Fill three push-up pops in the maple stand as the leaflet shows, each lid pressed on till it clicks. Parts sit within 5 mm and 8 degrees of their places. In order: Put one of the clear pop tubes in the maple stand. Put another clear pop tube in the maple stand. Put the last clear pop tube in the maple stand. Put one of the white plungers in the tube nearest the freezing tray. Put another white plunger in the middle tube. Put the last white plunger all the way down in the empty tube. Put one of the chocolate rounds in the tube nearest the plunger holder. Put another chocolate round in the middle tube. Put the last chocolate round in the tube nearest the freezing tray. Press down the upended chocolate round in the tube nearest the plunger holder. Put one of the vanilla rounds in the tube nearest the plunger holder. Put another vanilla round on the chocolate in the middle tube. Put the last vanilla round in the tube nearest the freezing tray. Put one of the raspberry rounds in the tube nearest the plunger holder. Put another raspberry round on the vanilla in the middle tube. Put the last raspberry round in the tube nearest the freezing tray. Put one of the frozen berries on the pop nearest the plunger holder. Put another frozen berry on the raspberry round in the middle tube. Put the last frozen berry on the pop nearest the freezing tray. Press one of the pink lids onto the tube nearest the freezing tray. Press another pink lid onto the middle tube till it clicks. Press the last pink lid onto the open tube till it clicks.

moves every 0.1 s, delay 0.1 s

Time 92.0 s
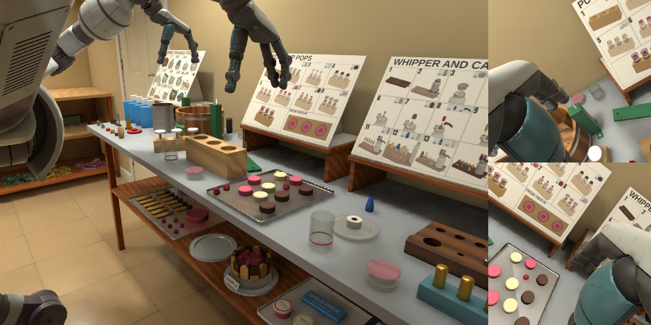C519 R507522446500600500576500565119t521486652i530630654m506630655e468473314 L443515571500600500423499436119t522514652i530370654m506370654e324513585

hold
R500498500 L500498500e502503501
R500493499 L499492500e507507502
R499486499e497486499 L499486499e511504501
R499480499e496480500 L499481499e512500500
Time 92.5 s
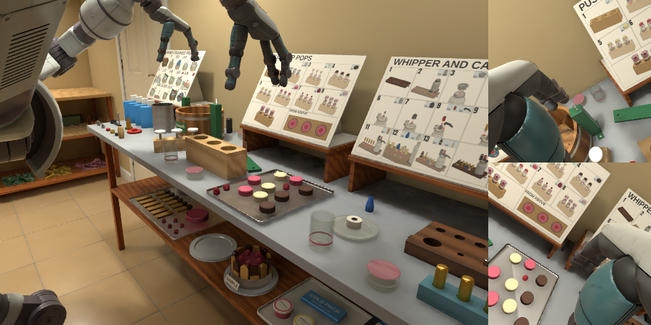C519 R507520445500600500576500565119t521486652i530630654m506630655e467472314 L443512571500600499423500436119t522514652i530370654m506370654e326514585

R499474500e495475500 L500474499501500500500e514495499
R500474500e496476500 L500474500e514493499
R500478500e497478500 L500478500e510491498
R500481500e497479499 L501480500e508489498
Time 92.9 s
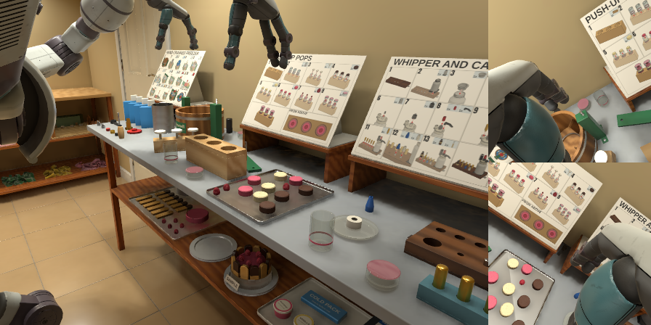C519 R506509445500600500576500565119t521486652i530630654m506630655e466462314 L443501571500600500423500436119t522514652i530370654m506370654e331513585

R500480500e497479499 L501480500e507488498
R500480500501500499500e497479499 L500481500e506488498
R500478500e497477500 L499479500e506488498
R500478500500500500500e497476501 L500477500e506486498
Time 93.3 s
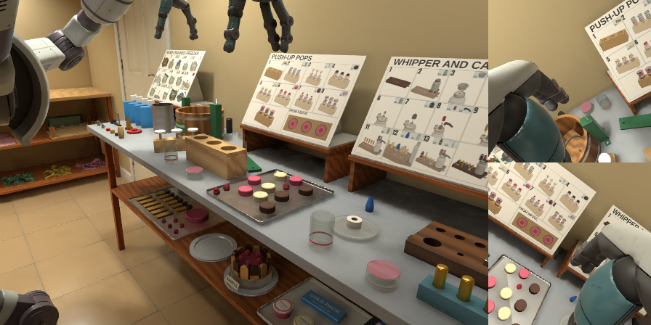C519 R506500445501600501576499565119t521486652i530630654m506630655e464453314 L443493571500600500423500436119t522514652i530370654m506370654e334508584

R500479500e498477501 L500479500e506486498
R500480500e498478500 L500480500e506487498
R501479500e497477500 L501479500e507487497
R500480500e497477500 L501480500e506487497
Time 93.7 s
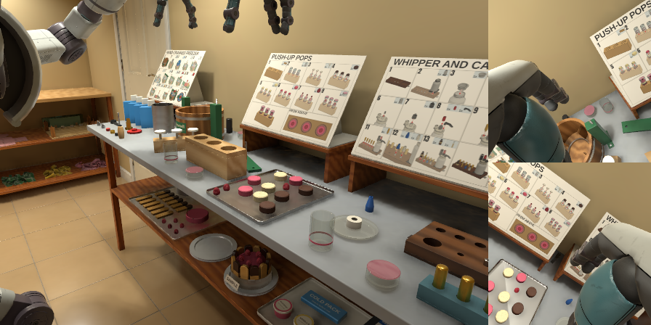C519 R506492445501600500576499565119t521486652i530630654m506630655e463443314 L443484571500600500423500436119t522514652i530370654m506370654e337502583

R500481500e498477501 L500481500e506488497
R501482500e499477501 L500482500e507490497
R501486501e499478501 L501487501e506492497
R501493501e500485501 L501494501e506499497
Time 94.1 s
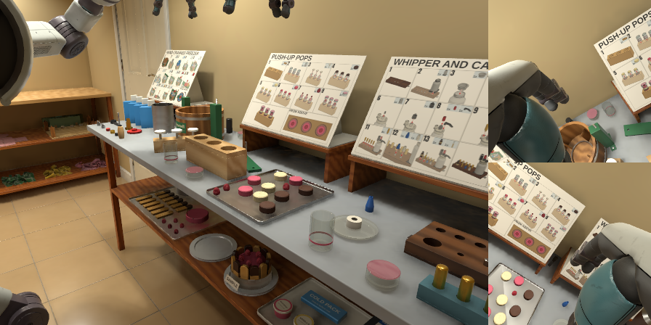C519 R507482445501600500576499565119t521486652i530630654m506630655e462433314 L443475571500600500423500436119t522514652i530370654m506370654e340496582

R501499501e501495501 L501501501e507506498
Re501501501
R500500500500500500500
L500496499500500500500
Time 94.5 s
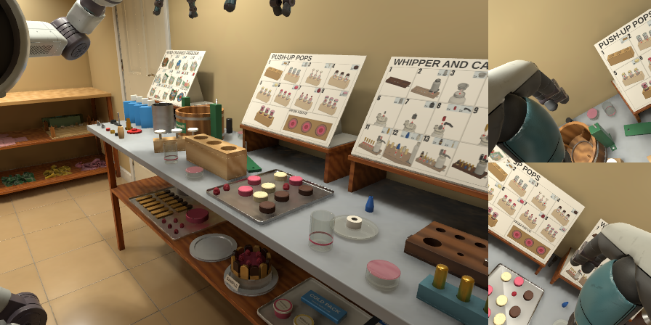C519 R507482446500600500576500565119t521486652i530630654m506630655e462429315 L443476571500600500423500436119t522514652i530370654m506370654e342498581

L499498499
B500501500
B501504500
B503509499
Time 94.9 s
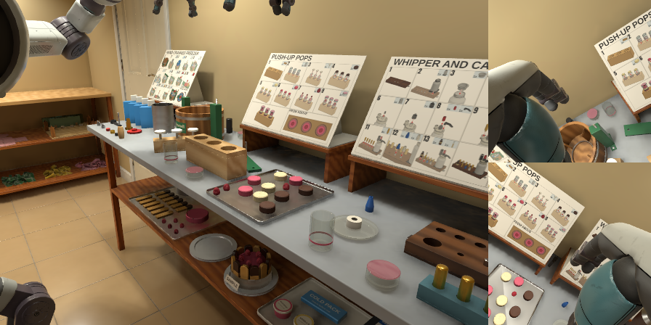C519 R507482446500600500576499565119t521486652i530630654m506630655e462429315 L443475571500600500423500436119t522514652i530370654m506370654e342497581

B506515498
B508520498
B509525498
B510529498
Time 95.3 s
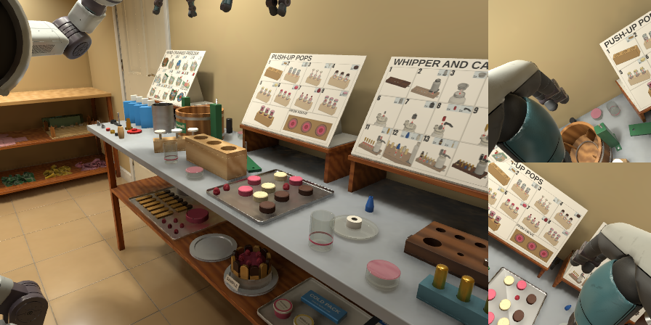C519 R505482452500600501577499564119t521486652i530630654m506630655e460429320 L441475577500600500423500436119t522514652i530370654m506370654e341497587

B511532497
B512534497
B513536497
B513536497
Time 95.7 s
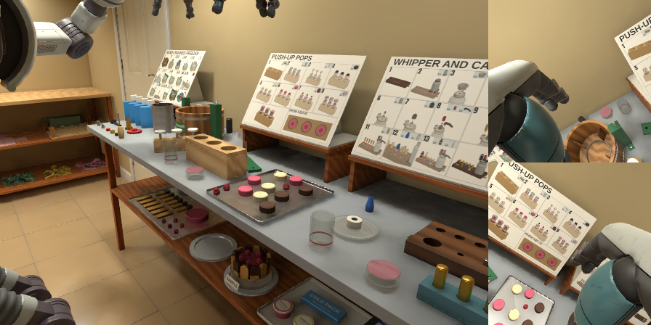C519 R499482465500600500577499564119t521486652i530630654m506630655e454429332 L437475591500600500423500437119t522514652i530370654m506370654e337497600

B513536496
B513535496
B512533497
B511530498
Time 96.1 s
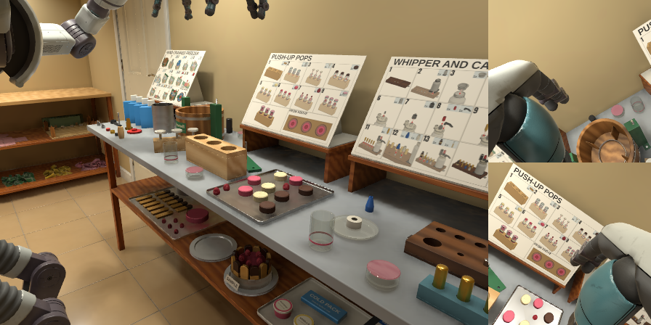C519 R494482479500600500578499563119t521486652i530630654m506630655e447429347 L433475605500600500422500438119t522514652i530370654m506370654e333497616

B510527498
B508522498
B506517498
B504512499
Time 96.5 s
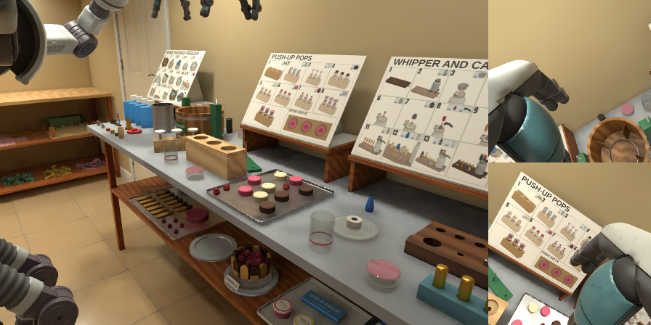C519 R491482489501600500578500562119t521486652i530630654m506630655e443429358 L431475616500600500421500438119t522514652i530370654m506370654e330497627

B502507499
hold
hold
hold
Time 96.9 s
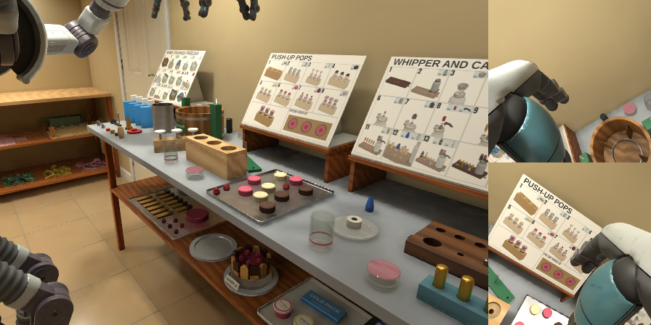C519 R490482491501600500578499562119t521486652i530630654m506630655e441429361 L430475618500600500421500438119t522514652i530370654m506370654e330497631

hold
L500500501
hold
hold
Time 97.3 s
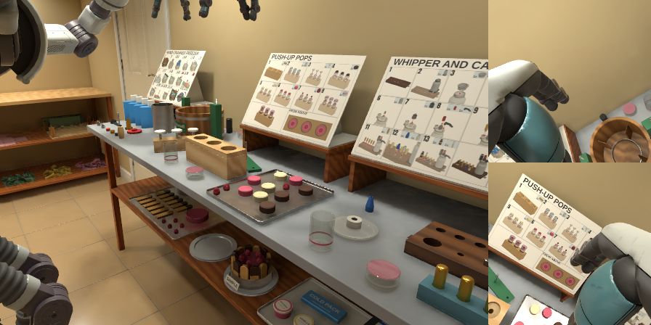C519 R490482490500600500578499562119t521486652i530630654m506630655e441429361 L430475618500600500421500438119t522514652i530370654m506370654e330497631

hold
hold
hold
Ri501500500
Ri502500500m502500500
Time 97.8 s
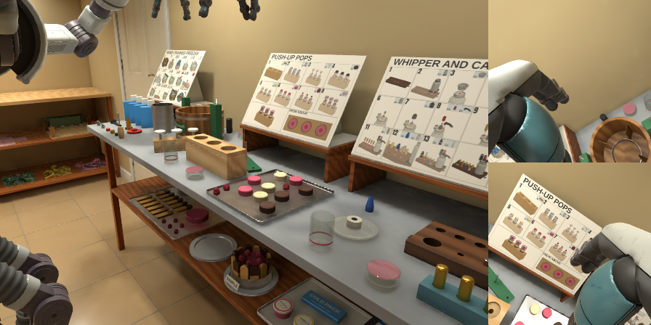C519 R490482490500600500578499562119t521486652i530630654m506630655e441429361 L430475618500600500421500438119t522514652i530370654m506370654e330497631

Ri503500500m503500500
hold
hold
hold
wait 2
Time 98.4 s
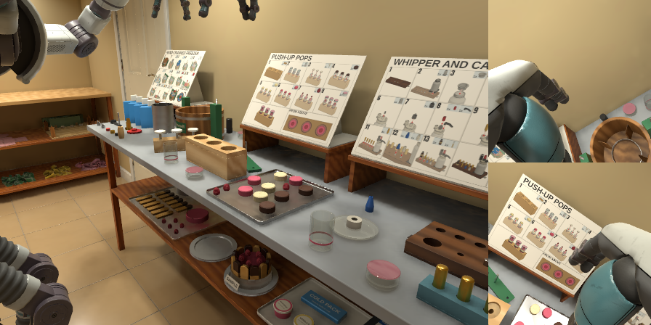C519 R490482490500600500578499562119t521486652i533629654m509630655e441429361 L430475618500600500421500438119t522514652i530371654m506370654e330497631

hold
Li501500500
Li502500500m501500500
Li503500500m503500500
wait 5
R505506492t500503501i501494501m500497500
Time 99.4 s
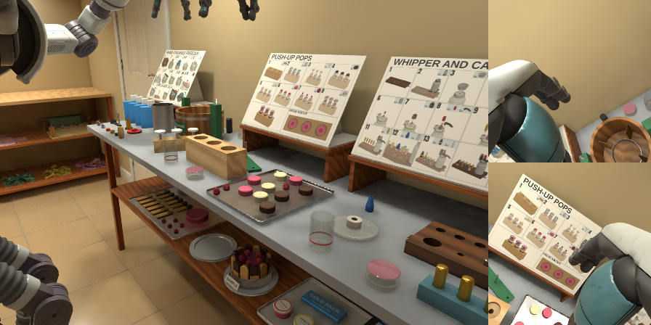C519 R490482490500600500578499562119t521486652i533629654m509630655e441429361 L430475618500600500421500438119t522514652i533371654m509370654e330497631

R511513483t500506501i501491501m500493500
R518524473500500501500t500509501i500489500m500491500
R521533468t500510501i500490500m500490500
R522537467t500510500i500490500m500490500
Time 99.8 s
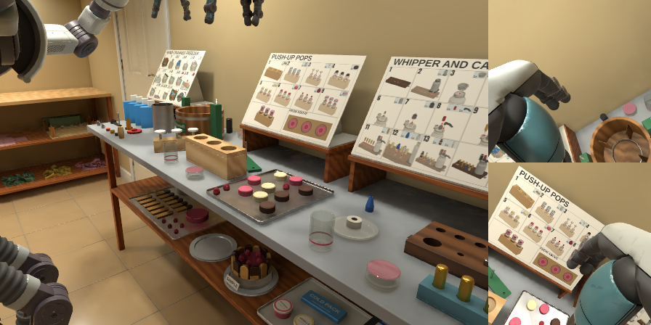C519 R494487484500600500578500562108t522493653i534619655m509624654e443437355 L430475618500600500421500438119t522514652i533371654m509370654e330497631

R521537468t500510500i500490500m500489500
R519536470t500510500i500490500m500489500
R518534472t500510500i500490500m500489500
R516529477t500511500i500495500m500489500e505555486
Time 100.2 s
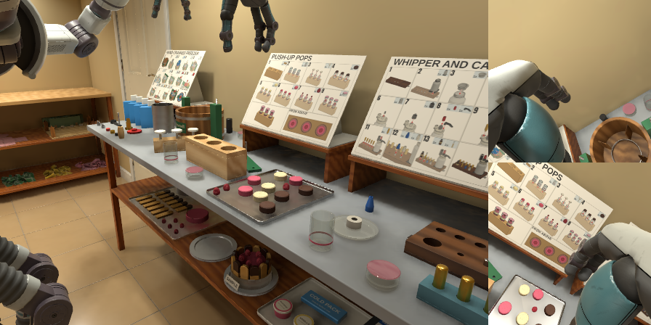C519 R503503470499600501578500562082t522506653i534606655m509610654e446461344 L430475618500600500421500438119t522514652i533371654m509370654e330497631

R513523482t500509500i500495500m501495500e500532492
R510518485t500502500m501495500e491502492
R508517485t500502500e485485491
R511522482499500499500t500502500i500498500m500497500e482480490
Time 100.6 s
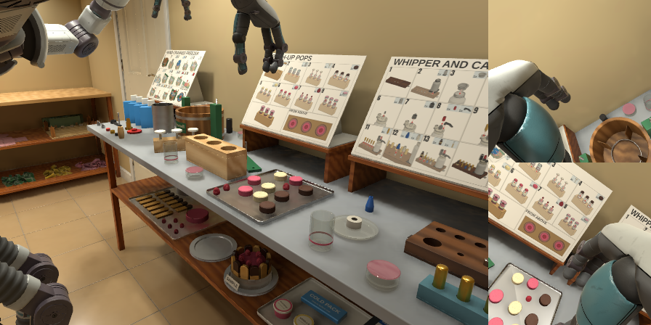C519 R509514461499600501578500562063t522516654i534599655m509600655e445477339 L431475618500600500421500438119t522514652i533371654m509370654e330497631

R516531474t501513499i500493500m499494499e480479491 Li501500500
R520537469t500501500i501500500m499500500
R521538467i500502500m500502500
R521538468500500500500
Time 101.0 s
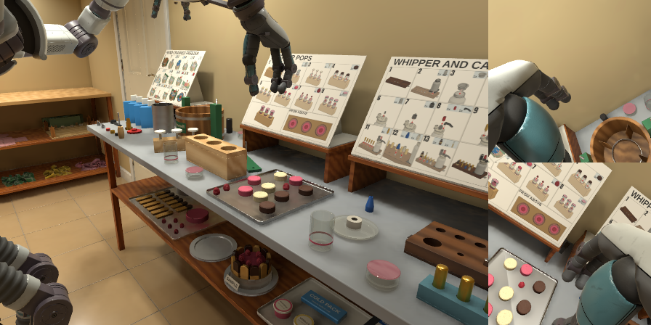C519 R515526450500600500578500562051t522523653i534595655m509595654e437468335 L430475618500600500421500438119t522514652i534371654m509370654e330497631

R521538468
R521539469
R520539469
R520539468
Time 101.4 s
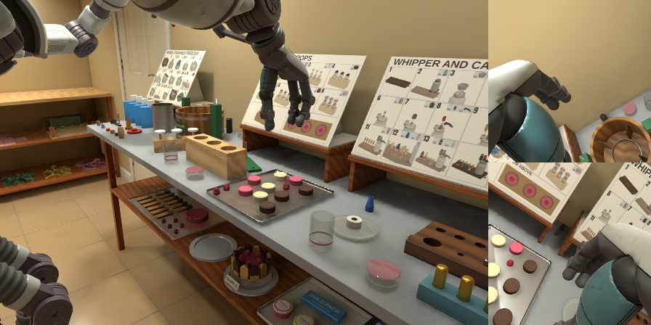C519 R523541438500600500578500562059t521518653i534598655m509598654e433465333 L430475618500600500421500438119t522514652i534371654m509370654e330497631

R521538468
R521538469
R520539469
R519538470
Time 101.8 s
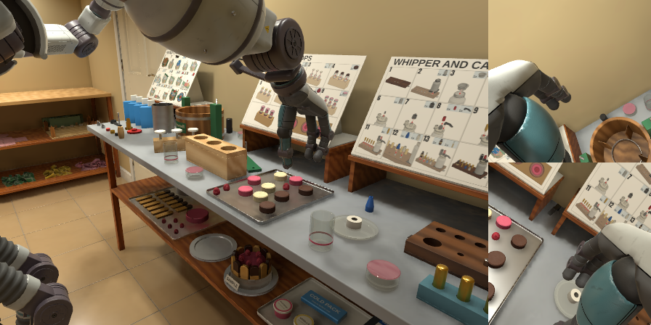C519 R532557424500600500578500562060t521518653i534598655m509598654e434467333 L430475618500600500421500438119t522514652i534371654m509370654e330497631

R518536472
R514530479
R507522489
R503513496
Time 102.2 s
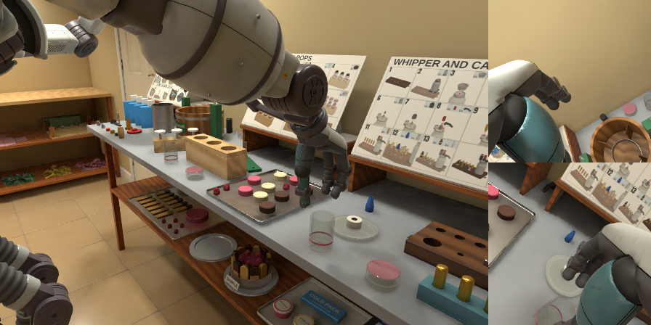C519 R540575411500600500578500562060t521518653i534598655m509598654e437473333 L430475618500600500421500438119t522514652i534371654m509370654e330497631

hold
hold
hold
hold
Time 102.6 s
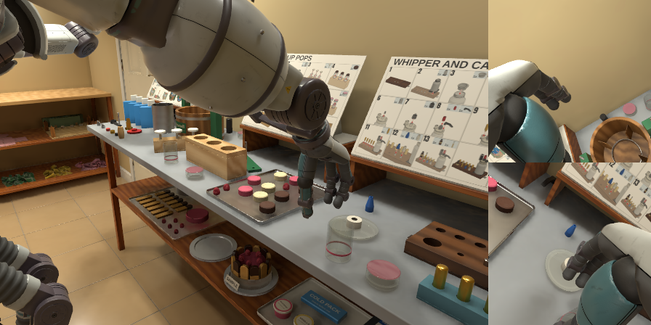C519 R541578410500600500578500562060t521518653i534598655m509598654e438474334 L430475618500600500421500438119t522514652i534371654m509370654e330497631

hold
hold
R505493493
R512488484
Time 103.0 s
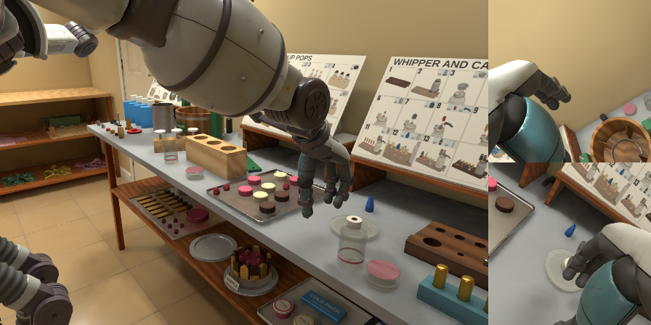C519 R541578410500600500578500562060t521518653i534598655m509598654e438474334 L430475618500600500421500438119t522514652i534371654m509370654e330497631

R520491474
R524500470
R518508477
R509512489
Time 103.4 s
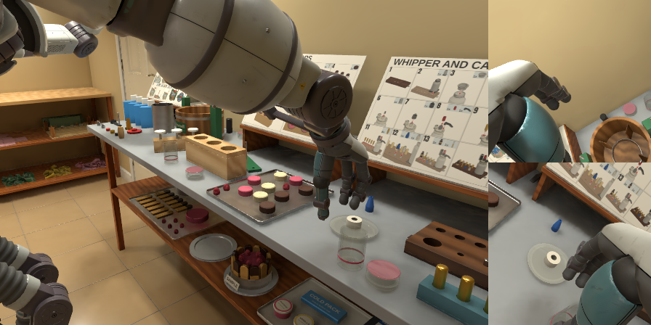C519 R548575400500600500578500562060t522518653i534598655m509598654e438476333 L430475618500600500421500438119t522514652i534371654m509370654e330497631

R503508497
hold
R499499500
hold
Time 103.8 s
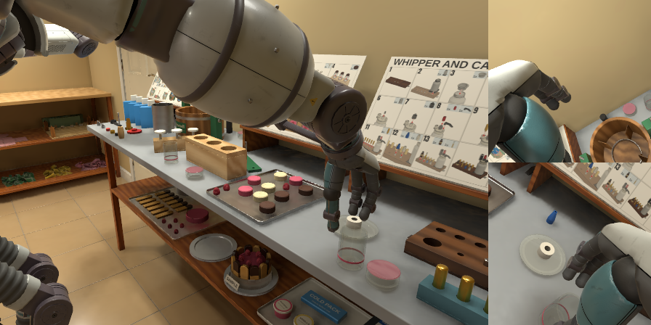C519 R550578397500600500579500562060t522518653i534598655m509598654e439479333 L430475618500600500421500438119t522514652i534371654m509370654e330497631

R501500499
R506502495
R511505491
R509511492
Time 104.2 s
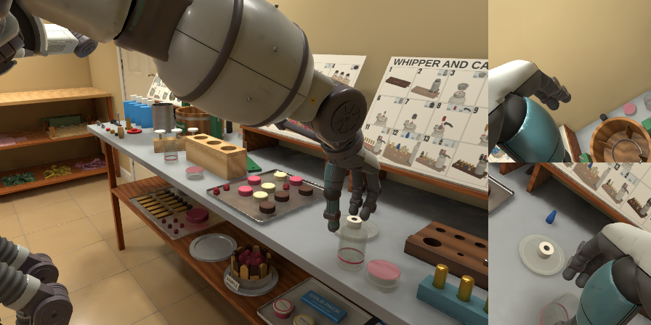C519 R550578396500600500579500562060t522518653i534598655m509598654e439479333 L430475618500600500421500438119t522514652i534371654m509370654e330497631

R505516496
R502519499
R500519500t500502500i500498500m500498500
R500516500t500506500i500495500m500495500
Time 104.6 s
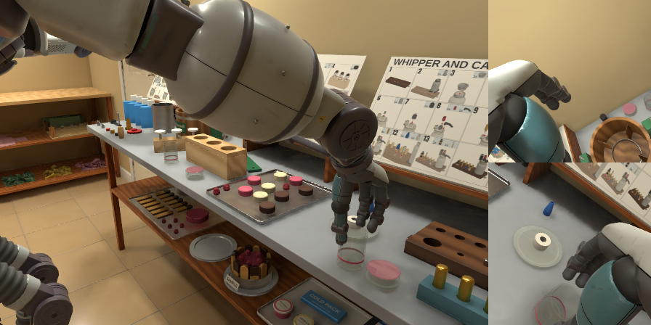C519 R554584393500600500579500562060t522518653i534598655m509598654e441483334 L430475618500600500421500438119t522514652i534371654m509370654e330497631

R500511500t500509500i500491500m500492500
R500506500t500511500i500490500m500490500
Rt500504500i500495500m500495500
Rt500500499i500499500m500501500
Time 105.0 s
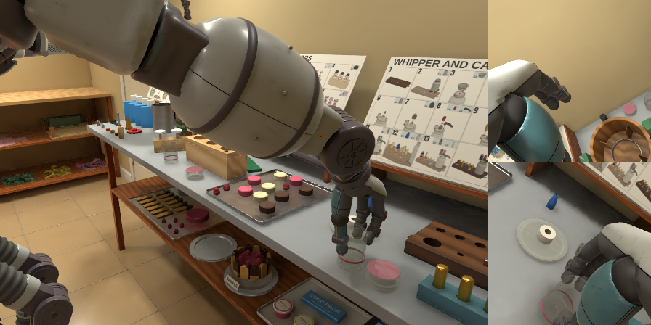C519 R554589393500600500579500562047t522524654i534591655m509592654e443485335 L430475618500600500421500438119t522514652i534371654m509370654e330497631

Rt500505498i499497499m500499499
Rt501510498i499495499m500497499
Rt501513498i499494499m500495499
R499498501
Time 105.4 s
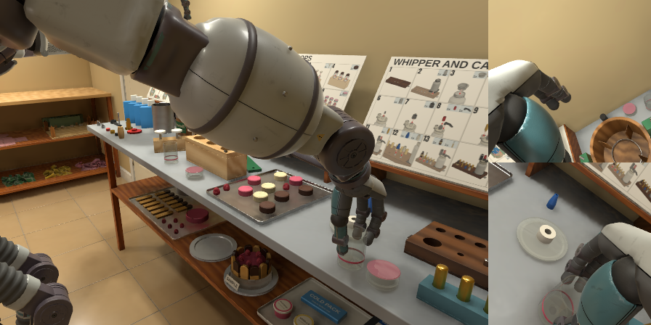C519 R554589393500600500579500562045t521525653i534590655m509590654e443485335 L430475618500600500421500438119t522514652i534371654m509370654e330497631

R498490504i499493499m500495499
R495482510
R487479523
R479482537
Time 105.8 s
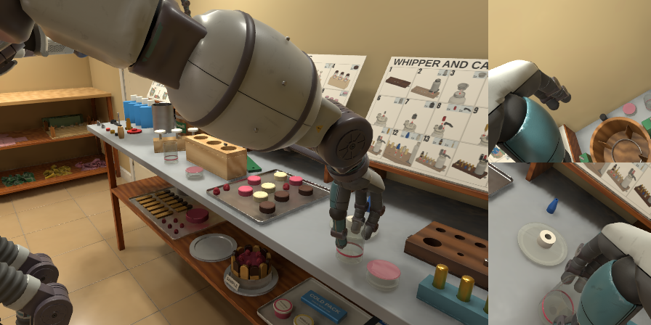C519 R553587395500600500579500562043t521526653i534590655m509590654e442483335 L430475618500600500421500438119t522514652i534371654m509370654e330497631

R475485545e497493499
R475487546e499496500
R475489546
R475490545
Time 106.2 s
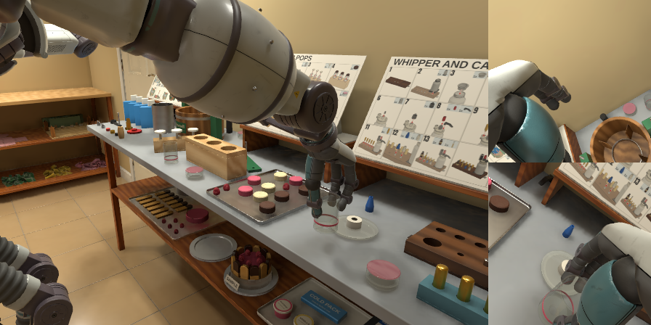C519 R543579413501600500579500562043t521526653i533590655m509590654e440479334 L430475618500600500421500438119t522514652i534371654m509370654e330497631

R475490546
R474490546
R474491546
R475491546
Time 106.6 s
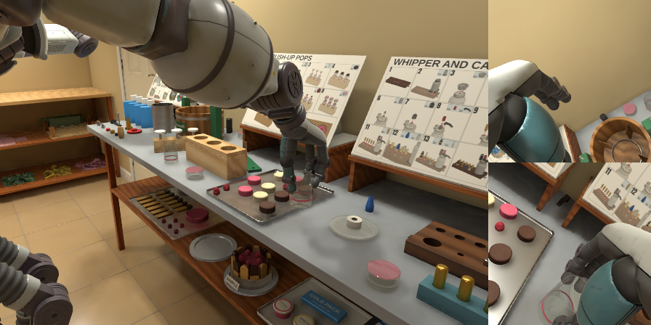C519 R533575433500600500579500562043t521526653i533590655m509590654e443481336 L430475618500600500421500438119t522514652i534371654m509370654e330497631

R475490546
R475490546
R474491547
R474491547
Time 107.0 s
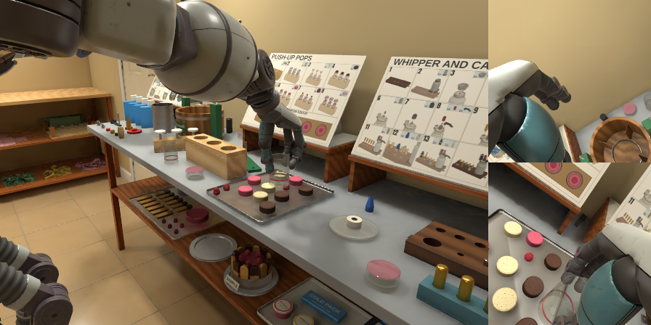C519 R523571451500600500579500562043t521526653i533590655m509590654e448491339 L430475618500600500421500438119t522514652i534371654m509370654e330497631

R474491546
R475490546
R475490546e522540529
R474491546e523538535
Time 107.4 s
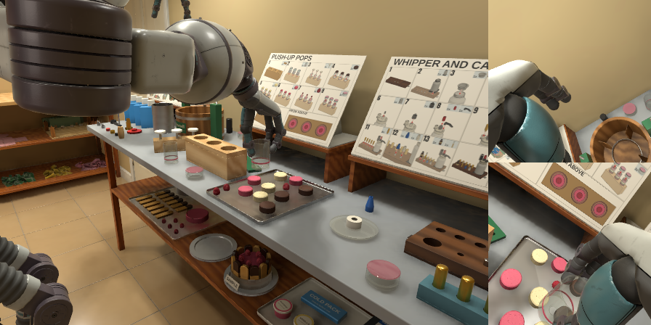C519 R511567474500600500578500562043t521526653i533590655m509590654e457507347 L430475618500600500421500438119t522514652i534371654m509370654e330497631

R474491547
R474492547500499500500
R474493547
R474494546
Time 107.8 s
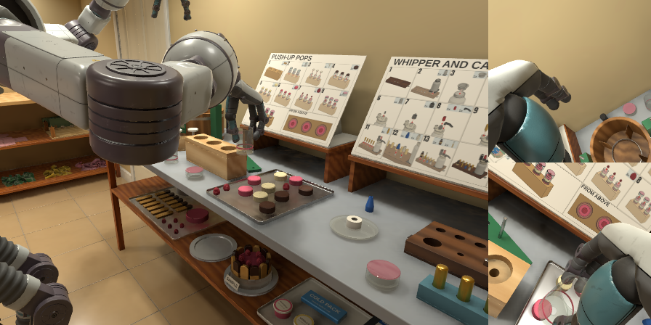C519 R501563494500600500578500562043t521526653i533590655m509590654e467524364 L430475618500600500421500438119t522514652i534371654m509370654e330497631

R476497543e517527551
R478499539e514521546
R484504528
R491506516
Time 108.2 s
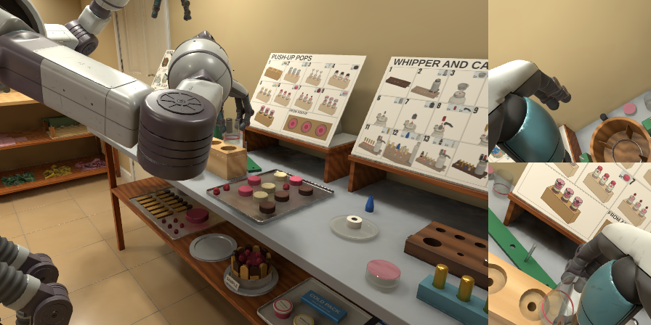C519 R491561513500600500578500562043t521526653i533590655m509589654e474536384 L430475618500600500421500438119t522514652i534371654m509370654e330497631

R496505506
hold
hold
hold
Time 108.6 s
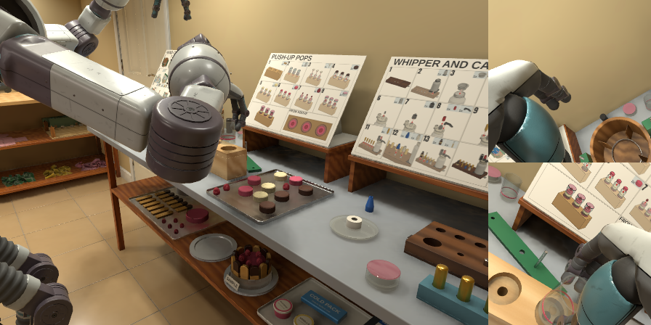C519 R488563517500600500578500562043t521526653i533590655m509589654e475539389 L430475618500600500421500438119t522514652i534371654m509370654e330497631

R502507500
R503513499
R502515499
R501513499
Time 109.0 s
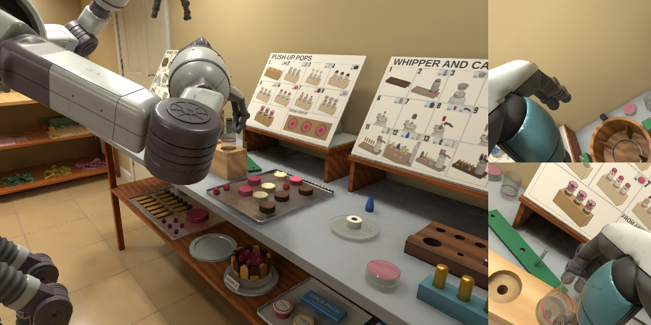C519 R489566517500600500578500563043t521526653i533590655m509589654e475540388 L430475618500600500421500438119t522514652i534371654m509370654e330497631

R500512500
R499510500
hold
R500502500
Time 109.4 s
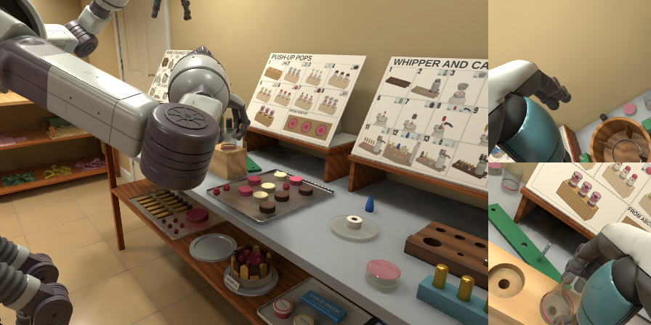C519 R489571517500600500578500563043t521526653i533590655m509589654e473542387 L430475618500600500421500438119t522514652i534371654m509370654e330497631

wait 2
Rt501508499i500495499m500496499
Rt500503500i500498500m500499500
Rt500499500i500501500m500501500
hold
Ri500501500m500501500
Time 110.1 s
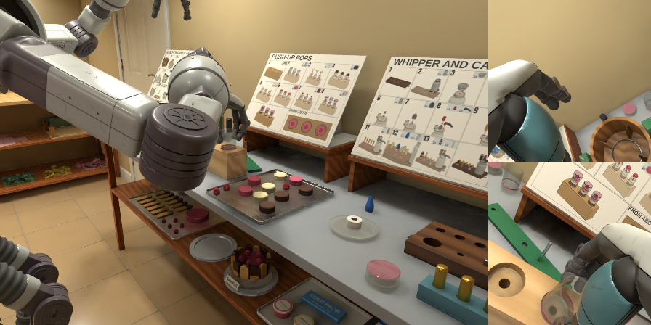C519 R489571517500600500578500563046t521524653i534591655m509590654e473542387 L430475618500600500421500438119t522514652i534371654m509370654e330497631

Rt500499500i500501500m500501500
Rt500497500i500503500m500503500
Rt500496500i500504500m500504500
Rt500497500
Rt500499500
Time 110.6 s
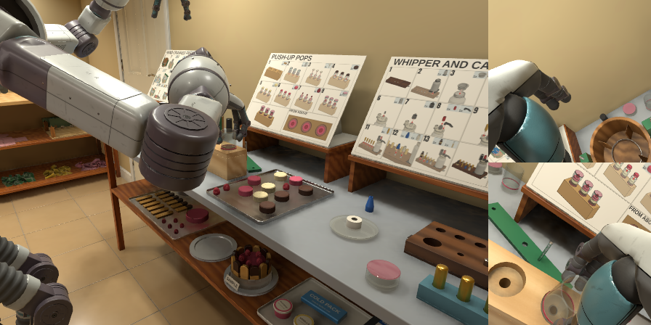C519 R489572517500600500578500563052t521522653i534594655m509593654e473542387 L430475618500600500421500438119t522514652i534371654m509370654e330497631

R500498500m500501500 L500501499t500499500i500504501m500502500
R500488500t500497500i500503500m500503500 L501508491500499500500t500495501i500508501m500505500e494498501
R501478499m500503500 L502518483500497500500t500492501i500510501m500508500e488494502
R507473491 L502529475500496500500t500490501i500510500m500510500e481491503
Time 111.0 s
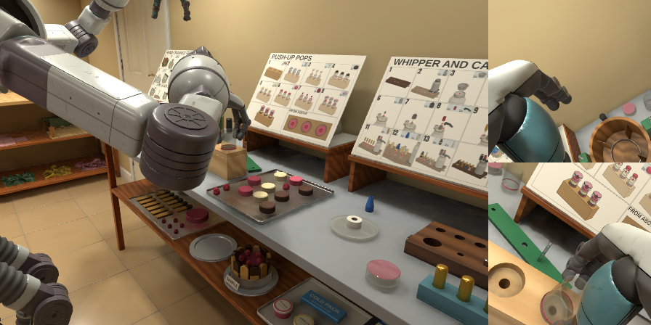C519 R489570517500600500578500563055t521520653i534596655m509596654e474542388 L430476616500600500422500438118t522512652i534375655m509372654e329497631

R514477482t500503500i500497500m500498500 L502539469500496500500t500490500i500510500m500511500e478488503
R522491472t500506500i500494500m500495500 L502542467500495499500t500490500i500510500m500511500e480487502
R528508465m500495500 L503544467499495499500t500490500i500510500m500511500e491499501
R530518463t500503500i500498500m500499500 L503544467499495500500t500489500i500511500m500510500e500502500
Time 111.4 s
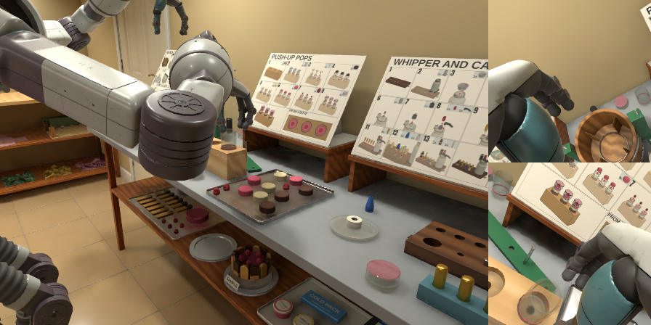C519 R494561510500600500578500563054t521521653i534595655m509595654e473535381 L431491604500600501426501433091t522499653i534389655m509386654e321492632

R529522464t501506499i500497499m500497499 L504545468499495500500t500489500i500510500m500510500e502500500
R529523464t500501500i500499500m500499500 L503544470499496500500t500490500i500504500m500505500e507506499
R528523464t500502500i500498500m500498500 L503544470499496500500t500496500i500502500m500505500e513516499
R528523465t500498500i500501500m500500501 L503545469500495500500t500497500m500504500e518516498
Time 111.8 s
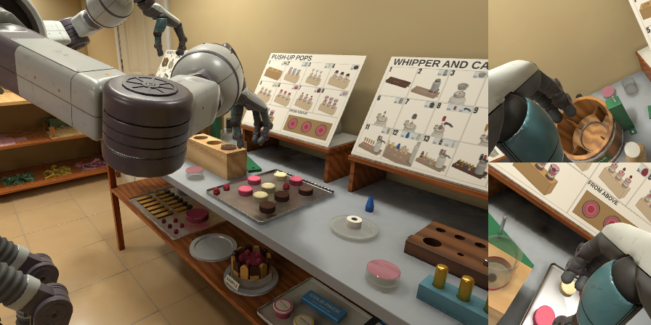C519 R507570494500600500578500563045t522526653i534591654m509592654e466527364 L432511590500600500431500427066t522485653i534401655m509398654e322494632

R527524465t500499500 L503545469500495500500t500498500i500503500m500502500e517504497
R528525464i500501500 L503545469500495501500t500486499i499509499m500507499e519504497
R527524465 L503544469500496500500t499500500i500501500m500501500e522502495
R524524468500501500500 L503546469499496500500t500503500i500497500e524503494
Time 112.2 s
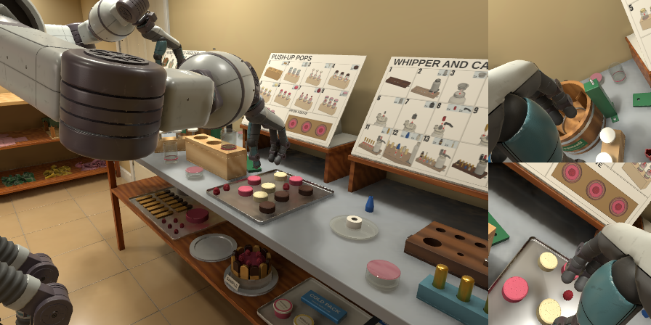C519 R518580478500600500578500563046t521525653i534592654m509592655e460518353 L433530577500600500437501422056t522480653i533405655m509402654e330498631

R521521473 L503543470499495500500e527506493
R513519483 L503544469500495500500t500502500e529504493
R506514493 L503545469500496500500e532504490
R502508498 L503545470500496500500e533501489
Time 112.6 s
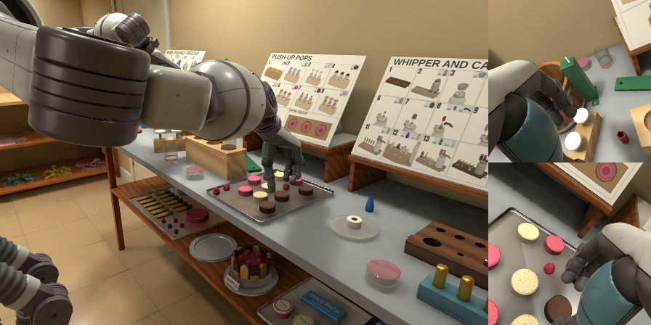C519 R527589467500600500578500562047t521525653i534592655m509592655e457513349 L434549564500600500443500418060t522482653i534402655m509402654e341500628

L502545470499495501500e535505487
L503541472499496500500e534500486
L502538476500497500500e531504486
L501528485500498500500e520511489
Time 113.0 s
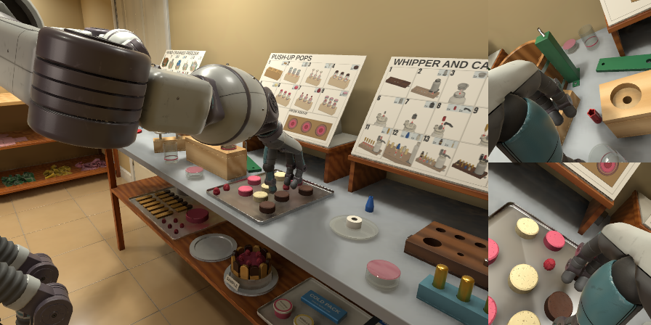C519 R527591466500600500578500562047t521525653i534592655m509592655e457514349 L435569551500600500448500414060t521482653i534402655m509402654e356501622

L500519492e509512494
L500510498500499500500
hold
hold
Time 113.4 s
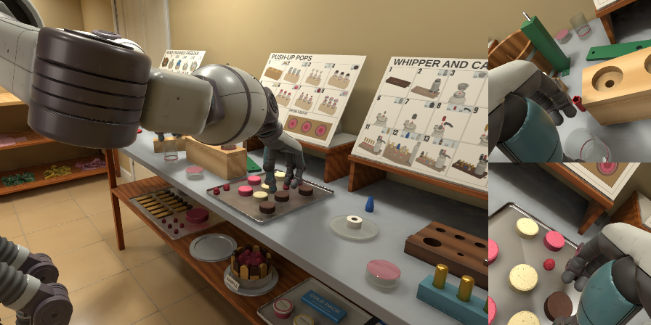C519 R527591466500600500578500562047t521525653i534592655m509592655e457514349 L435578546500600500450500413060t521482653i534402655m509402654e361505619

hold
hold
L500509501
L499519502
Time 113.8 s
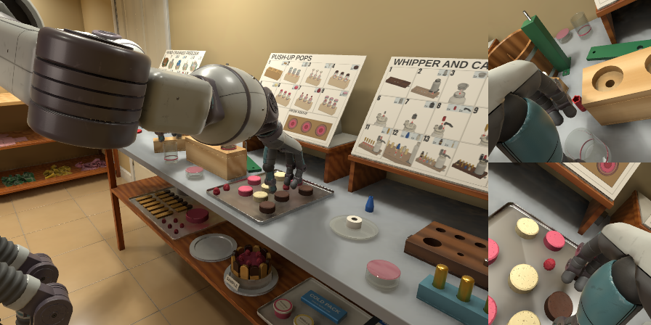C519 R527591466500600500578500562047t521525653i534592655m509592655e457514349 L435578546500600500451500413060t521482653i534402655m509402654e361505619

L499524501
L500523501t500498500i500502500m500502500e500511499
L500519500t500494500i500505500m500505500e501507499
L500515499t500491500i500508500m500508500
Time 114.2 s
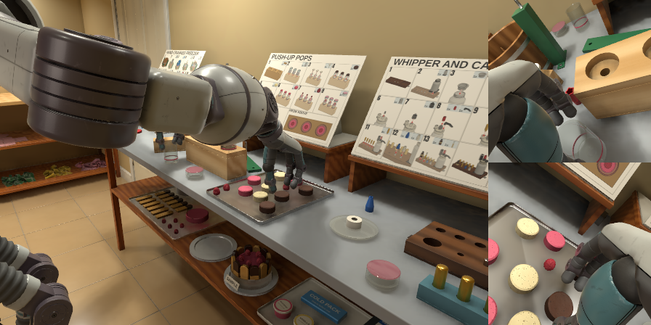C519 R527591466500600500578500562047t521525653i534592655m509592655e457514349 L435587547500600500451500413059t521482653i533402655m509402654e361510619

L500509499t500489500i500510500m501510500
Lt500500499i500501500m501500500
Lt500497499i500501499m500501499
Lt501492499i499503499m499503499
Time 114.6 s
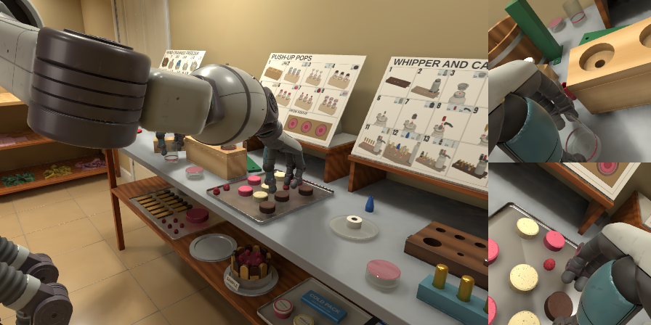C519 R527591466500600500578500562047t521525653i534592655m509592655e457514349 L435591547500600500451500413045t521475653i534409655m509410655e361512618

R500500500 Lt501489499i499505499m500505499
Lm500504499
L500498500t501490498i500507499m500506498
L500488500
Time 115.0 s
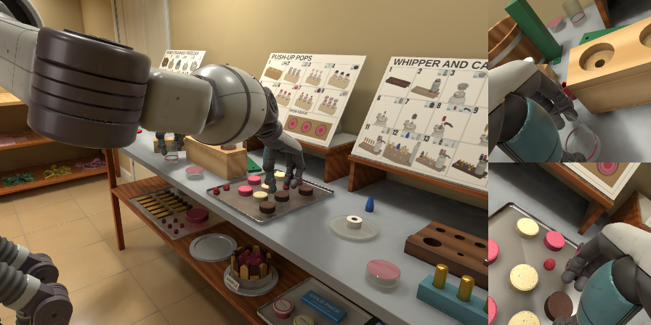C519 R527591466500600500578500562047t521525653i534592655m509592655e457514349 L435591547500600500451500413044t522473653i533409654m509410654e361512618

L501475500t500490498m500506499
L504461499500501500500m500505499e501476502
L509453497500502500500e504470501
L519451495500504500500e509470497
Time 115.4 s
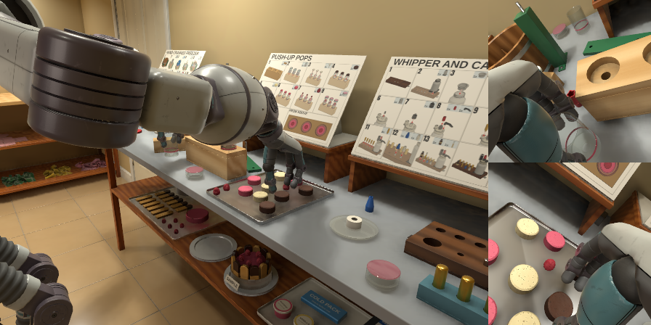C519 R527591466500600500578500562047t521525653i534592655m509592655e457514349 L435581547500600500450500413043t521474653i534410654m509410654e361507619

L528457492500506501500e514474494
L538467489500508500500e520479489
L545478487500509500500e524485486
L549488485500510500500e527491483
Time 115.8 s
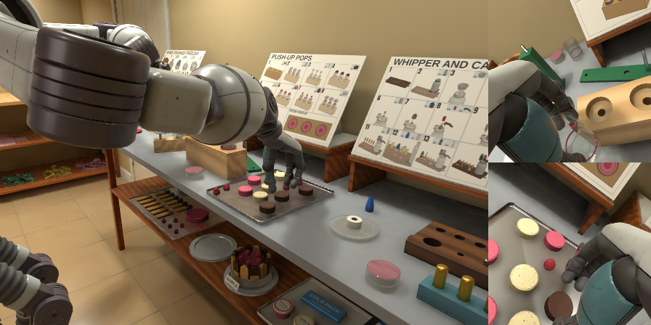C519 R527591466500600500578500562047t521525653i534592655m509592655e457514349 L447563543500600500443500418043t521474653i534410654m509410654e367495616

L550495485500510500500e527496482
L547500486500510499500e524500483
L542505488500509499500e520503486
L529509492500506498500e514506489
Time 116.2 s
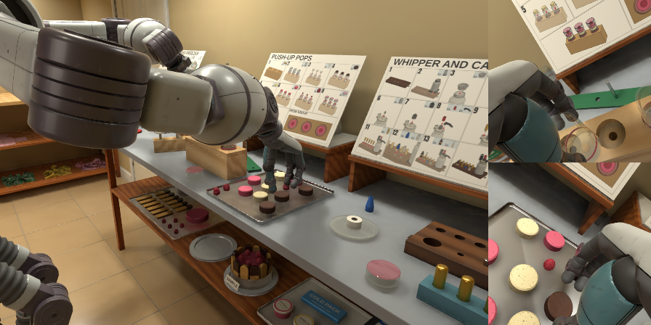C519 R527591466500600500578500562047t521525653i534592655m509592655e457514349 L465560537499600500433499426043t521474653i534410654m509410654e379493608

L516510496499503498500e506507495
L506507499
hold
hold
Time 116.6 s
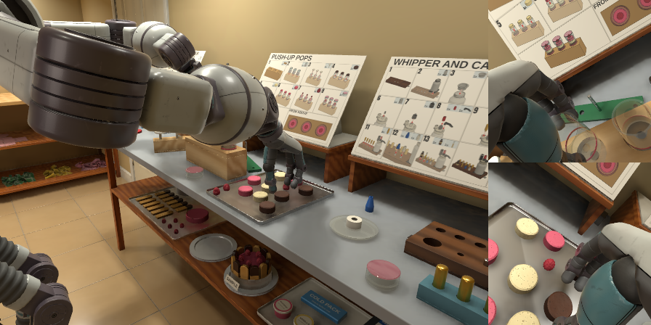C519 R527591466500600500578500562047t521525653i534592655m509592655e457514349 L476563533499600500427499431043t521474653i534410654m509410654e383495605

hold
L499508500
L498515500
L498517501
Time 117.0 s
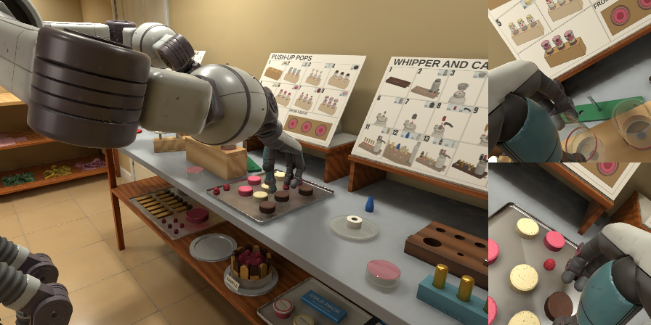C519 R527591466500600500578500562047t521525653i534592655m509592655e457514349 L476564533500600500427500431043t521474653i534410654m509410654e383496605

L500513501
L500512500
L500511499
L500506500e501500499
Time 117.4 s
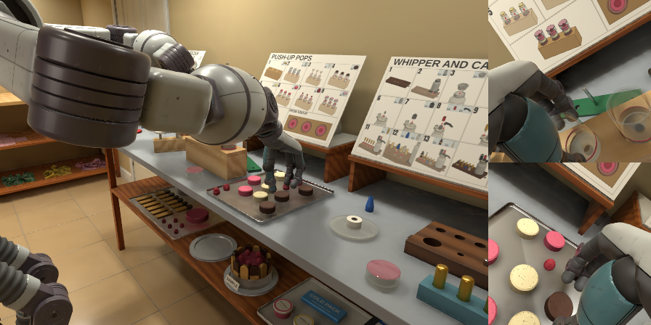C519 R527591466500600500578500562047t521525653i534592655m509592655e457514349 L475571534500600499427500431043t521474653i534410654m509410654e383500605

Lt502489498i499506499
hold
hold
L500501500t501492499i499504499m500504499
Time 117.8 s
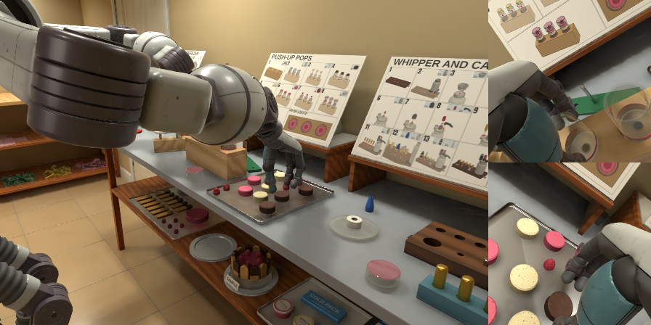C519 R527591466500600500578500562047t521525653i534592655m509592655e457514349 L475572534500600500427500431043t522474653i534410654m509411654e383500605

Lt500497500i500502500m500501500
Lt499500500i500499500m500499500
Lt500501500
Li500499500m500499500
Lt500501500i500499500m500499500
Lt500503500i500497500m500497500
Lt500503500m500497500
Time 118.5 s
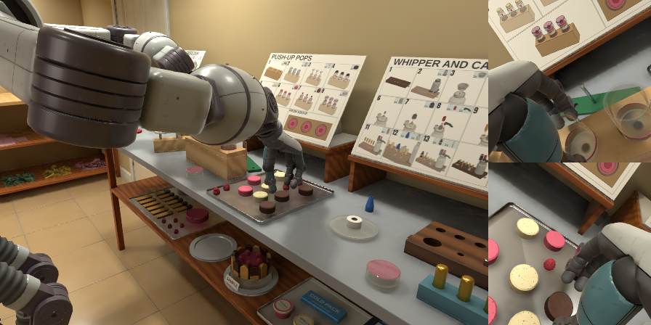C519 R527591466500600500578500562047t521525653i534592655m509592655e457514349 L475572534500600500427500431047t521476653i534408654m509409654e383500605

hold
hold
L500498500t500501500i500499500m500498500
L500487500t500504500i500496500m500496500
L499475502
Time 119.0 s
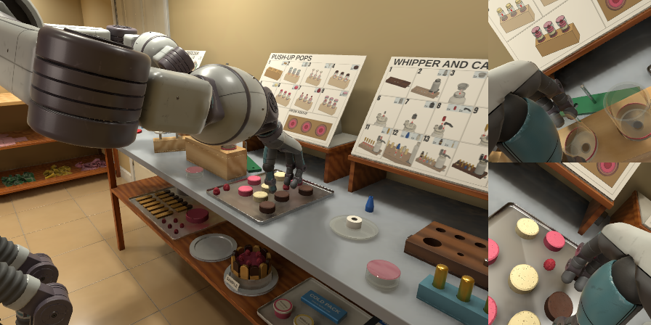C519 R527591466500600500578500562047t521525653i534592655m509592655e457514349 L475572534500600500427500431053t521479653i534405654m509405654e383500605

L495465510501503500500e488479510
L491463521500506500500e477476517
L487468535500508500500e463480525
L485476545500511501500e452487530
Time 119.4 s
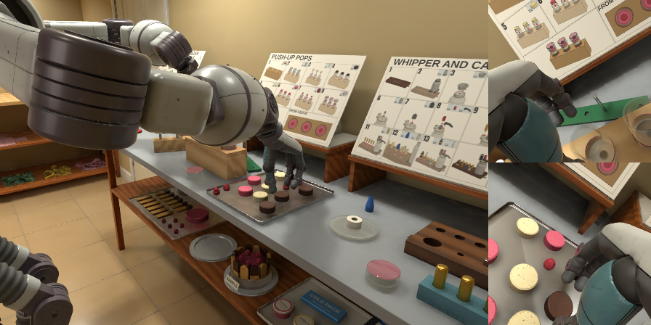C519 R527591466500600500578500562047t521525653i534592655m509592655e457514349 L473559538500600500425501434060t521482653i534402654m509402654e378492609

L486484551500513501500e447492530
L489487552499513500500e448495526
L495488552499514500500e451498522
L500489552500515500500e458501517
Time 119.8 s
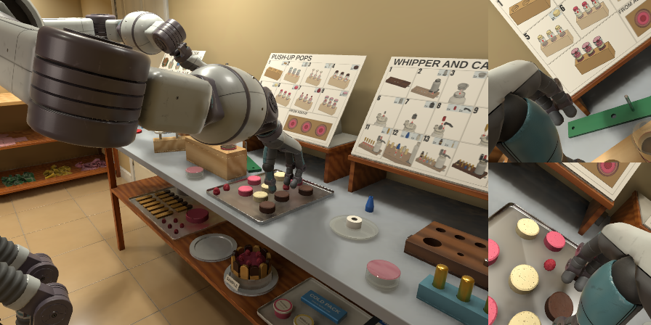C519 R527591466500600500578500562047t521525653i534592655m509592655e457514349 L468551559500600500414500449060t521482653i534402654m509402654e357488621

L507490553500516500500e466499512
L513491552499516500500
L521489549499516499500
L526492546500516499500
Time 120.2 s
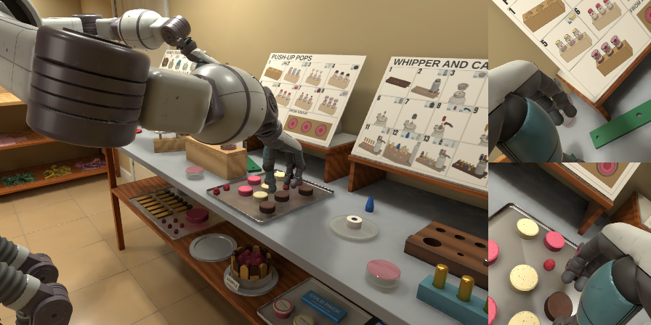C519 R527591466500600500578500562047t521525653i534592655m509592655e457513349 L471546581499600500404500471060t521482653i534402654m509402654e343487627

L533493542500516500500e514503496
L538497539500515500500e522505493
L541503534500514499500e530510490
L542512530501513499500e537516486
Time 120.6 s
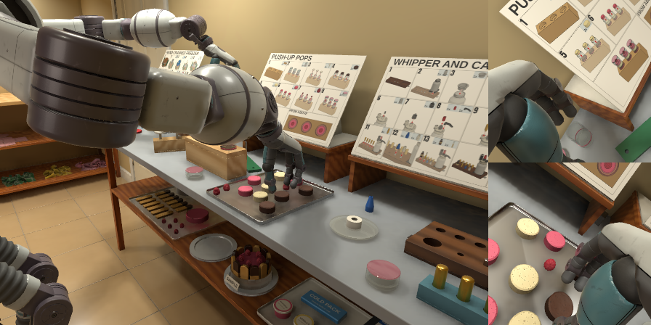C519 R527591466500600500578500562047t521525653i534592655m509592655e457514349 L485543599499600500400499494060t521482653i534402654m509402654e347490625

L540523524501511499500e538521484
L536534519501509499500e536525483
L528545513501507500500e530528484
L520548508501505499500e523528487
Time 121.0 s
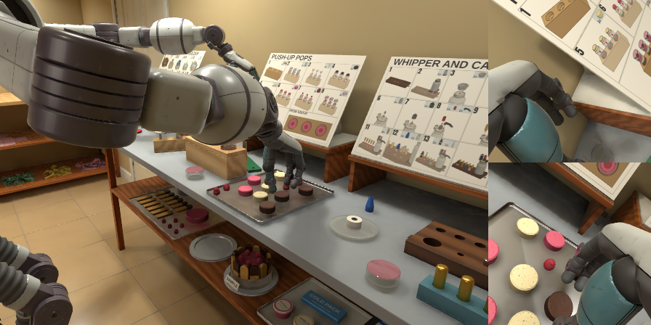C519 R527591466500600500578500562047t521525653i534592655m509592655e457514349 L502552610499600499401500512060t521482653i534402654m509402654e363498618

L512549504e514528490
L506545502501501499500e508524493
L502534500e504517496
L500524500
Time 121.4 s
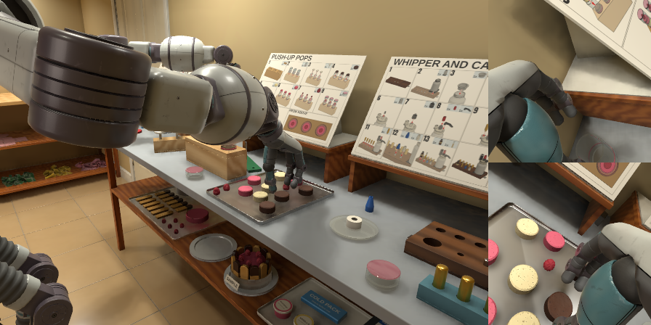C519 R527591466500600500578500562047t521525653i534592655m509592655e457514349 L509571612500600500401500517060t521482653i534402654m509402654e370509613

L500510499500500500500
hold
hold
L500500500
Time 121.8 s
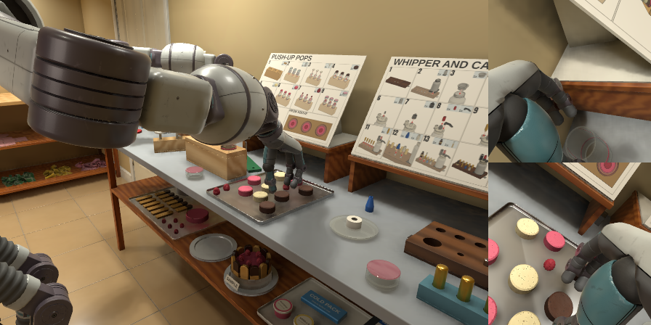C519 R527591466500600500578500562047t521525653i534592655m509592655e457514349 L509578612500600500401500517060t521482653i534402654m509402654e371512612

L500502500
L501510499
L502518498
L502523499
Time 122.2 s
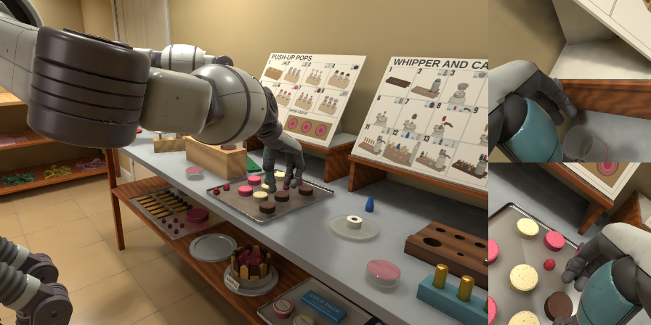C519 R527591466500600500578500562047t521525653i534592655m509592655e457514349 L509581612500600500401500517060t521482653i534402654m509402654e371513612

L501523500t500497500i500502500m500501500
L500520500t500494500i500505500m500505500
L500515500t500491500i500508500m500508500e501505498
L500509500t500489500i500510500m500510500
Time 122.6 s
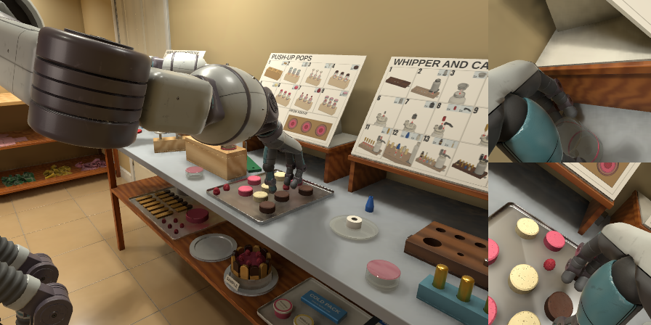C519 R527591466500600500578500562047t521525653i534592655m509592655e457514349 L509589612500600500401500517056t521479653i534404654m509403654e372519610

Lt501500500i499500500m500500501
Lt500497500i499500500m500500499
Lt501492498i499502499m500502498
Lt501490498i500505499m500504498
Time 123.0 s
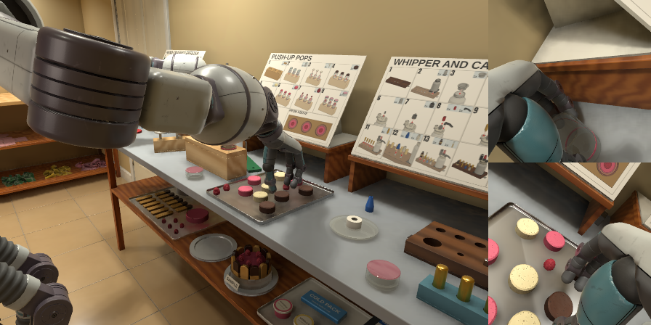C519 R527591466500600500578500562047t521525653i534592655m509592655e457514349 L509591612500600500401500517046t521475653i533408655m509408654e372519610

Lm500504499
L500498500t500491498i500507499m500506499
L500487500
L499474500t500491499
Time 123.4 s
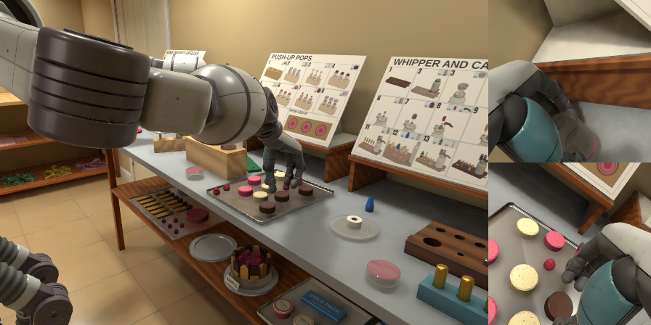C519 R527591466500600500578500562047t521525653i534592655m509592655e457514349 L509590612500600500401500517044t522473653i534409654m509409654e372519610

L499460500t500490499
L498451499e495474507
L497446498e494469508
L495447496500499500500e493470508
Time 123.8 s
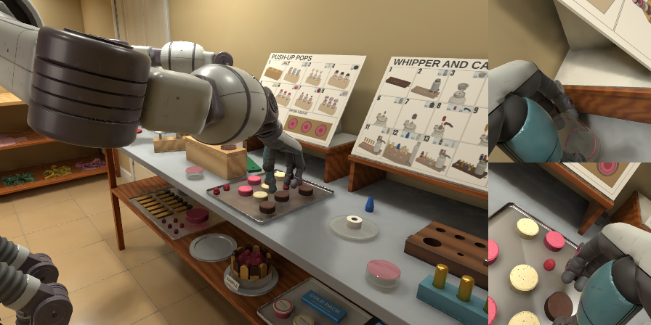C519 R527591466500600500578500562047t521525653i534592655m509592655e457514349 L509576612500600500401500517044t521474653i534410654m509410654e371512613

L492448495e490473508
L489447494e488473508
L484451492499499501500e484474509
L480453488499498501500e480474510
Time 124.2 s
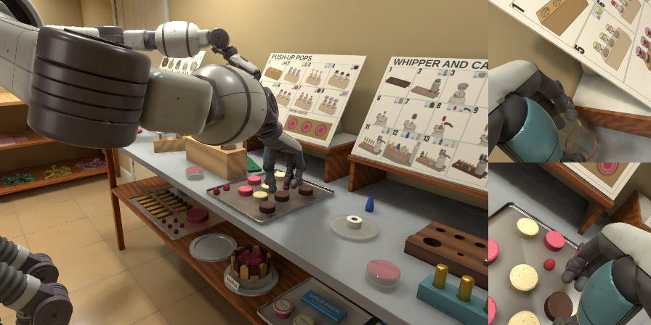C519 R527591466500600500578500562047t521525653i534592655m509592655e457514349 L505550609500600500401500516043t521474653i534410654m509410654e366499617

L473460482500497500500e475476512
L468468476500497500500e469480513
L463483471499496501500e467487513
L462498466499496501500e468493512
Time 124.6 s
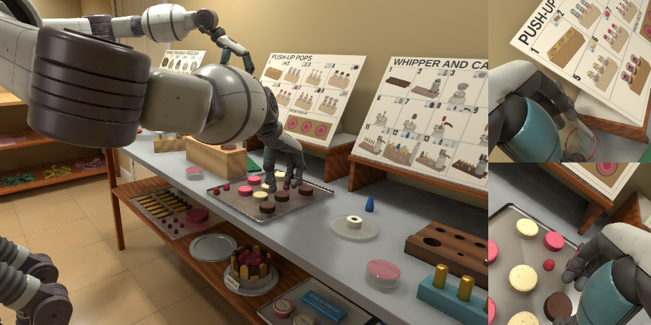C519 R527591466500600500578500562047t521525653i534592655m509592655e457514349 L492534601501600501401501511043t521474653i534410654m509410654e355489622

L465508463499496500500e471496510
L468516461499496501500e479500507
L471520460499496501500e485503505
L474522458499496501500e491504503
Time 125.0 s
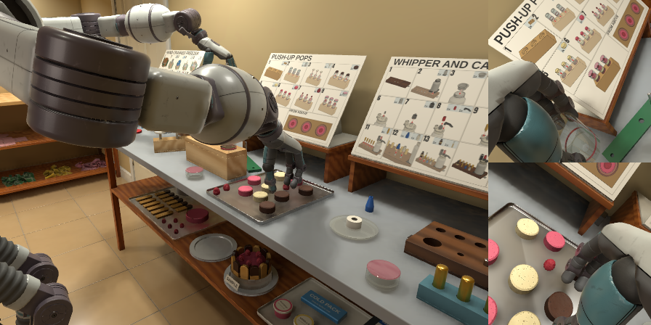C519 R527591466500600500578500562047t521525653i534592655m509592655e457514349 L477538585501600500400501505043t521474653i534410654m509410654e343487627

L478523457499497501500e497504501
L481523456500497501500
L484525456500496501500
L486528457499496501500
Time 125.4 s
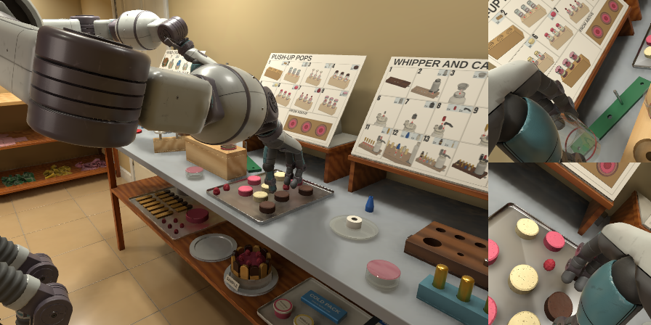C519 R527591466500600500578500562047t521525653i534592655m509592655e457514349 L467548567500600500400500499043t521474653i534410654m509410654e341489628

L490529461t502489498i499505499m500504499e515513496
L493529467500498500500e515512496
L496523479
L498516490
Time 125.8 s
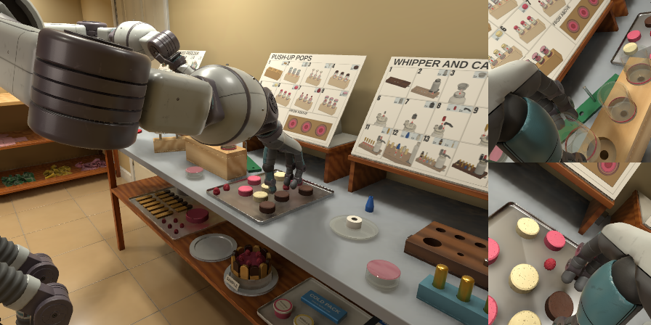C519 R527591466500600500578500562047t521525653i534592655m509592655e457514349 L463560552500600500400500494043t522473653i534410654m509410654e347494626

L499510497
hold
hold
hold
L500507500
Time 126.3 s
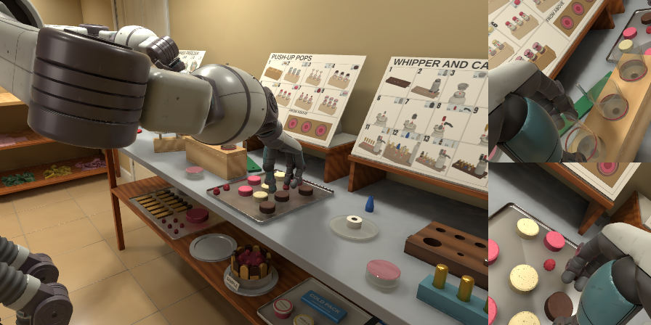C519 R527591466500600500578500562047t521525653i534592655m509592655e457514349 L462564550500600500400500494043t522473653i534410654m509410654e348497625

L500514500
L500516500
L500513500
L500512500e501505499
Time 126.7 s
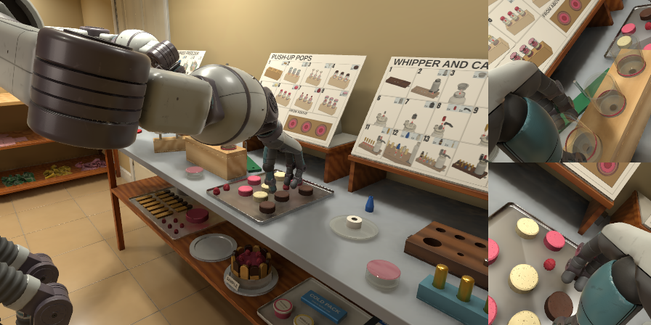C519 R527591466500600500578500562047t521525653i534592655m509592655e457514349 L462568550500600500400500494043t522473653i534410654m509410654e348500625

L499510500t500490498e501503499
L499506500
hold
hold
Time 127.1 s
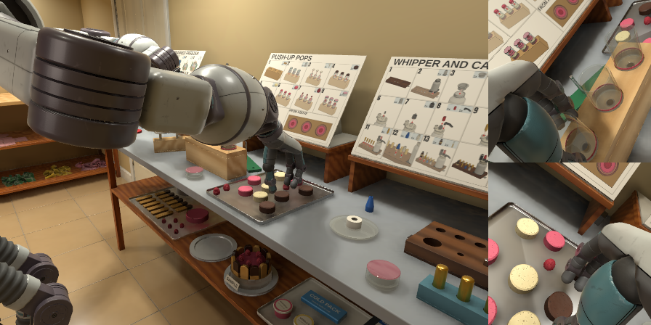C519 R527591466500600500578500562047t521525653i534592655m509592655e457514349 L462572550500600500400500494043t522473653i534410654m509410654e348502625

Lt500492499i500504500m500503500
Lt500497500i500501500m500501500
Lt500501500i500499500m500500499
Lm500499500
Lt500501500i500499500m500499500
Lt500501500m500499500
Lt500503500i500497500m500497500
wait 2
Lt500502500
L500498500t500502500m500499500
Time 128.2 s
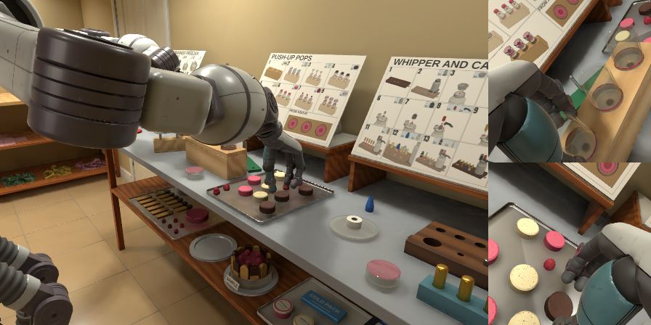C519 R527591466500600500578500562047t521525653i534592655m509592655e457514349 L462572550500600500400500495052t521478653i534405654m509406654e348502625

L500489500t500504500i500497500m500496500
L500479501
L497471509500501500500e491481503
L494470519500503500500t500497500i499502500m500502500
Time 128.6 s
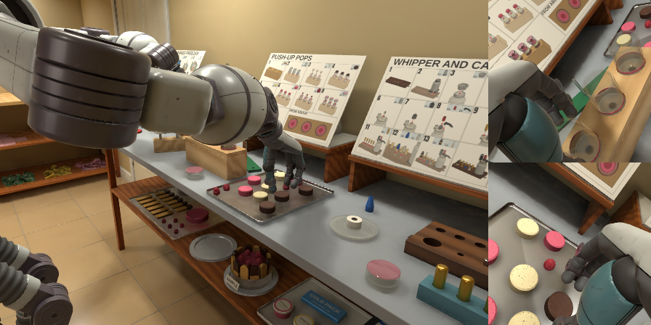C519 R527591466500600500578500562047t521525653i534592655m509592655e457514349 L462569550500600500400500495057t521481653i534404654m509403654e348500625

L490483532500505500500t500494500i499505500m500504500
L486502542500506500500m500504500
L485513547499507500500i500504500m500504500e460504510
L485517546499507500500t500498500i500501500m500501500e462504508
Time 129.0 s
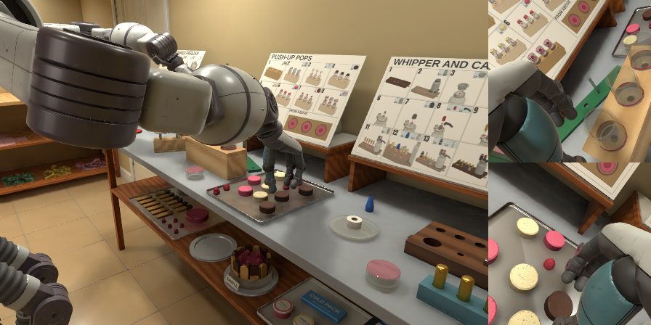C519 R527591466500600500578500562047t521525653i534592655m509592655e457514349 L459560560500600501400500500052t521478653i533406654m509405654e336496629

L485517545500507500500t500501500e468506505
L486518543500506501500t500500501i500501500m500500501e469507505
L487518540500506500500t500495500i500503500m500503500e475507503
L489518535500505500500t500499500i500499500m499500500e479507502
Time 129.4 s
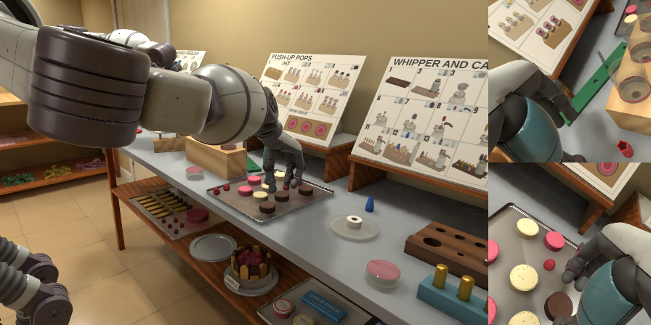C519 R527591466500600500578500562047t521525653i534592655m509592655e457514349 L452568583500600500401500512049t521476653i533408654m509406654e322498632

L493515522500503500500i500499500m500501500e488505501
L497514509
L500508502t500501500
hold
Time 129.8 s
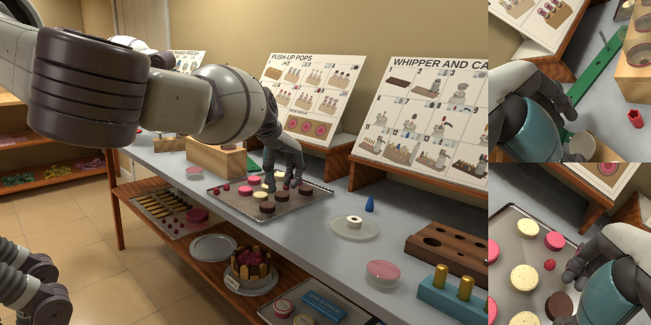C519 R527591466500600500578500562047t521525653i534592655m509592655e457514349 L449575593500600500401500517047t521475653i533408654m509408655e316501633

hold
hold
L500510500
L501519500t500498500i500501500m500502500
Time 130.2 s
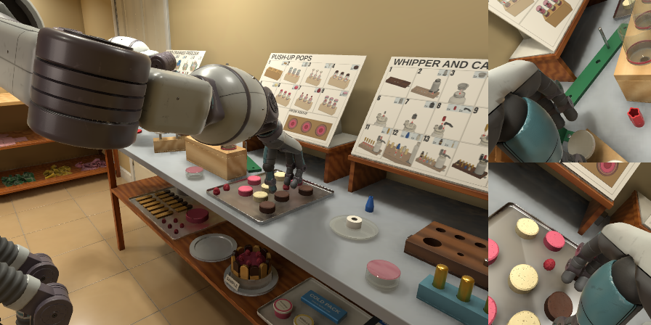C519 R527591466500600500578500562047t521525653i534592655m509592655e457514349 L449576593500600500401500517047t521475653i533408654m509408655e316501633

L501522499t500495500i500505500m500505500
L501517500t500492500i500508500m500508500
L500510500t500490500i500510500m500505500
Lt500501500i501500500m500501500
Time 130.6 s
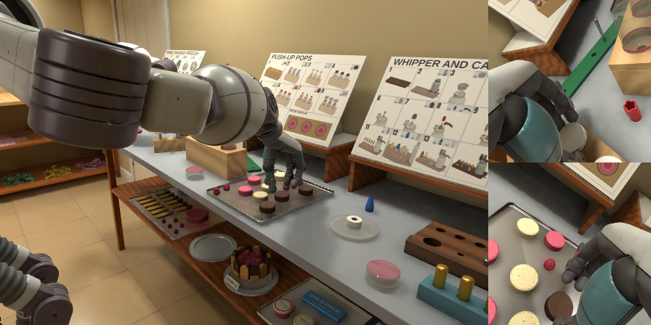C519 R527591466500600500578500562047t521525653i534592655m509592655e457514349 L450584593500600500401500517038t521471653i533412655m509413655e317505632

Lt501496499i500500499m500502499
Lt501492498i499502499m500504498
Lt501485497i499508499m500508498
hold
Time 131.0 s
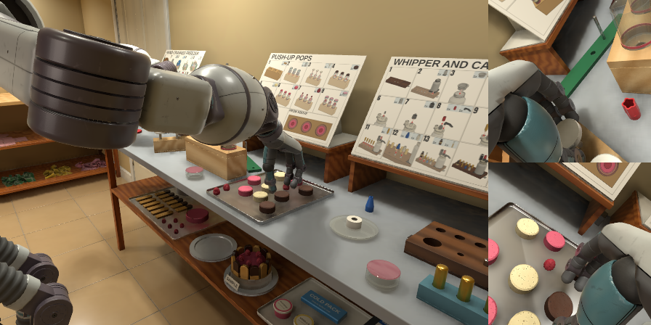C519 R527591466500600500578500562047t521525653i534592655m509592655e457514349 L450584593500600500401500517031t522467653i534415654m509416654e317505632

L500498500i500506499m500505499
L500490500t500499500m500502500
L501481500t499504501i500501500m500499501e500490500
L500476500t499503501i500501500m500499501e500486500
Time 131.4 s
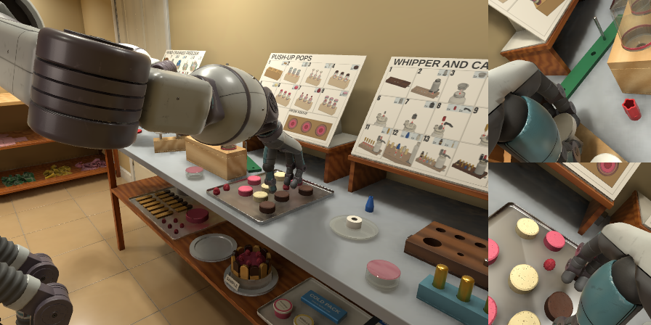C519 R527591466500600500578500562047t521525653i534592655m509592655e457514349 L450583593500600500401500517015t522457651i533421653m509423652e317505632

L501474499t500500501m500500501e499485501
L507471494t500499500
L516467487500499501500t500498500
L526468478500498500500t500499500m500501500
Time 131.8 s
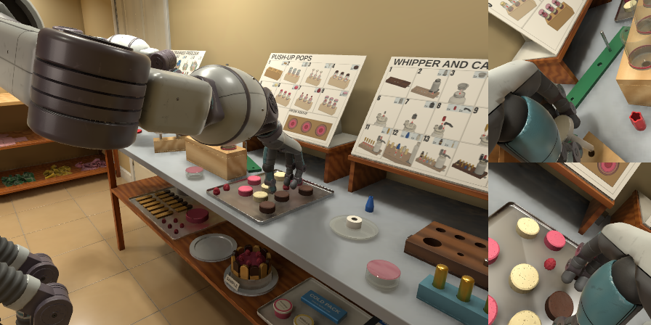C519 R527591466500600500578500562047t521525653i534592655m509592655e457514349 L451572592500600500401500517017t522459652i533422653m509422654e317499633

L533473471500497500500t500501500i500500501e539487494
L535477467500496500500m500499500e543486492
L534478465500496500500e543487490
L532481462500496500500e541489489
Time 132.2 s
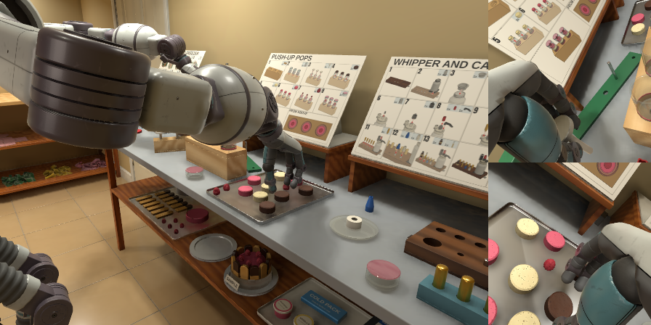C519 R527591466500600500578500562047t521525653i534592655m509592655e457514349 L464559580500600500401500512017t521460652i533421654m509423654e332493630

L530481460500496499500t500501501e541488487
L527482458500497500500e541489485
L526481457501497500500t500501500m500499500e541488483
L523482455501496499500t500501500e539489482
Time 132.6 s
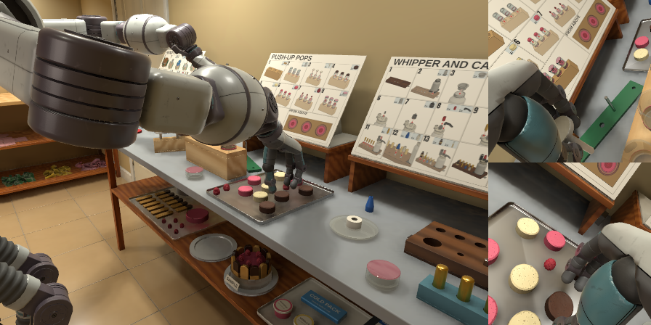C519 R527591466500600500578500562047t521525653i534592655m509592655e457514349 L476551563499600499400499507019t521461653i533422654m509422654e350488624

L520484453500496499500i500499500e537489481
L518484452500496499500t500501500e538487478
L515485451500496500500e535487478
L512488449500496500500e535489476
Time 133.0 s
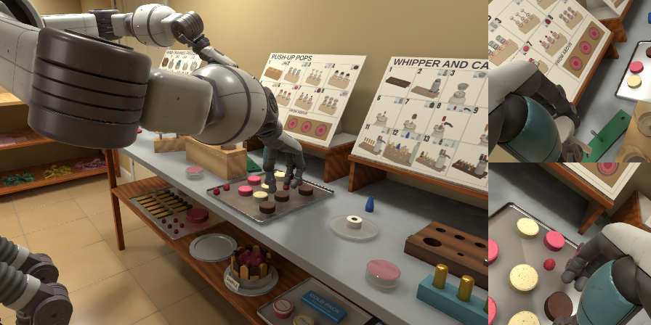C519 R527591466500600500578500562047t521525653i534592655m509592655e457514349 L484545545500600500400500501020t521462653i533421654m509421654e367483615

L510491450500497499500e533489475
L506507456500497499500
L504522465
L502536481500499500500
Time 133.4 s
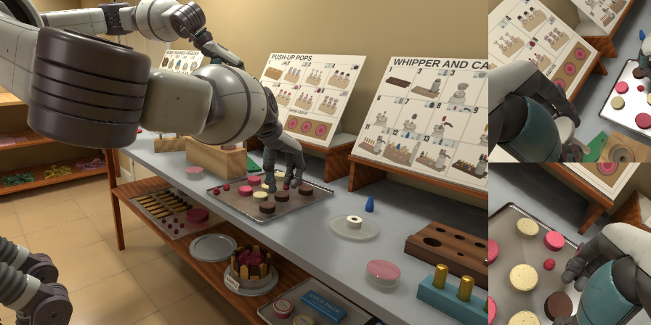C519 R527591466500600500578500562047t521525653i534592655m509592655e457514349 L488541522500600500400500495021t521462653i533421654m509421654e381480605

L501539495e507520497
L499533500
L499521500
L499509500
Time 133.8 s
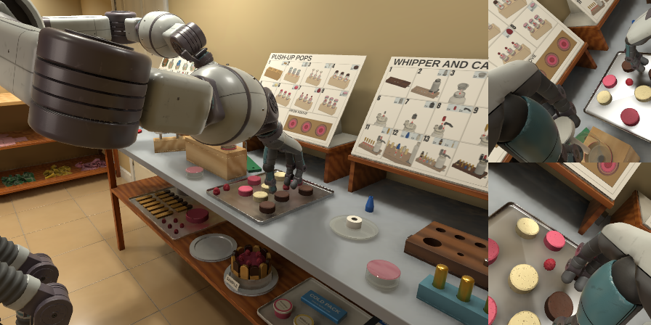C519 R527591466500600500578500562047t521525653i534592655m509592655e457514349 L489557517500600500400500494021t521462653i533421654m509421654e385488602

L500503500
hold
hold
L500491501
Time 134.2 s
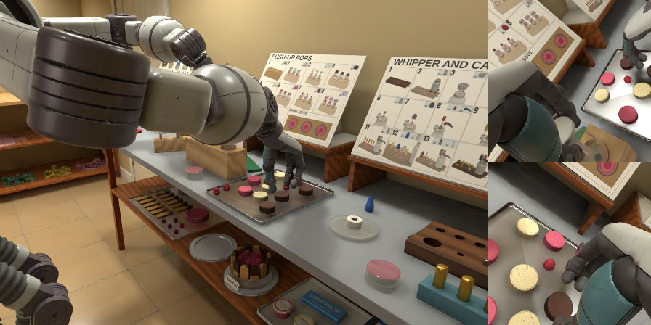C519 R527591466500600500578500562047t521525653i534592655m509592655e457514349 L489559517500600500400500494021t521462653i533421654m509421654e385490602

L500481501
L500474500e499483499
L499474501e498481499
L499471510
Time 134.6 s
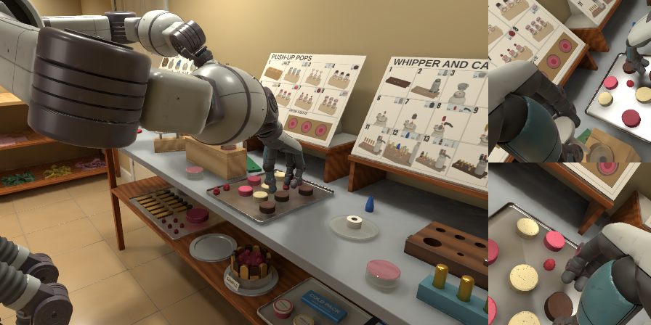C519 R527591466500600500578500562047t521525653i534592655m509592655e457514349 L489552517500600500400500494021t521462653i533421654m509421654e385486602

L498472522500501500500
L495485537500503501500
L493496548500504500500e469501523
L490506552499504500500e465507525
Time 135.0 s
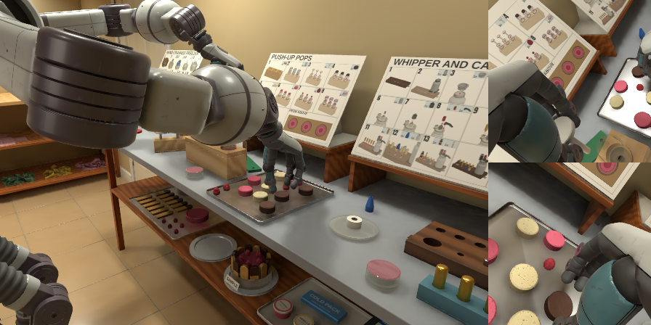C519 R527591466500600500578500562047t521525653i534592655m509592655e457514349 L488542526500600501400500496021t521462653i533421654m509421654e378481607

L487511551500504500500e464510524
L484514549500504500500e464511522
L481515547500504500500e464512520
L478517546500503501500i500501500e461514520
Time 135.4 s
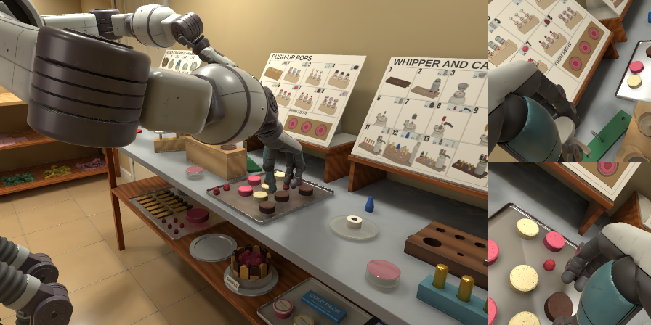C519 R527591466500600500578500562047t521525653i534592655m509592655e457514349 L483546548501600500400501502021t521462653i533421654m509421654e363484618

L476516545500503501500e460511518
L474517544500504500500e460512516
L472517542500504500500e458512515
L469519539499504501500e458511513
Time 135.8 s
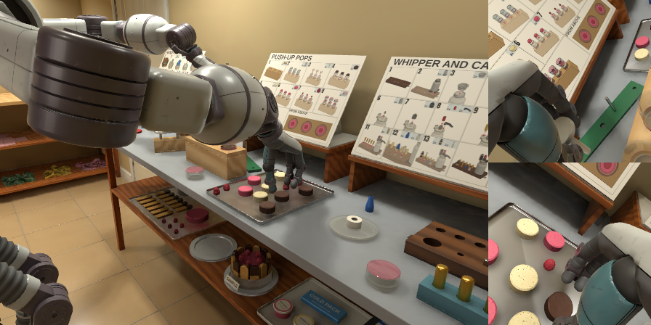C519 R527591466500600500578500562047t521525653i534592655m509592655e457514349 L475552565500600500400500507021t521462653i533421655m509421654e346490626

L467517537500504501500e457508511
L465519535500503500500e456509509
L466522533500503500500i500499500e458511507
L470527527500503501500e465512505
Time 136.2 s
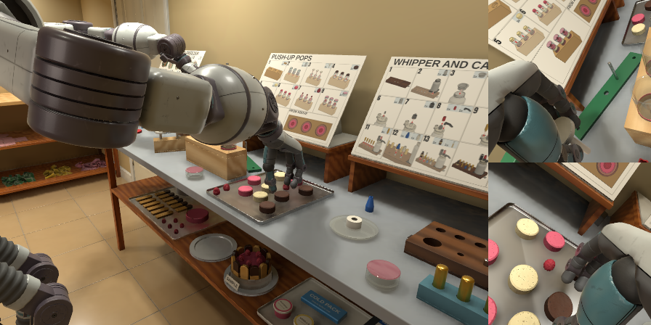C519 R527591466500600500578500562047t521525653i534592655m509592655e457514349 L460561584500600500401500514021t521462653i533421655m509421654e327494631

L477529519500502501500e475512503
L488525509
L497518503t500499500i500501500
L500510500m500501500
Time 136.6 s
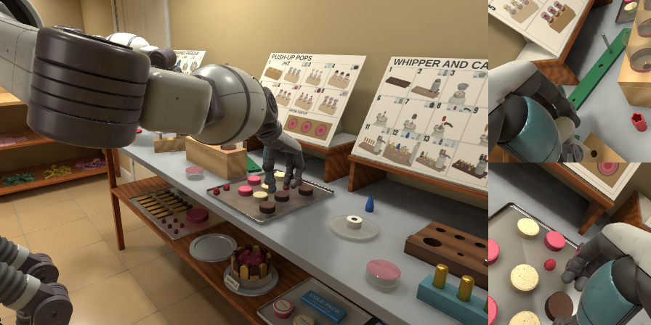C519 R527591466500600500578500562047t521525653i534592655m509592655e457514349 L450572593500600500401500517021t521462653i533421655m509421654e316499633

Lt500498500
Lt500499500
hold
Lt500501500m500499500
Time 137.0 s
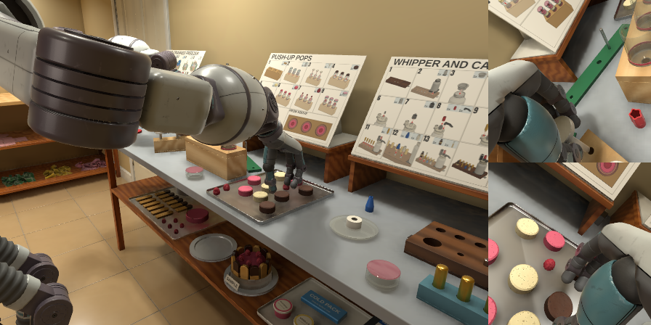C519 R527591466500600500578500562047t521525653i534592655m509592655e457514349 L450575593500600500401500517019t521461653i533421655m509422654e317500633

L502504500
L503508500
L502509500t500501500
L501508500i500499500
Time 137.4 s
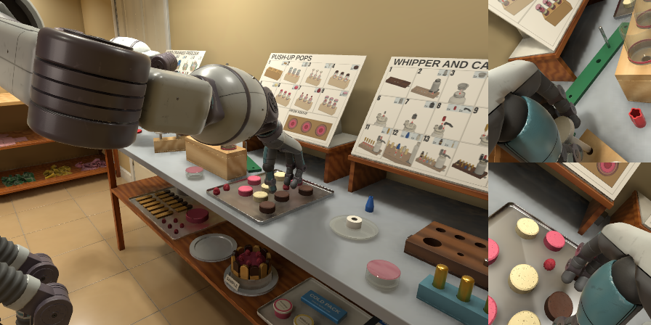C519 R527591466500600500578500562047t521525653i534592655m509592655e457514349 L451577593500600500401500517021t521462653i533421655m509421654e317501633

L500508500
L499507500
L500504500
Lt501499500i500501500m500501500
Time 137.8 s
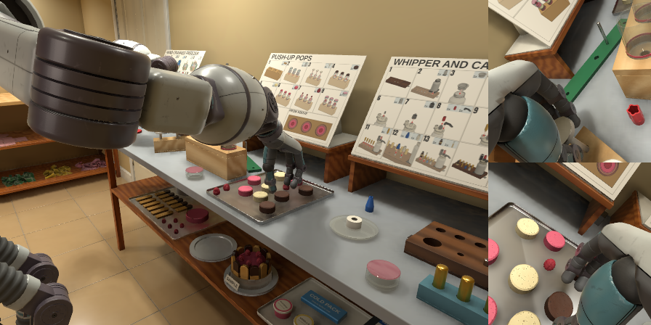C519 R527591466500600500578500562047t521525653i534592655m509592655e457514349 L450580593500600500401500517022t521463653i533421655m509421654e318503633

Lt501498500
hold
Lt500499500
L499502500
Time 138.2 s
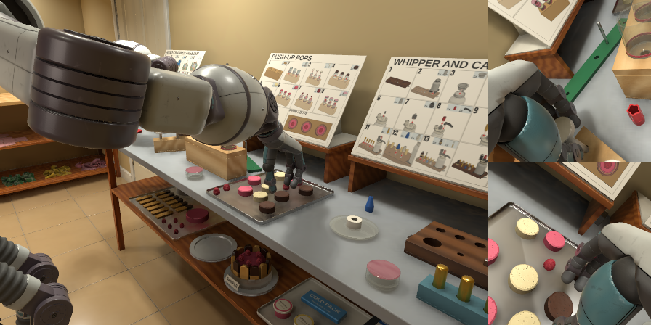C519 R527591466500600500578500562047t521525653i534592655m509592655e457514349 L451580593500600500401500517020t522461653i533421655m509421654e318503632

L498505500t500501500
L497506500m500499500
L498506499
L498506499
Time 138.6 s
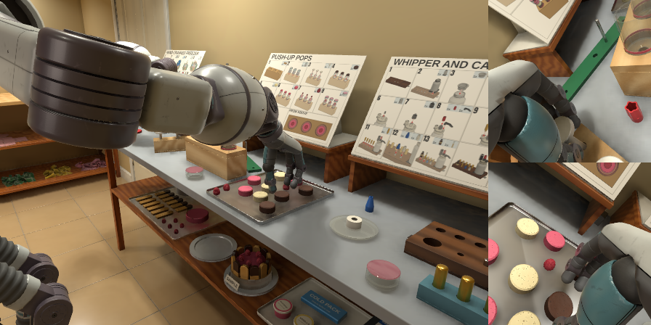C519 R527591466500600500578500562047t521525653i534592655m509592655e457514349 L450582593500600500401500517021t522462653i533421655m509421654e317504633

L498506499t500501500i500499500
L500503500t500504500i500496500m500497500e500498500
L502501501t500509500i500491500m500492500
Lt500512500i500489500m500489500
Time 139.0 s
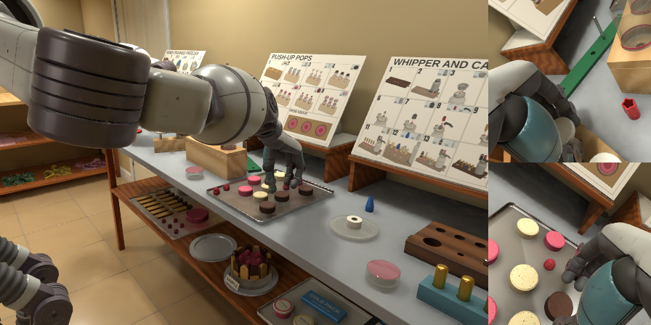C519 R527591466500600500578500562047t521525653i534592655m509592655e457514349 L450584593500600500401500517026t522465653i533419655m509419654e317505632

Li500491500
Lm500495500
hold
hold
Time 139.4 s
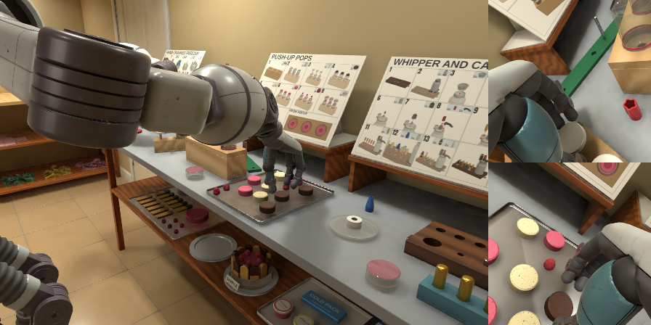C519 R527591466500600500578500562047t521525653i534592655m509592655e457514349 L450584593500600500401500517046t521475653i533409655m509409654e318504632

hold
hold
hold
Lt500499500i500502500m500501500
L500501500t500495500i500505500m500505500
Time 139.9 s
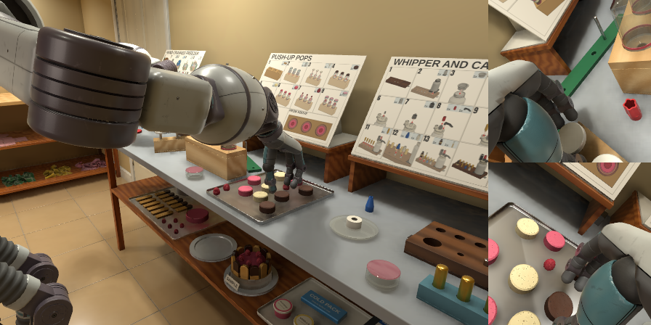C519 R527591466500600500578500562047t521525653i534592655m509592655e457514349 L450584593500600500401500517047t521475653i534408655m509408654e318504632

Lt500492500i500508500m500508500
Lt500490500i500510500m500510500
Lt500502500i501500500m500504500
Lt500497499i500501499m500500499
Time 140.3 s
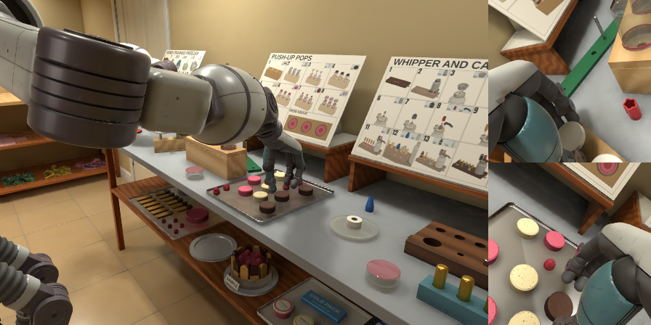C519 R527591466500600500578500562047t521525653i534592655m509592655e457514349 L450584593500600500401500517036t521471654i534415655m509415655e318504632

Lt501490498i499503499m500501499
Lt501485497i499506499m499503499
Lm499505498
Lt501487497i499509498m500507498
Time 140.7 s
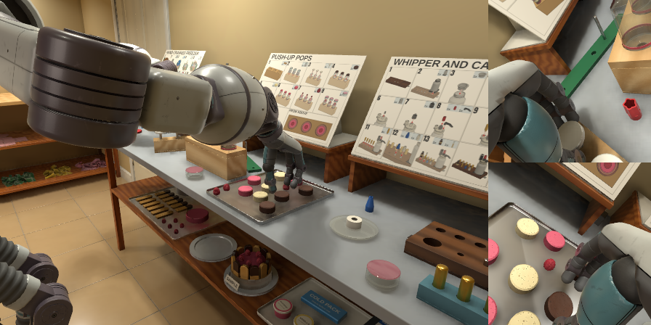C519 R527591466500600500578500562047t521525653i534592655m509592655e457514349 L450584593500600500401500517035t521469653i534414655m509414654e318504632

L500498500
L500491500
L500482500
L500476500
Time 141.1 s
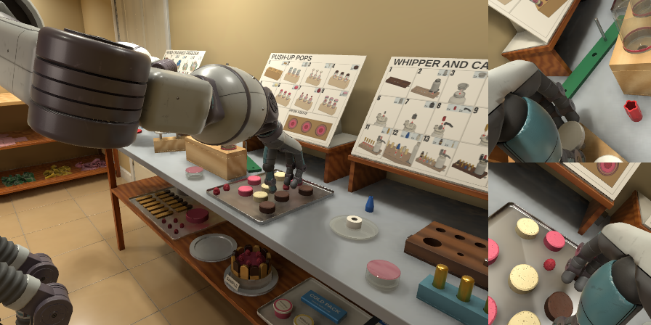C519 R527591466500600500578500562047t521525653i534592655m509592655e457514349 L450582593500600500401500517035t521470653i534415655m509415654e317504632

L502474499
L510473493e508487500
L519472484500499500500e522484498
L529473476500497500500e533485496
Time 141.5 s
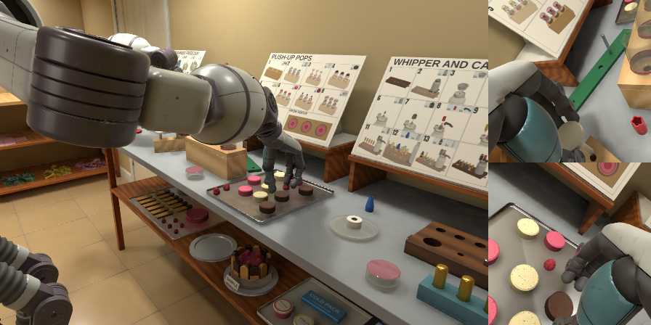C519 R527591466500600500578500562047t521525653i534592655m509592655e457514349 L452570591500600500401500516035t521470653i534415655m509415654e318500633

L534476470500497500500e539488494
L535478466500497500500e542490492
L533479464500496500500e542489490
L530480462500496500500e542489488
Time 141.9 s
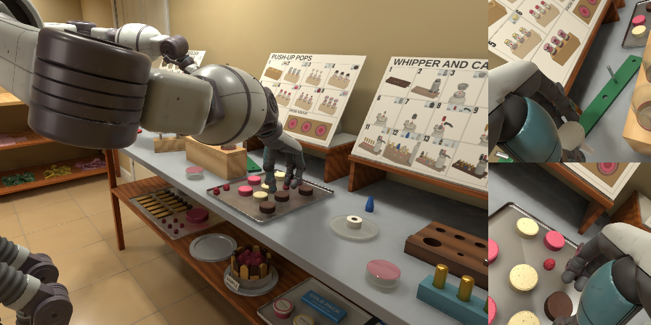C519 R527591466500600500578500562047t521525653i534592655m509592655e457514349 L466560577500600500401500511035t521470653i534415655m509415654e334494630

L529480460500496499500e540489487
L527482458500496499500e540489485
L525481457501497500500e540487483
L522480456501497500500e538487482
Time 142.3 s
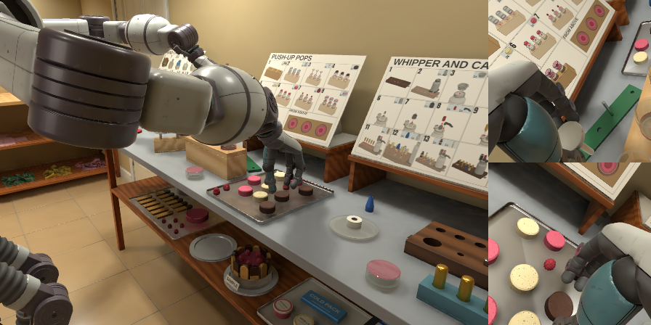C519 R527591466500600500578500562047t521525653i534592655m509592655e457514349 L478552560500600500400500505035t521470653i534415655m509415654e351489624

L519482454500496499500e536488481
L516483453500496499500e534487480
L514483452500496500500e533487479
L512486450500497500500e535490476
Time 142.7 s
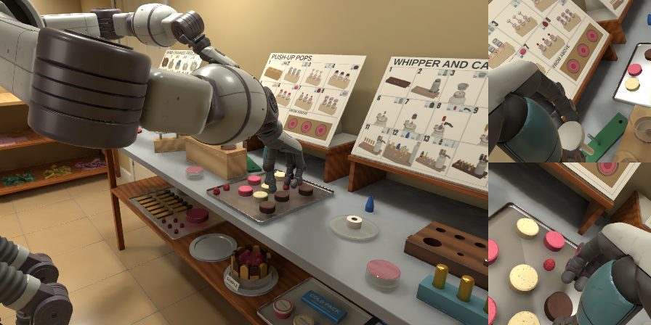C519 R527591466500600500578500562047t521525653i534592655m509592655e457514349 L485544540500600500400500500035t521470653i534415655m509415654e367483615

L510491450500497499500e532490476
L506505457500497499500
L503521466500497500500
L501536481
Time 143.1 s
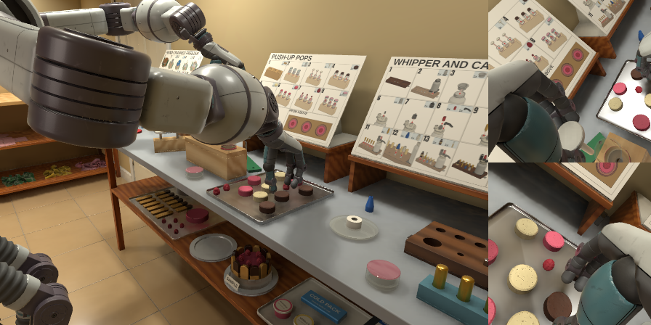C519 R527591466500600500578500562047t521525653i534592655m509592655e457514349 L489541522500600500400500495035t521470653i534415655m509415654e381480605

L501538495e507520497
L500533501e502515500
L499521501e501511500
L499509500
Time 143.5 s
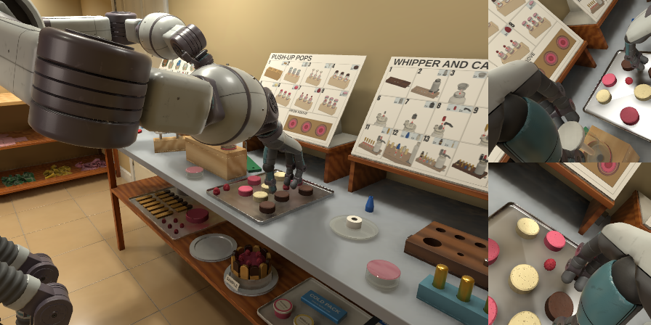C519 R527591467500600500578500562047t521525653i534592655m509592655e457514349 L489557517500600500400500494035t521470653i534415655m509415654e385488602

hold
hold
hold
L499505499
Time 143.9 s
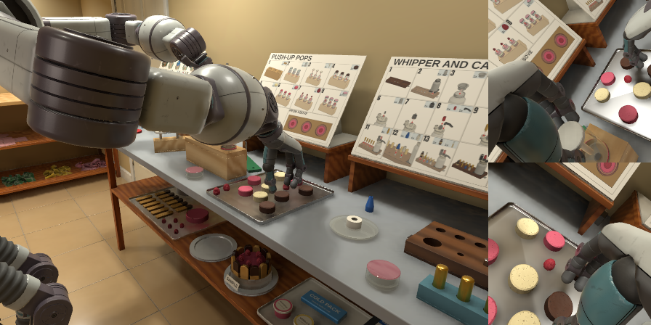C519 R527591466500600500578500562047t521525653i534592655m509592655e457514349 L489559517500600500400500494035t521470653i534415655m509415654e385489602

L498510499
L498511499
L500508500
L500505500
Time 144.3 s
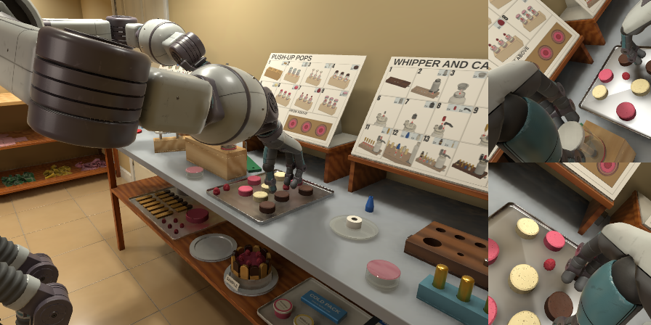C519 R527591466500600500578500562047t521525653i534592655m509592655e457514349 L488563516500600500400500494035t521470653i534415655m509415654e385491602

hold
hold
hold
L500500500
L500499500t501490498i499505499m499504499
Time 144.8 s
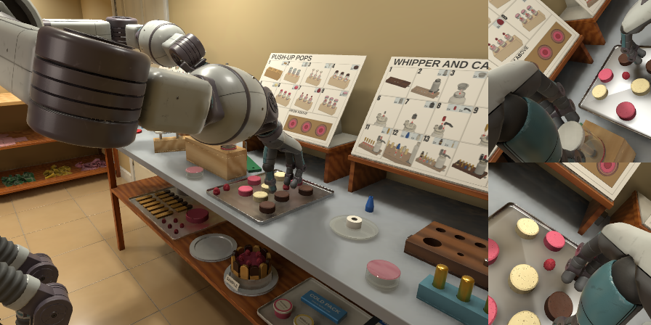C519 R527591466500600500578500562047t521525653i534592655m509592655e457514349 L488563516500600500400500494035t521470653i534415655m509415654e385492602

Lt500497500i500502500m500502500
Lt500501500i500499500m501500500
Lm500499500
Li500499500
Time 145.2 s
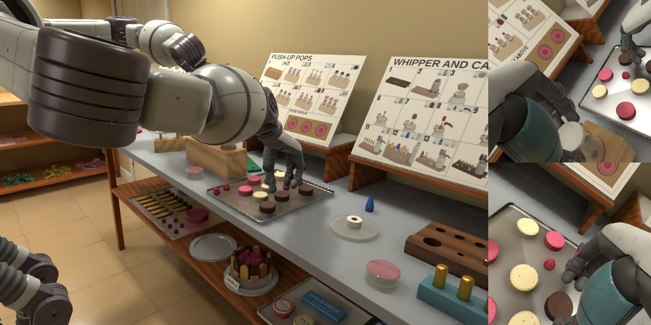C519 R527591466500600500578500562047t521525653i534592655m509592655e457514349 L488563516500600500400500494036t521471653i534415655m509415654e385492602

Lt500501500i500499500m500499500
Lt500503500i500497500m500497500
Li500497500
Li500497500m500497500
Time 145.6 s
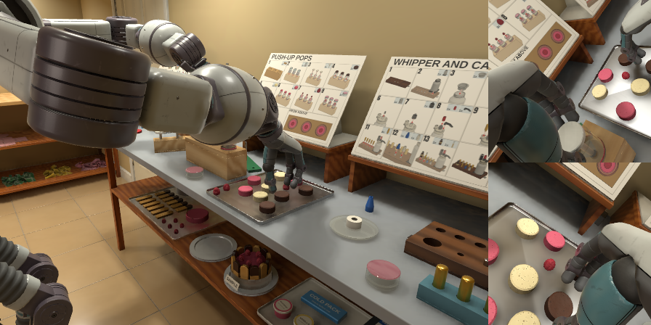C519 R527591466500600500578500562047t521525653i534592655m509592655e457514349 L488563516500600500400500494040t521473653i534412655m509413654e385492602

hold
L499498500m500498500
L497488503t500501500i499499500
L493479509500501500500e490485507
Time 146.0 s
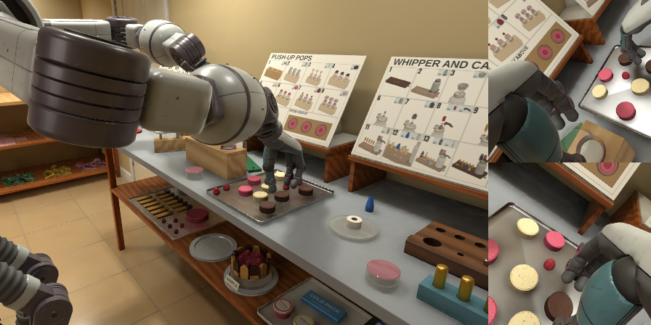C519 R527591466500600500578500562047t521525653i534592655m509592655e457514349 L488562516500600500400500494045t521475653i534410655m509410654e385492602

L483479523500502500500i500499500e476485518
L472485535500503500500e462492528
L465493543500504500500e453498532
L464497545500505501500e449498531
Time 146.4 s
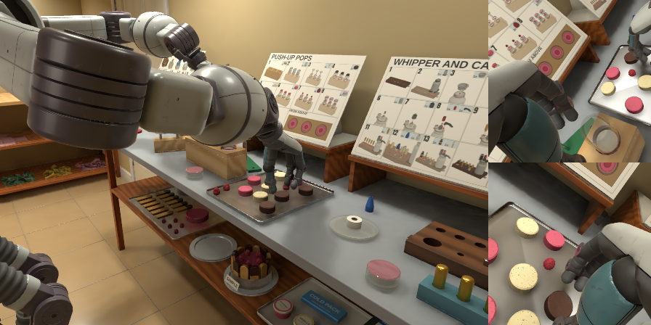C519 R527592466500600500578500562047t521525653i534592655m509592655e457514349 L481555525500600500400500497046t521475653i534409655m509409654e376487610

L465500545499504501500e447498528
L466502543499504501500e447500525
L465503543500504501500e445502523
L464504544500504501500e444504520
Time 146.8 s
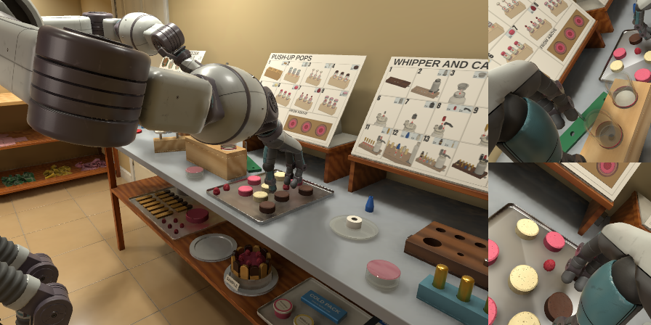C519 R527591466500600500578500562047t521525653i534592655m509592655e457514349 L467554545501600500400501503047t521475653i534408655m509409654e353486623

L466503545500504500500e445503516
L465505544500504501500e446504513
L466507543500504501500e447505510
L466510542500504501500e448505507
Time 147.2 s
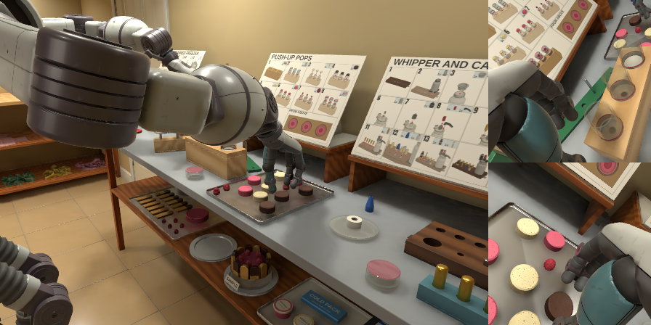C519 R527591466500600500578500562047t521525653i534592655m509592655e457514349 L452556564501600500400501509047t521475653i534408655m509409654e329488631

L467516541500504501500e452508504
L470522539500503501500e455510503
L476531532500502501500e468513501
L483536522500502501500e477515501
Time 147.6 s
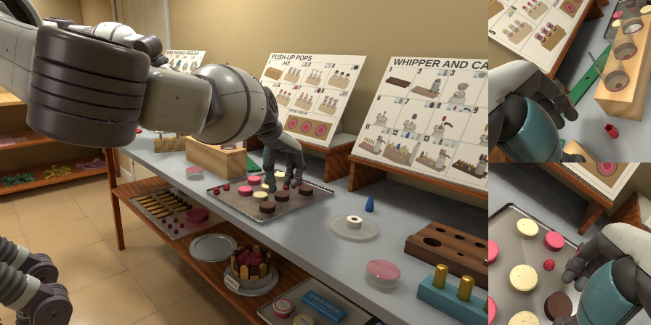C519 R527591466500600500578500562047t521525653i534592655m509592655e457514349 L438562582500600500401500515047t521475653i534408655m509409654e308492633

L491530511e490512500
L497522504e498509500
L500510501500500500500e500504500
hold
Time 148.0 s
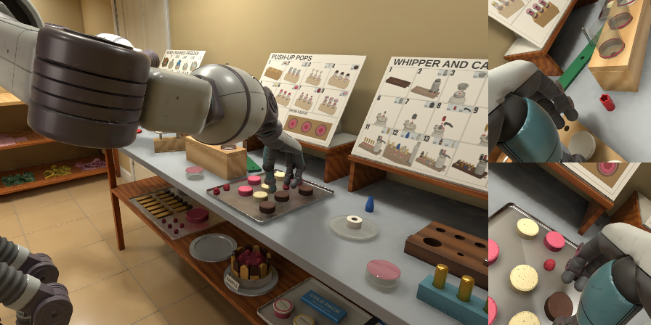C519 R527591466500600500578500562047t521525653i534592655m509592655e457514349 L433575588500600500401500517047t521475653i534408655m509409654e303497633

hold
hold
L501509500
L502518500t500499500i500502500m500502500
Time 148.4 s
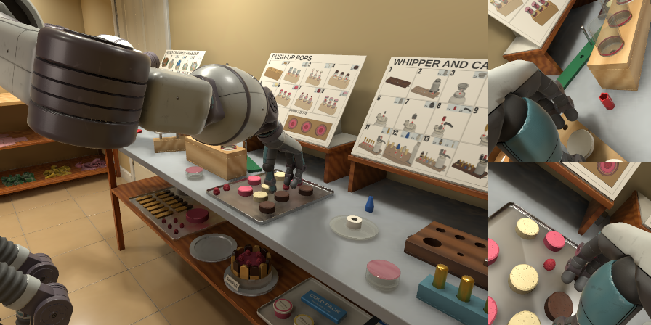C519 R527591466500600500578500562047t521525653i534592655m509592655e457514349 L433576588500600500401500517047t521475653i534408655m509409654e303497633

L502520500t500495500i500506500m500505500
L501515500t500492500i500509500m500508500
L500509500t500490500i500506500m500505500
Lt500501500i500501500m499500500
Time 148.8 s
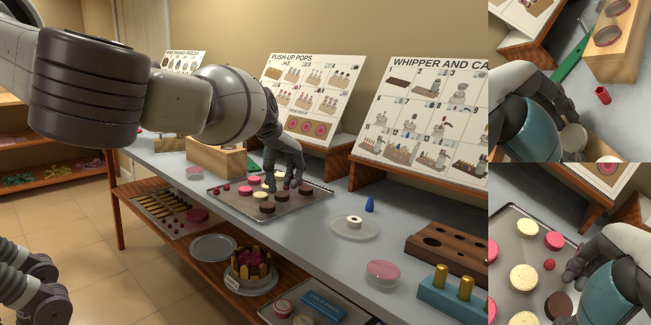C519 R527591466500600500578500562047t521525653i534592655m509592655e457514349 L434583588500600500401500517038t521472653i534414655m509413654e304501633

Lt501496499i499503499m500501499
Lt502490497i499506498m500505498
Lt502486497i499507498m500506498
hold
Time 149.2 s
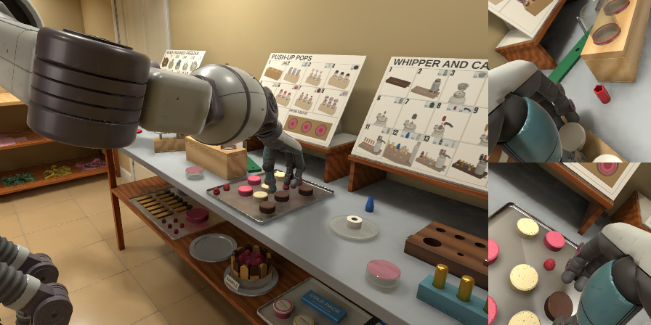C519 R527591466500600500578500562047t521525653i534592655m509592655e457514349 L434584588500600500401500517036t521471653i534415655m509414654e304501633

L500498500t501487498i499508499m500506499
L500491500
L500482500e498490500
L500476499e498487500
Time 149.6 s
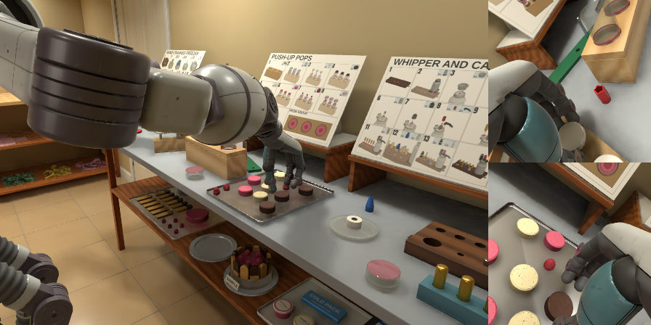C519 R527591466500600500578500562047t521525653i534592655m509592655e457514349 L434583589500600500401500517035t521470653i534415655m509415654e304501633

L500472499e497487500
L501467498e498486500
L504459496500499500500e500483500
L509456488500498500500e508482500
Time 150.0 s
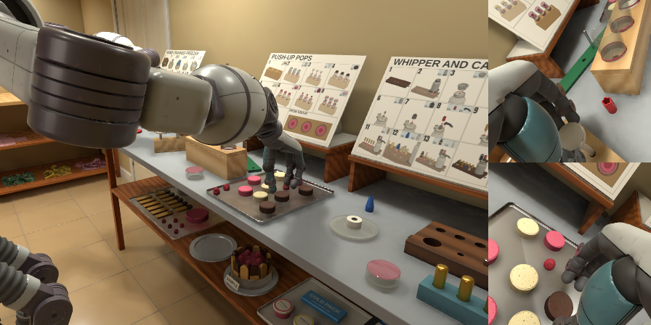C519 R527591466500600500578500562047t521525653i534592655m509592655e457514349 L434572588500600500401500517035t521470653i534415655m509415655e303495633

L516456480500498500500e520479499
L523461472500497500500
L527468467500496501500
L529476463500496501500e543483496
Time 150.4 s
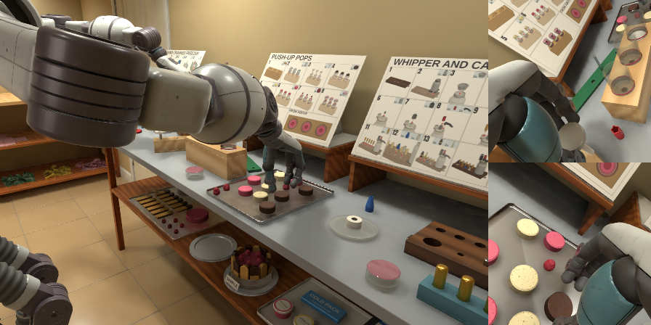C519 R527591466500600500578500562047t521525653i534592655m509592655e457514349 L440552580501600500401501514035t521470653i534415655m509415655e310487633

L531480462500495500500e547483493
L531483460500495499500e548487491
L531486459500495499500e550489488
L532489459500495500500e550488486
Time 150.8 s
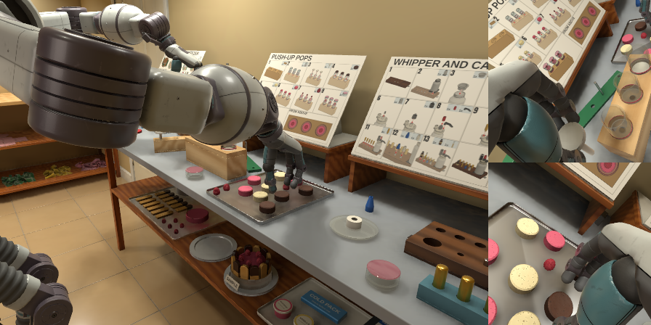C519 R527591466500600500578500562047t521525653i534592655m509592655e457514349 L451543566500600500400500507035t521470653i534415655m509415655e330480629

L533490459500495500500e552488482
L533495459500495500500e551491480
L533500460500495499500e549494479
L527513465500496499500
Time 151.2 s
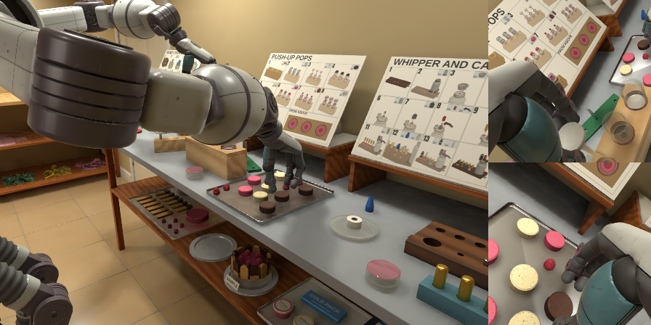C519 R527591466500600500578500562047t521525653i534592655m509592655e457514349 L466539545499600500400499499035t521470653i534415655m509415655e352475621

L520526473501497499500
L511538486
L504540497e508521499
L499533501e501516502
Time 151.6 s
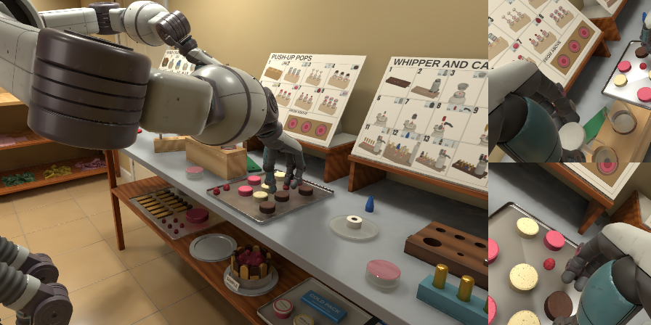C519 R527591466500600500578500562047t521525653i534592655m509592655e457514349 L475548533499600501400499494035t521470653i534415655m509415655e368480614

L498521501
L499511499
hold
hold
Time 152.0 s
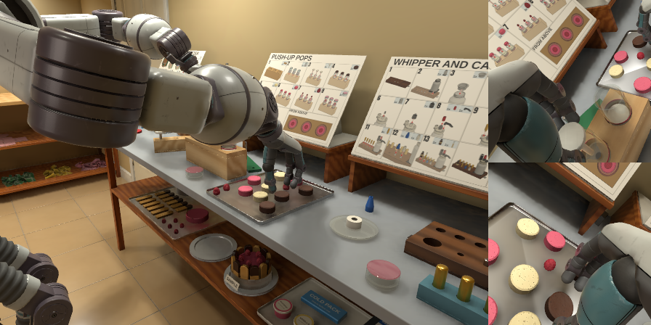C519 R527591466500600500578500562047t521525653i534592655m509592655e457514349 L475559534500600500400500494035t521470653i534415655m509415655e368485615

L500500501
hold
hold
L501505500
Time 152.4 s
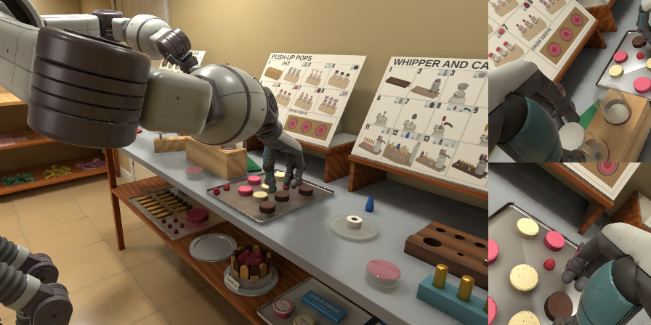C519 R527591466500600500578500562047t521525653i534592655m509592655e457514349 L475559534500600500400500494035t521470653i534415655m509415655e368485615

L501510500
L501511500
L500507500
L500504500
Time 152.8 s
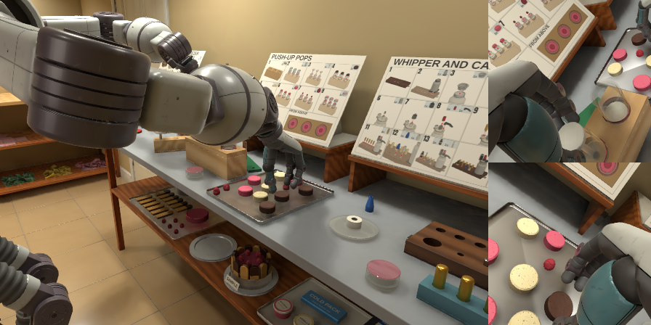C519 R527591466500600500578500562047t521525653i534592655m509592655e457514349 L476562534500600500400500494035t521470653i534415655m509415655e369488615

Lt500487497
hold
hold
Lt500493499i499504499m500503499
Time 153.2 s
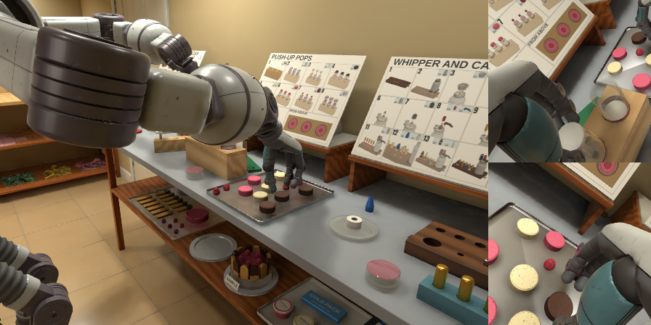C519 R527591466500600500578500562047t521525653i534592655m509592655e457514349 L476563534500600500400500494035t521470653i534416655m509415655e369488615

Lt501500500i500499500m500501500
Lt501500500m500499500
Lt501500500i500499500
Lt500501500i500499500m500498500
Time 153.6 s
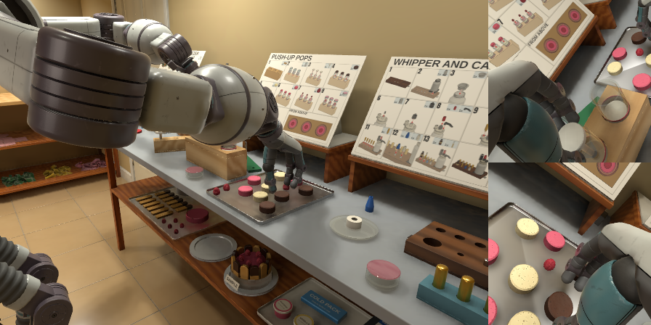C519 R527591466500600500578500562047t521525653i534592655m509592655e457514349 L476563534500600500400500494037t521472653i534415655m509415655e369488615

Li500499500
Lt500504500i500495500m500495500
Lm500494500
Lt500502500
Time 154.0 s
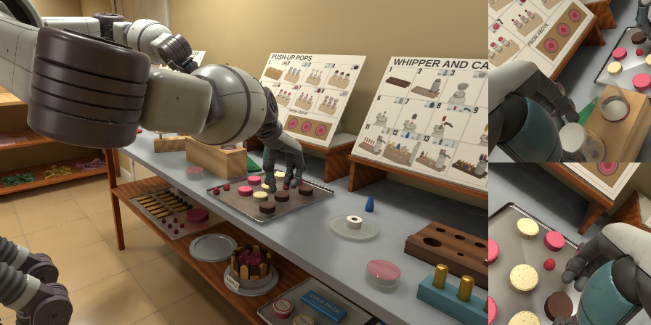C519 R527591466500600500578500562047t521525653i534592655m509592655e457514349 L476563534500600500400500494041t521474653i534412655m509412654e369488615

Lm500499500
L498494501
L495483503
L486479512e482486509
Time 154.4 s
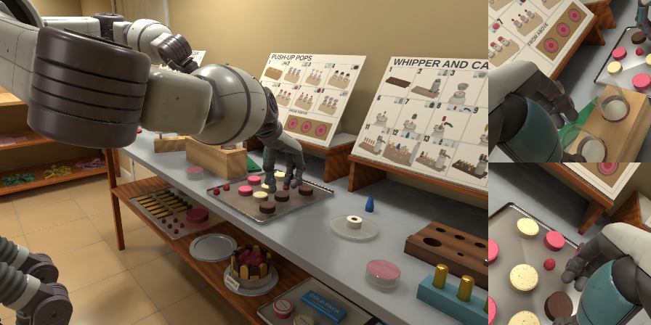C519 R527591466500600500578500562047t521525653i534592655m509592655e457514349 L475562534500600500400500494047t521476653i534409655m509408654e368488615

L472484524e464487518
L462491532e453493522
L458496535e448498522
L457502535e445502521
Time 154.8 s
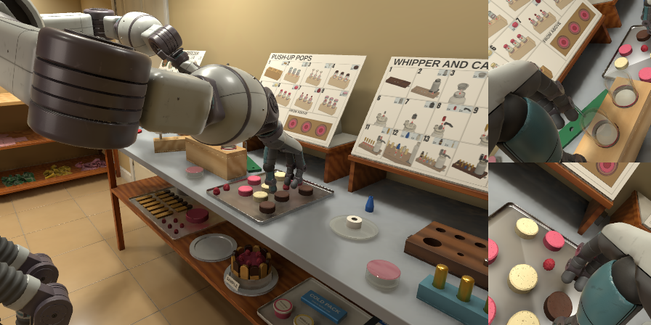C519 R527591466500600500578500562047t521525653i534592655m509592655e457514349 L467556541500600501400501494047t521476653i534409655m509408654e355483621

L459504534e446503517
L459505534e443503515
L459507534e443505512
L459508534e443507509
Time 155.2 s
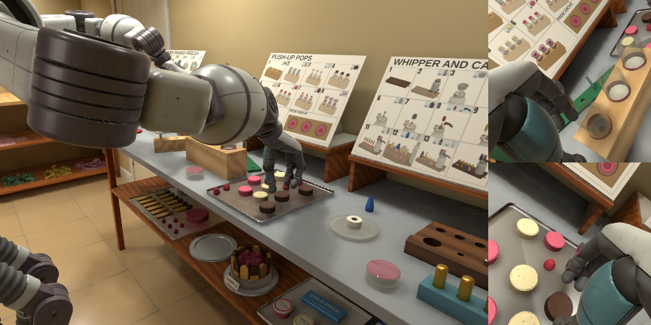C519 R527591466500600500578500562047t521525653i534592655m509592655e457514349 L448556558501600501400501494047t521476653i534409655m509408654e331485630

L459510534e442507506
L460512534e444507502
L461516532e444509500
L465524528e452514498
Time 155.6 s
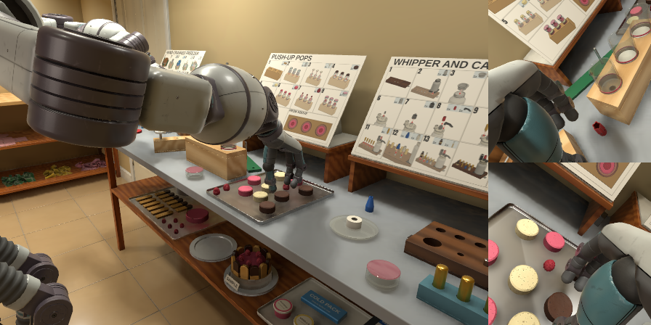C519 R527591466500600500578500562047t521525653i534592655m509592655e457514349 L432560571501600500400501494047t521476653i534409655m509408654e306488633

L473528523e464514497
L482530516e477513498
L492525507e493509499
L499514502
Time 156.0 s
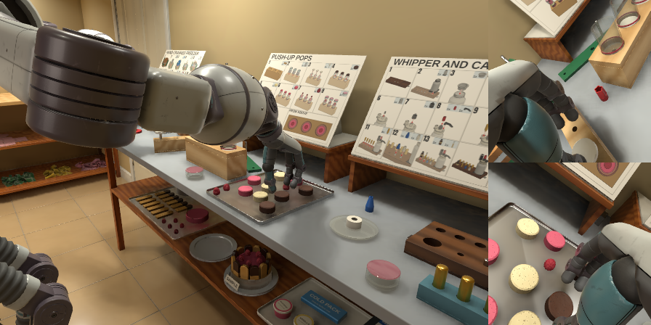C519 R527591466500600500578500562047t521525653i534592655m509592655e457514349 L419570583500600500400500494047t521476653i534409655m509408654e290494632

hold
L500501499
hold
hold
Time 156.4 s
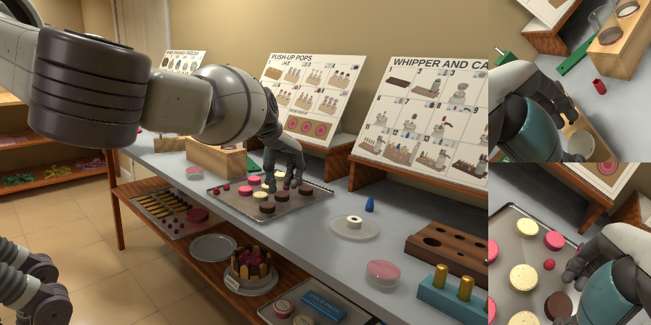C519 R527591466500600500578500562047t521525653i534592655m509592655e457514349 L418576584500600500400500494047t521476653i534409655m509408654e290495632

L500509501
L501518501t500498500i500504499m500502500
L501520500t500494500i500507499m500505500
L500516500t500491500m500508500
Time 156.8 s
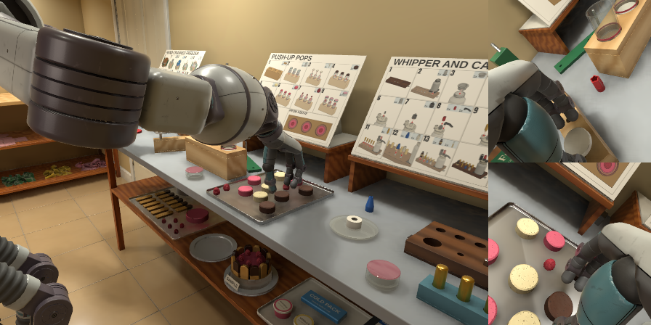C519 R527591466500600500578500562047t521525653i534592655m509592655e457514349 L418579584500600500400500494046t521475653i534410655m509409654e290497632

L500509501t500495500i500505500m500505500
Lt500499500i499500500m500500499
L500500500t501494499i499502500m500501499
Lt501488497i499504499m500504498
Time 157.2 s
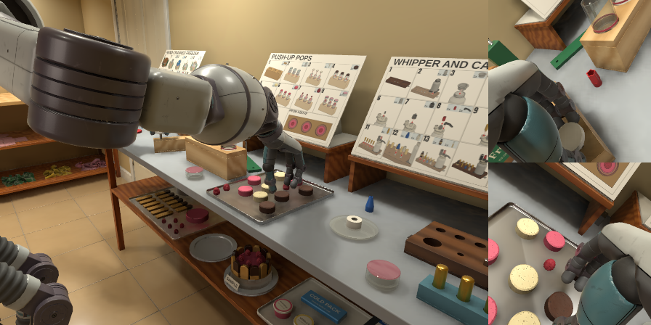C519 R527591466500600500578500562047t521525653i534592655m509592655e457514349 L418584584500600500400500494037t521471654i534415655m509414655e291499632

Lt501486496i499507498m500506498
Lt501487497
L500498500t501487497i499508498m500508498
L500491500
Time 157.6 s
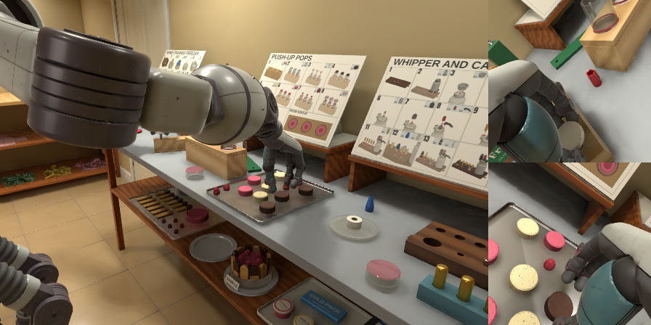C519 R527591466500600500578500562047t521525653i534592655m509592655e457514349 L418584584500600500400500494035t521469653i534414654m509414654e291499632

L500482500
L500476500e496486500
L501474498
L509471493
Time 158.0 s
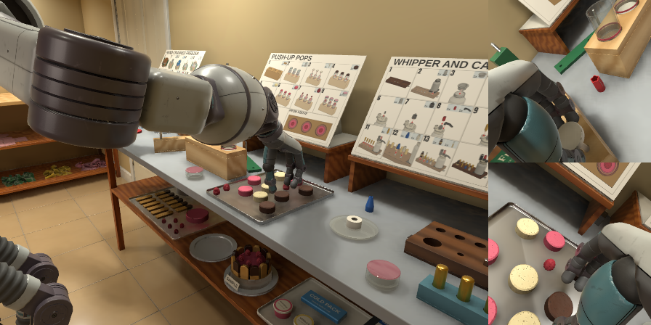C519 R527591466500600500578500562047t521525653i534592655m509592655e457514349 L418577584500600500400500494035t521469653i534415654m509414654e290496632

L519470486
L530471479
L537473474e549484502
L539475472e552483500
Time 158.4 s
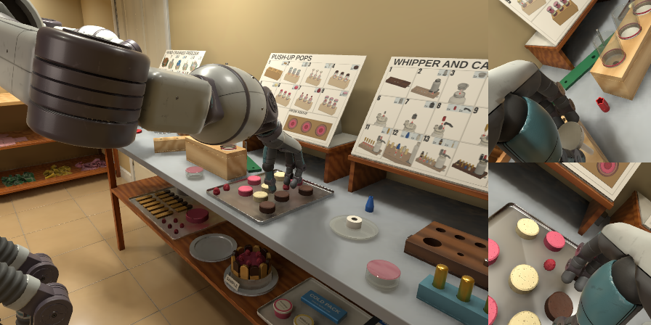C519 R527591466500600500578500562047t521525653i534592655m509592655e457514349 L425564579500600500400500494035t521469653i534415654m509414654e299491633

L539476472e552482497
L538477472e550484495
L539478472e551486492
L539479471e550487490
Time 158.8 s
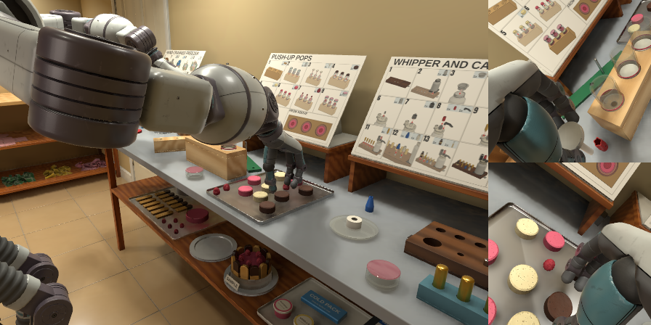C519 R527591466500600500578500562047t521525653i534592655m509592655e457514349 L442554566500600500400500494035t521469653i534415654m509414654e321483631

L540479472e548487488
L536487474e544491487
L531496477e539496487
L518516486e523508494
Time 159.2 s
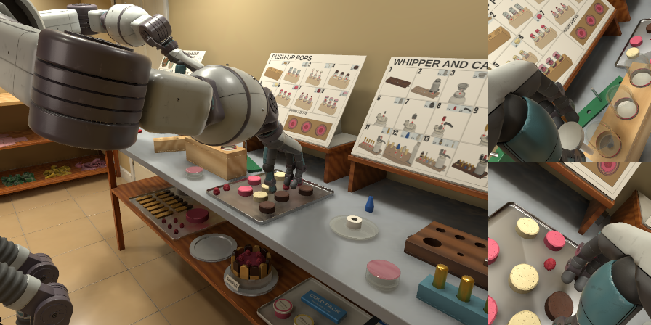C519 R527591466500600500578500562047t521525653i534592655m509592655e457514349 L458546554499600500400499494035t521469653i534415654m509414654e342478626

L506533496e509519500
L500533501e501520503
L499523502e500513502
L499512500
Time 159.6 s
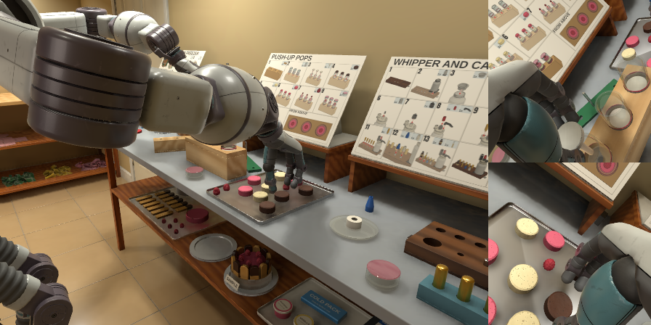C519 R527591466500600500578500562047t521525653i534592655m509592655e457514349 L463555550499600500400499494035t521469653i534415654m509414654e349483624

hold
hold
hold
L497505500
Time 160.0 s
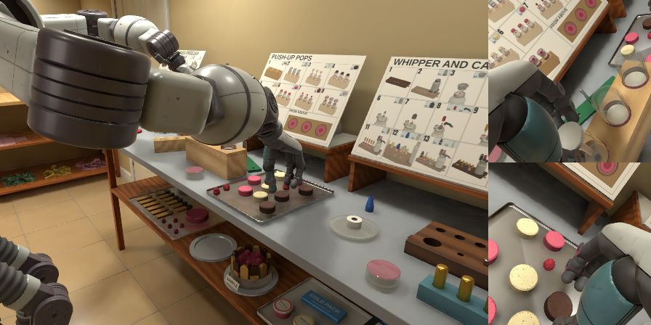C519 R527591466500600500578500562047t521525653i534592655m509592655e457514349 L463559550500600500400500494035t521469653i534415654m509414654e349485624

L496509500
L497510499
L500508499
L500505500
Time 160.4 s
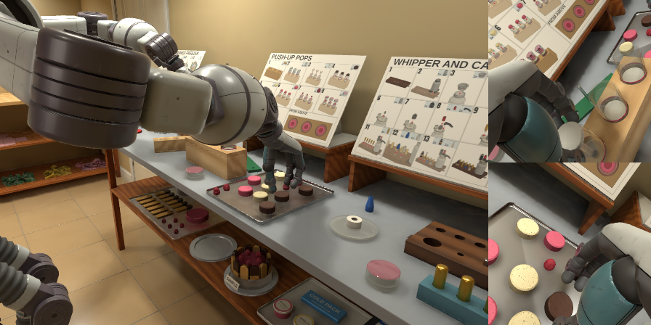C519 R527591466500600500578500562047t521525653i534592655m509592655e457514349 L461562550500600500400500494035t521469653i534415654m509414654e349487625

L500502500
hold
hold
Lt500490498i499506499m499505499
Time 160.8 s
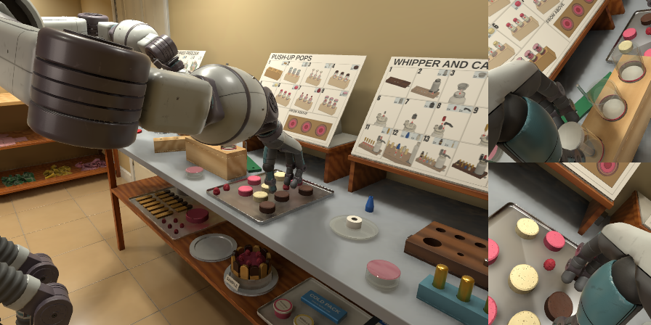C519 R527591466500600500578500562047t521525653i534592655m509592655e457514349 L462563550500600500400500494035t521469653i534415654m509414654e349488625

Lt500497500i500502500m500502500
Lt500501500i500499500m501500500
Lm500499500
Li500499500
Lt500500499i500499500m500498500
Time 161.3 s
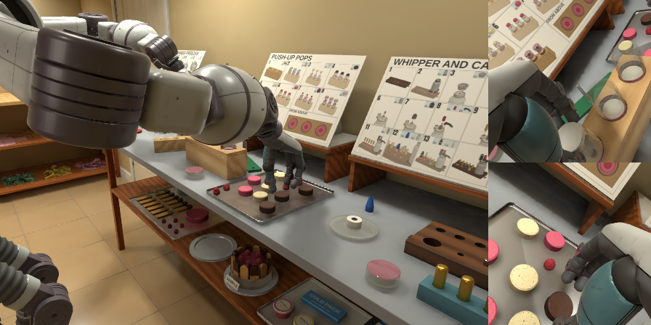C519 R527591466500600500578500562047t521525653i534592655m509592655e457514349 L461563550500600500400500494038t521472653i534414654m509413654e349488625

Lt500502500i500497500m500496500
Lt500503500
Lt500502500m500497500
hold
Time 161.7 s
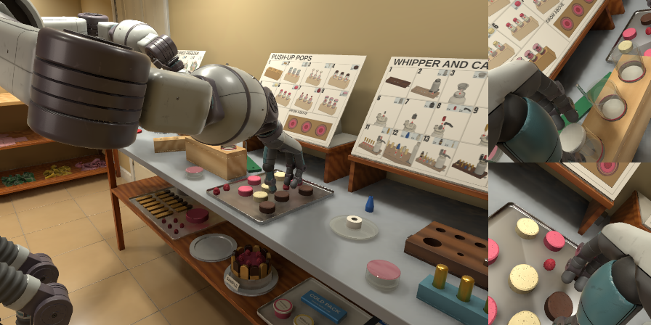C519 R527591466500600500578500562047t521525653i534592655m509592655e457514349 L462563550500600500400500494043t521474653i534411654m509410654e349488625

L500499501t500501500i500499500m501497500
L497490503
L491479506i500499500m500499500
L478475514i500499500e471485508
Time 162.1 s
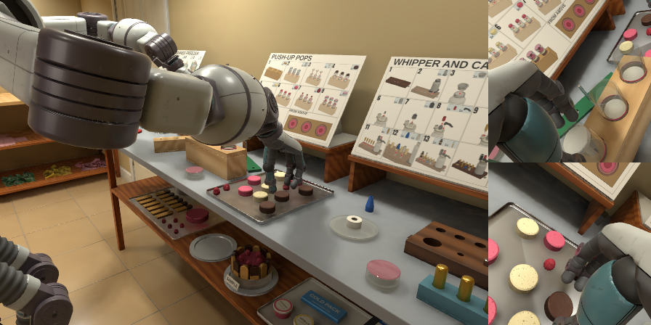C519 R527591466500600500578500562047t521525653i534592655m509592655e457514349 L461560551500600500400500494046t521474653i534410654m510407654e348487625

L465476522t500501500e456484511
L458479527e446488512
L456481529i500499500e443493510
L456483529e441496508
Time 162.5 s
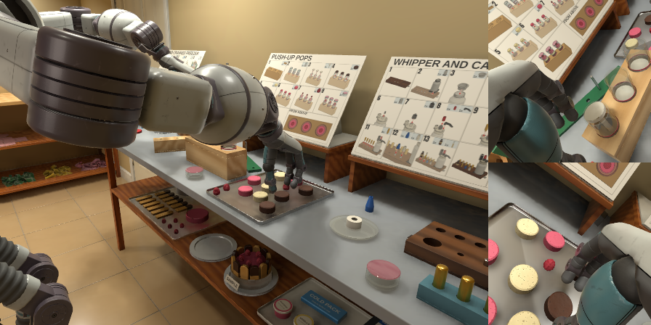C519 R527591466500600500578500562047t521525653i534592655m509592655e457514349 L446550560501600501400501494047t521475653i534409654m509408654e331481629

L458484528e441498505
Re500499500 L460485526e444498501
L463488524e449499499
L472494518
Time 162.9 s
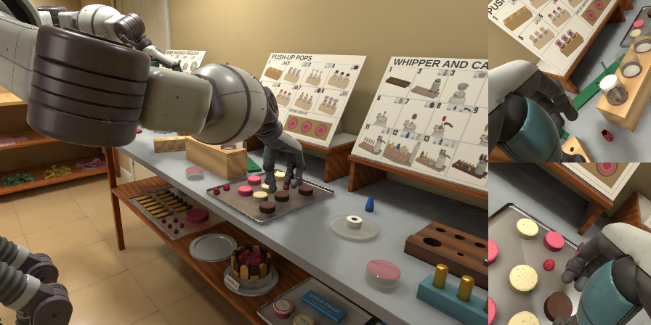C519 R527591466500600500578500562047t521525653i534592655m509592655e457513349 L428544573501600500400501494047t521475653i534408654m509408654e306480632

L483497512
L492500506
hold
hold
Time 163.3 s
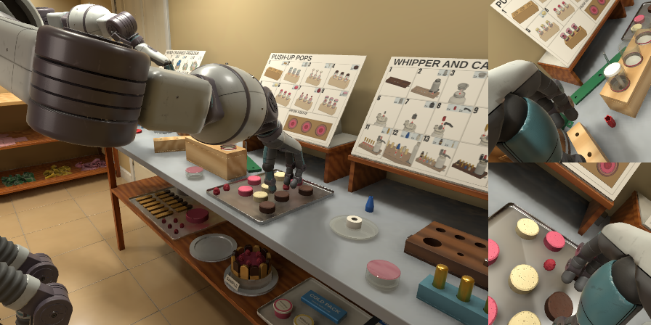C519 R527591466500600500578500562047t521525653i534592655m509592655e457514349 L422542577500600500400500494047t521475653i534408654m509408654e294481632

hold
L505497497500504500500
L511496493500509500500
L517498490500513500500
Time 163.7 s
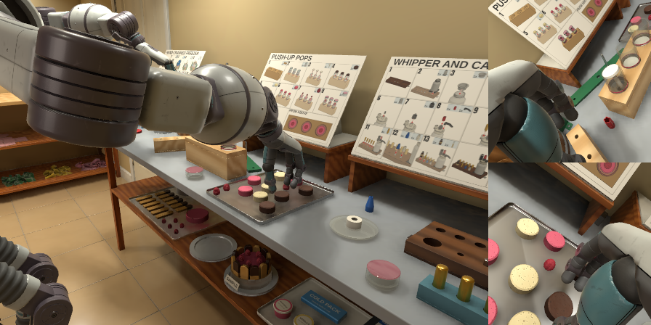C519 R527591466500600500578500562047t521525653i534592655m509592655e457514349 L423542577500600500400500496047t521475653i534408654m509408654e295481632

L521502487500517500500t501503500i500498500m500498500
L522505486500518500500t501507500i500494500m500495500e525499501
L522506486499518500500m500494500e527500501
L522506486499519500500e530502500
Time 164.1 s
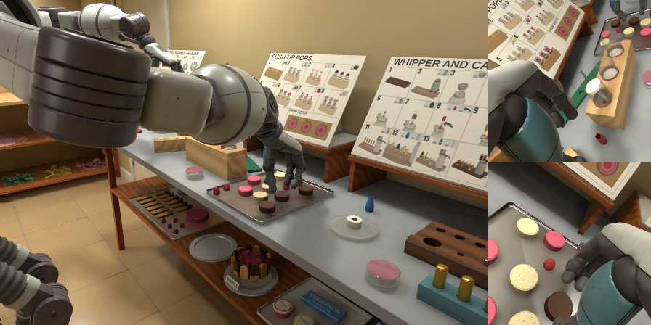C519 R527591466500600500578500562047t521525653i534592655m509592655e457514349 L432542570500600501403500523055t522480653i534404654m509404654e304480632

L522507486500519500500e529503500
L523508486500518500500
L523508486499518500500
L522509486499518500500
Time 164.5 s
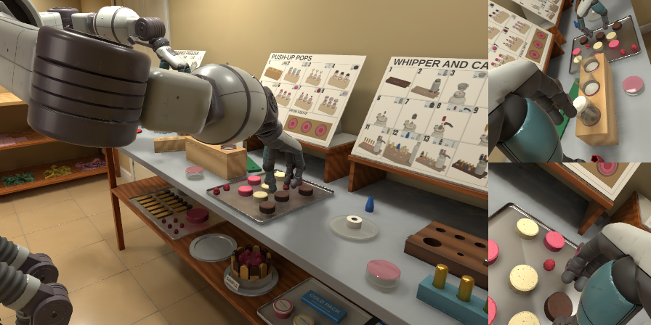C519 R527591466500600500578500562047t521525653i534592655m509592655e457514349 L441546564500600500413499549060t522482653i534402654m509401654e317481632

L522508487500518499500
L522508487500518499500e533510495
L522509486500518500500
L522509486500518500500
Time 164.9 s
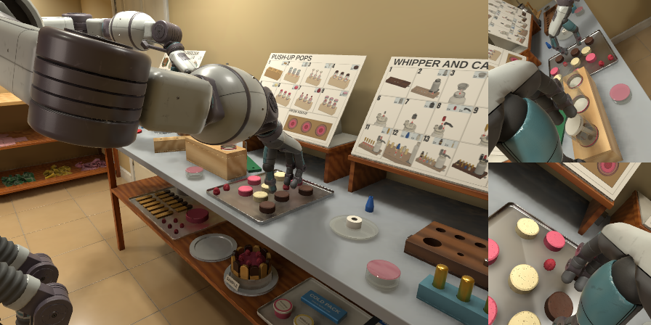C519 R527591466500600500578500562047t521525653i534592655m509592655e457514349 L451549558500600500430500571060t522482653i534402654m509401654e332486630

L522509486500518500500
L521510487500517500500
L519509488500515500500e532511489
L512511492500510500500e522507492
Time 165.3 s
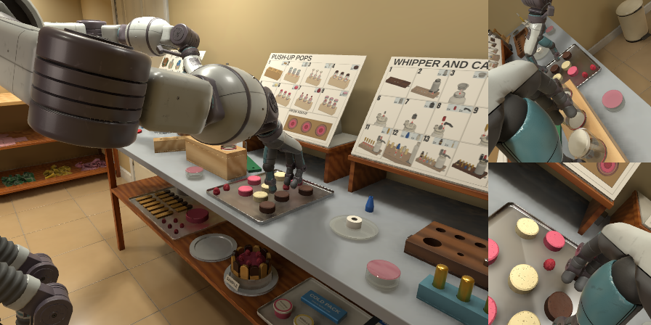C519 R527591466500600500578500562047t521525653i534592655m509592655e457514349 L460553552500600500451500587060t522482653i534402654m509401654e347493626

L506511496500505500500
L501508499
hold
hold
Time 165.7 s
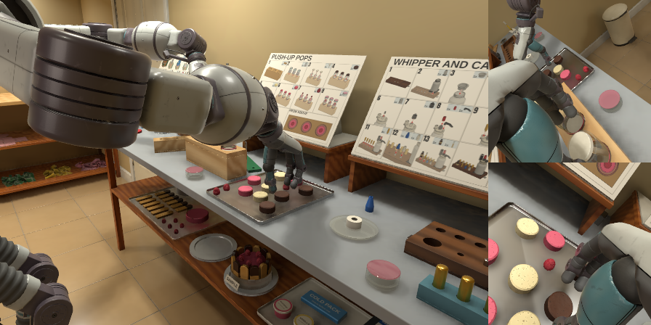C519 R527591466500600500578500562047t521525653i534592655m509592655e457514349 L462557550500600500457500590060t522482653i534402654m509401654e353496623

hold
Li500499500m500500501
Lt499504501i498495501m499506499
Lt499513502i495484502m498521487
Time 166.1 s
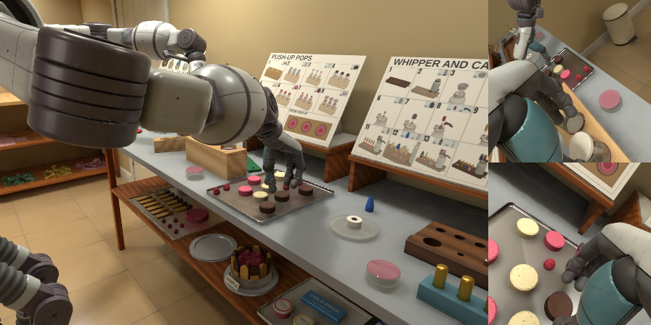C519 R527591466500600500578500562047t521525653i534592655m509592655e457514349 L462557550500600500457500590060t522482653i534402654m509401654e353496623

Lt500523501i491476500m498537465
Lt501524499i493477498m500536449
Lt501518497i493485496m501518459
Lm501506476
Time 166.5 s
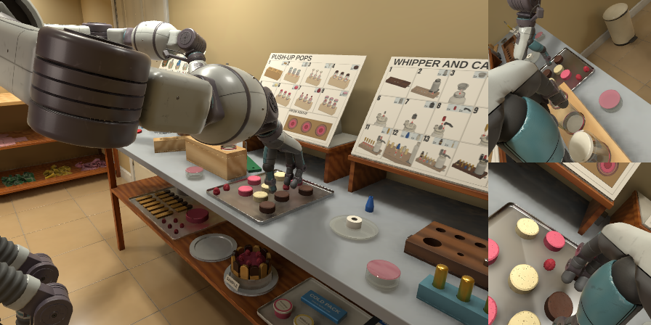C519 R527591466500600500578500562047t521525653i534592655m509592655e457514349 L462557550500600500457500590079t521508654i525375654m507443609e353496623

Lm501501490
Li499499500
hold
hold
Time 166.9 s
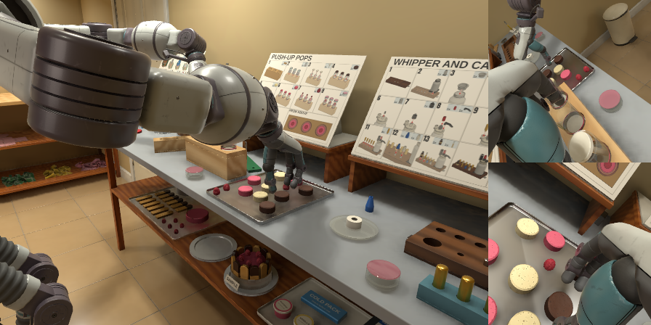C519 R527591466500600500578500562047t521525653i534592655m509592655e457514349 L462557550500600500457500590086t522514652i522370652m509445593e353496623

Lt500498501i500502501
Lt500495501i500505501
Lt500492501i500508502
Lt500490501i500509501
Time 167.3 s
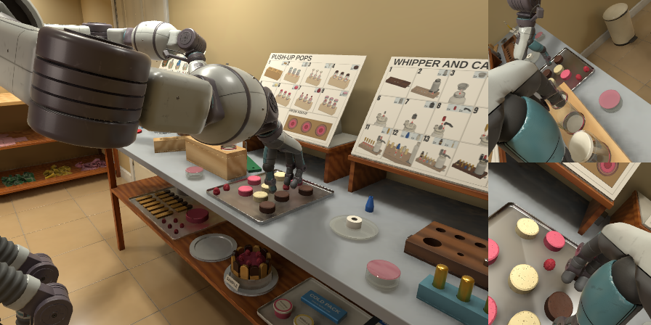C519 R527591466500600500578500562047t521525653i534592655m509592655e457514349 L462557550500600500457500590081t522511652i522374654m509445593e353496623

Lt500489501i500510501
Li500510500
Li500510500
Lt499498498i499510499
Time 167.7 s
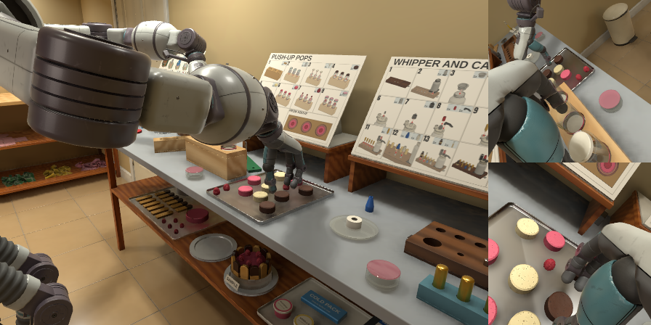C519 R527591466500600500578500562047t521525653i534592655m509592655e457514349 L462557550500600500457500590061t522498655i522388655m509445593e353496623

Lt500495499i500510494
Lt500491499i501510488
Lt500491498i503509484
Lt500490492i501504492
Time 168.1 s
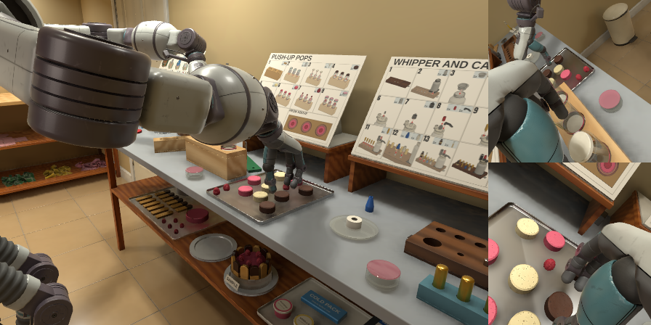C519 R527591466500600500578500562047t521525653i534592655m509592655e457514349 L462557550500600500457500590047t522491653i522403645m509445593e353496623

Lt502489485i501503494
Lt502490488i500501500
Lt500496501i501504496m500500498
Lt499501500i500500498m499500500
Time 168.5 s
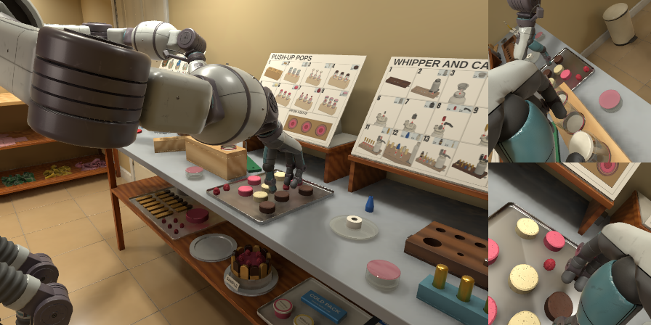C519 R527591466500600500578500562047t521525653i534592655m509592655e457514349 L462557550500600500457500590031t524477640i524407638m509445593e353496623

Lt500500496i500499500m500500501
Lt500499496i500500501m500500499
Lt500501498i500500499m500500501
Lt500500498i500499500
Lt500498499i500501500m500500499
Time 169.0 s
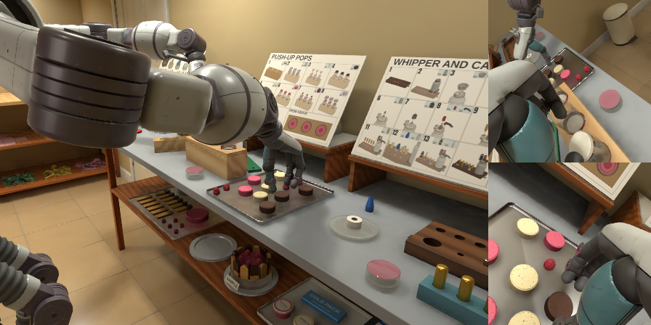C519 R527591466500600500578500562047t521525653i534592655m509592655e457514349 L462557550500600500457500590031t523477639i524408637m509445592e353496623

Lt501499497i500499500m501500500
Lt501500497i500500499m500500501
Lm500500501
Lt500500499
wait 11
L500502500
L499508500
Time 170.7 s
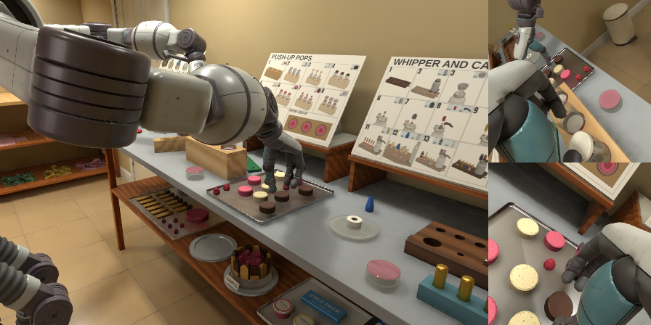C519 R527591466500600500578500562047t521525653i534592655m509592655e457514349 L462557550500600500457500590030t524477634i524407636m509446593e353496623

L498515499
L499519500
L499519500
L500516500
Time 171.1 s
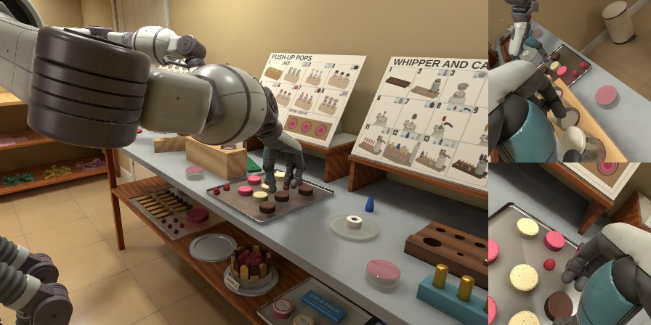C519 R527591466500600500578500562047t521525653i534592655m509592655e457514349 L462562550500600500457500590030t524477634i524407636m509446593e353499623

L500512500e502502499
L500507500
hold
hold
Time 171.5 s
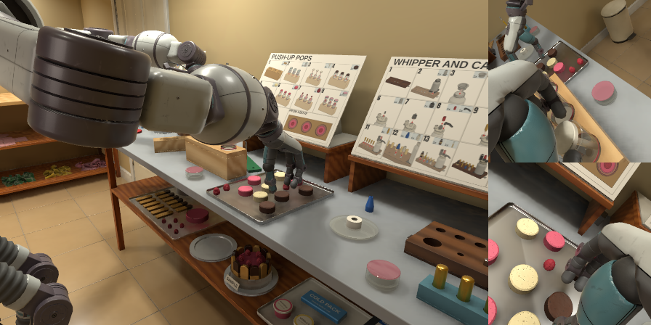C519 R527591466500600500578500562047t521525653i534592655m509592655e457514349 L462567550500600500457500590030t524477634i524407636m509446593e353501623

Lt500499499i500502500
Lt501495499i501505500
Lt500492499i501508500
Lt500490500i501510500
Lt500491500i501506500
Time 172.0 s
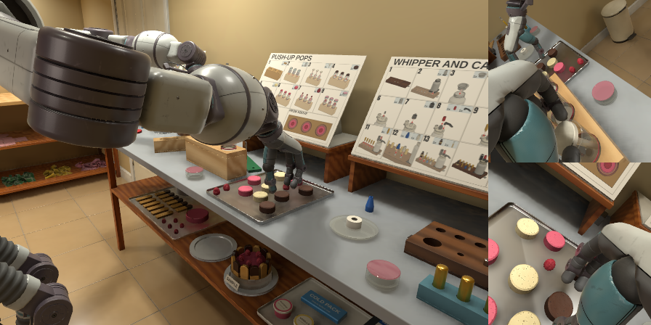C519 R527591466500600500578500562047t521525653i534592655m509592655e457514349 L462567550500600500457500590021t524471633i525413636m509446593e353501623

Lt500502499i500501499
Lt501500498i501504498m500500498
Lt501499498i501505497m500501496
hold
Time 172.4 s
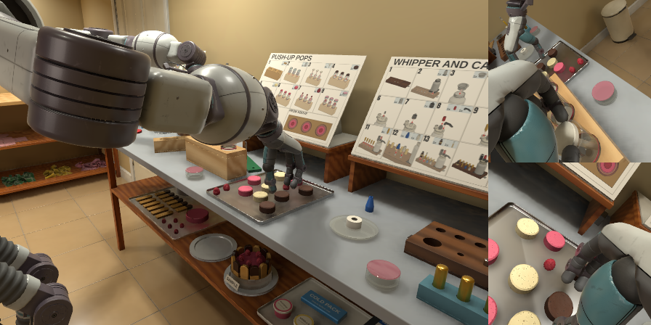C519 R527591466500600500578500562047t521525653i534592655m509592655e457514349 L462567550500600500457500590021t524471634i525415635m509445593e353501623

Lt500496499i501505499m500500496
Lm500500496
Lm500500496
Li500505498m500500496
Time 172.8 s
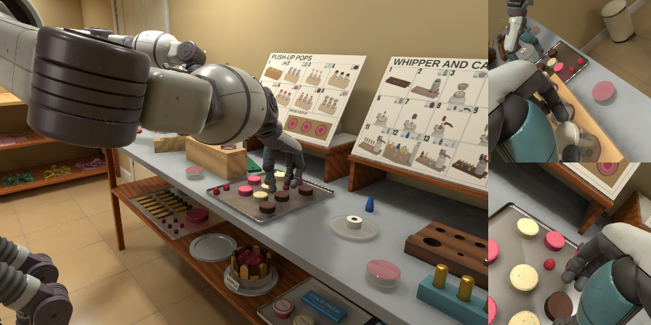C519 R527591466500600500578500562047t521525653i534592655m509592655e457514349 L462567550500600500457500590020t525471634i526415636m509446587e353501623

hold
Lm500500496
hold
L500499500m500499497
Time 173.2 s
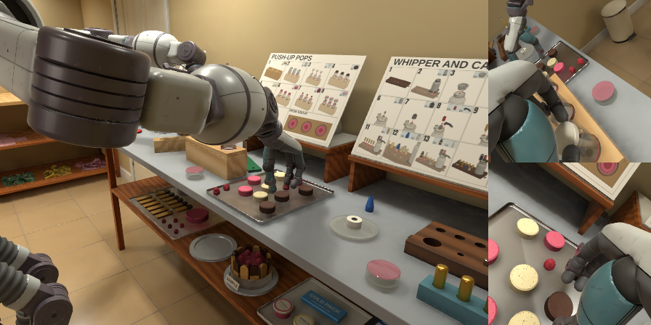C519 R527591466500600500578500562047t521525653i534592655m509592655e457514349 L462567550500600500457500590020t525471634i525415636m509446583e353501623

L500497500
L500495500
L500495500m500499498
hold
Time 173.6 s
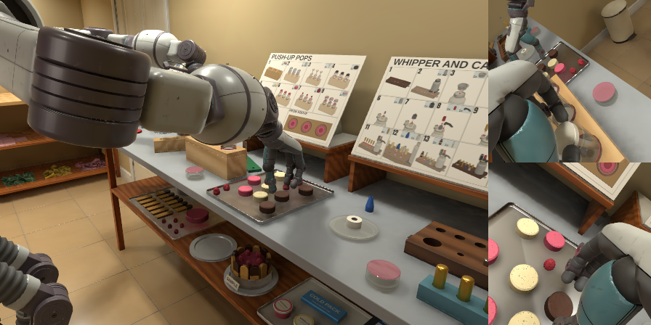C519 R527591466500600500578500562047t521525653i534592655m509592655e457514349 L462566550500600500457500590021t525471634i525415636m509445580e353501623

L500499500
hold
hold
L495500498
L491500496
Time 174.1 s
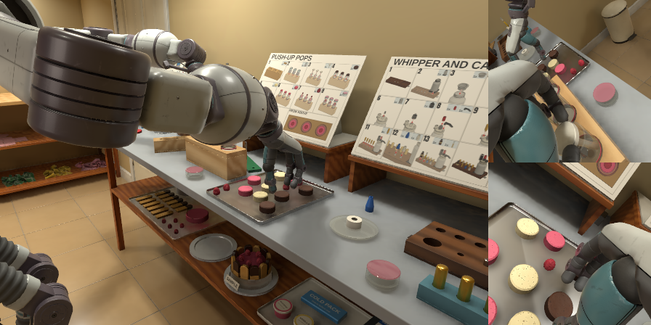C519 R527591466500600500578500562047t521525653i534592655m509592655e457514349 L462566550500600500457500590021t525471634i525415636m509444578e353500623

L490500495
L491499496
hold
L499500500
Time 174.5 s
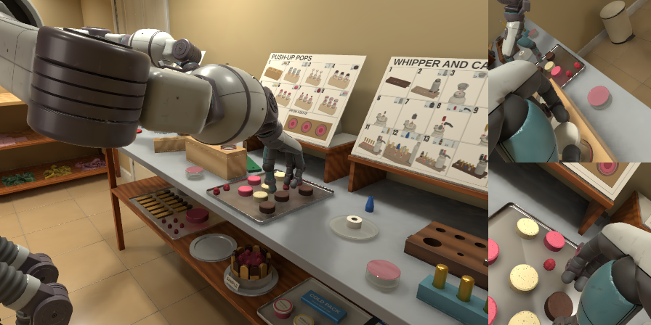C519 R527591466500600500578500562047t521525653i534592655m509592655e457514349 L458565548500600500457500590021t525471634i525415636m509444578e350500624

L505500502
L509500504
L510500504
L508501503
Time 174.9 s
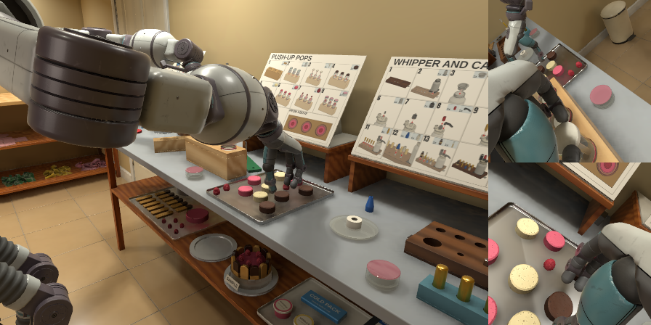C519 R527591466500600500578500562047t521525653i534592655m509592655e457514349 L460565549500600500457500590021t525471634i525415636m509444578e351501624

L505501502
hold
hold
hold
L500502500e500497500
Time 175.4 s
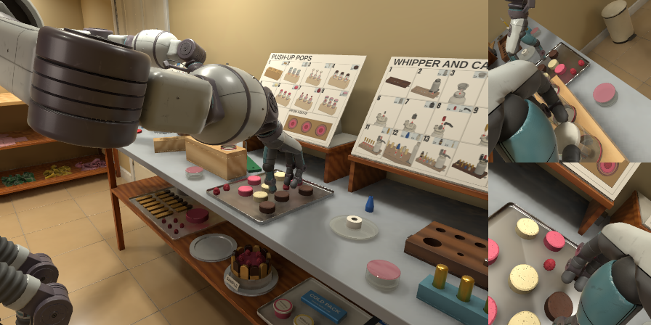C519 R527591466500600500578500562047t521525653i534592655m509592655e457514349 L462565550500600500457500590021t525471634i525415636m509444578e353501623

L501505500
L501506500
L501506500i500504499
Lt500499500i500501500
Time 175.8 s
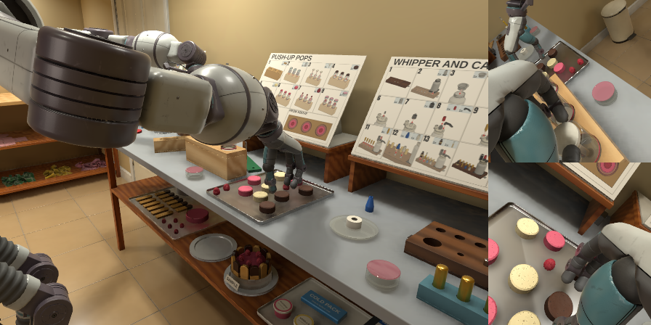C519 R527591466500600500578500562047t521525653i534592655m509592655e457514349 L462567550500600500457500590021t525471634i525415635m509444578e353501623

Lt500501500i500499500
hold
L501502501t500501500
Lt500502500i500498501
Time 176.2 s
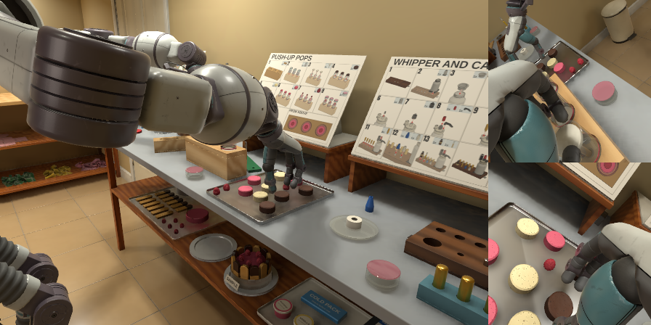C519 R527591466500600500578500562047t521525653i534592655m509592655e457514349 L462568550500600500457500590022t525472634i525415635m509444578e353502623

Lt500504500i499495501
Lt500507502i499491501m500501504
Lt499506502i498490501m500502508
Lt499505502i499495500m500501510
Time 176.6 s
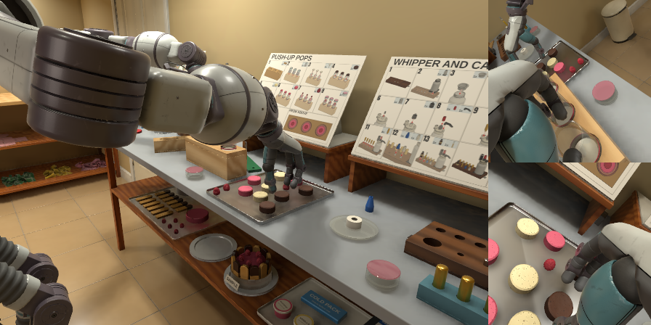C519 R527591466500600500578500562047t521525653i534592655m509592655e457514349 L462568550500600500457500590030t525476634i525408636m509445580e353502623

L500501500i500500499m500501509
L500495500i501502499m500500506
L500487500i500502500m500500504
L500480500t500498499
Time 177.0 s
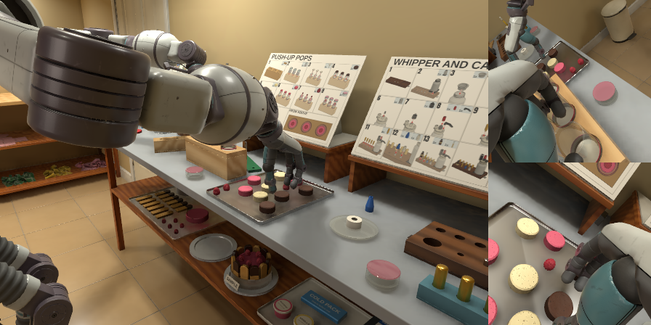C519 R527591466500600500578500562047t521525653i534592655m509592655e457514349 L462566550500600500457500590033t524480636i525406635m509446591e353501623

L500478500t501497498i500501500e501487500
L500481500t500497498
L500487499
L500494500
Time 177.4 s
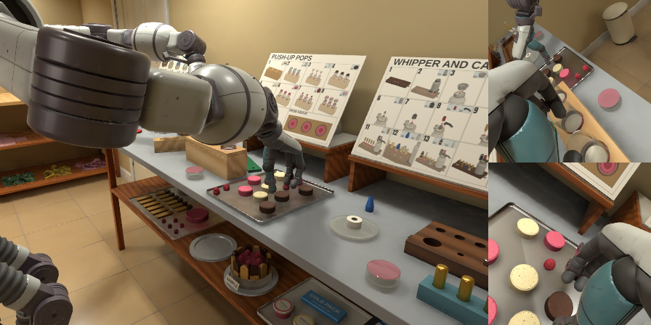C519 R527591466500600500578500562047t521525653i534592655m509592655e457514349 L462558550500600500457500590030t524477634i524407635m509446593e353497623

hold
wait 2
Lt501500501i500499502m500500501
Lt501505509i500491512m499498514
Lt502518518i502477518m498488538
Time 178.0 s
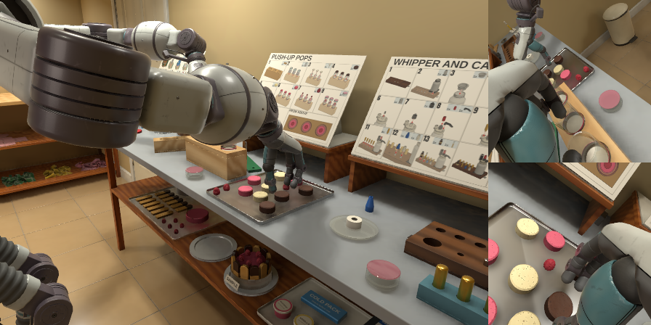C519 R527591466500600500578500562047t521525653i534592655m509592655e457514349 L462557550500600500457500590030t524477634i524407636m509446593e353496623

Lt500530516i506469514m499453555
Lt500529508i508476505m501429543
Lt497519501i507489501m502448520
Lt497508499i504497500m502471502
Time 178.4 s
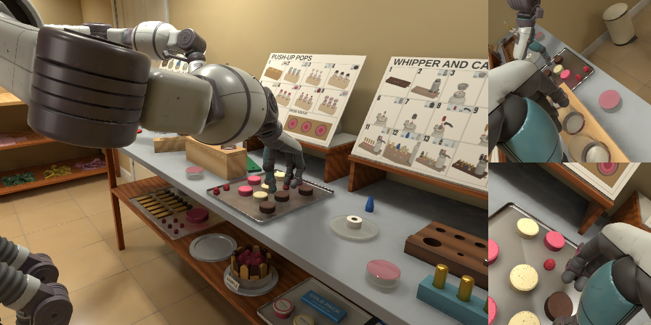C519 R527591466500600500578500562047t521525653i534592655m509592655e457514349 L462557550500600500457500590097t525506653i530374654m507402652e353496623

Li502499500m501487500
hold
Lm500496500
hold
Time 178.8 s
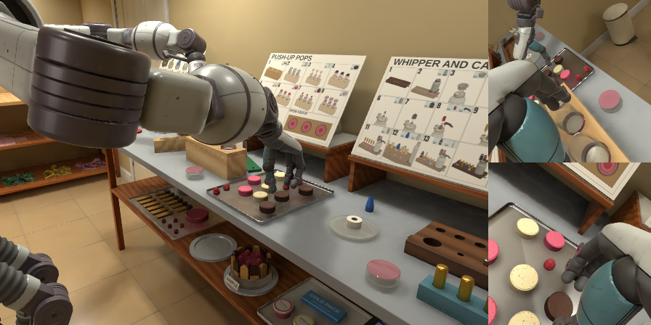C519 R527591466500600500578500562047t521525653i534592655m509592655e457514349 L462557550500600500457500590119t522513652i534371654m509370655e353496623

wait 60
L495495503500497500500
L490489506500492500500
L484487510500488500500
L479488513500485500500e468484510
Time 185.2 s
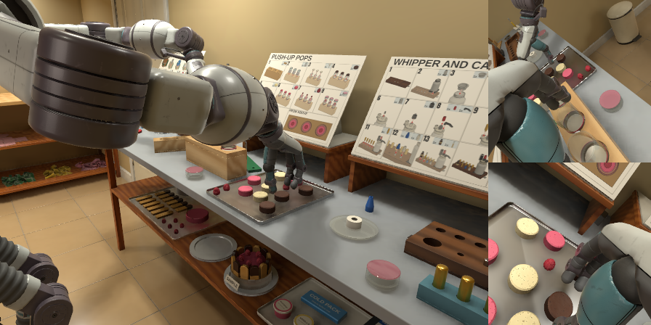C519 R527591466500600500578500562047t521525653i534592655m509592655e457514349 L460555551500600500452500588119t522514652i534370654m509370654e350494625

L478490514500483499500e464483510
L478491514500482499500e462483509
L478492514500482500500
L478491514500483500500
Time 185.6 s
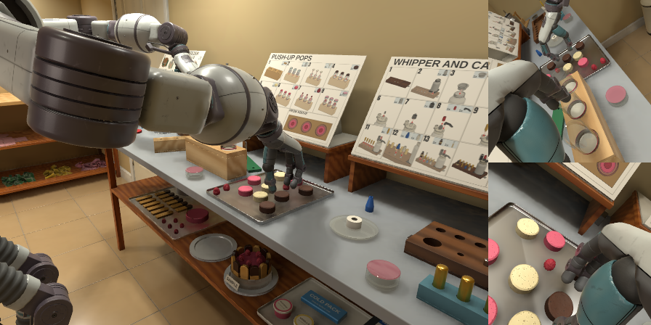C519 R527591466500600500578500562047t521525653i534592655m509592655e457514349 L451550557500600500432500573119t522514652i534370654m509370654e335488629

L478494514499483501500
L478493515499483500500
L478493514500483500500e468489502
L478494514500483500500e469488501
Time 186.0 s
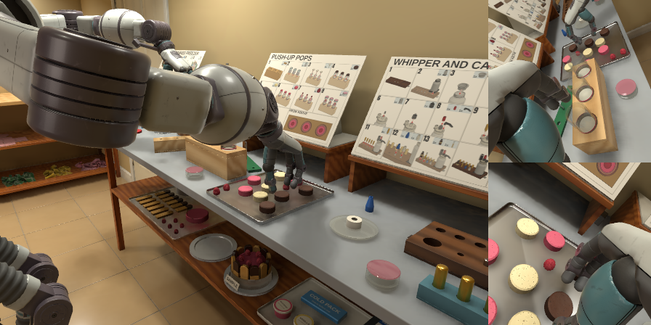C519 R527591466500600500578500562047t521525653i534592655m509592655e457514349 L442547563500600499415500553119t522514652i534370654m509370654e320483632

L478494514500483500500
L478494514500483500500
L478494514501483500500
L479494514501483501500
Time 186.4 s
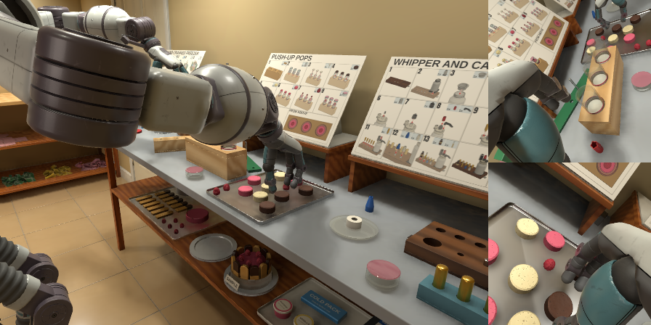C519 R527591466500600500578500562047t521525653i534592655m509592655e457514349 L433544570501600499404501529119t522514652i534370654m509370654e306480632

L480495513500484501500e476495498
L483496511500486500500
L487499508500490500500
L492500505500494501500
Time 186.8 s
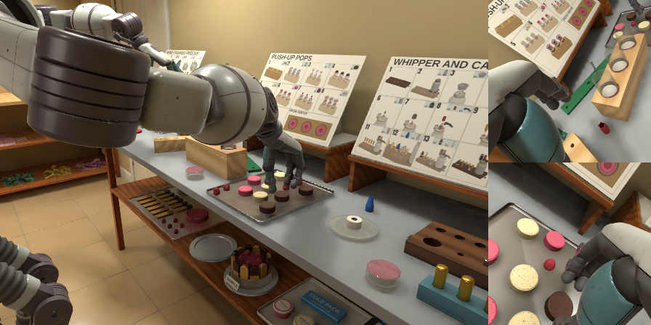C519 R527591466500600500578500562047t521525653i534592655m509592655e457514349 L424542576500600500400501506119t522514652i534370654m509370654e295479632

L496501502501497501500
L500501501501499500500
hold
hold
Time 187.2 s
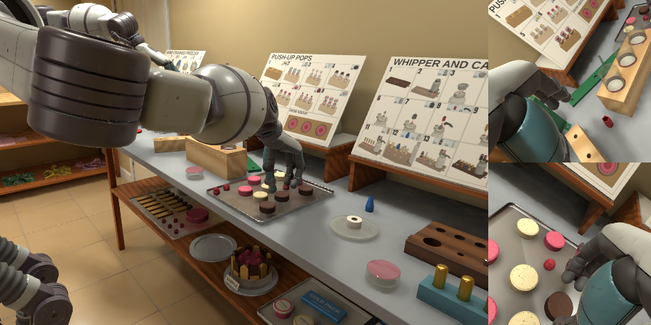C519 R527591466500600500578500562047t521525653i534592655m509592655e457514349 L422542577500600500400500500119t522514652i534370654m509370654e293479631

hold
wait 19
R502508500
R503516500t500501500i500498500m500497499
R502519501t500504500i500495500m500494499 L500500500
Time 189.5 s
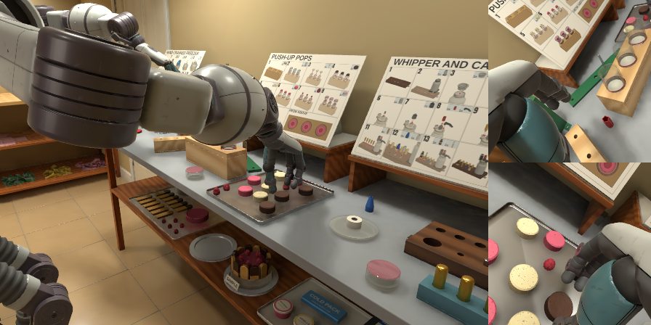C519 R528592466500600500578500562047t521525653i534592655m509592655e457514349 L422542577500600500400500500119t522514652i534370654m509370654e293479631

R501515501t500508500i500492500m500491500
R500508500t500510500m500496500
Rt500504500i500498500m500495500
Rt501500500m500499500
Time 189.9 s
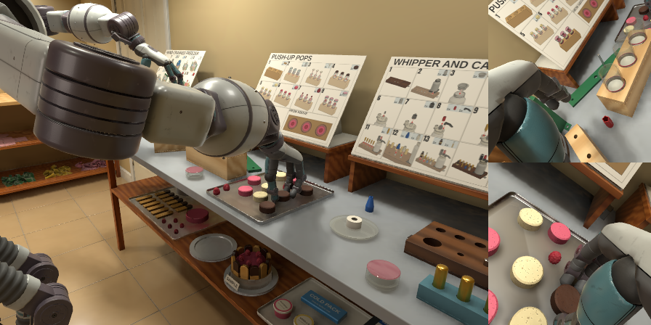C519 R528598467500600500578500562035t521530653i534586655m509585655e458517350 L422542577500600500400500500119t522514652i534370654m509370654e293479631

R500502500t501503499i499496499m500497499
Rt501507499i499494499m500497499
hold
Rt501509498i499493499m500496499
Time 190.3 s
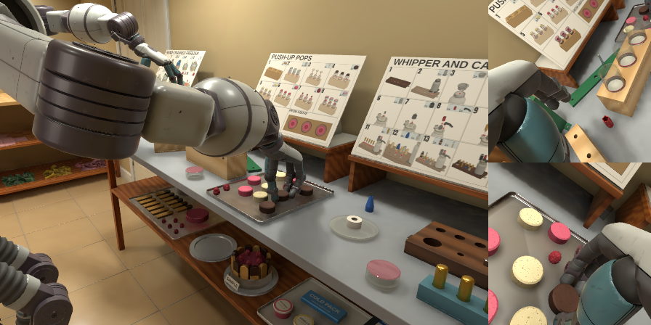C519 R528598467500600500578500562034t521530653i534586655m509582654e458517350 L422542577500600500400500500119t522514652i534370654m509370654e293479631

Rt501509498i499492498
Rt501509498
hold
hold
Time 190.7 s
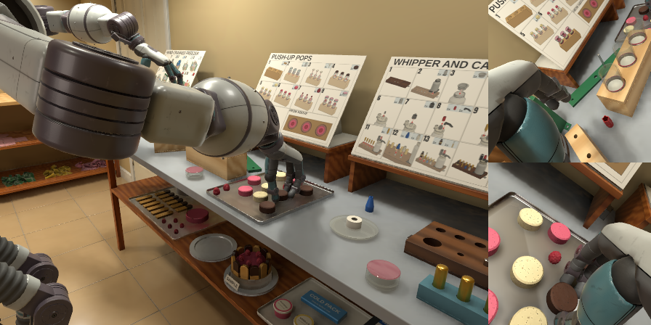C519 R528598467500600500578500562031t521531653i534586655m509579653e458517350 L422542577500600500400500500119t522514652i534370654m509370654e293479631

R499489500
R499476500
R498460503
R494452508
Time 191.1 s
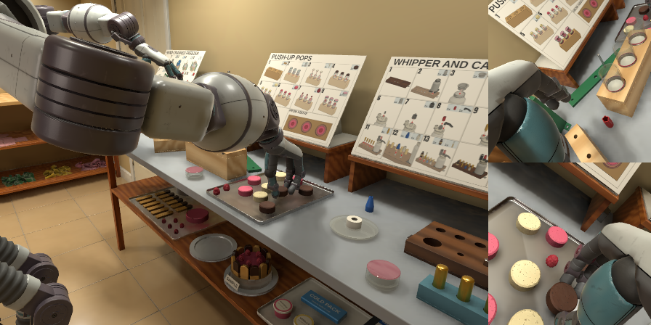C519 R528594466500600500578500562030t521531653i534586655m509579653e457515349 L422542577500600500400500500119t522514652i534370654m509370654e293479631

R490449513
R485453519
R480459525
R477465530e512511516
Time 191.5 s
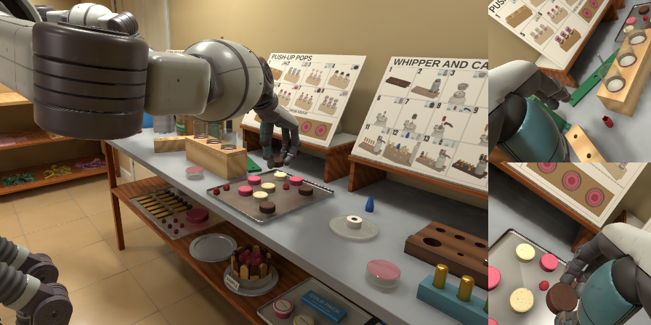C519 R525575470500600500579500562030t521531653i534586655m509579653e458512350 L422542577500600500400500500119t522514652i534370654m509370654e293479631

R473472534
R470477537
R468483540
R468488541
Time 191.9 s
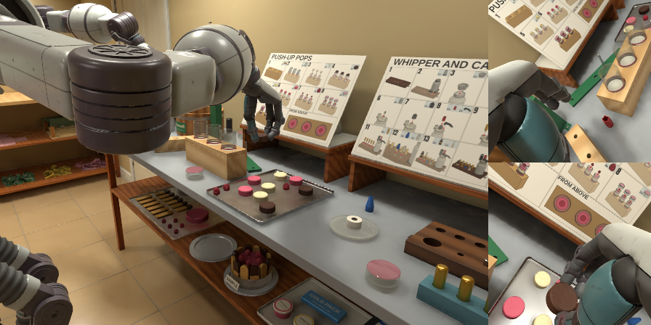C519 R513560486500600500579500562030t521531653i534586655m509579653e464519358 L422542577500600500400500500119t522514652i534370654m509370654e293480631

R467491541i499491499m500500501
R467492541e518522544
R466492541
R466492541
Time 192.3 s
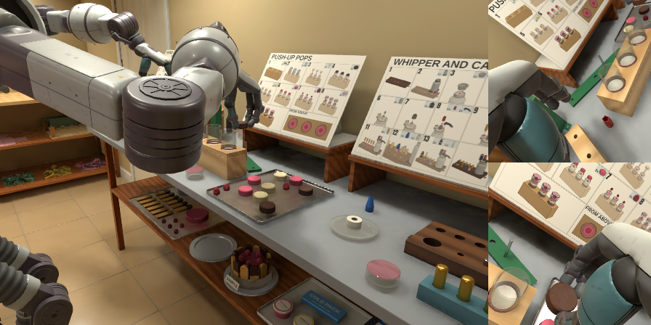C519 R499556504500600500579500562030t521531653i534586655m509579654e472530376 L422542577500600500400500500119t522514652i534370654m509370654e293480631

R466492541
R467493541
R467493541e510512556
R466495541e508510556
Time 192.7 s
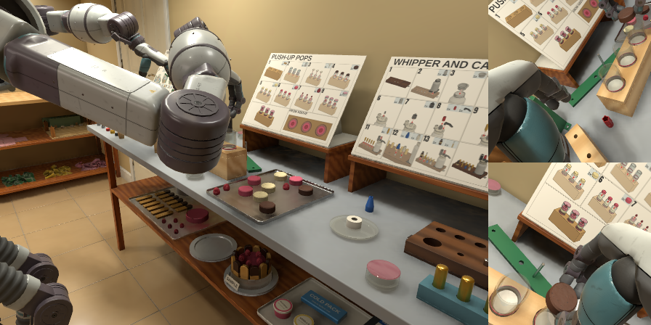C519 R485552522500600500579500562030t521531653i534586655m509579654e479538398 L422542577500600500400500500119t522514652i534370654m509370654e293480631

R466496541t503509499e505509557
R466499541t503508499m500499499e501510556
R469504538e498510550
R473510532e496510540
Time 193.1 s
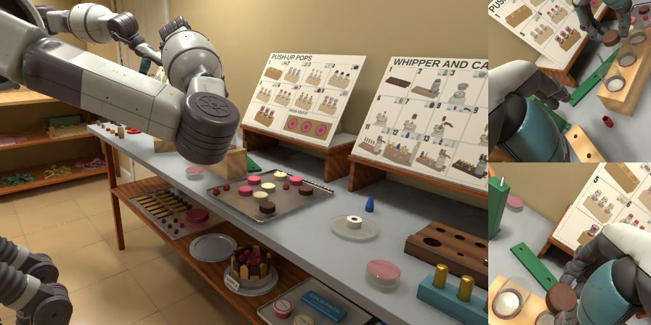C519 R471551540500600500579500562031t521531653i534586655m509579654e482543423 L422542577500600500400500500119t522514652i534370654m509370654e293479631

R483513521
R492512510
R497508502
hold
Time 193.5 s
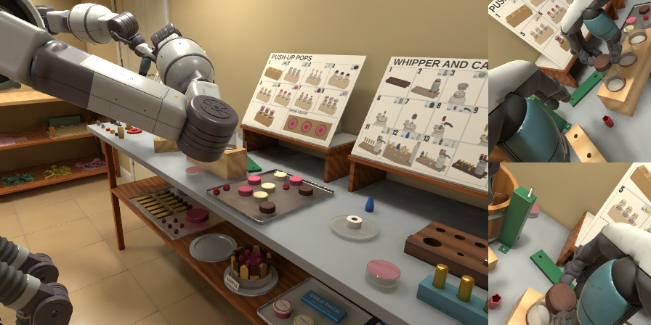C519 R463555550500600499579501562030t522531653i534586655m509578653e480546435 L422542577500600500400500500119t522514652i534370654m509370654e293479631

R500500500
hold
hold
hold
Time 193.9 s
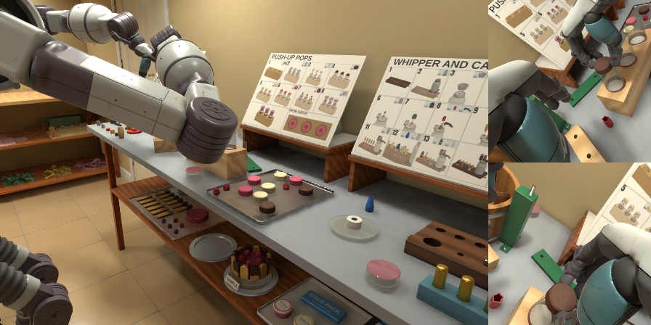C519 R463557550500600500578500562030t522531653i534586655m509578653e480547435 L422542577500600500400500500119t522514652i534370654m509370654e293479631

hold
hold
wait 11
R503507498
R506513496
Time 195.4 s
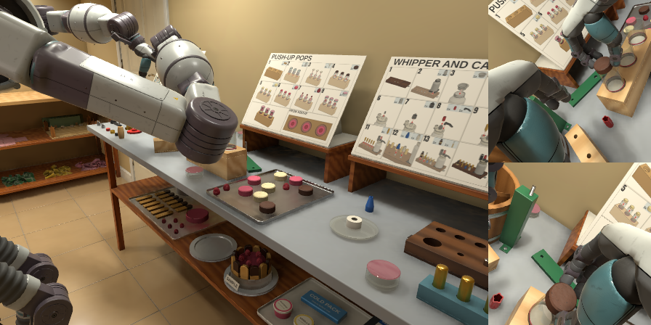C519 R463557550500600500578500562030t522531653i534586655m509578653e480547435 L422542577500600500400500500119t522514652i534370654m509370654e293479631

R504515497
R502512499
R500507500
hold
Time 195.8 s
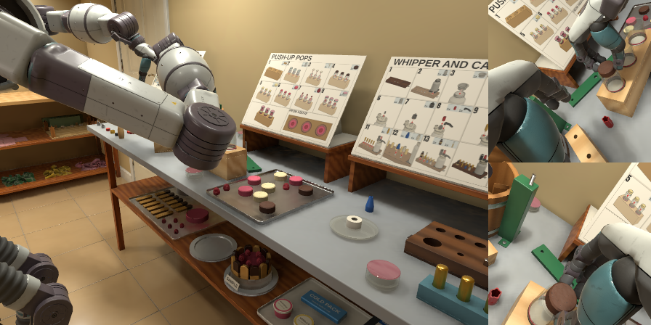C519 R464562549499600500578501562030t522531653i534586655m509578653e479549431 L422542577500600500400500500119t522514652i534370654m509370654e293479631

hold
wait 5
Rt502509498i498491497m500501500
hold
Ri499492498m500499500
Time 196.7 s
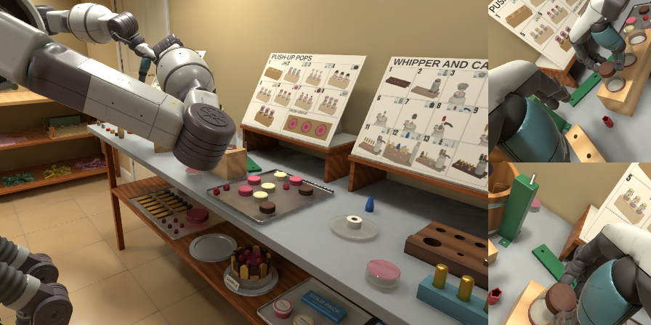C519 R464563549500600500578500562030t522531653i534586655m509578653e479549431 L422542577500600500400500500119t522514652i534370654m509370654e293479631

hold
hold
hold
hold
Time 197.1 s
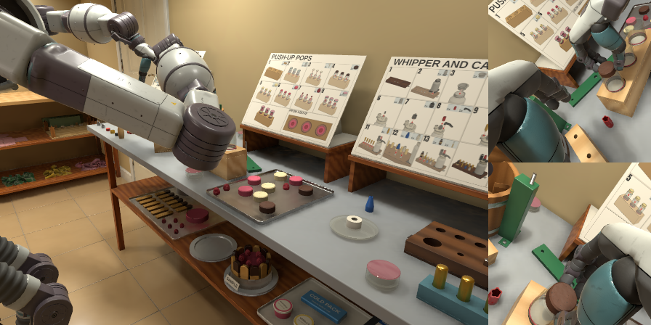C519 R464563549500600500578500562030t522531653i534586655m509578653e479549431 L422542577500600500400500500119t522514652i534370654m509370654e293479631

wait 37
Rt501508499i498491498
hold
hold
hold
Rt501506499i499494499
Rt500501500i500499500
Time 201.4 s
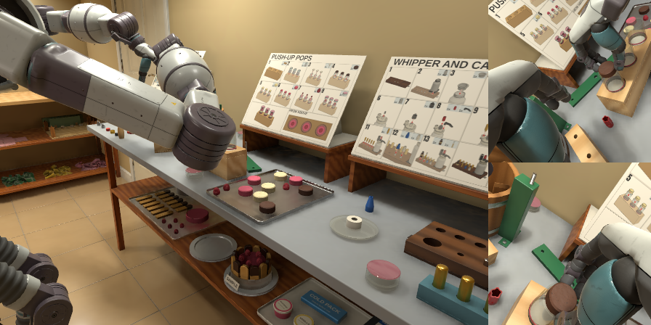C519 R464563549500600500578500562030t521531653i533586655m509578653e479549431 L422542577500600500400500500119t522514652i534370654m509370654e293479631

Rt500499500i500501500m500501500
hold
Rt500499500i500501500m500502500
Rt500497500i500504500m500508501
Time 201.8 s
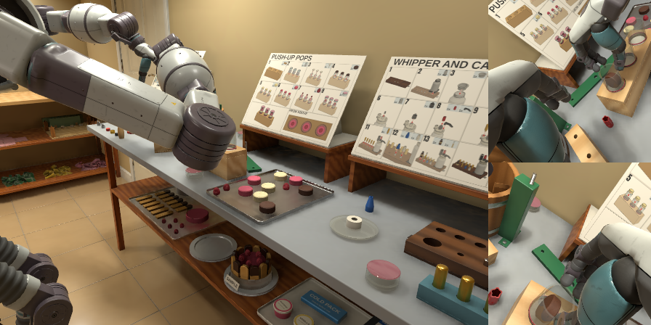C519 R464563549500600500578500562032t521530653i533586655m509579653e479549431 L422542577500600500400500500119t522514652i534370654m509370654e293479631

Rt500494500i500506500m500511501
Rt500496500i500504500m500510501
Ri500501500m500508501
Rm500503500
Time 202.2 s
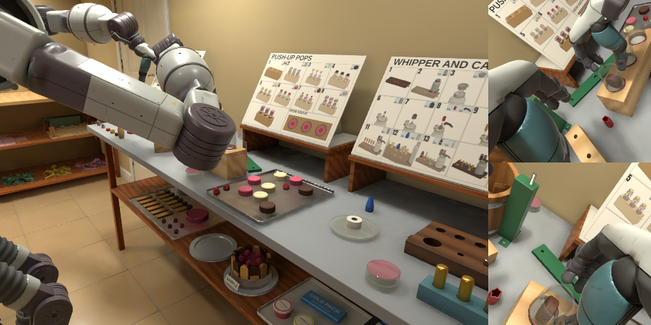C519 R464563549500600500578500562045t521525653i534592655m509590654e479549431 L422542577500600500400500500119t522514652i534370654m509370654e293479631

R501497499
R503487497t501499500
R509479493
R522481482e507485478
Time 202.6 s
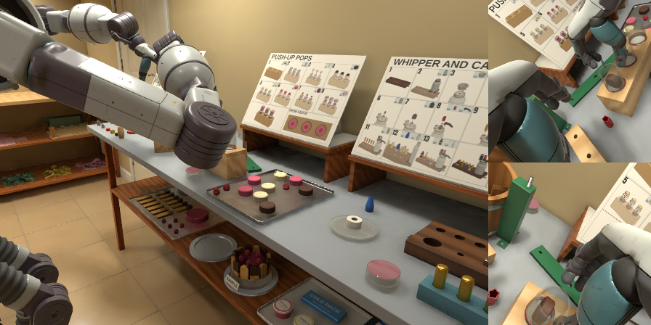C519 R465559548500600500578500562046t521525653i534591655m509592654e479549431 L422542577500600500400500500119t522514652i534370654m509370654e293479631

R534488471e506484460
R541494465e503487451
R541499464e500489450
R541502465e497489451
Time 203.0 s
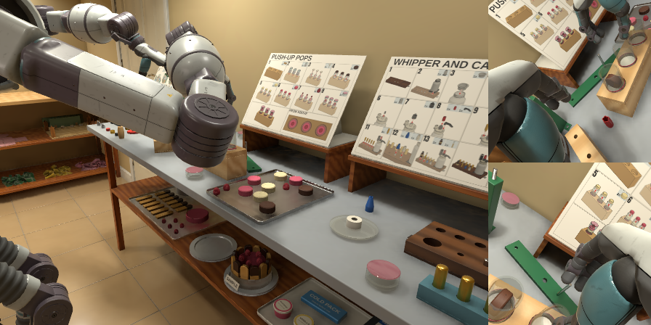C519 R479554535500600500578500562046t522524653i534591655m509592654e481542417 L422542577500600500400500500119t522514652i534370654m509370654e293479631

R540503467e495488453
R539504467
R540504466
R541505465
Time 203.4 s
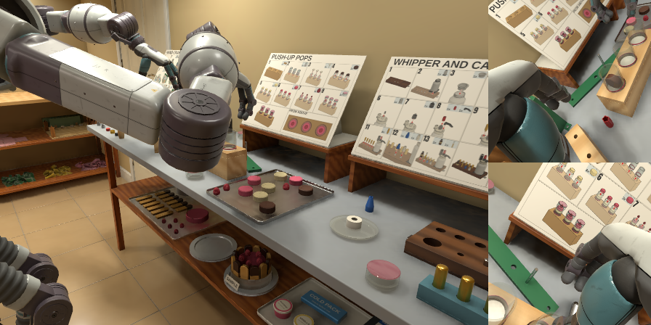C519 R496556521500600500578501562046t522524653i534591655m509592654e479537397 L422542577500600500400500500119t522514652i534370654m509370654e293480631

R540505465
R540505466e490484463
R540505466e490483466
R540506466e490484470
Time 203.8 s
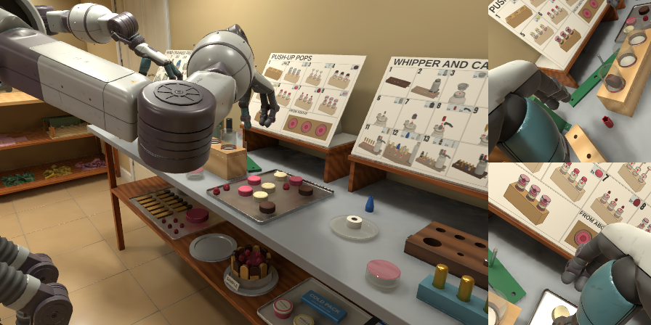C519 R513558505500600500578500562046t522524653i534591655m509592654e474532380 L422542577500600500400500500119t522514652i534370654m509370654e293480631

R539508466e490486473
R539511467e490488476
R538516468
R536523469
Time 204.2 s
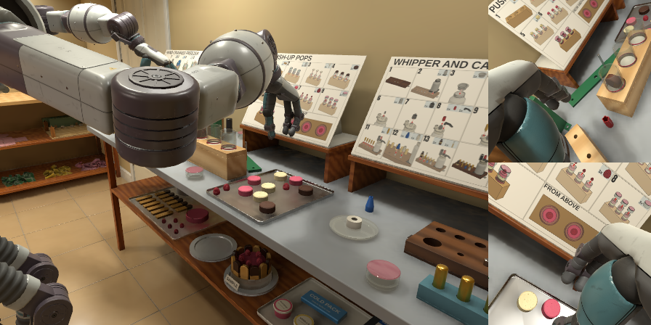C519 R530562490500600500578500562046t522524653i534591655m509592654e470525369 L422542577500600500400500500119t522514652i534370654m509370654e293480631

R533529472
R527536476
R521542482
R513544489
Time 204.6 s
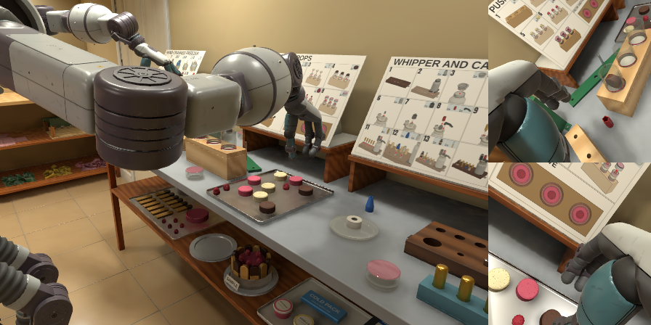C519 R543575479499600500578501562047t522524653i534591655m509592654e466525363 L422542577500600500400500500119t522514652i534370654m509370654e293479631

R507540494
R502530498e498505499
R500518500
R500507500
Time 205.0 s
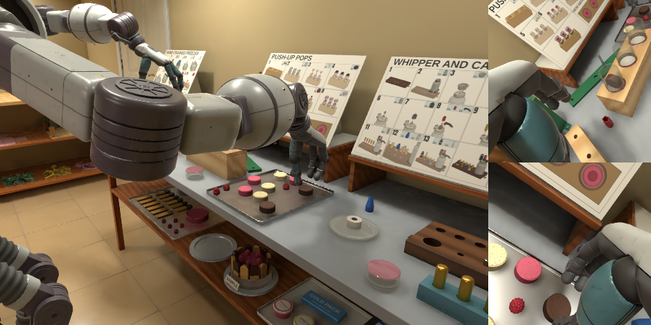C519 R546590476500600500578500562047t522524653i534591655m509592654e465528363 L422542577500600500400500500119t522514652i534370654m509370654e293480631

hold
hold
hold
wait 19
R501508500
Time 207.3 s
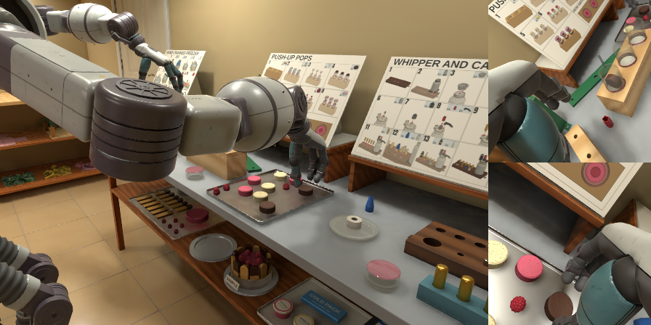C519 R546591476500600500578500562047t522524653i534591655m509592654e465529363 L422542577500600500400500500119t522514652i534370654m509370654e293480631

R503516500t500502500i500497500m500498500
R502518500t500506500i500493500m500495500
R501513500t500509500m500492500
R500508500t500506500i500494500
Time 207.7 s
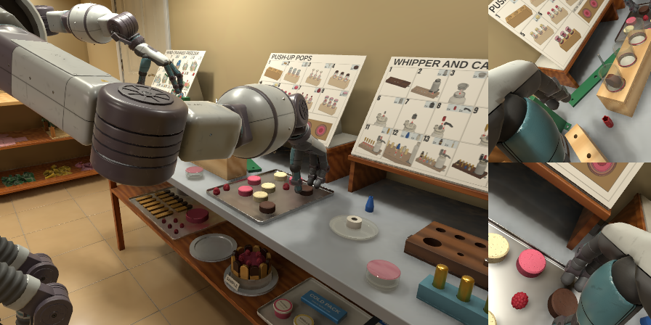C519 R546596476500600500578500562042t522526653i534588655m509589654e465531364 L422542577500600500400500500119t522514652i534370654m509370654e293480631

Rt499500500m500499500
Rt500503499i500497499m500500499
Rt500508498i499496499m500498499
Rt501511498i499496499m500497499
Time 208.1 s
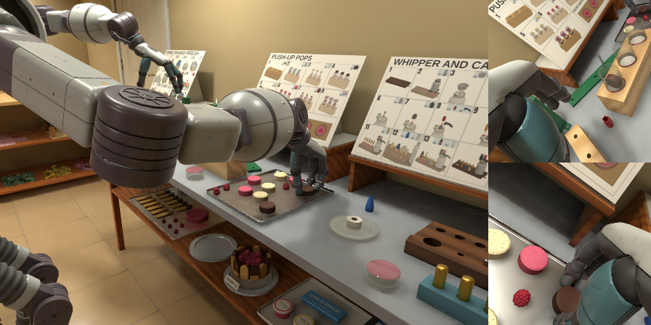C519 R546598476500600500578500562036t521529654i534584655m509586654e465531364 L422542577500600500400500500119t522514652i534370654m509370654e293480631

Rm500496499
Ri500494499m500495499
hold
hold
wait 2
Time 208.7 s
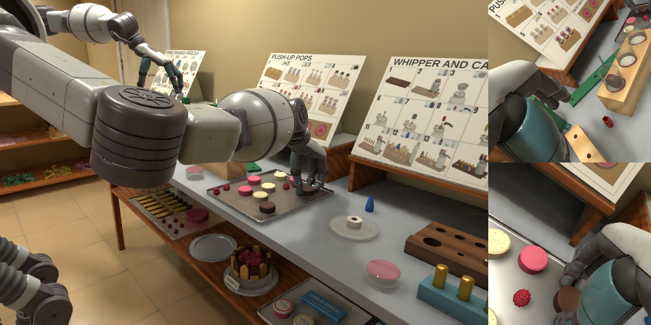C519 R547598476500600500578500562033t521531653i534583655m509585654e465531364 L422542577500600500400500500119t522514652i534370654m509370654e293480631

R498488501
R495475504
R487465511
R477462518
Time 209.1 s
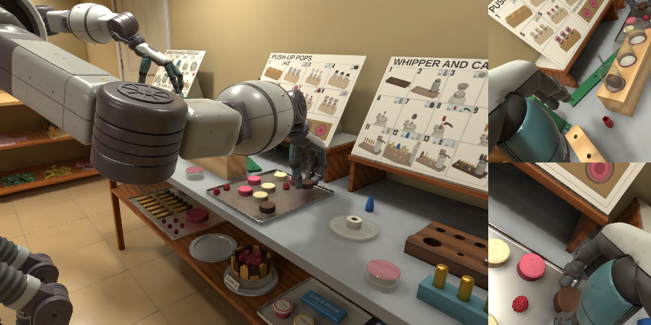C519 R545591478500600500579500562033t521531653i534583655m509585654e465530364 L422542577500600500400500500119t522514652i534370654m509370654e293480631

R470463524
R466467527
R464470528e507500511
R464472529t502510498e509501515
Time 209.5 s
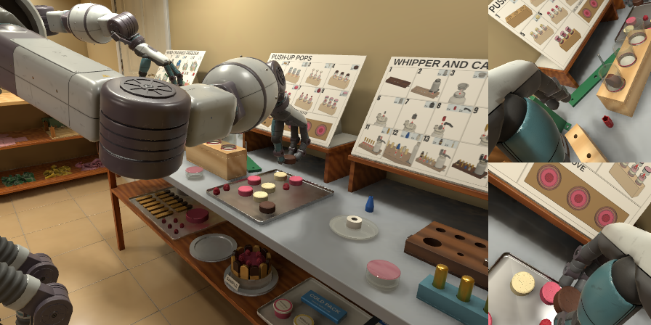C519 R532576488500600500579500562033t521531653i534583655m509585654e467528365 L422542577500600500400500500119t522514652i534370654m509370654e293480631

R463474530
R462475530
R462475530
R462475530
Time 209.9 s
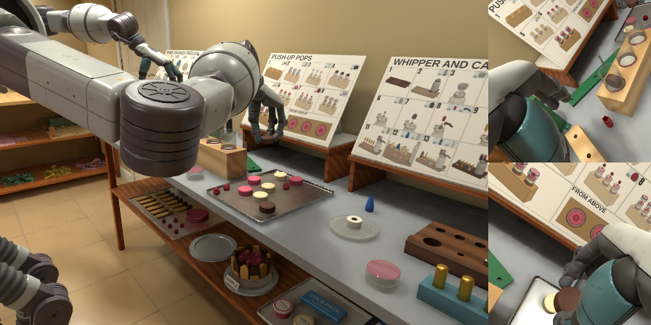C519 R518567500500600500579500562033t522531653i534582655m509586655e471530372 L422542577500600500400500500119t522514652i534370654m509370654e293480631

R462476530
R462477530
R461478531e513506539
R460480532e513505542
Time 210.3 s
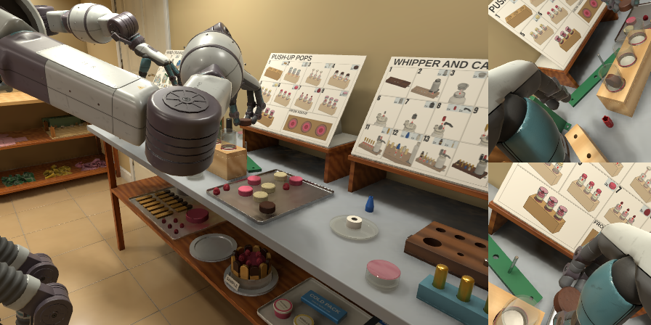C519 R500555514500600500579500562033t522531653i534582655m509586655e476535386 L422542577500600500400500500119t522514652i534370654m509370654e293479631

R460484532
R459490532
R463502529
R470513524
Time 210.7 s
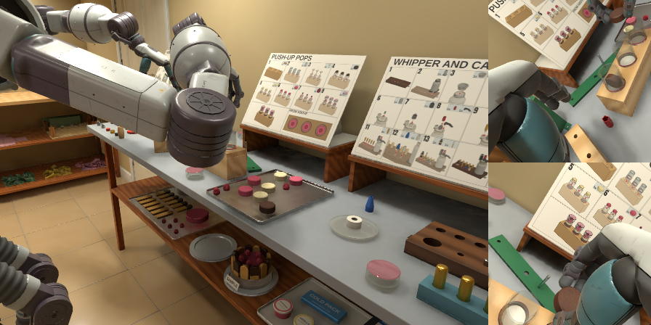C519 R483549529500600500579500562033t522531653i534582655m509586655e481538405 L422542577500600500400500500119t522514652i534370654m509370654e293479631

R482518514
R493516505
R499510500
hold
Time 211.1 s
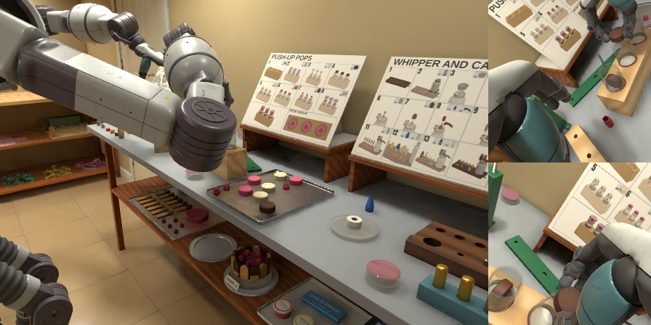C519 R476556534500600500578501562033t523531653i534582655m509586655e480544413 L422542577500600500400500500119t522514652i534370654m509370654e293479631

R500500500
hold
hold
hold
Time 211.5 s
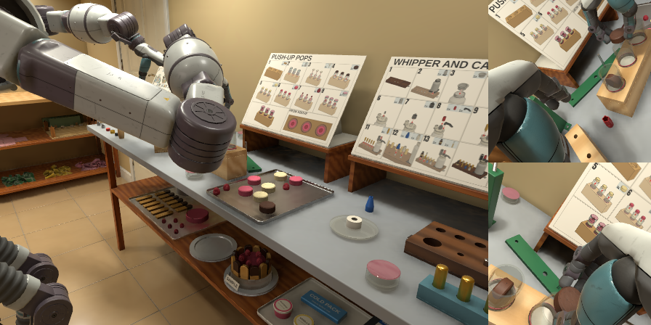C519 R476557534500600500578500562033t523531653i534582655m509586655e480544413 L422542577500600500400500500119t522514652i534370654m509370654e293479631

hold
hold
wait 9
R498507500
R497513501e498503496
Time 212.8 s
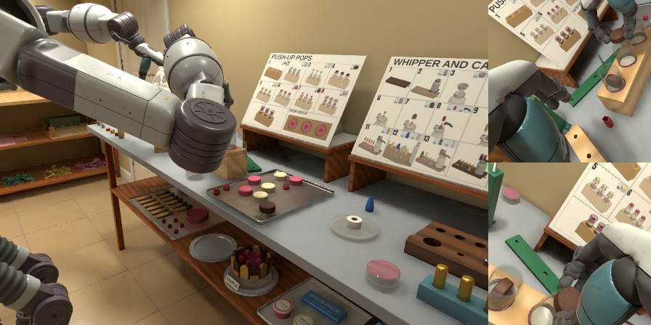C519 R476557534500600500578500562033t523531653i534582655m509586655e480544413 L422542577500600500400500500119t522514652i534370654m509370654e293479631

R498515501e498503496
R499512500
Rt500509498i498496499m500495498
R500501500
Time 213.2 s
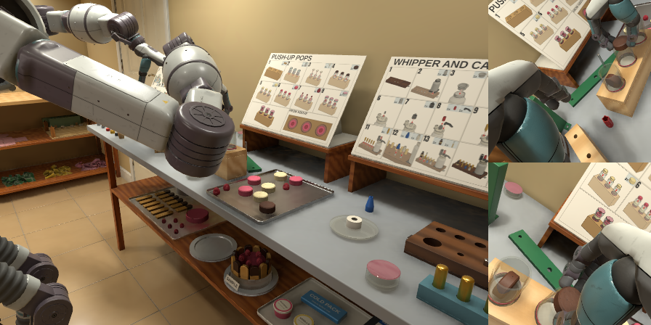C519 R475562534500600500578501562032t523531653i534582655m509586655e479546412 L422542577500600500400500500119t522514652i534370654m509370654e293479631

hold
hold
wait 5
Rt499509498i500498499
hold
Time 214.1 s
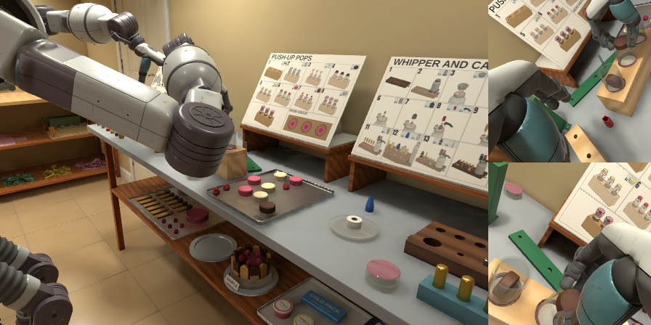C519 R475562534500600500578500562032t523531653i533581654m509586654e479546411 L422542577500600500400500500119t522514652i534370654m509370654e293479631

hold
hold
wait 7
Rt498508498i500499500
hold
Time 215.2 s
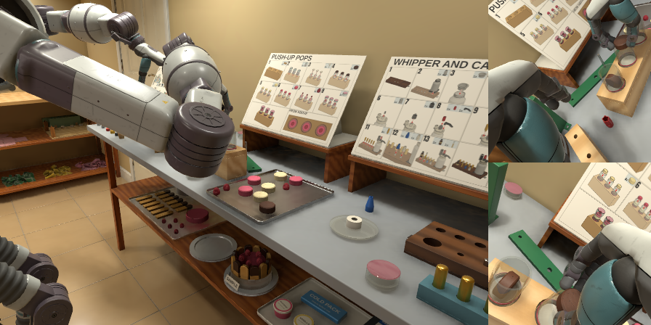C519 R475562534500600500578500562031t522531653i533581654m509586654e479546411 L422542577500600500400500500119t522514652i534370654m509370654e293479631

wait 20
Rm500493498
hold
hold
hold
hold
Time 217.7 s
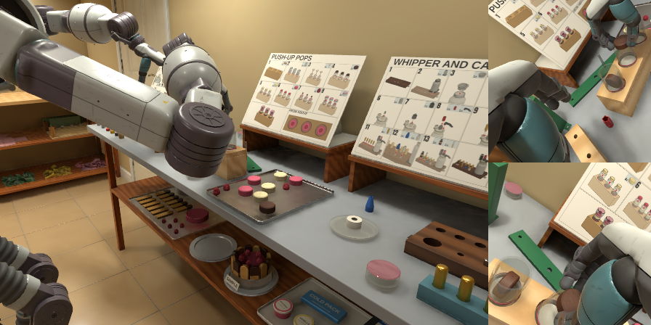C519 R475562534500600500578500562032t521531653i533580654m509586654e479546411 L422542577500600500400500500119t522514652i534370654m509370654e293479631

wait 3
Rt500505499m500496499
Rt500501500i500499500m500499500
Rt500499500i500501500m500501500
hold
Rt500499500i500502500m500501500
Ri500502500m500501500
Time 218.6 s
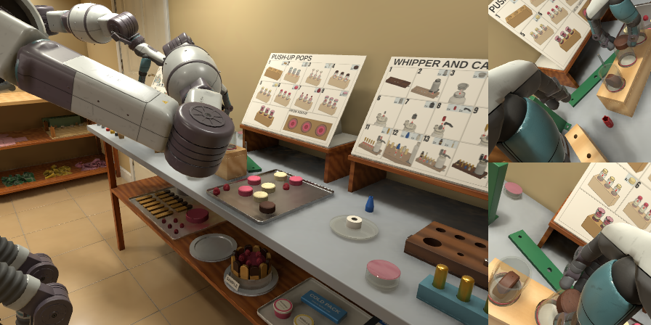C519 R475562534500600500578500562034t521529653i533581654m509587654e479546411 L422542577500600500400500500119t522514652i534370654m509370654e293479631

Rt500496500i500504500m500505500
Ri500504500m500506500
Ri500504500
Rt500499500i500505500m499500500
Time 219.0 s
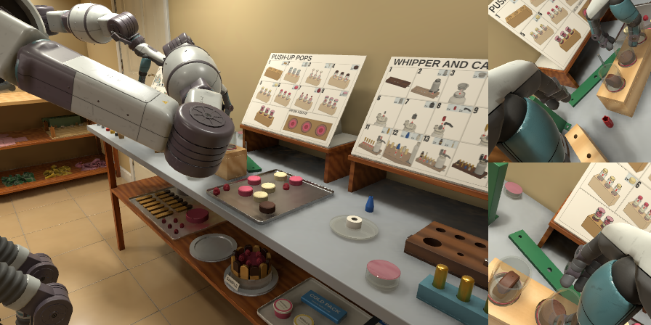C519 R475562534500600500578500562040t521527653i533584654m509590654e479546411 L422542577500600500400500500119t522514652i534370654m509370654e293479631

R500495500t500499500i500505500m500499500
R501483499
R504474493
R510471479t500499500
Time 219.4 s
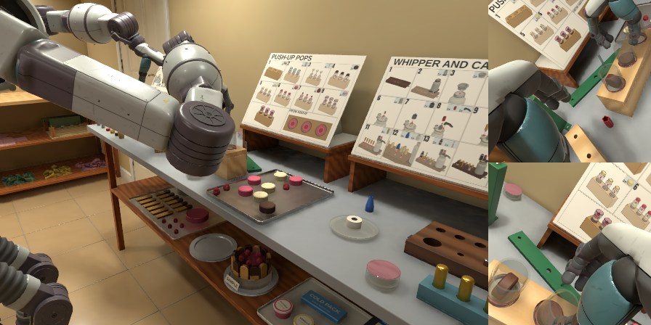C519 R475559534500600500578500562046t521525653i533591654m509592654e479545412 L422542577500600500400500500119t522514652i534370654m509370654e293479631

R517477466
R523491456e495481447
R525506452500500500500e489482437
R525515452e483483435
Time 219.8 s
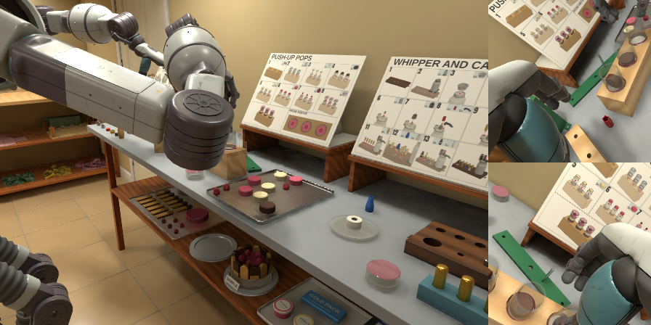C519 R482550521500600500578500562047t521524653i533591654m509592654e479537398 L422542577500600500400500500119t522514652i534370654m509370654e293479631

R523519454e480480437
R523521455e478475440
R523522456e477470443
R523522456
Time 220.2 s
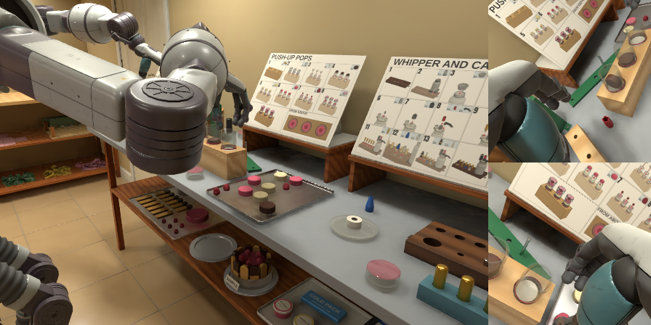C519 R491558501500600500578500562047t521524653i533591654m509592654e470529371 L422542577500600500400500500119t522514652i534370654m509370654e293480631

R523523455
R523524455
R523524455
R522524456
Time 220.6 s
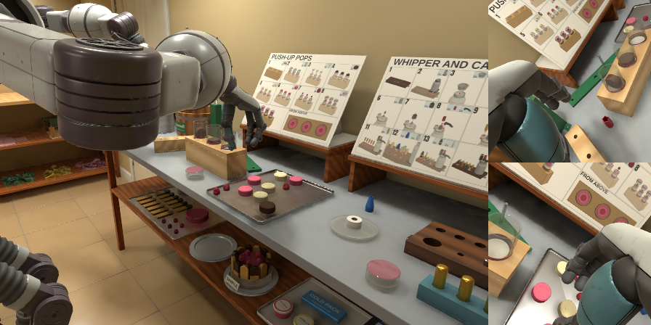C519 R501568481500600500578500562047t521524653i533591654m509592654e460513351 L422542577500600500400500500119t522514652i534370654m509370654e293480631

R522525457
R522526457
R521526458
R519527462
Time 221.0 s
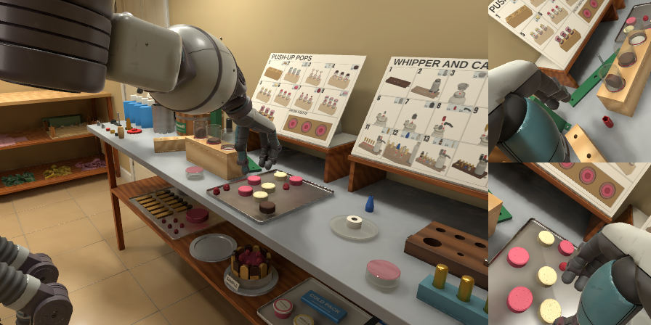C519 R510578462500600500578500562047t521524653i533591654m509592654e451496341 L422542577500600500400500500119t522514652i534370654m509370654e293480631

R515527471
R508523484
R503516494
hold
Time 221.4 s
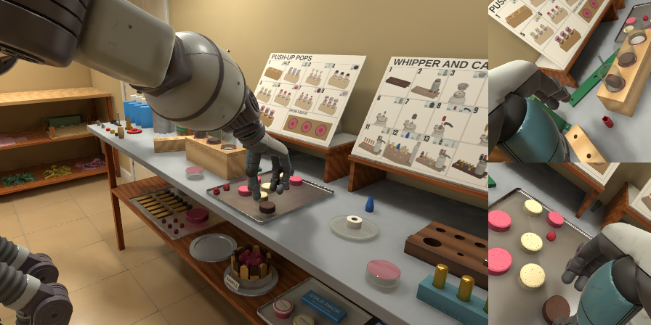C519 R516589450500600500578500562047t521524653i533591654m509592654e448490339 L422542577500600500400500500119t522514652i534370654m509370654e293480631

hold
hold
hold
hold
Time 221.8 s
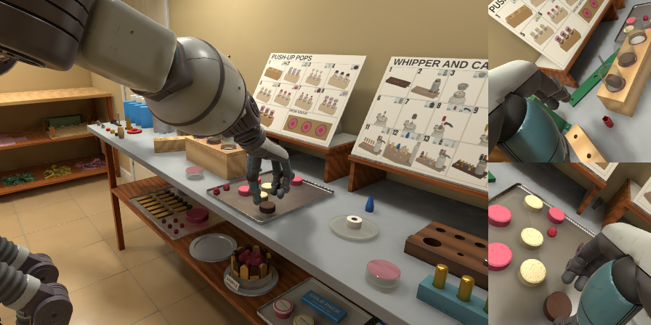C519 R516591449500600500578500562047t521524653i533591654m509592654e448491339 L422542577500600500400500500119t522514652i534370654m509370654e293480631

R500501500
hold
hold
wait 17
R501508501
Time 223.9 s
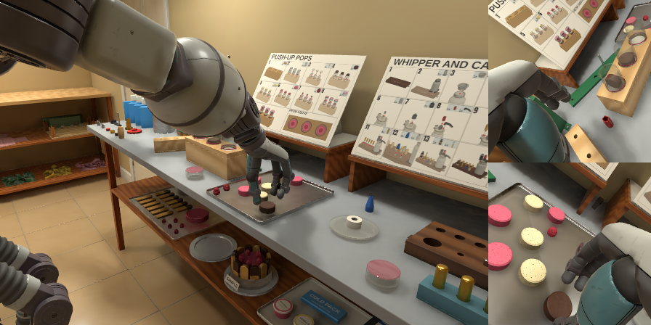C519 R516591449500600500578500562047t521524653i533591654m509592654e448491339 L422542577500600500400500500119t522514652i534370654m509370654e293480631

R501515501t500502500i500499500m500499500
R500518501t500505500i500496500m500495500
R501514500t500508500i500492500m500492500
R500508500t500510500i500490500m500490500
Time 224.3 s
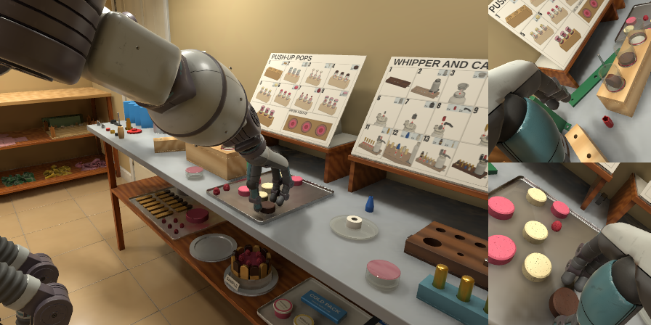C519 R516597450500600500578500562041t521527653i533589654m509589654e449494340 L422542577500600500400500500119t522514652i534370654m509370654e293480631

R500502500t500501500i501500500m499500500
Rt501504499i500501500m499501500
Rt501508498i499499499m500499499
hold
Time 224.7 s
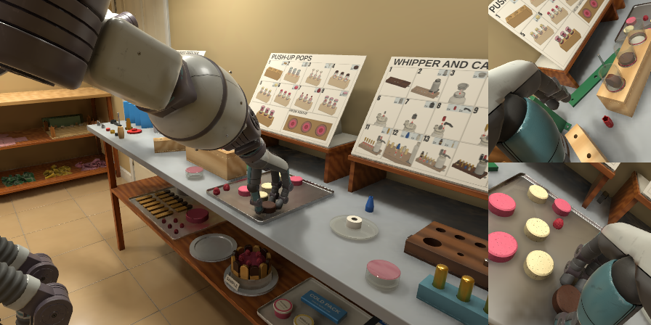C519 R516598450500600500578500562035t521531653i534586655m509587654e450496340 L422542577500600500400500500119t522514652i534370654m509370654e293480631

Rt501508499i499495499m500494499
hold
hold
Rt500508498m500496498
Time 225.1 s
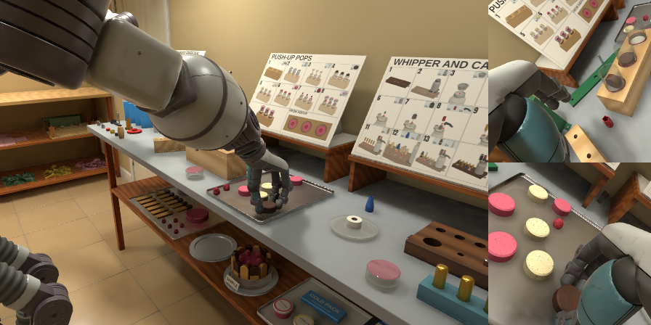C519 R516598450500600500578500562033t522531653i533586654m509585655e450495340 L422542577500600500400500500119t522514652i534370654m509370654e293480631

hold
hold
R498489504
R496478510
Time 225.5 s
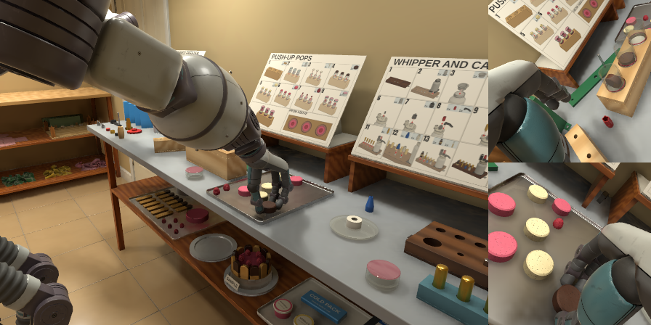C519 R516598450500600500578500562033t521531653i533585654m509586654e450496340 L422542577500600500400500500119t522514652i534370654m509370654e293480631

R491470522
R485469534
R483469540
R483470541
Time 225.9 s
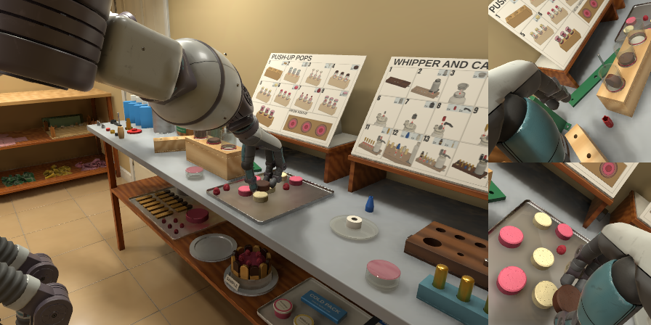C519 R512585461500600500578500562033t521531653i533585654m509586654e451497341 L422542577500600500400500500119t522514652i534370654m509370654e293480631

R482470541
R482471542e518533523
R482472542
R482471543
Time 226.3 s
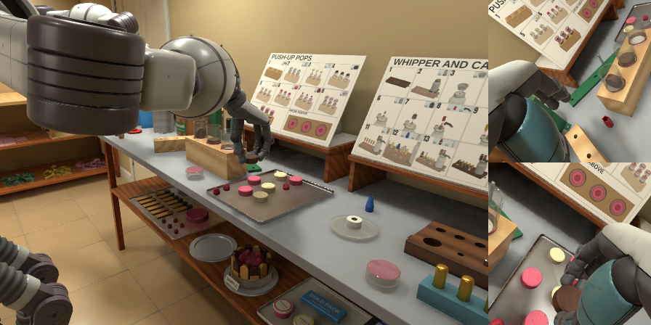C519 R505573479500600500578500562033t521531653i533585654m509586654e457510348 L422542577500600500400500500119t522514652i534370654m509370654e293479631

R482473543
R482473543
R481475543
R481477543e523523553
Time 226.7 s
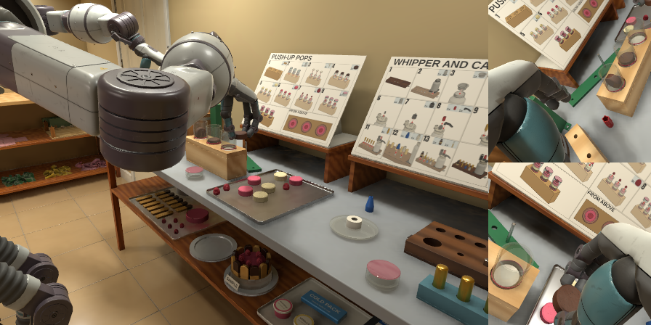C519 R498562495500600500578500562033t521531653i533585654m509586654e467525364 L422542577500600500400500500119t522514652i534370654m509370654e293479631

R481482543
R483488539
R488499527
R494507514
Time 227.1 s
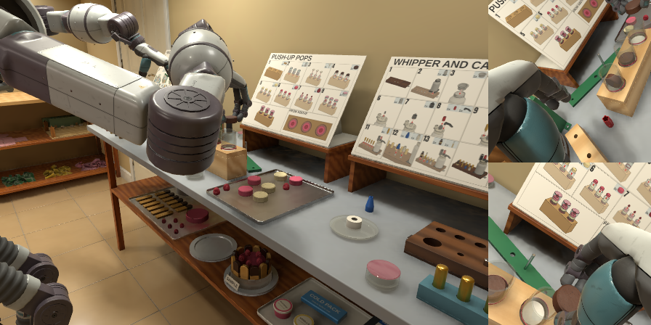C519 R491554513500600500578500562033t521531653i533585654m509586654e476535386 L422542577500600500400500500119t522514652i534370654m509370654e293480631

R498506504
R499502500
hold
hold
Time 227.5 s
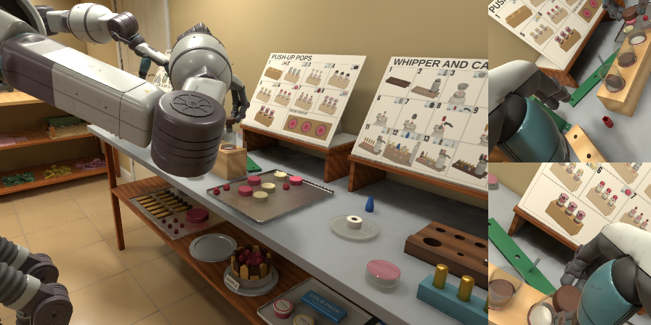C519 R489556516500600500578500562033t521531653i533585654m509586654e477537391 L422542577500600500400500500119t522514652i534370654m509370654e293480631

hold
hold
hold
hold
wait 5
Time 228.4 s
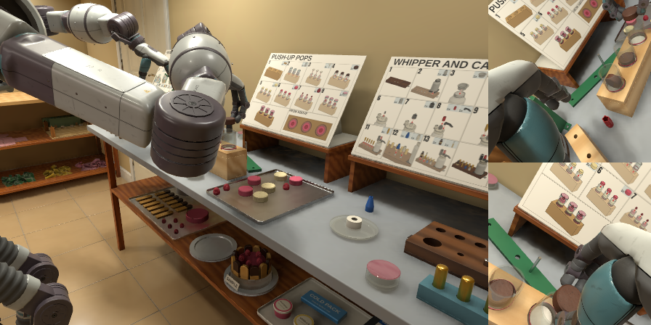C519 R489556517500600500578500562033t521531653i533585654m509586654e477537391 L422542577500600500400500500119t522514652i534370654m509370654e293480631

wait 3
Rt499508498m500496499
R500501500
R499506500
R498512500
R498514500
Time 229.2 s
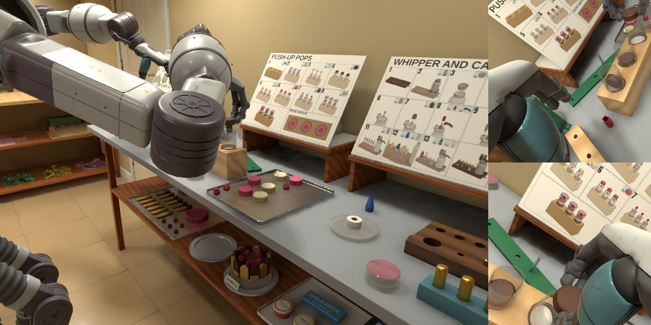C519 R489557517500600500578500562033t520531653i533585654m509586654e477538390 L422542577500600500400500500119t522514652i534370654m509370654e293480631

R499512500
R500507500
hold
hold
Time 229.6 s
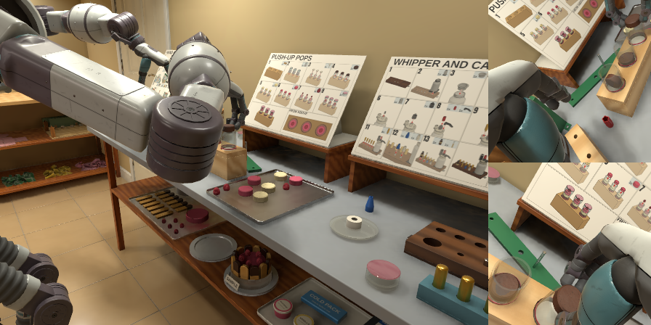C519 R489562517500600500578500562033t520531653i533585654m509586654e475539389 L422542577500600500400500500119t522514652i534370654m509370654e293480631

hold
hold
Rt501508499
hold
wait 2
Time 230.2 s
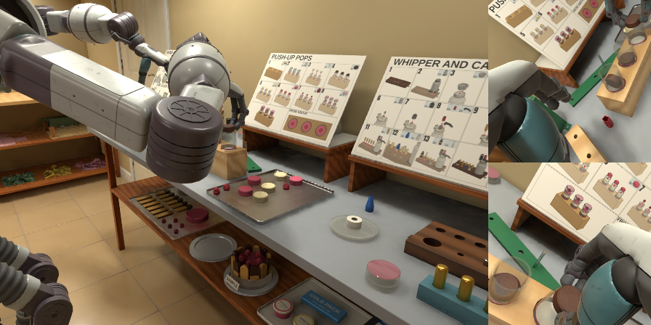C519 R489562517500600500578500562033t520531653i533585654m509586654e475539389 L422542577500600500400500500119t522514652i534370654m509370654e293480631

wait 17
Rt502508498
hold
hold
hold
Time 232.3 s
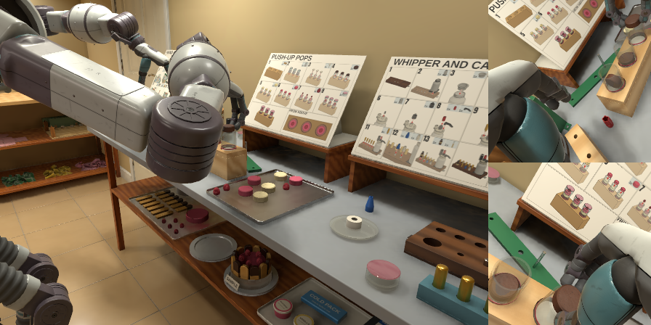C519 R489562517500600500578500562033t521531653i533585654m509586654e475539389 L422542577500600500400500500119t522514652i534370654m509370654e293480631

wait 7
Rt500505499i500497499m500497499
Rt500501500i500499500m500499500
Rt500499500i500501500m500501500
hold
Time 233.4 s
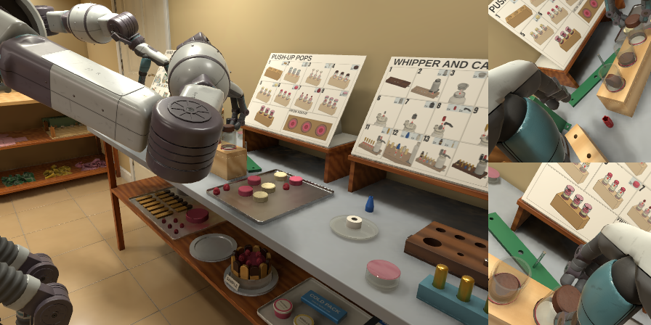C519 R489562517500600500578500562035t521530653i534586654m509586654e475539389 L422542577500600500400500500119t522514652i534370654m509370654e293480631

Ri500501500m500502500
Rt500499500i500501500
Rt500497500i500503500m500504500
Rm500504500
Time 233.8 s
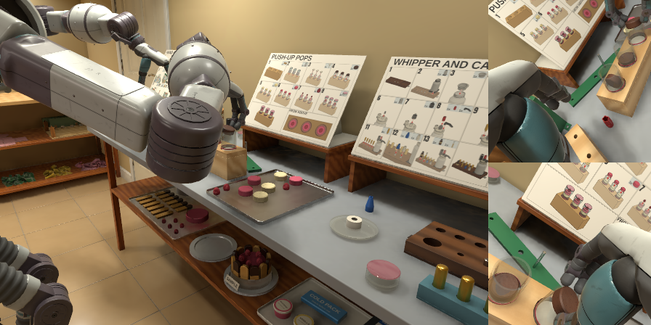C519 R488562517500600500578500562037t521529653i534587654m509587654e475539389 L422542577500600500400500500119t522514652i534370654m509370654e293480631

hold
hold
R500497499t500498500i500502500
R501488497
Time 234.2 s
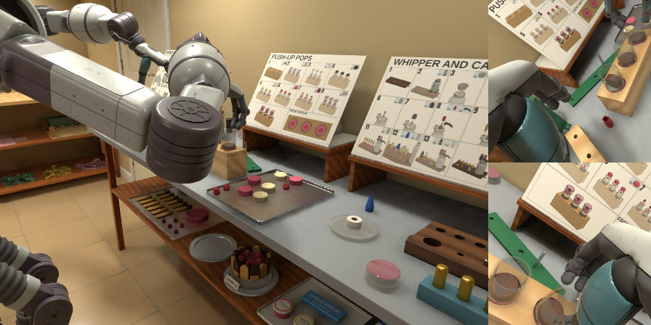C519 R488562517500600500578500562043t521527653i534590654m509591654e475539389 L422542577500600500400500500119t522514652i534370654m509370654e293480631

R505484491t500498500
R512495476500502500500
R519509463500503500500e487481456
R521519458500504500500e484477450
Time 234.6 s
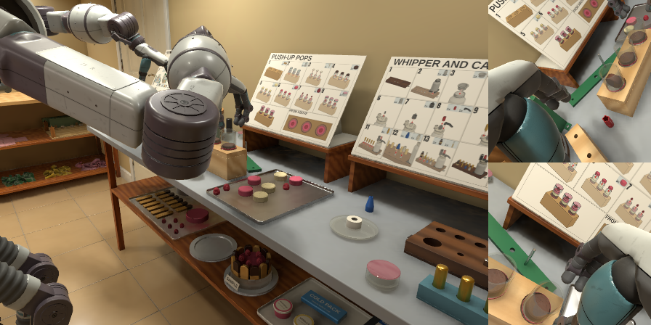C519 R492559510500600500580500561046t521525653i534592654m509591654e475536385 L422543577500600500400500500119t522514652i534370654m509370654e293480631

R521523458500503500500e482477454
R519527461500503500500
R519526462500503500500
R519527462500503500500
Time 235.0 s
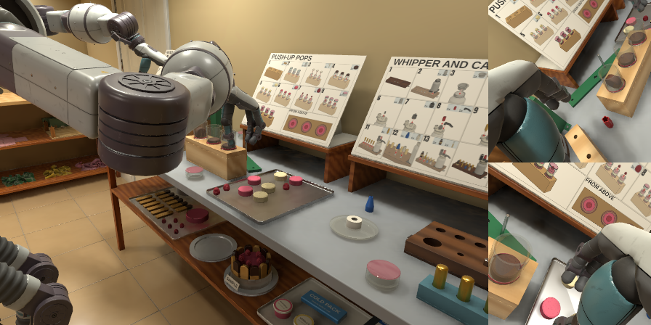C519 R499568494500600500582500557046t521525653i534592654m509591654e467527364 L422542577500600500400500500119t522514652i534370654m509370654e293480631

R519527462501503500500
R519528462501504500500
R519527463500504500500
R517525466500503500500
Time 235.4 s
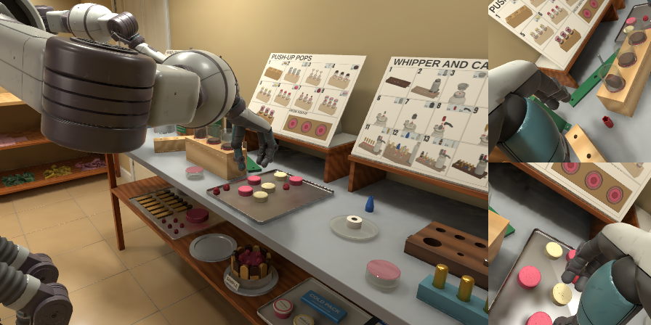C519 R507580477500600500585500553046t521525653i534592654m509591654e459516351 L422542577500600500400500500119t522514652i534370654m509370654e293480631

R514523472500502500500
R507519484
R503514494
R501507498
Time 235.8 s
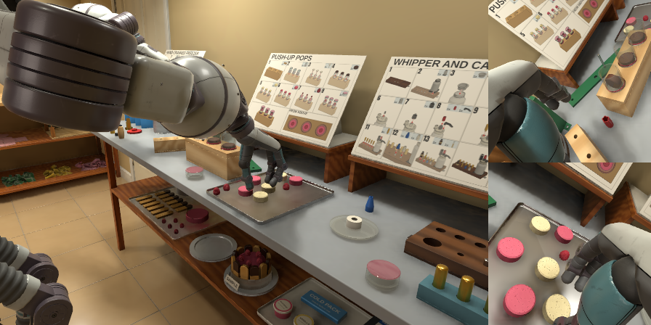C519 R513590466500600500586500551046t521525653i534592654m509591654e455508345 L422542577500600500400500500119t522514652i534370654m509370654e293480631

hold
hold
hold
hold
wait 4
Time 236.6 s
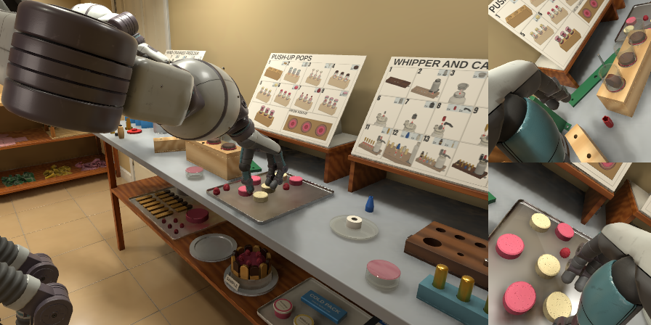C519 R513591465500600500586500551046t521525653i534592654m509591654e455509345 L422542577500600500400500500119t522514652i534370654m509370654e293480631

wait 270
Lt501500500i500499500
Lt523487503i500490496m500495500
Lt560451495i501476488m500478496
Lt572415473i503461474m498458486
Lt543394449i503465472m498459481
Lt491404445m498471482
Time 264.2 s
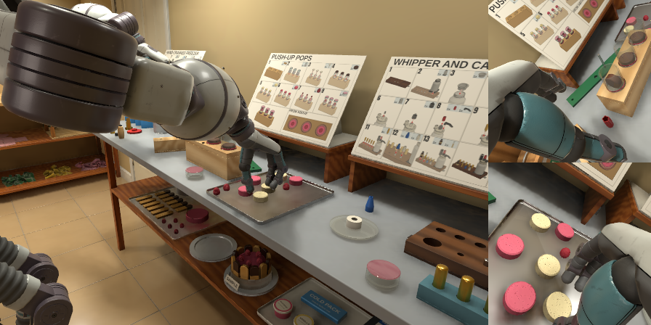C519 R513591465500600500586500551046t521525653i534592654m509591654e455509345 L422542577500600500400500500103t583468647i535345641m509345650e293480631

Lt472442466m499487489
Lt477478489m499492492
Lt491498503i501501500m499510507
Lt494510513i502514512m500571525
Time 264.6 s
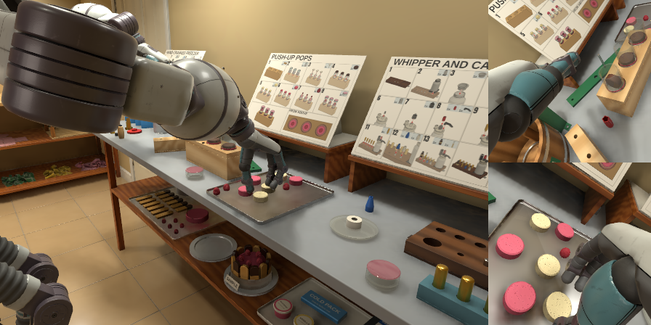C519 R513591465500600500586500551046t521525653i534592654m509591654e455509345 L422542577500600500400500500033t577374593i537328626m507316631e293480631

Lt488518519i504522516m501624494
Lt477524518i503523515m501612442
Lt474519511i502515508m503557428
Lt482508502
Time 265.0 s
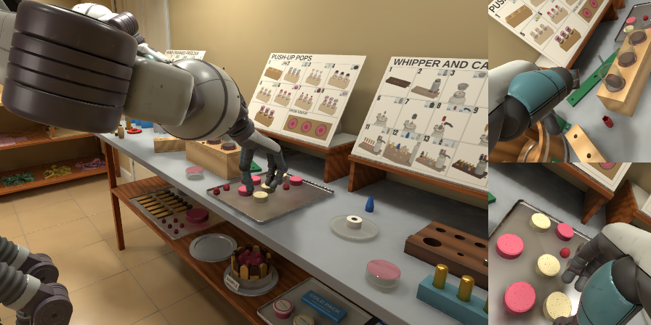C519 R513591465500600500586500551046t521525653i534592654m509591654e455509345 L422542577500600500400500500000t566388610i540349644m505421642e293480631

Lt494504502i500502500
Lt498501500i500501499m500500496
Rt501500501i500501500m500501501 Lt500502499i500499498
Rt522505501i501514501m500508503 Lt500502500i500497498
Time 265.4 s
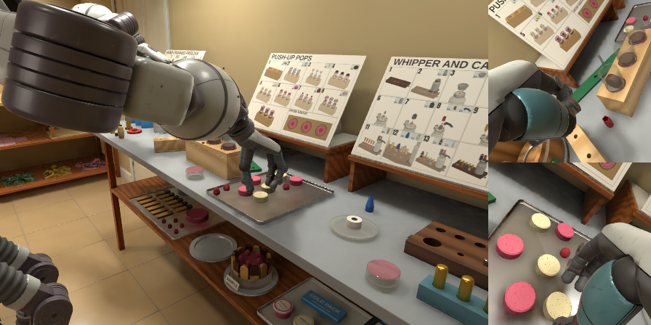C519 R513591465500600500586500551046t521525653i534592654m509591654e455509345 L422542577500600500400500500000t545402617i540366652m507450582e293480631

Rt552533491i503545494m500527505 Li501496497
Rt563560471i504571476m499567493 Lt500501500i501496497
Rt541577451i502564467m498583472 Li501496497
Rt503572446i501536474m497559472 Lt500500499i500496497
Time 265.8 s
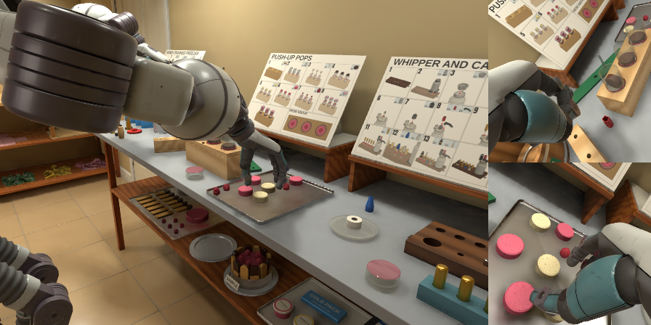C519 R513591465500600500586500551057t574554645i537638648m509626659e455509345 L422542577500600500400500500000t544404618i540368653m508450580e293480631

Rt483547464i500513487m498525482 Li500495497
Rt484522484i500505494 Li501495497
Rt492503501i501497503m500487510 Li501495497
Rt494490514i502488512m500428525 Li501496497
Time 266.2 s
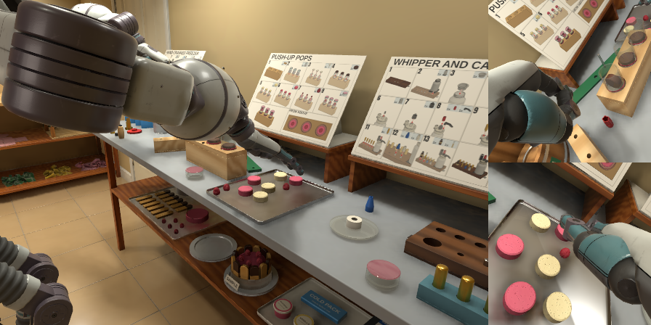C519 R513591465500600500586500551033t577626591i538675621m506684632e455509345 L422542577500600500400500500000t544404617i539368653m508450580e293480631

Rt487480521i503472523m501377491 Li501496497
Rt476475520i502468522m501390439 Li501495497
Rt475481511m504445427 Li500495497
Rt483491504 Li500495497
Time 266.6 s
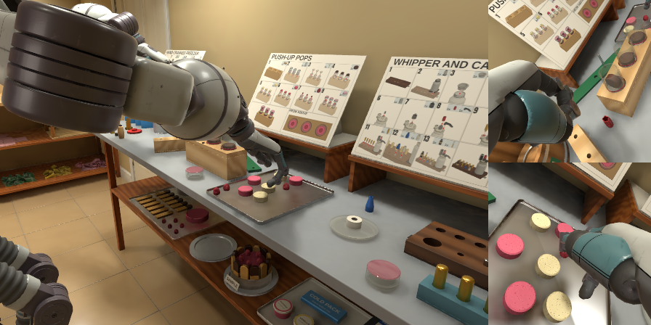C519 R513591465500600500586500551000t561608613i541649643m507559624e455509345 L422542577500600500400500500000t544404617i540369653m508450580e293480631

Rt494496500i500495502 Li500495497
Rt499497501m500500496 Li501495497
R500497500 Li501495497
R500486501 Li501495497
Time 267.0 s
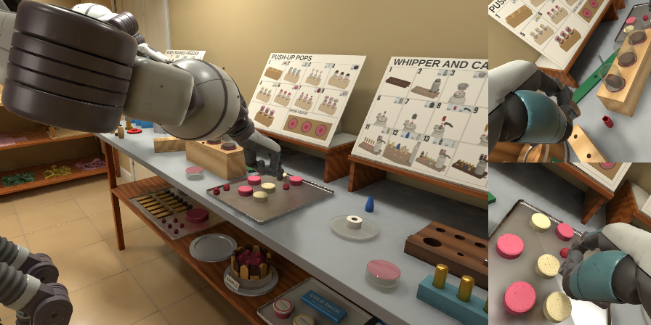C519 R513591465500600500586500551000t545598616i541637649m508550581e455509345 L422542577500600500400500500000t544404617i539369653m508450580e293480631

R499474503 Li501495497
R497462510500499500500 Li501495497
R494457519500497500500 Li501495497
R490460530500494500500 Li500496497
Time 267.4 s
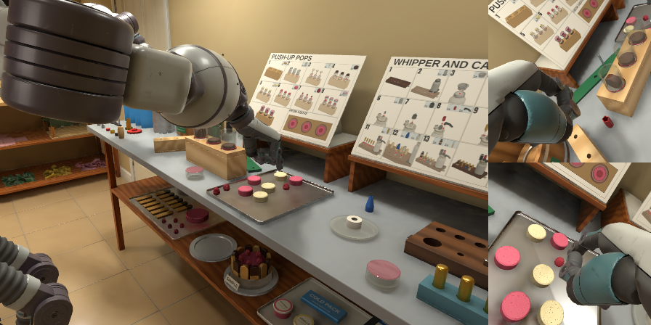C519 R512581467500600500586500551000t545596617i541636649m508550580e455506345 L422542577500600500400500500000t544404617i540369653m508450580e293480631

R486469538500493501500e517525524 Li500496497
R482476544500492501500 Li500495497
R479480546500491500500 Li501495497
R475485545500491500500 Li501495497
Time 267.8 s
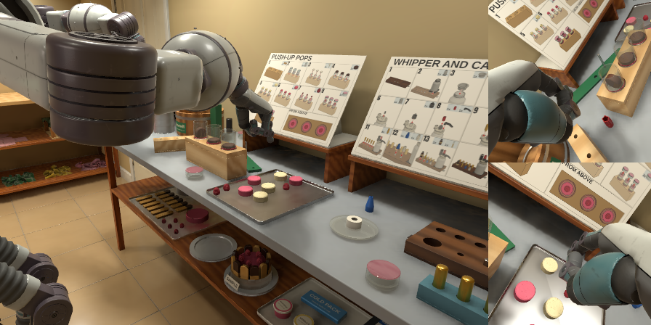C519 R507566482500600500581500559000t545596617i541636649m508550580e461516354 L422542577500600500400500500000t544404617i539369653m508450580e293479631

R472488544500491500500 Li501495497
R470490543500490500500 Li501495497
R468492542500490500500 Li501495497
R465492540500490500500 Li501495497
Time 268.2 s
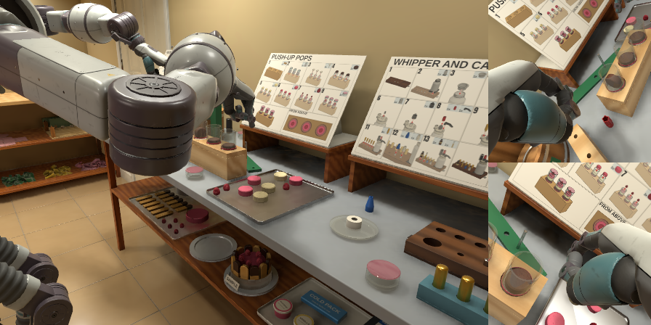C519 R495561502500600500571500570000t545596617i541636649m508550580e469529370 L422542577500600500400500500000t544404617i539369653m508450580e293479631

R462492538500490500500e514516542 Li500495497
R460492535500491500500e512513541 Li500495497
R459493533500491500500e510514541 Li501495497
R456494531500490500500e508514541 Li501495497
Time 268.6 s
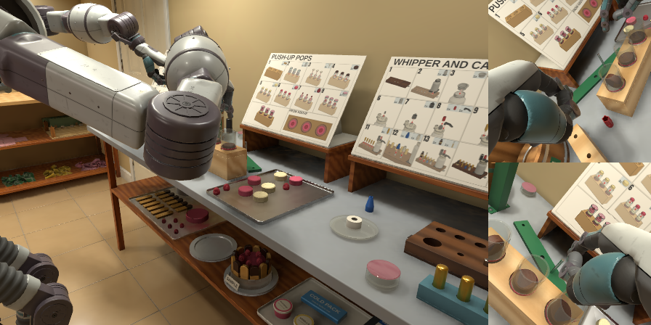C519 R480558518500600500561500579000t545596617i541636649m508550580e476538388 L422542577500600500400500500000t544404617i539369653m508450580e293480631

R456498528500491500500e506513539 Li501496497
R460503523500492500500 Li501496497
R466510518500493501500 Li501495497
R481514509 Li500495497
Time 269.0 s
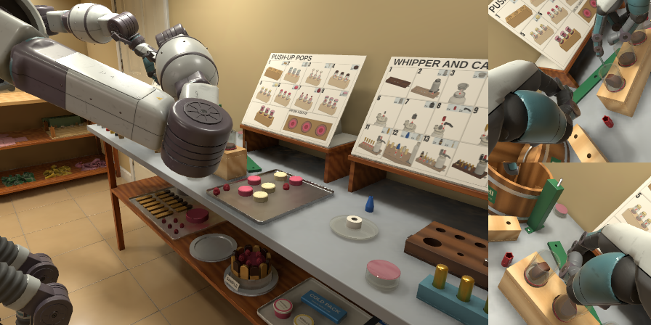C519 R464556530501600500551500586000t545596617i541636649m508550580e479543405 L422542577500600500400500500000t544404617i540369653m508450580e293479631

R494515502 Li500495497
R500509499 Li500495497
Li501495497
Li501495497
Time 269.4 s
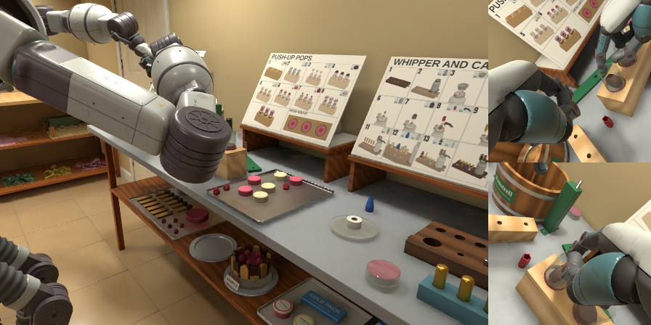C519 R457562533500600500547500588000t545596617i541636649m508550580e477547407 L422542577500600500400500500000t544404617i539369653m508450580e293480631

Li501495497
Li501495497
R500503500 Li501495497
R500505500 Li501495497
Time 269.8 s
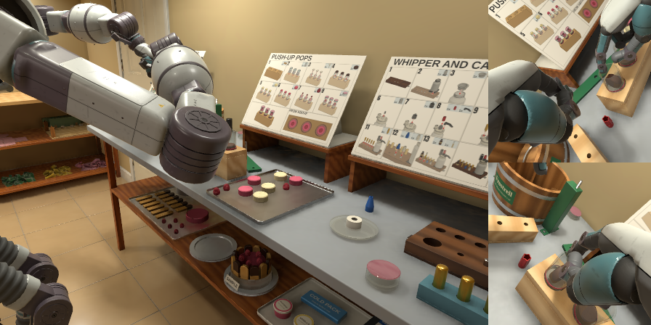C519 R457562533500600500547500588000t545596617i541636649m508550580e477547407 L422542577500600500400500500000t544404617i539369653m508450580e293479631

R499506501 Li501496497
R499506501 Li500496497
R499506500 Li500495497
R500505500 Li500495497
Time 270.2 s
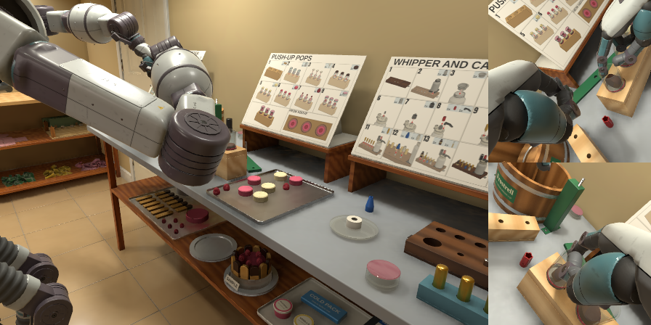C519 R457565534500600500547500588000t545596617i541636649m508550580e477548407 L422542577500600500400500500000t544404617i540369653m508450580e293480631

R500505500 Li501495497
R500506500 Li501495497
R500506500 Li501495497
R500506501 Li501495497
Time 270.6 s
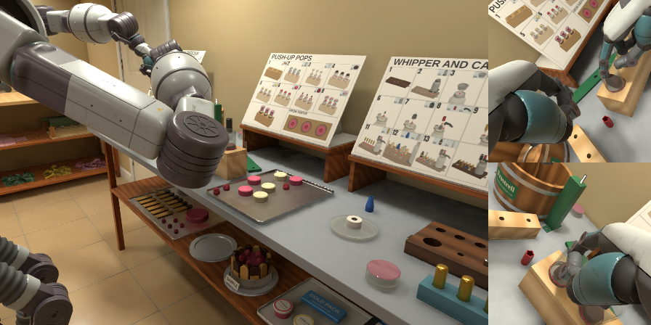C519 R457567534500600500547500588000t545596617i541636649m508550580e476549406 L422542577500600500400500500000t544404617i539369653m508450580e293479631

R500506501 Li501495497
R500506500 Li501495497
R501504499 Li501495497
R501502497 Li500495497
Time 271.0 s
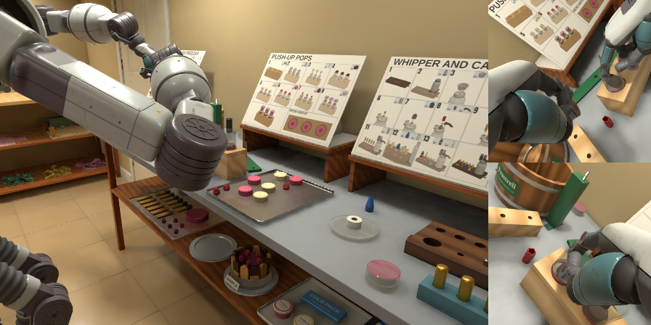C519 R456570534500600500547500588000t545596617i541636649m508550580e475550406 L422542577500600500400500500000t544404617i540369653m508450580e293479631

R502501496 Li500495497
R503500495 Li500496497
R503501495 Li501496497
R503502495i499499501 Li501495497
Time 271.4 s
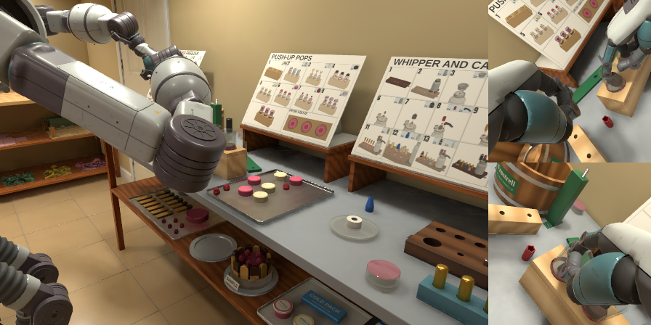C519 R457570532500600500547500588000t545596617i541637649m508550580e475550403 L422542577500600500400500500000t544404617i539369653m508450580e293480631

R503502496 Li501495497
Li501495497
Ri498496502 Li501495497
Li501495497
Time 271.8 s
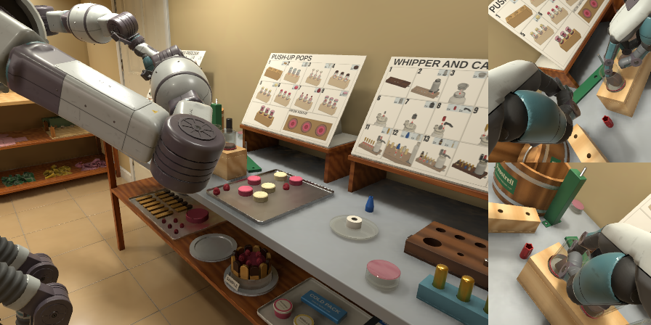C519 R458570531500600501546499589000t545596617i541639649m508550580e475549401 L422542577500600500400500500000t544404617i539369653m508450580e293479631

Ri498496502 Li501495497
Li500495497
Ri499498500 Li500495497
Li501495497
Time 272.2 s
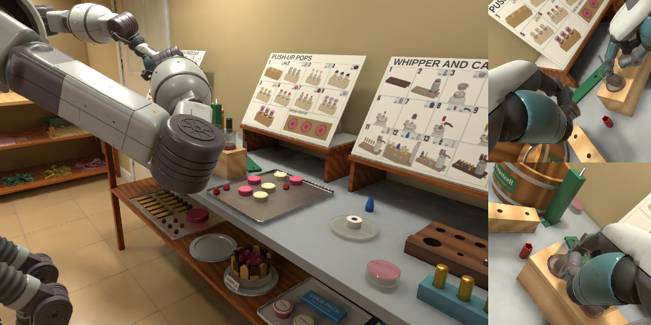C519 R458570531500600501547499588000t545596617i540637650m508550580e475549401 L422542577500600500400500500000t544404617i540369653m508450580e293480631

Ri500498500 Li501496497
R499501500i500497501 Li501496497
R499498501 Li501495497
R499496502500500501500 Li501495497
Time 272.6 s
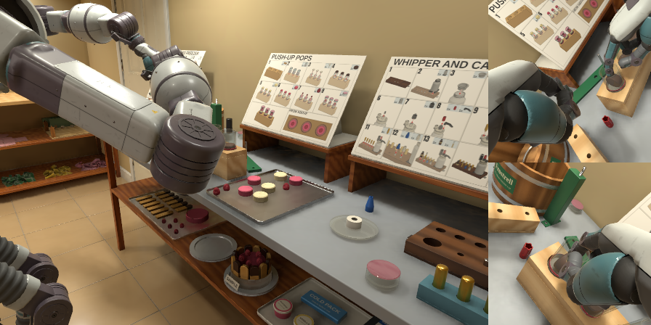C519 R458570531500600501547499588000t545596617i539636649m508550580e475549401 L422542577500600500400500500000t544404617i540369653m508450580e293479631

R499496502500500502500 Li501495497
R498498503501500504500i501501500 Li500495497
R498499504502500505500i501502499 Li500495497
R498500504503500505500 Li500495497
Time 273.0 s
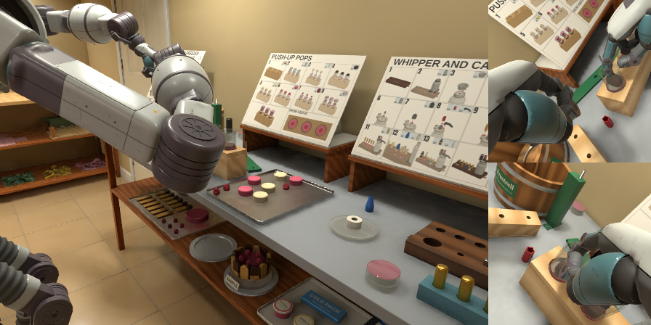C519 R458569532497600502547500588000t545596617i539634650m508550580e475549402 L422542577500600500400500500000t544404617i540369653m508450580e293479631

R498501504503500505500 Li501495497
R498503504502500504500 Li501495497
R499504503 Li501495497
R499505501501500501500 Li501495497
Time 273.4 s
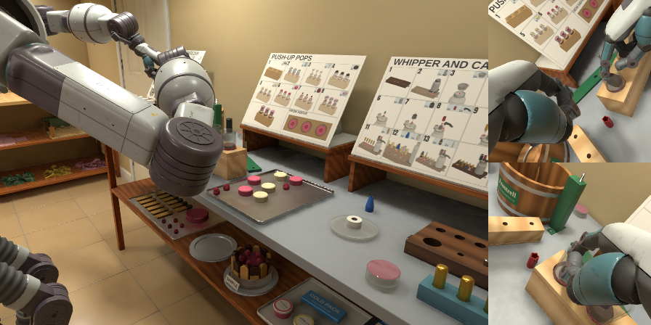C519 R457569534490599505547500588000t545596617i540636649m508550580e474551401 L422542577500600500400500500000t544404617i539369653m508450580e293479631

R500506500 Li501495497
R500506500e500499497 Li501496497
R500506500 Li501496497
R500506500 Li500495497
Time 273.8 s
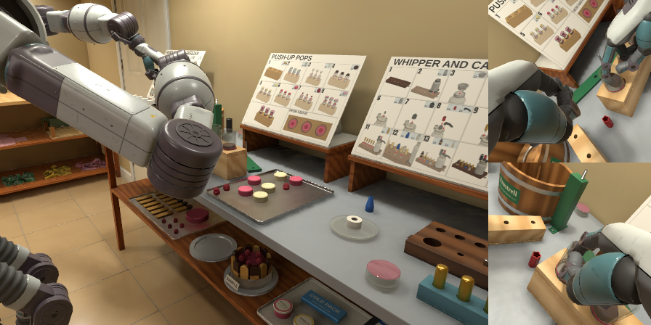C519 R456572534489599506547500588000t545596617i540636649m508550580e473551400 L422542577500600500400500500000t544404617i540369653m508450580e293480631

R500505499 Li500495497
Li500495497
R500500500 Li501495497
Li501495497
Li501495497
R501499499499500500500 Li501495497
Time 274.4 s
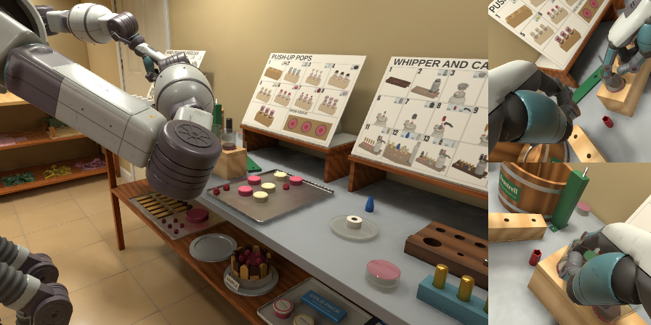C519 R456573534489599506547500588000t545596617i540636649m508550580e473552399 L422542577500600500400500500000t544404617i539369653m508450580e293480631

R502498498499500498500 Li501495497
R502497497499500497500 Li501495497
R502497496498500496500 Li501496497
R502498496497500496500 Li501496497
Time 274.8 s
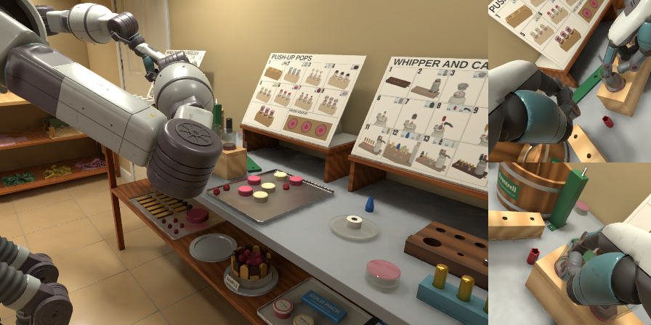C519 R457573533491599505547500588000t545596617i540636649m508550580e473551399 L422542577500600500400500500000t544404617i540368653m508450580e293480631

R502499496497500495500 Li500495497
R502499496497500495500 Li500495497
R502500496497500495500 Li500495497
R502502497498500495500 Li501495497
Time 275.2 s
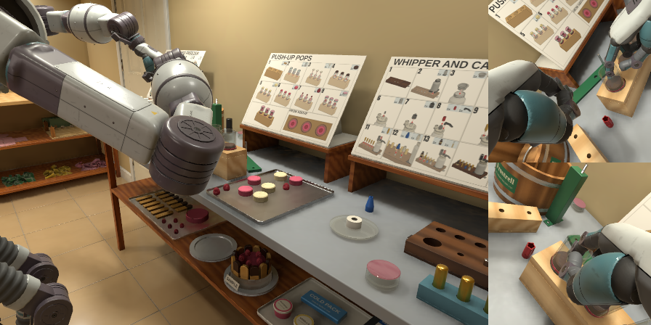C519 R458572531498600501547500588000t545596617i540636649m508550580e474550400 L422542577500600500400500500000t544404617i539369653m508450580e293480631

R502503498498500495500 Li501495497
R501503499 Li501495497
Li501495497
Li501495497
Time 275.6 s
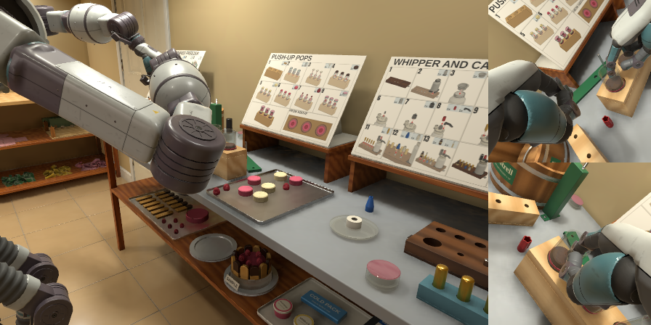C519 R459573530505600498547500588000t545596617i540636649m508550580e475550401 L422542577500600500400500500000t544404617i539369653m508450580e293480631

Li501495497
R500499500 Li501496497
R500491500 Li500496497
R500481500 Li500495497
R500471500501500502500 Li500495497
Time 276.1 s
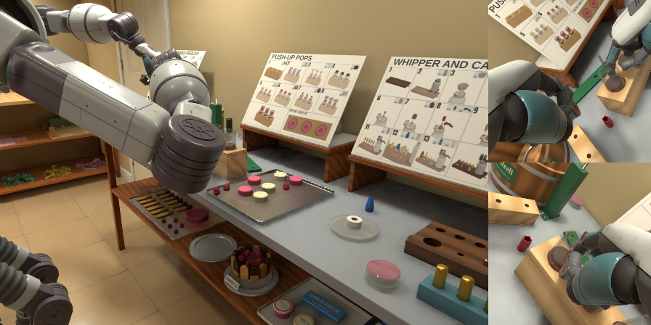C519 R459572530505600498547500588000t545596617i540636649m508550580e475549402 L422542577500600500400500500000t544404617i540369653m508450580e293480631

R501465500502500505500 Li501495497
R501475499 Li501495497
Li501495497
Li501495497
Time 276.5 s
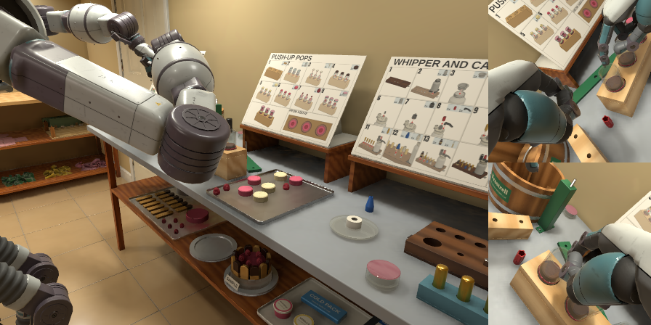C519 R459559530501600500547500588000t545596617i540636649m508550580e477545403 L422542577500600500400500500000t544404617i539369653m508450580e293480631

Li501495497
Li501495497
Rt499493508i499500501m500499504 Li501495497
Rt496467528i497498503m499500525 Li501496497
Rt489433537i495493504m499528561 Li500496497
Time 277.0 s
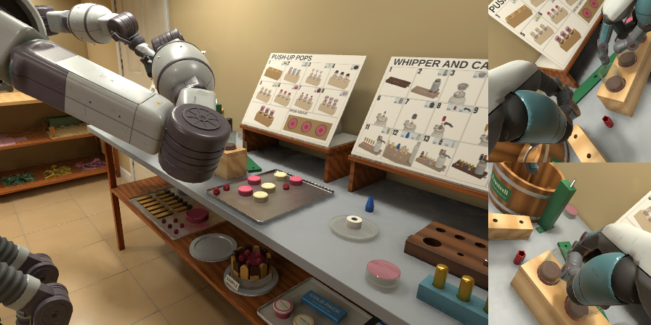C519 R459559530500600500547500588000t545596618i540636649m508550580e477545403 L422542577500600500400500500000t544404617i540368653m508450580e293480631

Rt481408525i495494503m501567566 Li500495497
Rt483428509i496496502m502576544 Li500495497
Rt487456497m502553513 Li501495497
R500499500t494481496m501523500 Li501495497
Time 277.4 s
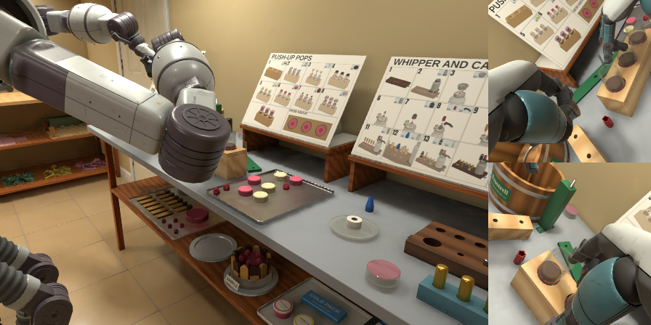C519 R459559530500600500547500588093t527505656i534631653m508607655e477545403 L422542577500600500400500500000t544404617i539369653m508450580e293480631

Li501495497
R501499500t499501500i500499500m500500499 Li501495497
R505494495500501500500t500507501i500495500m500495500 Li501495497
R511487488500503500500t500510501i501493500m500492500e502487486 Li501495497
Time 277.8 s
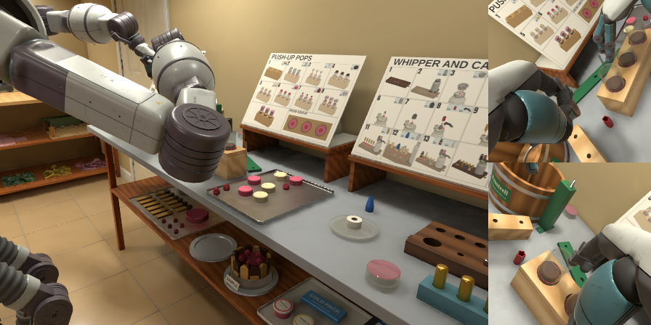C519 R459559530500600500547500588119t522488652i533627655m509629655e478545403 L422542577500600500400500500000t544404617i539369653m508450580e293480631

R520486477500506500500t500510500i501494499m500490500e501481472 Li501495497
R528490467500508500500t499510500m500489500 Li501496497
R533496461500509500500t499510500i500495499m500489500 Li500496497
R535498460500510500500t500511500i500492500m500489500 Li500495497
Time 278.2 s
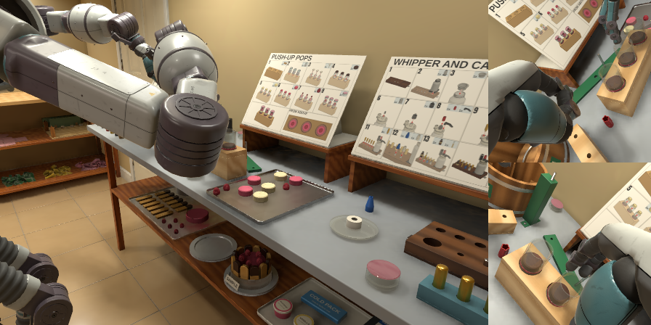C519 R467554521500600500554500584095t522501653i534616655m509618654e477538393 L422543577500600500400500500000t544404617i540369653m508450580e293480631

R534501461500510501500t500511500i500490500m500489500 Li500495497
R534503462500510500500t500510500i500490500m500489500 Li501495497
R534504461500510500500t500509500i500490500m500490500 Li501495497
R534504461500510500500t500509500i500490500m500490500 Li501495497
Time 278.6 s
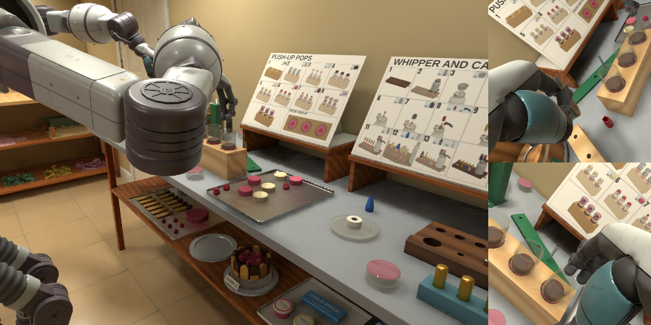C519 R481554503500600500565500576069t521514653i534606655m509603655e471529372 L422542577500600500400500500000t544404617i539369653m508450580e293480631

R534505461500510500500t500507500i500489500m500495500e482466462 Li501495497
R533508462500510500500t500502500i500495500m500495500 Li501495497
R532513462500510500500t500502500i500496500 Li501495497
R531519464500509500500t500502499i500498499 Li501495497
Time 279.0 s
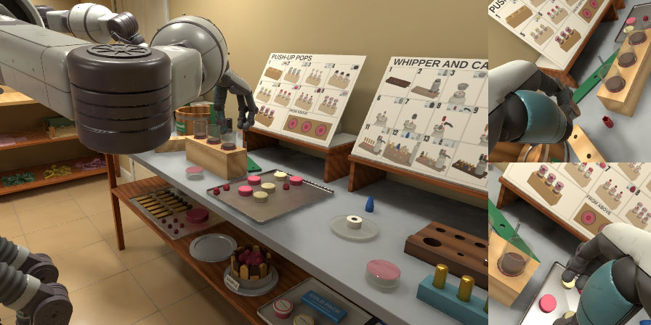C519 R496556486500600500576500565050t521523654i534593655m509594655e462515355 L422542577500600500400500500000t544404617i540369653m508450580e293480631

R529525467500508499500t500500499i500498500 Li500496497
R526532470500508499500t500501500 Li500496497
R521539476500506500500 Li501496497
R516543481500505500500t500500501 Li501495497
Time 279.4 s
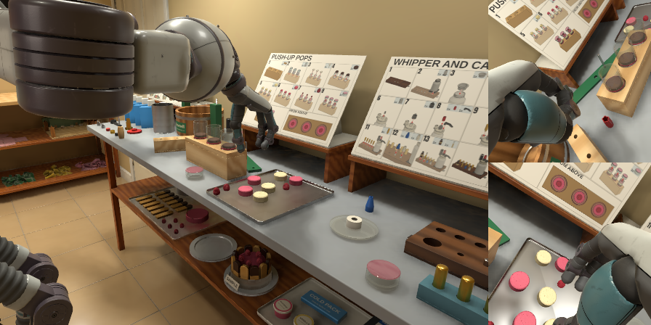C519 R508567472500600500584500555047t521524653i534592655m509592655e455505346 L422542577500600500400500500000t544404617i539369653m508450580e293480631

R510545488 Li501495497
R505541494500502499500 Li501495497
R501532498 Li501495497
R501521499 Li500495497
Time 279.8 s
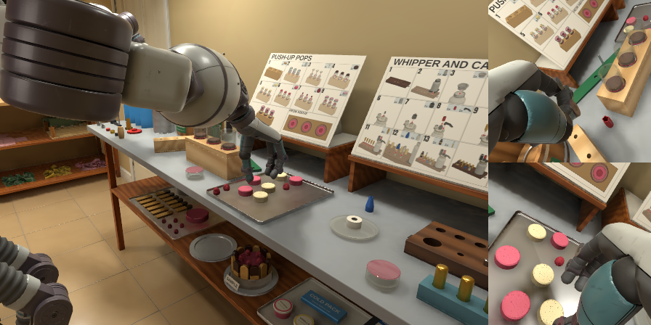C519 R513585466499600500586500551047t521524654i534591655m509592655e454506345 L422542577500600500400500500000t544404617i540369653m508450580e293480631

R500510500 Li500495497
R499503500 Li500495497
Li501495497
R500500500 Li501495497
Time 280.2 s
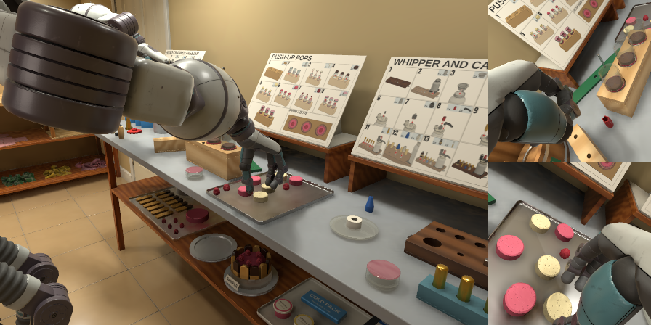C519 R513591466500600500586500550047t521524654i534591655m509592655e455509345 L422542577500600500400500500000t544404617i539369653m508450580e293479631

R500501500 Li501495497
R501507500 Li501495497
R501515501t500503500i500497500m500498500 Li501495497
R500517501t500506500i500494500m500495500 Li501496497
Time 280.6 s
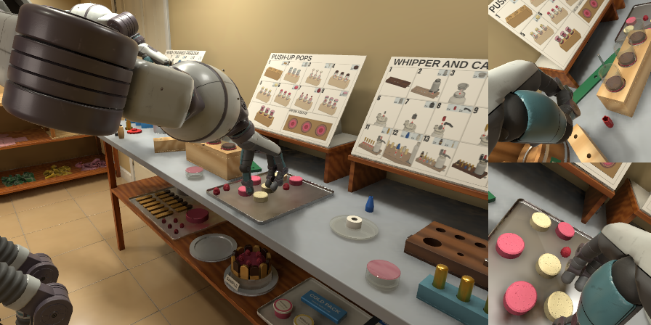C519 R513592465500600500586500550047t521524654i534591655m509592655e455509346 L422542577500600500400500500000t544404617i539369653m508450580e293479631

R500515500t500509500i500494500m500492500 Li501496497
R500508500t500506500i500494500 Li501495497
Rt500502500i500493500m500499500 Li500495497
Rt501504499i500497499m500499499 Li500495497
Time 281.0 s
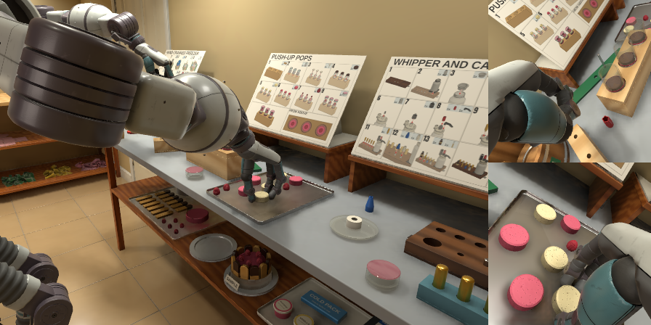C519 R513598466500600500586500550035t521530654i534585655m509586655e455513346 L422542577500600500400500500000t544404617i540369653m508450580e293479631

Rt501508498i499497499m500498499 Li500495497
Rt501512497i499498499m500495498 Li501495497
Li501495497
R500499500t500509498i500497499m500494498 Li501495497
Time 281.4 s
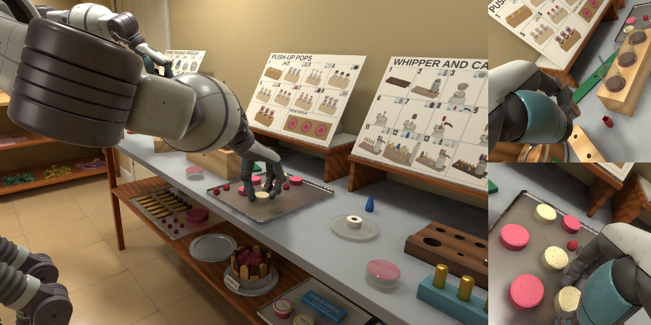C519 R513598466500600500586500550033t522532653i534584655m509587655e455513346 L422542577500600500400500500000t544404617i539369653m508450580e293479631

R500488500 Li501496497
R500474501 Li501496497
R498460503 Li501495497
R496451507 Li501495497
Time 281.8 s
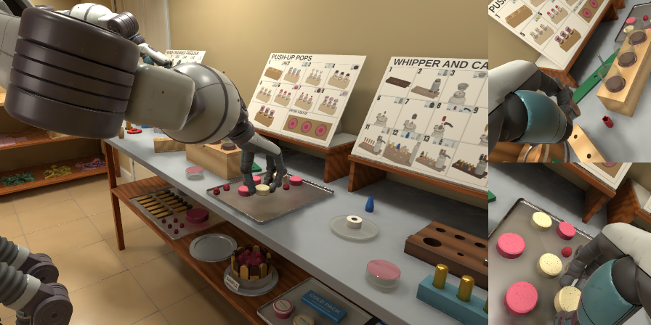C519 R513591466500600500586499550033t522532653i534583654m509587655e455510346 L422542577500600500400500500000t544404617i540369653m508450580e293479631

R492448513 Li500495497
R489449519 Li500495497
R485455526499499501500e512514514 Li501495497
R481460533e518524523 Li501495497
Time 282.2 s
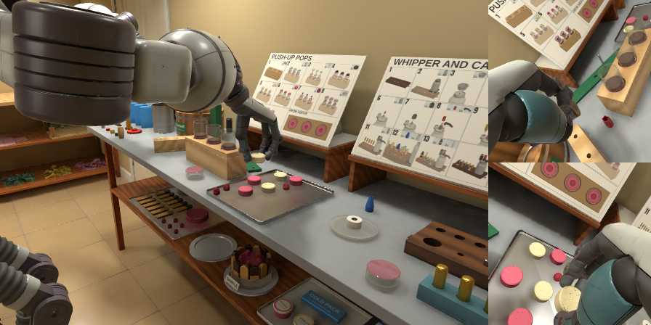C519 R509569472500600501586499550033t522532653i534583654m509587655e456507346 L422542577500600500400500500000t544404617i539369653m508450580e293479631

R477468539500499500500 Li501495497
R474475543500499500500 Li501495497
R473482546 Li501496497
R471488548499499500500 Li501496497
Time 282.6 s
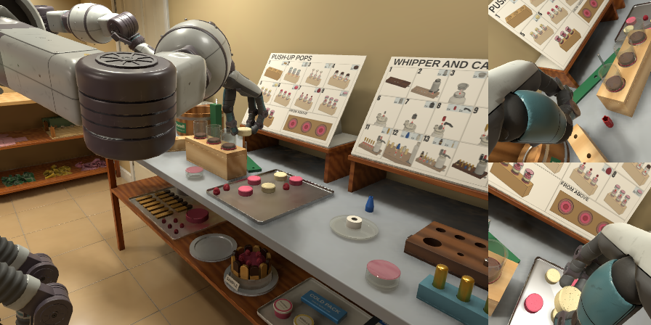C519 R499556489500600501586500552033t522532653i534583654m509587655e464520359 L422542577500600500400500500000t544404617i540368653m508450580e293479631

R471492548e524533560 Li500495497
R471493549500499500500e521527562 Li500495497
R470493548500499500500e518523563 Li500495497
R470494548e514520565 Li501495497
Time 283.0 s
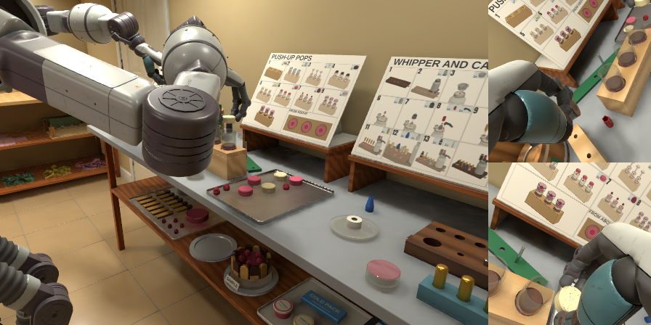C519 R487553510500600500585500553033t522532653i534583654m509587655e475534383 L422542577500600500400500500000t544404617i539369653m508450580e293480631

R470494548500499500500e511516565 Li501495497
R470495548500498500500 Li501495497
R471498547 Li501495497
R471500547 Li501495497
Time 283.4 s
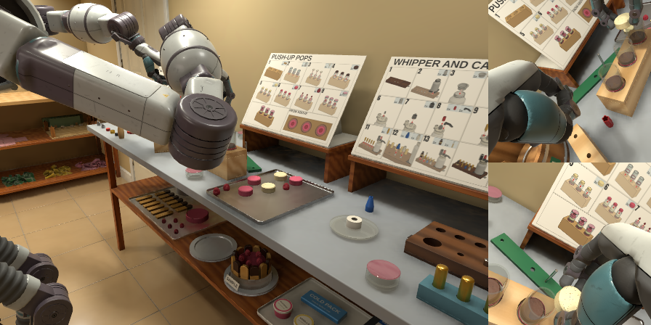C519 R475550531500600500584500554033t522532653i534583654m509587655e480542411 L422542577500600500400500500000t544404617i539369653m508450580e293479631

R472505544500499499500e502500552 Li501496497
R475509539e504490541 Li501496497
R484512526500499500500e501494524 Li500496497
R491513513e498503510 Li500495497
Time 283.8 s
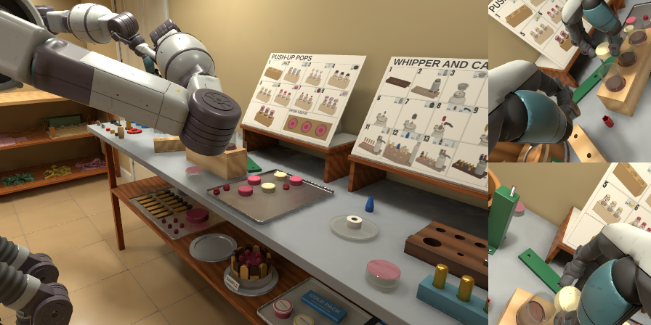C519 R464553549501600499584500555033t522532653i534583654m509587655e482542434 L422542577500600500400500500000t544404617i540369653m508450580e293480631

R497509504 Li500495497
Li501495497
R501500500 Li501495497
Li501495497
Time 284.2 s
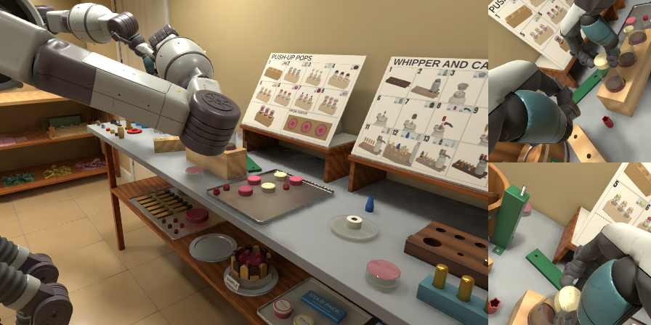C519 R463556551500600500583500555033t522532653i534583654m509587655e481543437 L422542577500600500400500500000t544404617i539369653m508450580e293480631

Li501495497
Li501495497
R499503500 Li501495497
R496509501 Li501495497
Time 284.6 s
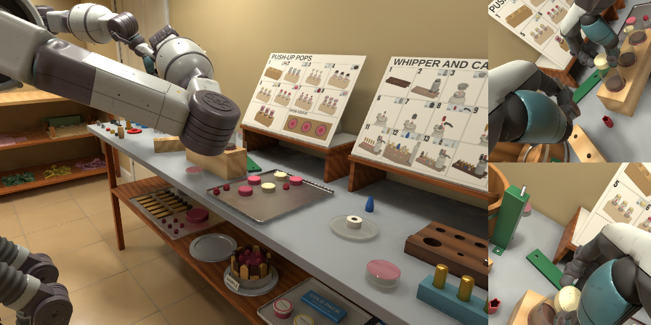C519 R463556551500600500583500555033t522532653i534583654m509587655e481543437 L422542577500600500400500500000t544404617i540369653m508450580e293480631

R495514501 Li501495497
R497513501 Li500495497
R500510500 Li500496497
Li501496497
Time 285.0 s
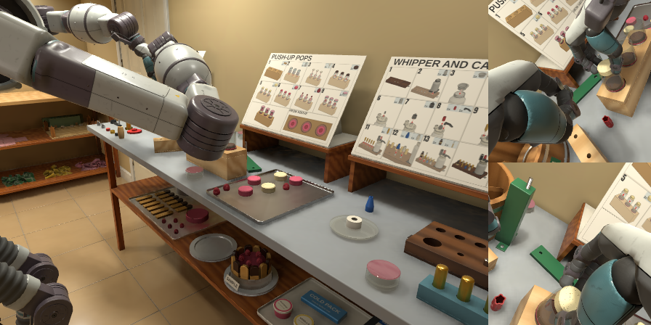C519 R462561551500600500583500555033t522532653i534583654m509587655e480546437 L422542577500600500400500500000t544404617i539368653m508450580e293480631

Li501496497
Li501495497
Li501495497
Rt500505499i499498500m500496499 Li501495497
Rt500501500i500499500m500499500 Li500495497
Rt500499500i500501500m500501500 Li500495497
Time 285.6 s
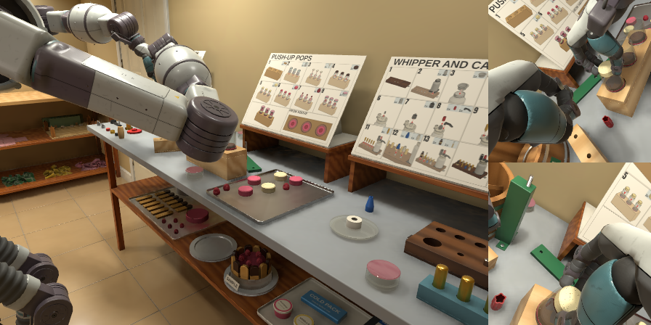C519 R462562551500600500583500555033t522531653i534583655m509587655e480546436 L422542577500600500400500500000t544404617i540369653m508450580e293480631

Li500495497
Rt500499500i500502500m500501500 Li501495497
Rm500501500 Li501495497
Rt500495500i500506500m500505500 Li501495497
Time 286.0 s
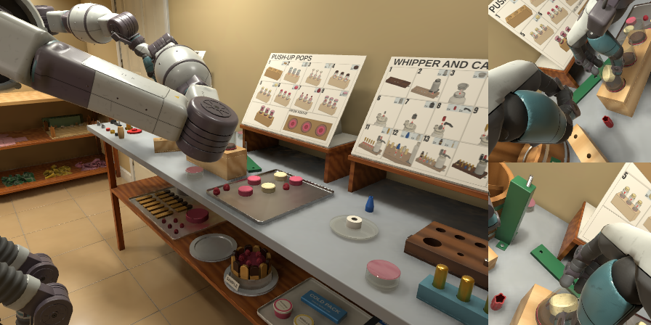C519 R462562551500600500583500555036t521530653i534584655m509588655e480546436 L422542577500600500400500500000t544404617i539369653m508450580e293480631

Rm500503500 Li501495497
Rm500501500 Li501495497
Li501495497
R501495499t500499500i500502500m500500499 Li501496497
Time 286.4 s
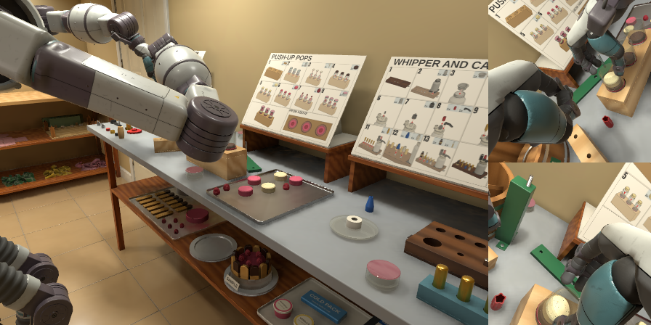C519 R462562551500600500583500555045t521526653i534590655m509592655e480546436 L422542577500600500400500500000t544404617i539368653m508450580e293480631

R503484496m500501500 Li501496497
R511478487500498500500t500499500 Li500495497
R524482473500495500500e508483462 Li500495497
R534489462500494500500e506483443 Li500495497
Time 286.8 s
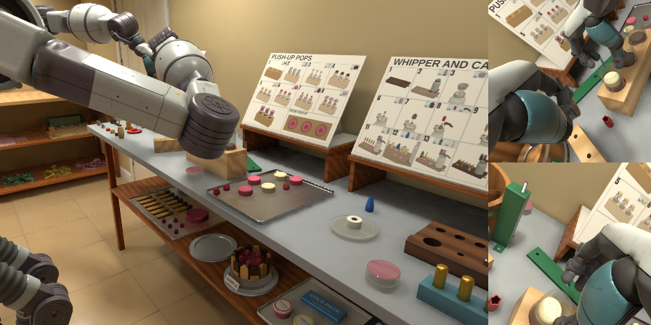C519 R464557549500600500583500556047t521525653i534592655m509592655e481544434 L422542577500600500400500500000t544404617i540369653m508450580e293480631

R537494457500494500500e502485435 Li501495497
R537499456500493501500e497486434 Li501495497
R537502457500493501500e493485434 Li501495497
R537502458500494500500e490483436 Li501495497
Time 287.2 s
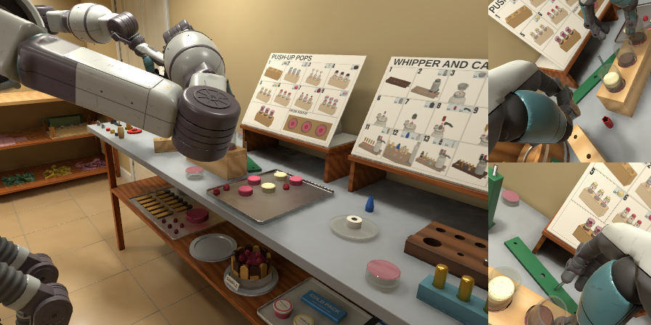C519 R478554531500600500577500564047t521525653i534592655m509592655e482537408 L422542577500600500400500500000t544404617i539369653m508450580e293480631

R537503458500494500500e487481439 Li501495497
R536505458500493501500e485479442 Li501496497
R536505458501493501500 Li501496497
R536508458501494500500 Li501495497
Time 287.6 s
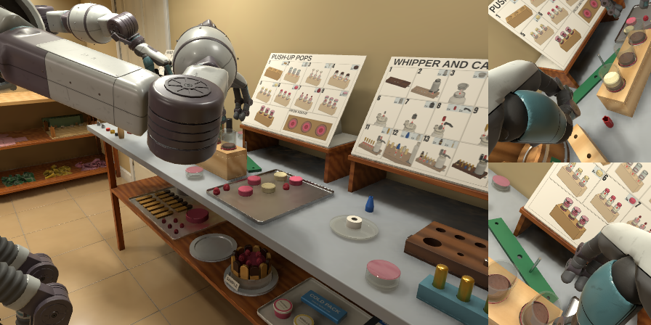C519 R493555513500600499570500572047t521525653i534592655m509592655e476529382 L422542577500600500400500500000t544404617i540369653m508450580e293479631

R536512459500494500500 Li500495497
R534518460500494500500 Li500495497
R532526463500495500500 Li500495497
R528534468500495500500 Li501495497
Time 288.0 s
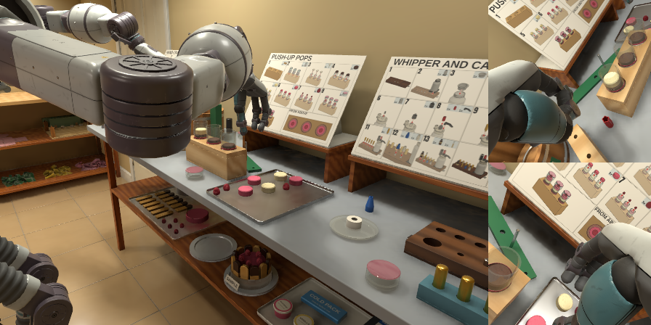C519 R508560495500600500562500578047t521525653i534592655m509592655e468520363 L422542577500600500400500500000t544404617i539369653m508450580e293479631

R523542474501496500500 Li501495497
R517547480501497500500 Li501495497
R510548488e496503496 Li501496497
R505542494e499505500 Li501496497
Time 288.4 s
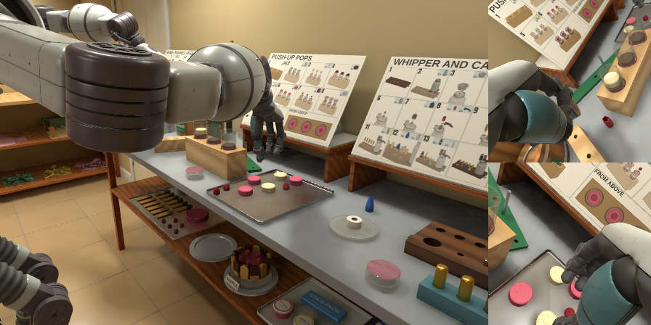C519 R518577483500600500557500582047t521524653i534592655m509592655e462517355 L422542577500600500400500500000t544404617i539368653m508450580e293479631

R501530498 Li501495497
R500517499 Li501495497
R499507500 Li501495497
Li500495497
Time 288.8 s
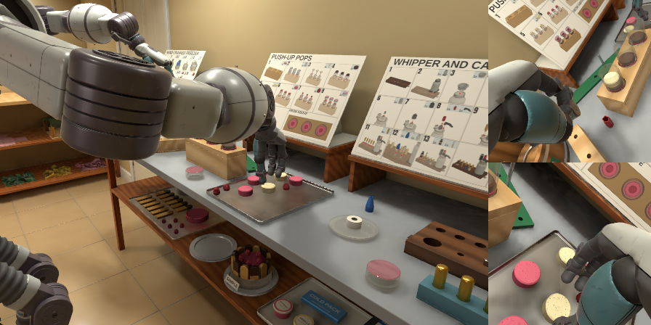C519 R520590481500600500557500582047t521524653i534592655m509592655e462519355 L422542577500600500400500500000t544404617i540369653m508450580e293480631

Li500495497
Li500495497
R501503500 Li501495497
R501511500 Li501495497
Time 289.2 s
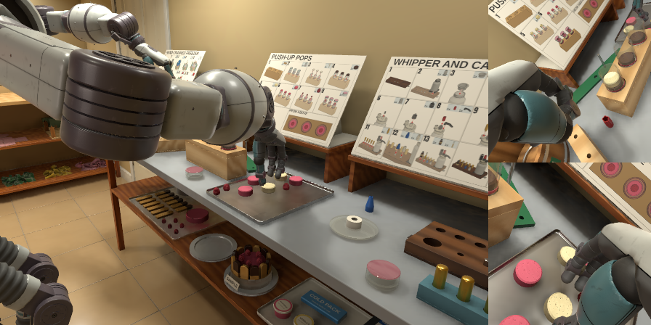C519 R519591481500600500557500582047t521524653i534592655m509592655e462519355 L422542577500600500400500500000t544404617i539369653m508450580e293480631

R501517500t500504500i500497500m500497500 Li501496497
R500518500t500507500i500493500m500493500 Li501496497
R500512501t500510500i500490500m500490500 Li501495497
R500505500t500504500i500495500m500495500 Li501495497
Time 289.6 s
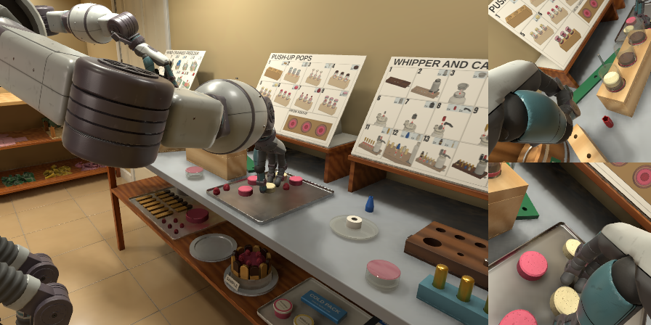C519 R519598481500600500557500582037t521529653i534587655m509587655e462522356 L422542577500600500400500500000t544404617i539369653m508450580e293480631

Rt500500499i499499500m500499500 Li501495497
Rt501504499i499499499m500499499 Li501495497
Rt501509498i499497499m500497498 Li500495497
R501500500t501510498i500496499m500496498 Li500495497
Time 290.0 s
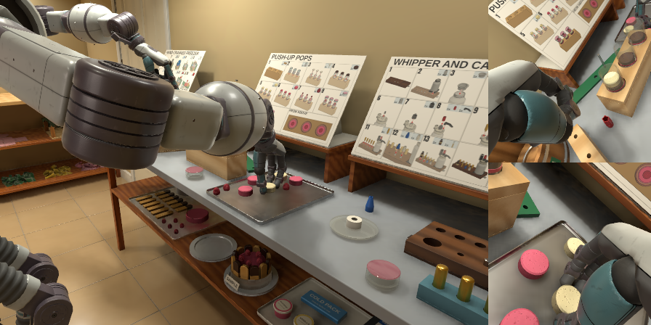C519 R519598481500600500557500582035t521530653i534585655m509585655e462522356 L422542577500600500400500500000t544404617i540369653m508450580e293480631

Li500495497
Ri499495499m500496499 Li501496497
R500499500 Li501496497
R500489500 Li501495497
R499477501 Li501495497
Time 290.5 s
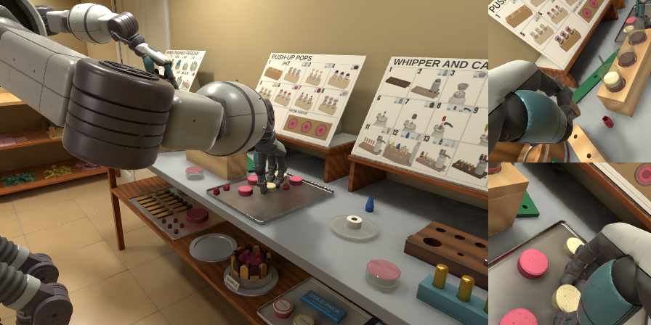C519 R520598481500600500557500582033t522531653i534585655m509585654e462522356 L422542577500600500400500500000t544404617i539369653m508450580e293480631

R498463503 Li501495497
R496454505 Li501495497
R493450509 Li501495497
R489451513 Li501495497
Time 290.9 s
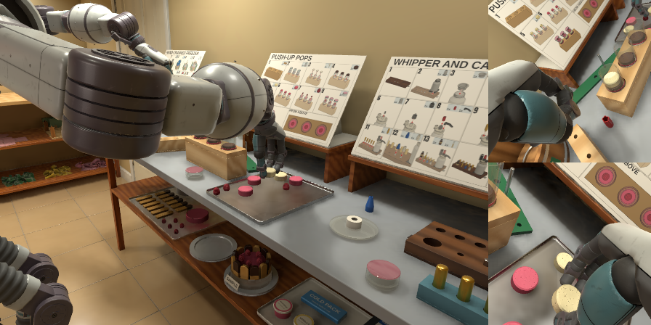C519 R519584482500600501557499582033t522531653i534585655m509585654e462518355 L422542577500600500400500500000t544404617i540369653m508450580e293480631

R484455519 Li500495497
R479460524e511503516 Li500495497
R475466529e514507522 Li501495497
R472472533e516512528 Li501496497
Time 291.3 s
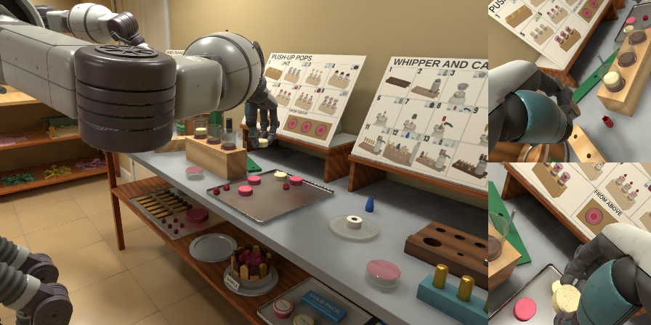C519 R512564490500600501557499582033t522531653i534585655m509585654e465517359 L422542577500600500400500500000t544404617i539368653m508450580e293480631

R469481537e517517533 Li501496497
R468487538e517518537 Li501495497
R466491539e516520540 Li501495497
R465493540e516519544 Li501495497
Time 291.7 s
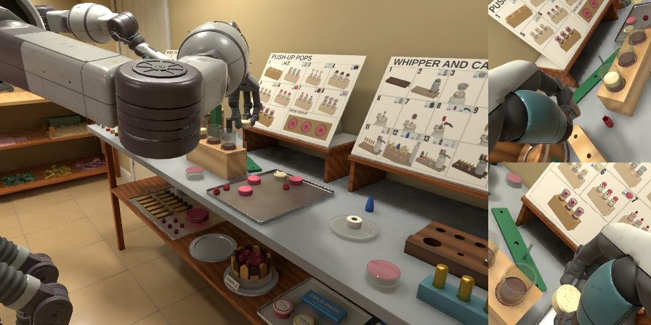C519 R501556503500600500557500582033t522531653i534585655m509585654e472524372 L422542577500600500400500500000t544404617i540369653m508450580e293480631

R466496540e515517546 Li500495497
R466498539 Li500495497
R468499537 Li500495497
R471503532t499508498i500495499 Li501495497
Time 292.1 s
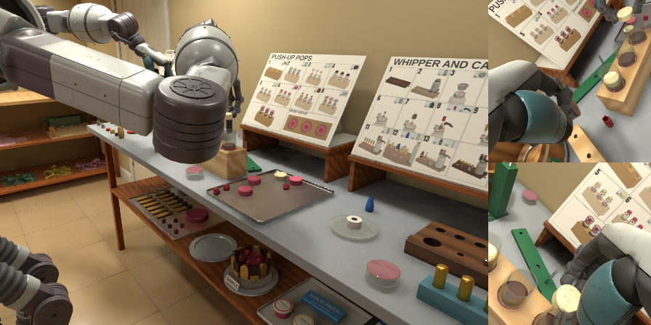C519 R485553523500600500557500582033t522531653i534585655m509585654e479532391 L422542577500600500400500500000t544404617i539369653m508450580e293480631

R480506523 Li501495497
R488508513500499500500 Li501496497
R495506505 Li501496497
Li501496497
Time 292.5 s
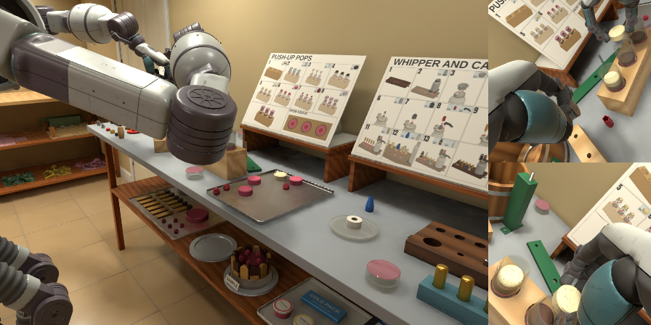C519 R476556533500600500557500582033t520531653i534585654m509585654e481537404 L422542577500600500400500500000t544404617i539369653m508450580e293480631

R500500500 Li501495497
Li501495497
R500501500t501509499i499496499 Li501495497
R500506498 Li500495497
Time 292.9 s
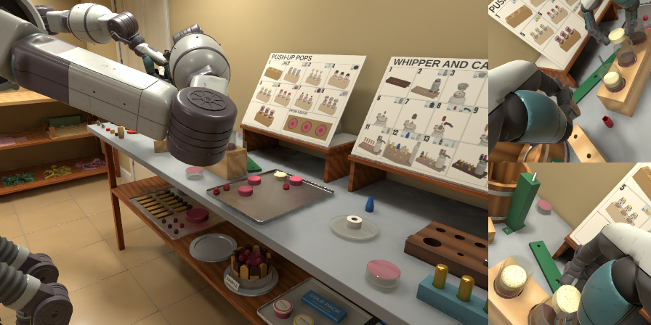C519 R476556534500600500557500582033t520531653i534585654m509585654e481537404 L422542577500600500400500500000t544404617i540369653m508450580e293480631

R499512496 Li500495497
R499514497 Li500495497
R499513499 Li501495497
Li501495497
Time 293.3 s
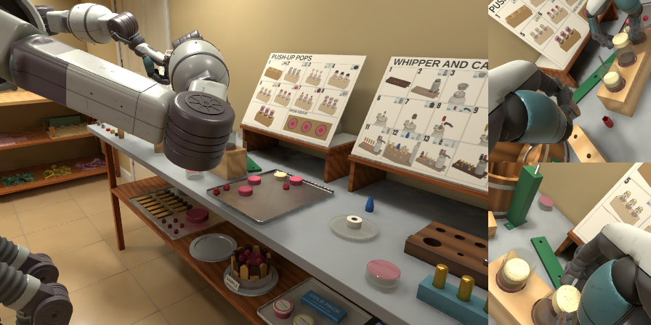C519 R476561533500600500557500582033t520531653i534585654m509585654e480539402 L422542577500600500400500500000t544404617i539369653m508450580e293480631

R500503500 Li501495497
Li501495497
Li501495497
Rt502507498i499497499 Li501495497
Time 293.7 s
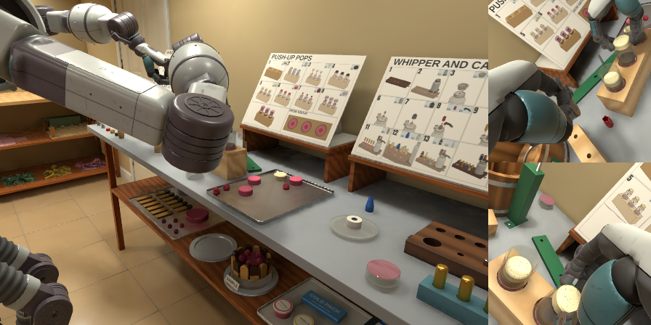C519 R476562533500600500557500582033t520531653i534585654m509585654e479540402 L422542577500600500400500500000t544404617i539369653m508450580e293480631

Rt501503500i500499500m500499500 Li501496497
Rt499500500i500501500m500501500 Li501496497
Rt499499500 Li500496497
Ri500501500m500501500 Li500495497
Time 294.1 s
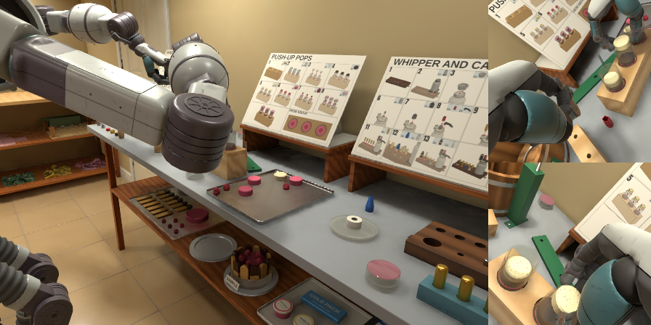C519 R476562533500600500557500582036t521530653i534586655m509586654e479540402 L422542577500600500400500500000t544404617i540369653m508450580e293480631

Rt500499500i500501500m500501500 Li500495497
Rt500497500i500503500m500503500 Li501495497
Rt500496500i500504500m500505500 Li501495497
Rm500505500 Li501495497
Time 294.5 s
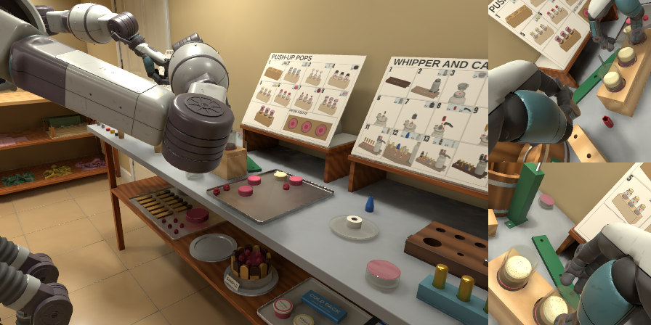C519 R476562533500600500557500582040t520528653i534588654m509588654e479540402 L422542577500600500400500500000t544404617i539369653m508450580e293480631

Rm500502500 Li501495497
R500498500t501499500 Li501495497
R500488500t501498500i500501500m500501500 Li501495497
R503476499500499500500m500501500e505487503 Li501495497
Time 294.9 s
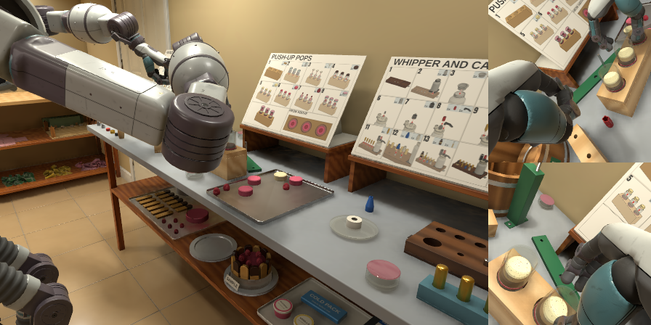C519 R476562533500600500557500582045t521526653i534590655m509591654e479540402 L422542577500600500400500500000t544404617i540369653m508450580e293480631

R514471493500494500500 Li501495497
R527473487500488500500 Li501495497
R537488482500484500500 Li500496497
R542504479500482500500 Li500496497
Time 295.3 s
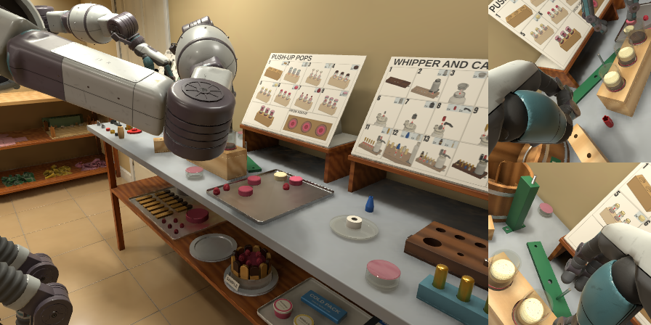C519 R483550529500600500546500589047t521524653i534591655m509592654e481533399 L422542577500600500400500500000t544404617i540368653m508450580e293479631

R543516478500481501500 Li500495497
R543521479500481501500 Li501495497
R543525479500481500500 Li501495497
R542528480501481500500 Li501495497
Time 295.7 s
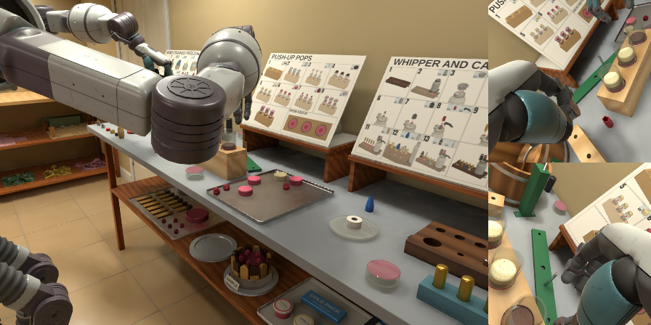C519 R499556520500600499523501597047t521524653i534591655m509592654e478530387 L422542577500600500400500500000t544404617i539369653m508450580e293480631

R542530479500482500500 Li501495497
R541532480500482500500 Li501495497
R539535481500483500500e500507506 Li501495497
R536538483500484500500 Li501495497
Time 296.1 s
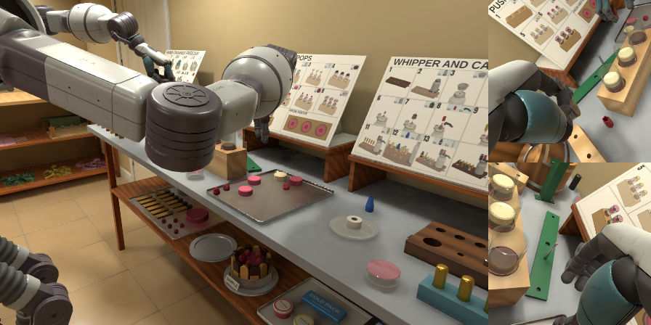C519 R517568511500600500495500600047t521524653i534591655m509592654e476533385 L422542577500600500400500500000t544404617i540369653m508450580e293479631

R529538486499487500500 Li501496497
R521539490499490499500 Li500496497
R512532494499494499500 Li500495497
R504523498 Li500495497
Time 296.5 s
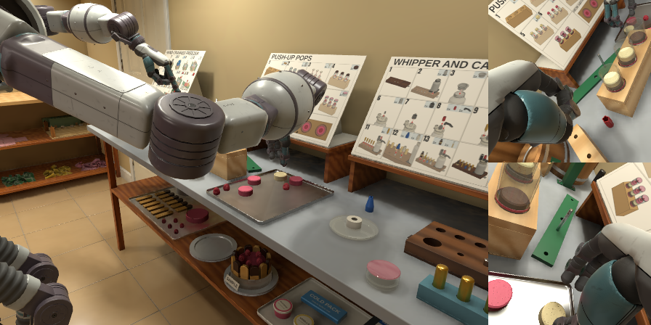C519 R530587504500600500474500597047t521524653i534591655m509592654e476538390 L422542577500600500400500500000t544404617i539369653m508450580e293479631

R500511500 Li501495497
Li501495497
Li501495497
Li501495497
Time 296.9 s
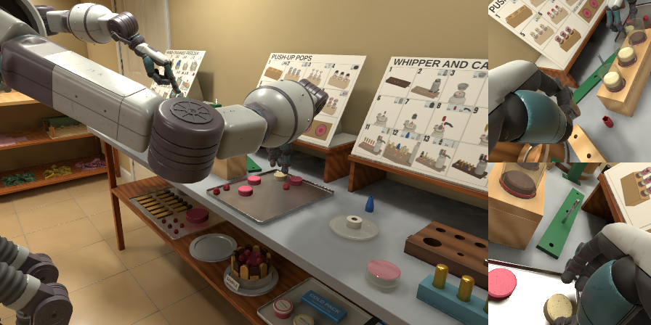C519 R531591504500600500473500596047t521524653i534591655m509592654e476540391 L422542577500600500400500500000t544404617i539369653m508450580e293479631

Li501495497
R501502499500503500500 Li501495497
R501504499500506500500 Li501496497
R501509500500506500500 Li501496497
R501514500501505500500t500502500i500499500m500499500 Li500495497
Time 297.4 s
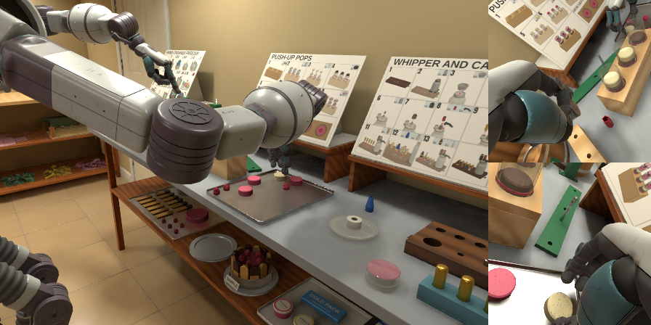C519 R531592504500600500478500597047t521524653i534591655m509592654e475540390 L422542577500600500400500500000t544404617i540369653m508450580e293479631

R500515500t500505500i500495500m500495500 Li500495497
R500513500t500508500i500492500m500492500e499501499 Li500495497
R500508500t500510500i500490500m500490500 Li501495497
Rt500504500i500495500m500495500 Li501495497
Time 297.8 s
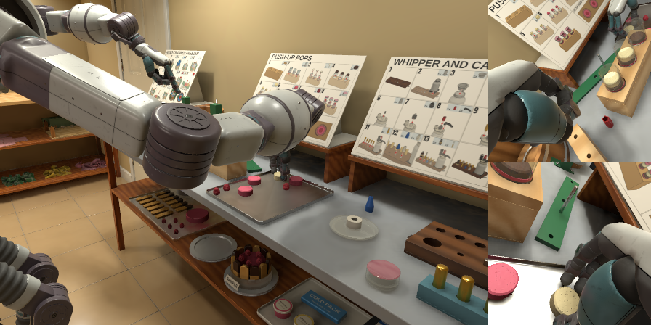C519 R531598504500600500482500598038t521529653i534587655m509588654e474542389 L422542577500600500400500500000t544404617i539369653m508450580e293479631

Rt500501499i499500499m500500499 L500500500i501495497
Rt501505498i499499499m500499498 Li501495497
Rt501509498i499497499m500497498 Li501496497
Li501496497
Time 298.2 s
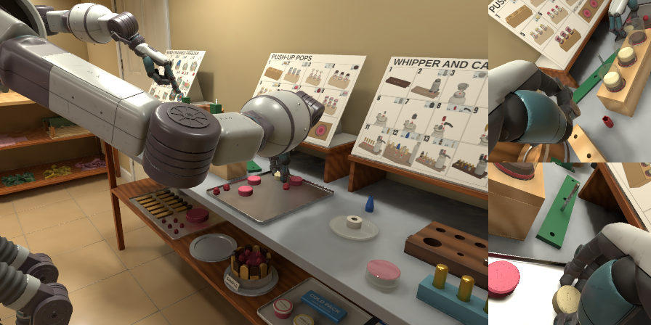C519 R531598504500600500482500598035t521530653i534585654m509585654e474542389 L422542577500600500400500500000t544404617i539368653m508450580e293479631

R500498500i499496499 Li501495497
R500488501i499495499m500496499 Li501495497
R499474501500501500500 Li500495497
R494460502500502500500 Li500495497
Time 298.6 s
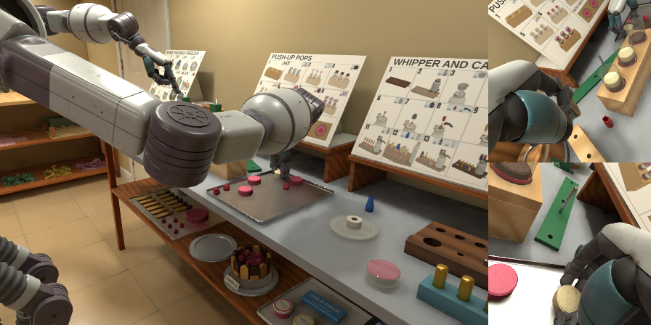C519 R531597504500600500482500598034t521531653i534585654m509585654e474541389 L422542577500600500400500500000t544404617i540369653m508450580e293479631

R487451503499504500500 Li500495497
R479449506500506500500 Li501495497
R472453507500509500500e501481486 Li501495497
R465460510500511500500e501482487 Li501496497
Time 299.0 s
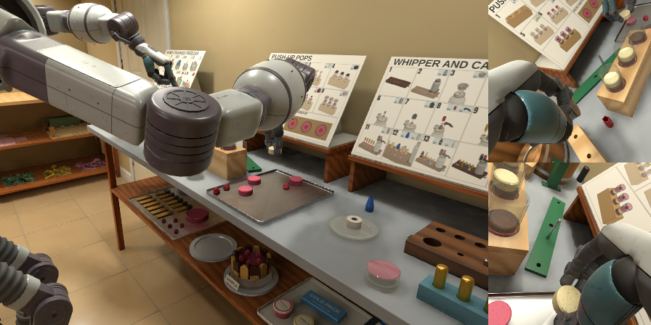C519 R524575506500600500490500599034t521530653i533584654m509585654e475535386 L422542577500600500400500500000t544404617i539368653m508450580e293479631

R459465511500513501500 Li501496497
R455470513500514501500 Li501495497
R453473513501515500500 Li501495497
R453479513501514500500 Li501495497
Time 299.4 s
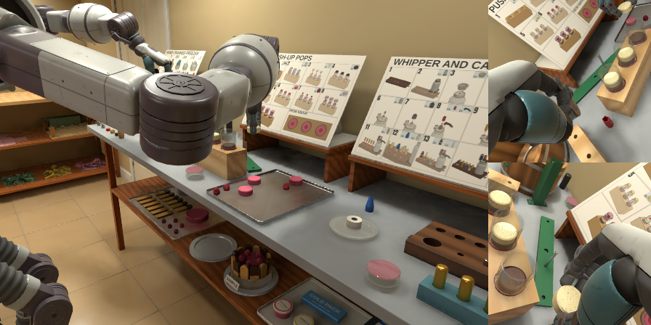C519 R506560512500600499510501600034t521530653i533584654m509585654e475529380 L422542577500600500400500500000t544404617i540369653m508450580e293479631

R456483512501513501500 Li501495497
R468493509500510501500 Li500495497
R481502506500506501500 Li500495497
R491505503500503501500 Li501495497
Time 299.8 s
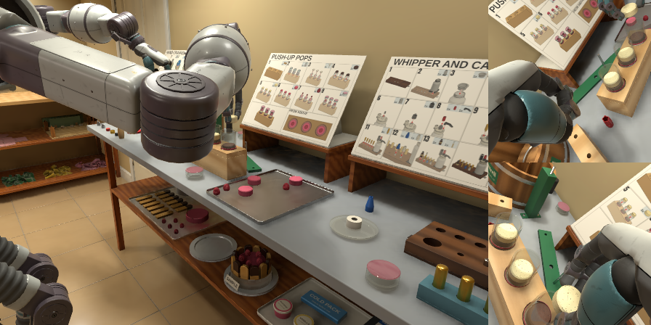C519 R490555516500600500527500596034t521530653i533584654m509585654e476528381 L422542577500600500400500500000t544404617i539369653m508450580e293479631

Li501496497
Li501496497
Li501495497
R500501500 Li501495497
R500507499 Li501495497
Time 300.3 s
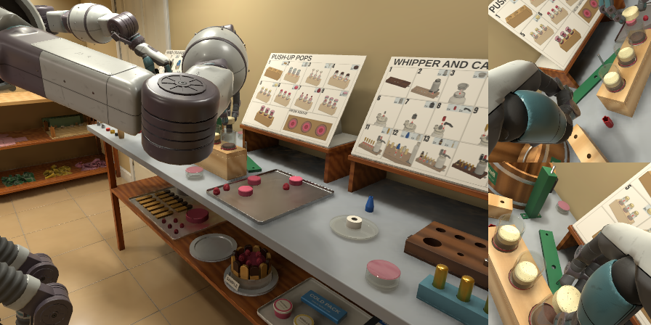C519 R489556517500600500528500596034t521530653i533584654m509585654e476529381 L422542577500600500400500500000t544404617i540369653m508450580e293479631

R500513499 Li500495497
R499515499 Li500495497
R499513499 Li500495497
R500507500 Li501495497
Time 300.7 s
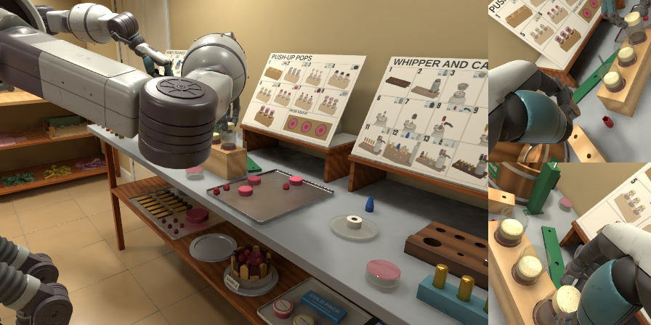C519 R489560517499600500528500596034t521530653i533584654m509585654e475530381 L422542577500600500400500500000t544404617i539369653m508450580e293480631

Li501495497
Li501495497
Rt500509498i500496499 Li501496497
Rt500507499i500497500m500498500 Li501496497
Rt500503500i500499500m500499500 Li501496497
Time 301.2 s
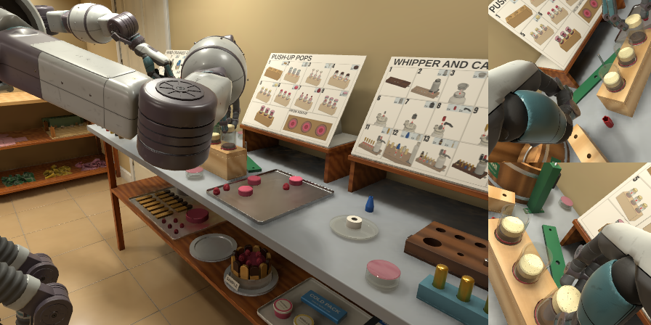C519 R489562517500600500528500596034t521530653i534584654m509585654e475531380 L422542577500600500400500500000t544404617i539369653m508450580e293479631

Rt500499500i499500500m500500499 Li501495497
Ri499501500m500501500 Li501495497
Rt500499500m500501500 Li500495497
Ri500501500m500501500 Li500495497
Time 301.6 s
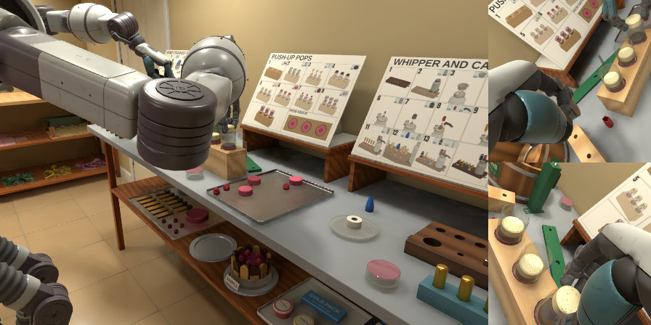C519 R489562516500600500528500596036t521529653i533585655m509586654e475531380 L422542577500600500400500500000t544404617i540369653m508450580e293479631

Rt500497500i500503500m500503500 Li500495497
Ri500503500m500504500 Li501495497
Ri500504500 Li501495497
Li501495497
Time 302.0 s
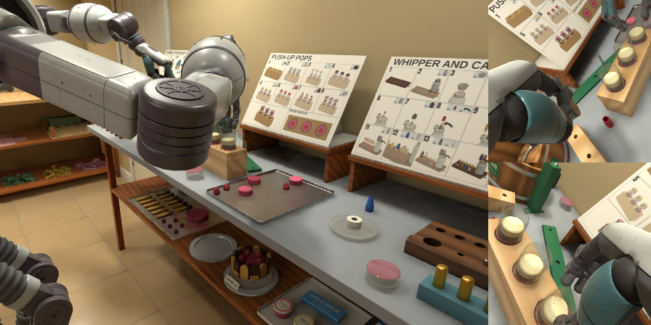C519 R489562516500600500528500596041t521527653i533588655m509589654e475531380 L422542577500600500400500500000t544404617i539369653m508450580e293479631

R500499500m500501501 Li501495497
R503490498t501498500i500502500m500502501 Li501495497
R508481495e502488497 Li501495497
R522488485 Li501496497
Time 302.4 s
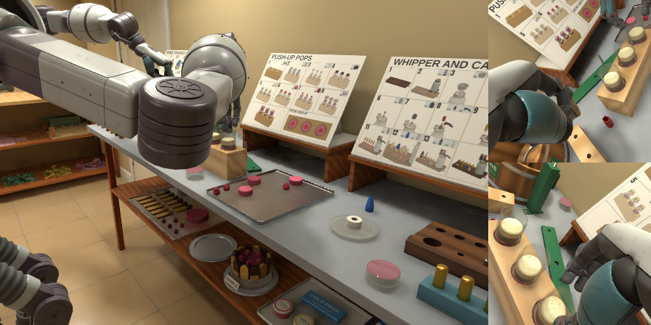C519 R490559516500600500528500596045t521525653i533591655m509591655e475530380 L422542577500600500400500500000t544404617i540368653m508450580e293480631

R534504473 Li501496497
R536517464 Li500496497
R531522459 Li500495497
R520525455 Li500495497
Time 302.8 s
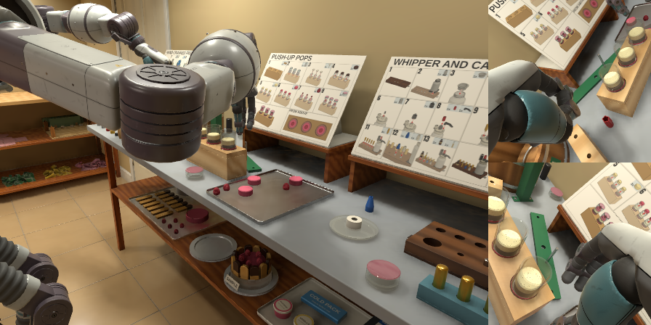C519 R502562504500600500528500596047t522524653i533592655m509592655e472525371 L422542577500600500400500500000t544404617i539369653m508450580e293479631

R510527454 Li501495497
R500531455 Li501495497
R495535458 Li501495497
R493539467 Li501495497
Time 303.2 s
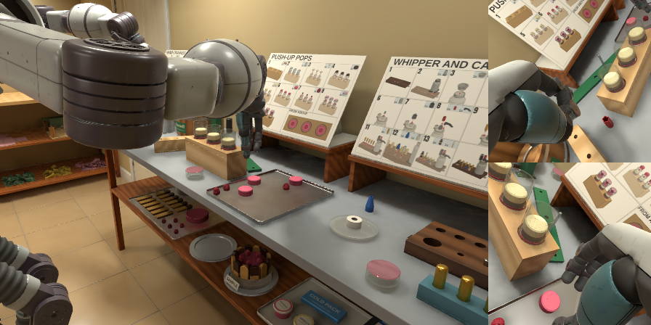C519 R505574484500600500528500596047t522524653i533592655m509592655e462516355 L422542577500600500400500500000t544404617i539369653m508450580e293479631

R493540477 Li501495497
R495533488 Li501495497
R498523495 Li501495497
R500511499 Li501495497
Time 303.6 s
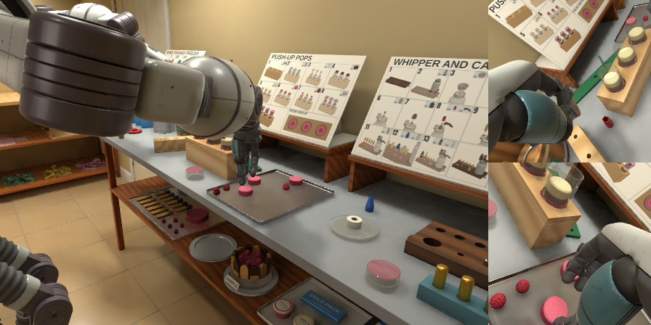C519 R503589476500600500528500596047t522524653i533592655m509592655e457510348 L422542577500600500400500500000t544404617i540369653m508450580e293479631

R500504500 Li500495497
Li500496497
R499500500 Li501496497
R499501500 Li501496497
R500508500 Li501495497
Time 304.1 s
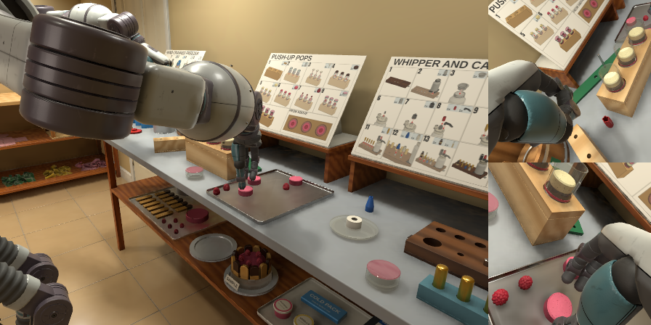C519 R502591476500600500528500596047t522524653i533592655m509592655e457511348 L422542577500600500400500500000t544404617i539369653m508450580e293479631

R500515500t500501500i500498500m500498500 Li501495497
R500517500t500505500i500495500m500495500 Li501495497
R500515500t500508500i500492500m500491500 Li501495497
R501509500t500511500i500495500m500494500 Li500495497
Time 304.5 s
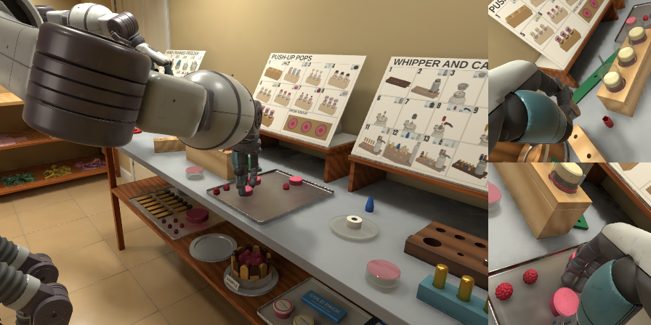C519 R502597476500600500528500596041t522527653i533588655m509588655e457513349 L422542577500600500400500500000t544404617i540369653m508450580e293479631

Rt500503500i500494500m500494500 Li500495497
Rt500501499i500498499m500499499 Li500495497
Rt500504499i500497499m500497499 Li501495497
Rt501509498i500497499m500497498 Li501495497
Li501495497
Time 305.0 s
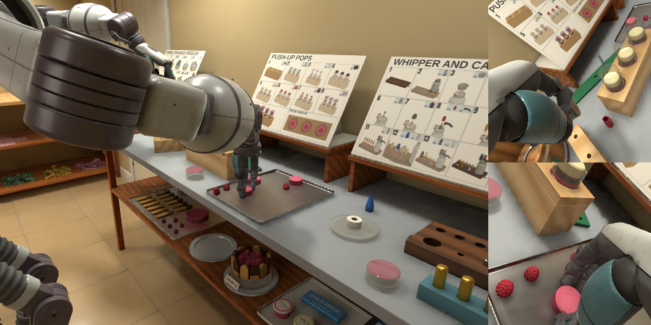C519 R503598476500600500528500596034t522529653i533584654m509584655e457514349 L422542577500600500400500500000t544404617i539369653m508450580e293479631

R500499500t500510498i499495499m500496499 Li501495497
R499488500 Li501496497
R499474501t500508499 Li501496497
R499460503m500495499 Li501495497
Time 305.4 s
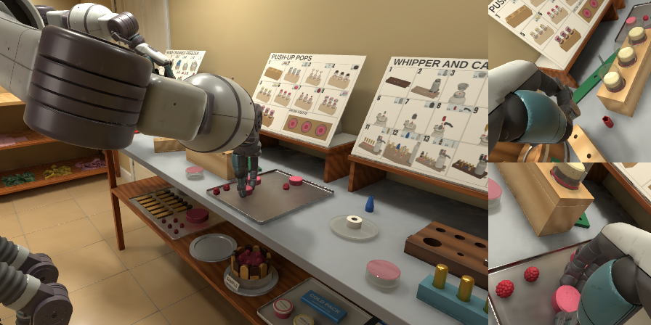C519 R502597476500600500528500596032t521531653i533584654m509584654e457513349 L422542577500600500400500500000t544404617i540369653m508450580e293479631

R497451506 Li500495497
R495447511 Li500495497
R492449516e506495506 Li501495497
R487454523 Li501495497
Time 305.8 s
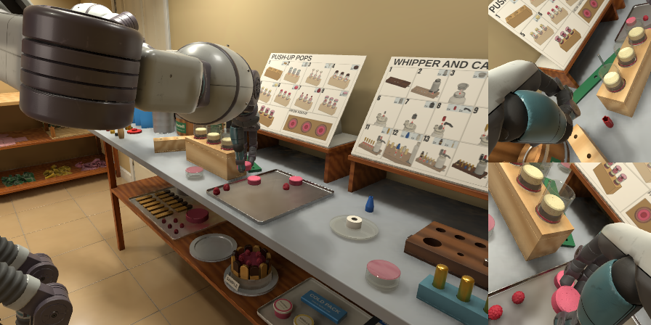C519 R501577478500600500528500596032t521531653i533584654m509583655e457508348 L422542577500600500400500500000t544404617i539369653m508450580e293479631

R484457530 Li501495497
R480466537 Li501495497
R477473542 Li501496497
R475482545 Li501496497
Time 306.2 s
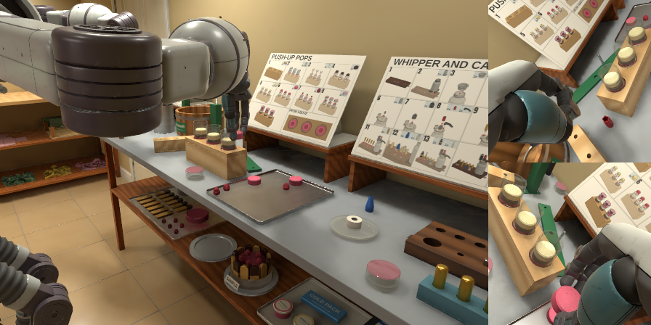C519 R494559491500600500528500596032t521531653i533584654m509583655e463513355 L422542577500600500400500500000t544404617i540368653m508450580e293479631

R474487547 Li500495497
R473493548 Li500495497
R473495548e520523553 Li500495497
R473497548500500499500e518519555 Li501495497
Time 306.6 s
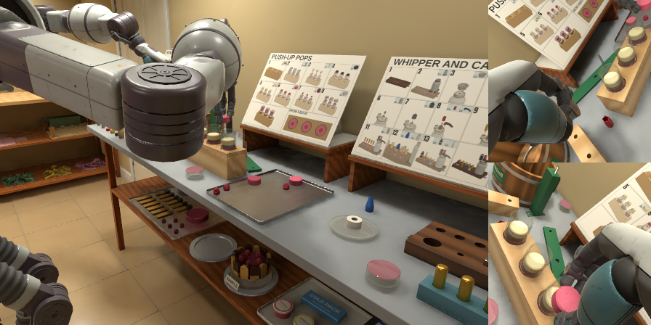C519 R484553511499600500528500596032t521531653i533584654m509583655e473526375 L422542577500600500400500500000t544404617i539369653m508450580e293479631

R473498548e515519557 Li501495497
R472500548t502509498e512518558 Li501495497
R473500548e510514557 Li501495497
R474502545 Li501496497
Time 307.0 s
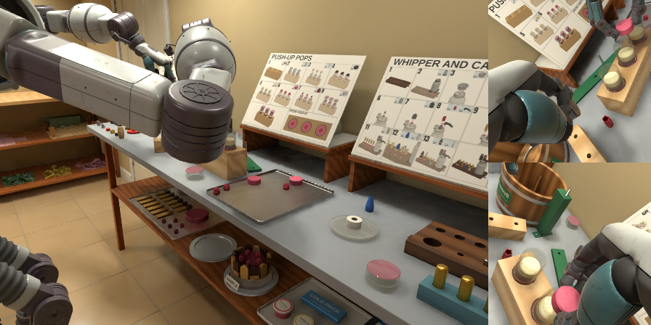C519 R473552532500600500529500596032t522531653i533584654m509583655e481534400 L422542577500600500400500500000t544404617i539369653m508450580e293479631

R476505541 Li501496497
R483508529 Li501495497
R490510517 Li501495497
R496506506 Li500495497
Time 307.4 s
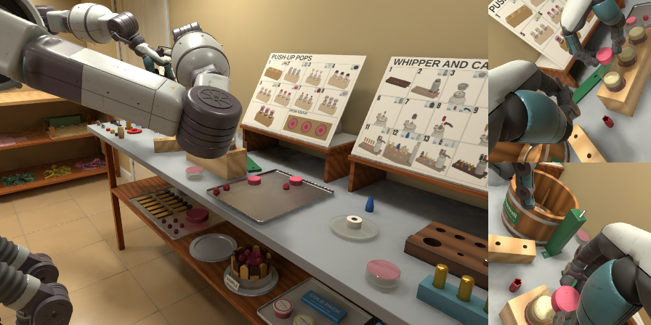C519 R463554549500600499528501596031t523531653i533584654m509583655e483539420 L422542577500600500400500500000t544404617i540369653m508450580e293479631

R499502501 Li500495497
Li500495497
Li501495497
R500501500 Li501495497
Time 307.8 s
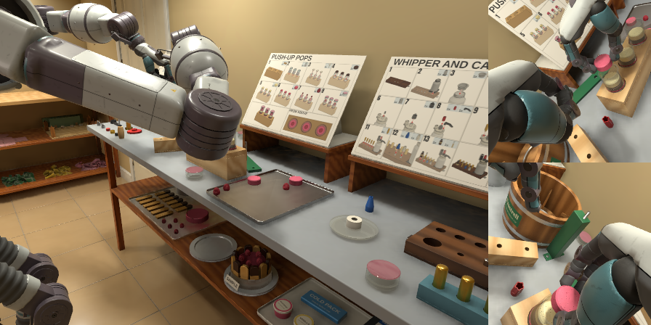C519 R463556551500600500528500596031t523531653i533584654m509583655e482540422 L422542577500600500400500500000t544404617i539369653m508450580e293480631

R500507499 Li501496497
R500514498t500508498 Li501496497
R501516499 Li501495497
R501512500 Li501495497
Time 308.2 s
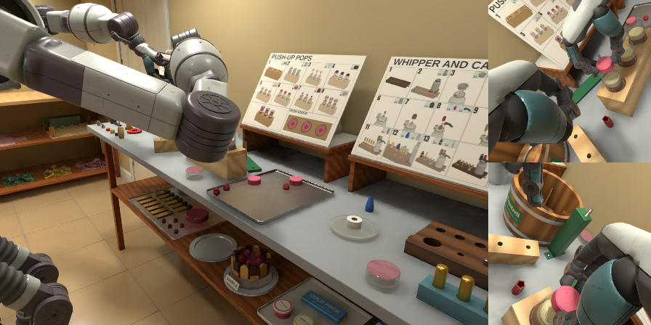C519 R463559550500600500528500596031t522531653i533584654m509583655e482542421 L422542577500600500400500500000t544404617i539369653m508450580e293480631

R500507500 Li501495497
Li501495497
Li500495497
Li500495497
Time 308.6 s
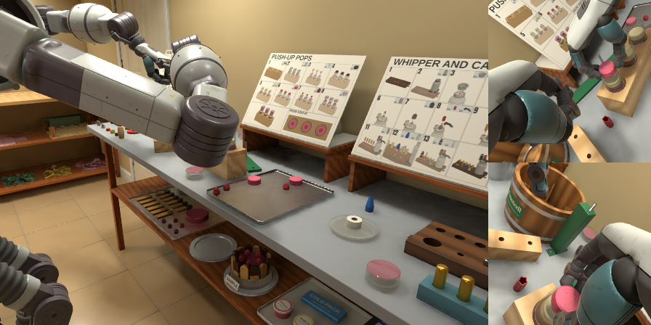C519 R463562550500600500528500596032t522531653i533584654m509583654e481543420 L422542577500600500400500500000t544404617i540369653m508450580e293480631

Rt500507499i500497500m500497499 Li501495497
Rt500503500i500499500m500499500 Li501496497
Rt500499500i500500499m500501500 Li501496497
Ri500501500 Li501495497
Rm500501500 Li501495497
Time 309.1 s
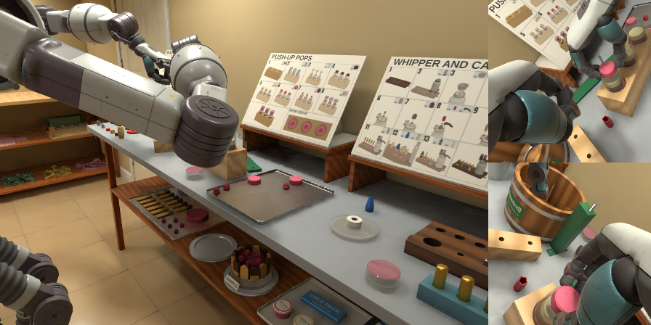C519 R463562550500600500528500596033t522530653i534584654m509583655e481543420 L422542577500600500400500500000t544404617i540369653m508450580e293480631

Rt500500499i500501500m500501500 Li501495497
Rt500498500i500502500m500503500 Li500495497
Rt500495500i500505500m500508500 Li500495497
Rm500508500 Li500495497
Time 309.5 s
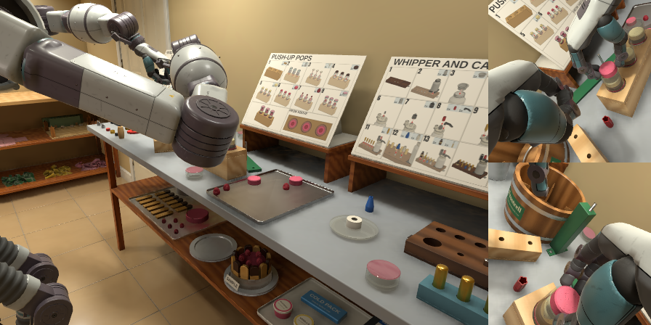C519 R463562550500600500528500596037t522528653i534586655m509585654e481543420 L422542577500600500400500500000t544404617i540369653m508450580e293480631

Rt500498500 Li501495497
R500499500m500501500 Li501495497
R503492497500501500500t499500500i500501500 Li501496497
R507484492500502500500 Li501496497
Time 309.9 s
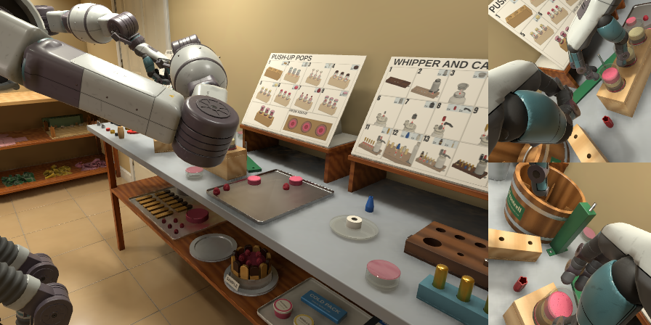C519 R463562550500600500528500596046t522525653i534590655m509593654e481543420 L422542577500600500400500500000t544404617i539368653m508450580e293480631

R518483480500505500500i500501500 Li501495497
R528489467500509500500e501485464 Li501495497
R534494461500510500500 Li501495497
R536496460500510500500 Li501495497
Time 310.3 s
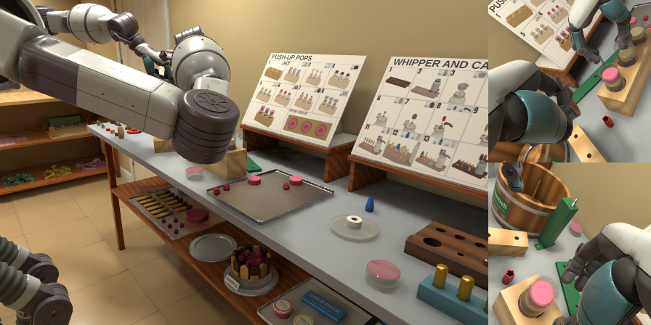C519 R470556542500600500536500593047t521524653i534591655m509592654e482539411 L422542577500600500400500500000t544404617i540369653m508450580e293480631

R536498461500511501500 Li500495497
R535498461500511500500 Li500495497
R535501461499510500500e491483458 Li501495497
R535503461499510500500 Li501496497
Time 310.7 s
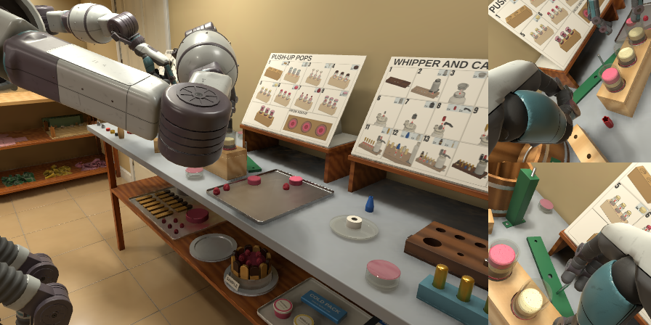C519 R485555525500600501550500587047t521524653i534591655m509592654e478534392 L422542577500600500400500500000t544404617i539369653m508450580e293480631

R535510462500510500500 Li501496497
R533517463500510500500 Li501495497
R530526466500509500500 Li501495497
R526533471500508500500 Li501495497
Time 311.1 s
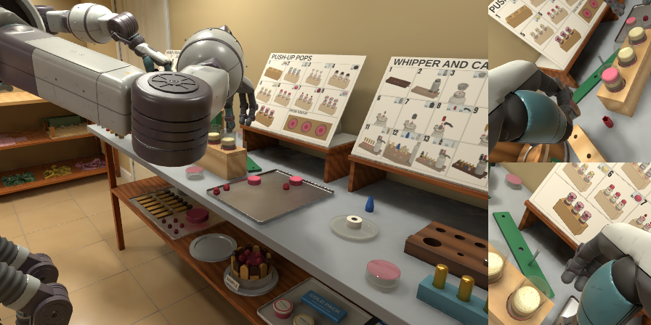C519 R499559508500600500562500578047t521524653i534591655m509592654e473527375 L422542577500600500400500500000t544404617i540369653m508450580e293479631

R520541477499506500500 Li500495497
R515546483499504499500e491501486 Li500495497
R509547490500503499500e493504490 Li500495497
R505544495 Li501495497
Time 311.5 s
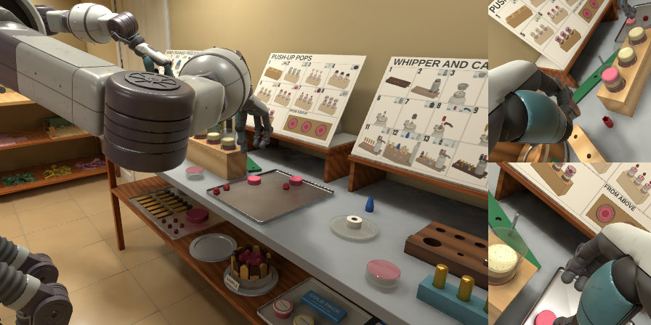C519 R508575497500600500569501572047t521524653i534591655m509592654e467526366 L422542577500600500400500500000t544404617i539369653m508450580e293479631

R502533498 Li501495497
R500522499 Li501495497
R500510500 Li501496497
Li501496497
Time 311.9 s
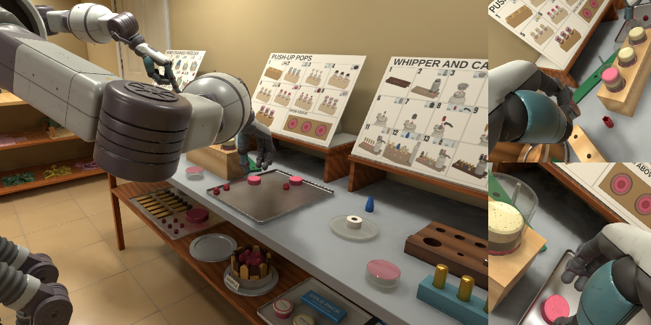C519 R510589496500600500570500571047t521524653i534591655m509592654e466530365 L422542577500600500400500500000t544404617i539368653m508450580e293479631

R500500500 Li501496497
Li501495497
R500501500 Li501495497
R500507500 Li500495497
R500516500t500501500i500498500m500499500 Li500495497
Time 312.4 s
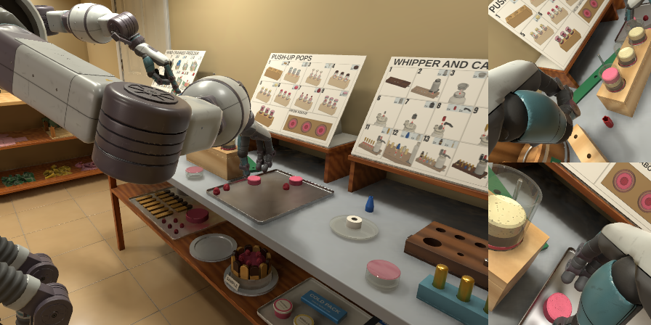C519 R510591496500600500570500571047t521524653i534591655m509592654e466530365 L422542577500600500400500500000t544404617i540369653m508450580e293479631

R500518500t500504500i500495500m500495500 Li500495497
R499516500t500508500i500491500m500492500 Li501495497
R500509499t500510500i500494500m500490500 Li501495497
Rt500504501i500494500m500495500 Li501495497
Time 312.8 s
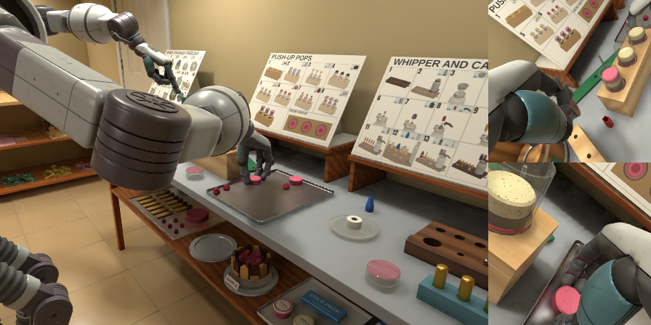C519 R509598496500600500570500571036t521529653i534585655m509586655e465533365 L422542577500600500400500500000t544404617i539369653m508450580e293479631

Rt500500499i500498499m500500499 Li501495497
R500501500t501504499i499497499m500499499 Li501495497
Rt501509498i499496499m500497499 Li501495497
Ri499497499 Li501496497
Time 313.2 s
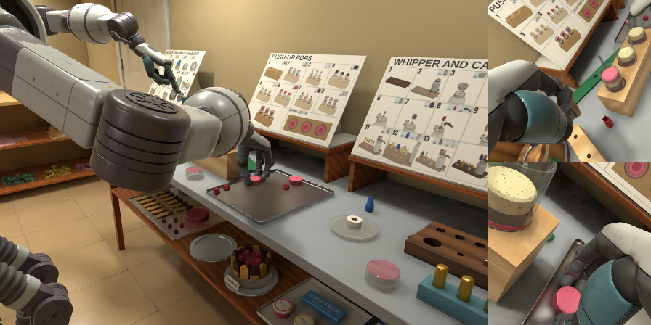C519 R510598496500600500570500571035t521529653i534583654m509585654e465533365 L422542577500600500400500500000t544404617i539368653m508450580e293479631

R500499500t501510498i500495499m500495499 Li501496497
R500490500 Li500496497
R500478500 Li500495497
R499463501i499495499 Li500495497
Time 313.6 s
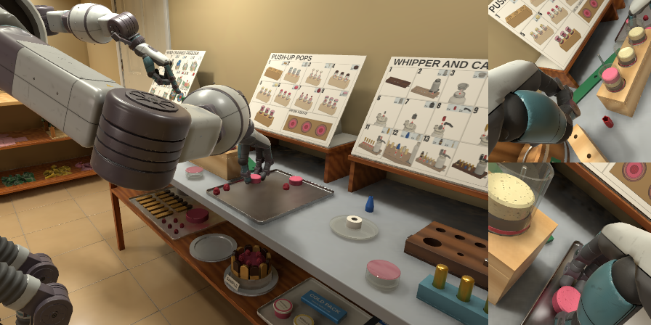C519 R510596495500600500570500571032t521531653i534583654m509584655e465533365 L422542577500600500400500500000t544404617i539369653m508450580e293479631

R497453503 Li501495497
R495450506e507485503 Li501495497
R493450509 Li501495497
R490451512 Li501495497
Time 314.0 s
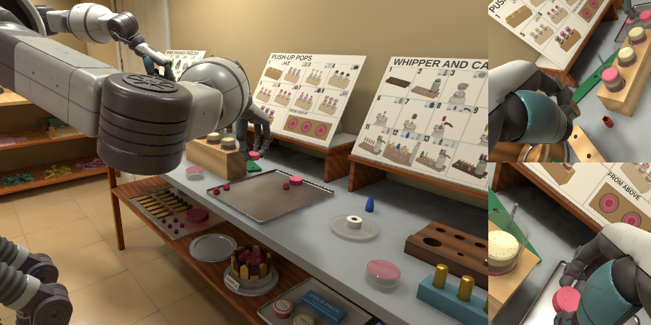C519 R508576497501600500570499571031t522531653i534583654m509584655e467527365 L422542577500600500400500500000t544404617i539369653m508450580e293479631

R485454516 Li501495497
R479461522 Li501495497
R474467528 Li501495497
R470477533 Li501495497
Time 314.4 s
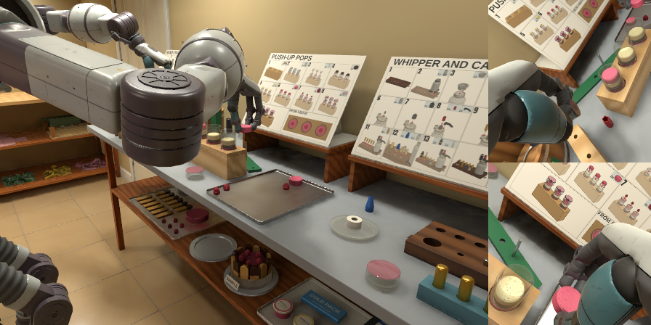C519 R501558505500600500570500571031t522531653i534583654m509584655e472526372 L422542577500600500400500500000t544404617i540369653m508450580e293479631

R467486536e516512544 Li501495497
R465494538e514513546 Li500496497
R465497538e512515548 Li500496497
R467501535e509515546 Li500496497
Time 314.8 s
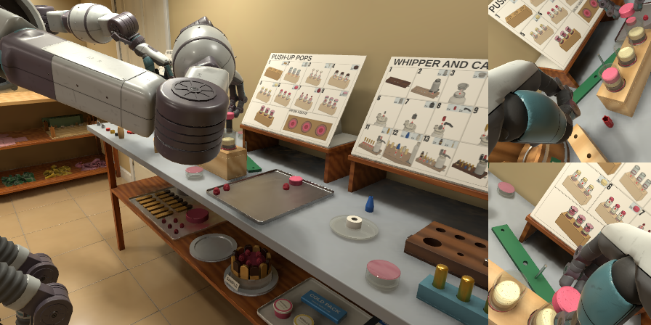C519 R487552521500600500570500571031t522531653i534583654m509584655e478532390 L422542577500600500400500500000t544404617i539369653m508450580e293479631

R471505530 Li501495497
R480507521 Li501495497
R488509512 Li501495497
R495507504 Li501495497
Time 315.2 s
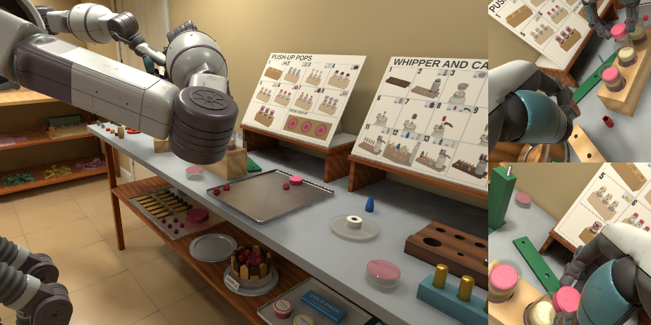C519 R476555533500600500570500571031t522531653i534583654m509584655e481538407 L422542577500600500400500500000t544404617i539369653m508450580e293480631

Li501495497
Li501495497
Li501495497
R500501500 Li501495497
R500507501 Li500495497
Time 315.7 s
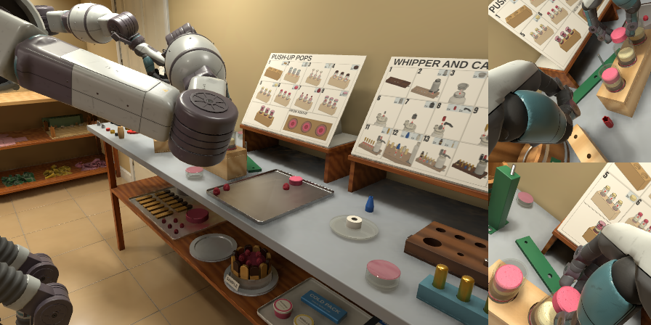C519 R476556533500600500570500571031t522531653i534583654m509584655e481539408 L422542577500600500400500500000t544404617i540369653m508450580e293480631

R500514501 Li500495497
R500515500 Li500495497
R500513500 Li501496497
R500507500 Li501496497
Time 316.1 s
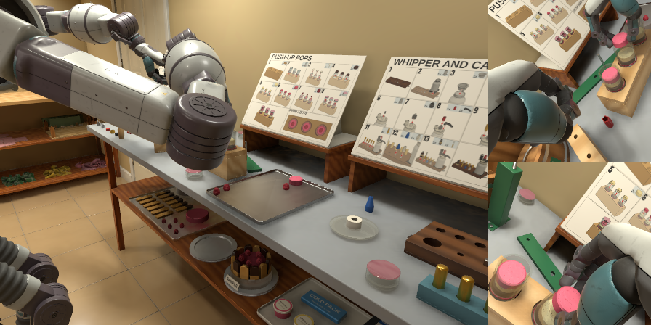C519 R475560533500600500570500571031t522531653i534583654m509584655e480541407 L422542577500600500400500500000t544404617i539368653m508450580e293480631

Li501496497
Li501495497
Li501495497
Rt500507499i499496500 Li501495497
Rt500503500i500499500m500499500 Li501495497
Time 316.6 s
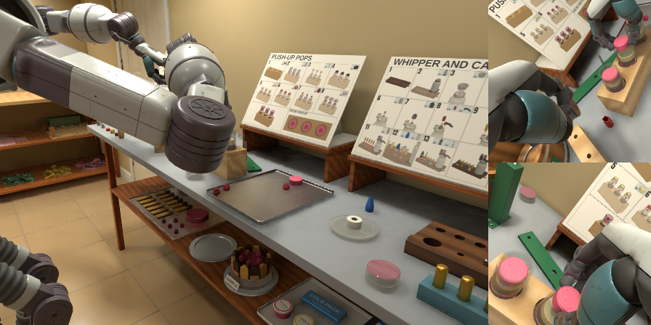C519 R476562533500600500570500571031t522531653i534583654m509584655e480542407 L422542577500600500400500500000t544404617i540369653m508450580e293480631

Rt500499500i500500499m500501500 Li501495497
Ri500501500 Li500495497
R500501500i500501500m500501500 Li500495497
Rt500500499i500501500m500501500 Li501495497
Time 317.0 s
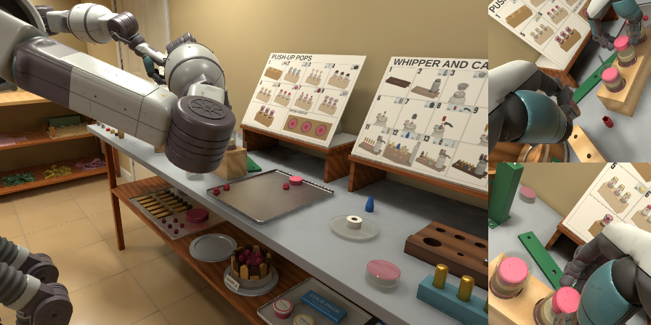C519 R476562533500600500570500571035t521529653i534584654m509585655e480542407 L422542577500600500400500500000t544404617i540369653m508450580e293480631

Rt500498500i500503500m500503500 Li501495497
Rt500495500i500506500m500508500 Li501495497
Rt500497500m500508500 Li501495497
Rt500498500m500507500 Li501496497
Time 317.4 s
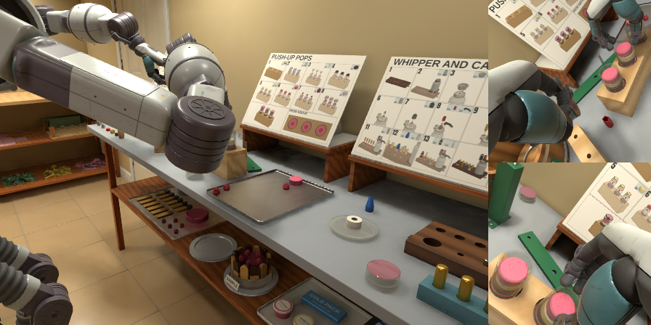C519 R475562533500600500570500571039t521528653i534587655m509588654e480542407 L422542577500600500400500500000t544404617i540369653m508450580e293480631

R500498500i500502500m500501500 Li501496497
R501488500500501500500t500498500i500502500 Li500495497
R503477500500502500500 Li500495497
R512473500500507500500m500499500e506486509 Li500495497
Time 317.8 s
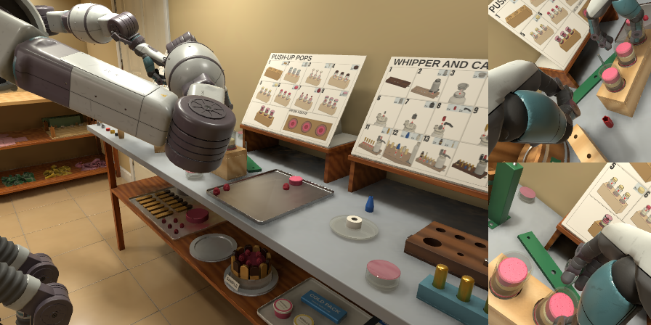C519 R476560533500600500571500571046t521525653i534591655m509593654e480541407 L422542577500600500400500500000t544404617i540369653m508450580e293480631

R523475499500513500500 Li501495497
R530485498500517500500 Li501495497
R531497497500518500500 Li501495497
R531504495500518500500 Li501495497
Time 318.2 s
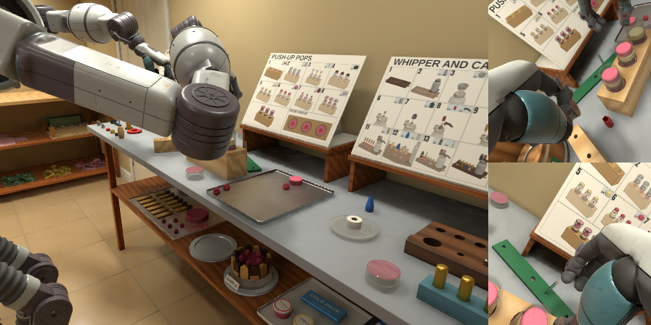C519 R484551532500600500582500558047t521524653i534592655m509592654e482537411 L422542577500600500400500500000t544404617i539369653m508450580e293479631

R531508494499519499500 Li501496497
R530511493499519499500 Li501496497
R529513492500518499500e500502502 Li501495497
R529514491500518499500e500502501 Li500495497
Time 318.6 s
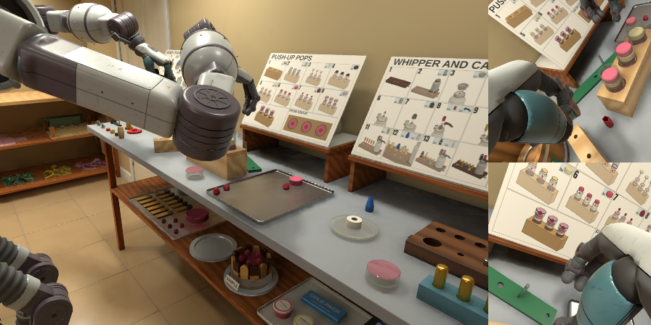C519 R497553530499600500594501533047t521524653i534592655m509592654e482538413 L422542577500600500400500500000t544404617i540369653m508450580e293479631

R528515489499519499500e499504503 Li500495497
R527515488499519499500e498505503 Li501495497
R526516488500518499500e498506502 Li501495497
R526517487500518499500e498506501 Li501495497
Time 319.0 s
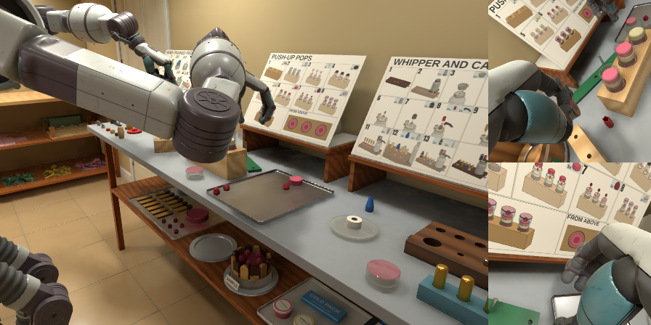C519 R508559525499600500600501509047t521524653i534592655m509592654e482539413 L422542577500600500400500500000t544404617i539369653m508450580e293479631

R525518485499519500500e498506502 Li501495497
R524517484499519500500 Li501495497
R524517482500518499500 Li501496497
R524517481500518499500 Li500496497
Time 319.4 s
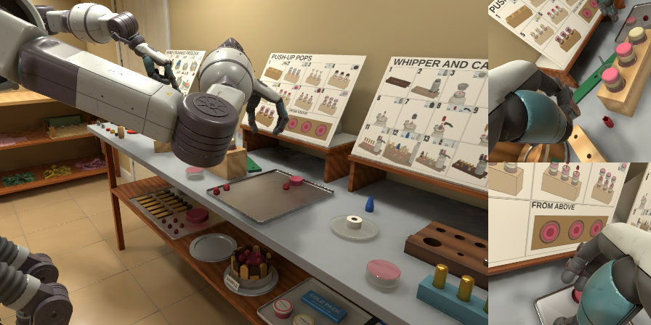C519 R520567518499600500598501478047t521524653i534592655m509592654e481542414 L422542577500600500400500500000t544404617i540368653m508450580e293479631

R523518480499519499500 Li500496497
R522518479499519499500 Li500495497
R522519479499518499500e500499497 Li501495497
R521521477500518500500e503491494 Li501495497
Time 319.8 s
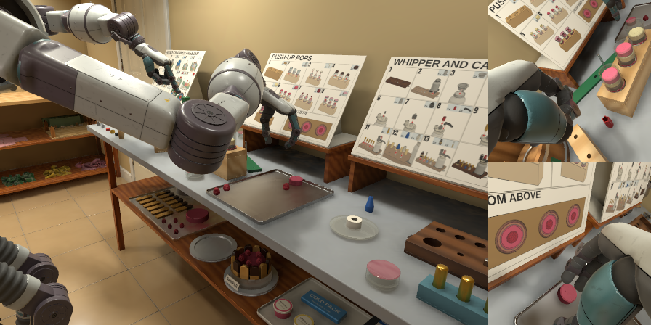C519 R530574509500600500588500452047t521524653i534592655m509592654e479545414 L422542577500600500400500500000t544404617i539369653m508450580e293479631

R520521476500518500500e504489493 Li501495497
R518523476500517500500e502495495 Li501495497
R516523478499515499500e500499497 Li501495497
R511522485499510499500 Li501495497
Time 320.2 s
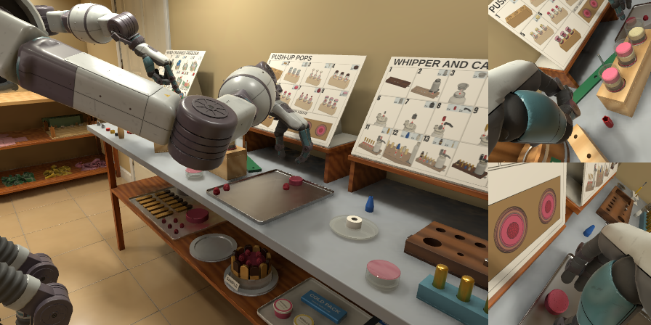C519 R538582500500600500574501433047t521524653i534592655m509592654e480542411 L422542577500600500400500500000t544404617i539369653m508450580e293480631

R505517493500505500500 Li501495497
R500511499 Li501495497
R500503500 Li500495497
Li500495497
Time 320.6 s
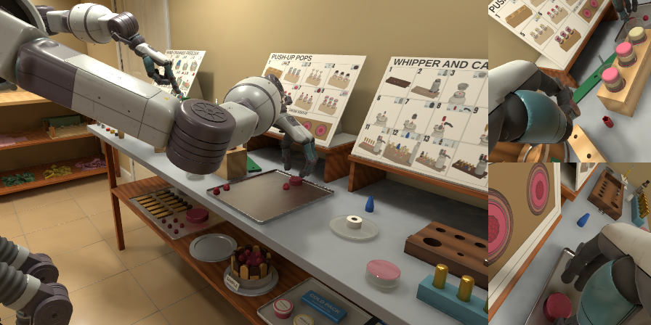C519 R542591495500600500564500424047t521524653i534592655m509592654e480544411 L422542577500600500400500500000t544404617i540369653m508450580e293479631

Li501496497
Li501496497
R500501500500497500500 Li501496497
R500504500500494500500 Li501495497
R500510499500494500500 Li501495497
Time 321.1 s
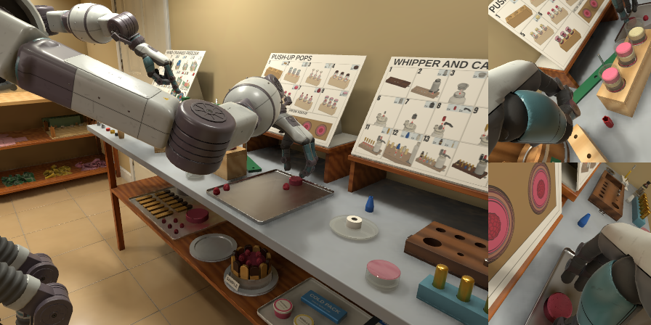C519 R542591495500600500566500425047t521524653i534592655m509592654e479544411 L422542577500600500400500500000t544404617i540369653m508450580e293479631

R500515499500495500500t500501501i500498500m500499500 Li501495497
R500516500t500504501i500495500m500495500 Li500495497
R500513500t500508500i500492500m500492500 Li500495497
R500507500t500510500i500495500m500490500 Li500495497
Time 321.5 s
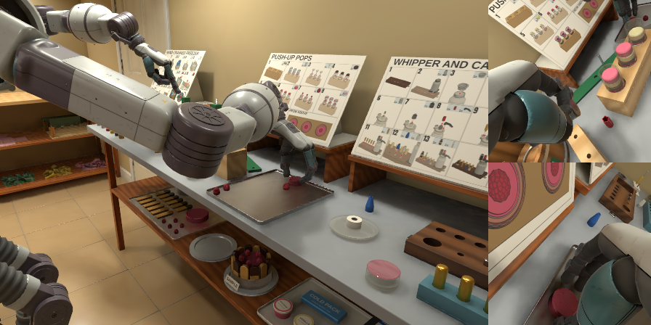C519 R542597494500600500571500430044t521525653i534590655m509590654e478545409 L422542577500600500400500500000t544404617i540369653m508450580e293479631

Rt500505500i500495500m500495500 Li501495497
R500500500t500501499i499498499m500500499 Li501495497
Rt501505498i499497499m500499499 Li501495497
Rt501509498i499496499m499498499 Li501495497
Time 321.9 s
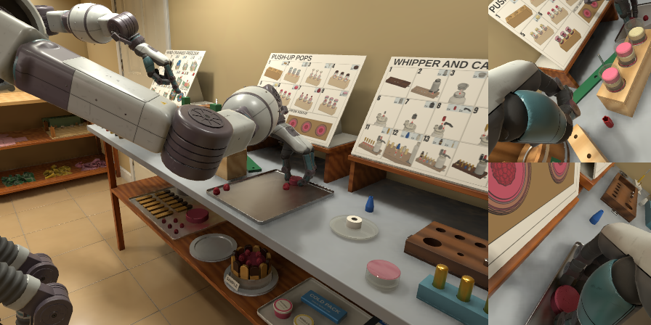C519 R542598495500600500571500430034t521529654i534585655m509584655e478546409 L422542577500600500400500500000t544404617i539369653m508450580e293479631

Rt501509498m499497499 Li501495497
R500499500t501509498i499495499m500496498 Li501496497
R497490501500498500500m500495499 Li501496497
R492479503500494500500m500496499e504489493 Li501495497
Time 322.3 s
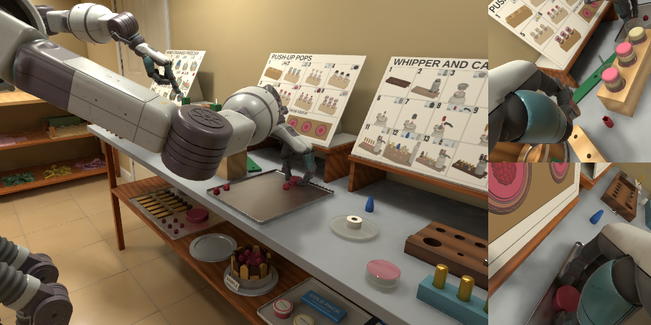C519 R542598495500600500571500430032t521532653i534585655m509584654e478546409 L422542577500600500400500500000t544404617i540369653m508450580e293479631

R485471506500489500500 Li500495497
R478470508500484500500 Li500495497
R474471509500481500500 Li500495497
R473473510500480501500 Li501495497
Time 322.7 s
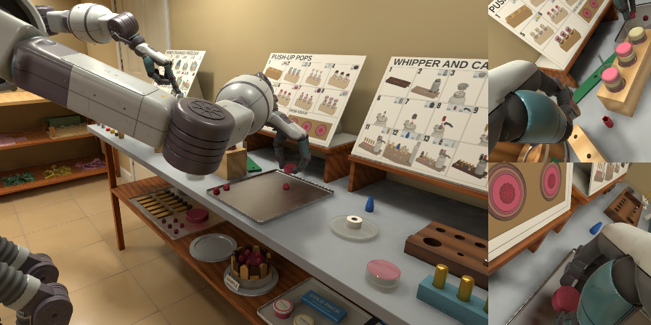C519 R537589497500600500579500439032t522532653i533584654m509584654e479542404 L422542577500600500400500500000t544404617i539369653m508450580e293480631

R474474510500481501500 Li501495497
R474474511500481501500t500507499i500495499e502486488 Li501495497
R474474511501481501500 Li501496497
R474475510501481501500 Li501496497
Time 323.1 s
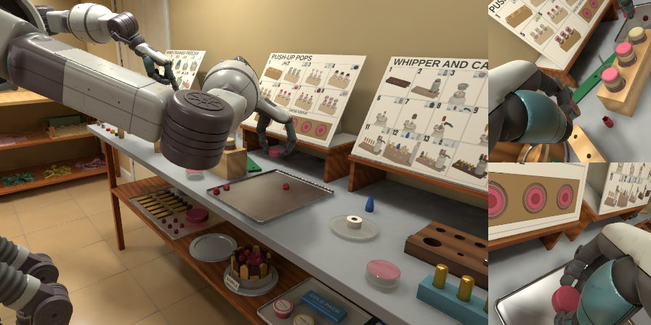C519 R524576502501600499594499467032t522532653i534584654m509584654e480537399 L422542577500600500400500500000t544404617i539368653m508450580e293480631

R474476510500480501500 Li501496497
R474476510500480501500 Li501495497
R474476511500481501500 Li500495497
R474477510500481501500 Li500495497
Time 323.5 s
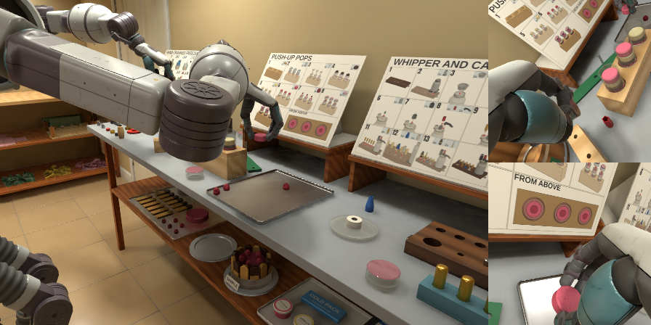C519 R513566507501600499600499496032t521531653i534584654m509584654e480532395 L422542577500600500400500500000t544404617i540369653m508450580e293480631

R475479510501481501500e501488493 Li501495497
R475480510501481501500 Li501495497
R474482510500480501500 Li501495497
R474485510500480501500 Li501495497
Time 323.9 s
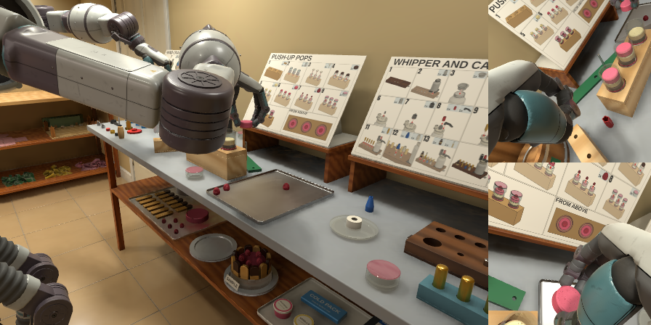C519 R502556511501600500597499524032t521531653i534584654m509584654e480528392 L422542577500600500400500500000t544404617i539369653m508450580e293479631

R476491510501482501500 Li501495497
R478498509501484501500 Li501495497
R484507507500488501500 Li500495497
R492512504500494501500 Li500495497
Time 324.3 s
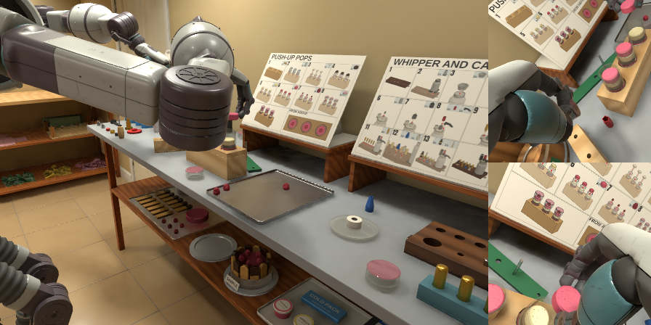C519 R491552516500600500587500550032t521531653i534584654m509584654e480527391 L422542577500600500400500500000t544404617i540369653m508450580e293479631

R497510501501498501500 Li501496497
R500504500501499500500 Li501496497
R500500500 Li501496497
Li501495497
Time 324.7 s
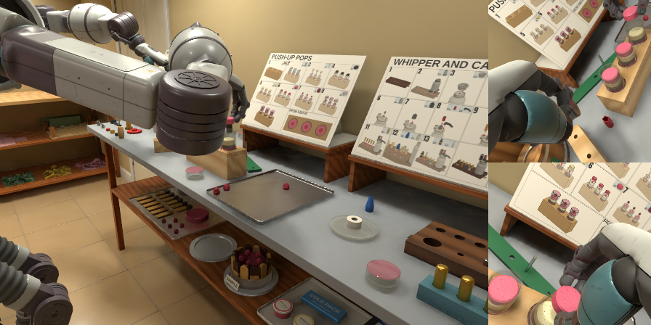C519 R489556517500600500583500555032t521531653i534584654m509584654e480528390 L422542577500600500400500500000t544404617i540369653m508450580e293479631

R500501500 Li501495497
R500507500 Li501495497
R499514500e499501497 Li500495497
R499515500t499508499 Li500495497
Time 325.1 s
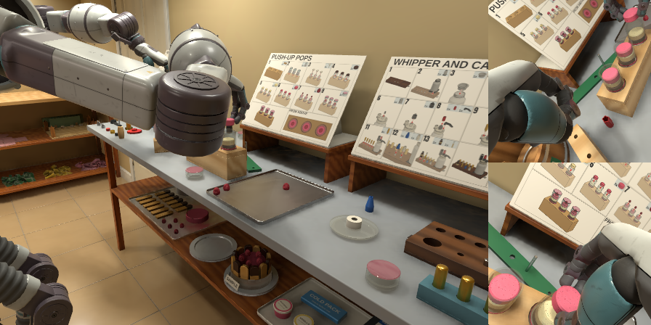C519 R489558517500600500583500555032t521531653i534584654m509584654e479528390 L422542577500600500400500500000t544404617i540369653m508450580e293479631

R500512500 Li500495497
R500507500 Li501495497
Li501495497
Li501495497
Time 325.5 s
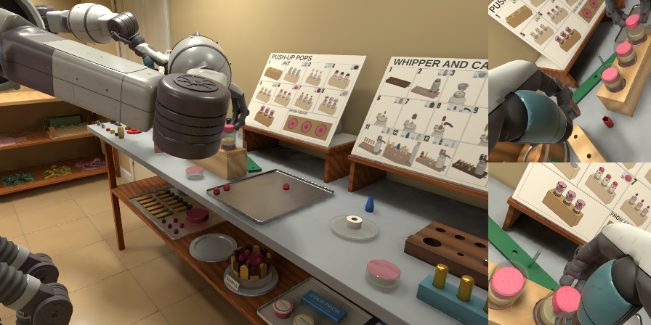C519 R489562517500600500583500555032t520531653i534583654m509584654e479529389 L422542577500600500400500500000t544404617i539369653m508450580e293480631

Li501495497
Rt501506498i499497499m500497499 Li501495497
Rt500502500i500499500m500499500 Li501496497
Rt500499500i500501500m500501500 Li501496497
Li501495497
Ri500501500m500501500 Li500495497
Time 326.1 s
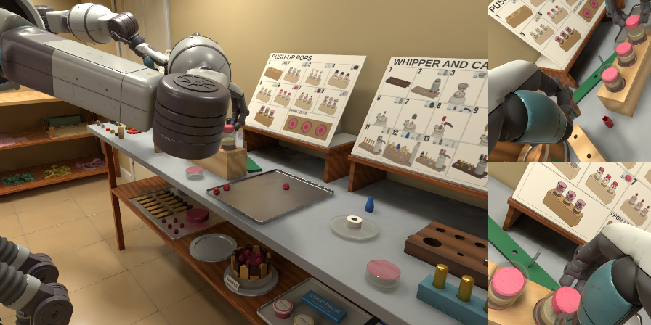C519 R489562517500600500583500555034t520530653i534584654m509584654e479529389 L422542577500600500400500500000t544404617i540369653m508450580e293480631

Rt500499500i500501500m500501500 Li500495497
Rt500497500i500503500m500503500 Li500495497
Rt501495500i500505500m500506500 Li501495497
Ri500505500 Li501495497
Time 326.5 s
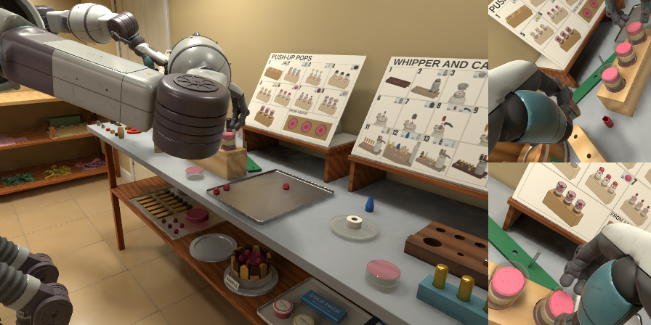C519 R489562517500600500583500555036t520529653i534586654m509586654e479529389 L422542577500600500400500500000t544404617i539369653m508450580e293480631

Li501495497
Li501496497
R500495500t501500500 Li501496497
R500490500 Li501496497
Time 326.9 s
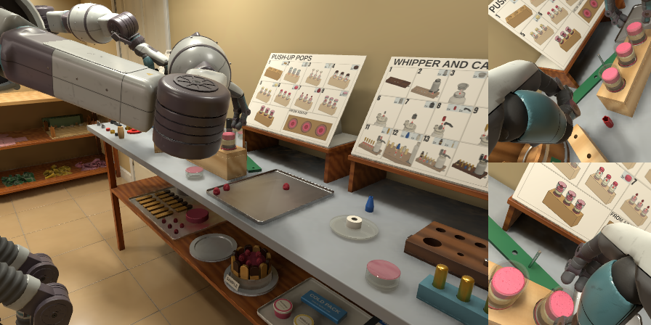C519 R489562517500600500583500555045t521525653i534590654m509591654e479529389 L422542577500600500400500500000t544404617i539368653m508450580e293480631

R500491500 Li501495497
Li501495497
Li500495497
Li500495497
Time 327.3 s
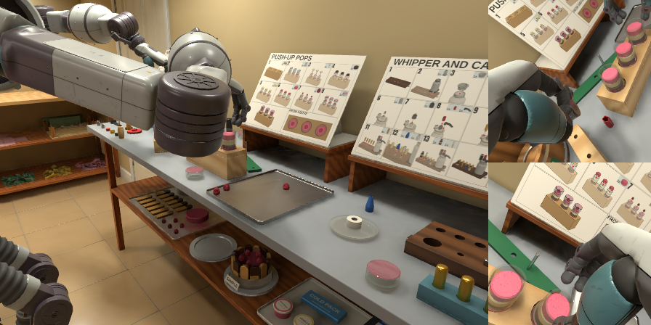C519 R489559517500600500583500555045t521525653i534591654m509591654e479529389 L422542577500600500400500500000t544404617i539369653m508450580e293480631

Li500495497
Rt500497501i499505502m500496498 Li501495497
Rt500486502i496517503m498481487 Li501495497
Rt500473501i494528501m498468466 Li501495497
Rt500468498i491528497m500472454 Li501495497
Rt501475496i493521495m501485461 Li501495497
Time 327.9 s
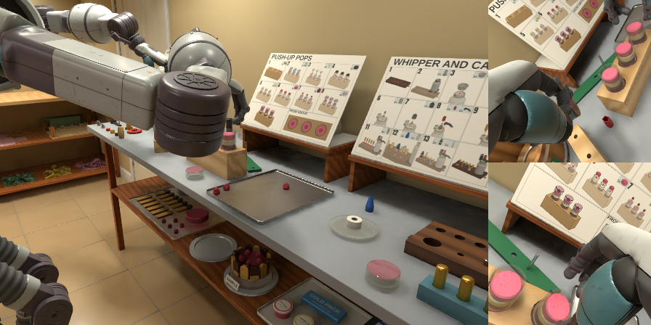C519 R489559517500600500583500555053t521516655i532603657m507577645e479529389 L422542577500600500400500500000t544404617i539369653m508450580e293480631

Rt500487497i494511496m501495479 Li501496497
Rm501497491 Li501496497
Ri498501500m500499493 Li501495497
Rm500501495 Li500495497
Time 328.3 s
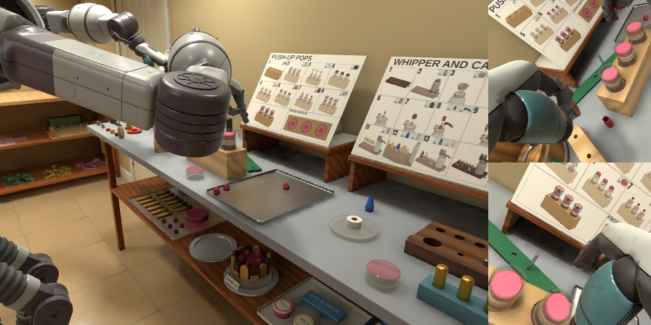C519 R489559517500600500583500555085t521486652i522630652m508554598e479529389 L422542577500600500400500500000t544404617i540369653m508450580e293480631

Rm500501497 Li500495497
Li501495497
R501500499t500507502i500499501 Li501495497
R508501494t500510502i500495502 Li501495497
R518504486t500512501i500492502 Li501495497
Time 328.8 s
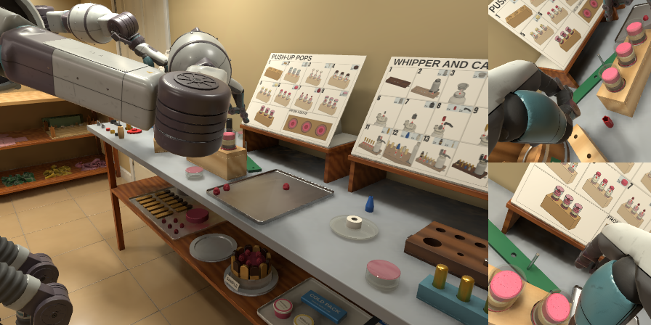C519 R489559517500600500583500555084t521488652i521630653m508554593e479528389 L422542577500600500400500500000t544404617i540369653m508450580e293480631

R528512477t500511500i500490501 Li501496497
R535521472t500510499i500490500 Li501496497
R538525470t500510500i500491500e486489465 Li500495497
R538527470t500509499i500491500 Li500495497
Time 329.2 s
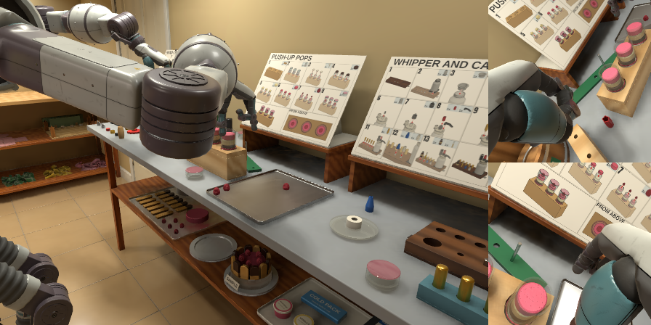C519 R497563509500600500583500555065t521501653i521619655m508554593e475526379 L422542577500600500400500500000t544404617i540369653m508450580e293480631

R538527470t501509495i500490500 Li500495497
R537529470t502511487i500489494 Li501495497
R537528470t502511483i501489489 Li501495497
R537528471i502491484 Li501495497
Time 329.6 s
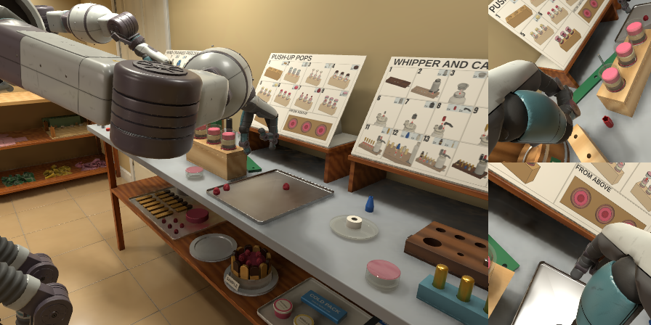C519 R515576495500600500583500555042t523517648i522603653m508554593e469522367 L422542577500600500400500500000t544404617i539369653m508450580e293479631

R534528473t501506492i503492486 Li501495497
R531527476t500507497i502492492 Li501496497
R520522484t500507498i501491497e497498495 Li501496497
R510516492t500508500i501495500e499498498 Li501495497
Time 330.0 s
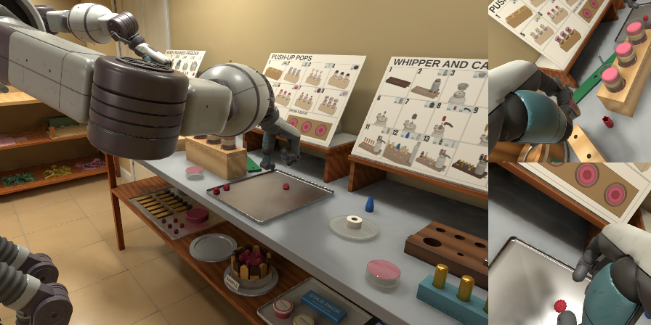C519 R528586484500600500583500555027t524525634i524592636m508554593e466521361 L422542577500600500400500500000t544404617i539368653m508450580e293479631

R503509497t500505500i500495500 Li500495497
Rt500501500i500496500 Li500495497
R500500500500500500500t500500499 Li501495497
Rt500501500 Li501495497
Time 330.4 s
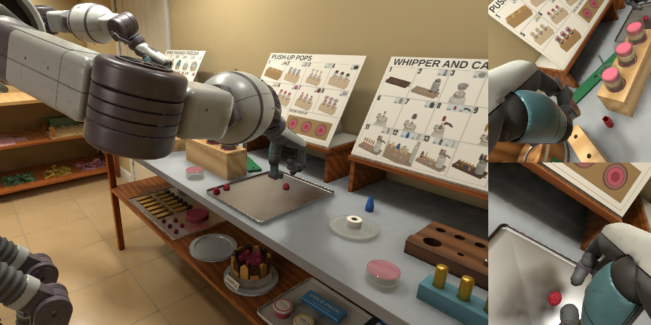C519 R533592480500600500583500555015t524533633i526583635m508554593e466521361 L422542577500600500400500500000t544404617i539369653m508450580e293479631

Rt500499500i500498500m500500499 Li501495497
Rt500499500i500500501m500500499 Li501495497
Rt501500500i500499500 Li501496497
Rt500502500i500501500m500500501 Li501496497
Li500495497
Li500495497
Li500495497
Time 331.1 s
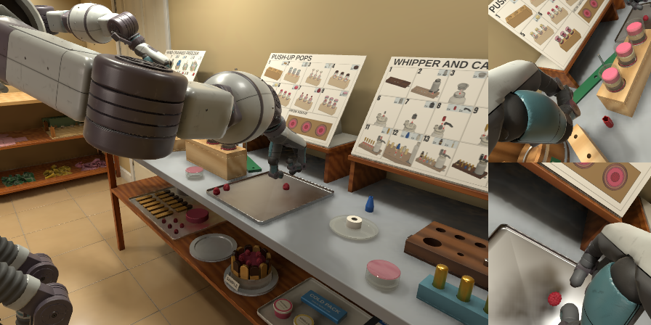C519 R533592480500600500583500555013t524535633i526582635m508554593e466521361 L422542577500600500400500500000t544404617i539369653m508450580e293479631

Li501495497
Li501495497
Li501495497
Li501495497
Li501496497
R500501501 Li501496497
R502505505 Li501495497
R504510510 Li500495497
R503515509 Li500495497
R501518504i500498500 Li501495497
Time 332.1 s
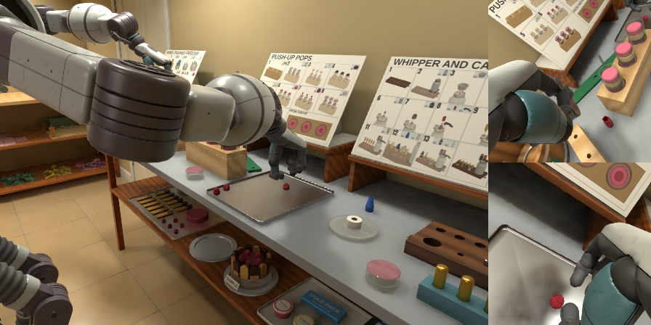C519 R533594482500600500583500555013t524535633i526582635m508554593e467523363 L422542577500600500400500500000t544404617i540369653m508450580e293479631

R500516500t500504500i500495500 Li501495497
R499513499 Li501495497
R500507500t500504500i501495500 Li501495497
R500503501i501495500 Li501496497
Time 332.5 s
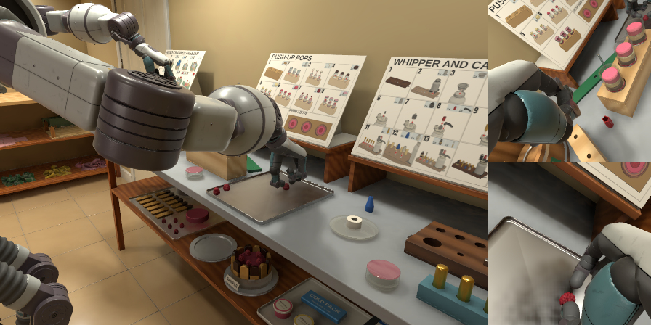C519 R534601483500600500583500555008t524537633i526578636m508554593e467526365 L422542577500600500400500500000t544404617i540369653m508450580e293479631

Ri501495500 Li501496497
Rt500502500i500495500 Li500495497
Rt500499500i500499500 Li500495497
R500500499t500501499i500498499m500500498 Li500495497
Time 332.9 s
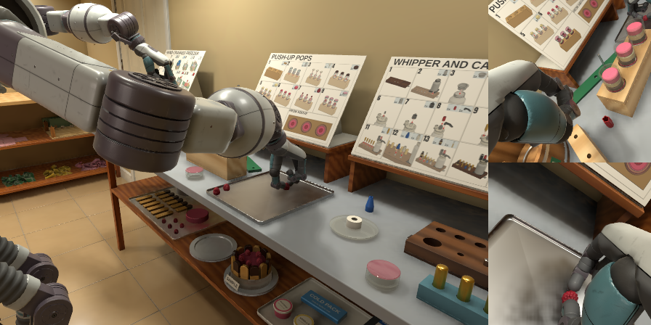C519 R534602483500600500583500555004t524539633i527573636m508554593e467526365 L422542577500600500400500500000t544404617i540369653m508450580e293479631

Rt501503498i501497497m500499496 Li501495497
Li501495497
R500498500t501505498i501495498m500500496 Li501495497
R500488501m500500496 Li501495497
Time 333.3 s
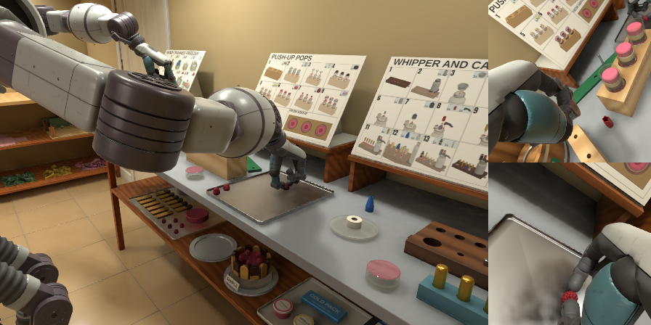C519 R534602483500600500583500555003t524539633i527572635m508554590e467526365 L422542577500600500400500500000t544404617i539369653m508450580e293479631

R500476501t500505499m500500496 Li501496497
R498462505m500500496 Li501496497
R494453510 Li501495497
R491451518m500500496e508491509 Li500495497
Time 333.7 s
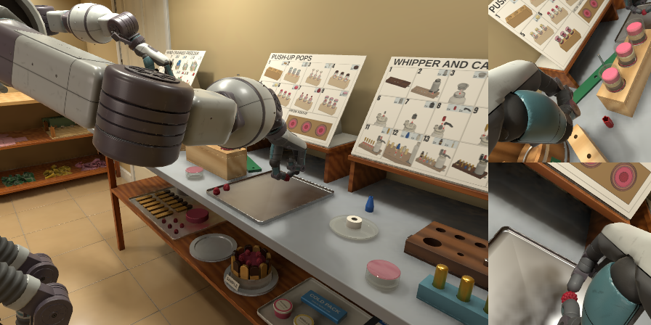C519 R533592484500600500583500555003t524539633i527572635m509554585e467524364 L422542577500600500400500500000t544404617i540369653m508450580e293479631

R487455525 Li500495497
R482461533m500501497 Li501495497
R477468537 Li501495497
R474474540m500501498 Li501495497
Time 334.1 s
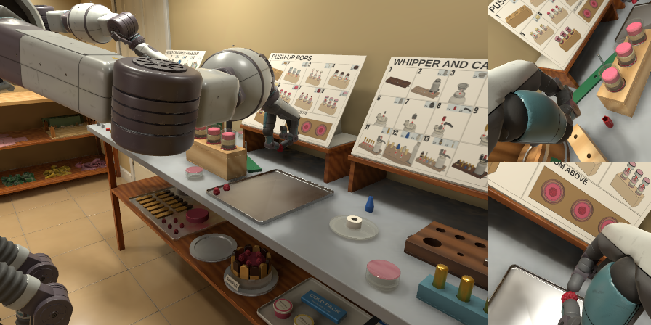C519 R528573494500600501583500555003t524540634i527572636m509554581e471522370 L422542577500600500400500500000t544404617i539369653m508450580e293479631

R472479541e515509536 Li501495497
R468484541e515508539 Li501496497
R465487541e513510539 Li501496497
R463489539e511511540 Li500495497
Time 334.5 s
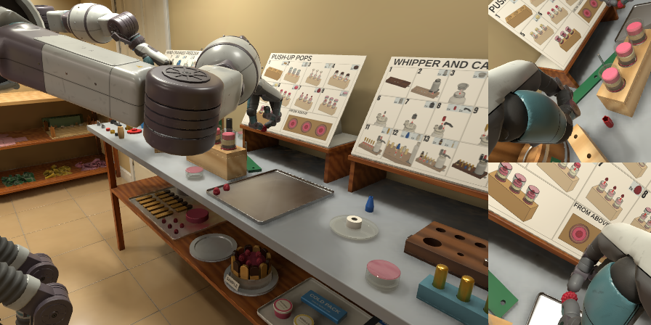C519 R516563512500600500583500555003t524540634i527572636m509555579e478526384 L422542577500600500400500500000t544404617i540369653m508450580e293479631

R461490537e510509540 Li500495497
R460491535e509509541 Li500495497
R458490533e507508542 Li501495497
R456490531e506507542 Li501495497
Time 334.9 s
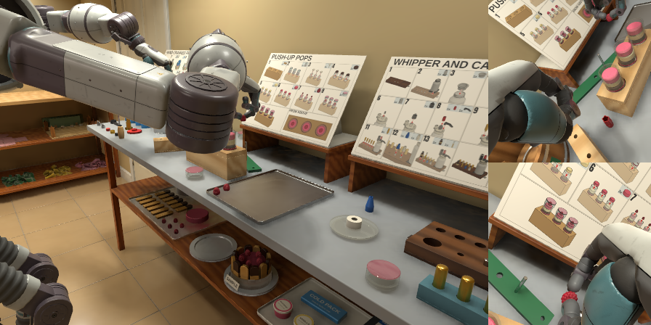C519 R500559529500600500583500555003t524540634i527572636m509555579e482530401 L422542577500600500400500500000t544404617i539369653m508450580e293480631

R455492530e504506543 Li501495497
R453495527e502507543 Li501495497
R452496525e501507543 Li501496497
R454502522e499509540 Li501496497
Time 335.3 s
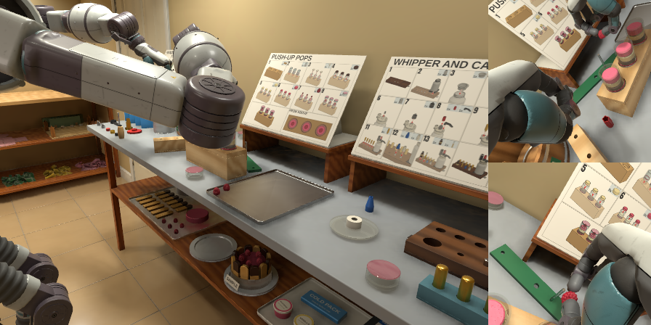C519 R481555542500600500583500555003t524540634i527572636m509555579e485533419 L422542577500600500400500500000t544404617i539368653m508450580e293479631

R459505519e497510535 Li501495497
R472510512 Li500495497
R485513505 Li500495497
R495509501 Li501495497
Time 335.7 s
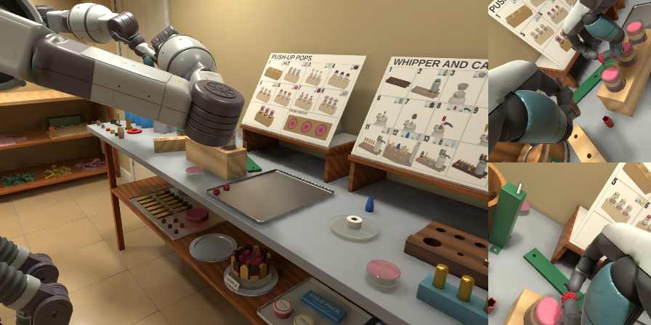C519 R464558550500600500583500555003t524540634i527572636m509555579e484538434 L422542577500600500400500500000t544404617i540369653m508450580e293480631

Li501495497
R500501500 Li501495497
Li501495497
R500501500 Li501496497
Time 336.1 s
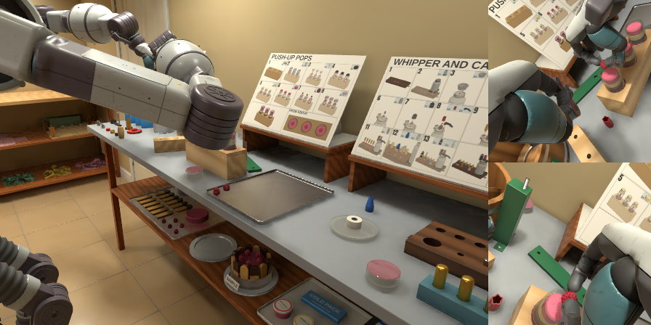C519 R463560550500600500583500555003t524540634i527572636m509555579e483539434 L422542577500600500400500500000t544404617i540368653m508450580e293480631

R502507499 Li501496497
R503515499 Li500495497
R502517499 Li500495497
R501514500 Li500495497
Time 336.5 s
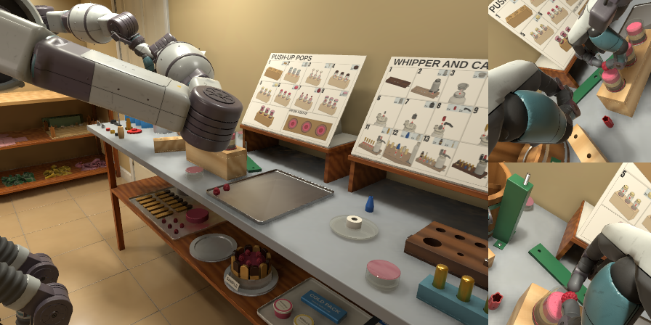C519 R463563550500600500583500555003t524540634i527572636m509555579e483540433 L422542577500600500400500500000t544404617i540369653m508450580e293480631

R500508500 Li501495497
Li501495497
Li501495497
Li501495497
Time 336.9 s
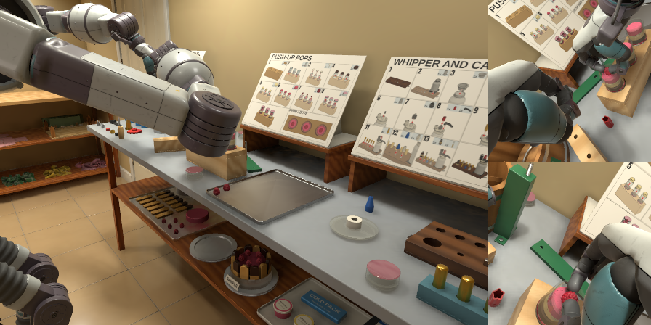C519 R463567550500600500583500555003t524540634i527572636m509555579e482542432 L422542577500600500400500500000t544404617i539369653m508450580e293480631

Rt500504498i500497499m500501500 Li501496497
Rt500501499i500499499m500501500 Li501496497
Rt500499500i500501500m500499500 Li501495497
Rm500499500 Li500495497
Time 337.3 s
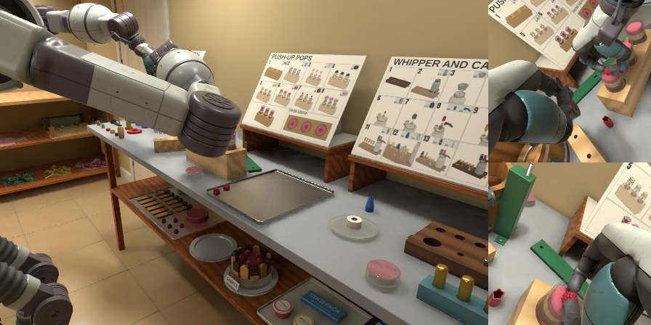C519 R463567550500600500583500555004t524540633i527572636m509556579e482542432 L422542577500600500400500500000t544404617i540369653m508450580e293480631

Rt500499500i500501500 Li500495497
Rt500498500i500502500m500500501 Li501495497
Rt500497500i499505500m500499507 Li501495497
Rt500499500m500500507 Li501495497
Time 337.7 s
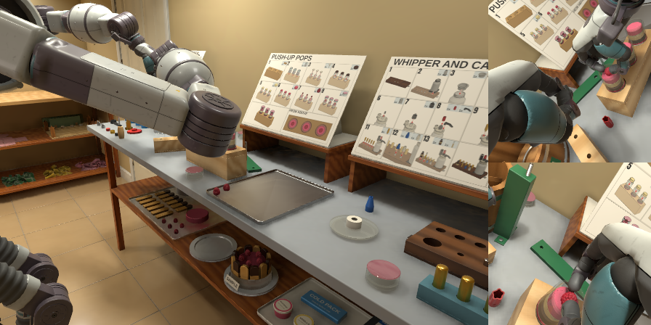C519 R463567550500600500583500555006t524538633i527574636m509555580e482542432 L422542577500600500400500500000t544404617i539369653m508450580e293480631

Rt500501500m500500508 Li501495497
Rm500500507 Li501496497
R500499500t500501500i500501500m500500506 Li501496497
R501489499t500497500i499504500 Li500495497
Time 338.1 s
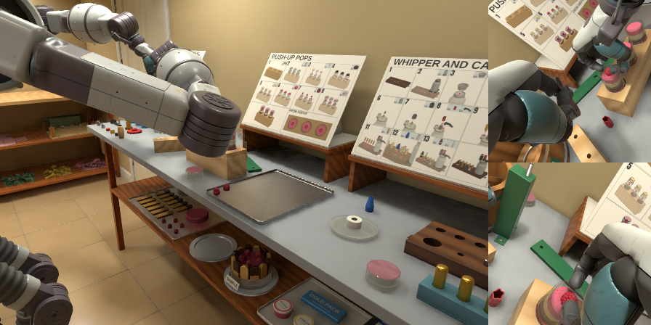C519 R463567550500600500583500555007t524538633i526578636m509554590e482542432 L422542577500600500400500500000t544404617i540369653m508450580e293480631

R501478497e505487502 Li500495497
R507476482500503500500m500500501e506484487 Li500495497
R513481464500505500500e504488468 Li501495497
R517490452500506500500e502490454 Li501495497
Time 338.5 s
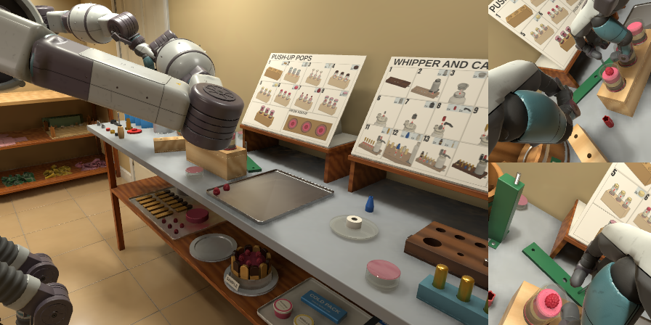C519 R465559545500600500585500553012t524535633i526582636m509554593e484538430 L422542578500600500400500500000t544404617i539369653m508450580e293479631

R519497449500507500500e499491448 Li501495497
R519501449499507500500i500500499e496490445 Li501495497
R519503450499506500500e493489444 Li501496497
R518506451499506501500e490488442 Li501496497
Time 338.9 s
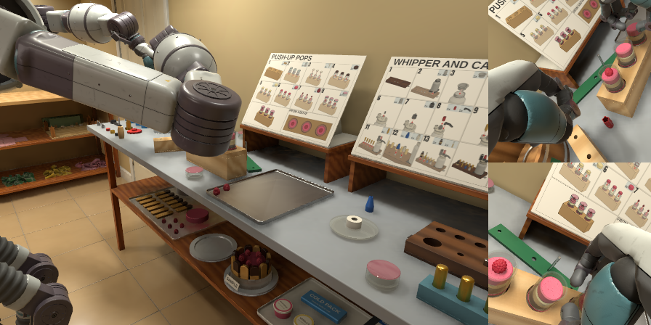C519 R473558523500600500590499545013t524535633i526582635m509554593e483534408 L422542577500600500400500500000t544404617i539368653m508450580e293479631

R518507451500507501500e487485442 Li501495497
R518510450500507500500 Li500495497
R518515451499506500500 Li500495497
R517521454499506500500 Li501495497
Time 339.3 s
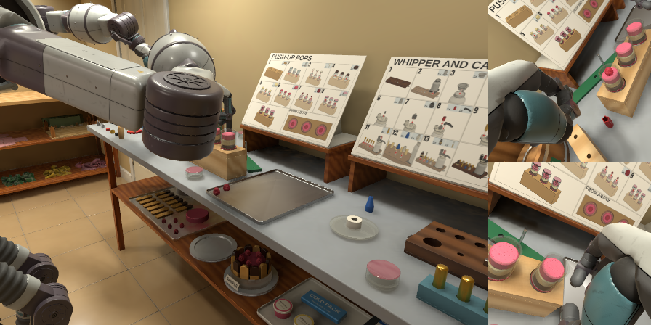C519 R480562501500600500593500536013t524535633i526582635m509554593e476528383 L422542577500600500400500500000t544404617i539369653m508450580e293479631

R515527457500506500500 Li501495497
R513534463500505500500 Li501495497
R511540470500504500500 Li501495497
R508544480 Li501496497
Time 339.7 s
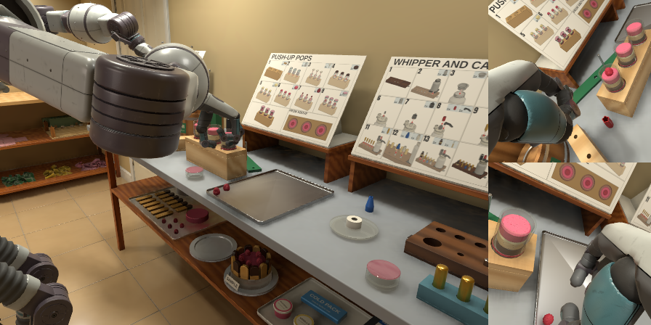C519 R486574484500600500596500528013t524535633i526582635m509554593e467521362 L422542577500600500400500500000t544404617i540368653m508450580e293479631

R505544488500501500500e493501491 Li501496497
R502534495500501500500e498503498 Li500495497
R501522499 Li500495497
R499510500 Li500495497
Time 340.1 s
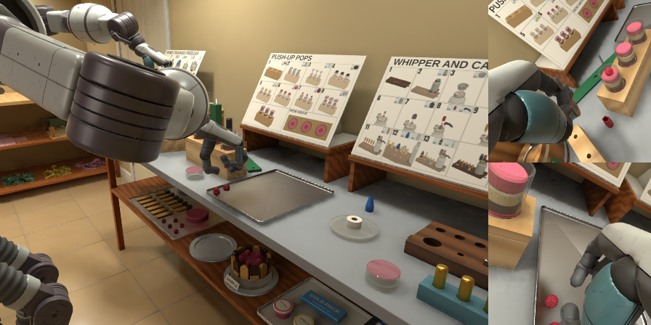C519 R487591479500600500596500526013t524535633i526582635m509554593e463521357 L422542577500600500400500500000t544404617i539369653m508450580e293480631

Li501495497
R500500500 Li501495497
Li501495497
Li501495497
Li501496497
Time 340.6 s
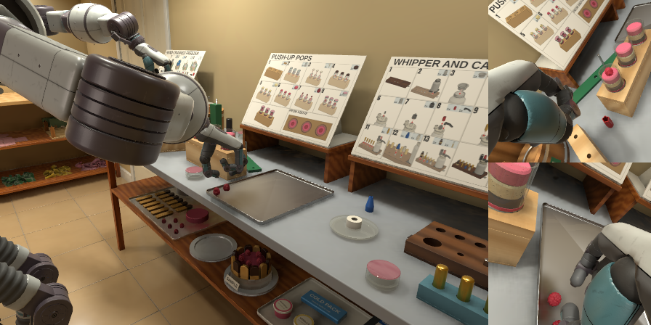C519 R487592479500600500596500526013t524535633i526582635m509554593e463522358 L422542577500600500400500500000t544404617i539368653m508450580e293479631

R501502502 Li501496497
R505507506 Li501495497
R506512508 Li500495497
R504517505 Li500495497
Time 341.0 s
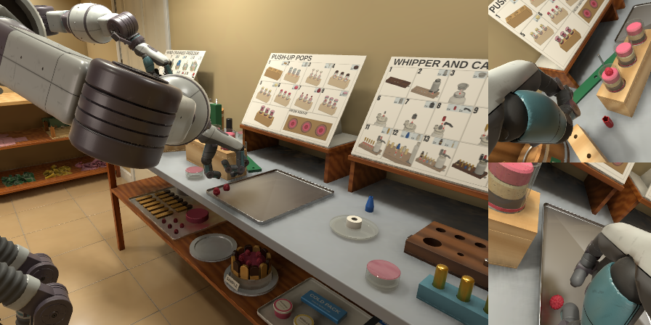C519 R488593480500600500596500526013t524535633i526582635m509554593e463523359 L422542577500600500400500500000t544404617i540369653m508450580e293479631

R501518501t500503500i500497500 Li501495497
R500515500t500505500i500496501 Li501495497
R499510500i500496500 Li501495497
Ri500495500 Li501495497
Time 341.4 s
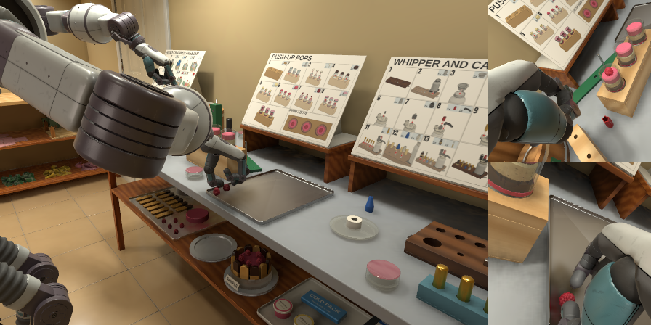C519 R489601482500600500596500526008t524538633i526579636m509554593e464527360 L422542577500600500400500500000t544404617i540369653m508450580e293479631

Ri501495500 Li501496497
R501500500t500501500i500495500 Li501496497
Rt500503500i501495500 Li500495497
R500500500t500499500i501495500 Li500495497
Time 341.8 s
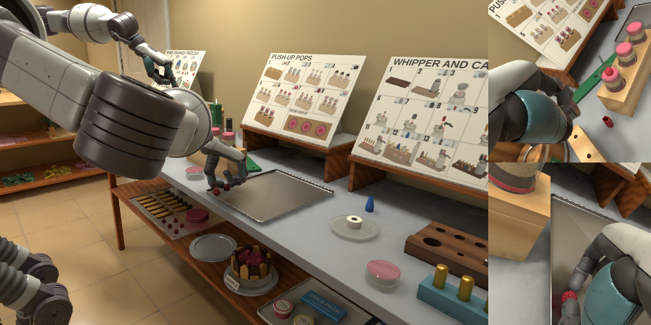C519 R489602482500600500596500526003t524540633i527573636m509554593e464527360 L422542577500600500400500500000t544404617i540369653m508450580e293479631

Rt500501499i500499499m500500499 Li500495497
Rt501503498i501498498m500500496 Li501495497
Rt501505498i500498498 Li501495497
R500495500t501505498i501496498m500500496 Li501495497
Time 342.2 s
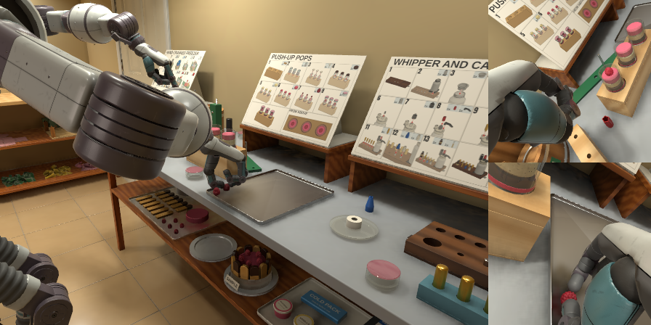C519 R489602482500600500596500526003t524540633i527572635m509554590e464527360 L422542577500600500400500500000t544404617i539369653m508450580e293479631

R500484500m500500496 Li501495497
R500471501m500500496 Li501496497
R499459503m500500496 Li501496497
R498452506500499500500m500500496 Li501495497
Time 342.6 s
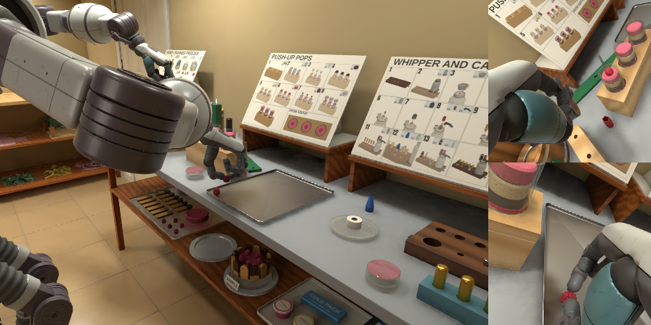C519 R489593482500600500597500526002t524540633i527572635m509554585e464525360 L422542577500600500400500500000t544404617i540369653m508450580e293479631

R497450511500498500500e508489507 Li500495497
R496452517499497500500m500500496e512495514 Li500495497
R494456523499496500500e515501522 Li501495497
R492461530500494501500 Li501495497
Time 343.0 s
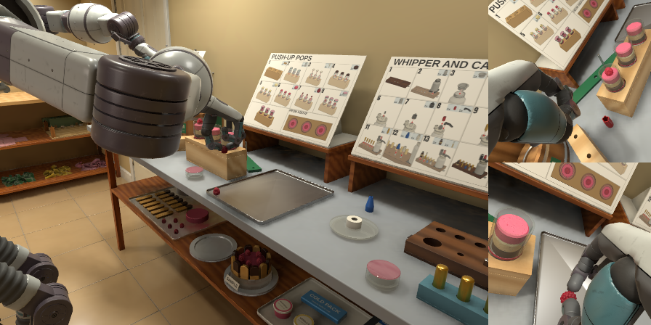C519 R488572487501600500596499530002t524540633i527572635m509554581e467521363 L422542577500600500400500500000t544404617i539369653m508450580e293479631

R490468537500493501500m500501499 Li501495497
R488476542499493500500 Li501495497
R487484546499492500500 Li501496497
R486490549500491500500 Li501496497
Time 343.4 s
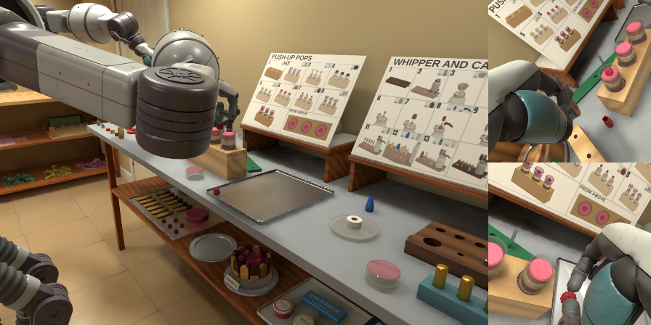C519 R483559504500600500592500539003t524540633i527572635m509555579e475526379 L422542577500600500400500500000t544404617i540368653m508450580e293479631

R486495549500491500500e514513552 Li500496497
R486497547500492500500e511510549 Li500495497
R487501543500493499500e508509544 Li500495497
R489505535501494499500 Li501495497
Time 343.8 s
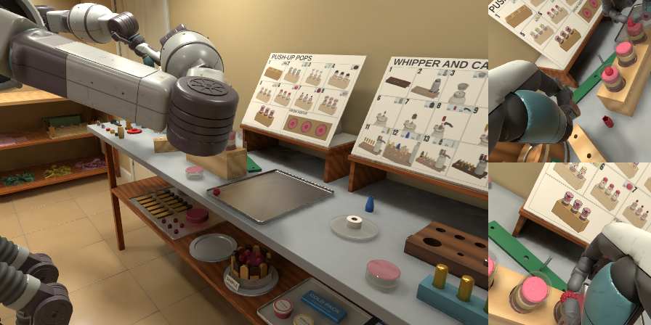C519 R478557525500600499586501550003t524540633i527572635m509555579e482532401 L422542577500600500400500500000t544404617i539369653m508450580e293479631

R493508522501496500500 Li501495497
R497507510501498500500 Li501495497
R499505502 Li501495497
Li501495497
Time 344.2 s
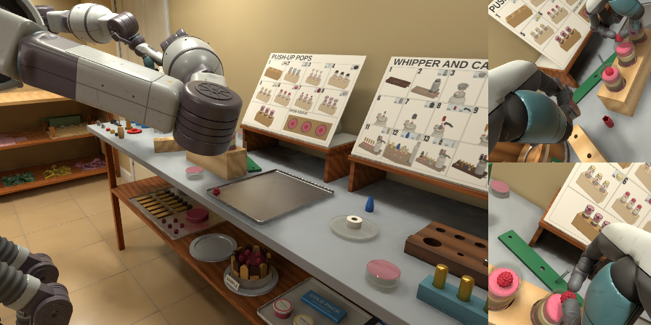C519 R476560533500600499584500555003t524540633i527572635m509555579e483535411 L422542577500600500400500500000t544404617i539369653m508450580e293479631

Li501495497
Li501495497
R501504500 Li500495497
R503511500 Li500496497
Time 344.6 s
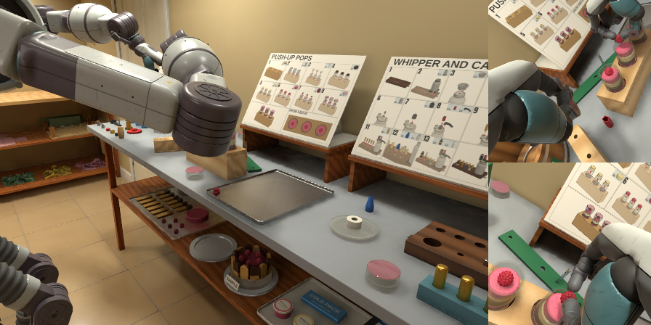C519 R476560533500600500584500555003t524540633i527572635m509555579e483535411 L422542577500600500400500500000t544404617i540369653m508450580e293479631

R504516500 Li501496497
R502516499 Li501496497
R501511499 Li501495497
R500505500 Li501495497
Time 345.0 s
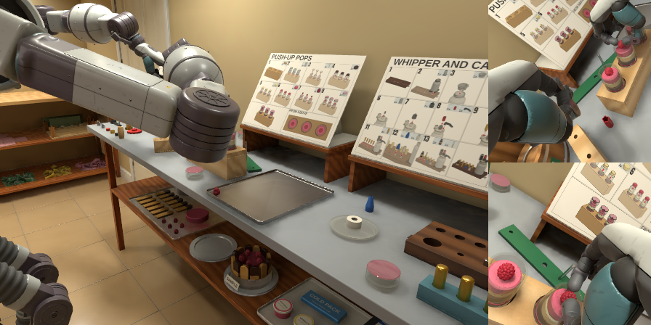C519 R477567533500600500584500555003t524540633i527572635m509555579e482538409 L422542577500600500400500500000t544404617i540369653m508450580e293479631

Li501495497
Li501495497
Li500495497
Rt501503499i500498499 Li500495497
Rt500501500i500499500 Li500495497
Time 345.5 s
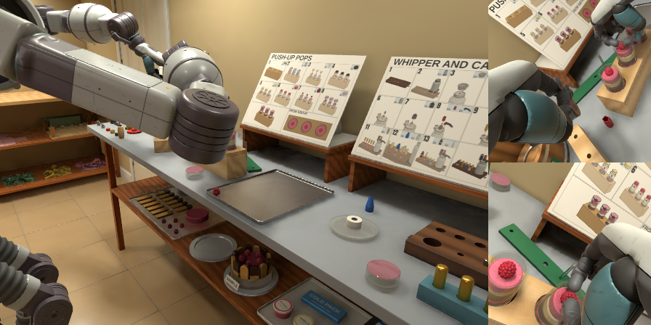C519 R477567533500600500584500555003t524540633i527572635m509555579e481538409 L422542577500600500400500500000t544404617i540369653m508450580e293479631

Rt500499500i500501500 Li501495497
Li501495497
Rt500498500i500502500 Li501495497
Rt500498500i500502500 Li501496497
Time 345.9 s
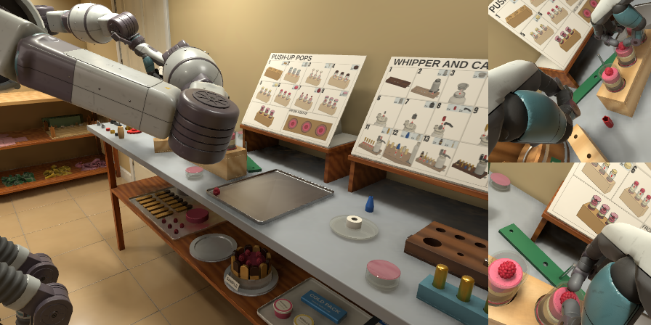C519 R477567533500600500584500555004t524540633i527573635m509555579e481538409 L422542577500600500400500500000t544404617i539369653m508450580e293479631

Rt500497500i499505500m500499506 Li501496497
Rt500499500m500498509 Li501495497
Rm500498509 Li501495497
Rt500501500m500500507 Li500495497
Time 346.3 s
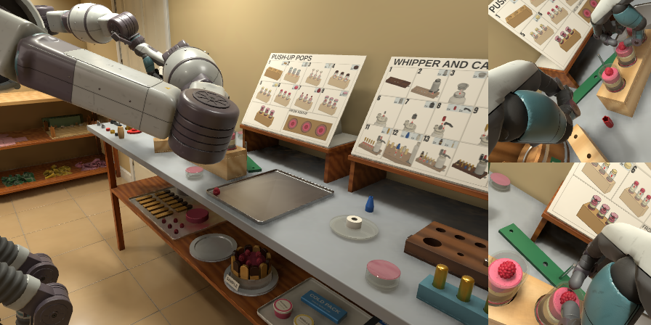C519 R477567533500600500584500555008t524537633i527578635m509553586e481538409 L422542577500600500400500500000t544404617i540369653m508450580e293479631

R500495500t500498500i499503500m500501505 Li500495497
R500484499t500497500i499504500 Li501495497
R501479489 Li501495497
R503484469i500501500e499483467 Li501495497
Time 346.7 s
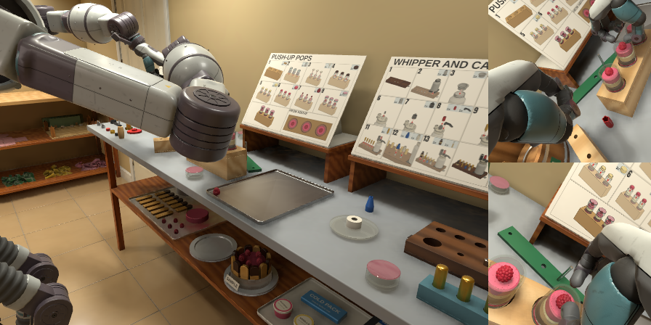C519 R477563532500600500584500555012t524536633i526581635m509554592e482537409 L422542577500600500400500500000t544404617i539369653m508450580e293479631

R505493453e494481447 Li501496497
R506497447e489480439 Li501496497
R505501446 Li501495497
R506502448 Li500495497
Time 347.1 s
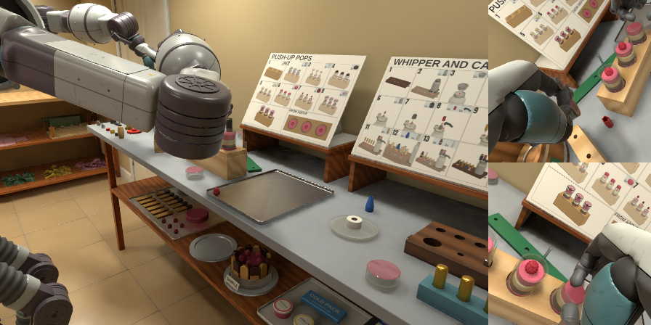C519 R478560513501600500584499555013t524535633i526582635m509554592e479530391 L422542577500600500400500500000t544404617i540369653m508450580e293480631

R506506449 Li500495497
R505509449 Li500495497
R505515451500500501500 Li501495497
R505522454 Li501495497
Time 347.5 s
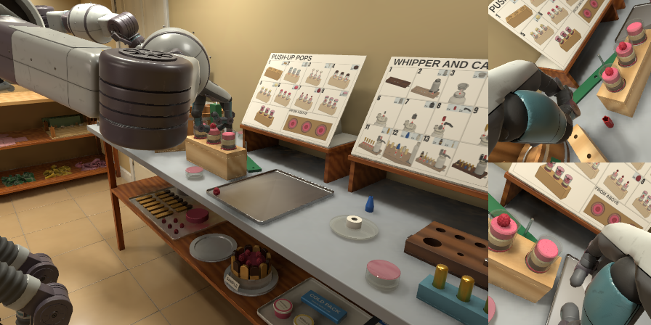C519 R480563491501600500584499555013t524535633i526582635m509554592e468518364 L422542577500600500400500500000t544404617i539369653m508450580e293480631

R504531460 Li501495497
R503539468 Li501496497
R502543477 Li501496497
R502544486 Li501496497
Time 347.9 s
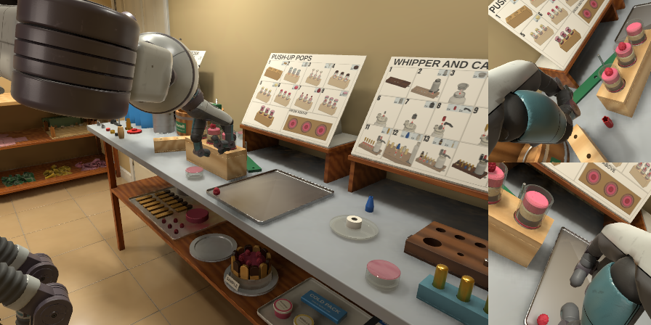C519 R481575476500600500583500555013t524535633i526582635m509554592e456506347 L422542577500600500400500500000t544404617i539369653m508450580e293479631

R501538493 Li501495497
R500527497 Li500495497
R500515500 Li500495497
R500507500 Li501495497
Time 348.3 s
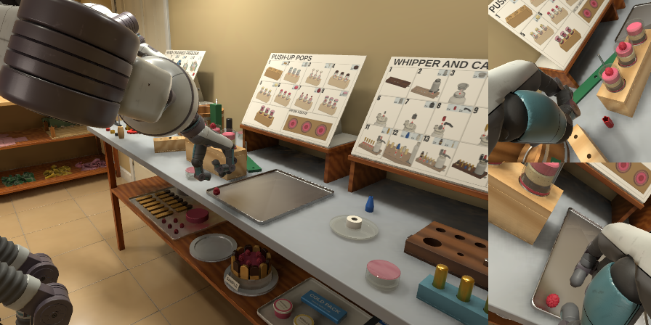C519 R481591472500600500583500555013t524535633i526582635m509554592e455507345 L422542577500600500400500500000t544404617i540369653m508450580e293479631

Li501495497
Li501495497
Li501495497
R501502503 Li501495497
R503506508 Li501495497
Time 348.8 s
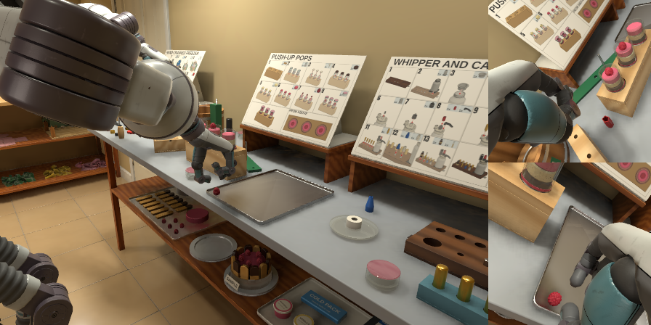C519 R481592472500600500584500555013t524535633i526582635m509554592e455508345 L422542577500600500400500500000t544404617i540369653m508450580e293479631

R503512510 Li500495497
R502517506 Li500496497
R501518502t500503500i500497500 Li500496497
R500514500t500505500i501495500e502504503 Li501496497
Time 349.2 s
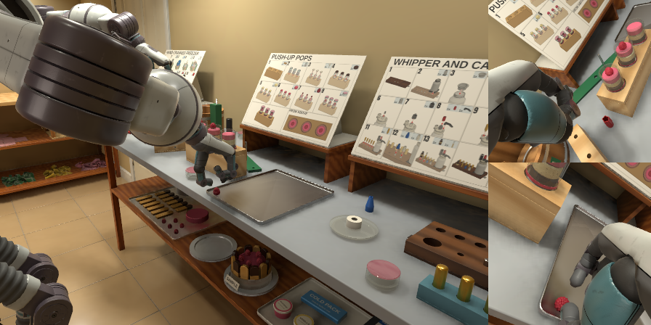C519 R482597475500600500584500555013t524535633i526582635m509554592e457513348 L422542577500600500400500500000t544404617i539369653m508450580e293479631

R499510500i501495500e502501502 Li501495497
Ri501495500 Li501495497
Ri500495500 Li501495497
Rt500501500i500495500 Li501495497
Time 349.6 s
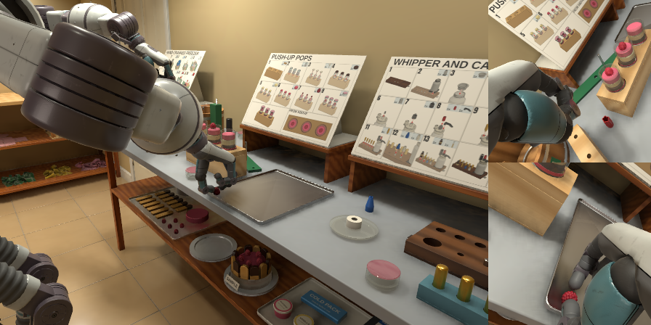C519 R482602475500600500584500555005t524539633i527576635m509554592e458514349 L422542577500600500400500500000t544404617i539369653m508450580e293479631

Rt500503500i500495500 Li501495497
Rt500500499i500499499 Li501495497
Rt500502499i500498498m500500498 Li501495497
R500501500t501503498i501497497m500499496 Li500495497
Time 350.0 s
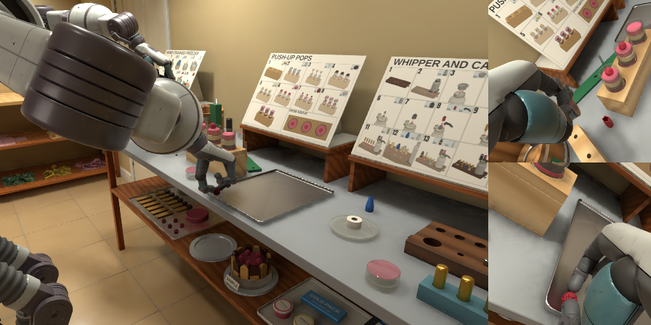C519 R482601475500600500584500555003t524540634i527573636m509554592e458514349 L422542577500600500400500500000t544404617i540369653m508450580e293479631

Li500495497
R500495500t501504499i501496499m500500496 Li501495497
R500483500t500504499m500500496 Li501495497
R501469504m500500496 Li501496497
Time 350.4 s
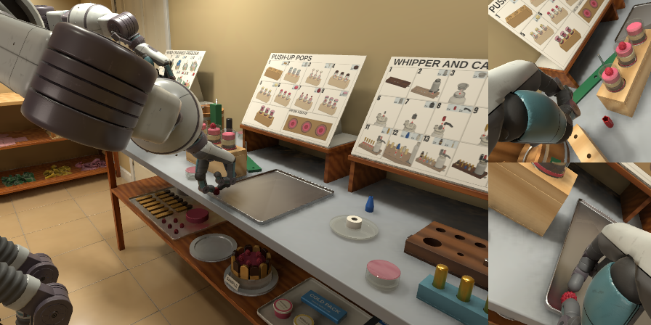C519 R482601475500600500584500555002t525540633i527572635m509553589e457514349 L422542577500600500400500500000t544404617i539369653m508450580e293479631

R501457511t500505498i500496498m500500496 Li501496497
R502453518 Li501495497
R503455526i501495498m500500496 Li501495497
R505459534 Li500495497
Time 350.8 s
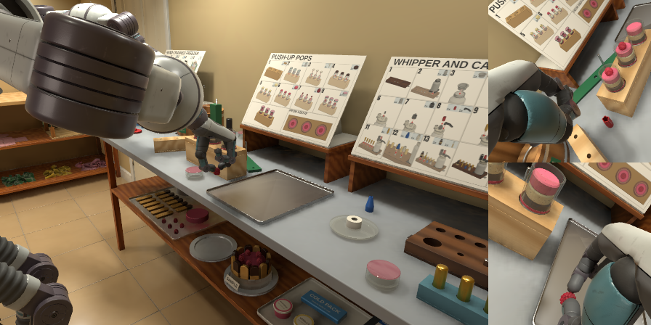C519 R483584479500600500584500555002t524540633i527572635m509554583e459511350 L422542577500600500400500500000t544404617i540369653m508450580e293479631

R506464540 Li500495497
R505468543i500496499m500502498e527522547 Li500495497
R505471545i501496498m500502499 Li501495497
R505474546t500503499i500497498m500501500 Li501495497
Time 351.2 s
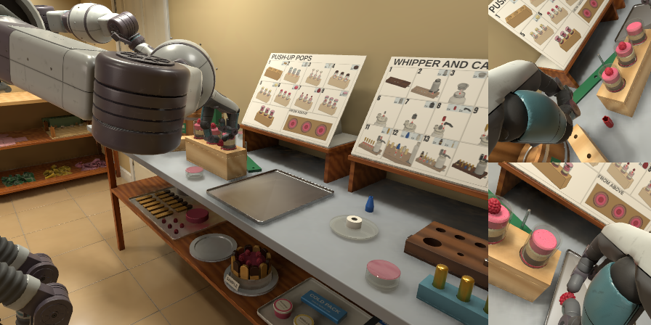C519 R485568495500600500584500555002t524541633i527571636m509554580e469520365 L422542577500600500400500500000t544404617i539369653m508450580e293479631

R505479544i500499500m500500503 Li501496497
R504487537t500501500i500499500 Li501496497
R503496523t500501501i500499501m500499513 Li501496497
R501501508t500504501i500497501 Li501495497
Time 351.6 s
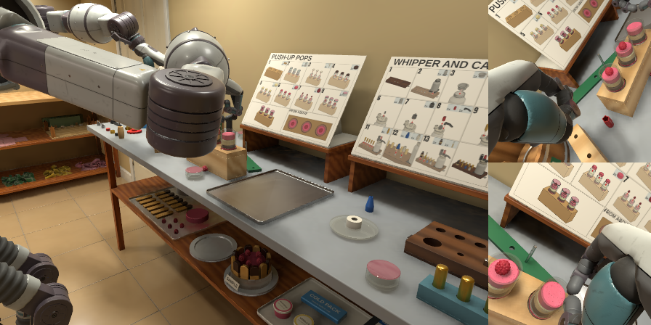C519 R488559513499600500584500555000t524544632i528568634m509555581e478528386 L422542577500600500400500500000t544404617i539369653m508450580e293479631

Rt500504501 Li501495497
R500500499500500500500t500504501 Li500495497
Rt500504500 Li500495497
R500500501t500500499i500498499 Li501495497
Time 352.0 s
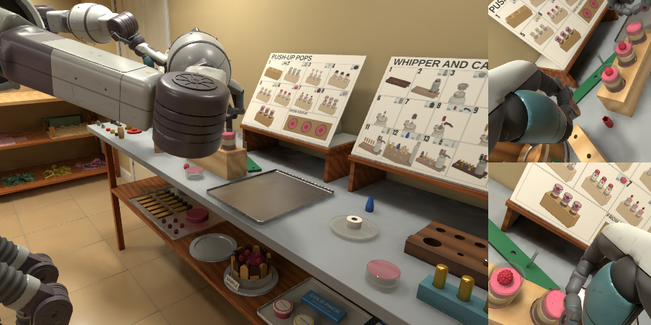C519 R488559515500600500584500555000t524548633i528566636m509554593e479529389 L422542577500600500400500500000t544404617i540369653m508450580e293480631

Rt500501499i501497499m500500498 Li501495497
Rm500500496 Li501495497
Li501495497
Ri500498499m500500496 Li501495497
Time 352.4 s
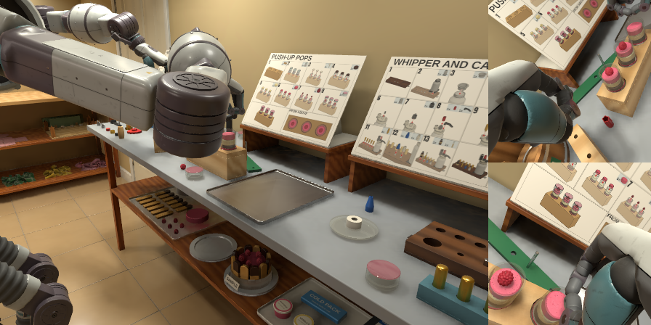C519 R488559516500600500584500555000t524548633i528565636m509554592e479529389 L422542577500600500400500500000t544404617i539369653m508450580e293480631

Rm500500497 Li501495497
Rm500500497 Li500495497
Li500496497
Rt500499502i500502502m500500502 Li501496497
Rt500489512i497521516m499498518 Li501496497
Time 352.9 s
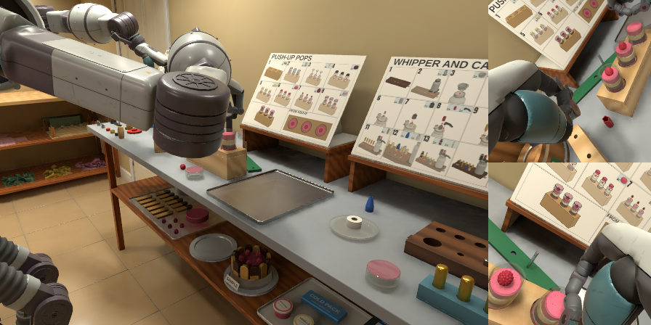C519 R488559516500600500584500555000t524548633i528565636m509554586e479529389 L422542577500600500400500500000t544404617i539368653m508450580e293480631

Rt498463521i501545521m497522552 Li501495497
Rt499447516i505554513m499560562 Li501495497
Rt497458507i507537502m501573544 Li501495497
Rt500476499i505516498m503552515 Li501495497
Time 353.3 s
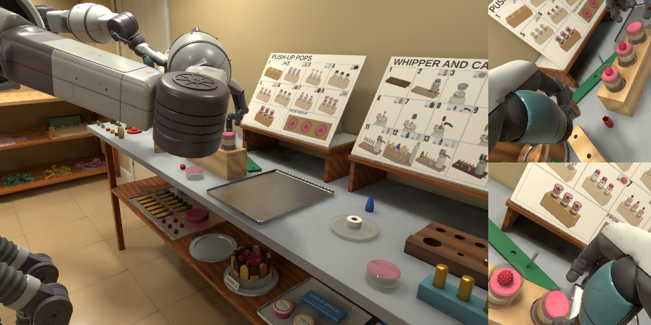C519 R488559516500600500584500555059t523513654i528609657m506575640e479529389 L422542577500600500400500500000t544404617i540369653m508450580e293480631

Rt499489498i503508498m502522501 Li500495497
Rt500494498m501508499 Li500495497
Li500495497
Li501495497
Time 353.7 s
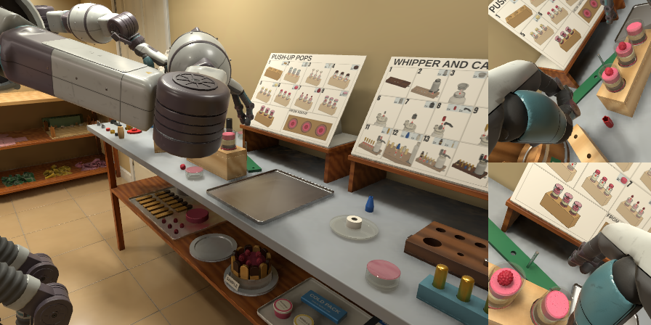C519 R488559516500600500584500555119t522488652i534628654m509628655e479529389 L422542577500600500400500500000t544404617i539369653m508450580e293480631

Li501495497
Li501495497
Li501495497
Li501496497
Li501496497
Lt500504505i499496497
Lt498523522i495497498m500499503
Lt490559537i487499499m501498506
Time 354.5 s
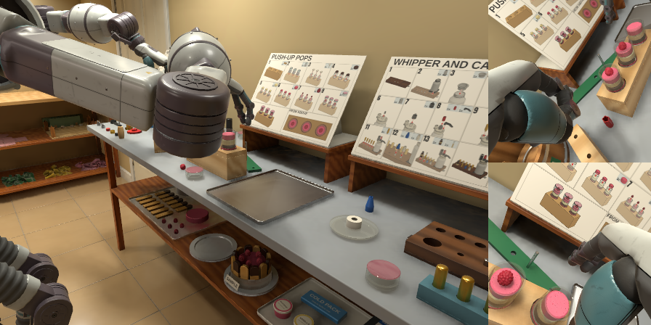C519 R488559516500600500584500555119t522487652i534628654m509630654e479529389 L422542577500600500400500500000t544405618i539369653m508450580e293480631

Lt482589531i489500500m501498508
Lt484574514i491500499m501499507
Lt486552498i494499499m500498506
Lt492526495m500497504
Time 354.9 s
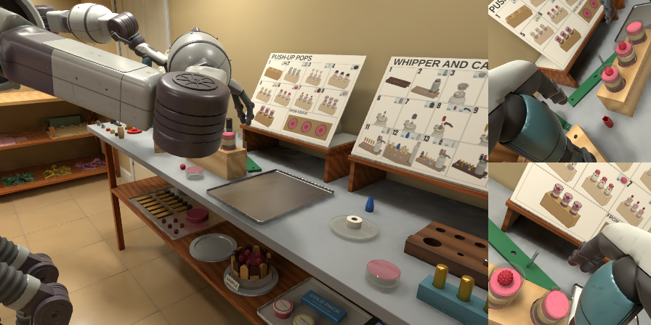C519 R488559516500600500584500555119t522487652i534628654m509630654e479529389 L422542577500600500400500500058t529488657i526371653m509448589e293480631

hold
hold
hold
hold
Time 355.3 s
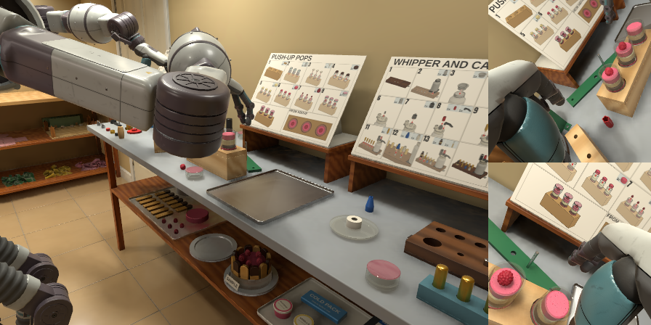C519 R488559516500600500584500555119t522487652i534628654m509630654e479529389 L422542577500600500400500500086t521514652i522370653m509445593e293480631

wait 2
R506498490t500504501i500499500m500499500 L499504490500499500500t500495501i499501500
R513496478t500510501i500496500m500495500 L499510478500498500500t500491501i499504501
R521499465t499513501i500493500m500492500 L500519467502497500500t500489501i499507502
R525504457t499513501i500494499m500490500 L502526461504496500500t500489500i500509501
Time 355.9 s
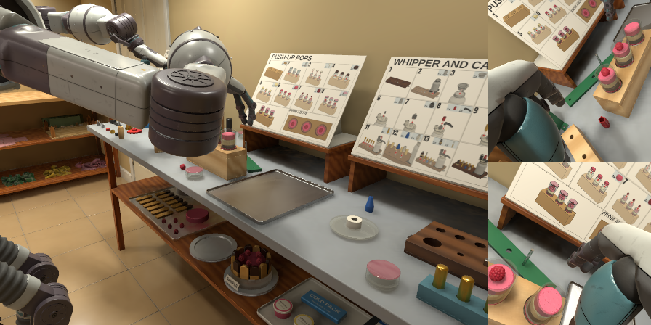C519 R491559511500600499584500555114t522491653i533623656m509628654e477527384 L422544573500600500400500498080t521509653i521372653m509445593e296480632

R528507454t500511500i500495498m500490500 L504529461509496501500t500489500i500510501e553500501
R528508454t500511500i500494499m500490500 L507527465515497502500t500489500i500510500e568495498
R528510454t500507500i500492500m500489500e475470453 L509525468518497502500t500490500i500510500e579495493
R528511454t500507500i500490500m500489500e474469457 L510525470519497502500t500491496i500510500e586498486
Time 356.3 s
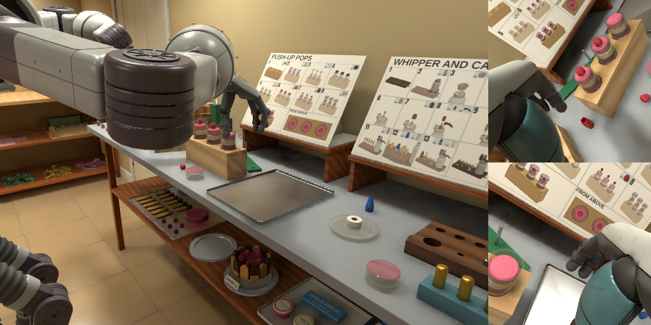C519 R500560495500600500584500555091t521505653i533616655m509617654e468517363 L422554559499600510400500493062t521496653i521383655m509445593e317480632

R528510454t500505500i500490500m500489500e474469462 L512524471519497502500t501490488i500510495e590499478
R527511454i500496500m500495500 L513526471519497503500t502489483i501510490e592503469
R527510454t500502500i500496500m500497500 L515525473519497503500t502494487i503510485e589506462
R527510454t500503500i500499500 L517526474519497504500t501494492i503509486e586509454
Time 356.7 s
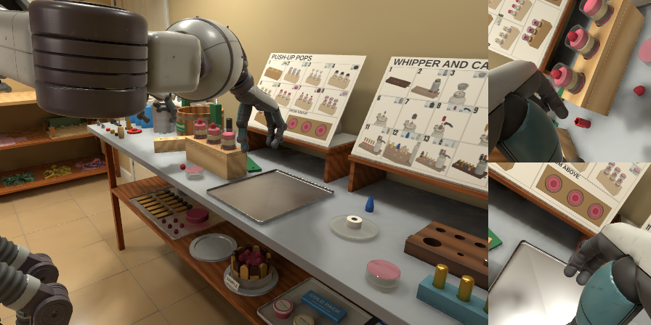C519 R513566472500600499584501555069t521514653i533604655m509603654e457505348 L427566546496592538401500488037t523480642i522400649m509445593e353481622

R527511454t500500501 L519527475519497504500t500493496i502509491e580514449
R527511454t500501500i500499500 L521528476519497504500t500493497i501509496e573516446
R527510454t500499500i500498500 L524530477516497503500t500492499i501509499e562521446
R527511454 L526531477512497503500i501505500e549525452
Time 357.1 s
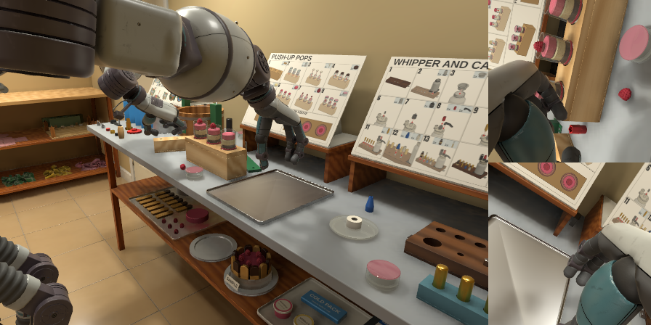C519 R524570452500600500584500555067t521515654i533603655m509602654e448494339 L434577537490578561401500483023t524472633i525412635m509445593e386486601

R527510454 L528531480507497502500t500498500i500503500e536526460
R526511455 L527531484503497501500i500501500e524525472
R526510455 L520524489t500499500e514519482
R527510454 L513515494500499499500t500501500i500502500e507511491
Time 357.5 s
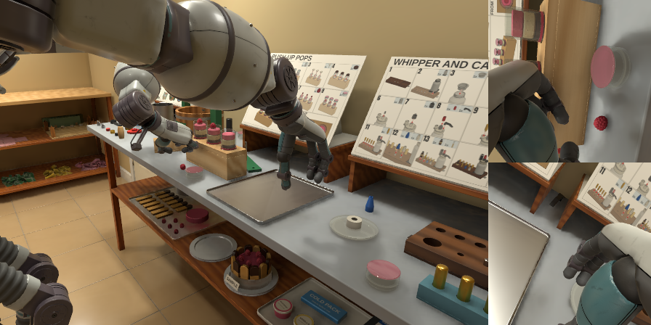C519 R535575432500600500583500555066t521515653i533601655m509602654e443487335 L446590528484570569402500478015t524467633i526418635m509445593e402497584

R527510454 L506508498t501499499i501504499m500500498e503505496
R527510455500500500500 Lt501500500i500501500m500500501
R526511455 Lt500498500i500499500m500500501
R527511455
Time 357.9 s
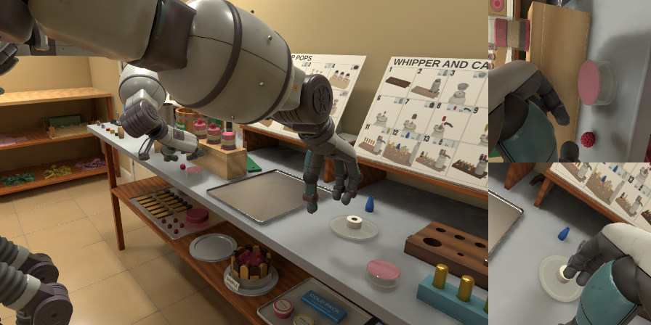C519 R545578415500600500584500555066t521515653i533601655m509602654e441485334 L449594526484570569403500477013t524467633i526420635m509445592e404501581

R527512455
R527512455 Li500499500
R525512458
R522512463
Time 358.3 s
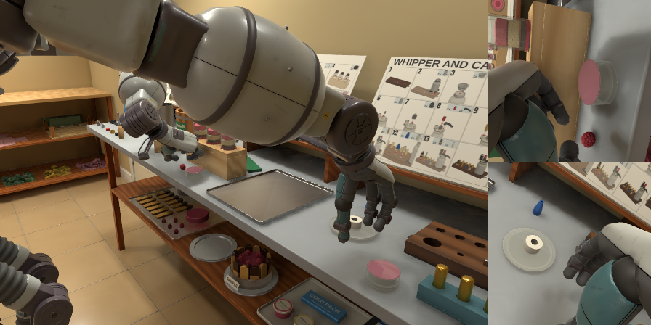C519 R558584392500600500584500555066t521515653i533601655m509602654e442487334 L449594526484570569403500477013t524465633i526419635m509445593e404501581

R514512476
R506512489
R501508497
R500502499
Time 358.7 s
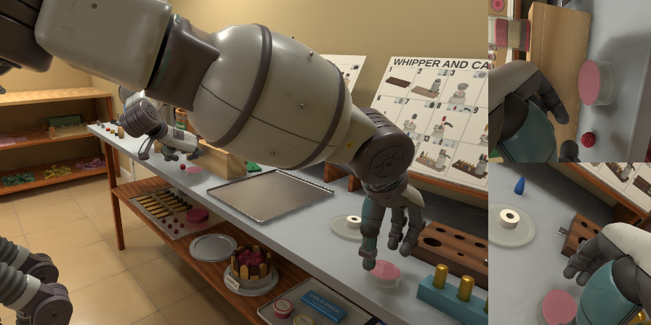C519 R564589381500600500584500555066t521515653i533601655m509602654e445491336 L449594526484570569403500477013t524465633i526418635m509445593e404501581

hold
hold
L499504502
L499509504500499500500
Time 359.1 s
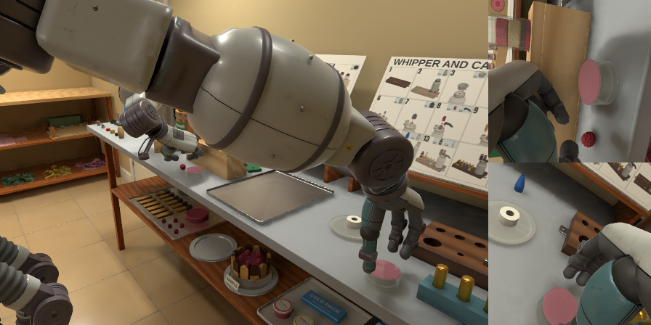C519 R564589381500600500584500555066t521515653i533601655m509602654e445491336 L449594526484570569403500477013t524465633i526418635m509445593e404501581

L499512505
L499511505500499500500
L498511505500499500500
L498511505500499500500
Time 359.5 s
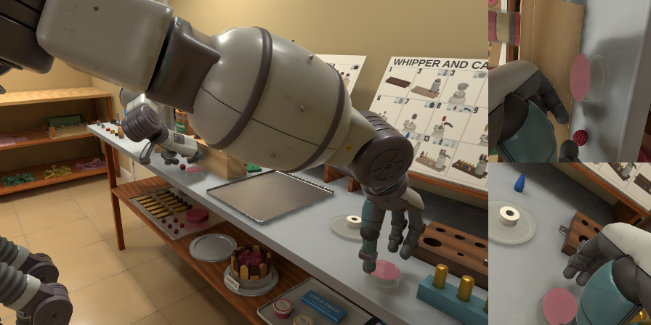C519 R564589381500600500584500555066t521515653i533601655m509602654e445491336 L449598528483570569403500476013t524465633i526418635m509445593e404504581

L499510505500499500500
L499508504500499500500e500503499
L499505502
L500502500
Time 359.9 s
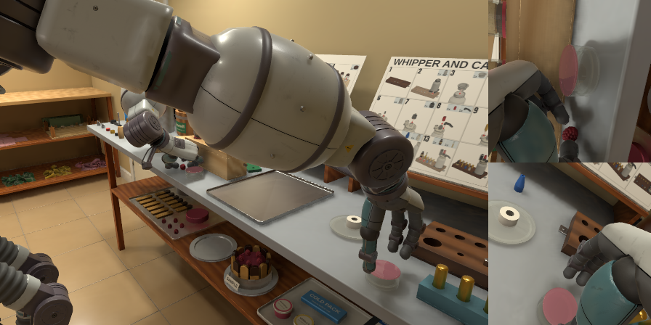C519 R564589381500600500584500555066t521515653i533601655m509602654e445491336 L448603530482570569403500474013t524465633i526418635m509445593e403506582

hold
Lt500499500i500502500
Lt500496500i500505500
hold
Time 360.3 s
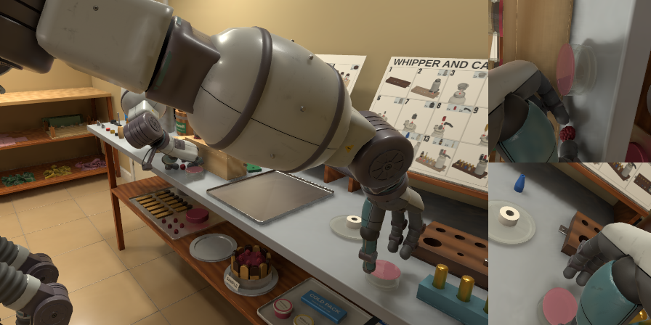C519 R564589381500600500584500555066t521515653i533601655m509602654e445491336 L448603530482570569403500474013t524465633i526419635m509445593e403506582

Lt500497500i501505500
Li501505500
Lt500499500i501505500
Lt500498500i500505500
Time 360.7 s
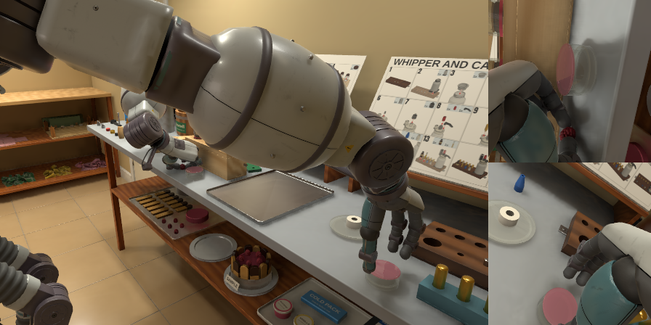C519 R564589381500600500584500555066t521515653i533601655m509602654e445491336 L448603530482570569403500474005t524461633i527425635m509445593e403506582

Lt500501500i500501500
Lt500498499i500502499m500500498
Lt501497498i501503498m500501496
hold
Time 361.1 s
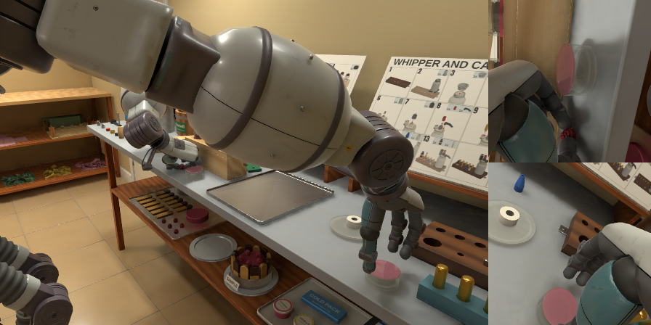C519 R564589381500600500584500555066t521515653i533601655m509602654e445491336 L448603530482570569403500474005t524461633i527427636m509445592e403506582

Lt501495498i501505498m500500496
Lt500495499m500500496
Lm500500496
Lm500500496
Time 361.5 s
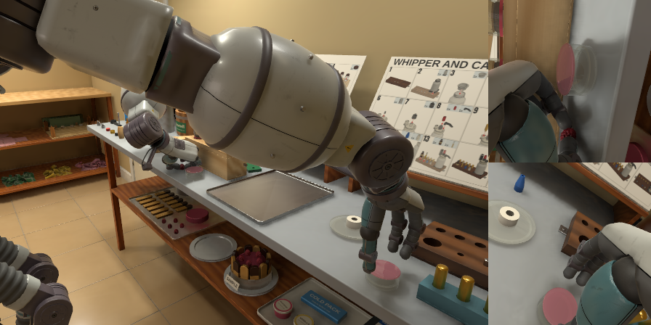C519 R564589381500600500584500555066t521515653i533601655m509602654e445491336 L448603530482570569403500474004t524461633i527428636m509446586e403506582

hold
Lm500500496
L500499500
L500496500m500499497
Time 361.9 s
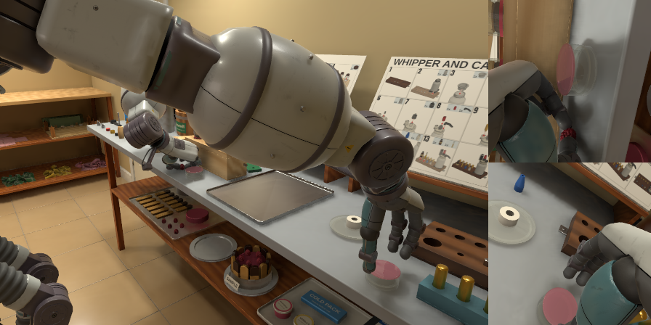C519 R564589381500600500584500555066t521515653i533601655m509602654e445491336 L448603530482570569403500474004t524461633i527428636m509446582e403506582

L500492500
L500491500
L499492500500499500500m500499499
L490491498500496500500
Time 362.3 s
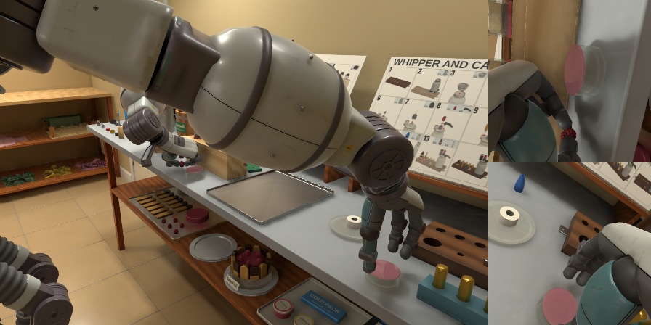C519 R564589381500600500584500555066t521515653i533601655m509602654e445491336 L448600530482570569403500474004t524461633i527428636m509445580e403505583

L482489497499493500500e498501503
L480492498494492498500e491503512
L483495500489493496500
L487498502485494494500
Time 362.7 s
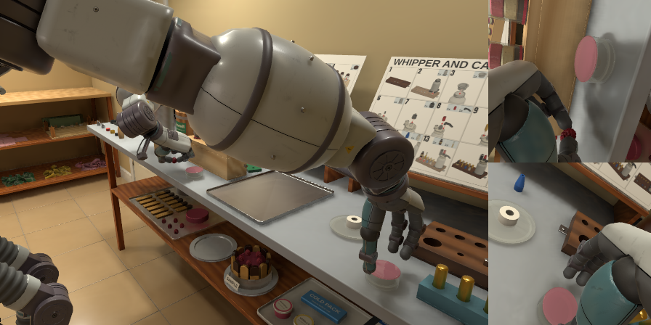C519 R564590381500600500584500555066t521515653i533601655m509602654e445491336 L441597529477575562406500465005t524461633i527428636m509444579e401505585

L491499504483496493500
L492499505483497492500e466506533
L493499505483497492500e464506532
L493499504483496492500e462507532
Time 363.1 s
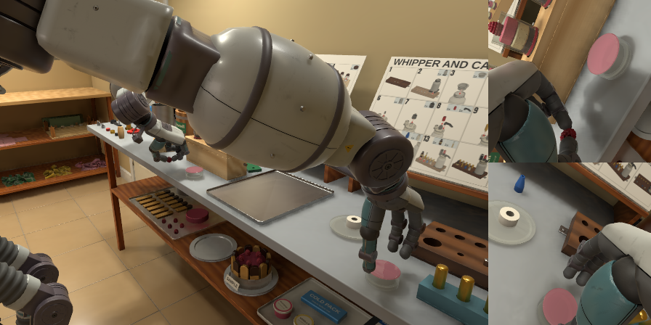C519 R564589381500600500584500555066t521515653i533601655m509602654e445491336 L437596530483590540408501460005t524461633i527428636m509444579e389508599

L493500504483496492500e461509530
L494499506483497491500e457510529
L494500506483497491500e455510528
L493500506483497491500
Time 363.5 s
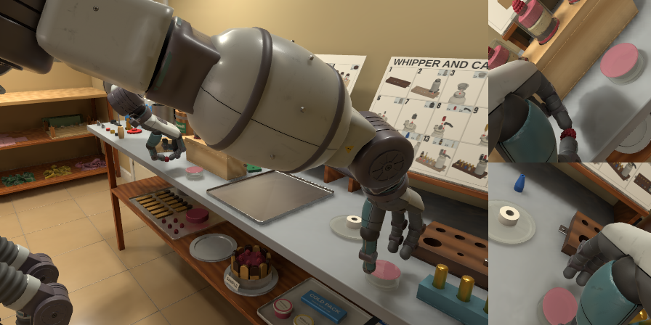C519 R564589381500600500584500555066t521515653i533601655m509602654e445491336 L435596531492598516411500455004t524461633i527428636m509444579e372512612

L493501506483497490500
L494501507483497490500
L495501507483497490500e448514518
L495502508483497490500e448513515
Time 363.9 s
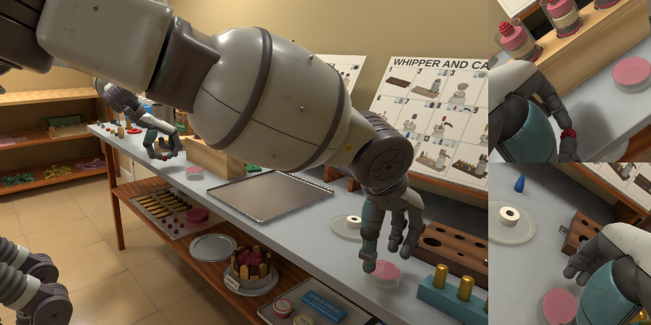C519 R564589381500600500584500555066t521515653i533601655m509602654e445491336 L433597532505599491413500451004t524461633i527428636m509444579e352518622

L495502508483497489500e447515512
L495502507484497489500
L495502508484497489500
L495503508484497489500
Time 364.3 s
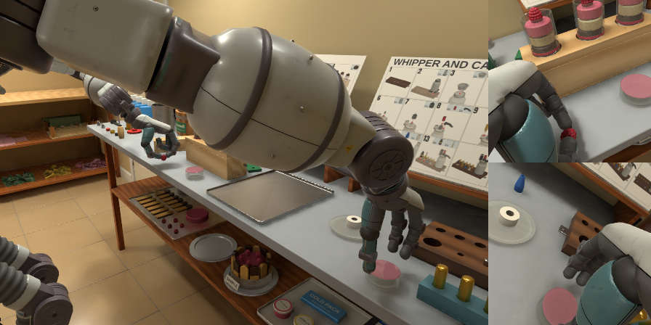C519 R564589381500600500584500555066t521515653i533601655m509602654e445491336 L432597534520592468415500447004t524461633i527428636m509444579e331524628

L496504508484497488500e450517500
L497504508484497488500
L497504509484497488500
L497505509484497488500
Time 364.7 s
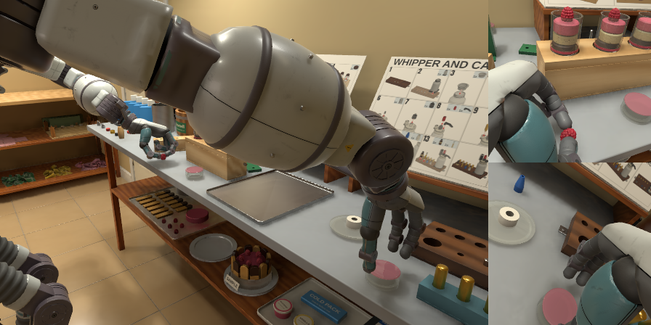C519 R564589381500600500584500555066t521515653i533601655m509602654e445491336 L431597537536578449418500443004t524461633i527428636m509444579e310531628

L498505510485496488500
L499505515488494490500
L500506519491492492500e473518490
L502507519495492495500
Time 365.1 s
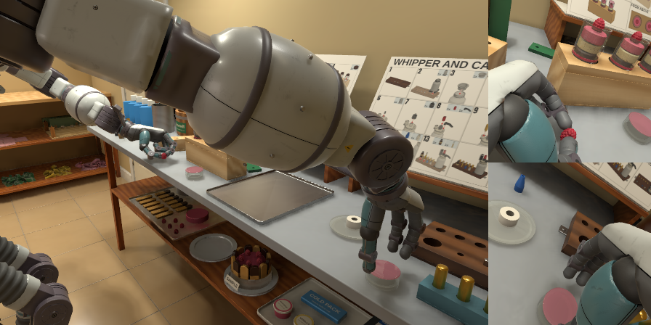C519 R564589381500600500584500555066t521515653i533601655m509602654e445491336 L431598542550561438422500437004t524461633i527428636m509444579e294540625

L503508516498494498500
L503504509
L501502503500498500500
hold
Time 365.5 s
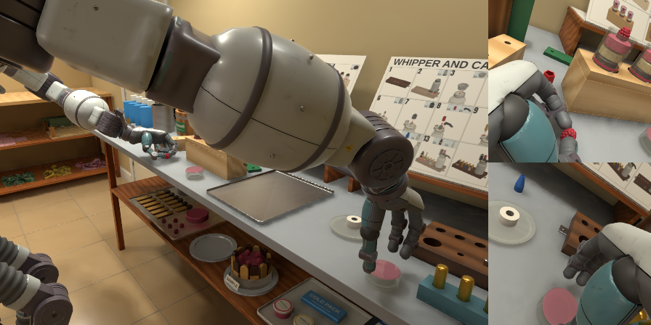C519 R564589381500600500584500555066t521515653i533601655m509602654e445491336 L432600547556557440427500432004t524461633i527428636m509444579e289543623

hold
L500504500
L500508500
L500509500
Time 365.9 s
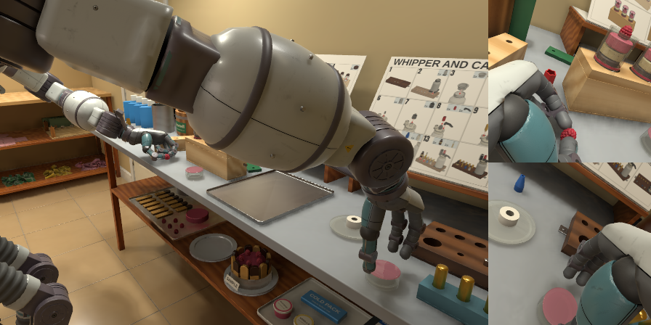C519 R564589381500600500584500555066t521515653i533601655m509602654e445491336 L432601547556558441427500431004t524461633i527428636m509444579e289544623

L500507500
L500505500
hold
hold
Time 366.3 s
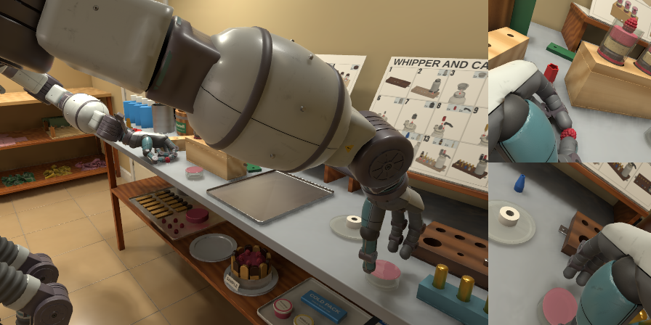C519 R564589381500600500584500555066t521515653i533601655m509602654e445491336 L432604547556558441427500431004t524461633i527428636m509444579e289546622

hold
L500501500
hold
L500501500
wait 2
Lt500498499i500502499
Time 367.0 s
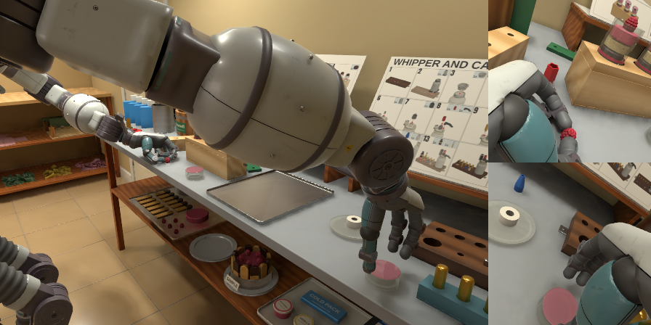C519 R564589381500600500584500555066t521515653i533601655m509602654e445491336 L432604547556558441427500431004t524460633i527428636m509444579e289546622

Lt500501500i500500501
Li500499500
Lt500501500
Lt500501500i500498499
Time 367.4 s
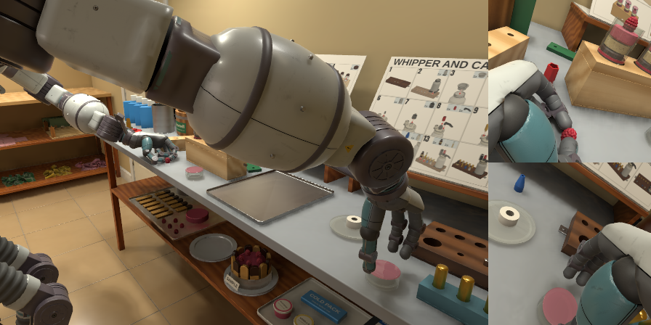C519 R564589381500600500584500555066t521515653i533601655m509602654e445491336 L432604547556558441427500431005t524461633i527427636m509444579e289546622

Lt500502500
Lt500505500i499495500m500500501
Lt500507501i499491500m500499505
Lt500504500m500502510
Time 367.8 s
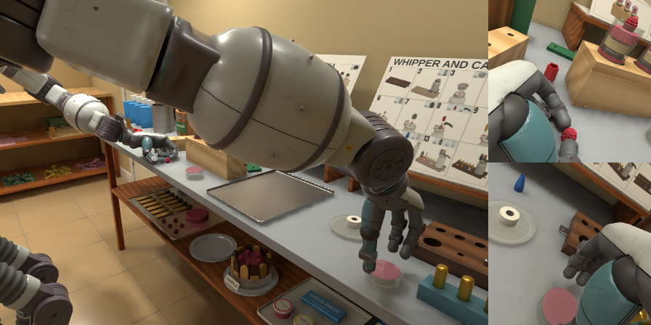C519 R564589381500600500584500555066t521515653i533601655m509602654e445491336 L432604547556558441427500431011t524465633i527423636m509444579e289546622

Lt500501500m500504511
Lm500501511
Lt500499500m500499509
L499497501m500497507
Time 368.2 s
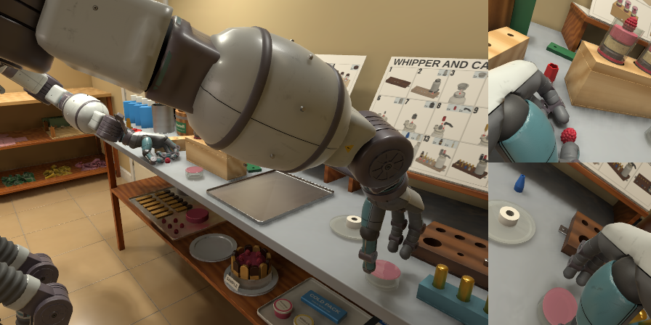C519 R564589381500600500584500555066t521515653i533601655m509602654e445491336 L432604547556558441427501431015t524467634i526417635m509447593e289546622

L497491504m500498505
L495485506m500499501
L493481507m500500496e492482506
L493481506m500501495
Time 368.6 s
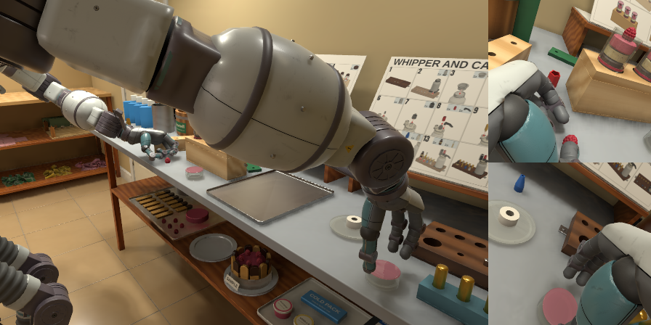C519 R564589381500600500584500555066t521515653i533601655m509602654e445491336 L431600549556558441427500431015t524467634i526417635m509445598e287543622

L495486505m500501496
L498492502
hold
hold
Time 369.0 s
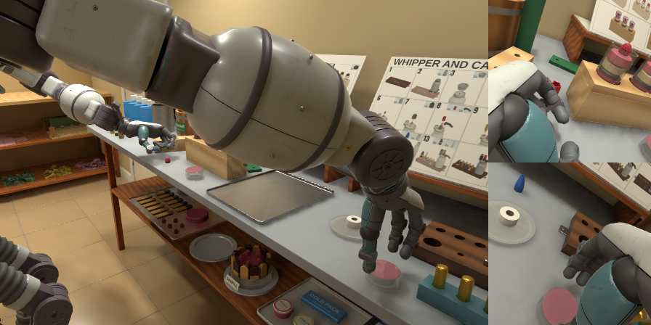C519 R564589381500600500584500555066t521515653i533601655m509602654e445491336 L429595551556558441427500431015t524466634i526417635m509446593e284538624

hold
L499493499501500501500t500499499i500501499
L499487498503499503500t500497499i500503499m500500497
L501488497507499507500t500500499i499501500m500500499
L502493496511500511500t500498499i500502499m500500499e528481511
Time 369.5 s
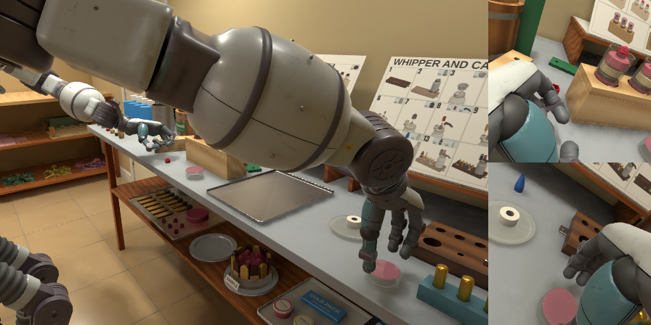C519 R564589381500600500584500555066t521515653i533601655m509602654e445491336 L428592551556560442428500431013t524465633i526418635m509446592e285536625

L502496496513500513500t500500501i500500501m500500502e534480511
L502497497513500514500t500500501
L502497497513500514500
L502498497513500514500
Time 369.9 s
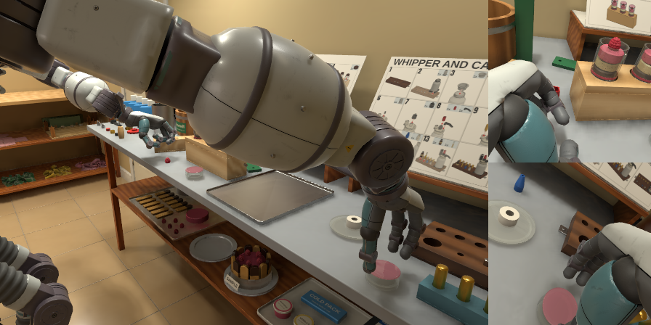C519 R564589381500600500584500555066t521515653i533601655m509602654e445491336 L429590550545577454428500430012t524465633i526419635m509446593e297529629

L502498496513499514500e545488504
L502498496514499514500e548487502
L503499496514500514500e549487500
L503499496513500514500e549488497
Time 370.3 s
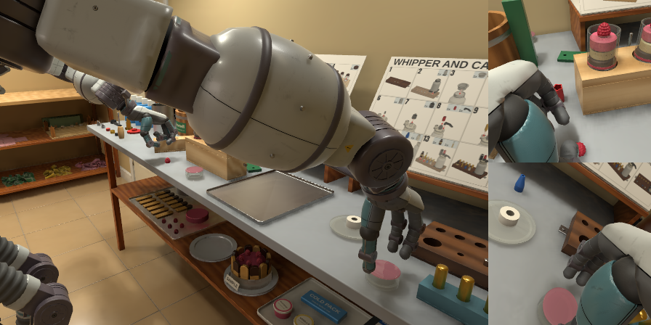C519 R564589381500600500584500555066t521515653i533601655m509602654e445491336 L428590549529591471429500430012t524465633i526419636m509446593e315524630

L502499496513500514500e550489494
L503499496513500514500e550489492
L503499496513499513500e549491490
L502500496511499511500e542492490
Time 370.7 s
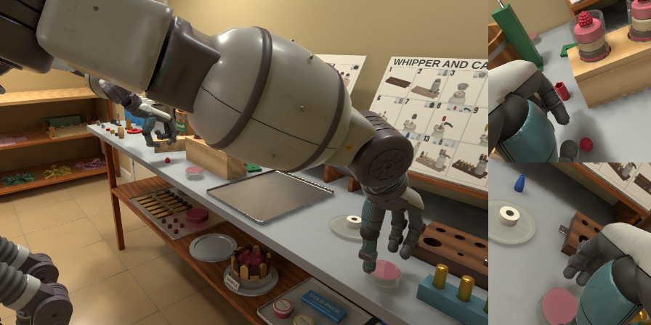C519 R564589381500600500584500555066t521515653i533601655m509602654e445491336 L428590548510599489429500430012t524465633i526419636m509446593e334520627

L501506497507499507500
L500512498
L500509498
hold
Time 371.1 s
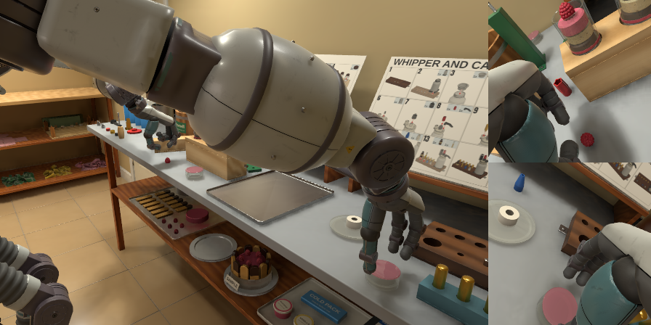C519 R564590381500600500584500555066t521515653i533601655m509602654e445491336 L428593547500600500429500429012t524465633i526419636m509446593e346519624

L500500500
L500500500
L501501500
L506505501
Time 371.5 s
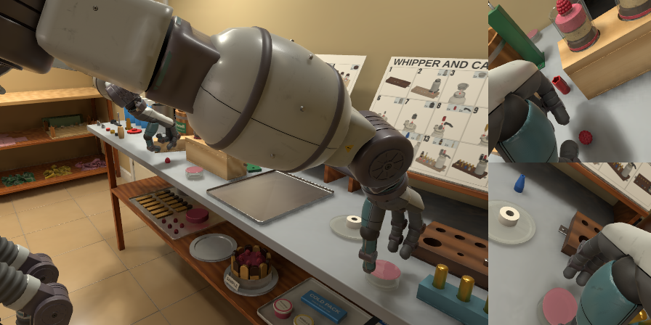C519 R564589381500600500584500555066t521515653i533601655m509602654e445491336 L428593547500600500430500429012t524465633i526419636m509446593e346520624

L510511502
L508517502e504506497
L503519501t500499500i500502500
L500517500500500500500t500496500i500506500
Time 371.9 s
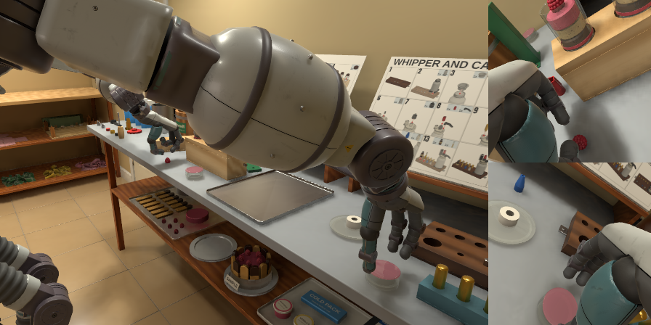C519 R564589381500600500584500555066t521515653i533601655m509602654e445491336 L431598548500600500429500429012t524465633i526419636m509446593e348522623

L499513500i501506500
L500506500t500497500i501506500
L500502500t500498500i501506500
Li500506500
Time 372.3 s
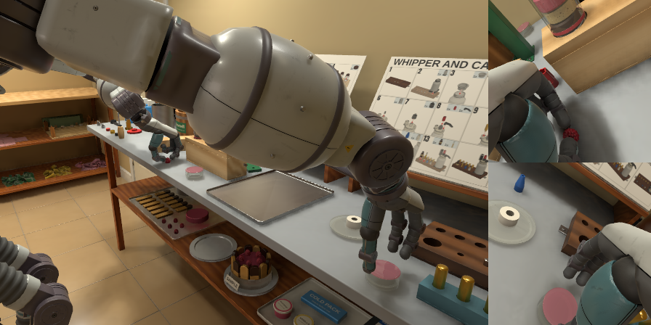C519 R564589381500600500584500555066t521515653i533601655m509602654e445491336 L431603548500600500429500429006t524461633i527425636m509446593e347525622

Lt500502499i500501499
Lt500499499i500502498m500500499
Lt501496498i501503498m500501496
hold
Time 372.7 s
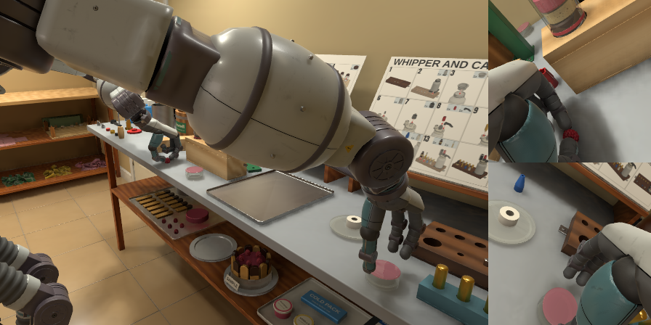C519 R564589381500600500584500555066t521515653i533601655m509602654e445491336 L431603548500600500429500429005t524462633i527428635m509446593e347525622

Lt501495499i501504499m500500496
L500498500m500500496
L500489500m500500496
L501476499t500495498i500505498m500500496e503485502
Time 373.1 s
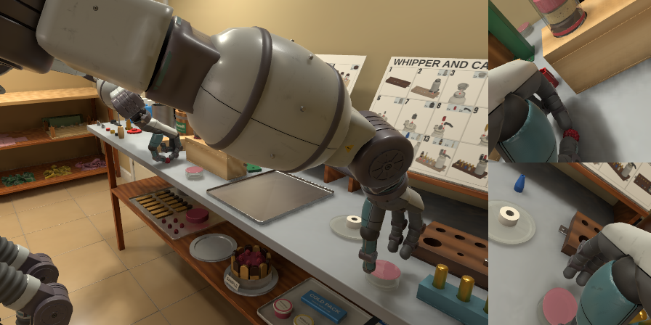C519 R564589381500600500584500555066t521515653i533601655m509602654e445491336 L431603548500600500429500429003t524460633i527429635m509446588e347525622

L504463495e509478502
L507455490t500495498m500500496e515476499
L512454483e523478495
L516456478m500500497e531479490
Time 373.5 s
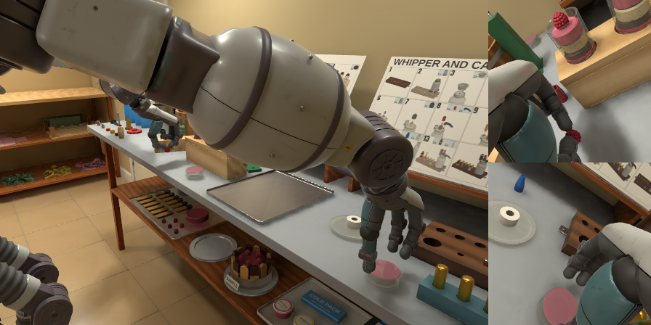C519 R564589381500600500584500555066t521515653i533601655m509602654e445491336 L432591547501600500430500429002t524460633i527430636m509446584e350517623

L521462473m500499498e537483486
L526465471500501501500e540483482
L531470470i501504498m500498499e542485478
L535474471t501497499i501503499m500499500e541488476
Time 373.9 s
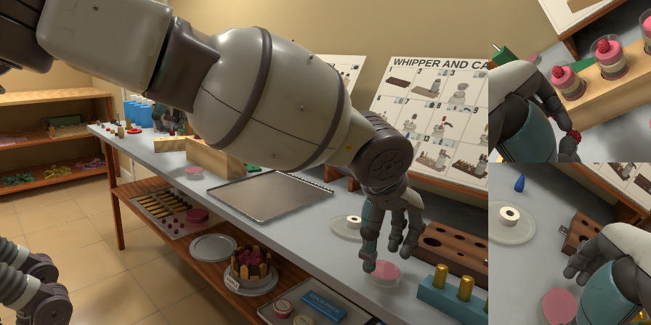C519 R564589381500600500584500555066t521515653i533601655m509602654e445491336 L441571535500600500429500430002t524459633i527430636m509445580e365509617

L538477474500501500500m500500502e538489475
L541480477e535489475
L544482480500501499500e532490475
L547484484t500496498i500504498e530491474
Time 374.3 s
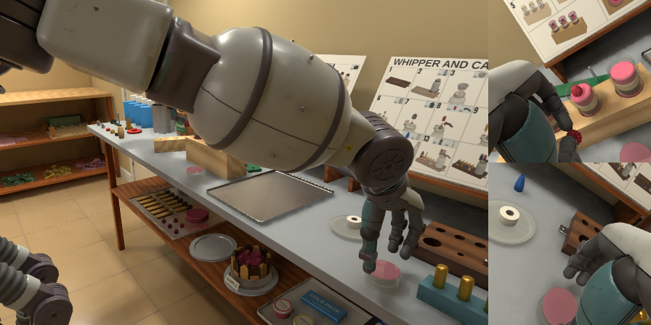C519 R564589381500600500584500555066t521515653i533601655m509602654e445491336 L457561523499600500428499430002t524459633i528430636m509445581e382504605

L549487489500501499500m500500499e526492476
L549492493m500500498e522494479
L545501497e519499480
L538510500e513505486
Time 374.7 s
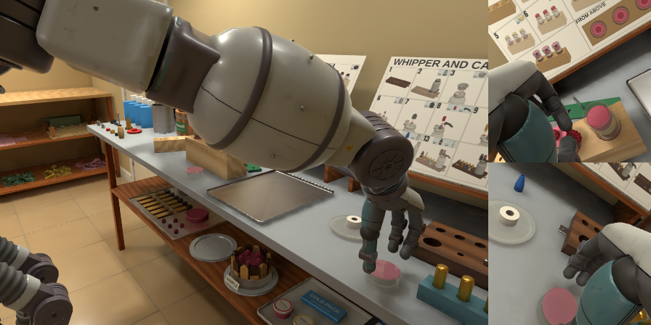C519 R564589381500600500584500555066t521515653i533601655m509602654e445491336 L477556517499600500428499431002t524459633i527430636m509445580e393500594

R500500500 L524515501
L510516502
L503509502
L500503501m500499499
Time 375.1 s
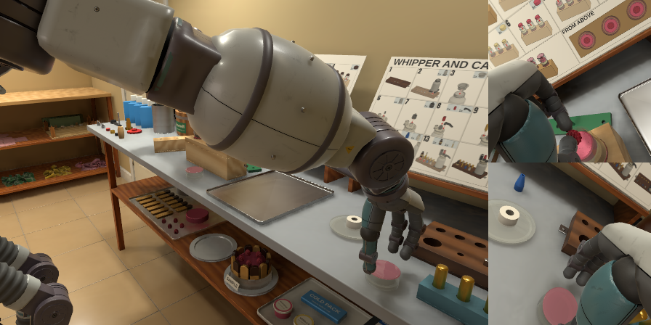C519 R564590381500600500584500555066t521515653i533601655m509602654e445491336 L489561516499600500428499431002t524459633i527430636m509445579e398503589

Lt500498499i500503498m500500501
Lm500501503
L500502501m500501504
L499508502i500502499m500500504
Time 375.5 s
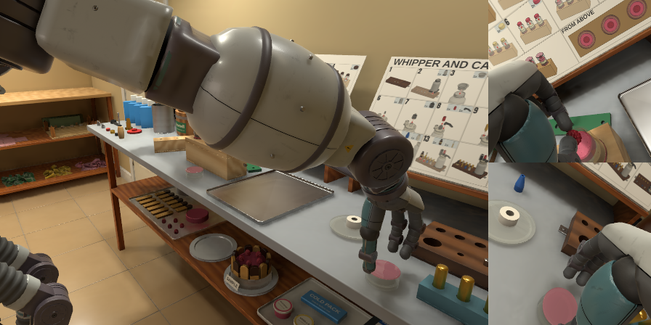C519 R564589381500600500584500555066t521515653i533601655m509602654e445491336 L489561516500600500428500431002t524460633i527430636m509445580e398504590

L498515503
L498516502
L499513501
L500507500e500500500
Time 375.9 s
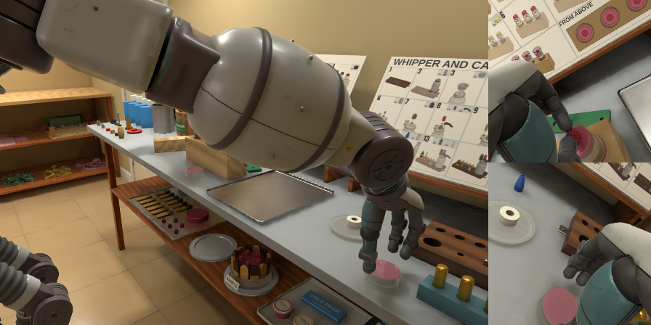C519 R564589381500600500584500555066t521515653i533601655m509602654e445491336 L488566517500600500428500431002t524460633i527430636m509445584e397507590

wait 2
Lt501496499i501503499
Li501504499m500500499
Lt501495498i501504498m500500497
L500501500t500496499
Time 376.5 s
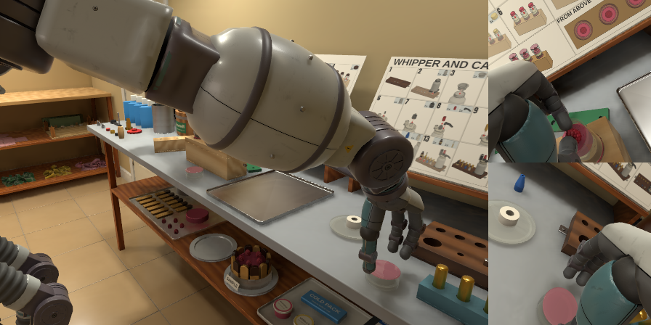C519 R564589381500600500584500555066t521515653i533601655m509602654e445491336 L488568517500600500428500431002t524460633i527430636m509445584e397507590

Lt500499500i500501500m500500501
Lt500501500i500499500
hold
Lt500501500i500498500
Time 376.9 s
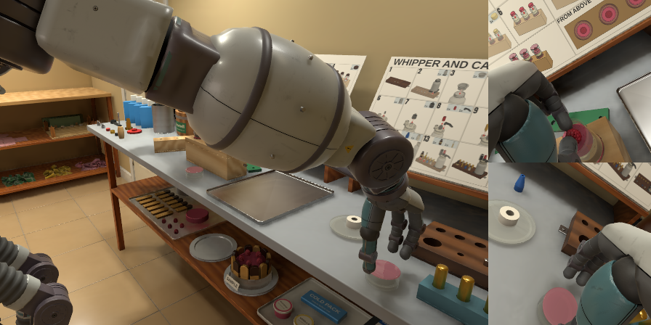C519 R564589381500600500584500555066t521515653i533601655m509602654e445491336 L488568517500600500428500431003t524460633i527430636m509445583e397507590

Lt500502500
Lt500504500i499496500
Lt500505500i499496500
Lt500502500i499495500m500501504
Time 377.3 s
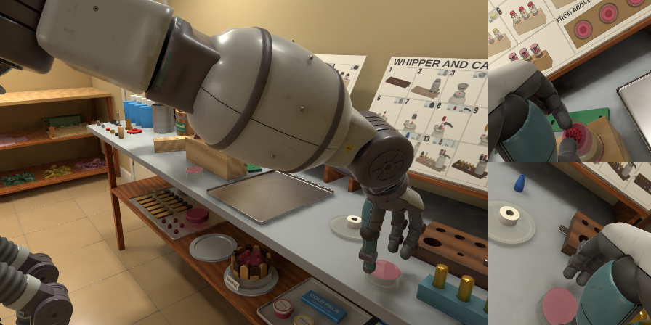C519 R564589381500600500584500555066t521515653i533601655m509602654e445491336 L488568517500600500428500431006t524463633i527427636m509445584e397507590

Lt500499500i499496500m500501505
L500498500i499496500
L500492500i500497500
L500486500t500499500i500499500m500500501
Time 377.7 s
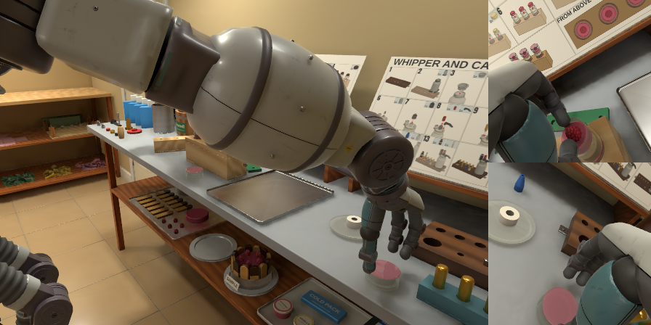C519 R564589381500600500584500555066t521515653i533601655m509602654e445491336 L488568517500600500428500431010t524464633i526422635m509446589e397507590

L497481501t500498500i500501500m500500502
L494479501m500500503
L492484502
L493491502m500500502
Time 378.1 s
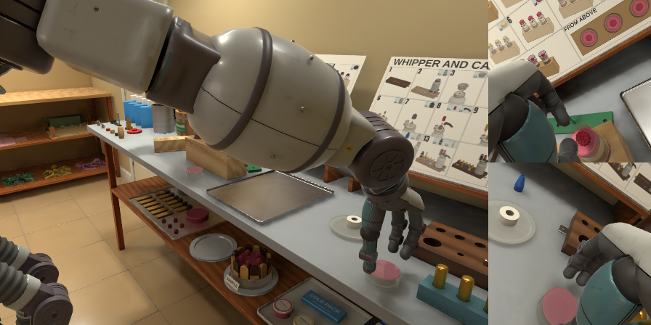C519 R564590381500600500584500555066t521515653i533601655m509602654e445491336 L487561518500600500428500431009t524462633i526421635m509446590e396503591

L496497501e499495501
hold
hold
hold
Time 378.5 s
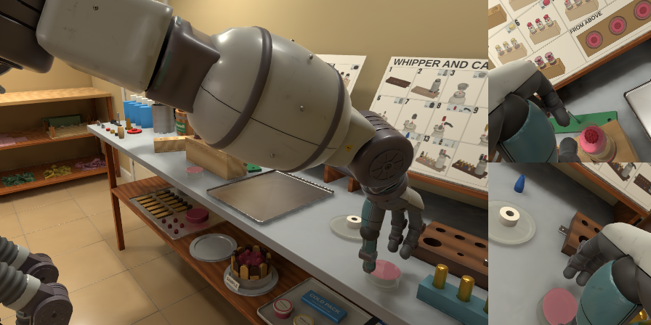C519 R564589381500600500584500555066t521515653i533601655m509602654e445491336 L485558518500600500428500431007t524462633i526421635m509446592e395501592

L501494496t500502500i500498500
L501490492t500504500i499497500
L501497493
L501508497i500499500
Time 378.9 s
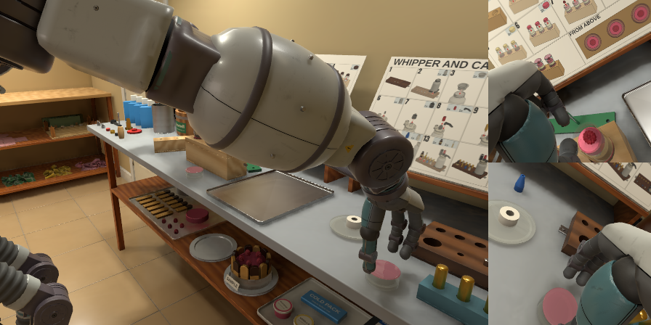C519 R564589381500600500584500555066t521515653i533601655m509602654e445491336 L485556516500600500428500431010t524463633i526420635m509446593e396501591

hold
L500503500
hold
hold
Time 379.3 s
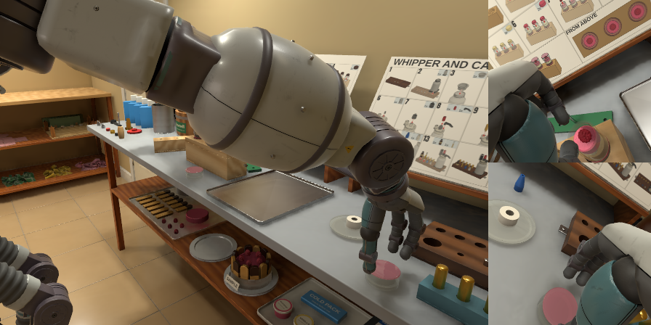C519 R564590381500600500584500555066t521515653i533601655m509602654e445491336 L486558516500600500428500431013t524465633i526419636m509446593e397502591

L506506502
L512512504
L510517502e503506496
L505518501t500498500i500502500e500506500
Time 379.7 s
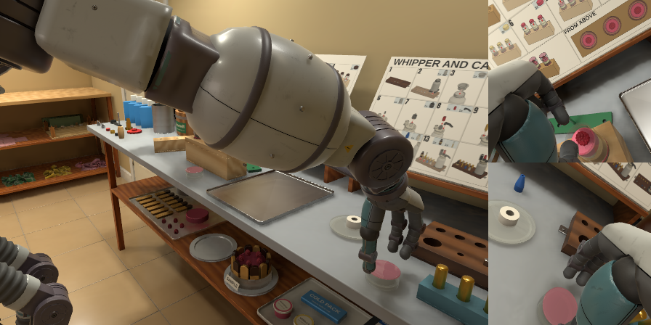C519 R564589381500600500584500555066t521515653i533601655m509602654e445491336 L488560516500600500428500431013t524465633i526419636m509446593e397503590

L500517500t500495500i500505500
L499514500i500505500
Li501505500
L500502500i501505500
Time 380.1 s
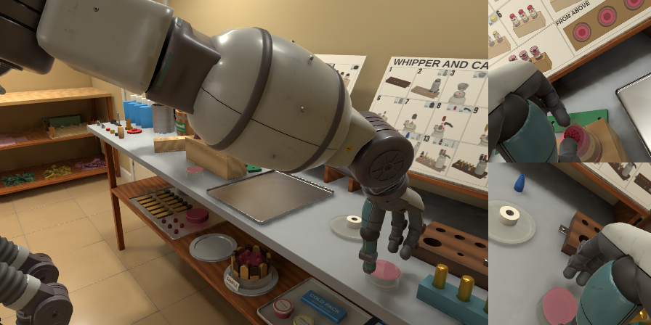C519 R564589381500600500584500555066t521515653i533601655m509602654e445491336 L489567516500600500428500431007t524461633i526423636m509446593e398507589

Lt500499500i501505500
L500501500t500497500i500505500
Lt500501500i500501499
Lt500498499i500502498m500500498
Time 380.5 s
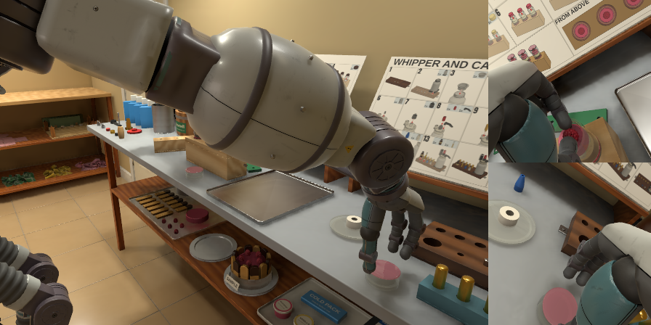C519 R564589381500600500584500555066t521515653i533601655m509602654e445491336 L489568516500600500428500431003t524460633i527428636m509446593e398507589

Lt501497498i501503497m500501496
Li501502499
Lt501496499i501504499m500500496
L500498500m500500496
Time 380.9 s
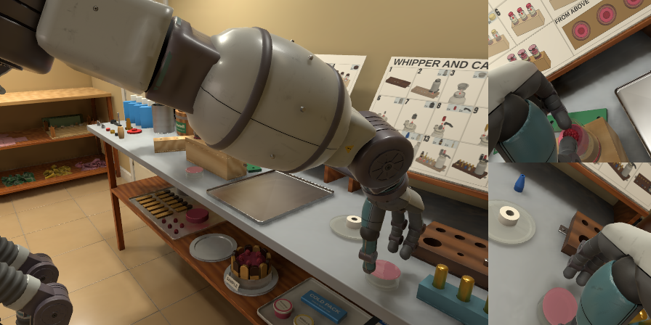C519 R564589381500600500584500555066t521515653i533601655m509602654e445491336 L489568516500600500428500431002t524460633i527428635m509447589e398507589

L500497501m500500496
L499498503t500495498i500505498m500500496
L498500504
L499502502m500500496
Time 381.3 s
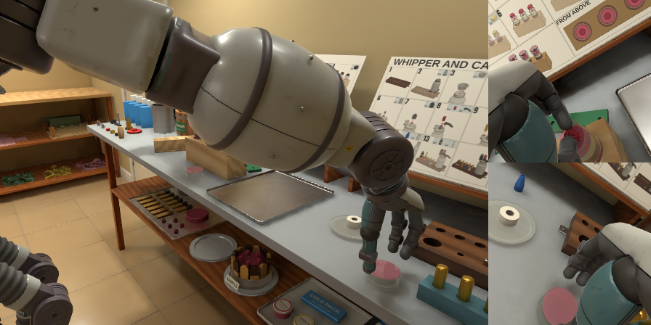C519 R564590381500600500584500555066t521515653i533601655m509602654e445491336 L489567517500600500428500431002t524460633i527429635m509447584e397507590

L500503501
L500502500
Lm500498498
hold
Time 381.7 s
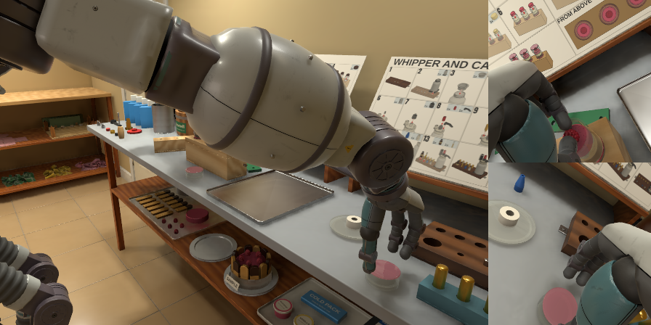C519 R564589381500600500584500555066t521515653i533601655m509602654e445491336 L488568518500600500428500431002t524460633i527429636m509445579e397507590

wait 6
Lt500497499i500503499
Lt500499500i500501500
Lt500501500i500499500
hold
Lt500502500i500498500
Lt500502500
Lt500504500i499496500
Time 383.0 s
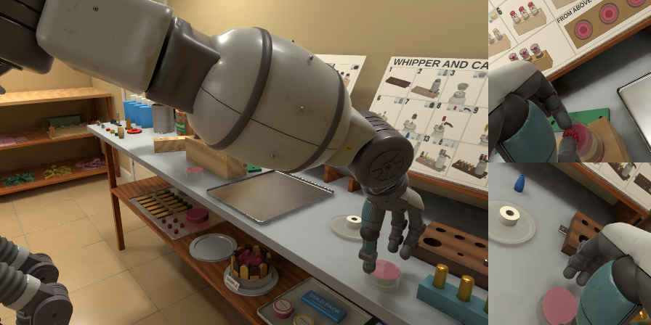C519 R564590381500600500584500555066t521515653i533601655m509602654e445491336 L488568518500600500428500431005t524461633i527427636m509445579e397507590

Li499496500m500500502
Lt500501500i499496500m500501507
Lt500499500i499496500
L500498500i500497500m500501505
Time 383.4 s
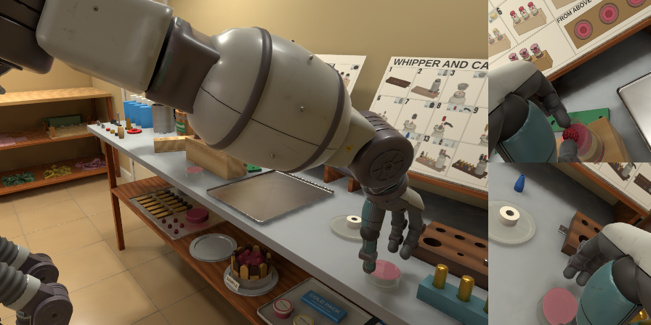C519 R564589381500600500584500555066t521515653i533601655m509602654e445491336 L488568518500600500428500431009t524464633i526424635m509445582e397507590

L500491500m500500502
L499484500t500499500m500500503e499488502
L496479501i500501500m500500504
L493480501m500500504
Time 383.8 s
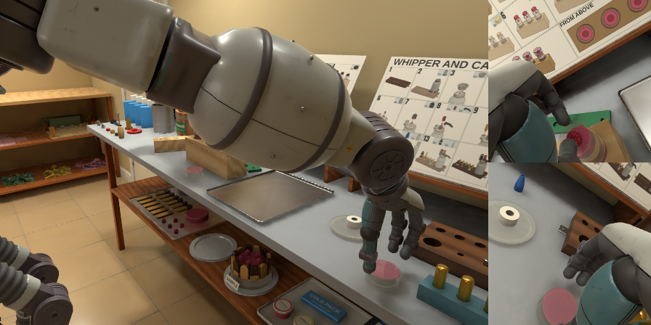C519 R564590381500600500584500555066t521515653i533601655m509602654e445491336 L488564518500600500428500431009t524463633i526421635m509446587e397505591

L492487502m500500504
L494493502
L497498501
hold
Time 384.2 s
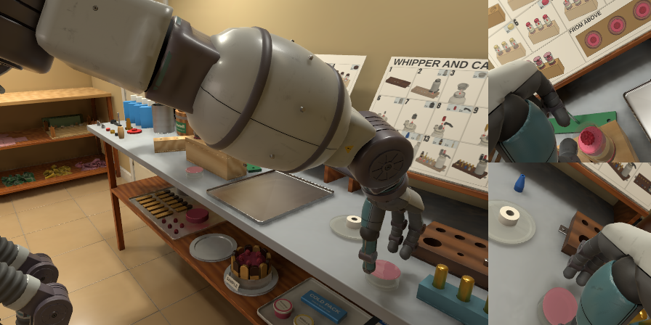C519 R564589381500600500584500555066t521515653i533601655m509602654e445491336 L485558518500600500428500431008t524462633i526422635m509446592e395502592

hold
hold
Lt500500501i500499501
Lt501505507i499491510m499499510
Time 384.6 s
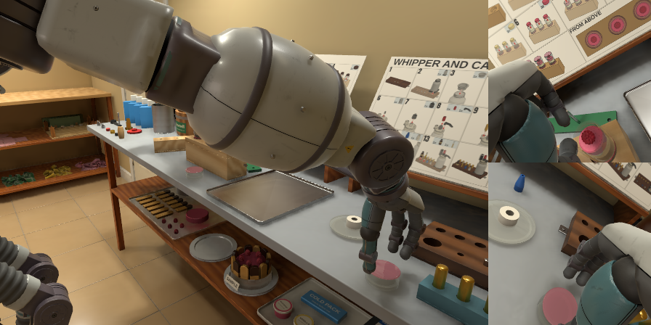C519 R564590381500600500584500555066t521515653i533601655m509602654e445491336 L485558518500600500428500431008t524462633i526422635m509446593e395502592

Lt500522518i500473519m498488536
Lt501536519i505458516m499455555
Lt500539511i507463506m501429547
Lt499528502i507482500m502447524
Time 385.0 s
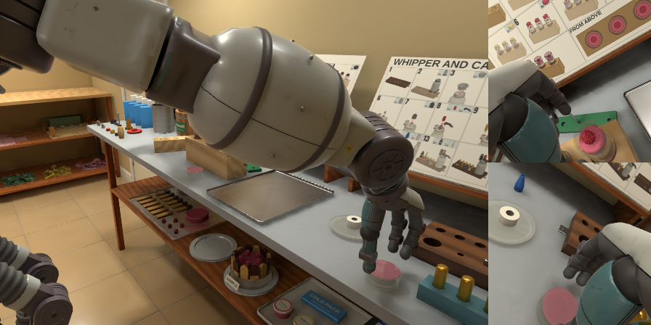C519 R564589381500600500584500555066t521515653i533601655m509602654e445491336 L485558518500600500428500431051t524484651i526392655m507432632e395502592

Lt497514498i504492498m502470503
Lt497507498m501487499
hold
hold
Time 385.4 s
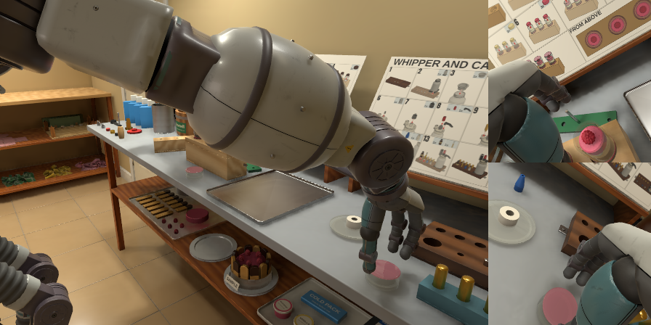C519 R564589381500600500584500555066t521515653i533601655m509602654e445491336 L485558518500600500428500431119t521513652i534371654m509372654e395502592

Li500499500
L497498503
L489492510
L480487519e481491520
L469486529e470490529
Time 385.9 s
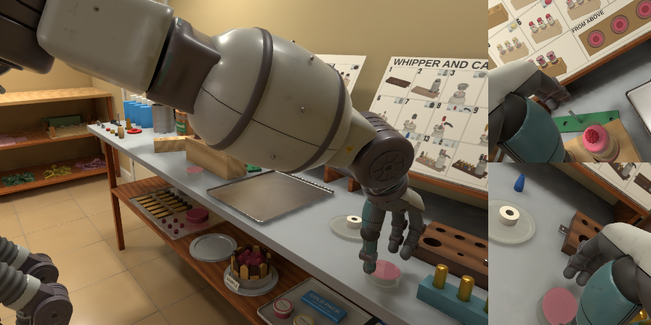C519 R564590381500600500584500555066t521515653i533601655m509602654e445491336 L483557520500600500428500431119t521514652i534370653m509370654e393501594

L462488535e462493534
L459490537e457495535
L459492538e454495534
L459492538e452495531
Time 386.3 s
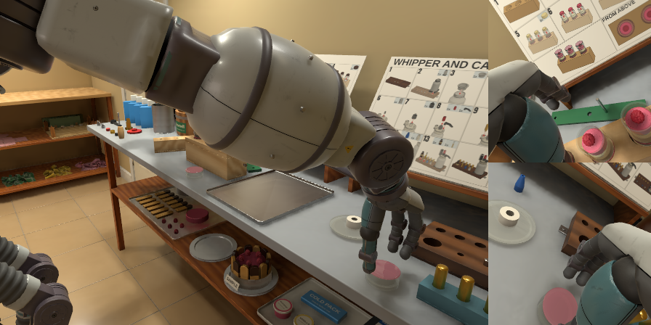C519 R564589381500600500584500555066t521515653i533601655m509602654e445491336 L471552532501600500428501431119t521514652i534370653m509370654e378498608

L459492537e450496529
L459492537e448496527
L459494538e446497524
L460493538500500501500e441496523
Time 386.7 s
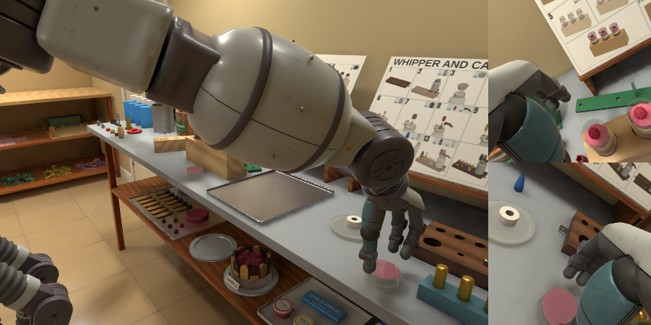C519 R564590381500600500584500555066t521515653i533601655m509602654e445491336 L452548551501600500427501431119t521514652i534370653m509370654e357496622

L460492538e441494518
L459493538e439497515
L459493538e437499512
L460493538e436498508
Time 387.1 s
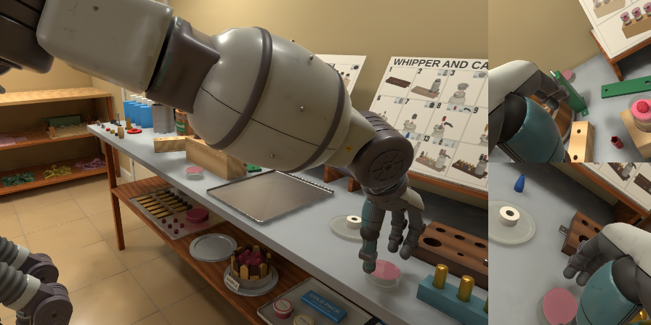C519 R564590381500600500584500555066t521515653i533601655m509602654e445491336 L434545568500600500427501431119t521514652i534370653m509370654e331495630

L460494537e436498504
L462495534e438500501
L468497530e447500498
L478499521
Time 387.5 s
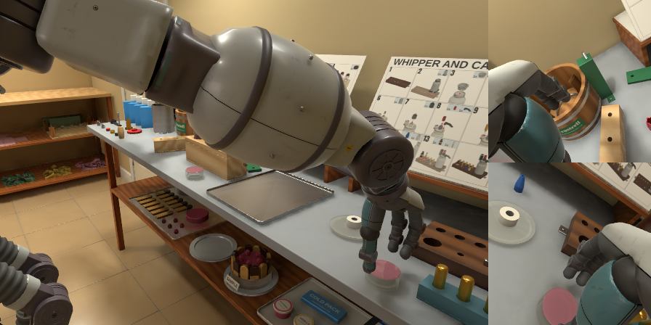C519 R564589381500600500584500555066t521515653i533601655m509602654e445491336 L418542584500600500427500431119t521514652i534370653m509370654e303494633

L487500512
L495502505
hold
hold
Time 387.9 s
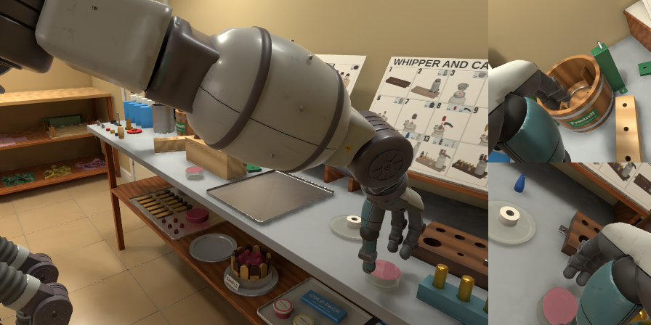C519 R564589381500600500584500555066t521515653i533601655m509602654e445491336 L411542590500600500427500431119t521514652i534370653m509370654e292495633

hold
R500508499
R500517498t500502500i500498500m500498500
R500520499t500505500i500495500m500495500 L500500500
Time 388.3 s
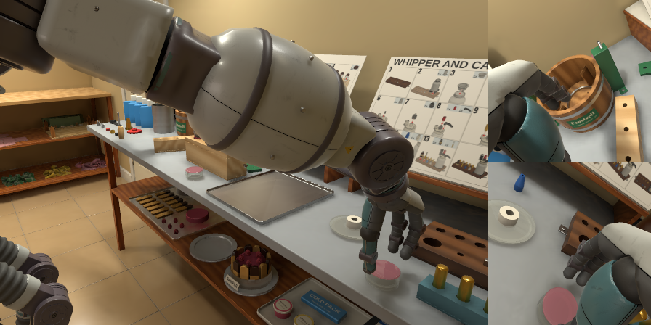C519 R564591381500600500584500555066t521515653i533601655m509602654e445492336 L411542590500600500427500431119t521514652i534370653m509370654e292495633

R500516500t500508500i500492500m500492500
R500509501t500510500i500490500m500490500
Rt500510500i500495500m500490500
Rt500499500i500499500m499500500
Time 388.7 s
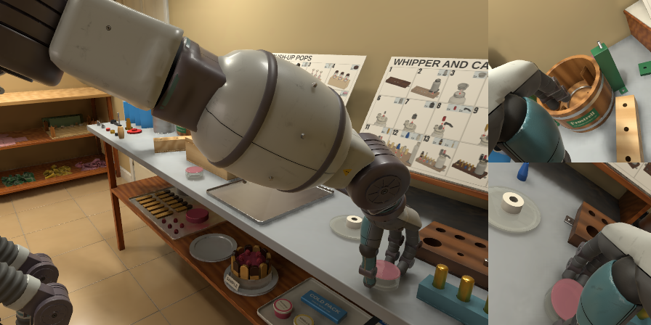C519 R564597380500600500584500555052t521521653i533594655m509594654e447494337 L411542590500600500427500431119t521514652i534370653m509370654e292495633

Rt501508499i500496499m500497499
Rt501519496i499491498m500492497
Rt502527494i499487497m500488496
R499498500t502525495
R497489505t502526495i499485498m499487497
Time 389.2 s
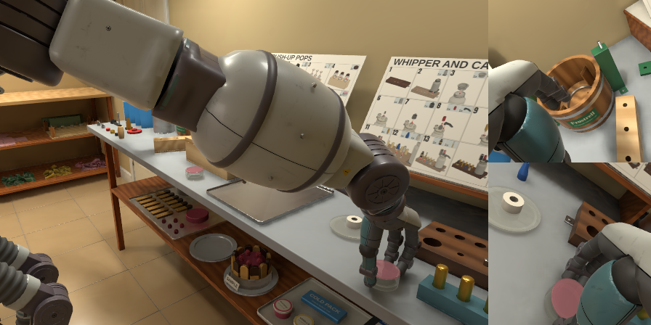C519 R564597380500600500584500555049t522523653i534592654m509592654e447494337 L411542590500600500427500431119t521514652i534370653m509370654e292495633

R493480512
R484477527
R477478539e490487493
R474480545e491490494
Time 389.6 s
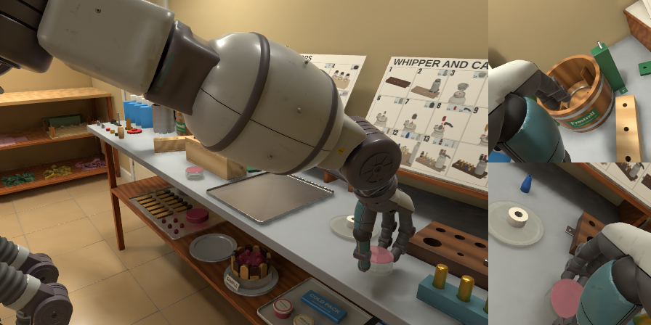C519 R562592384500600500584500555049t522523653i534592655m508592654e444490336 L411542590500600500427500431119t521514652i534370653m509370654e292495633

R473482546
R473483546
R473484547
R473484546
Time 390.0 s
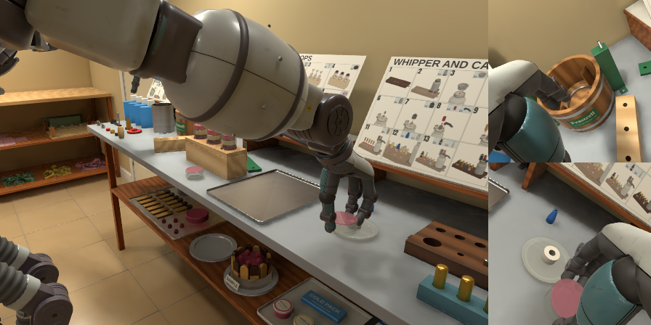C519 R551584404500600499584500555049t522522653i534592655m508592654e441485334 L411542590500600500427500431119t521514652i534370653m509370654e292495633

R473485546
R473484547
R473484547
R473485547
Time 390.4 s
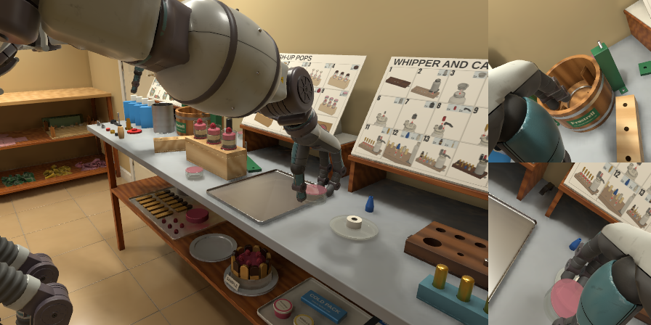C519 R538576427500600500584500555049t522522653i534592655m508592654e442485334 L411542590500600500427500431119t521514652i534370653m509370654e292495633

R473485547
R473484547
R473484547
R473485547
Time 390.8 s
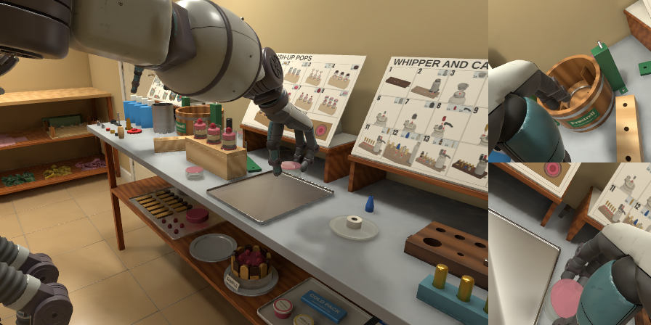C519 R527569447500600500584500555049t522522653i534592655m508592654e446490337 L411542590500600500427500431119t521514652i534370653m509370654e292495633

R473485547
R473485547
R473484546e524525526
R472484547e525525529
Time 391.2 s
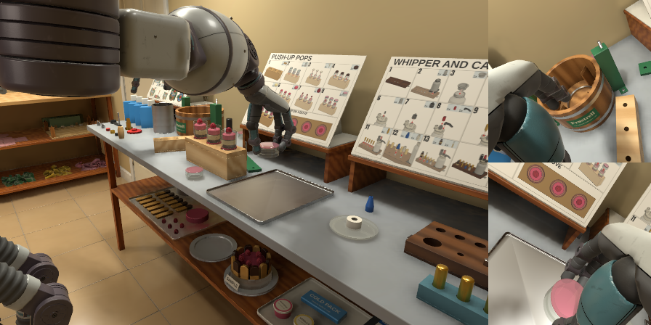C519 R516563468500600500584500555049t522522653i534592655m508592654e455502345 L411542590500600500427500431119t521514652i534370653m509370654e292495633

R471483549e528529538
R471486549
R473487548
R473487548
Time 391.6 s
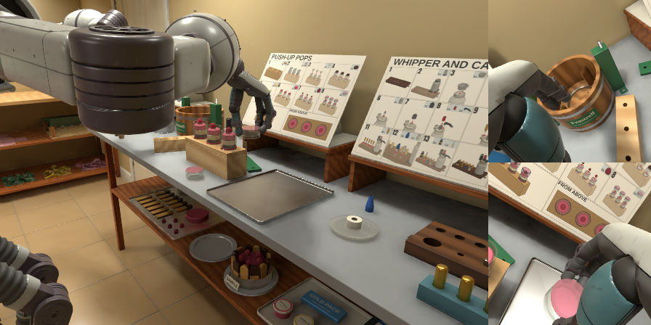C519 R506557485500600500584500555049t522522653i534592655m508592654e466513359 L411542590500600500427500431119t521514652i534370653m509370654e292495633

R472490547
R473496545e521519552
R476502541
R483507528
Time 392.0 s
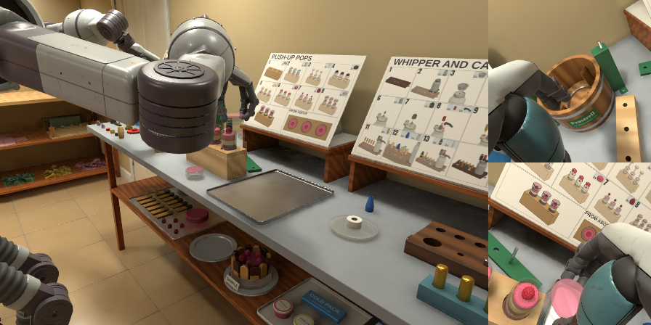C519 R493552508499600500584501555049t522522653i534592655m508592654e477524381 L411542590500600500427500431119t521514652i534370653m509370654e292495633

R491511514
R497509504
hold
hold
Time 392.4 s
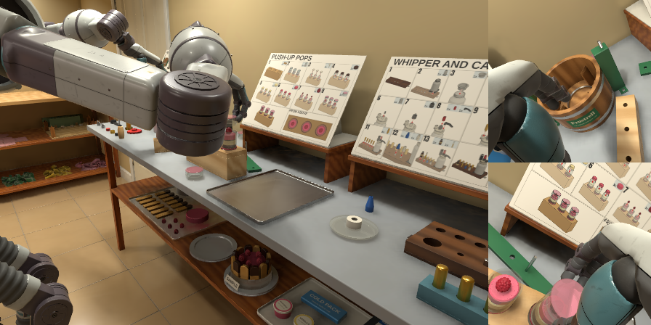C519 R489556516499600500584501555049t522522653i534592655m508592654e480529391 L411542590500600500427500431119t521514652i534370653m509370654e292495633

hold
R501507501
R502514501500500499500
R502515500
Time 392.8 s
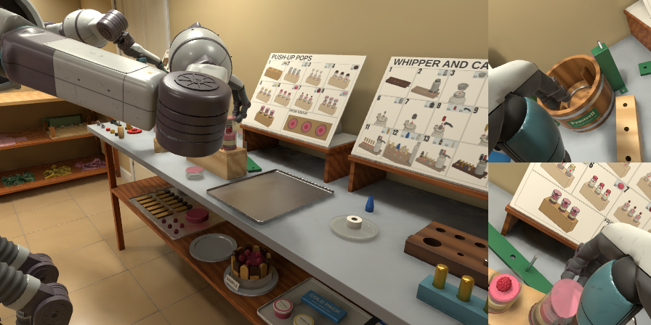C519 R489557517499600500583501555049t522522653i534592655m508592654e479529390 L411542590500600500427500431119t521514652i534370653m509370654e292495633

R501512500
R500507500
R500505500
hold
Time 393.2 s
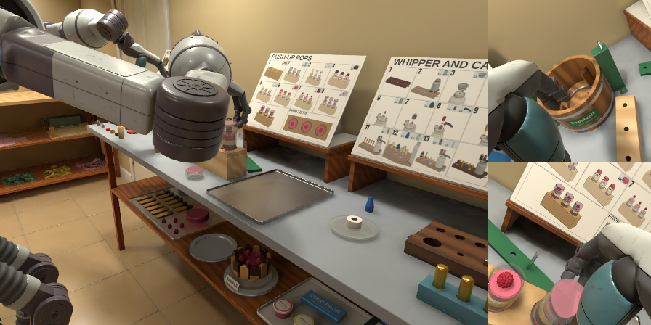C519 R489561517501600500583499555049t522522653i534591655m508591654e479531390 L411542590500600500427500431119t521514652i534370653m509370654e292495633

hold
hold
R500500500
R500496500t501527494i497486497m501488497
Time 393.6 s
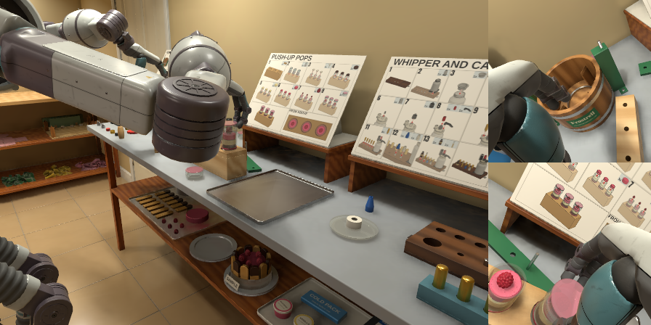C519 R489561517501600501583499555049t522522653i534591655m508591654e479531389 L411542590500600500427500431119t521514652i534370653m509370654e292495633

R501496501
R502498501
R501504501
R500508500
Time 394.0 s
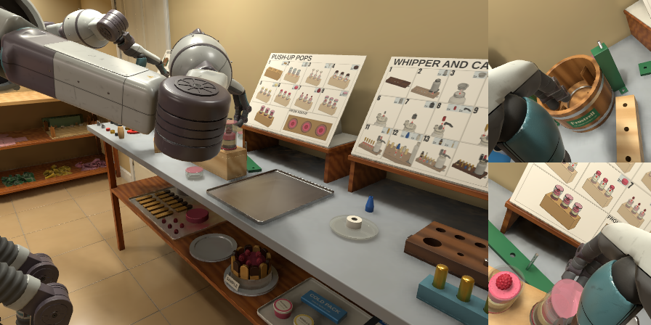C519 R490560517500600500583500555049t521522653i533592655m509592654e479531390 L411542590500600500427500431119t521514652i534370653m509370654e292495633

R500506500
hold
hold
hold
R500505500
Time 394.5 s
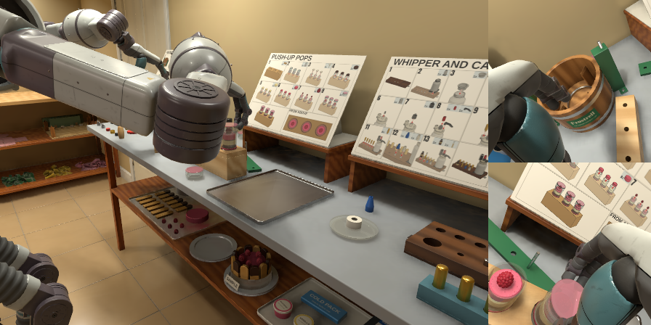C519 R490562517500600500583500555049t521522653i533592655m509592654e479531390 L411542590500600500427500431119t521514652i534370653m509370654e292495633

R500509500
R500511500
R500514500
R500515500
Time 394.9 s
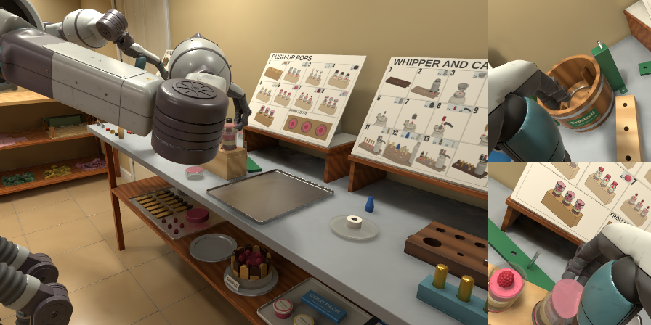C519 R490563517501600500584499555049t521522653i533591655m509592654e478532390 L411542590500600500427500431119t521514652i534370653m509370654e292495633

hold
hold
R500504500t501514498i500493499m500494499
R500497500t501500500i500500501m500500501e502495500
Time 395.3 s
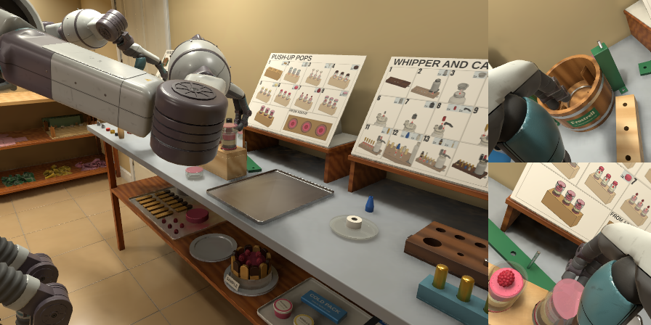C519 R490563517501600501584499555049t520522653i533591654m509591654e478532390 L411542590500600500427500431119t521514652i534370653m509370654e292495633

R500497500t500499500i499500500m500501500
Ri499500500
Rt499500500i500501499
R500498500m500501500
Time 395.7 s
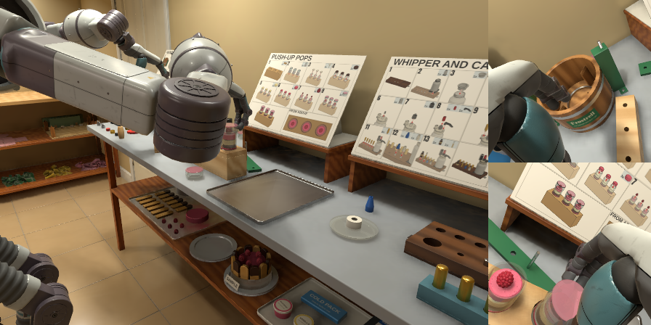C519 R490563517500600500584500555053t521519653i533592655m509593654e479531390 L411542590500600500427500431119t521514652i534370653m509370654e292495633

Rt500497500i500504500m500504500
hold
Ri500502500
R500498500 L500501498500501500500t500498500i500505501m500502500
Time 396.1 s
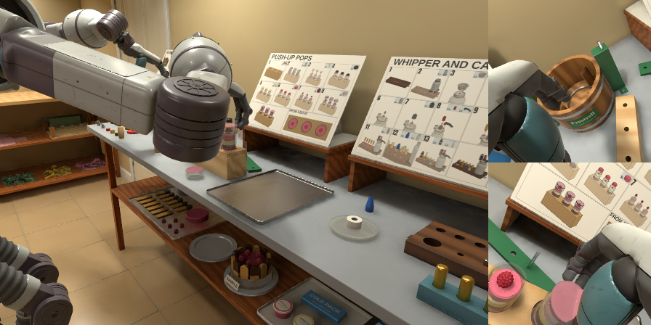C519 R490562517500600500583500555059t520517653i533596655m509596654e479531390 L411542590500600500427500431119t521514652i534370653m509370654e292495633

R500487500t501497500i500504500m500504500 L502501489500504500500t500495501i500509501m500505500
R500475496t501498500 L505503478500508500500t500492501i500511501m500509500
R500473479t501499500i501504500 L509509466500512500500t500491501i500510500m500510500e518501502
R500478459 L512516457500515500500t500490501i500510500m500511500e526505502
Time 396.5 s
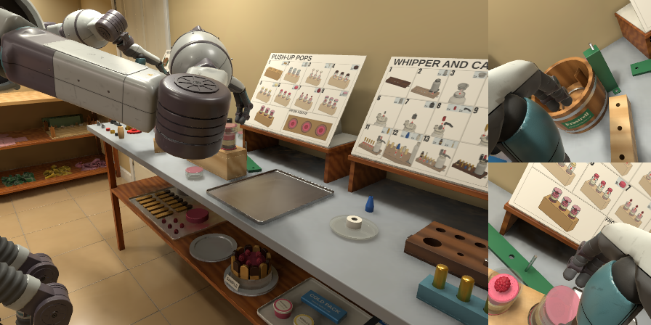C519 R490556517500600500583500555064t521514653i533599655m509600654e479529390 L412543586500600500423500436111t521509653i534379655m509375654e294495633

R501482447m500501500 L514519454500516500500t500490500i500510500m500511500e530509502
R500486444 L516521454500517500500t500489500i500510500m500511500e531511502
R500488445500500501500 L518522456500517500500t500489500i500505500m500510500e535512500
R500489446 L519523458500517500500t500490500i500505500m500505500e538513498
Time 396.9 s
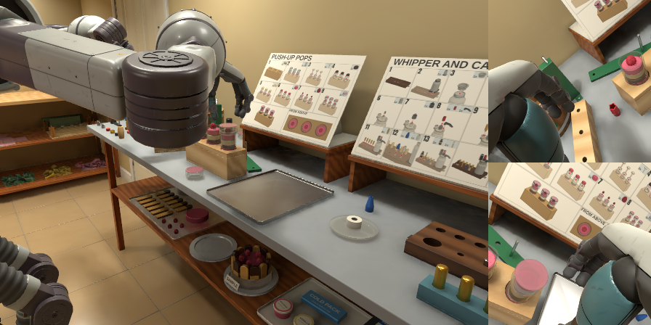C519 R489548496501600500583499555066t521514653i534601654m509601654e472518369 L417551567500600501410500456084t521496653i534393655m509389654e307498633

R500491445 L521524459499517500500t500496500i500504500m500505500e536515498
R500491445 L523524460499517499500t500497500m500504500e537515495
R500491447 L525522461499517499500t500499500i500501500m500501500e538515493
R500493452 L526523461499517500500t500495500i500502500m500502500e539517492
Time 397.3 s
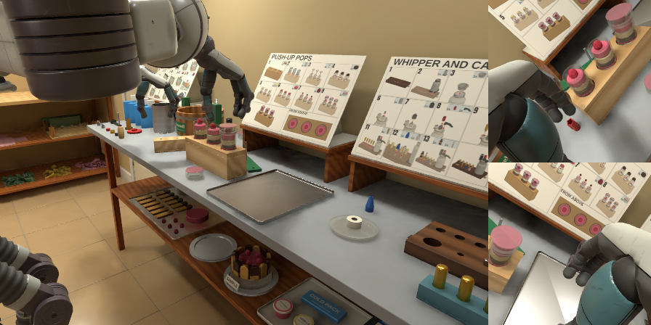C519 R488544473501600500583500555066t521514653i534601654m509601654e454498344 L426561549500600501402500480070t521487653i533398655m509397654e324504632

R500497465 L529523464500517500500t500499500i500501500e541514490
R501500478 L531524466500517499500t500498500i500502500m500502500e539514488
R502501490 L533524467499517499500t500501500i500499500e537514487
R502501497 L534524468499517499500e537514485
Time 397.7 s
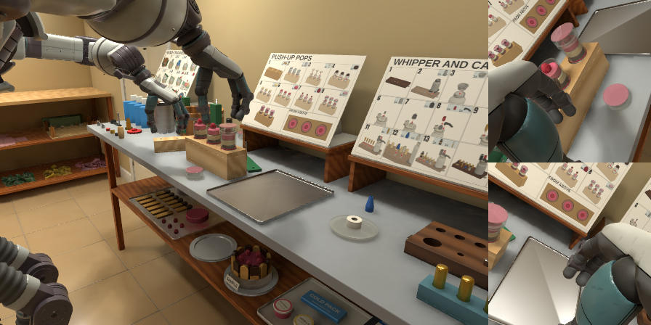C519 R488542458501600500583500555066t521514653i534601654m509601654e437482331 L438571532500600501400500505065t521485653i533399655m509399654e342510627

L535524470499516500500i500499500e537513484
L536523472499516499500e536511482
L534523475499515499500e532510483
L530521479499512499500e528510483
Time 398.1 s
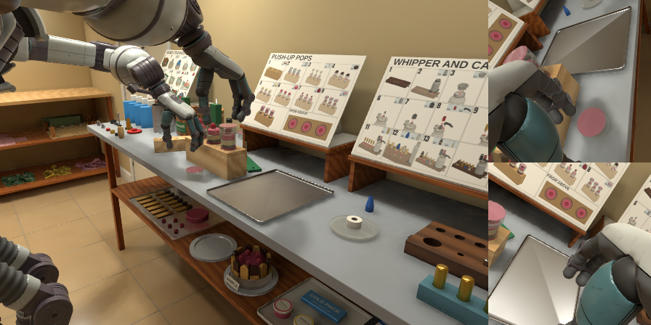C519 R488542457500600500584500555066t521514653i534601654m509601654e436481331 L450580520499600501404499527066t521485653i533399655m509399654e359515619

L520518488499507499500e516510489
L510514496500503499500e506508495
L503508500500501499500
hold
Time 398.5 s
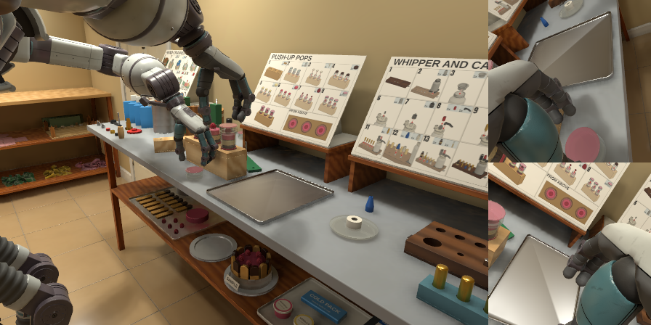C519 R488542457500600500584500555066t521514653i534601654m509601654e436481331 L461589511500600501409499542066t521485653i533399655m509399654e367518614

hold
hold
L499507500
L498514500
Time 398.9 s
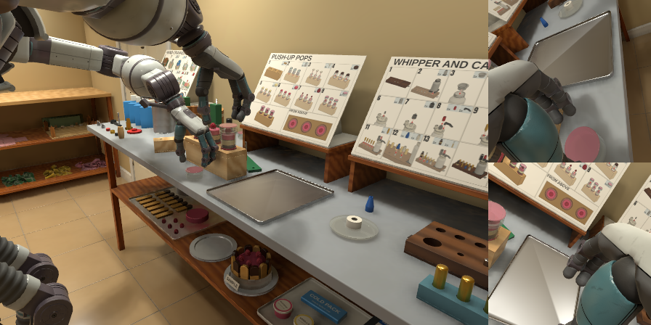C519 R488542457500600500584500555066t521514653i534601654m509601654e436481331 L461589511500600500409500542066t521485653i533399655m509399654e367519614

L498518500
L500517500t500498500i500502500m500502500
L500515500t500495500i500505500m500505500
L500511500t500492500i500508500m500508500
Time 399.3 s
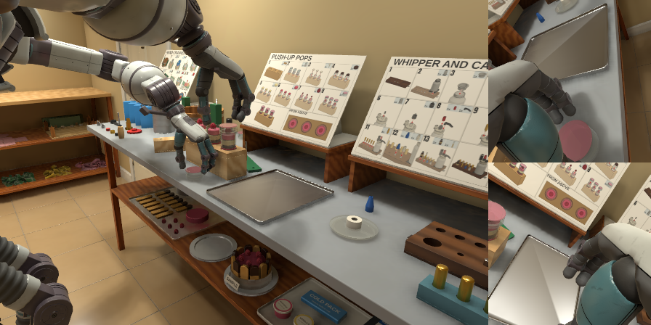C519 R488542457500600500584500555066t521514653i534601654m509601654e436481331 L460595511500600500409500542066t521485653i533399655m509399654e366524613

L500506500t500490500i500510500m500510500
Lt500490500i500506500m500505500
Lt500498499i500501499m500501499
Lt501488498i499505499m500506498
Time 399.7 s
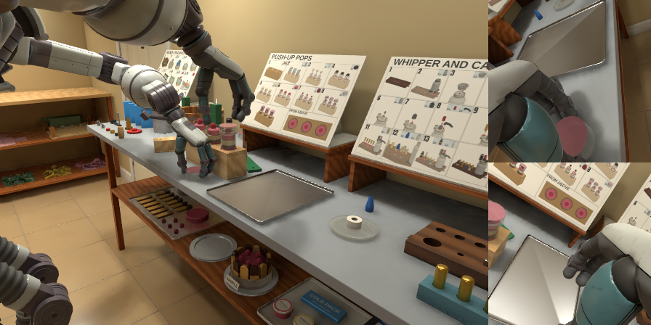C519 R488542457500600500584500555066t521514653i534601654m509601654e436481331 L461599511500600500409500542052t521479654i534406655m509406655e366526613

R500500500 Lt502478496i499511498m500511497
Lt502475495i499512498m500512497
L500498500t502474495i499514498m500514497e501495501
L500489500e502489502
L500476500
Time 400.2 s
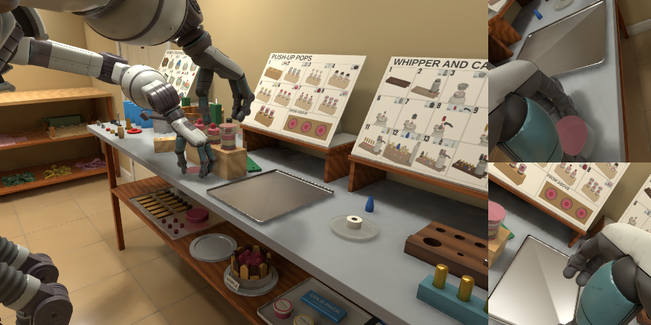C519 R488542457500600500584500555066t521514653i534601654m509601654e436481331 L460599511500600500409500542050t522477653i534407654m509407654e366525613

L501462501t502473494
L502453502500499500500e502471505
L503449504500497500500e502467505
L504449506500496501500e501468504
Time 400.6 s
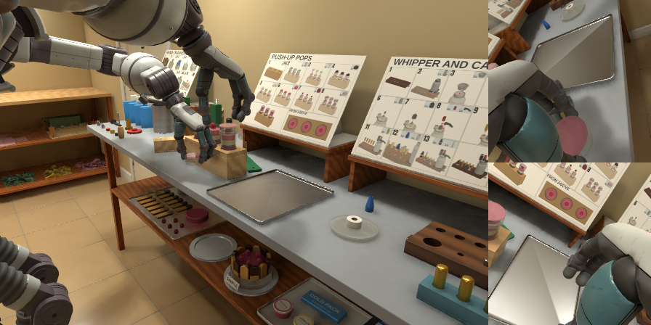C519 R488542457500600500584500555066t521514653i534601654m509601654e436481331 L461584512501600500409501541049t522478653i534408655m509408655e367516614

L506450510500494501500e500469503
L509452514500491500500e499471503
L513459520500488500500e499475502
L516467524500485500500e500480501
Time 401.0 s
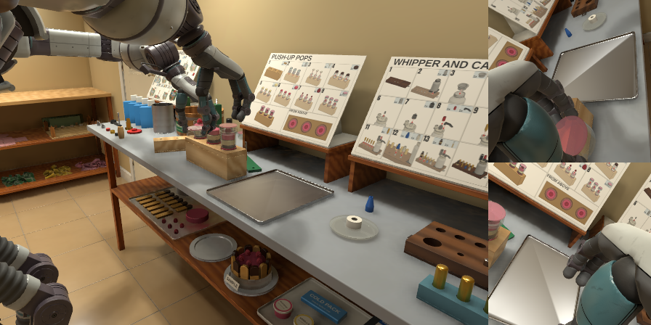C519 R488542457500600500584500555066t521514653i534601654m509601654e436481331 L464563516500600500405500532049t522478653i534408655m509408655e367503616

L517477527500483500500e500486500
L518487528500482500500e502492499
L517498526500484500500e503497498
L514508522501486500500e502503499
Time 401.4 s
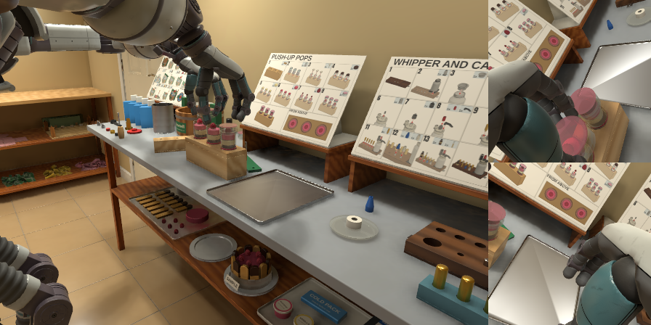C519 R488542457500600500584500555066t521514653i534601654m509601654e436481331 L471552527500600500400500508049t522477653i534408655m509408655e367496616

L509512514501491500500e503505498
L504515506501496500500
L501511501
hold
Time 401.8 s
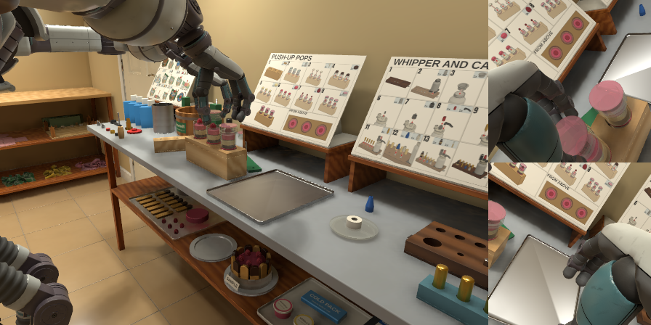C519 R488542457500600500584500555066t521514653i534601654m509601654e436481331 L475556533500600500400500494049t522477653i534408655m509408655e368499616

hold
hold
L499507499
L499513498
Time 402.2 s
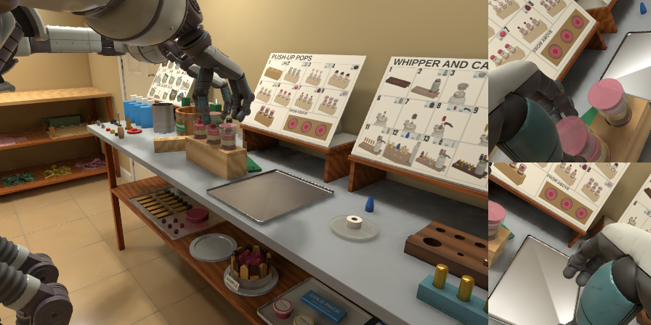C519 R488542457500600500584500555066t521514653i534601654m509601654e436481331 L475557533500600501400500494049t522477653i534408655m509408655e368499616

L499515499
L500512500
L500507500
hold
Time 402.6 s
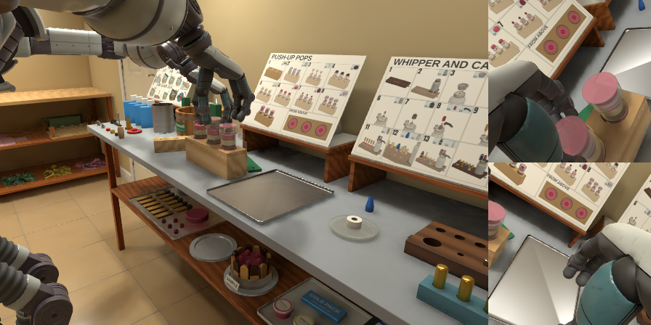C519 R488542457500600500584500555066t521514653i534601654m509601654e436481331 L475562533501600501400501494049t522478653i534408655m509408654e368502616

hold
hold
L500500501
L499496501
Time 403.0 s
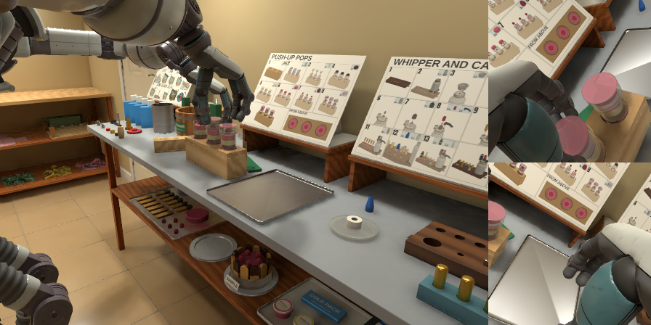C519 R488542457500600500584500555066t521514653i534601654m509601654e436481331 L475562533501600501400501494049t522478653i534408655m509408654e368503616

L501496501e502494499
Le502495499
L501502500
L500505500
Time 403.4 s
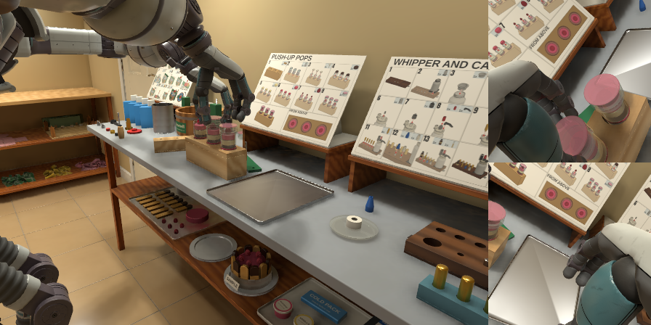C519 R488542457500600500584500555066t521514653i534601654m509601654e436481331 L475561533500600501400500494049t522478653i534408655m509408655e368501616

L500506500
L500505500
L500503500
hold
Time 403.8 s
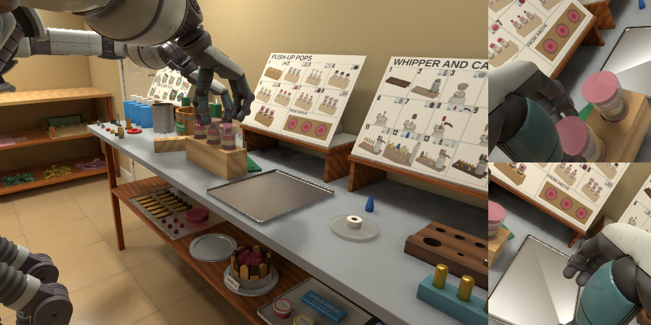C519 R488542457500600500584500555066t521514653i534601654m509601654e436481331 L475563533500600501400500494049t522478653i534408655m509408655e368502615

hold
L500505500
L500509500
L500512500
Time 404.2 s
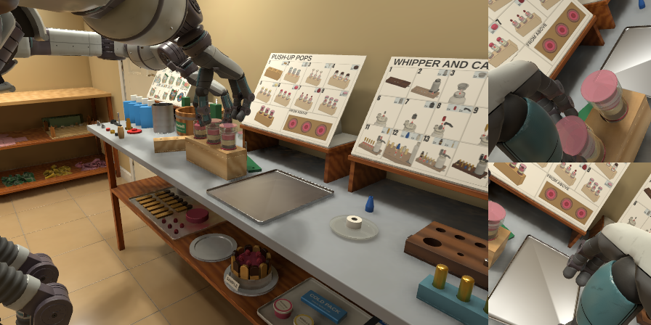C519 R488542457500600500584500555066t521514653i534601654m509601654e436481331 L476563533500600501400500494049t522478653i534408655m509408654e368503615

L500515500
L500515500
hold
hold
L500505500t501487498i499507499m500506499e500498500
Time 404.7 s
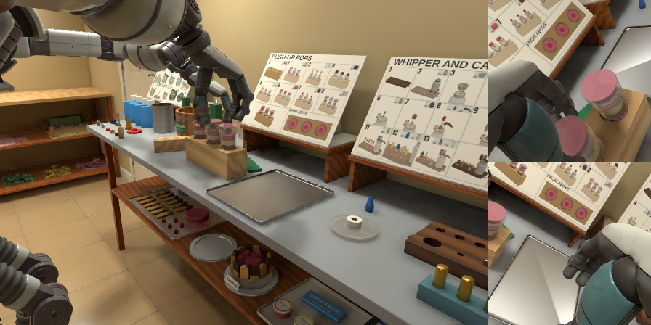C519 R488542457500600500584500555066t521514653i534601654m509601654e436481331 L476564533501600501400501494049t521478653i534408655m509408654e368504615

L500498500t501500500i500500501m500501500e500494500
L500498499t500501500i500499500m500499500
hold
Lt499500500i500499500m500499500
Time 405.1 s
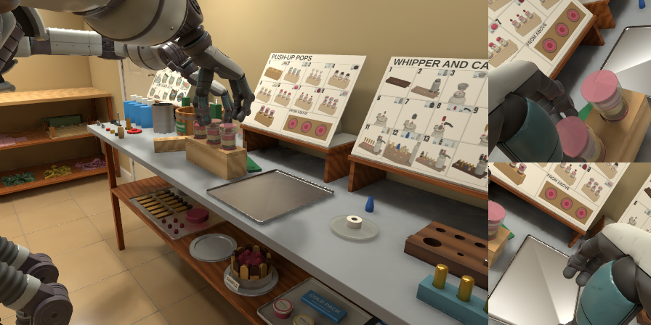C519 R488542457500600500584500555066t521514653i534601654m509601654e436481331 L476563533500600501400500494053t522480653i534407655m509407655e368502615

L500499500i500499500m500499500
Lt500503500i500496500m500497500
Lm500497500
Li500498500
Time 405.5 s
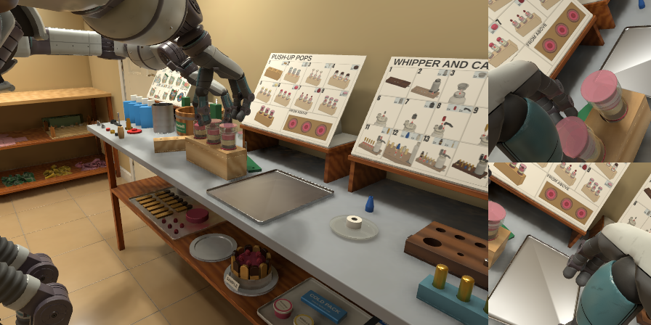C519 R488542457500600500584500555066t521514653i534601654m509601654e436481331 L475563533500600501400500494055t521481653i534405655m509405655e368502615

L500498500
L500487500t500503500i499496500m500496500
L499475502
L498467515500503500500t500502500e487480508
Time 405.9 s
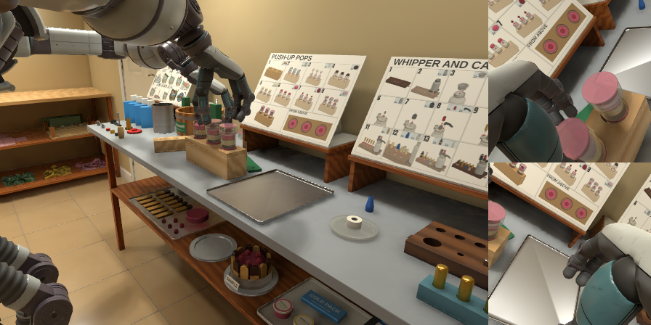C519 R488542457500600500584500555066t521514653i534601654m509601654e436481331 L476562533500600501400500494060t521483653i534403655m509403655e368501615

L497466530500507500500e475479514
L497472544499509500500
L497482551499511500500
L499490555501512500500
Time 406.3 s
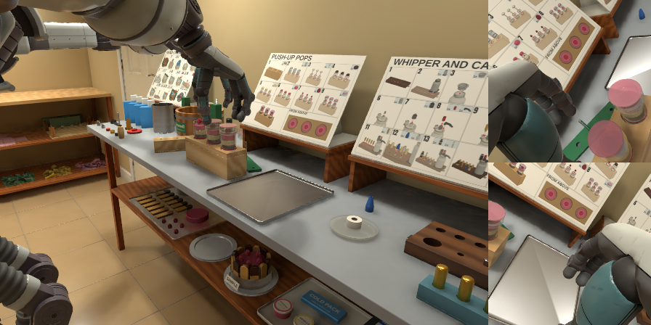C519 R488542456500600500584500555066t521514653i534601654m509601654e436481331 L475547544500600501400500503066t521485653i533399655m509399655e359494620

L501494555502512500500
L504496554503512500500e479499508
L506497554503512500500
L508497553503512500500
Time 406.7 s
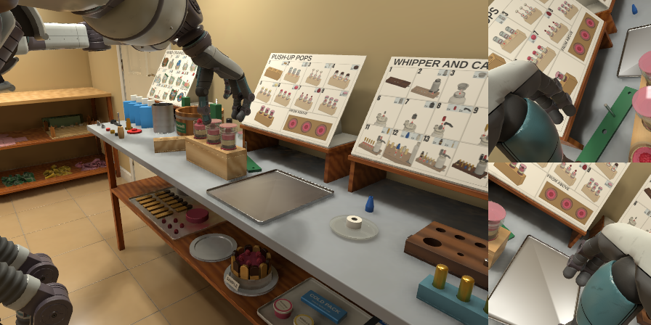C519 R488542457500600500584500555066t521514653i534601654m509601654e436481331 L476544568501600503402500521066t521485653i533399655m509399655e348494625

L509499553503512499500
L512498553504512499500
L514498553504512499500e506504498
L517500551504512498500e512504496
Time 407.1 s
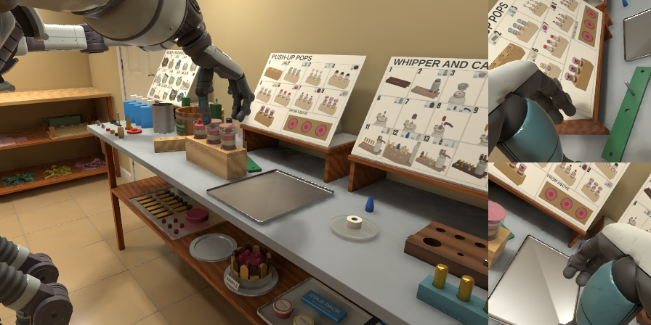C519 R488542457500600500584500555066t521514653i534601654m509601654e436481331 L480543591503600507408500539066t521485653i533399655m509399655e346497626

L519502551504512498500e519508493
L520507549503512499500e524510490
L522514547502512499500e530511487
L522525543502511499500e534514484
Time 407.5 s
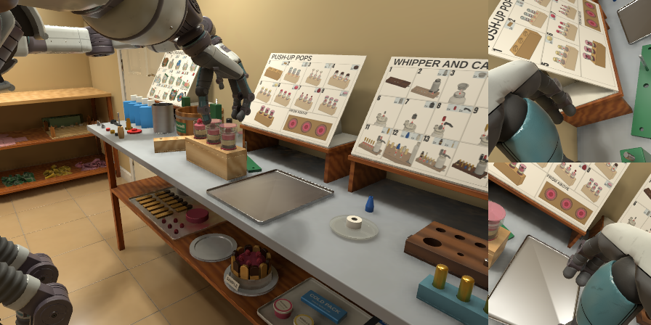C519 R488542457500600500584500555066t521514653i534601654m509601654e436481331 L489543612507599510417501555066t521485653i533399655m509399655e353500623

L521532538502509500500
L518540530502507500500
L514547523502506500500
L510551517502504500500
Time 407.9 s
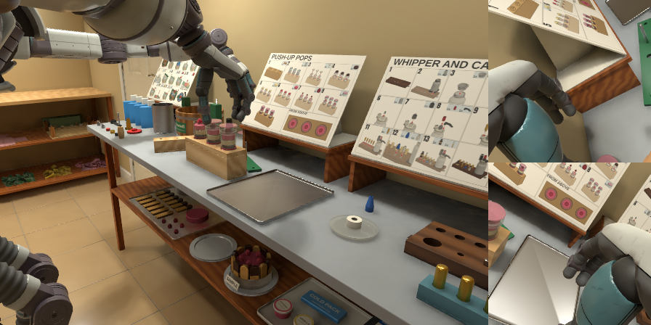C519 R488542457500600500584500555066t521514653i534601654m509601654e436481331 L498557629509599509426501567066t521485653i533399655m509399655e369507615

L508552512501502500500e523519481
L505551507501501500500
L503545504502501500500
L501534502
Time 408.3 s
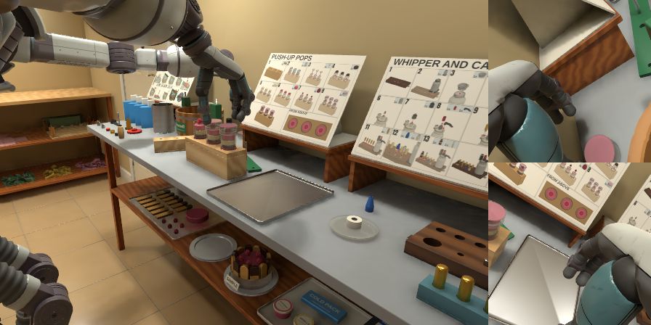C519 R488542457500600500584500555066t521514653i534601654m509601654e436481331 L502579634510599508429501570066t521485653i533399655m509399655e379516606

L501522500
L500511500
hold
hold
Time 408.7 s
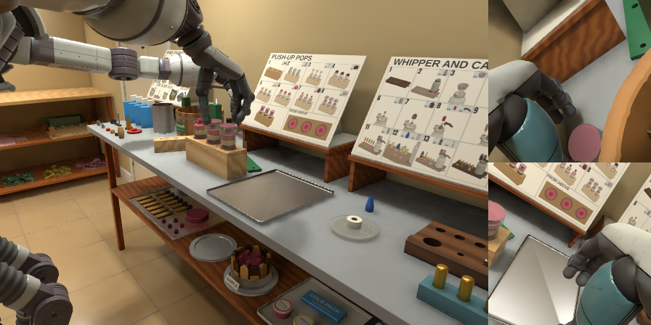C519 R488542457500600500584500555066t521514653i534601654m509601654e436481331 L502589635510599510429500571066t521485653i533399655m509399655e382521602

hold
L501507499
L501514499
L501518499
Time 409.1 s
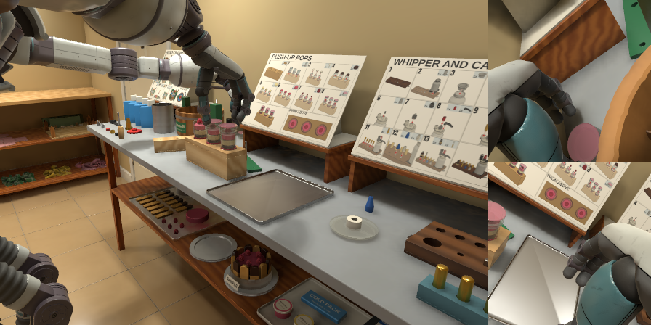C519 R488542457500600500584500555066t521514653i534601654m509601654e436481331 L502590635510599510429500571066t521485653i533399655m509399655e382522602

L501517500t500497500i500502500m500502500
L500515500t500494500i500505500m500505500
L500511499t500491500i500508500m500509500
L500505500t500489500i500510500m500510500
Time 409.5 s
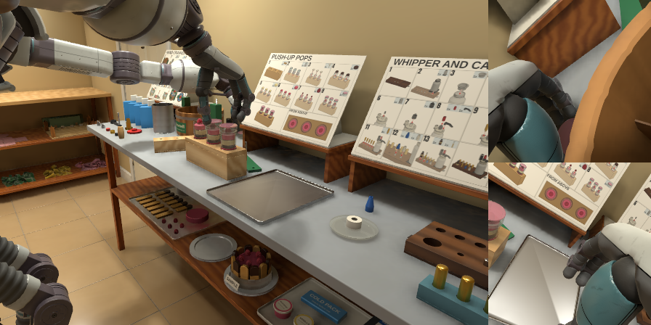C519 R488542457500600500584500555066t521514653i534601654m509601654e436481331 L502598634510599510429500571061t521483653i533401655m509401655e385525599

L500502500t500491500i500506500m500505500
Lt500498499i500502499m500502499
Lt501487498i499506499m500506498
Lt502478496i499511498m500511497
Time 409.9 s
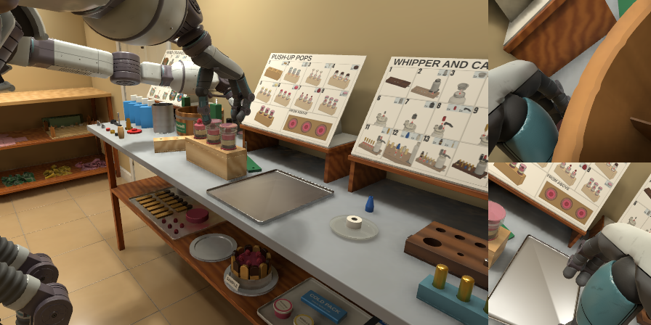C519 R488542457500600500584500555066t521514653i534601654m509601654e436481331 L502599634510599510429500571052t521479653i534407655m509407655e385525598

Lt502474495i499513498m499512497
L500498500t502473494i499514497m499513496
L500487500m499514496
L500473500e490487513
L499458499e485480518
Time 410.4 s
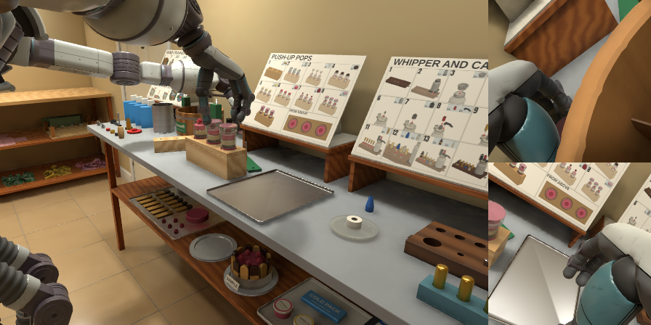C519 R488542457500600500584500555066t521514653i534601654m509601654e436481331 L502597634510599510429500571049t521477653i534408655m509408654e384525599

L498449497499499500500e483478519
L497445494499498500500e482477519
L497445491499498500500e481476517
L495447488500497500500e479476518
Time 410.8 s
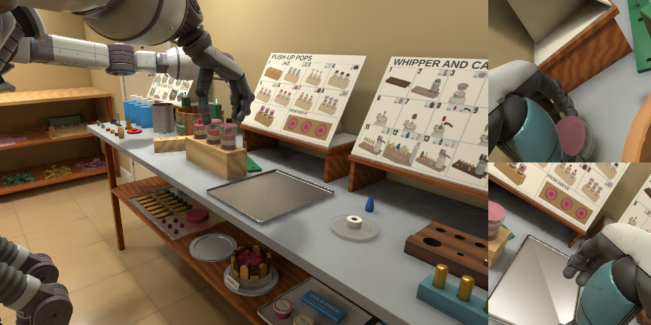C519 R488542457500600500584500555066t521514653i534601654m509601654e436481331 L502580633510599510428500570049t521477653i534408654m508408654e377516608

L493449484500496500500e477478518
L490451479499494500500e474478518
L488454472499492500500e471478518
L484462465499490500500e468480518
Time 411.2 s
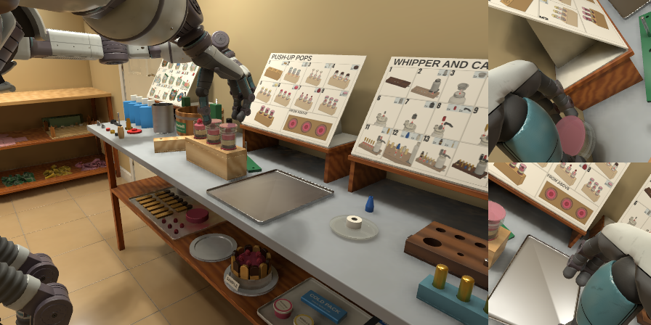C519 R488542457500600500584500555066t521514653i534601654m509601654e436481331 L499555626509599512424499565049t521477653i534408654m508408654e367505616

L482472458499489499500e466483517
L480482454499487499500
L478493451499487500500
L478500449498487500500
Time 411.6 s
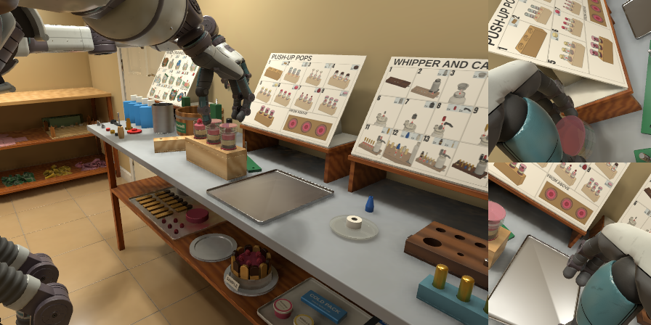C519 R488542457500600500584500555066t521514653i534601654m509601654e436481331 L490542609507599513414500550049t521477653i534408654m508408654e353497623

L479504449498486500500e482489506
L479506449499486500500e487489504
L478506450499486500500e493492502
L478509449499486500500e499495500
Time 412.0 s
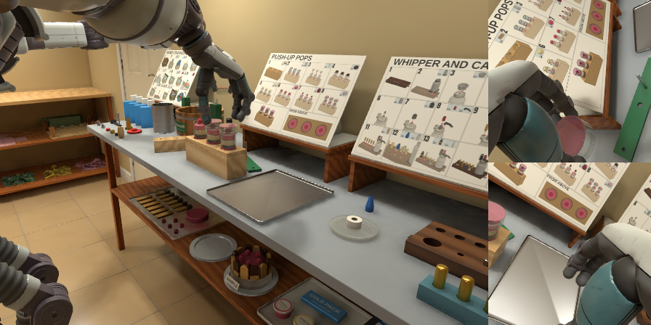C519 R488542457500600500584500555066t521514653i534601654m509601654e436481331 L480543588505599514405500531049t521477653i534408654m508408654e345493626

L479508450499486500500e505496498
L479511450499486501500e509498497
L479514451499487501500e514501495
L481517456500488500500e518504493
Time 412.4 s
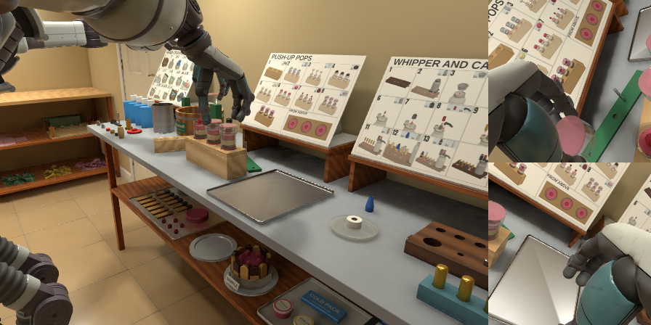C519 R488542457500600500584500555066t521514653i534601654m509601654e436481331 L470547566502599514401500510049t521477653i534408654m508408654e346491626

L484521463500489501500e518508494
L490520475500493501500e513509496
L495515488500497500500
L498509496
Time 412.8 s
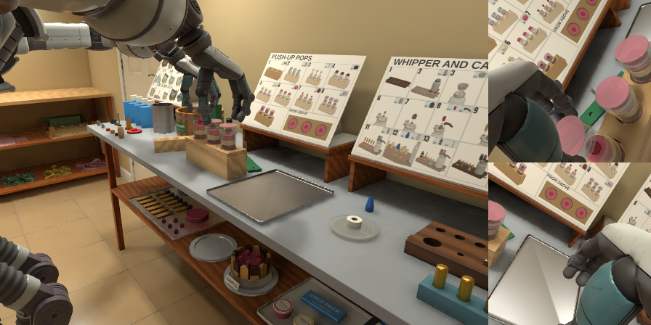C519 R488542457500600500584500555066t521514653i534601654m509601654e436481331 L463555551500599514400500495049t521477653i534408654m508408654e353494623

L499504499500500501500
hold
hold
L500507500
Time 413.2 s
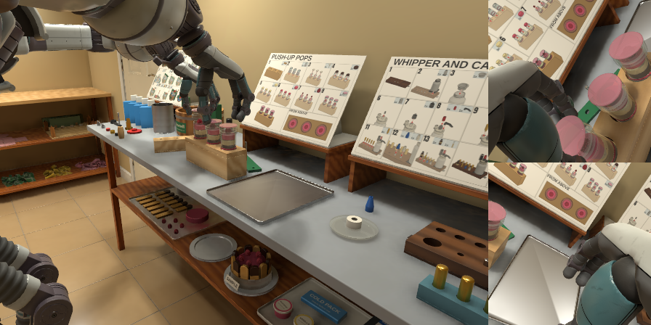C519 R488542457500600500584500555066t521514653i534601654m509601654e436481331 L462557550499599514400500494049t521477653i534408654m508408654e354495623

L500514501
L500515501t503473494i498514498m500513497
L500511501
L500507500
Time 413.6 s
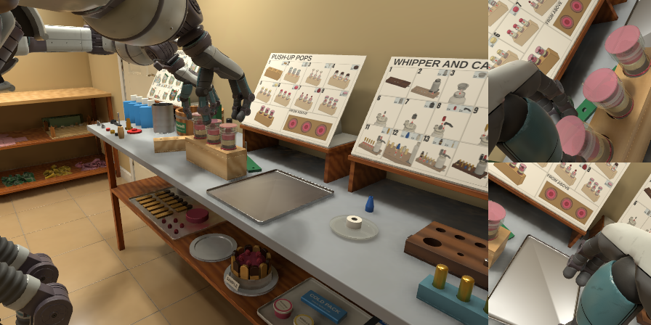C519 R488542457500600500584500555066t521514653i534601654m509601654e436481331 L462561550499599514400500494049t521477653i534408655m509408654e354498623

hold
hold
hold
L500505500
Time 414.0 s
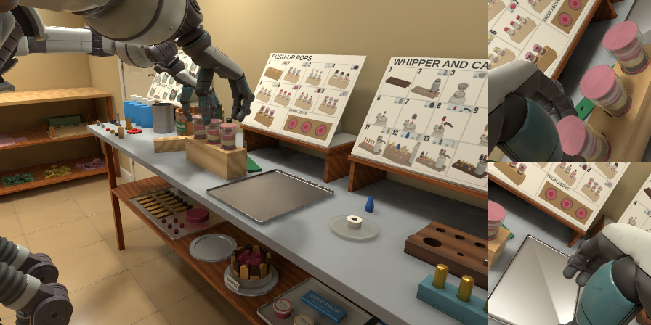C519 R488542457500600500584500555066t521514653i534601654m509601654e436481331 L462563550499599514400500494049t521477653i533408655m509408655e354499623

L500509500e500502500
L500512500
L500515500
L500515501
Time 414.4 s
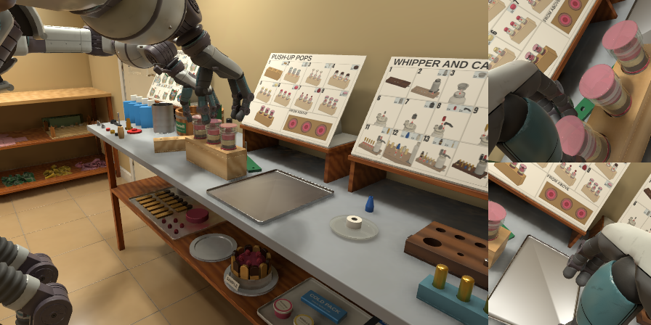C519 R488542457500600500584500555066t521514653i534601654m509601654e436481331 L462564550500599515400501494049t521477653i533408655m509408654e354499623

hold
hold
L499504500t502480497i499510498m500510498
L499497500t501493499i500503499m500503499
L500497500t500501500i500499500m500501500
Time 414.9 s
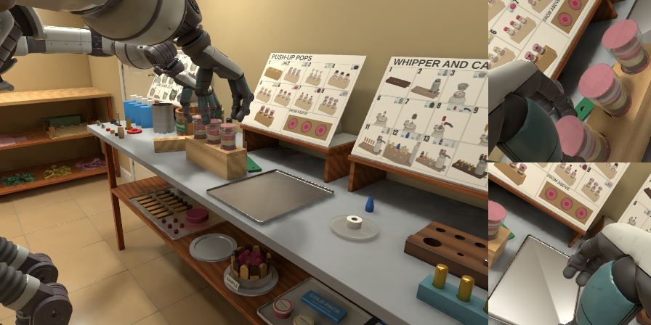C519 R488542456500600500584500555066t521514653i534601654m509601654e436481331 L462564550500599515400501494049t520477653i533408655m508409654e354500623

Lm500499500
hold
Lt499500500i500499500m500499500
L500499500t500502500i500497500m500497500
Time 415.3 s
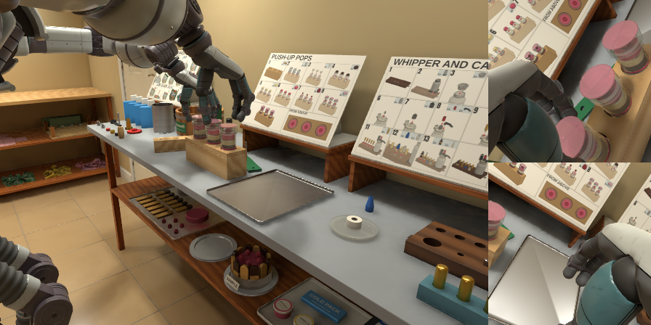C519 R488542457500600500584500555066t521514653i534601654m509601654e436481331 L462563550499599514400500494053t521480653i533407655m508407654e354499623

Lt500503500i500496500m500496500
hold
Lm500499500
Lt501500500
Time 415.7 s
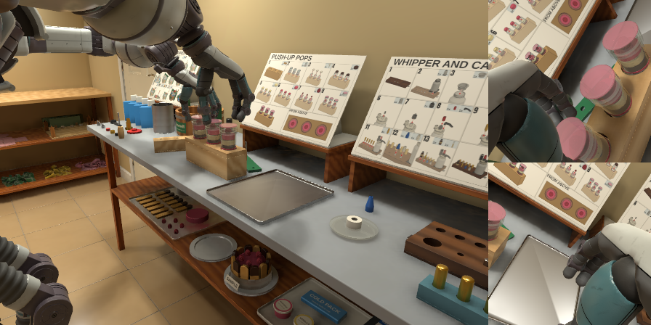C519 R488542457500600500584500555066t521514653i534601654m509601654e436481331 L462563550499599514400500494060t520483653i533403655m508403654e354499623

L500498500t501500500i500498500m500498500
L500487500t501502500i500496500m500496500
L497475499e498484501
L482470494t500502500e489480505
L465471488m501499500e482481507
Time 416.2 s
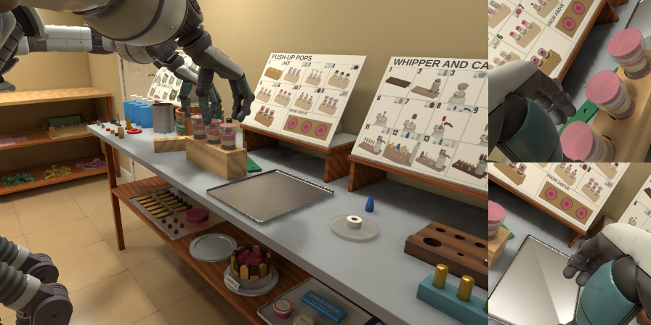C519 R488542457500600500584500555066t521514653i534601654m509601654e436481331 L462557550499599514400500494064t521484653i533399655m508400654e353496623

L454475484e478485508
L451480484e478487507
L452485484e480490506
L457488485e482489505
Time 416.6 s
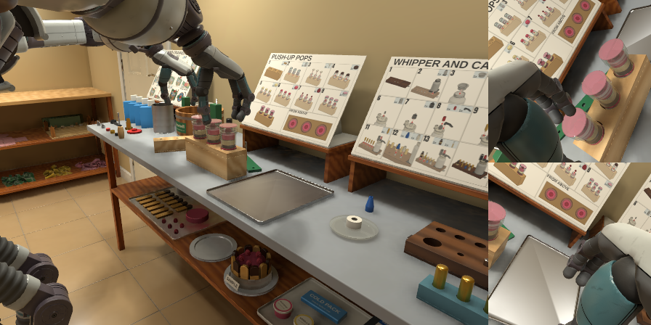C519 R488542457500600500584500555066t521514653i534601654m509601654e436481331 L444547544500599514400501494066t521485653i533399655m509399654e345489626

L468493489
L480497493
R500501500 L490501496
hold
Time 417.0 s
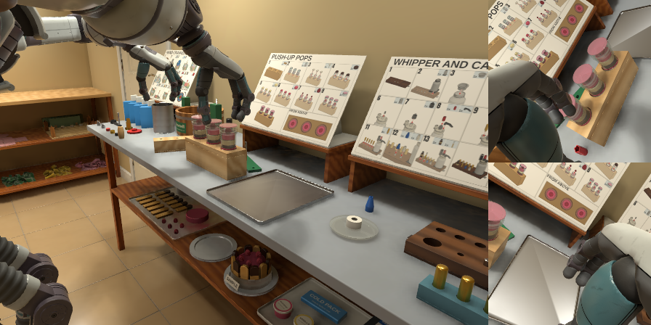C519 R488542457500600500584500555066t521514653i534601654m509601654e436481331 L430543540500599514400501494066t521485653i533399655m509399654e339487628

hold
L500500500500500500500
hold
hold
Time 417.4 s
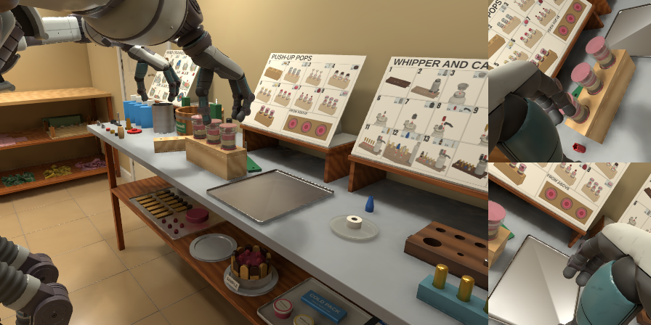C519 R488542457500600500584500555066t521514653i534601654m509601654e436481331 L429543540499599514400500494066t521485653i533399655m509399654e339486628

hold
hold
hold
hold
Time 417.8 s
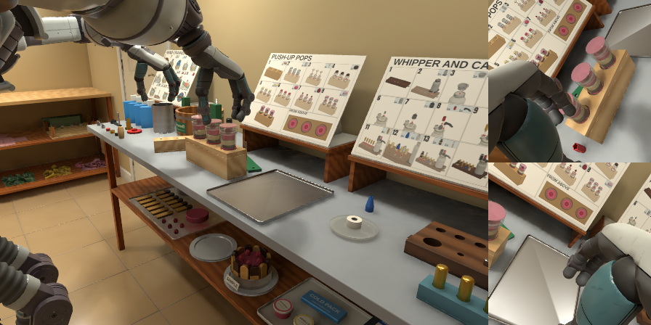C519 R488542457500600500584500555066t521514653i534601654m509601654e436481331 L429543540499599514400500494066t521485653i533399655m509399654e338487628

hold
hold
hold
hold
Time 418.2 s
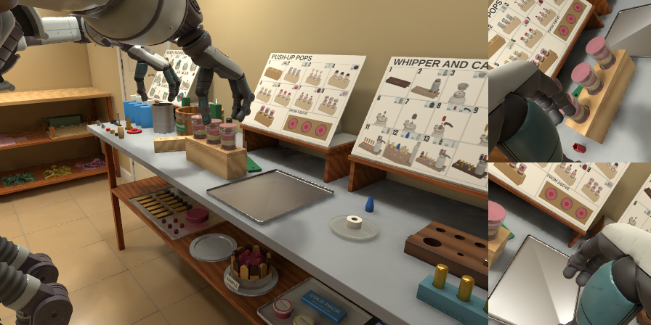C519 R488542457500600500584500555066t521514653i534601654m509601654e436481331 L429543540499599514400500494066t521485653i533399655m509399654e338487628

done
